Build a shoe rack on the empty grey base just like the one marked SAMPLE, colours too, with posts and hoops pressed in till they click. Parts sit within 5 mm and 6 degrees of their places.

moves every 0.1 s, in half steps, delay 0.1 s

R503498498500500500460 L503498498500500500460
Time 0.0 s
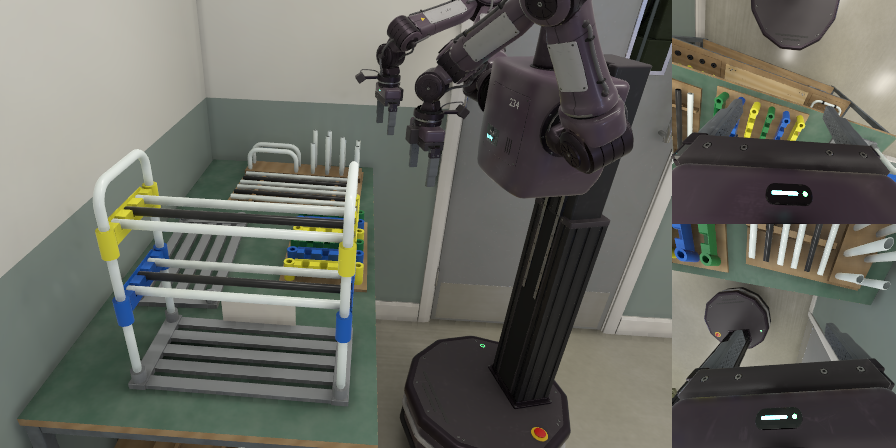C529 R545618614500600500480500598110e613528638 L559618522500600500520500402110e593509461

R506512494502500499460 L497500495500494500460
R508534487501500497460 L487502492502486499460
R511562481502500496500 L477504487501478497460
R515584476504500495500 L469504482501470494460
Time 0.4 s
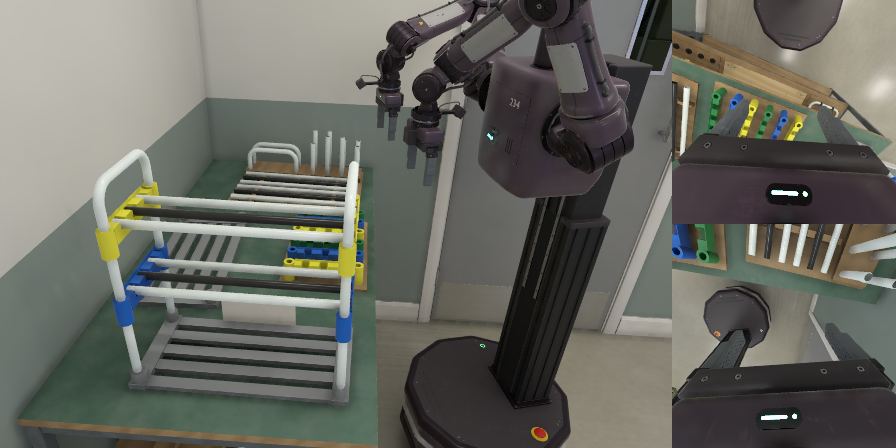C529 R546626612502600501480500598102e608531640 L556618520501600500530500405079e591510460

R520594472503500493460 L469504482502466496460
R522596471501500494467 L470504484502464496471
R523596473501500497500e437554518 L473502484502464496500
R525596472502500499500e440564518 L476502485503464498500
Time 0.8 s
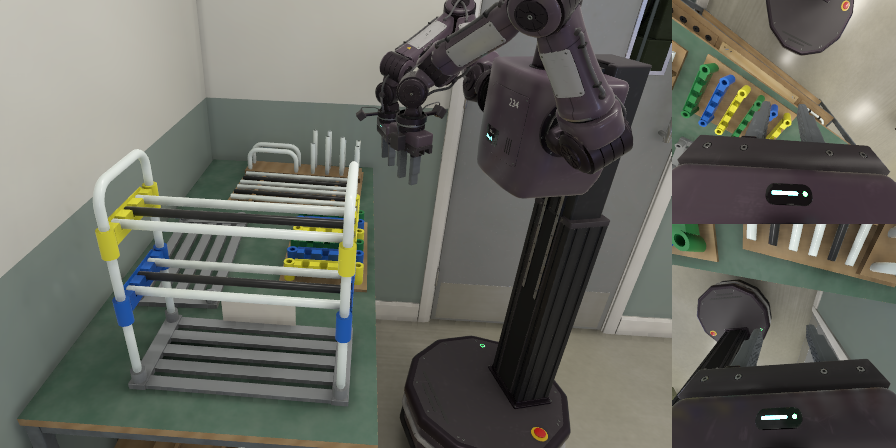C529 R550648606507600502480499598055e594541645 L549619517505600503555500416036e587514457

R526594471502500499500e447580521 L476502485503464498500
R527594472500500500500e462596523 L476502485502464496500
R528594474497500502500 L477504487502464496500
R530594473495500503500 L476504489503466498500
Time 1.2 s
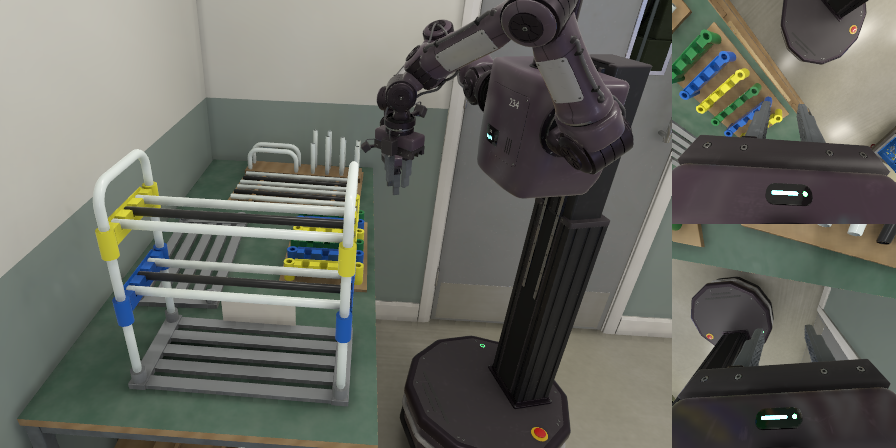C529 R555670600507600502480500598055e586561650 L543620514506600506576499435036e583517453

R531592470496500505500 L478502488504466499500
R534592468494500506500 L480502487506464498500
R534590468494500506500 L480502487505464497500
R534590468494500506500 L477502487503464498500
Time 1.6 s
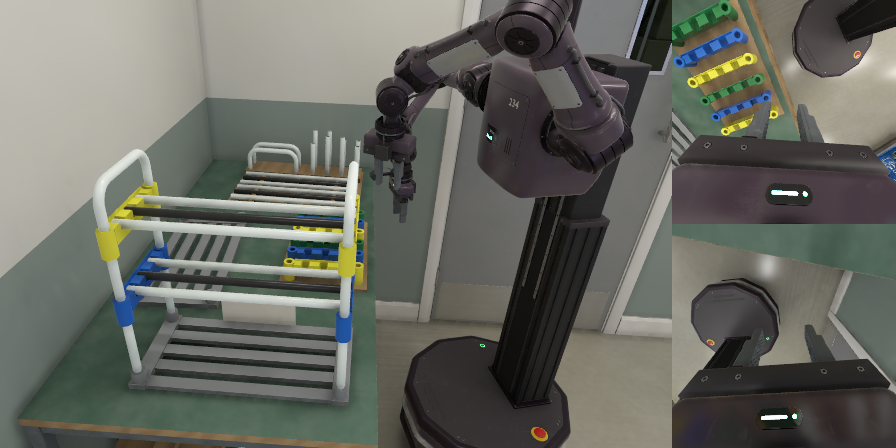C529 R562692593504600498480503598055e592586651 L537621512506599512591500458036e581521449

R536590467492500506500 L476502489504464499500
R537590466493502504500 L479502490504464499500
R536590467496502505500 L478500488504466499500
R538590467 L478502488506466501500
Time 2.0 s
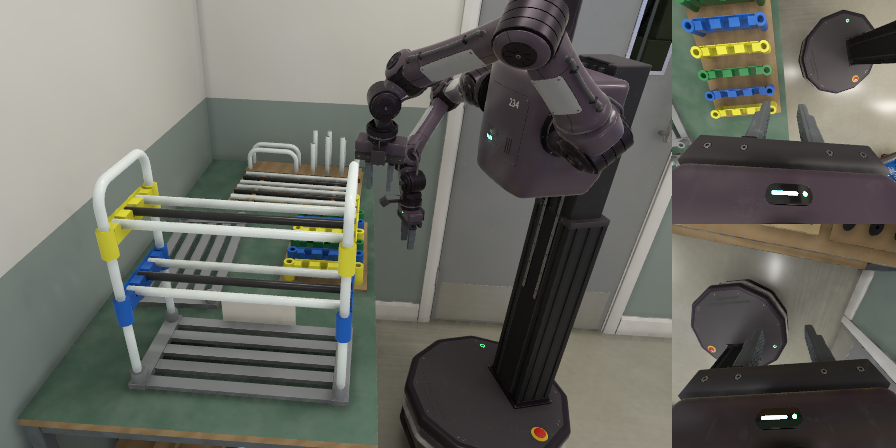C529 R570713586501600493481507598055e601603648 L532621510503599516599500485036e579524444

R537588469 L478502488506464501500
R537588469 L478502488504464499500
R538590467502500503500 L478502488504464499500
R539588469504500502500 L479502490506466501500
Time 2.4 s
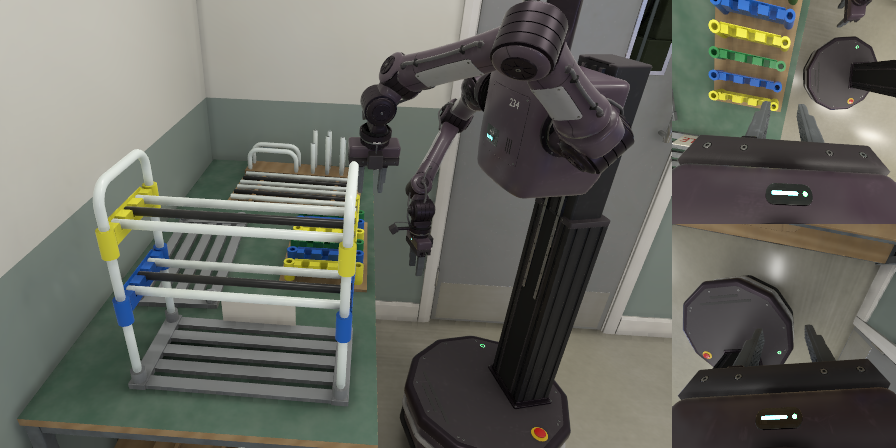C529 R578733579500600494481506598055e609618640 L526622507498598520599499513036e578528440

R539586469506500501500 L479502490504466502500e499510488
R538586467507500503500 L478502488504464502500e499508491
R533572471507500503500 L478500488504464502500
R524552479506500501500 L477500487505464504500
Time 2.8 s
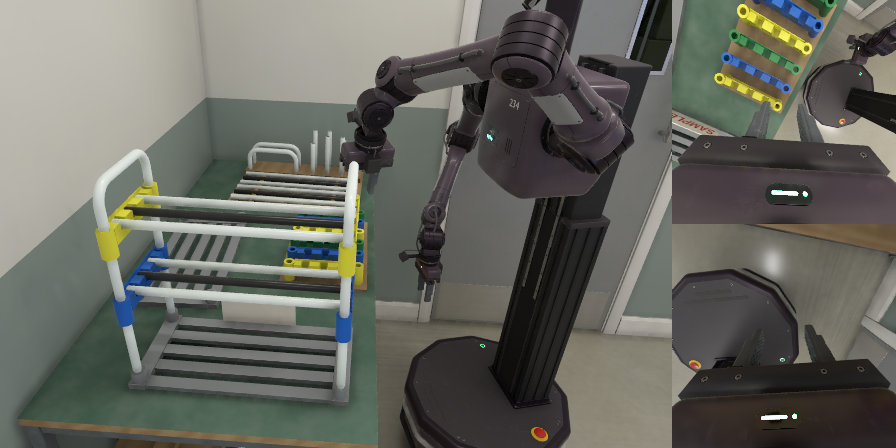C529 R586752572499600498480501598055e612631628 L521623505491597522592500539036e578530438

R516528487 L477502487505464504500
R507508496501500502500 L477502487504466502500
L475502488504466502500
L476502489503464505500
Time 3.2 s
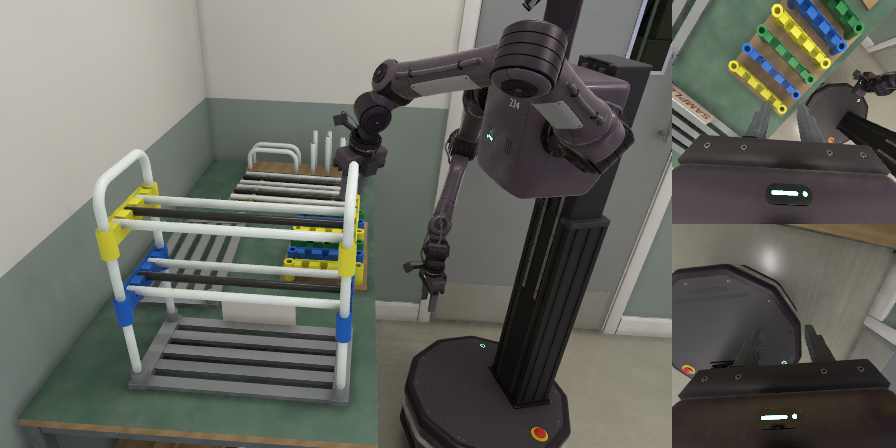C529 R588756571499600500480500598055e613633625 L515623502483596521578500563036e577533435

R502500499 L478502488503464505500
L477502487503464505500
L476502485503464505500
L476502485503466505500
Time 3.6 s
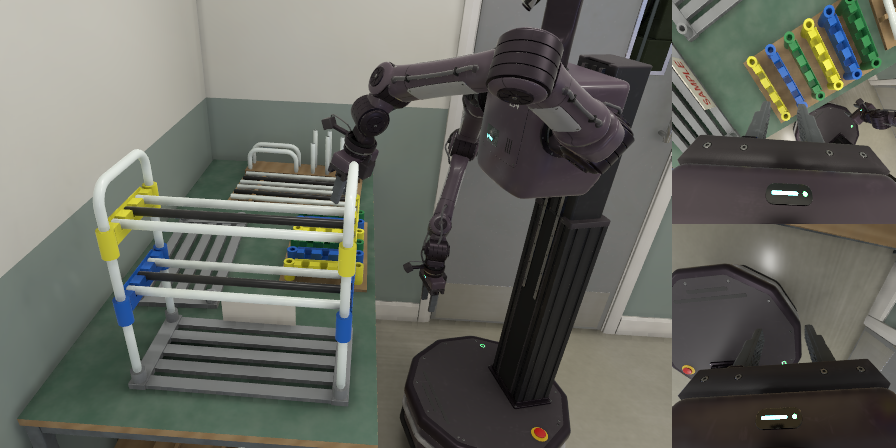C529 R588756571499600500480500598055e613633625 L509624500474595518557500582036e576535434

L475502483502466503500
L475502483502466503500e491502511
L476500485502464506500
L476500485502464506500
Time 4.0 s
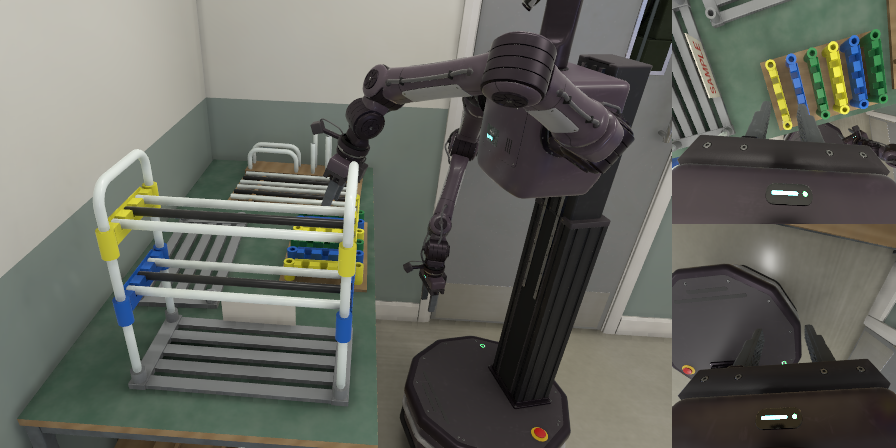C529 R588756571499600500480500598055e613633625 L503625496467594511533500595036e574536436

L475502483501466504500
L471502481501466504500
L471502481501466504500
L471502481499466506500
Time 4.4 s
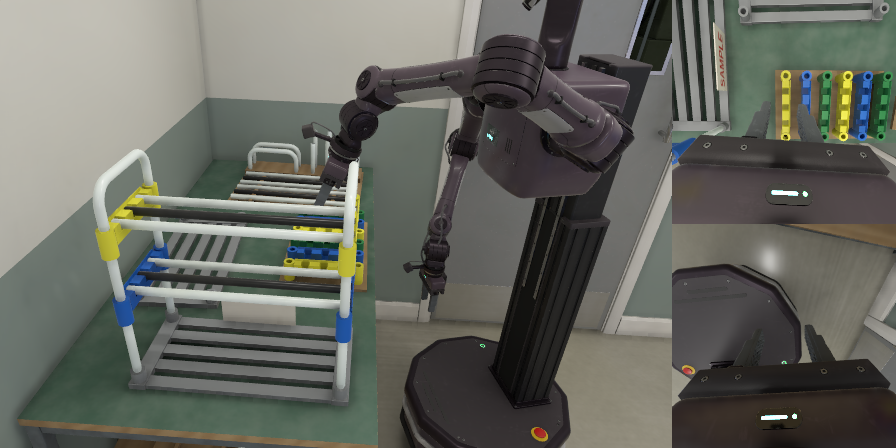C529 R588756571499600500480500598055e613633625 L496625493462593503506500600036e571538439

L471504481499466506500
L468504478499466506500
L472502480499470506500
L478502485501478504500
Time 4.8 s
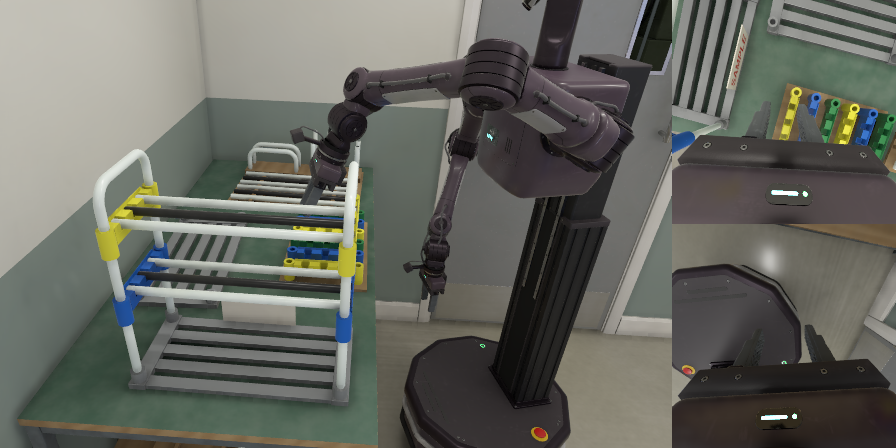C529 R588756571499600500480500598055e613633625 L488627489460591492481500598036e567540445

L489500491499488503500
L498498494
hold
hold
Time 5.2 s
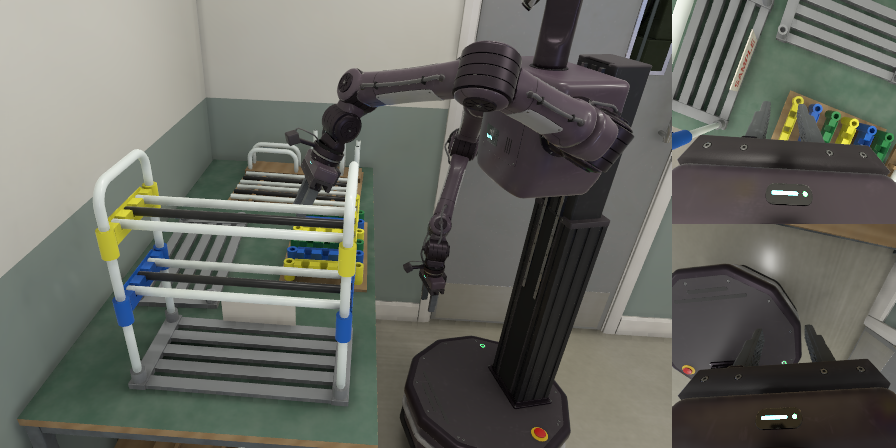C529 R588756571499600500480500598055e613633625 L487627487459591490476500597036e566541446

hold
hold
hold
L503498498
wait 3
B500500498
B501500491
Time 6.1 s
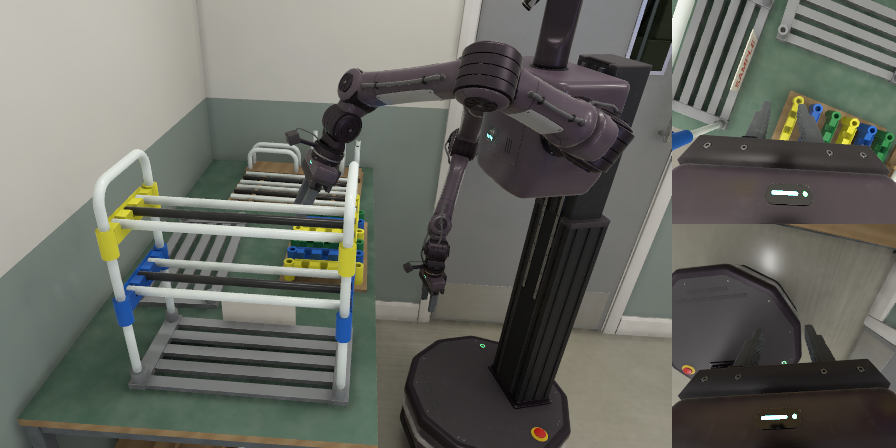C529 R588756571499600500481500598055e613633625 L487627487459591490476500597036e566541446

B503500482
B505500474
B506500466
B507500458
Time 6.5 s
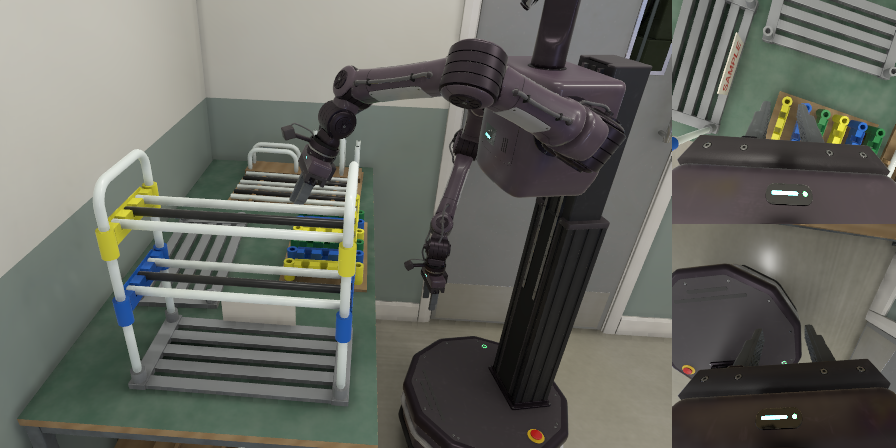C529 R590756574499600500488500599055e618633626 L482627499458591493484500599036e558541451

B508500450
B510500444
B511500438
L502498499 B511500433
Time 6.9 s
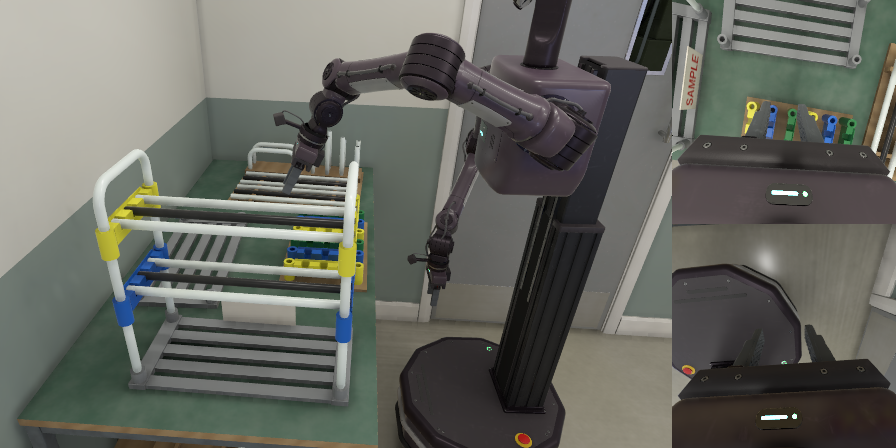C529 R594756580499600500505500600055e631633627 L475627525458591500501500600036e542541465

B511500428
B512500425
B513500423
B514499421
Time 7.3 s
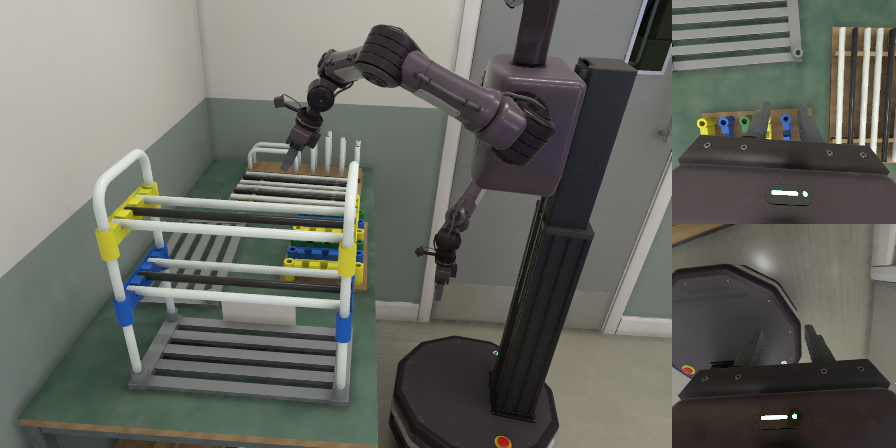C529 R602756588499600500528500596055e649633624 L474627561459591510524500597036e525541487

B514499420
B513500421
B513500422
B513500424
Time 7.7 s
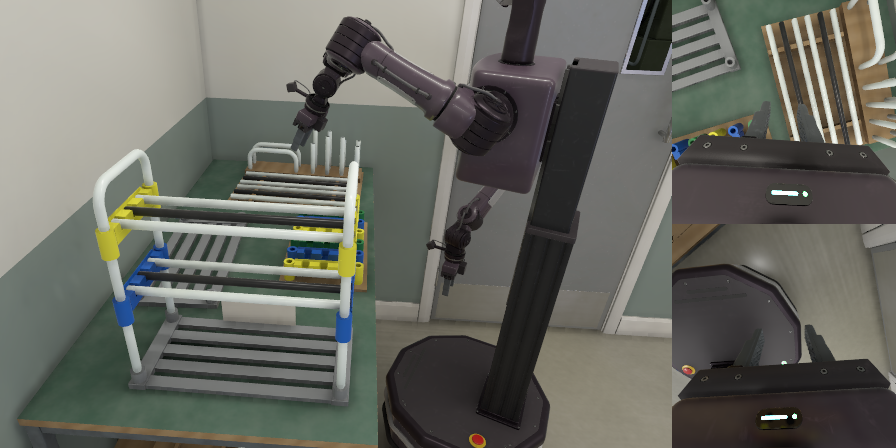C529 R612756593499600501551500586055e667633618 L481627599463591520547500588036e513541515

B512500428
B511500432
B510500437
B510500442
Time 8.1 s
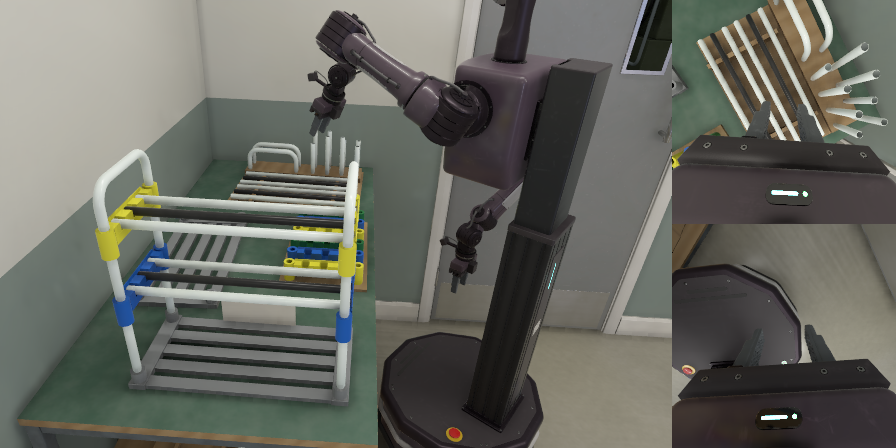C529 R622756596499600501568500573055e680633608 L495627630468591527565500576036e508541541

B509500449
B507500457
B506500464
B505500471
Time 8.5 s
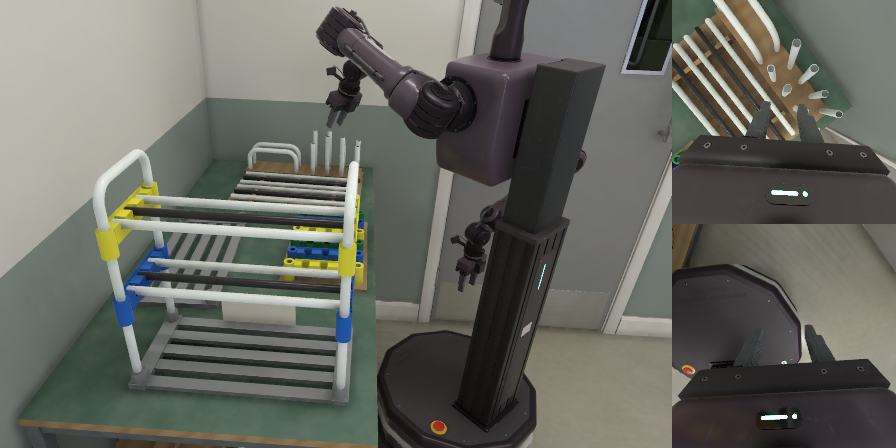C529 R628756597499600501578500563055e688633601 L507627648472591531575500567036e508541558

B503500480
B502500489
hold
hold
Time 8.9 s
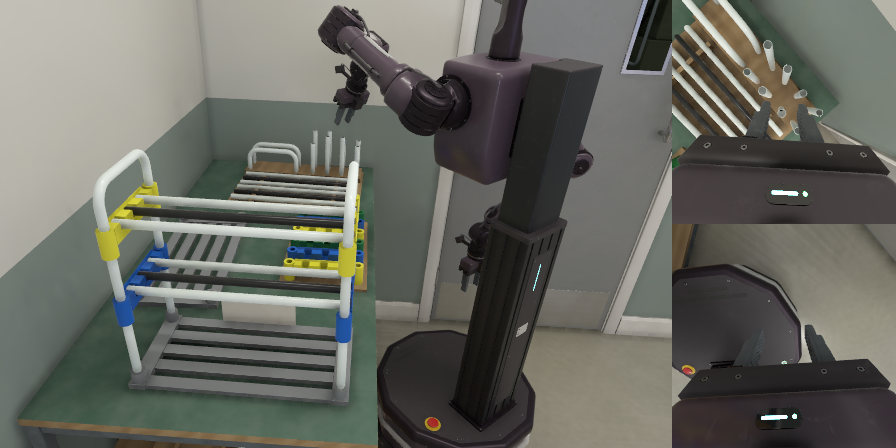C529 R630756597499600501580500560055e690633598 L511627653473591533577500563036e508541563

L498514497 B500500500
L496530498
L496536498
L496530498
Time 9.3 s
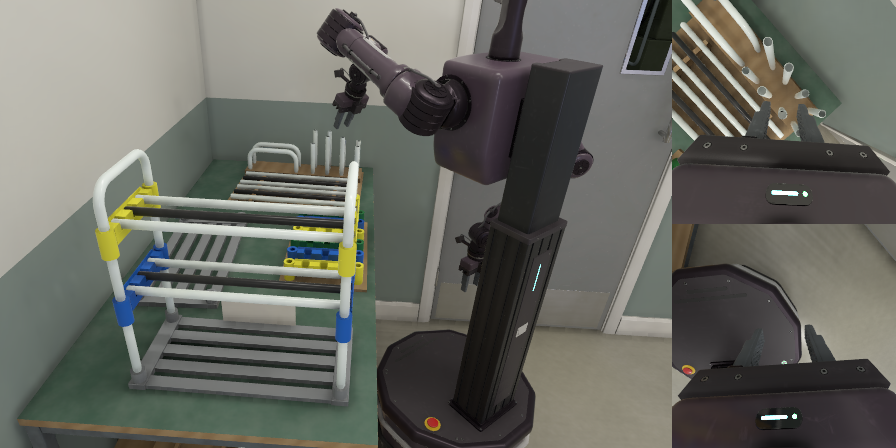C529 R630756597499600501580500560055e690633598 L511632653473591532577500563036e507544564

L498516497
hold
hold
hold
L502514499
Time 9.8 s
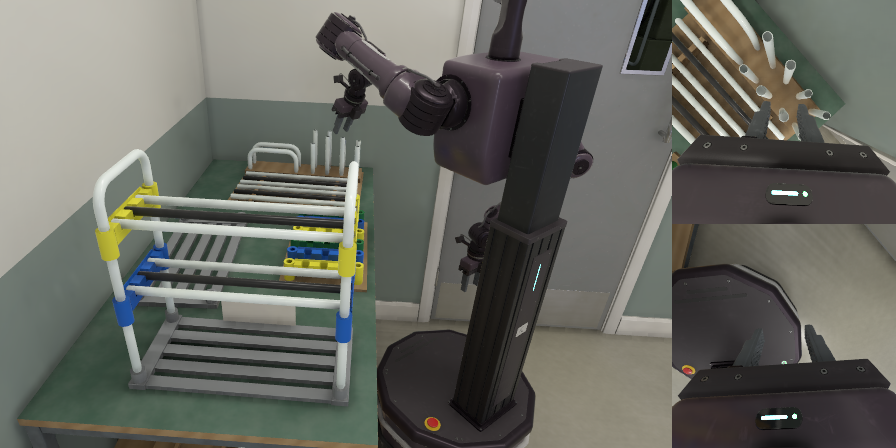C529 R630756597499600501580500560055e690633598 L511634653473591533577500563036e507545564

L502530499
L501544497
L499550496
L501546497
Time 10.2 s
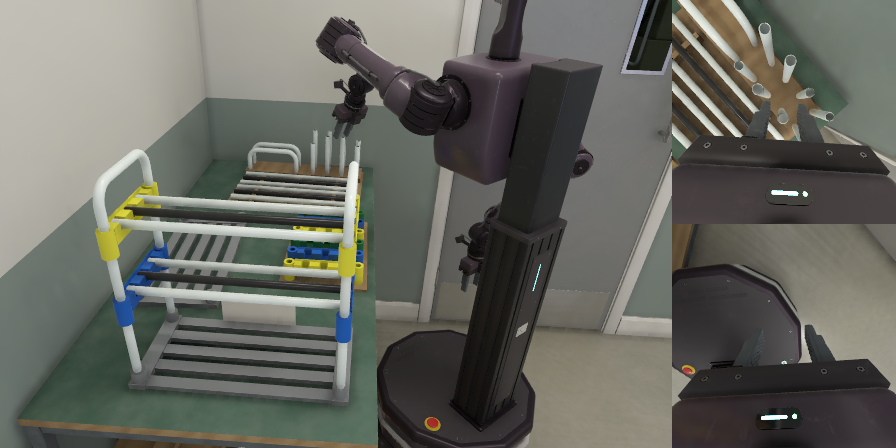C529 R630756597499600501580500560055e690633598 L511642653473591532577500563036e506550567

L501534497
L501518497
hold
hold
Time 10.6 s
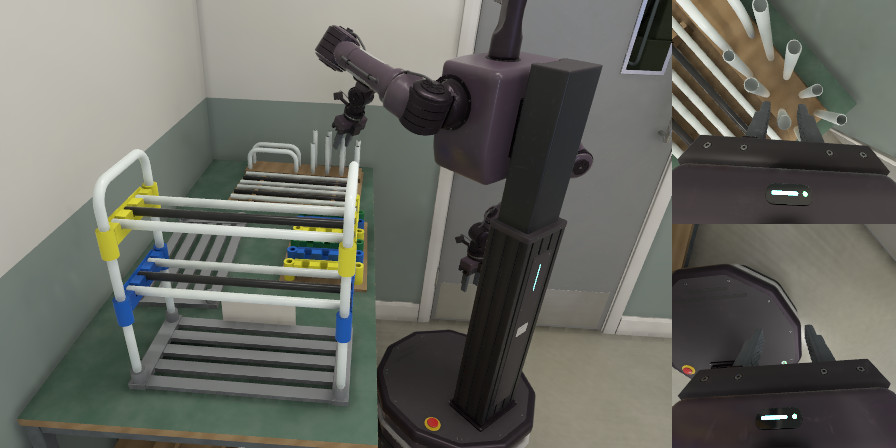C529 R630756597499600501580500560055e690633598 L511648653473591533577500563036e506553568

L499498496502500499464
hold
hold
hold
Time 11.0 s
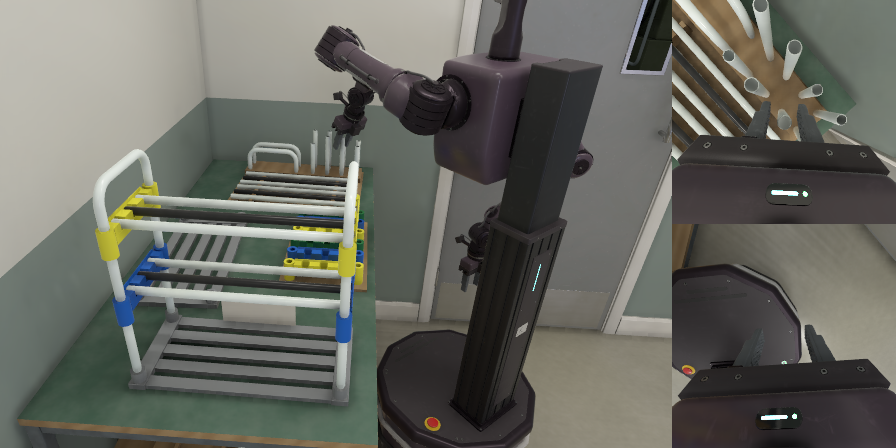C529 R630756597499600501580500560055e690633598 L511648653473591533577499563034e506553567

hold
hold
hold
hold
L501482497
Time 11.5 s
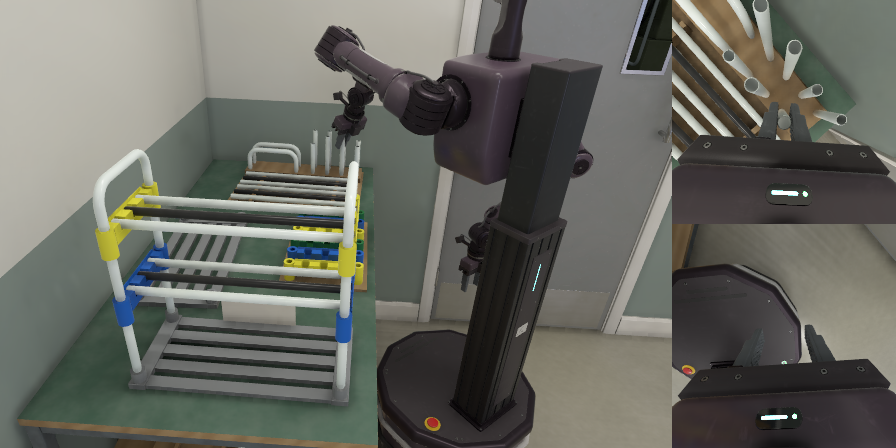C529 R630756597499600501580500560055e690633598 L511648653473591533577499563015e506553567

L501464497
L499452496e506472494
L496448493
L485446481
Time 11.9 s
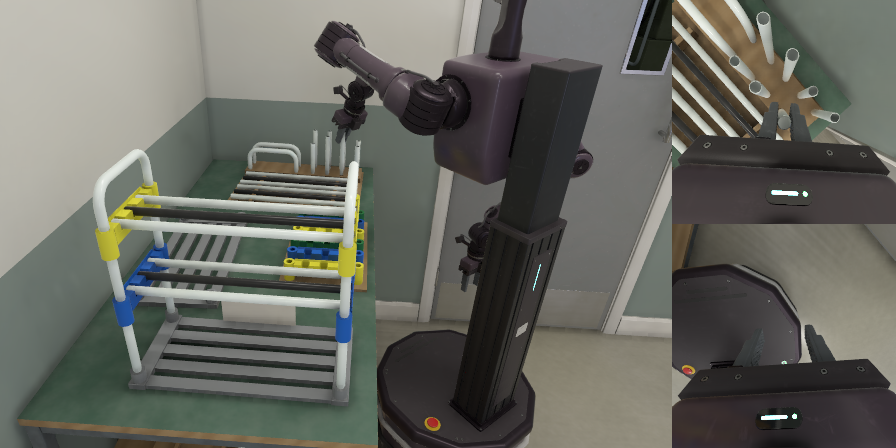C529 R630756597499600501580500560055e689633598 L511641653473590533577500563015e506547565

L470446465
L448450450
L433458439
L424470435500498500500
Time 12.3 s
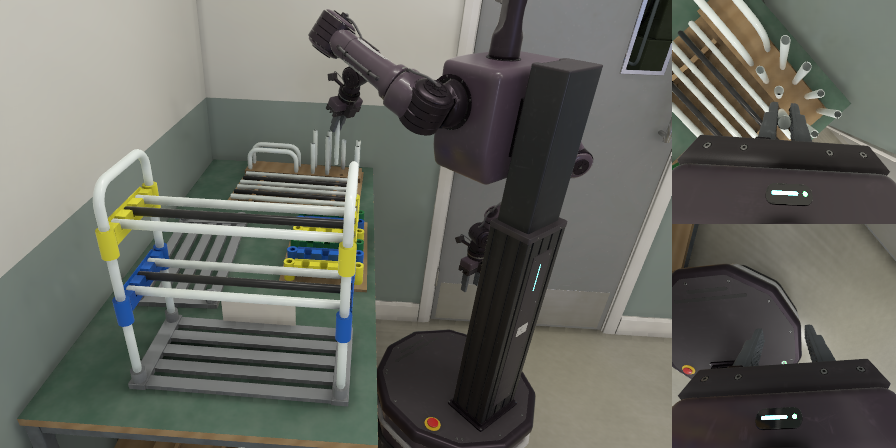C529 R630756597499600501580500560055e689633598 L502629645473590533577499563015e499541552

L419480439e470492433
L415490444498498501500e475498440
L411496446498496501500e475506444
L410502447500496500500
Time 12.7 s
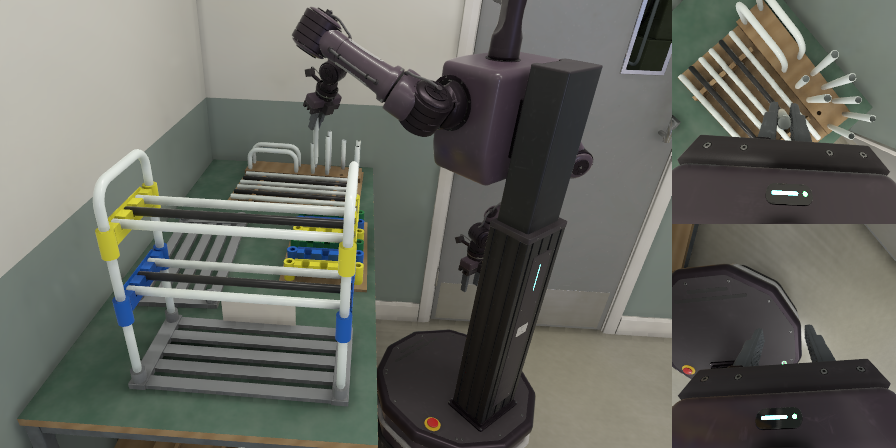C529 R630756597499600501580500560055e690633598 L483626632473591532576500565015e492541537

L412504450500496500500e472530447
L411506449500496500500
L413510448500496500500e479532457
L413510448501496502500e480534456
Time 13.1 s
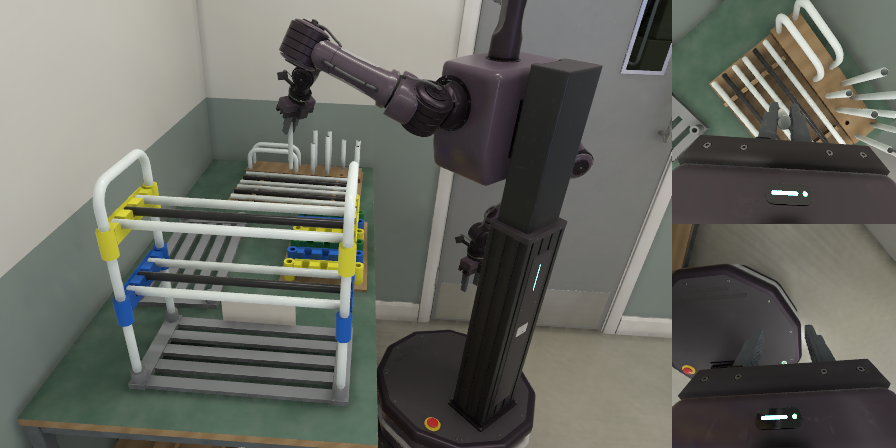C529 R630756597499600501580500560055e690633598 L463627621472591531574500567015e486547525

L413512448501496502500
L414512446500496500500
L418512444e491530468
L419512443500498500500
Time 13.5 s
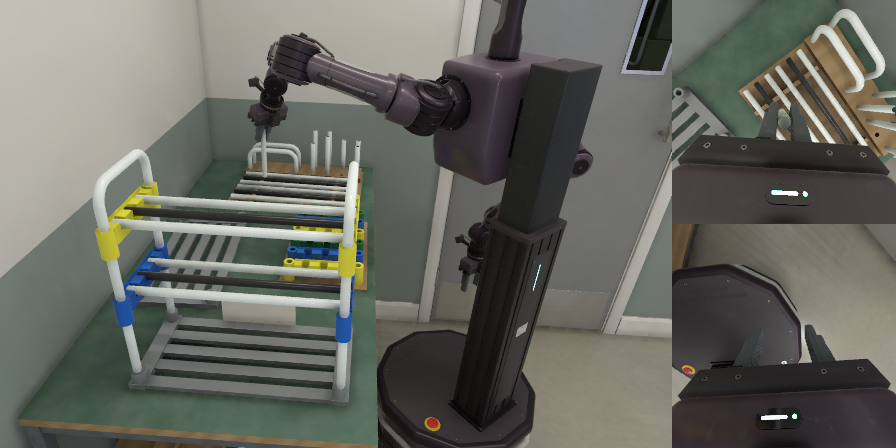C529 R630756597499600501580500560055e690633598 L443630609471591531573500569015e484554516

L420512440501496502500
L420512438
L422512436e495524484
L422510436e495524489
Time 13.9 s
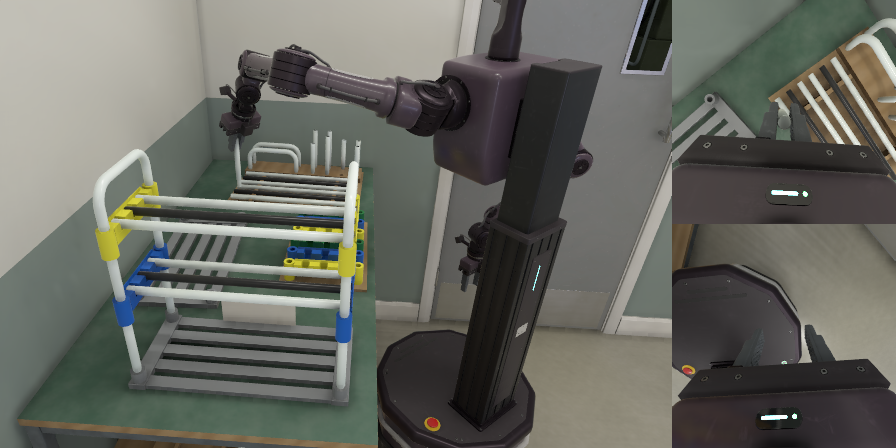C529 R630756597499600501580500560055e690633598 L425634596470590531571500570015e483559511

L425512434
L427510433
L429510432
L434510436
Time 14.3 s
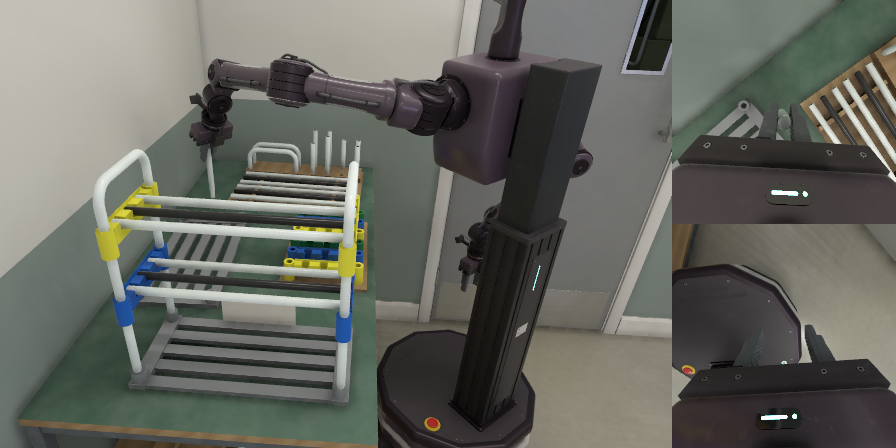C529 R630756597500600501580500560055e690633598 L409637583471590531571499570015e482561509

L441510440
L456508452
L472506468
L487502484
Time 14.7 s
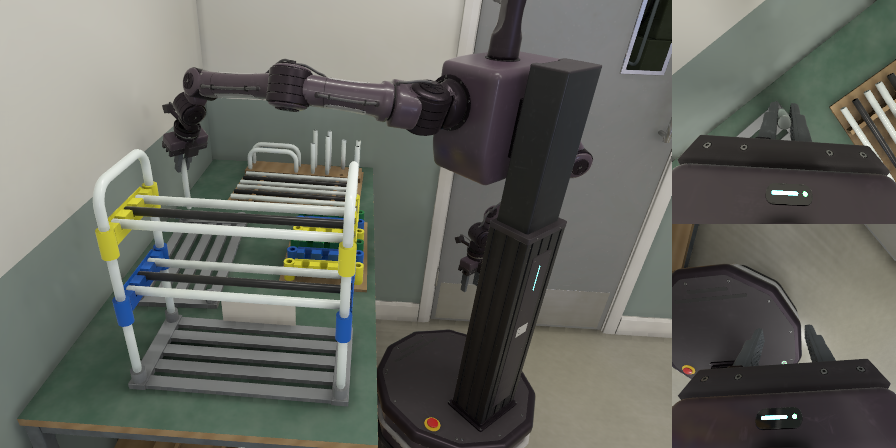C529 R630756597500600501580500560055e690633598 L395640569470590531571499570015e481564513

hold
hold
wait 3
L504498499
L506496501
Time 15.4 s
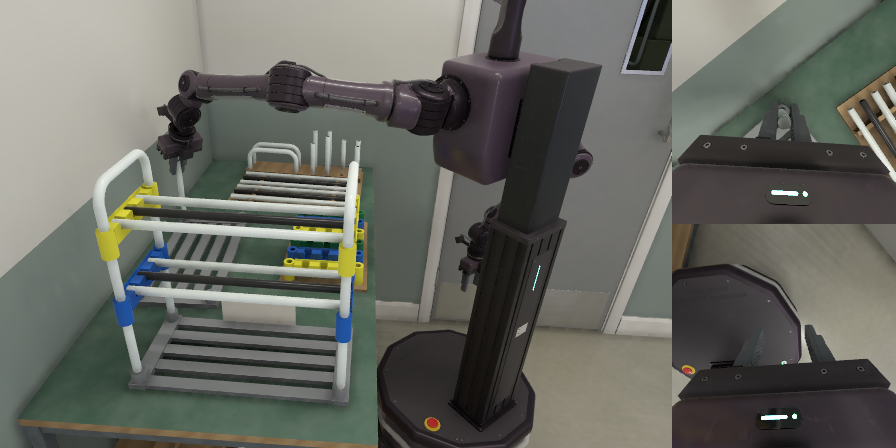C529 R630756597500600501580500560055e690633598 L394640568470590531571500570015e481565513

L506496501
hold
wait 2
L501500502
L501502504
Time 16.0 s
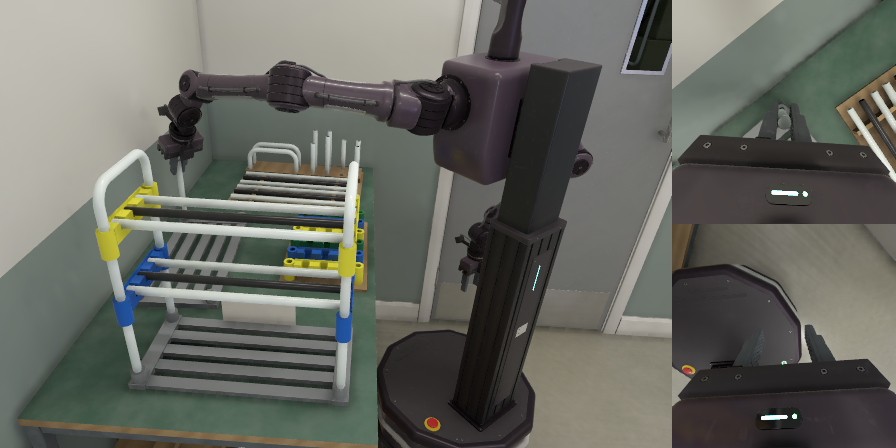C529 R630756597500600501580500560055e690633598 L394640568470590531571500570015e481565513

L501506504
L503508501
L503508498
L503508498
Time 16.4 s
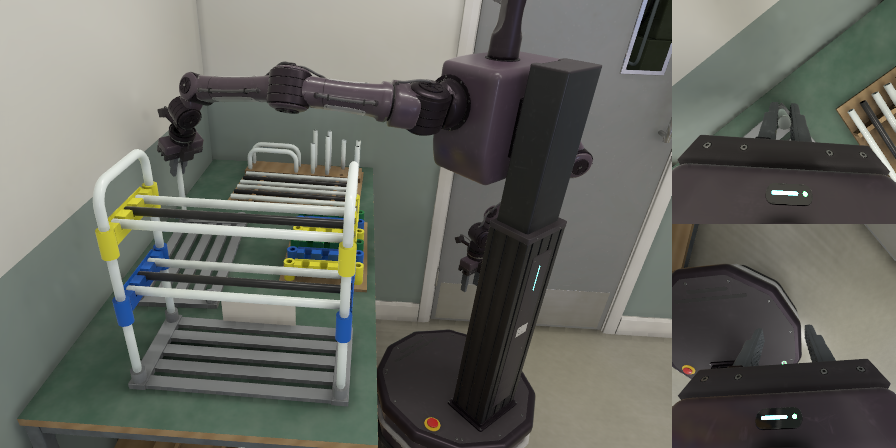C529 R630756597500600501580500560055e690633598 L393642569470590531571500570015e481566514

L504508499
L503508501
L503508501
L504508499
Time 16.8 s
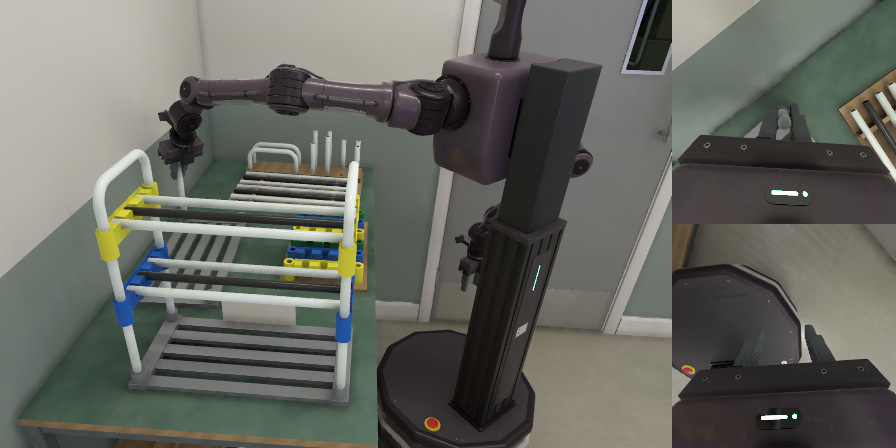C529 R630756597500600501580500560055e690633598 L393645569470590531571500570015e481567515

L503506498
L503508498
L503508501
L503508501
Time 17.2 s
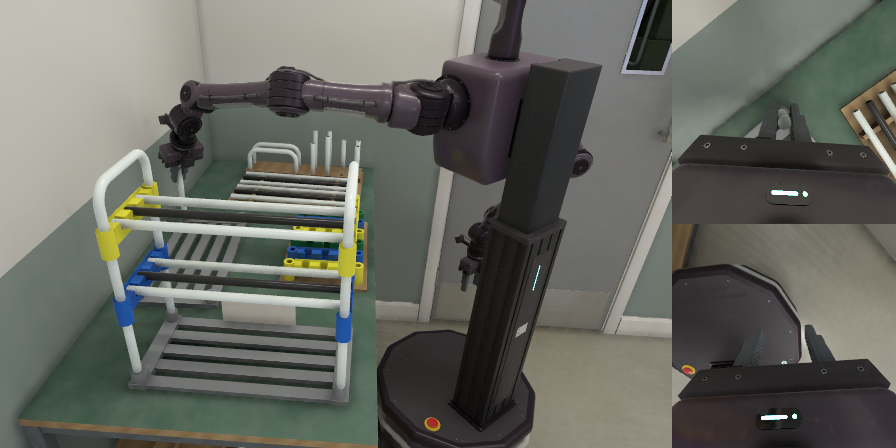C529 R630756597499600501580500560055e690633598 L393647569470590531571500570015e481568515

L504514499
L502518499
L502524499499500498500
L502524499
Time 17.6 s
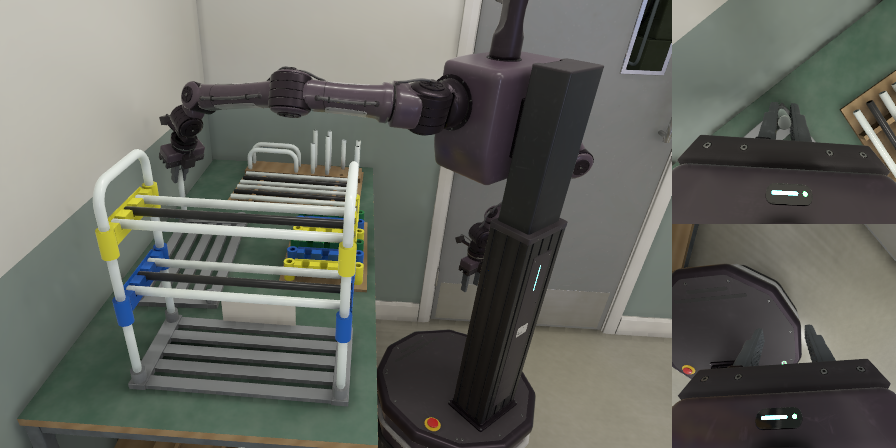C529 R630756597499600501580500560055e689633598 L393647569470590531571500570015e481569516

hold
L503524498
hold
hold
L503510498
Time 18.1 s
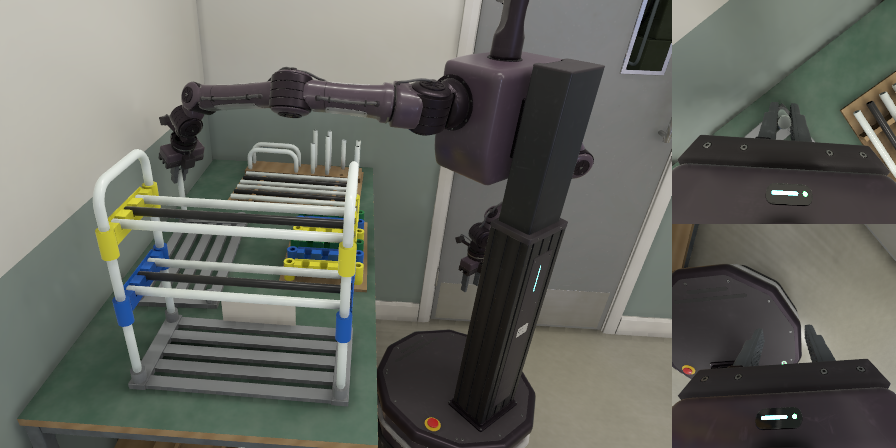C529 R630756597499600501580500560055e689633598 L393647569469590531571500570015e481569516

L503500498499500498521
L503496498
hold
hold
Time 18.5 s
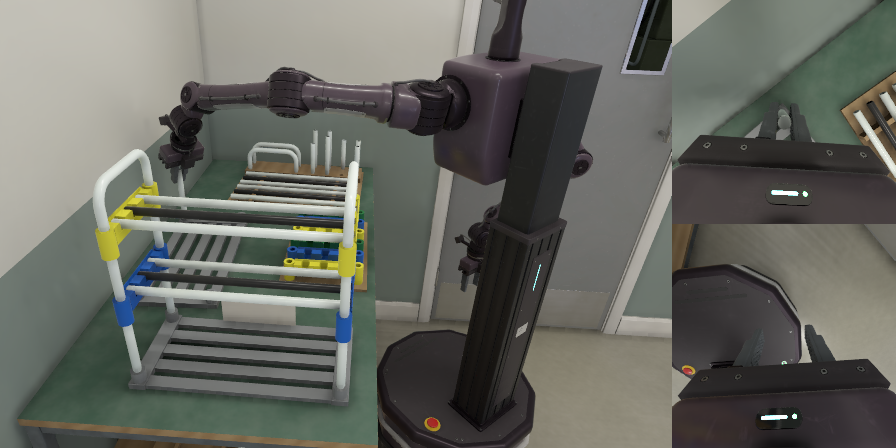C529 R630756597500600501580500560055e690633598 L393647569470590531571500570015e481568515

hold
hold
L504494499
L504474499
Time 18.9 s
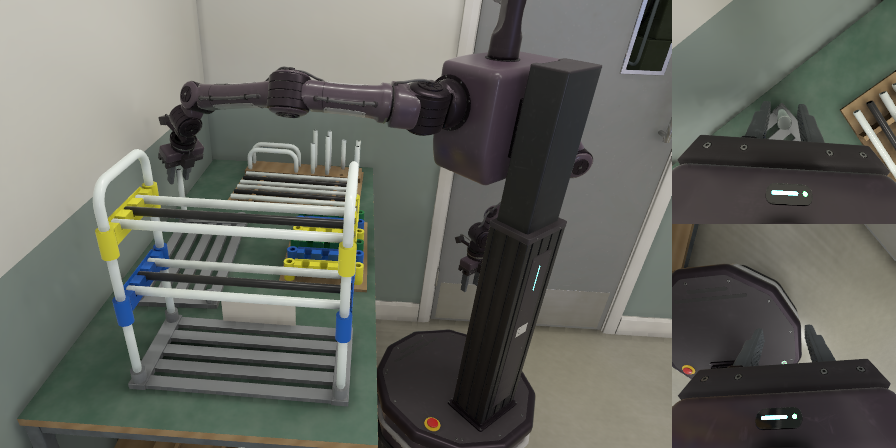C529 R630756597500600501580500560055e690633598 L393647569470590530571500570036e481568515

L504450499
L506436501
L511434505
L528442520
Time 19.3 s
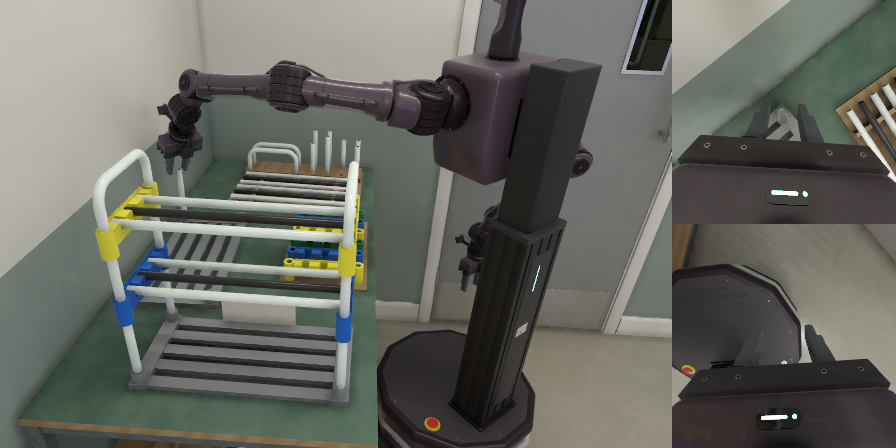C529 R630756597500600501580500560055e690633598 L394636569470590531571500570036e482563514

L547452538
L563460552500502500500
L572466562
L577472566
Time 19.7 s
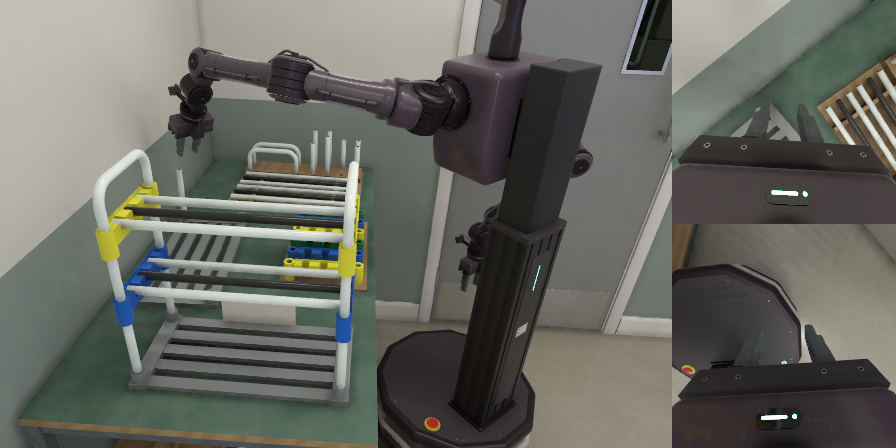C529 R630756597500600501580500560055e690633598 L404626579470590531572500570036e483558509

L579476568499502498500
L579478568
L580480570
L580482567500502500500
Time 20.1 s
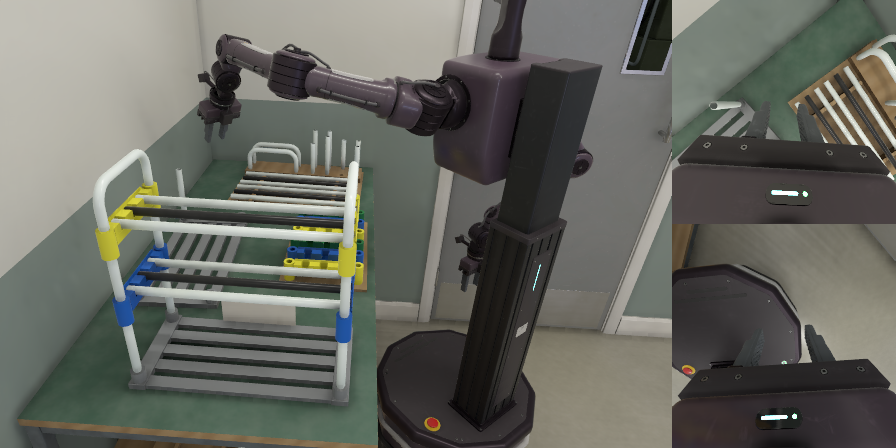C529 R630756597500600501580500560055e690633598 L421621594471591530572500569036e483556512

L580484567
L579484568e505482540
L579486568500502500500e506480546
L580488570e508486548
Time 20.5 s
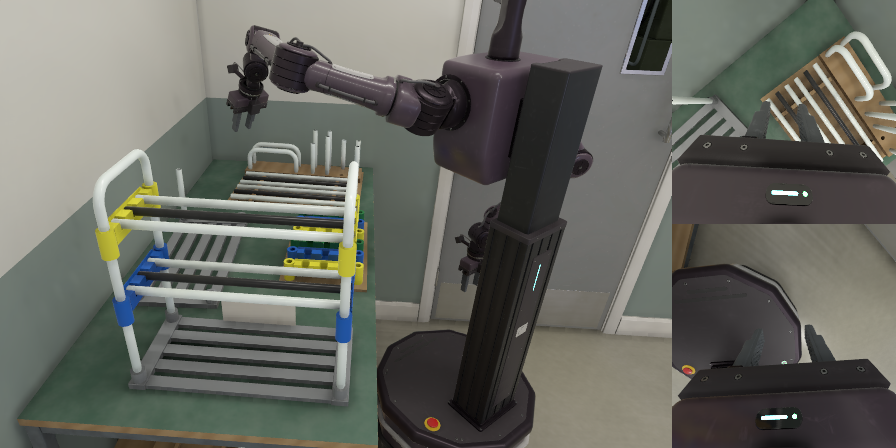C529 R630756597500600501580500560055e690633598 L439618609471591531573500569036e484552519

L580492567500504500500e508490552
L581498564e511490553
L582506563502502499500e512494554
L584514562502504499500
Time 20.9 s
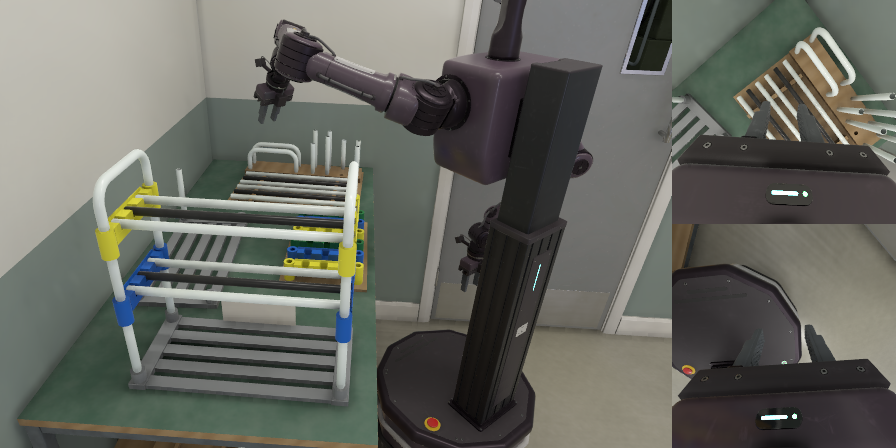C529 R630756597499600501580500560055e690633598 L456617624471591531574500567036e486550531

L582520559
L581524557500502500500
L582528556500502500500
L582530556500502500500
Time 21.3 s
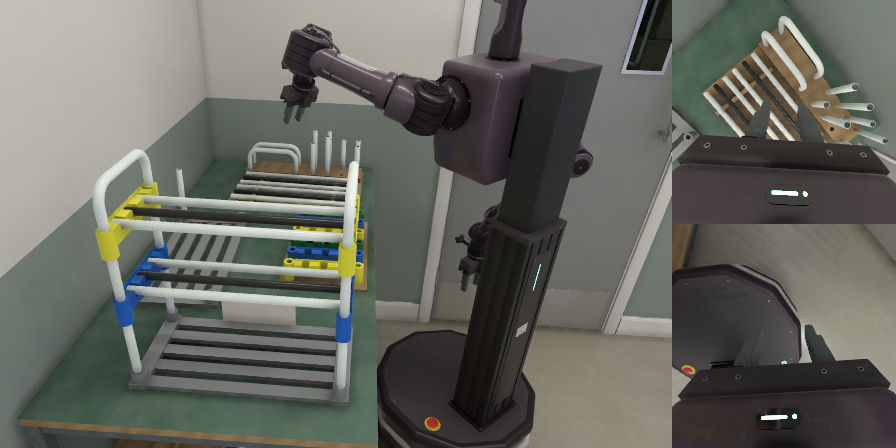C529 R630756597499600501580500560055e690633598 L475623638472591532576500565036e490552544

L580532555500502500500
L575532551500502500500e534512566
L568530544e533512557
L550528532500502500500e526514543
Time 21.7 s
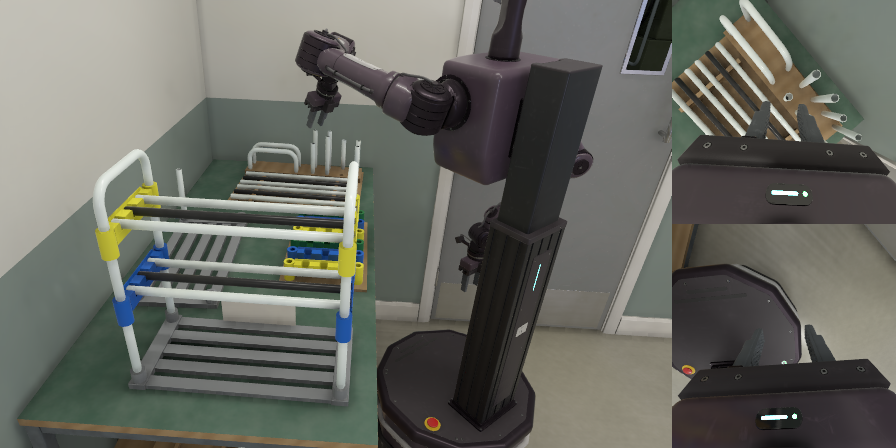C529 R630756597499600501580500560055e690633598 L492630650473591532576500564036e497554558

L533522521e519510528
L515512509
hold
hold
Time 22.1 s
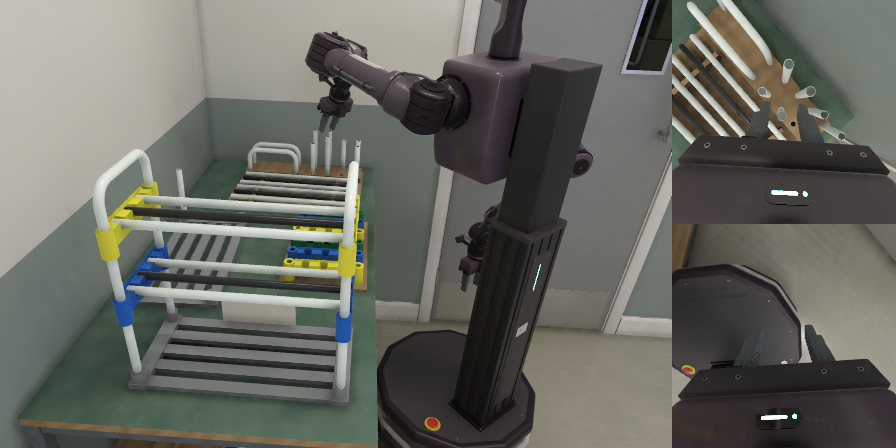C529 R630756597499600501580500560055e689633598 L498634654473591532577500564036e500555562

hold
L501498497
L499498496
hold
L498498497
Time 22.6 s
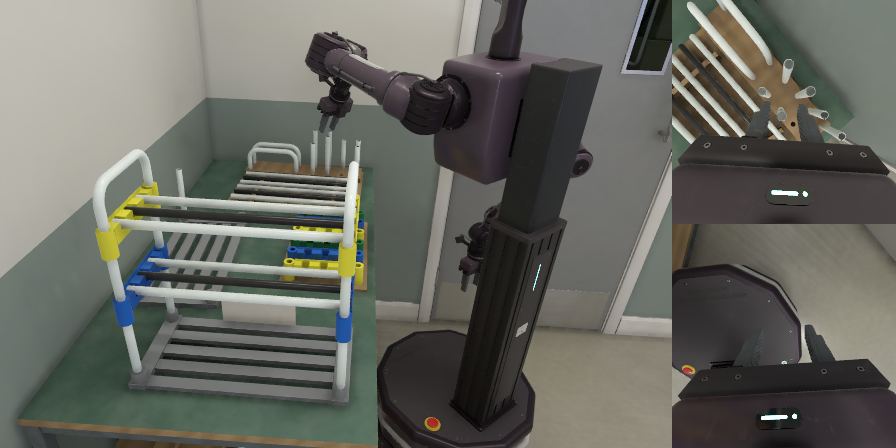C529 R630756597499600501580500560055e689633598 L498634654473591532577500564036e500555562

hold
hold
hold
L499514496
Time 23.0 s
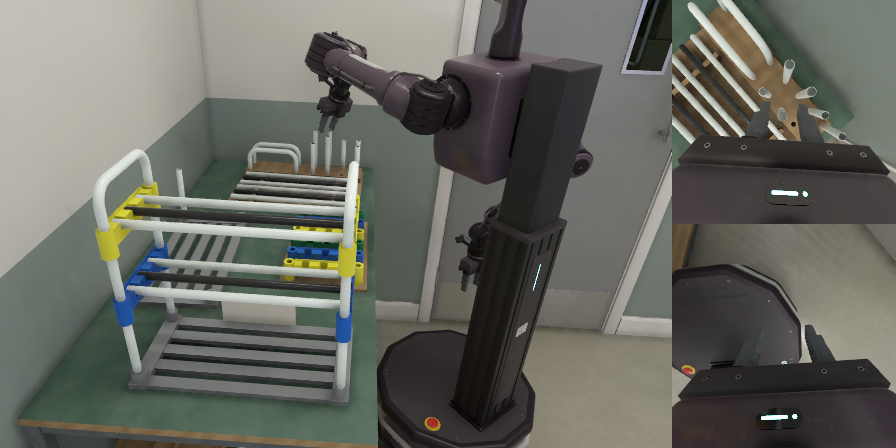C529 R630756597499600501580500560055e689633598 L498634654473591532577500564036e500555562

L499532496
L501544497
L499550498
L501546497
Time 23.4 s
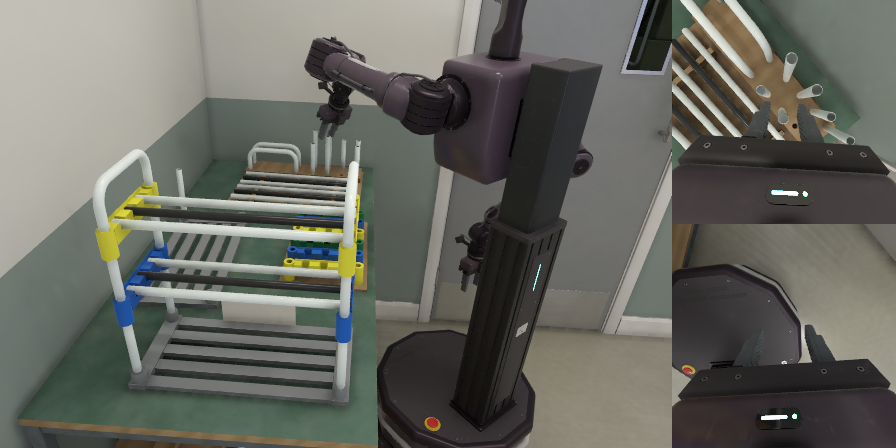C529 R630756597499600501580500560055e689633598 L498643654473591532577500564036e499560563

L501534497
L501518497
hold
hold
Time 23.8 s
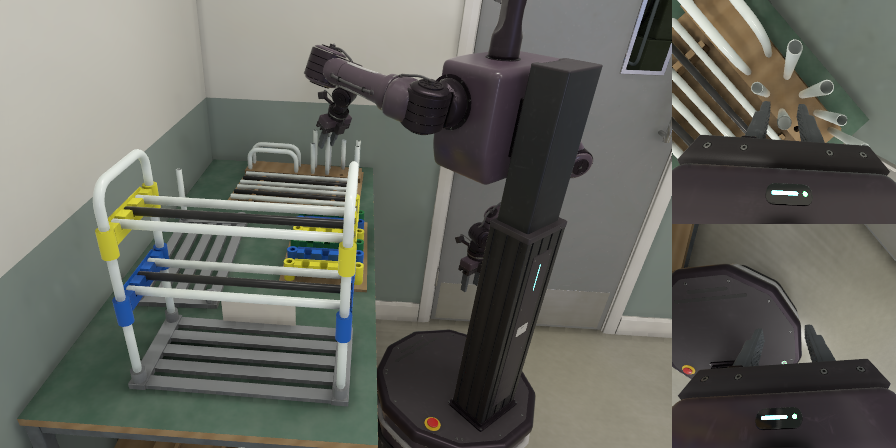C529 R630756597499600501580500560055e689633598 L498648654473591532577500564036e499563563

L501498497502500499464
hold
hold
hold
hold
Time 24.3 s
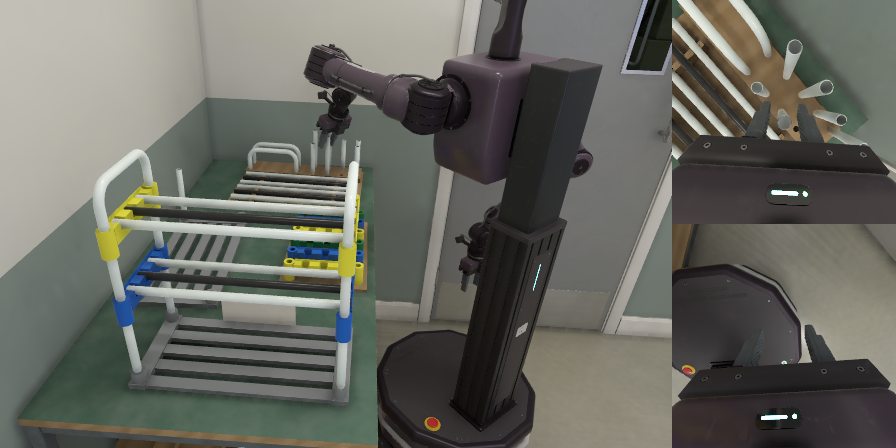C529 R630756597499600501580500560055e689633598 L498648654473591533577499564033e499563563

hold
hold
hold
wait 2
L501480497
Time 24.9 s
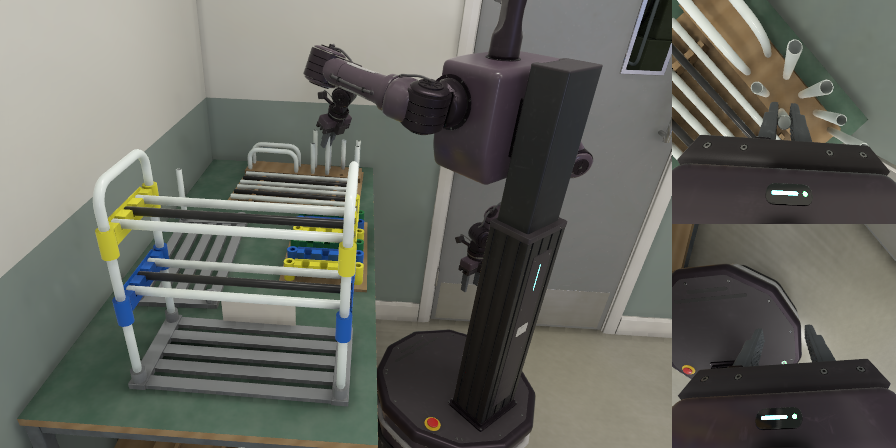C529 R630756597499600501580500560055e689633598 L498648654473591533577499564015e499563563

L499462496
L496456493
L491460487
L477466469
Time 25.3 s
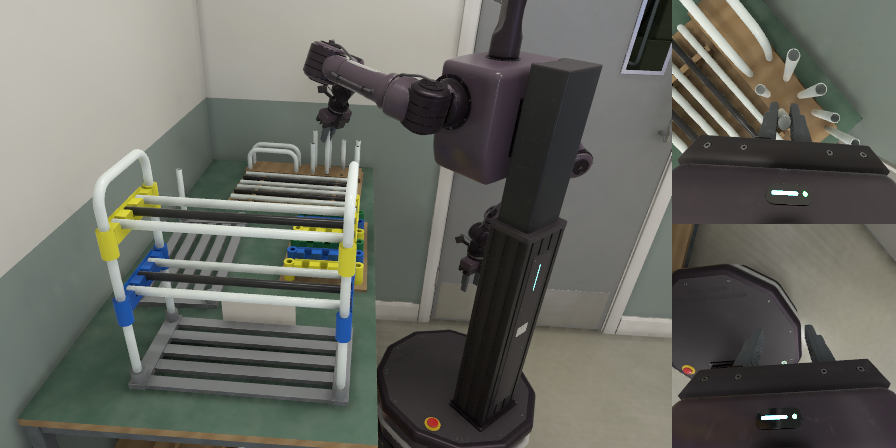C529 R630756597499600501580500560055e689633598 L497641653473591533577499564015e498559561

L461468449
L446466433500498500500
L438464424e467480428
L435468420500496500500e470482422
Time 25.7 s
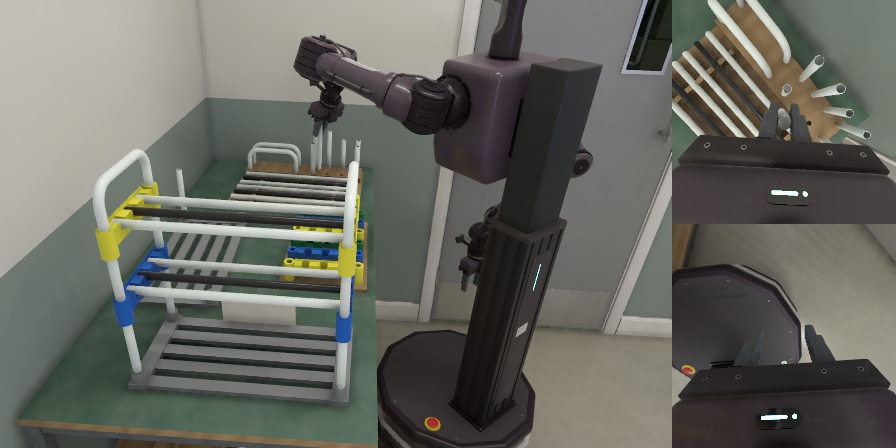C529 R630756597499600501580500560055e690633598 L488634642473591533576500565015e490555546

L434476419e473494422
L438490417500496500500e476502420
L440504413500496500500
L442510412498496501500
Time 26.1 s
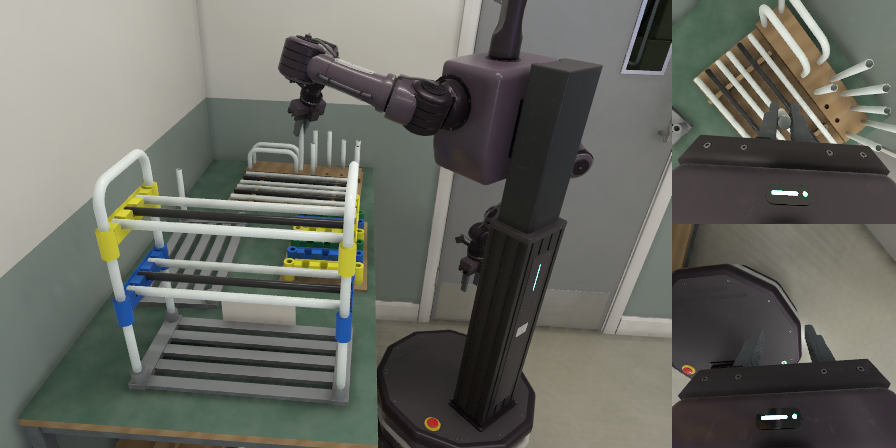C529 R630756597499600501580500560055e690633598 L473630624472590532575499567015e484555527

L443514410
L445516409500498500500
L445516409500496500500
L446514411
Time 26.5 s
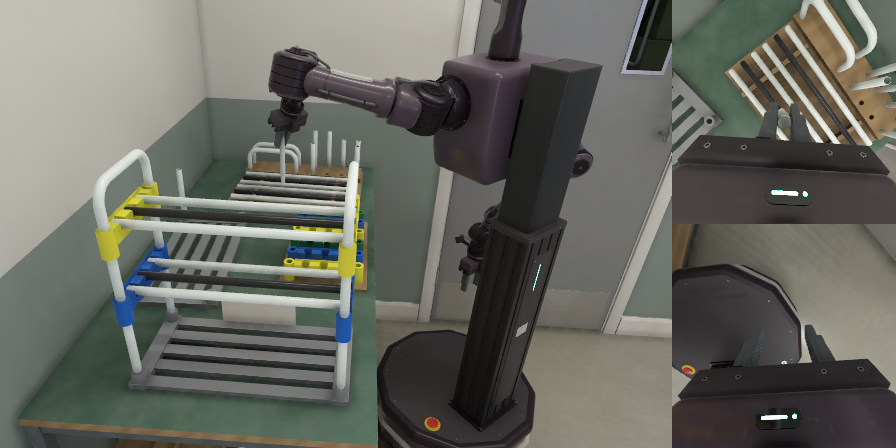C529 R630756597499600501580500560055e690633598 L460634604471591531573500568015e483560507

L447512413
L446512411500498500500e515520428
L444512412
L448510417
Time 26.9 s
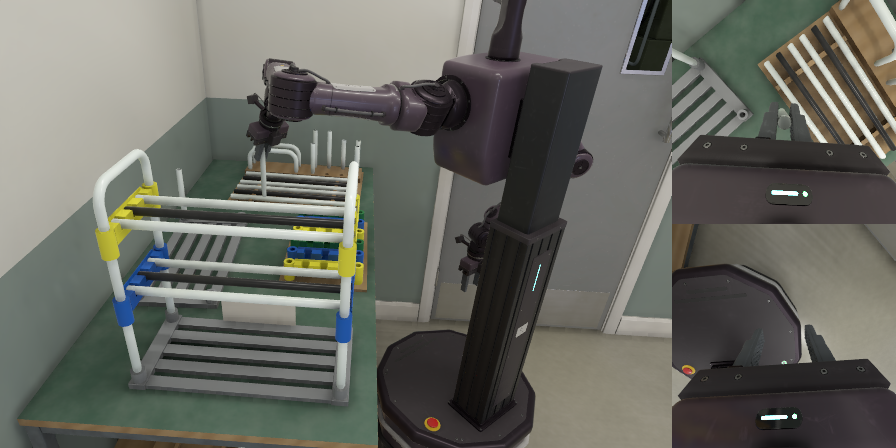C529 R630756597499600501580500560055e689633598 L447637584471591531572500569015e486566490

L454512423500498500500
L465510439
L476508461
L490502481498498501500
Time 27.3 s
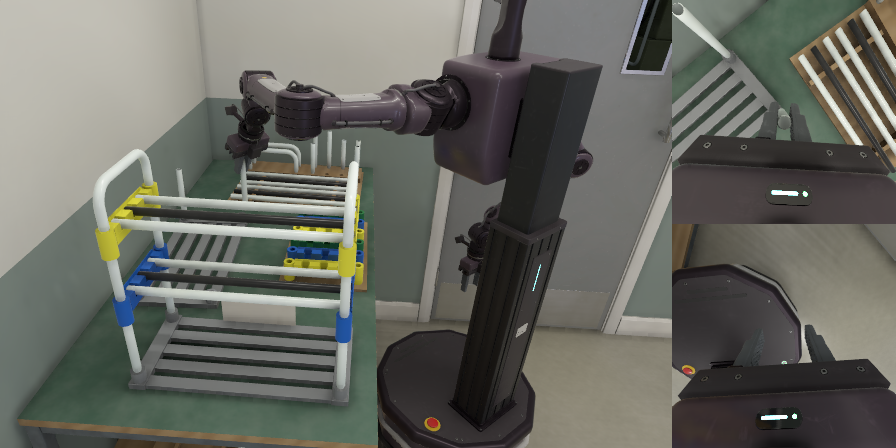C529 R630756597500600501580500560055e689633598 L437640569471591531571499570015e489570481

L498498494
hold
hold
hold
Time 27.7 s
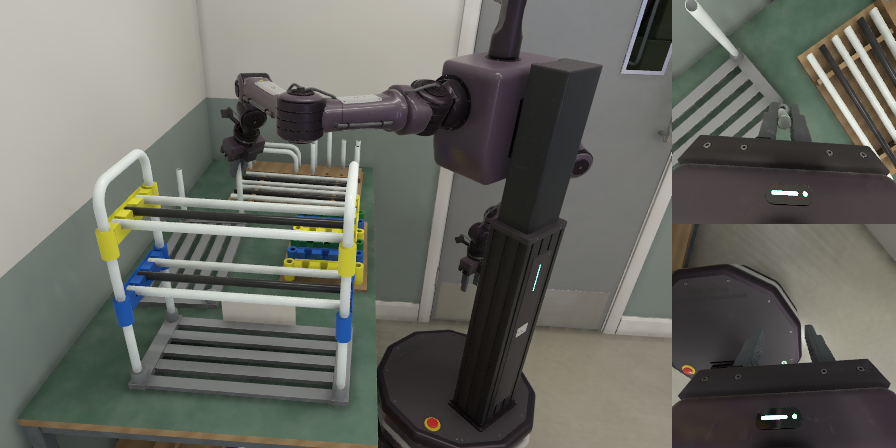C529 R630756597500600501580500560055e689633598 L436640568470591530571500570015e489570481

hold
L504498502
hold
hold
L503496501
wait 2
L503500501
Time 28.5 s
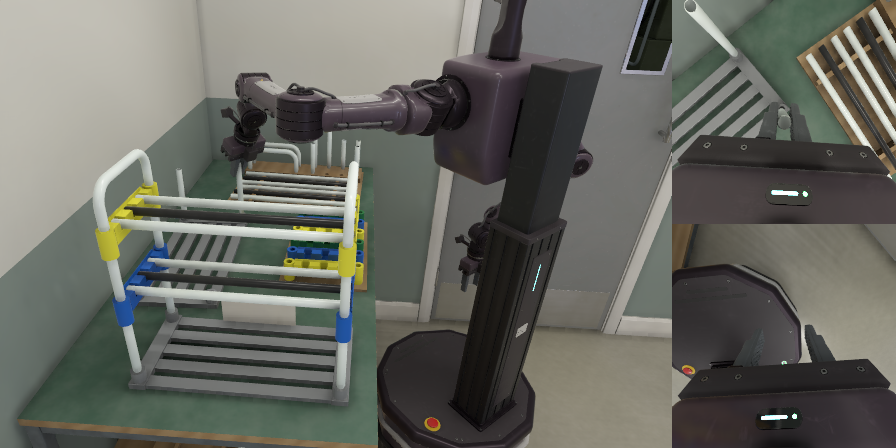C529 R630756597500600501580500560055e689633598 L436640568470591530571500570015e489570481

L501502504
L499504506
L501508502502502499500
L502510499
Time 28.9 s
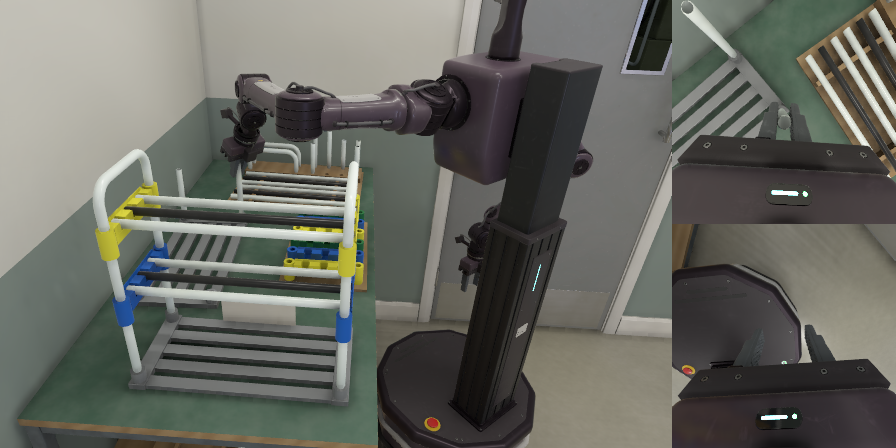C529 R630756597500600501580500560055e689633598 L436642569471591530571499570015e489570482

L503508498
L503508498
L504510499
L503508501
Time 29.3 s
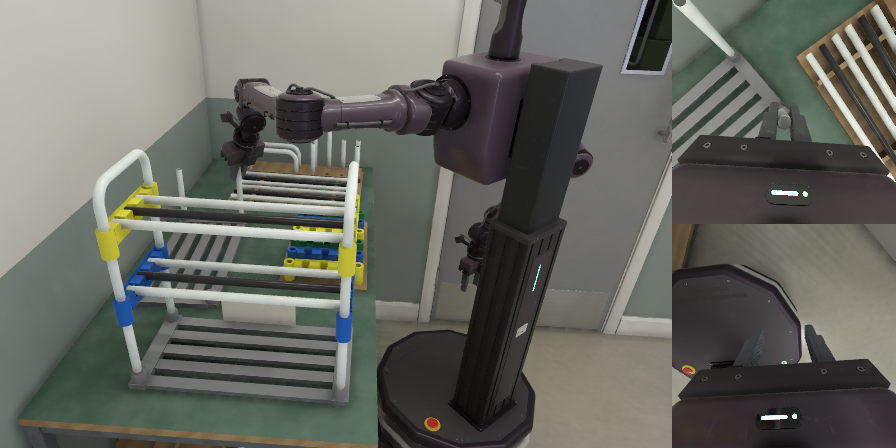C529 R630756597500600501580500560055e689633598 L436644569471591531571499570015e489570482

L503508501
L502508499
L503510498
L504508499
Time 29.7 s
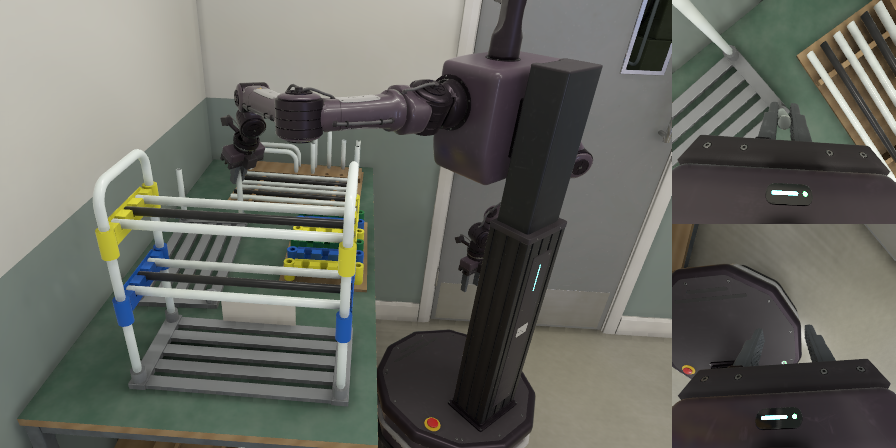C529 R630756597500600501580500560055e689633598 L436647569471591531572499570015e489571482

L503508501
L503512501
L502516499
L502520499
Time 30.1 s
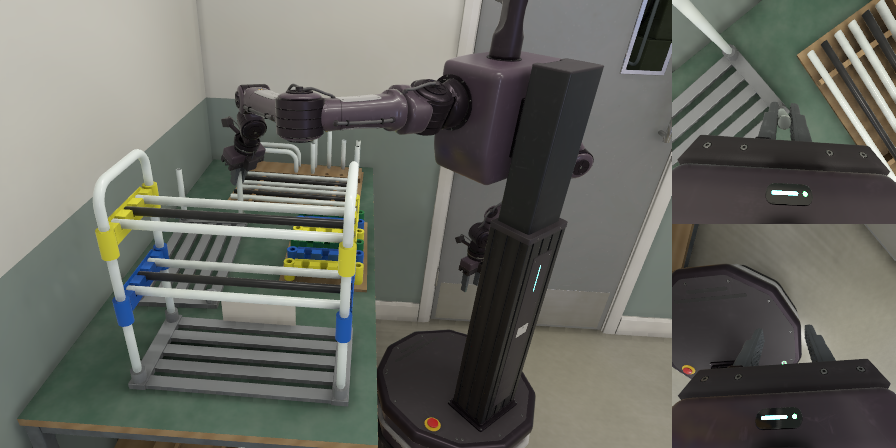C529 R630756597499600501580500560055e689633598 L436647569470591531571500570015e488571483

L502524499
L503524498
hold
hold
L503510498
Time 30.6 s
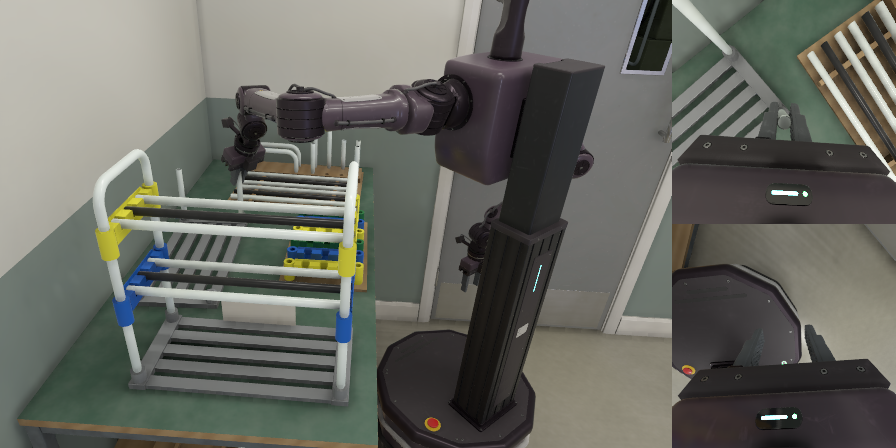C529 R630756597499600501580500560055e689633598 L436647569470590531571500570015e489571482

L503500498499500498521
L503496498
hold
hold
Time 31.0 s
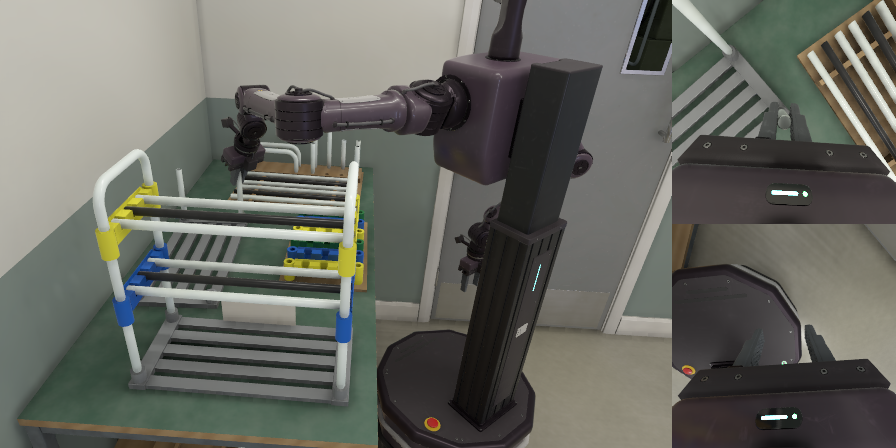C529 R630756597500600501580500560055e689633598 L436647569470590531571500570015e489571482

hold
hold
L503494501
L503476501
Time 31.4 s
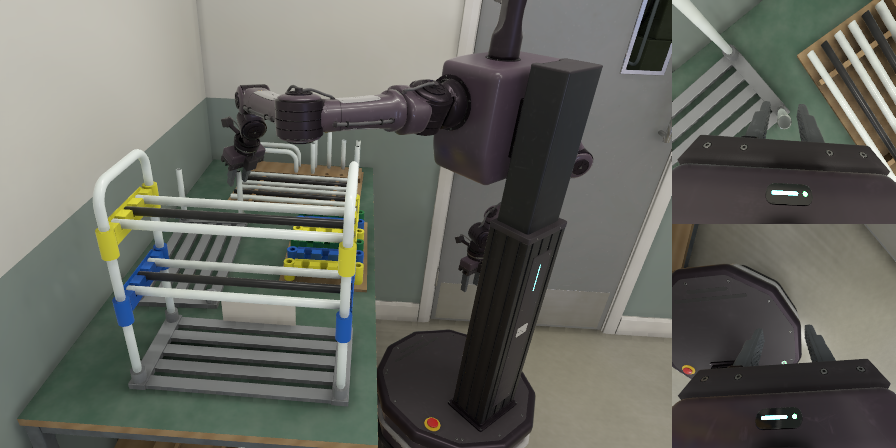C529 R630756597500600501580500560055e689633598 L436647569471591531571499570036e489571482

L503454501
L504440499
L507436503
L515444523
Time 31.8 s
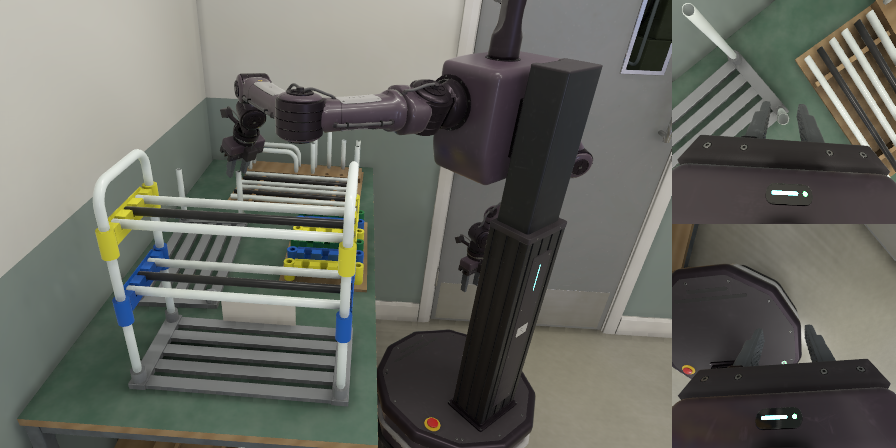C529 R630756597500600501580500560055e689633598 L436637569471590531571499570036e489570481

L527456544e487470535
L539466566
L547470579
L552480583
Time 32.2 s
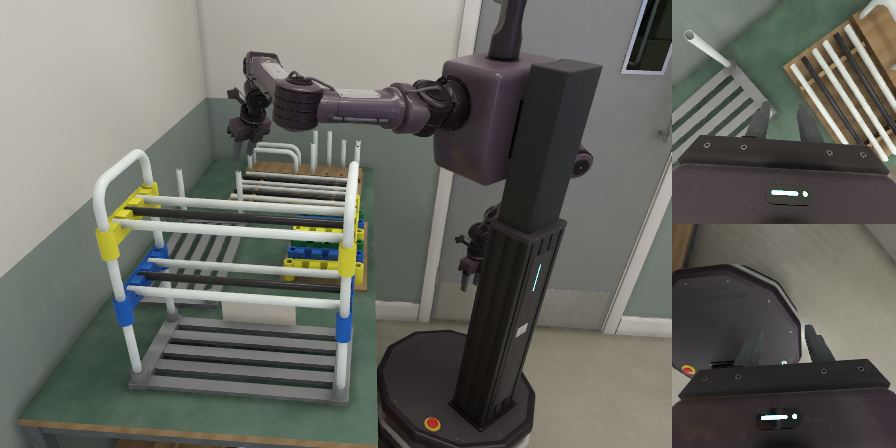C529 R630756597500600501580500560055e690633598 L442628580471590531571499570036e486563491

L552482586
L552484586
L552486586
L554488585
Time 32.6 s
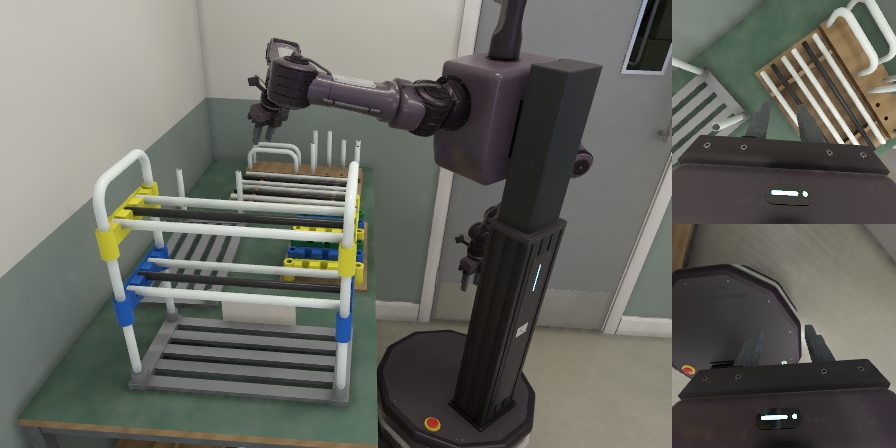C529 R630756597500600501580500560055e690633598 L454624600471591530571500570036e483557508

L554488585e504472586
L552488586
L552488586500502500500
L554492585
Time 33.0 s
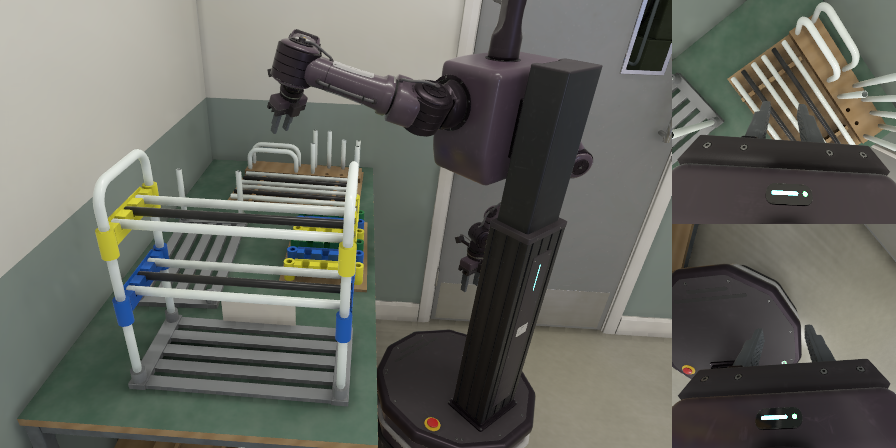C529 R630756597499600501580500560055e690633598 L465622619471591530571500570036e485552527

L554492585500502500500
L552492583500504500500
L555494583
L556502581503504501500e540498582
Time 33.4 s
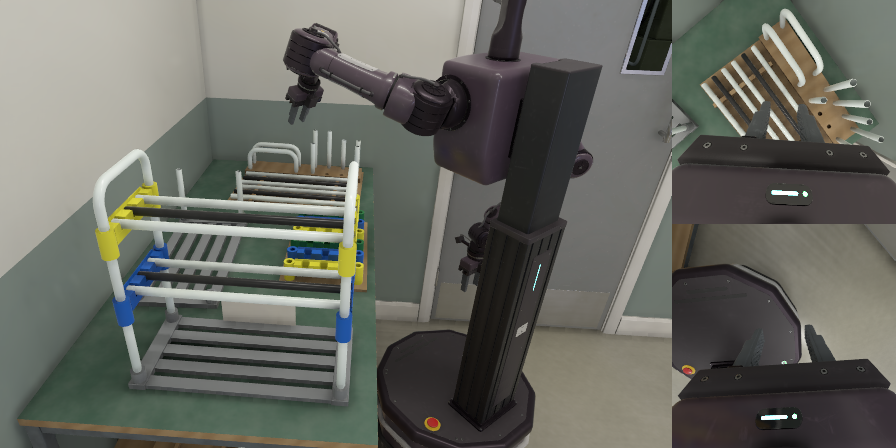C529 R630756597499600501580500560055e690633598 L477621638472591530573500569036e492550547

L556514578501506502500e545502578
L557524575501506502500
L558534570502506499500
L552540564
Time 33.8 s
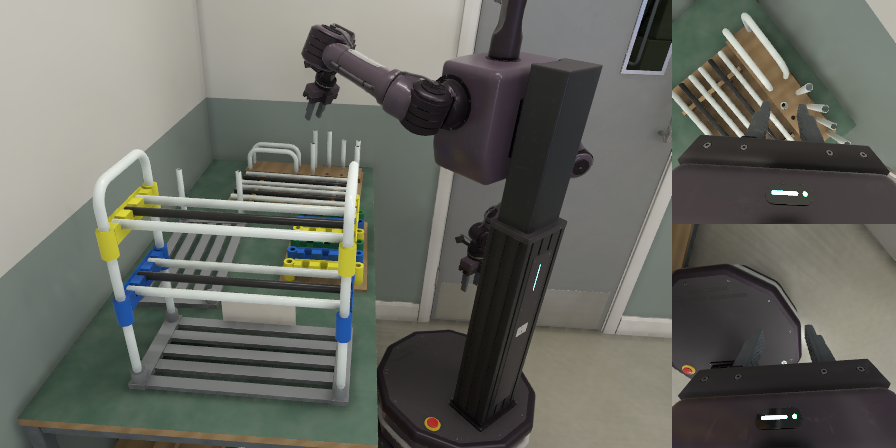C529 R630756597499600501580500560055e690633598 L490625656472591532575500566036e502553563

L545538557501502502500
L535532542501504502500
L522522526
L509512511
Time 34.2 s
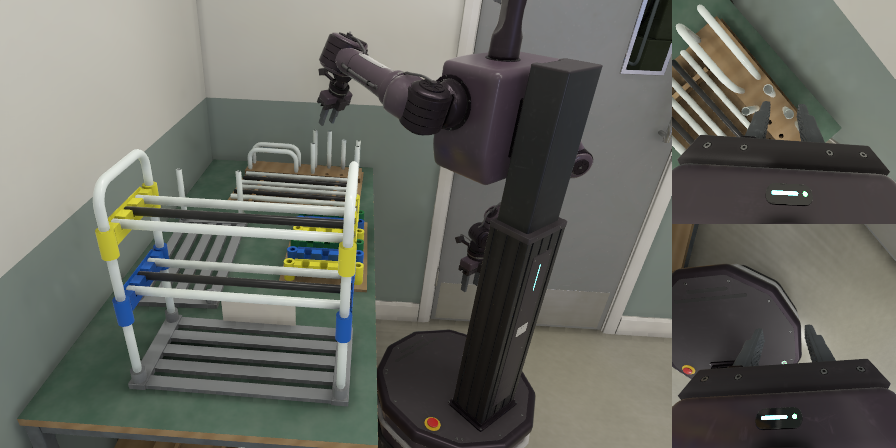C529 R630756597499600501580500560055e690633598 L499633668473591532577500564036e510558573

hold
hold
hold
hold
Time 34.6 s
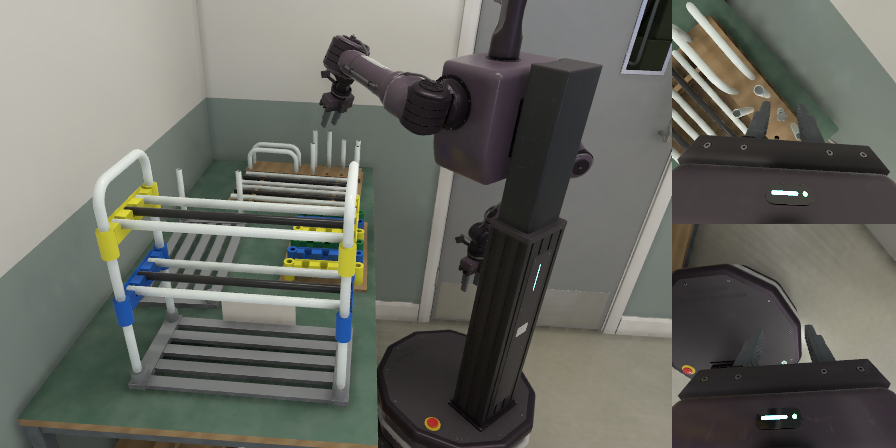C529 R630756597499600501580500560055e690633598 L500634669473591533577500564036e511558573

hold
L497498495
hold
hold
L499500496
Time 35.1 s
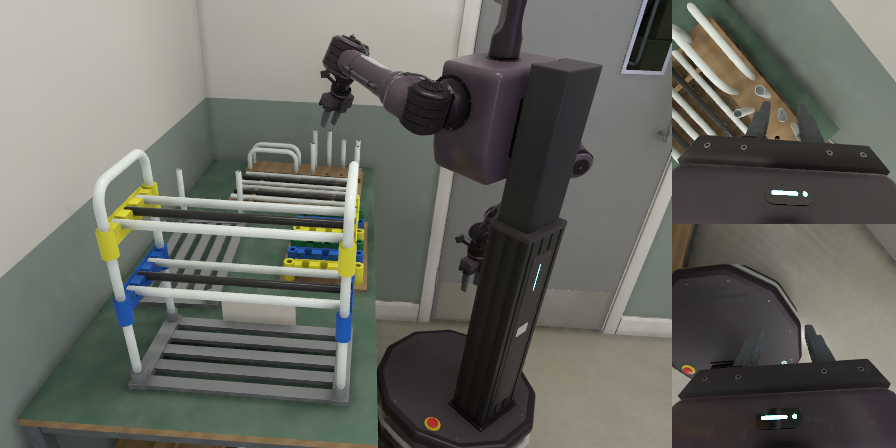C529 R630756597499600501580500560055e690633598 L499634669473591533577500564036e511558573

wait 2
L499514496
L499530496
L501542497
L499548498
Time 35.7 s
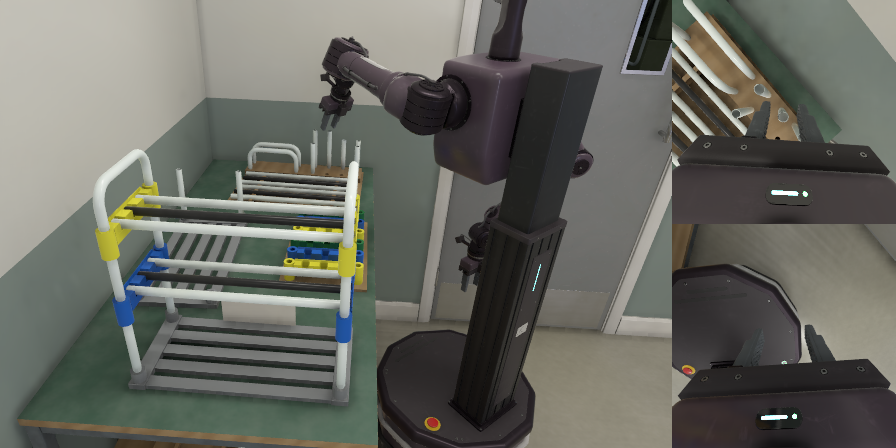C529 R630756597499600501580500560055e690633598 L499639668473591533577500564036e510562574

L501546497
L499536496
L501518497
hold
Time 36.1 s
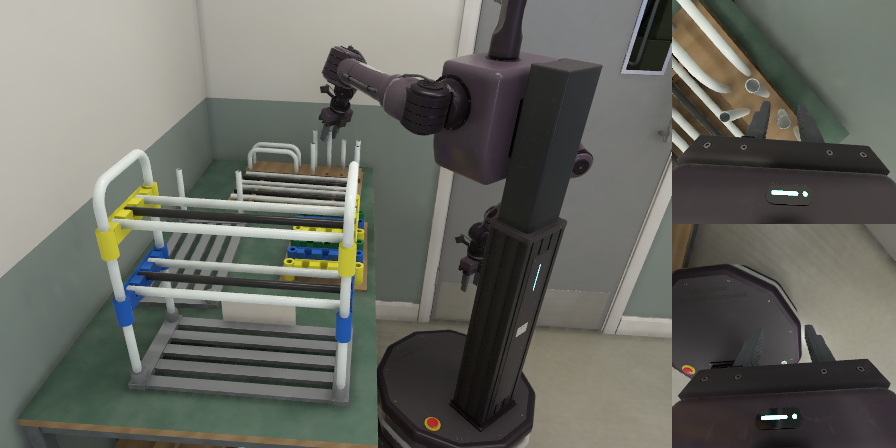C529 R630756597499600501580500560055e690633598 L499648669473591533577500564036e510566574

hold
L499498496500500500464
hold
hold
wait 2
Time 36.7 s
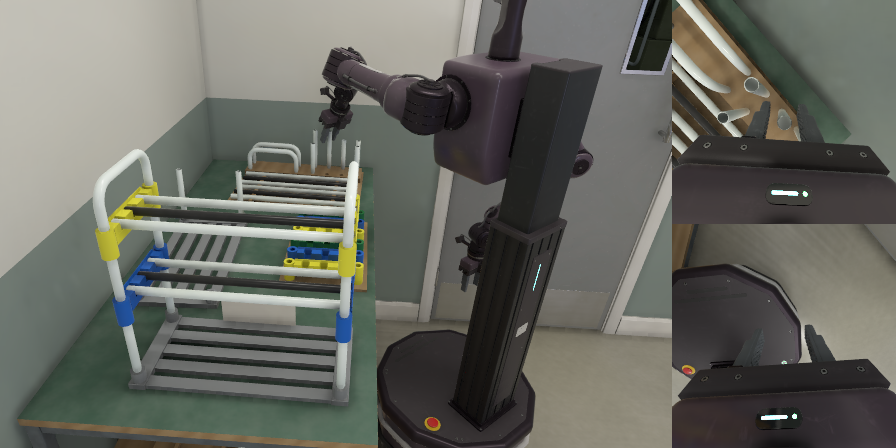C529 R630756597499600501580500560055e690633598 L499649669473591533577500564035e510566574

hold
hold
hold
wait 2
L501480497
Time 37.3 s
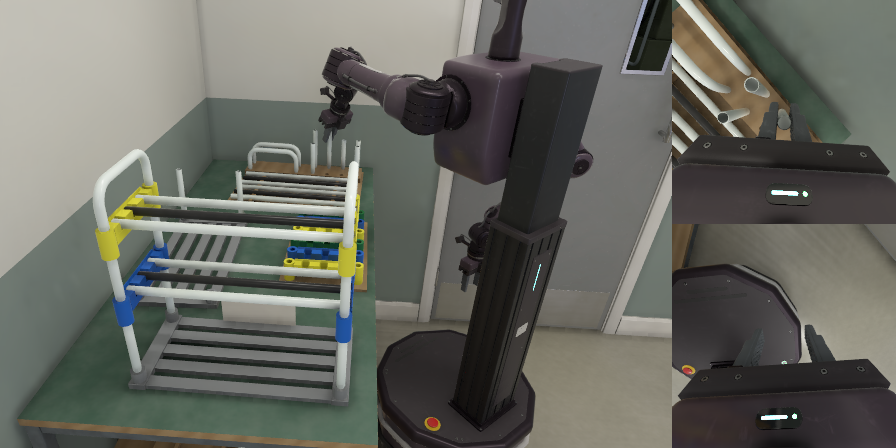C529 R630756597499600501580500560055e690633598 L499649669473591533577500564015e510566574

L501462497
L500458493
L499462484
L493468461500496500500
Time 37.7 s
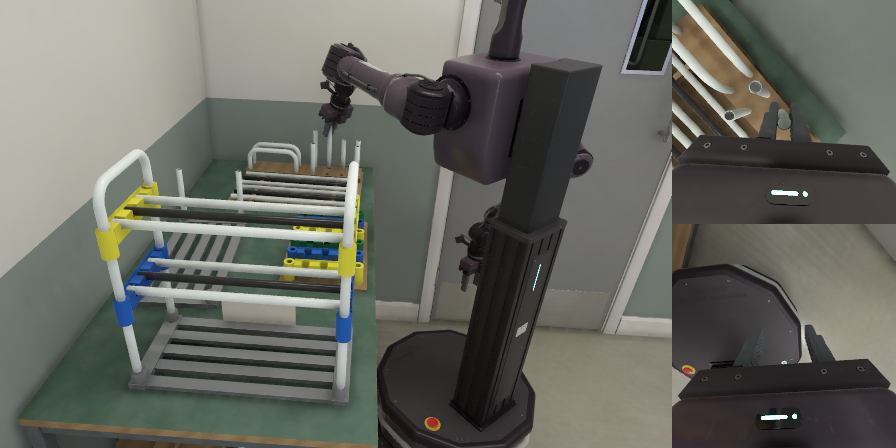C529 R630756597499600501580500560055e690633598 L499641668473591533577500564015e509562573

L487472437500490500500
L474478417500482500500e455476446
L460480407500476500500e455476439
L448484407499474498500
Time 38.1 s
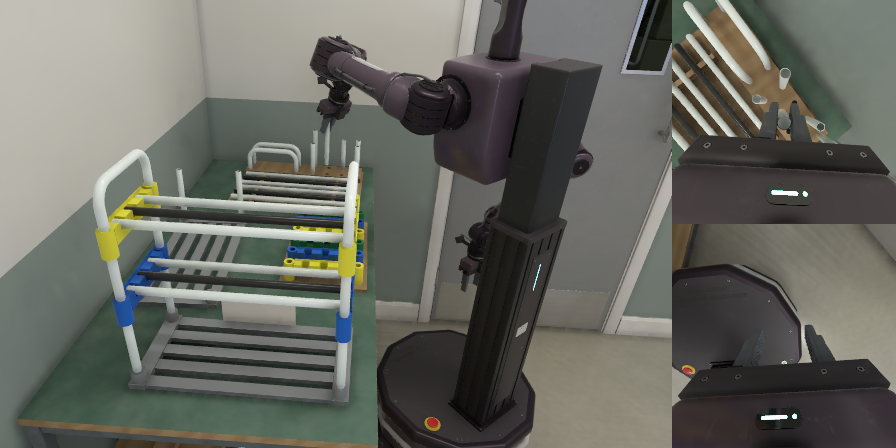C529 R630756597499600501580500560055e690633598 L495636653470590530570500571015e498556560

L440488410499472498500
L432490415500472500500
L429494418500474500500
L425496420498474501500
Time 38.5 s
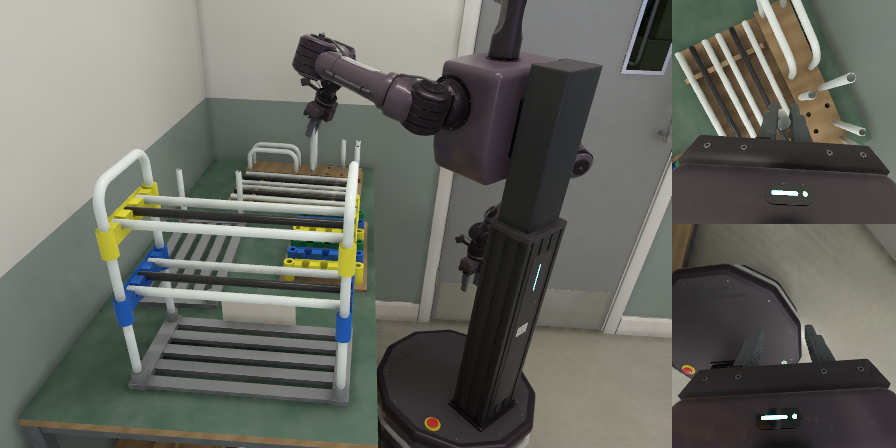C529 R630756597499600501580500560055e690633598 L481633634464590524554499584015e490555546

L423498424498476501500
L423500427500476500500e482500447
L423502427500476500500
L423502427500476500500
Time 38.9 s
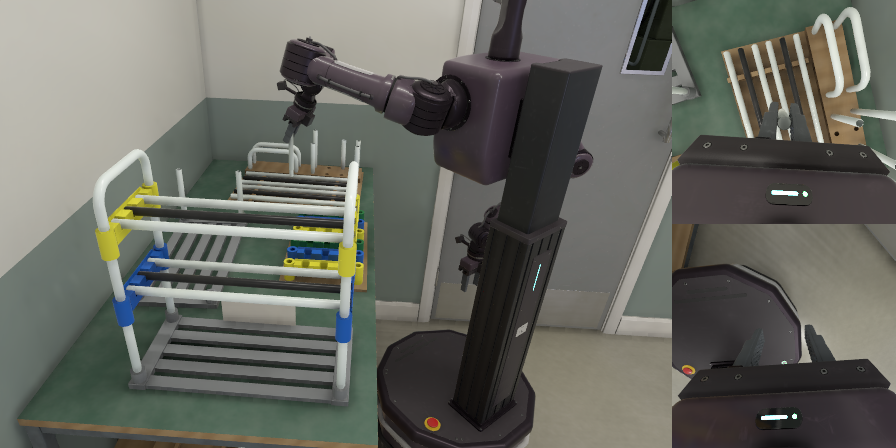C529 R630756597499600501580500560055e690633598 L463634618461591516537499593015e485556534

L423502427500478500500
L423502427498478501500
L424504425498478501500
L429506425500478500500
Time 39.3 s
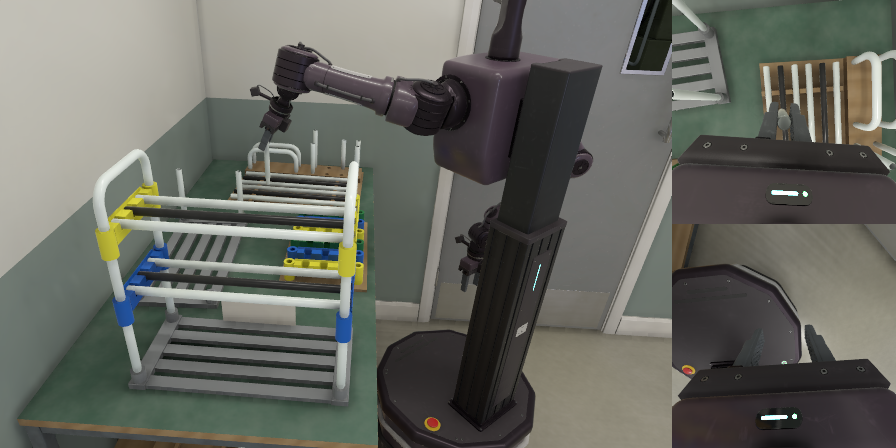C529 R630756597499600501580500560055e690633598 L446635602459591508520500598015e483559523

L430504424500478500500e497504463
L431504421500478500500e498504465
L433504420501478502500e498508465
L438506417499480503500e500506467
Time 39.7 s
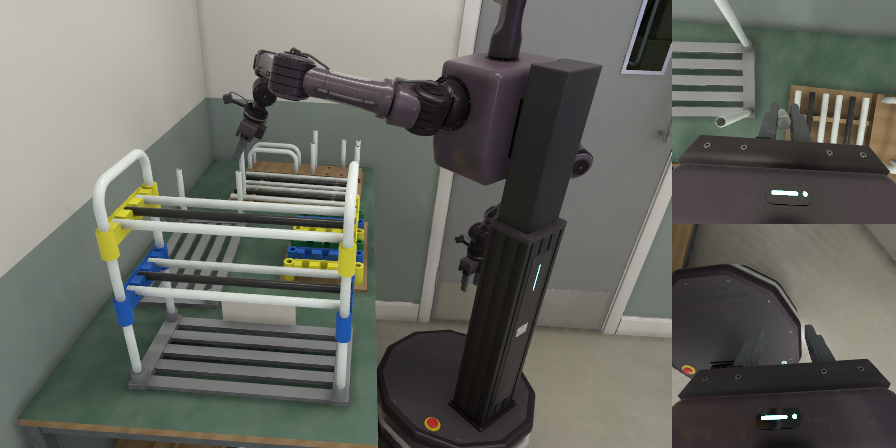C529 R630756597500600501580500560055e690633598 L429636584458591502503500600015e482560514

L439504415498480501500e500508471
L443502413500480500500
L446504411500480500500
L451504408500480500500
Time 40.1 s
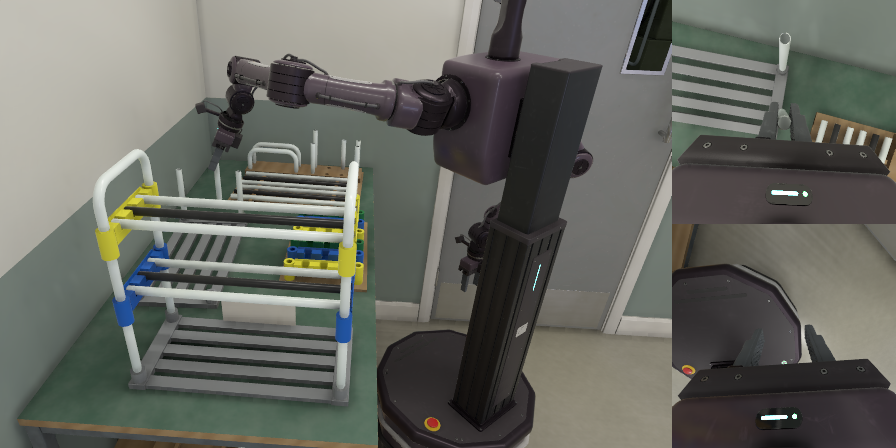C529 R630756597500600501580500560055e689633598 L415638565458591495488500599015e482562507

L454502406500480500500
L459500405499480503500
L460500404499482503500
L464500402500482500500
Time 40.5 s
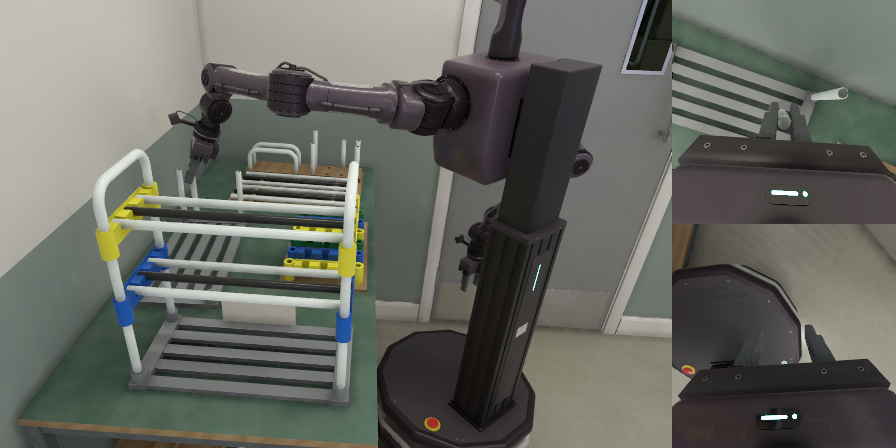C529 R630756597499600501580500560055e689633598 L404639544459591489473500596015e483565499

L470500400500482500500
L474500400498482501500
L477498400498482501500
L480498398500482500500
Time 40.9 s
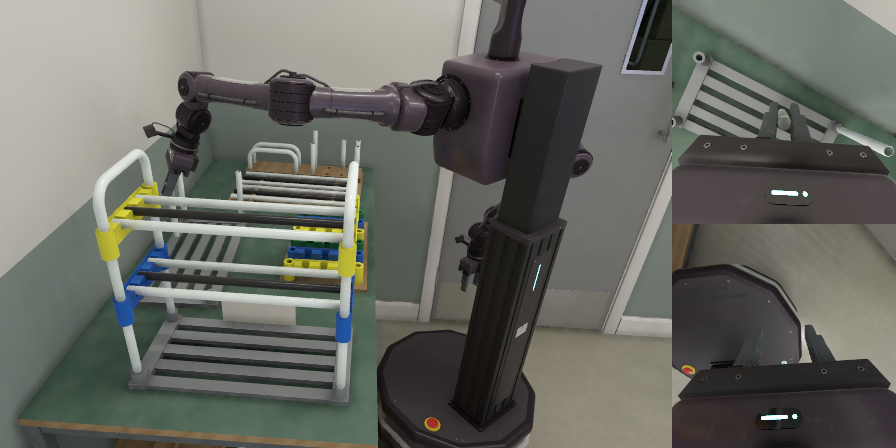C529 R630756597500600501580500560055e689633598 L397640522462591483460500591015e485567493

L484498396501482502500
L488498395499482503500
L493498395498482501500
L498498396500482500500
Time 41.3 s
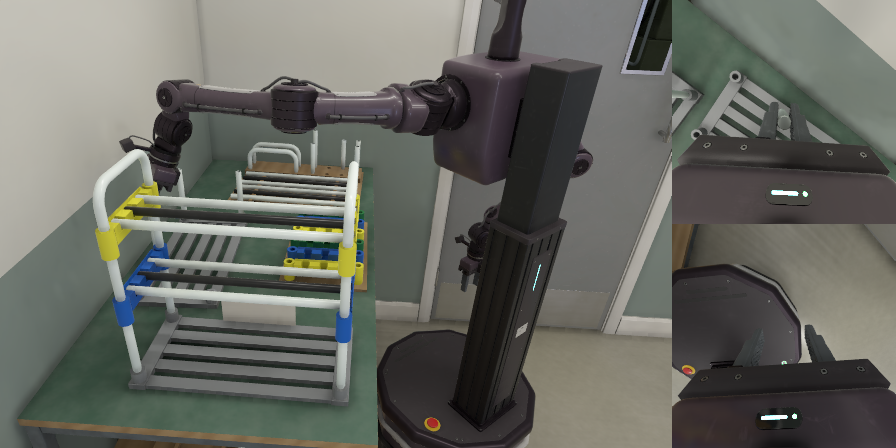C529 R630756597500600501580500560055e689633598 L393640498464591478447500585015e486569487

L500496399500482500500
L502496405498482501500
L506498419498482501500
L507500442500484500500
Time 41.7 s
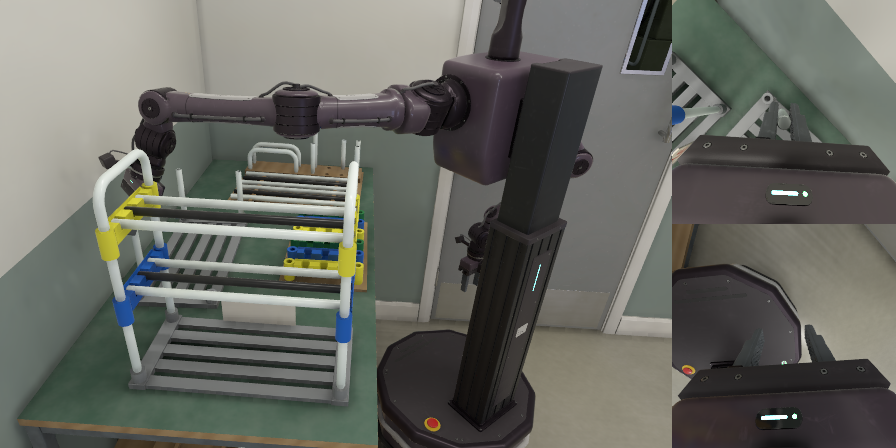C529 R630756597500600501580500560055e689633598 L392640477468591473436500577015e487570485

L506500465500486500500
L504498485
hold
hold
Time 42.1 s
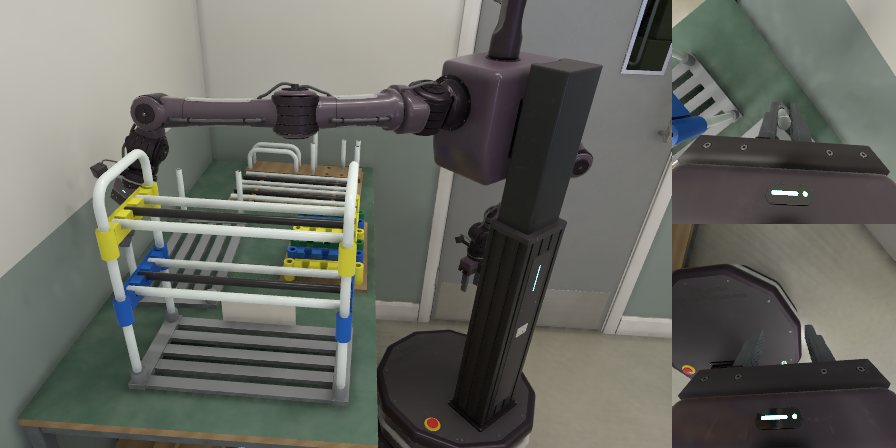C529 R630756597500600501580500560055e689633598 L393640470470591470430500571015e487570486

hold
hold
L504498502
L507498503
hold
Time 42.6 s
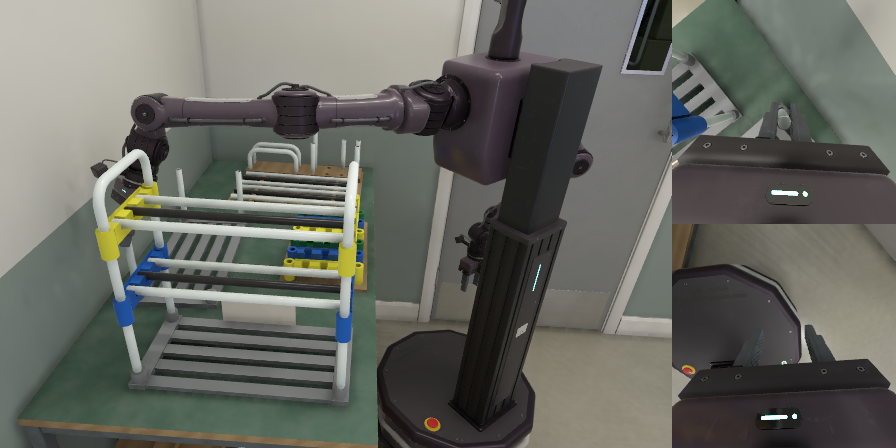C529 R630756597500600501580500560055e689633598 L393640470470591470430500571015e487570486

L506496501
hold
hold
L503498498
L499500496
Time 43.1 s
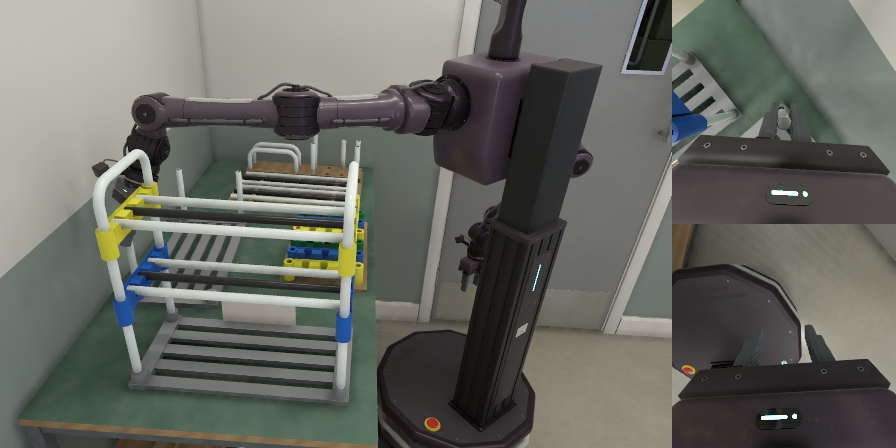C529 R630756597500600501580500560055e689633598 L393640470470591471430500571015e487570485

L499504496
L501506497
L503508498
L504508499
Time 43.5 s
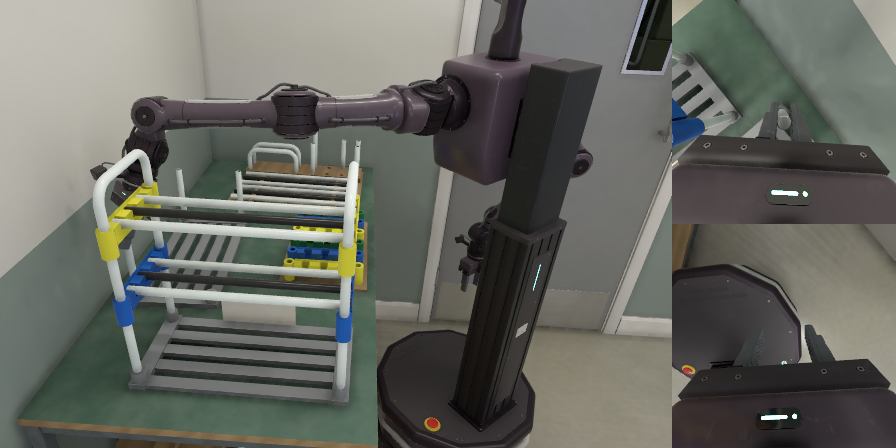C529 R630756597500600501580500560055e689633598 L392642470470591470430500572015e487571487

L504508499
L504508499
L504508499
L504508499
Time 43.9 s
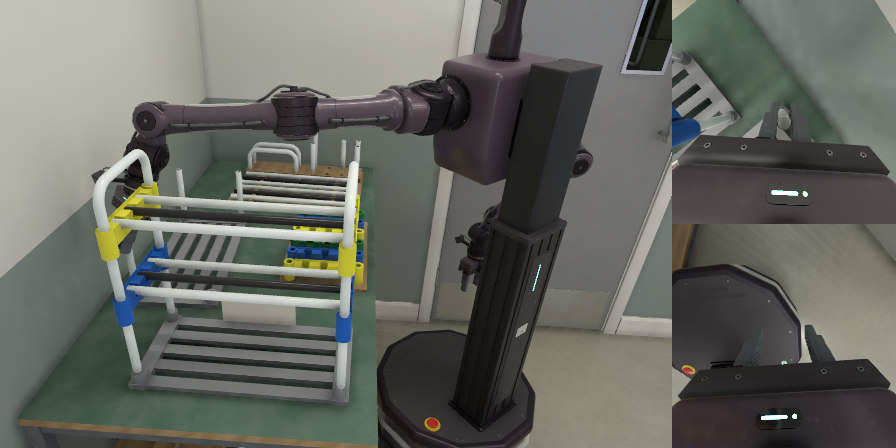C529 R630756597500600501580500560055e689633598 L393645470470591471430500571015e487571487

L504508499
L503508501
L503508501
L504508499
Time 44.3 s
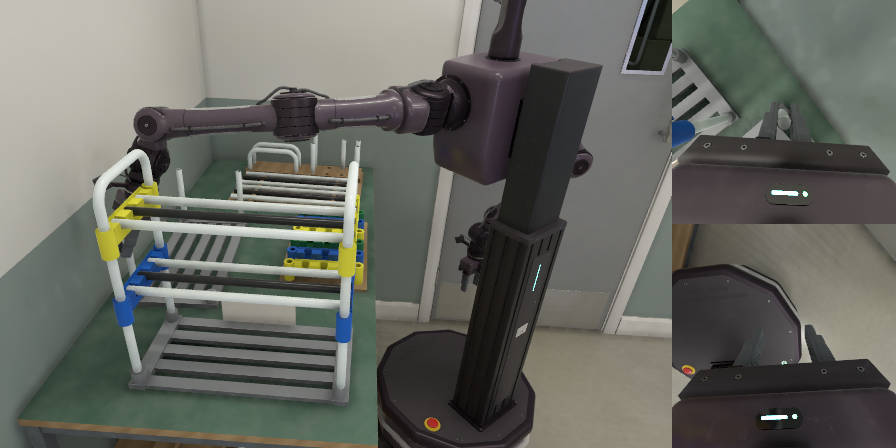C529 R630756597499600501580500560055e689633598 L392647470470591470430500571015e486572488

L504510499
L503516498
L502520499
L504524499
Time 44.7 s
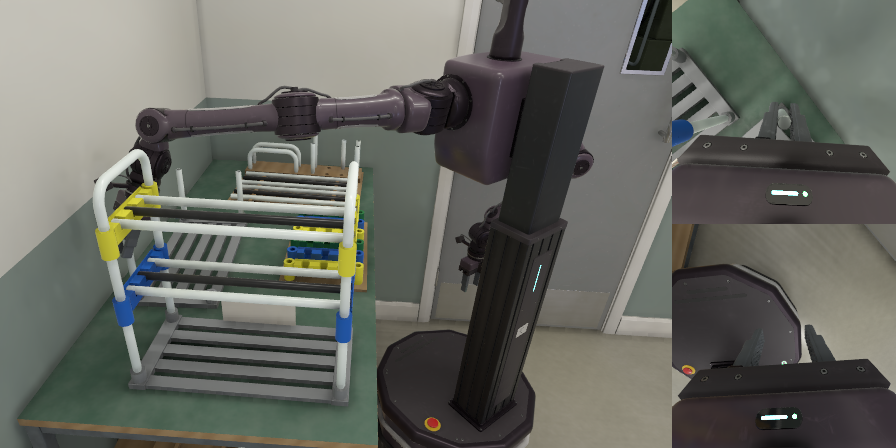C529 R630756597499600501580500560055e689633598 L393647470469590470430500571015e486572488

hold
hold
hold
hold
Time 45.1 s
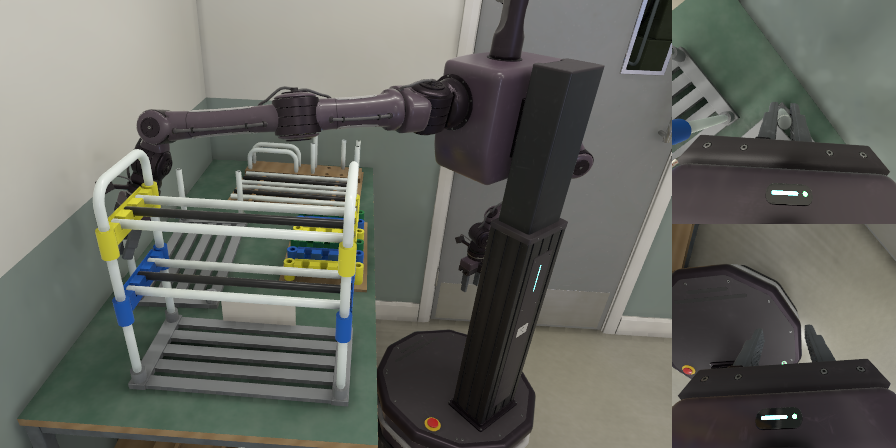C529 R630756597499600501580500560055e689633598 L393648470469590470430500571015e486573488

L501508497
L501500497501500497521
L503498498
hold
hold
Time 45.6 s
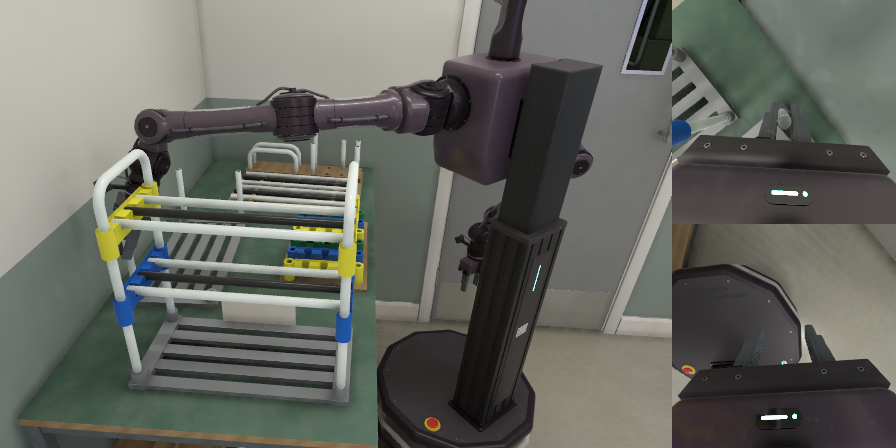C529 R630756597500600501580500560055e689633598 L393648470470591470430500571015e486573488

hold
hold
L503492501
L503472501
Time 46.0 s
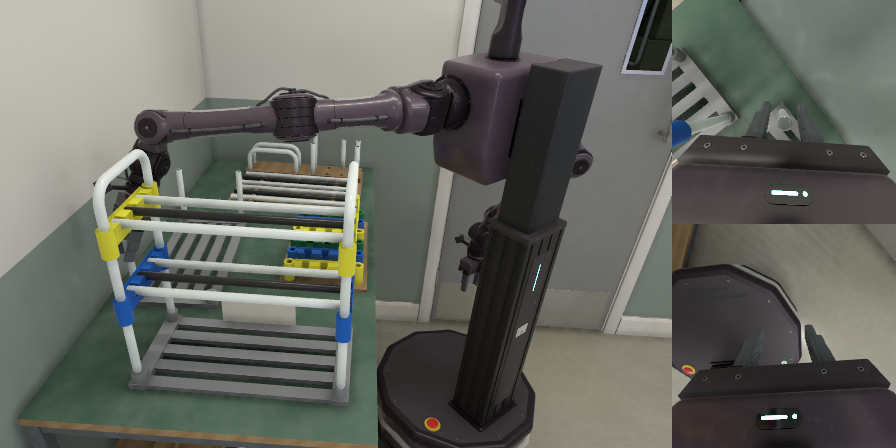C529 R630756597500600501580500560055e690633598 L393648470470591470430500571036e486572488

L504450499
L503434501
L502428503
L497442517498504501500
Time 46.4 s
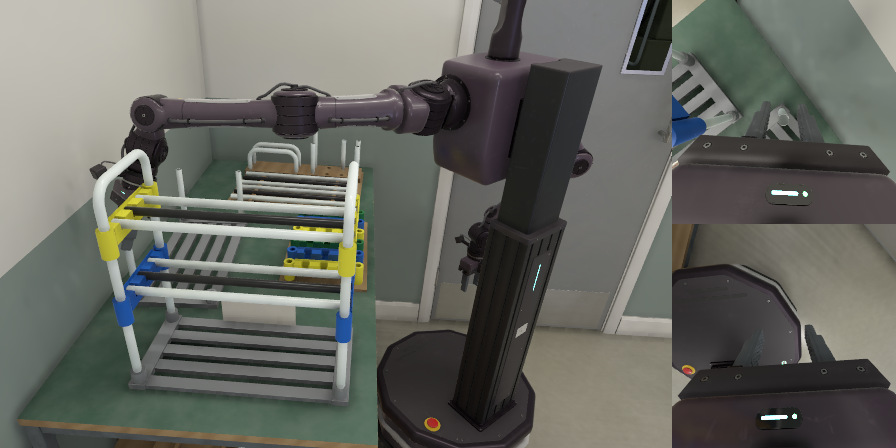C529 R630756597500600501580500560055e689633598 L392637470470591471430500571036e486569488

L490462533497508502500
L488476558498518504500
L491482580498530504500
L497486593498534504500e505490489
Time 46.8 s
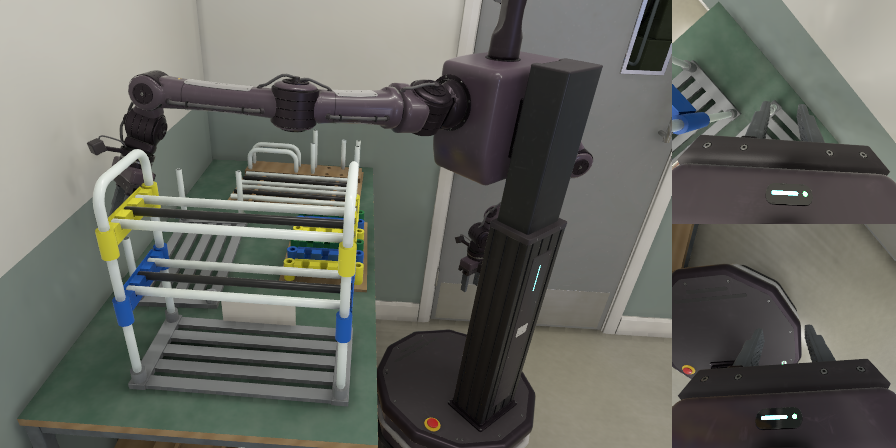C529 R630756597500600501580500560055e689633598 L390629480465590473438500578036e487567487

L504490603499532503500e503490498
L510490606499530503500e498498501
L515494605498528501500
L518496603501526502500
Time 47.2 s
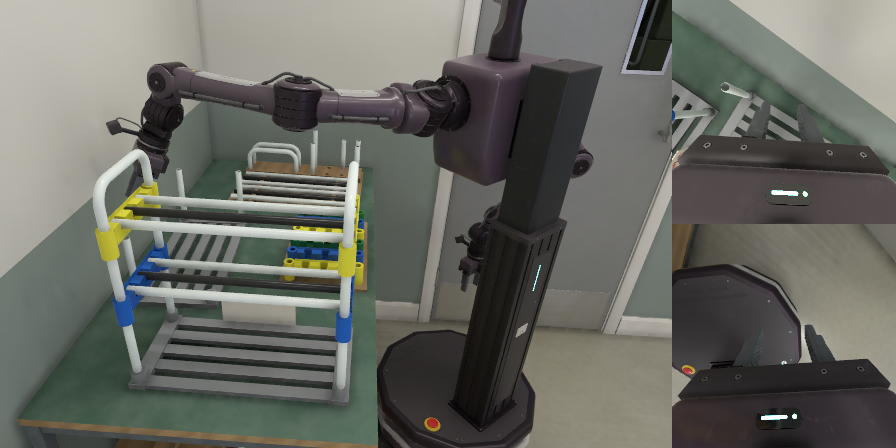C529 R630756597500600501580500560055e690633598 L390627503458589481459500591036e487566487

L522494605501526502500
L527494602500524500500
L530494603500522500500
L530494603501522502500
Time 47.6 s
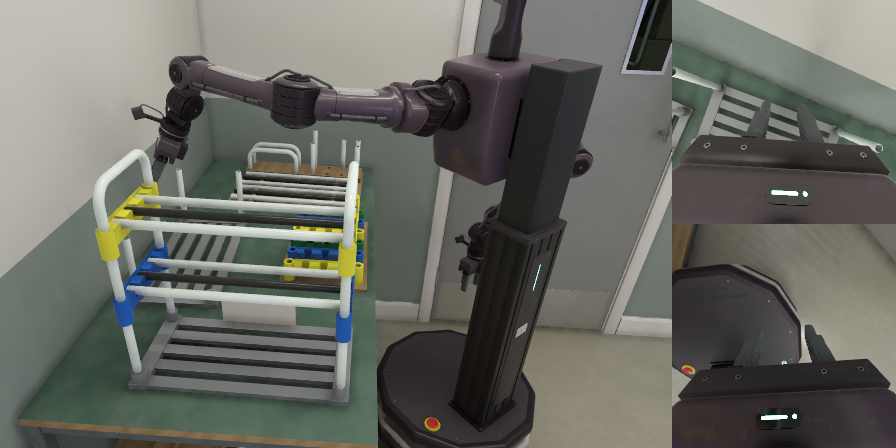C529 R630756597500600501580500560055e690633598 L395627526454588489477500597036e486565491

L533496601501522502500
L536496601500522500500
L536496598502522499500e493484536
L539496599502522499500
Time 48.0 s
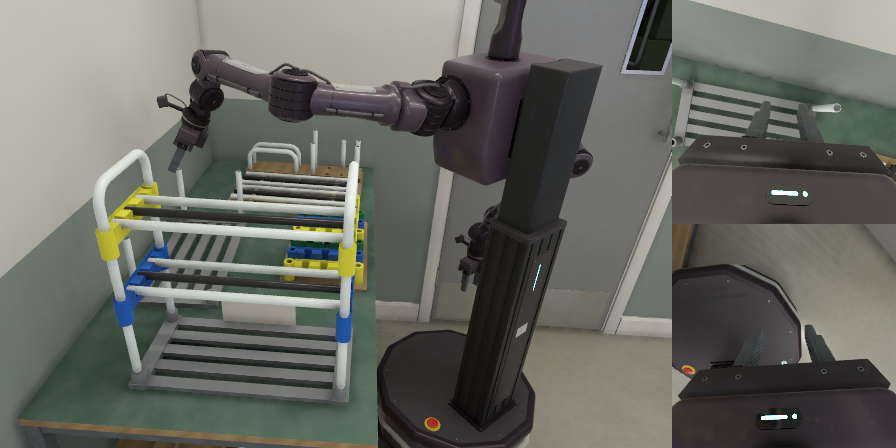C529 R630756597500600501580500560055e690633598 L402627549453588497494500600036e484562497

L541494598500522500500
L542496597500520500500
L545496597501520497500
L547498596501520497500
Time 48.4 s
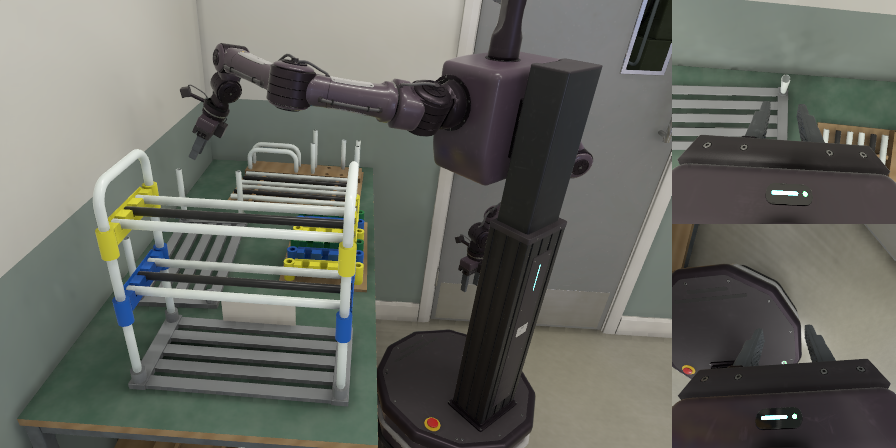C529 R630756597500600501580500560055e690633598 L411626571453588505510500599036e483560507

L548496595502520499500
L552498593501520497500e501486557
L552498593499520498500
L553496592499520498500
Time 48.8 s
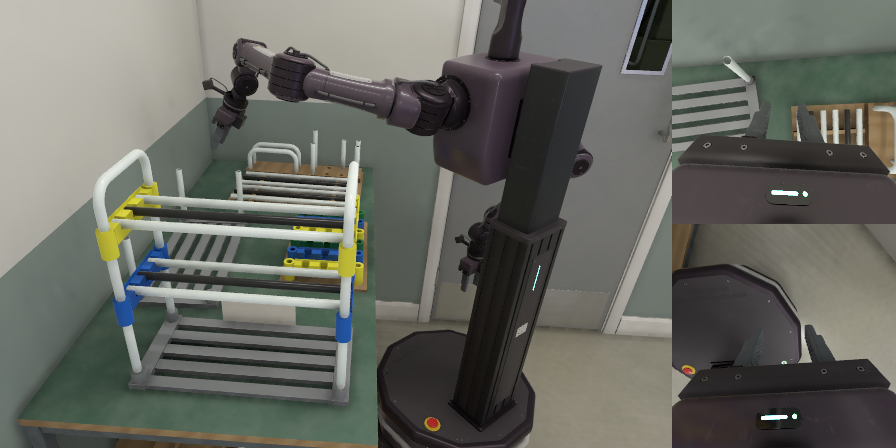C529 R630756597500600501580500560055e690633598 L422626593456589512526500597036e483557520

L555498591501520497500
L557498590501520497500
L558500588499518498500
L560500587499518498500
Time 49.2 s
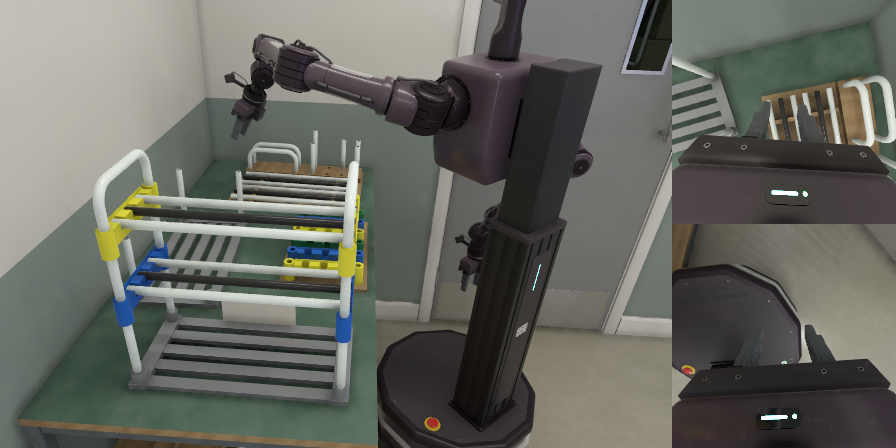C529 R630756597500600501580500560055e690633598 L434626613460590517540500592036e485557533

L562502586499520496500
L562500583499520496500e526496569
L566502581499520498500e531494568
L570502581499520498500
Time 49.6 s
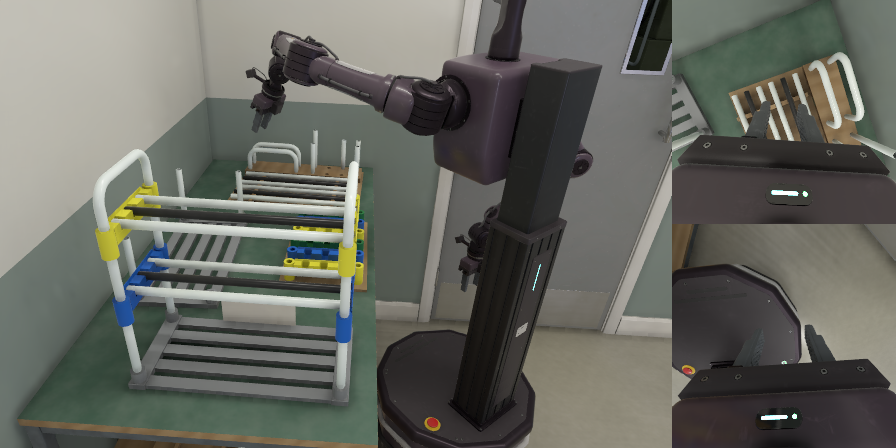C529 R630756597500600501580500560055e690633598 L448627633465591522553500585036e491556548

L572504580498520497500
L570506576498520497500
L573506574498520497500
L578508571498520497500
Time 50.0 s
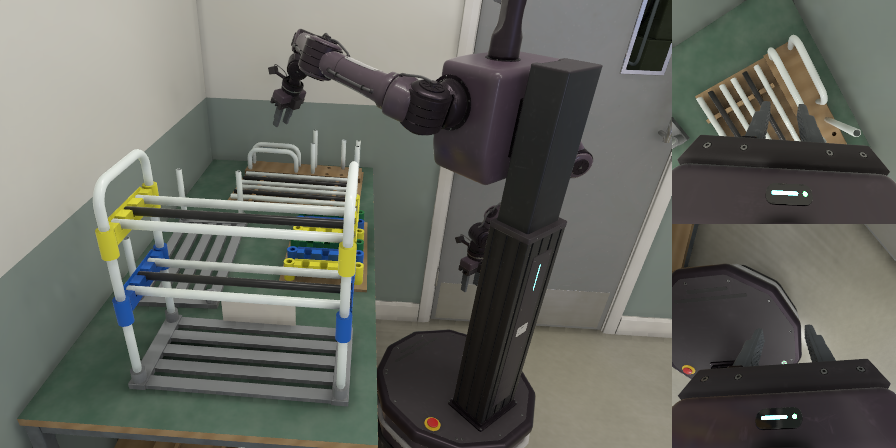C529 R630756597499600501580500560055e690633598 L463628651471592525566500575036e500558563

L579510568498520497500
L576514560498518497500
L571516549499514498500
L554518534499508498500
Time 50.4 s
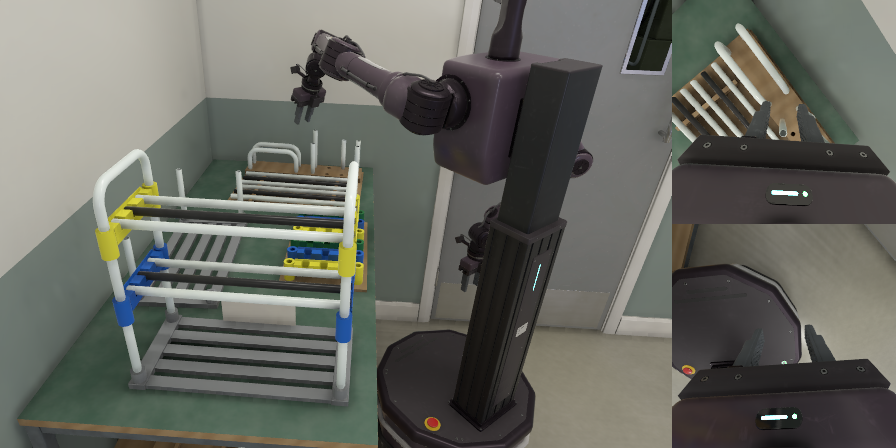C529 R630756597499600501580500560055e690633598 L481631666477594526576500565036e513561576

L534518516
L517510503
L503502498
hold
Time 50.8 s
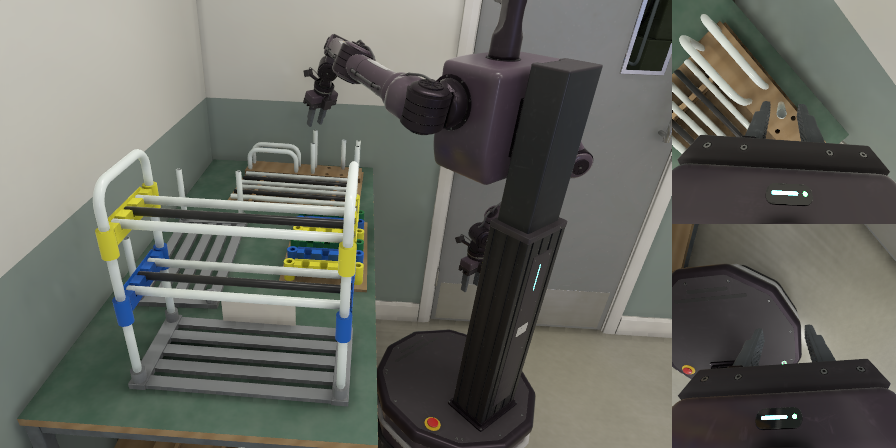C529 R630756597499600501580500560055e690633598 L487634670478594526577500564036e517563579

hold
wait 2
L500500493
L497500492
L497498492
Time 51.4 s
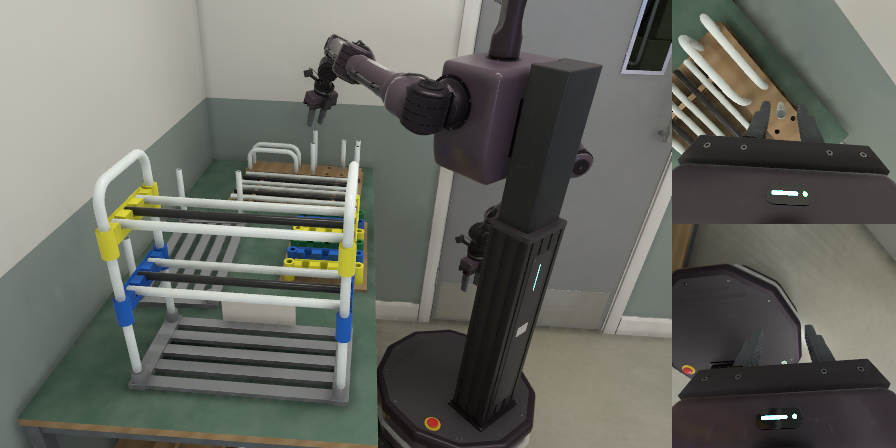C529 R630756597499600501580500560055e690633598 L487635670478594526577500564036e517563578

hold
hold
L499502496
L499514496
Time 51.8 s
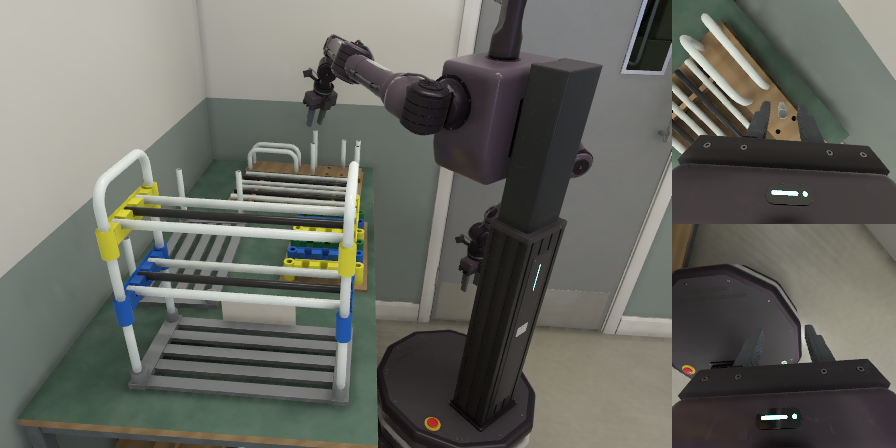C529 R630756597499600501580500560055e690633598 L487635669478594526577500564036e516563578

L499530496
L499542496
L499548496
L501546494
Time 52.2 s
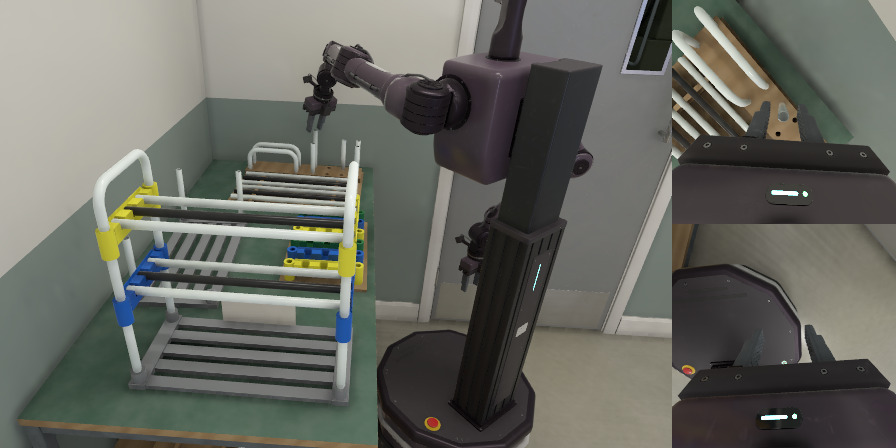C529 R630756597499600501580500560055e690633598 L487642669478594526577500564036e516568579

L501534497
L501518497
hold
L501498494
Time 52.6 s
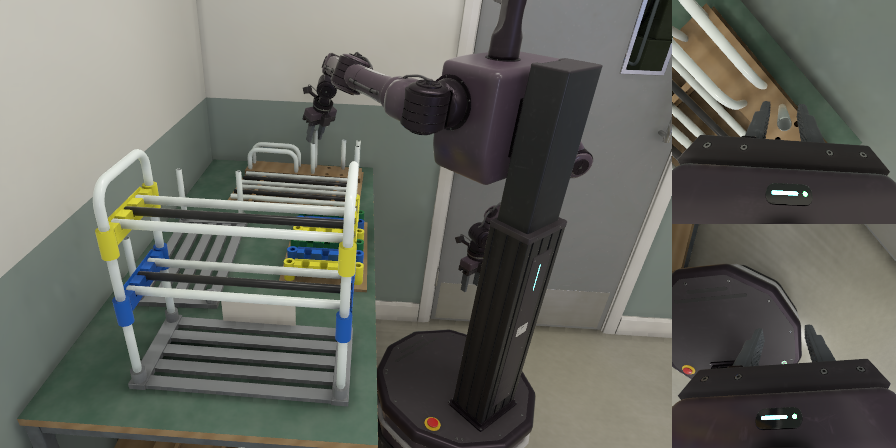C529 R630756597499600501580500560055e690633598 L487649670478594526577500564036e516571579

L501498494500500500464
hold
hold
hold
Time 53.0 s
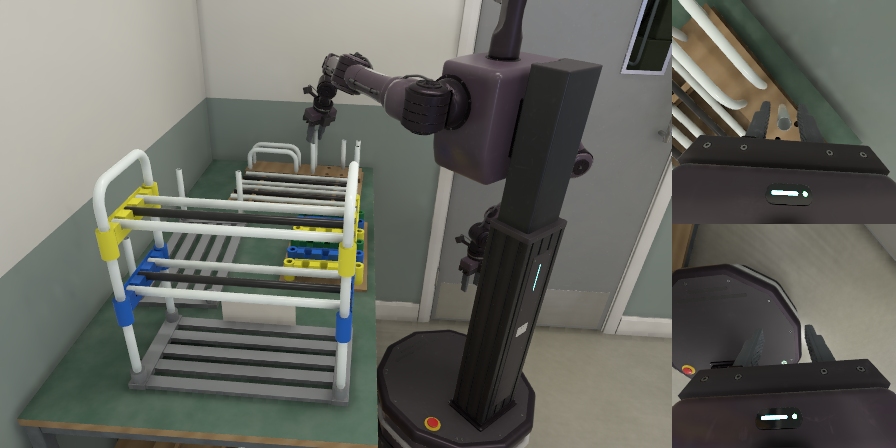C529 R630756597499600501580500560055e690633598 L487649669478594526577500564036e516571579

hold
hold
hold
hold
L501482494
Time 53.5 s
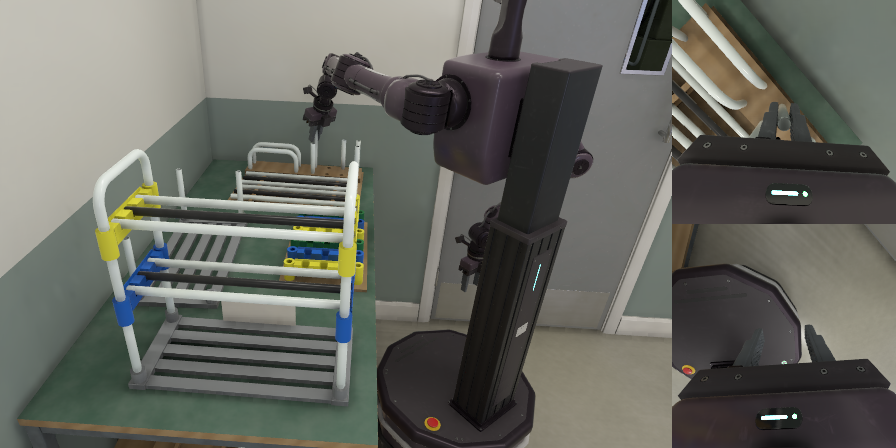C529 R630756597499600501580500560055e690633598 L487649669478594526577500564015e516571579

L501466494
L499456496
L499454496
L501446497
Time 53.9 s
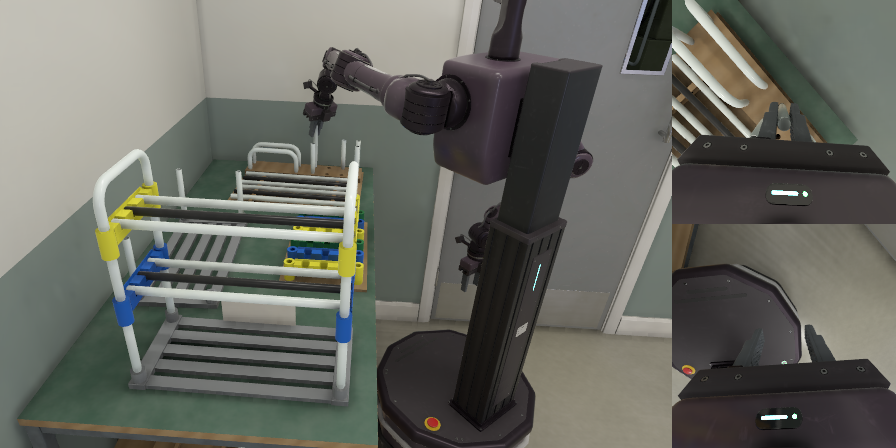C529 R630756597499600501580500560055e690633598 L487642669478594526577500564015e516566579

L501436497
L502424496
L501418494
L500432493
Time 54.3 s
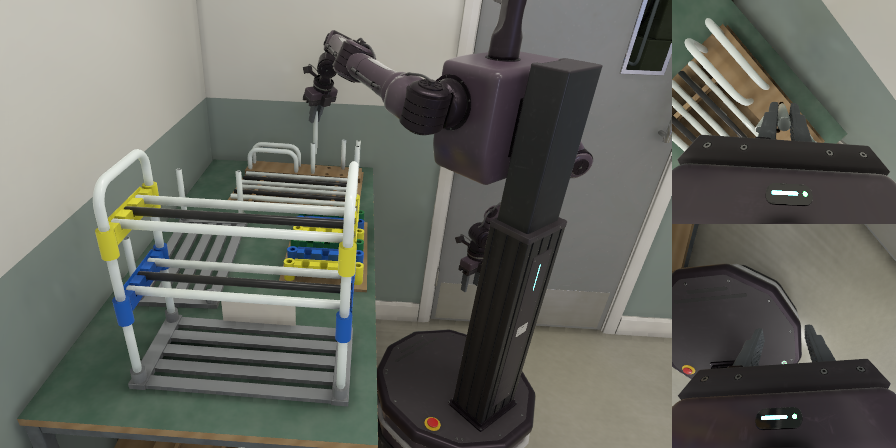C529 R630756597499600501580500560055e690633598 L487629670478594526577500564015e518561579

L500454493
L500478493
hold
hold
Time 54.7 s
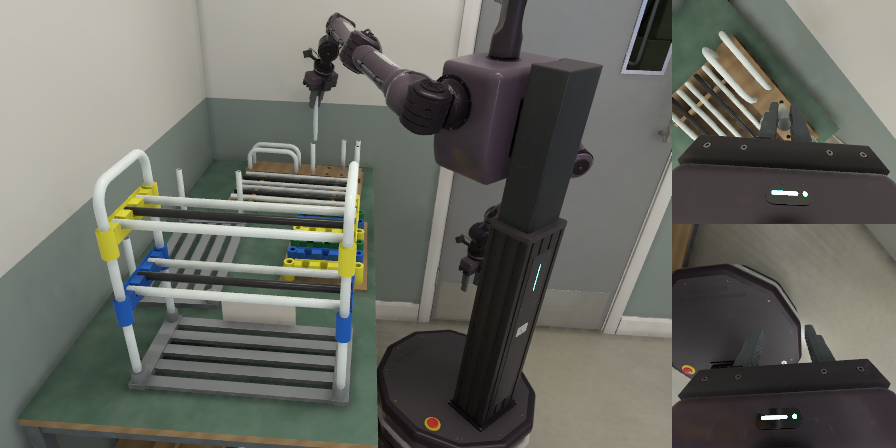C529 R630756597499600501580500560055e690633598 L487618669478594526577500564015e521556580

hold
L501498494
R501496497 L501494494
R501488497e498490501 L501486494e500488500
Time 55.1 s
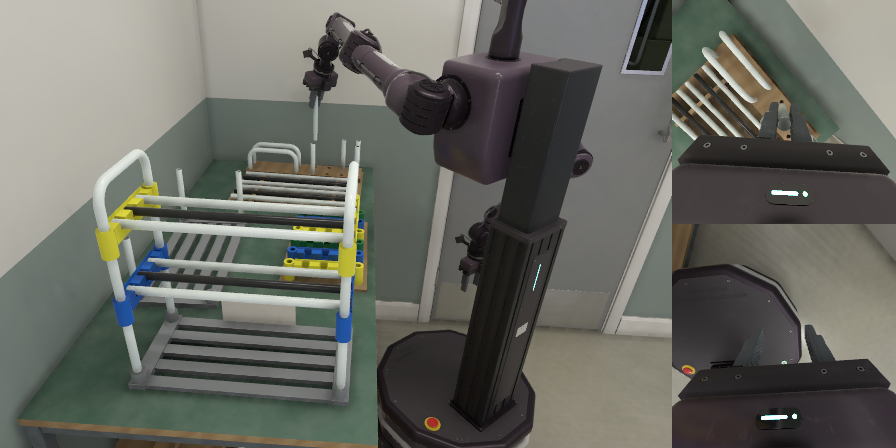C529 R630756597499600501580500560055e690633598 L487618669478594526577500564015e521556580

R500476500e497476499 L501476494e500474500
R500464500e497466499 L498464494e501466502
R501454497e501460502 L501454494e505464504
R501446497e507454503 L501444494e512460507
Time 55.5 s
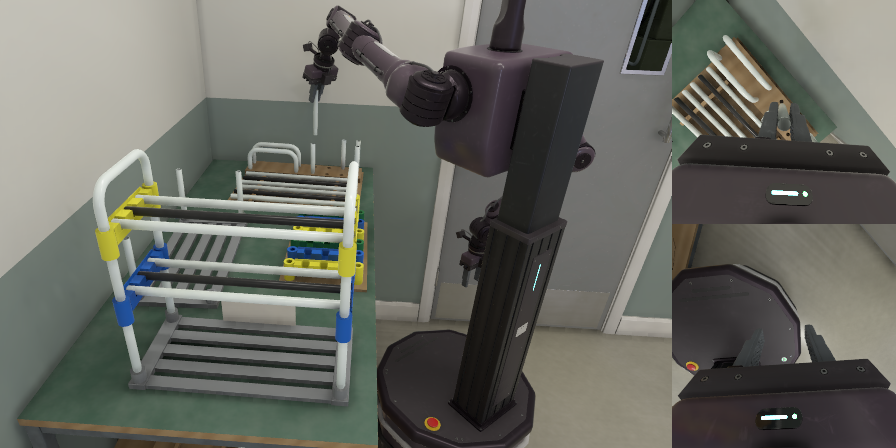C529 R630748597499600501580500560055e690625598 L487610669478594526577500564015e521548579

R500452500e503458501 L501452494e509462506
R500458500e497462499 L501458494e505464504
R499460498e497462499 L501462494e502466503
R499460498e497462499 L498460494e502464503
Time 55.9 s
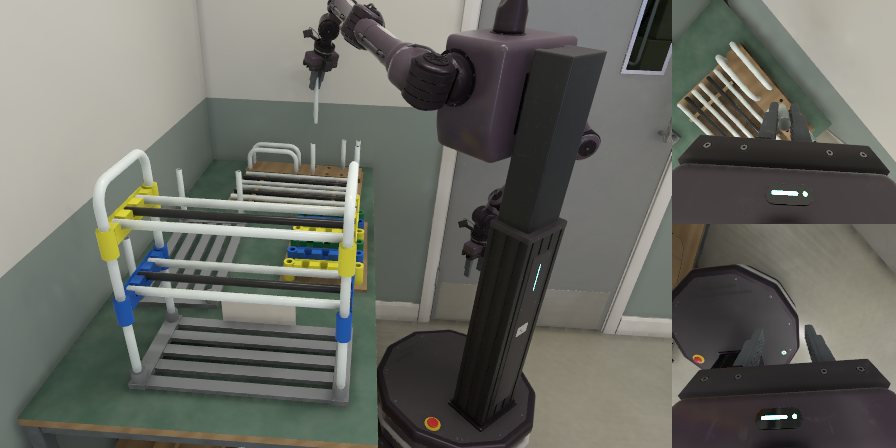C529 R630738597499600501580500560055e691616598 L487600670478594526577500564015e521539579

R499458498e498460501 L500458493e505464504
R499458498e498460501 L501456494e505464504
R499460498e497462499 L501460494e505464504
R502462499e497462499 L501462494e502466503
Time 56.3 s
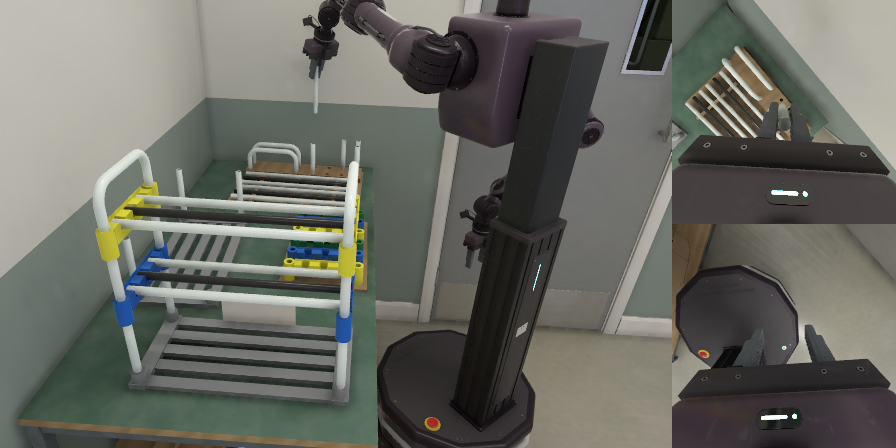C529 R630729597499600501580500560055e691607598 L487591669478594526577500564015e522529579

R502460499e498460501 L501460494e502464503
R499456498e498460501 L500458493e505464504
R499458498e498460501 L501456494e505464504
R501460497e497462499 L501460494e504464502
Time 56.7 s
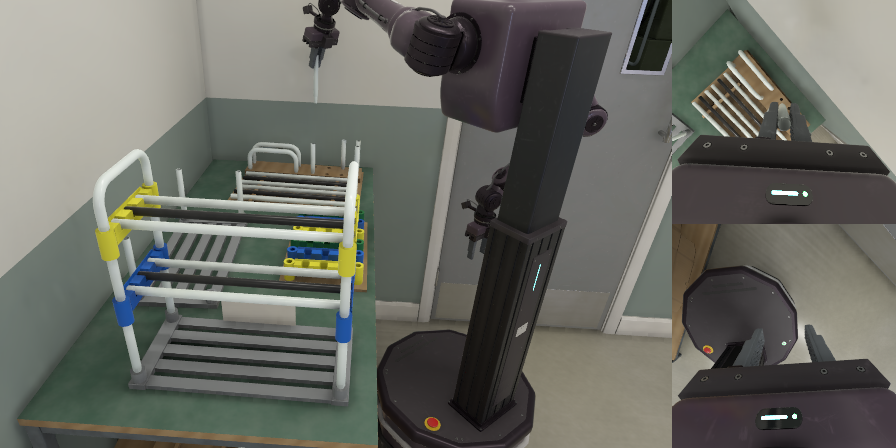C529 R630720597499600501580500560055e691597599 L487582670478594526577500564015e521520579

R499466498e494464499 L501466494e501466502
R499476498e492472498 L500474493e498474501
R499488498
R501496497
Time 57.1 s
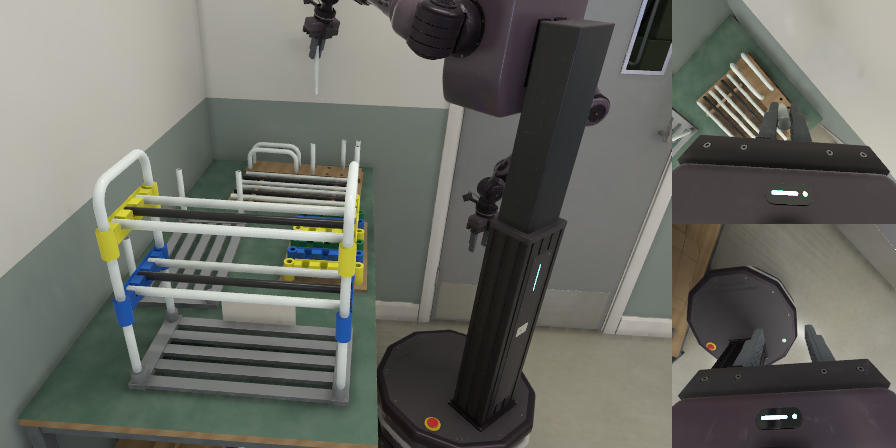C529 R630715597499600501580500560055e689591598 L487577669478594526577500564015e521514579

hold
hold
hold
hold
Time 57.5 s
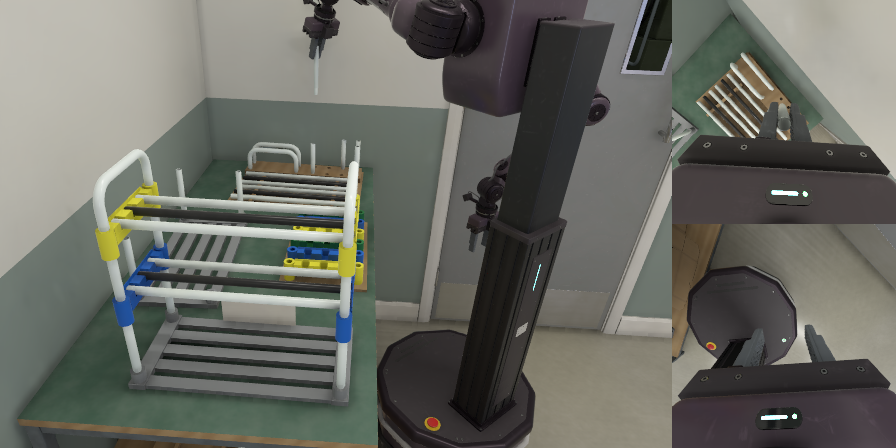C529 R630715597499600501580500560055e690592598 L487577670478594526577500564015e521514579

B501499506
B503496519
B506493535
B508490549
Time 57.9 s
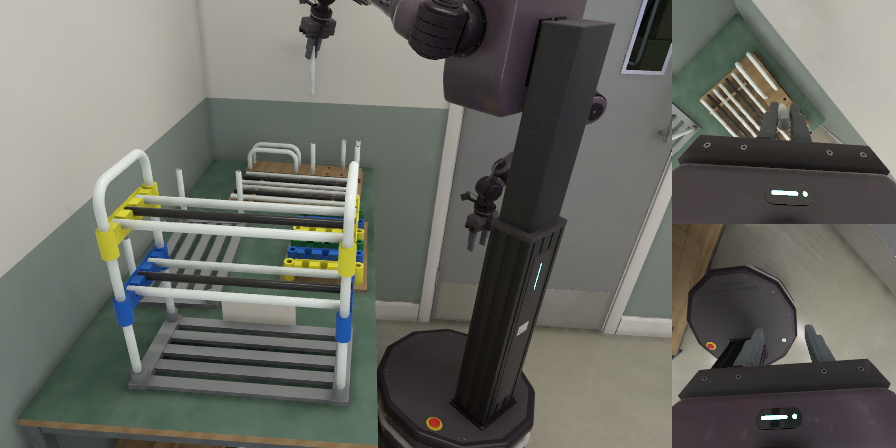C529 R627714600499600501577500564055e687592605 L480577664477594525573500568015e519514576

B510489559
B511488565
B512487568
B512487566
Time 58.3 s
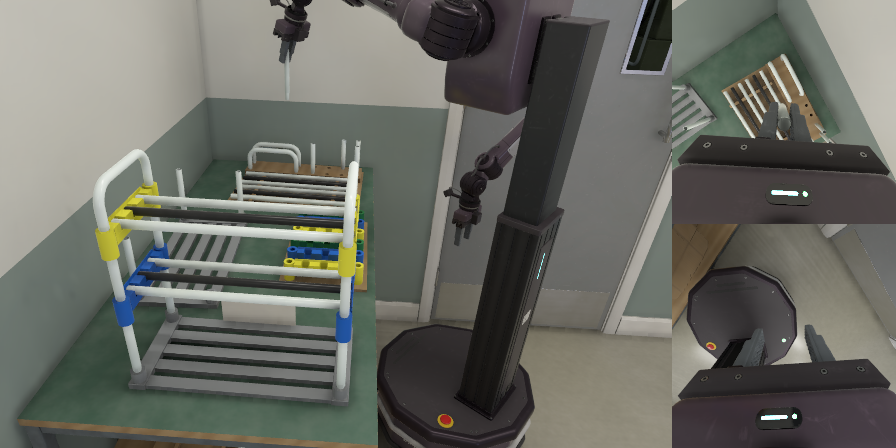C529 R615715609499600501563500578055e673592625 L458577643473594520559500581015e514514564

B511488561
B508490552
B506493540
B504495526
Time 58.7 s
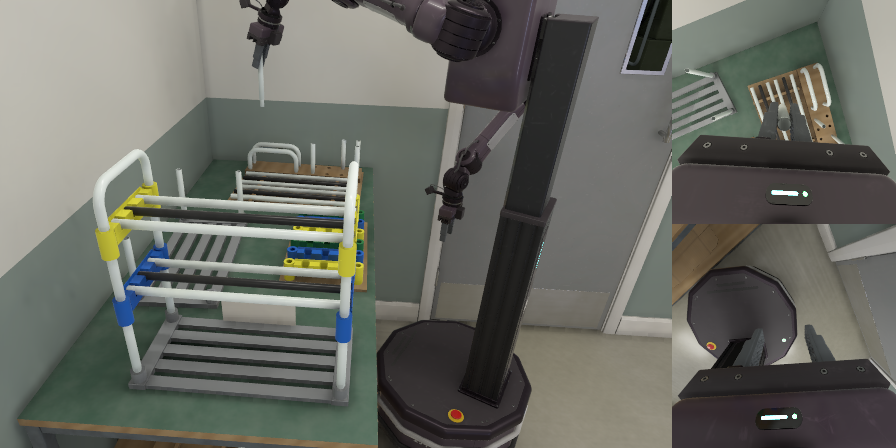C529 R604715615499600501549500587055e658592640 L443577623470594515545500589015e511514554

B502498511
hold
hold
hold
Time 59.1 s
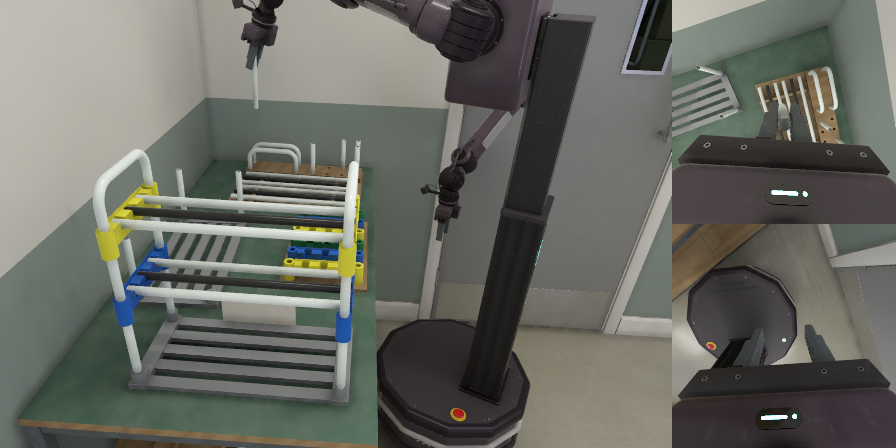C529 R603714615499600501547500588055e656591641 L442577620469594515543500590015e511514552

hold
hold
L493506476500492500500
L486514454500484500500
L479524428500478500500
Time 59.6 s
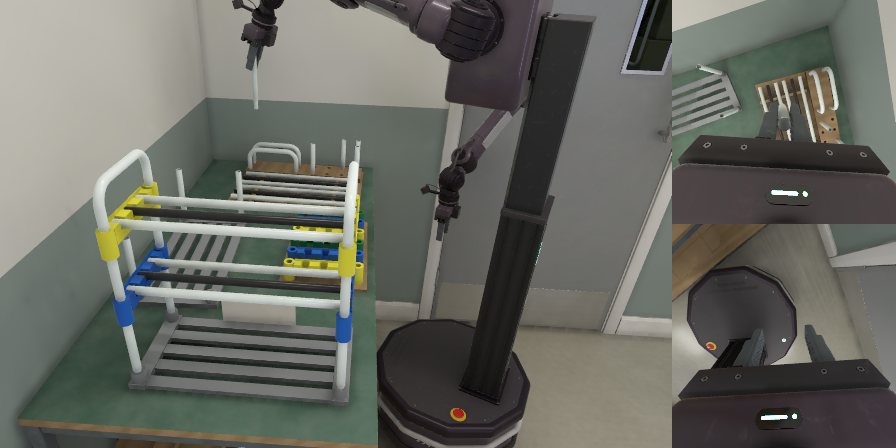C529 R603715615499600501547500588055e656592641 L441578617469594513539500592015e509514549

L473532408500474500500e463500429
L472538399502472499500e466500424
L477538400502472499500
L484538400500472500500
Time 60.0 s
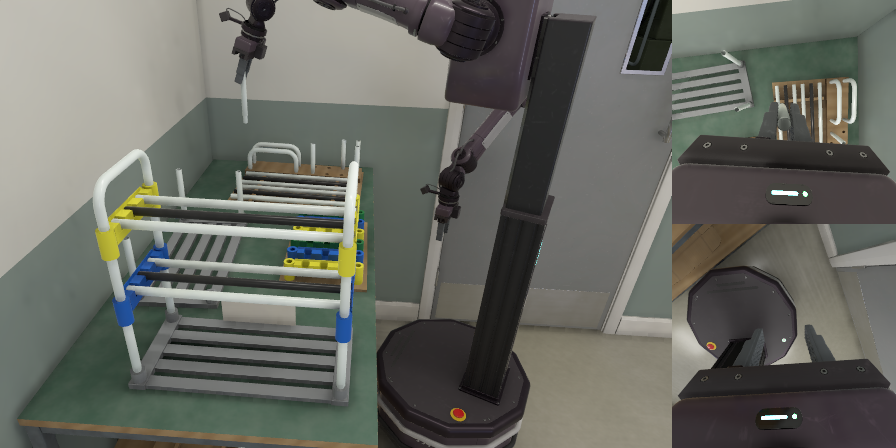C529 R603714615499600501547500588055e656592641 L434586598467594507520500598015e500514531

L490540401498472501500
L493540402500474500500
L494540401500474500500
L498540398499474498500
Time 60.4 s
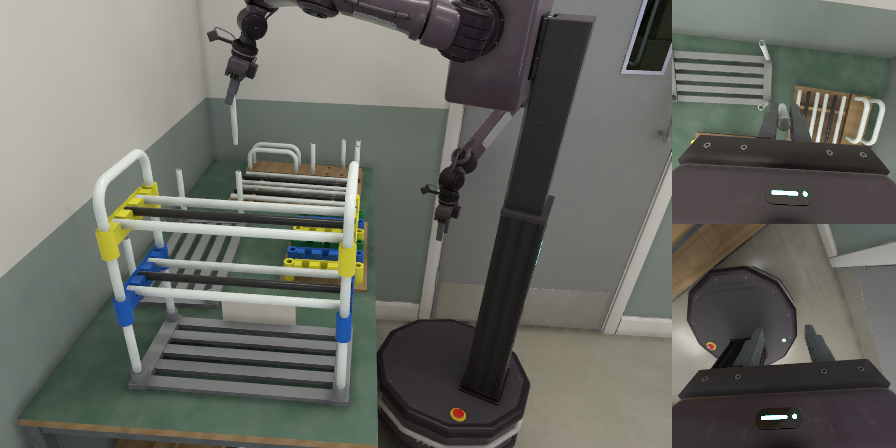C529 R603714615499600501547500588055e656591641 L431595576466594500499500600015e497518514

L500540399499476498500
L503540400500476500500
L506540400500476500500
L507538402500478500500e508514440
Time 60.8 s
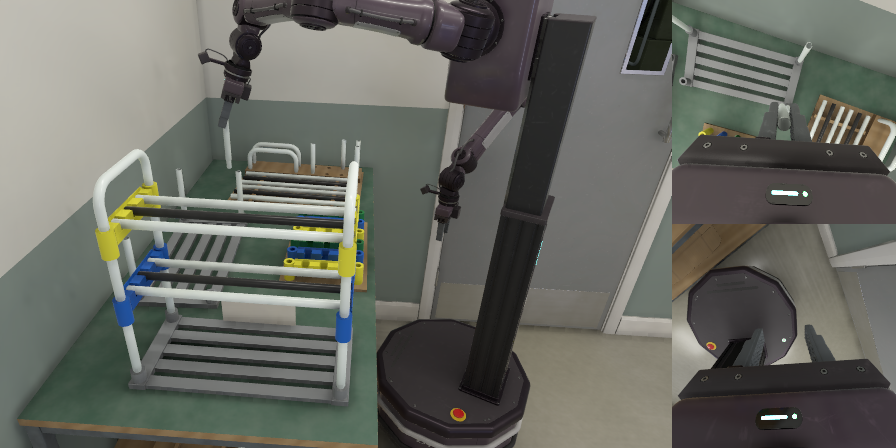C529 R603714615499600501547500588055e656591641 L431604554467594493479500598015e497522499

L507538402500480500500e510512443
L508538404500480500500e513516443
L510540402500480500500e516524441
L511540401498480501500
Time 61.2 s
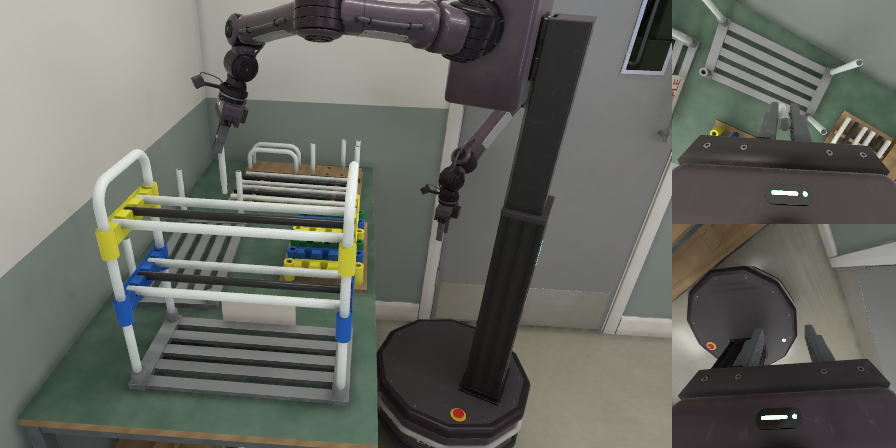C529 R603714615499600501547500588055e656591641 L432614532469594488464500593015e500526484

R502500499 L510538402500480500500
L511538404500482500500
L511538404500482500500
L511538404500482500500
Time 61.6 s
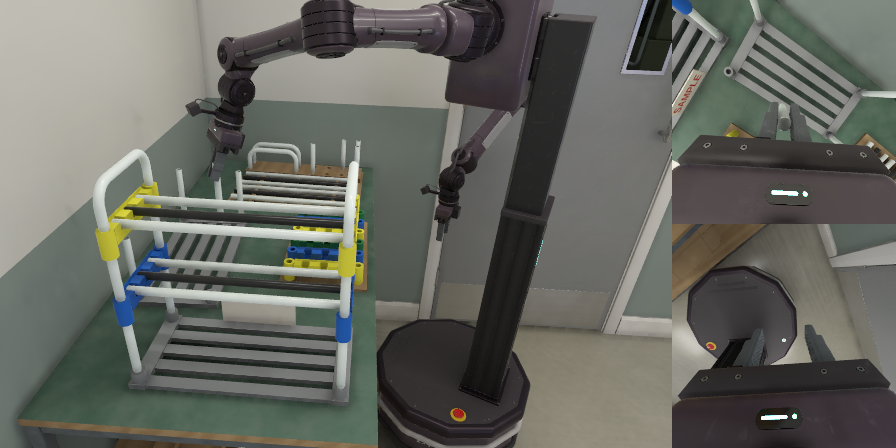C529 R603714615499600501547500588055e656591641 L434623510471594483451500587015e505530473

L511538404498484501500
L510540402498484501500
L509538405501482502500
L508536411501482502500
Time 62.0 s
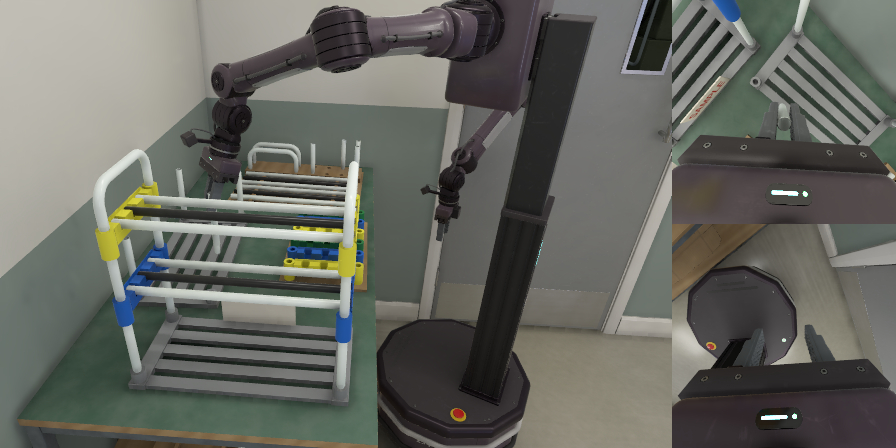C529 R603714615499600501547500588055e656591641 L435632488473594479439500580015e510534465

L508534418500484500500
L507528438500488500500
L504520459498490501500
L502508482e494498506
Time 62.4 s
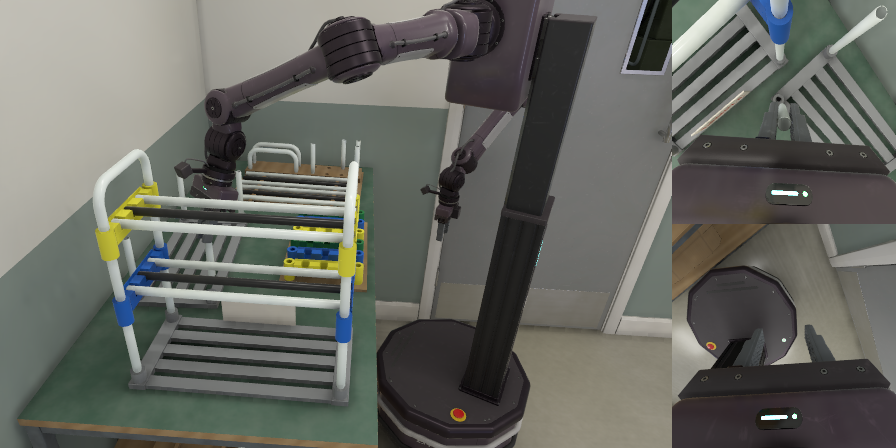C529 R603714615499600501547500588055e656591641 L436640471475594477431500572015e512536462

L502500496
hold
hold
hold
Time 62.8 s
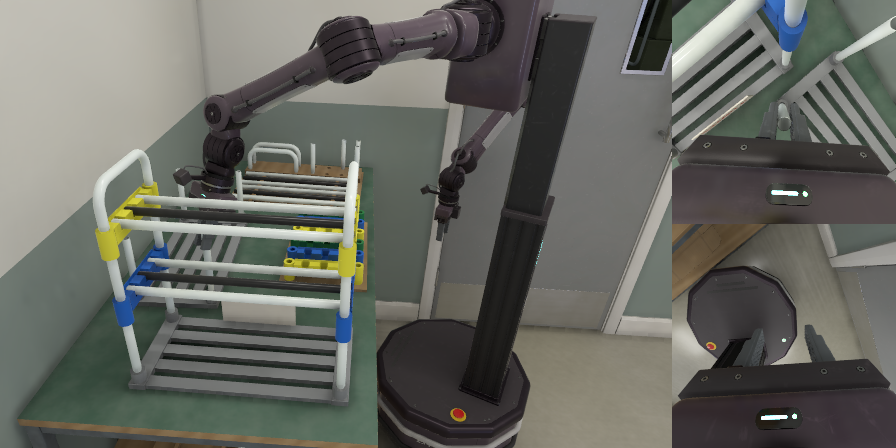C529 R603714615499600501547500588055e656592641 L436641470475594476430500571015e512536463

hold
L504498502
L503496505
hold
hold
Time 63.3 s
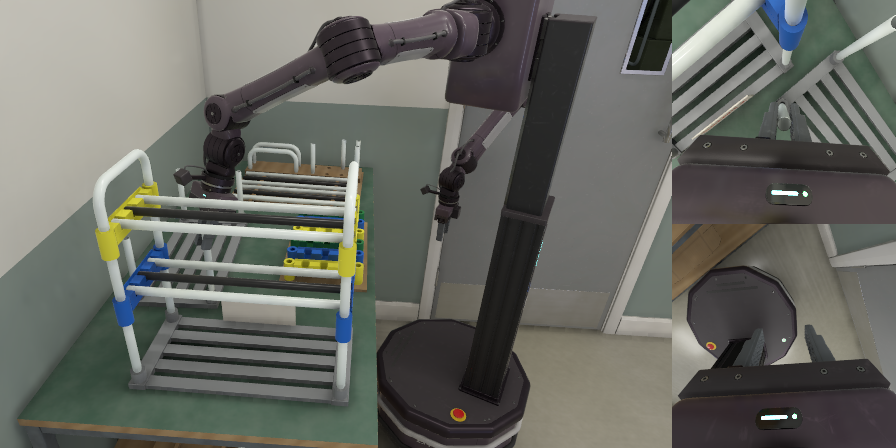C529 R603714615499600501547500588055e656592641 L436641470476594476430500571015e512536463

hold
L502500499
L501502497
L499504496
L501506497
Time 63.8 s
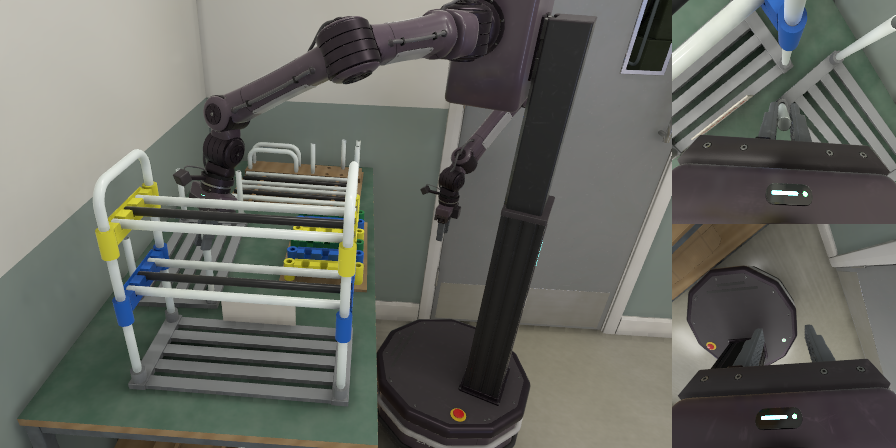C529 R603714615499600501547500588055e656592641 L436641470476594476430500571015e511536463

L503508501
L504508502501500502500
L503508501
L503508501
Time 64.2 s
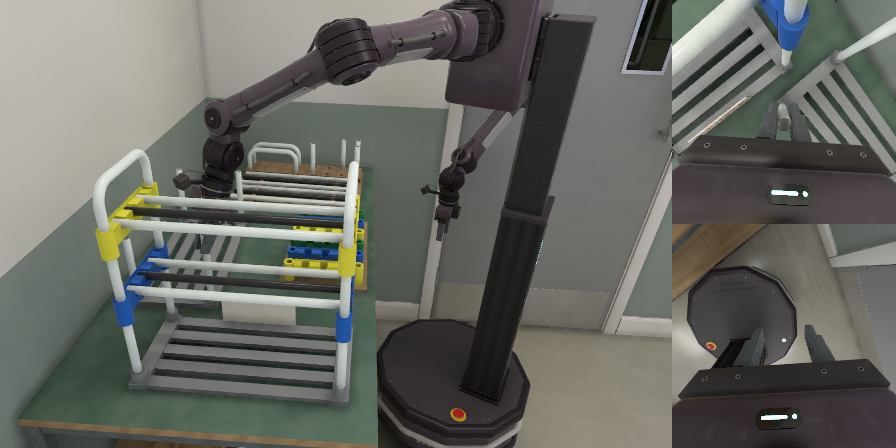C529 R603714615499600501547500588055e656592641 L436644470475594476430499571015e511537464

L503510501
L503510501
L503508501
L503506501
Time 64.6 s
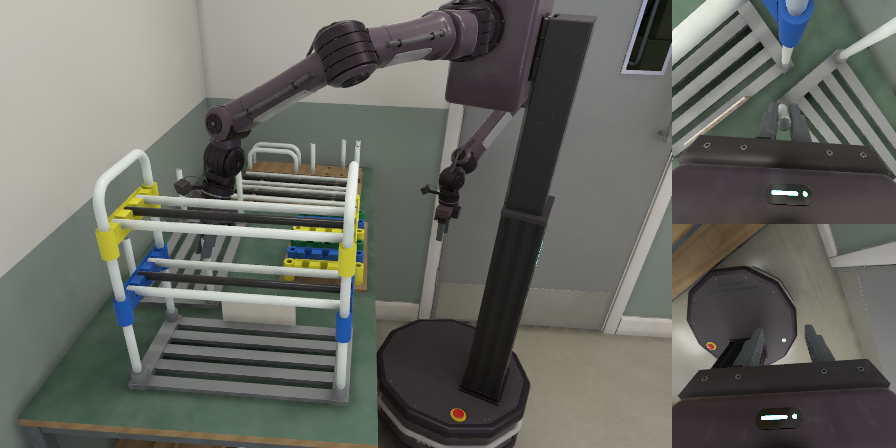C529 R603714615499600501547500588055e656592641 L436646470475594476430499571015e510538465

L503508501
L503508501
L503512501500500500500
L503518501
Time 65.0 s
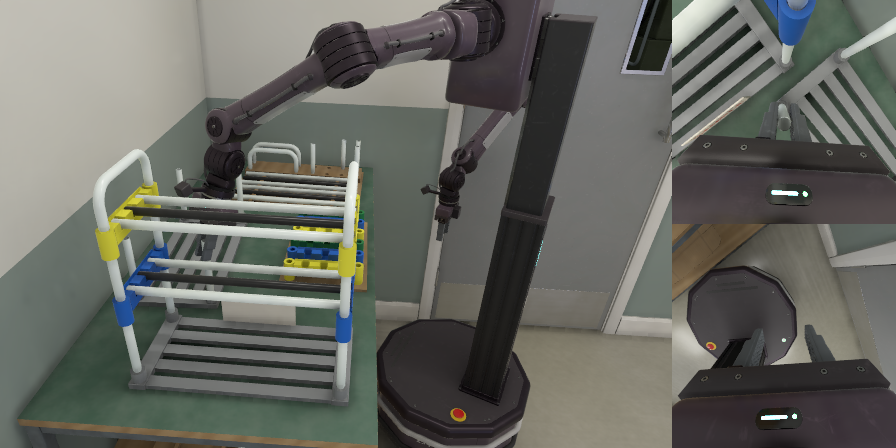C529 R603714615499600501547500588055e656592641 L436647470475594476430499571015e510539466

L503522501
L504524499
hold
hold
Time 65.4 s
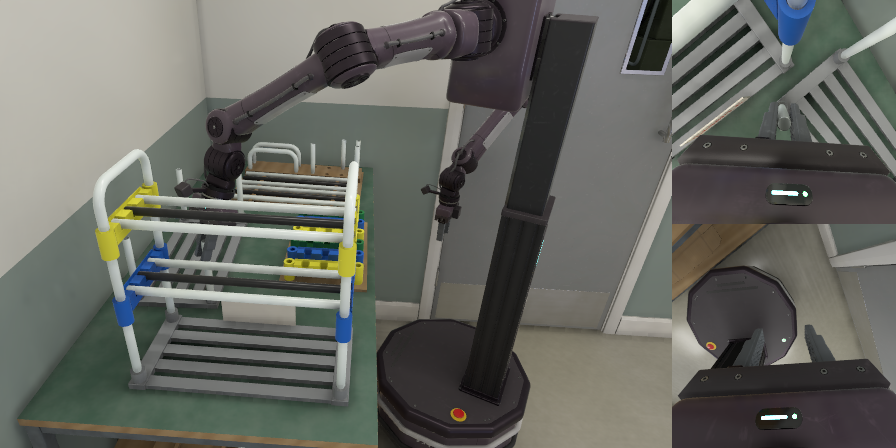C529 R603715615499600501547500588055e656592641 L435648470475594476429499571015e509539466

hold
L504510499
L504500499502500499521
L504498499
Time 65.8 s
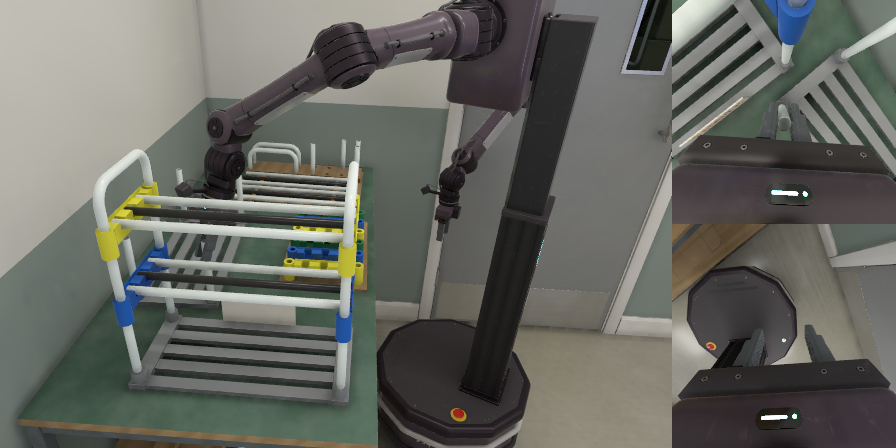C529 R603715615499600501547500588055e656592641 L435648470475594476430500571015e510539466

hold
hold
hold
L503496501
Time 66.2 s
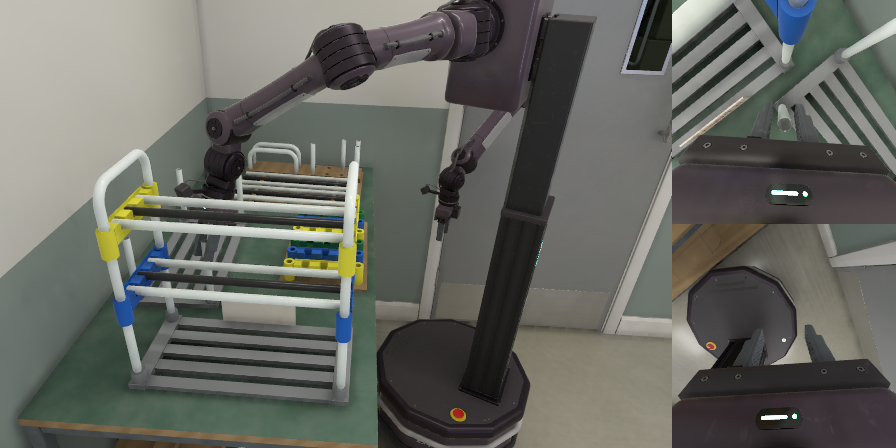C529 R603714615499600501547500588055e656592641 L436648470475594476430499571036e510539465

L503492501500500500506
L503472501
L504452502
L504442502500502500500
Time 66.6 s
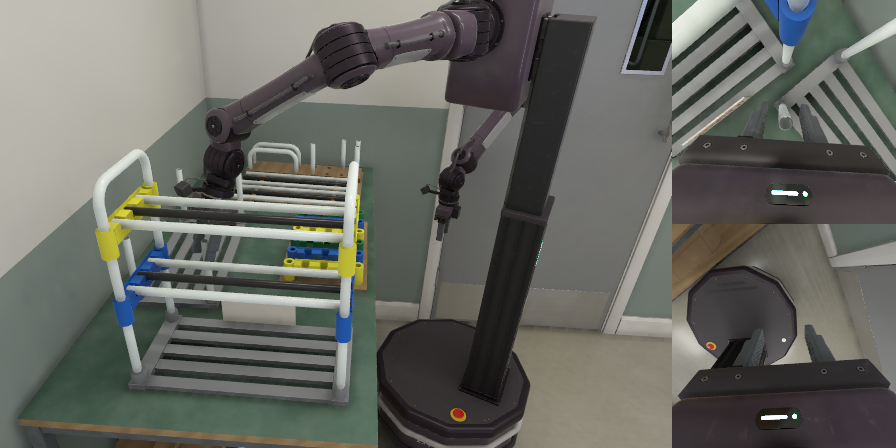C529 R603714615499600501547500588055e656592641 L436646470475594476430499571042e511538464

L506442506500504500500
L520458520500508500500
L536476541498512501500
L552488561498516501500
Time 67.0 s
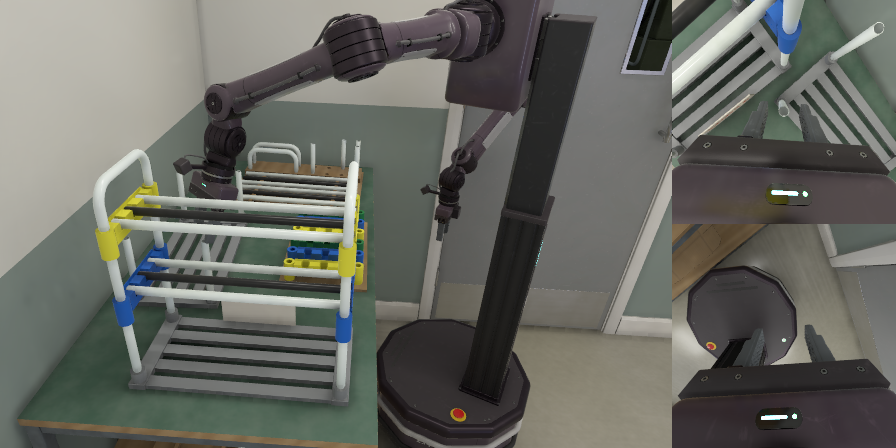C529 R603714615499600501547500588055e656592641 L439634473474594477433499574042e516534458

L563494573498518501500
L567500580498520501500e506496494
L567506580498524501500e502496499
L566514581499528503500e498500501
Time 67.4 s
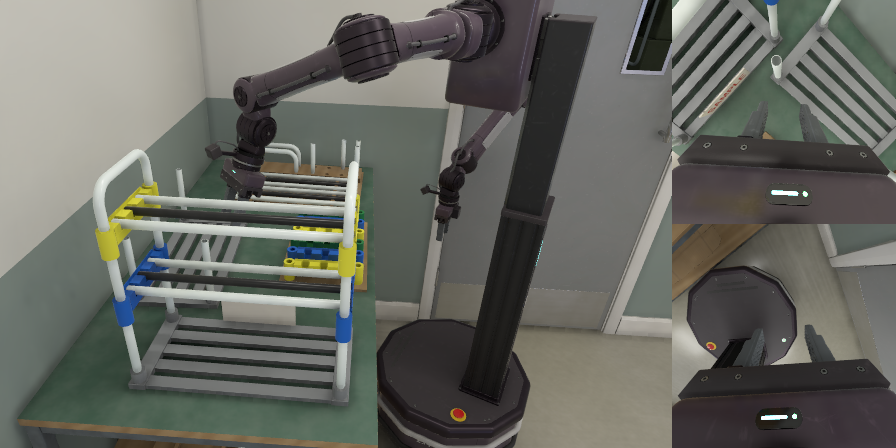C529 R603714615499600501547500588055e656592641 L452633489469593480445500583042e518533455

L566522578499530503500
L565528577499530503500
L564534575498530501500
L564536575499528503500
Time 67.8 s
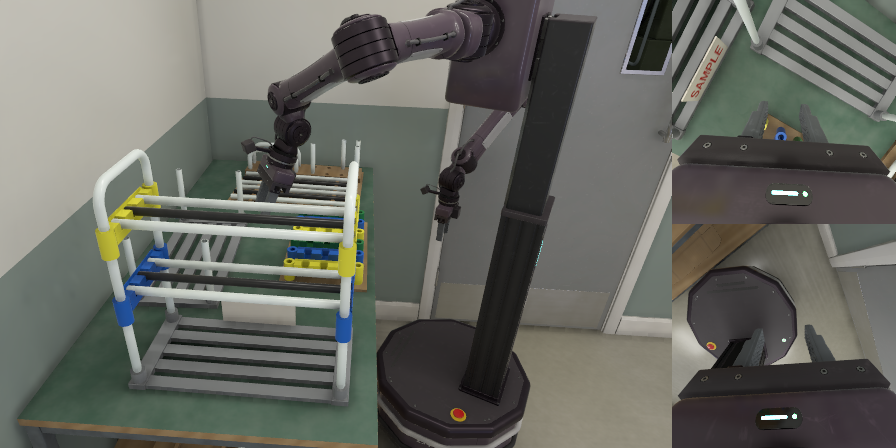C529 R603714615499600501547500588055e656592641 L466639506464592487465500594042e516535458

L564536575499524503500
L566536574499522503500
L566536574501520502500
L566536571500516500500
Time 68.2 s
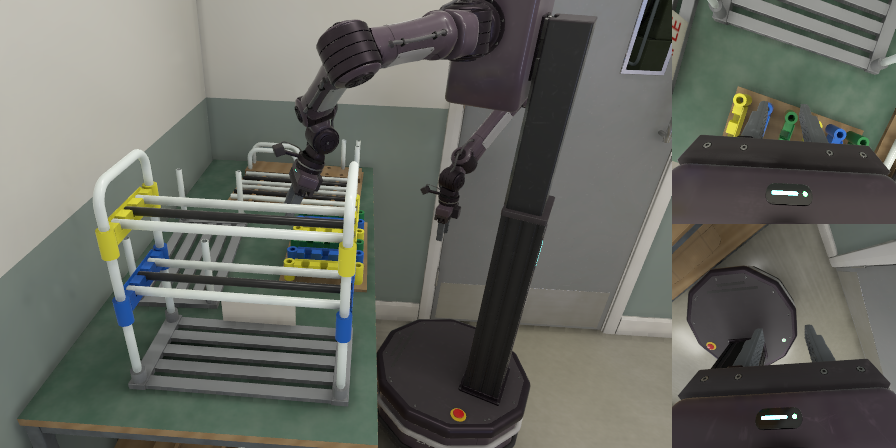C529 R603714615499600501547500588055e656592641 L481648523460591493483500599042e509540467

L567534573501514502500
L566534574501514502500
L566532571500514500500
L564530568501512502500
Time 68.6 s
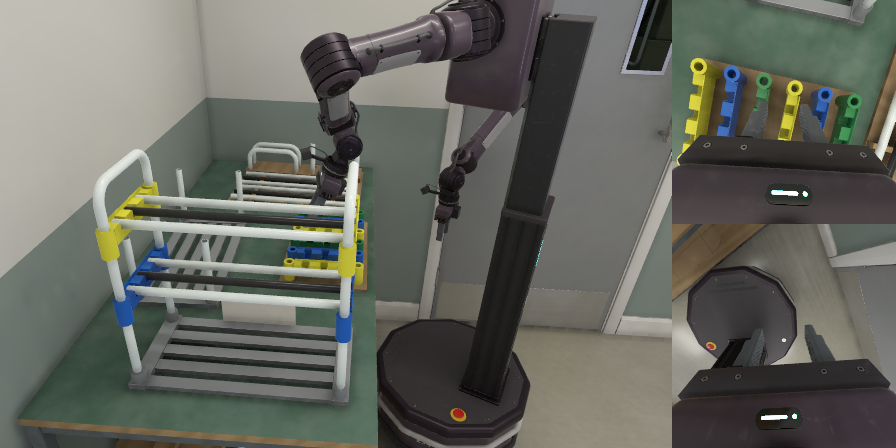C529 R603714615499600501547500588055e656592641 L495656539459591498495500600042e502549483

L557528561499512503500
L543524546498512501500
L527516530500510500500
L513508513
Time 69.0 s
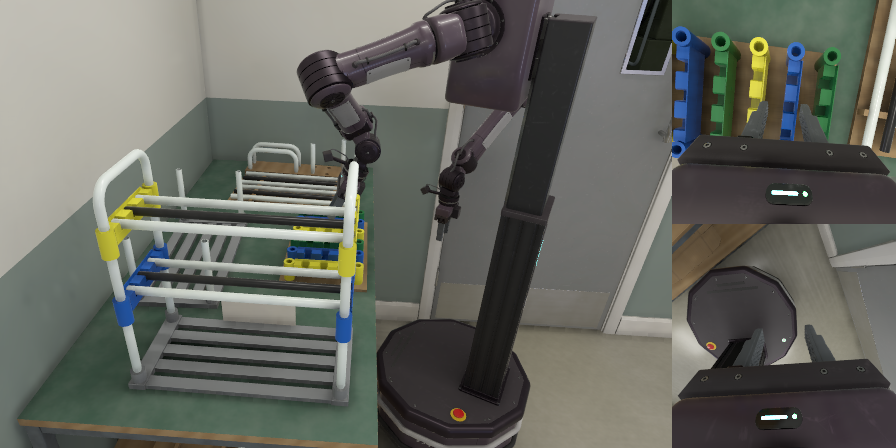C529 R603714615499600501547500588055e656592641 L506662552458591501504500600042e500557495

L506502501
L502500499
hold
hold
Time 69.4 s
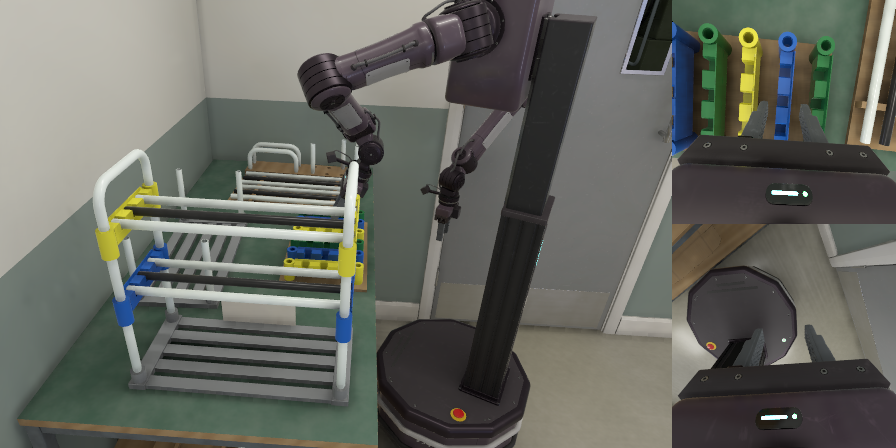C529 R603714615499600501547500588055e656592641 L507663553458591502505500600042e501557496

hold
hold
L499500498
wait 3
L502512499501500502500
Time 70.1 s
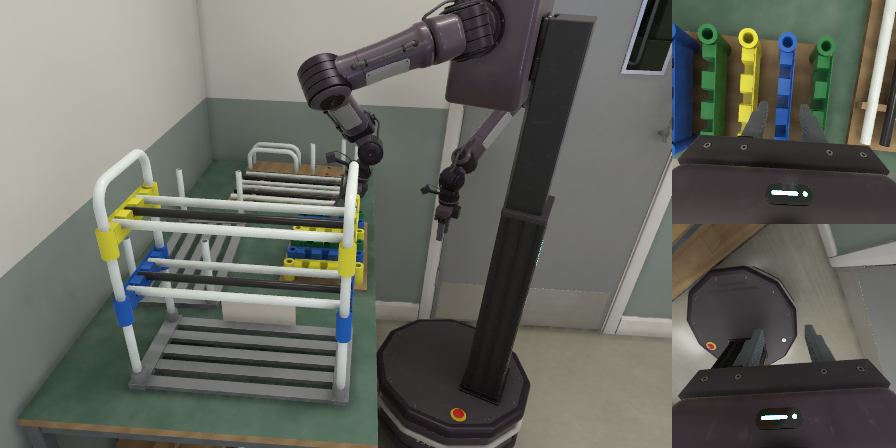C529 R603714615499600501547500588055e656592641 L507663552458591502505500600042e500557496

L502526499
L502538499
L502544499
L502540499
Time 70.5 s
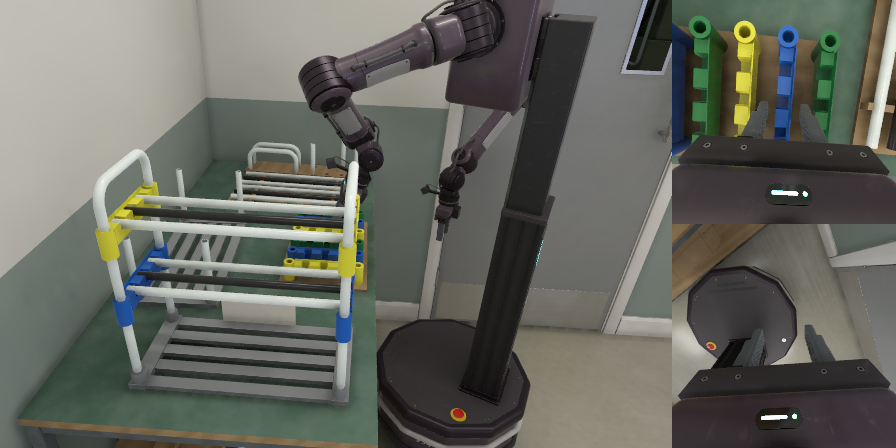C529 R603714615499600501547500588055e656592641 L507670552458591502505500600042e501560498

L502530499
L502516499
hold
hold
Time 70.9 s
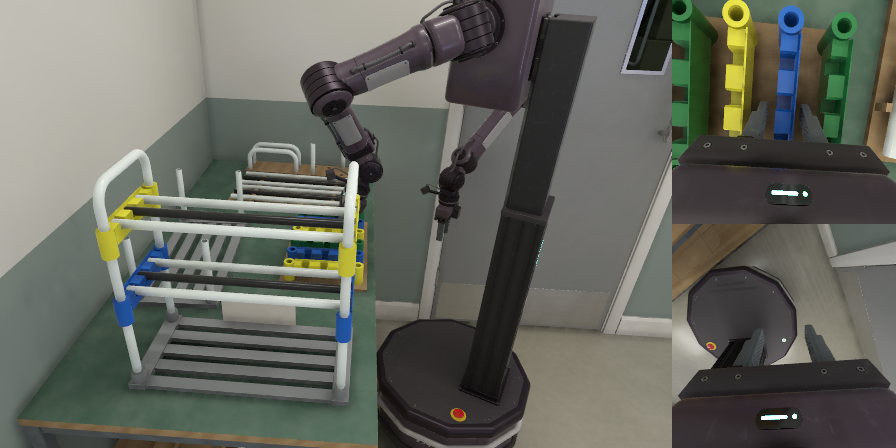C529 R603714615499600501547500588055e656592641 L507675552458591502505500600042e502562500

L502498499500500500460
L502498499500500500460
L502498499500500500460
hold
L502498499500500500471
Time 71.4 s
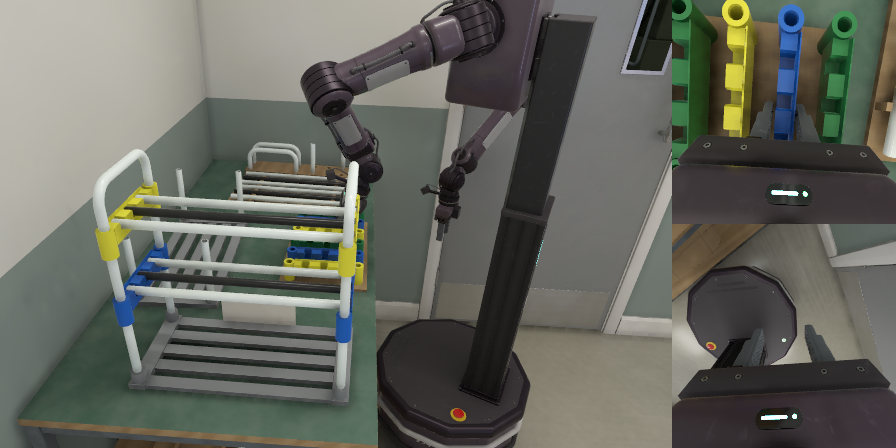C529 R603714615499600501547500588055e656592641 L507675552458591502505500600021e502562500

Le497496507
hold
L500500500
hold
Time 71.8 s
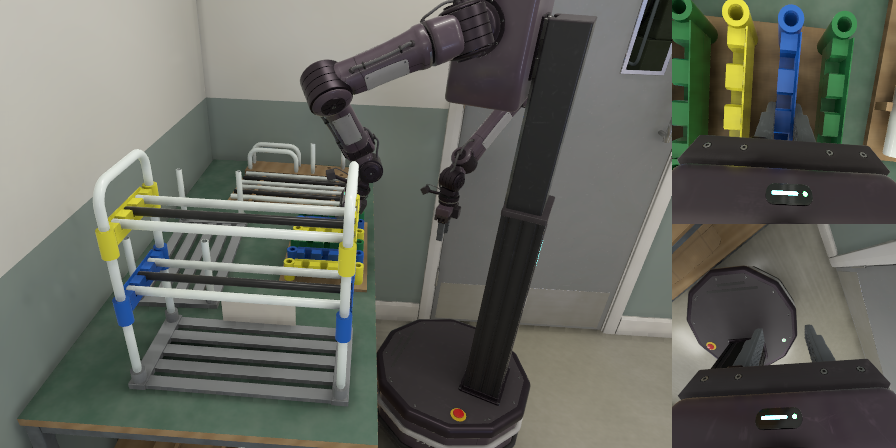C529 R603714615499600501547500588055e656592641 L507675552458591502505500600021e501561500

hold
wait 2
L502482499
L500464500
L493458500
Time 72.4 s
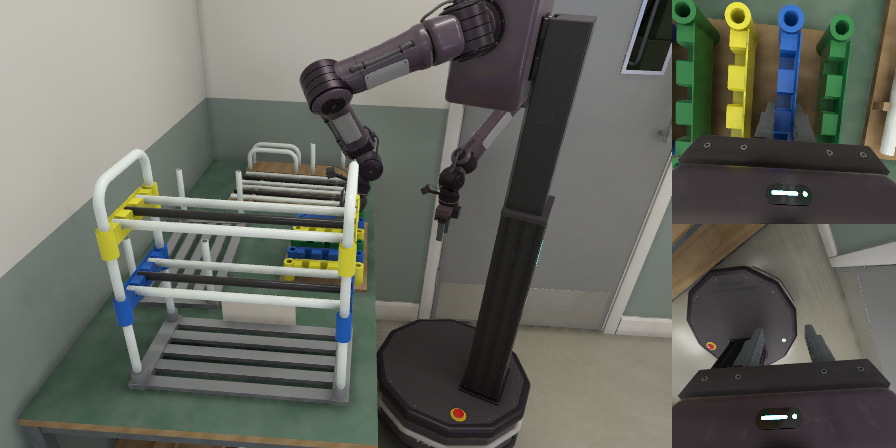C529 R603715615499600501547500588055e656592641 L507671553458591502505500600021e501560499

L482462498
L457462497
L433462496
L417458495
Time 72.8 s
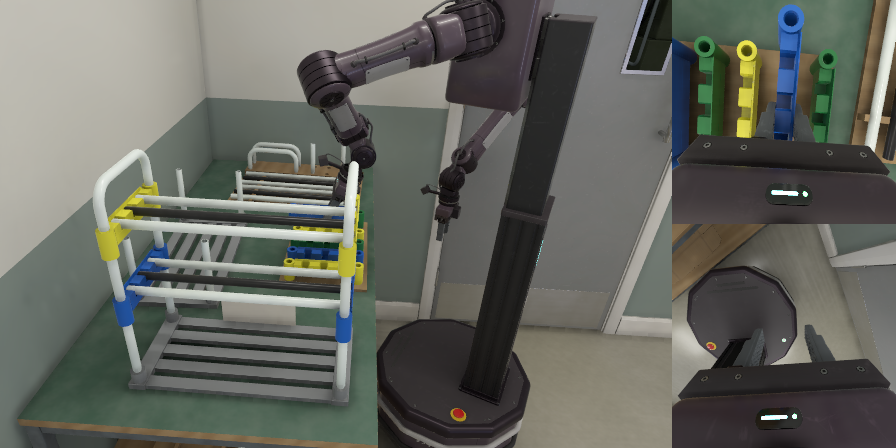C529 R603714615499600501547500588055e656592641 L497663552458591502505500600021e500553494

L410456495500498500500e493456476
L406456492e497460481
L406458492e496462483
L406458492501498502500
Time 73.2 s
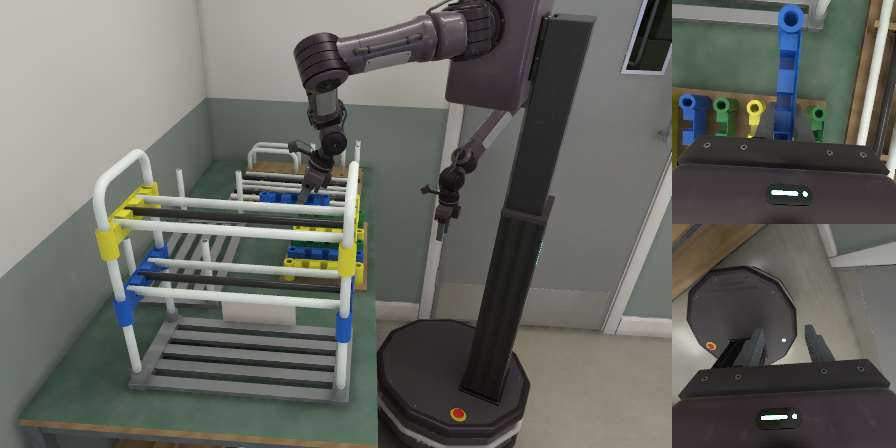C529 R603715615499600501547500588055e656592641 L476654551458591502504500600021e499544489

L407456494
L408456499500498500500
L406456507500498500500
L408454513499498503500
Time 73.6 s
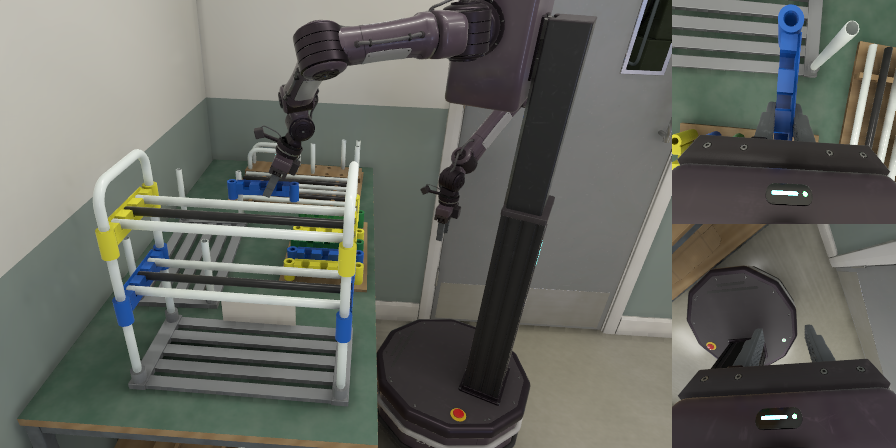C529 R603714615499600501547500588055e656592641 L455644551458591502503499600021e498540489

L409454515499498503500
L410456516
L410456516500498500500e488484551
L415460516
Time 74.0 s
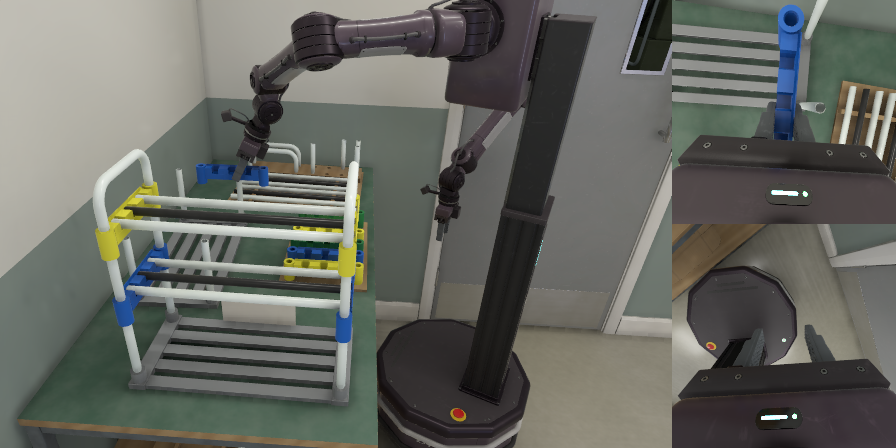C529 R603714615499600501547500588055e656592641 L434635555458591501501500600021e496537497

L420462517
L439472514
L460482512
L482492505
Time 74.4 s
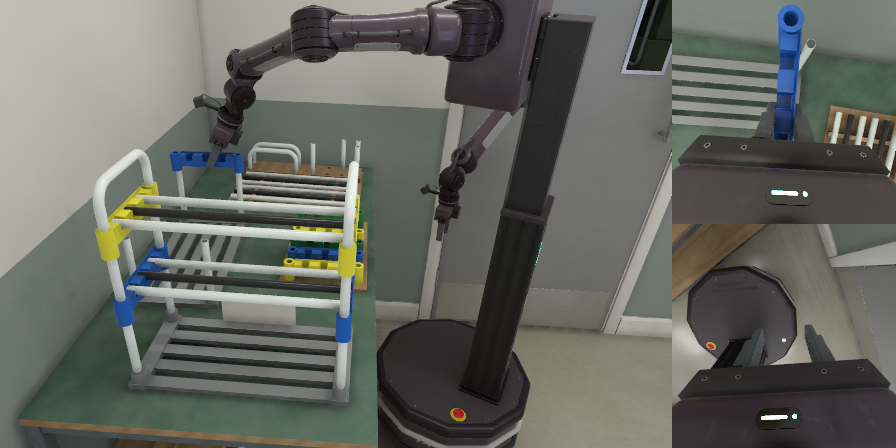C529 R603714615499600501547500588055e656592641 L419629558458591500501500600021e495536507

hold
hold
hold
hold
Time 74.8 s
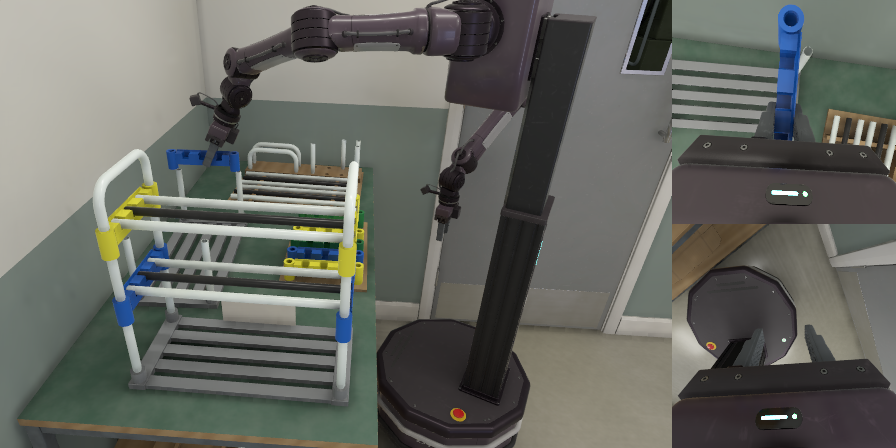C529 R603714615499600501547500588055e656592641 L419629558458591501501500600021e495536508

L502502521
L503508541
L504510543
L504510531
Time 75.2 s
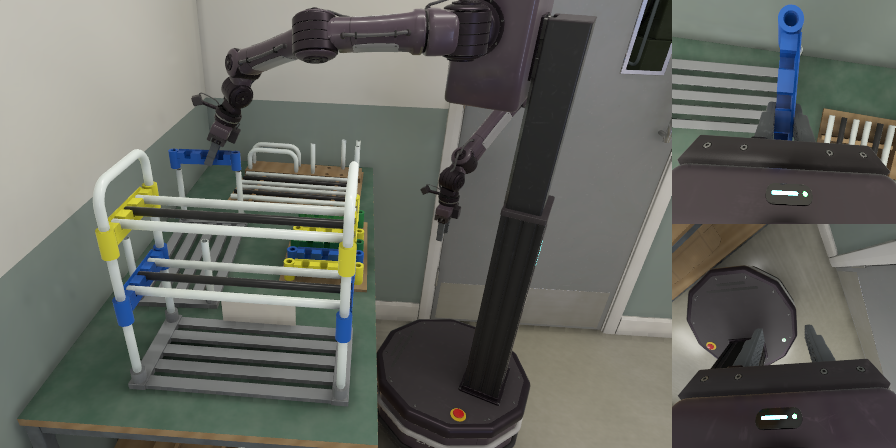C529 R603714615499600501547500588055e656592641 L419631565458591500501500600021e495538514

L503512515
L502516503
L502518496
L503522498
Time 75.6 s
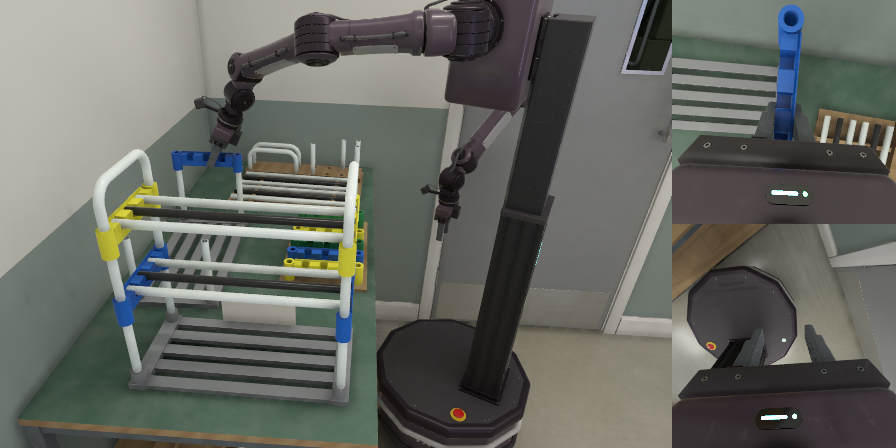C529 R603714615499600501547500588055e656592641 L419635567458591500501500600021e496541518

L502526499
L502526499
L502514499
hold
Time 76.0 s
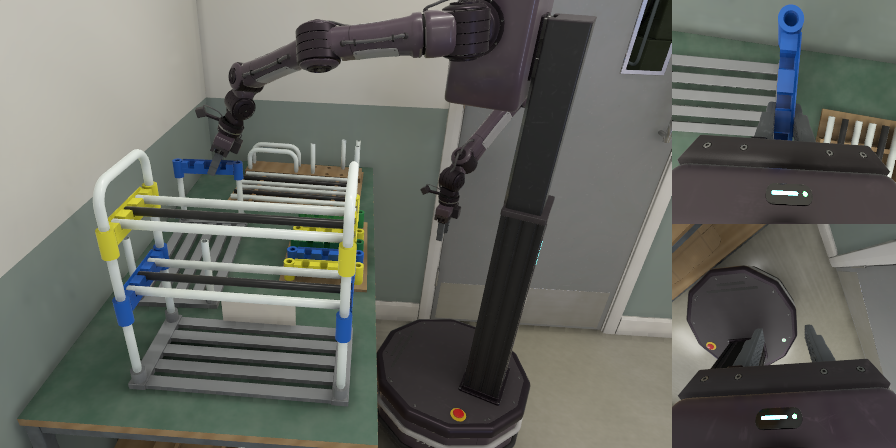C529 R603714615499600501547500588055e656592641 L419639567458591500501500600021e497544519

hold
hold
L502498499
hold
hold
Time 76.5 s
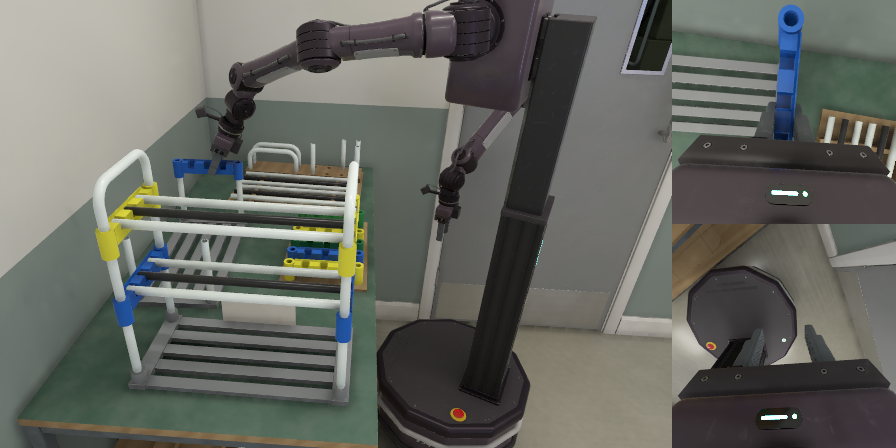C529 R603714615499600501547500588055e656592641 L419639567458591500501500600021e497544519

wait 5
L502498499500500500521
hold
hold
hold
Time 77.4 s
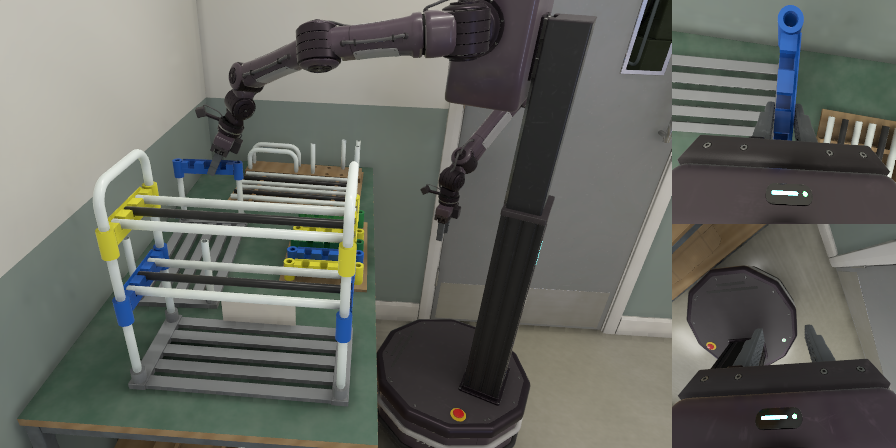C529 R603714615499600501547500588055e656592641 L419639567458591500501500600039e497544519

hold
hold
L503492498
L503474498
L502454496
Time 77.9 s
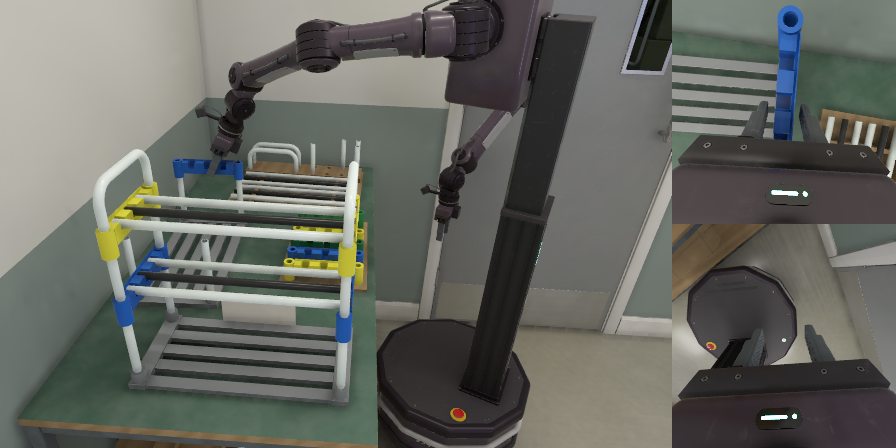C529 R603714615499600501547500588055e656592641 L419638567458591500501500600042e496542518

L504444492
L506446487500498500500
L510462475501492497500
L513478462501484494500
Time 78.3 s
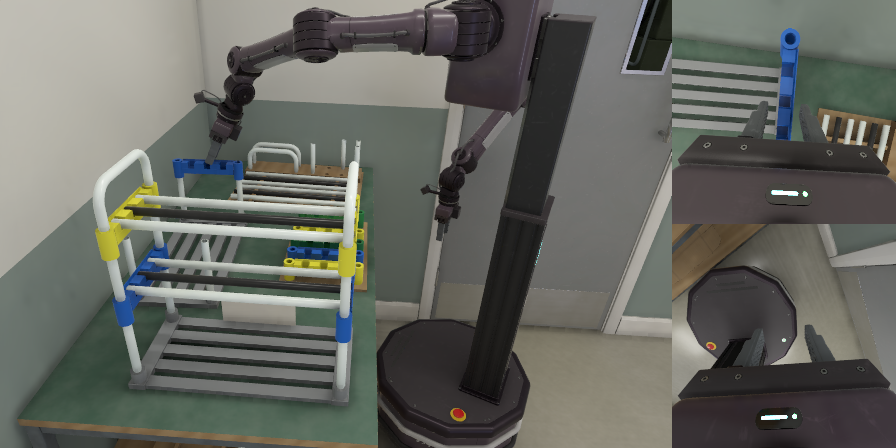C529 R603714615499600501547500588055e656592641 L420627565458591500499500600042e495536512

L518486452501474494500
L523492444500466493500
L525496440502464492500
L526502442502464492500
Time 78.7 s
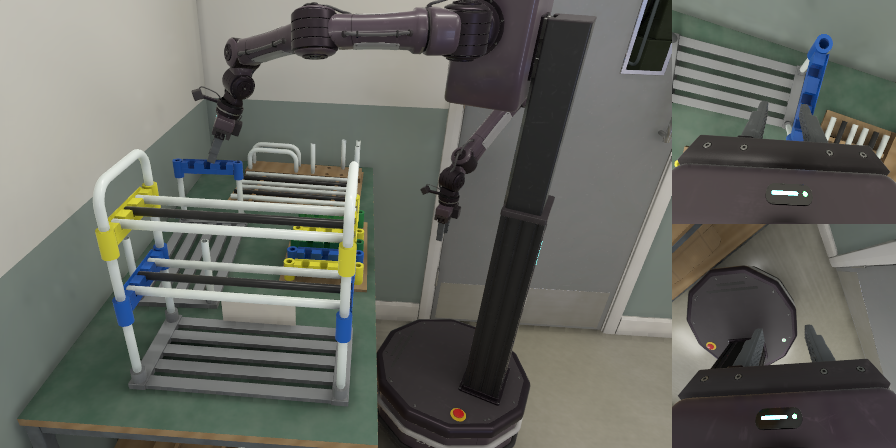C529 R603714615499600501547500588055e656592641 L423625554463593492478500598042e495535506

L526506445502464492500
L527508446503464493500
L528512448503464493500
L529514450503464493500
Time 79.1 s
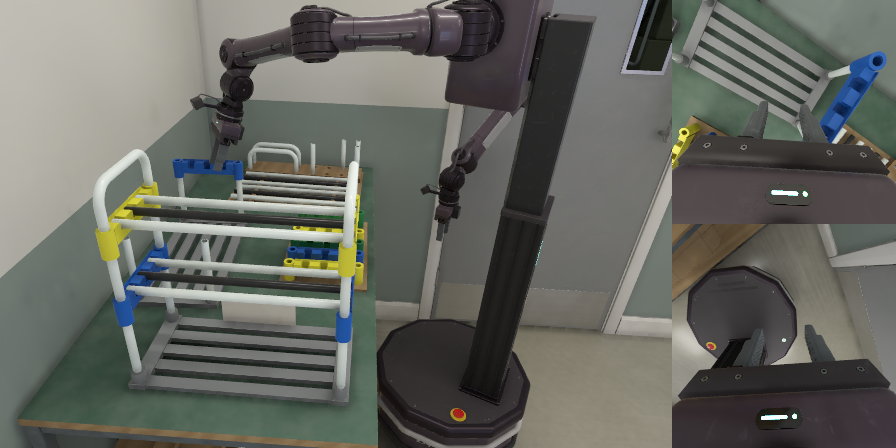C529 R603714615499600501547500588055e656592641 L429626542472595485452499588042e496537500

L530514454504464495500
L531518456504466495500
L532518457504466495500
L532520462504464495500
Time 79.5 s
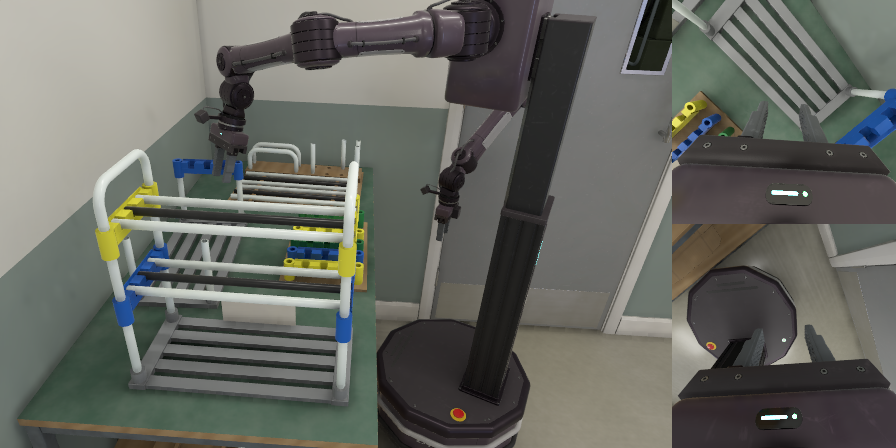C529 R603714615499600501547500588055e656592641 L435630532480596481430499571042e497539494

L533522464504464495500
L533522466505464497500e507506478
L536522467505464497500
L536522471505464497500
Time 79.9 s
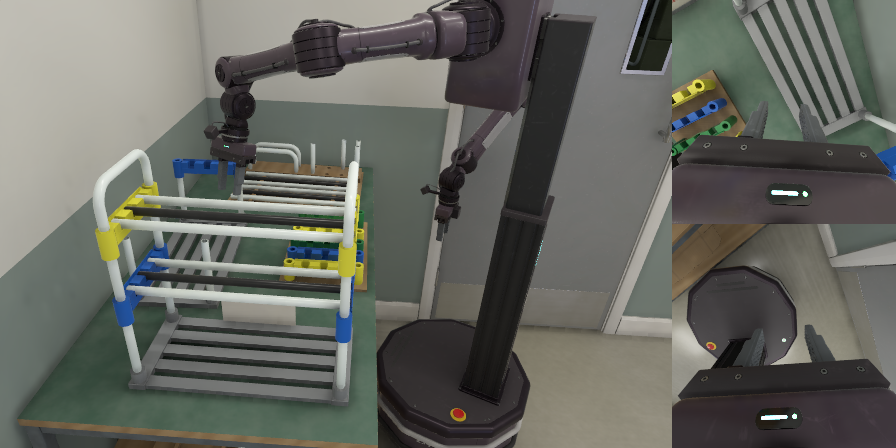C529 R603714615499600501547500588055e656592641 L442636524489597480413500549042e499541489

L537524473504464499500
L538524475503464501500
L539522476502464499500
L542524480503464498500
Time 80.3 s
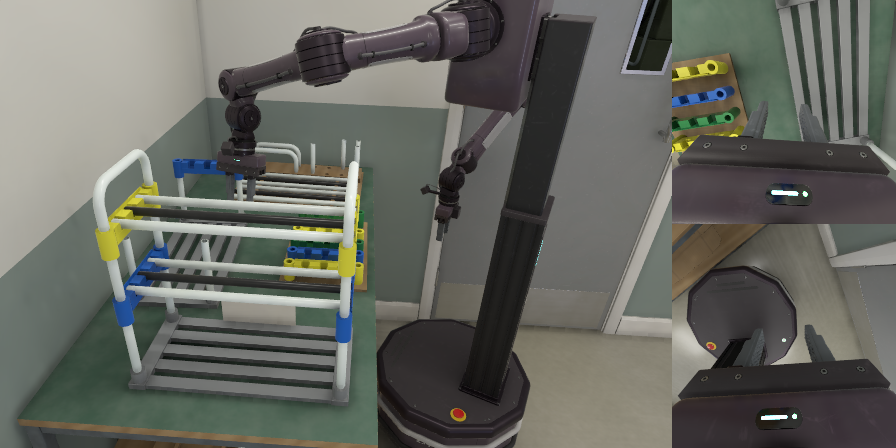C529 R603714615499600501547500588055e656592641 L450641518495598481402499522042e501544483

L543524481503464498500
L542522484503464501500
L545522485501464502500
L548524485500464500500
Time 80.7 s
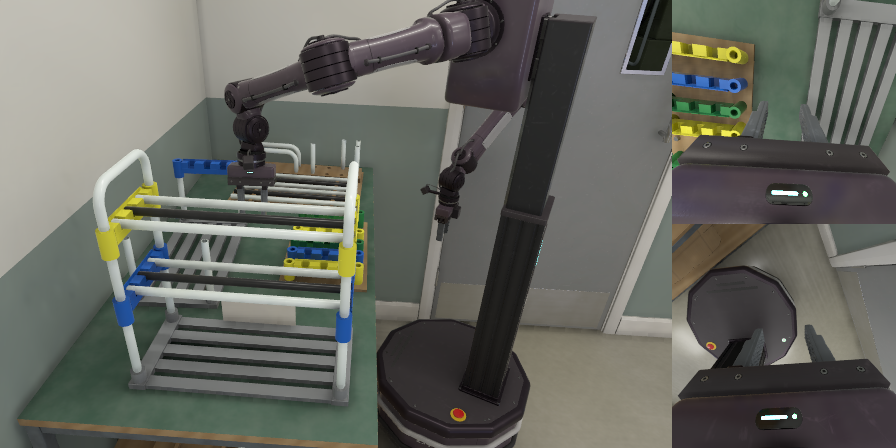C529 R603714615499600501547500588055e656592641 L459647514501598482400499494042e504547477

L548522490502464499500
L548522490500464500500
L549520491500464500500
L552518492500464500500
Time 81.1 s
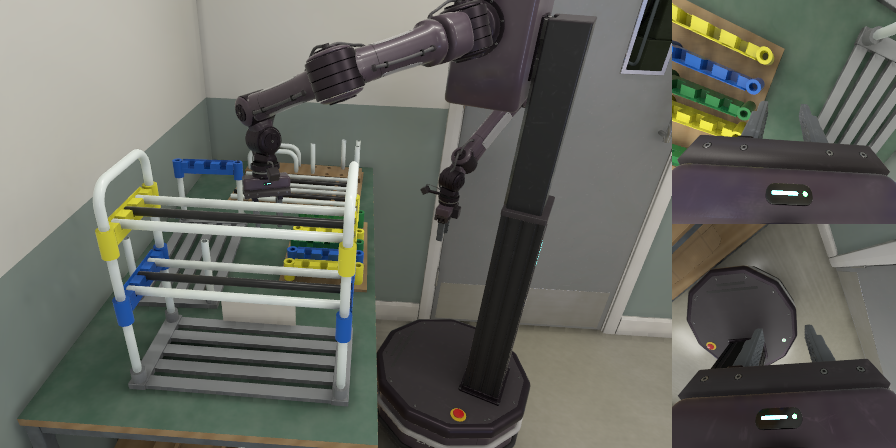C529 R603714615499600501547500588055e656592641 L469652511505598483406499466042e507549472

L554518495499464498500
L556518494499464498500
L557516496500464500500e511498483
L557514496500464500500
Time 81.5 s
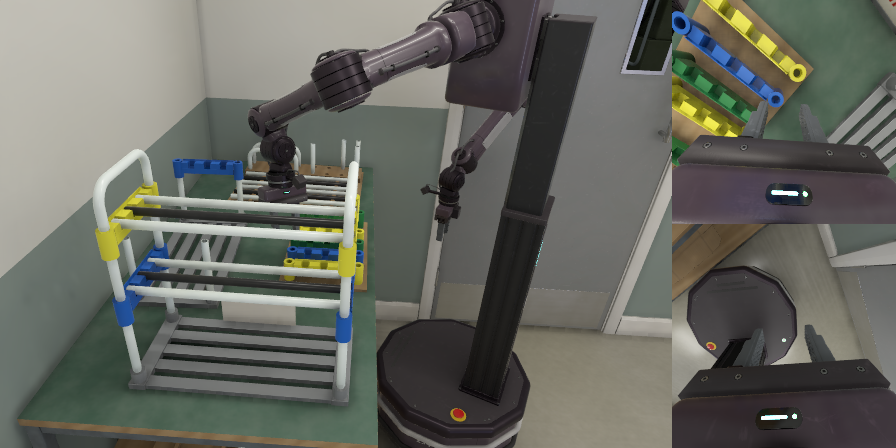C529 R603714615499600501547500588055e656592641 L481657509511598485419500441042e510550468

L558512500499464498500
L561512498498464497500
L560512501499464498500
L560510501499464498500
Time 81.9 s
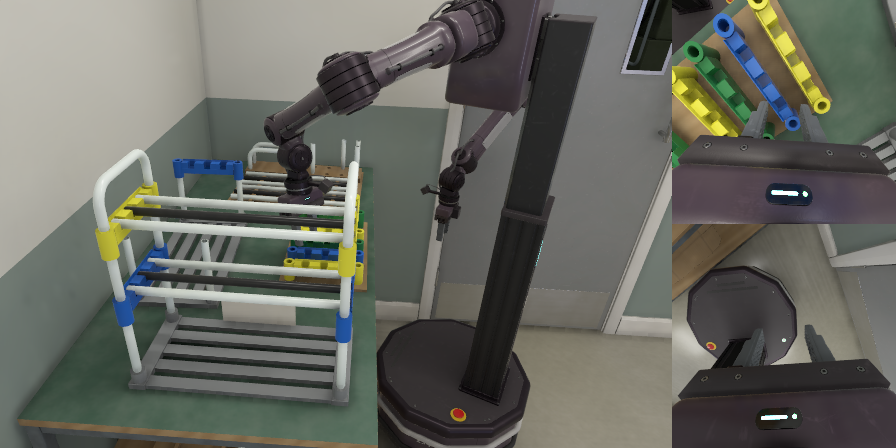C529 R603714615499600501547500588055e656592641 L494660509515598487439500421042e513551464

L560506501499464498500
L558506500499464498500
L556506501502464499500
L554504502502464499500
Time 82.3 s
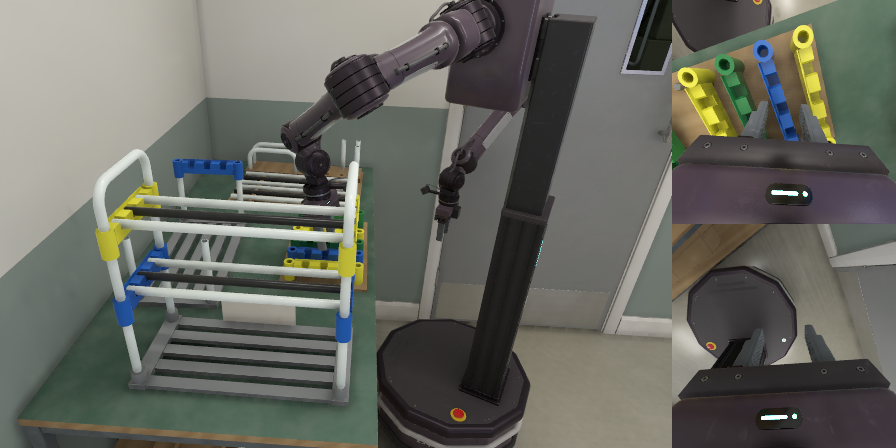C529 R603714615499600501547500588055e656592641 L506662509519598492463499407042e517550459

L547502502500464500500
L537502502500466500500
L523502502500474500500
L510502501500482500500
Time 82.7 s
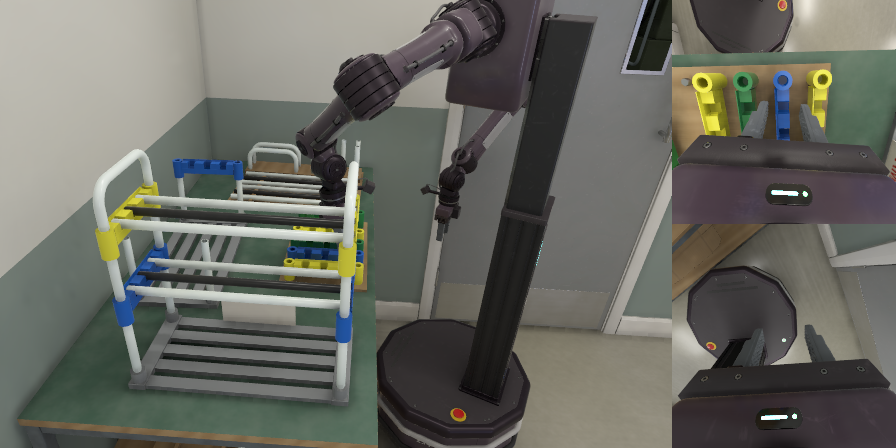C529 R603714615499600501547500588055e656592641 L516663509521598497489499401042e520549456

hold
L503500501
hold
hold
hold
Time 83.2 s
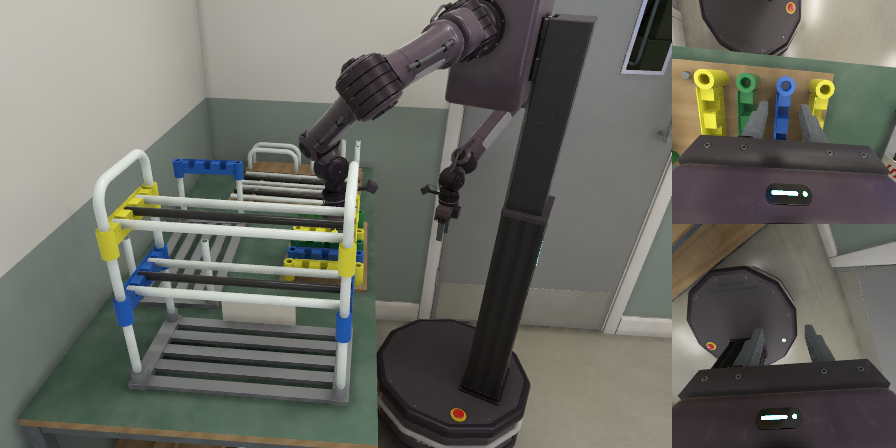C529 R603714615499600501547500588055e656592641 L516663510521598498495500400042e520549456

hold
L503498501
hold
L503498501
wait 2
L503512501
L503528501
L503538501
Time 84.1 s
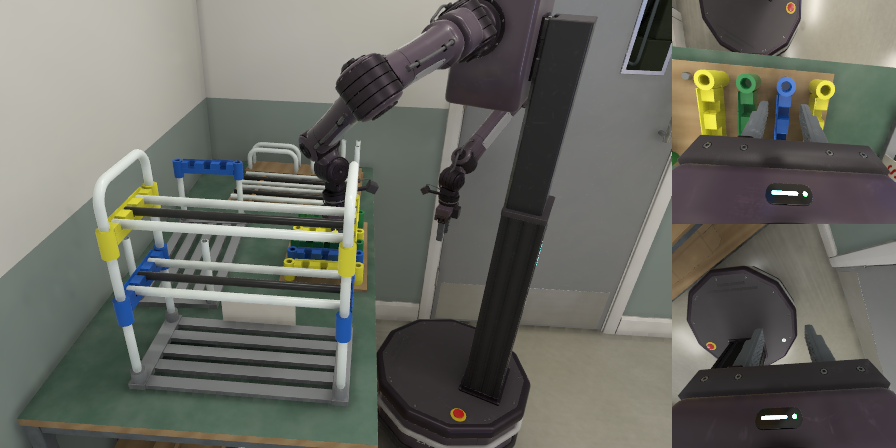C529 R603714615499600501547500588055e656592641 L517665510521598498495500400042e520551457

L500542500
L501540502
L503532501
L502516499
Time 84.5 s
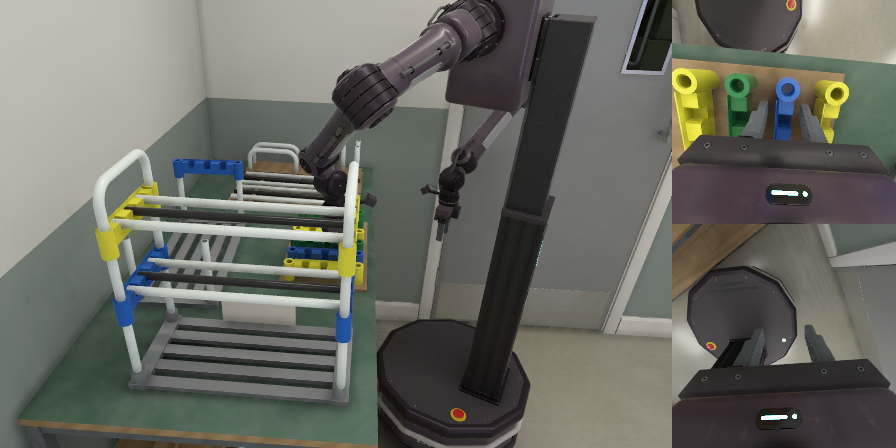C529 R603714615499600501547500588055e656592641 L516674510521598498495500400042e519556460

hold
L503498501
L503498501501498502460
L502498499501498502460
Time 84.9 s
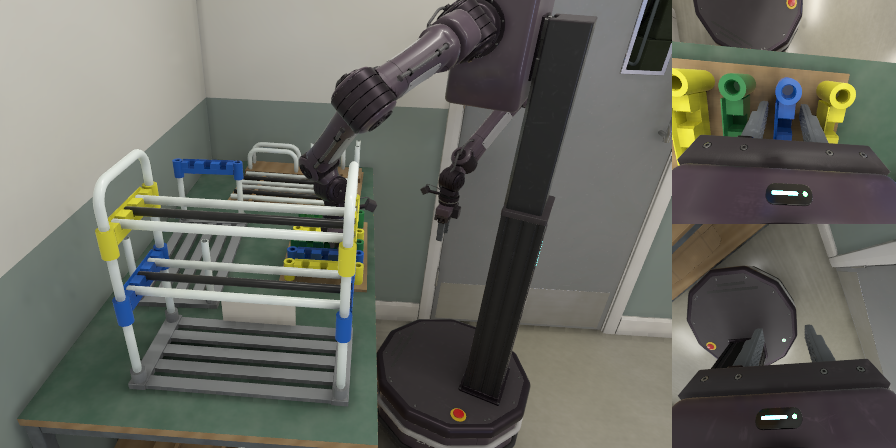C529 R603714615499600501547500588055e656592641 L516676510521598499495500400042e519556460

L502500499500500500460
hold
L503498501
L503498501500500500469
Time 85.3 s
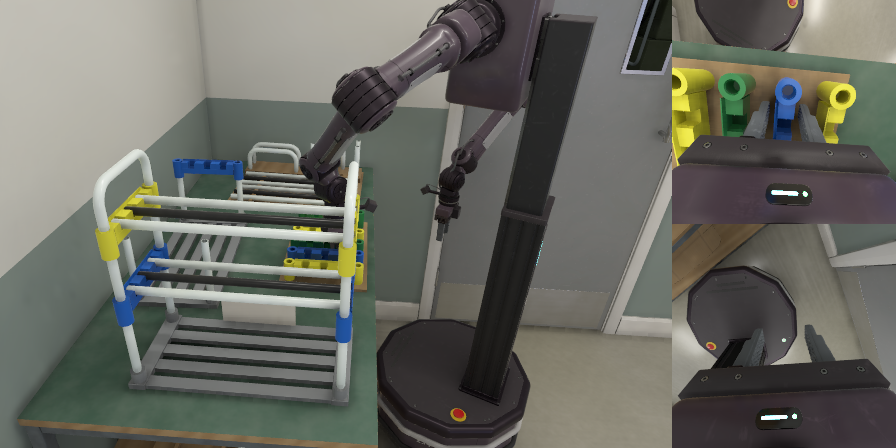C529 R603714615499600501547500588055e656592641 L516676510521598499495500400024e519556460

hold
hold
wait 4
L503482501
L502466499
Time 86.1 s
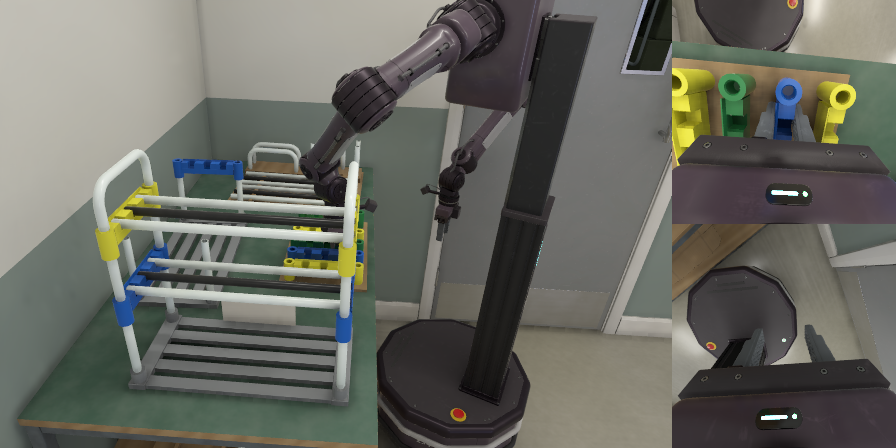C529 R603714615499600501547500588055e656592641 L517675510521598499495500400021e519555459

L502456499500504500500
L503454498500508500500
L507454493500514500500
L509456489500522500500
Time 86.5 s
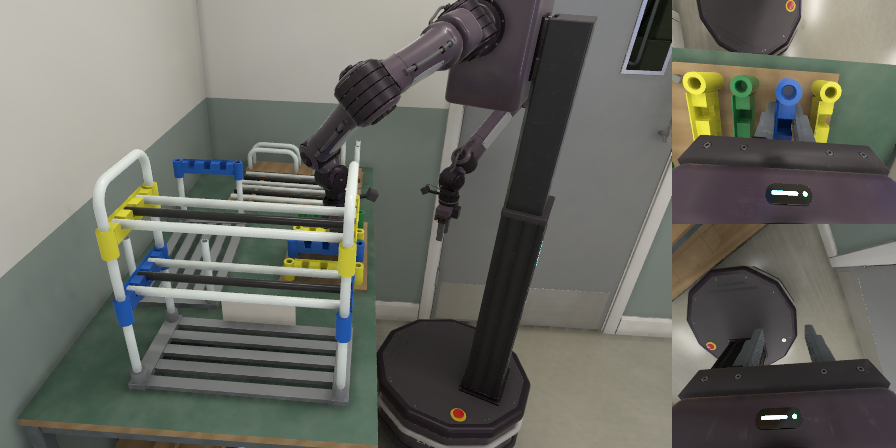C529 R603714615499600501547500588055e656592641 L517666509521598498491500400021e521550456

L508464490500528500500
L508470490500530500500
L513466487500528500500
L517460482498526501500
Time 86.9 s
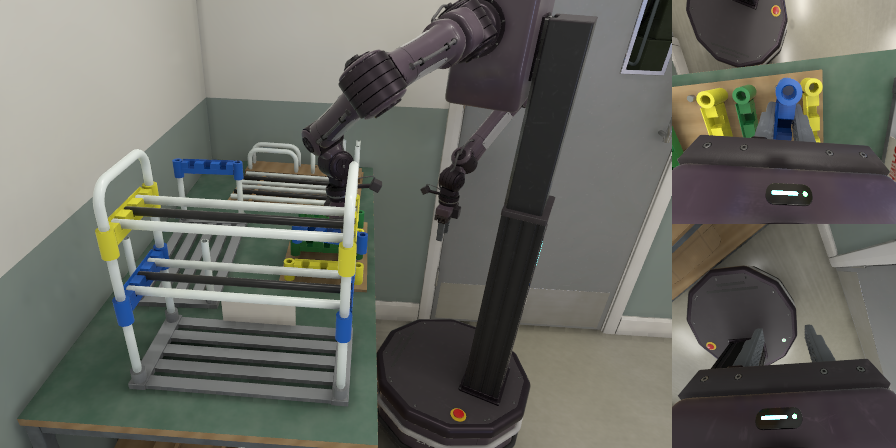C529 R603714615499600501547500588055e656592641 L518658507520598494470500405021e522546453

L518460481498520501500
L516468485500514500500
L509482492500508500500
hold
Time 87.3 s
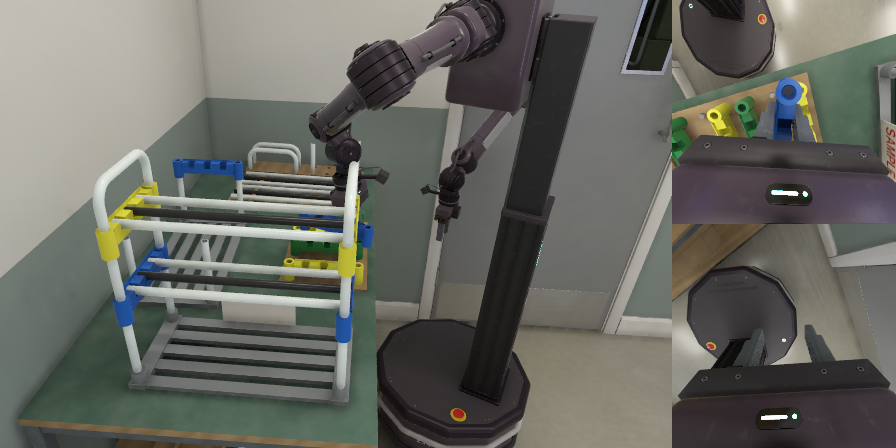C529 R603714615499600501547500588055e656592641 L522651503519598491457500410021e525542450

hold
hold
B500500499
B499502492
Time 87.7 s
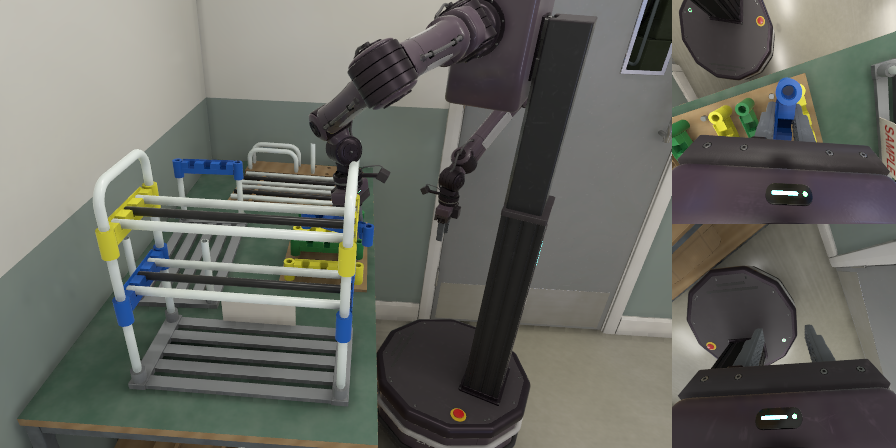C529 R603714615499600501547500588055e656592641 L521650503519598491456500410021e525542450

B497505478
B494508462
B492511449
B491513440
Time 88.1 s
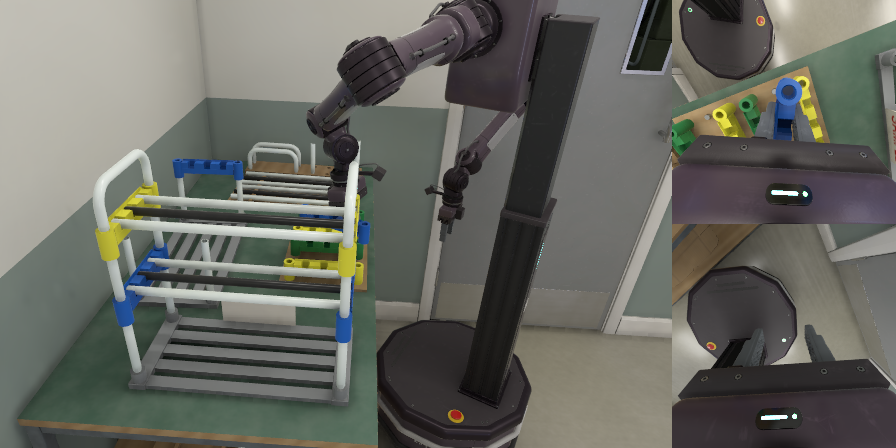C529 R607715613499600501553500585055e662592636 L519650507518598489451500413021e519542454

B491515434
B490515432
B491514435
B492513441
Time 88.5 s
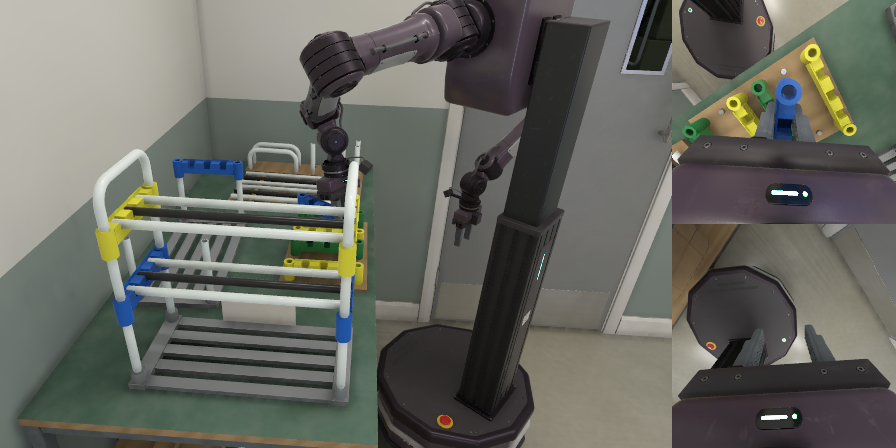C529 R622714604499600501571500571055e682592611 L512650520515598486433500426021e498542470

B493511451
B494508464
B497504479
hold
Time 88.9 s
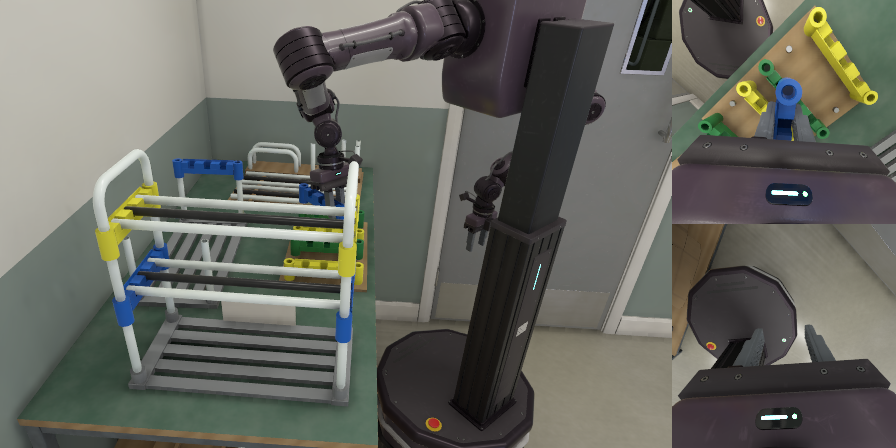C529 R629714597499600501580500560055e689592598 L509651529513598484423500436021e490542480

hold
hold
hold
hold
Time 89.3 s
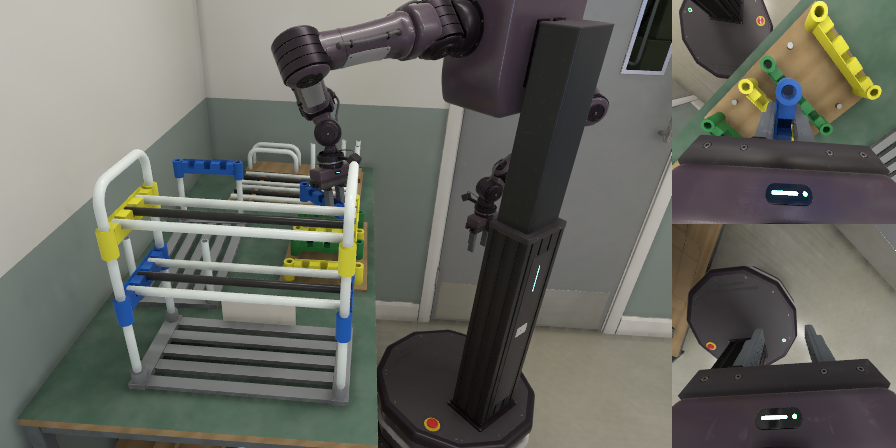C529 R629715597499600501580500560055e689592599 L509650530513598484423500436021e490542480

L497500499500508500500
L489500505500518500500
R501500502 L471504514500528500500
L453508519500534500500
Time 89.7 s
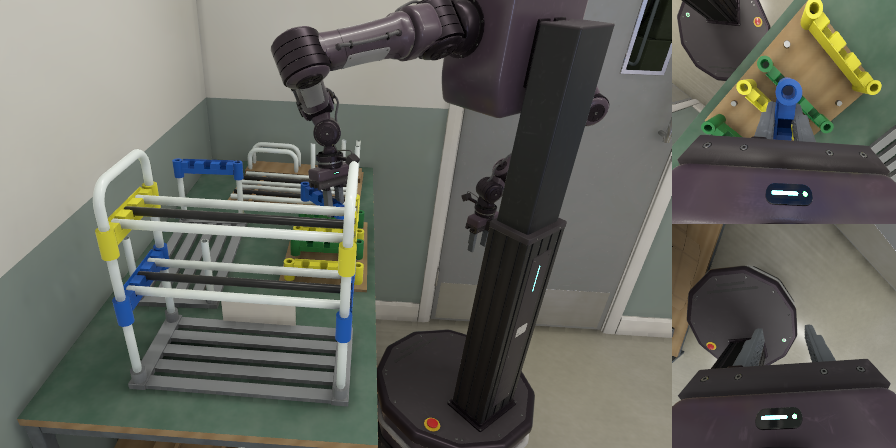C529 R629714597499600501580500560055e689592599 L506651530512598482417500444021e489544482

L437510520501536502500
L426512518501536502500
L419512515500536500500
L412512512500536500500
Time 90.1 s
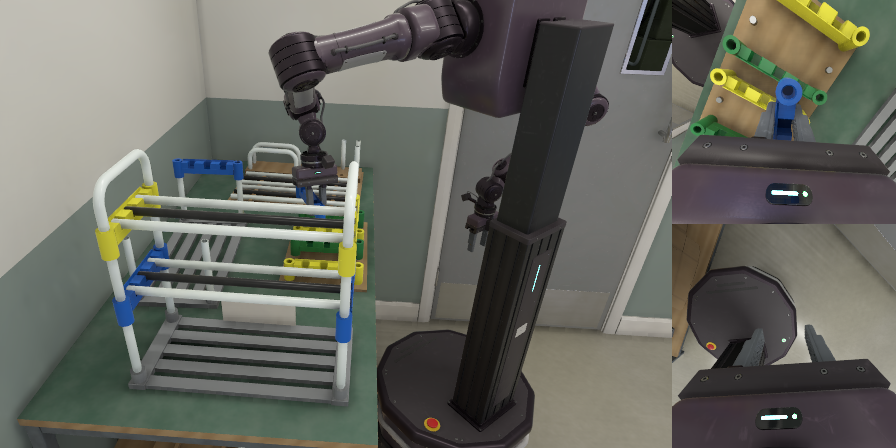C529 R629714597499600501580500560055e689592599 L491654535507598480405500469021e487547487

L408514510501536502500
L408512506501536502500
L408510499499536503500
L406510495501538502500
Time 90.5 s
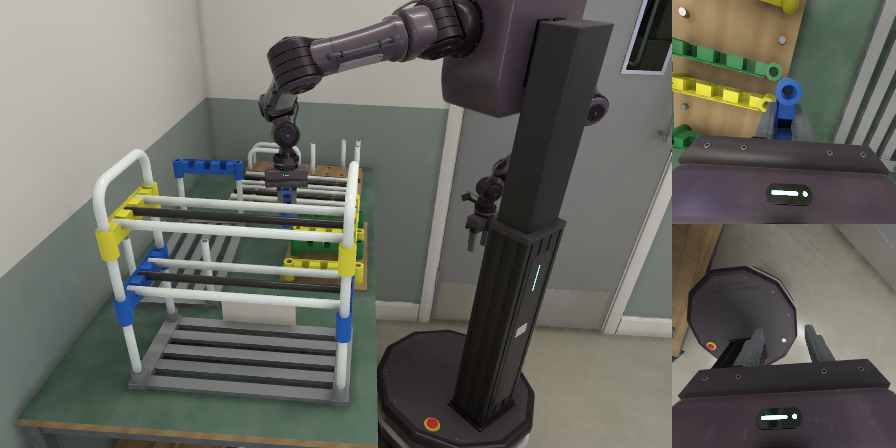C529 R629714597500600501580500560055e689592599 L470657537501598479400501496021e486549493

L406508488501538502500
L408504484501536502500
L409500479501536502500e493498522
L413498474501536502500
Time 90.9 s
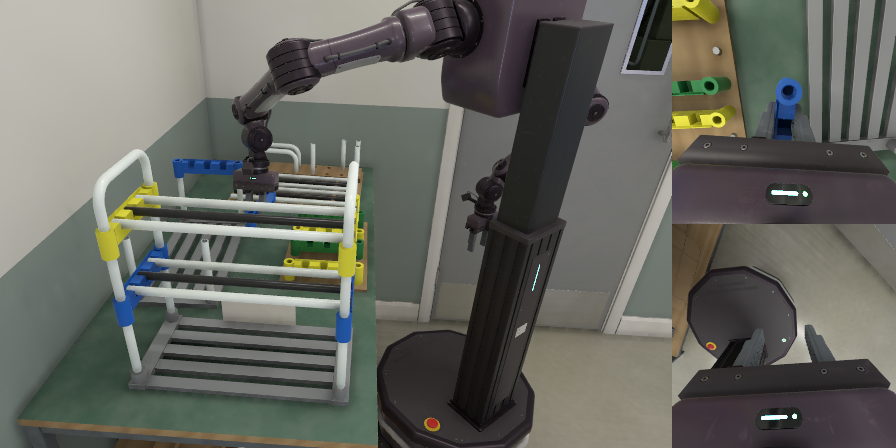C529 R629714597500600501580500560055e689592599 L451659534496598480402500521021e485550496

L417494469499536503500
L419492465498538501500
L424488461500538500500
L428482456501536502500
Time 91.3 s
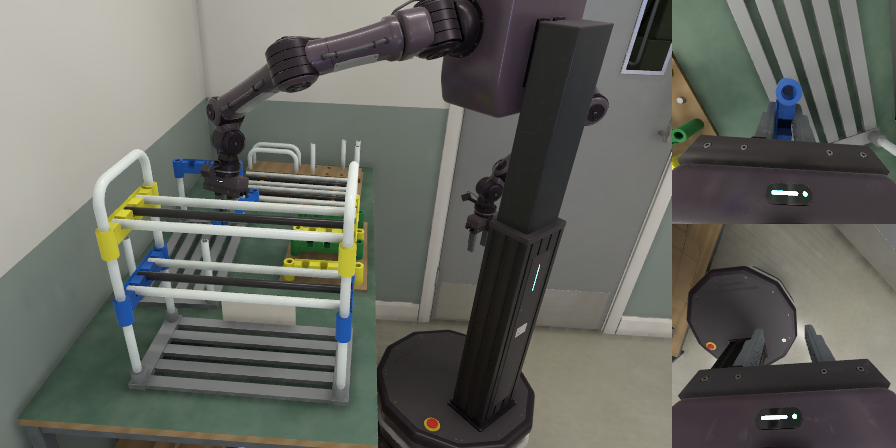C529 R629714597500600501580500560055e689592599 L429658527490598482414501551021e484549500

L434478450501536502500
L438474445501536502500
L444470441500536500500
L450466439500538500500
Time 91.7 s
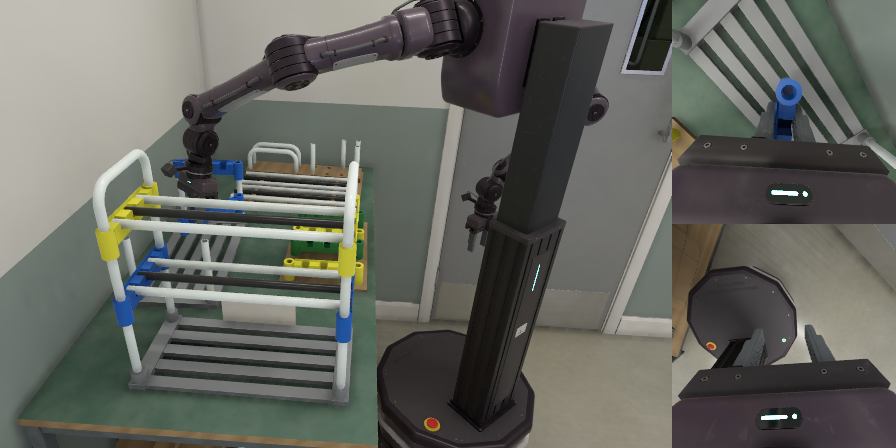C529 R629714597499600501580500560055e689592599 L414654516485598486431500573021e484548500

L456460438501538502500
L465456432499536503500
L474452431498536501500
L481448431500536500500
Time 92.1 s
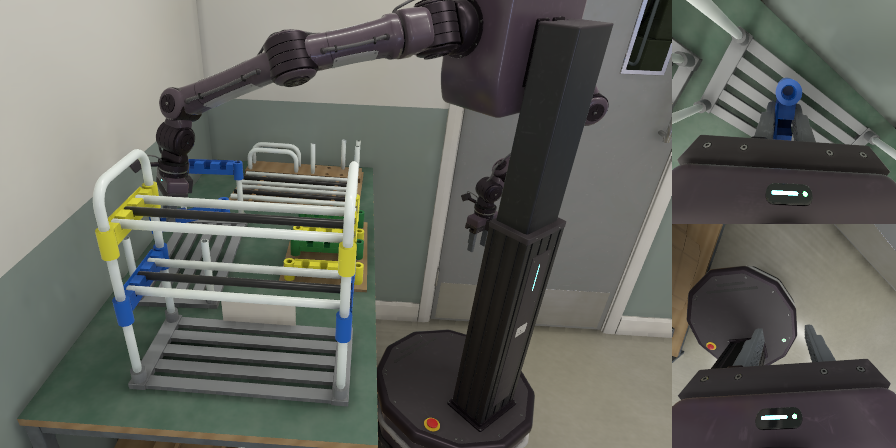C529 R629714597500600501580500560055e689592599 L404645501481598491455500589021e484544495

L486446432500536500500
L495448434500536500500
L502452441500536500500
L507458450500534500500
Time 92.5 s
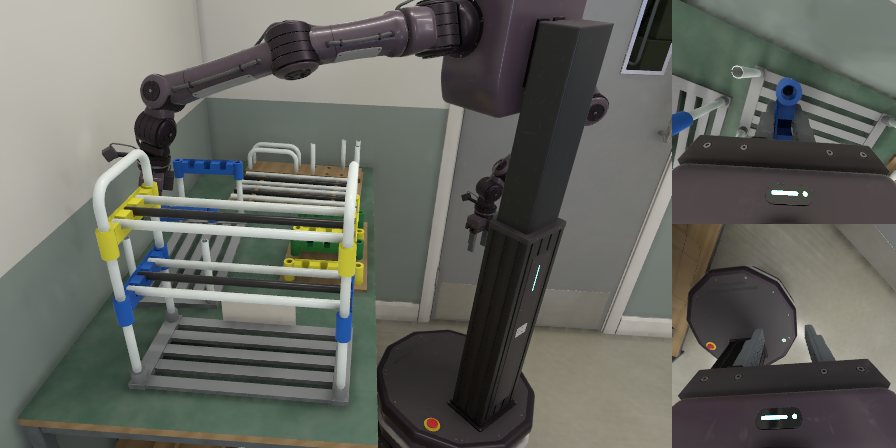C529 R629714597500600501580500560055e689592599 L401634486479598496482500598021e486539486

L507472467500526500500
L505486482500518500500
L506494494500510500500
hold
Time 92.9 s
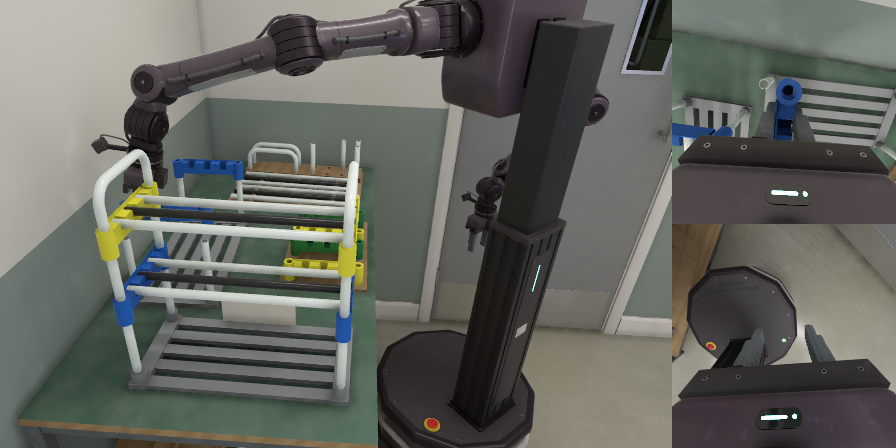C529 R629714597500600501580500560055e689592599 L402630480479598500500500600021e488538483

L503498501
hold
hold
hold
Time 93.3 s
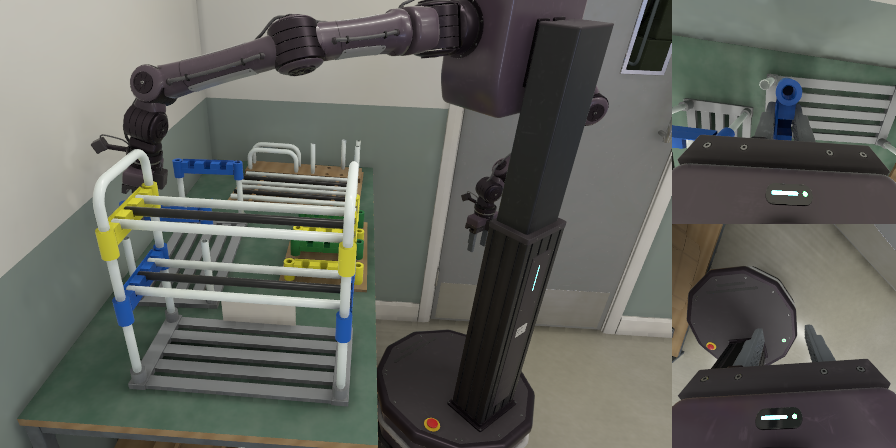C529 R629714597499600501580500560055e689592599 L402630480479598500500500600021e488538483

hold
L506496501
hold
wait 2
L504500481
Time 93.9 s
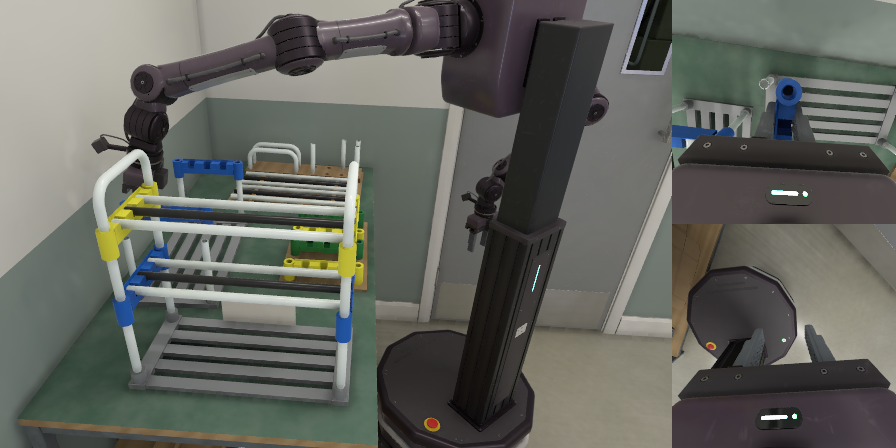C529 R629714597500600501580500560055e689592599 L402630480479598500500500600021e488538483

L505504461
L504508459
L503512469
L503514483
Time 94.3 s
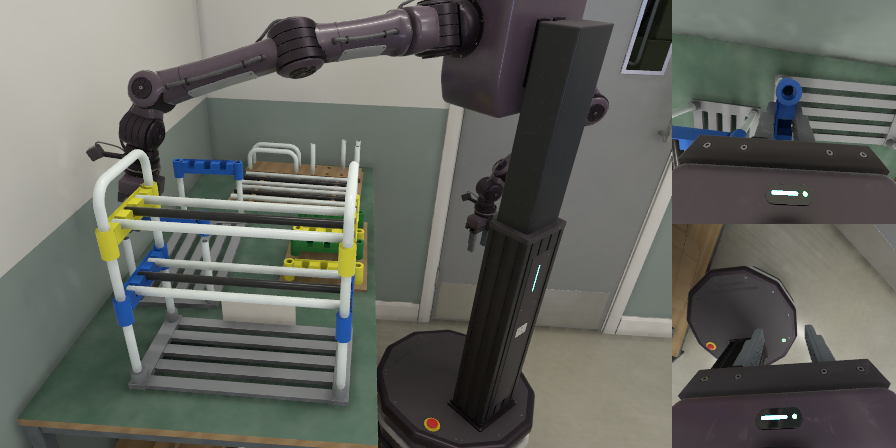C529 R629714597500600501580500560055e689592599 L402632472479598501501499600021e487539484

L504514495497500499500
L504518499
L504520499e497508509
L504524499
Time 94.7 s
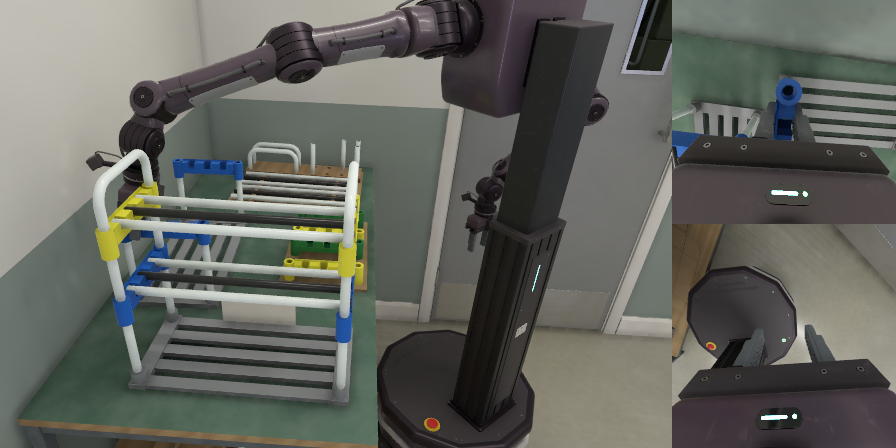C529 R629714597499600501580500560055e689592599 L402637471480598499500501600021e487542486

L504522499
L504512499
hold
hold
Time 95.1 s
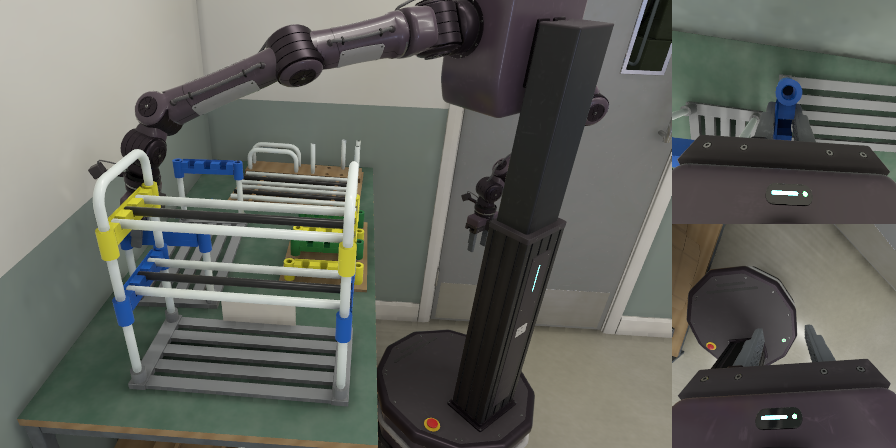C529 R629714597499600501580500560055e689592599 L402640471479598500500501600021e487543487

hold
L504500499500500500521
hold
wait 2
L503500501
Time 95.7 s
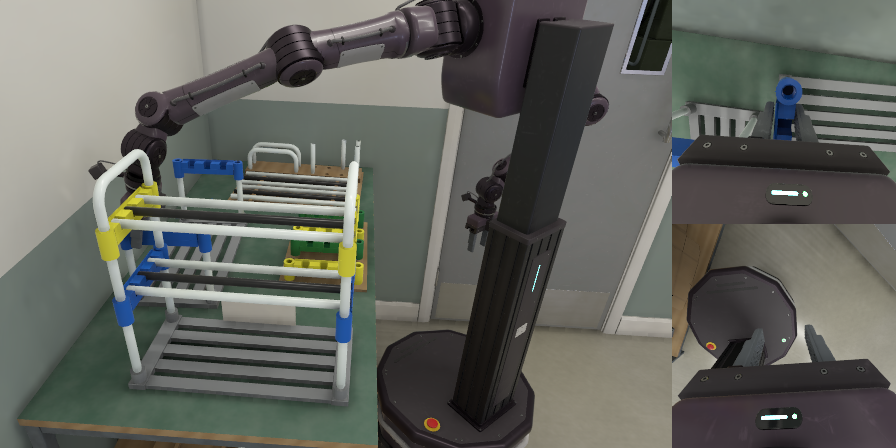C529 R629714597500600501580500560055e689592599 L402640471479598500500500600040e487543487

hold
L503482501500500500485
L503460501
L504448502
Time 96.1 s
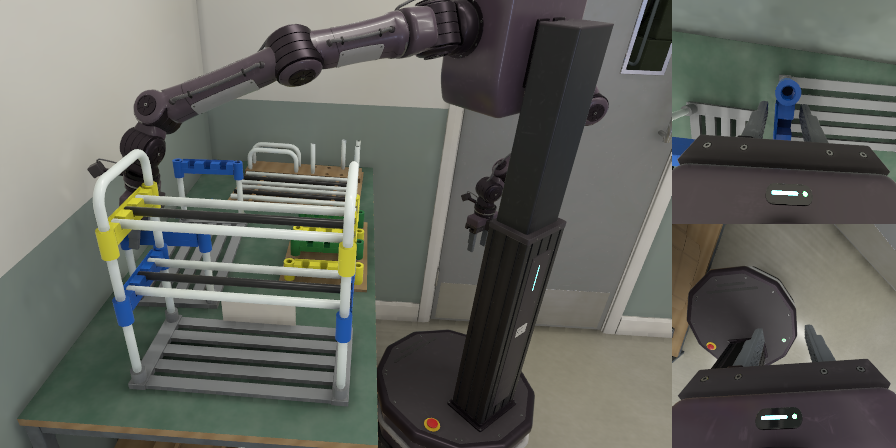C529 R629714597500600501580500560055e689592599 L402637471479598500500500600042e487541486

L506446506
L505452523501500497500
L504462553501500494500
L507468579500500493500
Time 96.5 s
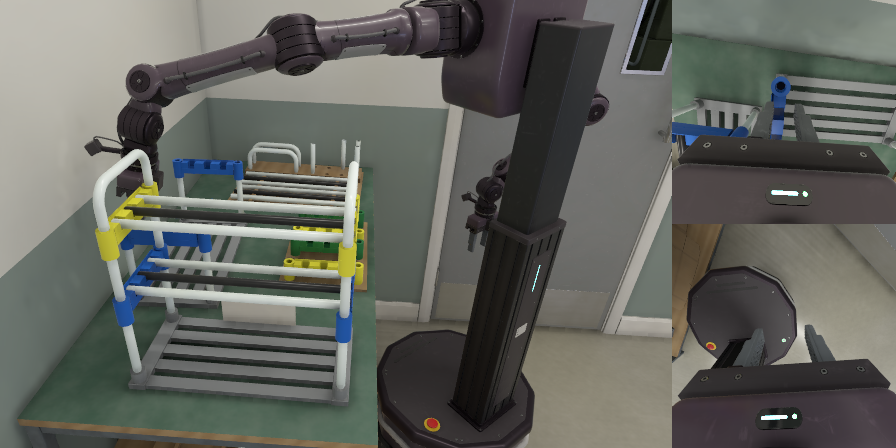C529 R629714597499600501580500560055e689592599 L402627477481598500500500600027e487537485

L514470594499500491500
L522472598501500490500
L531476597501500490500
L537480596500500493500
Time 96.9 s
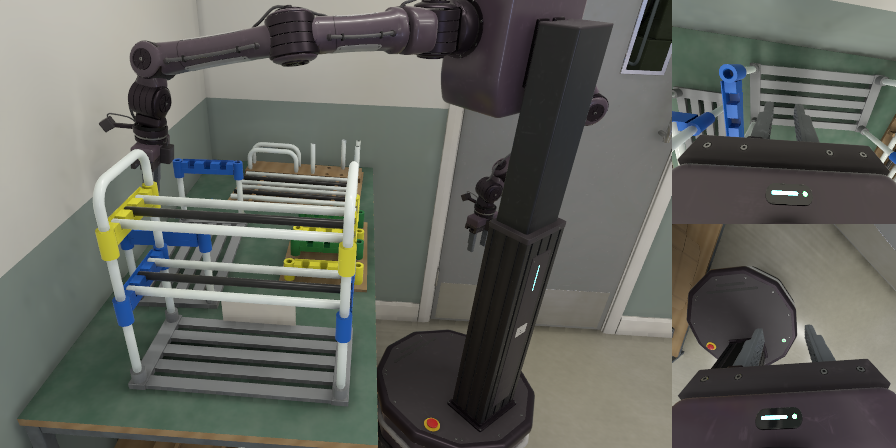C529 R629714597500600501580500560055e689592599 L406621499488599500501500600027e485534489

L541482595501502494500
L546486594
L549492592
L552496590500502500500
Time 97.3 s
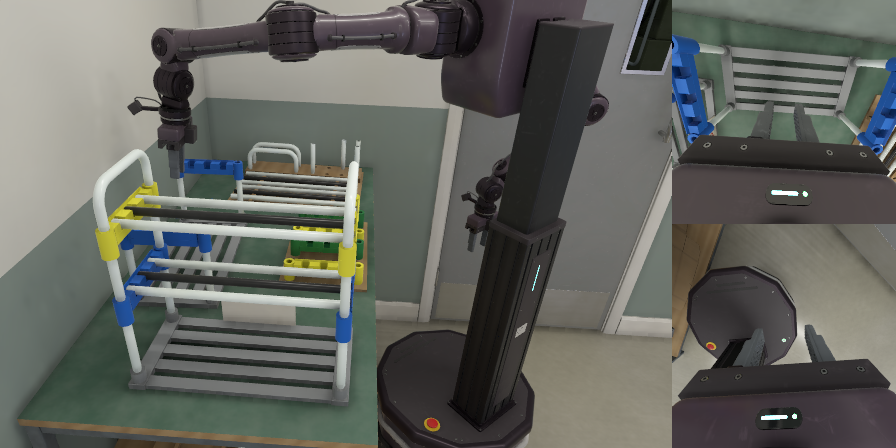C529 R629714597500600501580500560055e689592599 L415619520490600500501500600027e486533487

L555498591499502503500
L558502588501502504500
L561506585502502506500
L560510583501502509500e493496512
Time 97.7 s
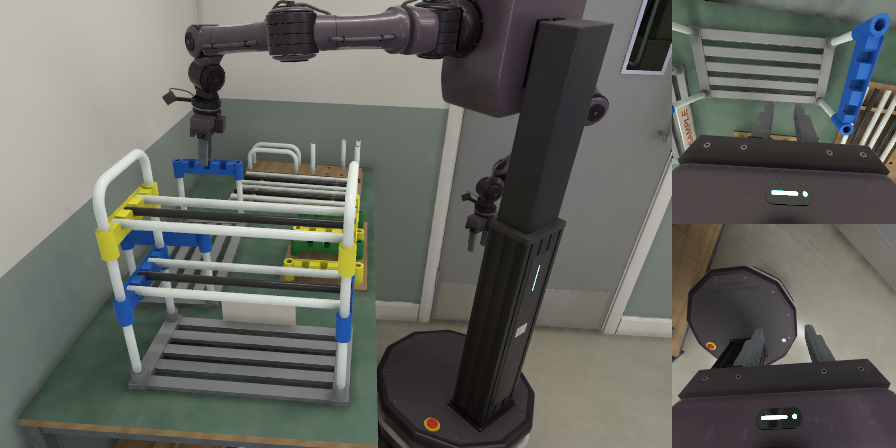C529 R629714597500600501580500560055e689592599 L428619540487599500503500600027e486534488

L560512583501502512500
L560516583501504512500
L559522581501504512500
L557526582502502513500
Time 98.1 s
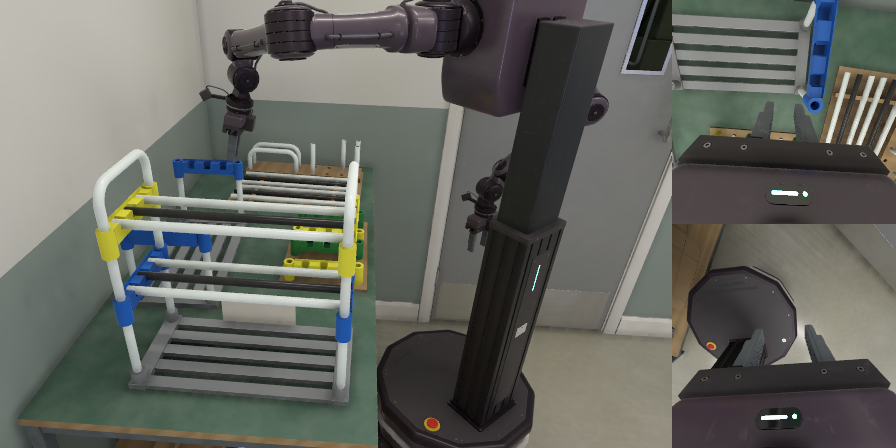C529 R629714597499600501580500560055e689591599 L440624558478598501505501600027e484534494

L556530581501502516500
L552536578501502516500e486512562
L549542578501502516500e488510575
L545548576502502518500
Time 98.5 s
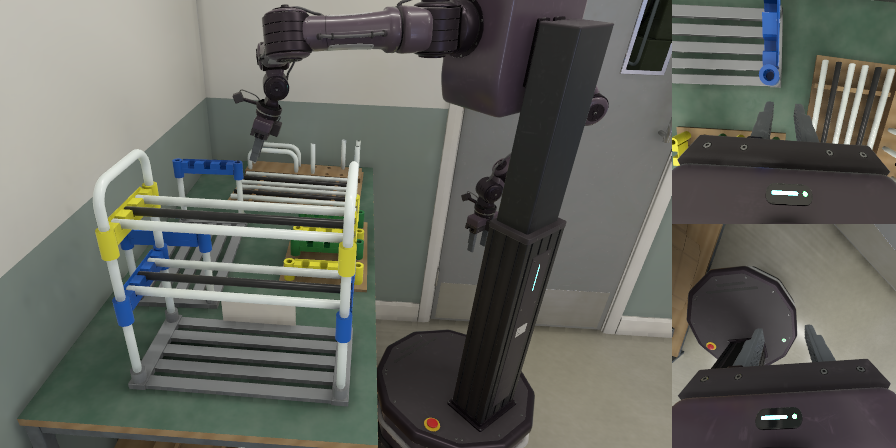C529 R629714597500600501580500560055e689592599 L452632576466594502506501600027e481537508

L540556572502504518500
L533568564503504515500
L527576559502502513500
L521582546501502512500
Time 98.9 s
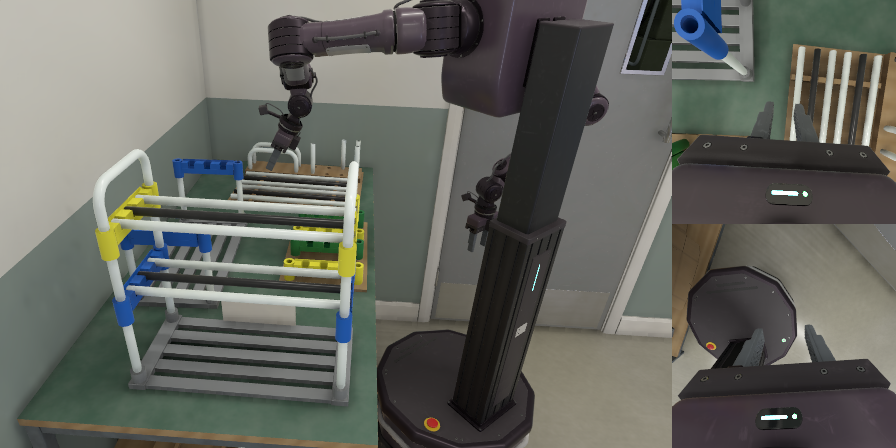C529 R629714597499600501580500560055e689592599 L459647591455589503508500600027e482545525

L514582532501502509500
L508572519502502506500
L503556508501502504500
L500534500
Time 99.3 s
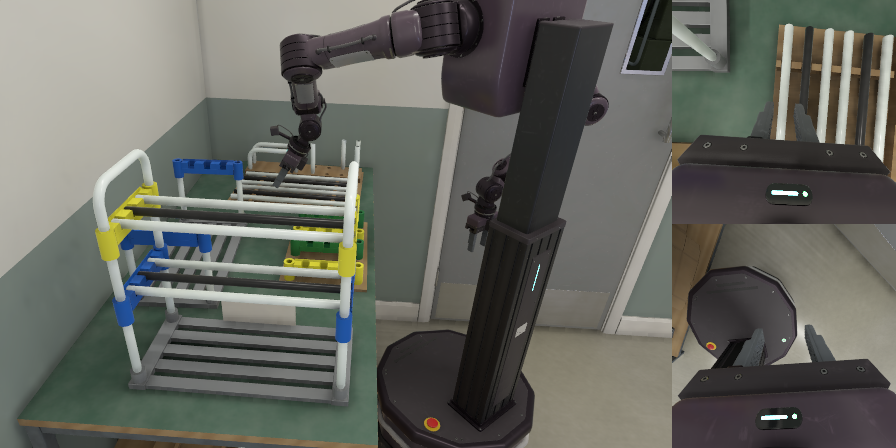C529 R629714597499600501580500560055e689592599 L461664597451587504509501600027e487555535

L501512497501500502500
hold
hold
hold
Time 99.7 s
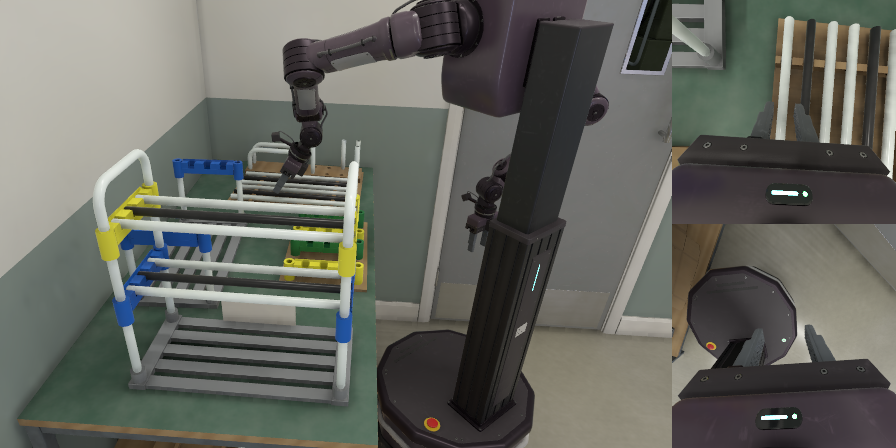C529 R629714597499600501580500560055e689592599 L461665597450587504509501600027e487556536

hold
L499498498
L498500497
hold
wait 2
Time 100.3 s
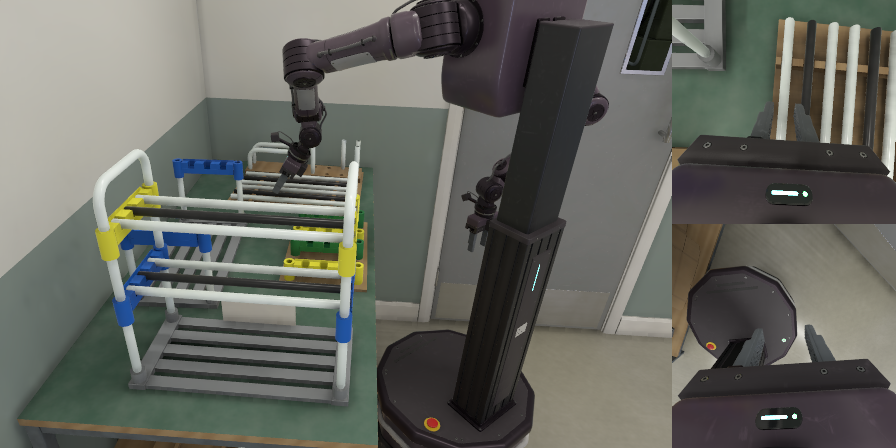C529 R629714597499600501580500560055e689592599 L460665596450587504509500600027e487556535

L502510499
L502522499
L502532499
L501536497
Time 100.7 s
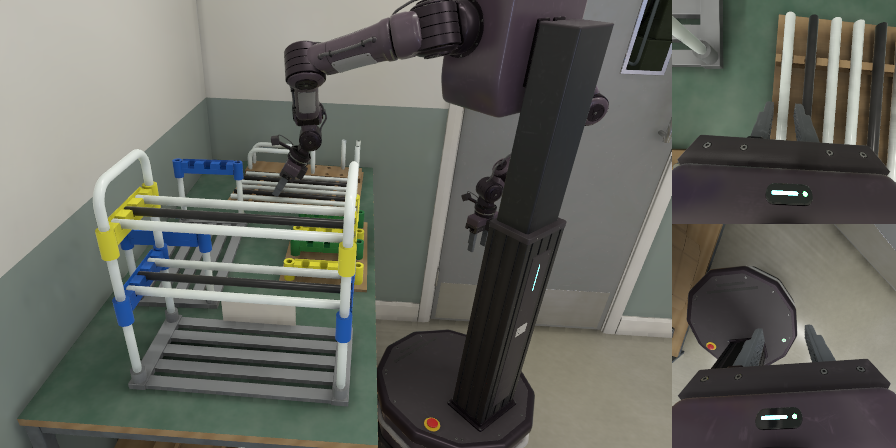C529 R629714597499600501580500560055e689592599 L460670597450587504509501600027e489558537

L502532499e511514517
L502524499
L501512502
hold
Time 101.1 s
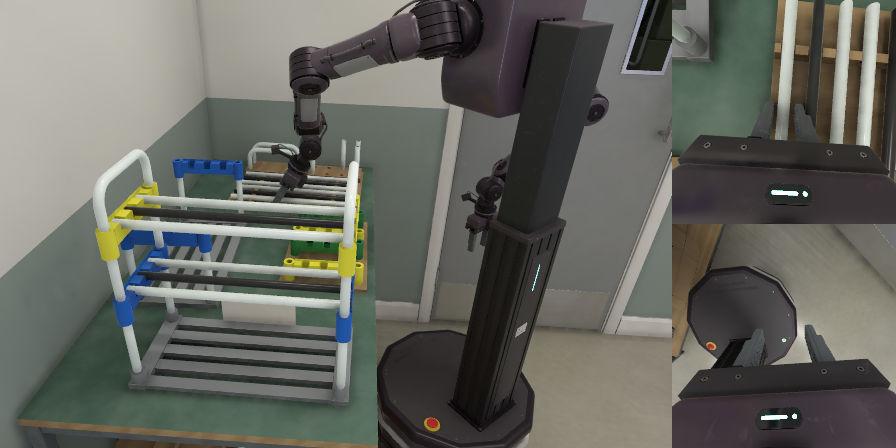C529 R629714597499600501580500560055e689592599 L460676597450587504509501600027e491561540

hold
L502498499502500499473
hold
hold
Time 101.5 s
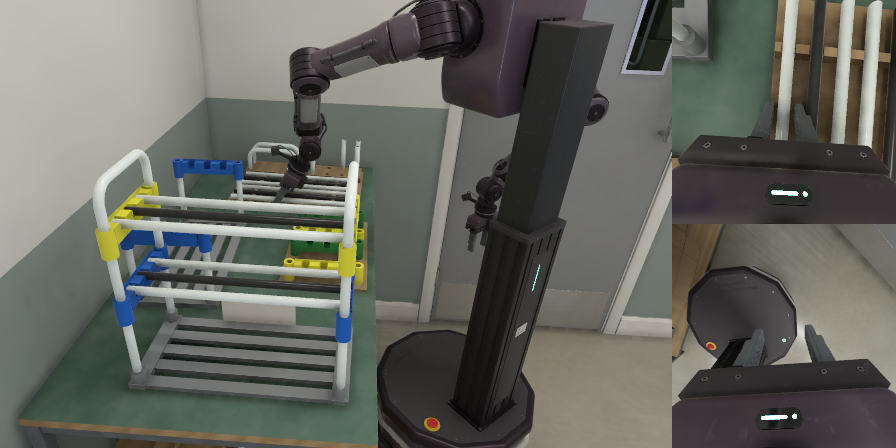C529 R629714597499600501580500560055e689592599 L460676597451587505509500600024e490561539

hold
L501498497
hold
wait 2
L502480499
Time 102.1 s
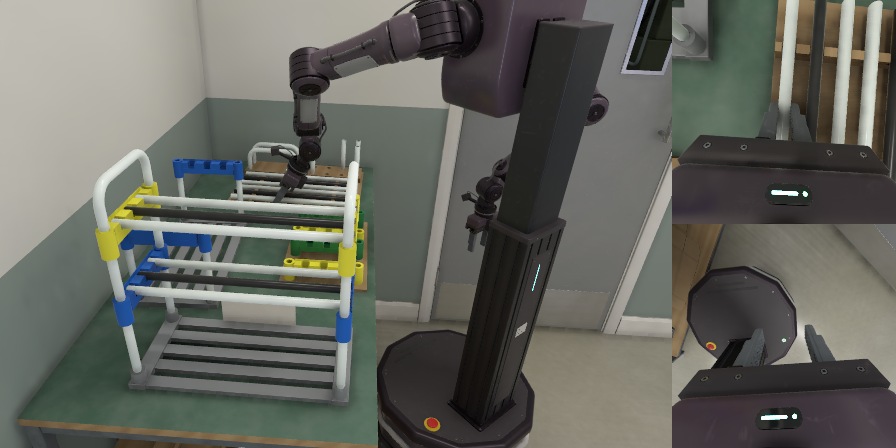C529 R629714597499600501580500560055e689592599 L460676596451587505509500600015e490561539

L502462499500502500500
L497450499500506500500
L493446500500512500500
L481436500500520500500
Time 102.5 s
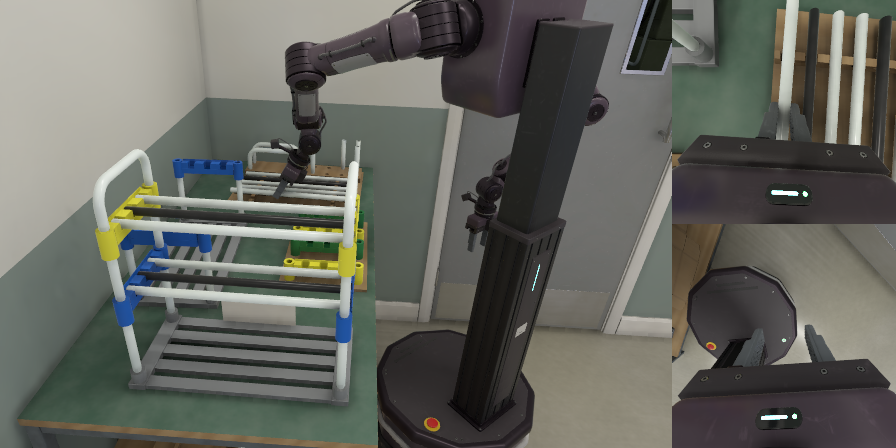C529 R629714597499600501580500560055e689592599 L460668597451587507513500599015e486555534

L467426500500526500500
L454418499500528500500
L445416496500528500500e482440452
L440418492500530500500
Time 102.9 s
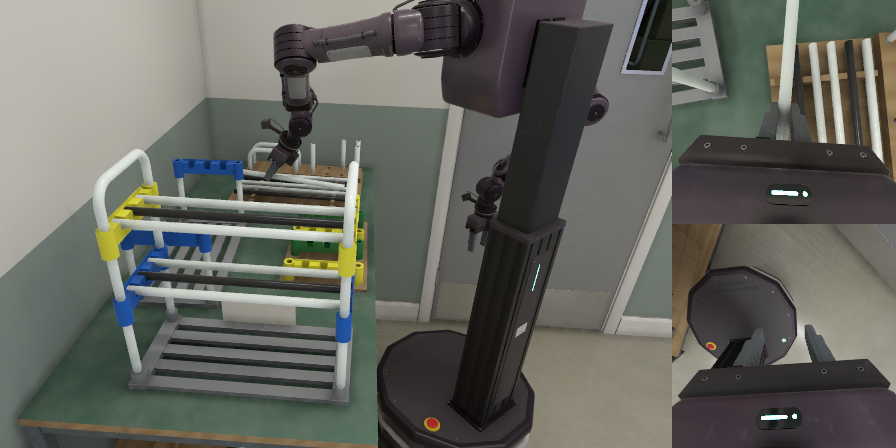C529 R629714597499600501580500560055e689592599 L451651597453587516532500595015e482542524

L437420489500530500500
L435428481500530500500
L431432476500532500500
L430436467500534500500
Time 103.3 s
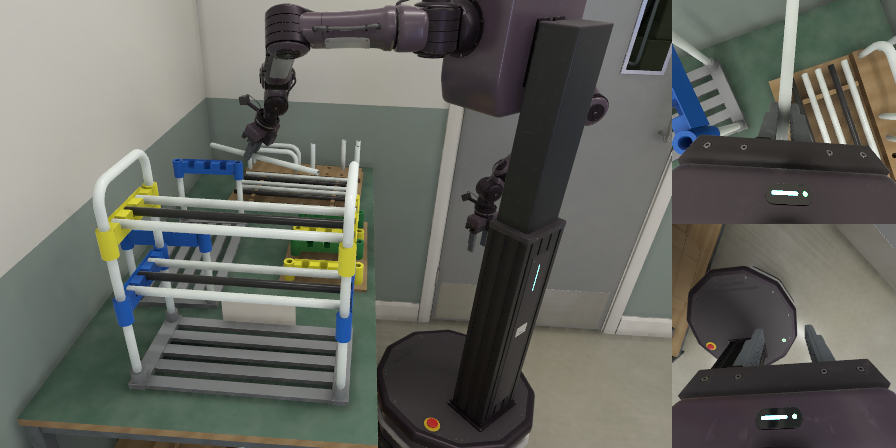C529 R629714597499600501580500560055e689592599 L437634594458587527554500584015e481534511

L430442460500534500500
L432450451500534500500
L436458444500534500500
L443468435500536500500
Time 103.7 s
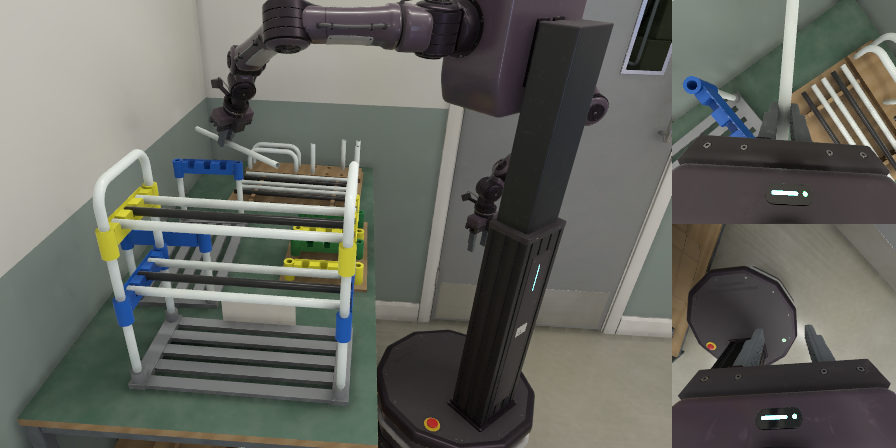C529 R629714597499600501580500560055e689592599 L421623584467587537574500567015e482531500

L449478426500536500500
L456488416500534500500
L465496411500534500500
L473502408500532500500
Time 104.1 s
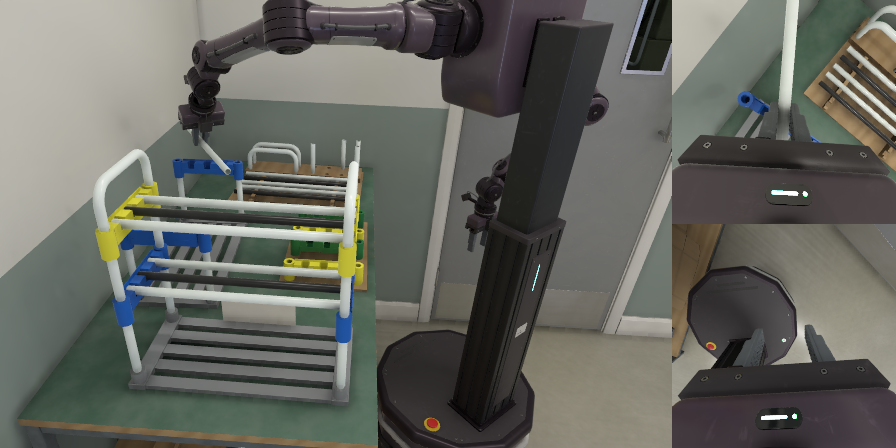C529 R629714597500600501580500560055e689592599 L409619567479587545590499544015e483531495

L479510403498532501500
L488518402498532501500
L495522405500530500500
L501522415500528500500e498528516
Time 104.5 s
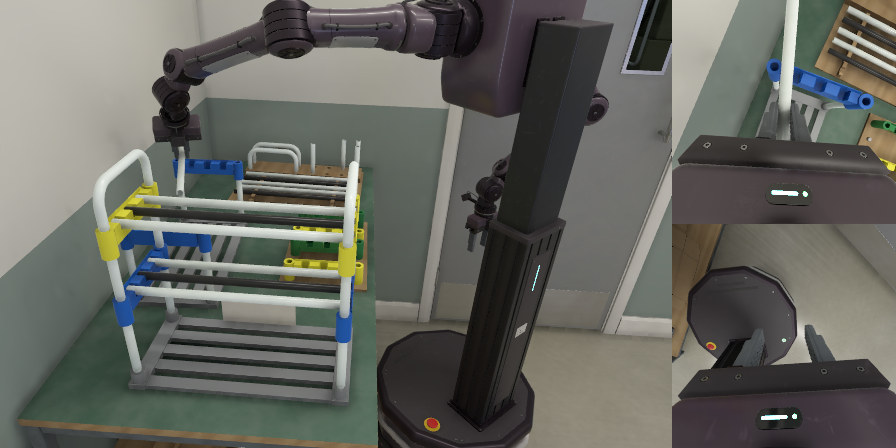C529 R629714597499600501580500560055e689592599 L404623546490587548598500520015e483533495

L507522431498526501500e494532521
L508520454498522501500e495526525
L506512477500516500500e497518524
L505504489500508500500
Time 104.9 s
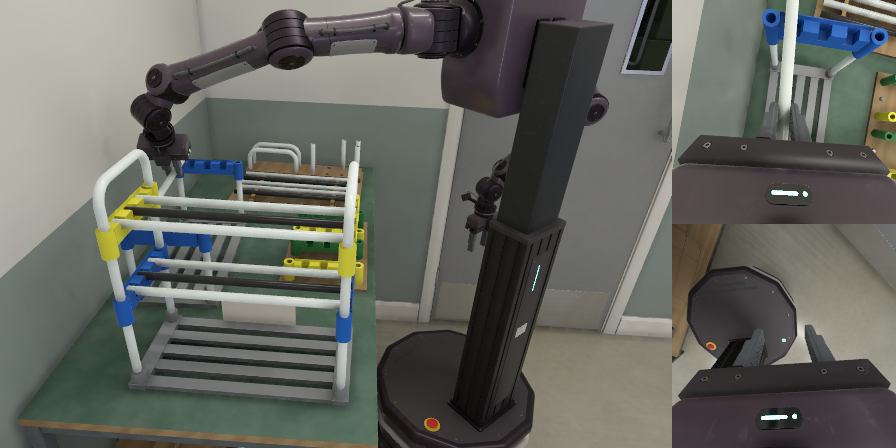C529 R629714597500600501580500560055e689592599 L405628532499587549600500502015e482539499

hold
hold
hold
hold
L506496501
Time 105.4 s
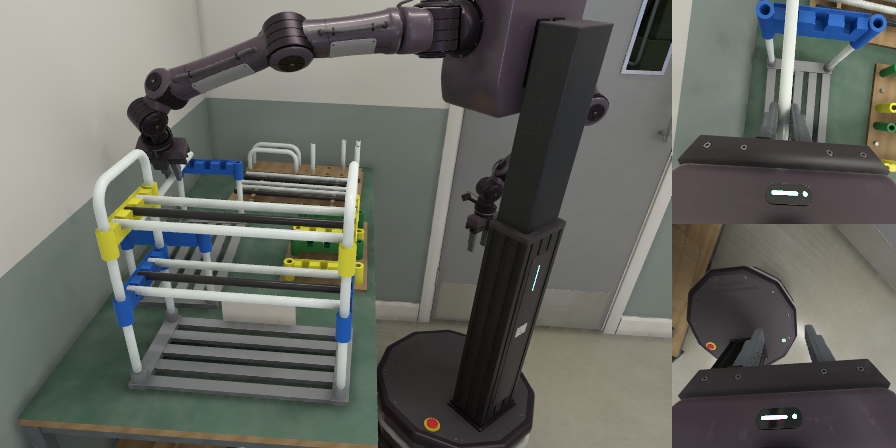C529 R629714597500600501580500560055e689592599 L405628532500587549600500500015e482539499

hold
hold
hold
L504508499
L506520498
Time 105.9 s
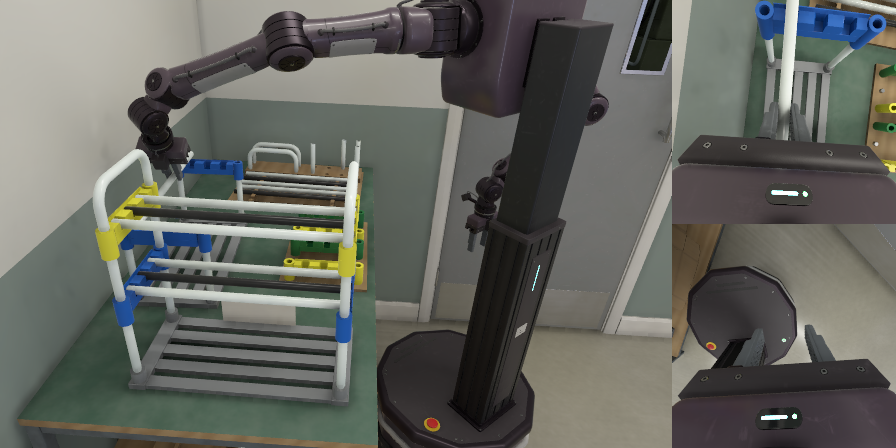C529 R629714597499600501580500560055e689592599 L405628532500587549600500500015e482539499

L504522499
L504520499
L504518499
L504514499
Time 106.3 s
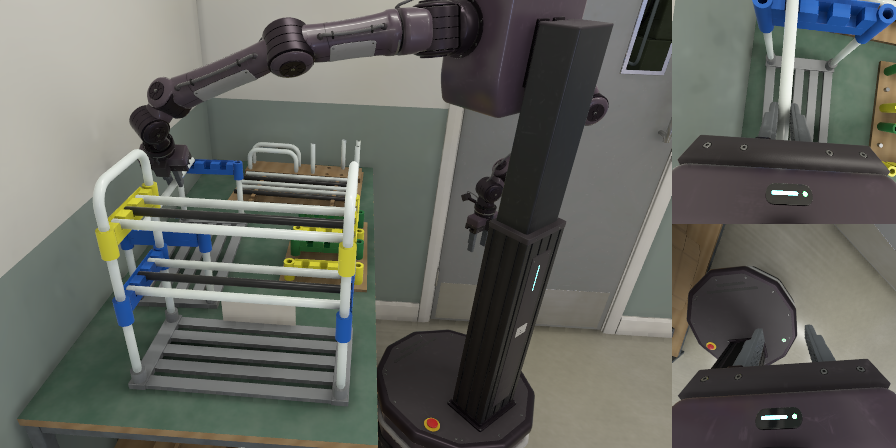C529 R629714597500600501580500560055e689592599 L405634532500587549600500500015e483543500

L504506499
hold
hold
L504498499500502500512
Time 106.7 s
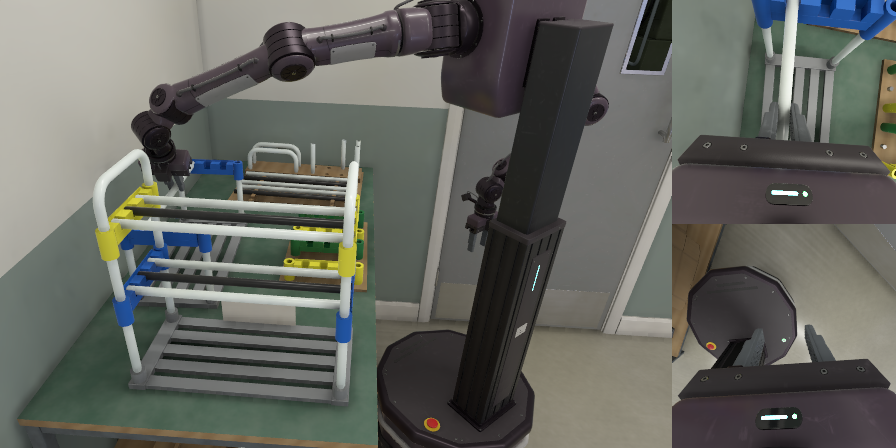C529 R629714597500600501580500560055e689592599 L405636532500587550600500500015e483544501

hold
hold
hold
hold
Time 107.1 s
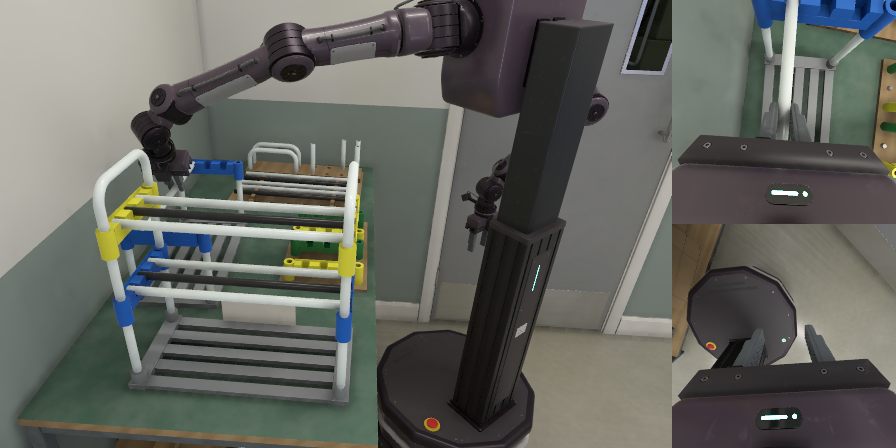C529 R629714597500600501580500560055e689592599 L405636532501587550600500499024e483544501

hold
L502486499
L502464499
L503454505498498501500
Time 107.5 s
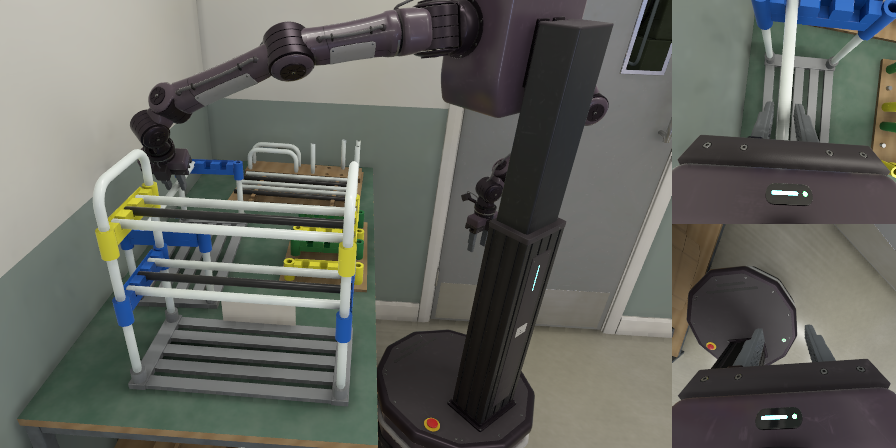C529 R629714597500600501580500560055e689592599 L405633532501587550600500499027e482542500

L504460517
L502470539497492499500
L499474568494482499500
L500476587492474498500
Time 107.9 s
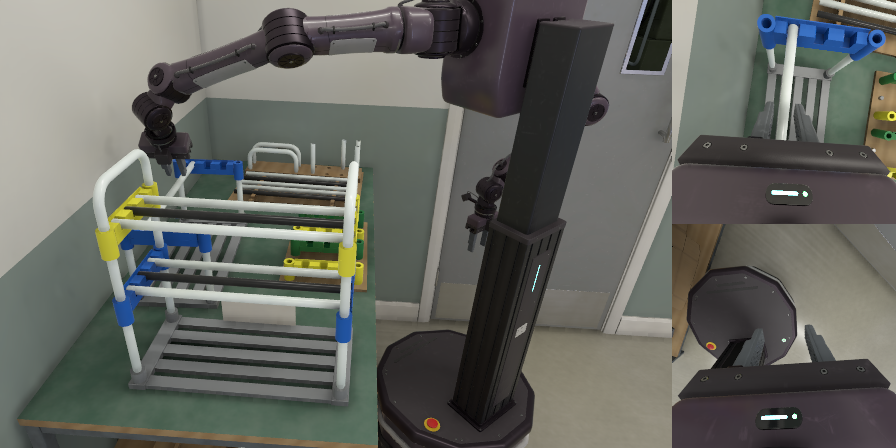C529 R629714597500600501580500560055e689592599 L405626541497588547600500506027e482536500

L502480594490472499500
L508486595490472499500
L512492595489470498500
L516500593489468498500
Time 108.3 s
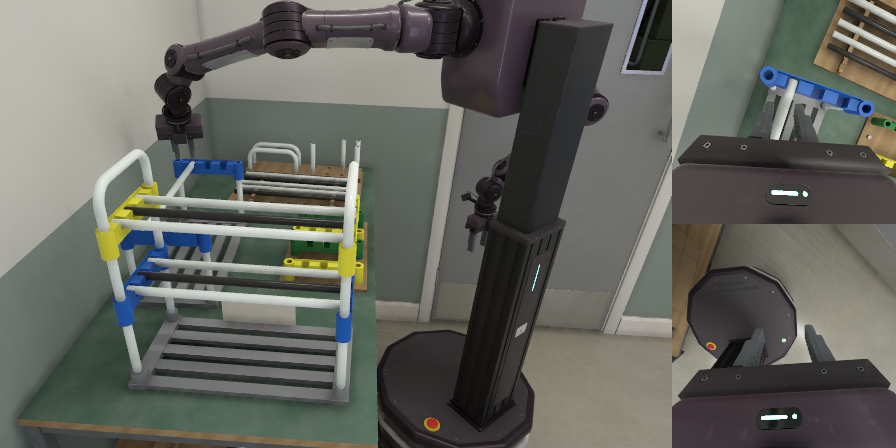C529 R629714597499600501580500560055e689592599 L406623562489592538596500529027e481534507

L523508586491468497500
L532516577489468495500
L538522568489468495500
L544528560489466495500
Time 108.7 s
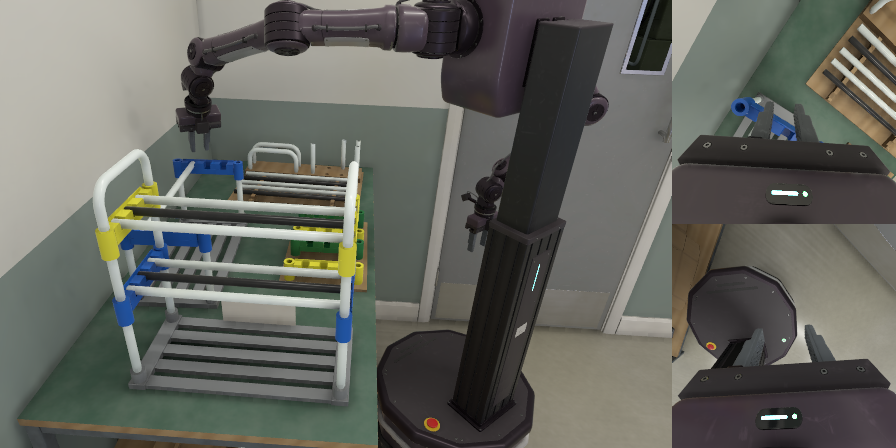C529 R629714597500600501580500560055e689592599 L412627580484595527586500552027e481535518

L550532551491466494500
L559538545491468494500
L567544540491468494500
L574548535493468493500
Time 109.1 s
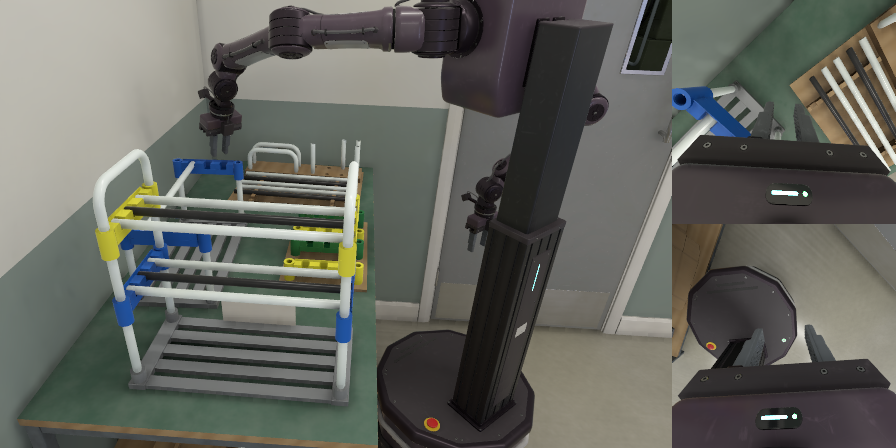C529 R629714597500600501580500560055e689592599 L424636590483597516569500572027e482540527

L579550529493468490500
L583550527493468490500
L586550525494470492500
L586548522494470492500
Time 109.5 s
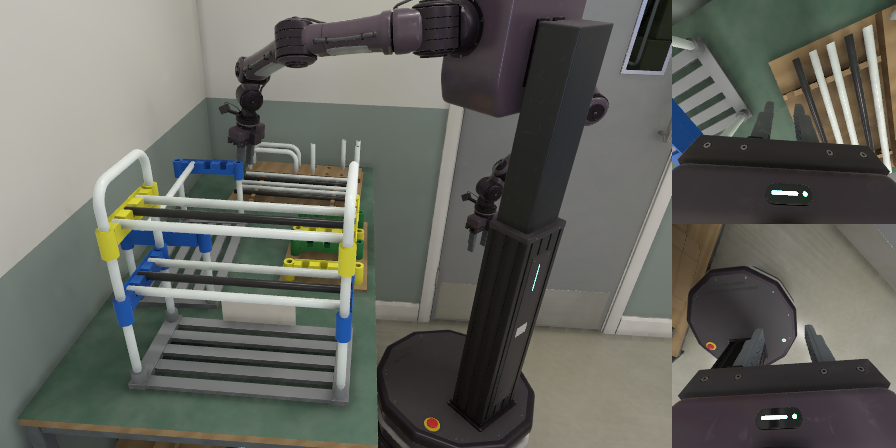C529 R629714597499600501580500560055e689592599 L442648597487599507550500587027e484546533

L588548521496470491500
L590548520496472491500
L590548520496472491500
L584542519498472489500
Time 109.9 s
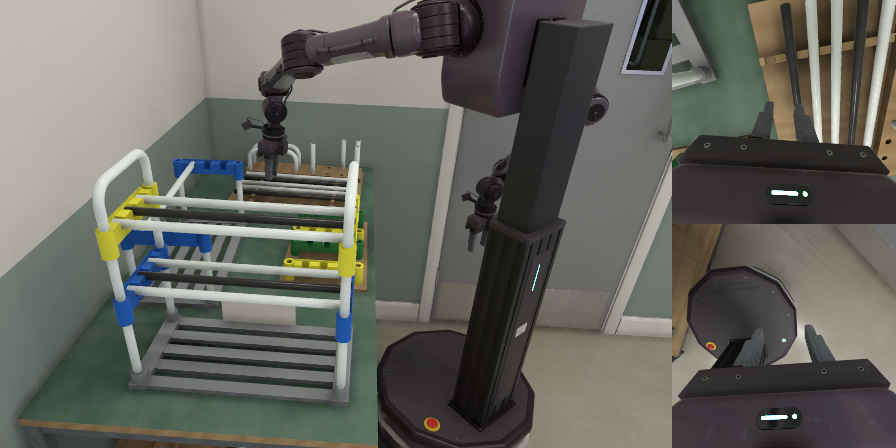C529 R629714597499600501580500560055e689592599 L461659601493600502529500596027e488554539

L573536516499474491500
L554528512498478494500
L532518505498482494500
L517508503501488494500
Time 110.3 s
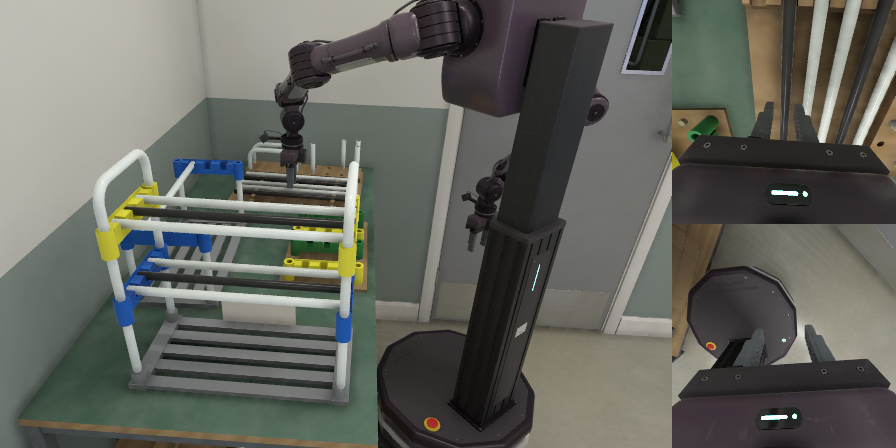C529 R629714597499600501580500560055e689592599 L473665604498600500513501599027e490558542

L507502500501496497500
hold
hold
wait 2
L499498498
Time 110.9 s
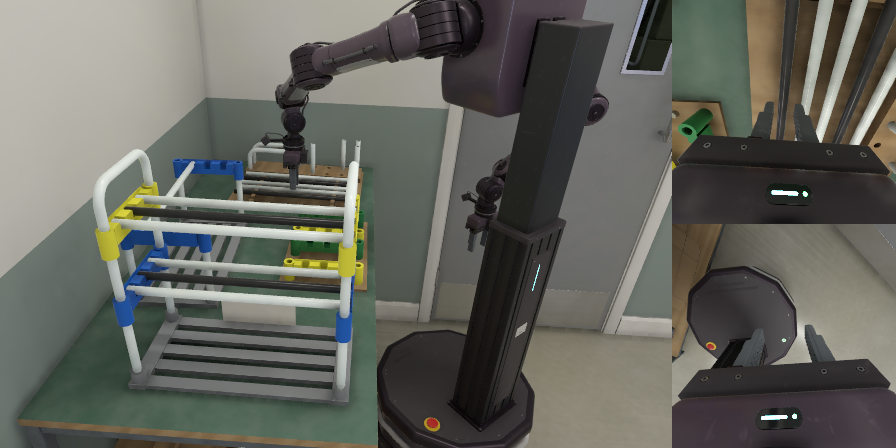C529 R629714597499600501580500560055e689592599 L474666605500600500510500600027e491559543

L498498497
hold
hold
hold
L502510499
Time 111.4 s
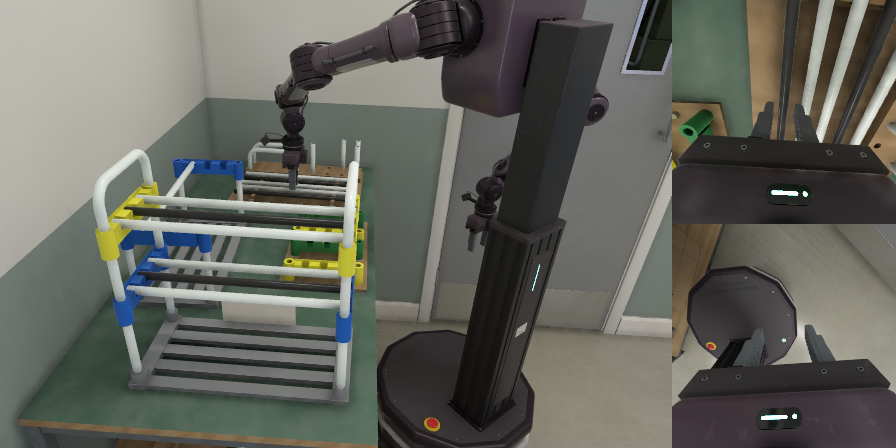C529 R629714597499600501580500560055e689592599 L474666605500600500510500600027e491559543

L502524499
L502534499
L502536499
L503532498
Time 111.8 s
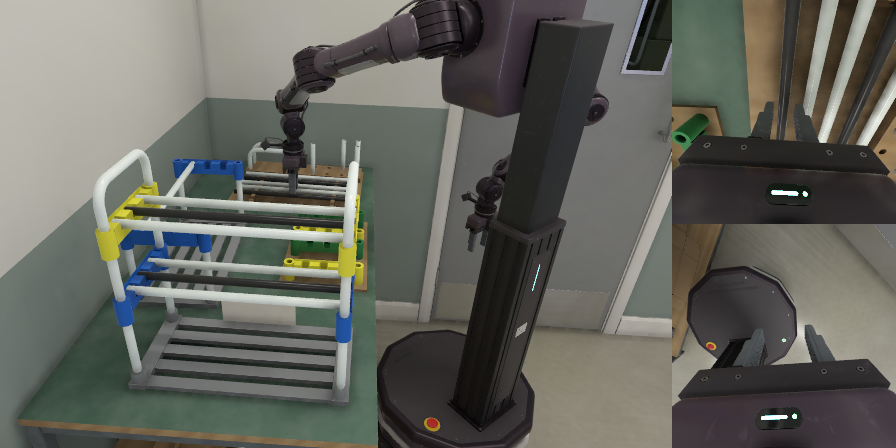C529 R629714597499600501580500560055e689592599 L474672605500600500510500600027e495563546

L501522497
L501512497
hold
L502498499
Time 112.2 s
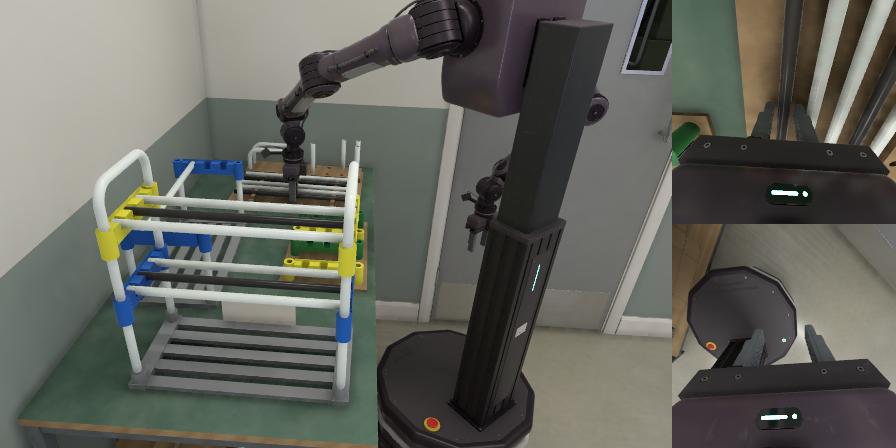C529 R629714597499600501580500560055e689592599 L474677605500600500510500600027e496565548

L502498499501500502473
hold
L501498497500500500500
hold
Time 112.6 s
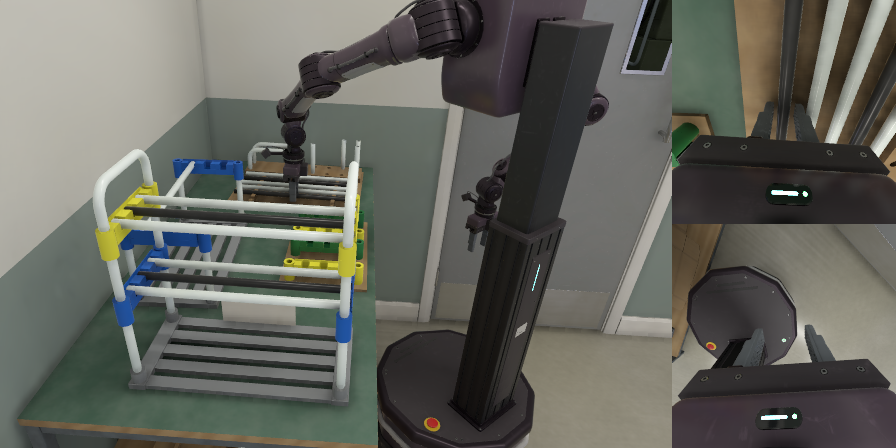C529 R629714597499600501580500560055e689592599 L474677605500600500510500600027e496565547

hold
hold
hold
hold
L502480499
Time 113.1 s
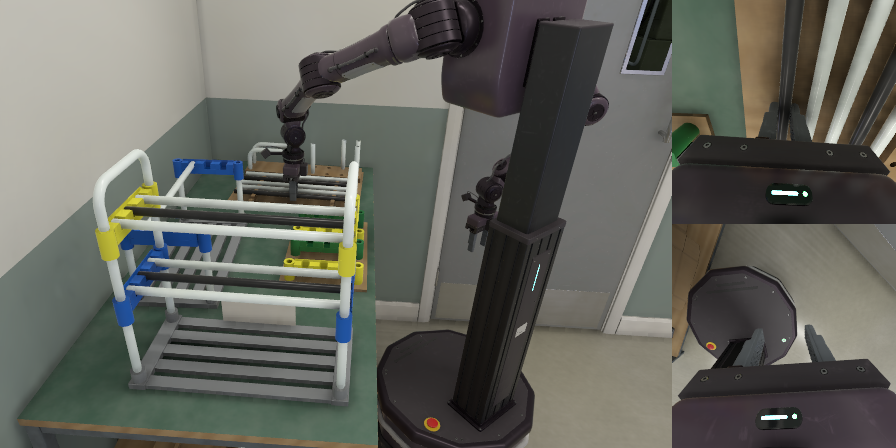C529 R629714597499600501580500560055e689592599 L474677605500600500510500600015e496565548

L502464499
L498460497500504500500e483474492
L492464496500510500500
L476456492500518500500
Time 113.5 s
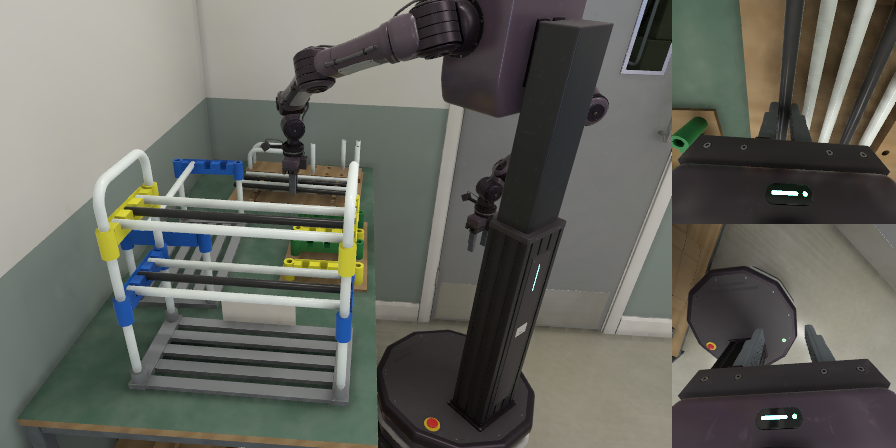C529 R629714597499600501580500560055e689592599 L473669605500600500514500599015e492560545

L460446490500524500500
L446434488500528500500
L440428482499530498500
L438424479500532500500
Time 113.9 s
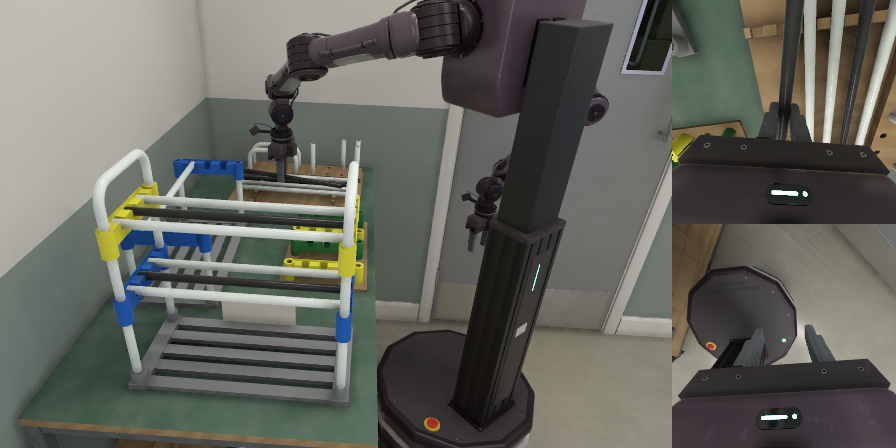C529 R629714597499600501580500560055e689592599 L462656602500600500534500594015e488552542

L439422473500532500500
L443424468500532500500
L446428462500532500500
L450434454500534500500
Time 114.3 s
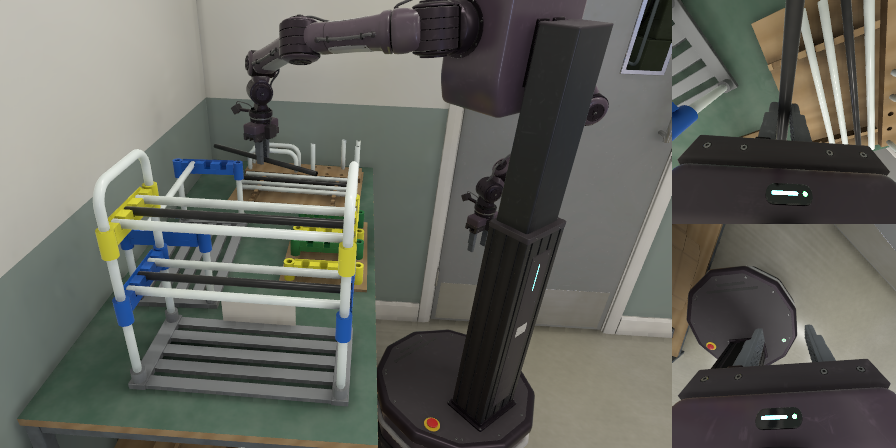C529 R629714597499600501580500560055e689592599 L448639596500600500557500582015e484542537

L454438444500534500500
L458446437500534500500
L461454430500534500500
L465462422500534500500
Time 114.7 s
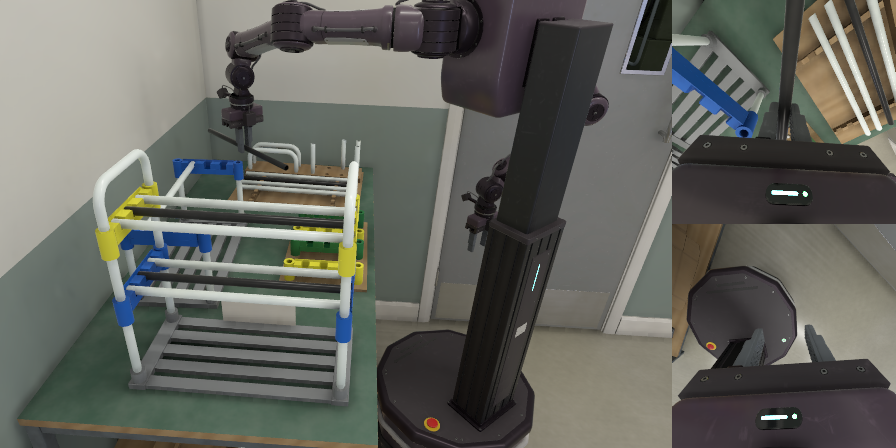C529 R629714597499600501580500560055e689592599 L438628582500600500577500564015e481534527

L467468414498534501500
L468478408500532500500
L471486406500530500500
L473492405500528500500e502486448
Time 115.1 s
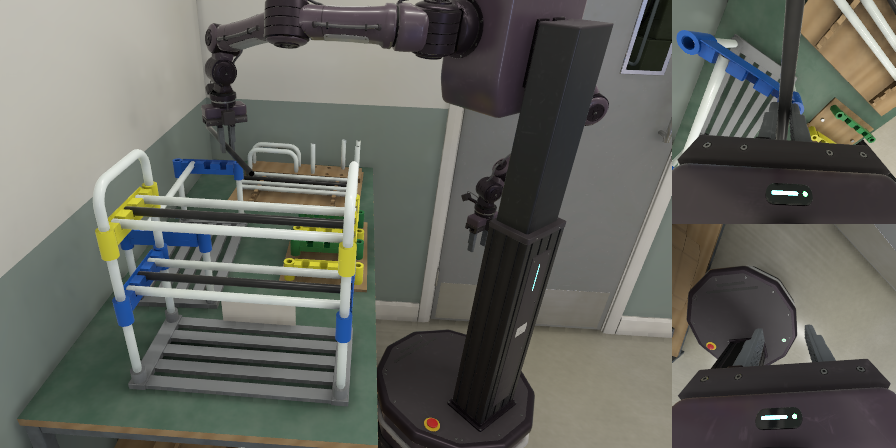C529 R629714597500600501580500560055e689592599 L430623562500600500590500543015e480531513

L473498405500526500500
L473502405498524501500
L475506404498524501500
L475510404500524500500
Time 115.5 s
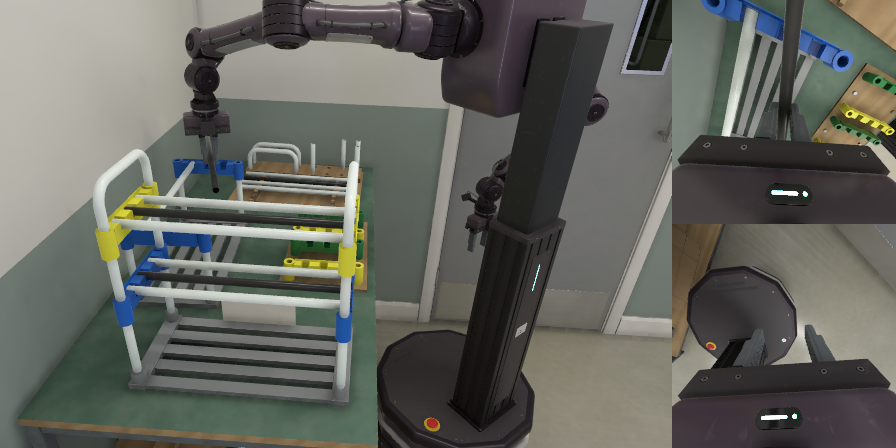C529 R629714597500600501580500560055e689592599 L423624541500600500597500524015e482530502

L474514407500524500500
L478516419500524500500
L482514433498522501500
L489510454498518501500
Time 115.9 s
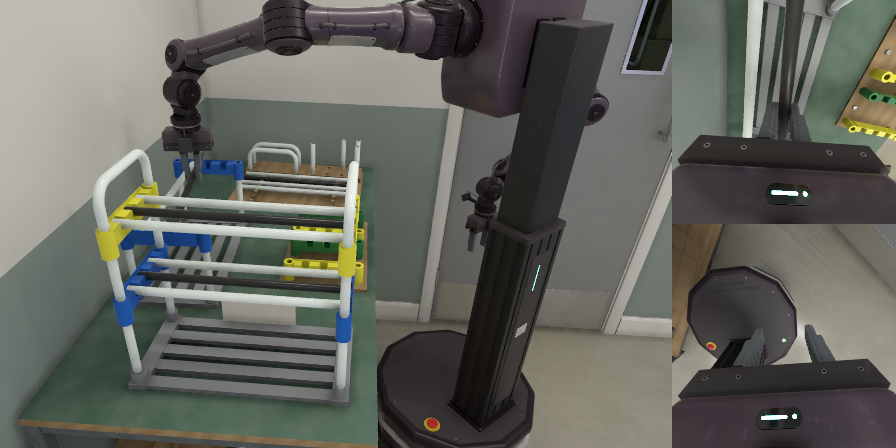C529 R629714597500600501580500560055e689592599 L417628523500600500600500506015e482532498

L495508474500514500500
L501502490
L502498496
hold
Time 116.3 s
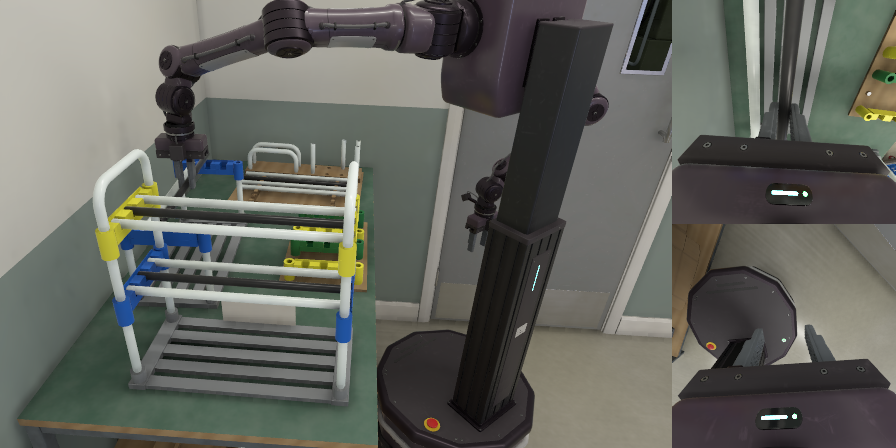C529 R629714597500600501580500560055e689592599 L416629519500600500600500499015e482532498

L504498499
L504500499
L504508499
L506518501
L504522502
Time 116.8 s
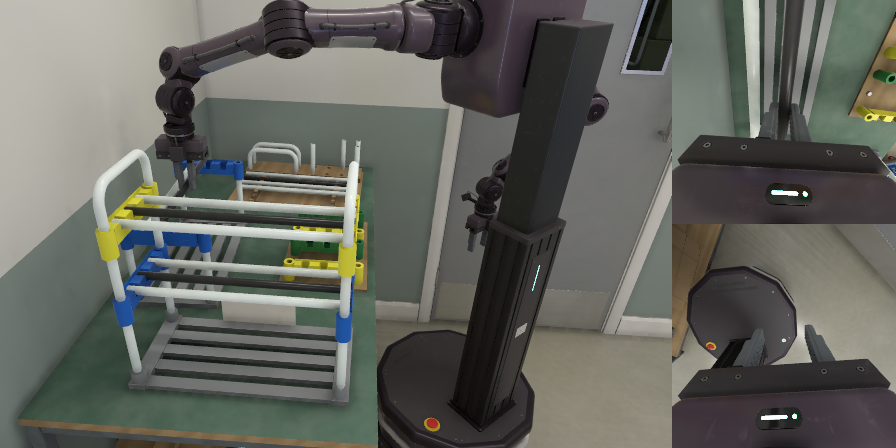C529 R629714597500600501580500560055e689592599 L416631519501600500600499500015e482533498

L503520501501502502500
L502518499
L503516498
hold
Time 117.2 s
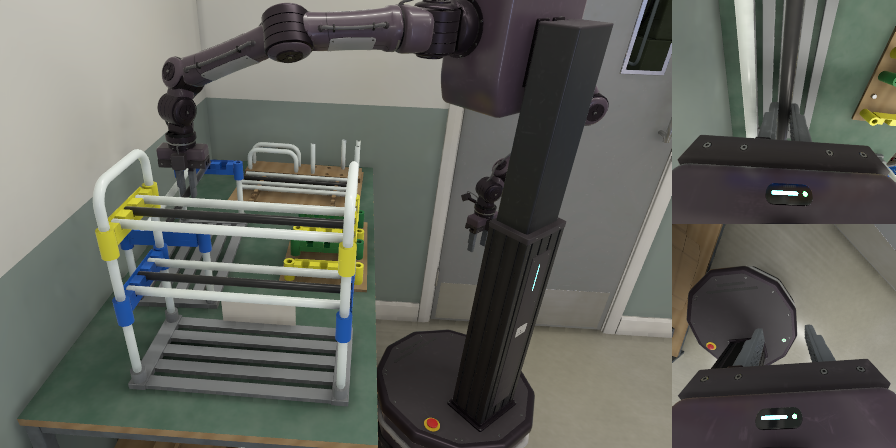C529 R629714597500600501580500560055e689592599 L416636519500600500600500499015e482536500

L503500501
hold
hold
L503500501500500500512
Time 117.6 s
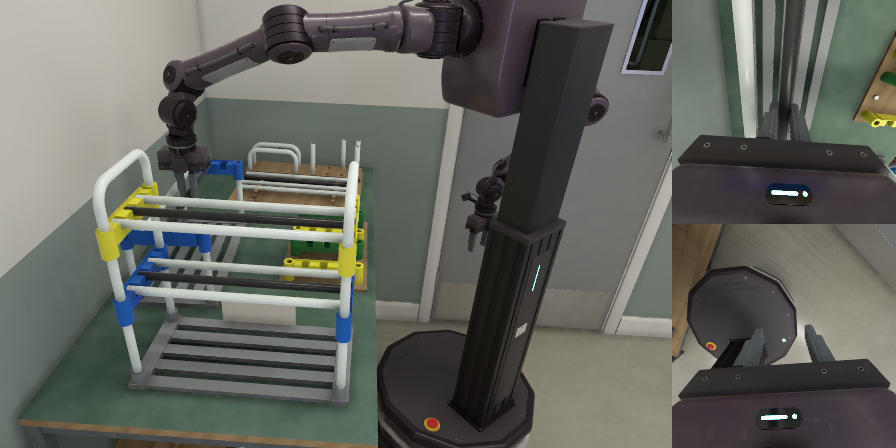C529 R629714597499600501580500560055e689592599 L416637519500600500600500499015e482536500

hold
hold
hold
hold
hold
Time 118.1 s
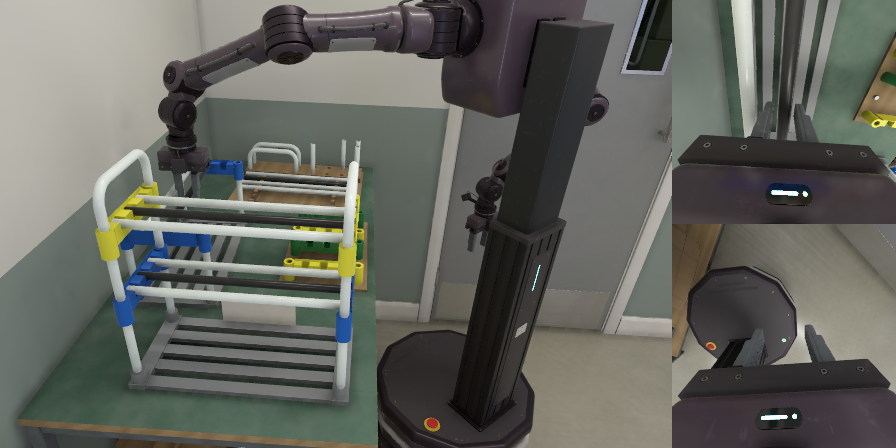C529 R629714597500600501580500560055e689592599 L416637519500600500600500499027e482536500

L504484499
L504462499
L505454504500496500500
L505462511500490500500
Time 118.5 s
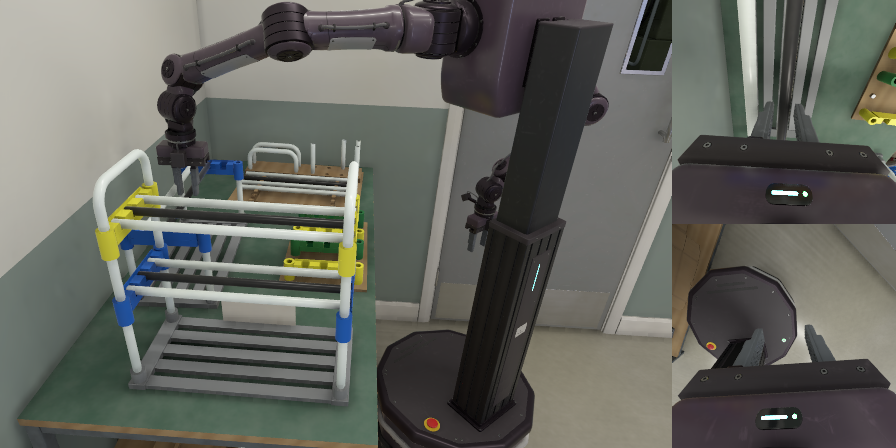C529 R629714597499600501580500560055e689592599 L416631520500600500600500500027e482533498

L507470536500484500500
L511472567500476500500
L514474594500474500500
L517478602498474501500
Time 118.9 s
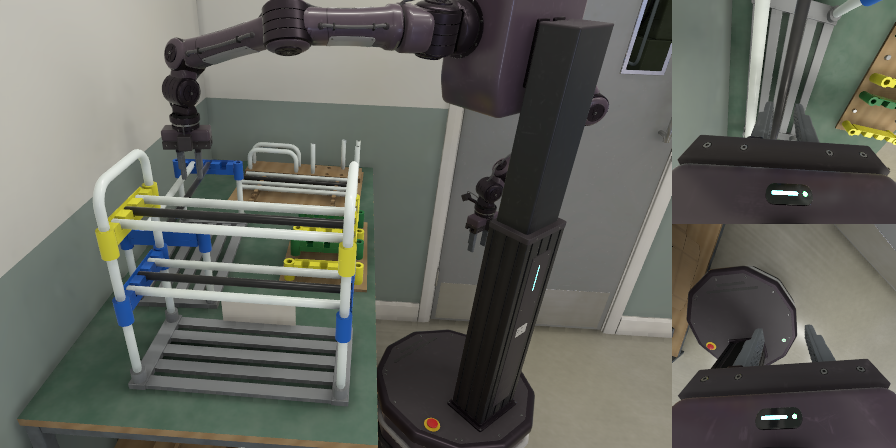C529 R629714597500600501580500560055e689592599 L418625533500600500599500517027e481531503

L519484605500472500500
L521488604500472500500
L524496602500470500500
L526504600500470500500
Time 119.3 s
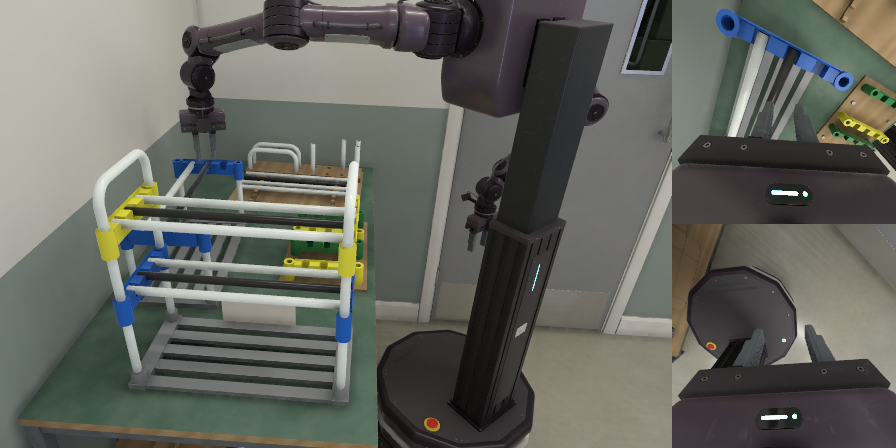C529 R629714597499600501580500560055e689592599 L422623557500600500592500538027e480532516

L530512600500468500500
L536518598500466500500
L542528592500466500500
L548536588501466502500
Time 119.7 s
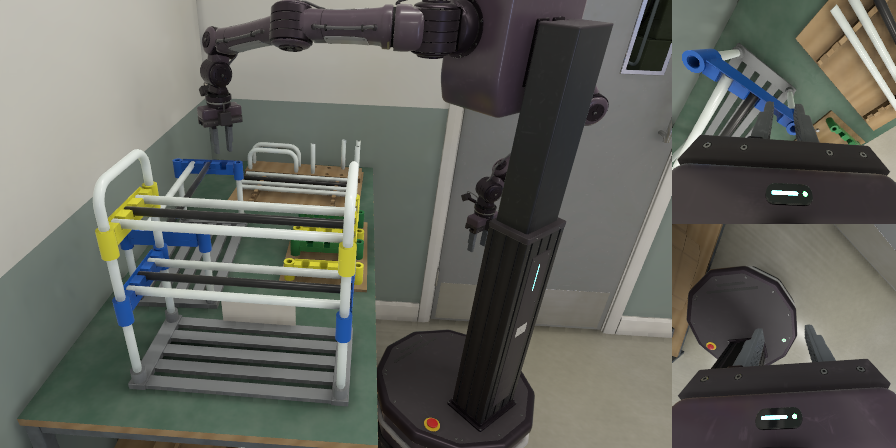C529 R629714597500600501580500560055e689592599 L429628579501600500580500560027e483537533

L555544579501464502500
L558550570500464500500
L562556562500464500500
L568560556501466502500
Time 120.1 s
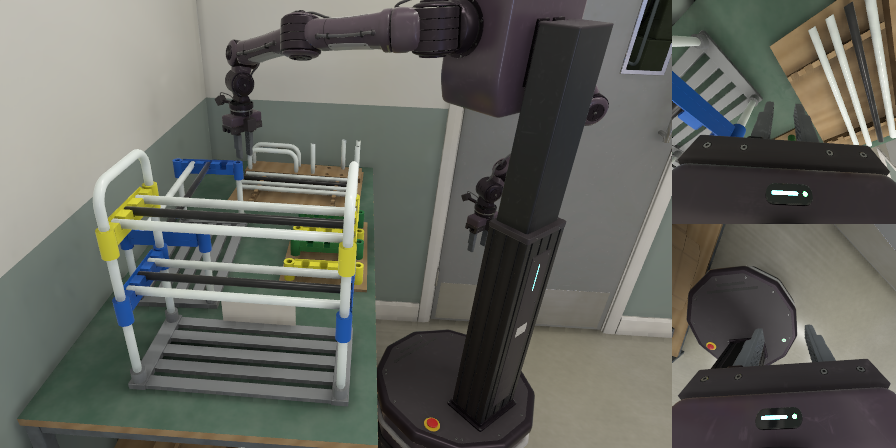C529 R629714597499600501580500560055e689592599 L442640595500600499560500580027e487544543

L572560551501468502500
L575560544500468500500
L578560542500468500500
L580558538500468500500
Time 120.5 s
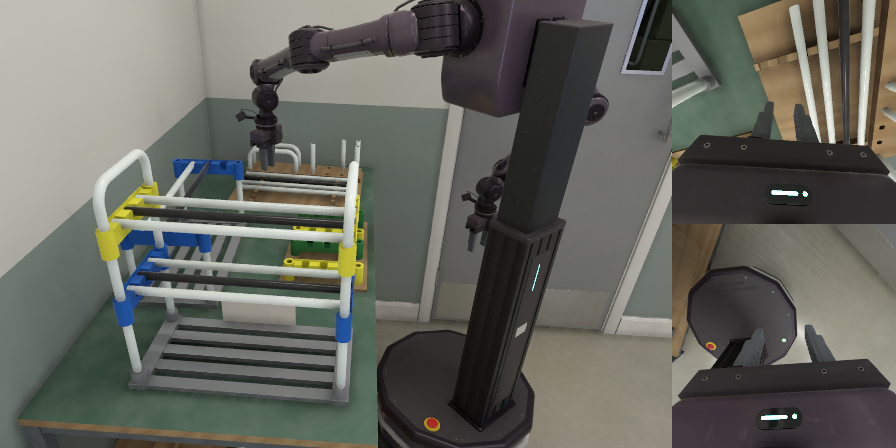C529 R629714597499600501580500560055e689592599 L458654606500600499538501593027e491553548

L576554536501468502500
L569548529501470502500
L554536520502474499500
L534524511502480499500
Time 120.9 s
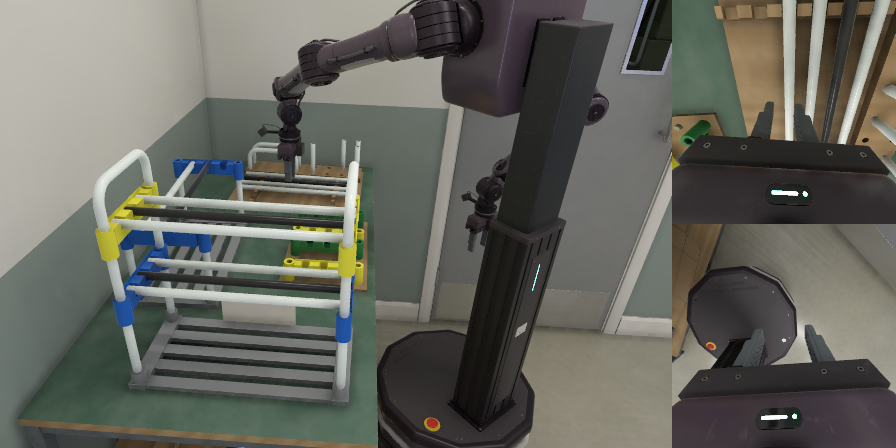C529 R629715597499600501580500560055e689592599 L473665613500600500516500599027e496560552

L516512506500486500500
L504504499
hold
hold
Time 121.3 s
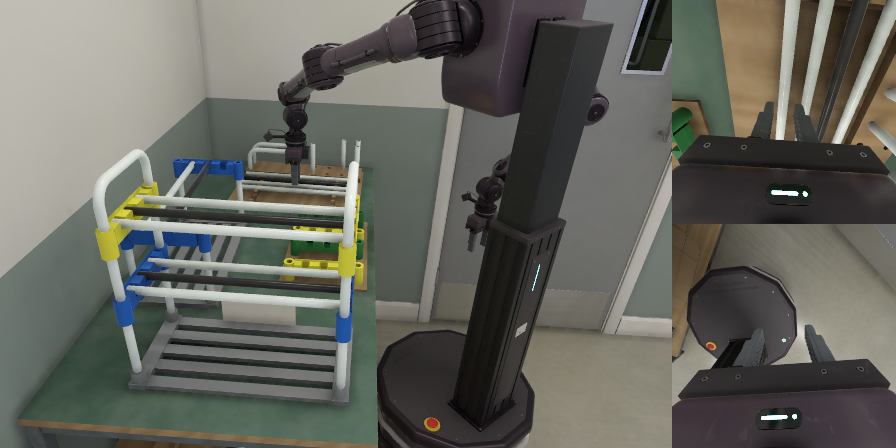C529 R629715597499600501580500560055e689592599 L475667614500600500509500600027e498562553

hold
L501508497
L501522497
L502532499
L503536498
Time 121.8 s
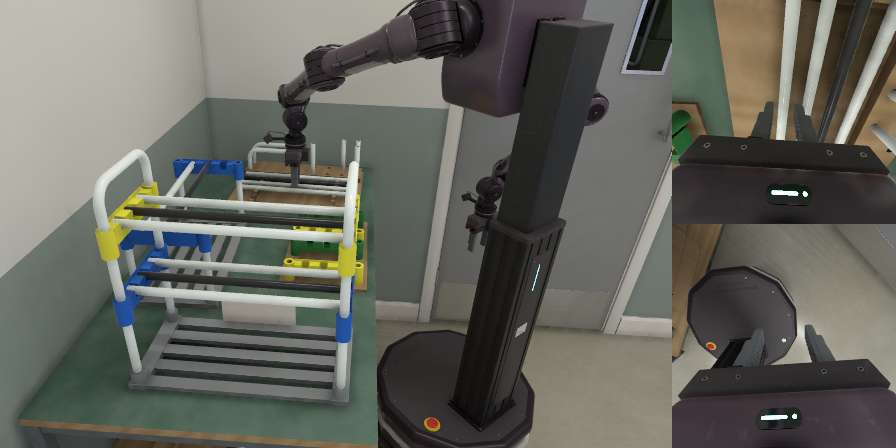C529 R629714597499600501580500560055e689592599 L474670614500600500510500600027e501564556

L502532496
L501524497
L501512497
hold
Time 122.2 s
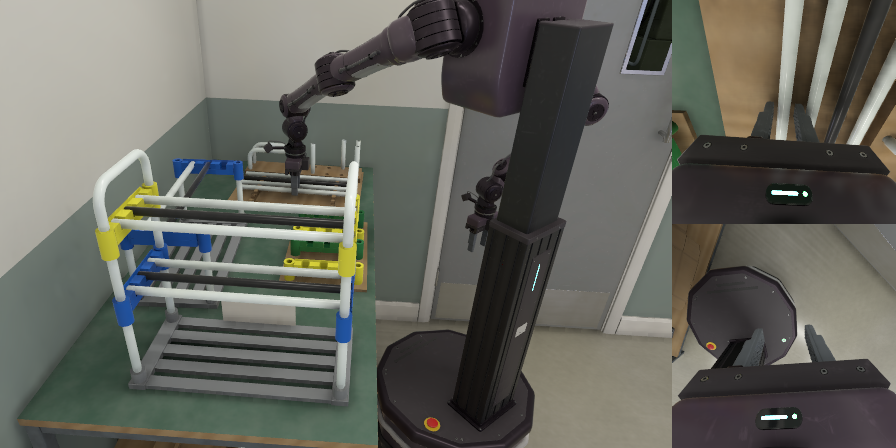C529 R629715597499600501580500560055e689592599 L475677614500600500510500600027e507568561

hold
L502496496500500500473
hold
hold
L502498496
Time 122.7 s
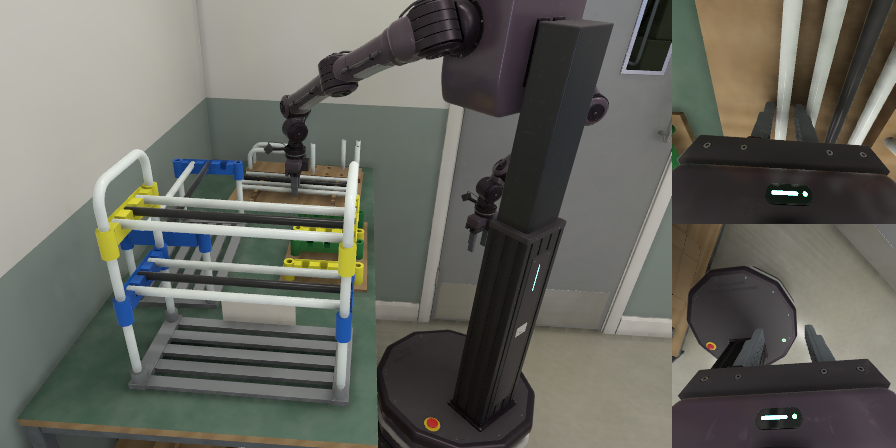C529 R629715597499600501580500560055e689592599 L475677614500600499510501600019e507567561

hold
hold
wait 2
L502480496
L502464496
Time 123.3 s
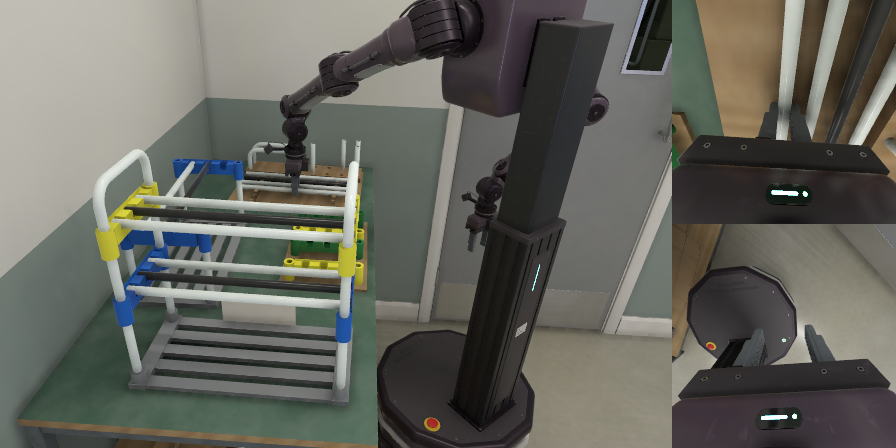C529 R629715597499600501580500560055e689592599 L475677614500600499510501600015e505567559

L497458495503506501500
L494460492500512500500
L478452488500520500500
L464444485500526500500
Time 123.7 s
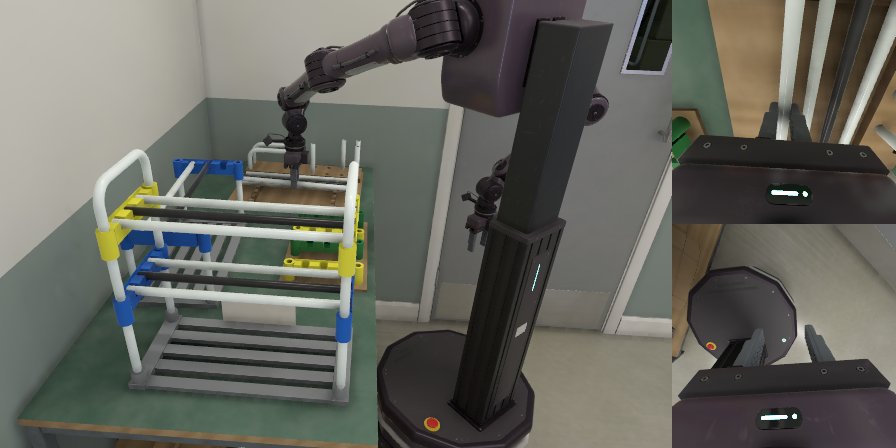C529 R629714597499600501580500560055e689592599 L473668613500600500517500599015e497561553

L448434479499530498500
L442426474499532498500
L439424469500532500500
L440428463500532500500
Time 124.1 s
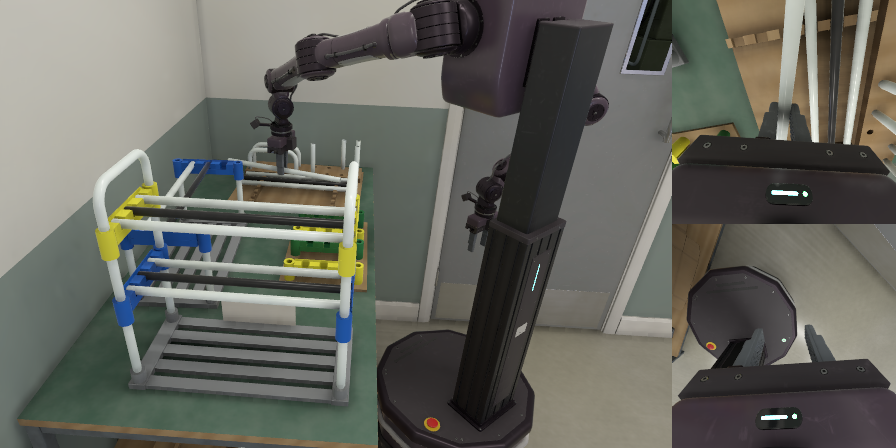C529 R629715597499600501580500560055e689592599 L461653609500600500539500592015e491552548

L442430457500532500500
L445430450500532500500
L450436442500534500500
L453442435500534500500
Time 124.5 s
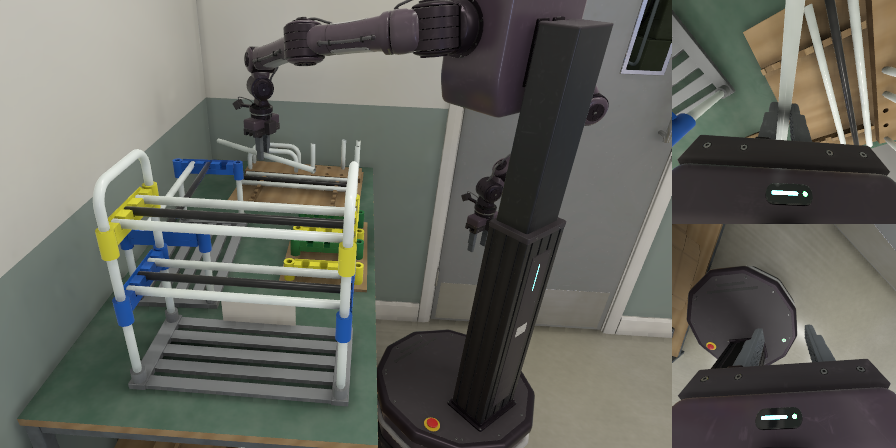C529 R629714597499600501580500560055e689592599 L448638599500600500561500579015e485543539

L456448426500534500500e481460450
L461454420500534500500e482454447
L466462412500532500500
L471470409500530500500
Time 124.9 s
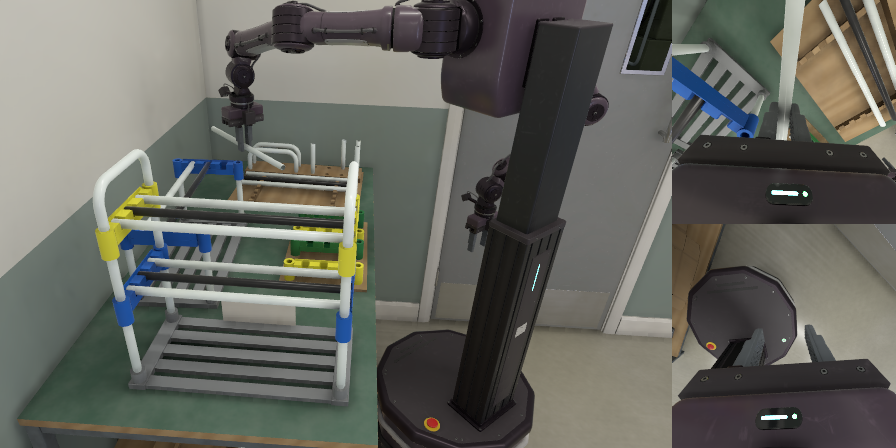C529 R629714597500600501580500560055e689591599 L438627583500600500580500560015e481534525

L476480406500530500500
L479484403500528500500
L484490400500526500500
L488496402500526500500
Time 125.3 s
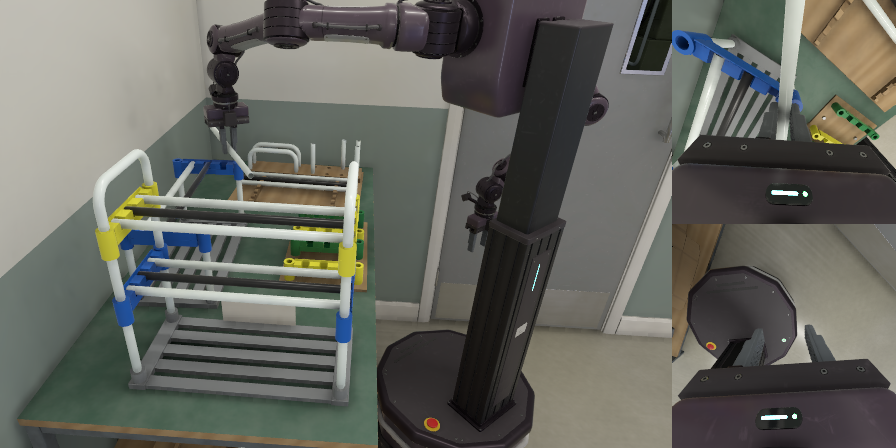C529 R629714597500600501580500560055e689592599 L432623561500600500592500540015e481531508

L490502401498526501500
L493504402498524501500
L494508401499524498500
L495512402499524498500
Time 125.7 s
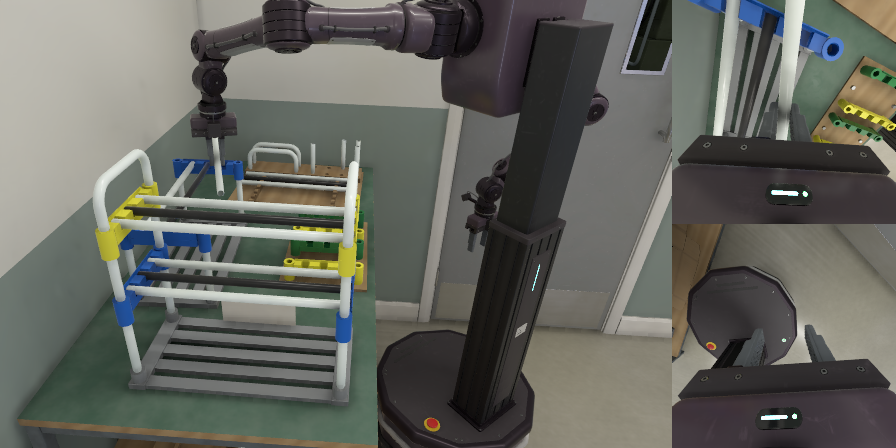C529 R629714597499600501580500560055e689592599 L429624539500600500598500521015e484531493

L498514413500522500500
L499514429500520500500
L501512451498518501500
L502508474498514501500
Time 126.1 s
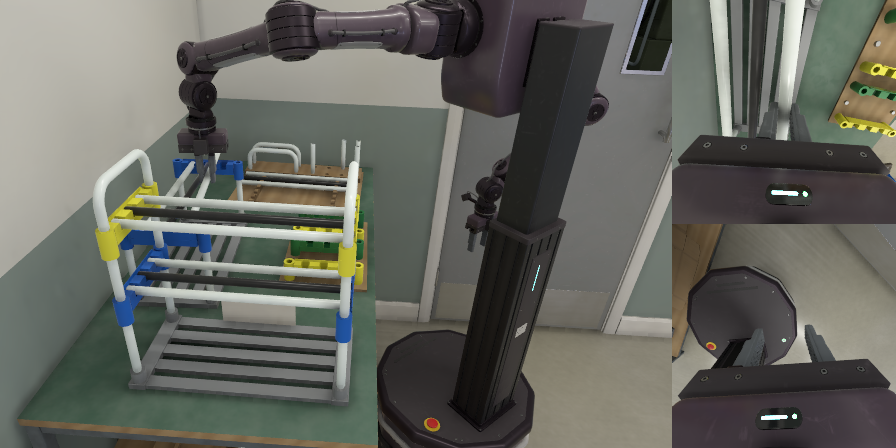C529 R629714597500600501580500560055e689592599 L428628521501600500600499504015e487533485

L503502491
L503498498500502500500
hold
hold
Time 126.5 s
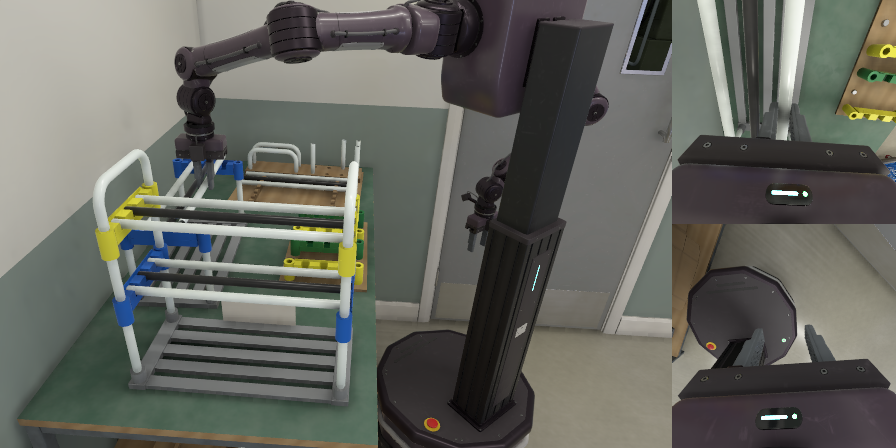C529 R629714597500600501580500560055e689592599 L428629519500600499600500499015e487533485

hold
hold
hold
L506498501
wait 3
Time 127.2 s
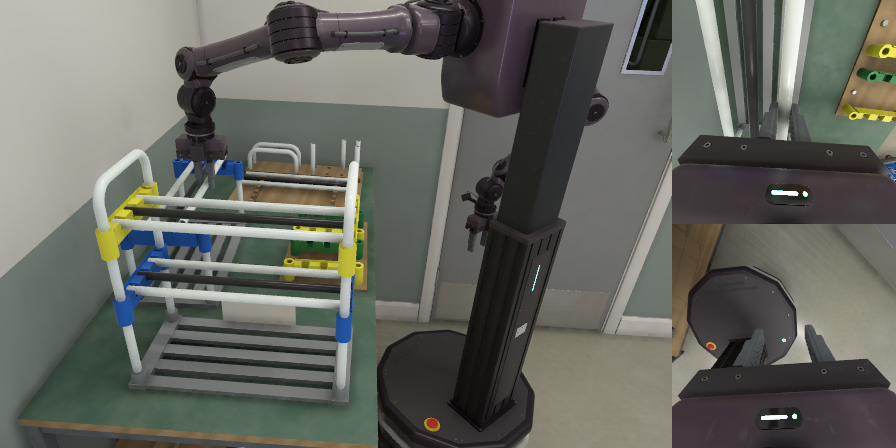C529 R629714597500600501580500560055e689592599 L428629519500600499600500499015e487533485

L503508498
L503520498
L502522499501500502500
L501518502
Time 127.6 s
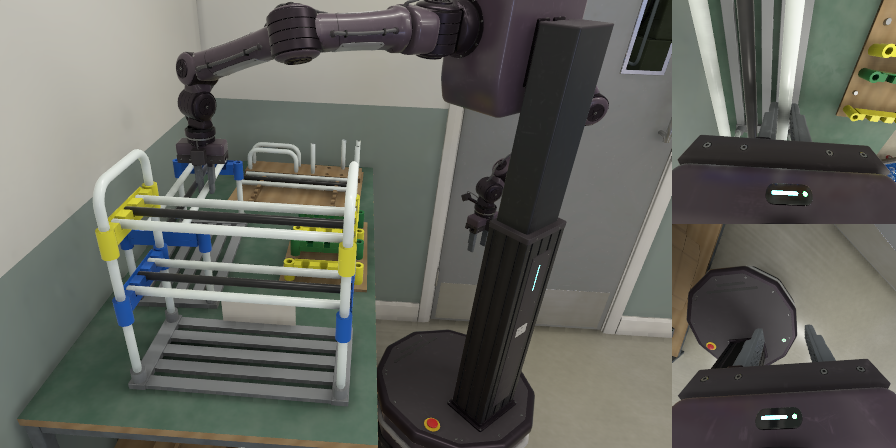C529 R629714597500600501580500560055e689592599 L428633519500600500600500499015e487534485

L503518501
L504516499
L504508499
hold
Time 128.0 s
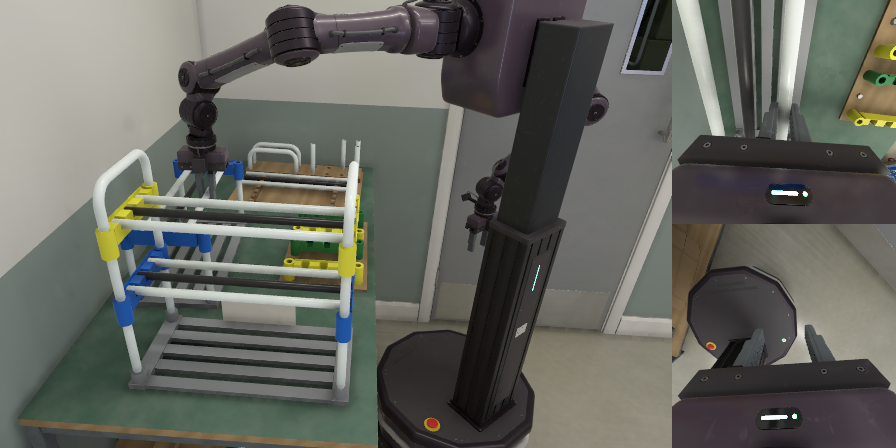C529 R629714597500600501580500560055e689592599 L428637519500600500600500499015e486534486

hold
L503498501500500500512
hold
hold
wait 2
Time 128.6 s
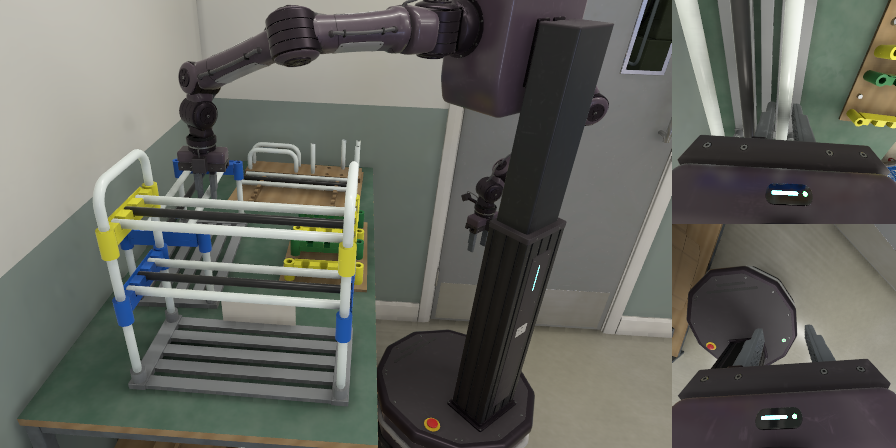C529 R629714597500600501580500560055e689592599 L428637519500600500600500499027e486534487

L503498498
L503486498500500500509
L502464499
L504454507
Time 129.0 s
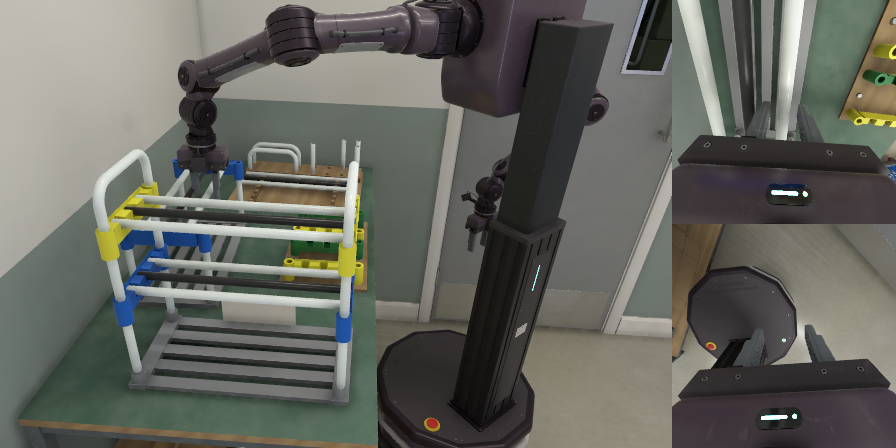C529 R629714597500600501580500560055e689592599 L428633519500600500600500499036e487534485

L510460519
L518468541
L525470570500498500500
L535470589503496501500
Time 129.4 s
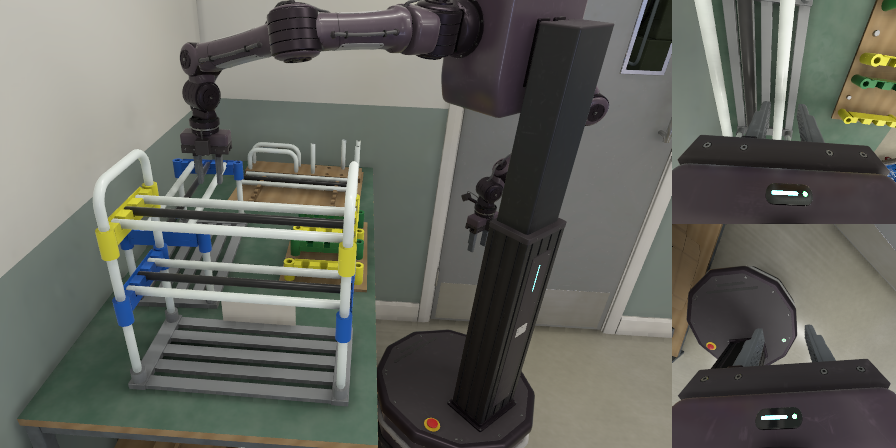C529 R629714597500600501580500560055e689592599 L431626528500600500600500500036e486532486

L540472596504492499500
L541474595504490499500
L544476596507492500500
L547478596507490500500e489488531
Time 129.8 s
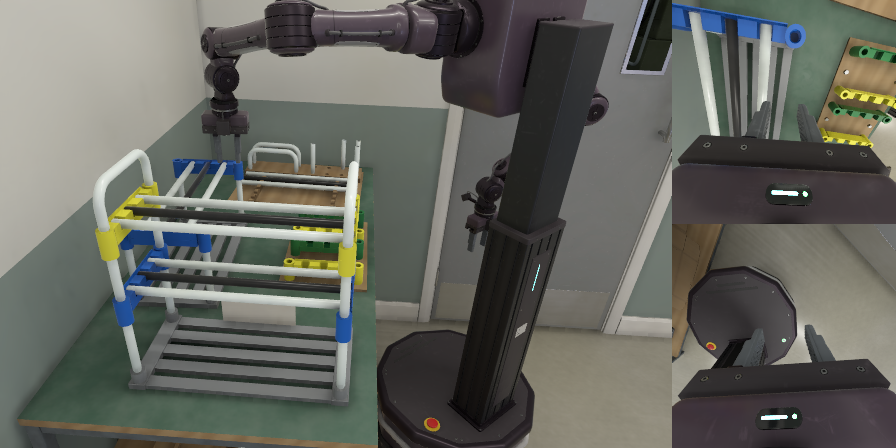C529 R629714597500600501580500560055e689592599 L440620550500600504600500506036e484531492

L549482592507488500500
L553482594508490502500
L558486591508490502500
L558488588508488502500
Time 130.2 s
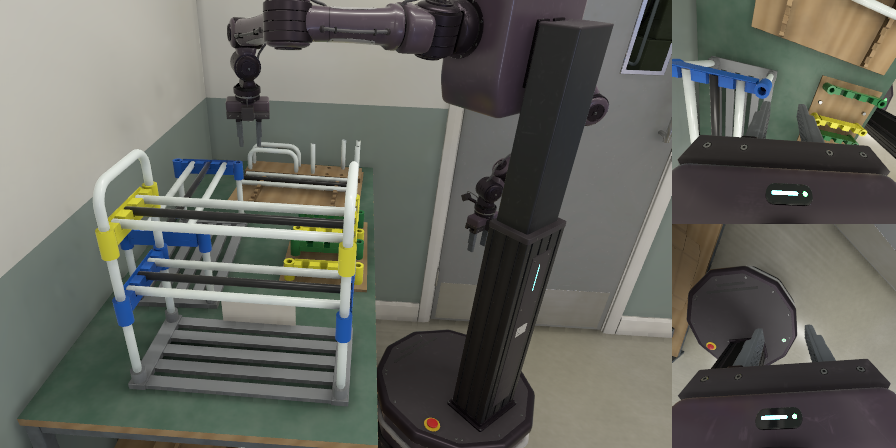C529 R629714597500600501580500560055e689592599 L451617571498600509599500515036e482530500

L560490587508486502500
L565494587508486502500
L568498585508486502500e494498549
L570502581510486501500e496498548
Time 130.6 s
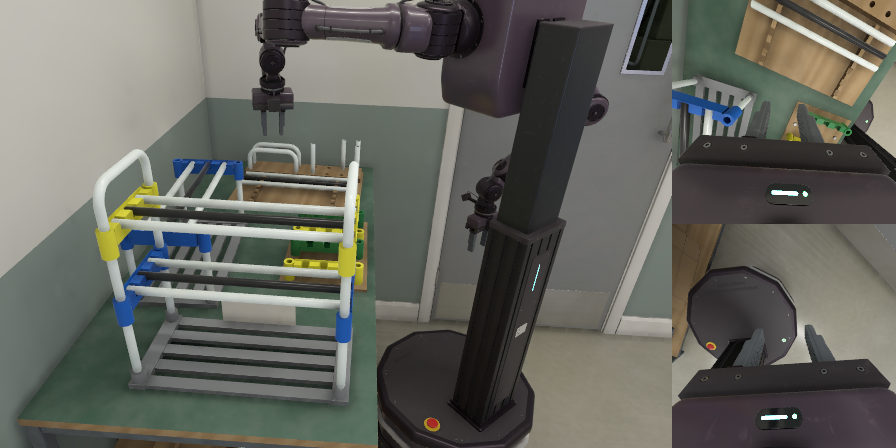C529 R629714597500600501580500560055e689592599 L465616591496599515597500525036e481530510

L571506578511486502500
L574512576509486503500
L576514575509486503500
L575518570509486503500
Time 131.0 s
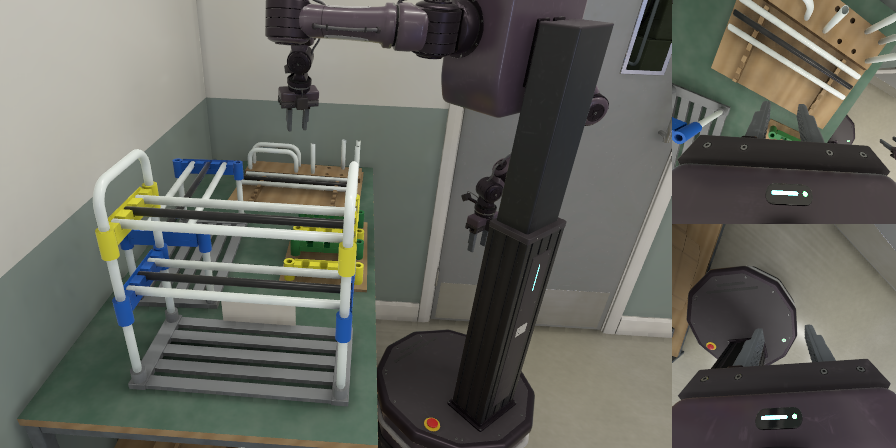C529 R629714597499600501580500560055e689592599 L481619608492597521593500536036e481532522

L575522570509486503500
L574526568508486504500e516516578
L574528568508486504500e521516582
L573530567508486504500
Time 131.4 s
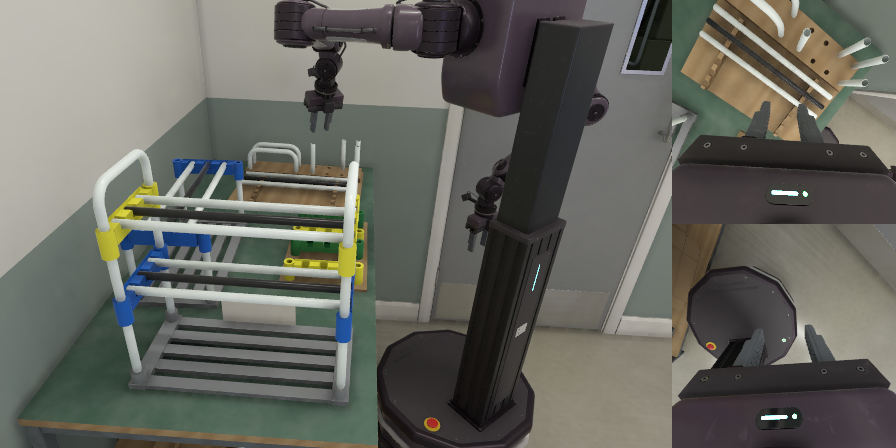C529 R629715597499600501580500560055e689592599 L498625624486595526589500546036e484536539

L570532566508488504500
L571534568508488504500
L569536567508486504500
L563536566508488504500
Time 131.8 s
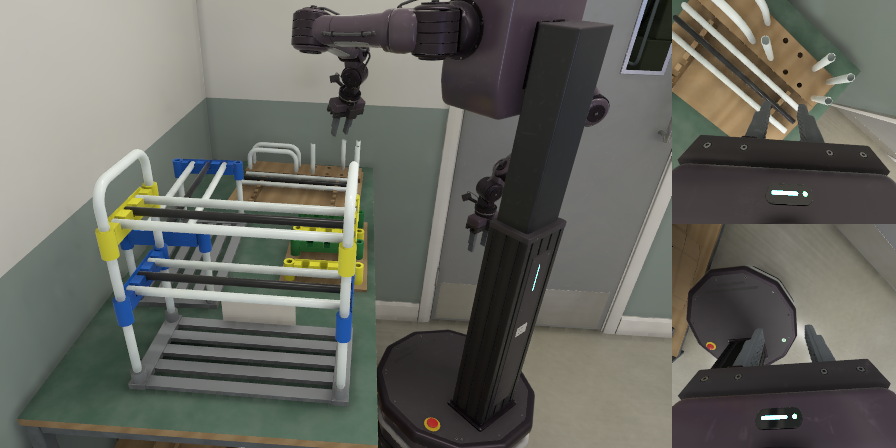C529 R629714597499600501580500560055e690592599 L513633639480594529583500555036e494543557

L558536562508488504500
L548534550508488504500
L531528532506490506500
L515518516505492504500
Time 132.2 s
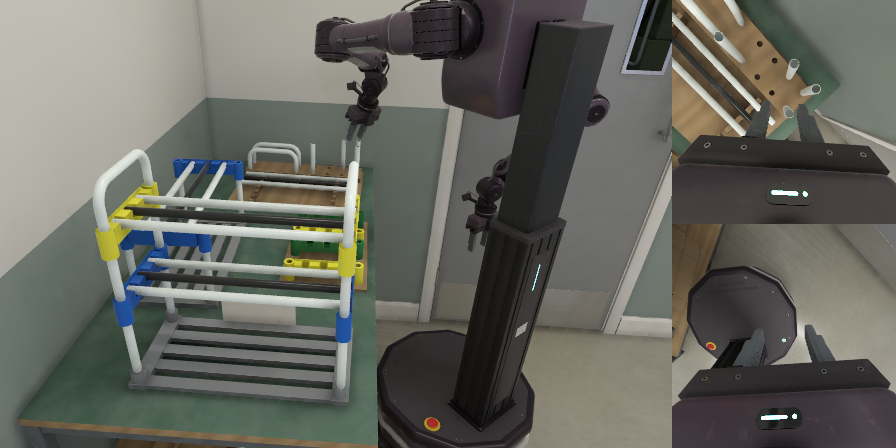C529 R629715597499600501580500560055e690592599 L524641651474591532578501562036e506549569

hold
hold
L498498497
hold
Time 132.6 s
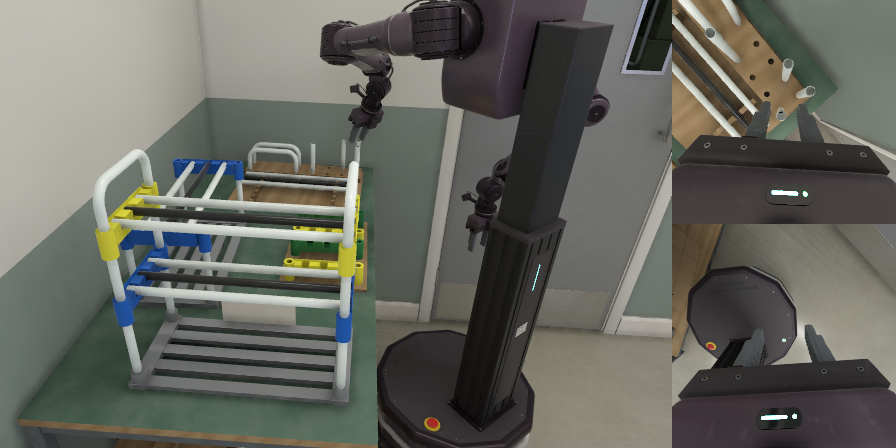C529 R629714597499600501580500560055e690592599 L524642652473591532577500564036e507550570

L501508497
L501522497
L498536497
L498546497
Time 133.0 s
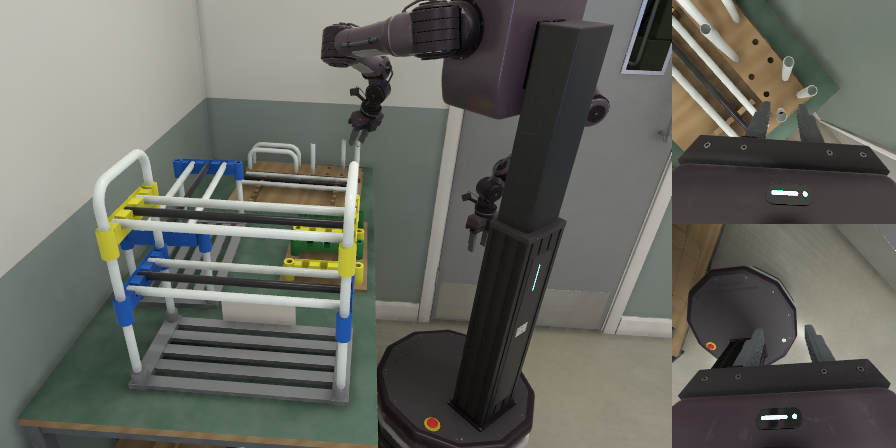C529 R629715597499600501580500560055e690592599 L524647652473591532577500564036e508553570

L498548497
L501542497
L501526497
L501510497
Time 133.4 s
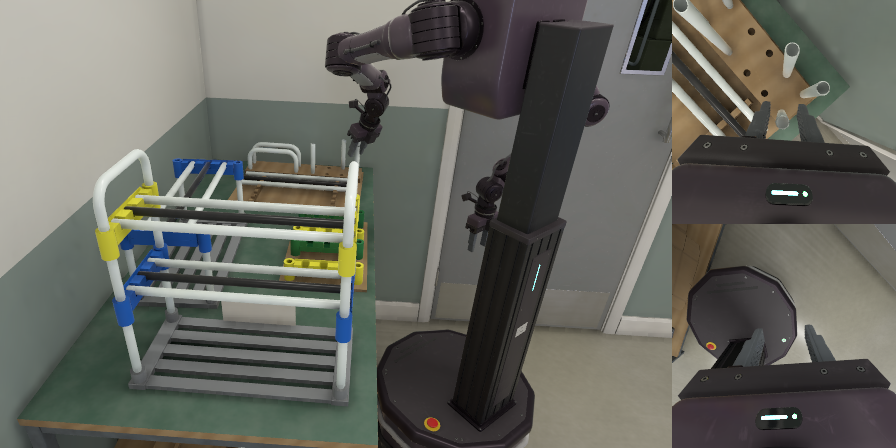C529 R629715597499600501580500560055e690592599 L524656652473591532577500564036e511557571

hold
hold
L499498496500500500464
hold
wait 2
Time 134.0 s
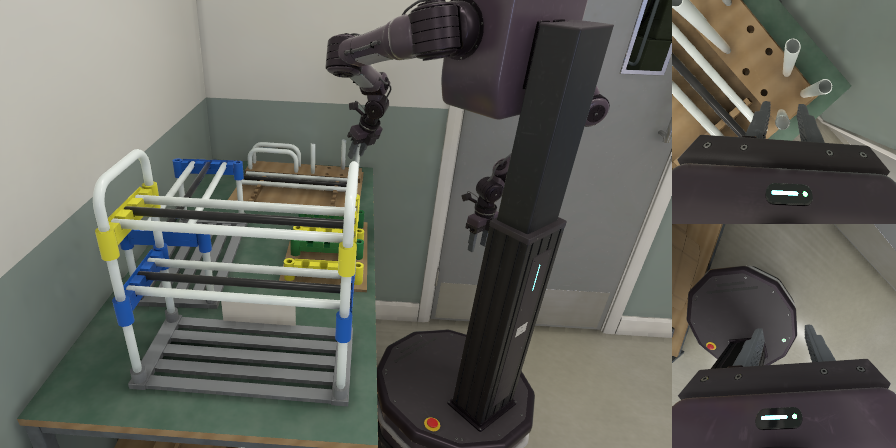C529 R629715597499600501580500560055e690592599 L524656652473591532577500564036e511557571

hold
hold
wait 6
L498500497
L497500495
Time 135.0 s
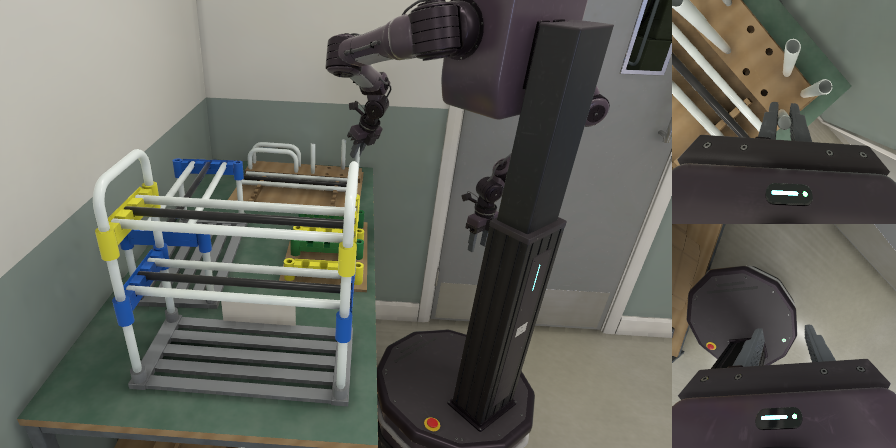C529 R629715597499600501580500560055e690592599 L524656652473591532577500564015e511557571

hold
hold
hold
L501482497
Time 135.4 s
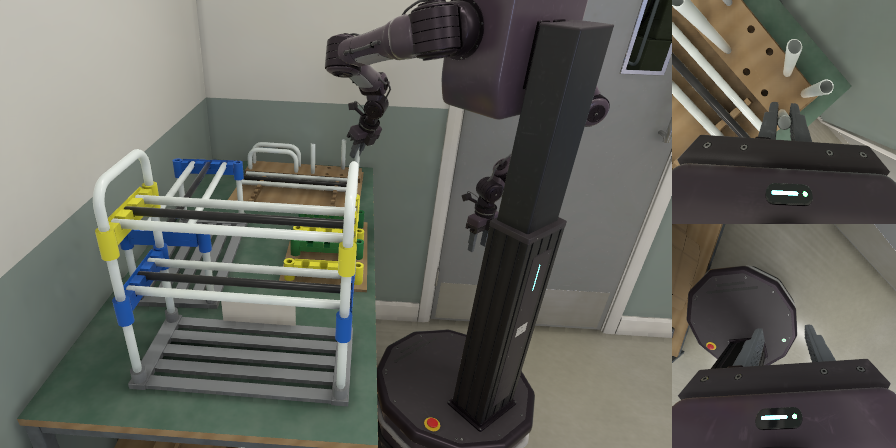C529 R629715597499600501580500560055e690592599 L524656652473591532577500564015e510557570

L498464497
L497456495
L492460491
L472466480
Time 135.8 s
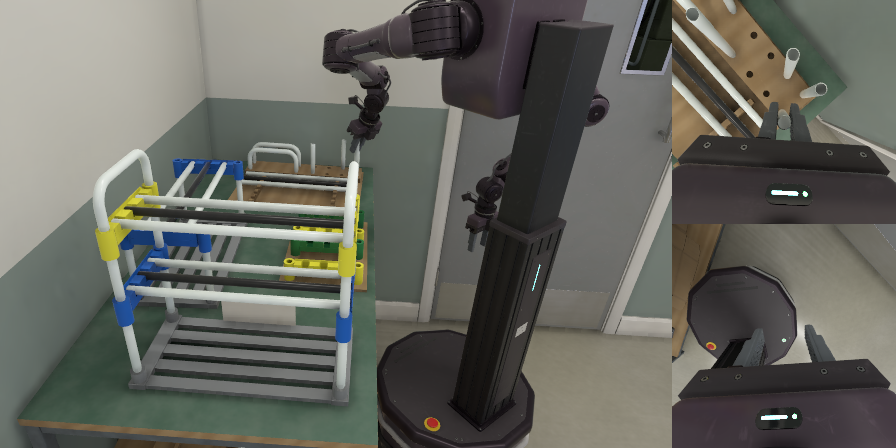C529 R629715597499600501580500560055e690592599 L523649651473591532577500564015e507553569

L450470468
L432470459
L422466451502498499500
L418464449
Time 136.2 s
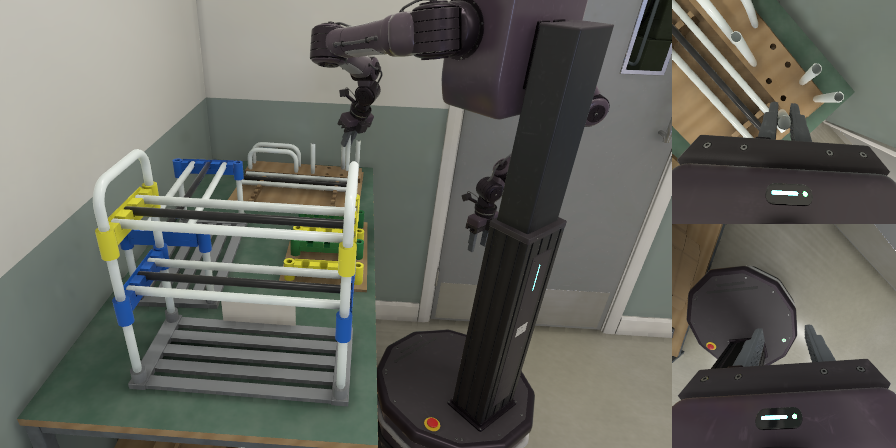C529 R629715597499600501580500560055e690592599 L511642644473591532577500564015e496548558

L416464450e456464440
L416466450498498501500e461466442
L418466451
L416466453
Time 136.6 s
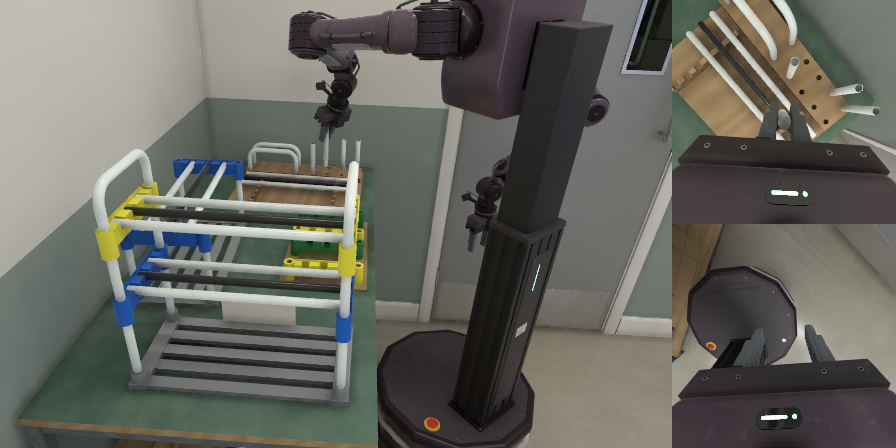C529 R629715597499600501580500560055e690592599 L492635633472591532576500565015e487541544

L414466454
L414466454500498500500
L416464453
L416466453500498500500
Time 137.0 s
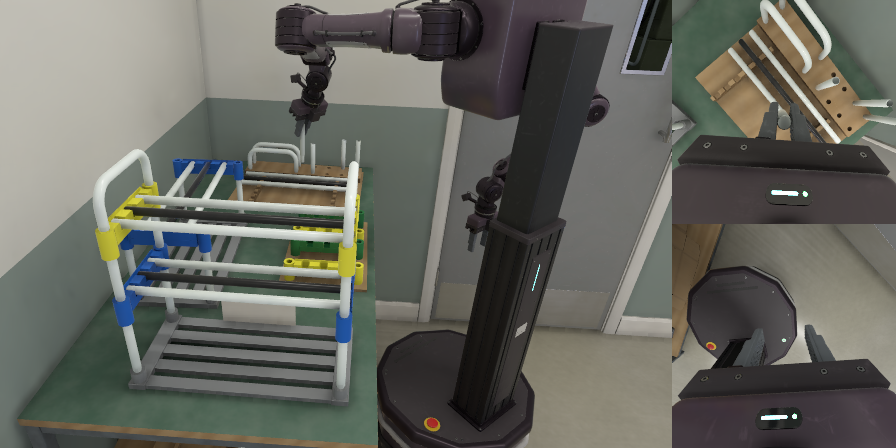C529 R629714597499600501580500560055e690592599 L473627623472591532576500565015e482537530

L416466453
L416466453500498500500e494480458
L416468453
L416470450500498500500
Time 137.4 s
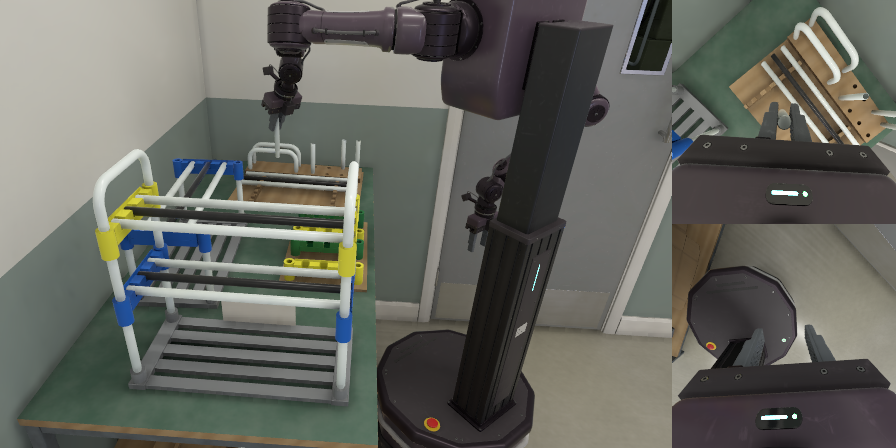C529 R629714597499600501580500560055e690592599 L454620613472591532575500566015e481533519

L417470447500496500500
L419470446
L420472445
L421476442500498500500
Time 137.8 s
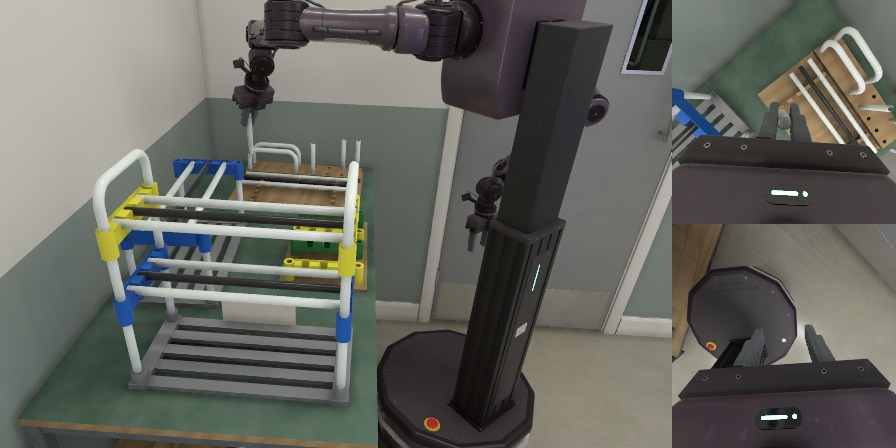C529 R629714597499600501580500560055e690592599 L435614601472591531574500568015e481532512

L421478439
L423478438499498503500
L425478434499498503500e501492494
L427482433500498500500e501490504
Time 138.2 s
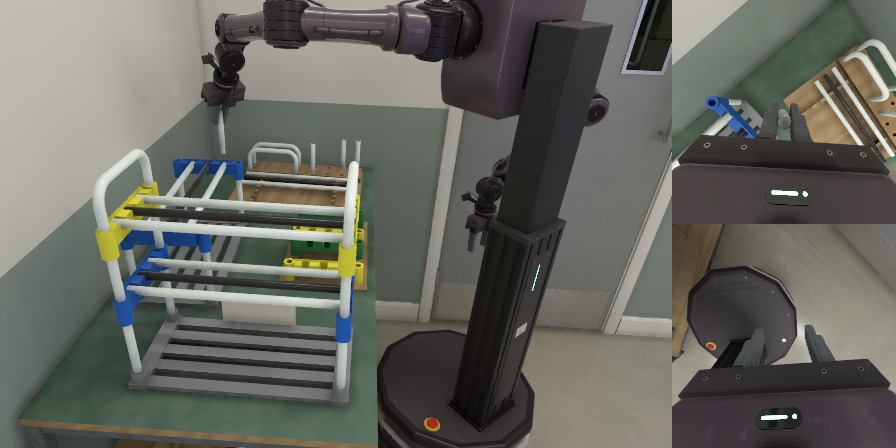C529 R629714597500600501580500560055e690592599 L416609588471591531573500568015e481530508

L428482435500498500500
L433486439
L439490444499498503500
L455494453
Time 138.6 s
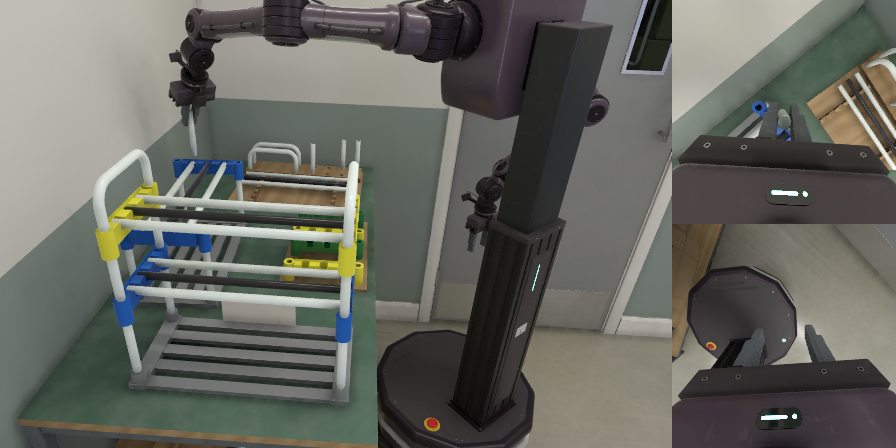C529 R629714597500600501580500560055e690592599 L400607574471591530572500569015e481530511

L471498467500498500500
L486498483
hold
hold
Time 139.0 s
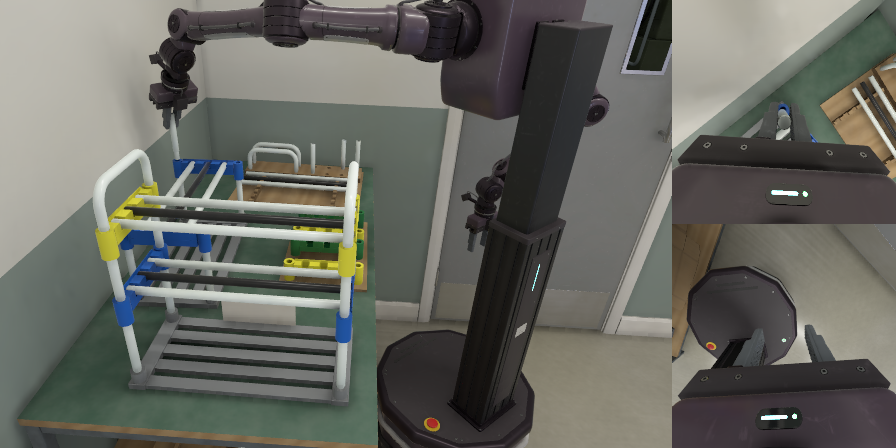C529 R629714597500600501580500560055e690592599 L393607568471591530571500570015e481531513

hold
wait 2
L506498501
L507498503
hold
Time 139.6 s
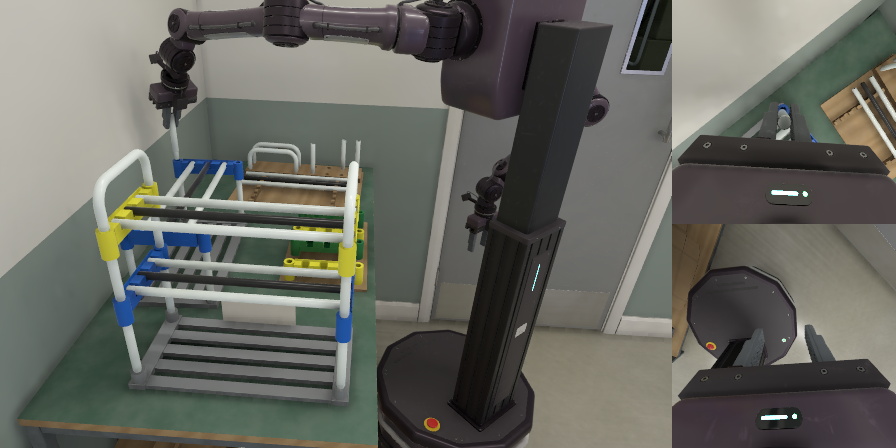C529 R629714597500600501580500560055e690592599 L394607568471591530571500570015e481531513

hold
L504496499
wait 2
L501500502
L499504503
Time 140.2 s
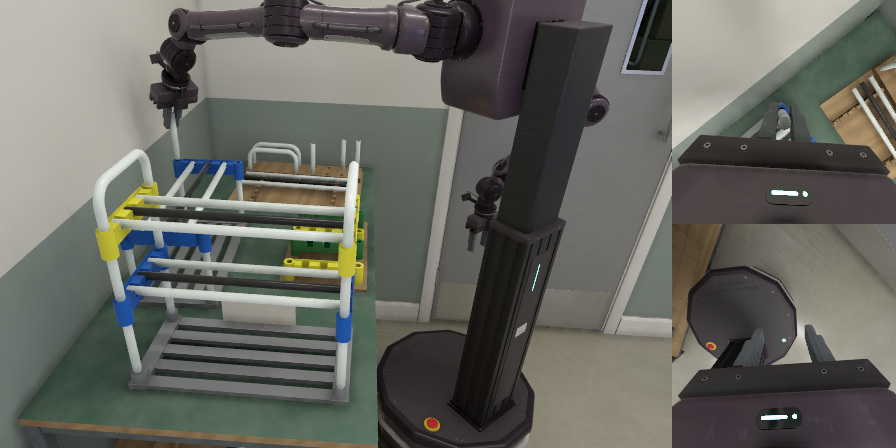C529 R629714597500600501580500560055e690592599 L394607568471591530571500570015e481531514

L501508502
L504508499
L504508499
L504508499
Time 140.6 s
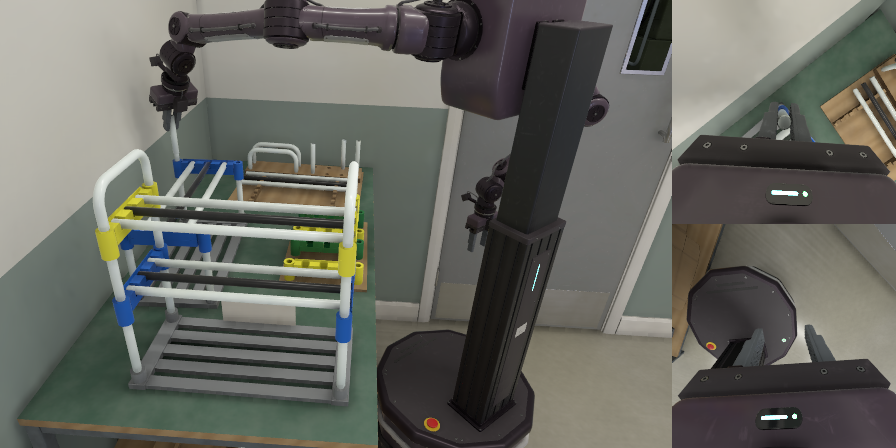C529 R629714597500600501580500560055e690592599 L393609569471591530571500570015e480532515

L504508499
L504508499
L504508499
L504508499
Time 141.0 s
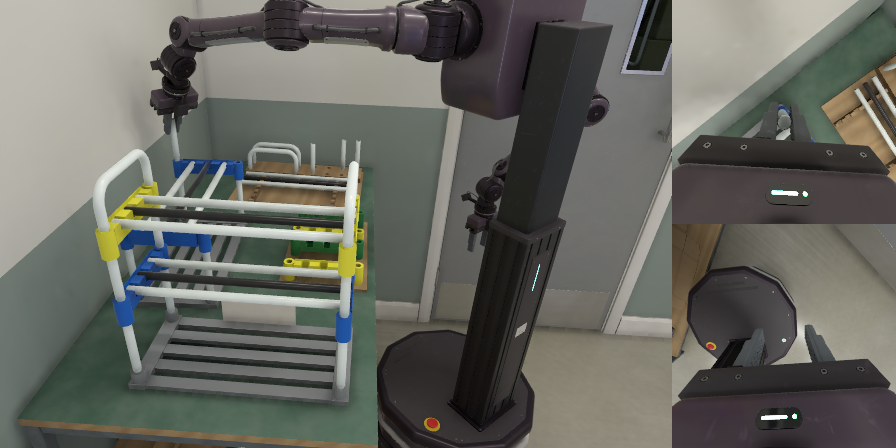C529 R629714597500600501580500560055e690592599 L393611569471591530571500570015e480533515

L504508499
L504508499
L504508499
L503512498
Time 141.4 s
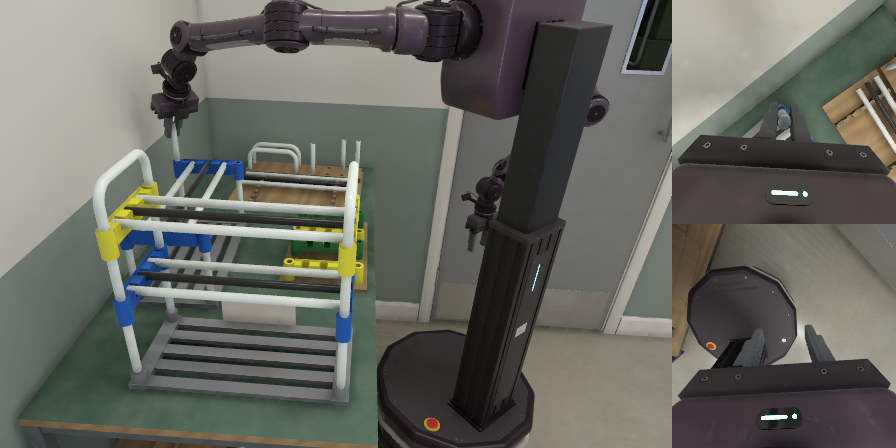C529 R629714597499600501580500560055e690592599 L393613569470591530571500570015e480534515

L503516498
L503520498
L503524498
L503524498
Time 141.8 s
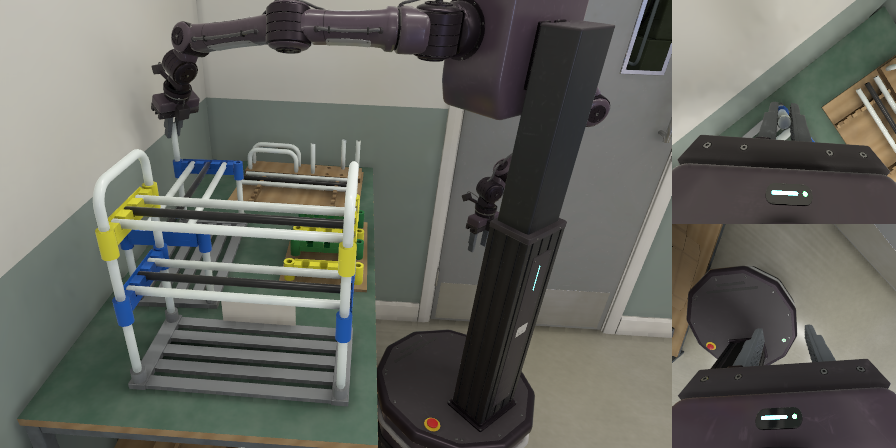C529 R629715597499600501580500560055e689592599 L393613569470590530571500570015e480534516

hold
hold
L502510496
L502500496499500498521
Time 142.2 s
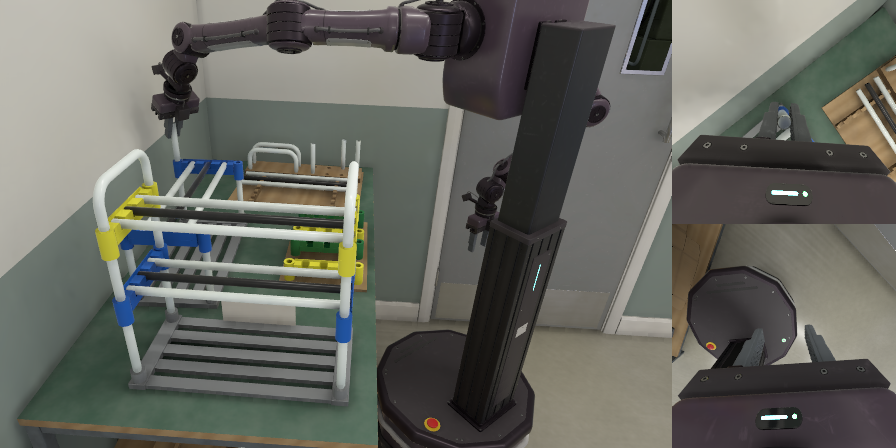C529 R629715597499600501580500560055e689593599 L393613569470590530571500570015e480534516

L505498497
L505498497
hold
hold
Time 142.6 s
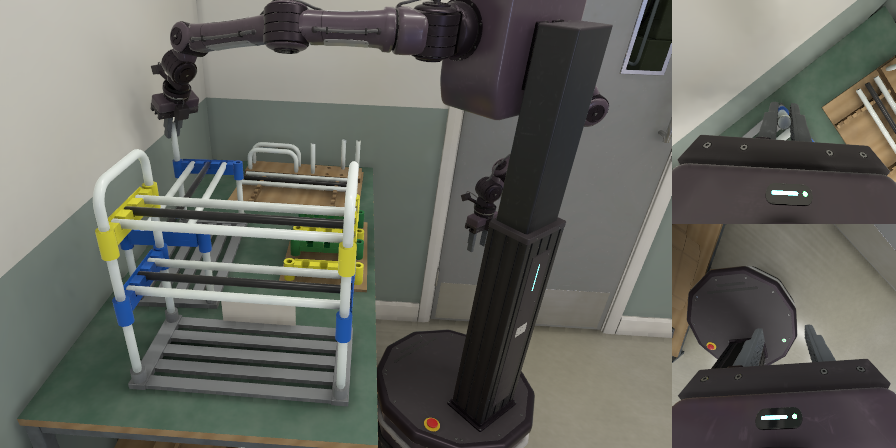C529 R629714597500600501580500560055e690592599 L393613569470591530571500570016e480534515

hold
hold
L504496499
L504492499
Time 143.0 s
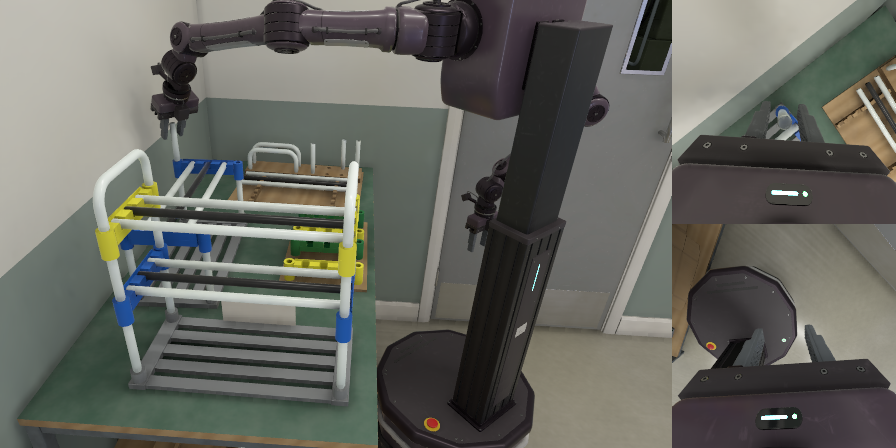C529 R629714597500600501580500560055e690592599 L393614569470591530571500570036e480534515

L504472499
L504452499
L507438500500504500500
L511434502497508499500
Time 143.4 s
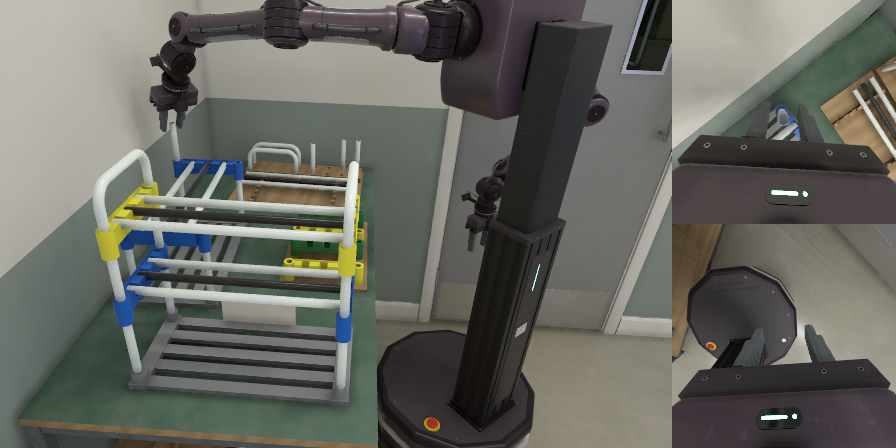C529 R629714597500600501580500560055e690592599 L394605569471591530572500569036e481530514

L531434518497516499500
L553440537499524498500
L571454549499528498500
L582470559499528498500
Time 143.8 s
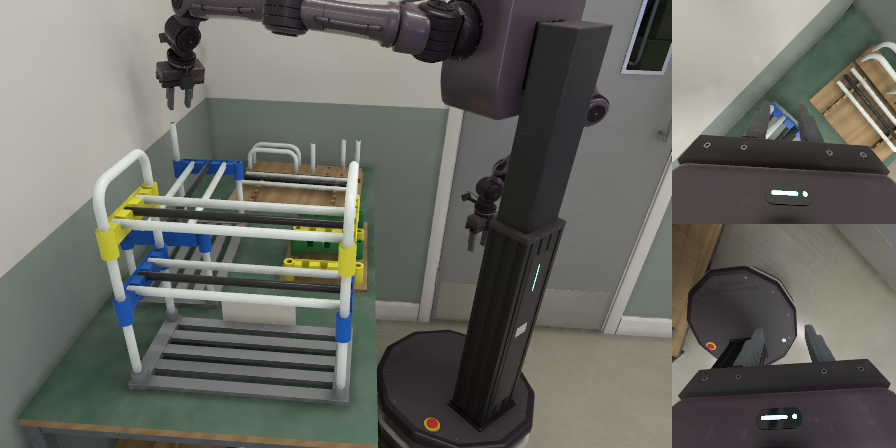C529 R629714597500600501580500560055e690592599 L404592576477591534582500557036e481524510

L586490561496526498500
L585506564496526498500e501494504
L585516564499522498500e500494507
L584522562499520498500e499502510
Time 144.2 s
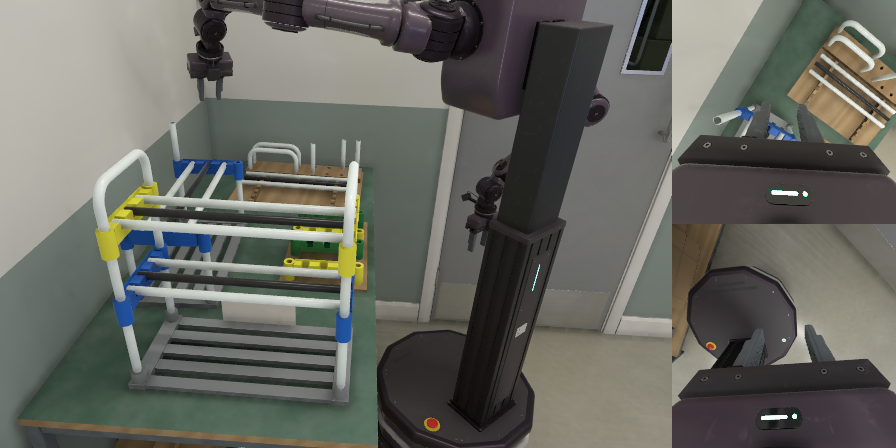C529 R629714597499600501580500560055e690592599 L422593590484592535592501540036e481523509

L583526560499518498500
L583530560499516498500
L583532560500514500500
L581532561500512500500
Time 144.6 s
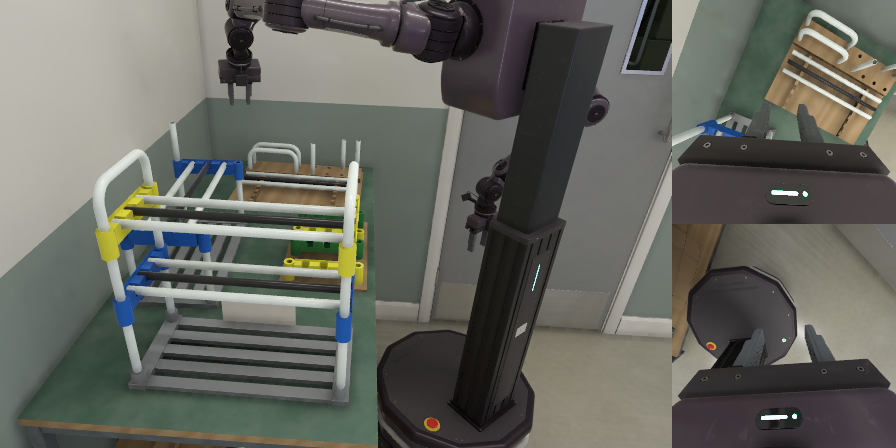C529 R629714597499600501580500560055e690592599 L440600604489593536596500528036e481525513

L579534558499512498500
L581534557499512498500
L581532557500510500500
L581534557500510500500e504504550
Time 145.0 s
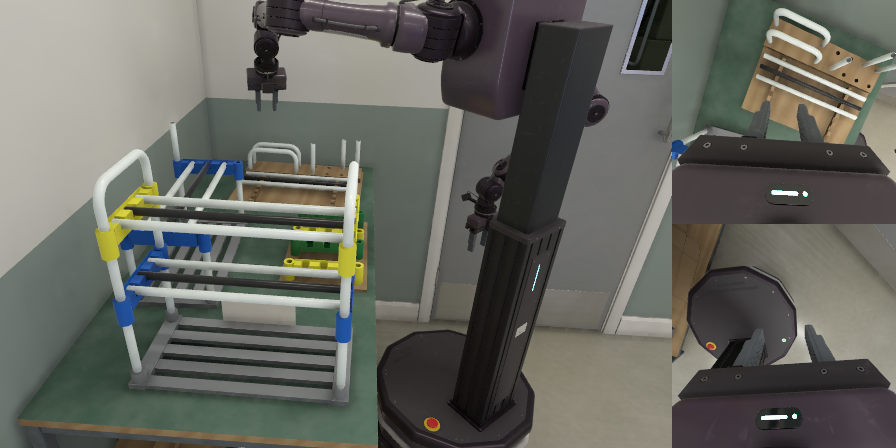C529 R629714597500600501580500560055e690592599 L458608617493593536598500520036e481527522

L580534555500510500500e506504553
L581532557500510500500
L582534556500510500500
L581536554500510500500
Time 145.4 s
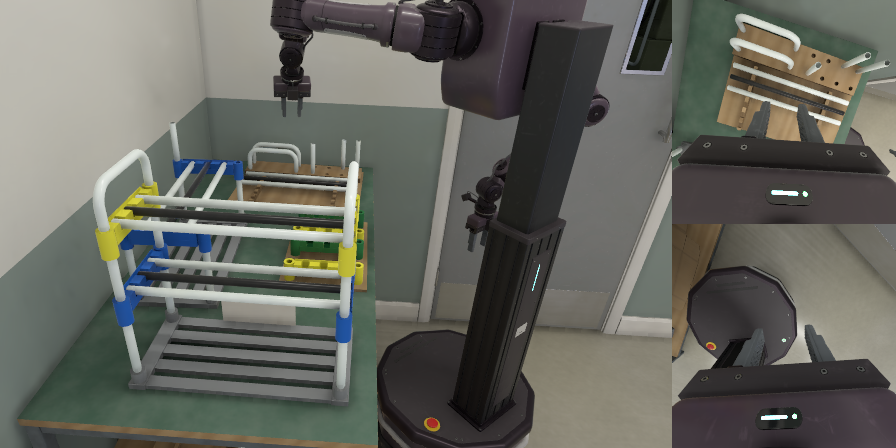C529 R629714597499600501580500560055e690592599 L476616630496593536599500512036e483529534

L579534554500508500500
L580534555500508500500
L581534554500508500500
L581534554500508500500
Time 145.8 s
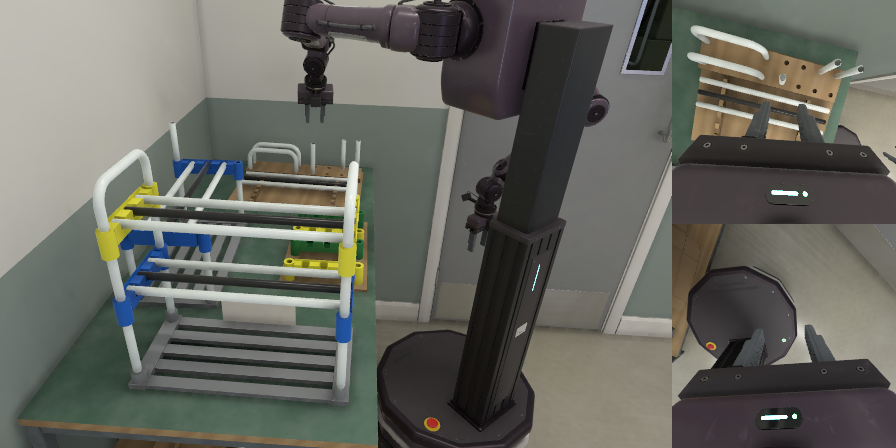C529 R629714597499600501580500560055e690592599 L494624643498594535600500505036e488534548

L580534555500508500500
L581534554500508500500
L580534552500508500500
L577536552500510500500
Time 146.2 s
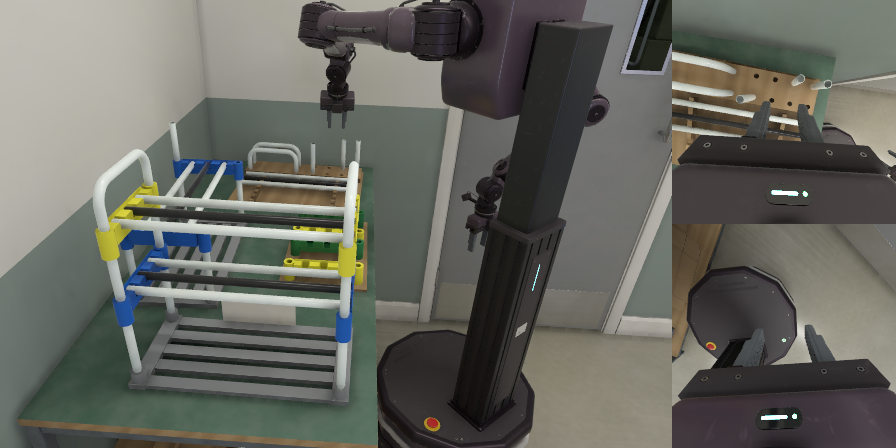C529 R629715597499600501580500560055e690592599 L512632655500594535600500499036e498540563

L574536547500510500500
L566532542500508500500
L549528530500508500500
L532522520501508502500
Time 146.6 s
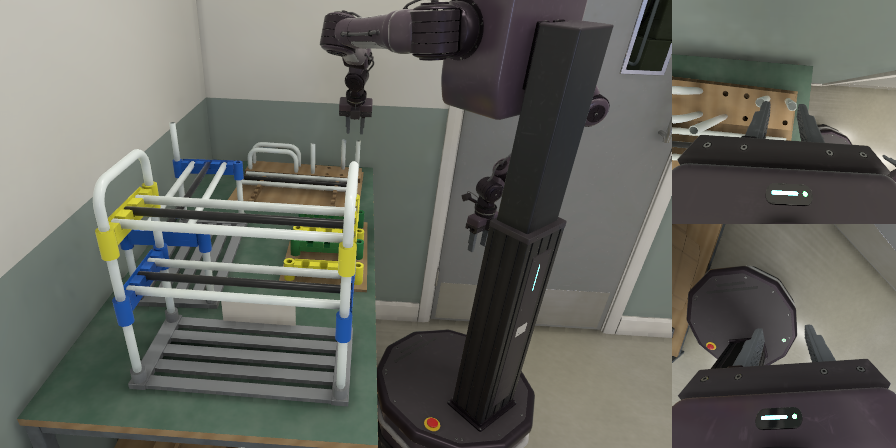C529 R629715597499600501580500560055e690592599 L526640665503594534600500492036e510546574

L514512507
hold
hold
hold
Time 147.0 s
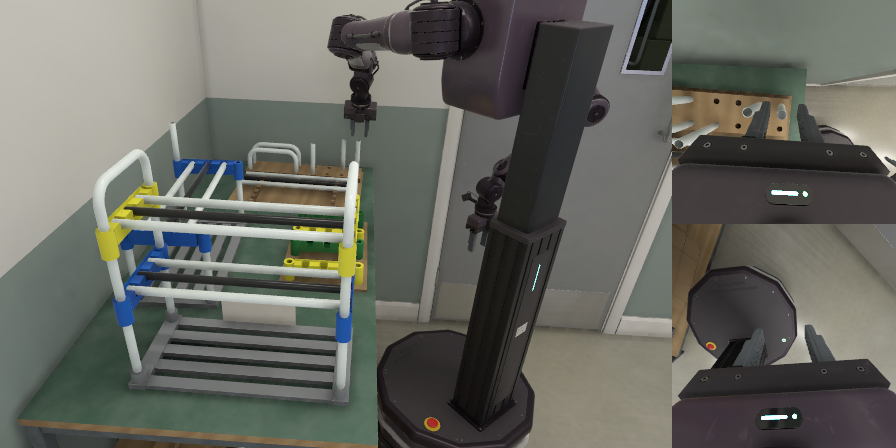C529 R629715597499600501580500560055e690592599 L528642666503594534600500490036e512547575

hold
hold
L499498496
L497498495
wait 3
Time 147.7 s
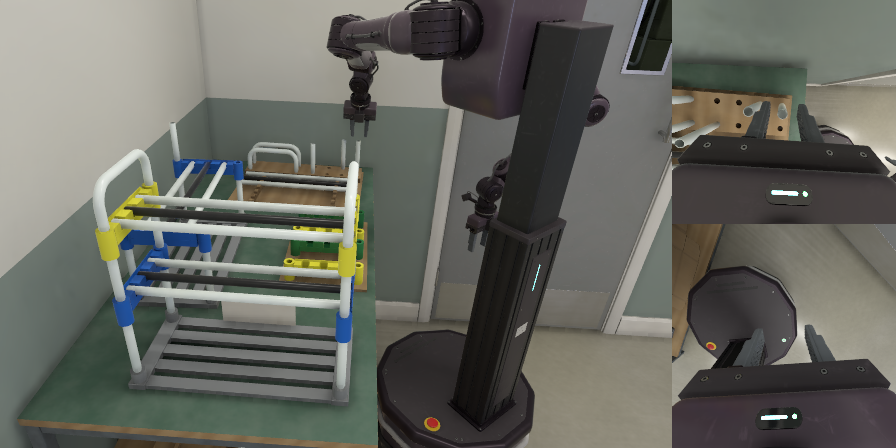C529 R629715597499600501580500560055e690592599 L528642666503594534600500490036e512547575

L499514496
L499532496
L501544497
L501548497
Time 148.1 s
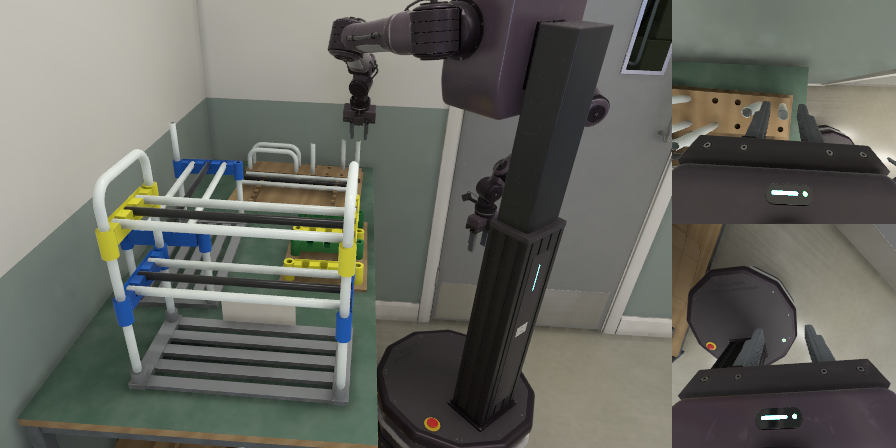C529 R629715597499600501580500560055e690592599 L527647666503594534600500490036e514551576

L501544497
L501534497
L499518496
hold
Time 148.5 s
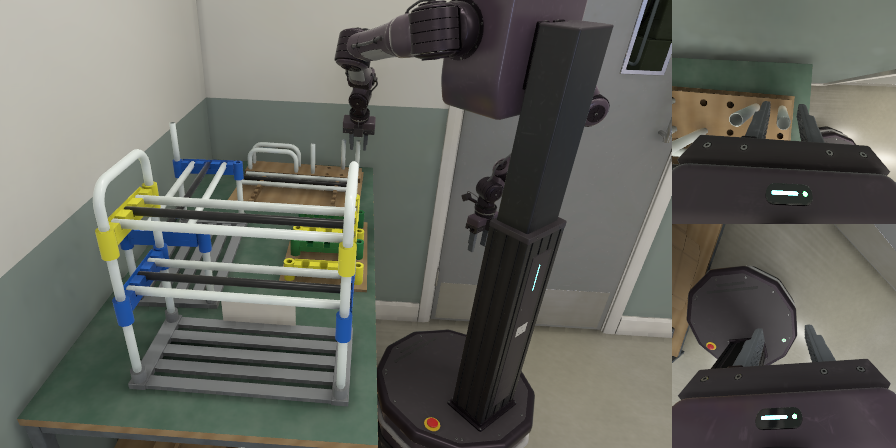C529 R629715597499600501580500560055e690592599 L528656666503594534600500490036e518555576

L498498497500500500500
L499496498500500500464
L501498497
hold
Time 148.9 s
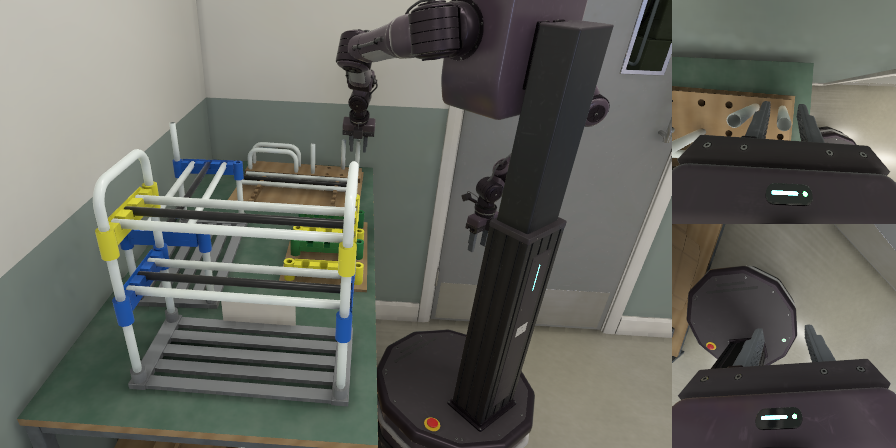C529 R629715597499600501580500560055e690592599 L528656666503594534600500490036e518555577

hold
hold
hold
hold
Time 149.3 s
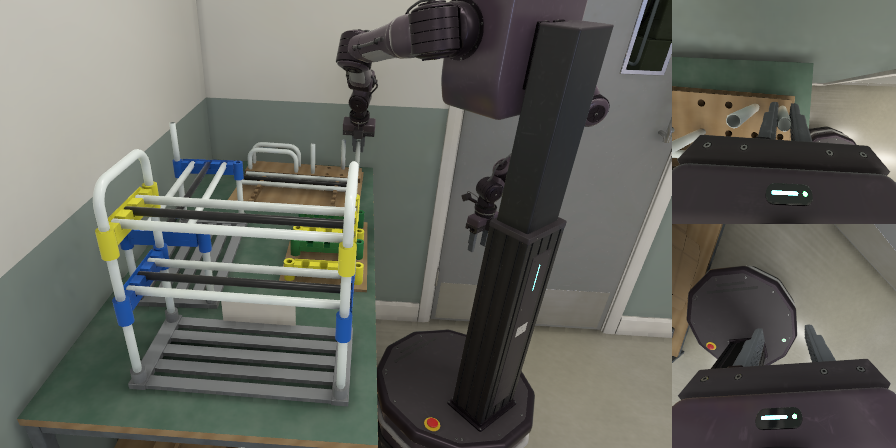C529 R629715597499600501580500560055e690592599 L528657666503594534600500490015e518555577

hold
L499480496
L499460496
L496452493
L491452487
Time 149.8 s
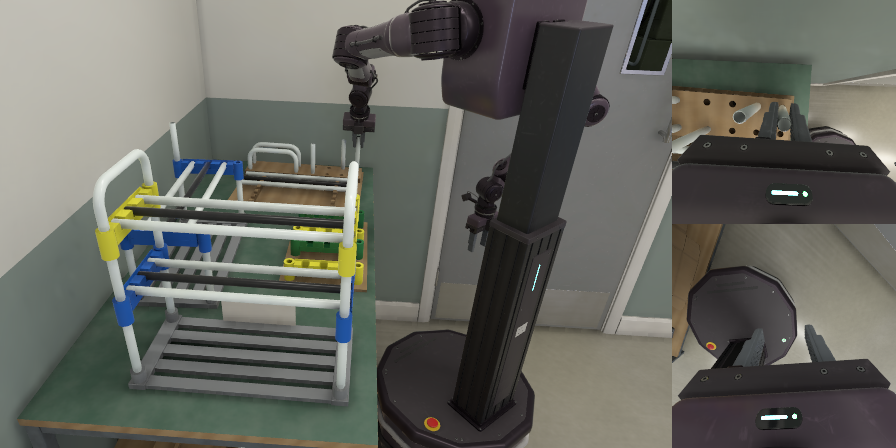C529 R629715597499600501580500560055e690592599 L527650666503594534600501490015e514551575

L480448473499498498500
L466444460e448458465
L455436446500498500500
L450430439500498500500
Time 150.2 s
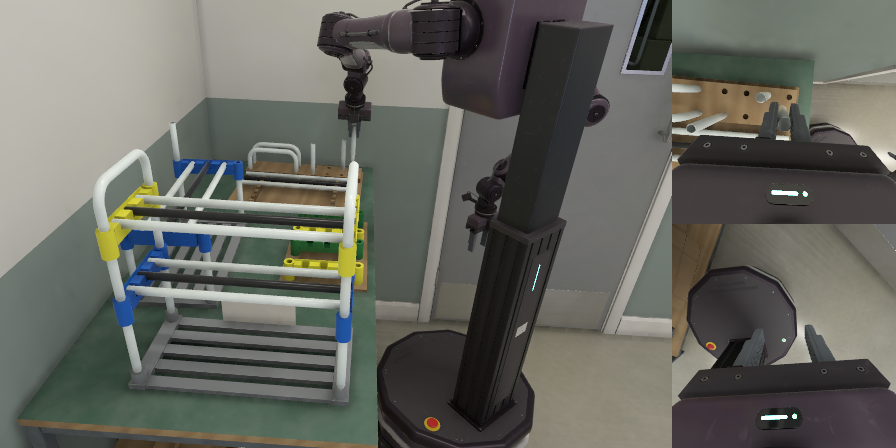C529 R629715597499600501580500560055e690592599 L520637658502594534600500492015e502542567

L450430435499498498500
L449434433499496498500
L445440431500496500500
L443446428
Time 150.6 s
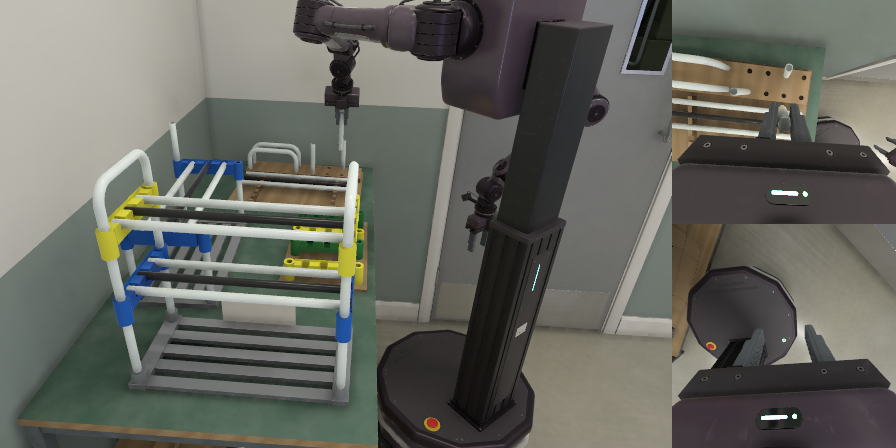C529 R629715597499600501580500560055e690592599 L508623644502594535600500494015e490533551

L439452425500498500500
L436460422
L435468423499498498500
L432472423e483484420
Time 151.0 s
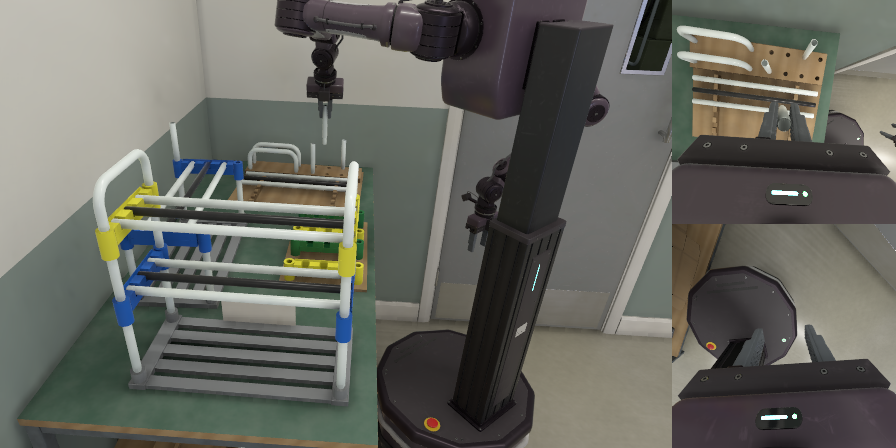C529 R629714597499600501580500560055e690592599 L494614627501594535600500496015e483529532

L432476423498498501500e489482421
L432478423
L432482423500498500500
L431486421
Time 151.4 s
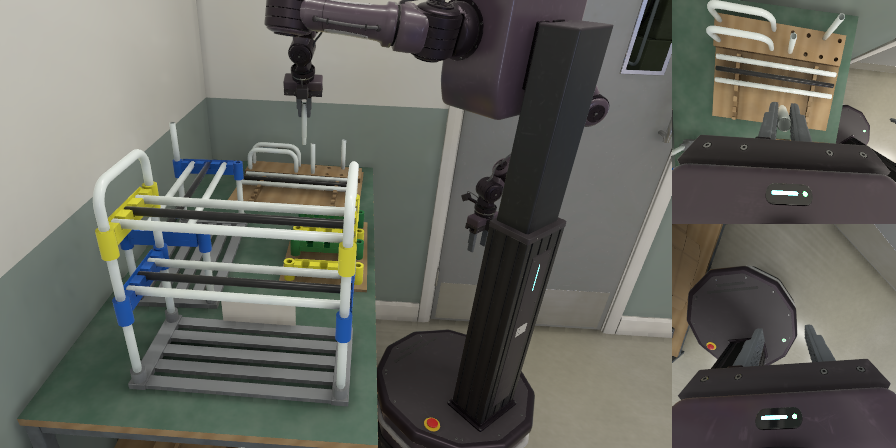C529 R629714597499600501580500560055e690592599 L480609612501594534600500497015e481526518

L430490419
L429490422500498500500
L429490422
L429490422
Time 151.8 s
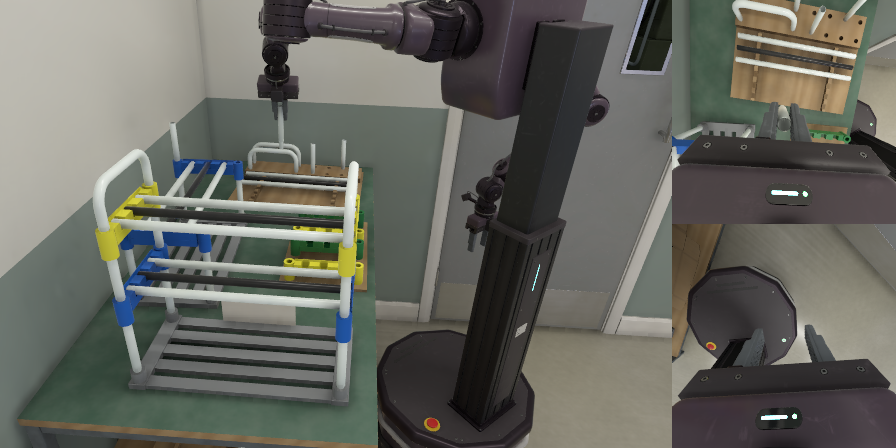C529 R629714597499600501580500560055e690592599 L462607593501594535600500498015e482528498

L430492424498498501500
L431494425
L434496429e508498473
L440498434e506496484
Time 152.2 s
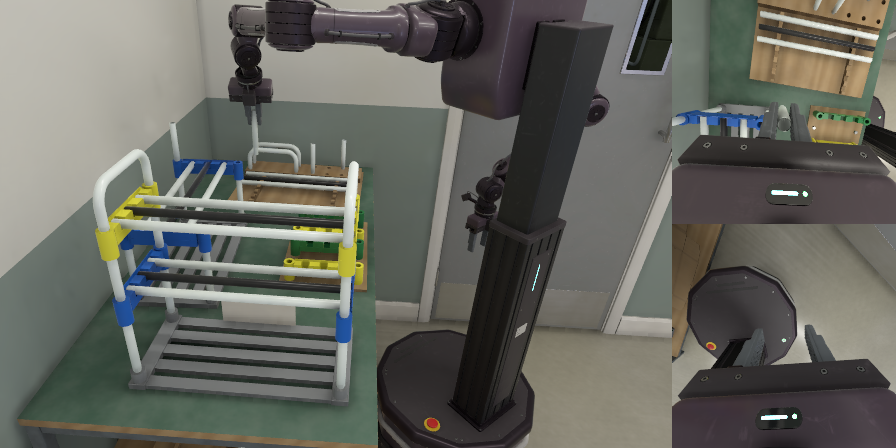C529 R629714597500600501580500560055e690592599 L446606576500594534600500499015e485529490

L452500450
L470504465
L486502483
hold
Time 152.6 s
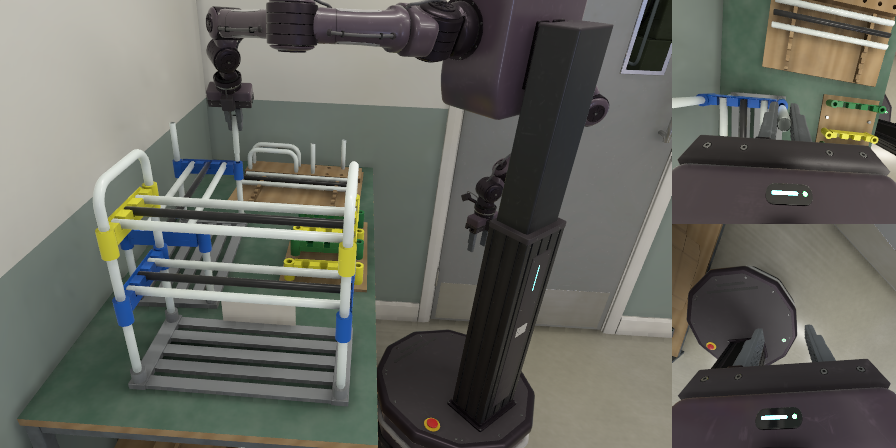C529 R629714597500600501580500560055e689592599 L438607568500594534600500499015e485529488

hold
hold
hold
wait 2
L506496501
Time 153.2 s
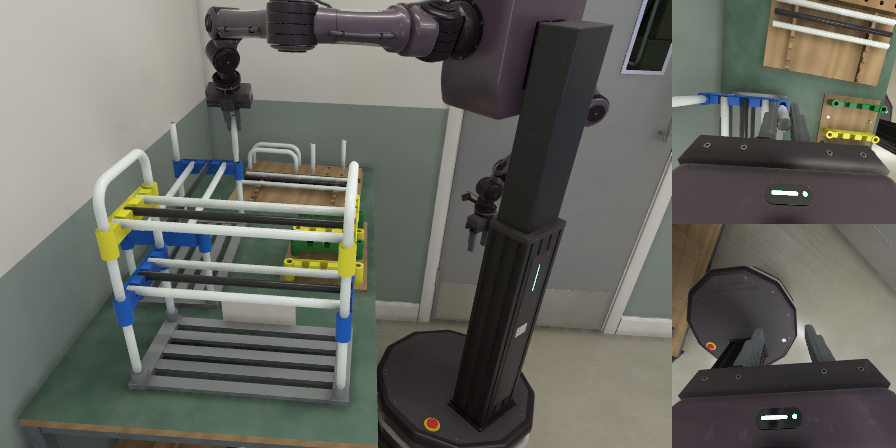C529 R629714597500600501580500560055e689592599 L438607568500594534600500499015e485529488

hold
hold
hold
L503500501
L503502505
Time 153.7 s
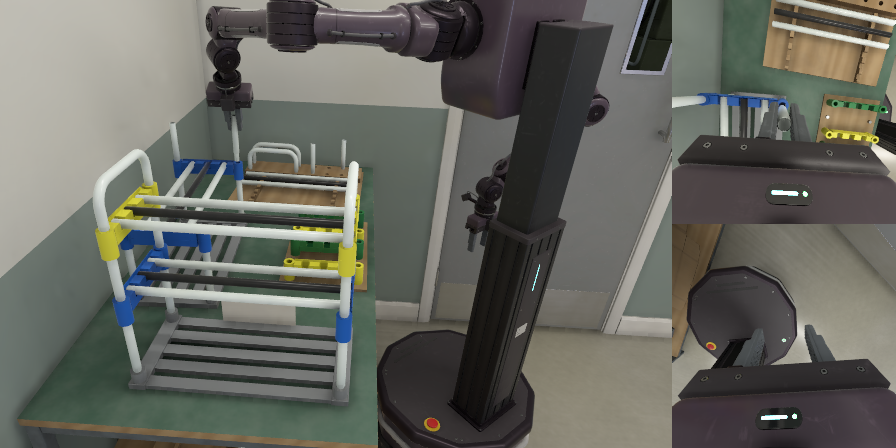C529 R629714597500600501580500560055e689592599 L438607568500594534600500499015e485529488

L503506505
L504508502
L503508501502500499500
L503508501
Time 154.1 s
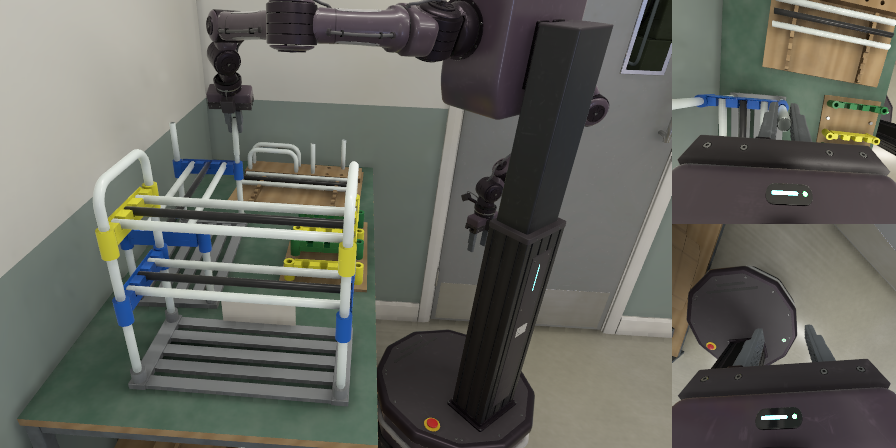C529 R629714597500600501580500560055e689592599 L438609569501594535600500499015e485530489

L503508501500500500500
L504508499
L504508499
L504510499
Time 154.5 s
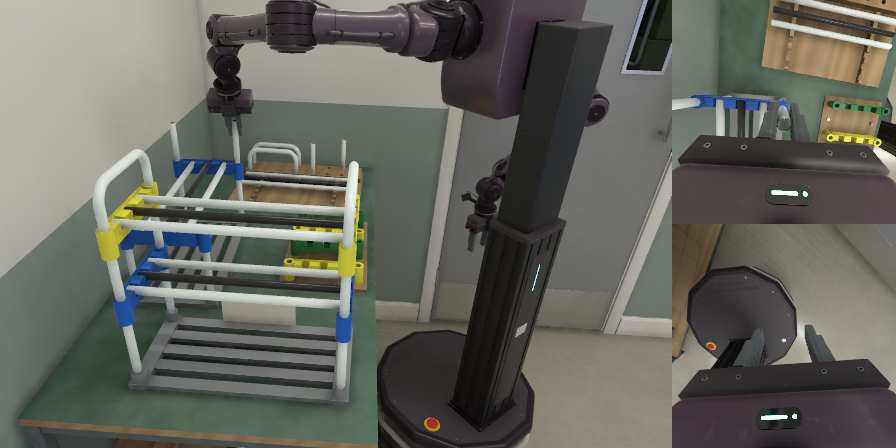C529 R629714597500600501580500560055e689592599 L438611569501594534600500499015e485530490

L503508501
L502508499
L502508499
L504508499
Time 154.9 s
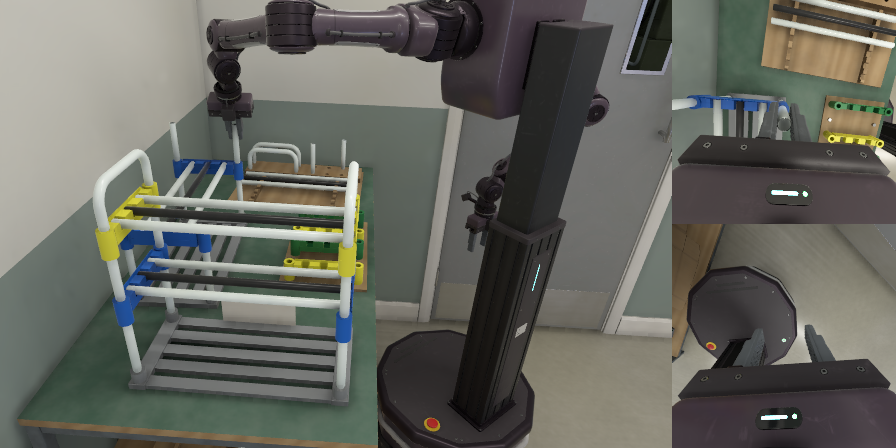C529 R629714597499600501580500560055e689592599 L438614569501594535600500499015e485530490

L504512499
L502516499
L502522499
L502524499
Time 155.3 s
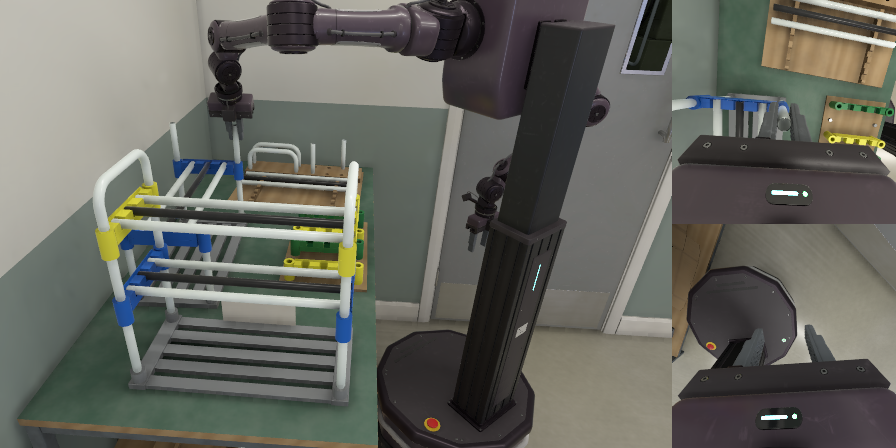C529 R629714597499600501580500560055e689592599 L438614570500594535600500499015e485531491

hold
hold
hold
L503510493
L503500493499500498521
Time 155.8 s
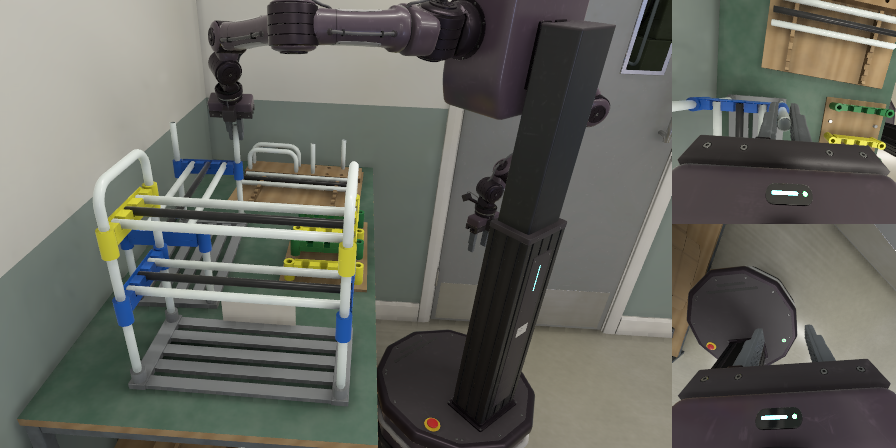C529 R629715597499600501580500560055e689592599 L438614570500594535600500499015e485531490

L501498494
hold
L504498495
hold
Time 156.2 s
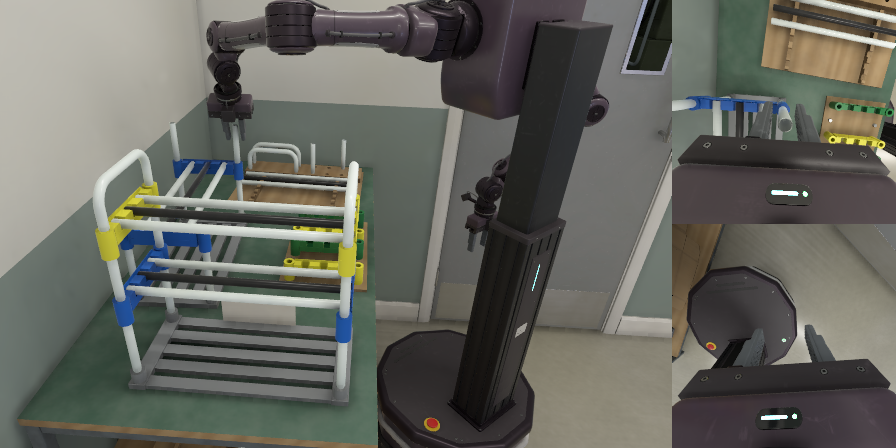C529 R629714597500600501580500560055e690592599 L438614569501594535600500499036e485531490

hold
L503492501
L503474501
L503454501
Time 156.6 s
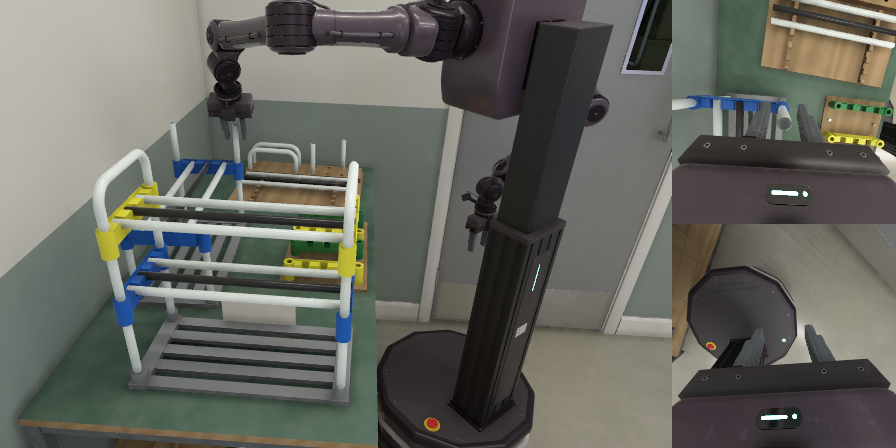C529 R629714597500600501580500560055e690592599 L438612569501594535600500499036e485530490

L504444499
R502500499 L505446504
L511464524
L519480550
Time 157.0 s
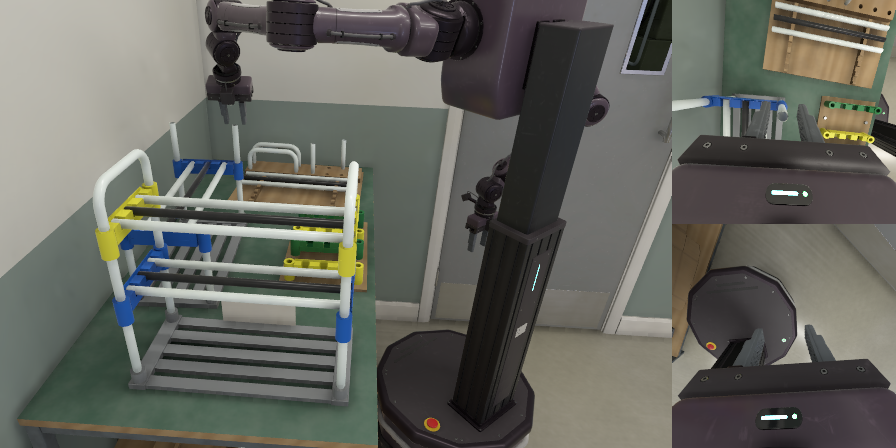C529 R629714597499600501580500560055e689592599 L439601571501594535600500499036e485528490

L526490576498502501500e485484550
L534496591e485480568
L540498596500502500500
L545502593
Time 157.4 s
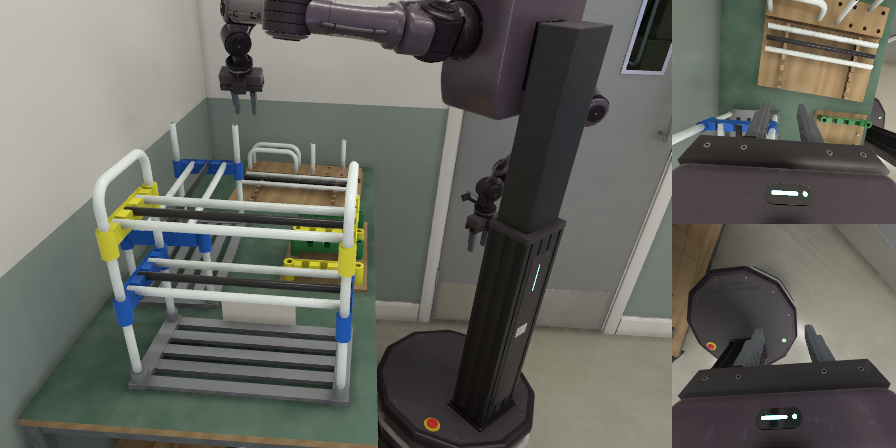C529 R629714597500600501580500560055e690592599 L445600591501594534600500498036e482525503

L547508589500502500500
L550514587
L554516585503502501500
L559522581
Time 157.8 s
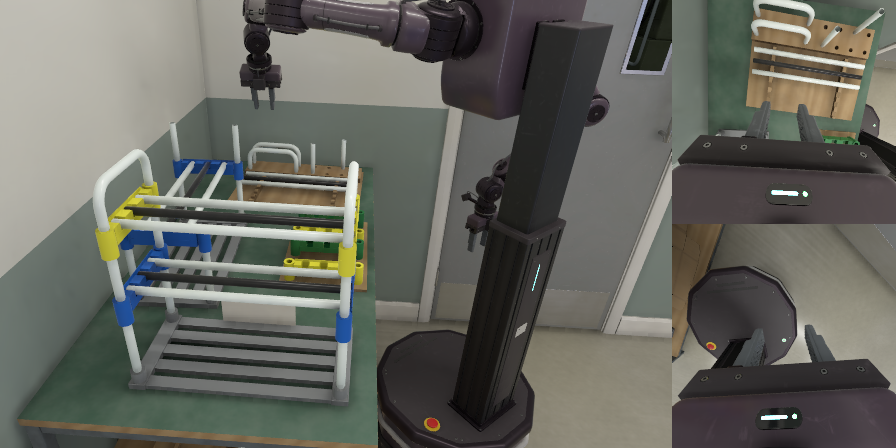C529 R629714597500600501580500560055e690592599 L456604610502594534600500496036e481525518

L562526576500502500500
L565530572500504500500
L565534570
L567536566e514512565
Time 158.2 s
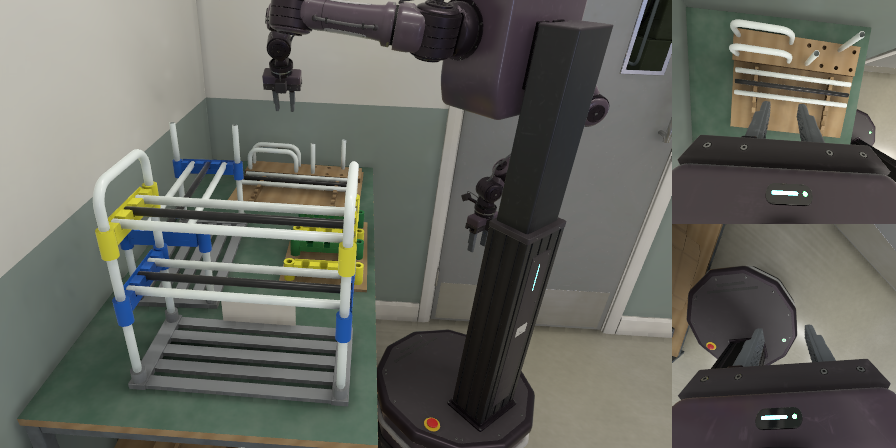C529 R629714597499600501580500560055e690592599 L470611627503594534600499494036e483528532

L569538565501502502500
L570540562
L570544559500502500500
L570544559
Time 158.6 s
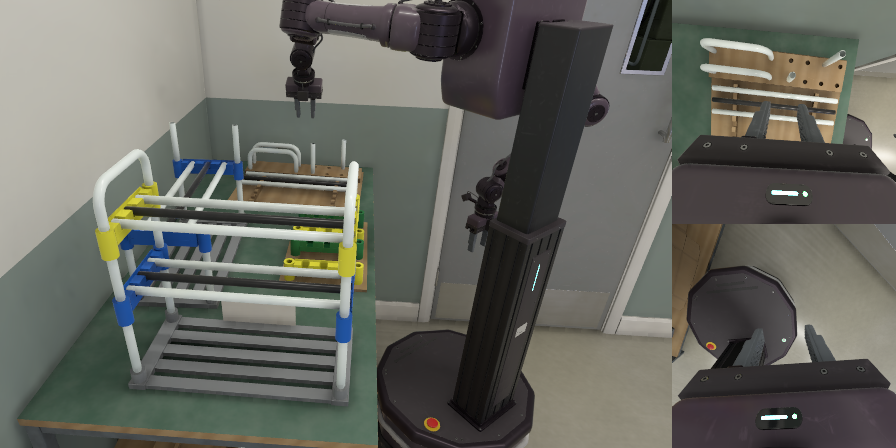C529 R629714597499600501580500560055e690592599 L486620642503594534600500493036e487532547

L569544557
L569544557501502502500
L568544556
L568546556502502499500
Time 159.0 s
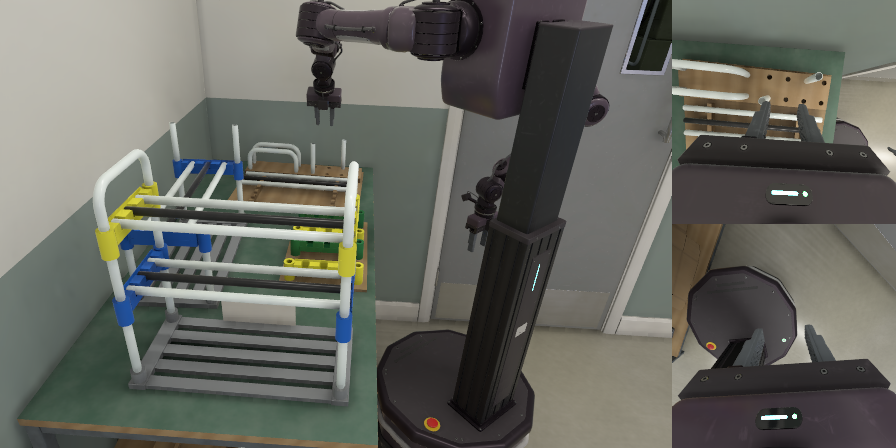C529 R629715597499600501580500560055e690592599 L501631655503594533600500492036e497539561

L562544555502502499500
L555542547
L543534536501502502500
L527524523
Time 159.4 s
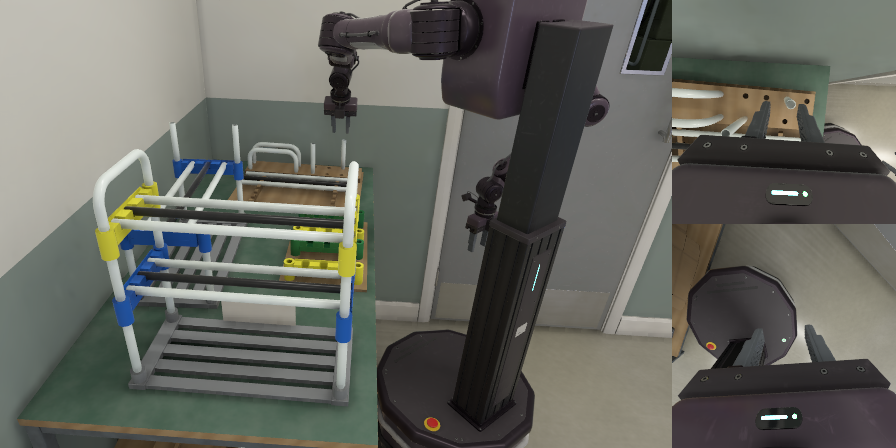C529 R629715597499600501580500560055e690592599 L513641666503594534600500490036e509546573

L511510509
hold
hold
L499498496
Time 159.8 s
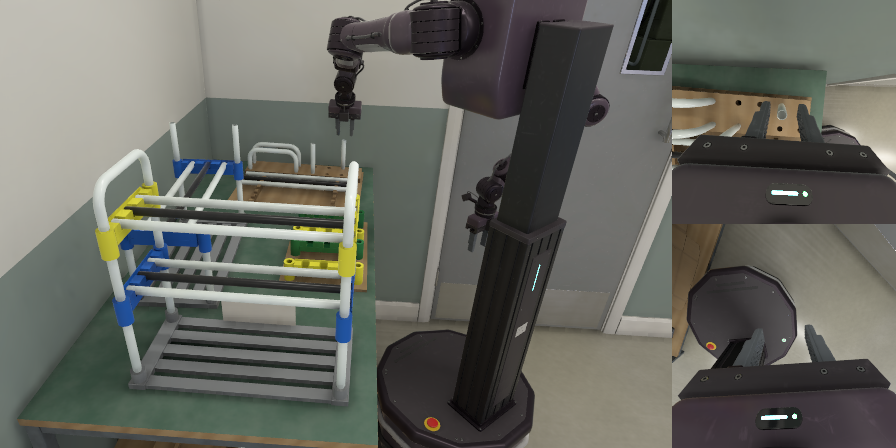C529 R629715597499600501580500560055e690592599 L515642668503594534600500490036e512548575

hold
hold
L499498496
L498498494
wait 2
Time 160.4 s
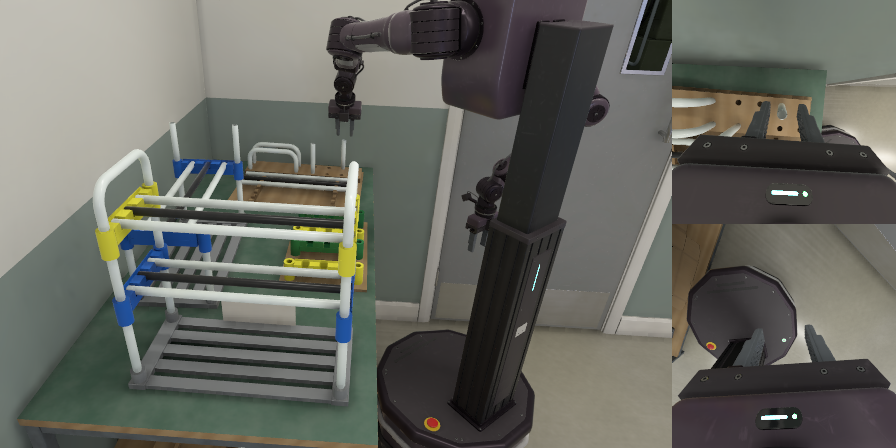C529 R629715597499600501580500560055e690592599 L515642668503594534600500490036e512548574

hold
L499514496
L499532496
L501544497
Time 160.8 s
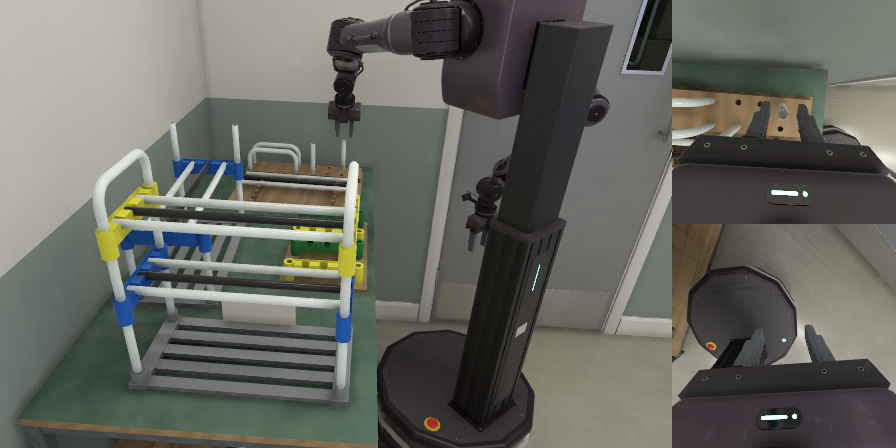C529 R629715597499600501580500560055e690592599 L514646667503594534600500490036e513550575

L501548497
L501544497
L501534494
L501518494
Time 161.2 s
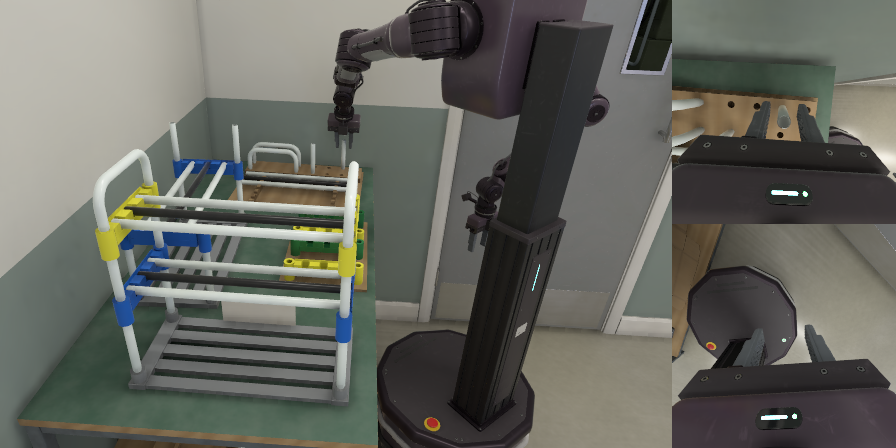C529 R629715597499600501580500560055e690592599 L515656668503594534600500490036e519556577

L499504496
hold
L499498496500500500464
hold
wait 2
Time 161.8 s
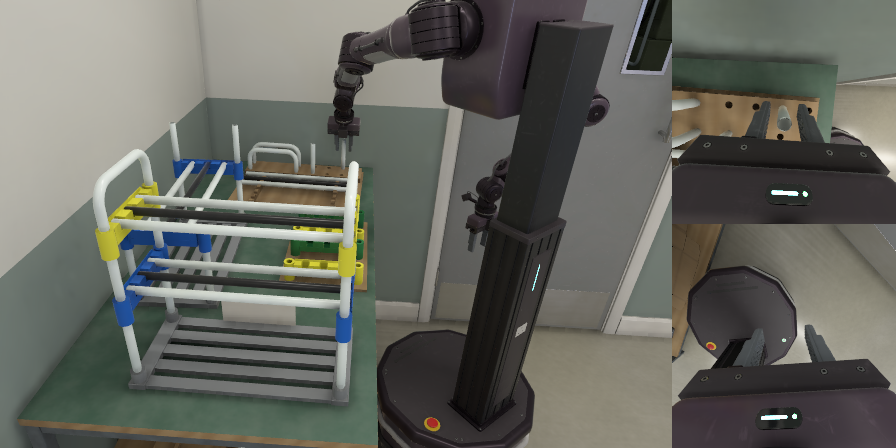C529 R629715597499600501580500560055e690592599 L514657668503594534600500490036e520557577

hold
hold
hold
hold
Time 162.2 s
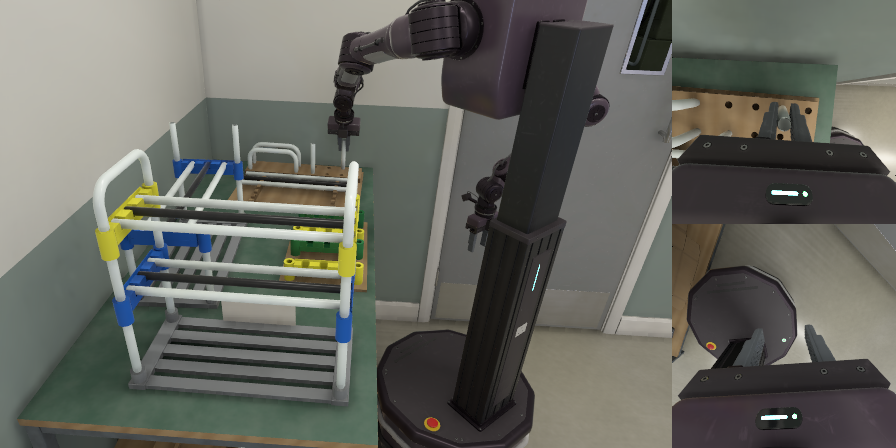C529 R629715597499600501580500560055e690592599 L515657668503594534600500490015e520557577

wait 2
L501478497
L501460497
L498452494500498500500
L498448494502496499500
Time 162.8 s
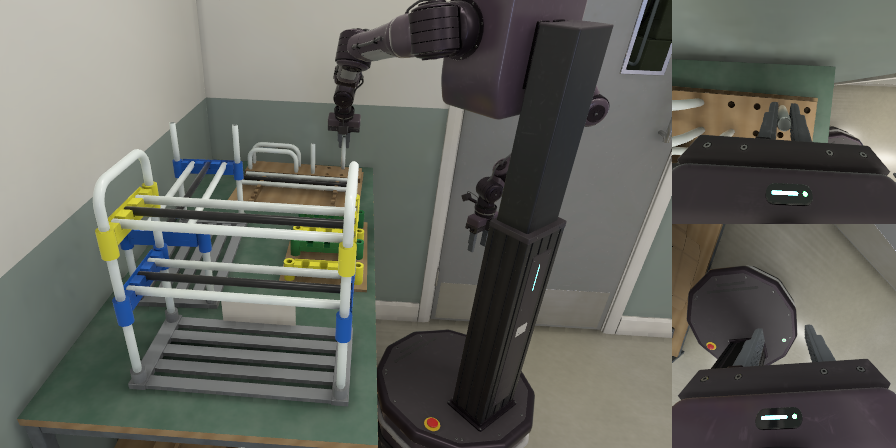C529 R629715597499600501580500560055e690592599 L515651668503594534600500490015e515552575

L492438488500490500500
L486428483500482500500
L471422471500474500500
L455422458499468498500
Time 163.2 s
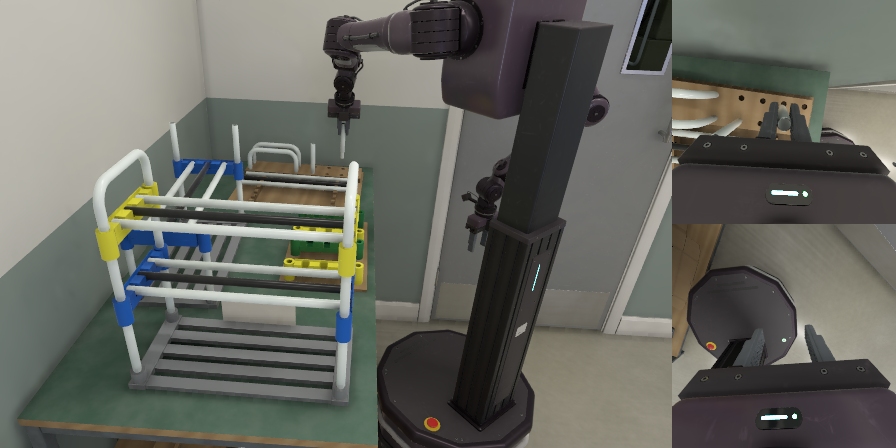C529 R629715597499600501580500560055e690592599 L512637665499594535600500501015e505544570

L440430449499466498500
L430442445500466500500
L425452444500466500500
L419458443500466500500e468474459
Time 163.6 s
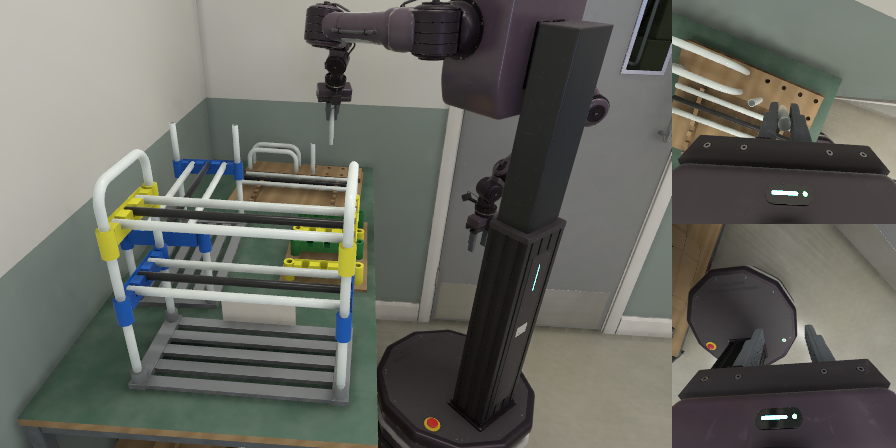C529 R629715597499600501580500560055e690592599 L498622654491594533596500527015e494537558

L416464443500466500500
L416468443499466498500
L415472441497468499500
L415474441498468501500
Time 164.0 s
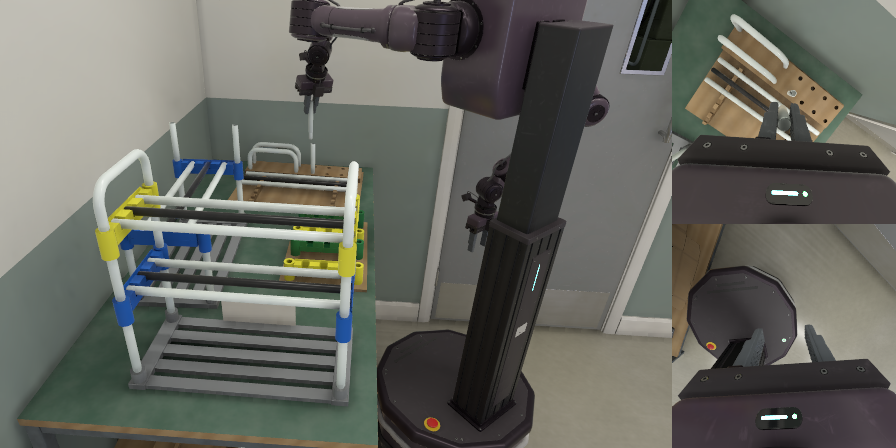C529 R629715597499600501580500560055e690592599 L479615642483594530586499551015e488533548

L415476441501468502500
L416476438500470500500
L420478433500472500500
L423480431500472500500
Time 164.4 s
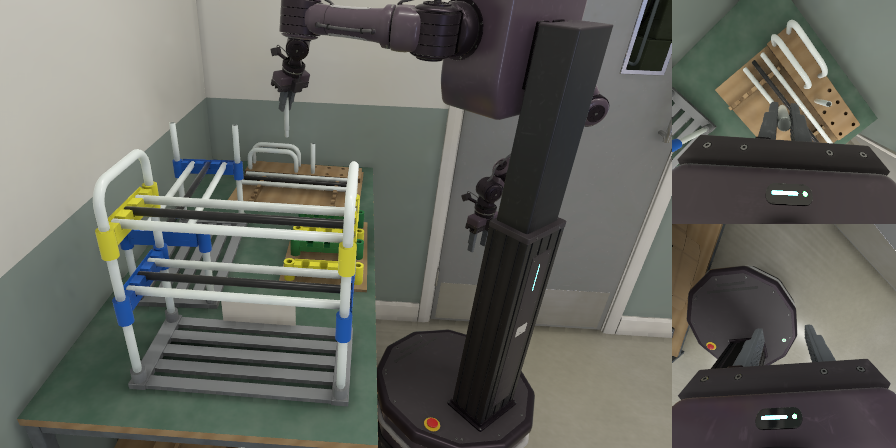C529 R629714597499600501580500560055e690592599 L460610629476594524571500570015e484532538

L424482428500472500500
L425484427498474501500
L430484424498476501500
L433484420500476500500
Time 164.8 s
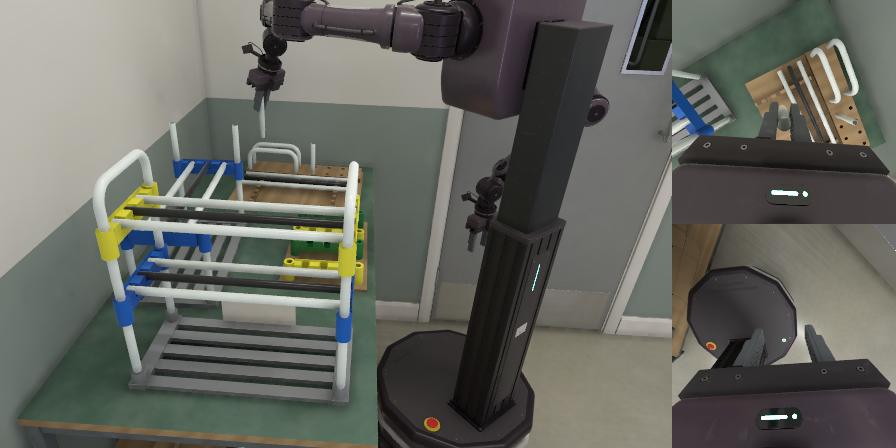C529 R629714597499600501580500560055e690592599 L443606613472594519555500583015e482531529

L436486418500476500500e495490460
L440488417500476500500
L443490413501478502500
L446492411499480503500
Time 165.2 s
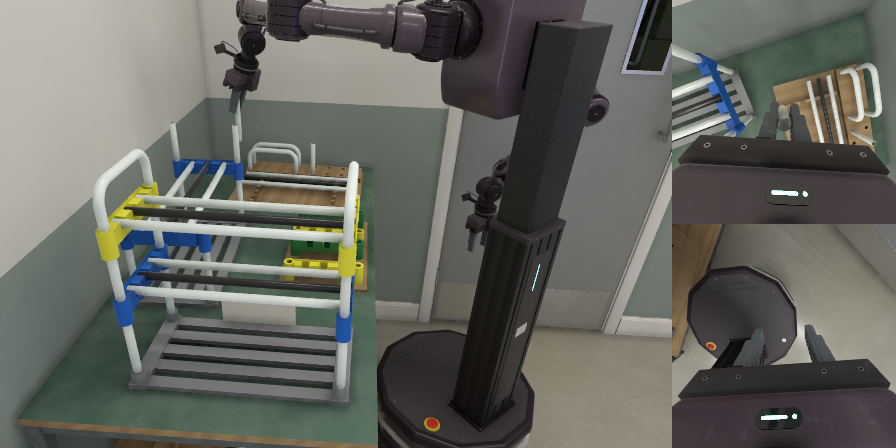C529 R629714597499600501580500560055e690592599 L428604595469594514539500592015e481529518

L451490408498480501500
L454490406500482500500
L457492406500482500500
L460494407500482500500
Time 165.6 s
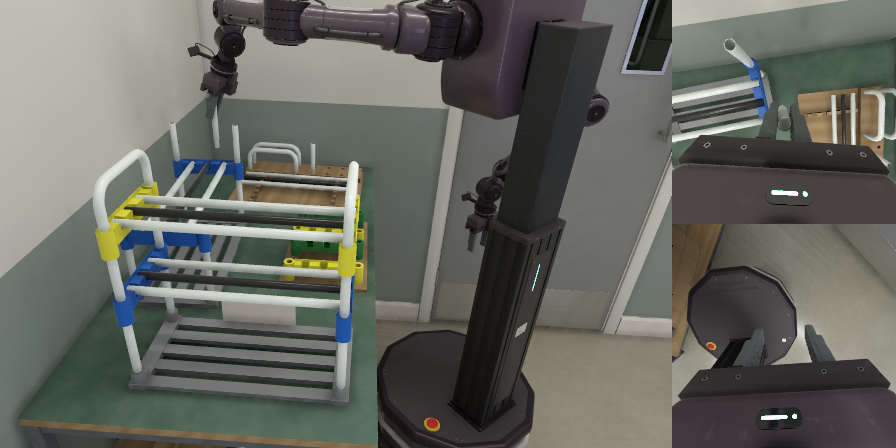C529 R629714597499600501580500560055e690592599 L416602574467594509525500597015e481530507

L463496404500484500500
L467496402498486501500
L470496400498486501500
L473496401500486500500
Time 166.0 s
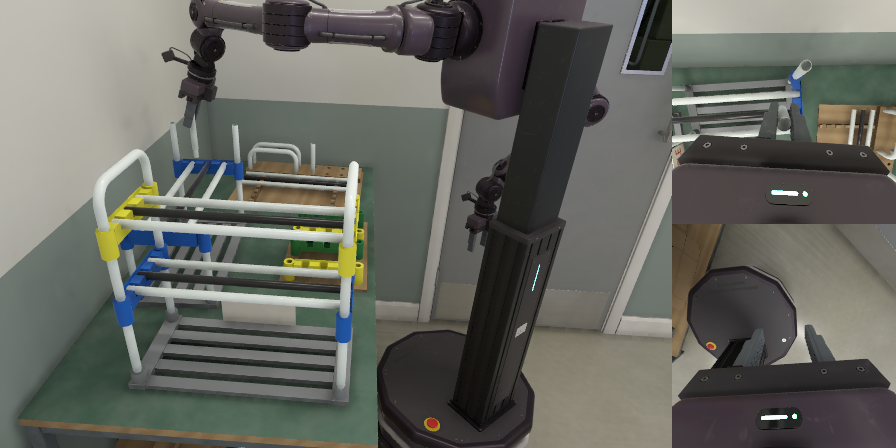C529 R629714597500600501580500560055e690592599 L407602553466594504513500599015e483531496

L474498400500486500500
L475500401500488500500
L479500399500490500500
L482500400498494501500
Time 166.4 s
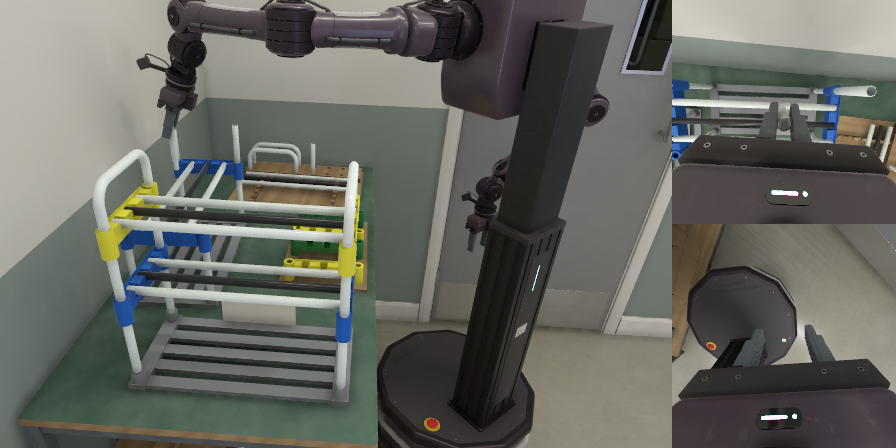C529 R629714597500600501580500560055e690592599 L401602530466594501503500600015e486532488

L483500398499496503500
L486502399
L488504398500500500500
L489504400
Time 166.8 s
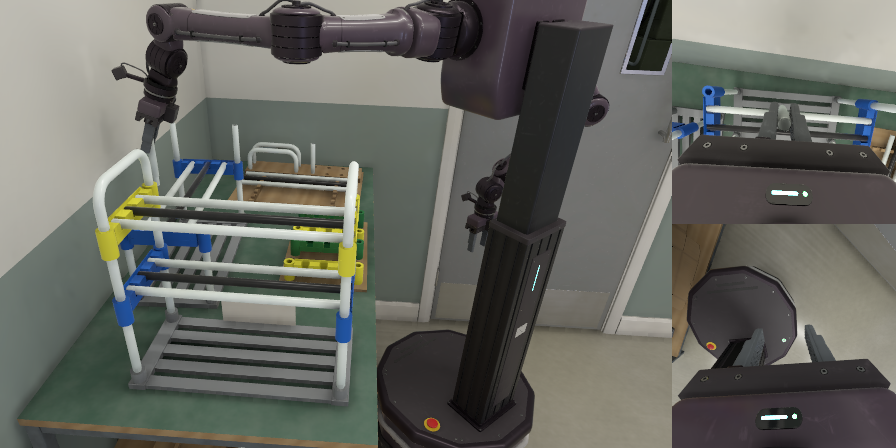C529 R629714597499600501580500560055e690592599 L396603508466594500501500600015e489533480

L492504397
L493506399
L495506405
L498506413
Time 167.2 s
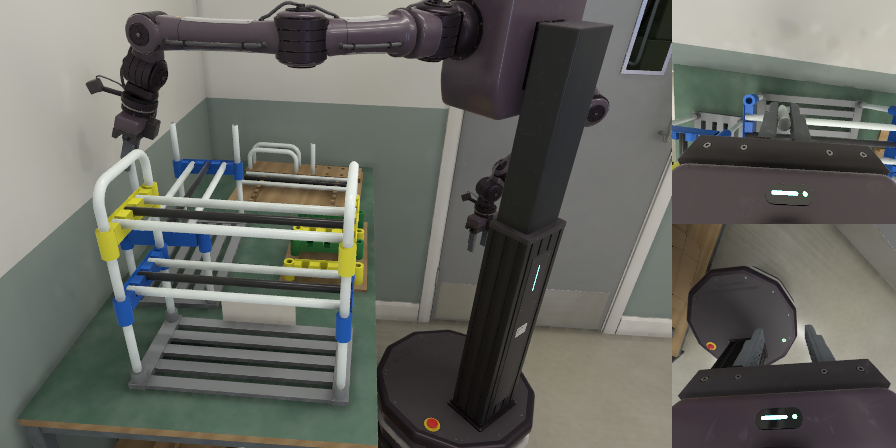C529 R629714597500600501580500560055e690592599 L394605485466594500501500600015e490534477

L501506432
L501506454
L502502477
hold
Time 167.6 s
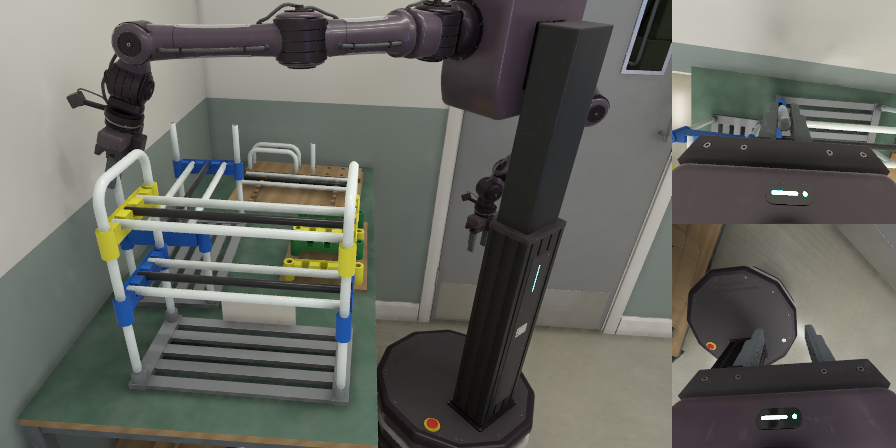C529 R629714597500600501580500560055e690592599 L393607472466594500501500600015e490534479

hold
hold
hold
L506498501
L507498503
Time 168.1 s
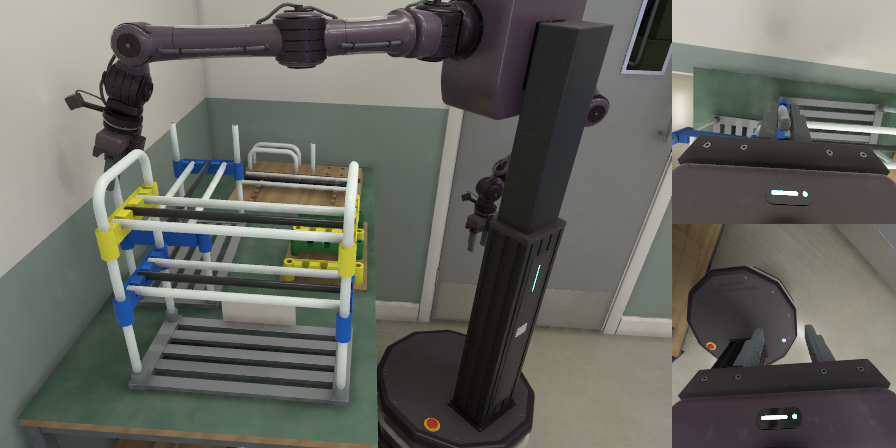C529 R629714597500600501580500560055e690592599 L393607472466594500501500600015e490534478

L507496503
hold
hold
L504498499
L502500499
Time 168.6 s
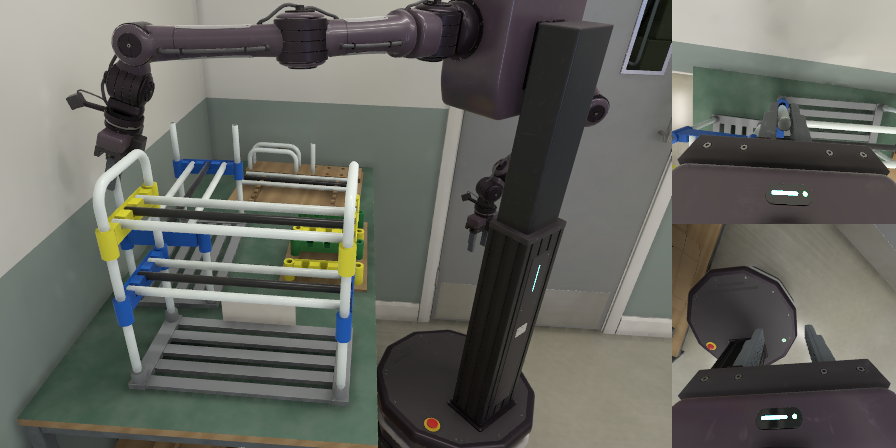C529 R629714597500600501580500560055e690592599 L393607472466594500501500600015e490534478

L497502499
L497504499
L503506501
L504508499
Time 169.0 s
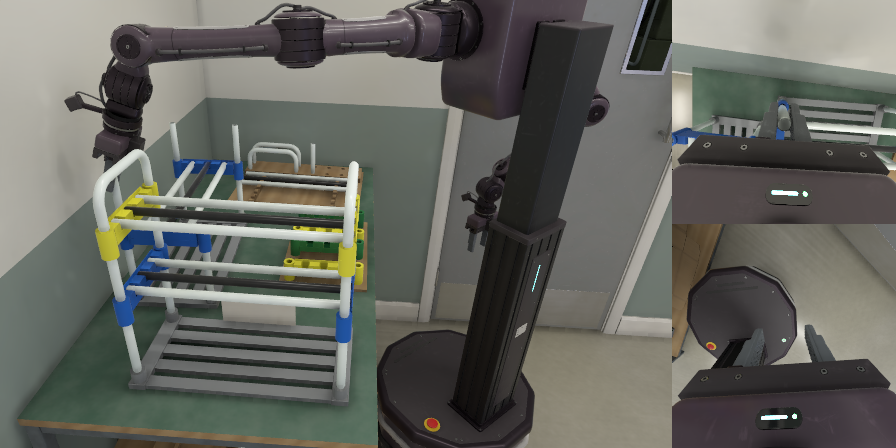C529 R629714597500600501580500560055e690592599 L392608472466594500501500600015e489534480

L504508499
L504508499
L504508499
L504508499
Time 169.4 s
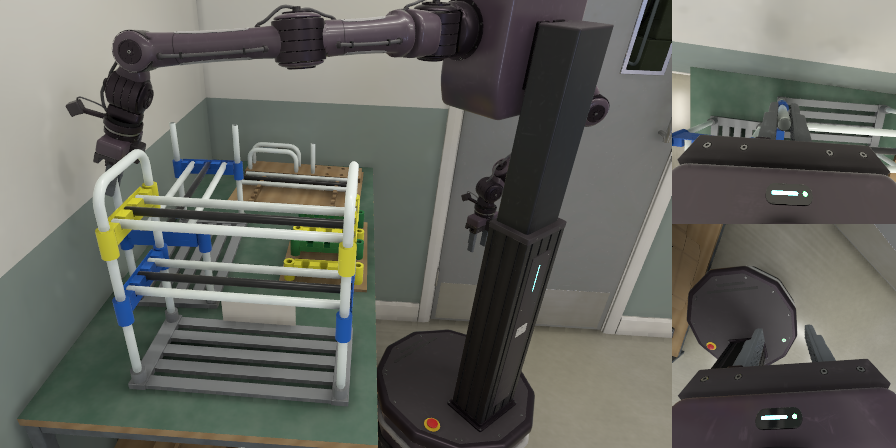C529 R629714597499600501580500560055e690592599 L392611472466594500501500600015e489535480

L504508499
L504508499
L504508499
L504508499
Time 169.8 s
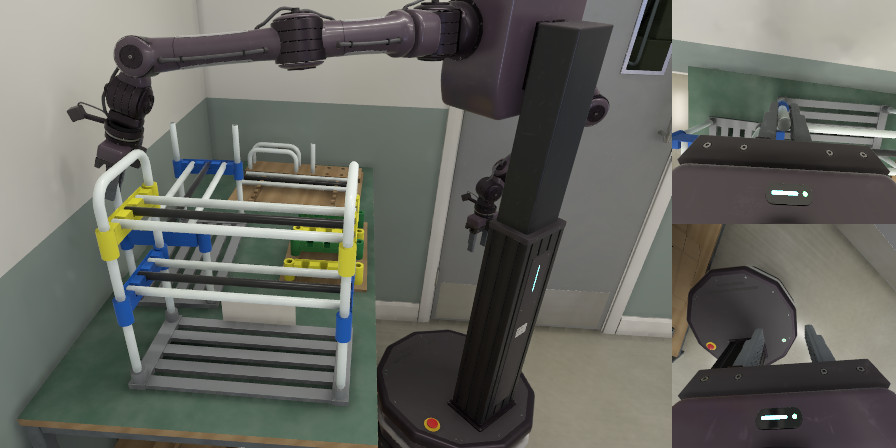C529 R629714597500600501580500560055e690592599 L392613472466594500501500600015e489535480

L504508499
L504512499
L503518501
L503522501
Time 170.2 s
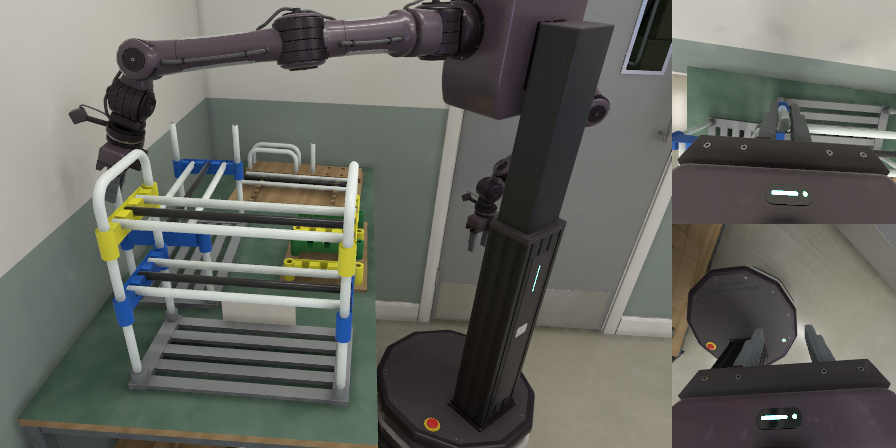C529 R629715597499600501580500560055e689592599 L392614472465594500501500600015e489536481

L503522498
L503522498
hold
hold
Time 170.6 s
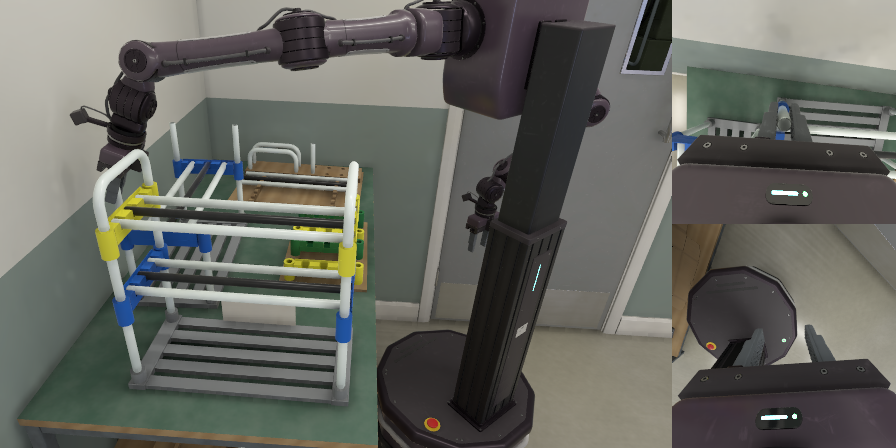C529 R629715597499600501580500560055e689592599 L392615472465594500501500600016e489536480

L503508498
L503500498501500497521
L503498498
hold
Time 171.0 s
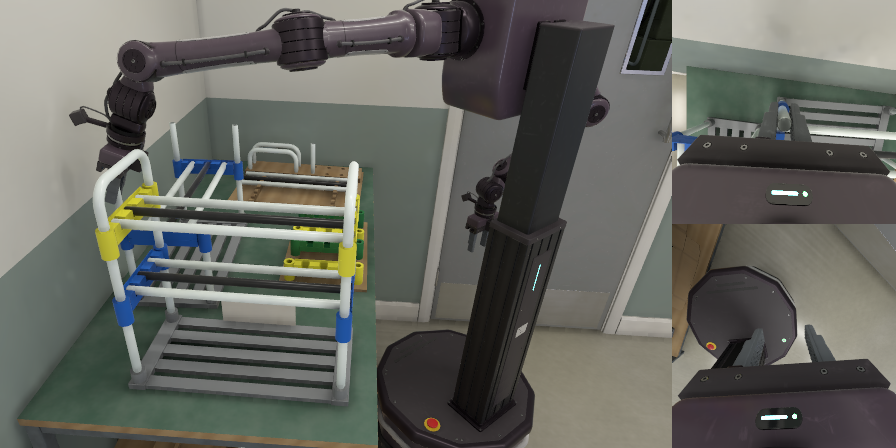C529 R629714597500600501580500560055e689592599 L392615472466594500501500600015e489536480

hold
hold
hold
L503492501
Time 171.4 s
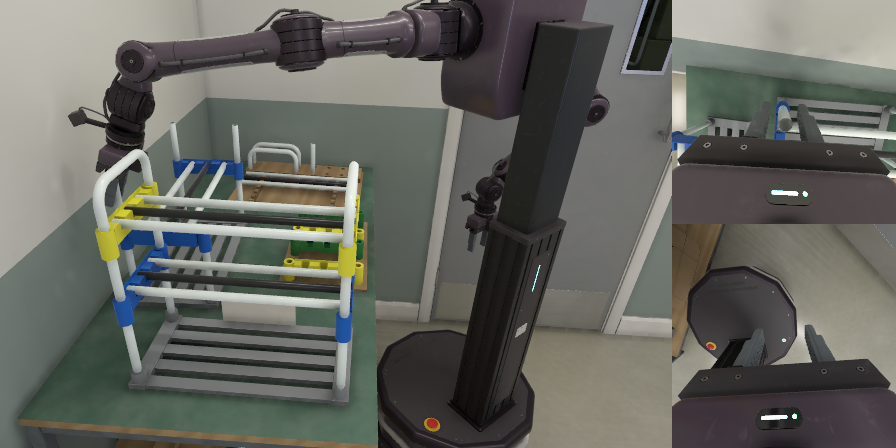C529 R629714597500600501580500560055e690592599 L392615472466594500501500600036e489536480

L503472501
L503450501
L506436501
L507434507
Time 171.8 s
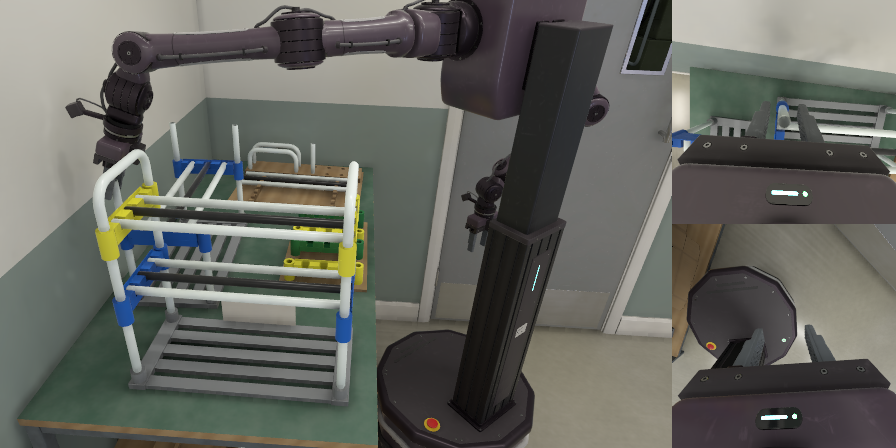C529 R629714597500600501580500560055e690592599 L392607472466594500501500600036e489534480

L509446528
L510464551
L513478578
L516486597
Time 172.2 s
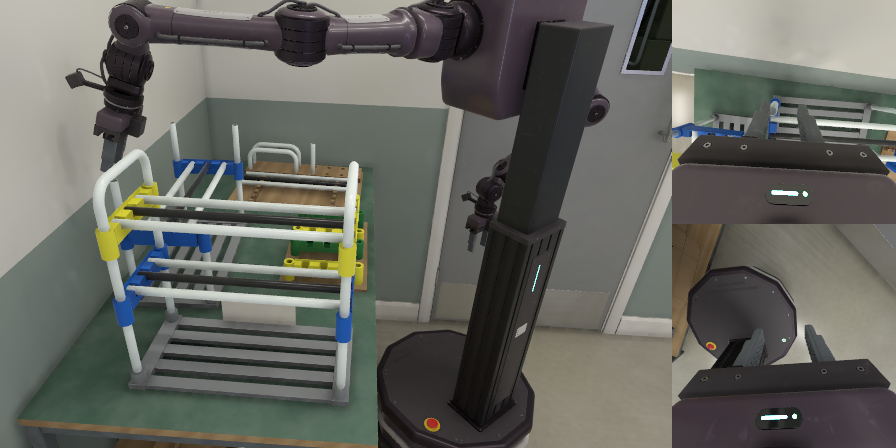C529 R629714597500600501580500560055e690592599 L393597480466594500500500600036e491532477

L521492604
L520498602
L521502604
L522504603502502499500
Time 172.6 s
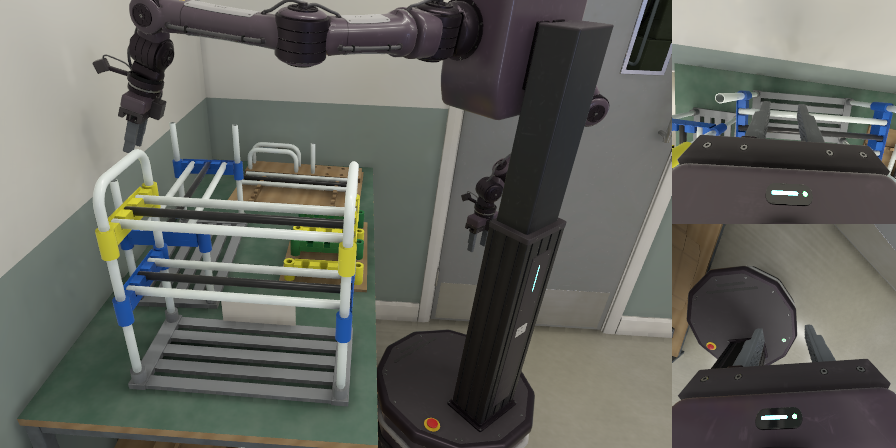C529 R629714597500600501580500560055e690592599 L397596503466594500500500600036e490532479

L522506603502504499500
L524508602500506500500
L524508602501508502500
L526508600501508502500e484494542
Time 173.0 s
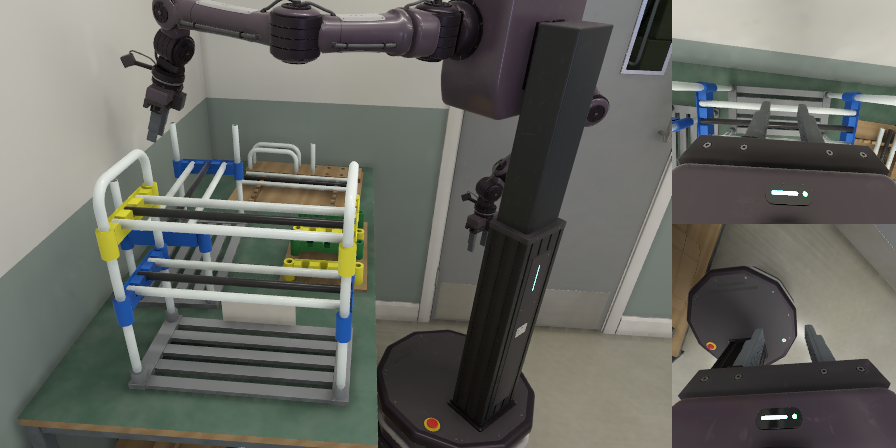C529 R629714597500600501580500560055e690592599 L402598526466594501504500600036e486533486

L527508599500508500500e482490548
L527508602500508500500
L530512603500508500500
L533512601500510500500
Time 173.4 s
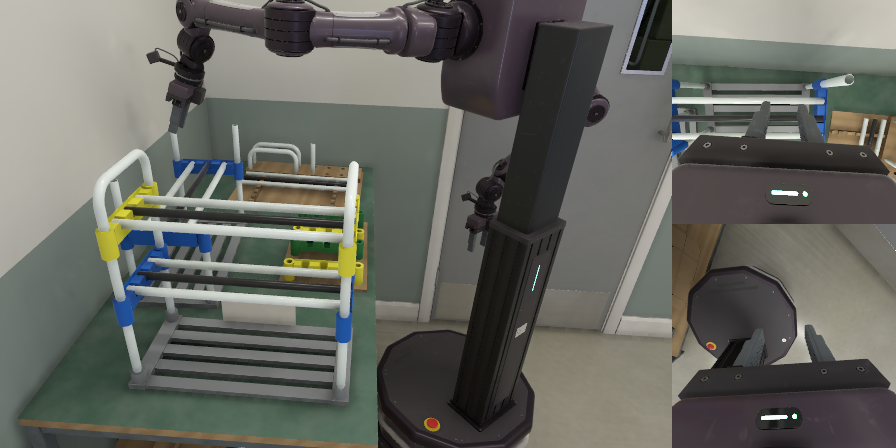C529 R629714597499600501580500560055e690592599 L407601549466594503510500600036e483531497

L533512598502510499500
L535512597502510499500
L537514596500512500500
L540514596501512502500
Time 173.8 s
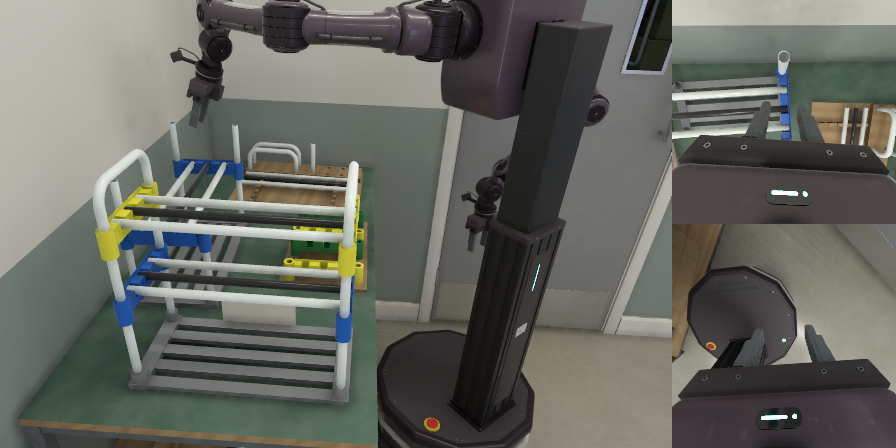C529 R629714597500600501580500560055e690592599 L414604571467594506518500598036e481532510

L544514596501512502500
L547516593500514500500
L549518592500514500500
L552520590500514500500
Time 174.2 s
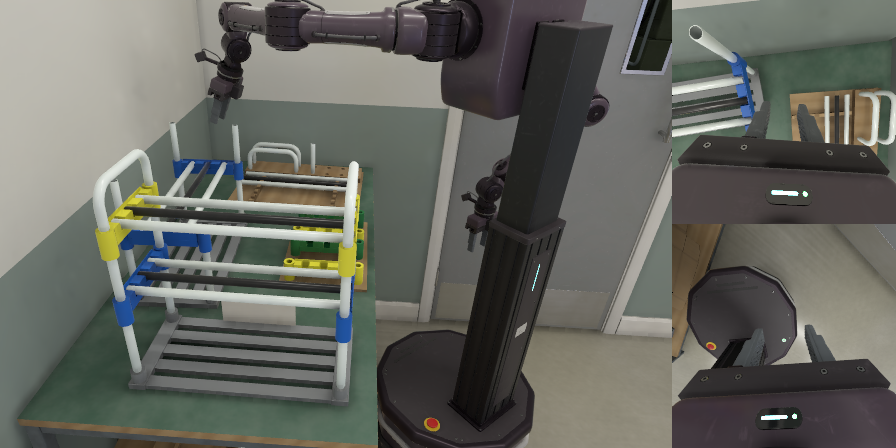C529 R629714597500600501580500560055e690592599 L424608593467594510528500596036e481534523

L556522585500516500500
L560522583501518502500
L563524581501518502500e514506558
L567526576500518500500
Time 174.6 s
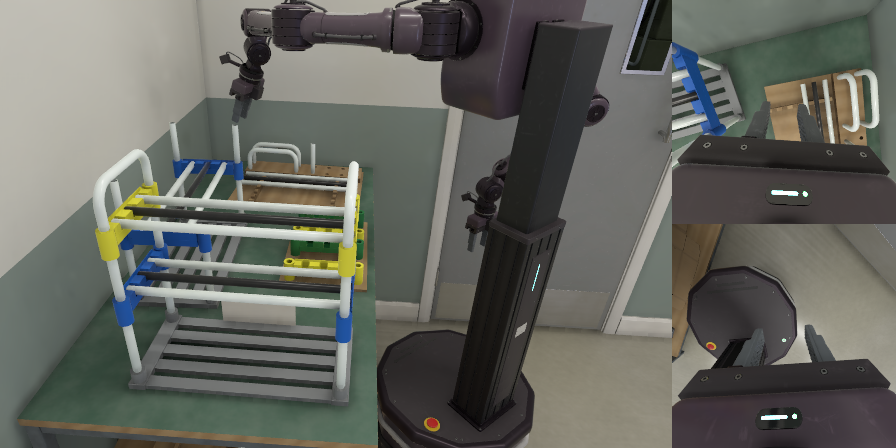C529 R629714597499600501580500560055e690592599 L436614612468594514539500592036e483536536

L570526573500518500500
L572530570500518500500
L575532566502518499500
L575536563502518499500
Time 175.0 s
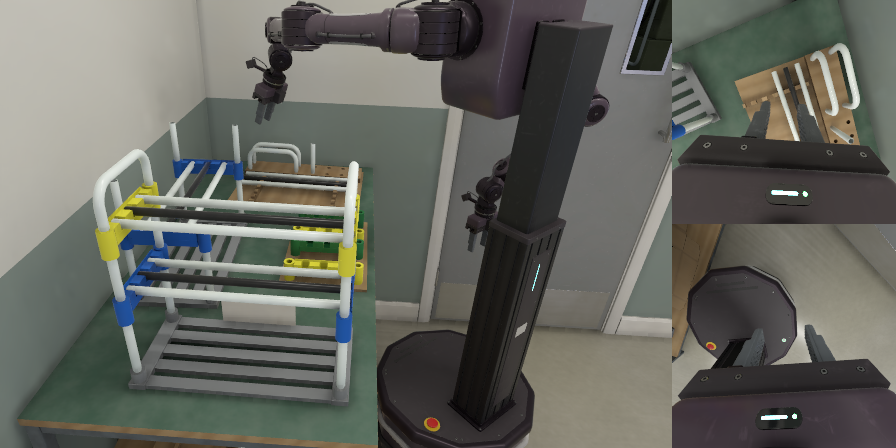C529 R629715597499600501580500560055e690592599 L452621629471594518552500586036e488540547

L576538560501520502500
L579540558501520502500
L578542556500518500500
L576544553500518500500
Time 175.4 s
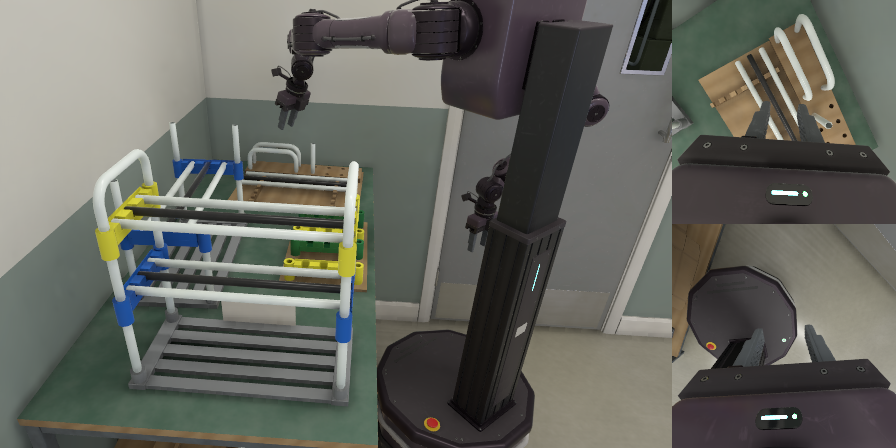C529 R629714597499600501580500560055e690592599 L469630643474594522564500577036e495545558

L571542549500520500500
L562540543500518500500
L544532531502516499500
L525524517502514499500
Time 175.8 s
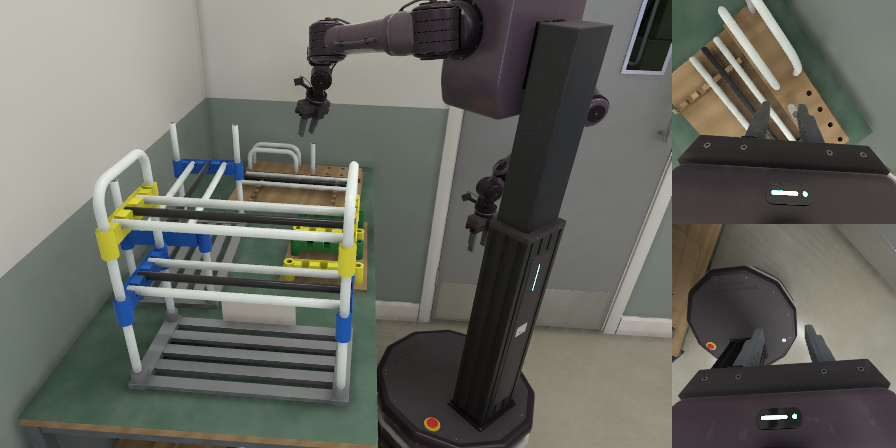C529 R629715597499600501580500560055e690592599 L484640654477594525574500567036e503550566

L511512505
hold
L501498497
hold
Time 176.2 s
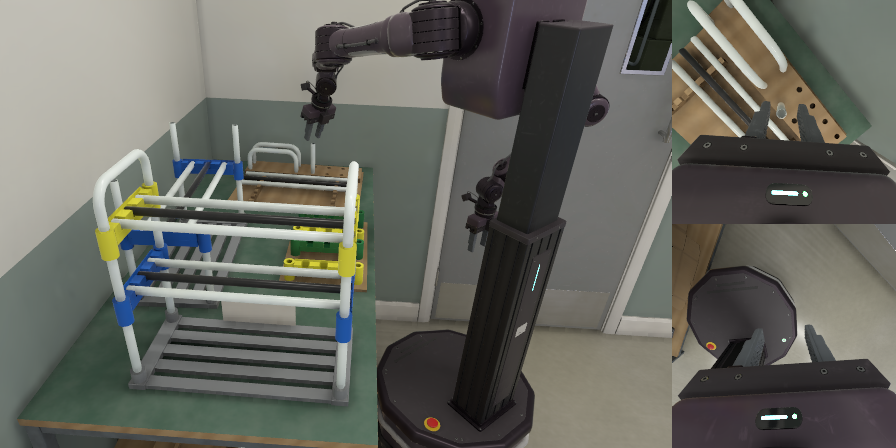C529 R629715597499600501580500560055e690592599 L486642655479594526577500564036e504551567

L501500497
L501514497
L499530496
L499542496
L498546497
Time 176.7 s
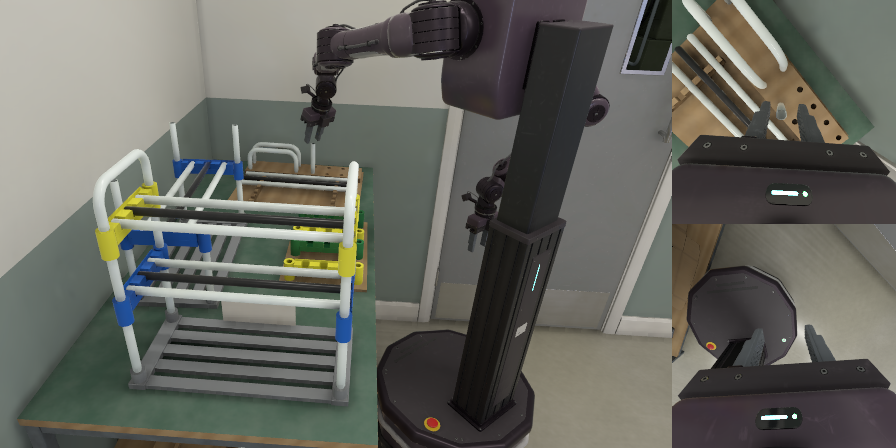C529 R629715597499600501580500560055e690592599 L486647655479594526577500564036e506554568

L501544497
L502536496
L501518497
hold
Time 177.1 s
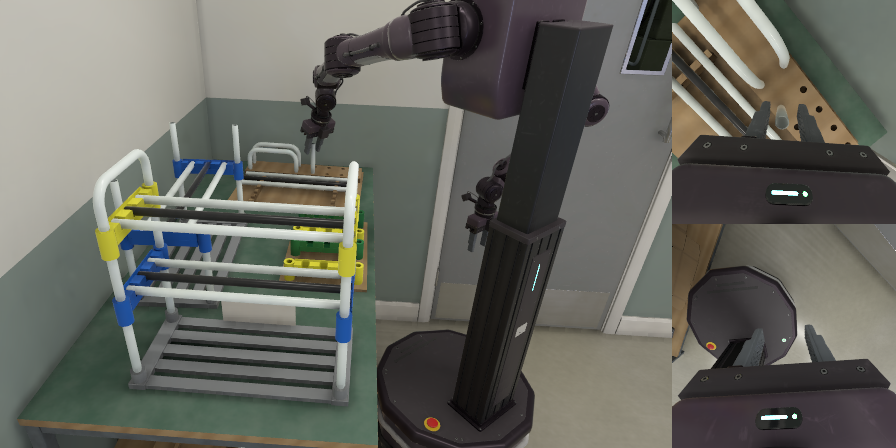C529 R629715597499600501580500560055e690592599 L486656655479594526577500564036e511559570

hold
L502496496501500502464
hold
hold
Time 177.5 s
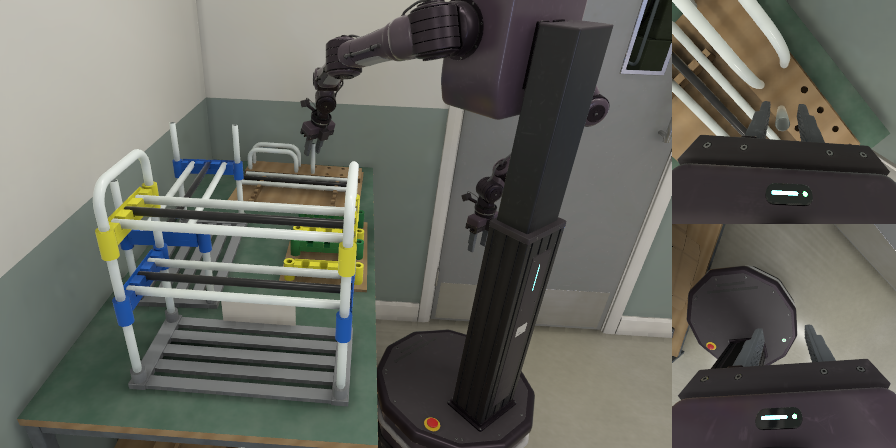C529 R629715597499600501580500560055e690592599 L486656655478594527577500564036e510558570

hold
hold
L501498497
hold
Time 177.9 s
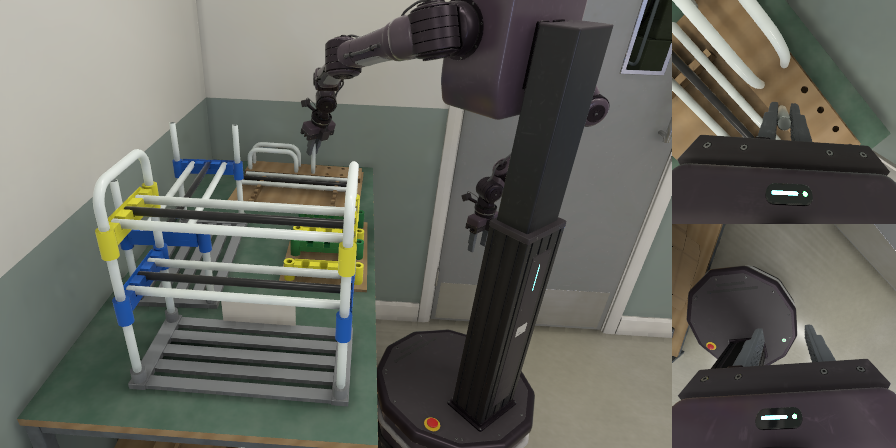C529 R629715597499600501580500560055e690592599 L486656655478594526577500564015e510558570

hold
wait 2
L497498495
hold
hold
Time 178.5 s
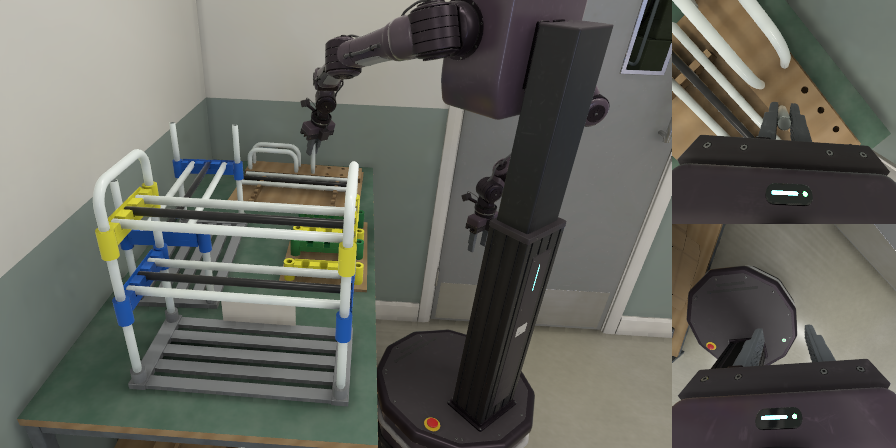C529 R629715597499600501580500560055e690592599 L485656655478594527577500564015e510558570

hold
L499482496
L499464496
L498454494500502500500
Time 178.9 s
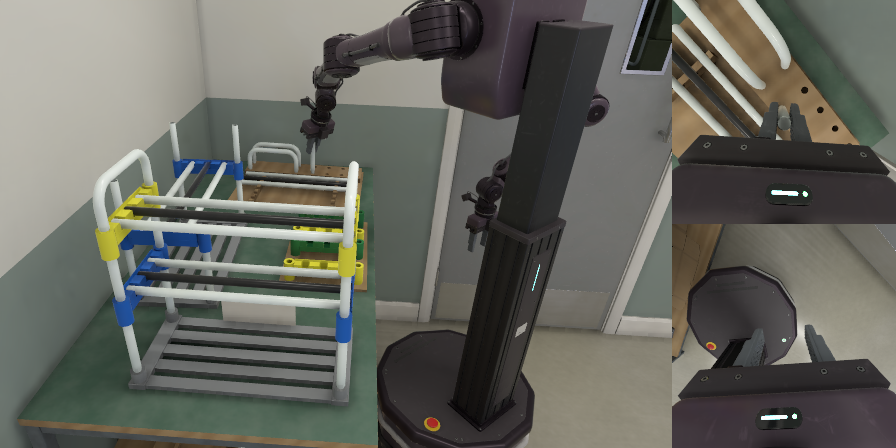C529 R629715597499600501580500560055e690592599 L485653655478594527577500564015e508556568

L496452491
L488448482500506500500
L477444469499510498500
L469438456499514498500
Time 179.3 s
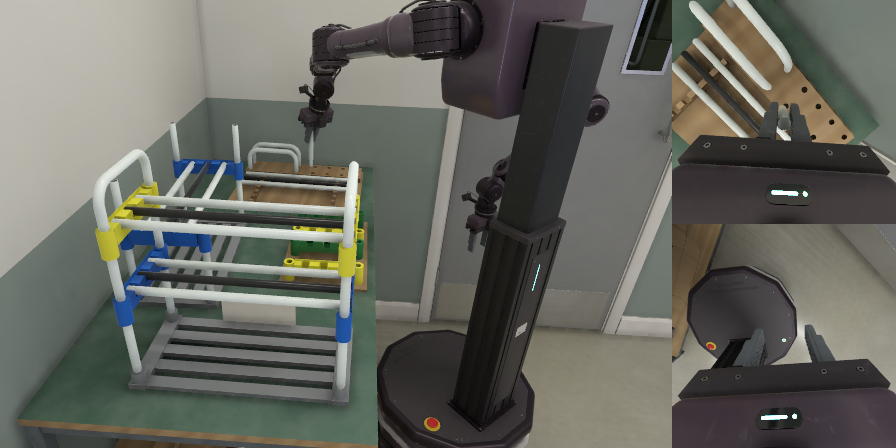C529 R629715597499600501580500560055e690592599 L482641652479594527580500560015e499550562

L465434451500520500500e450456447
L471448457500518500500e463462455
L482468469500512500500
L492484484
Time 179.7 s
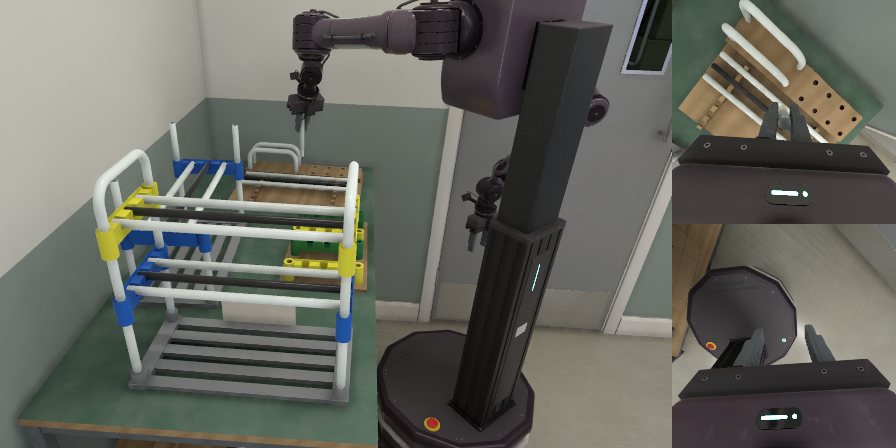C529 R629714597499600501580500560055e690592599 L476630643482594530587500550015e490542551

hold
hold
hold
B500500501
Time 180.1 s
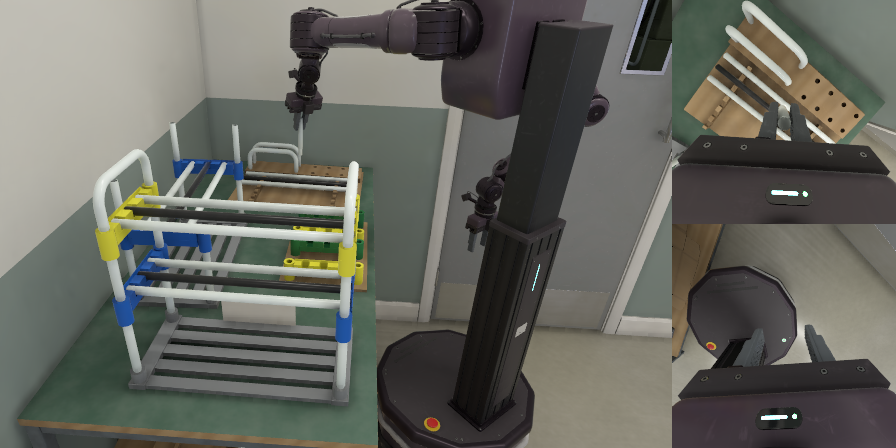C529 R629715597499600501580500560055e690592599 L476630643483594530587501549015e490542551

B497500508
B492501523
L501496494502500499500 B487501538
B483501551
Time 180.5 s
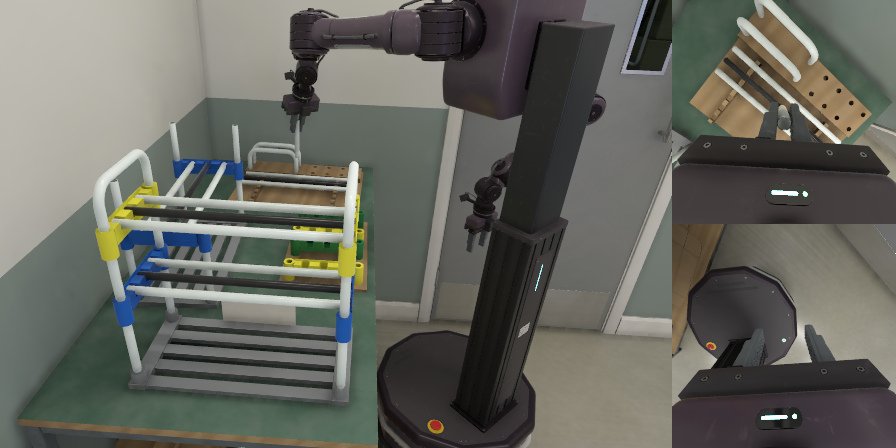C529 R627715596499600501576500565055e687592601 L471630631481594528584500555015e491541540

B480501561
B477501567
B477501567
B478501564
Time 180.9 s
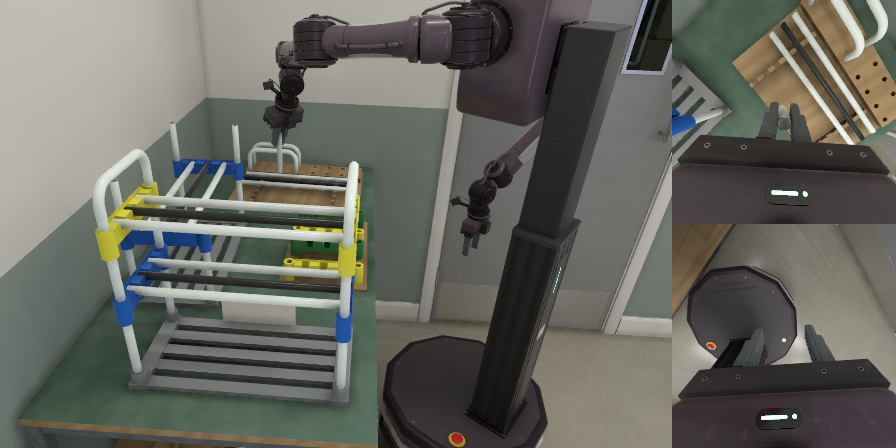C529 R620714589499600501561500579055e678592607 L460630593476594525571500570015e498542508

B481501559
B484501549
L501500502 B488501535
B493501519
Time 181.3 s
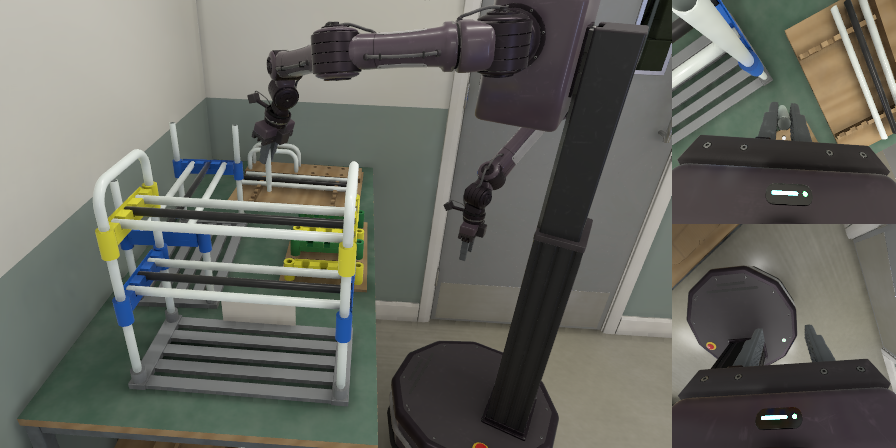C529 R616714584499600501548500587055e671592611 L457630563472594521559500581015e508542485

hold
hold
hold
hold
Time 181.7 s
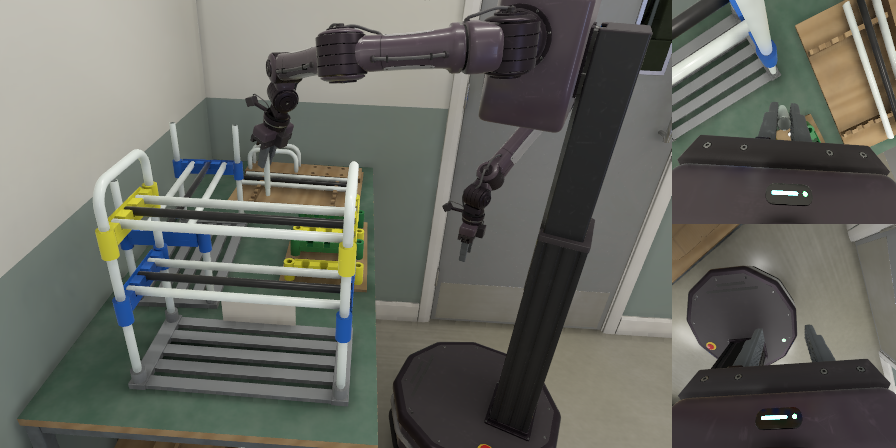C529 R616715584499600501548500588055e670592611 L457630562472594520559500581015e509542484

hold
L501490476500502500500
L494482454500504500500
L487472434500504500500
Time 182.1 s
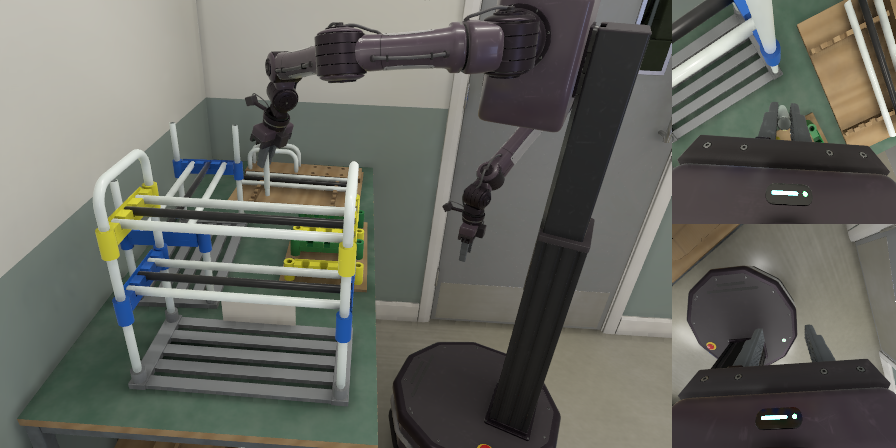C529 R616715584499600501548500588055e670592611 L457628557472594521560500580015e508540479

L486466418500504500500
L484460410500506500500
L484456410500506500500
R500500500 L486456413500506500500
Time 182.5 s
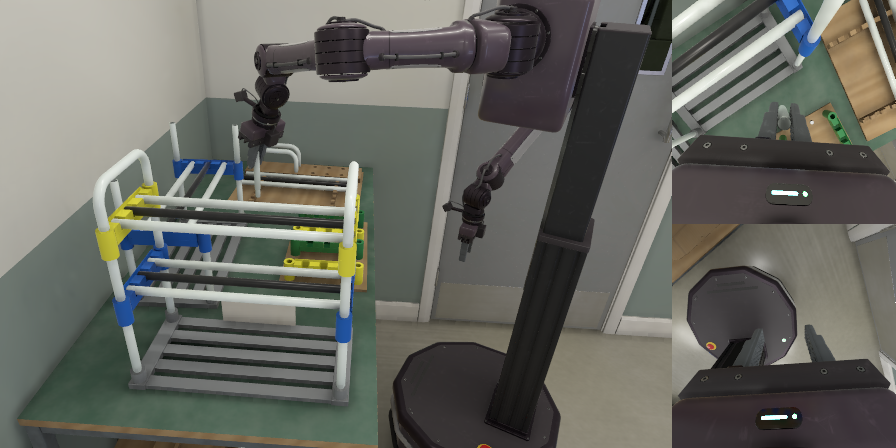C529 R616714584499600501548500588055e670592611 L453620538473594522563500578015e510536462

L485458412500506500500
L482460411499506498500
L479464411499506498500
L479470411500506500500
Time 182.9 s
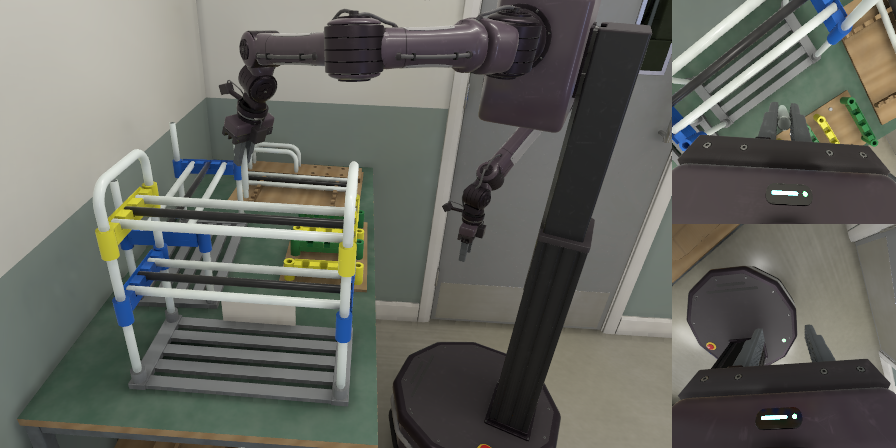C529 R616715584499600501548500588055e670592611 L448611519474594523567500575015e515532448

L480476408500504500500
L479478406500504500500
L480484405500504500500e521490467
L479488406500504500500
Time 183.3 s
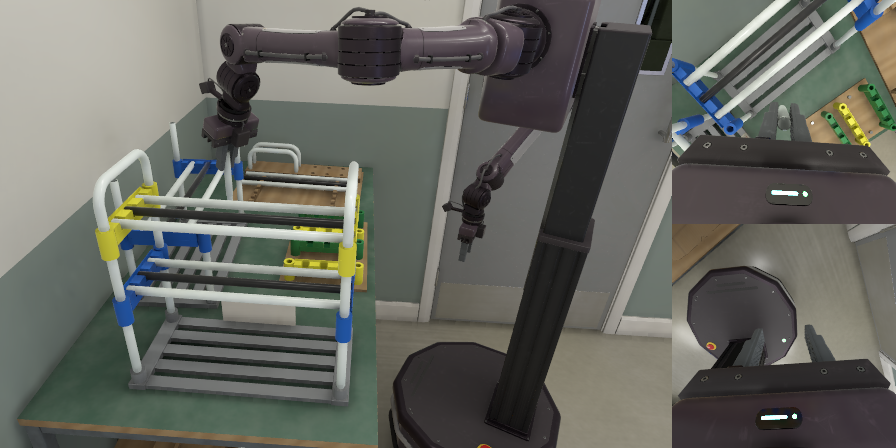C529 R616715584499600501548500588055e670592611 L443607497475594524569500572015e520531438

L479490406
L480494412500502500500
L483496423
L488500438498502501500
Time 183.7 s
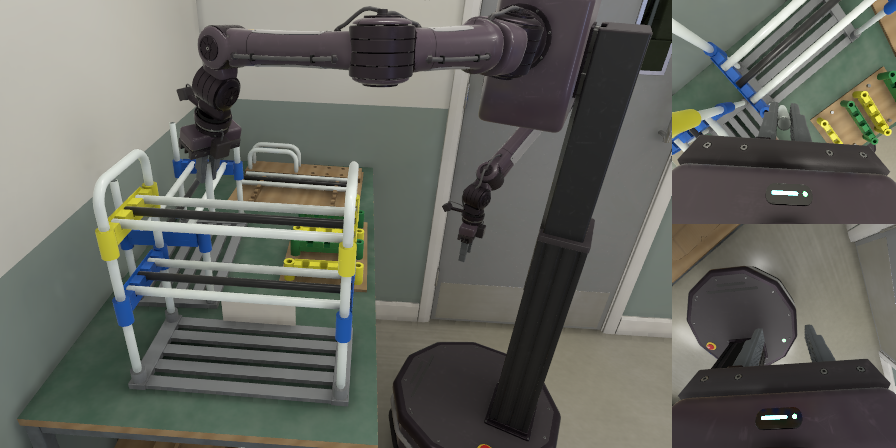C529 R616715584499600501548500588055e670592611 L438606478476594525571499571015e523531434

L492502459
L498502479
hold
hold
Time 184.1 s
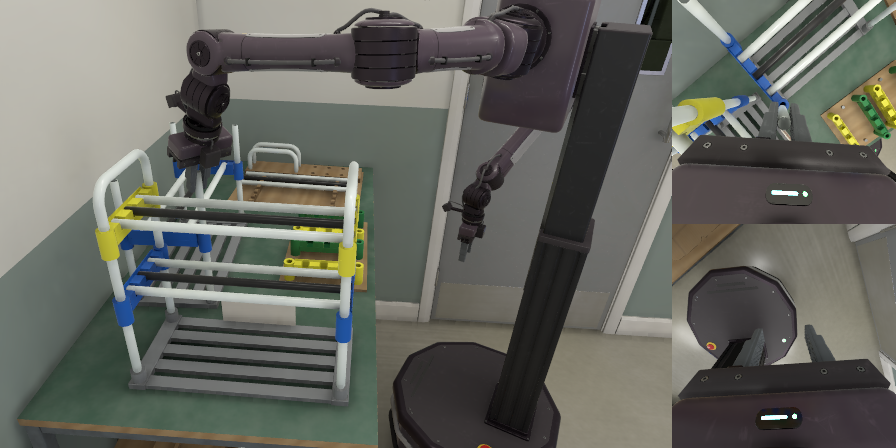C529 R616715584499600501548500588055e670592611 L436607472476594525571500570015e524531433

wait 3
L502496503
L503496505
hold
hold
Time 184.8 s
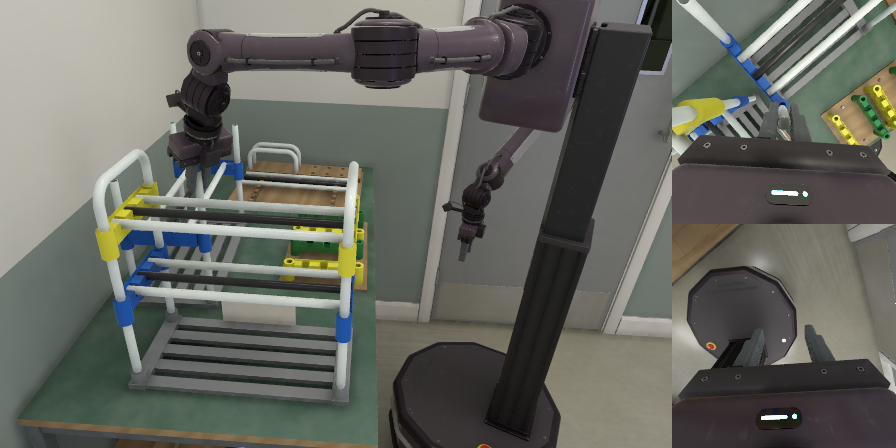C529 R616715584499600501548500588055e670592611 L436606473476594525571500570015e524531433

hold
L503500501
L503504501501500502500
L502508503
L502508503
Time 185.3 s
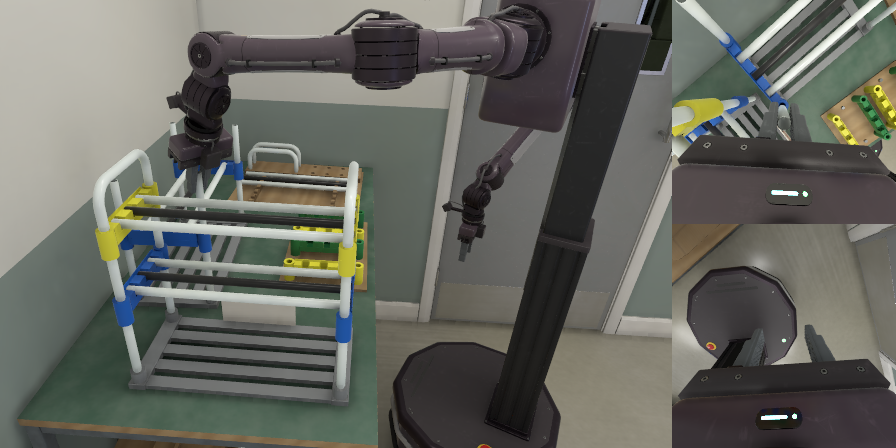C529 R616715584499600501548500588055e670592611 L436608473475594525571500570015e524531433

L502508503
L503508501
L504510499
L504510499
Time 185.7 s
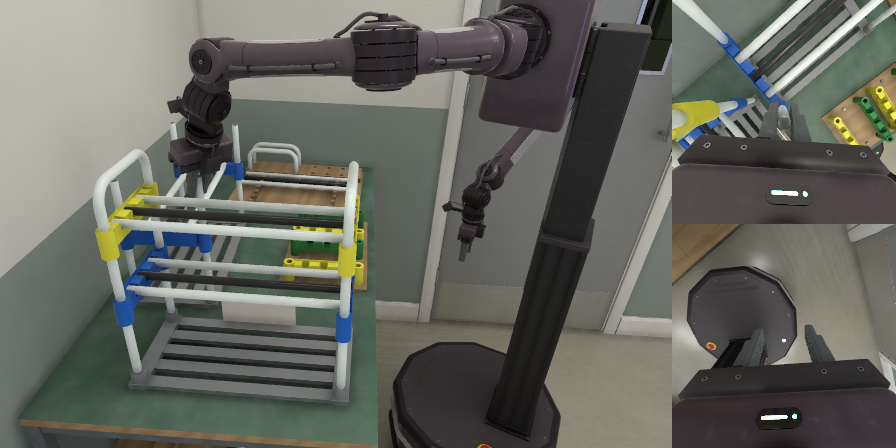C529 R616715584499600501548500588055e670592611 L436610473475593525571500570015e524532433

L504508499500500500500
L504508499
L504508499
L503508501
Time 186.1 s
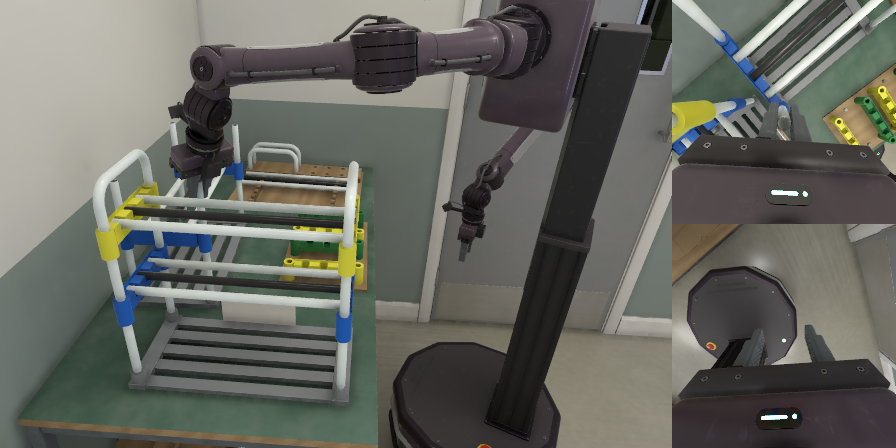C529 R616715584499600501548500588055e670592611 L436613473475593526571500570015e524533433

L503510501
L504510499
L504512499
L504518499
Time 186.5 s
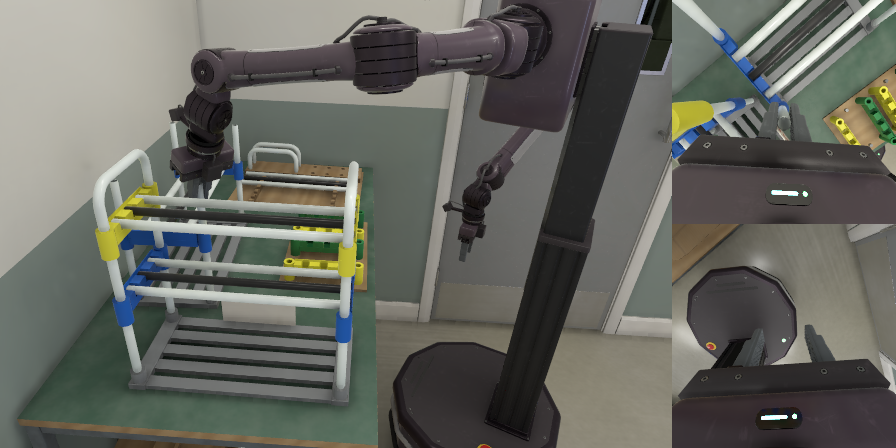C529 R616715584499600501548500588055e670592611 L436613473474593526571500570015e523533433

L503522501
L503526501
L504530499
L505530497
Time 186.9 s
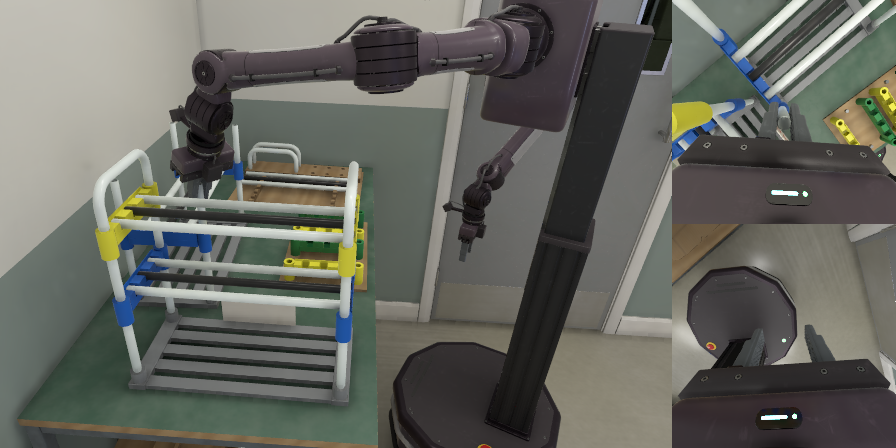C529 R616715584499600501548500588055e670592611 L436614474473593526571501570016e523534434

hold
hold
L507512496
L507500496498500497521
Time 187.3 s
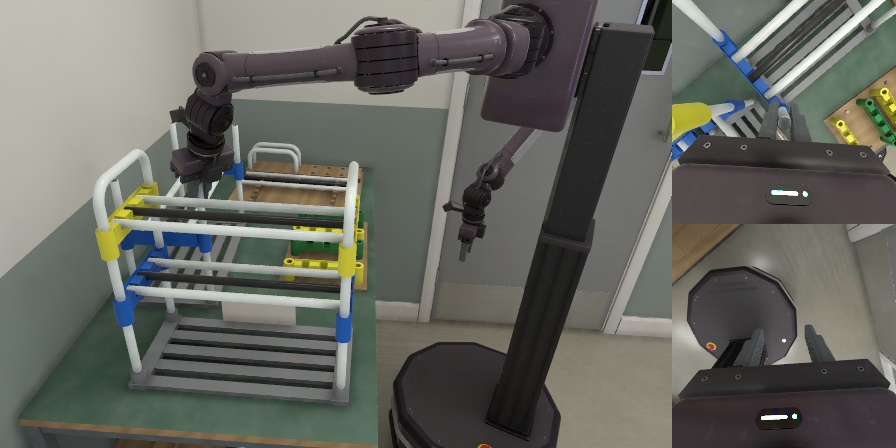C529 R616715584499600501548500588055e670593611 L436614474474593526571501570015e523534433

L505496497
hold
hold
hold
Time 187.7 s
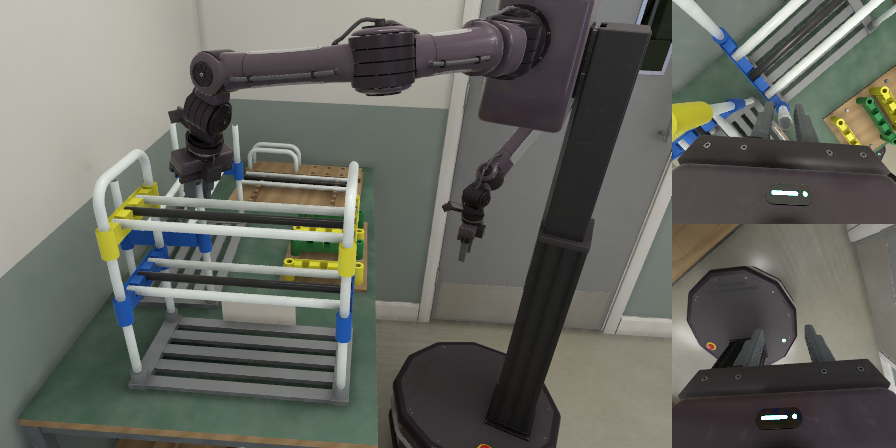C529 R616714584499600501548500588055e670592611 L436614473475593525571500570036e523533433

L504496502
L504494502500500500506
L503474501
L503452501
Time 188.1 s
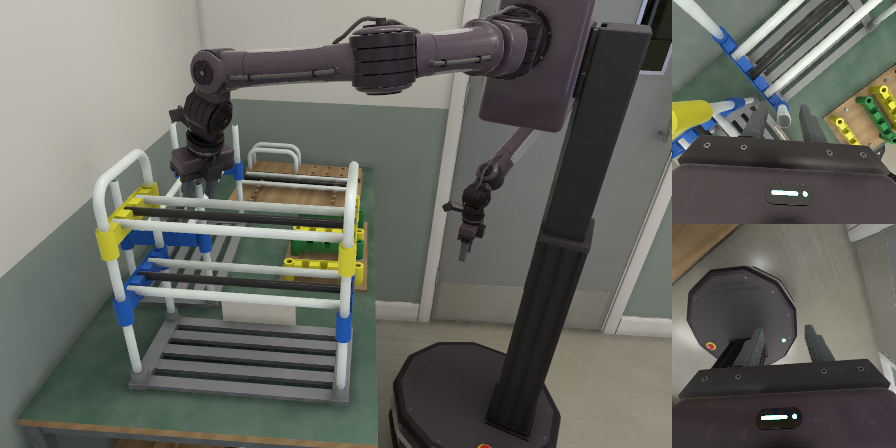C529 R616715584499600501548500588055e670592611 L436612473475593525571500570042e524533433

L505438504
L507434510
L514438529
L527450552e499482503
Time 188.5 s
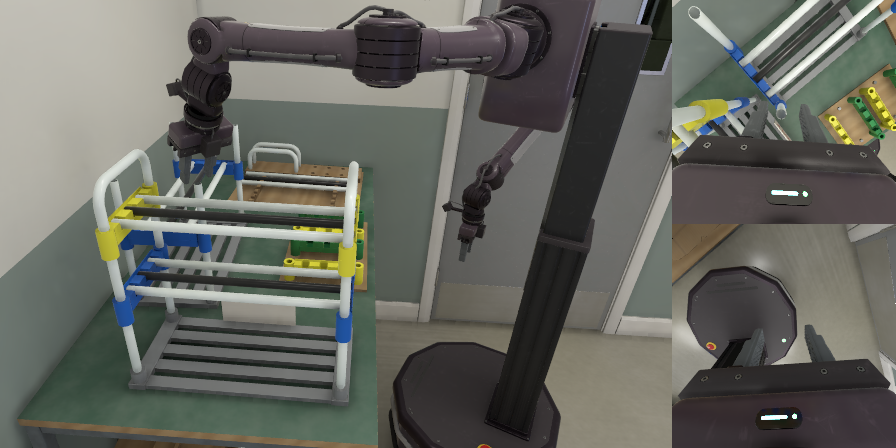C529 R616714584499600501548500588055e670592611 L437598476475593525571500570042e524529432

L541468569e503484498
L552486578e502494499
L559508578
L562526576
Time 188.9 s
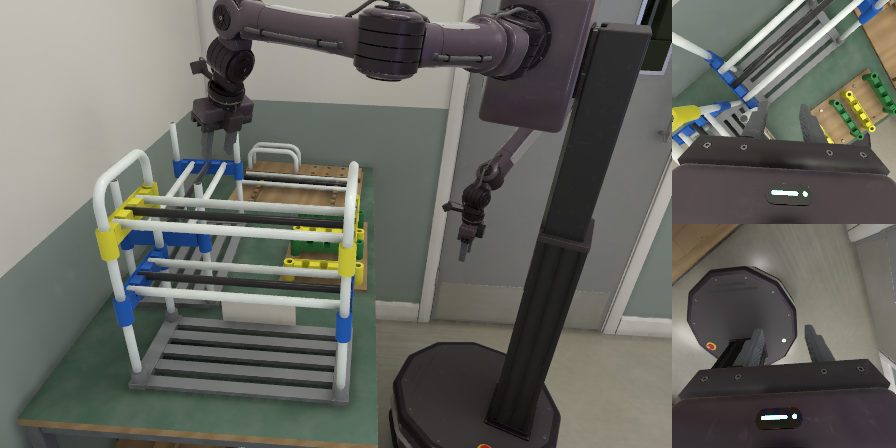C529 R616715584499600501548500588055e670592611 L448595492475593525571501570042e525528431

L564542571502494499500
L562552565503488501500
L560556558501484502500
L560560554501480502500
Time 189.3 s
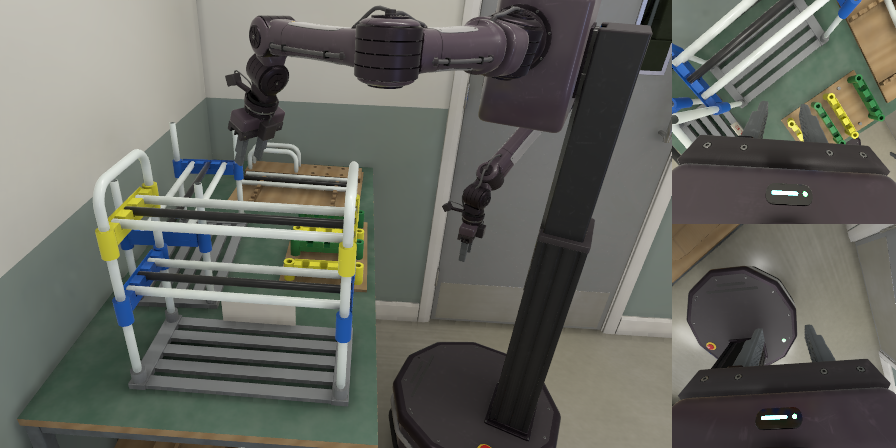C529 R616715584499600501548500588055e670592611 L461607506472593523565500576042e524531432

L559564552504480502500
L558568551502478503500
L558570548501478502500
L556570545501478502500e473518542
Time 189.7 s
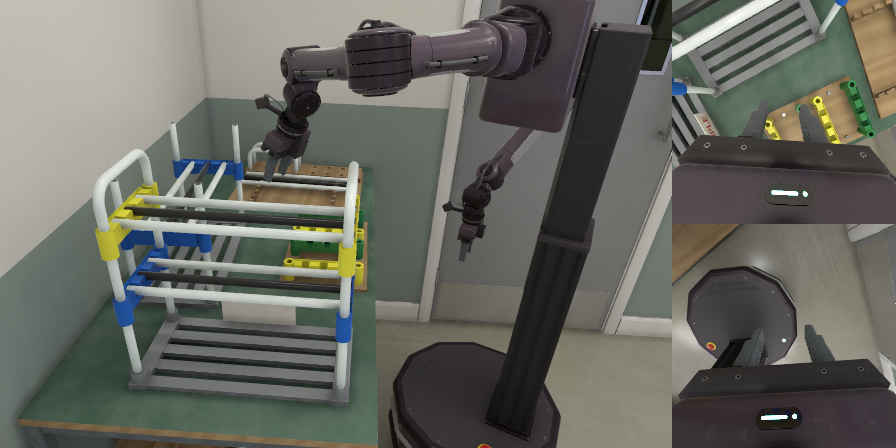C529 R616715584499600501548500588055e670592611 L473622518467593519551500586042e520536437

L555570543501478502500
L555572543501478502500
L556574542501478502500
L555574540502476503500
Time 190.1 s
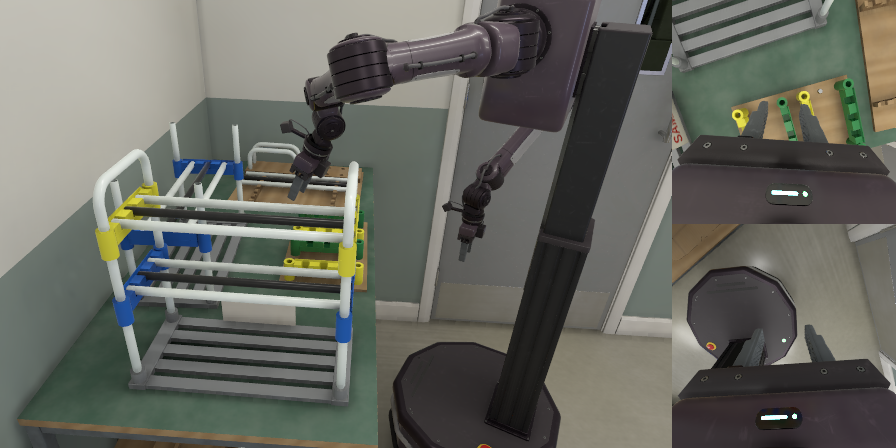C529 R616715584499600501548500588055e670592611 L485639527463592514535500594042e514543449

L554574538502476503500
L553574537499476503500
L548568533499476503500
L541560530502476503500e500546569
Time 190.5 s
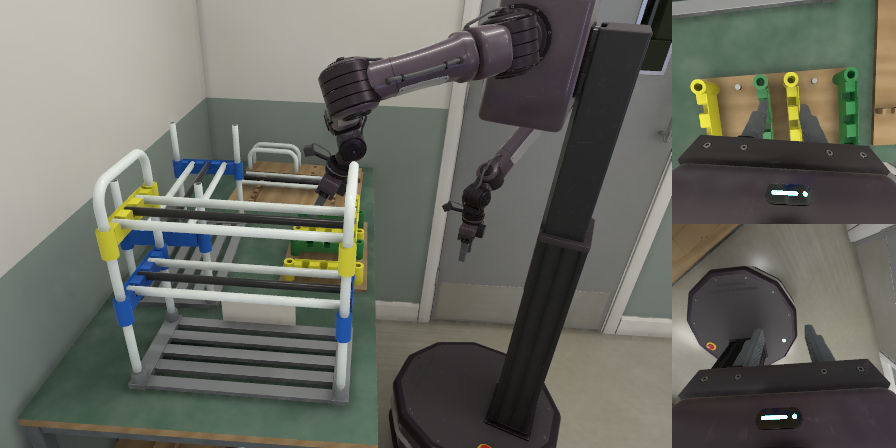C529 R616715584499600501548500588055e670592611 L497655536459591507517500599042e512555465

L528544520501480502500e504536553
L515526509499486503500
L508512502
L503502498500498500500
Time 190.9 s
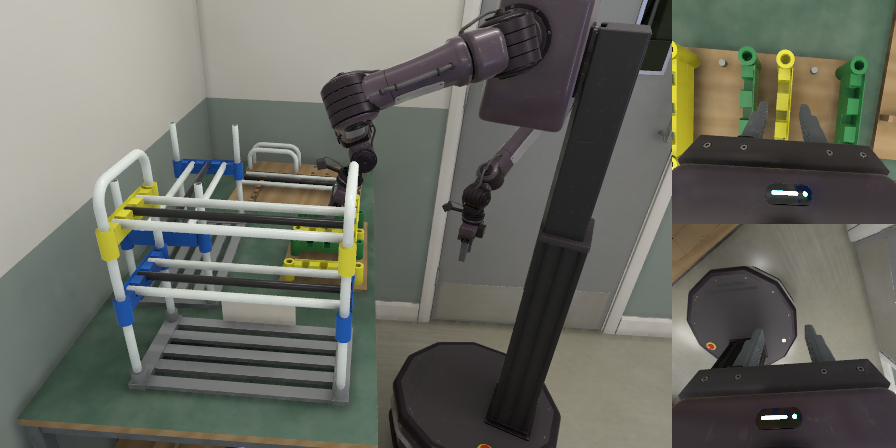C529 R616715584499600501548500588055e670592611 L501662539457590502506500600042e513561473

L502500499
hold
L502500499
L499512498
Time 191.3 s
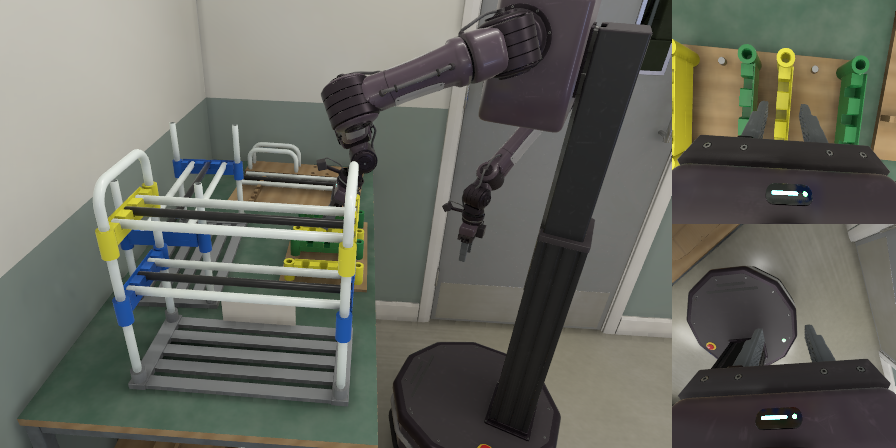C529 R616715584499600501548500588055e670592611 L501663539458591502505500600042e513561473

L499526498
L502538499
L501544497
L502540499
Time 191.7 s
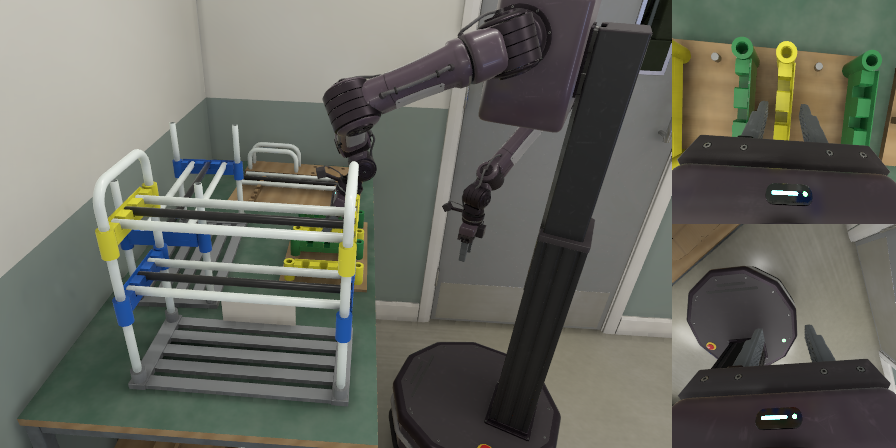C529 R616715584499600501548500588055e670592611 L500671539458591502505500600042e514564475

L502530499
L503516498
hold
hold
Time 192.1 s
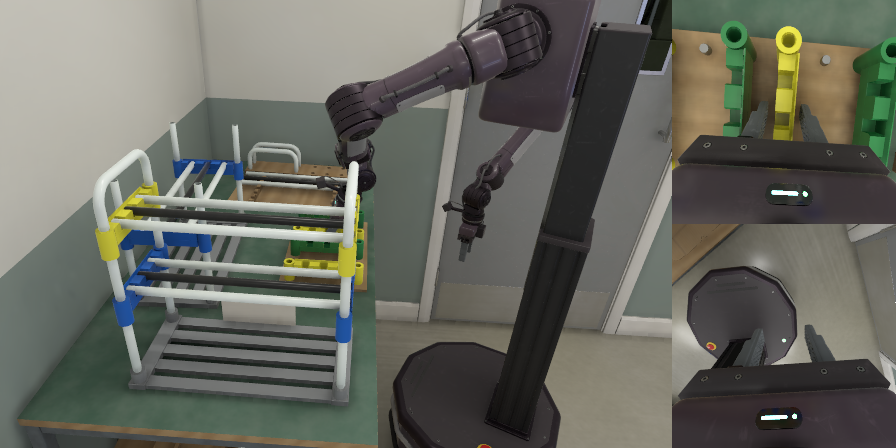C529 R616715584499600501548500588055e670592611 L501675539458591502505500600042e515566476

L500498500500500500460
L500498500500500500460
L502498499500500500460
hold
L501498497502500499472
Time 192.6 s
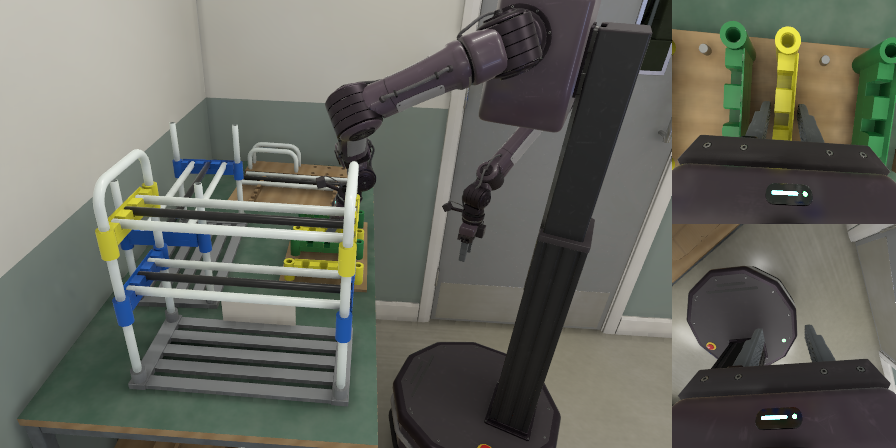C529 R616715584499600501548500588055e670592611 L501675539458591502505501600022e515566476

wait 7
L501500497
hold
hold
L499482498
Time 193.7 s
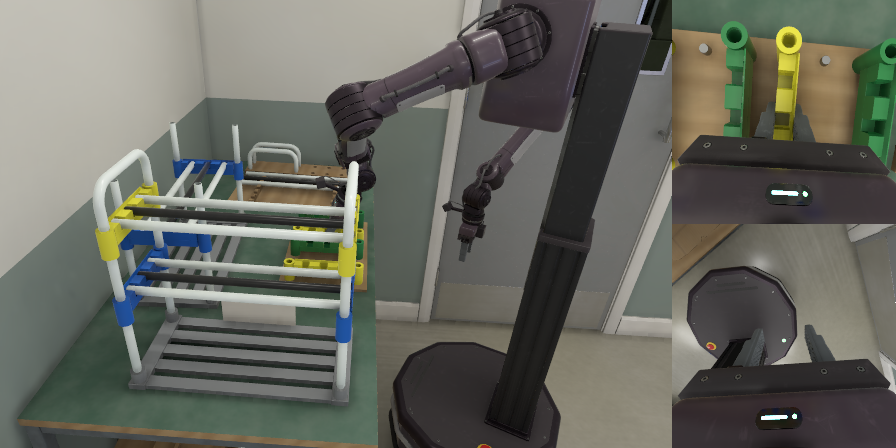C529 R616715584499600501548500588055e670592611 L501675539458591503505500600021e515566476

L499464498
L493456497
L484456494498498501500
L465448490
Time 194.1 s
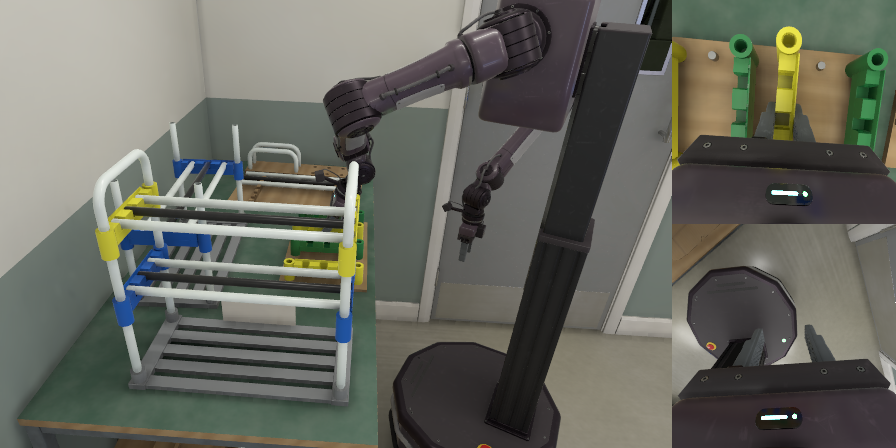C529 R616715584499600501548500588055e670592611 L499668538458591502505500600021e514562473

L447442485500498500500e488462479
L433436482e488456474
L427432481500498500500e491458475
L426430479500496500500e493460476
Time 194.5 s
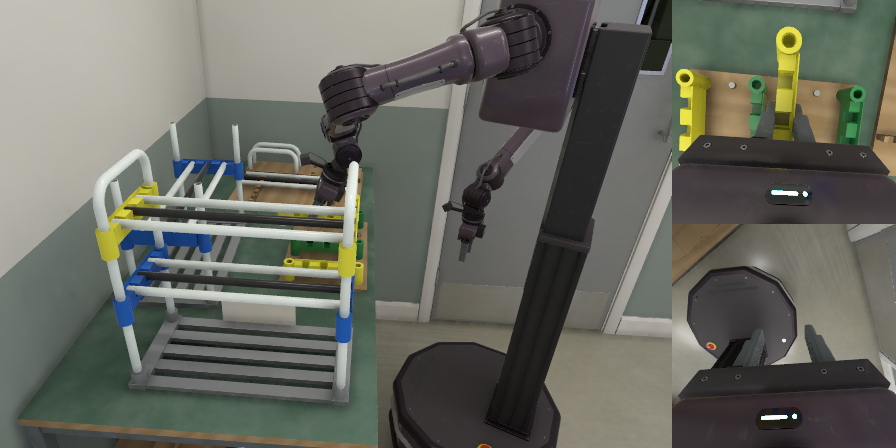C529 R616715584499600501548500588055e670593611 L486655535458591502504500600021e511553467

L426428479e496462479
L426428479500498500500e496464483
L427428481
L427428481501496502500
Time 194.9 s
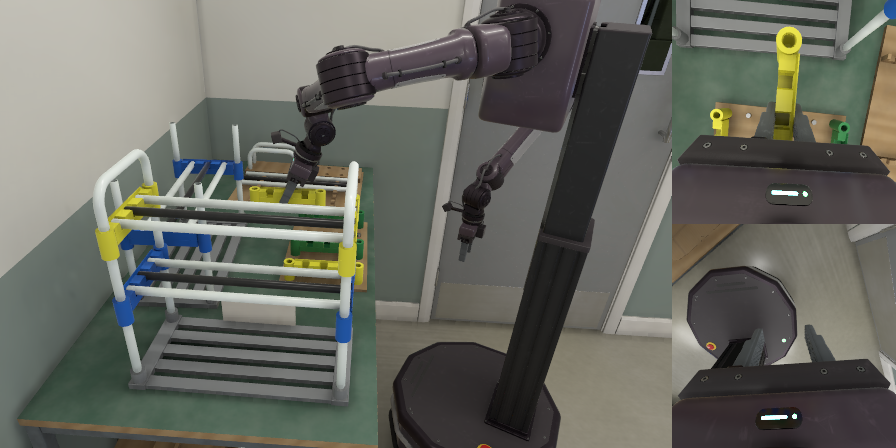C529 R616715584499600501548500588055e670593611 L469639531458591501502500600021e511545462

L427426481
L430426481498498501500
L430424481498496501500
L432424480
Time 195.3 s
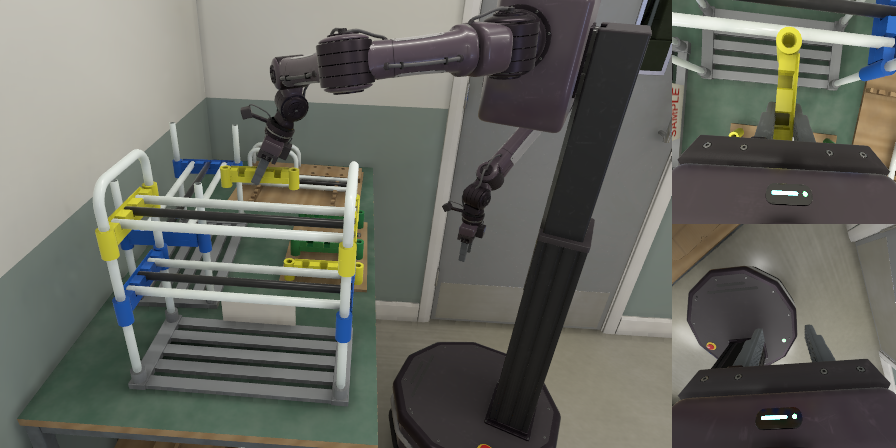C529 R616715584499600501548500588055e670593611 L453623527458591500500500600021e510538461

L434422479500496500500
L435422478500496500500
L437422477500496500500
L439420473499496503500
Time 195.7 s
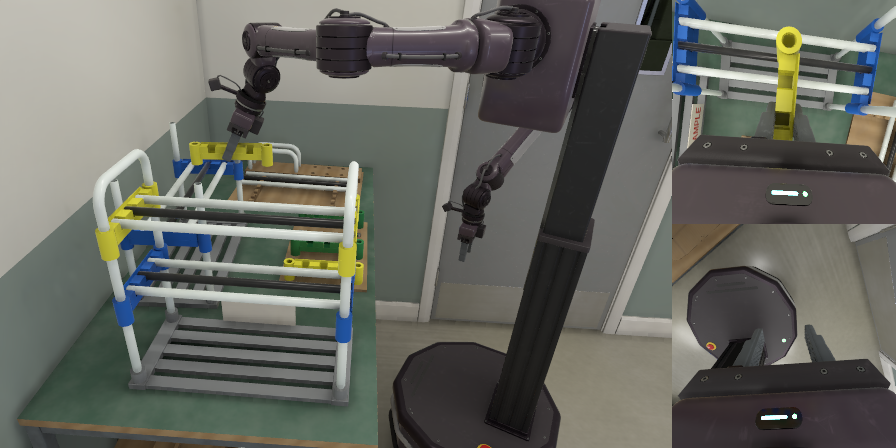C529 R616715584499600501548500588055e670592611 L437606522458591499497500600021e509532465

L444424473499496503500
L456440477500494500500
L470458484
L487478492
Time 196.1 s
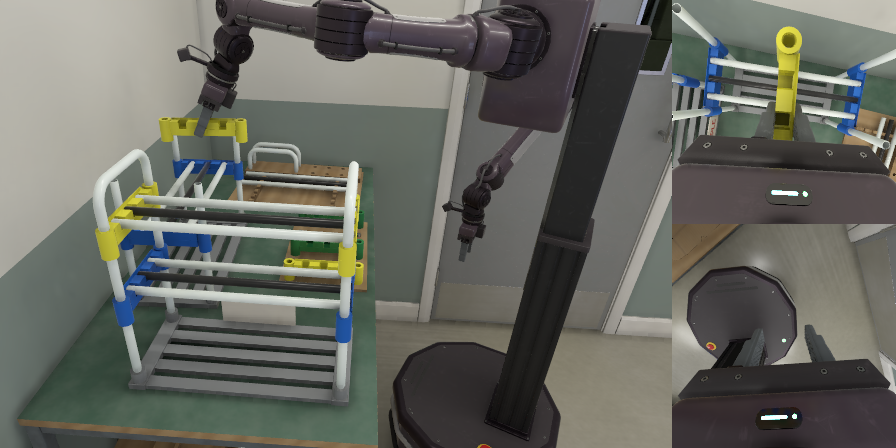C529 R616715584499600501548500588055e670592611 L426591517458591497493500600021e509527470

hold
hold
hold
hold
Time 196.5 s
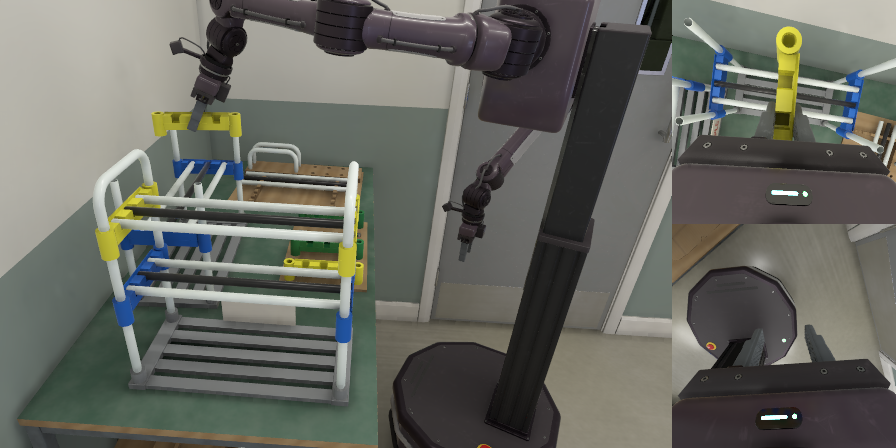C529 R616715584499600501548500588055e670592611 L424590516458591497493500600021e509526470

B502501495
B508505481
B516509463
L497502502 B522511450
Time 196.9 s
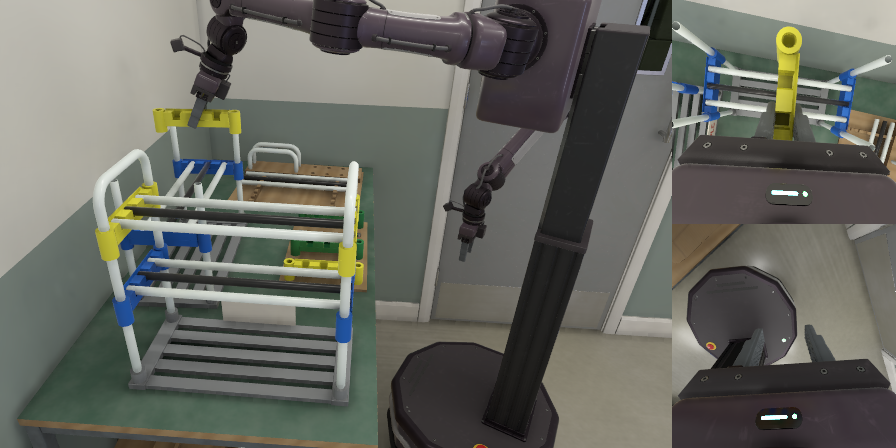C529 R616714584499600501553500585055e671593608 L422589528457590500499500600021e502526477

B524512447
B521511453
B515508466
B506504484
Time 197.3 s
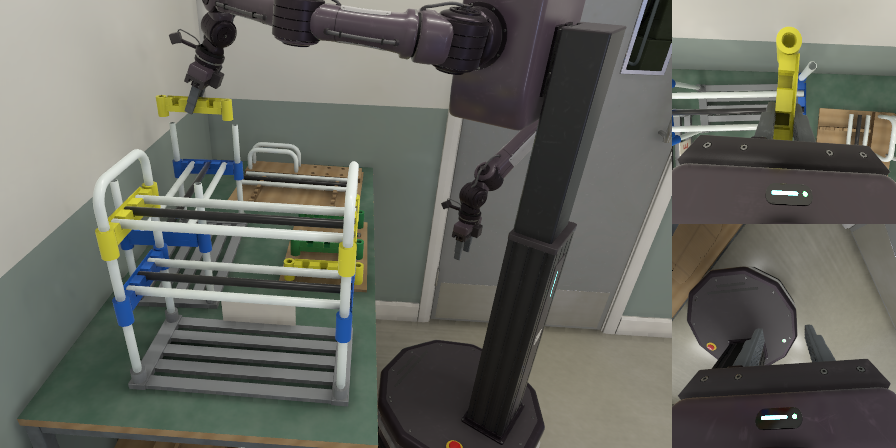C529 R614715586500600501564500577055e673592601 L412591558459591505513500599021e487526495

hold
hold
hold
hold
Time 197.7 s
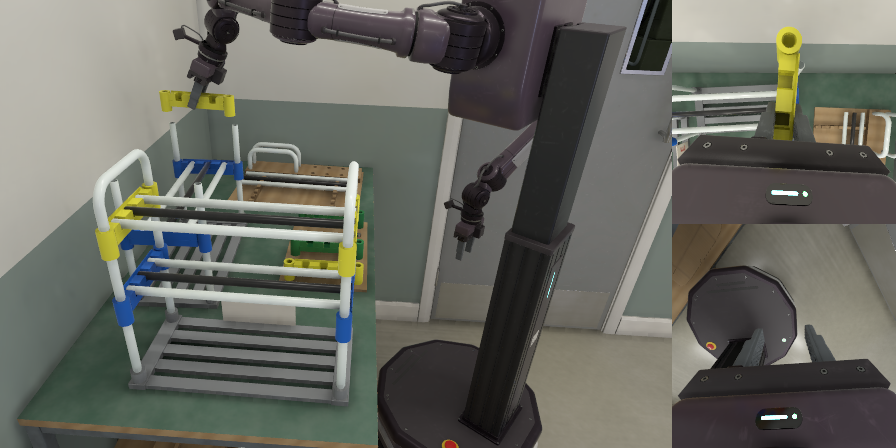C529 R615714585499600501565500576055e674592600 L414589558458590506514500599021e487526495

hold
hold
hold
hold
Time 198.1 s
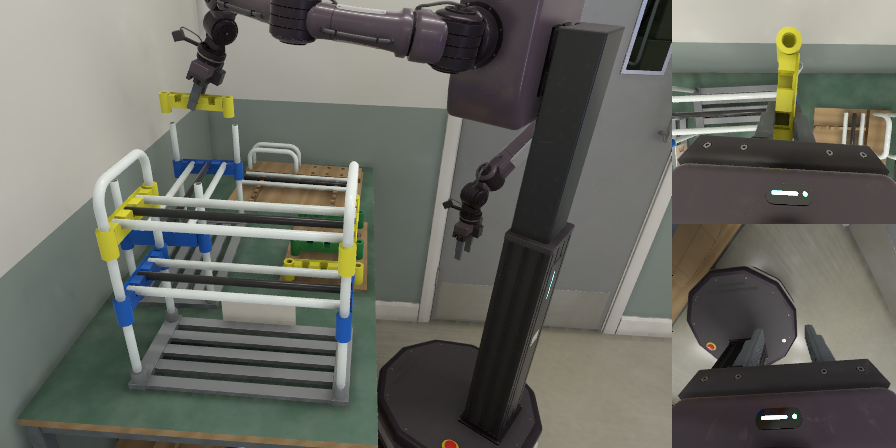C529 R614715585499600501565500576055e673592600 L413590559458591506514500599021e487526495

hold
L504506495500496500500
L504516495500492500500
L502516496500486500500
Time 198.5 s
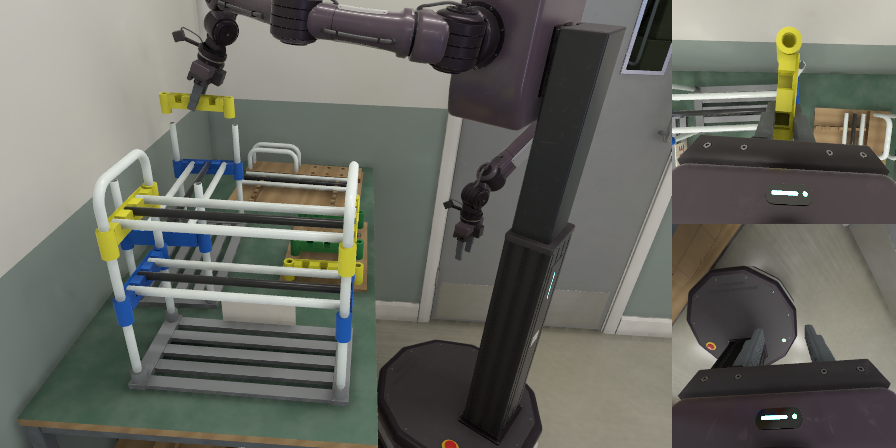C529 R615715585499600501565500576055e673592600 L414592558458591505511500599021e487527495

L503510498500484500500
L504508502500488500500
L506508506500492500500
L504504502
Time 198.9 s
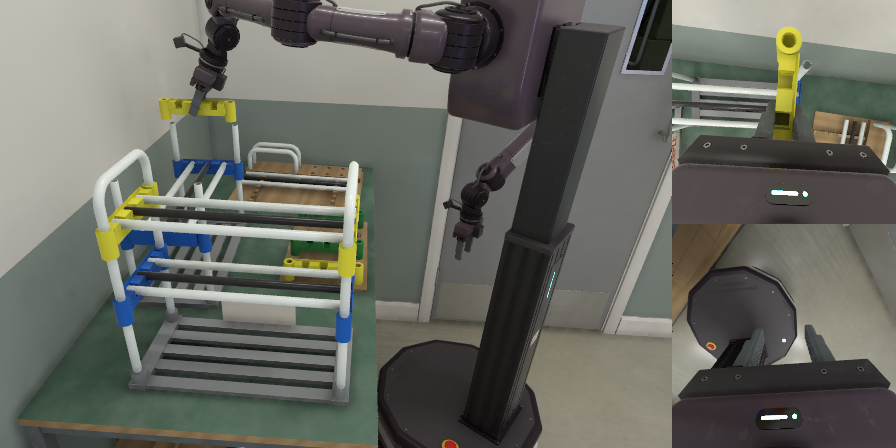C529 R615715585499600501565500576055e673592600 L414594558458591501501500600021e487528499

hold
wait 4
L504496499
hold
hold
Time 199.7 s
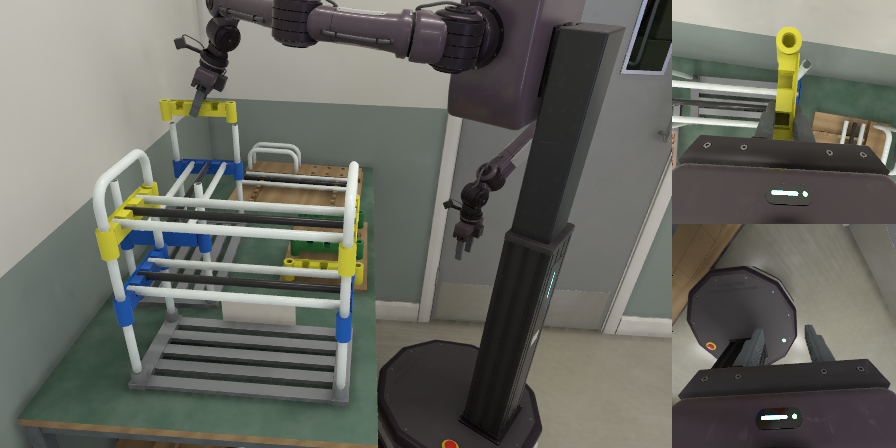C529 R615715585499600501565500576055e673592600 L414594559458591500501500600021e487528499

hold
L503504519
L504508538
L503510541
L504512531
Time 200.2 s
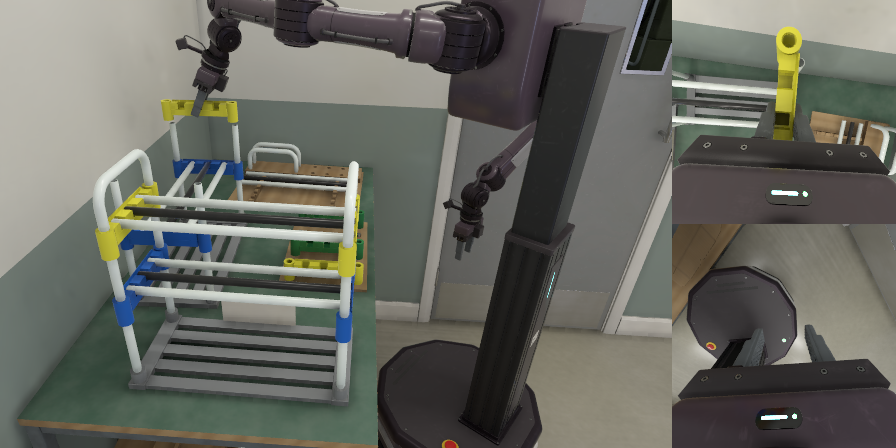C529 R615715585499600501565500576055e673592600 L414596564458591500501500600021e488529507

L503514515
L503516501
L504520495
L502522496
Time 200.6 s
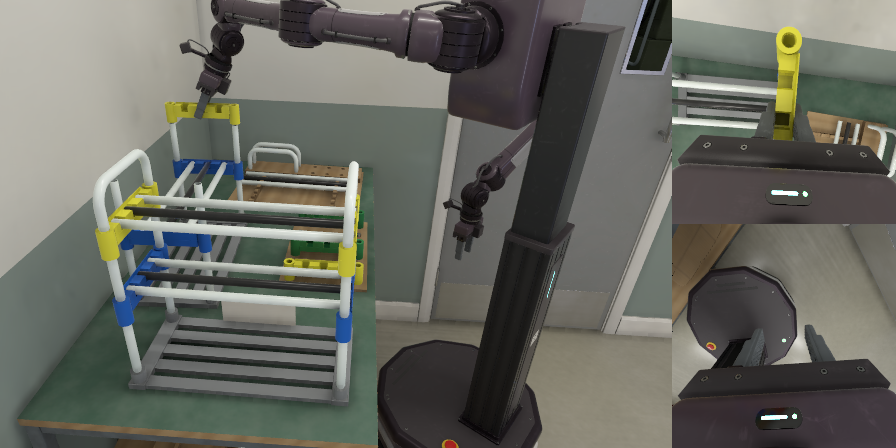C529 R615715585499600501565500576055e673592600 L414600567458591500501500600021e489531509

L503524498
L504524499
L504514499
hold
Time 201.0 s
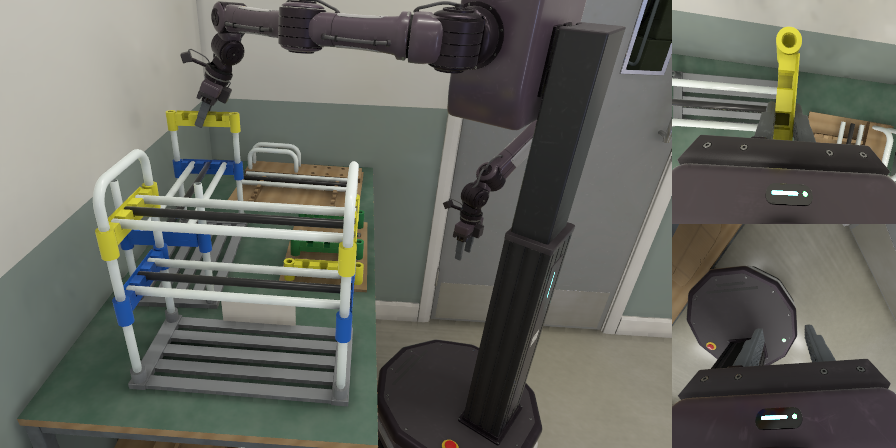C529 R615715585499600501565500576055e673592600 L414605567458591500501500600021e489533509

hold
L503500498500500500521
hold
hold
hold
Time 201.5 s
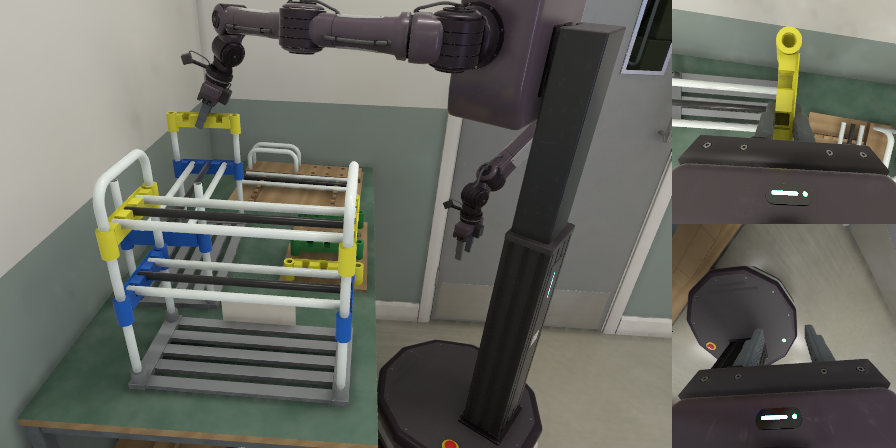C529 R615715585499600501565500576055e673592600 L414605567458591500501500600021e489533509

hold
hold
L503494498
L503480498
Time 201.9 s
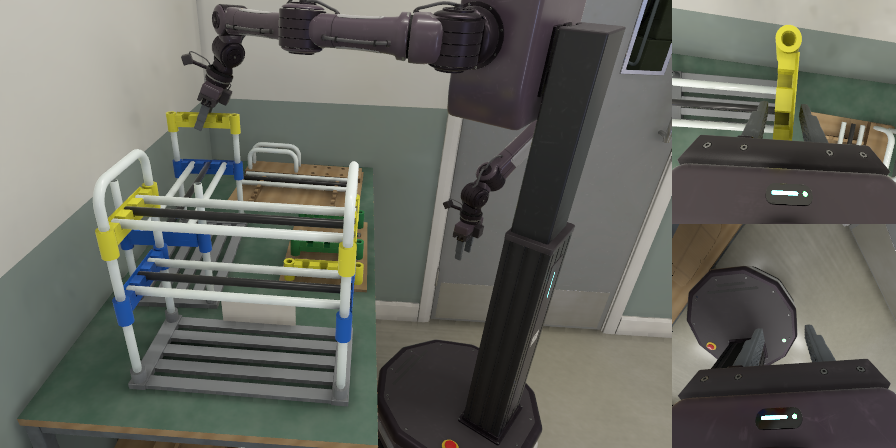C529 R615715585499600501565500576055e673592600 L414605567458591500501500600042e489533509

L502460499
L502442499
L503434498
L503442498
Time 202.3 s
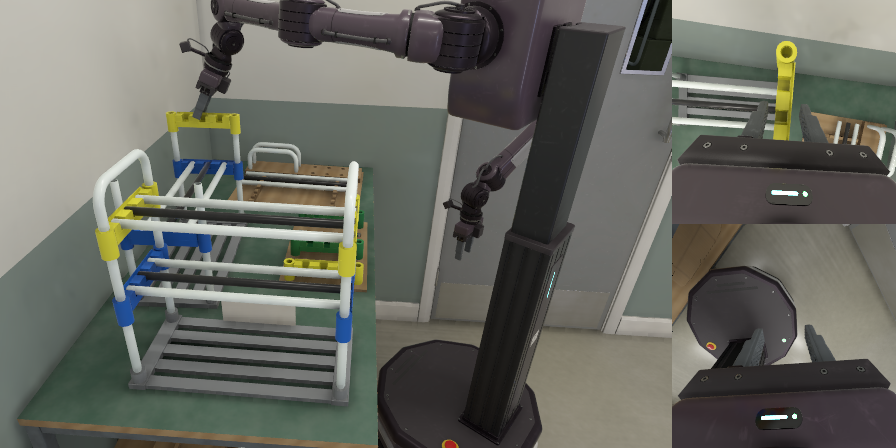C529 R615715585499600501565500576055e673592600 L414594567458591500501500600042e489528509

L503460498
L503480498
L503492498
hold
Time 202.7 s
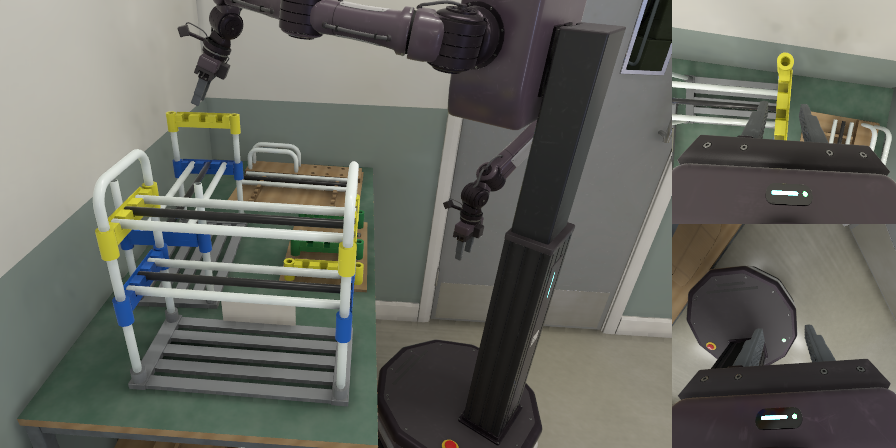C529 R615715585499600501565500576055e673592600 L414589567458591500501500600042e489526510

hold
R502496499 L503494498
R502482499e497486499 L503482498e503482508
R502466499e497468499 L503466498e503466508
R502456499e498458501 L503452498e503458508
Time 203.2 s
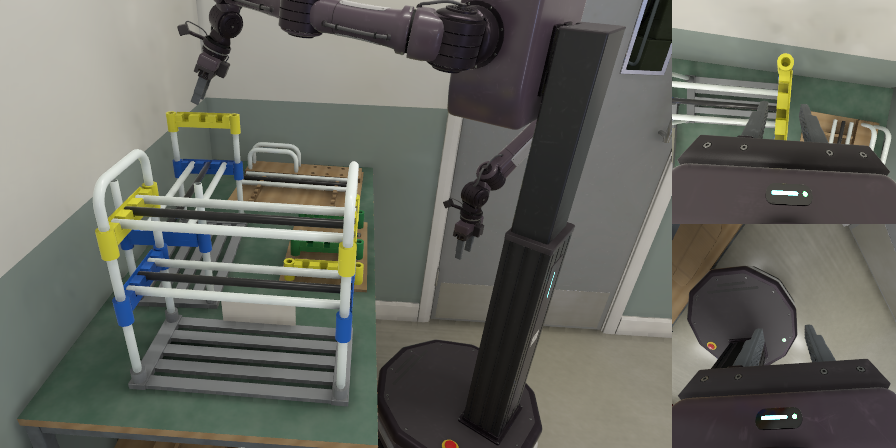C529 R615712585499600501565500576055e674589601 L414586567458591500501500600042e489521510

R502450499e502456503 L504448495e504456509
R503452501e503458501 L502452496e504458509
R501458502e500460500 L502458499e502462511
R500462500e497462499 L503460501e501464509
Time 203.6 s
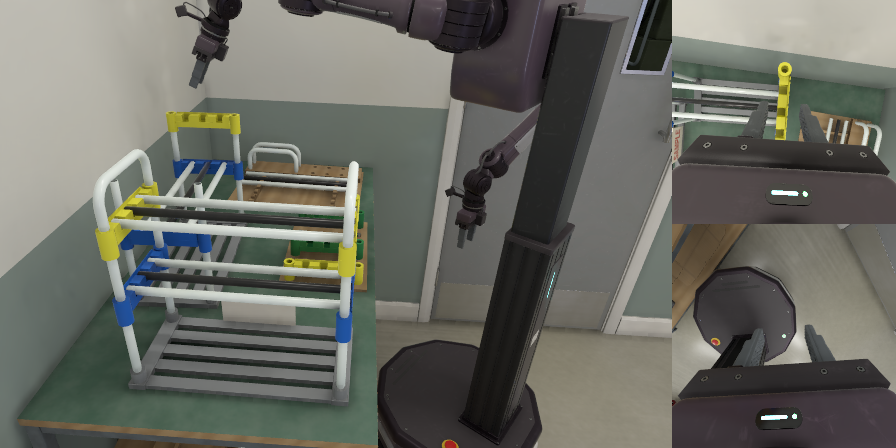C529 R615701585499600501565500576055e674579601 L414575567458591500501500600042e490512510

R501466497e493464497 L503466498e502464506
R501478497e492474496 L505478497e501472504
hold
hold
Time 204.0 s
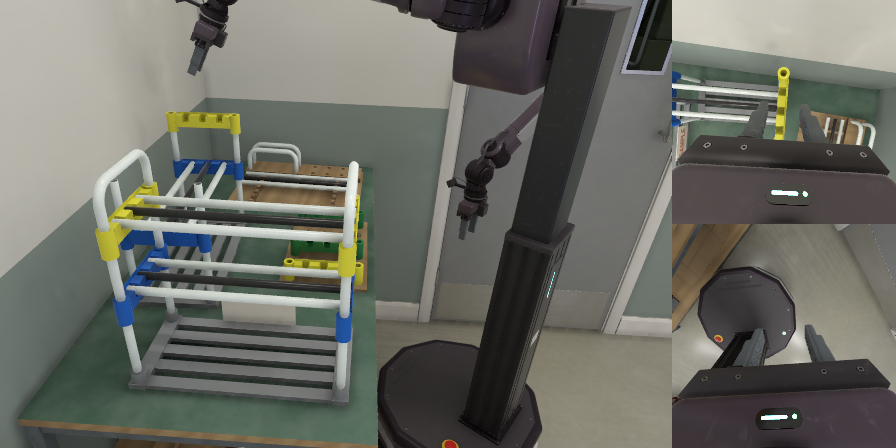C529 R615695585499600501565500576055e673573600 L414569567458591500501500600042e489506510

hold
L502496499
hold
L504508492
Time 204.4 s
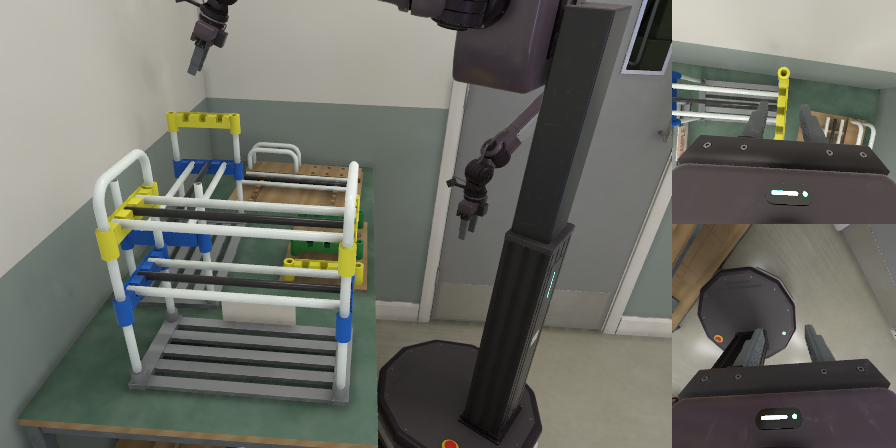C529 R615695585499600501565500576055e674573600 L414570567458591500501500600042e489506510

L507528478501500497500
L509552463501500494500
L514574452500500493500
L521582448499498491500
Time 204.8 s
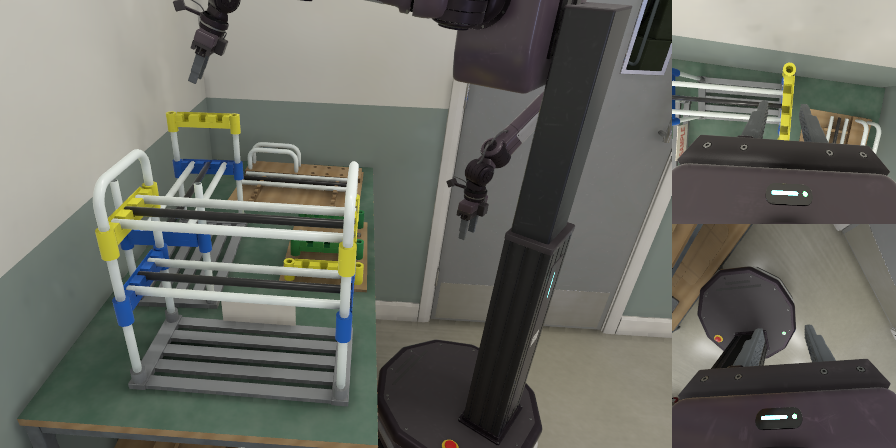C529 R615695585499600501565500576055e674573600 L415578562460592500501500600042e487511502

L523574451500492493500
L525564457501484494500
L527560458502474492500
L530556459502466492500
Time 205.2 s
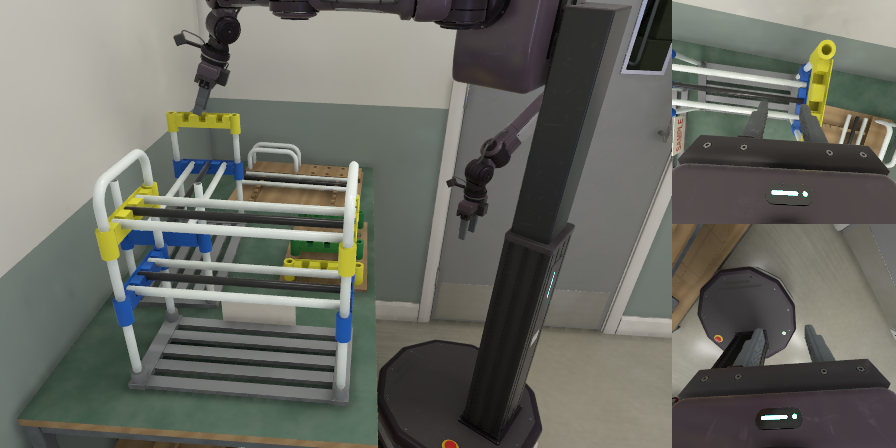C529 R615695585499600501565500576055e674573600 L420595552466594497491500600042e486518495

L531554460501464494500
L532552462501464494500
L532550462503464493500
L533548464501464494500
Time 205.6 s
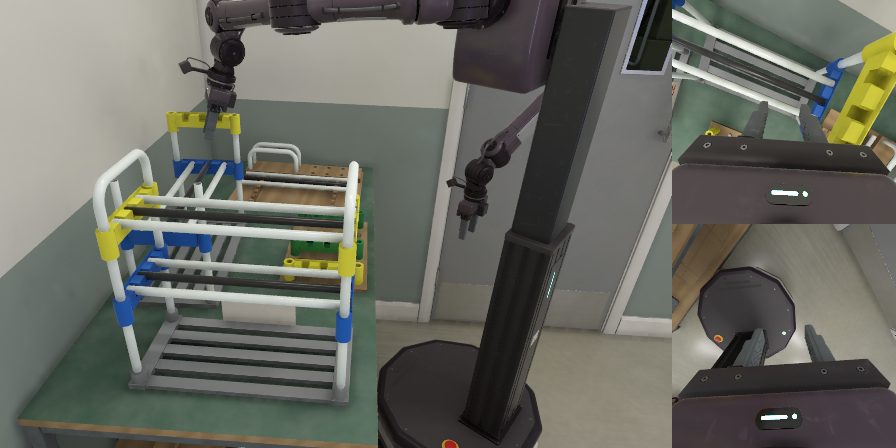C529 R615695585499600501565500576055e674573600 L426607543473596490464500593042e487524491

L535546465502464496500
L537544469502464496500
L538542467502464496500
L538540467502464496500
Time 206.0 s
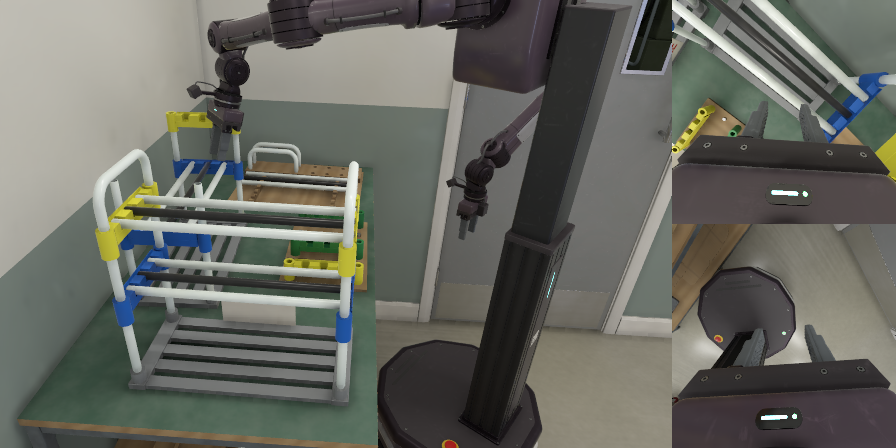C529 R615695585499600501565500576055e674573600 L433618536480597484440500580042e487529488

L538540467503464498500
L539538469503464498500
L542536470502464499500
L542534472502464499500
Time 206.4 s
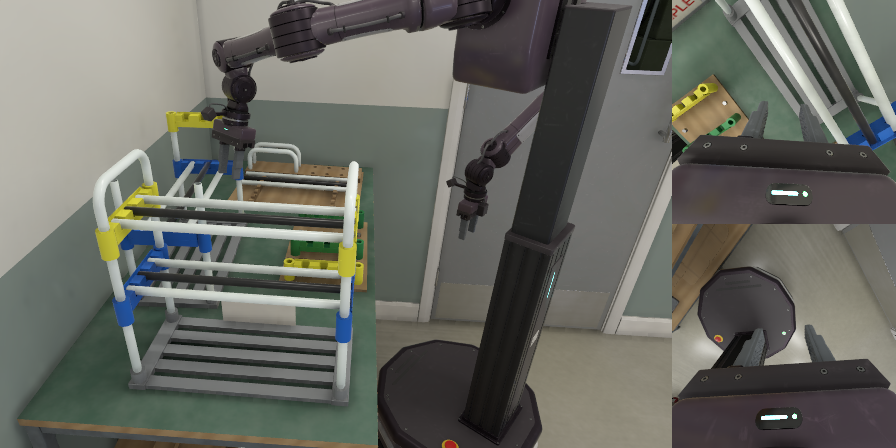C529 R615695585499600501565500576055e674573600 L442627529486597482420500559042e489534483

L542534472502464499500
L544534473502464499500
L546532472502464499500
L546530472502464499500
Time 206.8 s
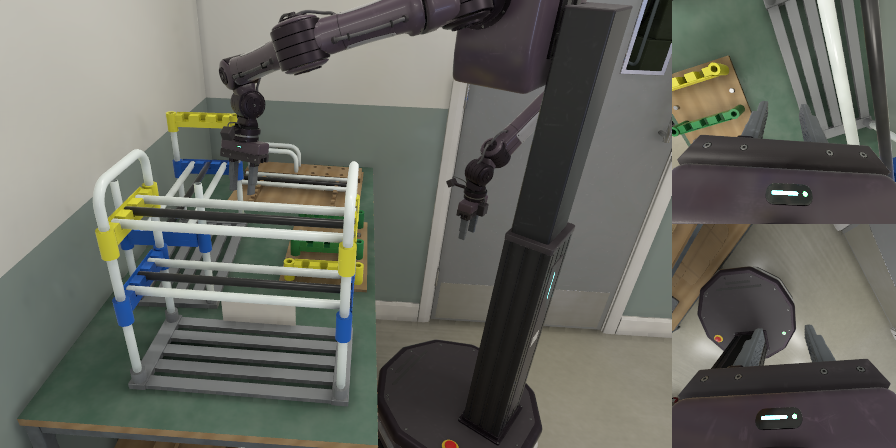C529 R615695585499600501565500576055e673573600 L451635522492598480406500534042e491538478

L546528475502464499500e507508481
L547528474502462499500
L547526474500464500500
L548526475500464500500
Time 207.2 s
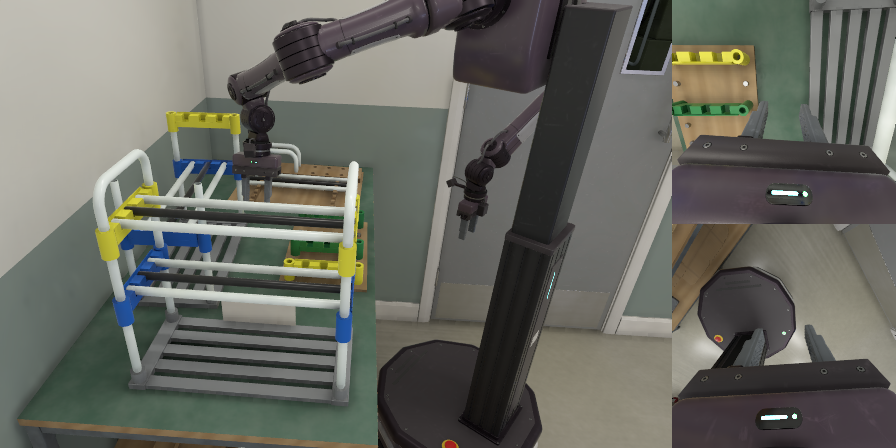C529 R615695585499600501565500576055e673573600 L461642516499598479400500506042e492541473

L549524477500464500500
L551524476500464500500
L549524477500464500500
L549522477500464500500
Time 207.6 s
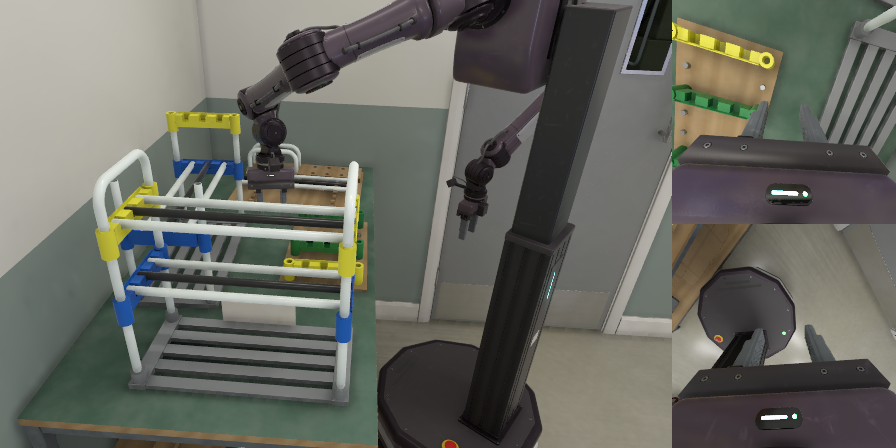C529 R615695585499600501565500576055e673573600 L472648511504598480402500478042e495543467

L552520480500464500500
L553518479500464500500
L552518477500464500500
L552518480500464500500
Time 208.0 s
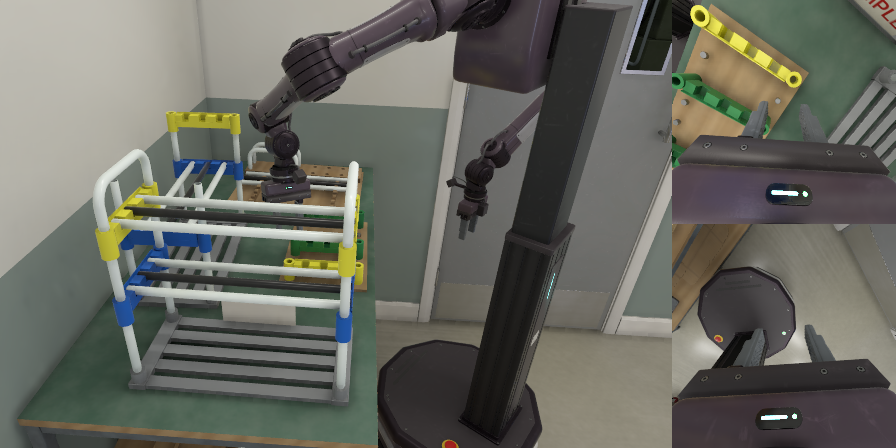C529 R615695585499600501565500576055e673573600 L483653506510598481412499452042e498544461

L552516480499464498500
L553514482501464497500
L553514482502464499500
L553514482500464500500
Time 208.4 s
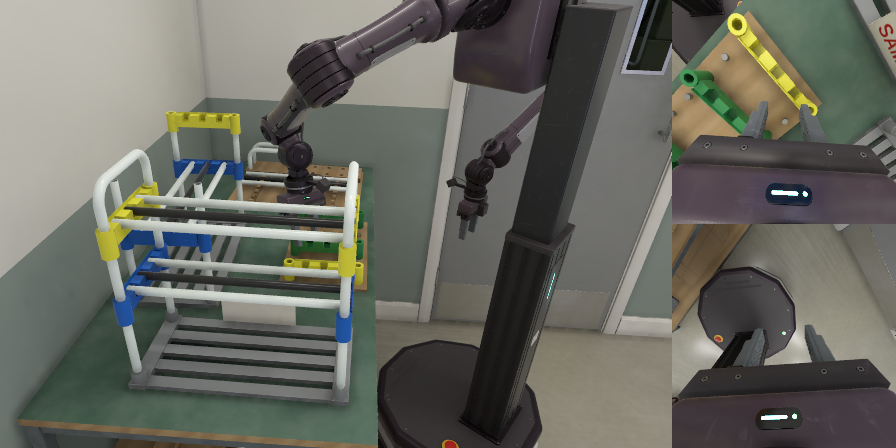C529 R615695585499600501565500576055e673573600 L494657502515598485429500429042e501545455

L551512483500464500500
L549512487500464500500
L548510485500464500500
L544508487500464500500
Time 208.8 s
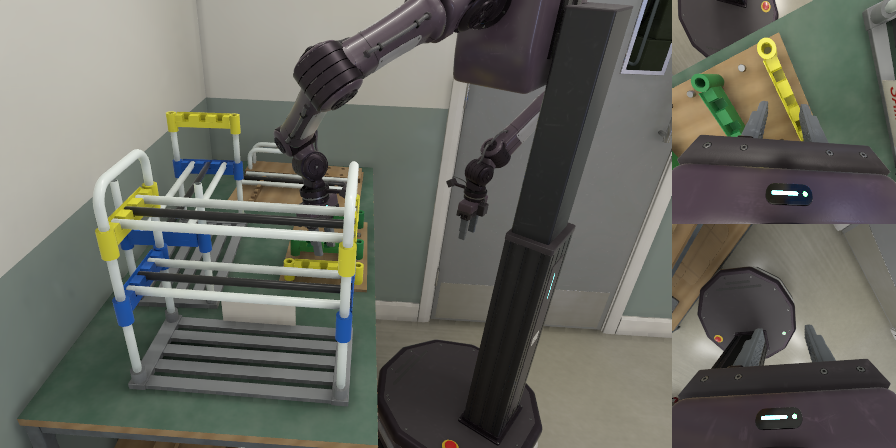C529 R615695585499600501565500576055e673573600 L505660499519598489452500412042e504544450

L543508489500464500500e508490483
L539508491502464499500e506488484
L531508492500464500500
L523506495500468500500
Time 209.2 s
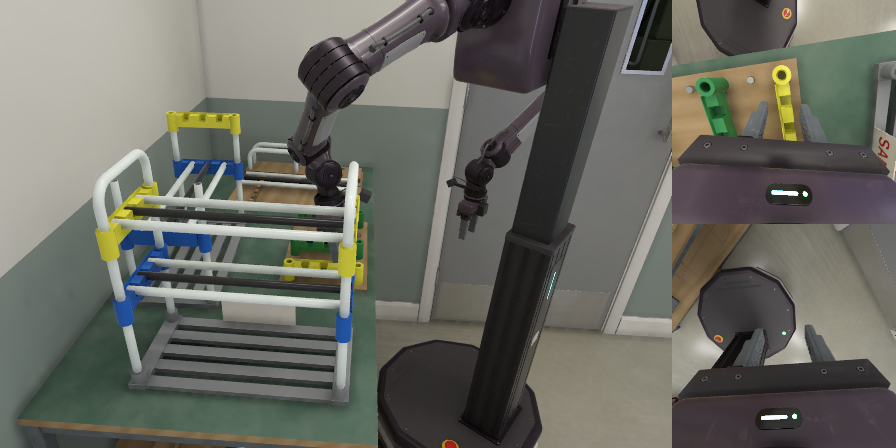C529 R615695585499600501565500576055e673573600 L513662496521598495479500402042e506542446

L513504498501476502500
L507502500501486502500
L503500501501494502500
L502500499500498500500
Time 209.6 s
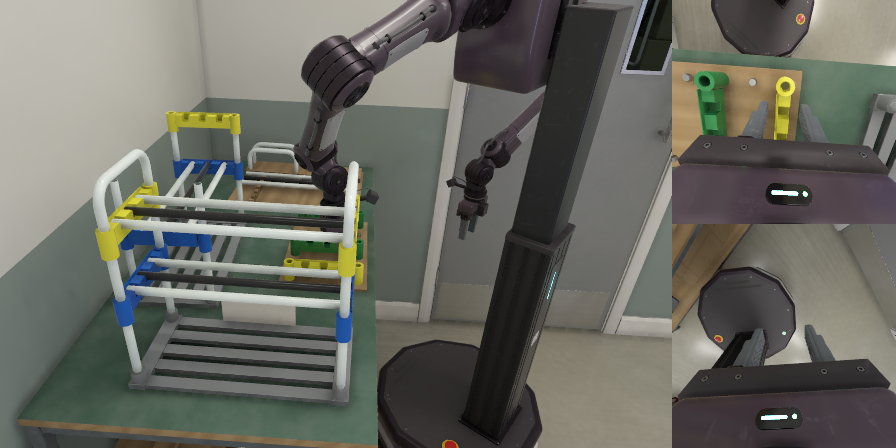C529 R615695585499600501565500576055e673573600 L515663496521598499494500400042e507541445

hold
L503498501
L503504501
L503518501
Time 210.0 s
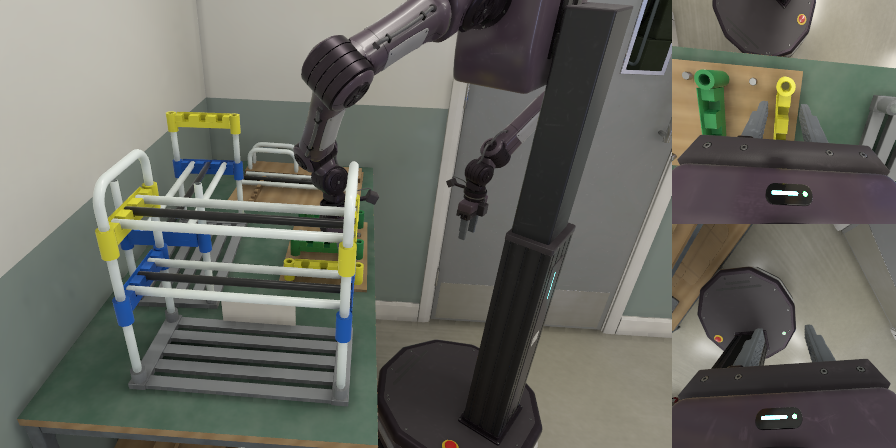C529 R615695585499600501565500576055e673573600 L516663496521598499495500400042e507542445

L503532501
L502540499
L502542499
L503536501
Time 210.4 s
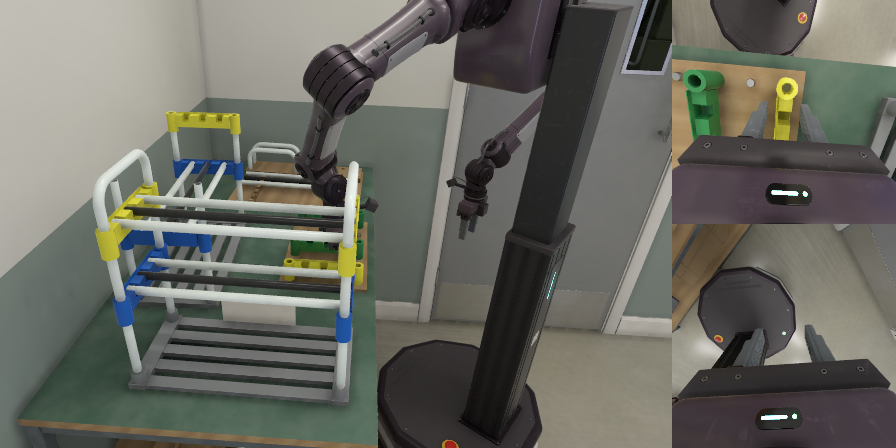C529 R615695585499600501565500576055e673573600 L516671496521598499495500400042e508548448

L502526499
hold
hold
L503498501501500502460
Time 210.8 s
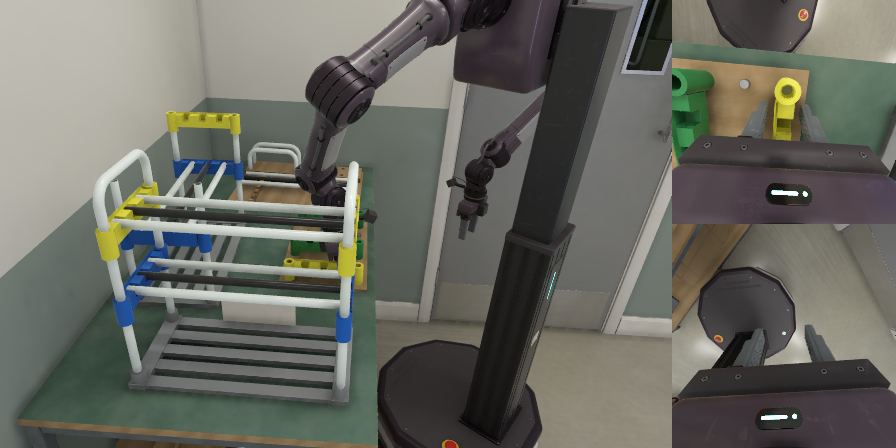C529 R615695585499600501565500576055e673573600 L516676496521598499495500400042e508550449

L503500501501500502460
L502500499500500500460
hold
L501498502500500500467
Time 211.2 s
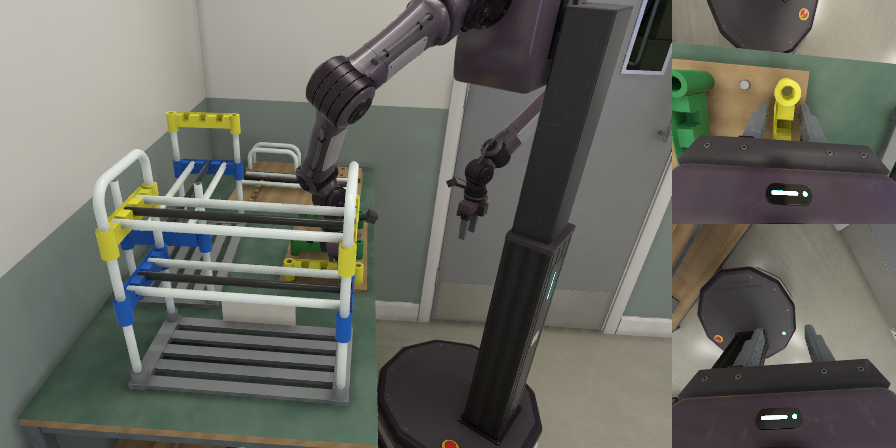C529 R615695585499600501565500576055e673573600 L516676496521598499495500400026e508550449

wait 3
L502498499
hold
hold
L502480499
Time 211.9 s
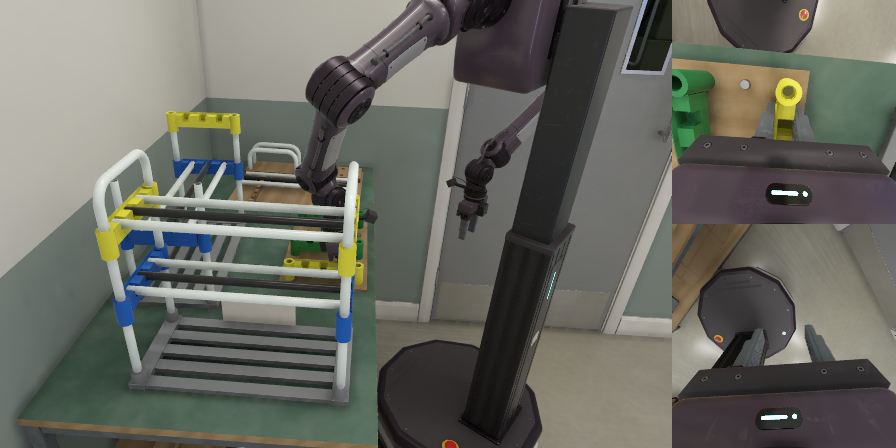C529 R615695585499600501565500576055e673573600 L516676496521598499495500400021e508550449

L500464500
L497462499500504500500
L492466498500508500500
L474470498500516500500
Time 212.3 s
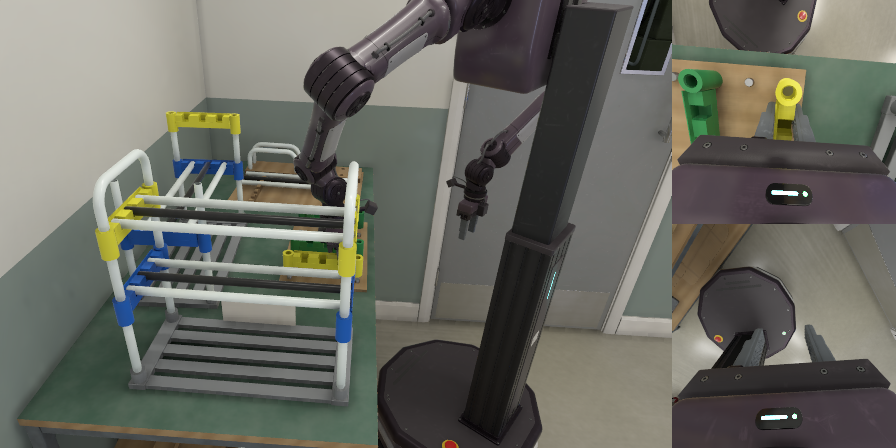C529 R615695585499600501565500576055e673573600 L514668496521598498492500400021e507545446

L457474497500526500500
L445474496500532500500
L436470494500536500500
L432468495498536501500
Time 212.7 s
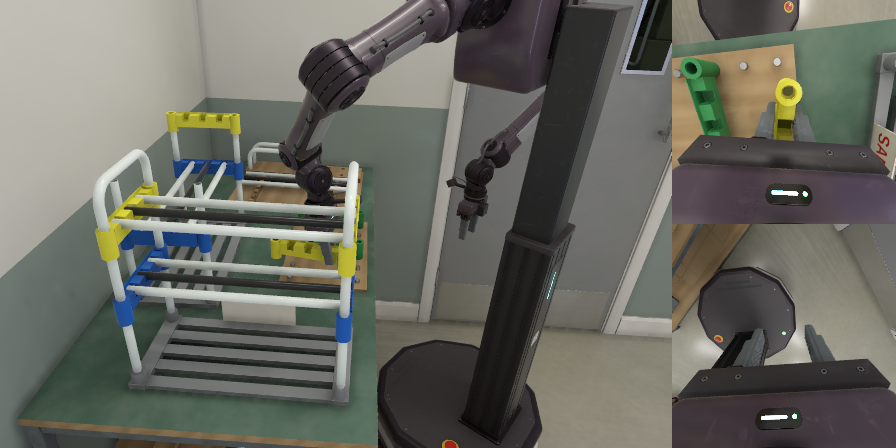C529 R615695585499600501565500576055e673573600 L502662495520598494469501405021e505543448

L432468495498534501500
L433468496500536500500
L435468495500536500500
L436468494500534500500
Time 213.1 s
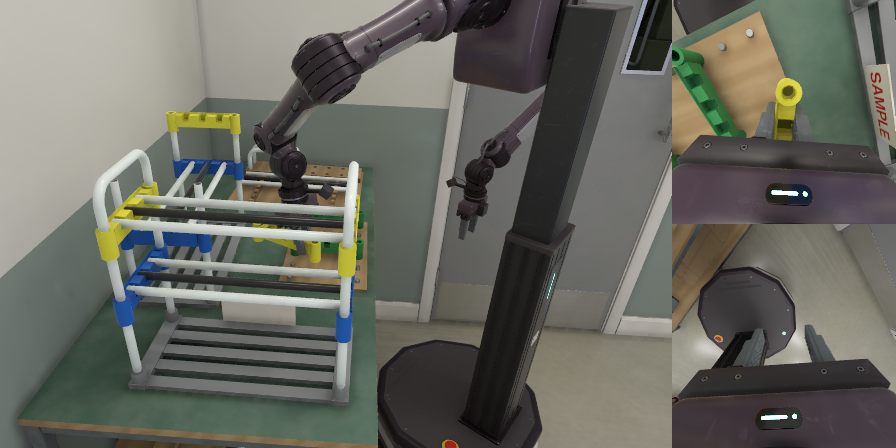C529 R615695585499600501565500576055e673573600 L487655494518598488444501417021e502541451

L437470496501534502500
L441470498499536503500e484488520
L446470498498536501500
L447470496500534500500
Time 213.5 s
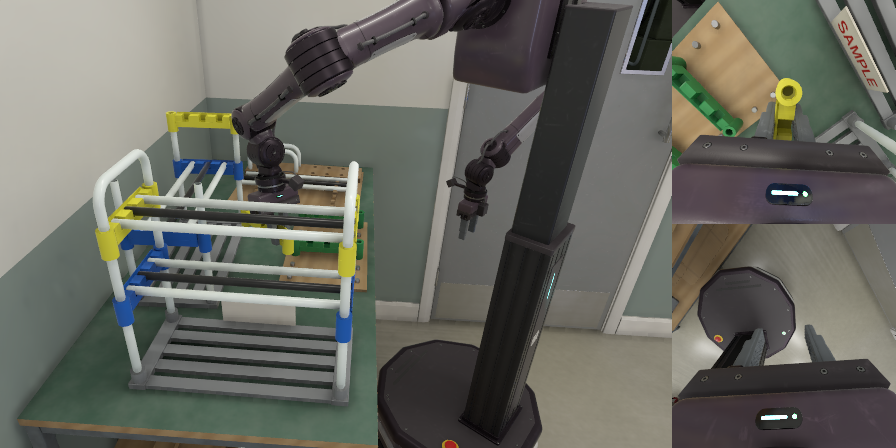C529 R615695585499600501565500576055e673573600 L473649493514598484423500436021e499539455

L451472494500534500500
L452470496499536503500
L455470497499536503500
L457470497500534500500
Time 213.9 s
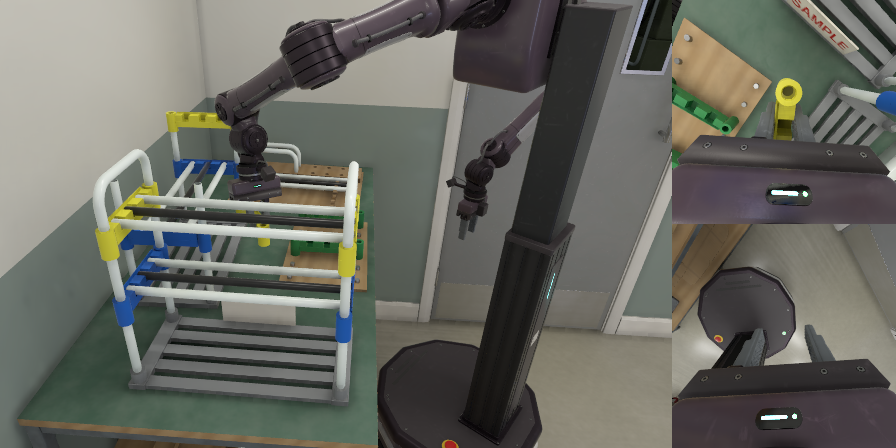C529 R614695585499600501565500576055e673573600 L461643492509598481409500459021e497537458

L460472498500534500500
L462472497500534500500
L463470495500534500500
L463470495499536503500
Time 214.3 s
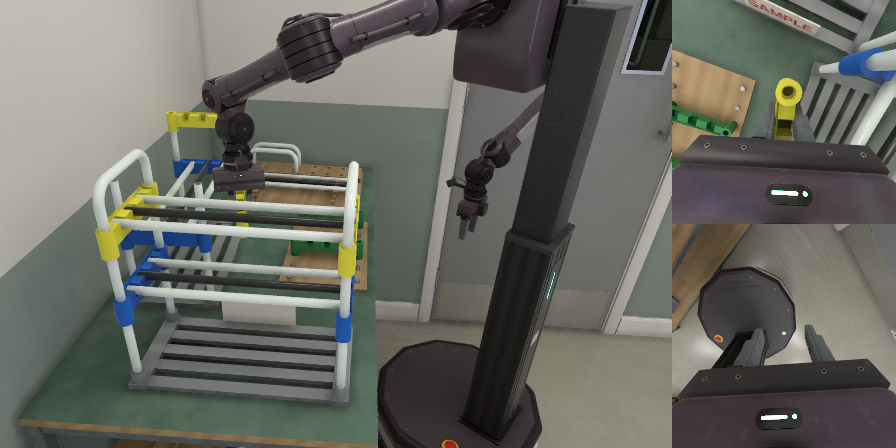C529 R615695585499600501565500576055e673573600 L452637492504598479401501485021e495535460

L466470496499536503500
L468470495500534500500
L468470495500534500500
L469470497500534500500
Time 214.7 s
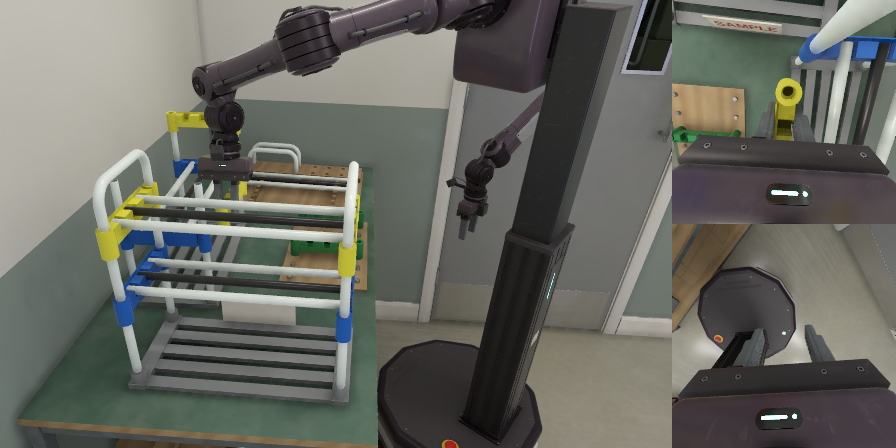C529 R615695585499600501565500576055e673573600 L444630490498598479401500512021e494532459

L469468497500534500500
L470468494501536502500
L470468494501536502500
L470466494500534500500
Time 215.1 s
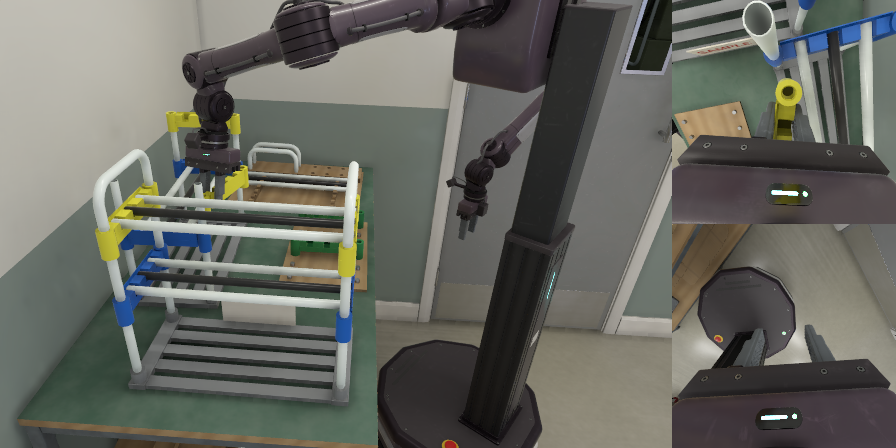C529 R615695585499600501565500576055e673573600 L436624489492598481408500539021e494529458

L470466494500534500500
L470466494501536502500
L468466492499536503500
L468464492498534501500
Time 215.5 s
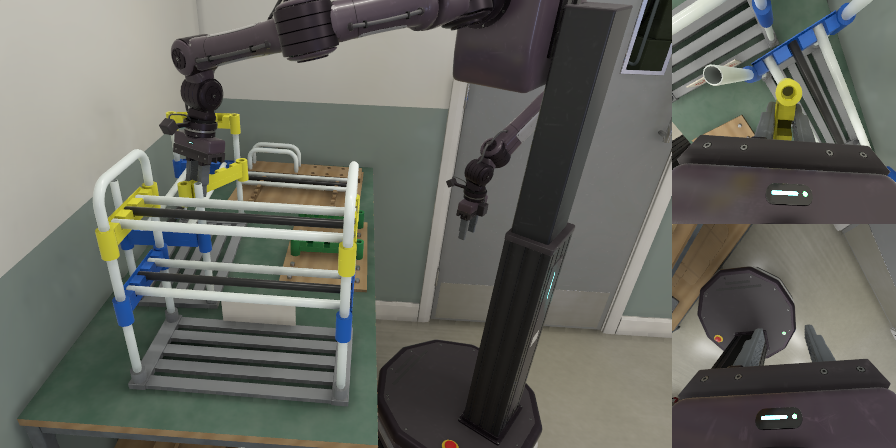C529 R615695585499600501565500576055e673573600 L429617488487598484422500563021e494526457

L466464492500534500500
L466464492500536500500
L465462490500534500500
L463462488500534500500
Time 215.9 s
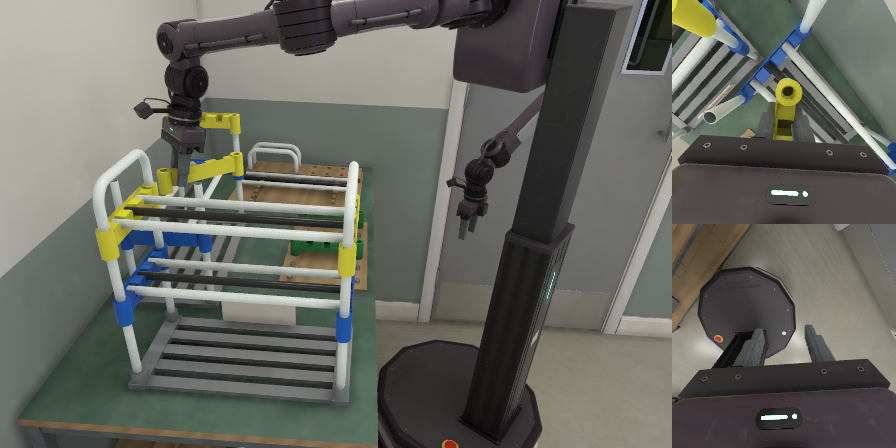C529 R615695585499600501565500576055e673573600 L420609486483598487442500581021e493524458

L463462491501536502500
L462462489501536502500
L461464488500534500500
L462466489500534500500
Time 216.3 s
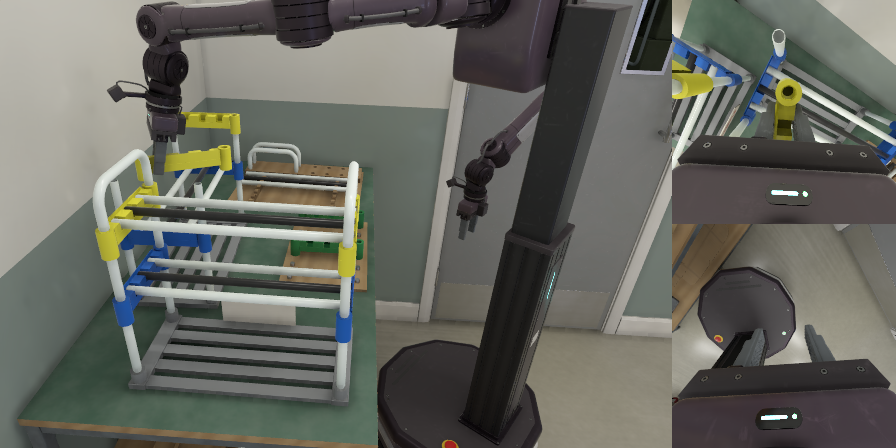C529 R615695585499600501565500576055e673573600 L411601483481598493466500594021e492521461

L465468490498536501500
L469472489498536501500
L473478489501534502500
L485486491501526502500
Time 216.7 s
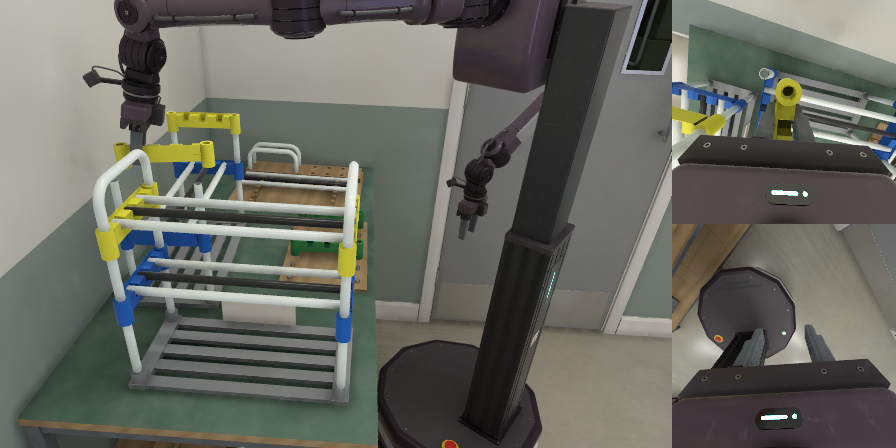C529 R614695585499600501565500576055e673573600 L403596481479598499492500600021e489519468

L497492495498518501500
L502496499
L504498499500502500500
hold
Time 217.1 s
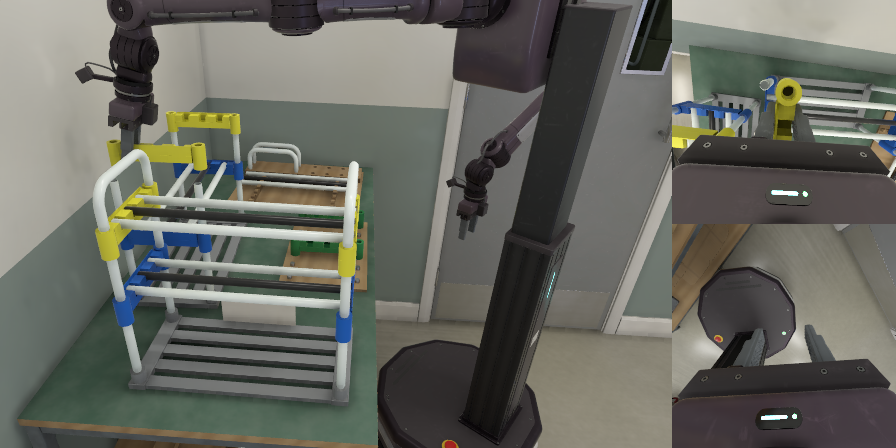C529 R615695585499600501565500576055e673573600 L402595480479598500501500600021e489518469

hold
L506496501
hold
L506496501
L507496503
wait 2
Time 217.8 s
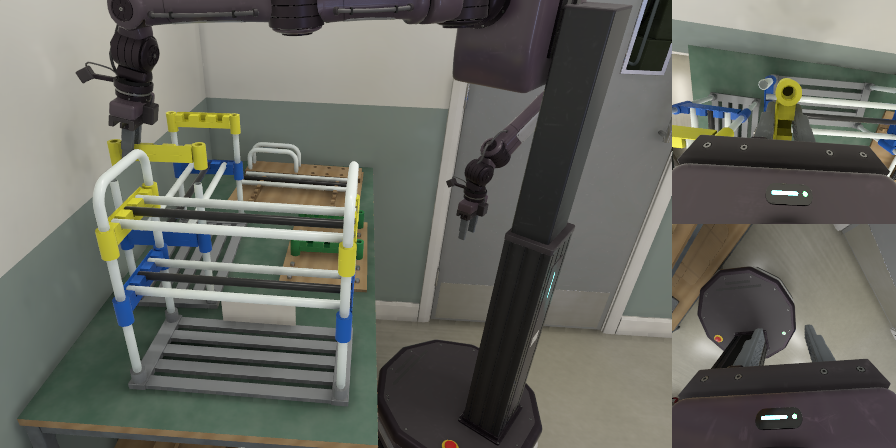C529 R615695585499600501565500576055e673573600 L402595480479598500501500600021e489518469

hold
L506502479
L507506460
L505510456
L504512466
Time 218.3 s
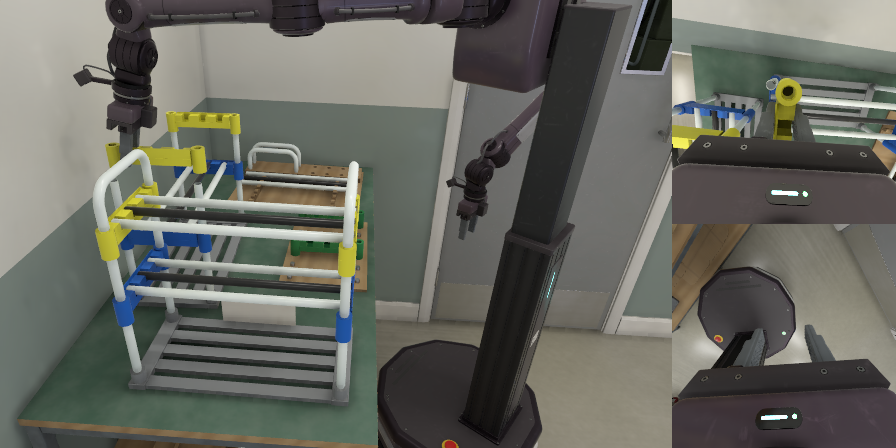C529 R615695585499600501565500576055e673573600 L402597475479598500501500600021e489519467

L503514483
L505514497
L507518503
L506520501
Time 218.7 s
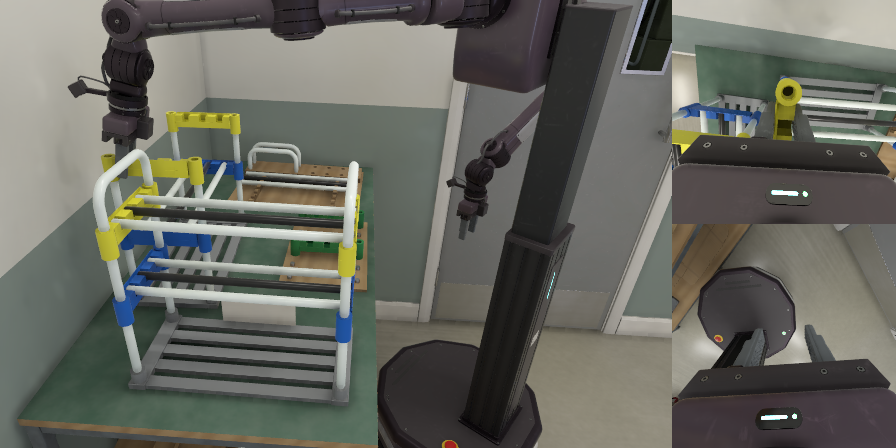C529 R615695585499600501565500576055e673573600 L402601471479598500501500600021e489521467

L504522499
L506524501
L506514501
hold
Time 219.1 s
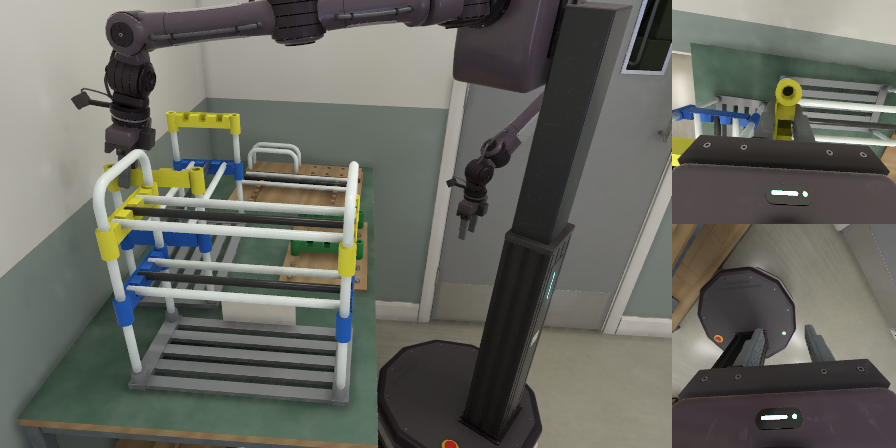C529 R615695585499600501565500576055e673573600 L402606472479598500501500600021e489523469

hold
hold
L504500499500500500521
hold
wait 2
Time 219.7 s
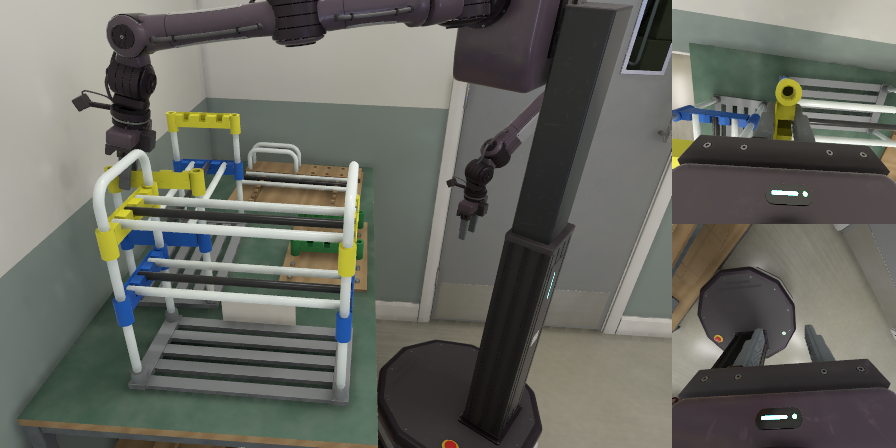C529 R615695585499600501565500576055e673573600 L402606471479598500501500600021e489523470

hold
hold
L506486501500500500485
L506466501
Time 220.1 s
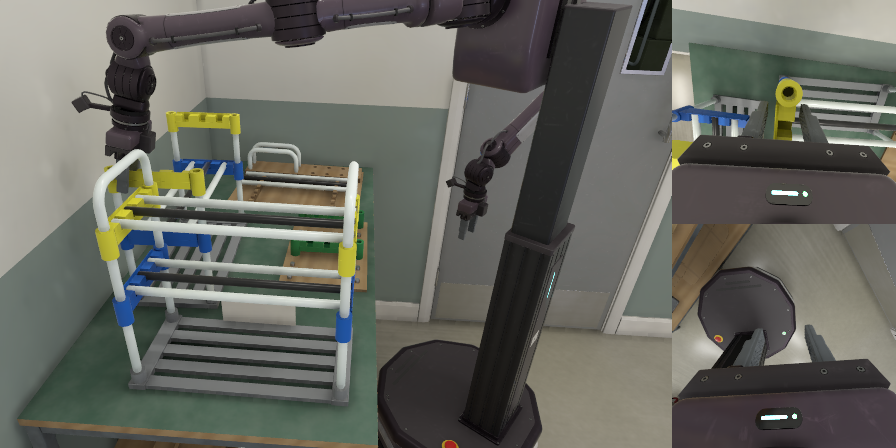C529 R614695585499600501565500576055e673573600 L402606471479598500501500600042e489523470

L506452501
L507444503499500503500
L512446514499498506500
L518450531499494510500
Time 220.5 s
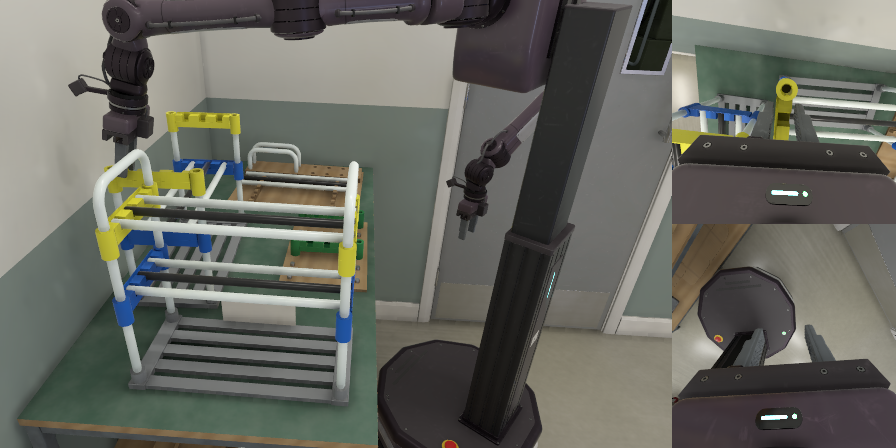C529 R615695585499600501565500576055e673573600 L402596472477597500501500600027e491518463

L523454549501492516500
L531456566500490522500
L538458576498490523500
L540464579498490523500
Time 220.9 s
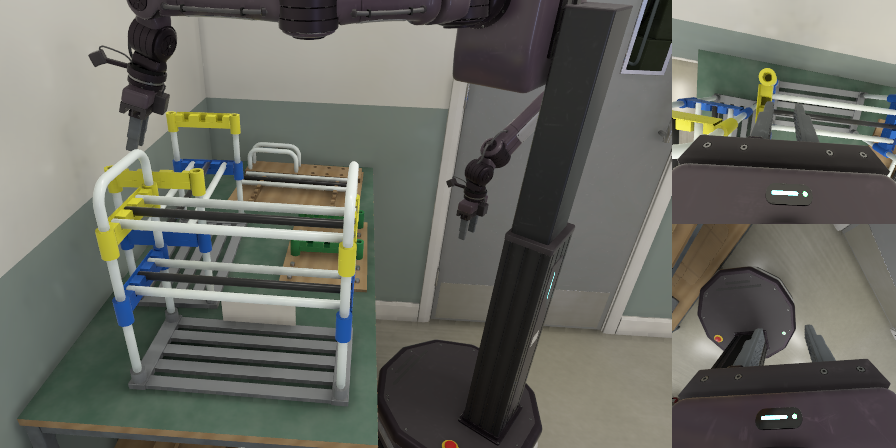C529 R615695585499600501565500576055e673573600 L407586484464593497494500600027e497517450

L538474568500492522500
L529482548499494517500
L519490526499494510500
L509496511
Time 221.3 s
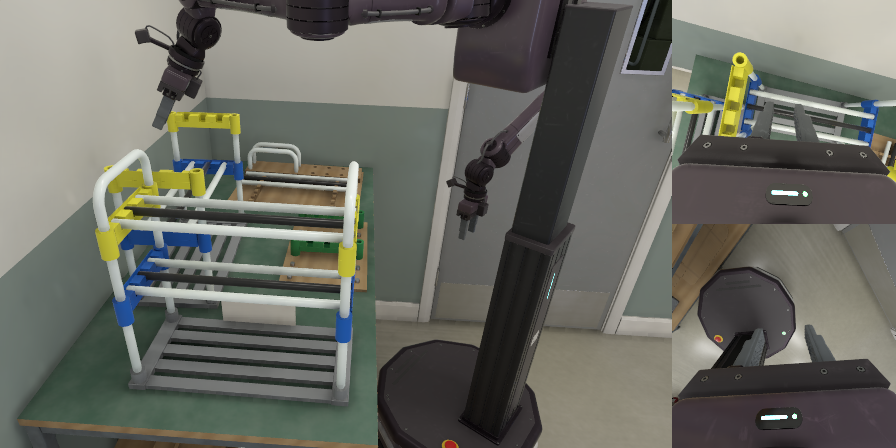C529 R615695585499600501565500576055e673573600 L414581497451587494487500599027e499517447

hold
hold
hold
L506496501
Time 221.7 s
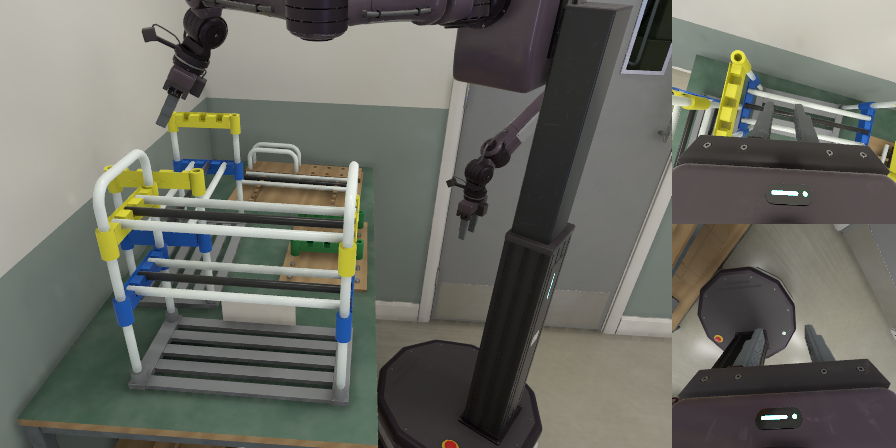C529 R614695585499600501565500576055e673573600 L414581497451587494487500599027e499517447

hold
L504498499498500501500 B505495492
B514484477
B524473461
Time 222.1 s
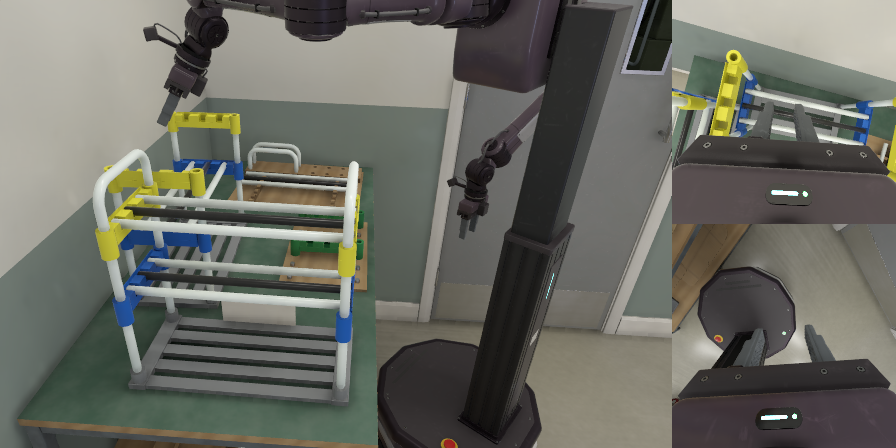C529 R617695588499600502567499574055e676573602 L414581505450587495490499599027e496517455

B530465450
B533462446
B530465451
B523473462
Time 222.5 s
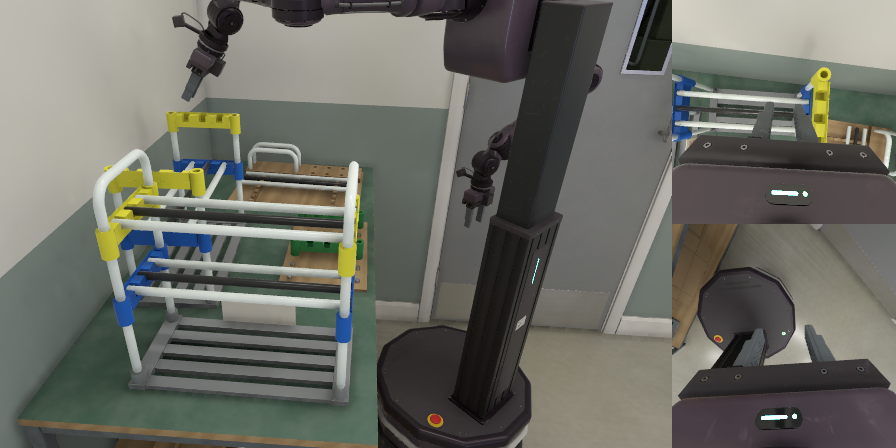C529 R627696610500600500578500563055e688573612 L415581562450587502506501600027e487517495

L501496476503500501500 B512486478
hold
hold
hold
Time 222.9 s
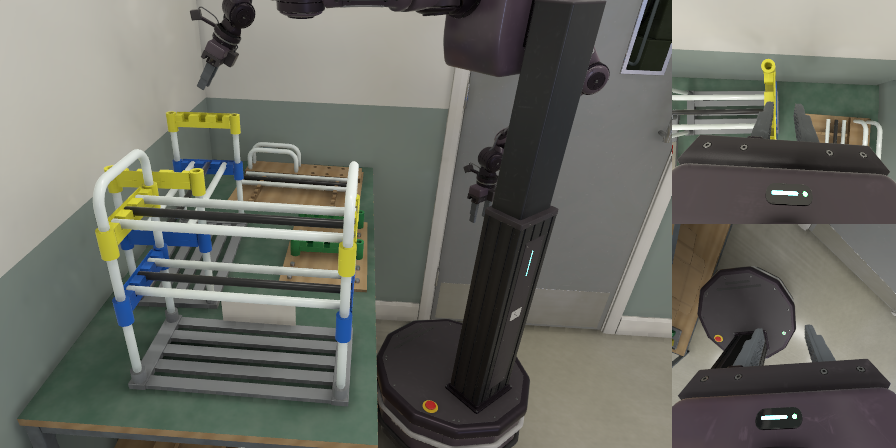C529 R631695611499600501580500560055e691573614 L416580570450586505509500600027e487517502

hold
hold
hold
L507496500
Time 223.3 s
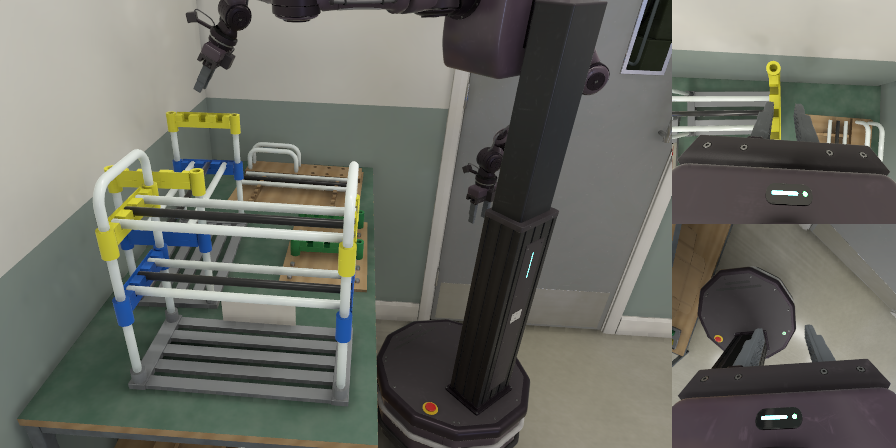C529 R630695613500600501580500560055e691573614 L416581572450587505510500600027e486517504

hold
hold
hold
L512516514
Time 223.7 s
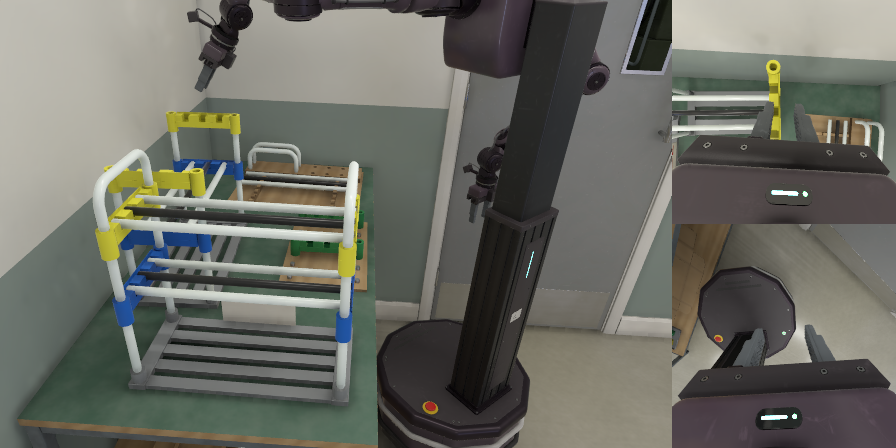C529 R631695612500600501580500560055e691573614 L416581571450587505509500600027e487517503

L523534531
L533552543
L539566548
L543570551
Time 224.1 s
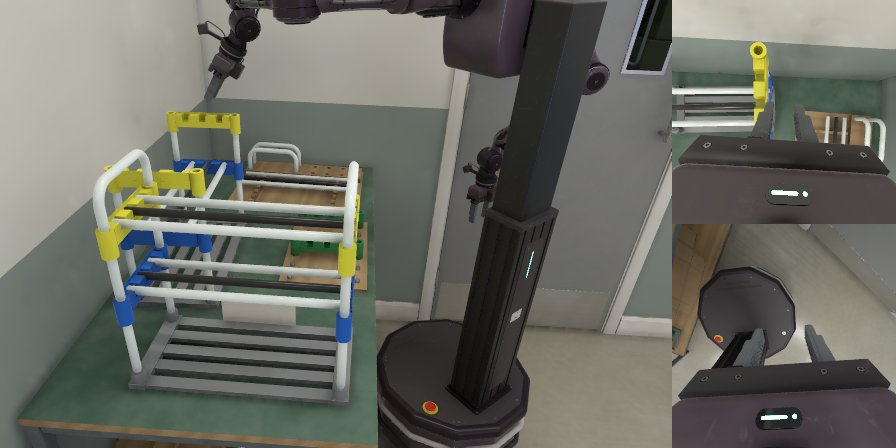C529 R630695612499600501580500560055e691573614 L422593580450587505510500600027e485520509

L543572551
L543572551
L544574552
L546574551
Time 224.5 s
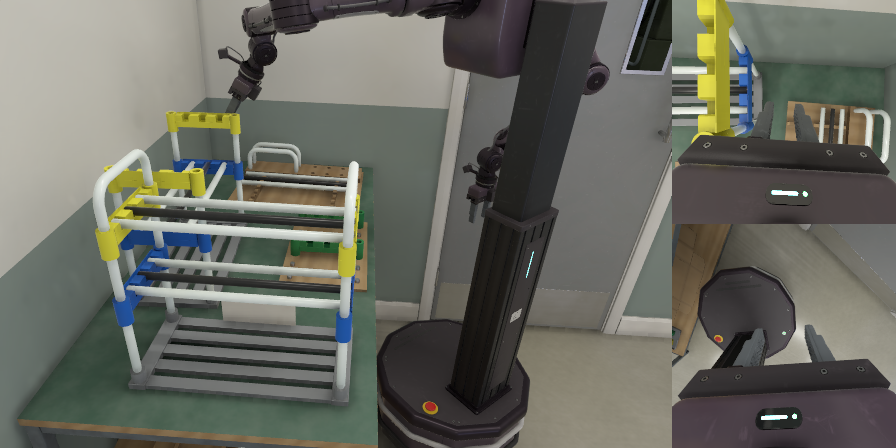C529 R630695612500600501580500560055e691573614 L431610591450587505509500600027e484527518

L545572550
L546574548
L546574548e505532559
L545574547
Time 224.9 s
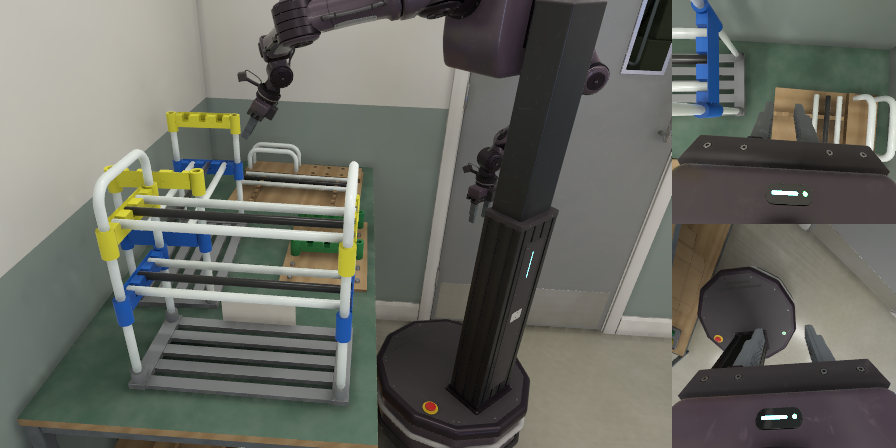C529 R630695612499600501580500560055e691573614 L441627602450587505509500600027e484535530

L545572547
L549574545
L548576543
L548576543
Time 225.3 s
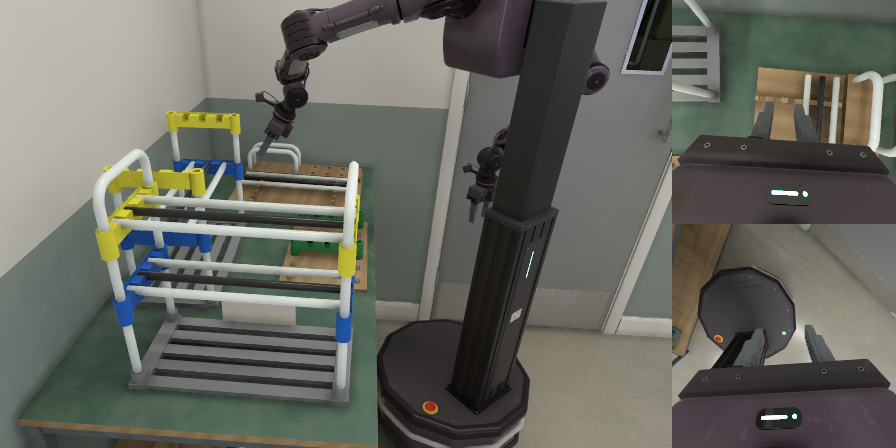C529 R631695612499600501580500560055e691573614 L451644613450587504509500600027e489544543

L548574543
L544570538
L541566533
L533550524
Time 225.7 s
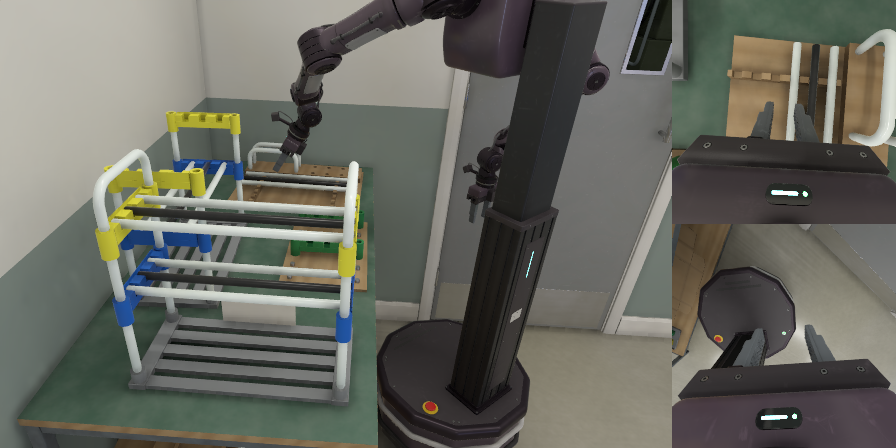C529 R631695612499600501580500560055e691573614 L460661622450587504509500600027e498554556

L522534515
L509518503
hold
hold
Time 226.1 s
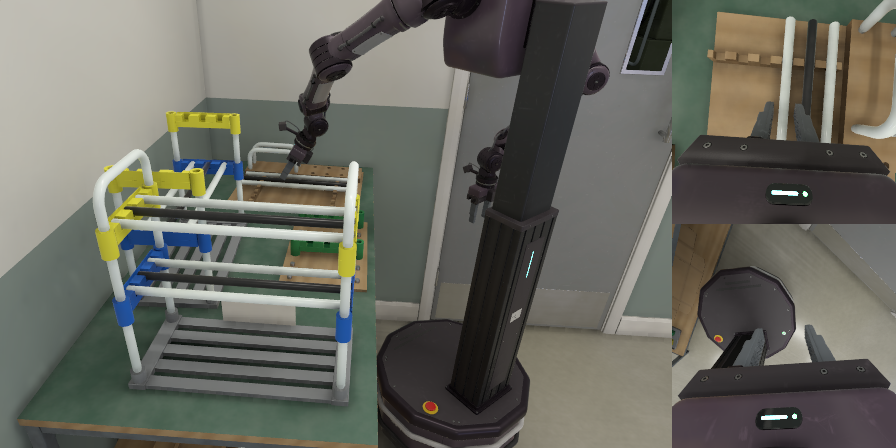C529 R631695612499600501580500560055e691573614 L463666624450587505509500600027e502557560

hold
hold
L499498498
L497498499
hold
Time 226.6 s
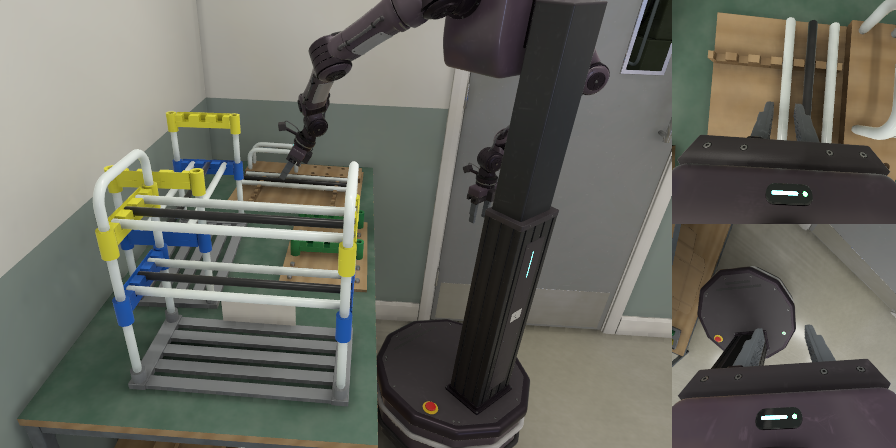C529 R631695612499600501580500560055e691573614 L463666624450587505510500600027e502557560

L499498498
hold
hold
L503510498
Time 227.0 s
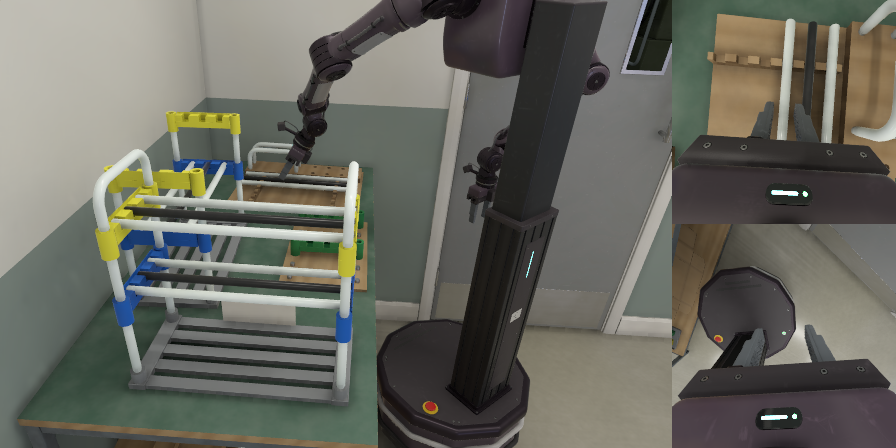C529 R631695612499600501580500560055e691573614 L462666624450587505510500600027e502557560

L504522499
L504532499
L503536498
L503532498
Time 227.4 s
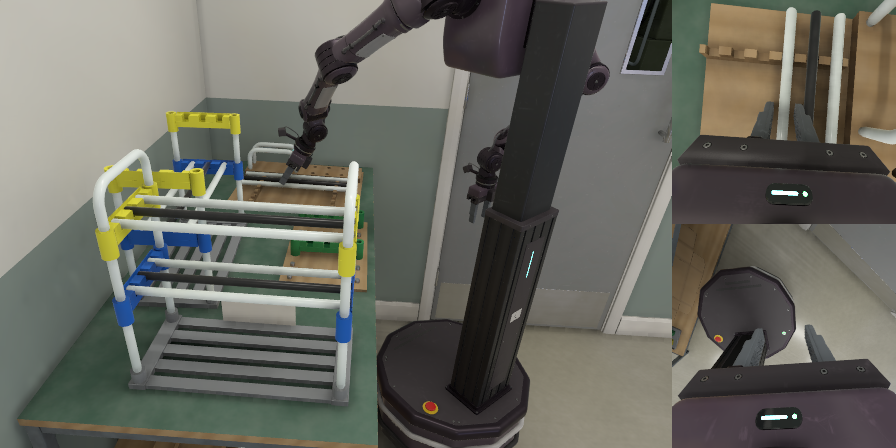C529 R631695612499600501580500560055e691573614 L463673624450587505509500600027e508561564

L501524497
L501512497
hold
hold
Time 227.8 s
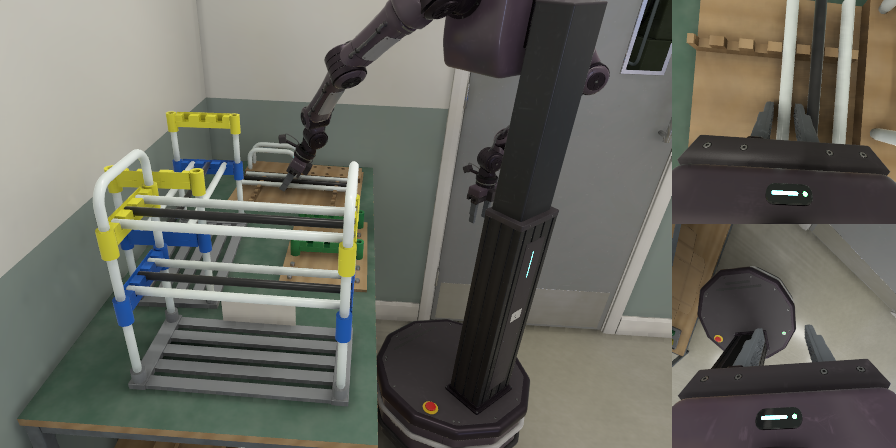C529 R631695612499600501580500560055e691573614 L463676624450587505510500600027e512563566

L501498497500500500473
hold
hold
hold
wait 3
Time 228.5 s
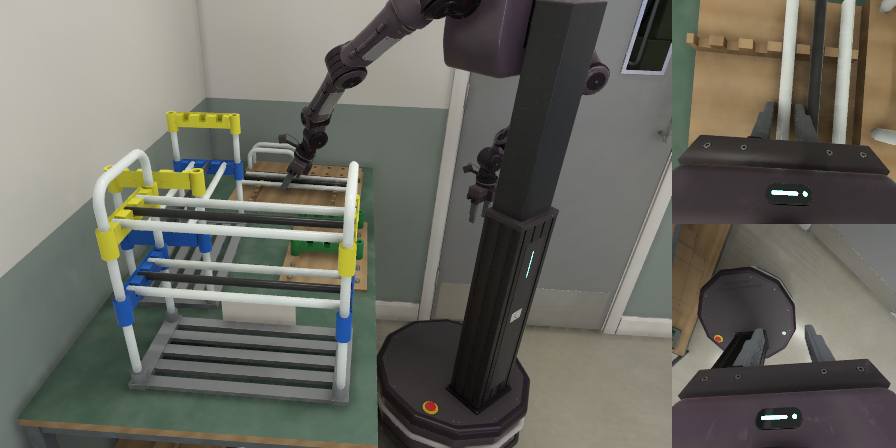C529 R631695612499600501580500560055e691573614 L463676624450587505510500600015e512563566

hold
hold
hold
L501480497
L501460497
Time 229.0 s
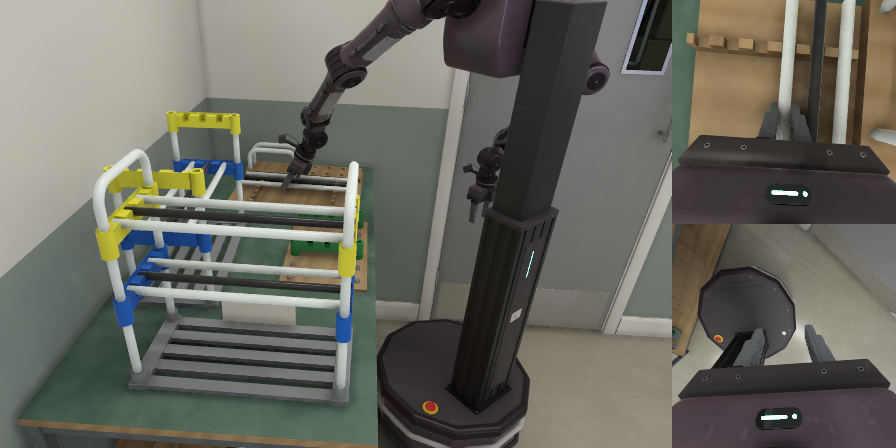C529 R631695612499600501580500560055e691573614 L463675624450587505510500600015e510562565

L498446497500504500500
L496440498501508497500
L486428497500514493500
L473418496498520489500
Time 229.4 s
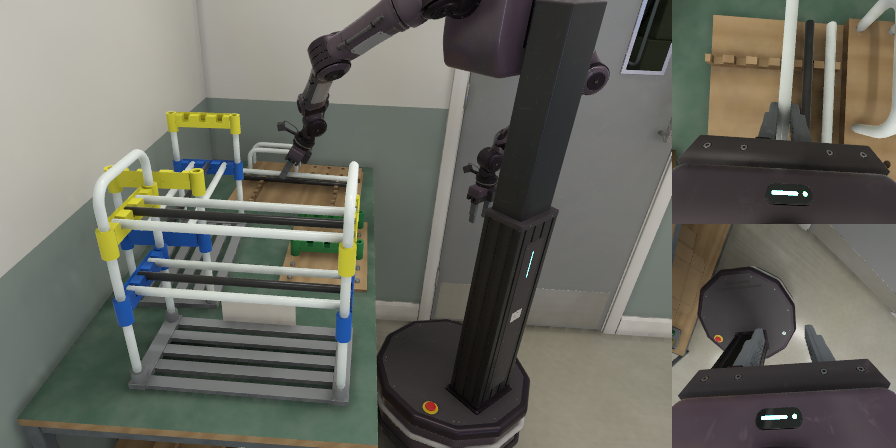C529 R631695612499600501580500560055e691573614 L461662624452588508516500599015e498554556

L460414490496524486500
L450414485495526482500e459438470
L442418478494526480500
L441422472494526480500
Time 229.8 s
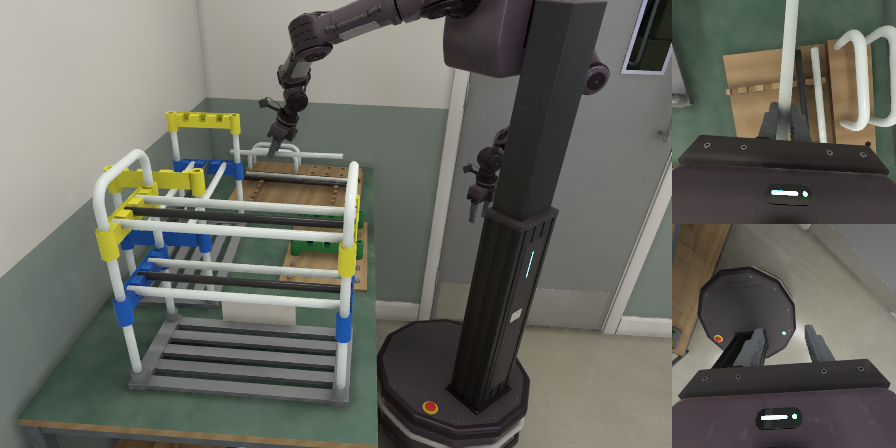C529 R631695612499600501580500560055e691573614 L451643621466593513535500594015e489541548

L437424467492524481500
L440424463492524484500
L441426458493524486500
L440428453491522487500
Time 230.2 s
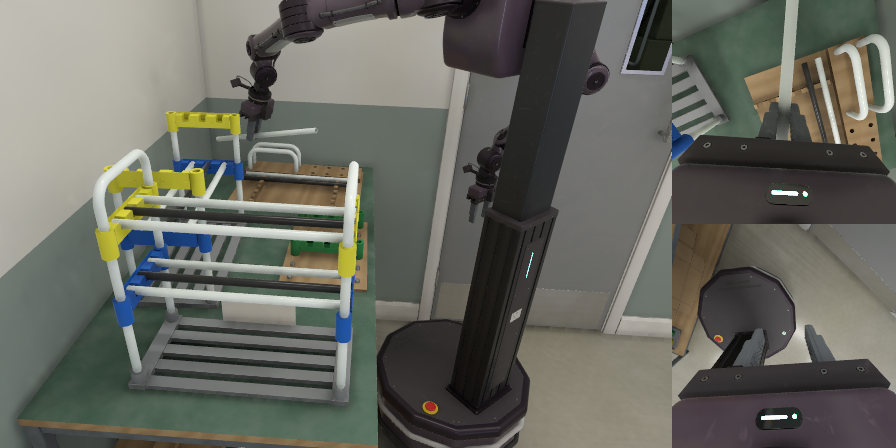C529 R630695612499600501580500560055e691573614 L437627613481597513552499585015e485531545

L442430449491522489500
L443430447493522493500
L444432441496522493500
L446432437497524495500
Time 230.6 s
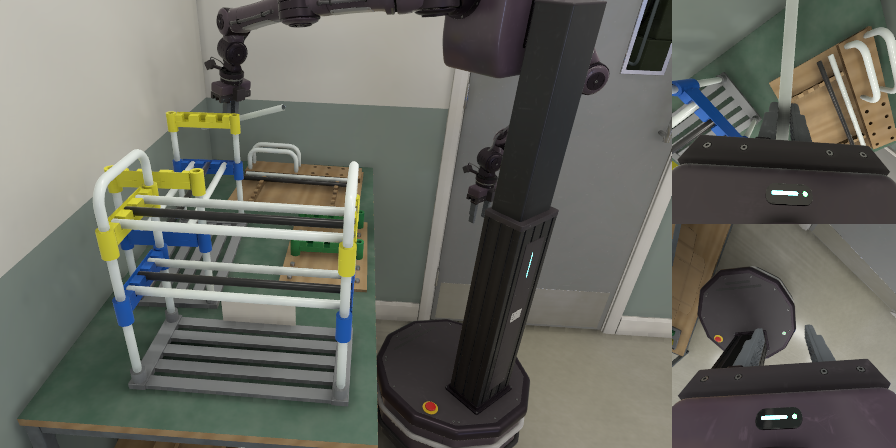C529 R630695612499600501580500560055e691573614 L423612601490599510566499575015e484523547

L450434435497524499500
L452438431498524501500e502472518
L455442424501524502500e498470504
L458442422503524505500e496478486
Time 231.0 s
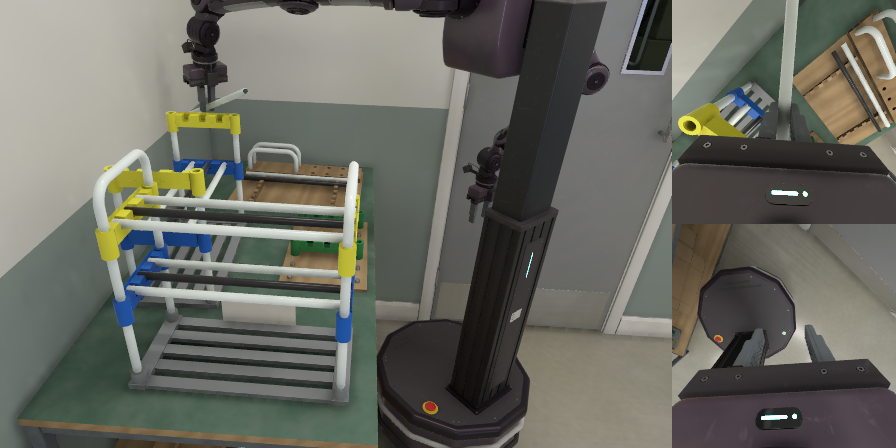C529 R630695612500600501580500560055e691573614 L411598586492599511579499561015e484516548

L463448414506526506500e494480466
L469456410509528506500e491482451
L474464407514528507500
L480470405517526508500
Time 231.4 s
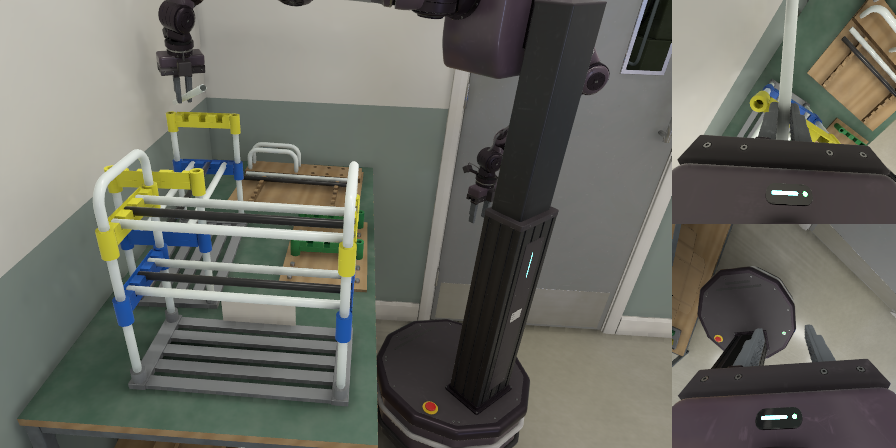C529 R630695612500600501580500560055e691573614 L402589567491597521590500543015e482512536

L491480407517526508500
L500490409519528507500
L508502413521528506500
L515512418521526506500
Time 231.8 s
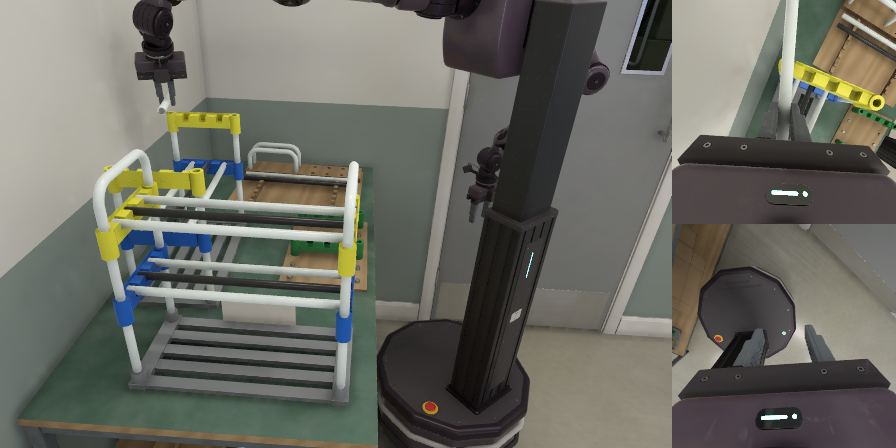C529 R630695612500600501580500560055e691573614 L400587546492592537597499522015e482512521

L521524426519526504500
L525530436516526502500
L522528457510522501500
L517520479506516501500
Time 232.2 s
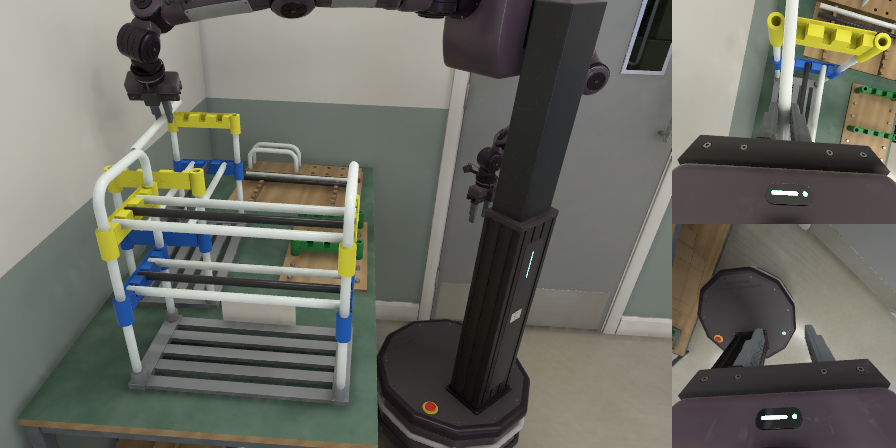C529 R630695612500600501580500560055e691573614 L404593533499587549600499503015e483517516

L512508492
L508500497500502500500
hold
hold
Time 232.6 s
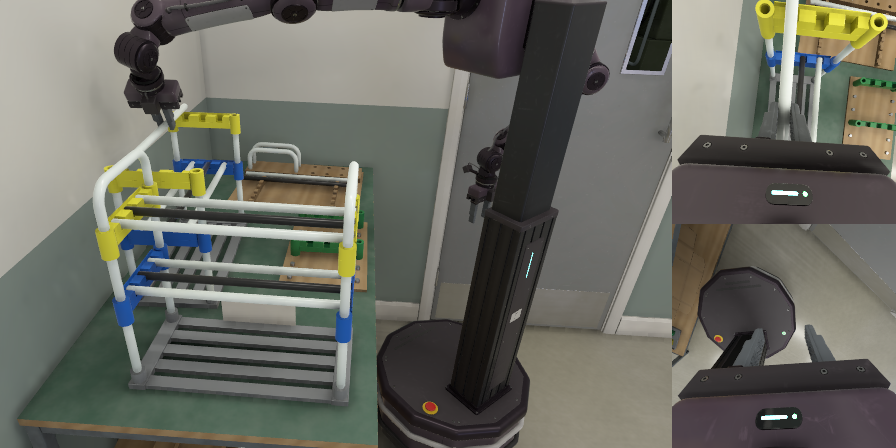C529 R630695612500600501580500560055e691573614 L405595532501587550600499499015e483518515

L503496501
hold
L504502499
L504512499
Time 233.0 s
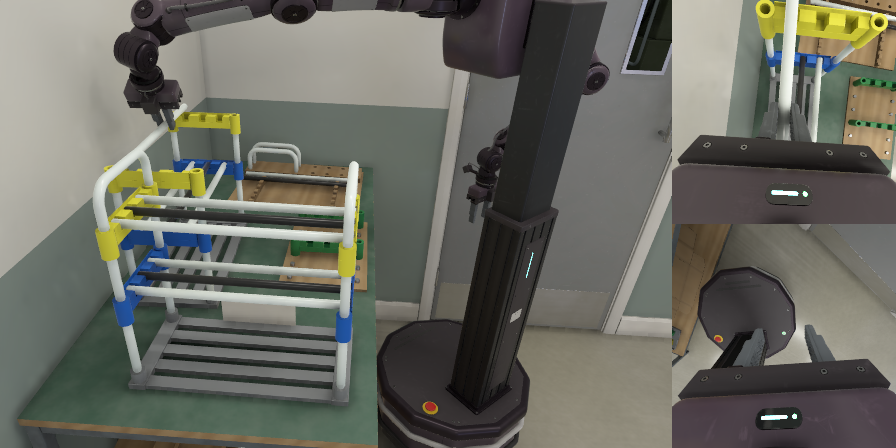C529 R630695612500600501580500560055e691573614 L405595532501587550600500499015e483518515

L504520499
L506522501
L504520499
L506516498
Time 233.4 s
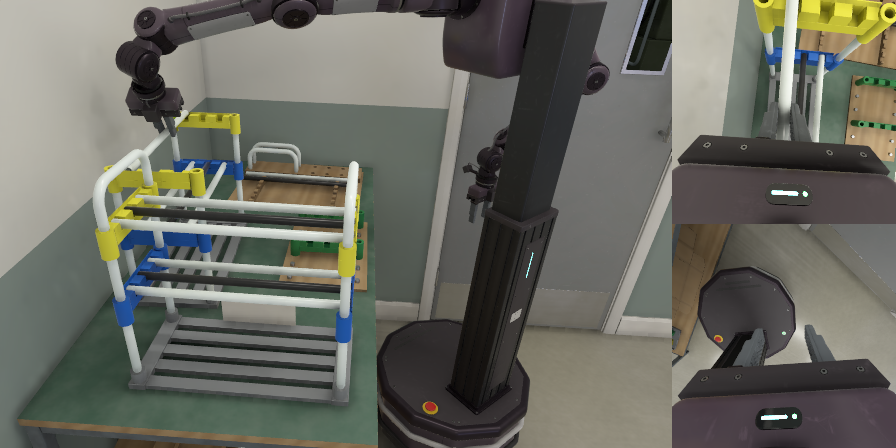C529 R630695612500600501580500560055e691573614 L405600532501587550600499499015e483520515

L504510499
L503504498
hold
hold
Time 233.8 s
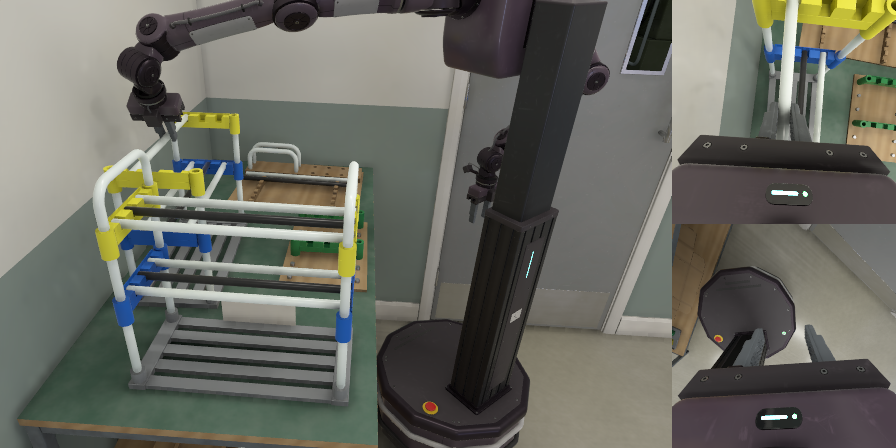C529 R631695612499600501580500560055e691573614 L405602532501587550600500499015e484522515

L503500501500500500512
hold
hold
hold
hold
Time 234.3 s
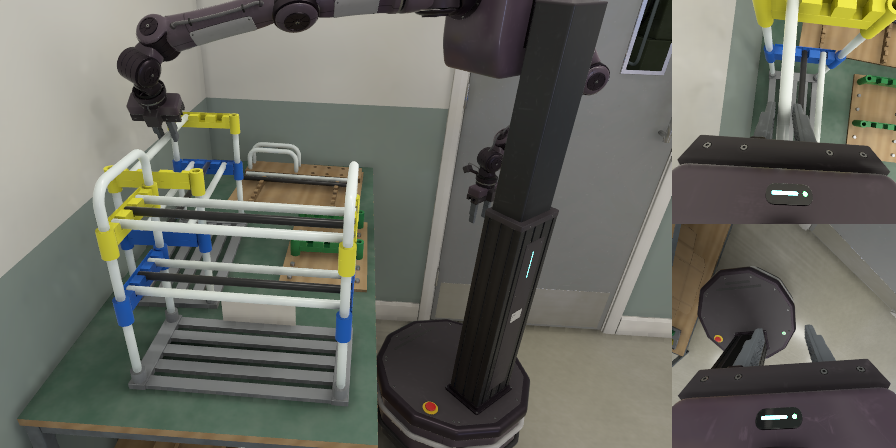C529 R630695612500600501580500560055e691573614 L405603532501587550600499499027e484522515

hold
L507484500
L504462499
L504454507
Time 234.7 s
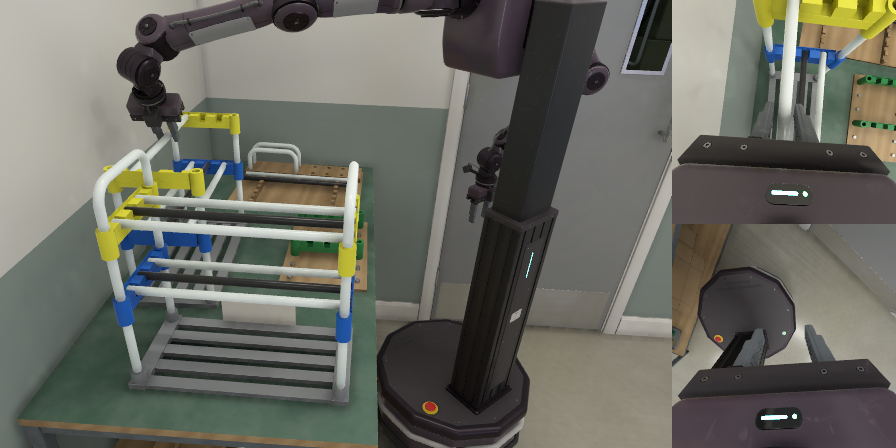C529 R630695612500600501580500560055e691573614 L405601532501587550600499499027e483520515

L507460522
L508468545
L508472574
L511476596
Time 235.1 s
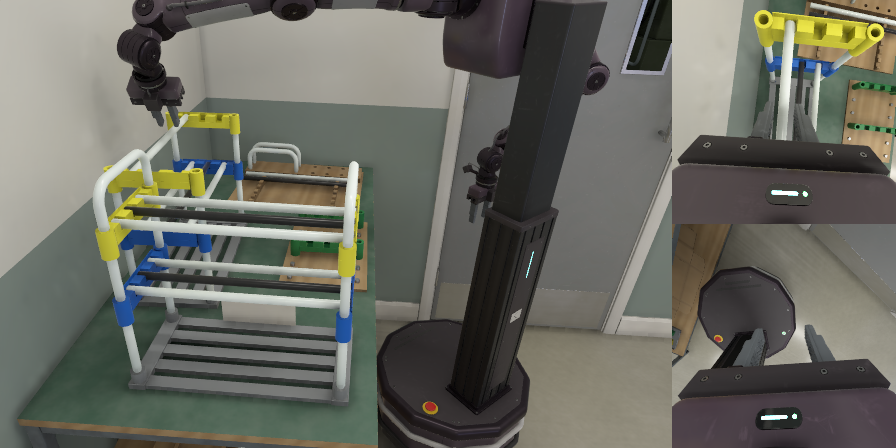C529 R630695612500600501580500560055e691573614 L405593539501587550600500500027e483515516

L512482605
L515490605
L518500603
L521510601501498502500
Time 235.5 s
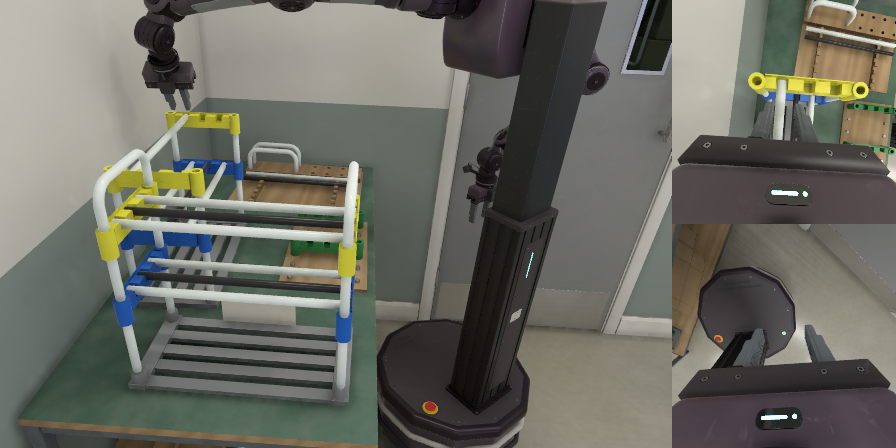C529 R630695612499600501580500560055e691573614 L407590562501587550600499499027e483513519

L526520598501494502500
L530528593500484500500
L534538588500474500500
L538544583501466502500
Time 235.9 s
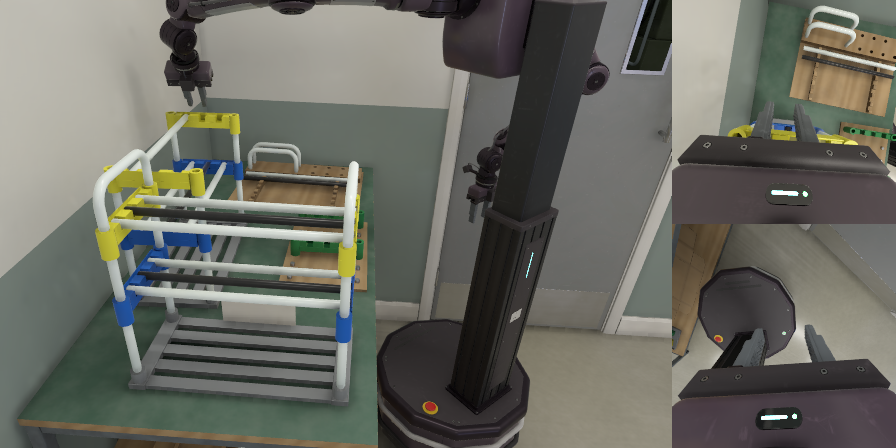C529 R630695612500600501580500560055e691573614 L413596584497587549600499508027e483517517

L541550573501464502500
L546554566501464502500
L550558558501464502500
L553560554500462500500
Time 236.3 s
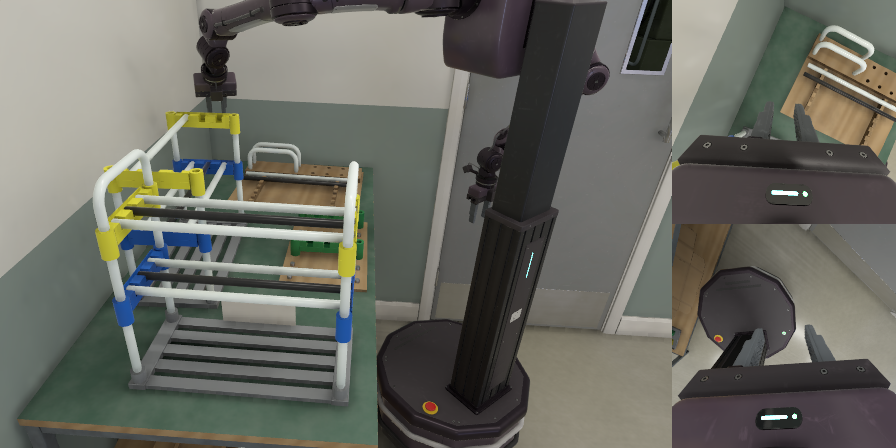C529 R630695612500600501580500560055e691573614 L422608600483587547594500535027e483523517

L555562550500462500500
L557566546501464502500
L562566543501464502500
L564566542500464500500
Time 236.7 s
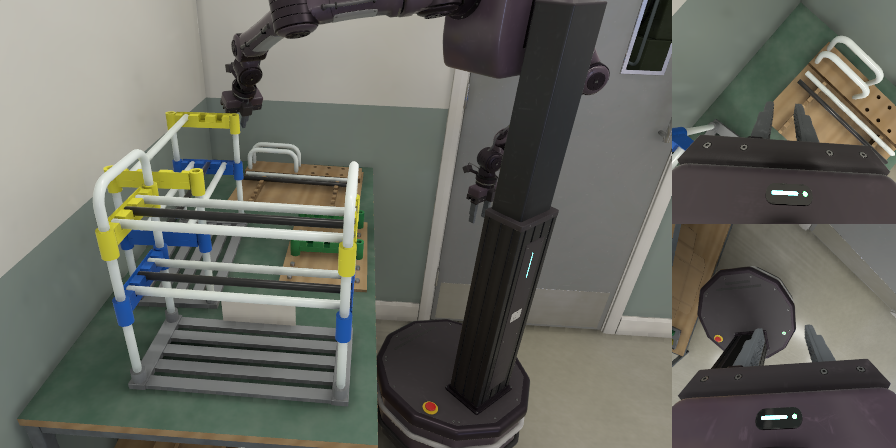C529 R630695612500600501580500560055e691573614 L434623611470587540580500560027e484530523

L564566539500464500500
L566568535500464500500
L569568536500466500500
L569568536501466502500
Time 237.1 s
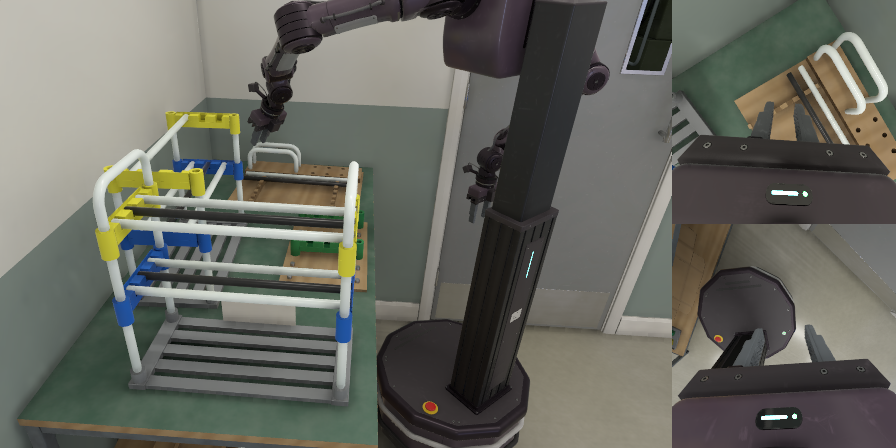C529 R630695612499600501580500560055e691573614 L448638620461587530560500580027e486540536

L570568533501466502500
L572566529500466500500
L572564529498464501500
L565560526500464500500
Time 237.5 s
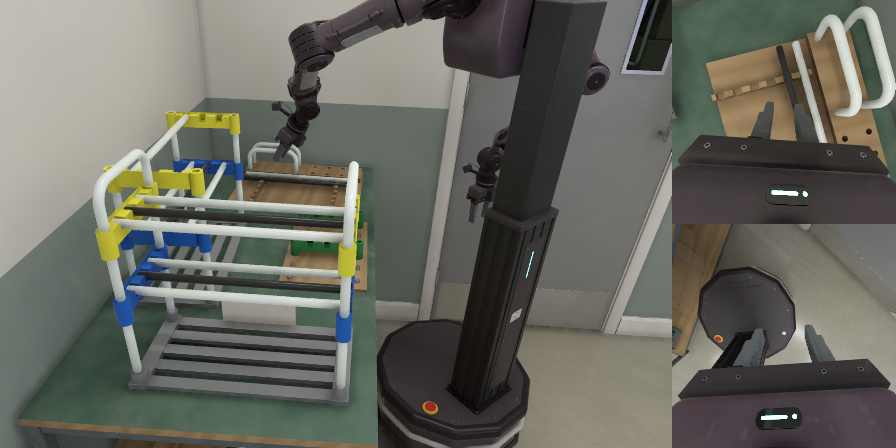C529 R631695612499600501580500560055e691573614 L463654628454587519537500593027e496553551

L558554522500466500500
L540538514500472500500
L526522507500480500500
L512510499500486500500
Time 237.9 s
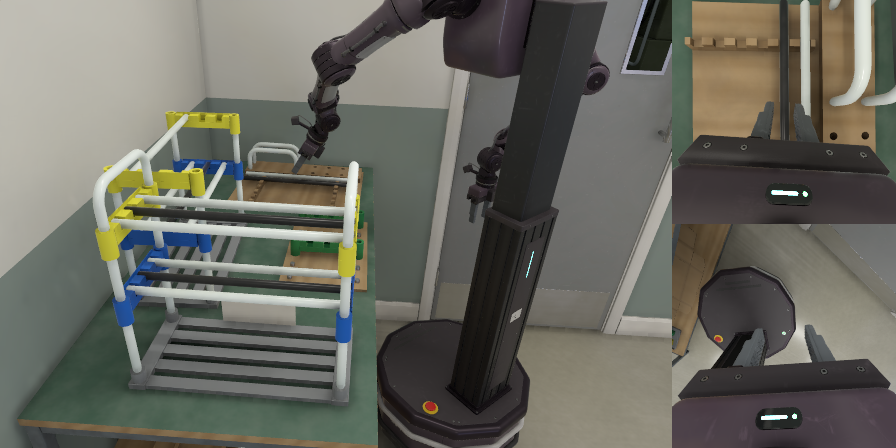C529 R631695612499600501580500560055e691573614 L474665632451587507514500599027e507561561

L505504497500494500500
hold
hold
hold
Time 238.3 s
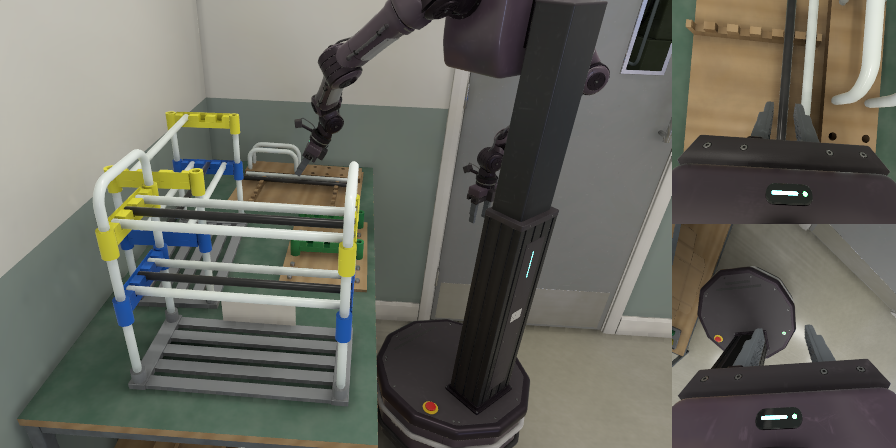C529 R631695612499600501580500560055e691573614 L475666632450587505509500600027e508562562

L500510500
L500522500
L502530499
L501534497
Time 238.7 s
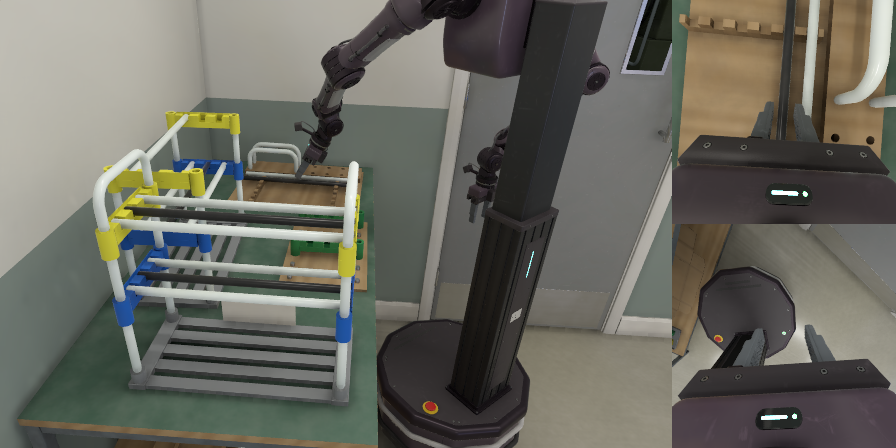C529 R631695612499600501580500560055e691573614 L475670632450587504509500600027e512563565

L502532499
L502526499
hold
L502502496
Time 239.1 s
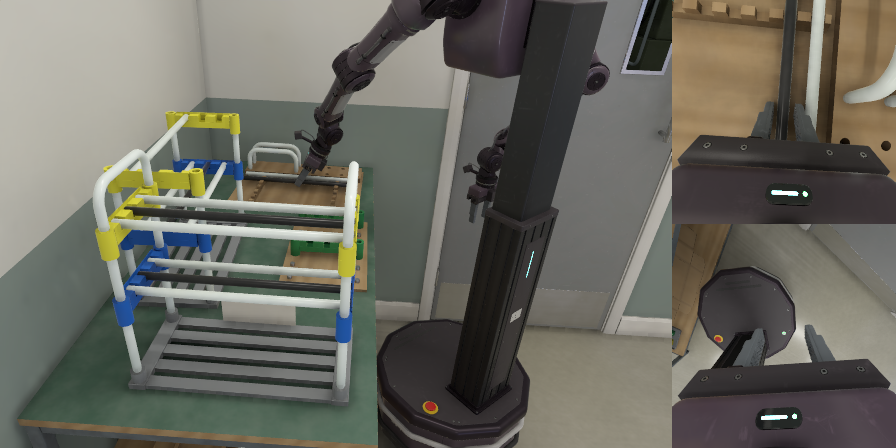C529 R631695612499600501580500560055e691573614 L475676633450587505510500600027e518566569

hold
L499498496500500500473
hold
hold
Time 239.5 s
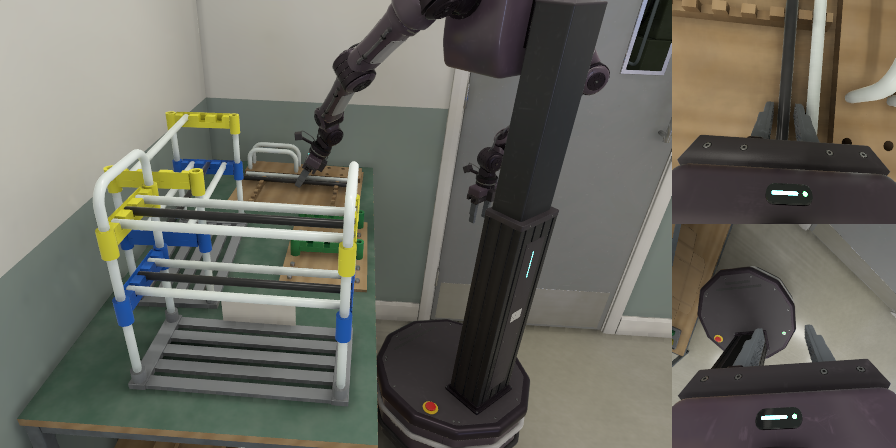C529 R631695612499600501580500560055e691573614 L475676632450587504510500600027e518566569

hold
hold
hold
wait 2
L502478499
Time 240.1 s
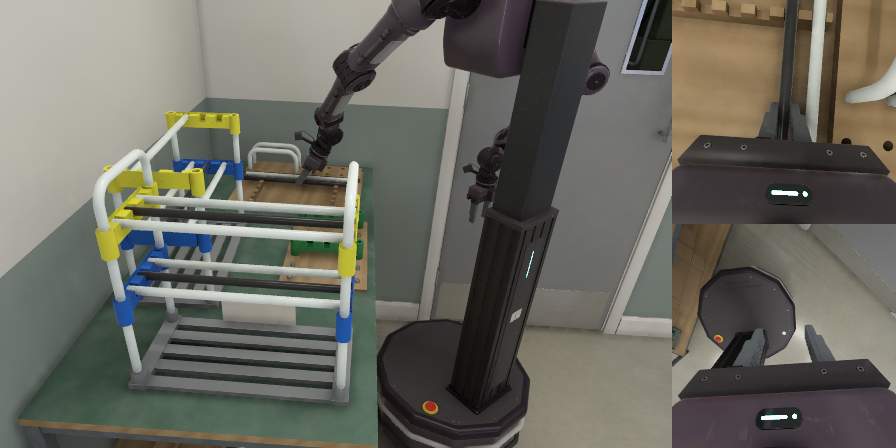C529 R631695612499600501580500560055e691573614 L475676632450587505510500600015e518566569

L501460497
L496458498500506500500
L491462497500514500500e461476478
L473452496500524500500
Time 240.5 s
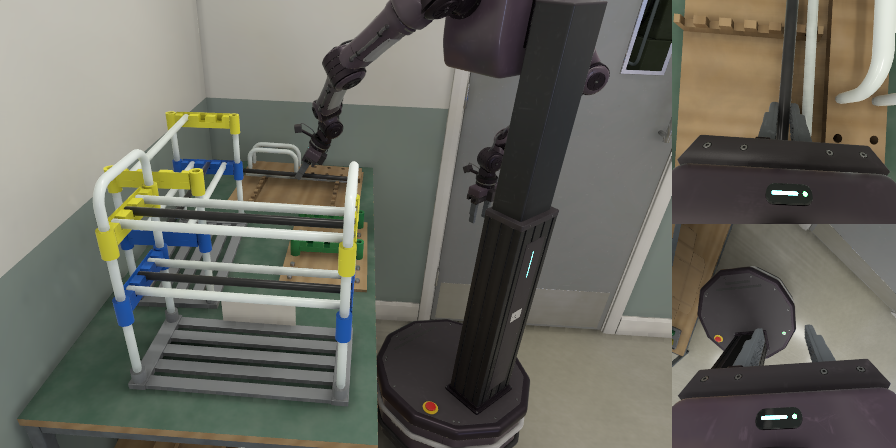C529 R631695612499600501580500560055e691573614 L474668633450587507515500599015e508562563

L458438494500532500500
L446428495502534499500
L439422495502536499500
L436418494500536500500
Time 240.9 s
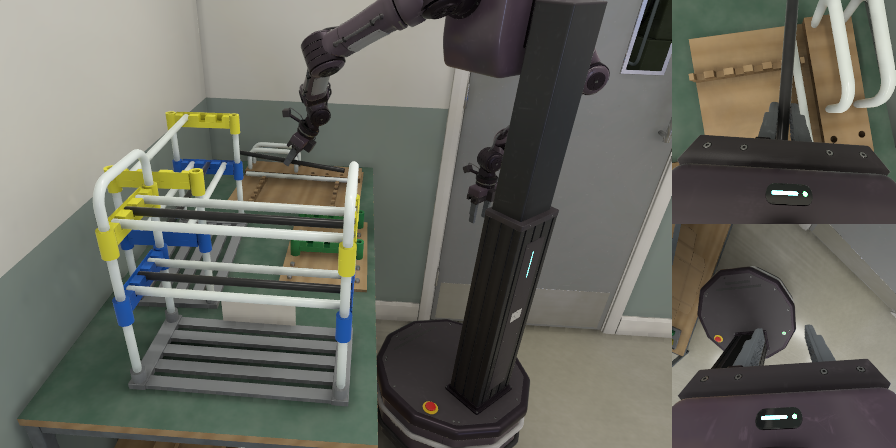C529 R631695612499600501580500560055e691573614 L463653632454587520540500592015e495550552

L439416495500536500500
L441416494500536500500
L443416490500536500500
L451418484500536500500
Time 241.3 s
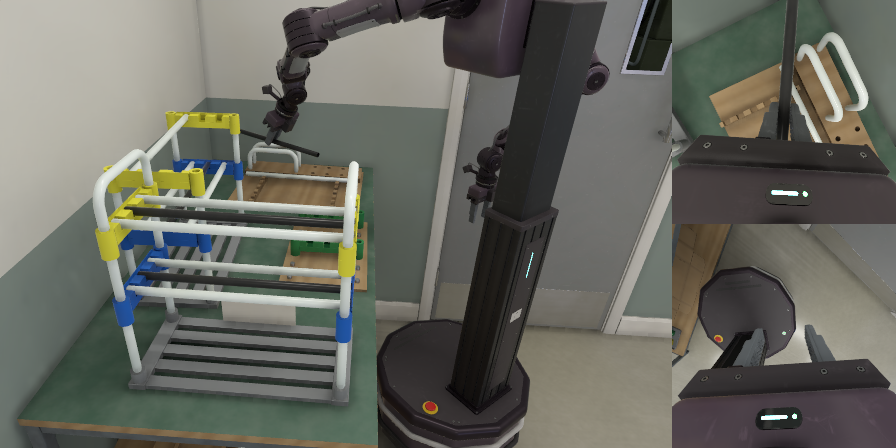C529 R631695612499600501580500560055e691573614 L449634631462587532564500577015e486538542

L457418478500536500500
L461418470500536500500
L469418463500536500500
L479418454500536500500
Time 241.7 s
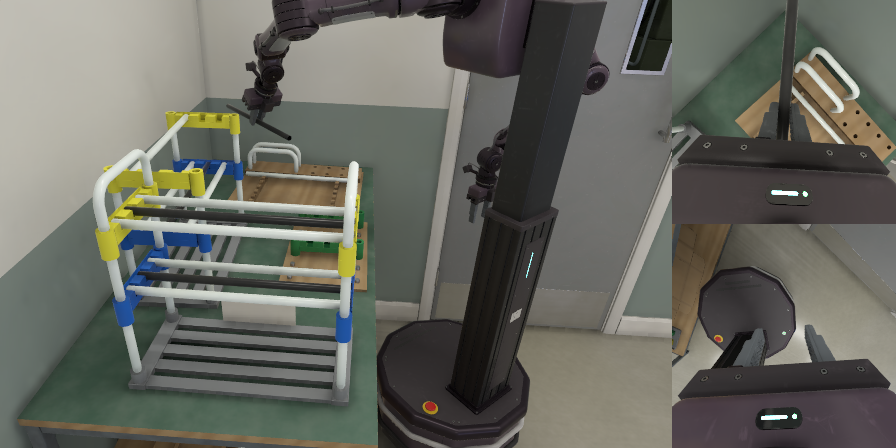C529 R630695612499600501580500560055e691573614 L440616624472587541583500555015e483528529

L486418442500536500500
L495422431502534499500
L504426426500534500500
L512432420500532500500
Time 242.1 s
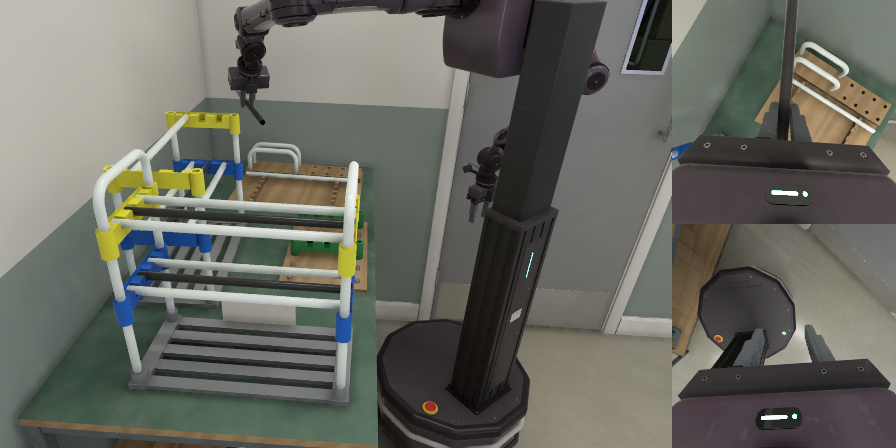C529 R630695612500600501580500560055e691573614 L438599610484586548595501531015e484520513

L519436416499530498500
L524440412499528498500
L526448416499526498500
L525462433500522500500
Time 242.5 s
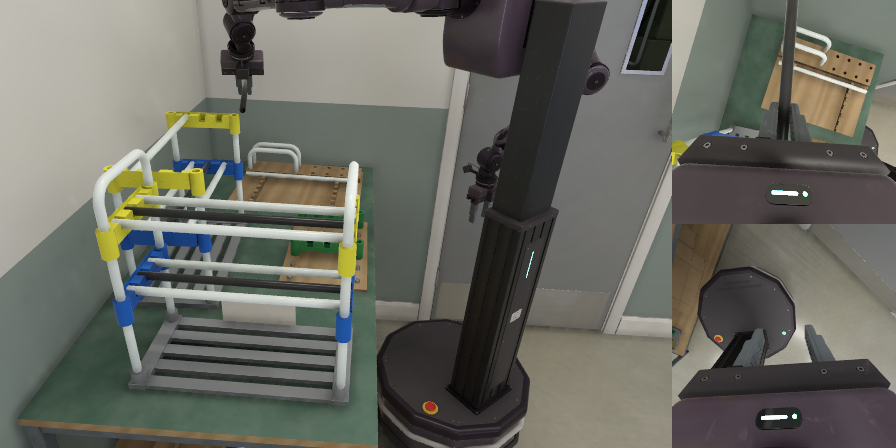C529 R630695612500600501580500560055e691573614 L442586591495586550600500509015e490515496

L518474455500514500500
L511486476499506498500
hold
hold
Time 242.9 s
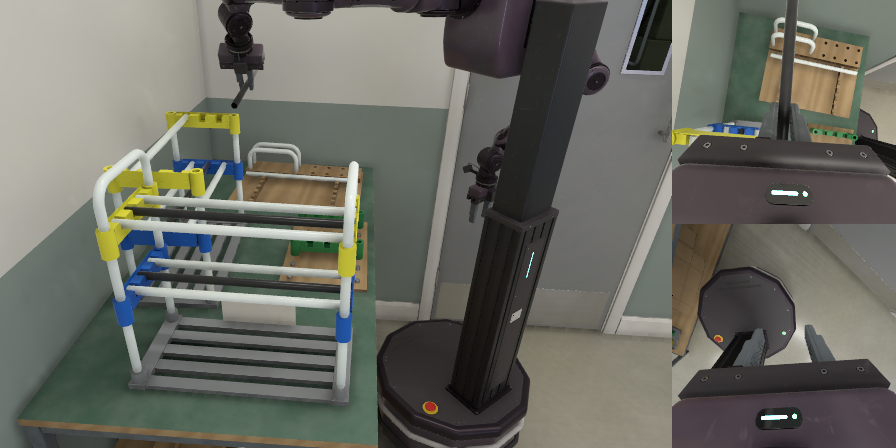C529 R630695612500600501580500560055e691573614 L444583585499586550600500502015e492515492

hold
hold
hold
hold
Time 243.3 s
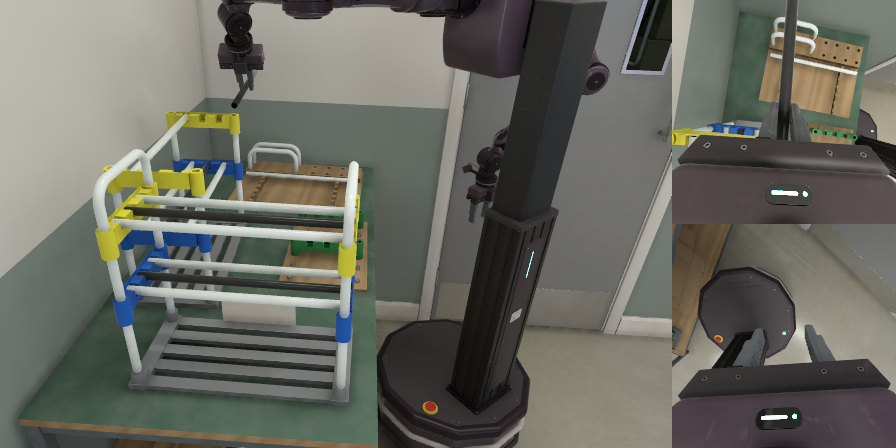C529 R630695612500600501580500560055e691573614 L444583585499587550600499502015e492515492

L504498499
L506498501
hold
hold
hold
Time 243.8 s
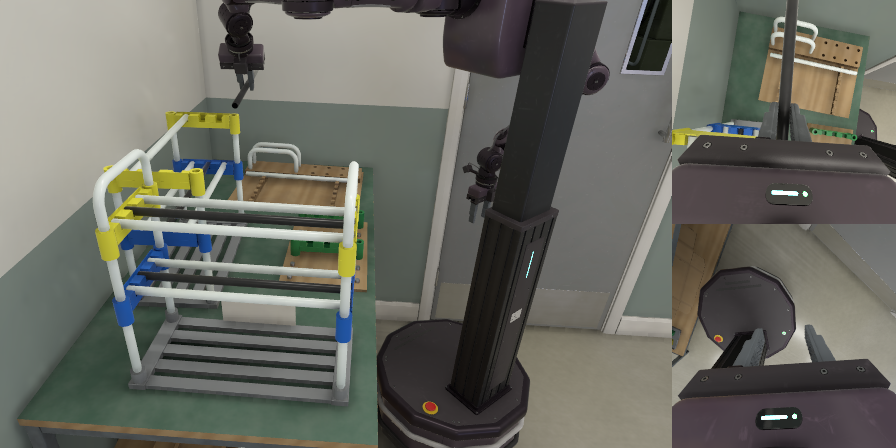C529 R630695612500600501580500560055e691573614 L445583585499587550600499503015e492515492

B499501505
B495506519
B489513536
B484517550
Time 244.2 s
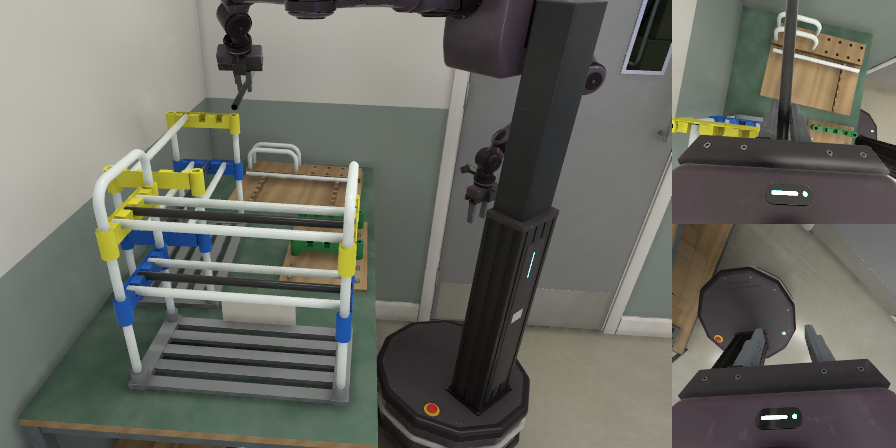C529 R626696611499600501577500564055e687573615 L443583573496587549600500508015e495515482

B482519555
B483518552
B487514540
B493507523
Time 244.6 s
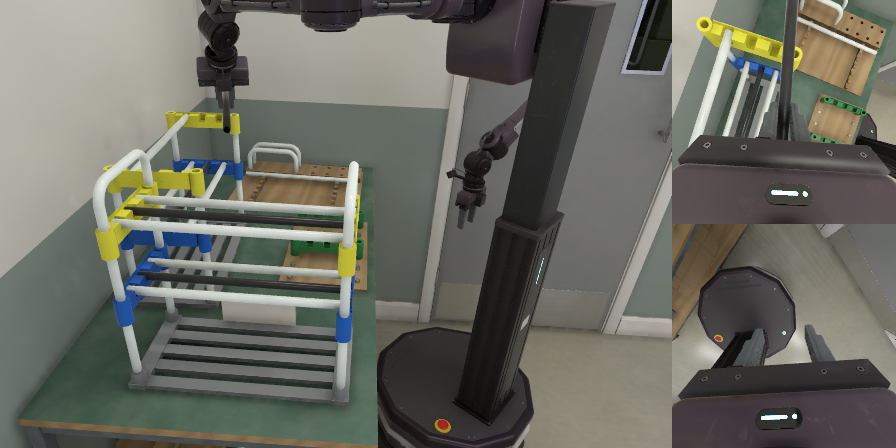C529 R615695599499600502566499575055e674573615 L439583532489586550597499524015e506515454

hold
hold
hold
hold
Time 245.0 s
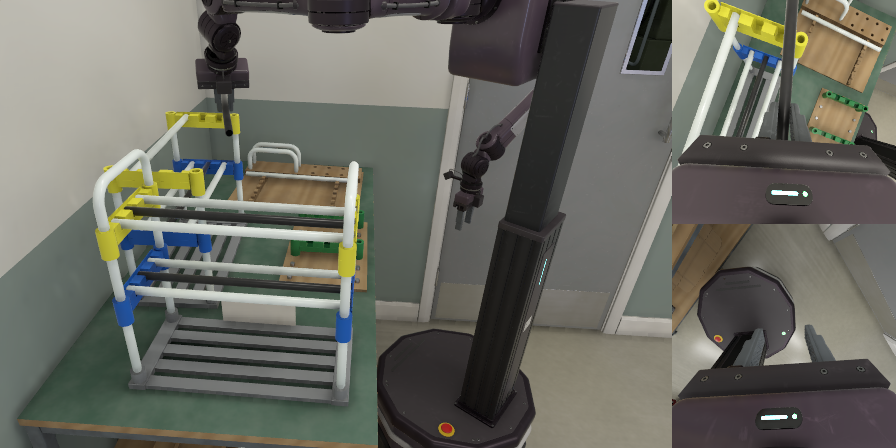C529 R615696601499600501565500576055e674573615 L440583534488587548597500524015e506515453

hold
hold
hold
hold
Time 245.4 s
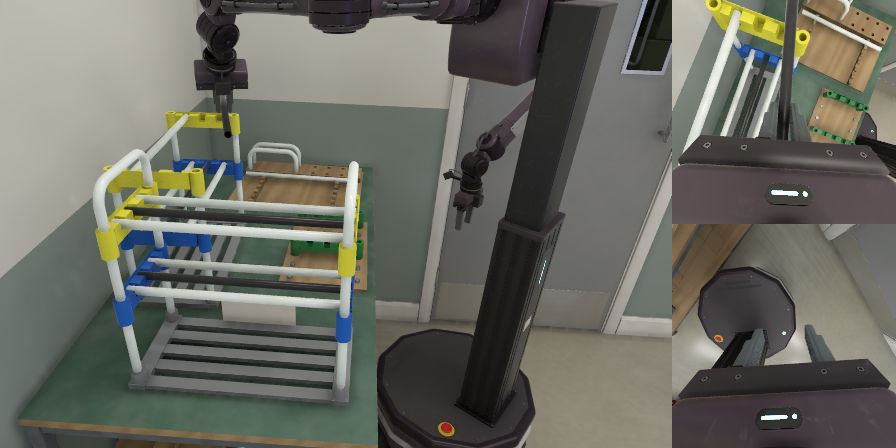C529 R615695599499600501565500576055e673573615 L440583531488586549597499525015e507515452

hold
hold
L484500498500502500500
L463502495500506500500
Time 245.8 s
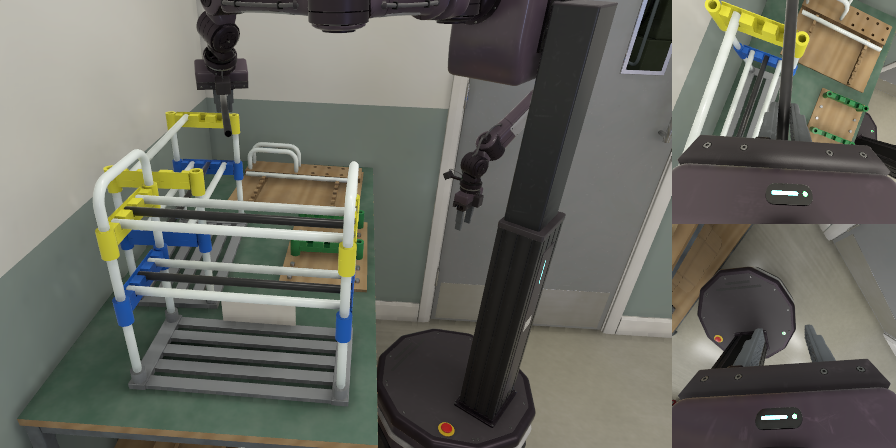C529 R615695600499600501565500576055e673573615 L438583532488587549597499524015e506515453

L442508493500510500500
L426512489500510500500
L426516479499512503500
L440518470499514503500
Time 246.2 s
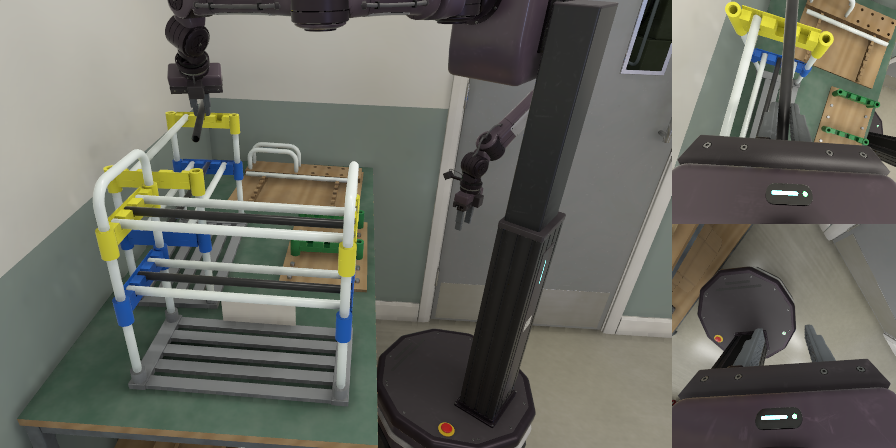C529 R615695600499600501565500576055e673573615 L423587530493586550599499515015e497516466

L465520461498516501500
L485524459498518501500
L495524470499516503500
L498524482499512503500
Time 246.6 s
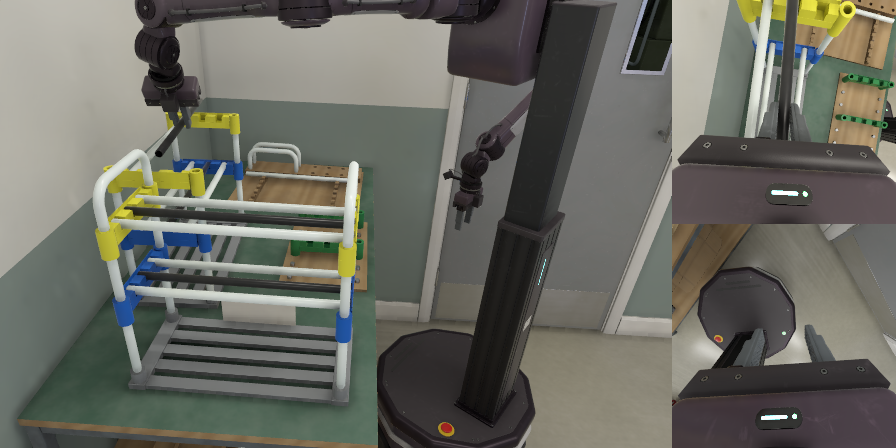C529 R615695600499600501565500576055e674573615 L417592522499587550600500502015e491517476

L500514493500506500500
hold
L506498501498500501500
hold
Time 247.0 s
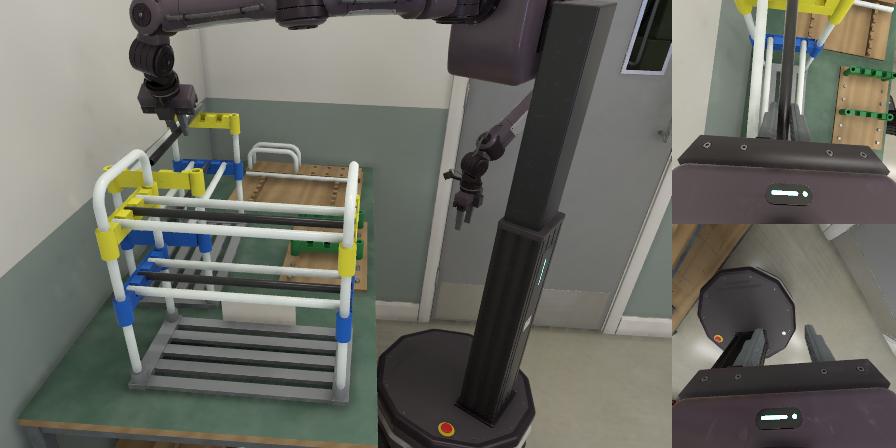C529 R615695600499600501565500576055e674573615 L416595521500587550600500499015e490517479

L506496498500500500500
L504496499
hold
hold
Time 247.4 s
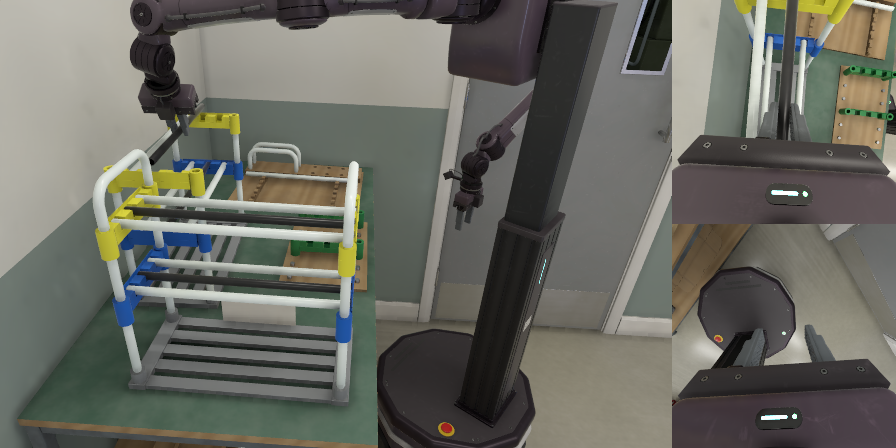C529 R615695600499600501565500576055e674573615 L416594521500587550600500500015e490517479

hold
L504508499
L504520499
L504524499
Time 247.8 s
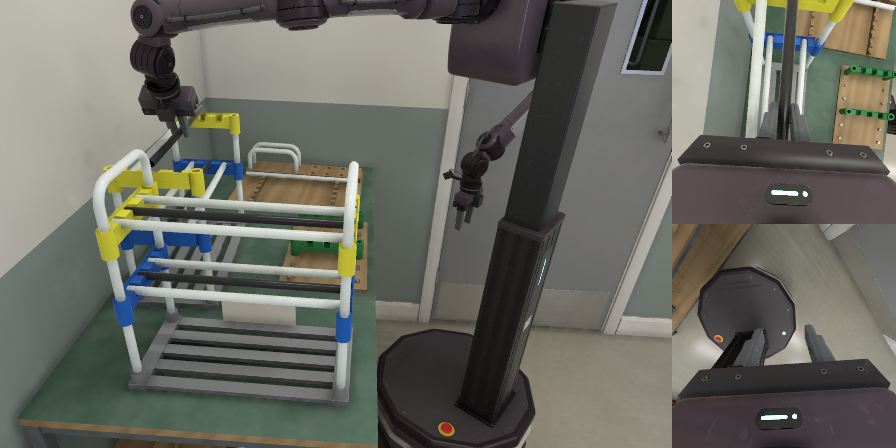C529 R615695600499600501565500576055e674573615 L416597521500587550600500499015e490519480

L504520499
L504518499
L506514501
L506508501
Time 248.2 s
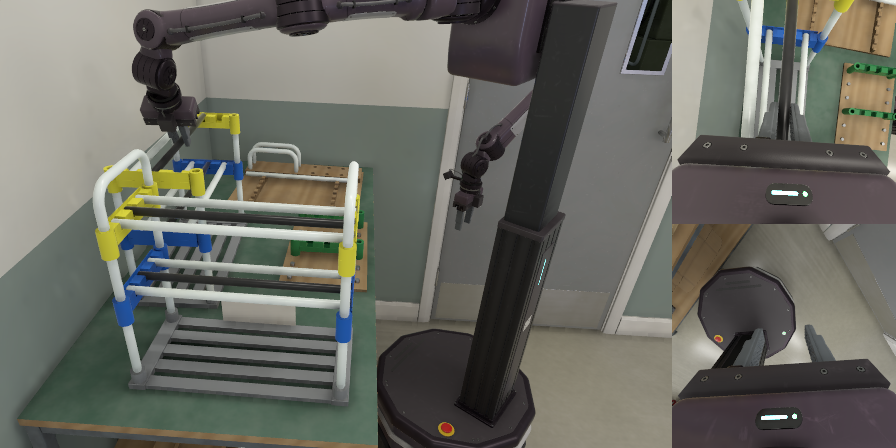C529 R615695600499600501565500576055e674573615 L416602521500587550600500499015e490521481

L504500499
hold
hold
L503500501500500500512
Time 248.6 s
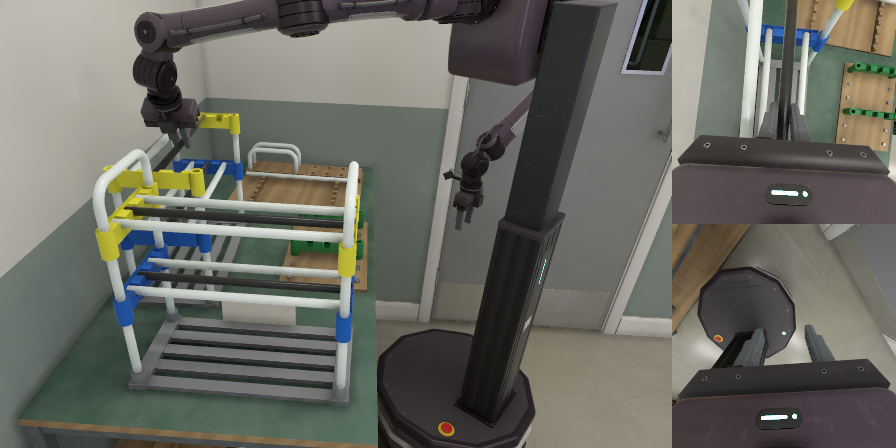C529 R615695600499600501565500576055e674573615 L416602521500587550600500499015e490521481

hold
hold
hold
L506494501
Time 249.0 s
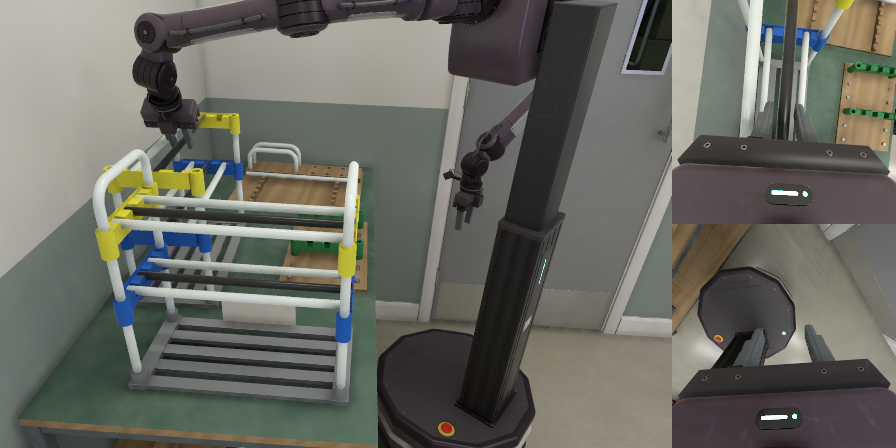C529 R615695600499600501565500576055e673573615 L416602521500587550600500499027e490521481

L506474501
L506454501
L508448504500492500500
L511448509500484500500
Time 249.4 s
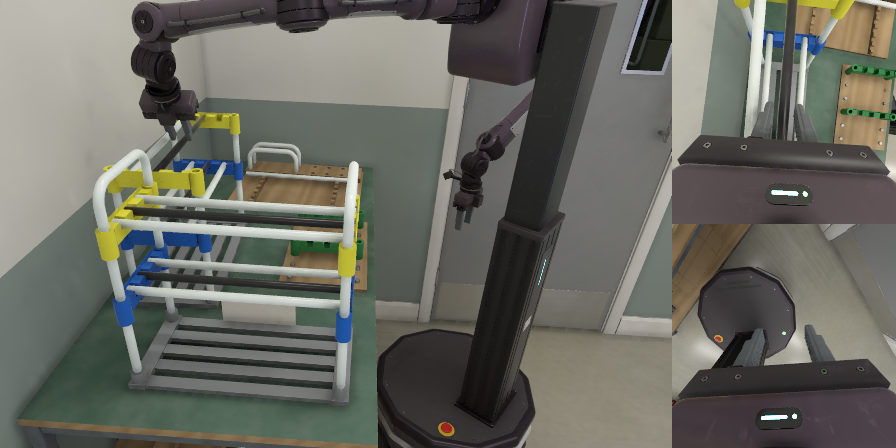C529 R615695600499600501565500576055e674573615 L417595521499587550600500502027e491518477

L517448518500476500500
L523450528500472500500
L523460528500476500500
L519470521500482500500
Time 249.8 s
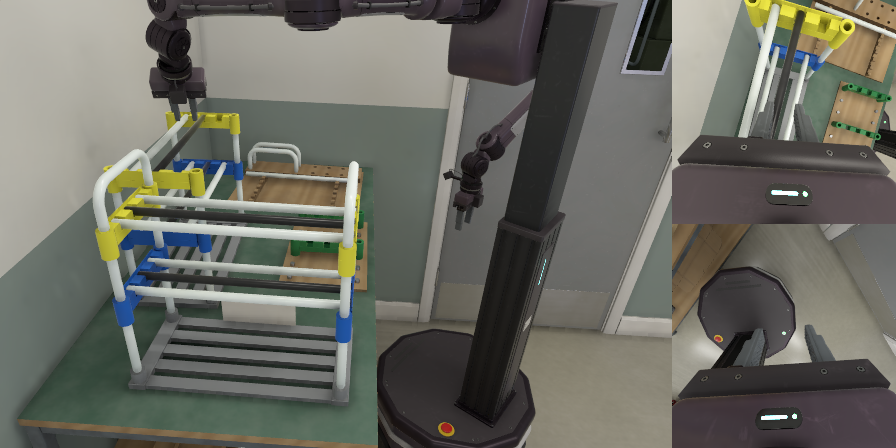C529 R615695600499600501565500576055e674573615 L420585526490587548598500521027e497516465

L510484512
hold
hold
hold
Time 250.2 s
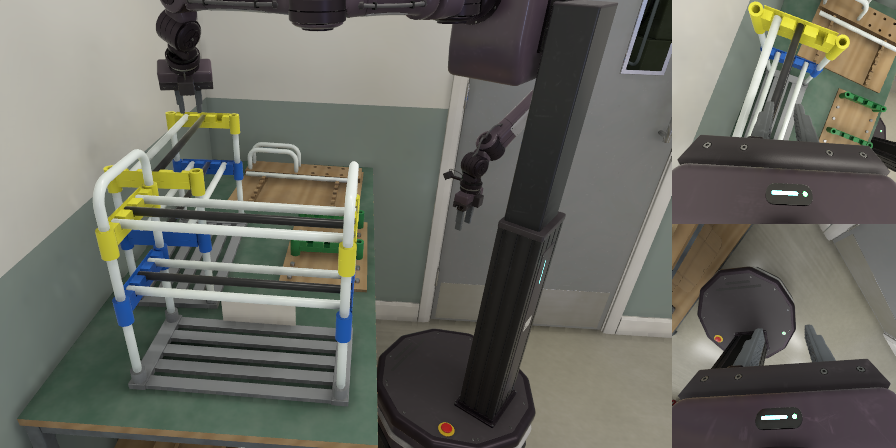C529 R615695600499600501565500576055e673573615 L421583528488587548597500524027e498516464

hold
hold
B502497498
B509490490
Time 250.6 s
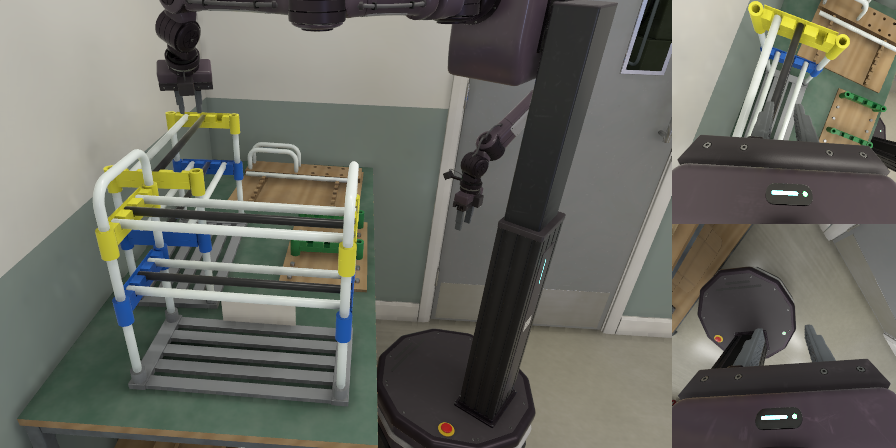C529 R615695600499600501565500576055e674573615 L421583528488587548597500524027e498516464

B519479480
B527468472
L503498519498500501500 B533461465
B537457461
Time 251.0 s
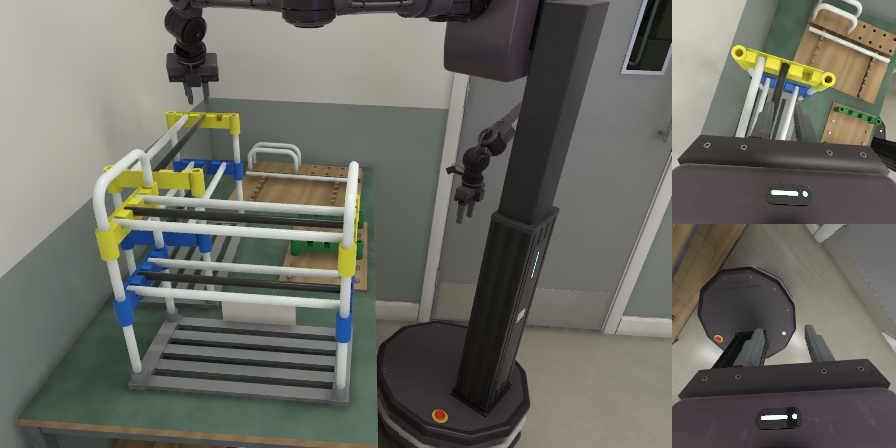C529 R619695613499600502570499572055e678573623 L421583554491587549598500518027e494516481

B537456461
B534459464
B529465468
B522474476
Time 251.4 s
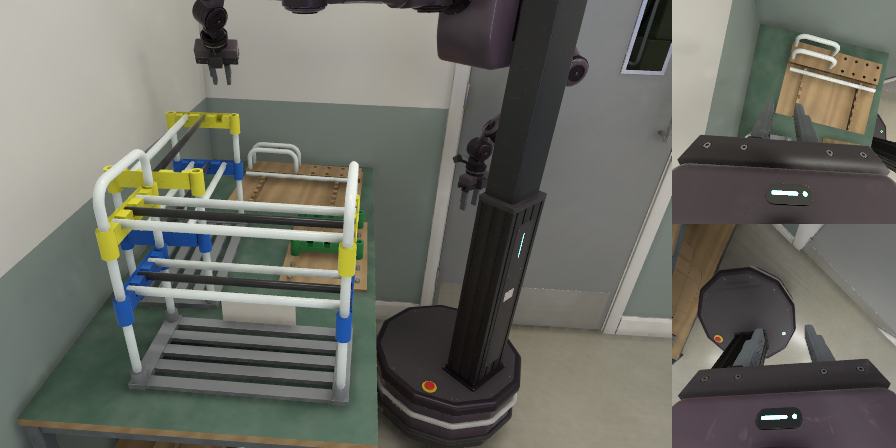C529 R630695640499600501579500562055e691573642 L426583607497587549600500505027e489516528

B514485485
hold
hold
hold
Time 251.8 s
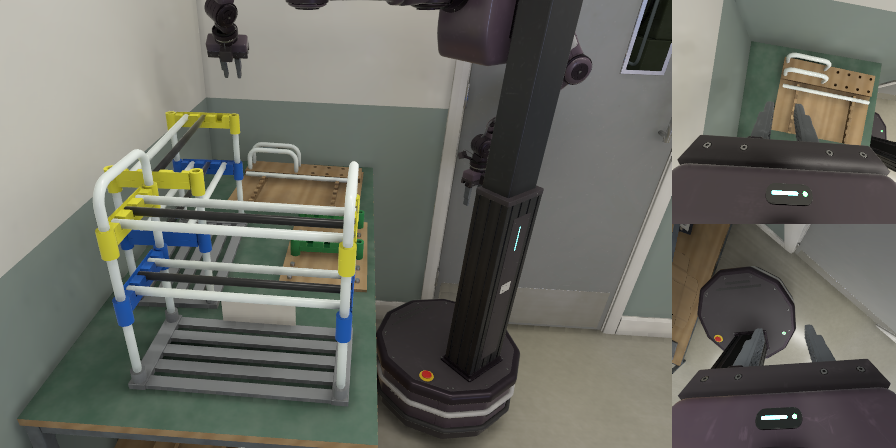C529 R633695644499600501580500560055e693573645 L428583616499587550600500502027e488516536

hold
hold
hold
hold
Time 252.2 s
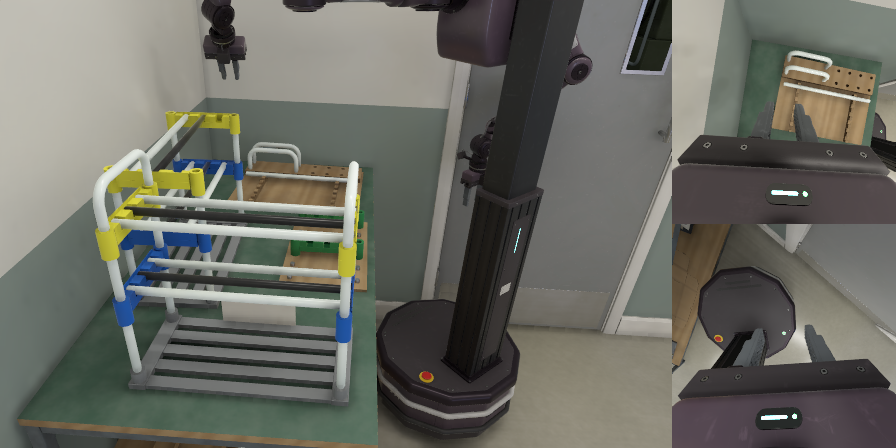C529 R632695644499600501580500560055e693573645 L428583616499587550600500502027e488516536

hold
hold
hold
L502508503500492500500
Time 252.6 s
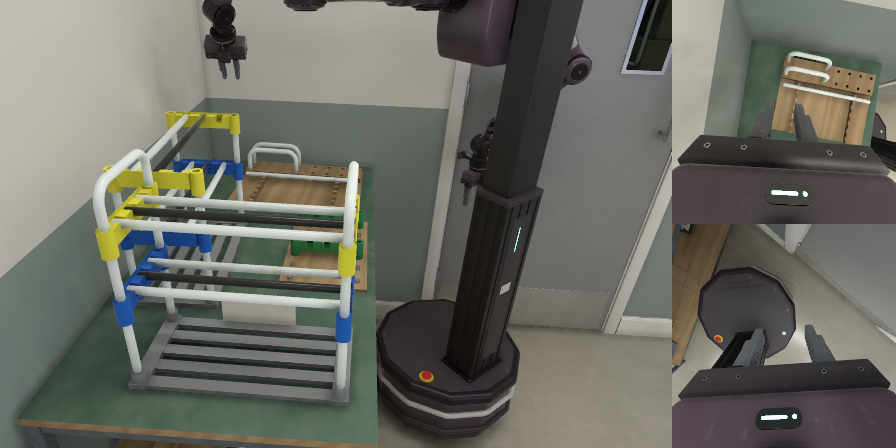C529 R632695644500600501580500560055e693573645 L428583616499587550600500502027e488516536

L504520509500484500500
L507536514500476500500
L508552519500468500500
L509564518501466502500
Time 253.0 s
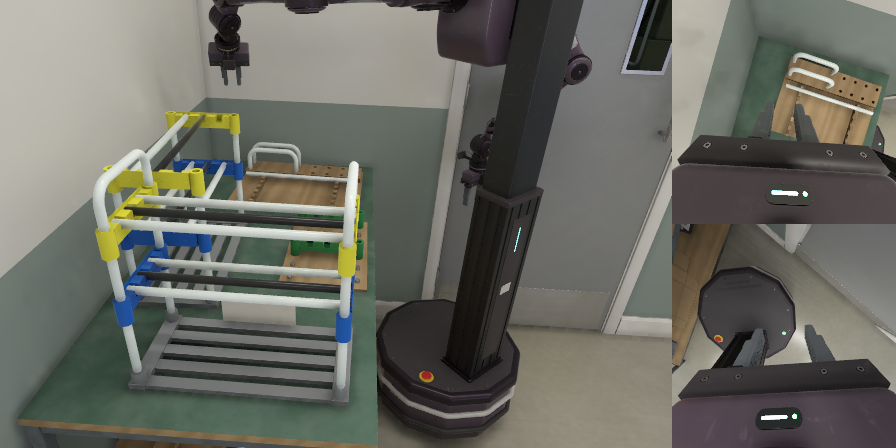C529 R632695644499600501580500560055e693573645 L428592619490587549598500520027e489518535

L509568518501466502500
L514570517500464500500
L518570519500464500500
L522570519501466502500
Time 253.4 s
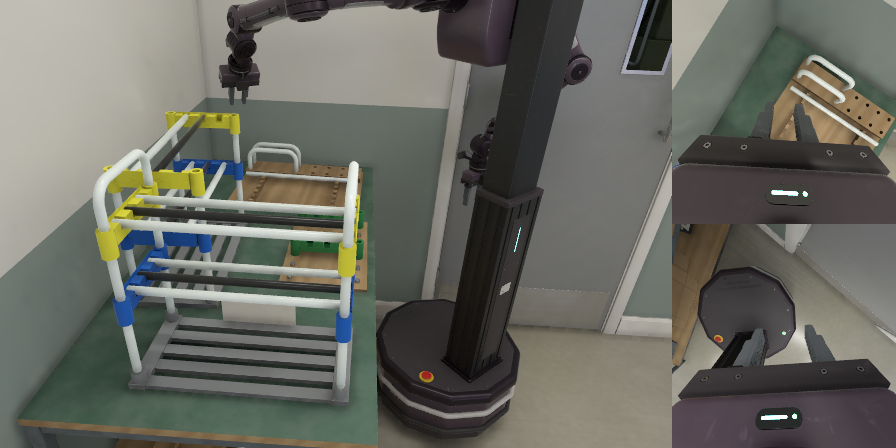C529 R632695644500600501580500560055e693573645 L430608623478587544589500546027e489522536

L525568517501466502500
L530568516500464500500
L533568517498464501500
L537570519498466501500
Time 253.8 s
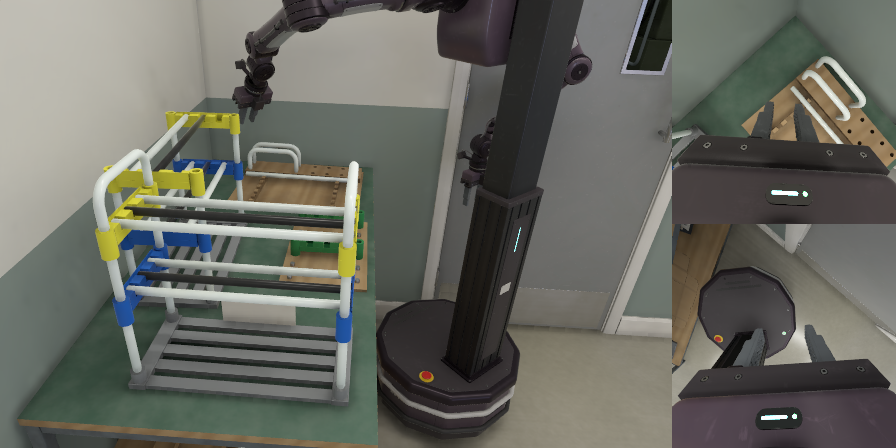C529 R632695644500600501580500560055e693573645 L436624627466587536573500568027e488528541

L540570521501466502500
L545570521501466502500e499538549
L550570522500466500500
L555570526500466500500
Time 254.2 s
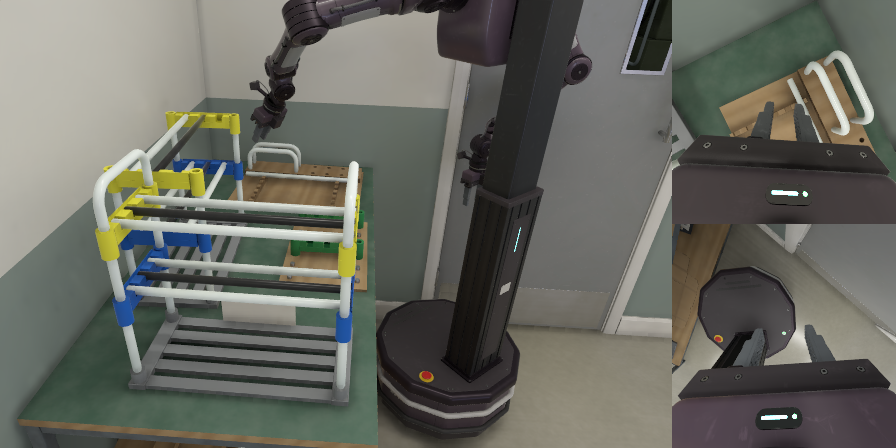C529 R632695644500600501580500560055e693573645 L445640632458587526553500585027e488537551

L558572526498466501500
L558570529498466501500
L559568531500466500500
L554560527501468502500
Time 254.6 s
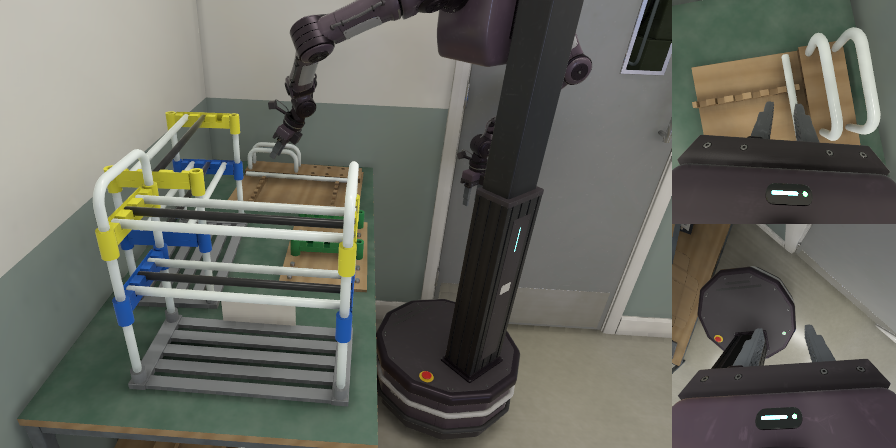C529 R632695644499600501580500560055e693573645 L458657639452587514528500596027e493550566

L545550521501472502500
L529536512500478500500
L516520506500484500500
L507508500500492500500
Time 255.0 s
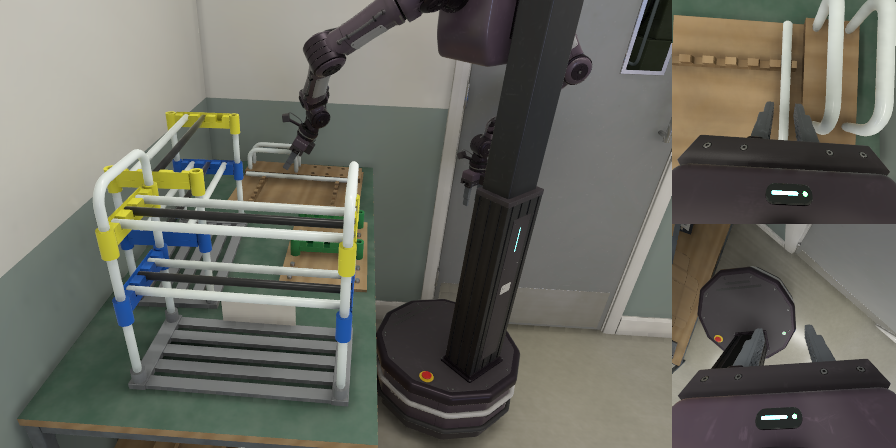C529 R633695644499600501580500560055e693573645 L465665642450587505510500599027e499558575

hold
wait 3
L500498500
hold
L500498500
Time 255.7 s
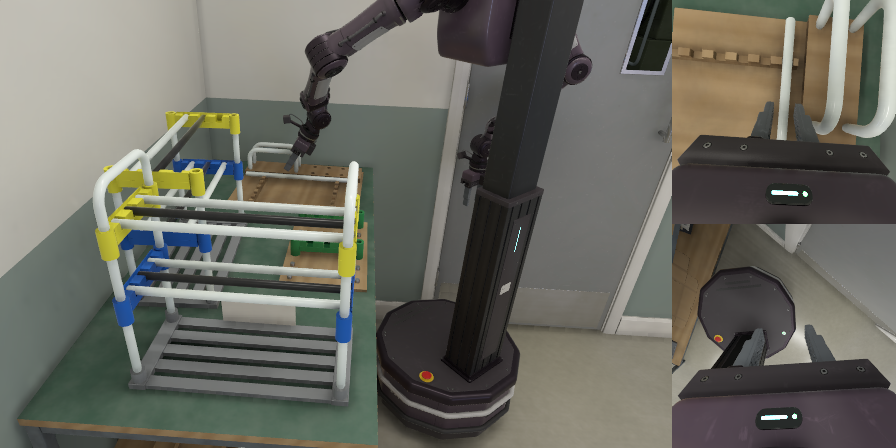C529 R633695644499600501580500560055e693573645 L465666642450587505510500600027e499558575

hold
hold
L502510499
L502522499
L502532499
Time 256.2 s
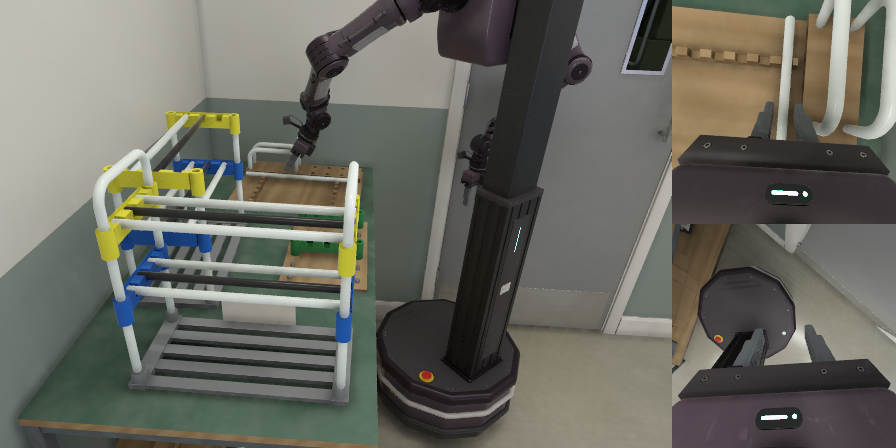C529 R632695644499600501580500560055e693573645 L465668642450587505510500600027e501560576

L502536499
L502534499
L502524499
L502510499
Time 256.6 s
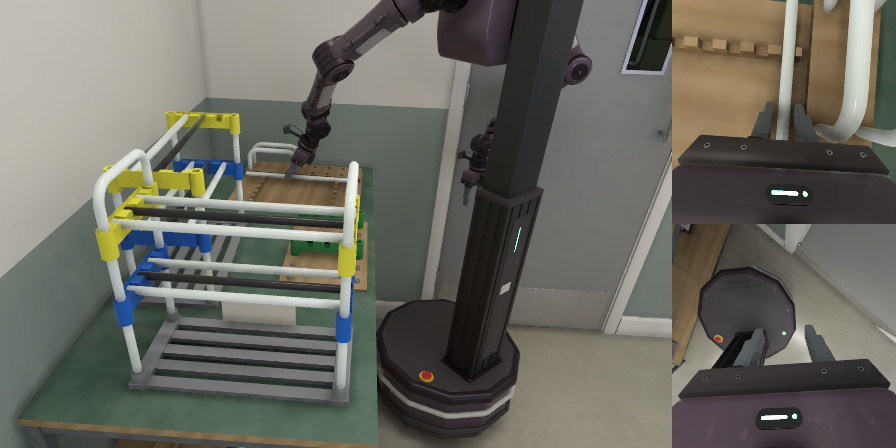C529 R632695644499600501580500560055e693573645 L465676643450587505510500600027e505563581

hold
hold
L502498499500500500473
hold
hold
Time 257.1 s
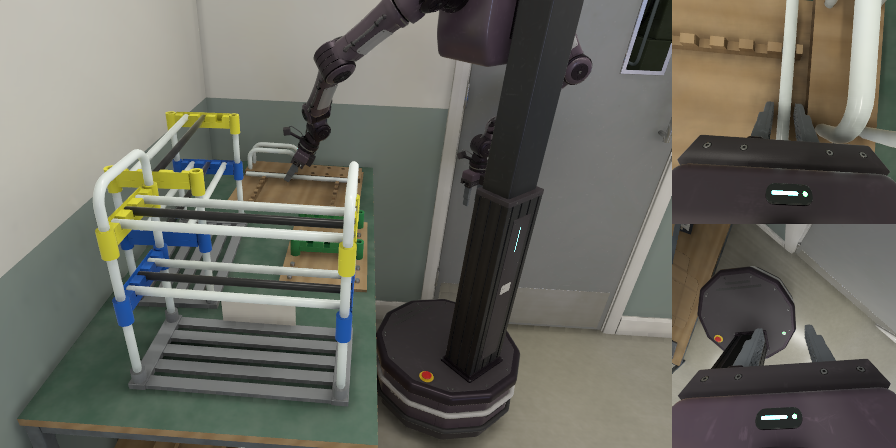C529 R633695644499600501580500560055e693573645 L465676643450587505510500600025e505563581

hold
hold
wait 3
L501482497
L501466497
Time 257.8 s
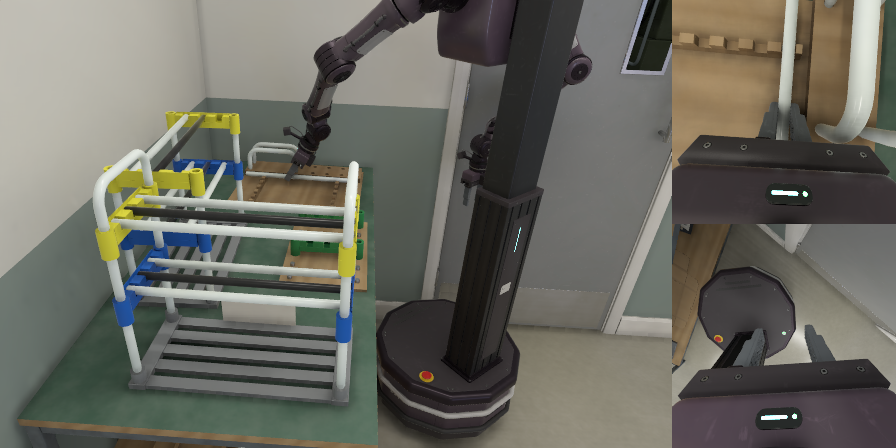C529 R633695644499600501580500560055e693573645 L465676643450587505510500600015e504563580

L498462497500504500500
L496464493500510500500
L482460483501520497500
L468452473498528494500
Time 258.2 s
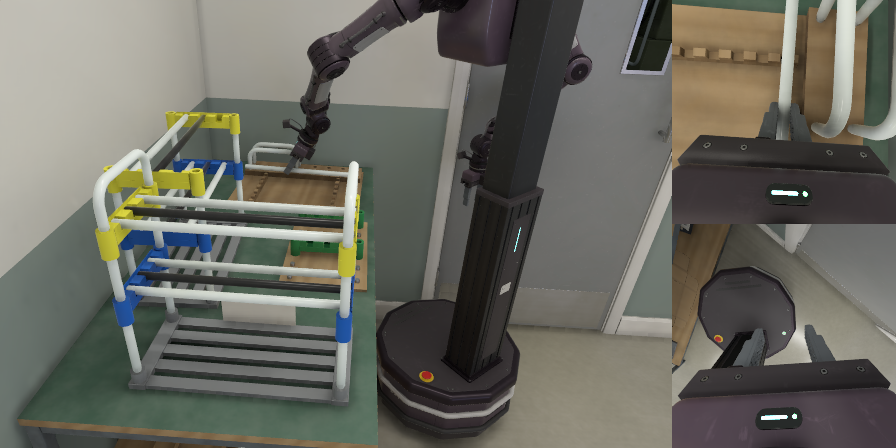C529 R633695644499600501580500560055e693573645 L464668642451587508516500599015e498557573

L456438469498532494500
L450430471497532492500
L445424481497532492500
L445420489497534492500
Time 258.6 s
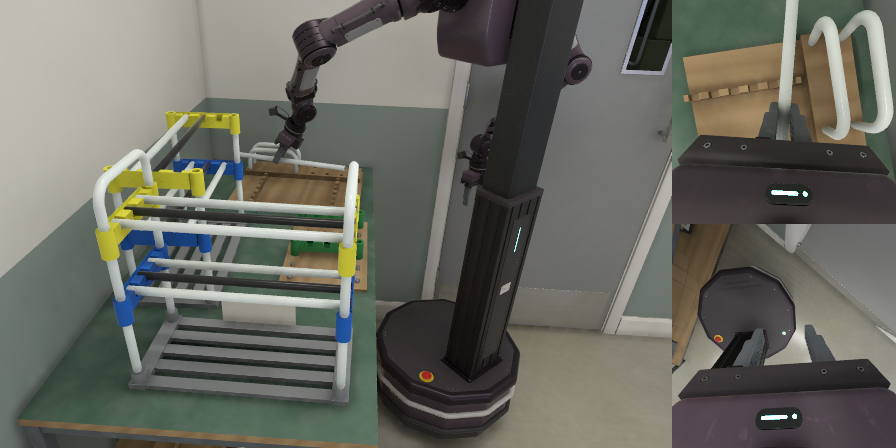C529 R632695644499600501580500560055e693573645 L453654636458589517539500592015e490544561

L446418495497534492500
L447416499497532495500
L448416501498532497500
L451416501498534497500e489458498
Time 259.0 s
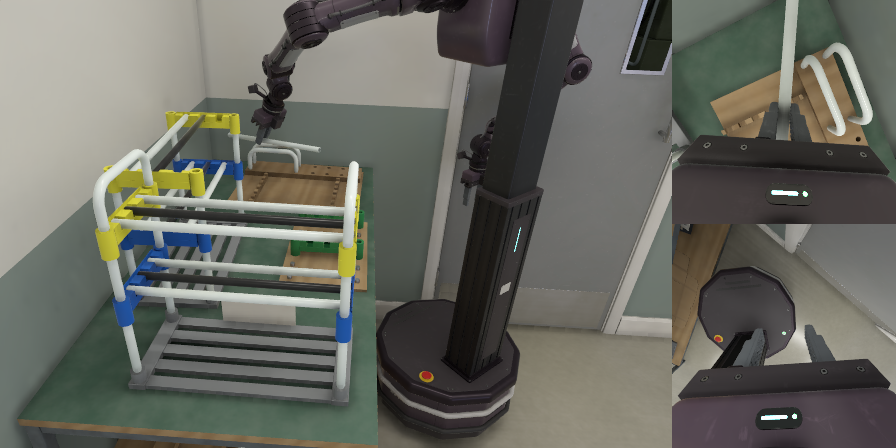C529 R632695644500600501580500560055e693573645 L442638635467591524559500581015e487536556

L457414500496534498500e489458505
L460414498497534499500
L468416492500534500500
L474418486503534501500
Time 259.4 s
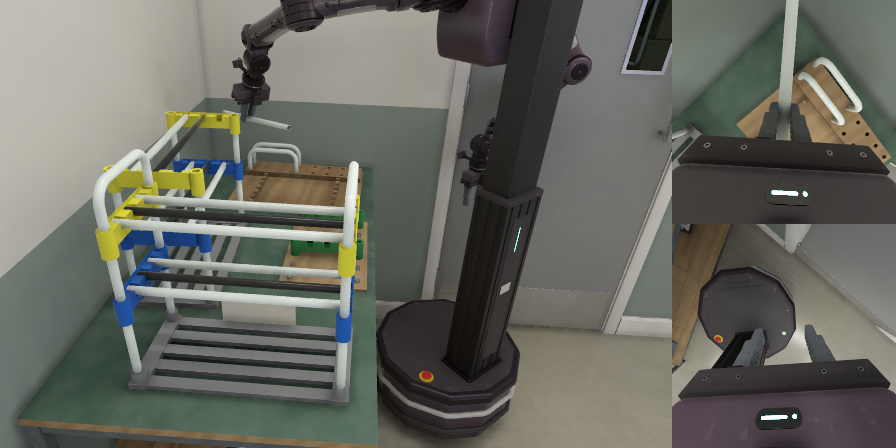C529 R632695644500600501580500560055e693573645 L431617635477592531581500559015e485526554

L480420477504534502500
L487424466505534504500
L496428450507534503500
L502430438507532500500
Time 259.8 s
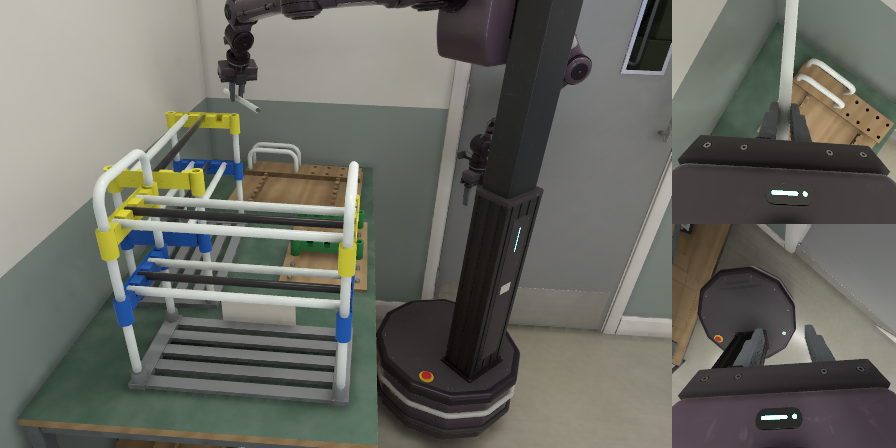C529 R632695644500600501580500560055e693573645 L426600629485591539593501536015e486519545

L512438427507530500500
L518446419507530503500
L520454415508528502500
L524464417507524500500
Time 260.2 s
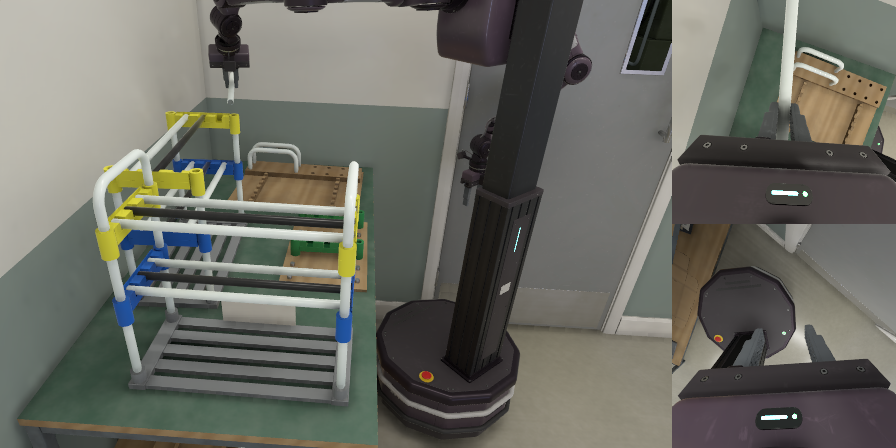C529 R632695644500600501580500560055e693573645 L428587612494588547599501513015e491516530

R501500502 L521476434504516499500
L515486454502508499500
L509492477
hold
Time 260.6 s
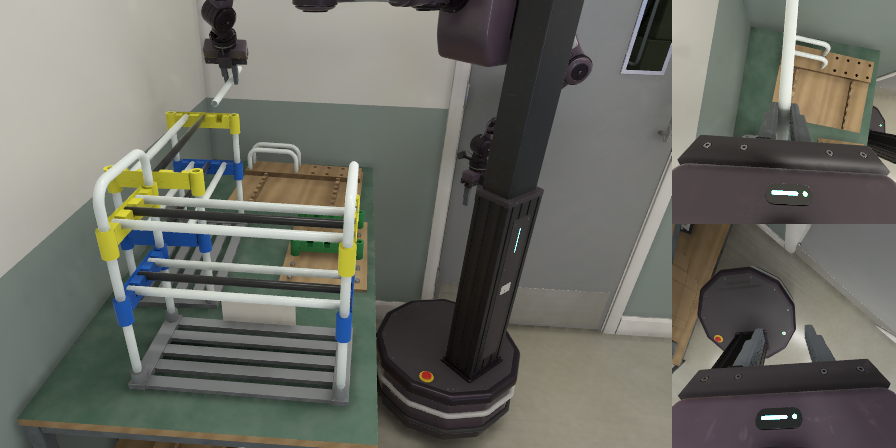C529 R632695644500600501580500560055e693573645 L431583599499586550600500502015e495515523

hold
hold
hold
hold
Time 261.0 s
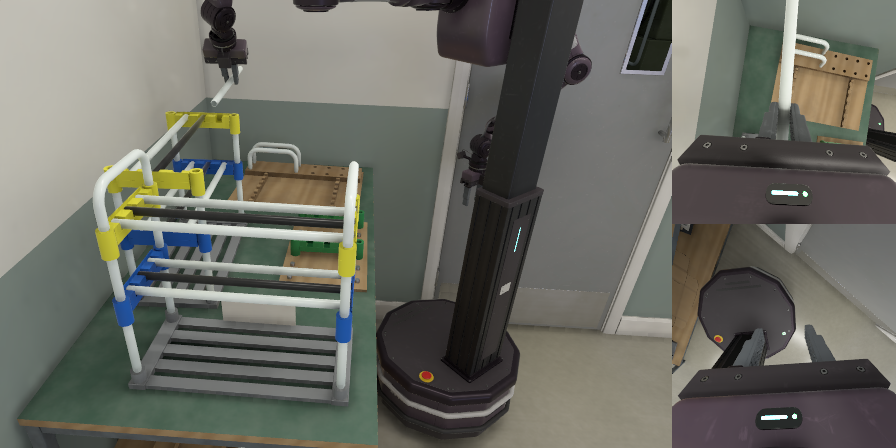C529 R632695644500600501580500560055e693573645 L431583599499587550600500502015e495515523

hold
L504498499
hold
L504496499
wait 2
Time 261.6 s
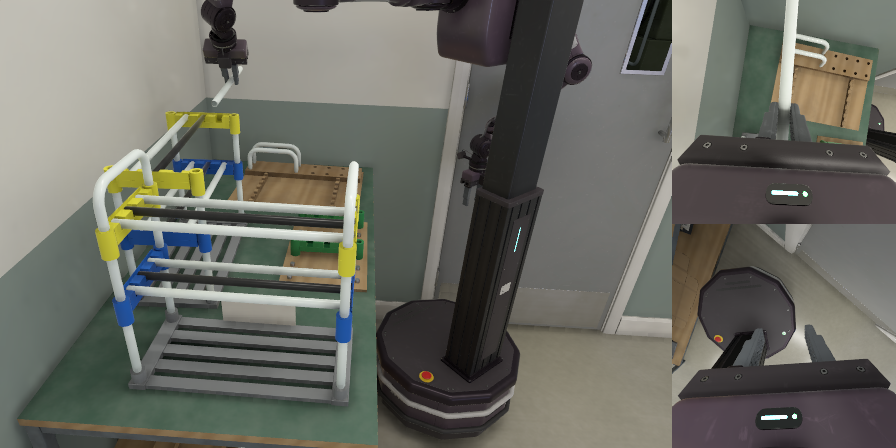C529 R632695644500600501580500560055e693573645 L432583598499587550600500502015e495515523

B499502505
B494506518
L502498496 B488512536
B483517550
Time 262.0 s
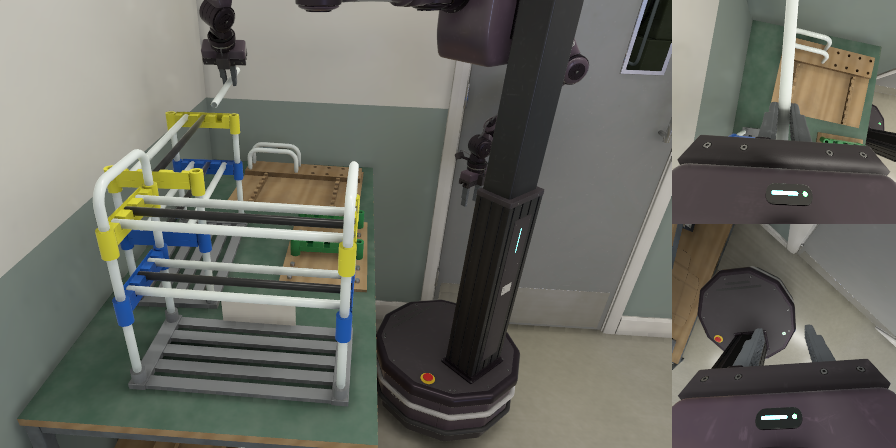C529 R628696642499600501577500564055e689573646 L431583586496587549600500508015e498515512

B481520556
B482519552
B486514541
B492508524
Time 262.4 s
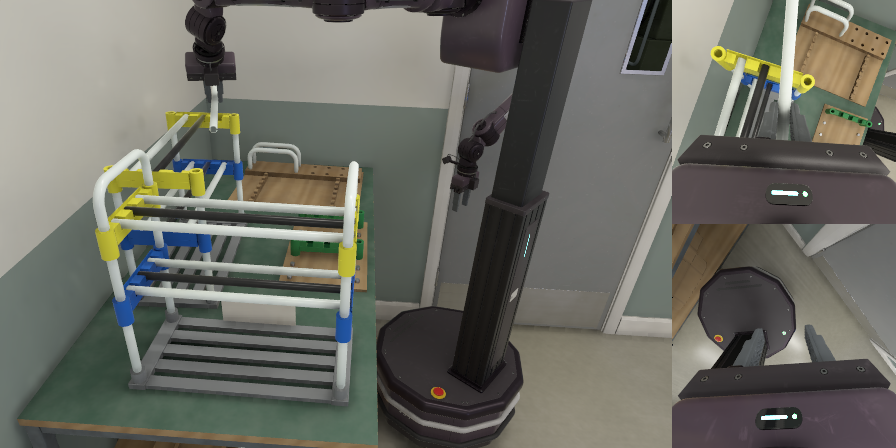C529 R617695630499600502566499575055e676573646 L431583542489586550597499523015e509515484

hold
hold
hold
hold
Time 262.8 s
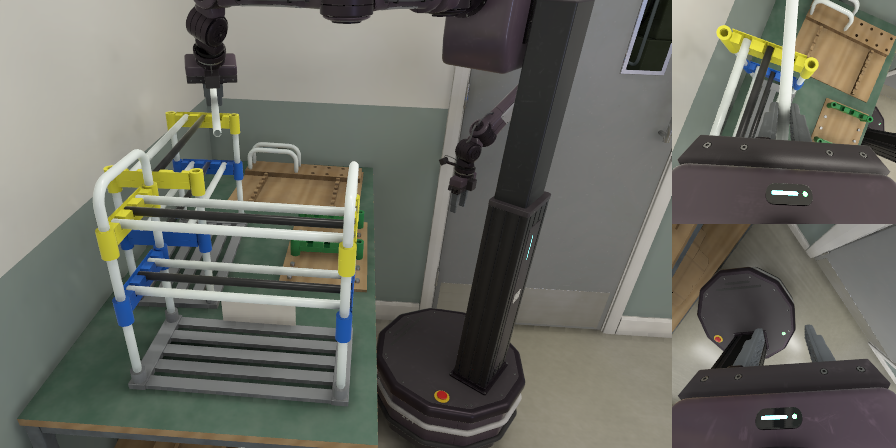C529 R617696632499600501565500576055e675573646 L432582543488587548597500524015e510515482

hold
hold
hold
hold
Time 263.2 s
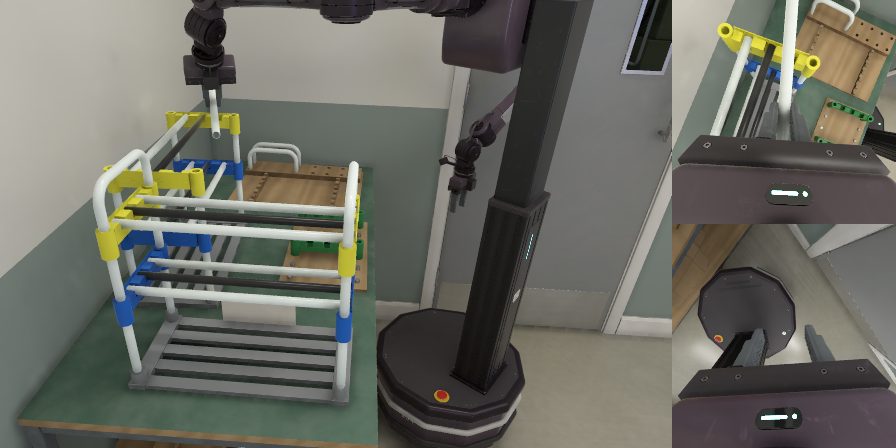C529 R617695630499600501565500576055e675573646 L431583541488586549597500525015e510515482

hold
hold
L482492502500504500500
L461488502500508500500
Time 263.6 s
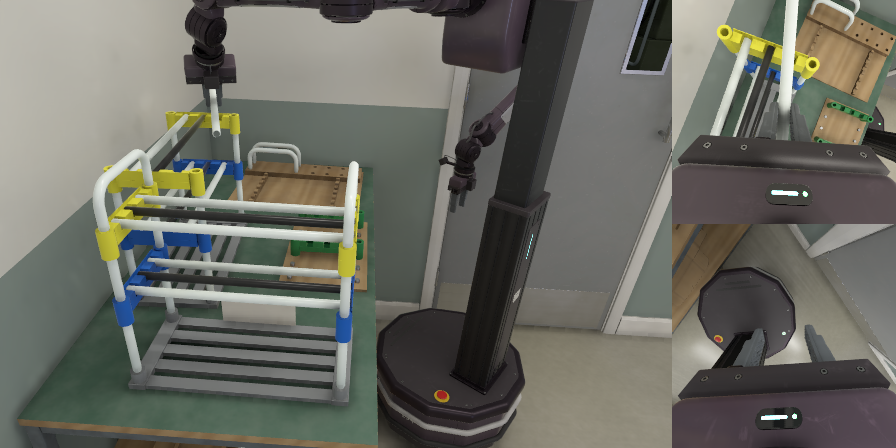C529 R617695631499600501565500576055e675573646 L430582542488586549597500523015e508515484

L453490502500512500500
L457494500498514501500
L481506489498514501500
L509520477498516501500
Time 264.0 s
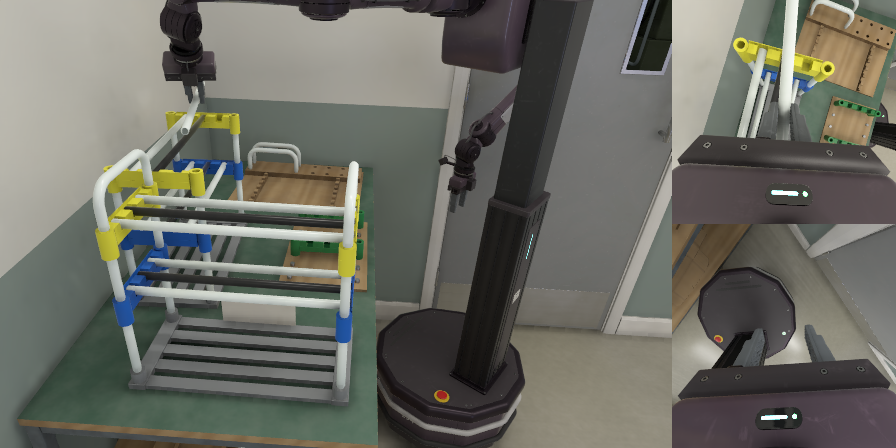C529 R616695631499600501565500576055e675573646 L420582542494587550599500513015e499515496

L531536463498516501500
L541546456500514500500
L535544465500512500500
L522534478500510500500
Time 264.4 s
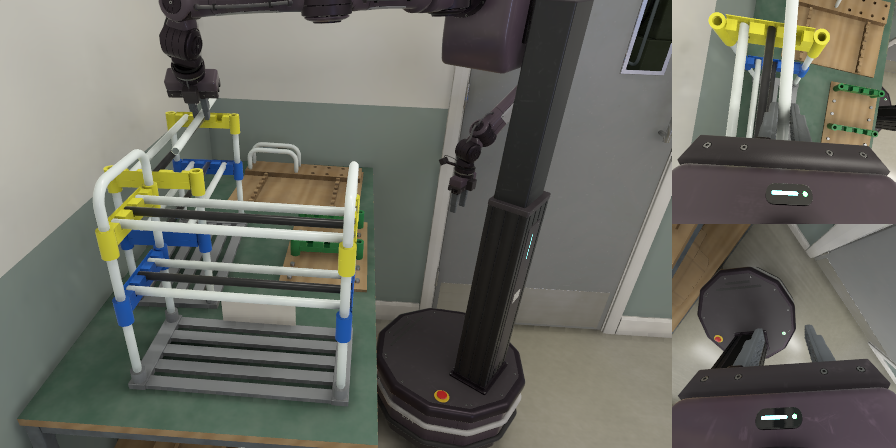C529 R617695631499600501565500576055e676573646 L427592533499587550600500502015e501517493

L510518493
R501500502
hold
hold
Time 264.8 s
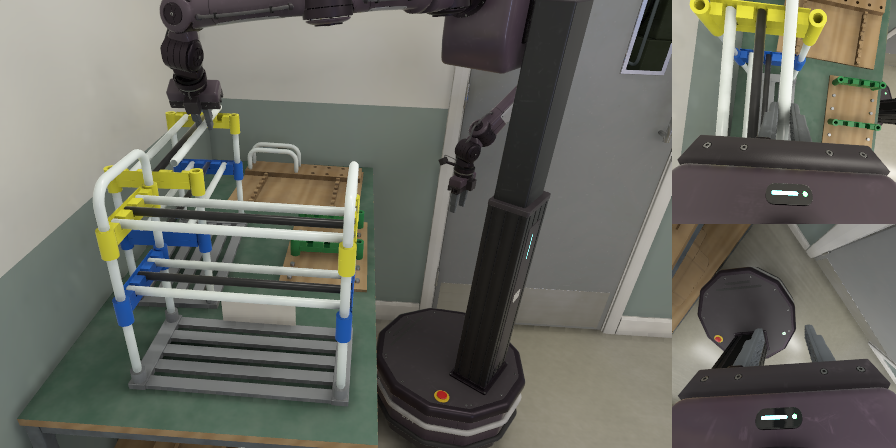C529 R617695631499600501565500576055e675573646 L428594532500587550600500499015e501517493

L505496497
hold
L504504499e498494501
L504516499
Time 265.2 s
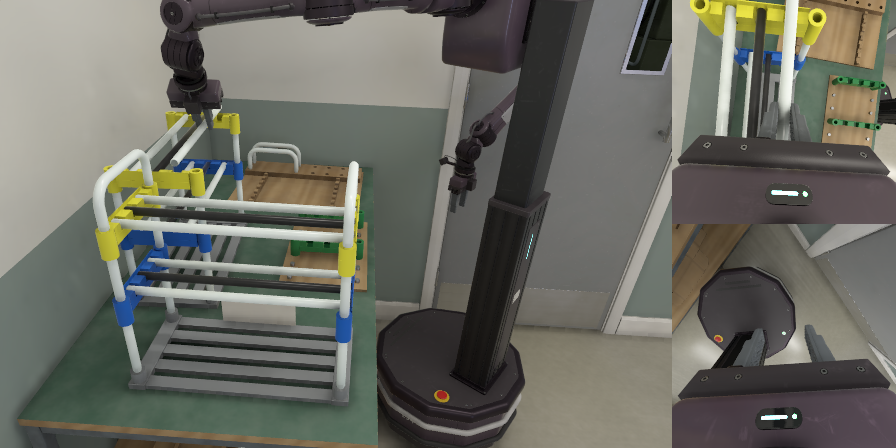C529 R617695631499600501565500576055e676573646 L428595532500587550600500500015e501517493

L502520499
L503522498
L504520499
L503518501
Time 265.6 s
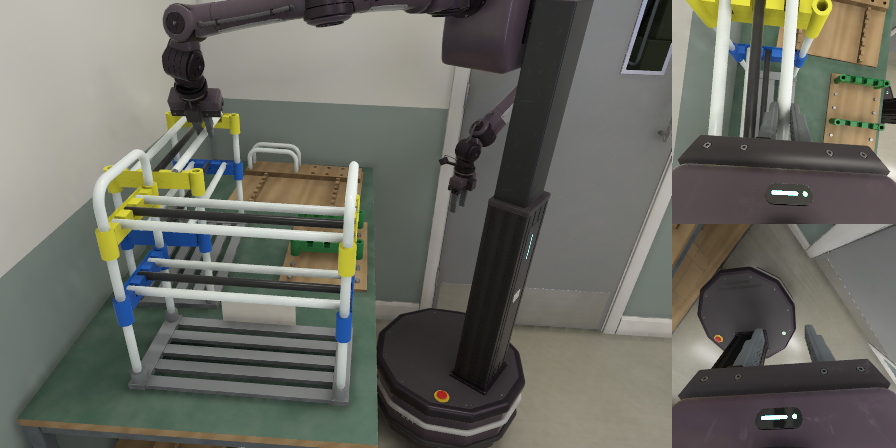C529 R617695631499600501565500576055e676573646 L428600532500587550600500499015e501518493

L503512501
hold
hold
hold
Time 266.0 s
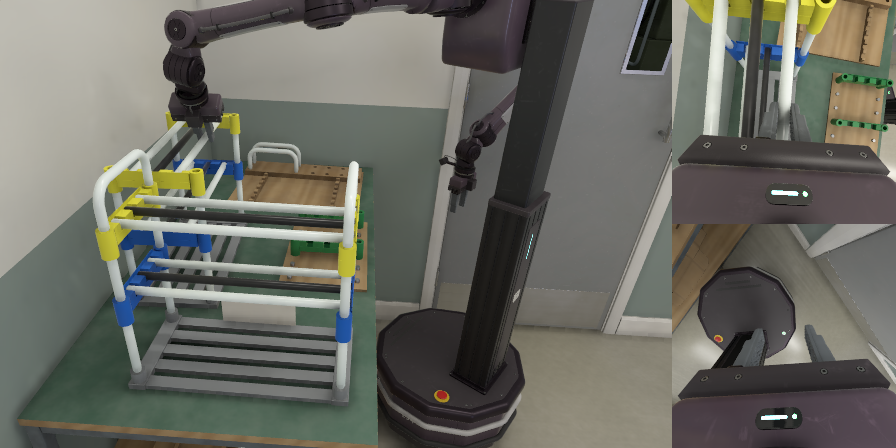C529 R617695631499600501565500576055e676573646 L428602532500587550600500499015e501519494

L504500499500500500512
hold
hold
hold
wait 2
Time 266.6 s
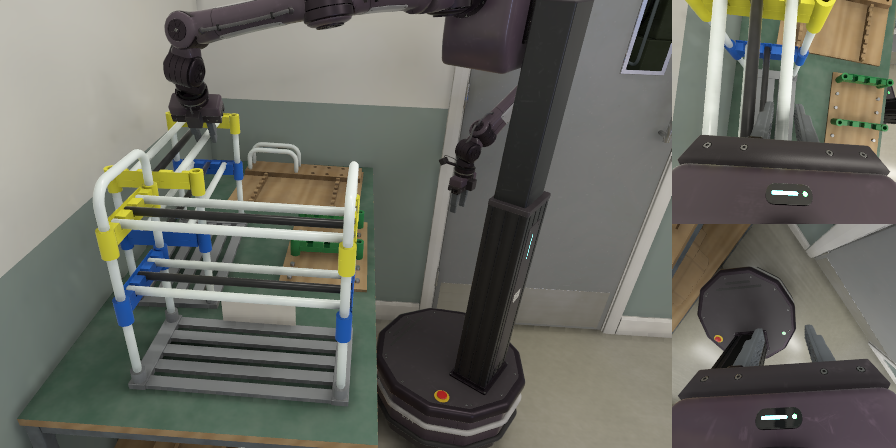C529 R617695631499600501565500576055e676573646 L428602532500587550600500500027e501519494

L504492502500500500504
L503474501
L503458501
L503458508500496500500
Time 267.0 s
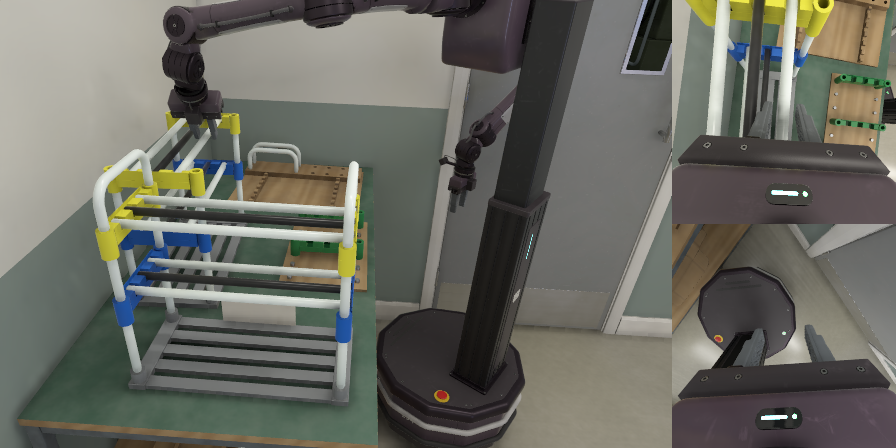C529 R617695631499600501565500576055e676573646 L428597532500587550600500500031e501517493

L501466523501490497500
L495470551499484496500
L488468580501478494500
L485470594501476494500
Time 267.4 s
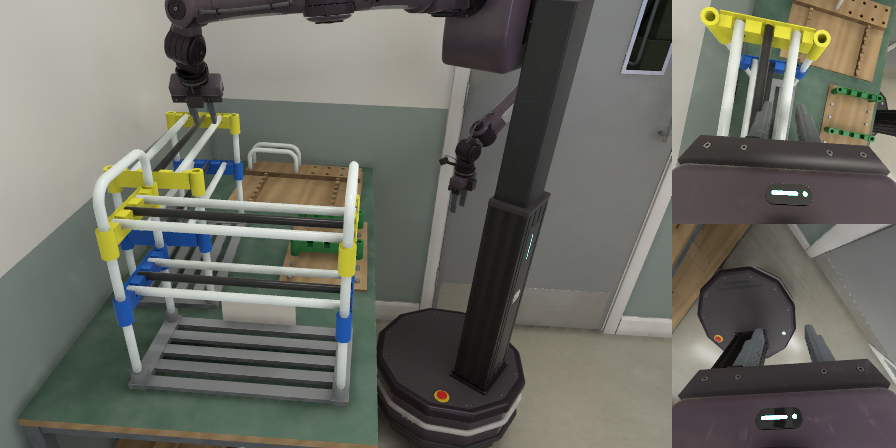C529 R617695631499600501565500576055e676573646 L426591542497587550599497512031e501516493

L486472598501476494500
L487474600504474495500
L487476600504472495500
L489482599503470493500
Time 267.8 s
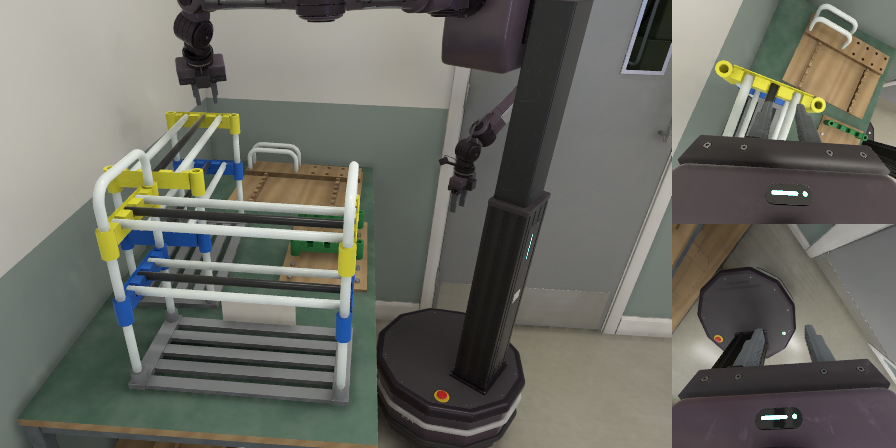C529 R617695631499600501565500576055e676573646 L422585565491586550595492531031e497517500

L491486602504470492500
L495492601506468494500
L499496599507466496500
L504500596507466496500
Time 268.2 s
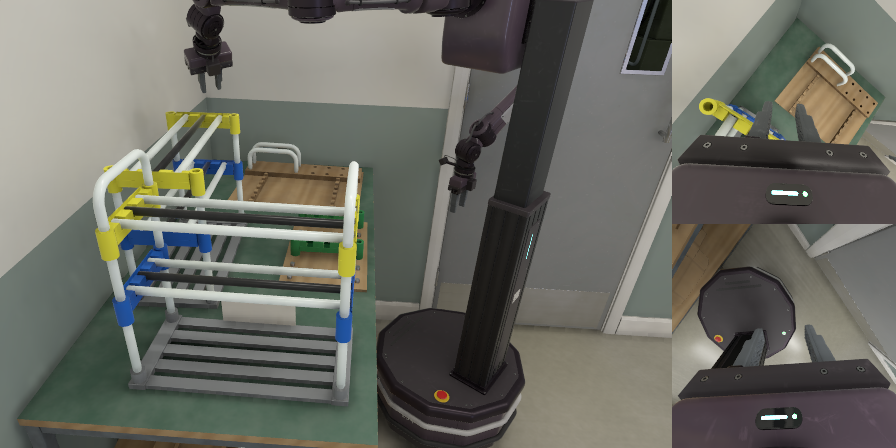C529 R617695631499600501565500576055e676573646 L420584587483585550583485553031e493519509

L510502594507466496500
L517504594508466494500
L521508594508466494500
L523506593508466497500
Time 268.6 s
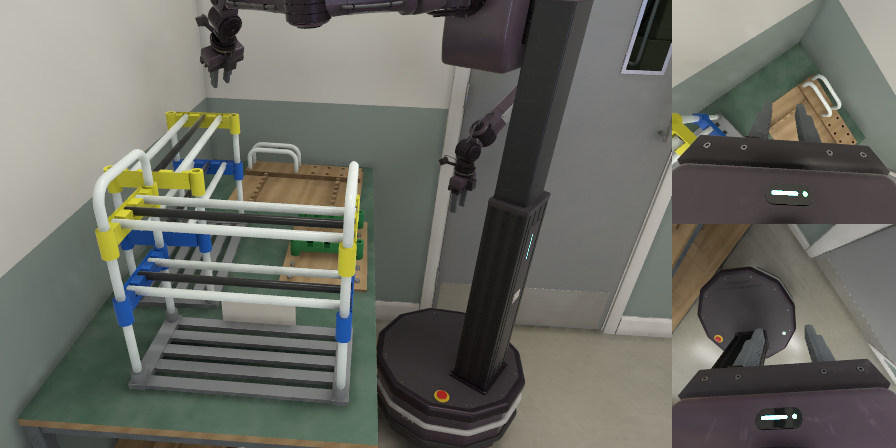C529 R617695631499600501565500576055e676573646 L423585608474583549566478572031e490522518

L527506585508466497500
L520502559506474498500
L512500528504482499500e497500521
L506498508
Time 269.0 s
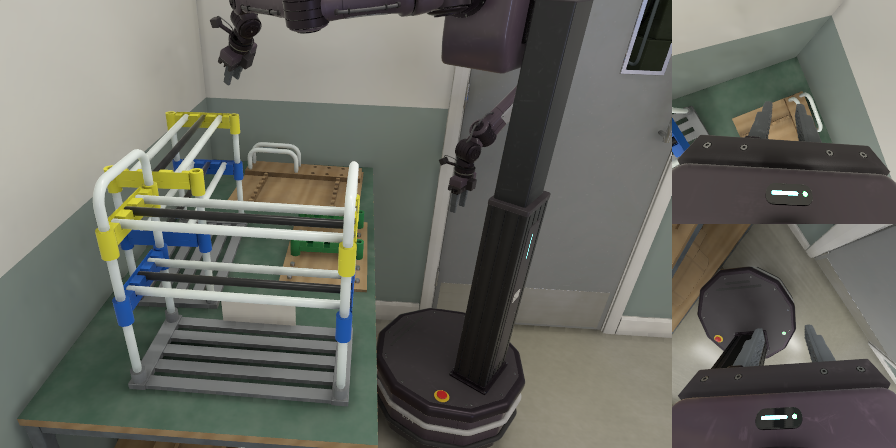C529 R617695631499600501565500576055e676573646 L426587622465581547550474583031e489525526

hold
hold
hold
hold
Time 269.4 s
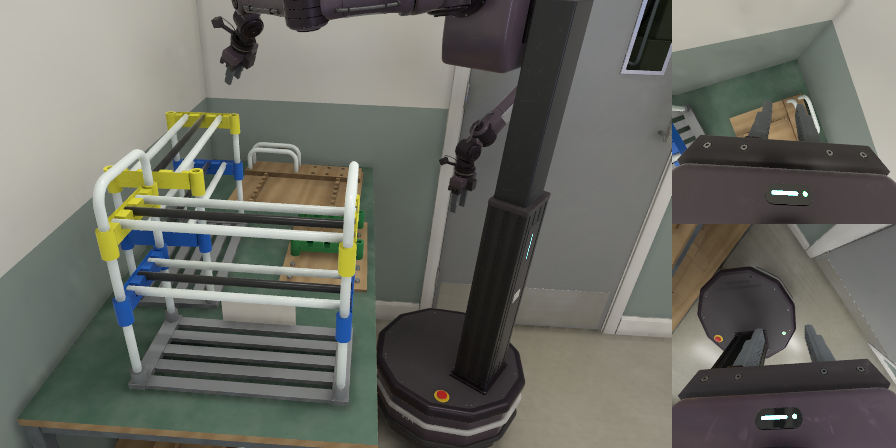C529 R617695631499600501565500576055e676573646 L426587622465581547549473583031e489524526

hold
hold
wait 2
R502504499 L502502499
R502512499e497514499 L502512499e501516504
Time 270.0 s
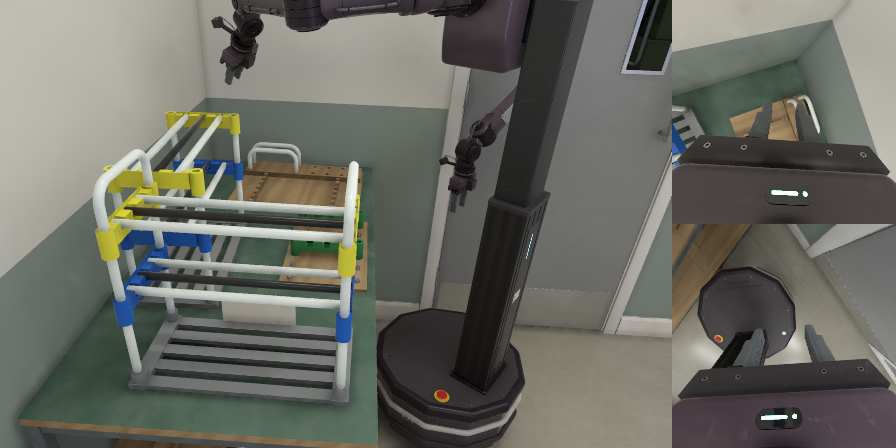C529 R617695631499600501565500576055e675573646 L426587622465581547549473583031e489524526

R500526500e500528500 L502526499e501530504
R503538501e498540501 L502538499e499538503
R502548499e496546498 L503544501e501542504
R502550499e493548497 L504546499e501546504
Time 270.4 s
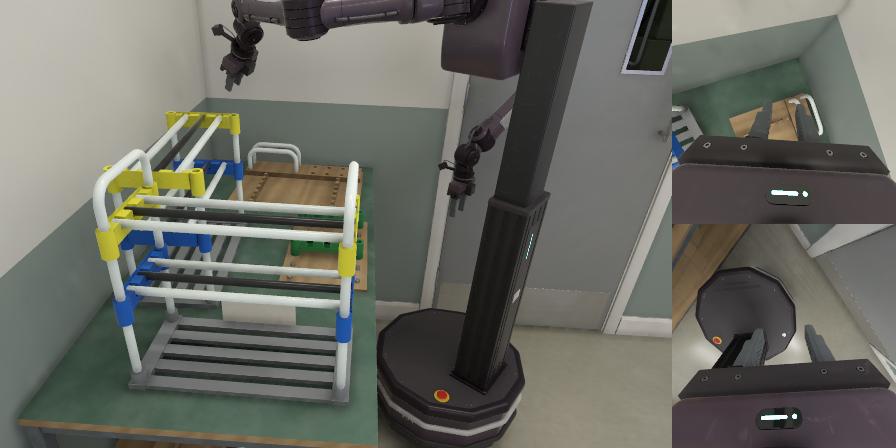C529 R617702631499600501565500576055e675581645 L426594622465581547549473583031e489532526

R502544499e497544499 L503542498e501544504
R503540501e497542499 L502540499e501542504
R503536501e500540500 L502536499e501540504
R502538499e500540500 L503536501e499540506
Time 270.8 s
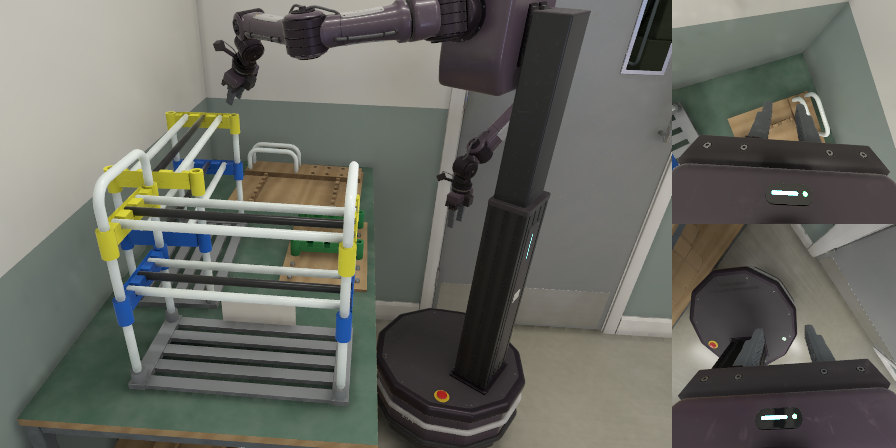C529 R617713631499600501565500576055e675590645 L426604622465581547549473583031e490542526

R502540499e498542501 L503536501e501540504
R500542500e497542499 L504540499e499542503
R500538500e500540500 L503538498e499540503
R502538499e500540500 L502536499e499540503
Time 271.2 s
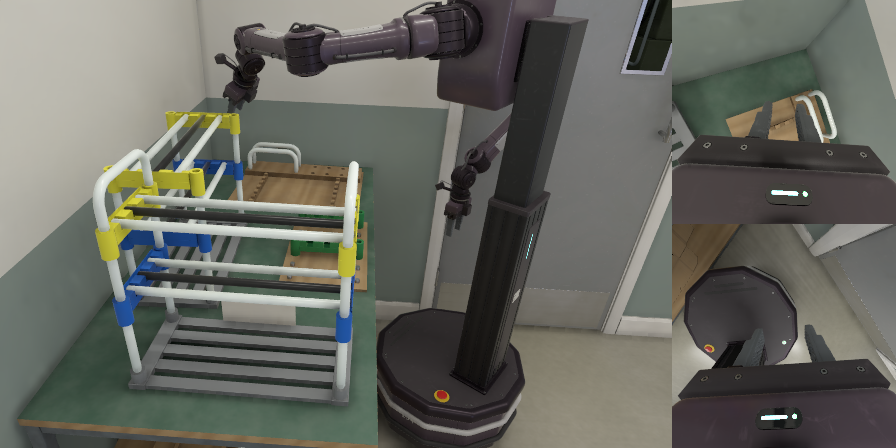C529 R617722631499600501565500576055e675600645 L427613622465581547549473583031e490551526

R504534499e501538502 L502532499e501540504
R502524499e505532504 L502522499e499534503
L502508499
hold
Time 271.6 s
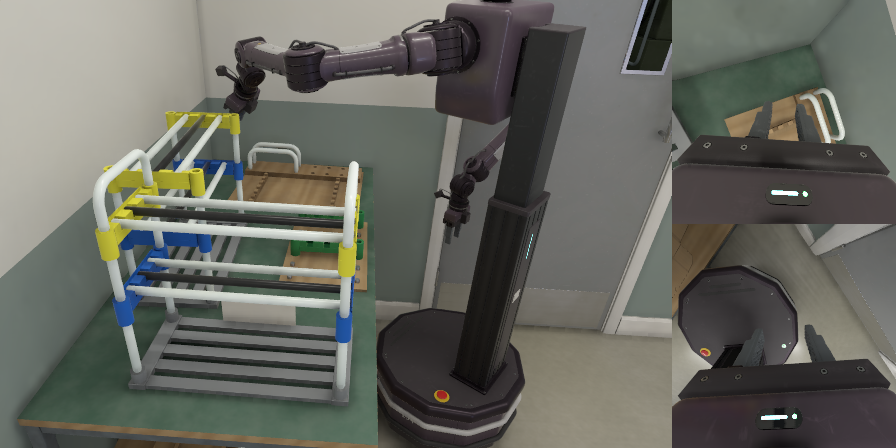C529 R617728631499600501565500576055e676606646 L426620622465581547549473583031e489558526

hold
hold
hold
L513510513501496502500
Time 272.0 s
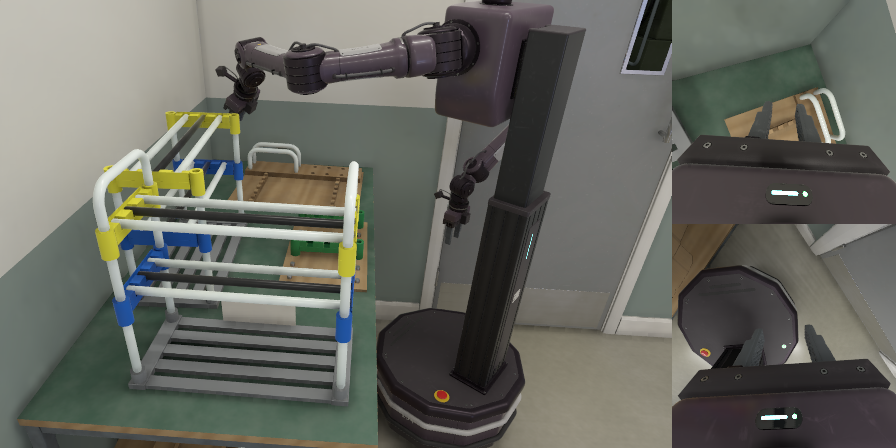C529 R617728631499600501565500576055e676606646 L426620622465581547549473583031e489557526

L526522528503490501500
L537534545504482499500
L546542558506478498500
L548546562507476500500
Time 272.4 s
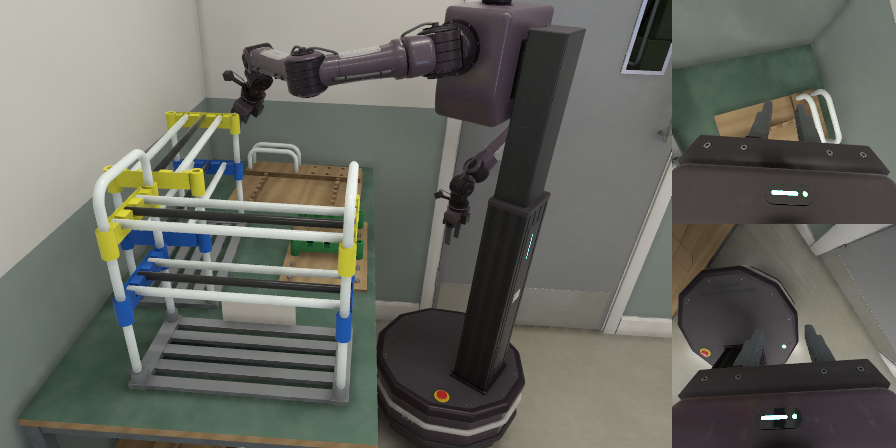C529 R617728631499600501565500576055e675606646 L431624628462580546543472586031e490560529

L548548562506474501500
L547552560506474501500
L544552560507474500500
L540550553507478500500
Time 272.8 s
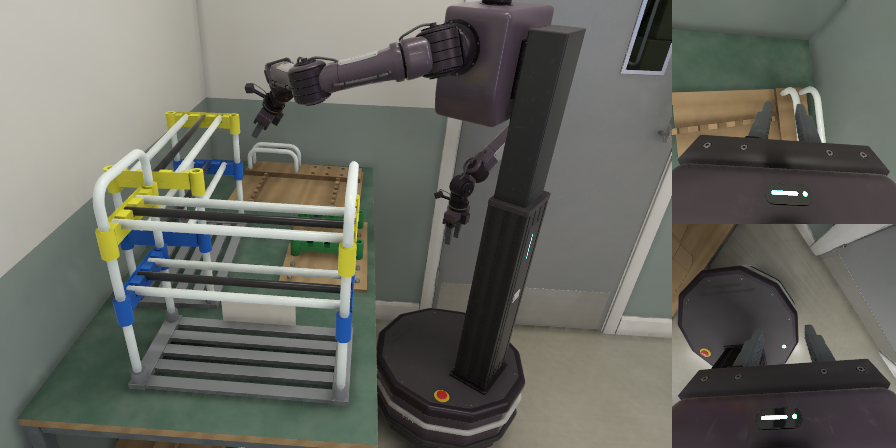C529 R617728631499600501565500576055e675606646 L442637644452578540523467591031e492570544

L533546546507480503500
L523538531504484502500
L515524519503488501500
L507512507
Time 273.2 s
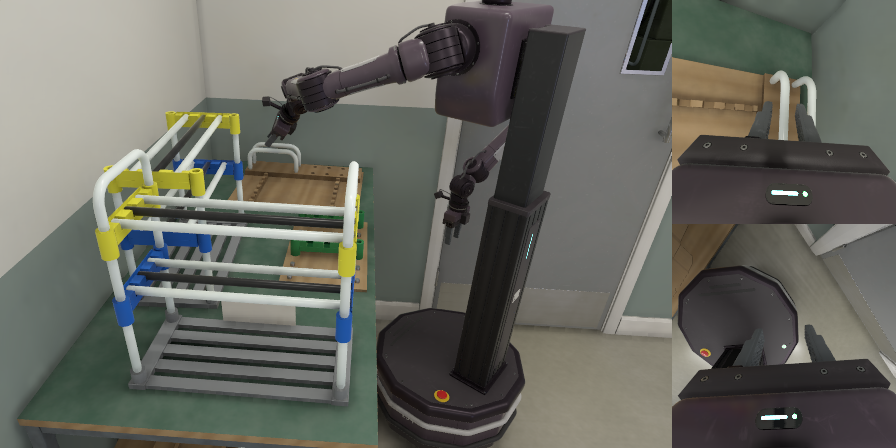C529 R617728631499600501565500576055e675606646 L448647653447576536510463592031e496576553

hold
L498498497501500502500
hold
hold
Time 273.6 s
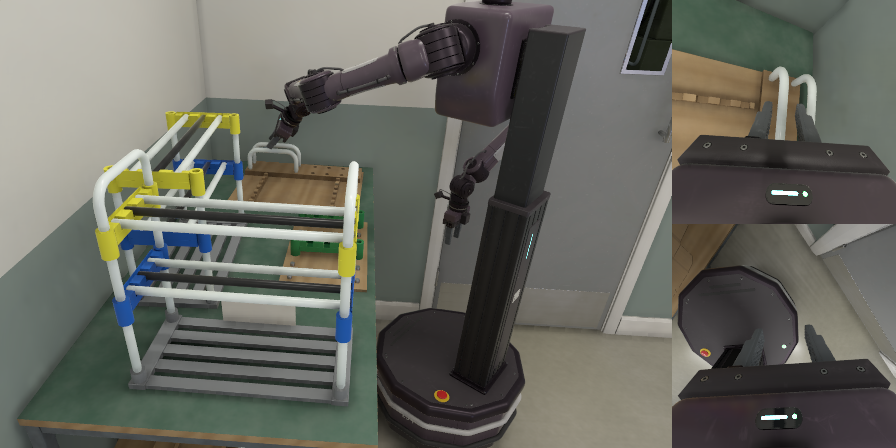C529 R617728631499600501565500576055e675606646 L449648654445576536509462592031e497576553

hold
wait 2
L499498496
hold
hold
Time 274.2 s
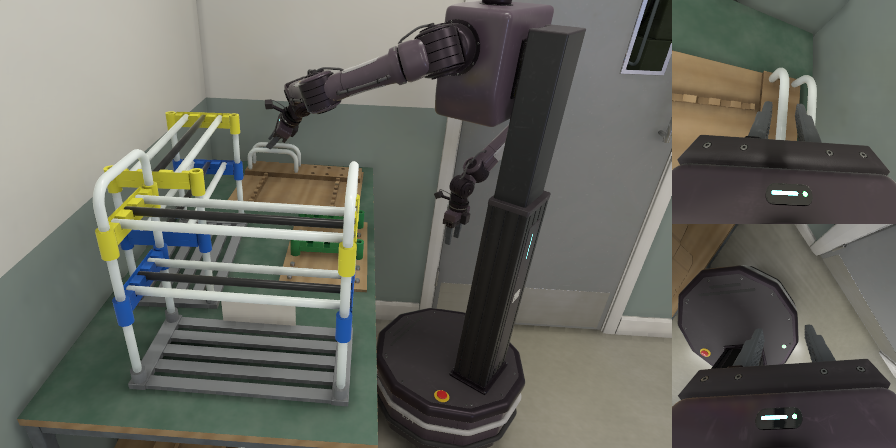C529 R617728631499600501565500576055e675606646 L449648654445576536509462592031e497576553

L502498499
hold
L501504502
L501514504
L503524508
L503532512
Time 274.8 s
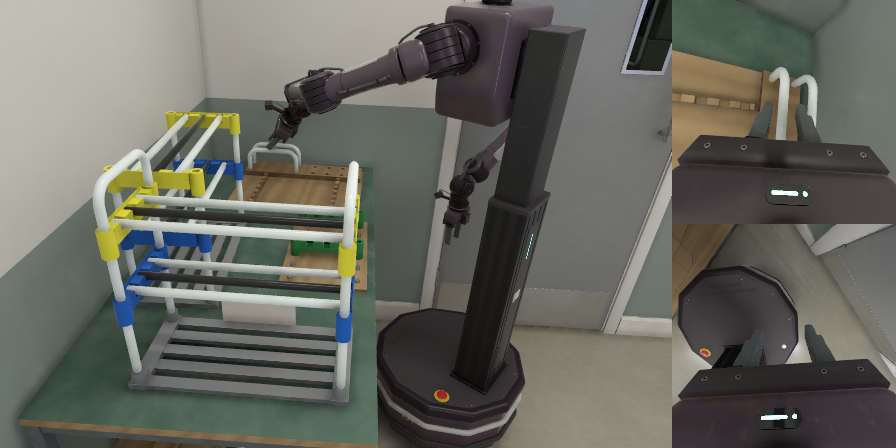C529 R617728631499600501565500576055e675606646 L448650655445576536509463592031e498577555

L503532512
L504526509
L502516503
L503506501
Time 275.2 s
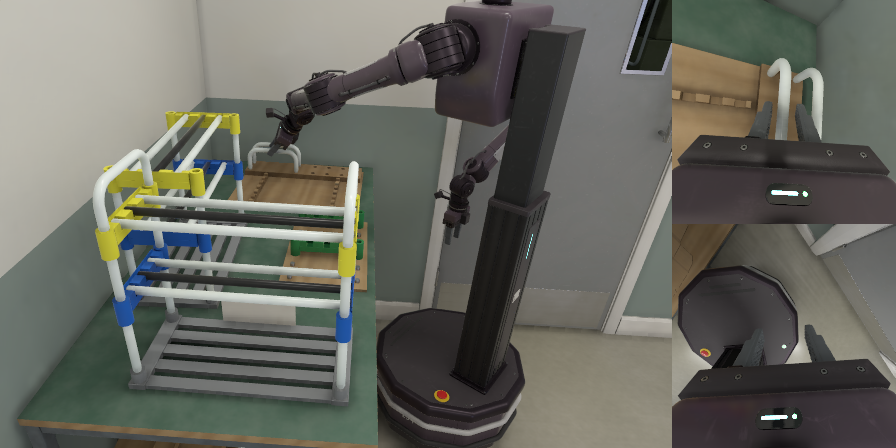C529 R617728631499600501565500576055e675606646 L449657657446576536509463592031e500580559

hold
hold
L501498497500500500469
hold
hold
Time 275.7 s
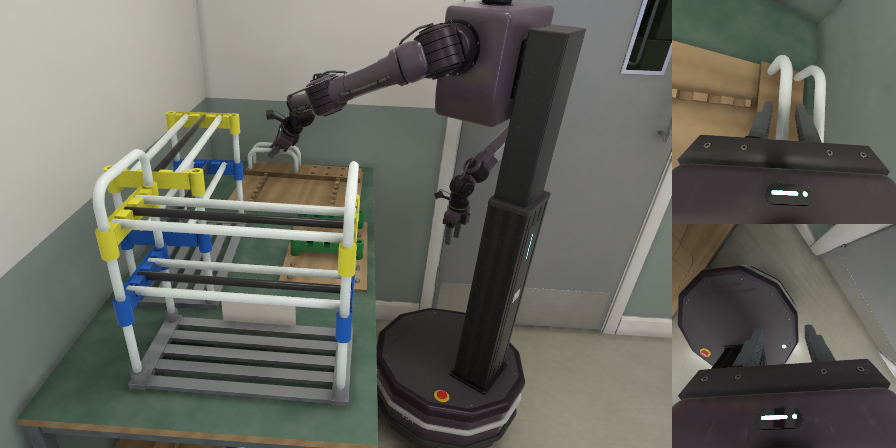C529 R617728631499600501565500576055e675606646 L449658657446576536509463592031e500580559

hold
hold
hold
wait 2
L502480499
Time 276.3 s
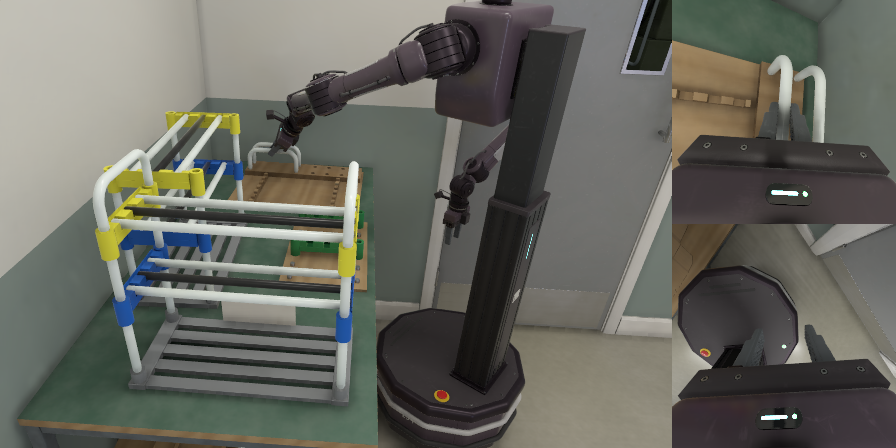C529 R617728631499600501565500576055e675606646 L449658657446576536509463592015e500580559

L501462497
L498454494
L497454488
L485450474
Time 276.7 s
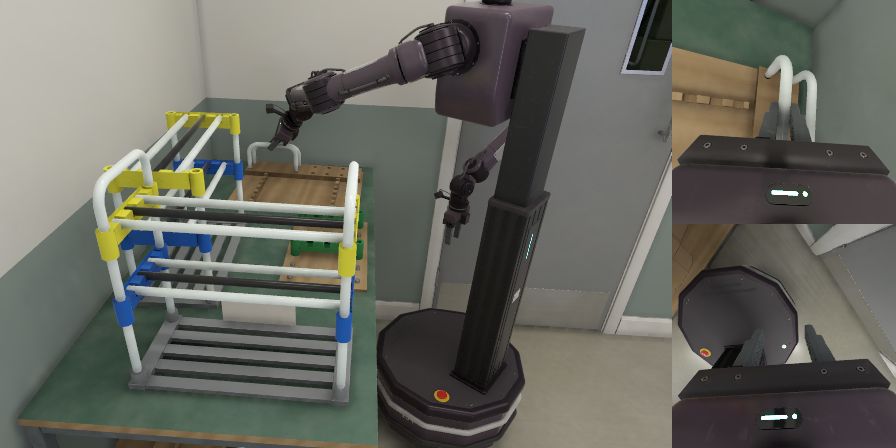C529 R617728631499600501565500576055e675606646 L449651657445576536509463592015e499577557

L474446457500498500500
L466438446e477470455
L463430441500498500500
L460424440500496500500
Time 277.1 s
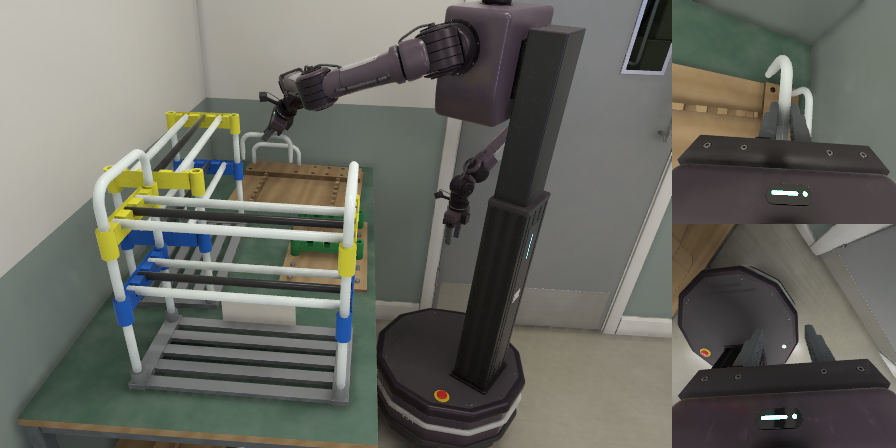C529 R617728631499600501565500576055e675606646 L442637647445576535508462592015e493571545

L460424443
L461422444500498500500
L461422444500498500500
L462422443500498500500
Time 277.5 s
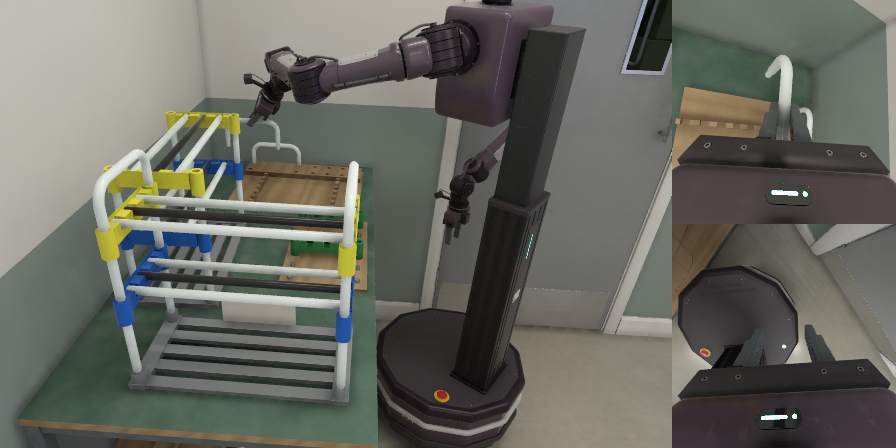C529 R617728631499600501565500576055e675606646 L433620635444576534506462592015e490564535

L462420443500496500500
L465420444
L469420442500498500500
L471424435500498500500
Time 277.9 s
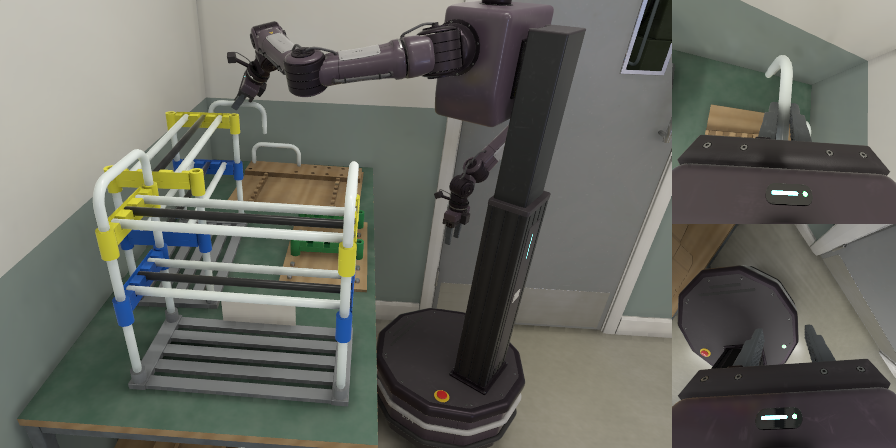C529 R617728631499600501565500576055e675606646 L425603622444576533504462593015e489557527

L474428431500496500500
L478432426
L483436420498498501500
L486444413498498501500
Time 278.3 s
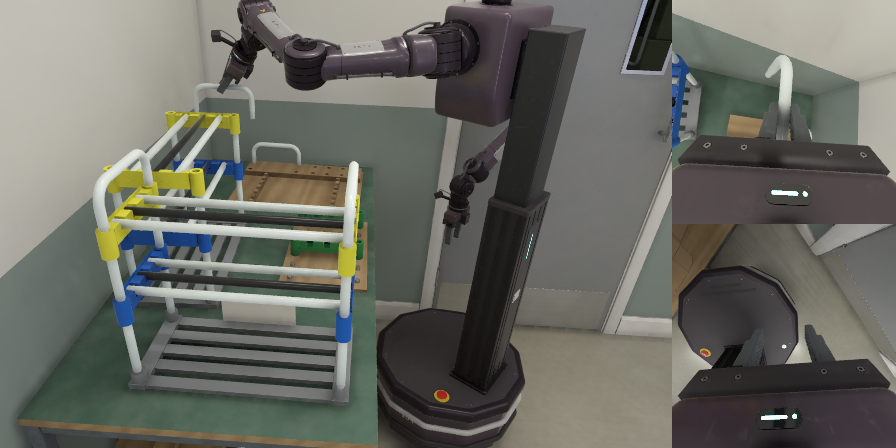C529 R617728631499600501565500576055e675606646 L419587606443576532502462593015e490552518

L488450410500498500500
L491458407500498500500
L495462405500498500500
L497470408
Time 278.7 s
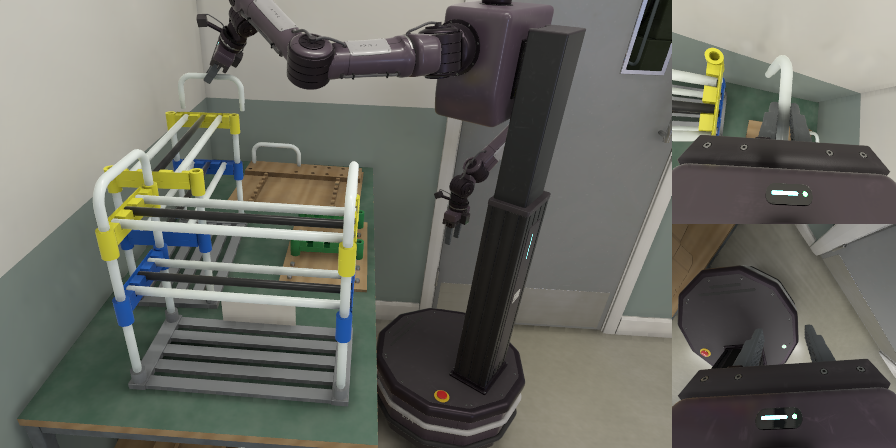C529 R617728631499600501565500576055e675606646 L416577586442575531501462593015e494549505

L500478416
L502490434
L502496456
L500498478
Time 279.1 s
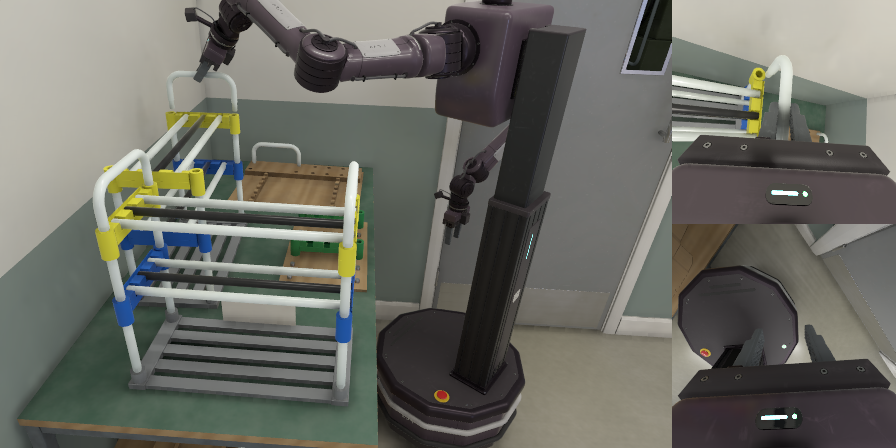C529 R617728631499600501565500576055e675606646 L415574569442576531501462593015e499548495

hold
hold
hold
hold
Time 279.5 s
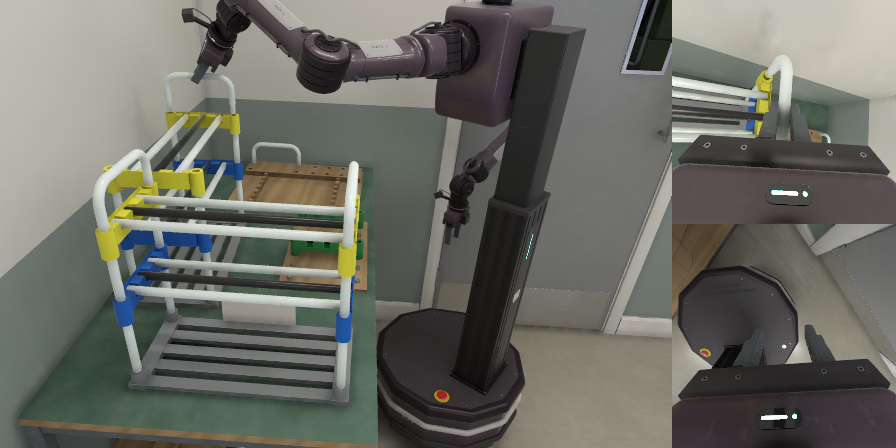C529 R617728631499600501565500576055e675606646 L414574568442576531501463593015e500548495

hold
L507498500
hold
L506496501
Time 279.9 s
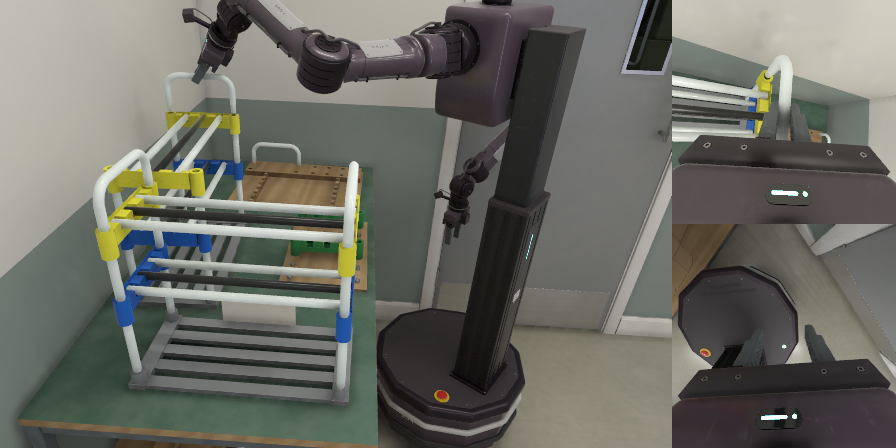C529 R617728631499600501565500576055e675606646 L415574568442576531501462593015e500548495

hold
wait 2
L503500501
L503502501497500499500
L503504501
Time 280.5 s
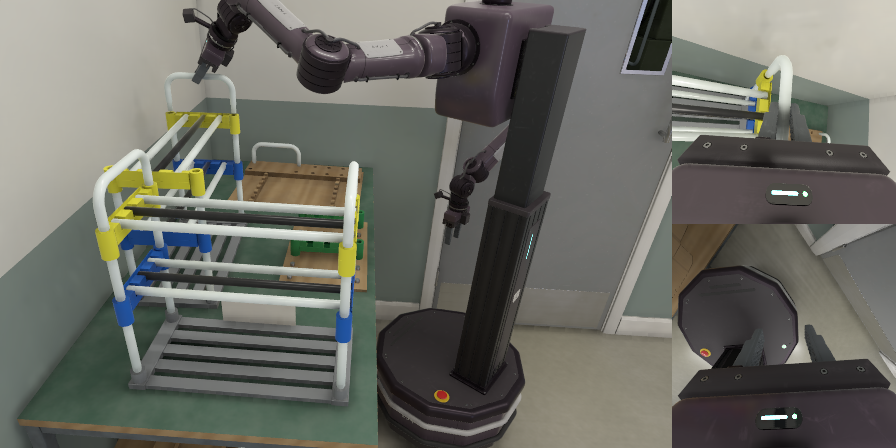C529 R617728631499600501565500576055e675606646 L415574568443576530501463593015e499548495

L503506501
L504508499
L504508499
L504508499
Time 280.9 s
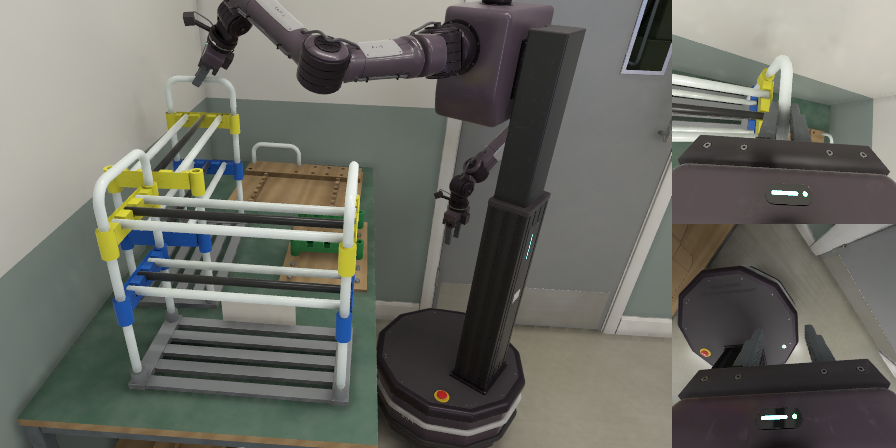C529 R617728631499600501565500576055e675606646 L415577568443576530501464593015e500548495

L504508499
L504510499
L504510502
L503508501
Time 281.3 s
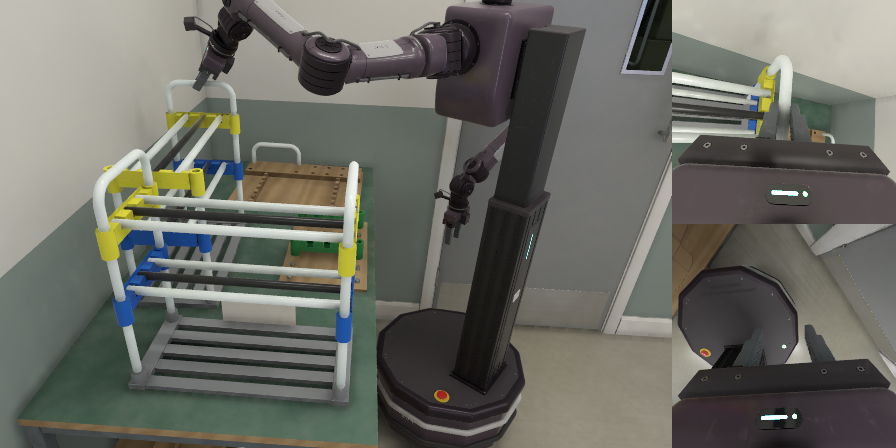C529 R617728631499600501565500576055e675606646 L415579568443576530501464593015e500549494

L504506499
L504508499
L504508499
L504512499
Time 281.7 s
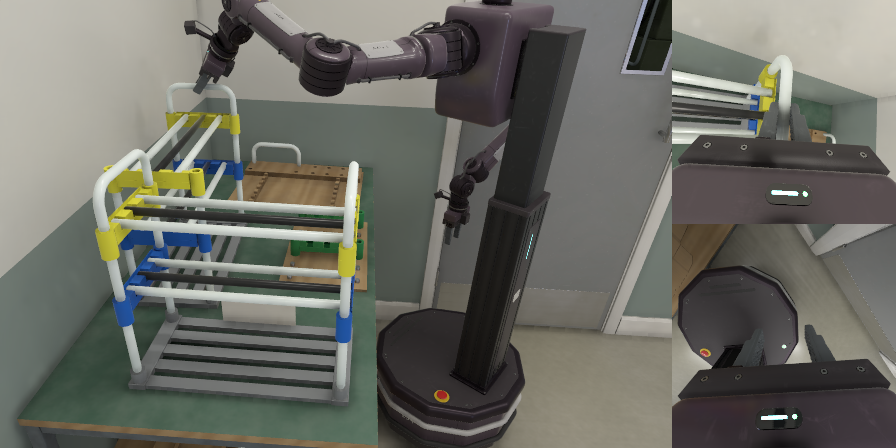C529 R617728631499600501565500576055e675606646 L415581568442576530501463593015e501549493

L503516501
L502522499
L502524499
L502526499
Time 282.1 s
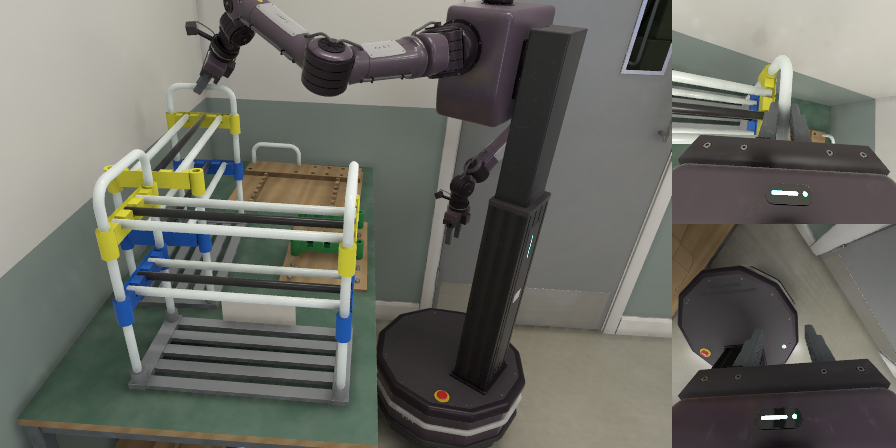C529 R617728631499600501565500576055e675606646 L415581568441575531501462593015e501549493

R500500500
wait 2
L503522498
L503510498
L503500498497500495516
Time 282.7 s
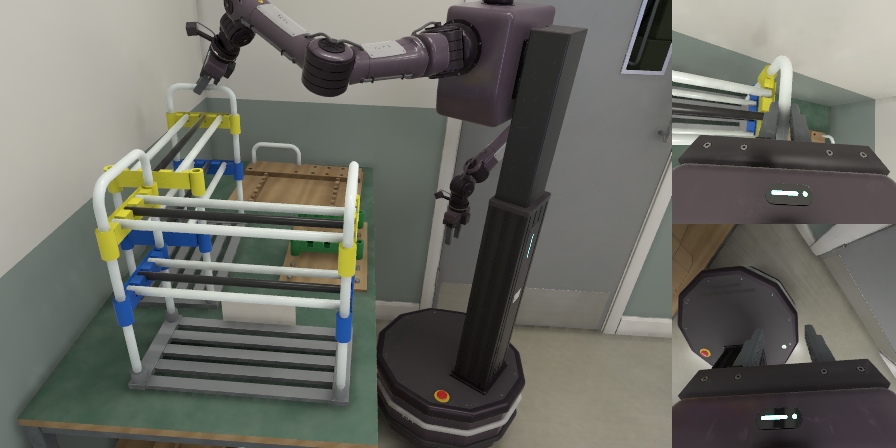C529 R617728631499600501565500576055e675606646 L415581568441575531501463593015e501549493

L503498498498500497500
hold
hold
hold
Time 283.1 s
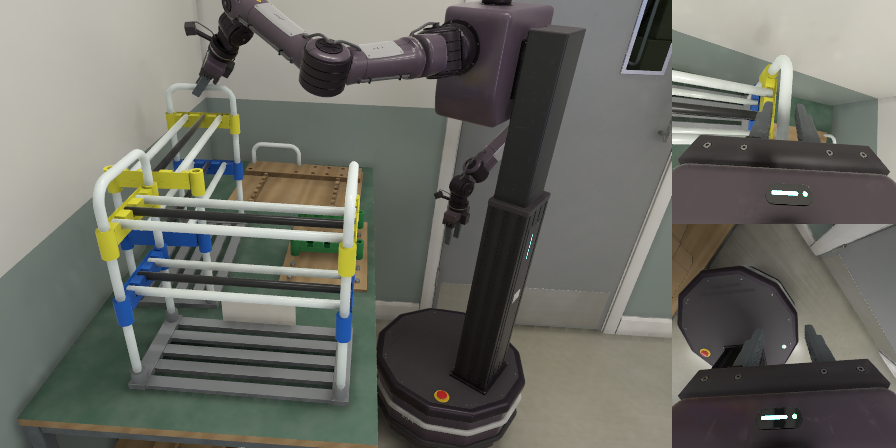C529 R617728631499600501565500576055e675606646 L415581568442576530500464593031e501549493

hold
L503494501
L503476493
L503456486
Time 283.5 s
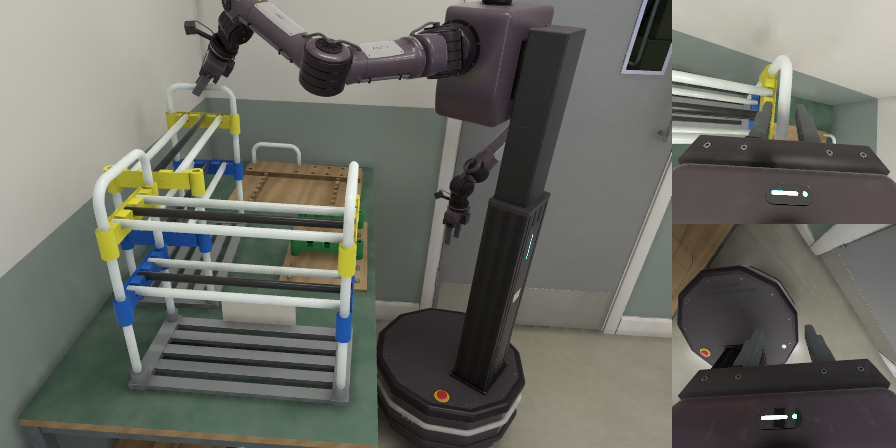C529 R617728631499600501565500576055e675606646 L415579567442576530500464593031e501549493

L500446493499502506500
L494448506498502511500e492486513
L492460527497502517500
L493476548494504521500
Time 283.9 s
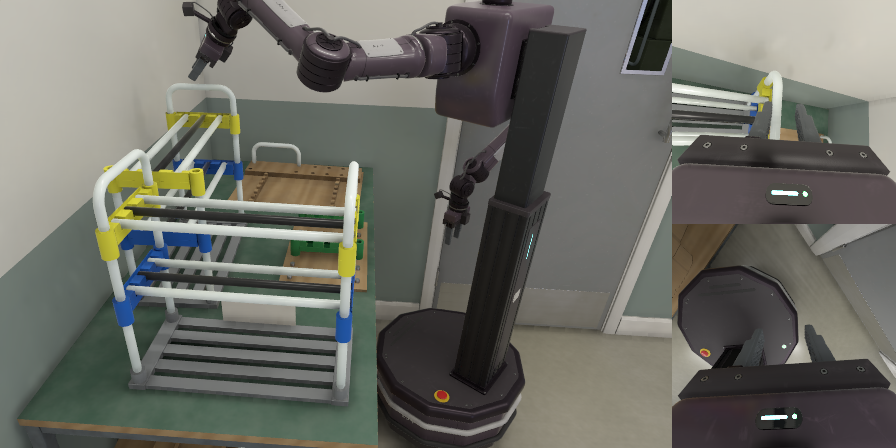C529 R617728631499600501565500576055e675606646 L413569568437572530504465594031e499546495

L503500570495506518500
L515520584497504514500
L525536589499504510500
L534544591
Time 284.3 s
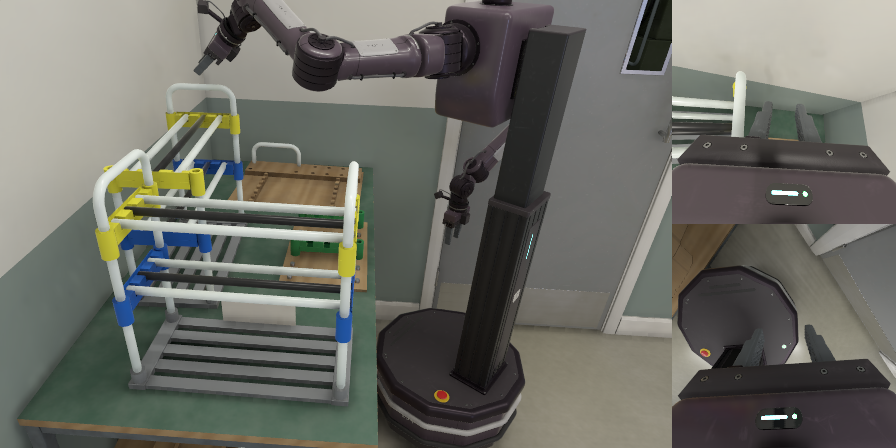C529 R617728631499600501565500576055e675606646 L415573586431566531512468594031e496549502

L539546587501502497500
L542548585501502494500
L542552585501502494500
L541554583503504493500
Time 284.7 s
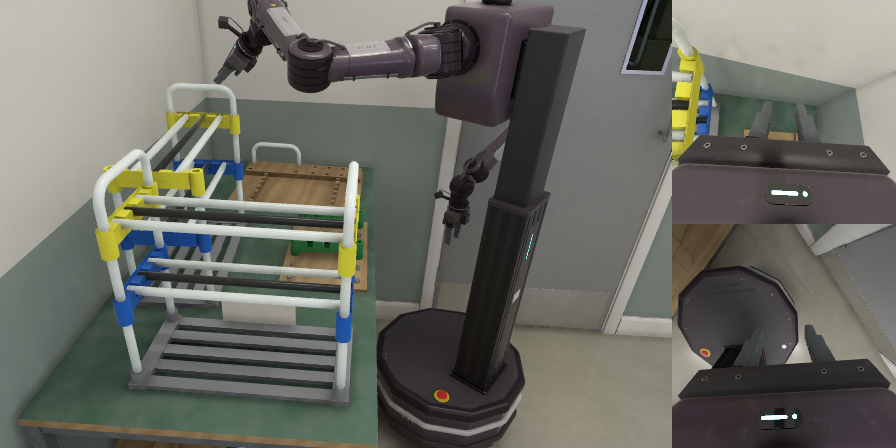C529 R617728631499600501565500576055e675606646 L424584605433568532512468594031e491553513

L542554582503502493500e488514561
L541554581500502493500
L541554581502502492500
L542558578503502493500
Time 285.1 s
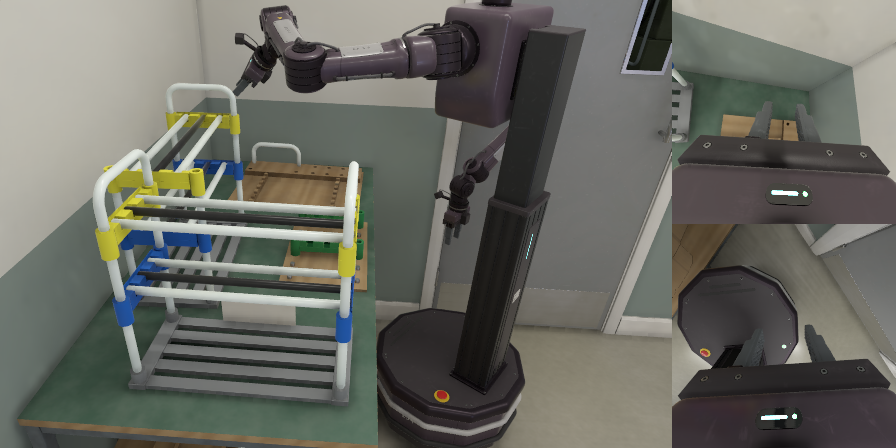C529 R617728631499600501565500576055e676606646 L432597624438571534511466593031e489557527

L541560576501502494500
L538562576501500494500
L537562574503500493500
L536566572503502493500
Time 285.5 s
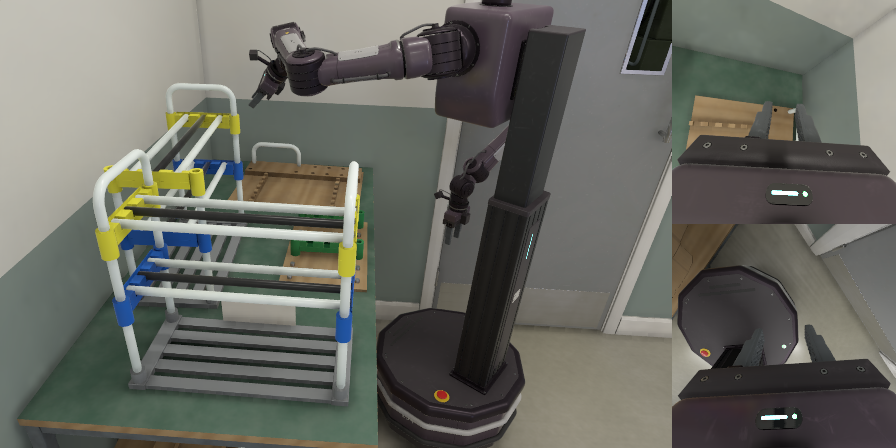C529 R617728631499600501565500576055e676606646 L441611641442574535510464593031e490563541

L532570570
L531574566501500497500
L528576563501500497500
L524580558501500497500
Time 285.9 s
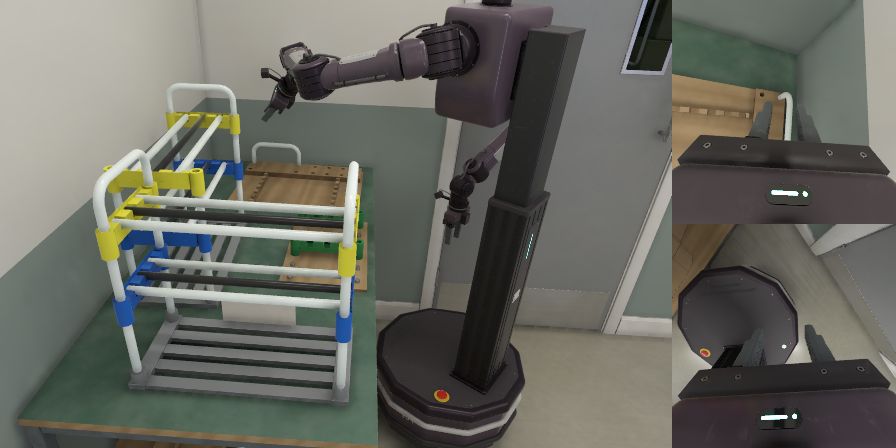C529 R617728631499600501565500576055e676606646 L447628657445575535509464593031e494569556

L517580551
L513576542502500499500
L508560531
L505542518
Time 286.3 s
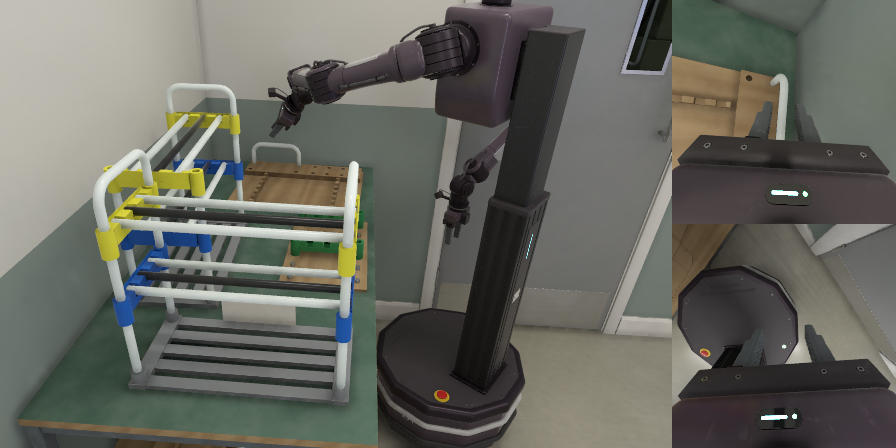C529 R617728631499600501565500576055e676606646 L450645667445576535508463593031e501575568

L502520506
hold
hold
hold
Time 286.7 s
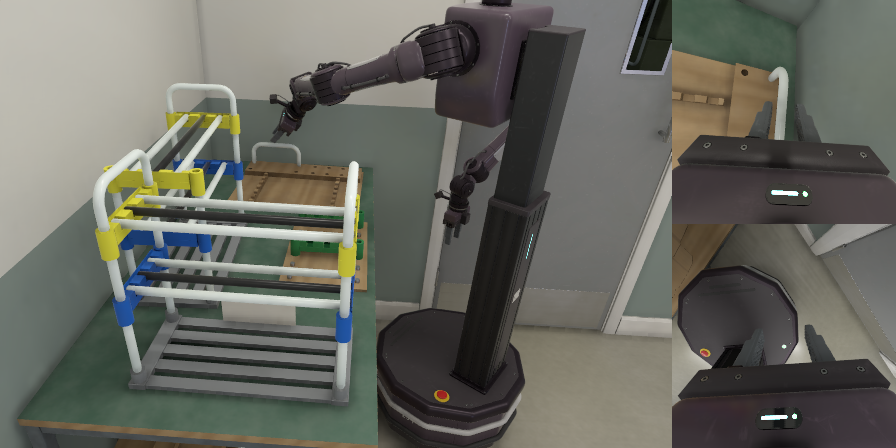C529 R617728631499600501565500576055e676606646 L450648668445576535508463592031e503575569

hold
hold
L498498497
L497500495
hold
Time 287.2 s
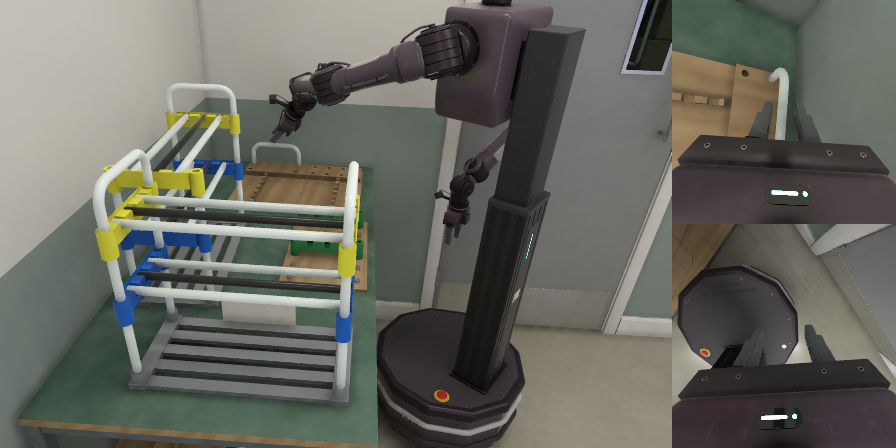C529 R617728631499600501565500576055e676606646 L450648668445576535509463592031e503575569

hold
hold
L501508502502500499500
L502520506
L504530509
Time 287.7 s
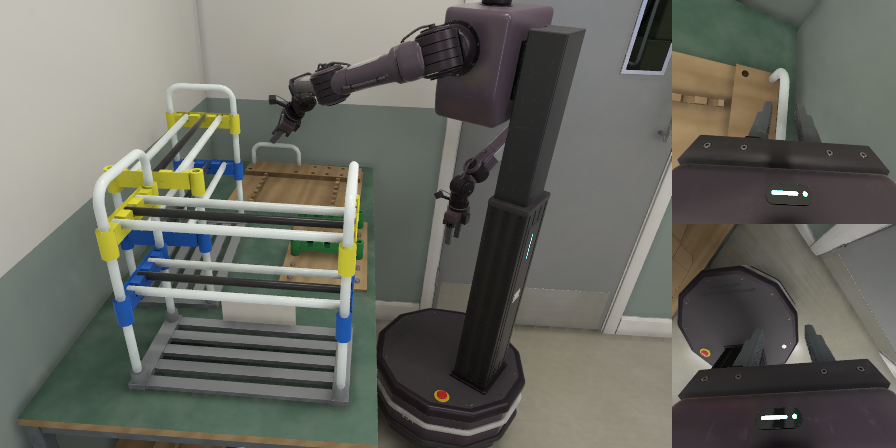C529 R617728631499600501565500576055e676606646 L450650669446576536508462592031e504576571

L503532512
L502528511
L503522508
hold
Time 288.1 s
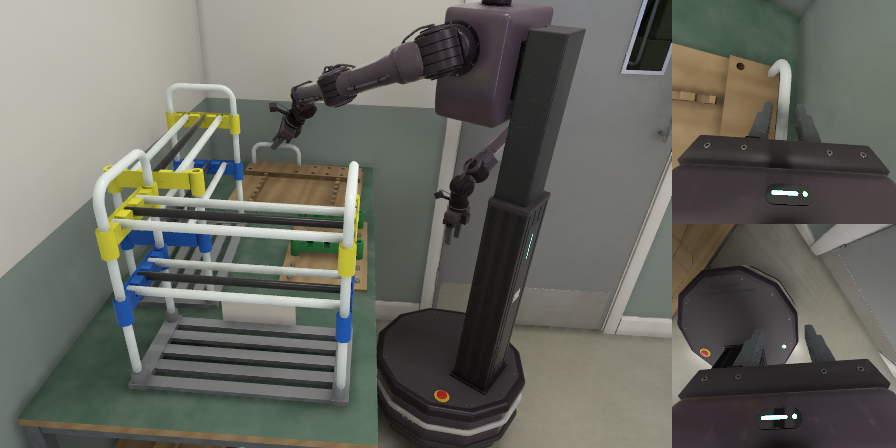C529 R617728631499600501565500576055e676606646 L450656671446576536508462592031e508578575

hold
hold
L502498496500502500469
hold
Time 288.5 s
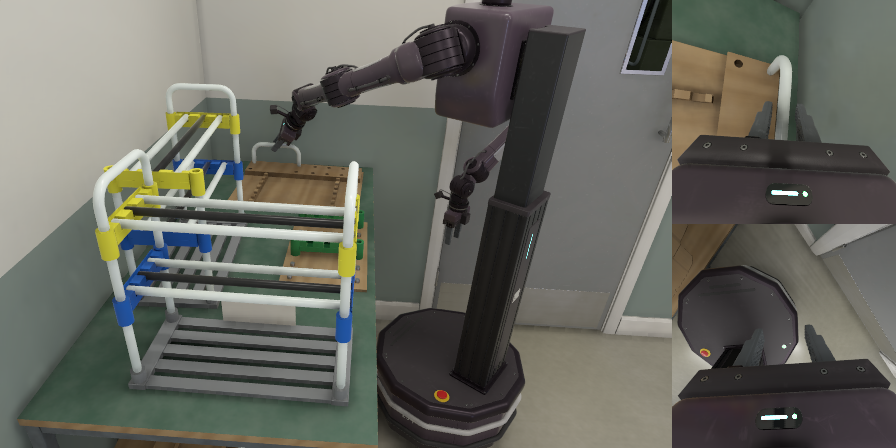C529 R617728631499600501565500576055e676606646 L450657672446576536509462592031e509579577

hold
hold
hold
hold
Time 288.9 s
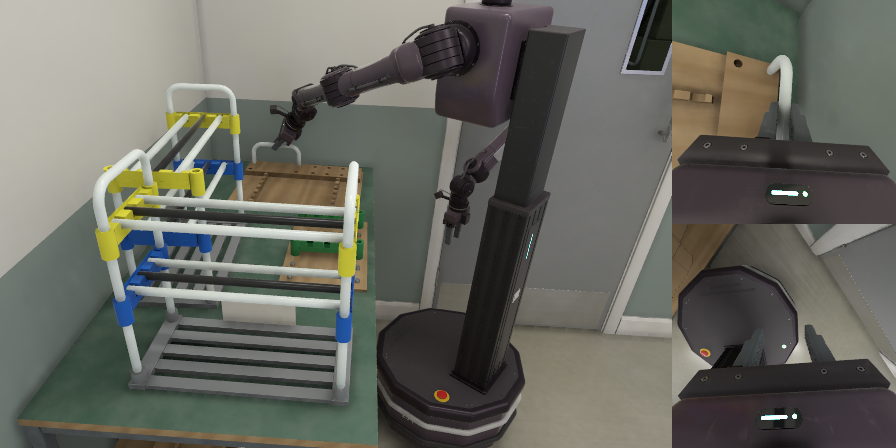C529 R617728631499600501565500576055e676606646 L450658672446576536509463592015e509579576

hold
hold
L499480496
L499462496
L499452496
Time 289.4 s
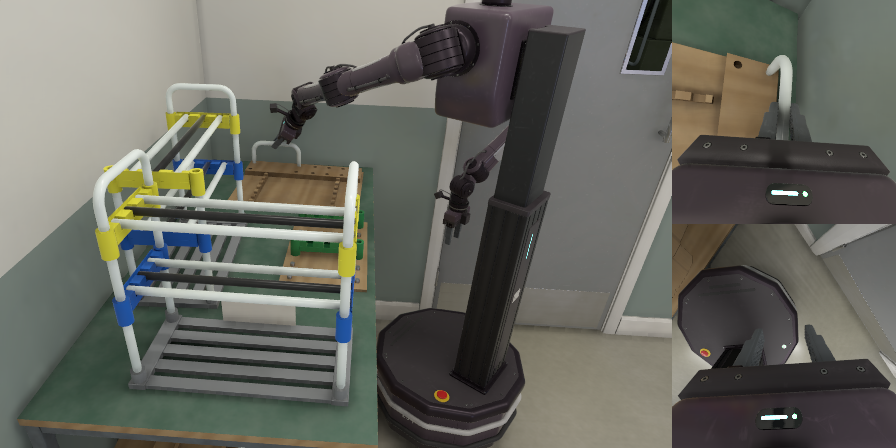C529 R617728631499600501565500576055e676606646 L450654672446576536509462592015e507577575

L498450494
L491440487
L484430479
L478418474502502499500
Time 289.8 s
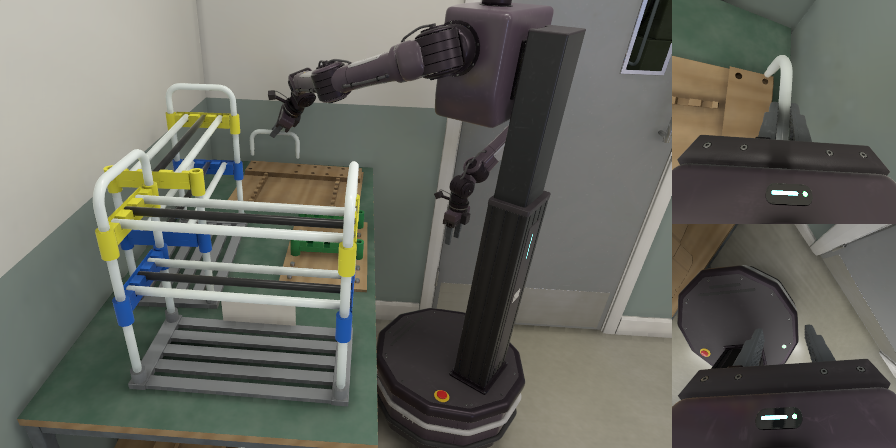C529 R617728631499600501565500576055e676606646 L448641670446576536509462592015e502573569

L476410471e471460471
L473404470500502500500
L476404471
L480404473500502500500
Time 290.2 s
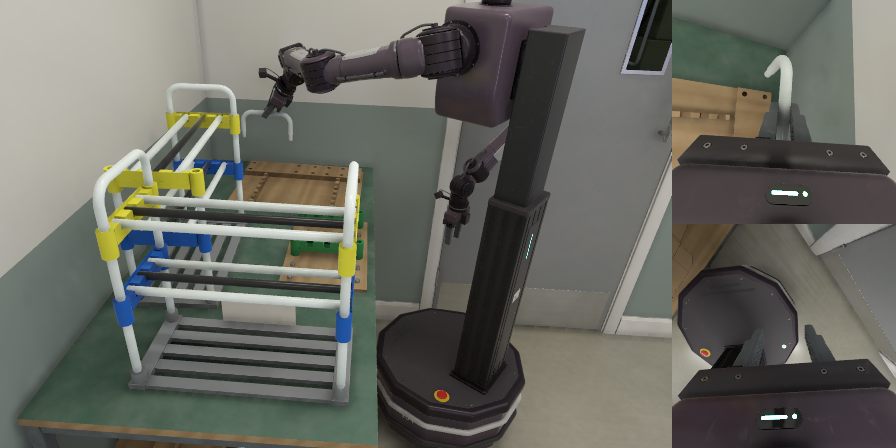C529 R617728631499600501565500576055e676606646 L442620664447576538511462592015e495564562

L482402473500504500500
L490400473
L494400473
L498400475
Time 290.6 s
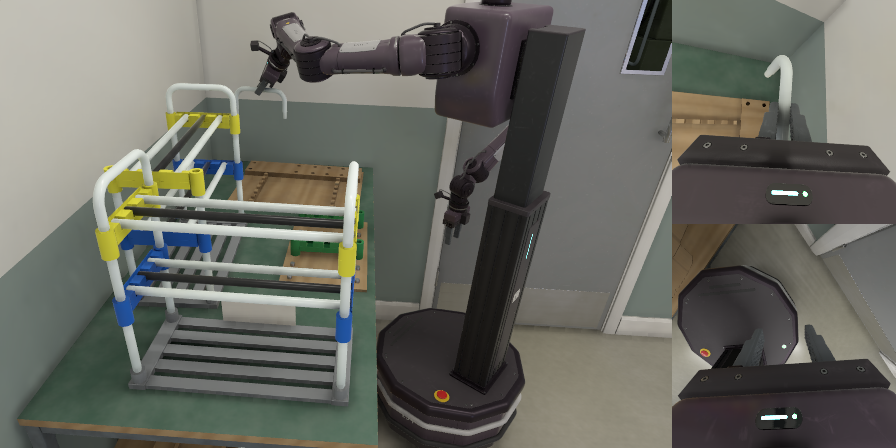C529 R617728631499600501565500576055e676606646 L439599658447576539512462592015e492556558

L503400476500502500500
L508402476
L510408475500502500500
L510426479
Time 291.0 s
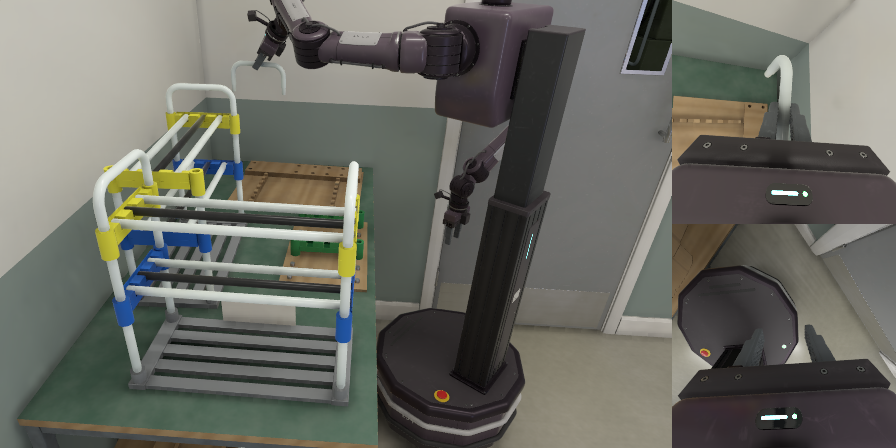C529 R617728631499600501565500576055e676606646 L440577653448576540514462591015e491547556

L508450487
L506474494
hold
hold
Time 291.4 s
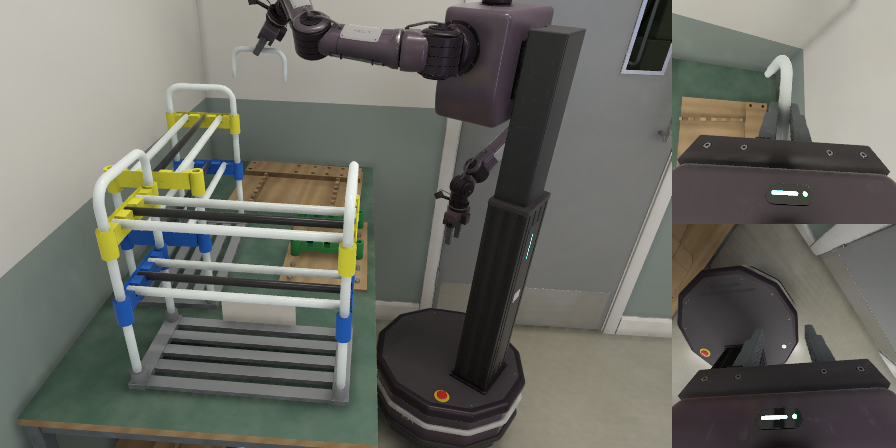C529 R617728631499600501565500576055e676606646 L441571651448576540514462591015e491543556

hold
B499500501
B493502511
B481505528
L503494491500502500500 B470507544
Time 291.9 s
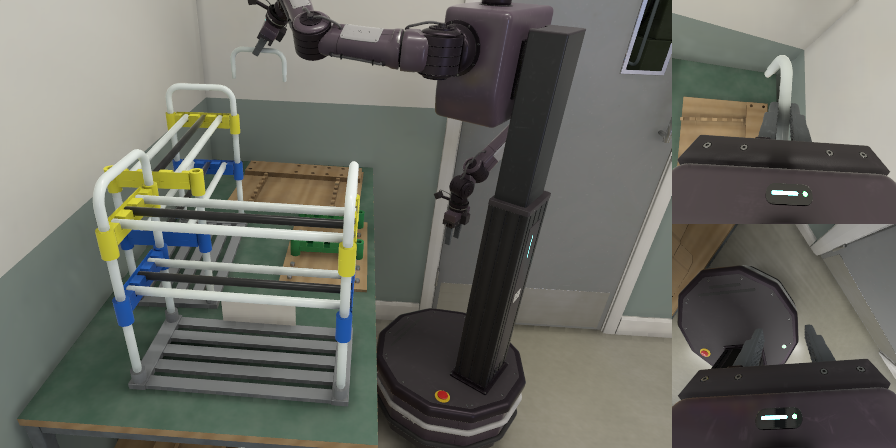C529 R616728630499600500563500578055e675606645 L440571647447576538512462592015e494543548

B464509553
L506492487 B465509552
B471507543
B482504527
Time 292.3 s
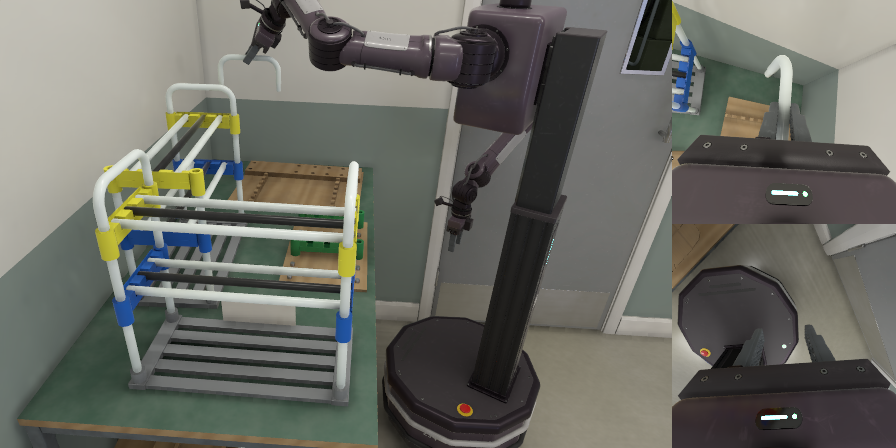C529 R617728616499600501550499587055e671606642 L441570603442576530498462592015e508543518

hold
hold
hold
hold
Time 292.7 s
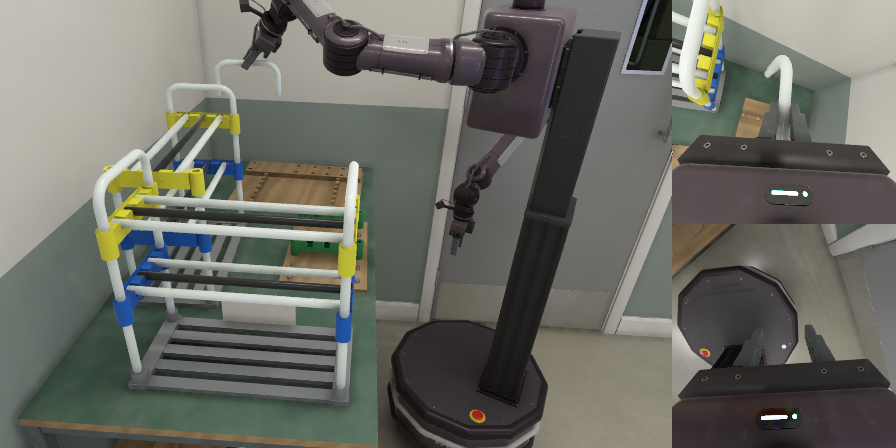C529 R617728615499600501547500588055e671606641 L440571599442576528495463593015e510543516

hold
hold
hold
hold
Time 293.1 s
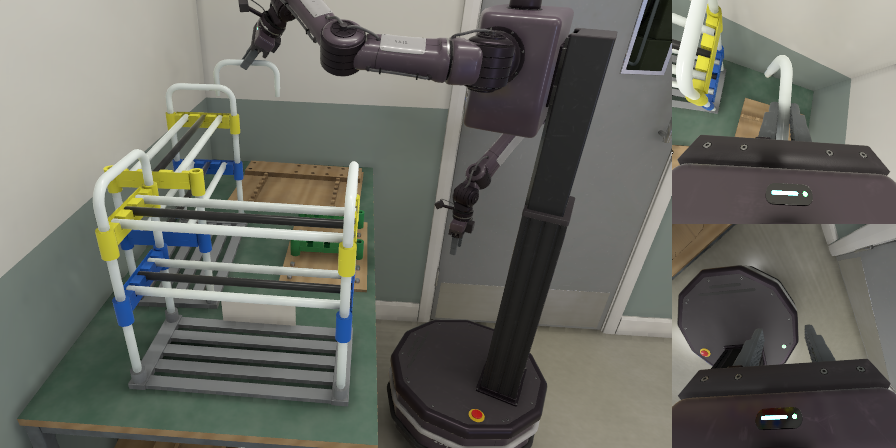C529 R617728614499600501547500588055e671606641 L441570597441576528495462592015e510543515

hold
hold
L486480490
L468460480499502503500
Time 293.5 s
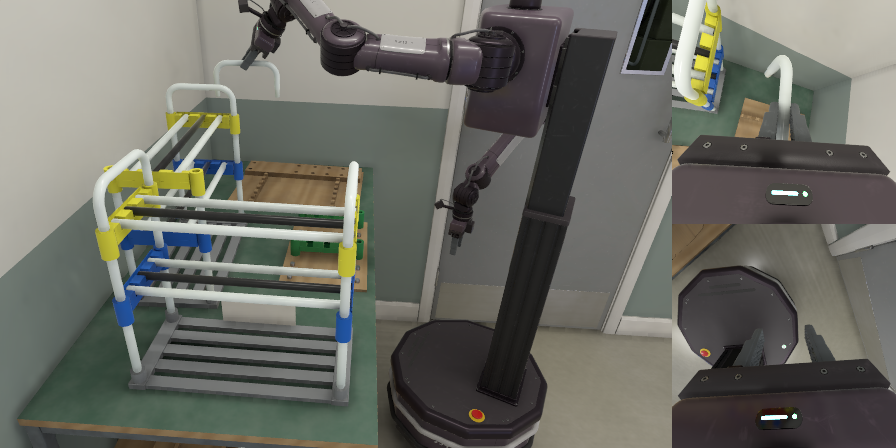C529 R617728615499600501547500588055e671606641 L440571598441576528495463593015e510542516

L450446468499502506500
L437438460498500508500
L431436450498500508500
L435438442497502509500
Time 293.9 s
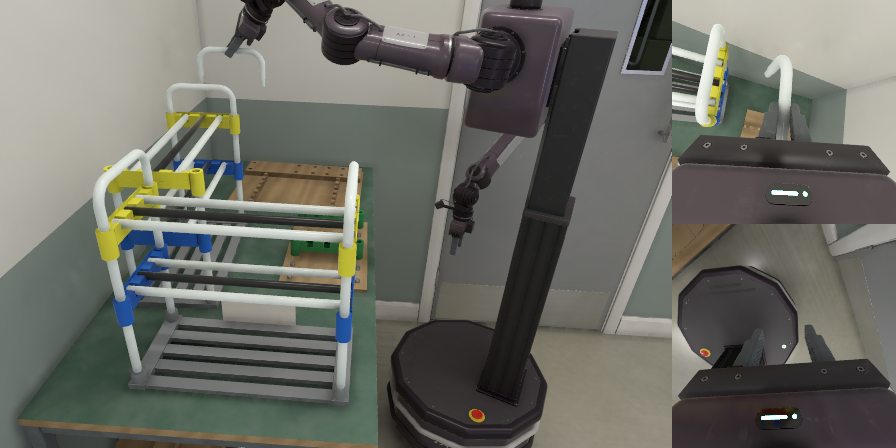C529 R617728615499600501547500588055e671606641 L427558591439574527498463593015e511534517

L442446430497502509500
L447454420499502510500
L455466410498500508500
L464480402499500506500
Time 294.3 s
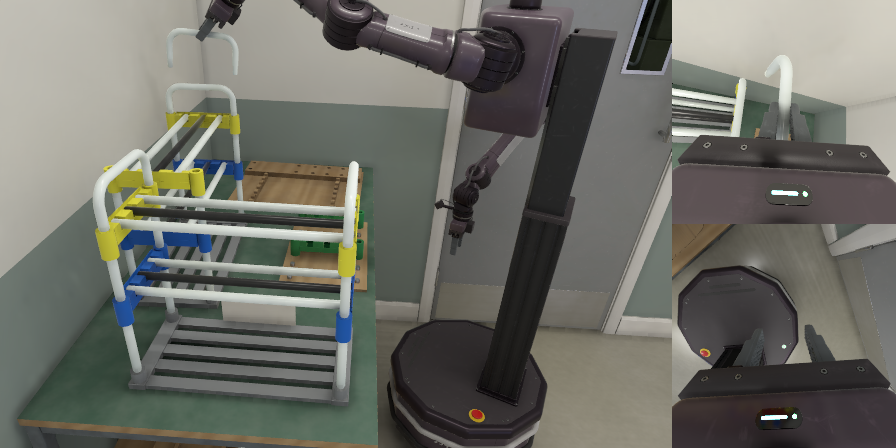C529 R617728615499600501547500588055e671606641 L414548575434570527501465594015e512529512

L476494398
L487502396499502503500
L495512395
L501518396
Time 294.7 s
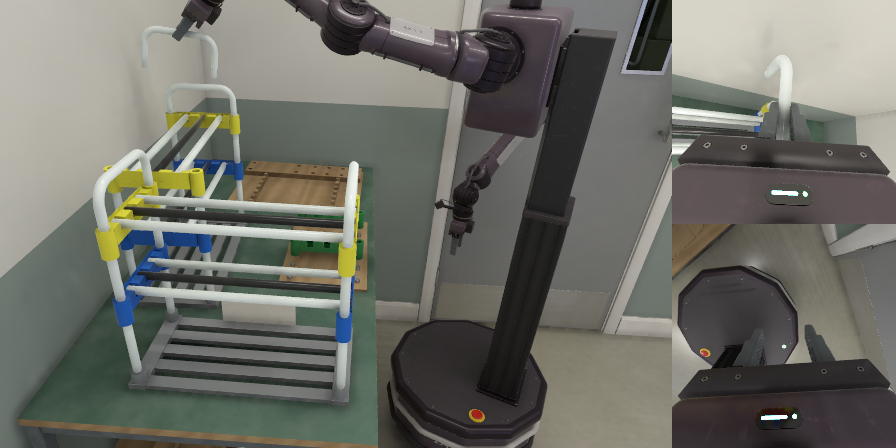C529 R617728614499600501547500588055e671606641 L408547552433569527503466594015e512532497

L505524399501502497500
L508526399501502494500
L511528401
L514528402502500496500
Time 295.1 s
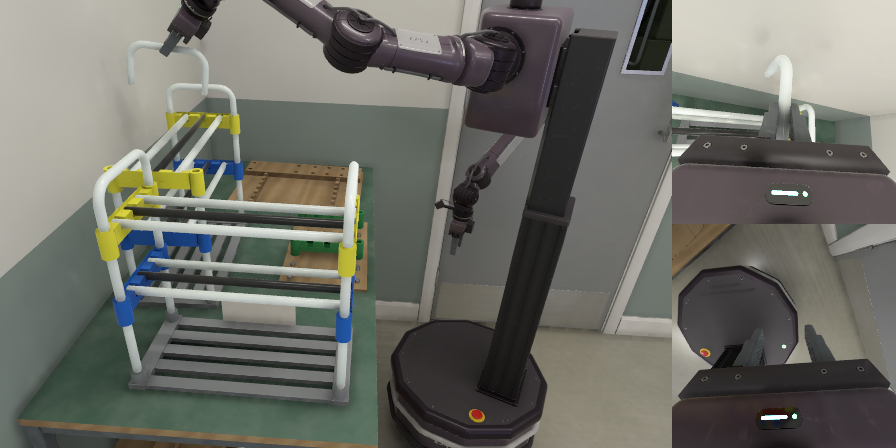C529 R617728614499600501547500588055e671606641 L408553529435570528503465594015e515537482

L514532402501500494500
L515532404501502494500
L515532404501502494500
L515532404501500494500
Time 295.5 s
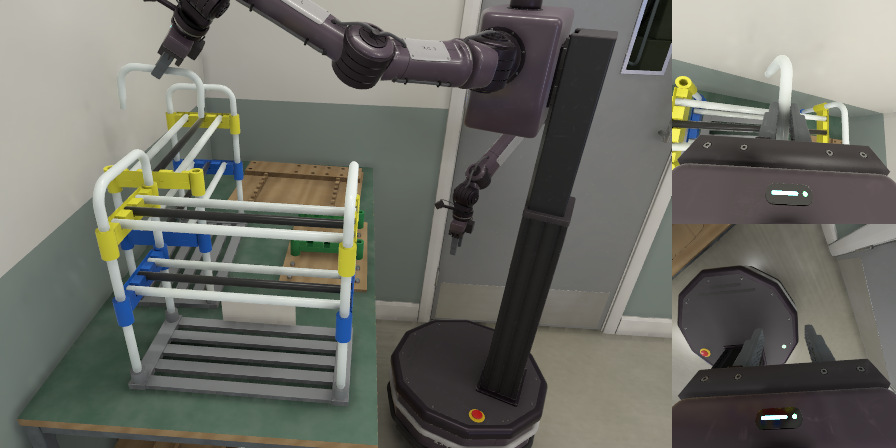C529 R617728614499600501547500588055e671606641 L411561507438572530503464593015e520541471

L515534404501500494500
L515534404501500494500
L514532409501500494500
L511528418499500496500
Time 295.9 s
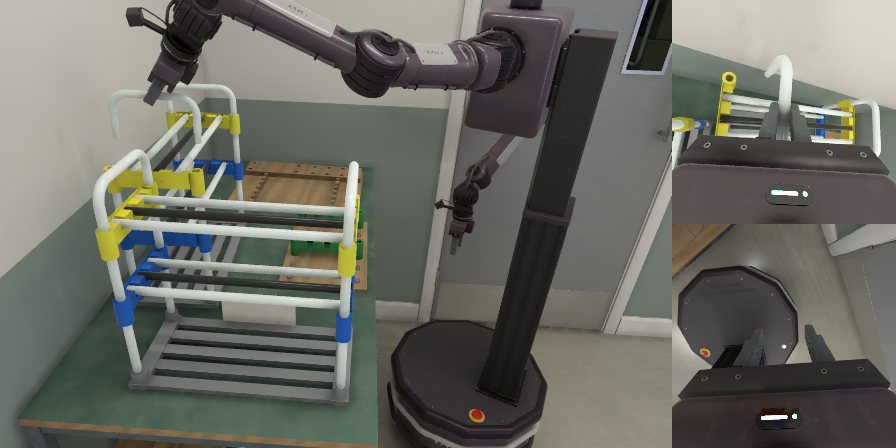C529 R617728614499600501547500588055e671606641 L413569485441575531501463593015e523541466

L509524437501500497500
L508518458
L507508481
hold
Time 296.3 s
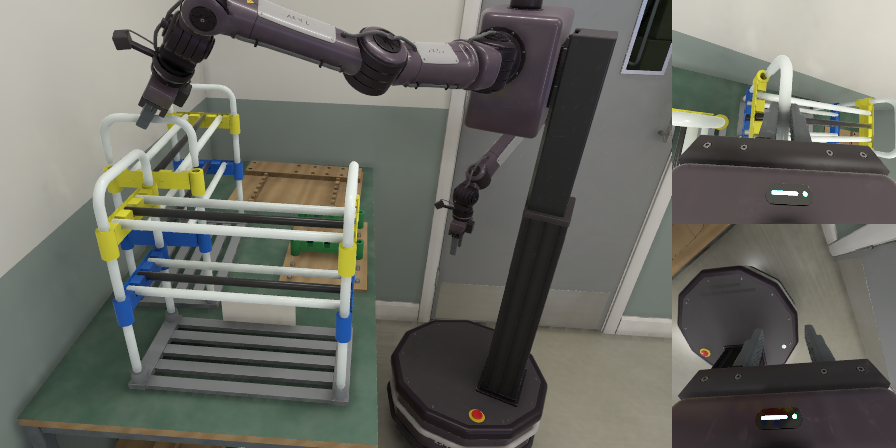C529 R617728614499600501547500588055e671606641 L414574473443576531501462593015e523540466

L506496501
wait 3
L505496504
L506496506
hold
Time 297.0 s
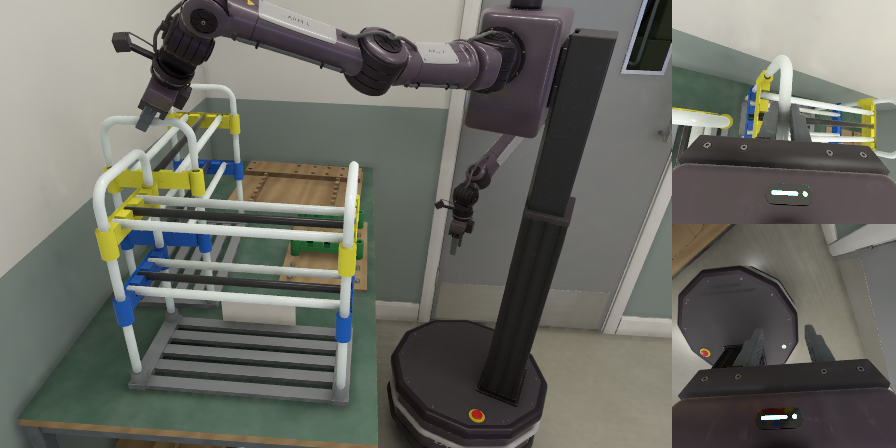C529 R617728614499600501547500588055e671606641 L414574473443576531501462593015e523541466

hold
hold
L504500502
L504502502
L504504502
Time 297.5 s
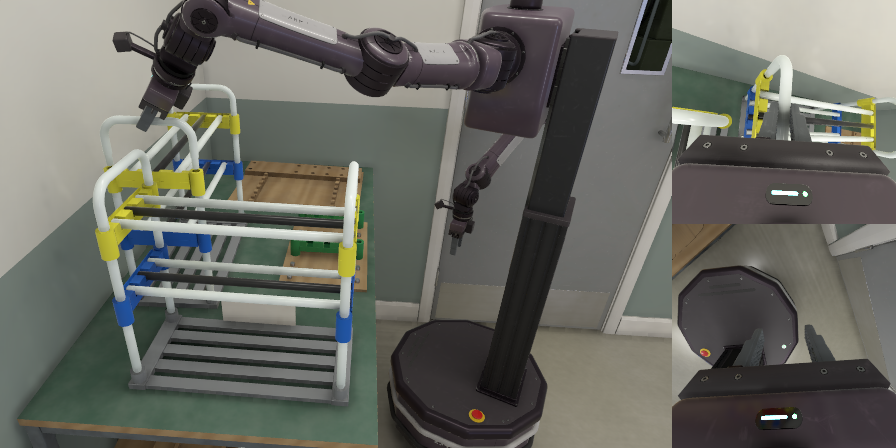C529 R617728614499600501547500588055e671606641 L414574473443576531501462593015e523541466

L504506502500500500500
L506508501
L506508501
L506508501
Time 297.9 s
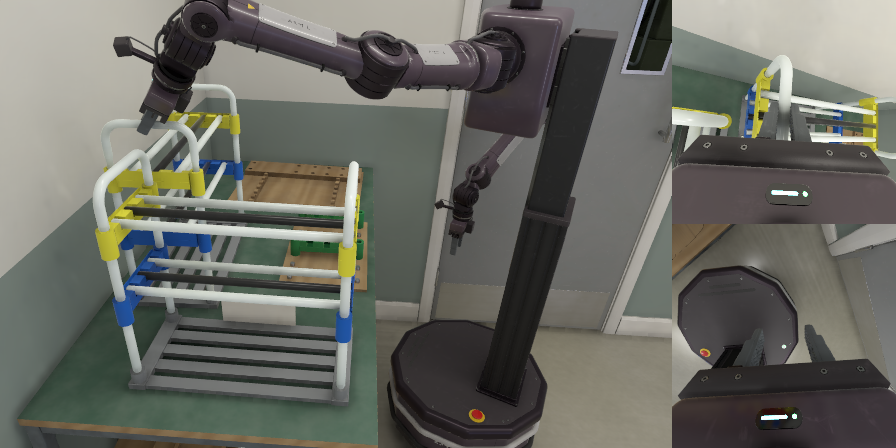C529 R617728614499600501547500588055e671606641 L414576473443576531501462593015e524542465

L504508502
L504510502
L504508502
L506508501
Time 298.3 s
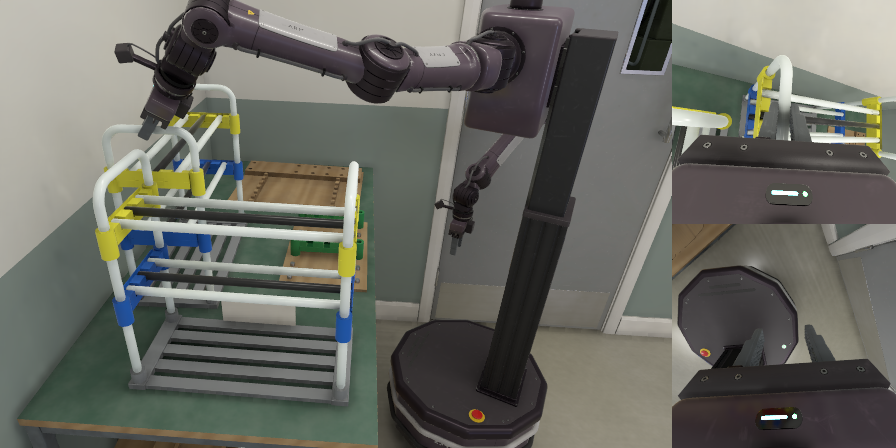C529 R617728614499600501547500588055e671606641 L414579473443576531501463593015e524544464

L506508501
L506508501
L504508502
L503512501501500497500
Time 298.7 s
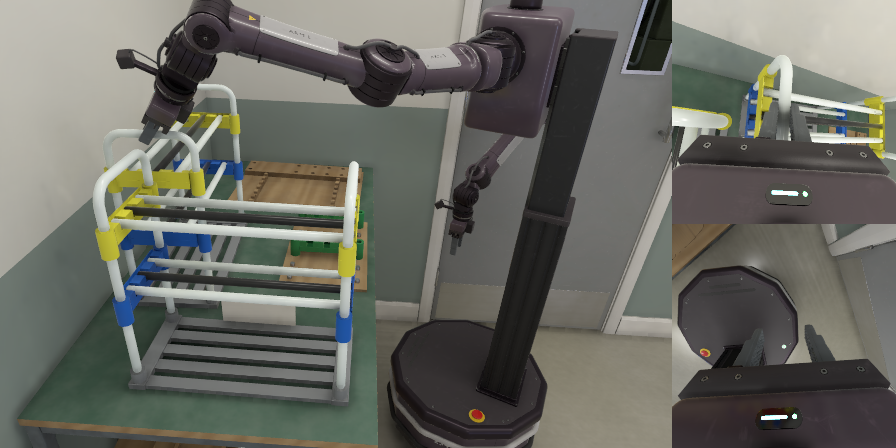C529 R617728614499600501547500588055e671606641 L415581473442575531501462593015e525545463

L503518501
L503522501
L503524498
L503524498498500497500
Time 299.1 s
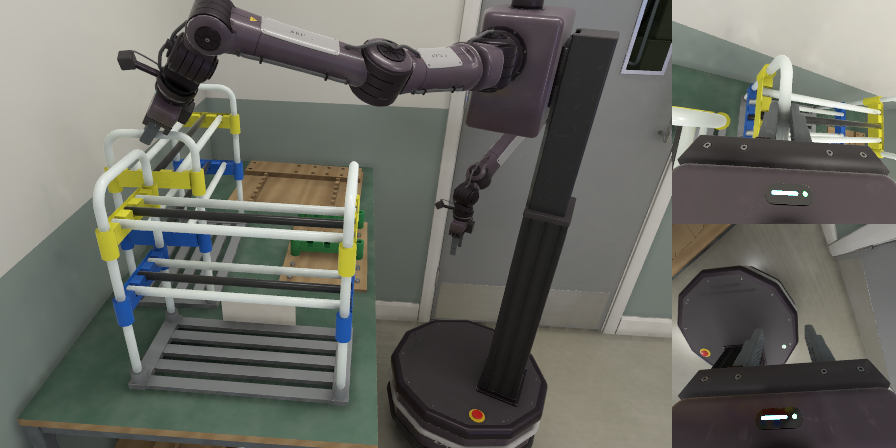C529 R617728615499600501547500588055e671606641 L414581474442575532501461592015e525545464

hold
hold
L504510495
L504500495497500495516
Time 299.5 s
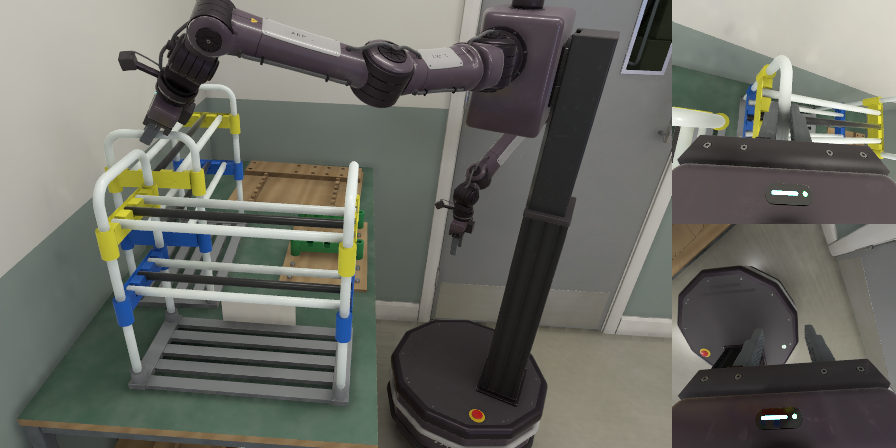C529 R617728615499600501547500588055e671606641 L414581474442575532501461592015e525545464

L505498497
hold
hold
hold
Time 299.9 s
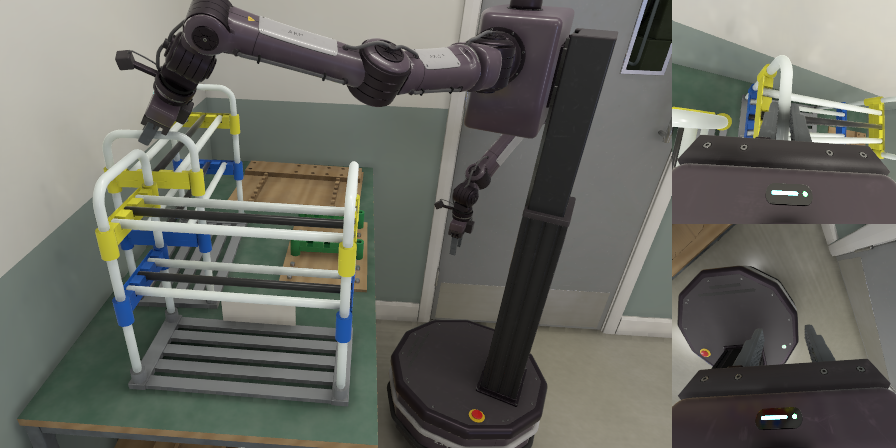C529 R617728614499600501547500588055e671606641 L414581473443576531500462593027e525544464

hold
L503494501
L503478493
L502460489
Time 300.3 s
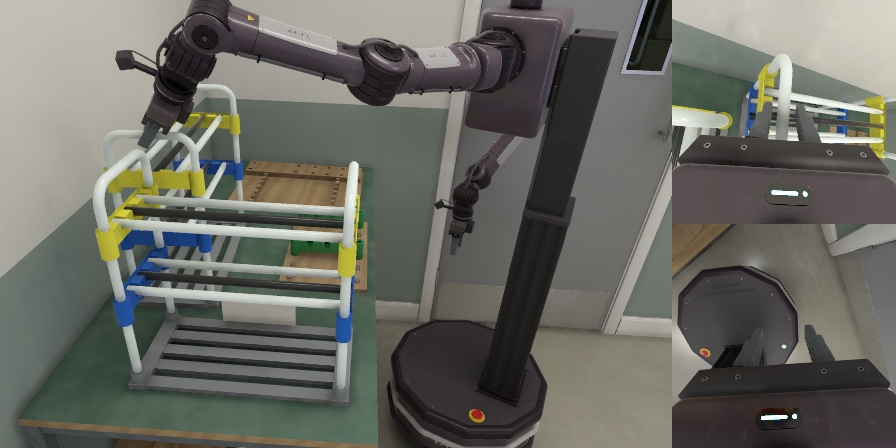C529 R617728614499600501547500588055e671606641 L414580472443576531500462593031e524543465

L498456494499500503500
L491460501499500506540
L484462505498500508540
L483460504496500512540
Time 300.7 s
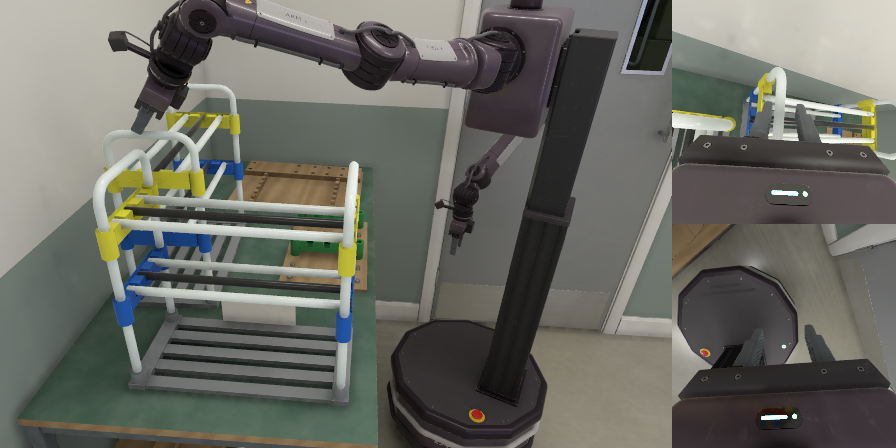C529 R617728614499600501547500588055e671606641 L412571471441575531502463593031e521536471

L499462488494500516540
L522464468495500518540
L551466450497500517540
L572472445499500513540
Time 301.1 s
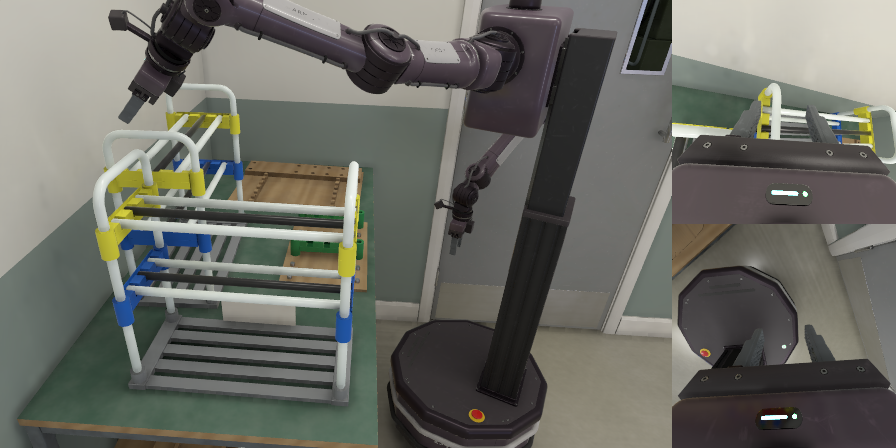C529 R617728614499600501547500588055e671606641 L413564467433568528506467594071e530542458

L586480453500500507539
L591486464498500501500
L589494479494496494500
L585502494491490489500
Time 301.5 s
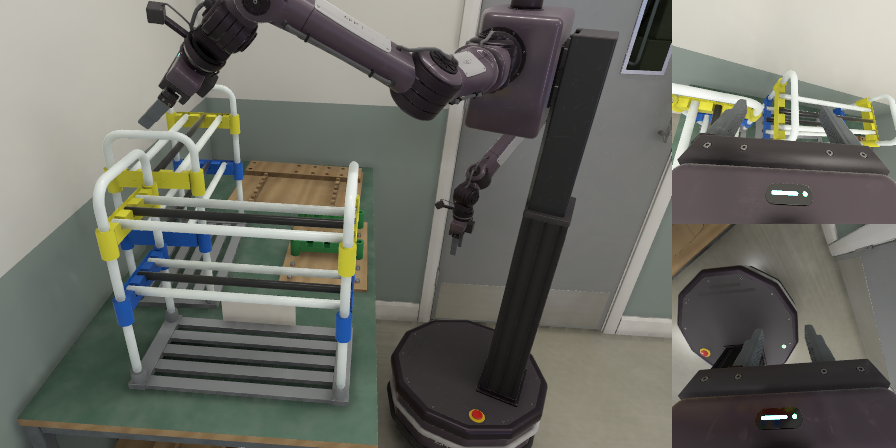C529 R617728614499600501547500588055e671606641 L432560456430566526506469595110e548545443

L573508516487486484500
L559508531486486483500
L537506531488490486500
L518504524493494490500e490494507
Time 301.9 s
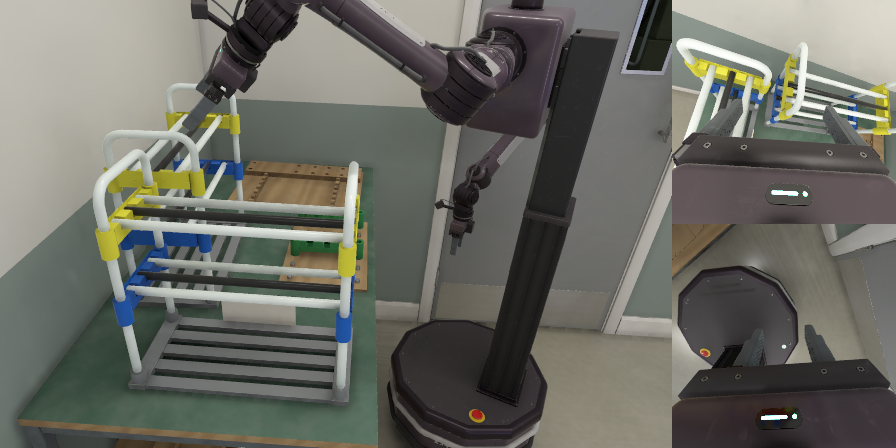C529 R617728614499600501547500588055e671606641 L446562460435575513493478597110e553544441

Re500498500 L510504522496494493500e493484504
L510504519494494494500e498480504
Re500498500 L513502520494496494500e498478504
L510498522495496496500e501476504
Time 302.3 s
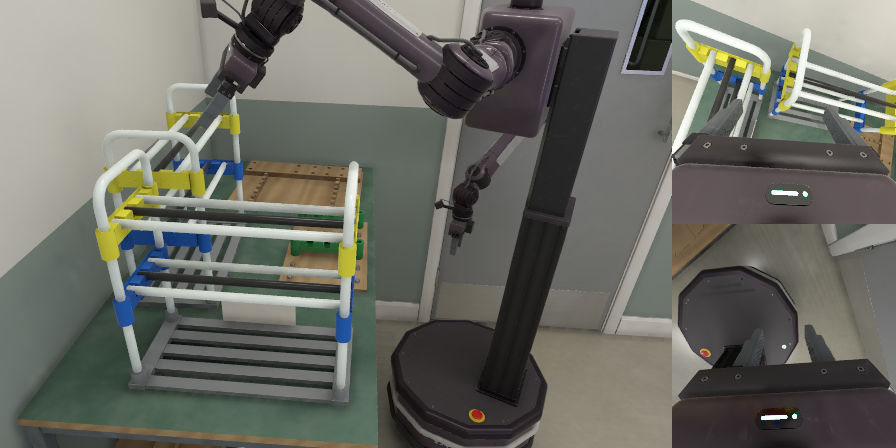C529 R617728614499600501547500588055e671606641 L448563464439579506488483598110e553540441

L510502522495496496500e494478506
L510502522496496493500e493478507
L507502524494496494500e488472510
L506504527494494494500e492460513
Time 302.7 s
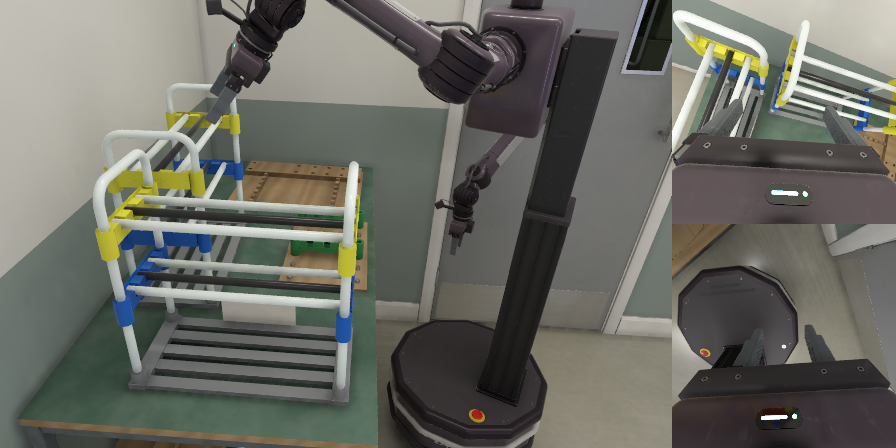C529 R617728614499600501547500588055e671606641 L450563469442581501484487598110e551534443

L505502533494494494500
L504500536492496496500
L504502536492496496500e493436526
L504502531492494496500e495430532
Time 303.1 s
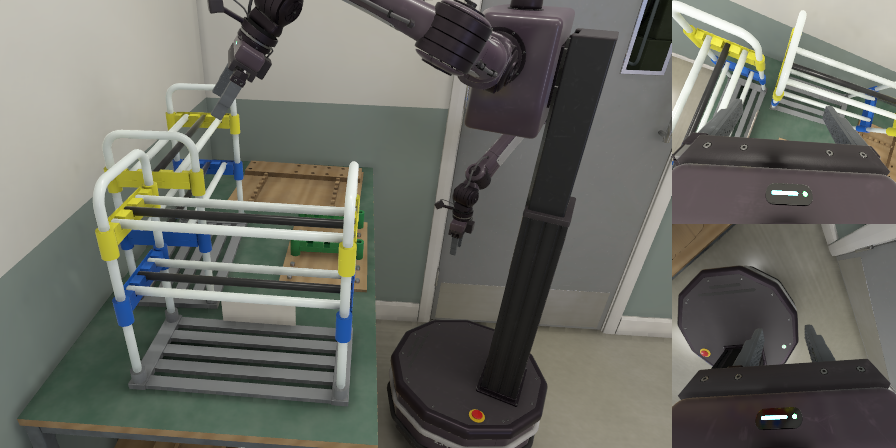C529 R617728614499600501547500588055e671606641 L450564476445584494479493598110e550522448

L503500527491494494500e490432540
L502500521492496496500e492450534
hold
hold
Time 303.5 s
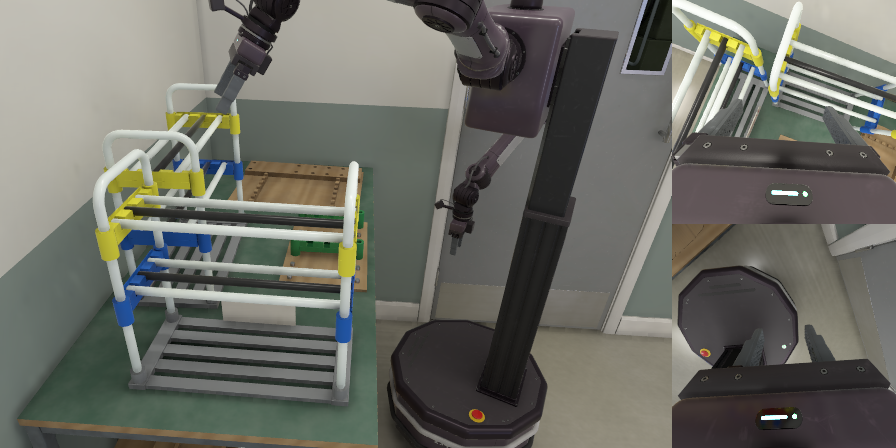C529 R617728614499600501547500588055e671606641 L450565481449585487476500597110e549511454

hold
hold
hold
hold
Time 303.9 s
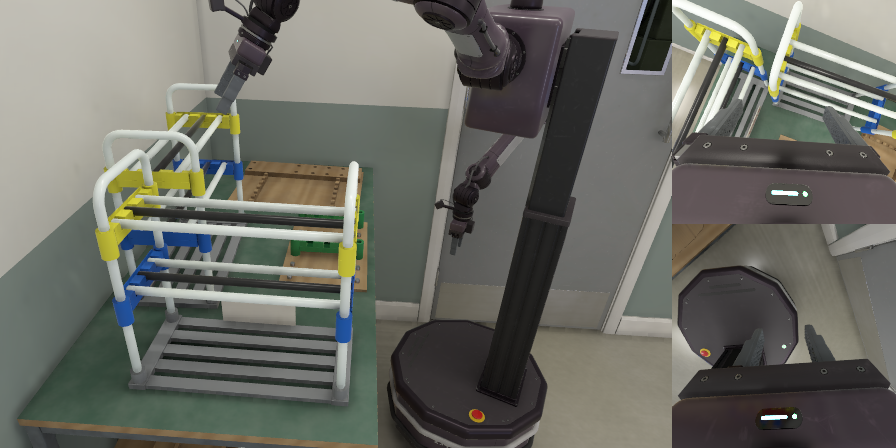C529 R617728614499600501547500588055e671606641 L450565481449585487476500597110e549511454

hold
hold
hold
hold
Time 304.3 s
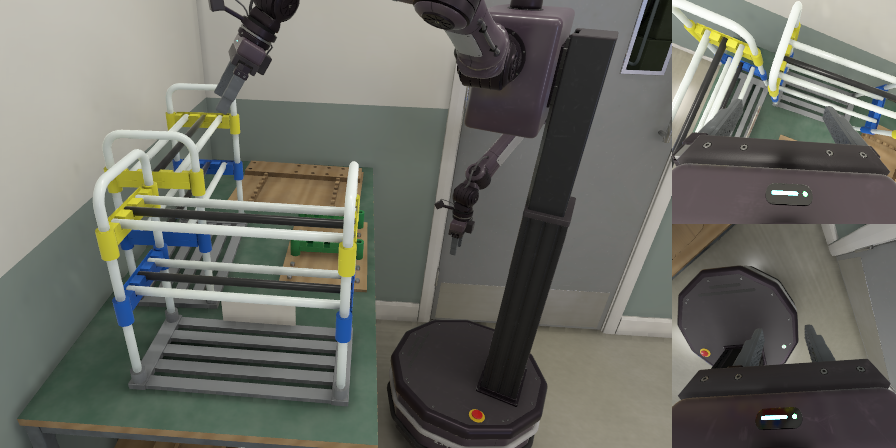C529 R617728614499600501547500588055e671606641 L450565481449585487476500597110e549511454

hold
hold
hold
hold
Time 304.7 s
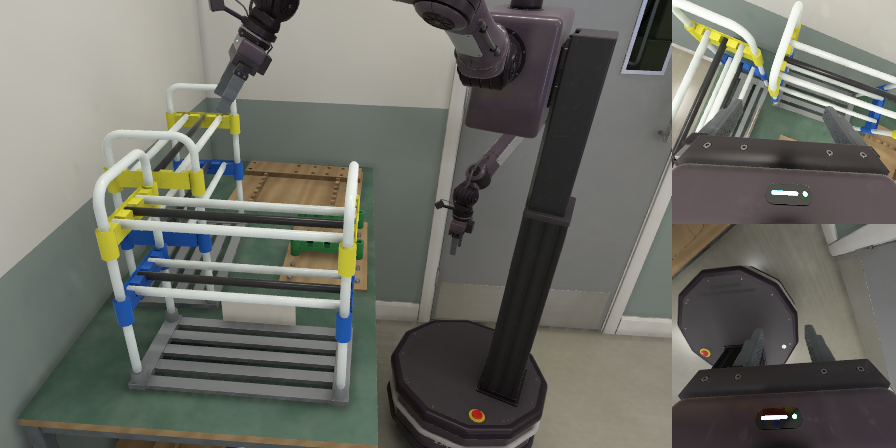C529 R617728614499600501547500588055e671606641 L450565481449585487476500597110e549511454

hold
hold
hold
hold
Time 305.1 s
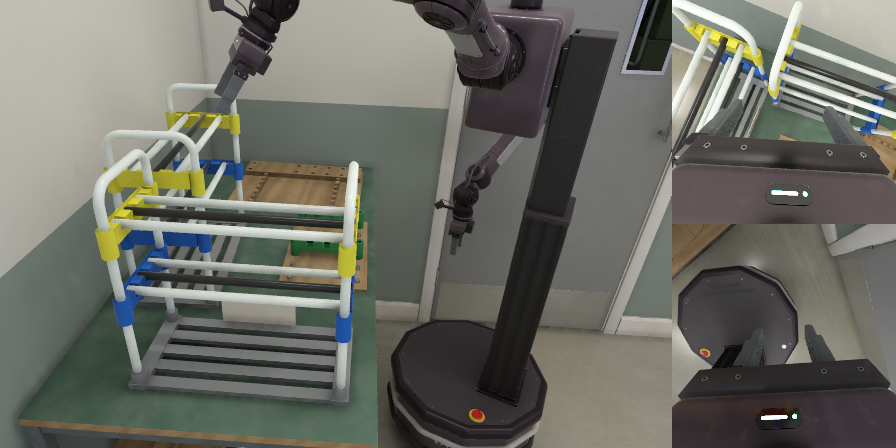C529 R617728614499600501547500588055e671606641 L450565481449585487476500597110e549511454

done
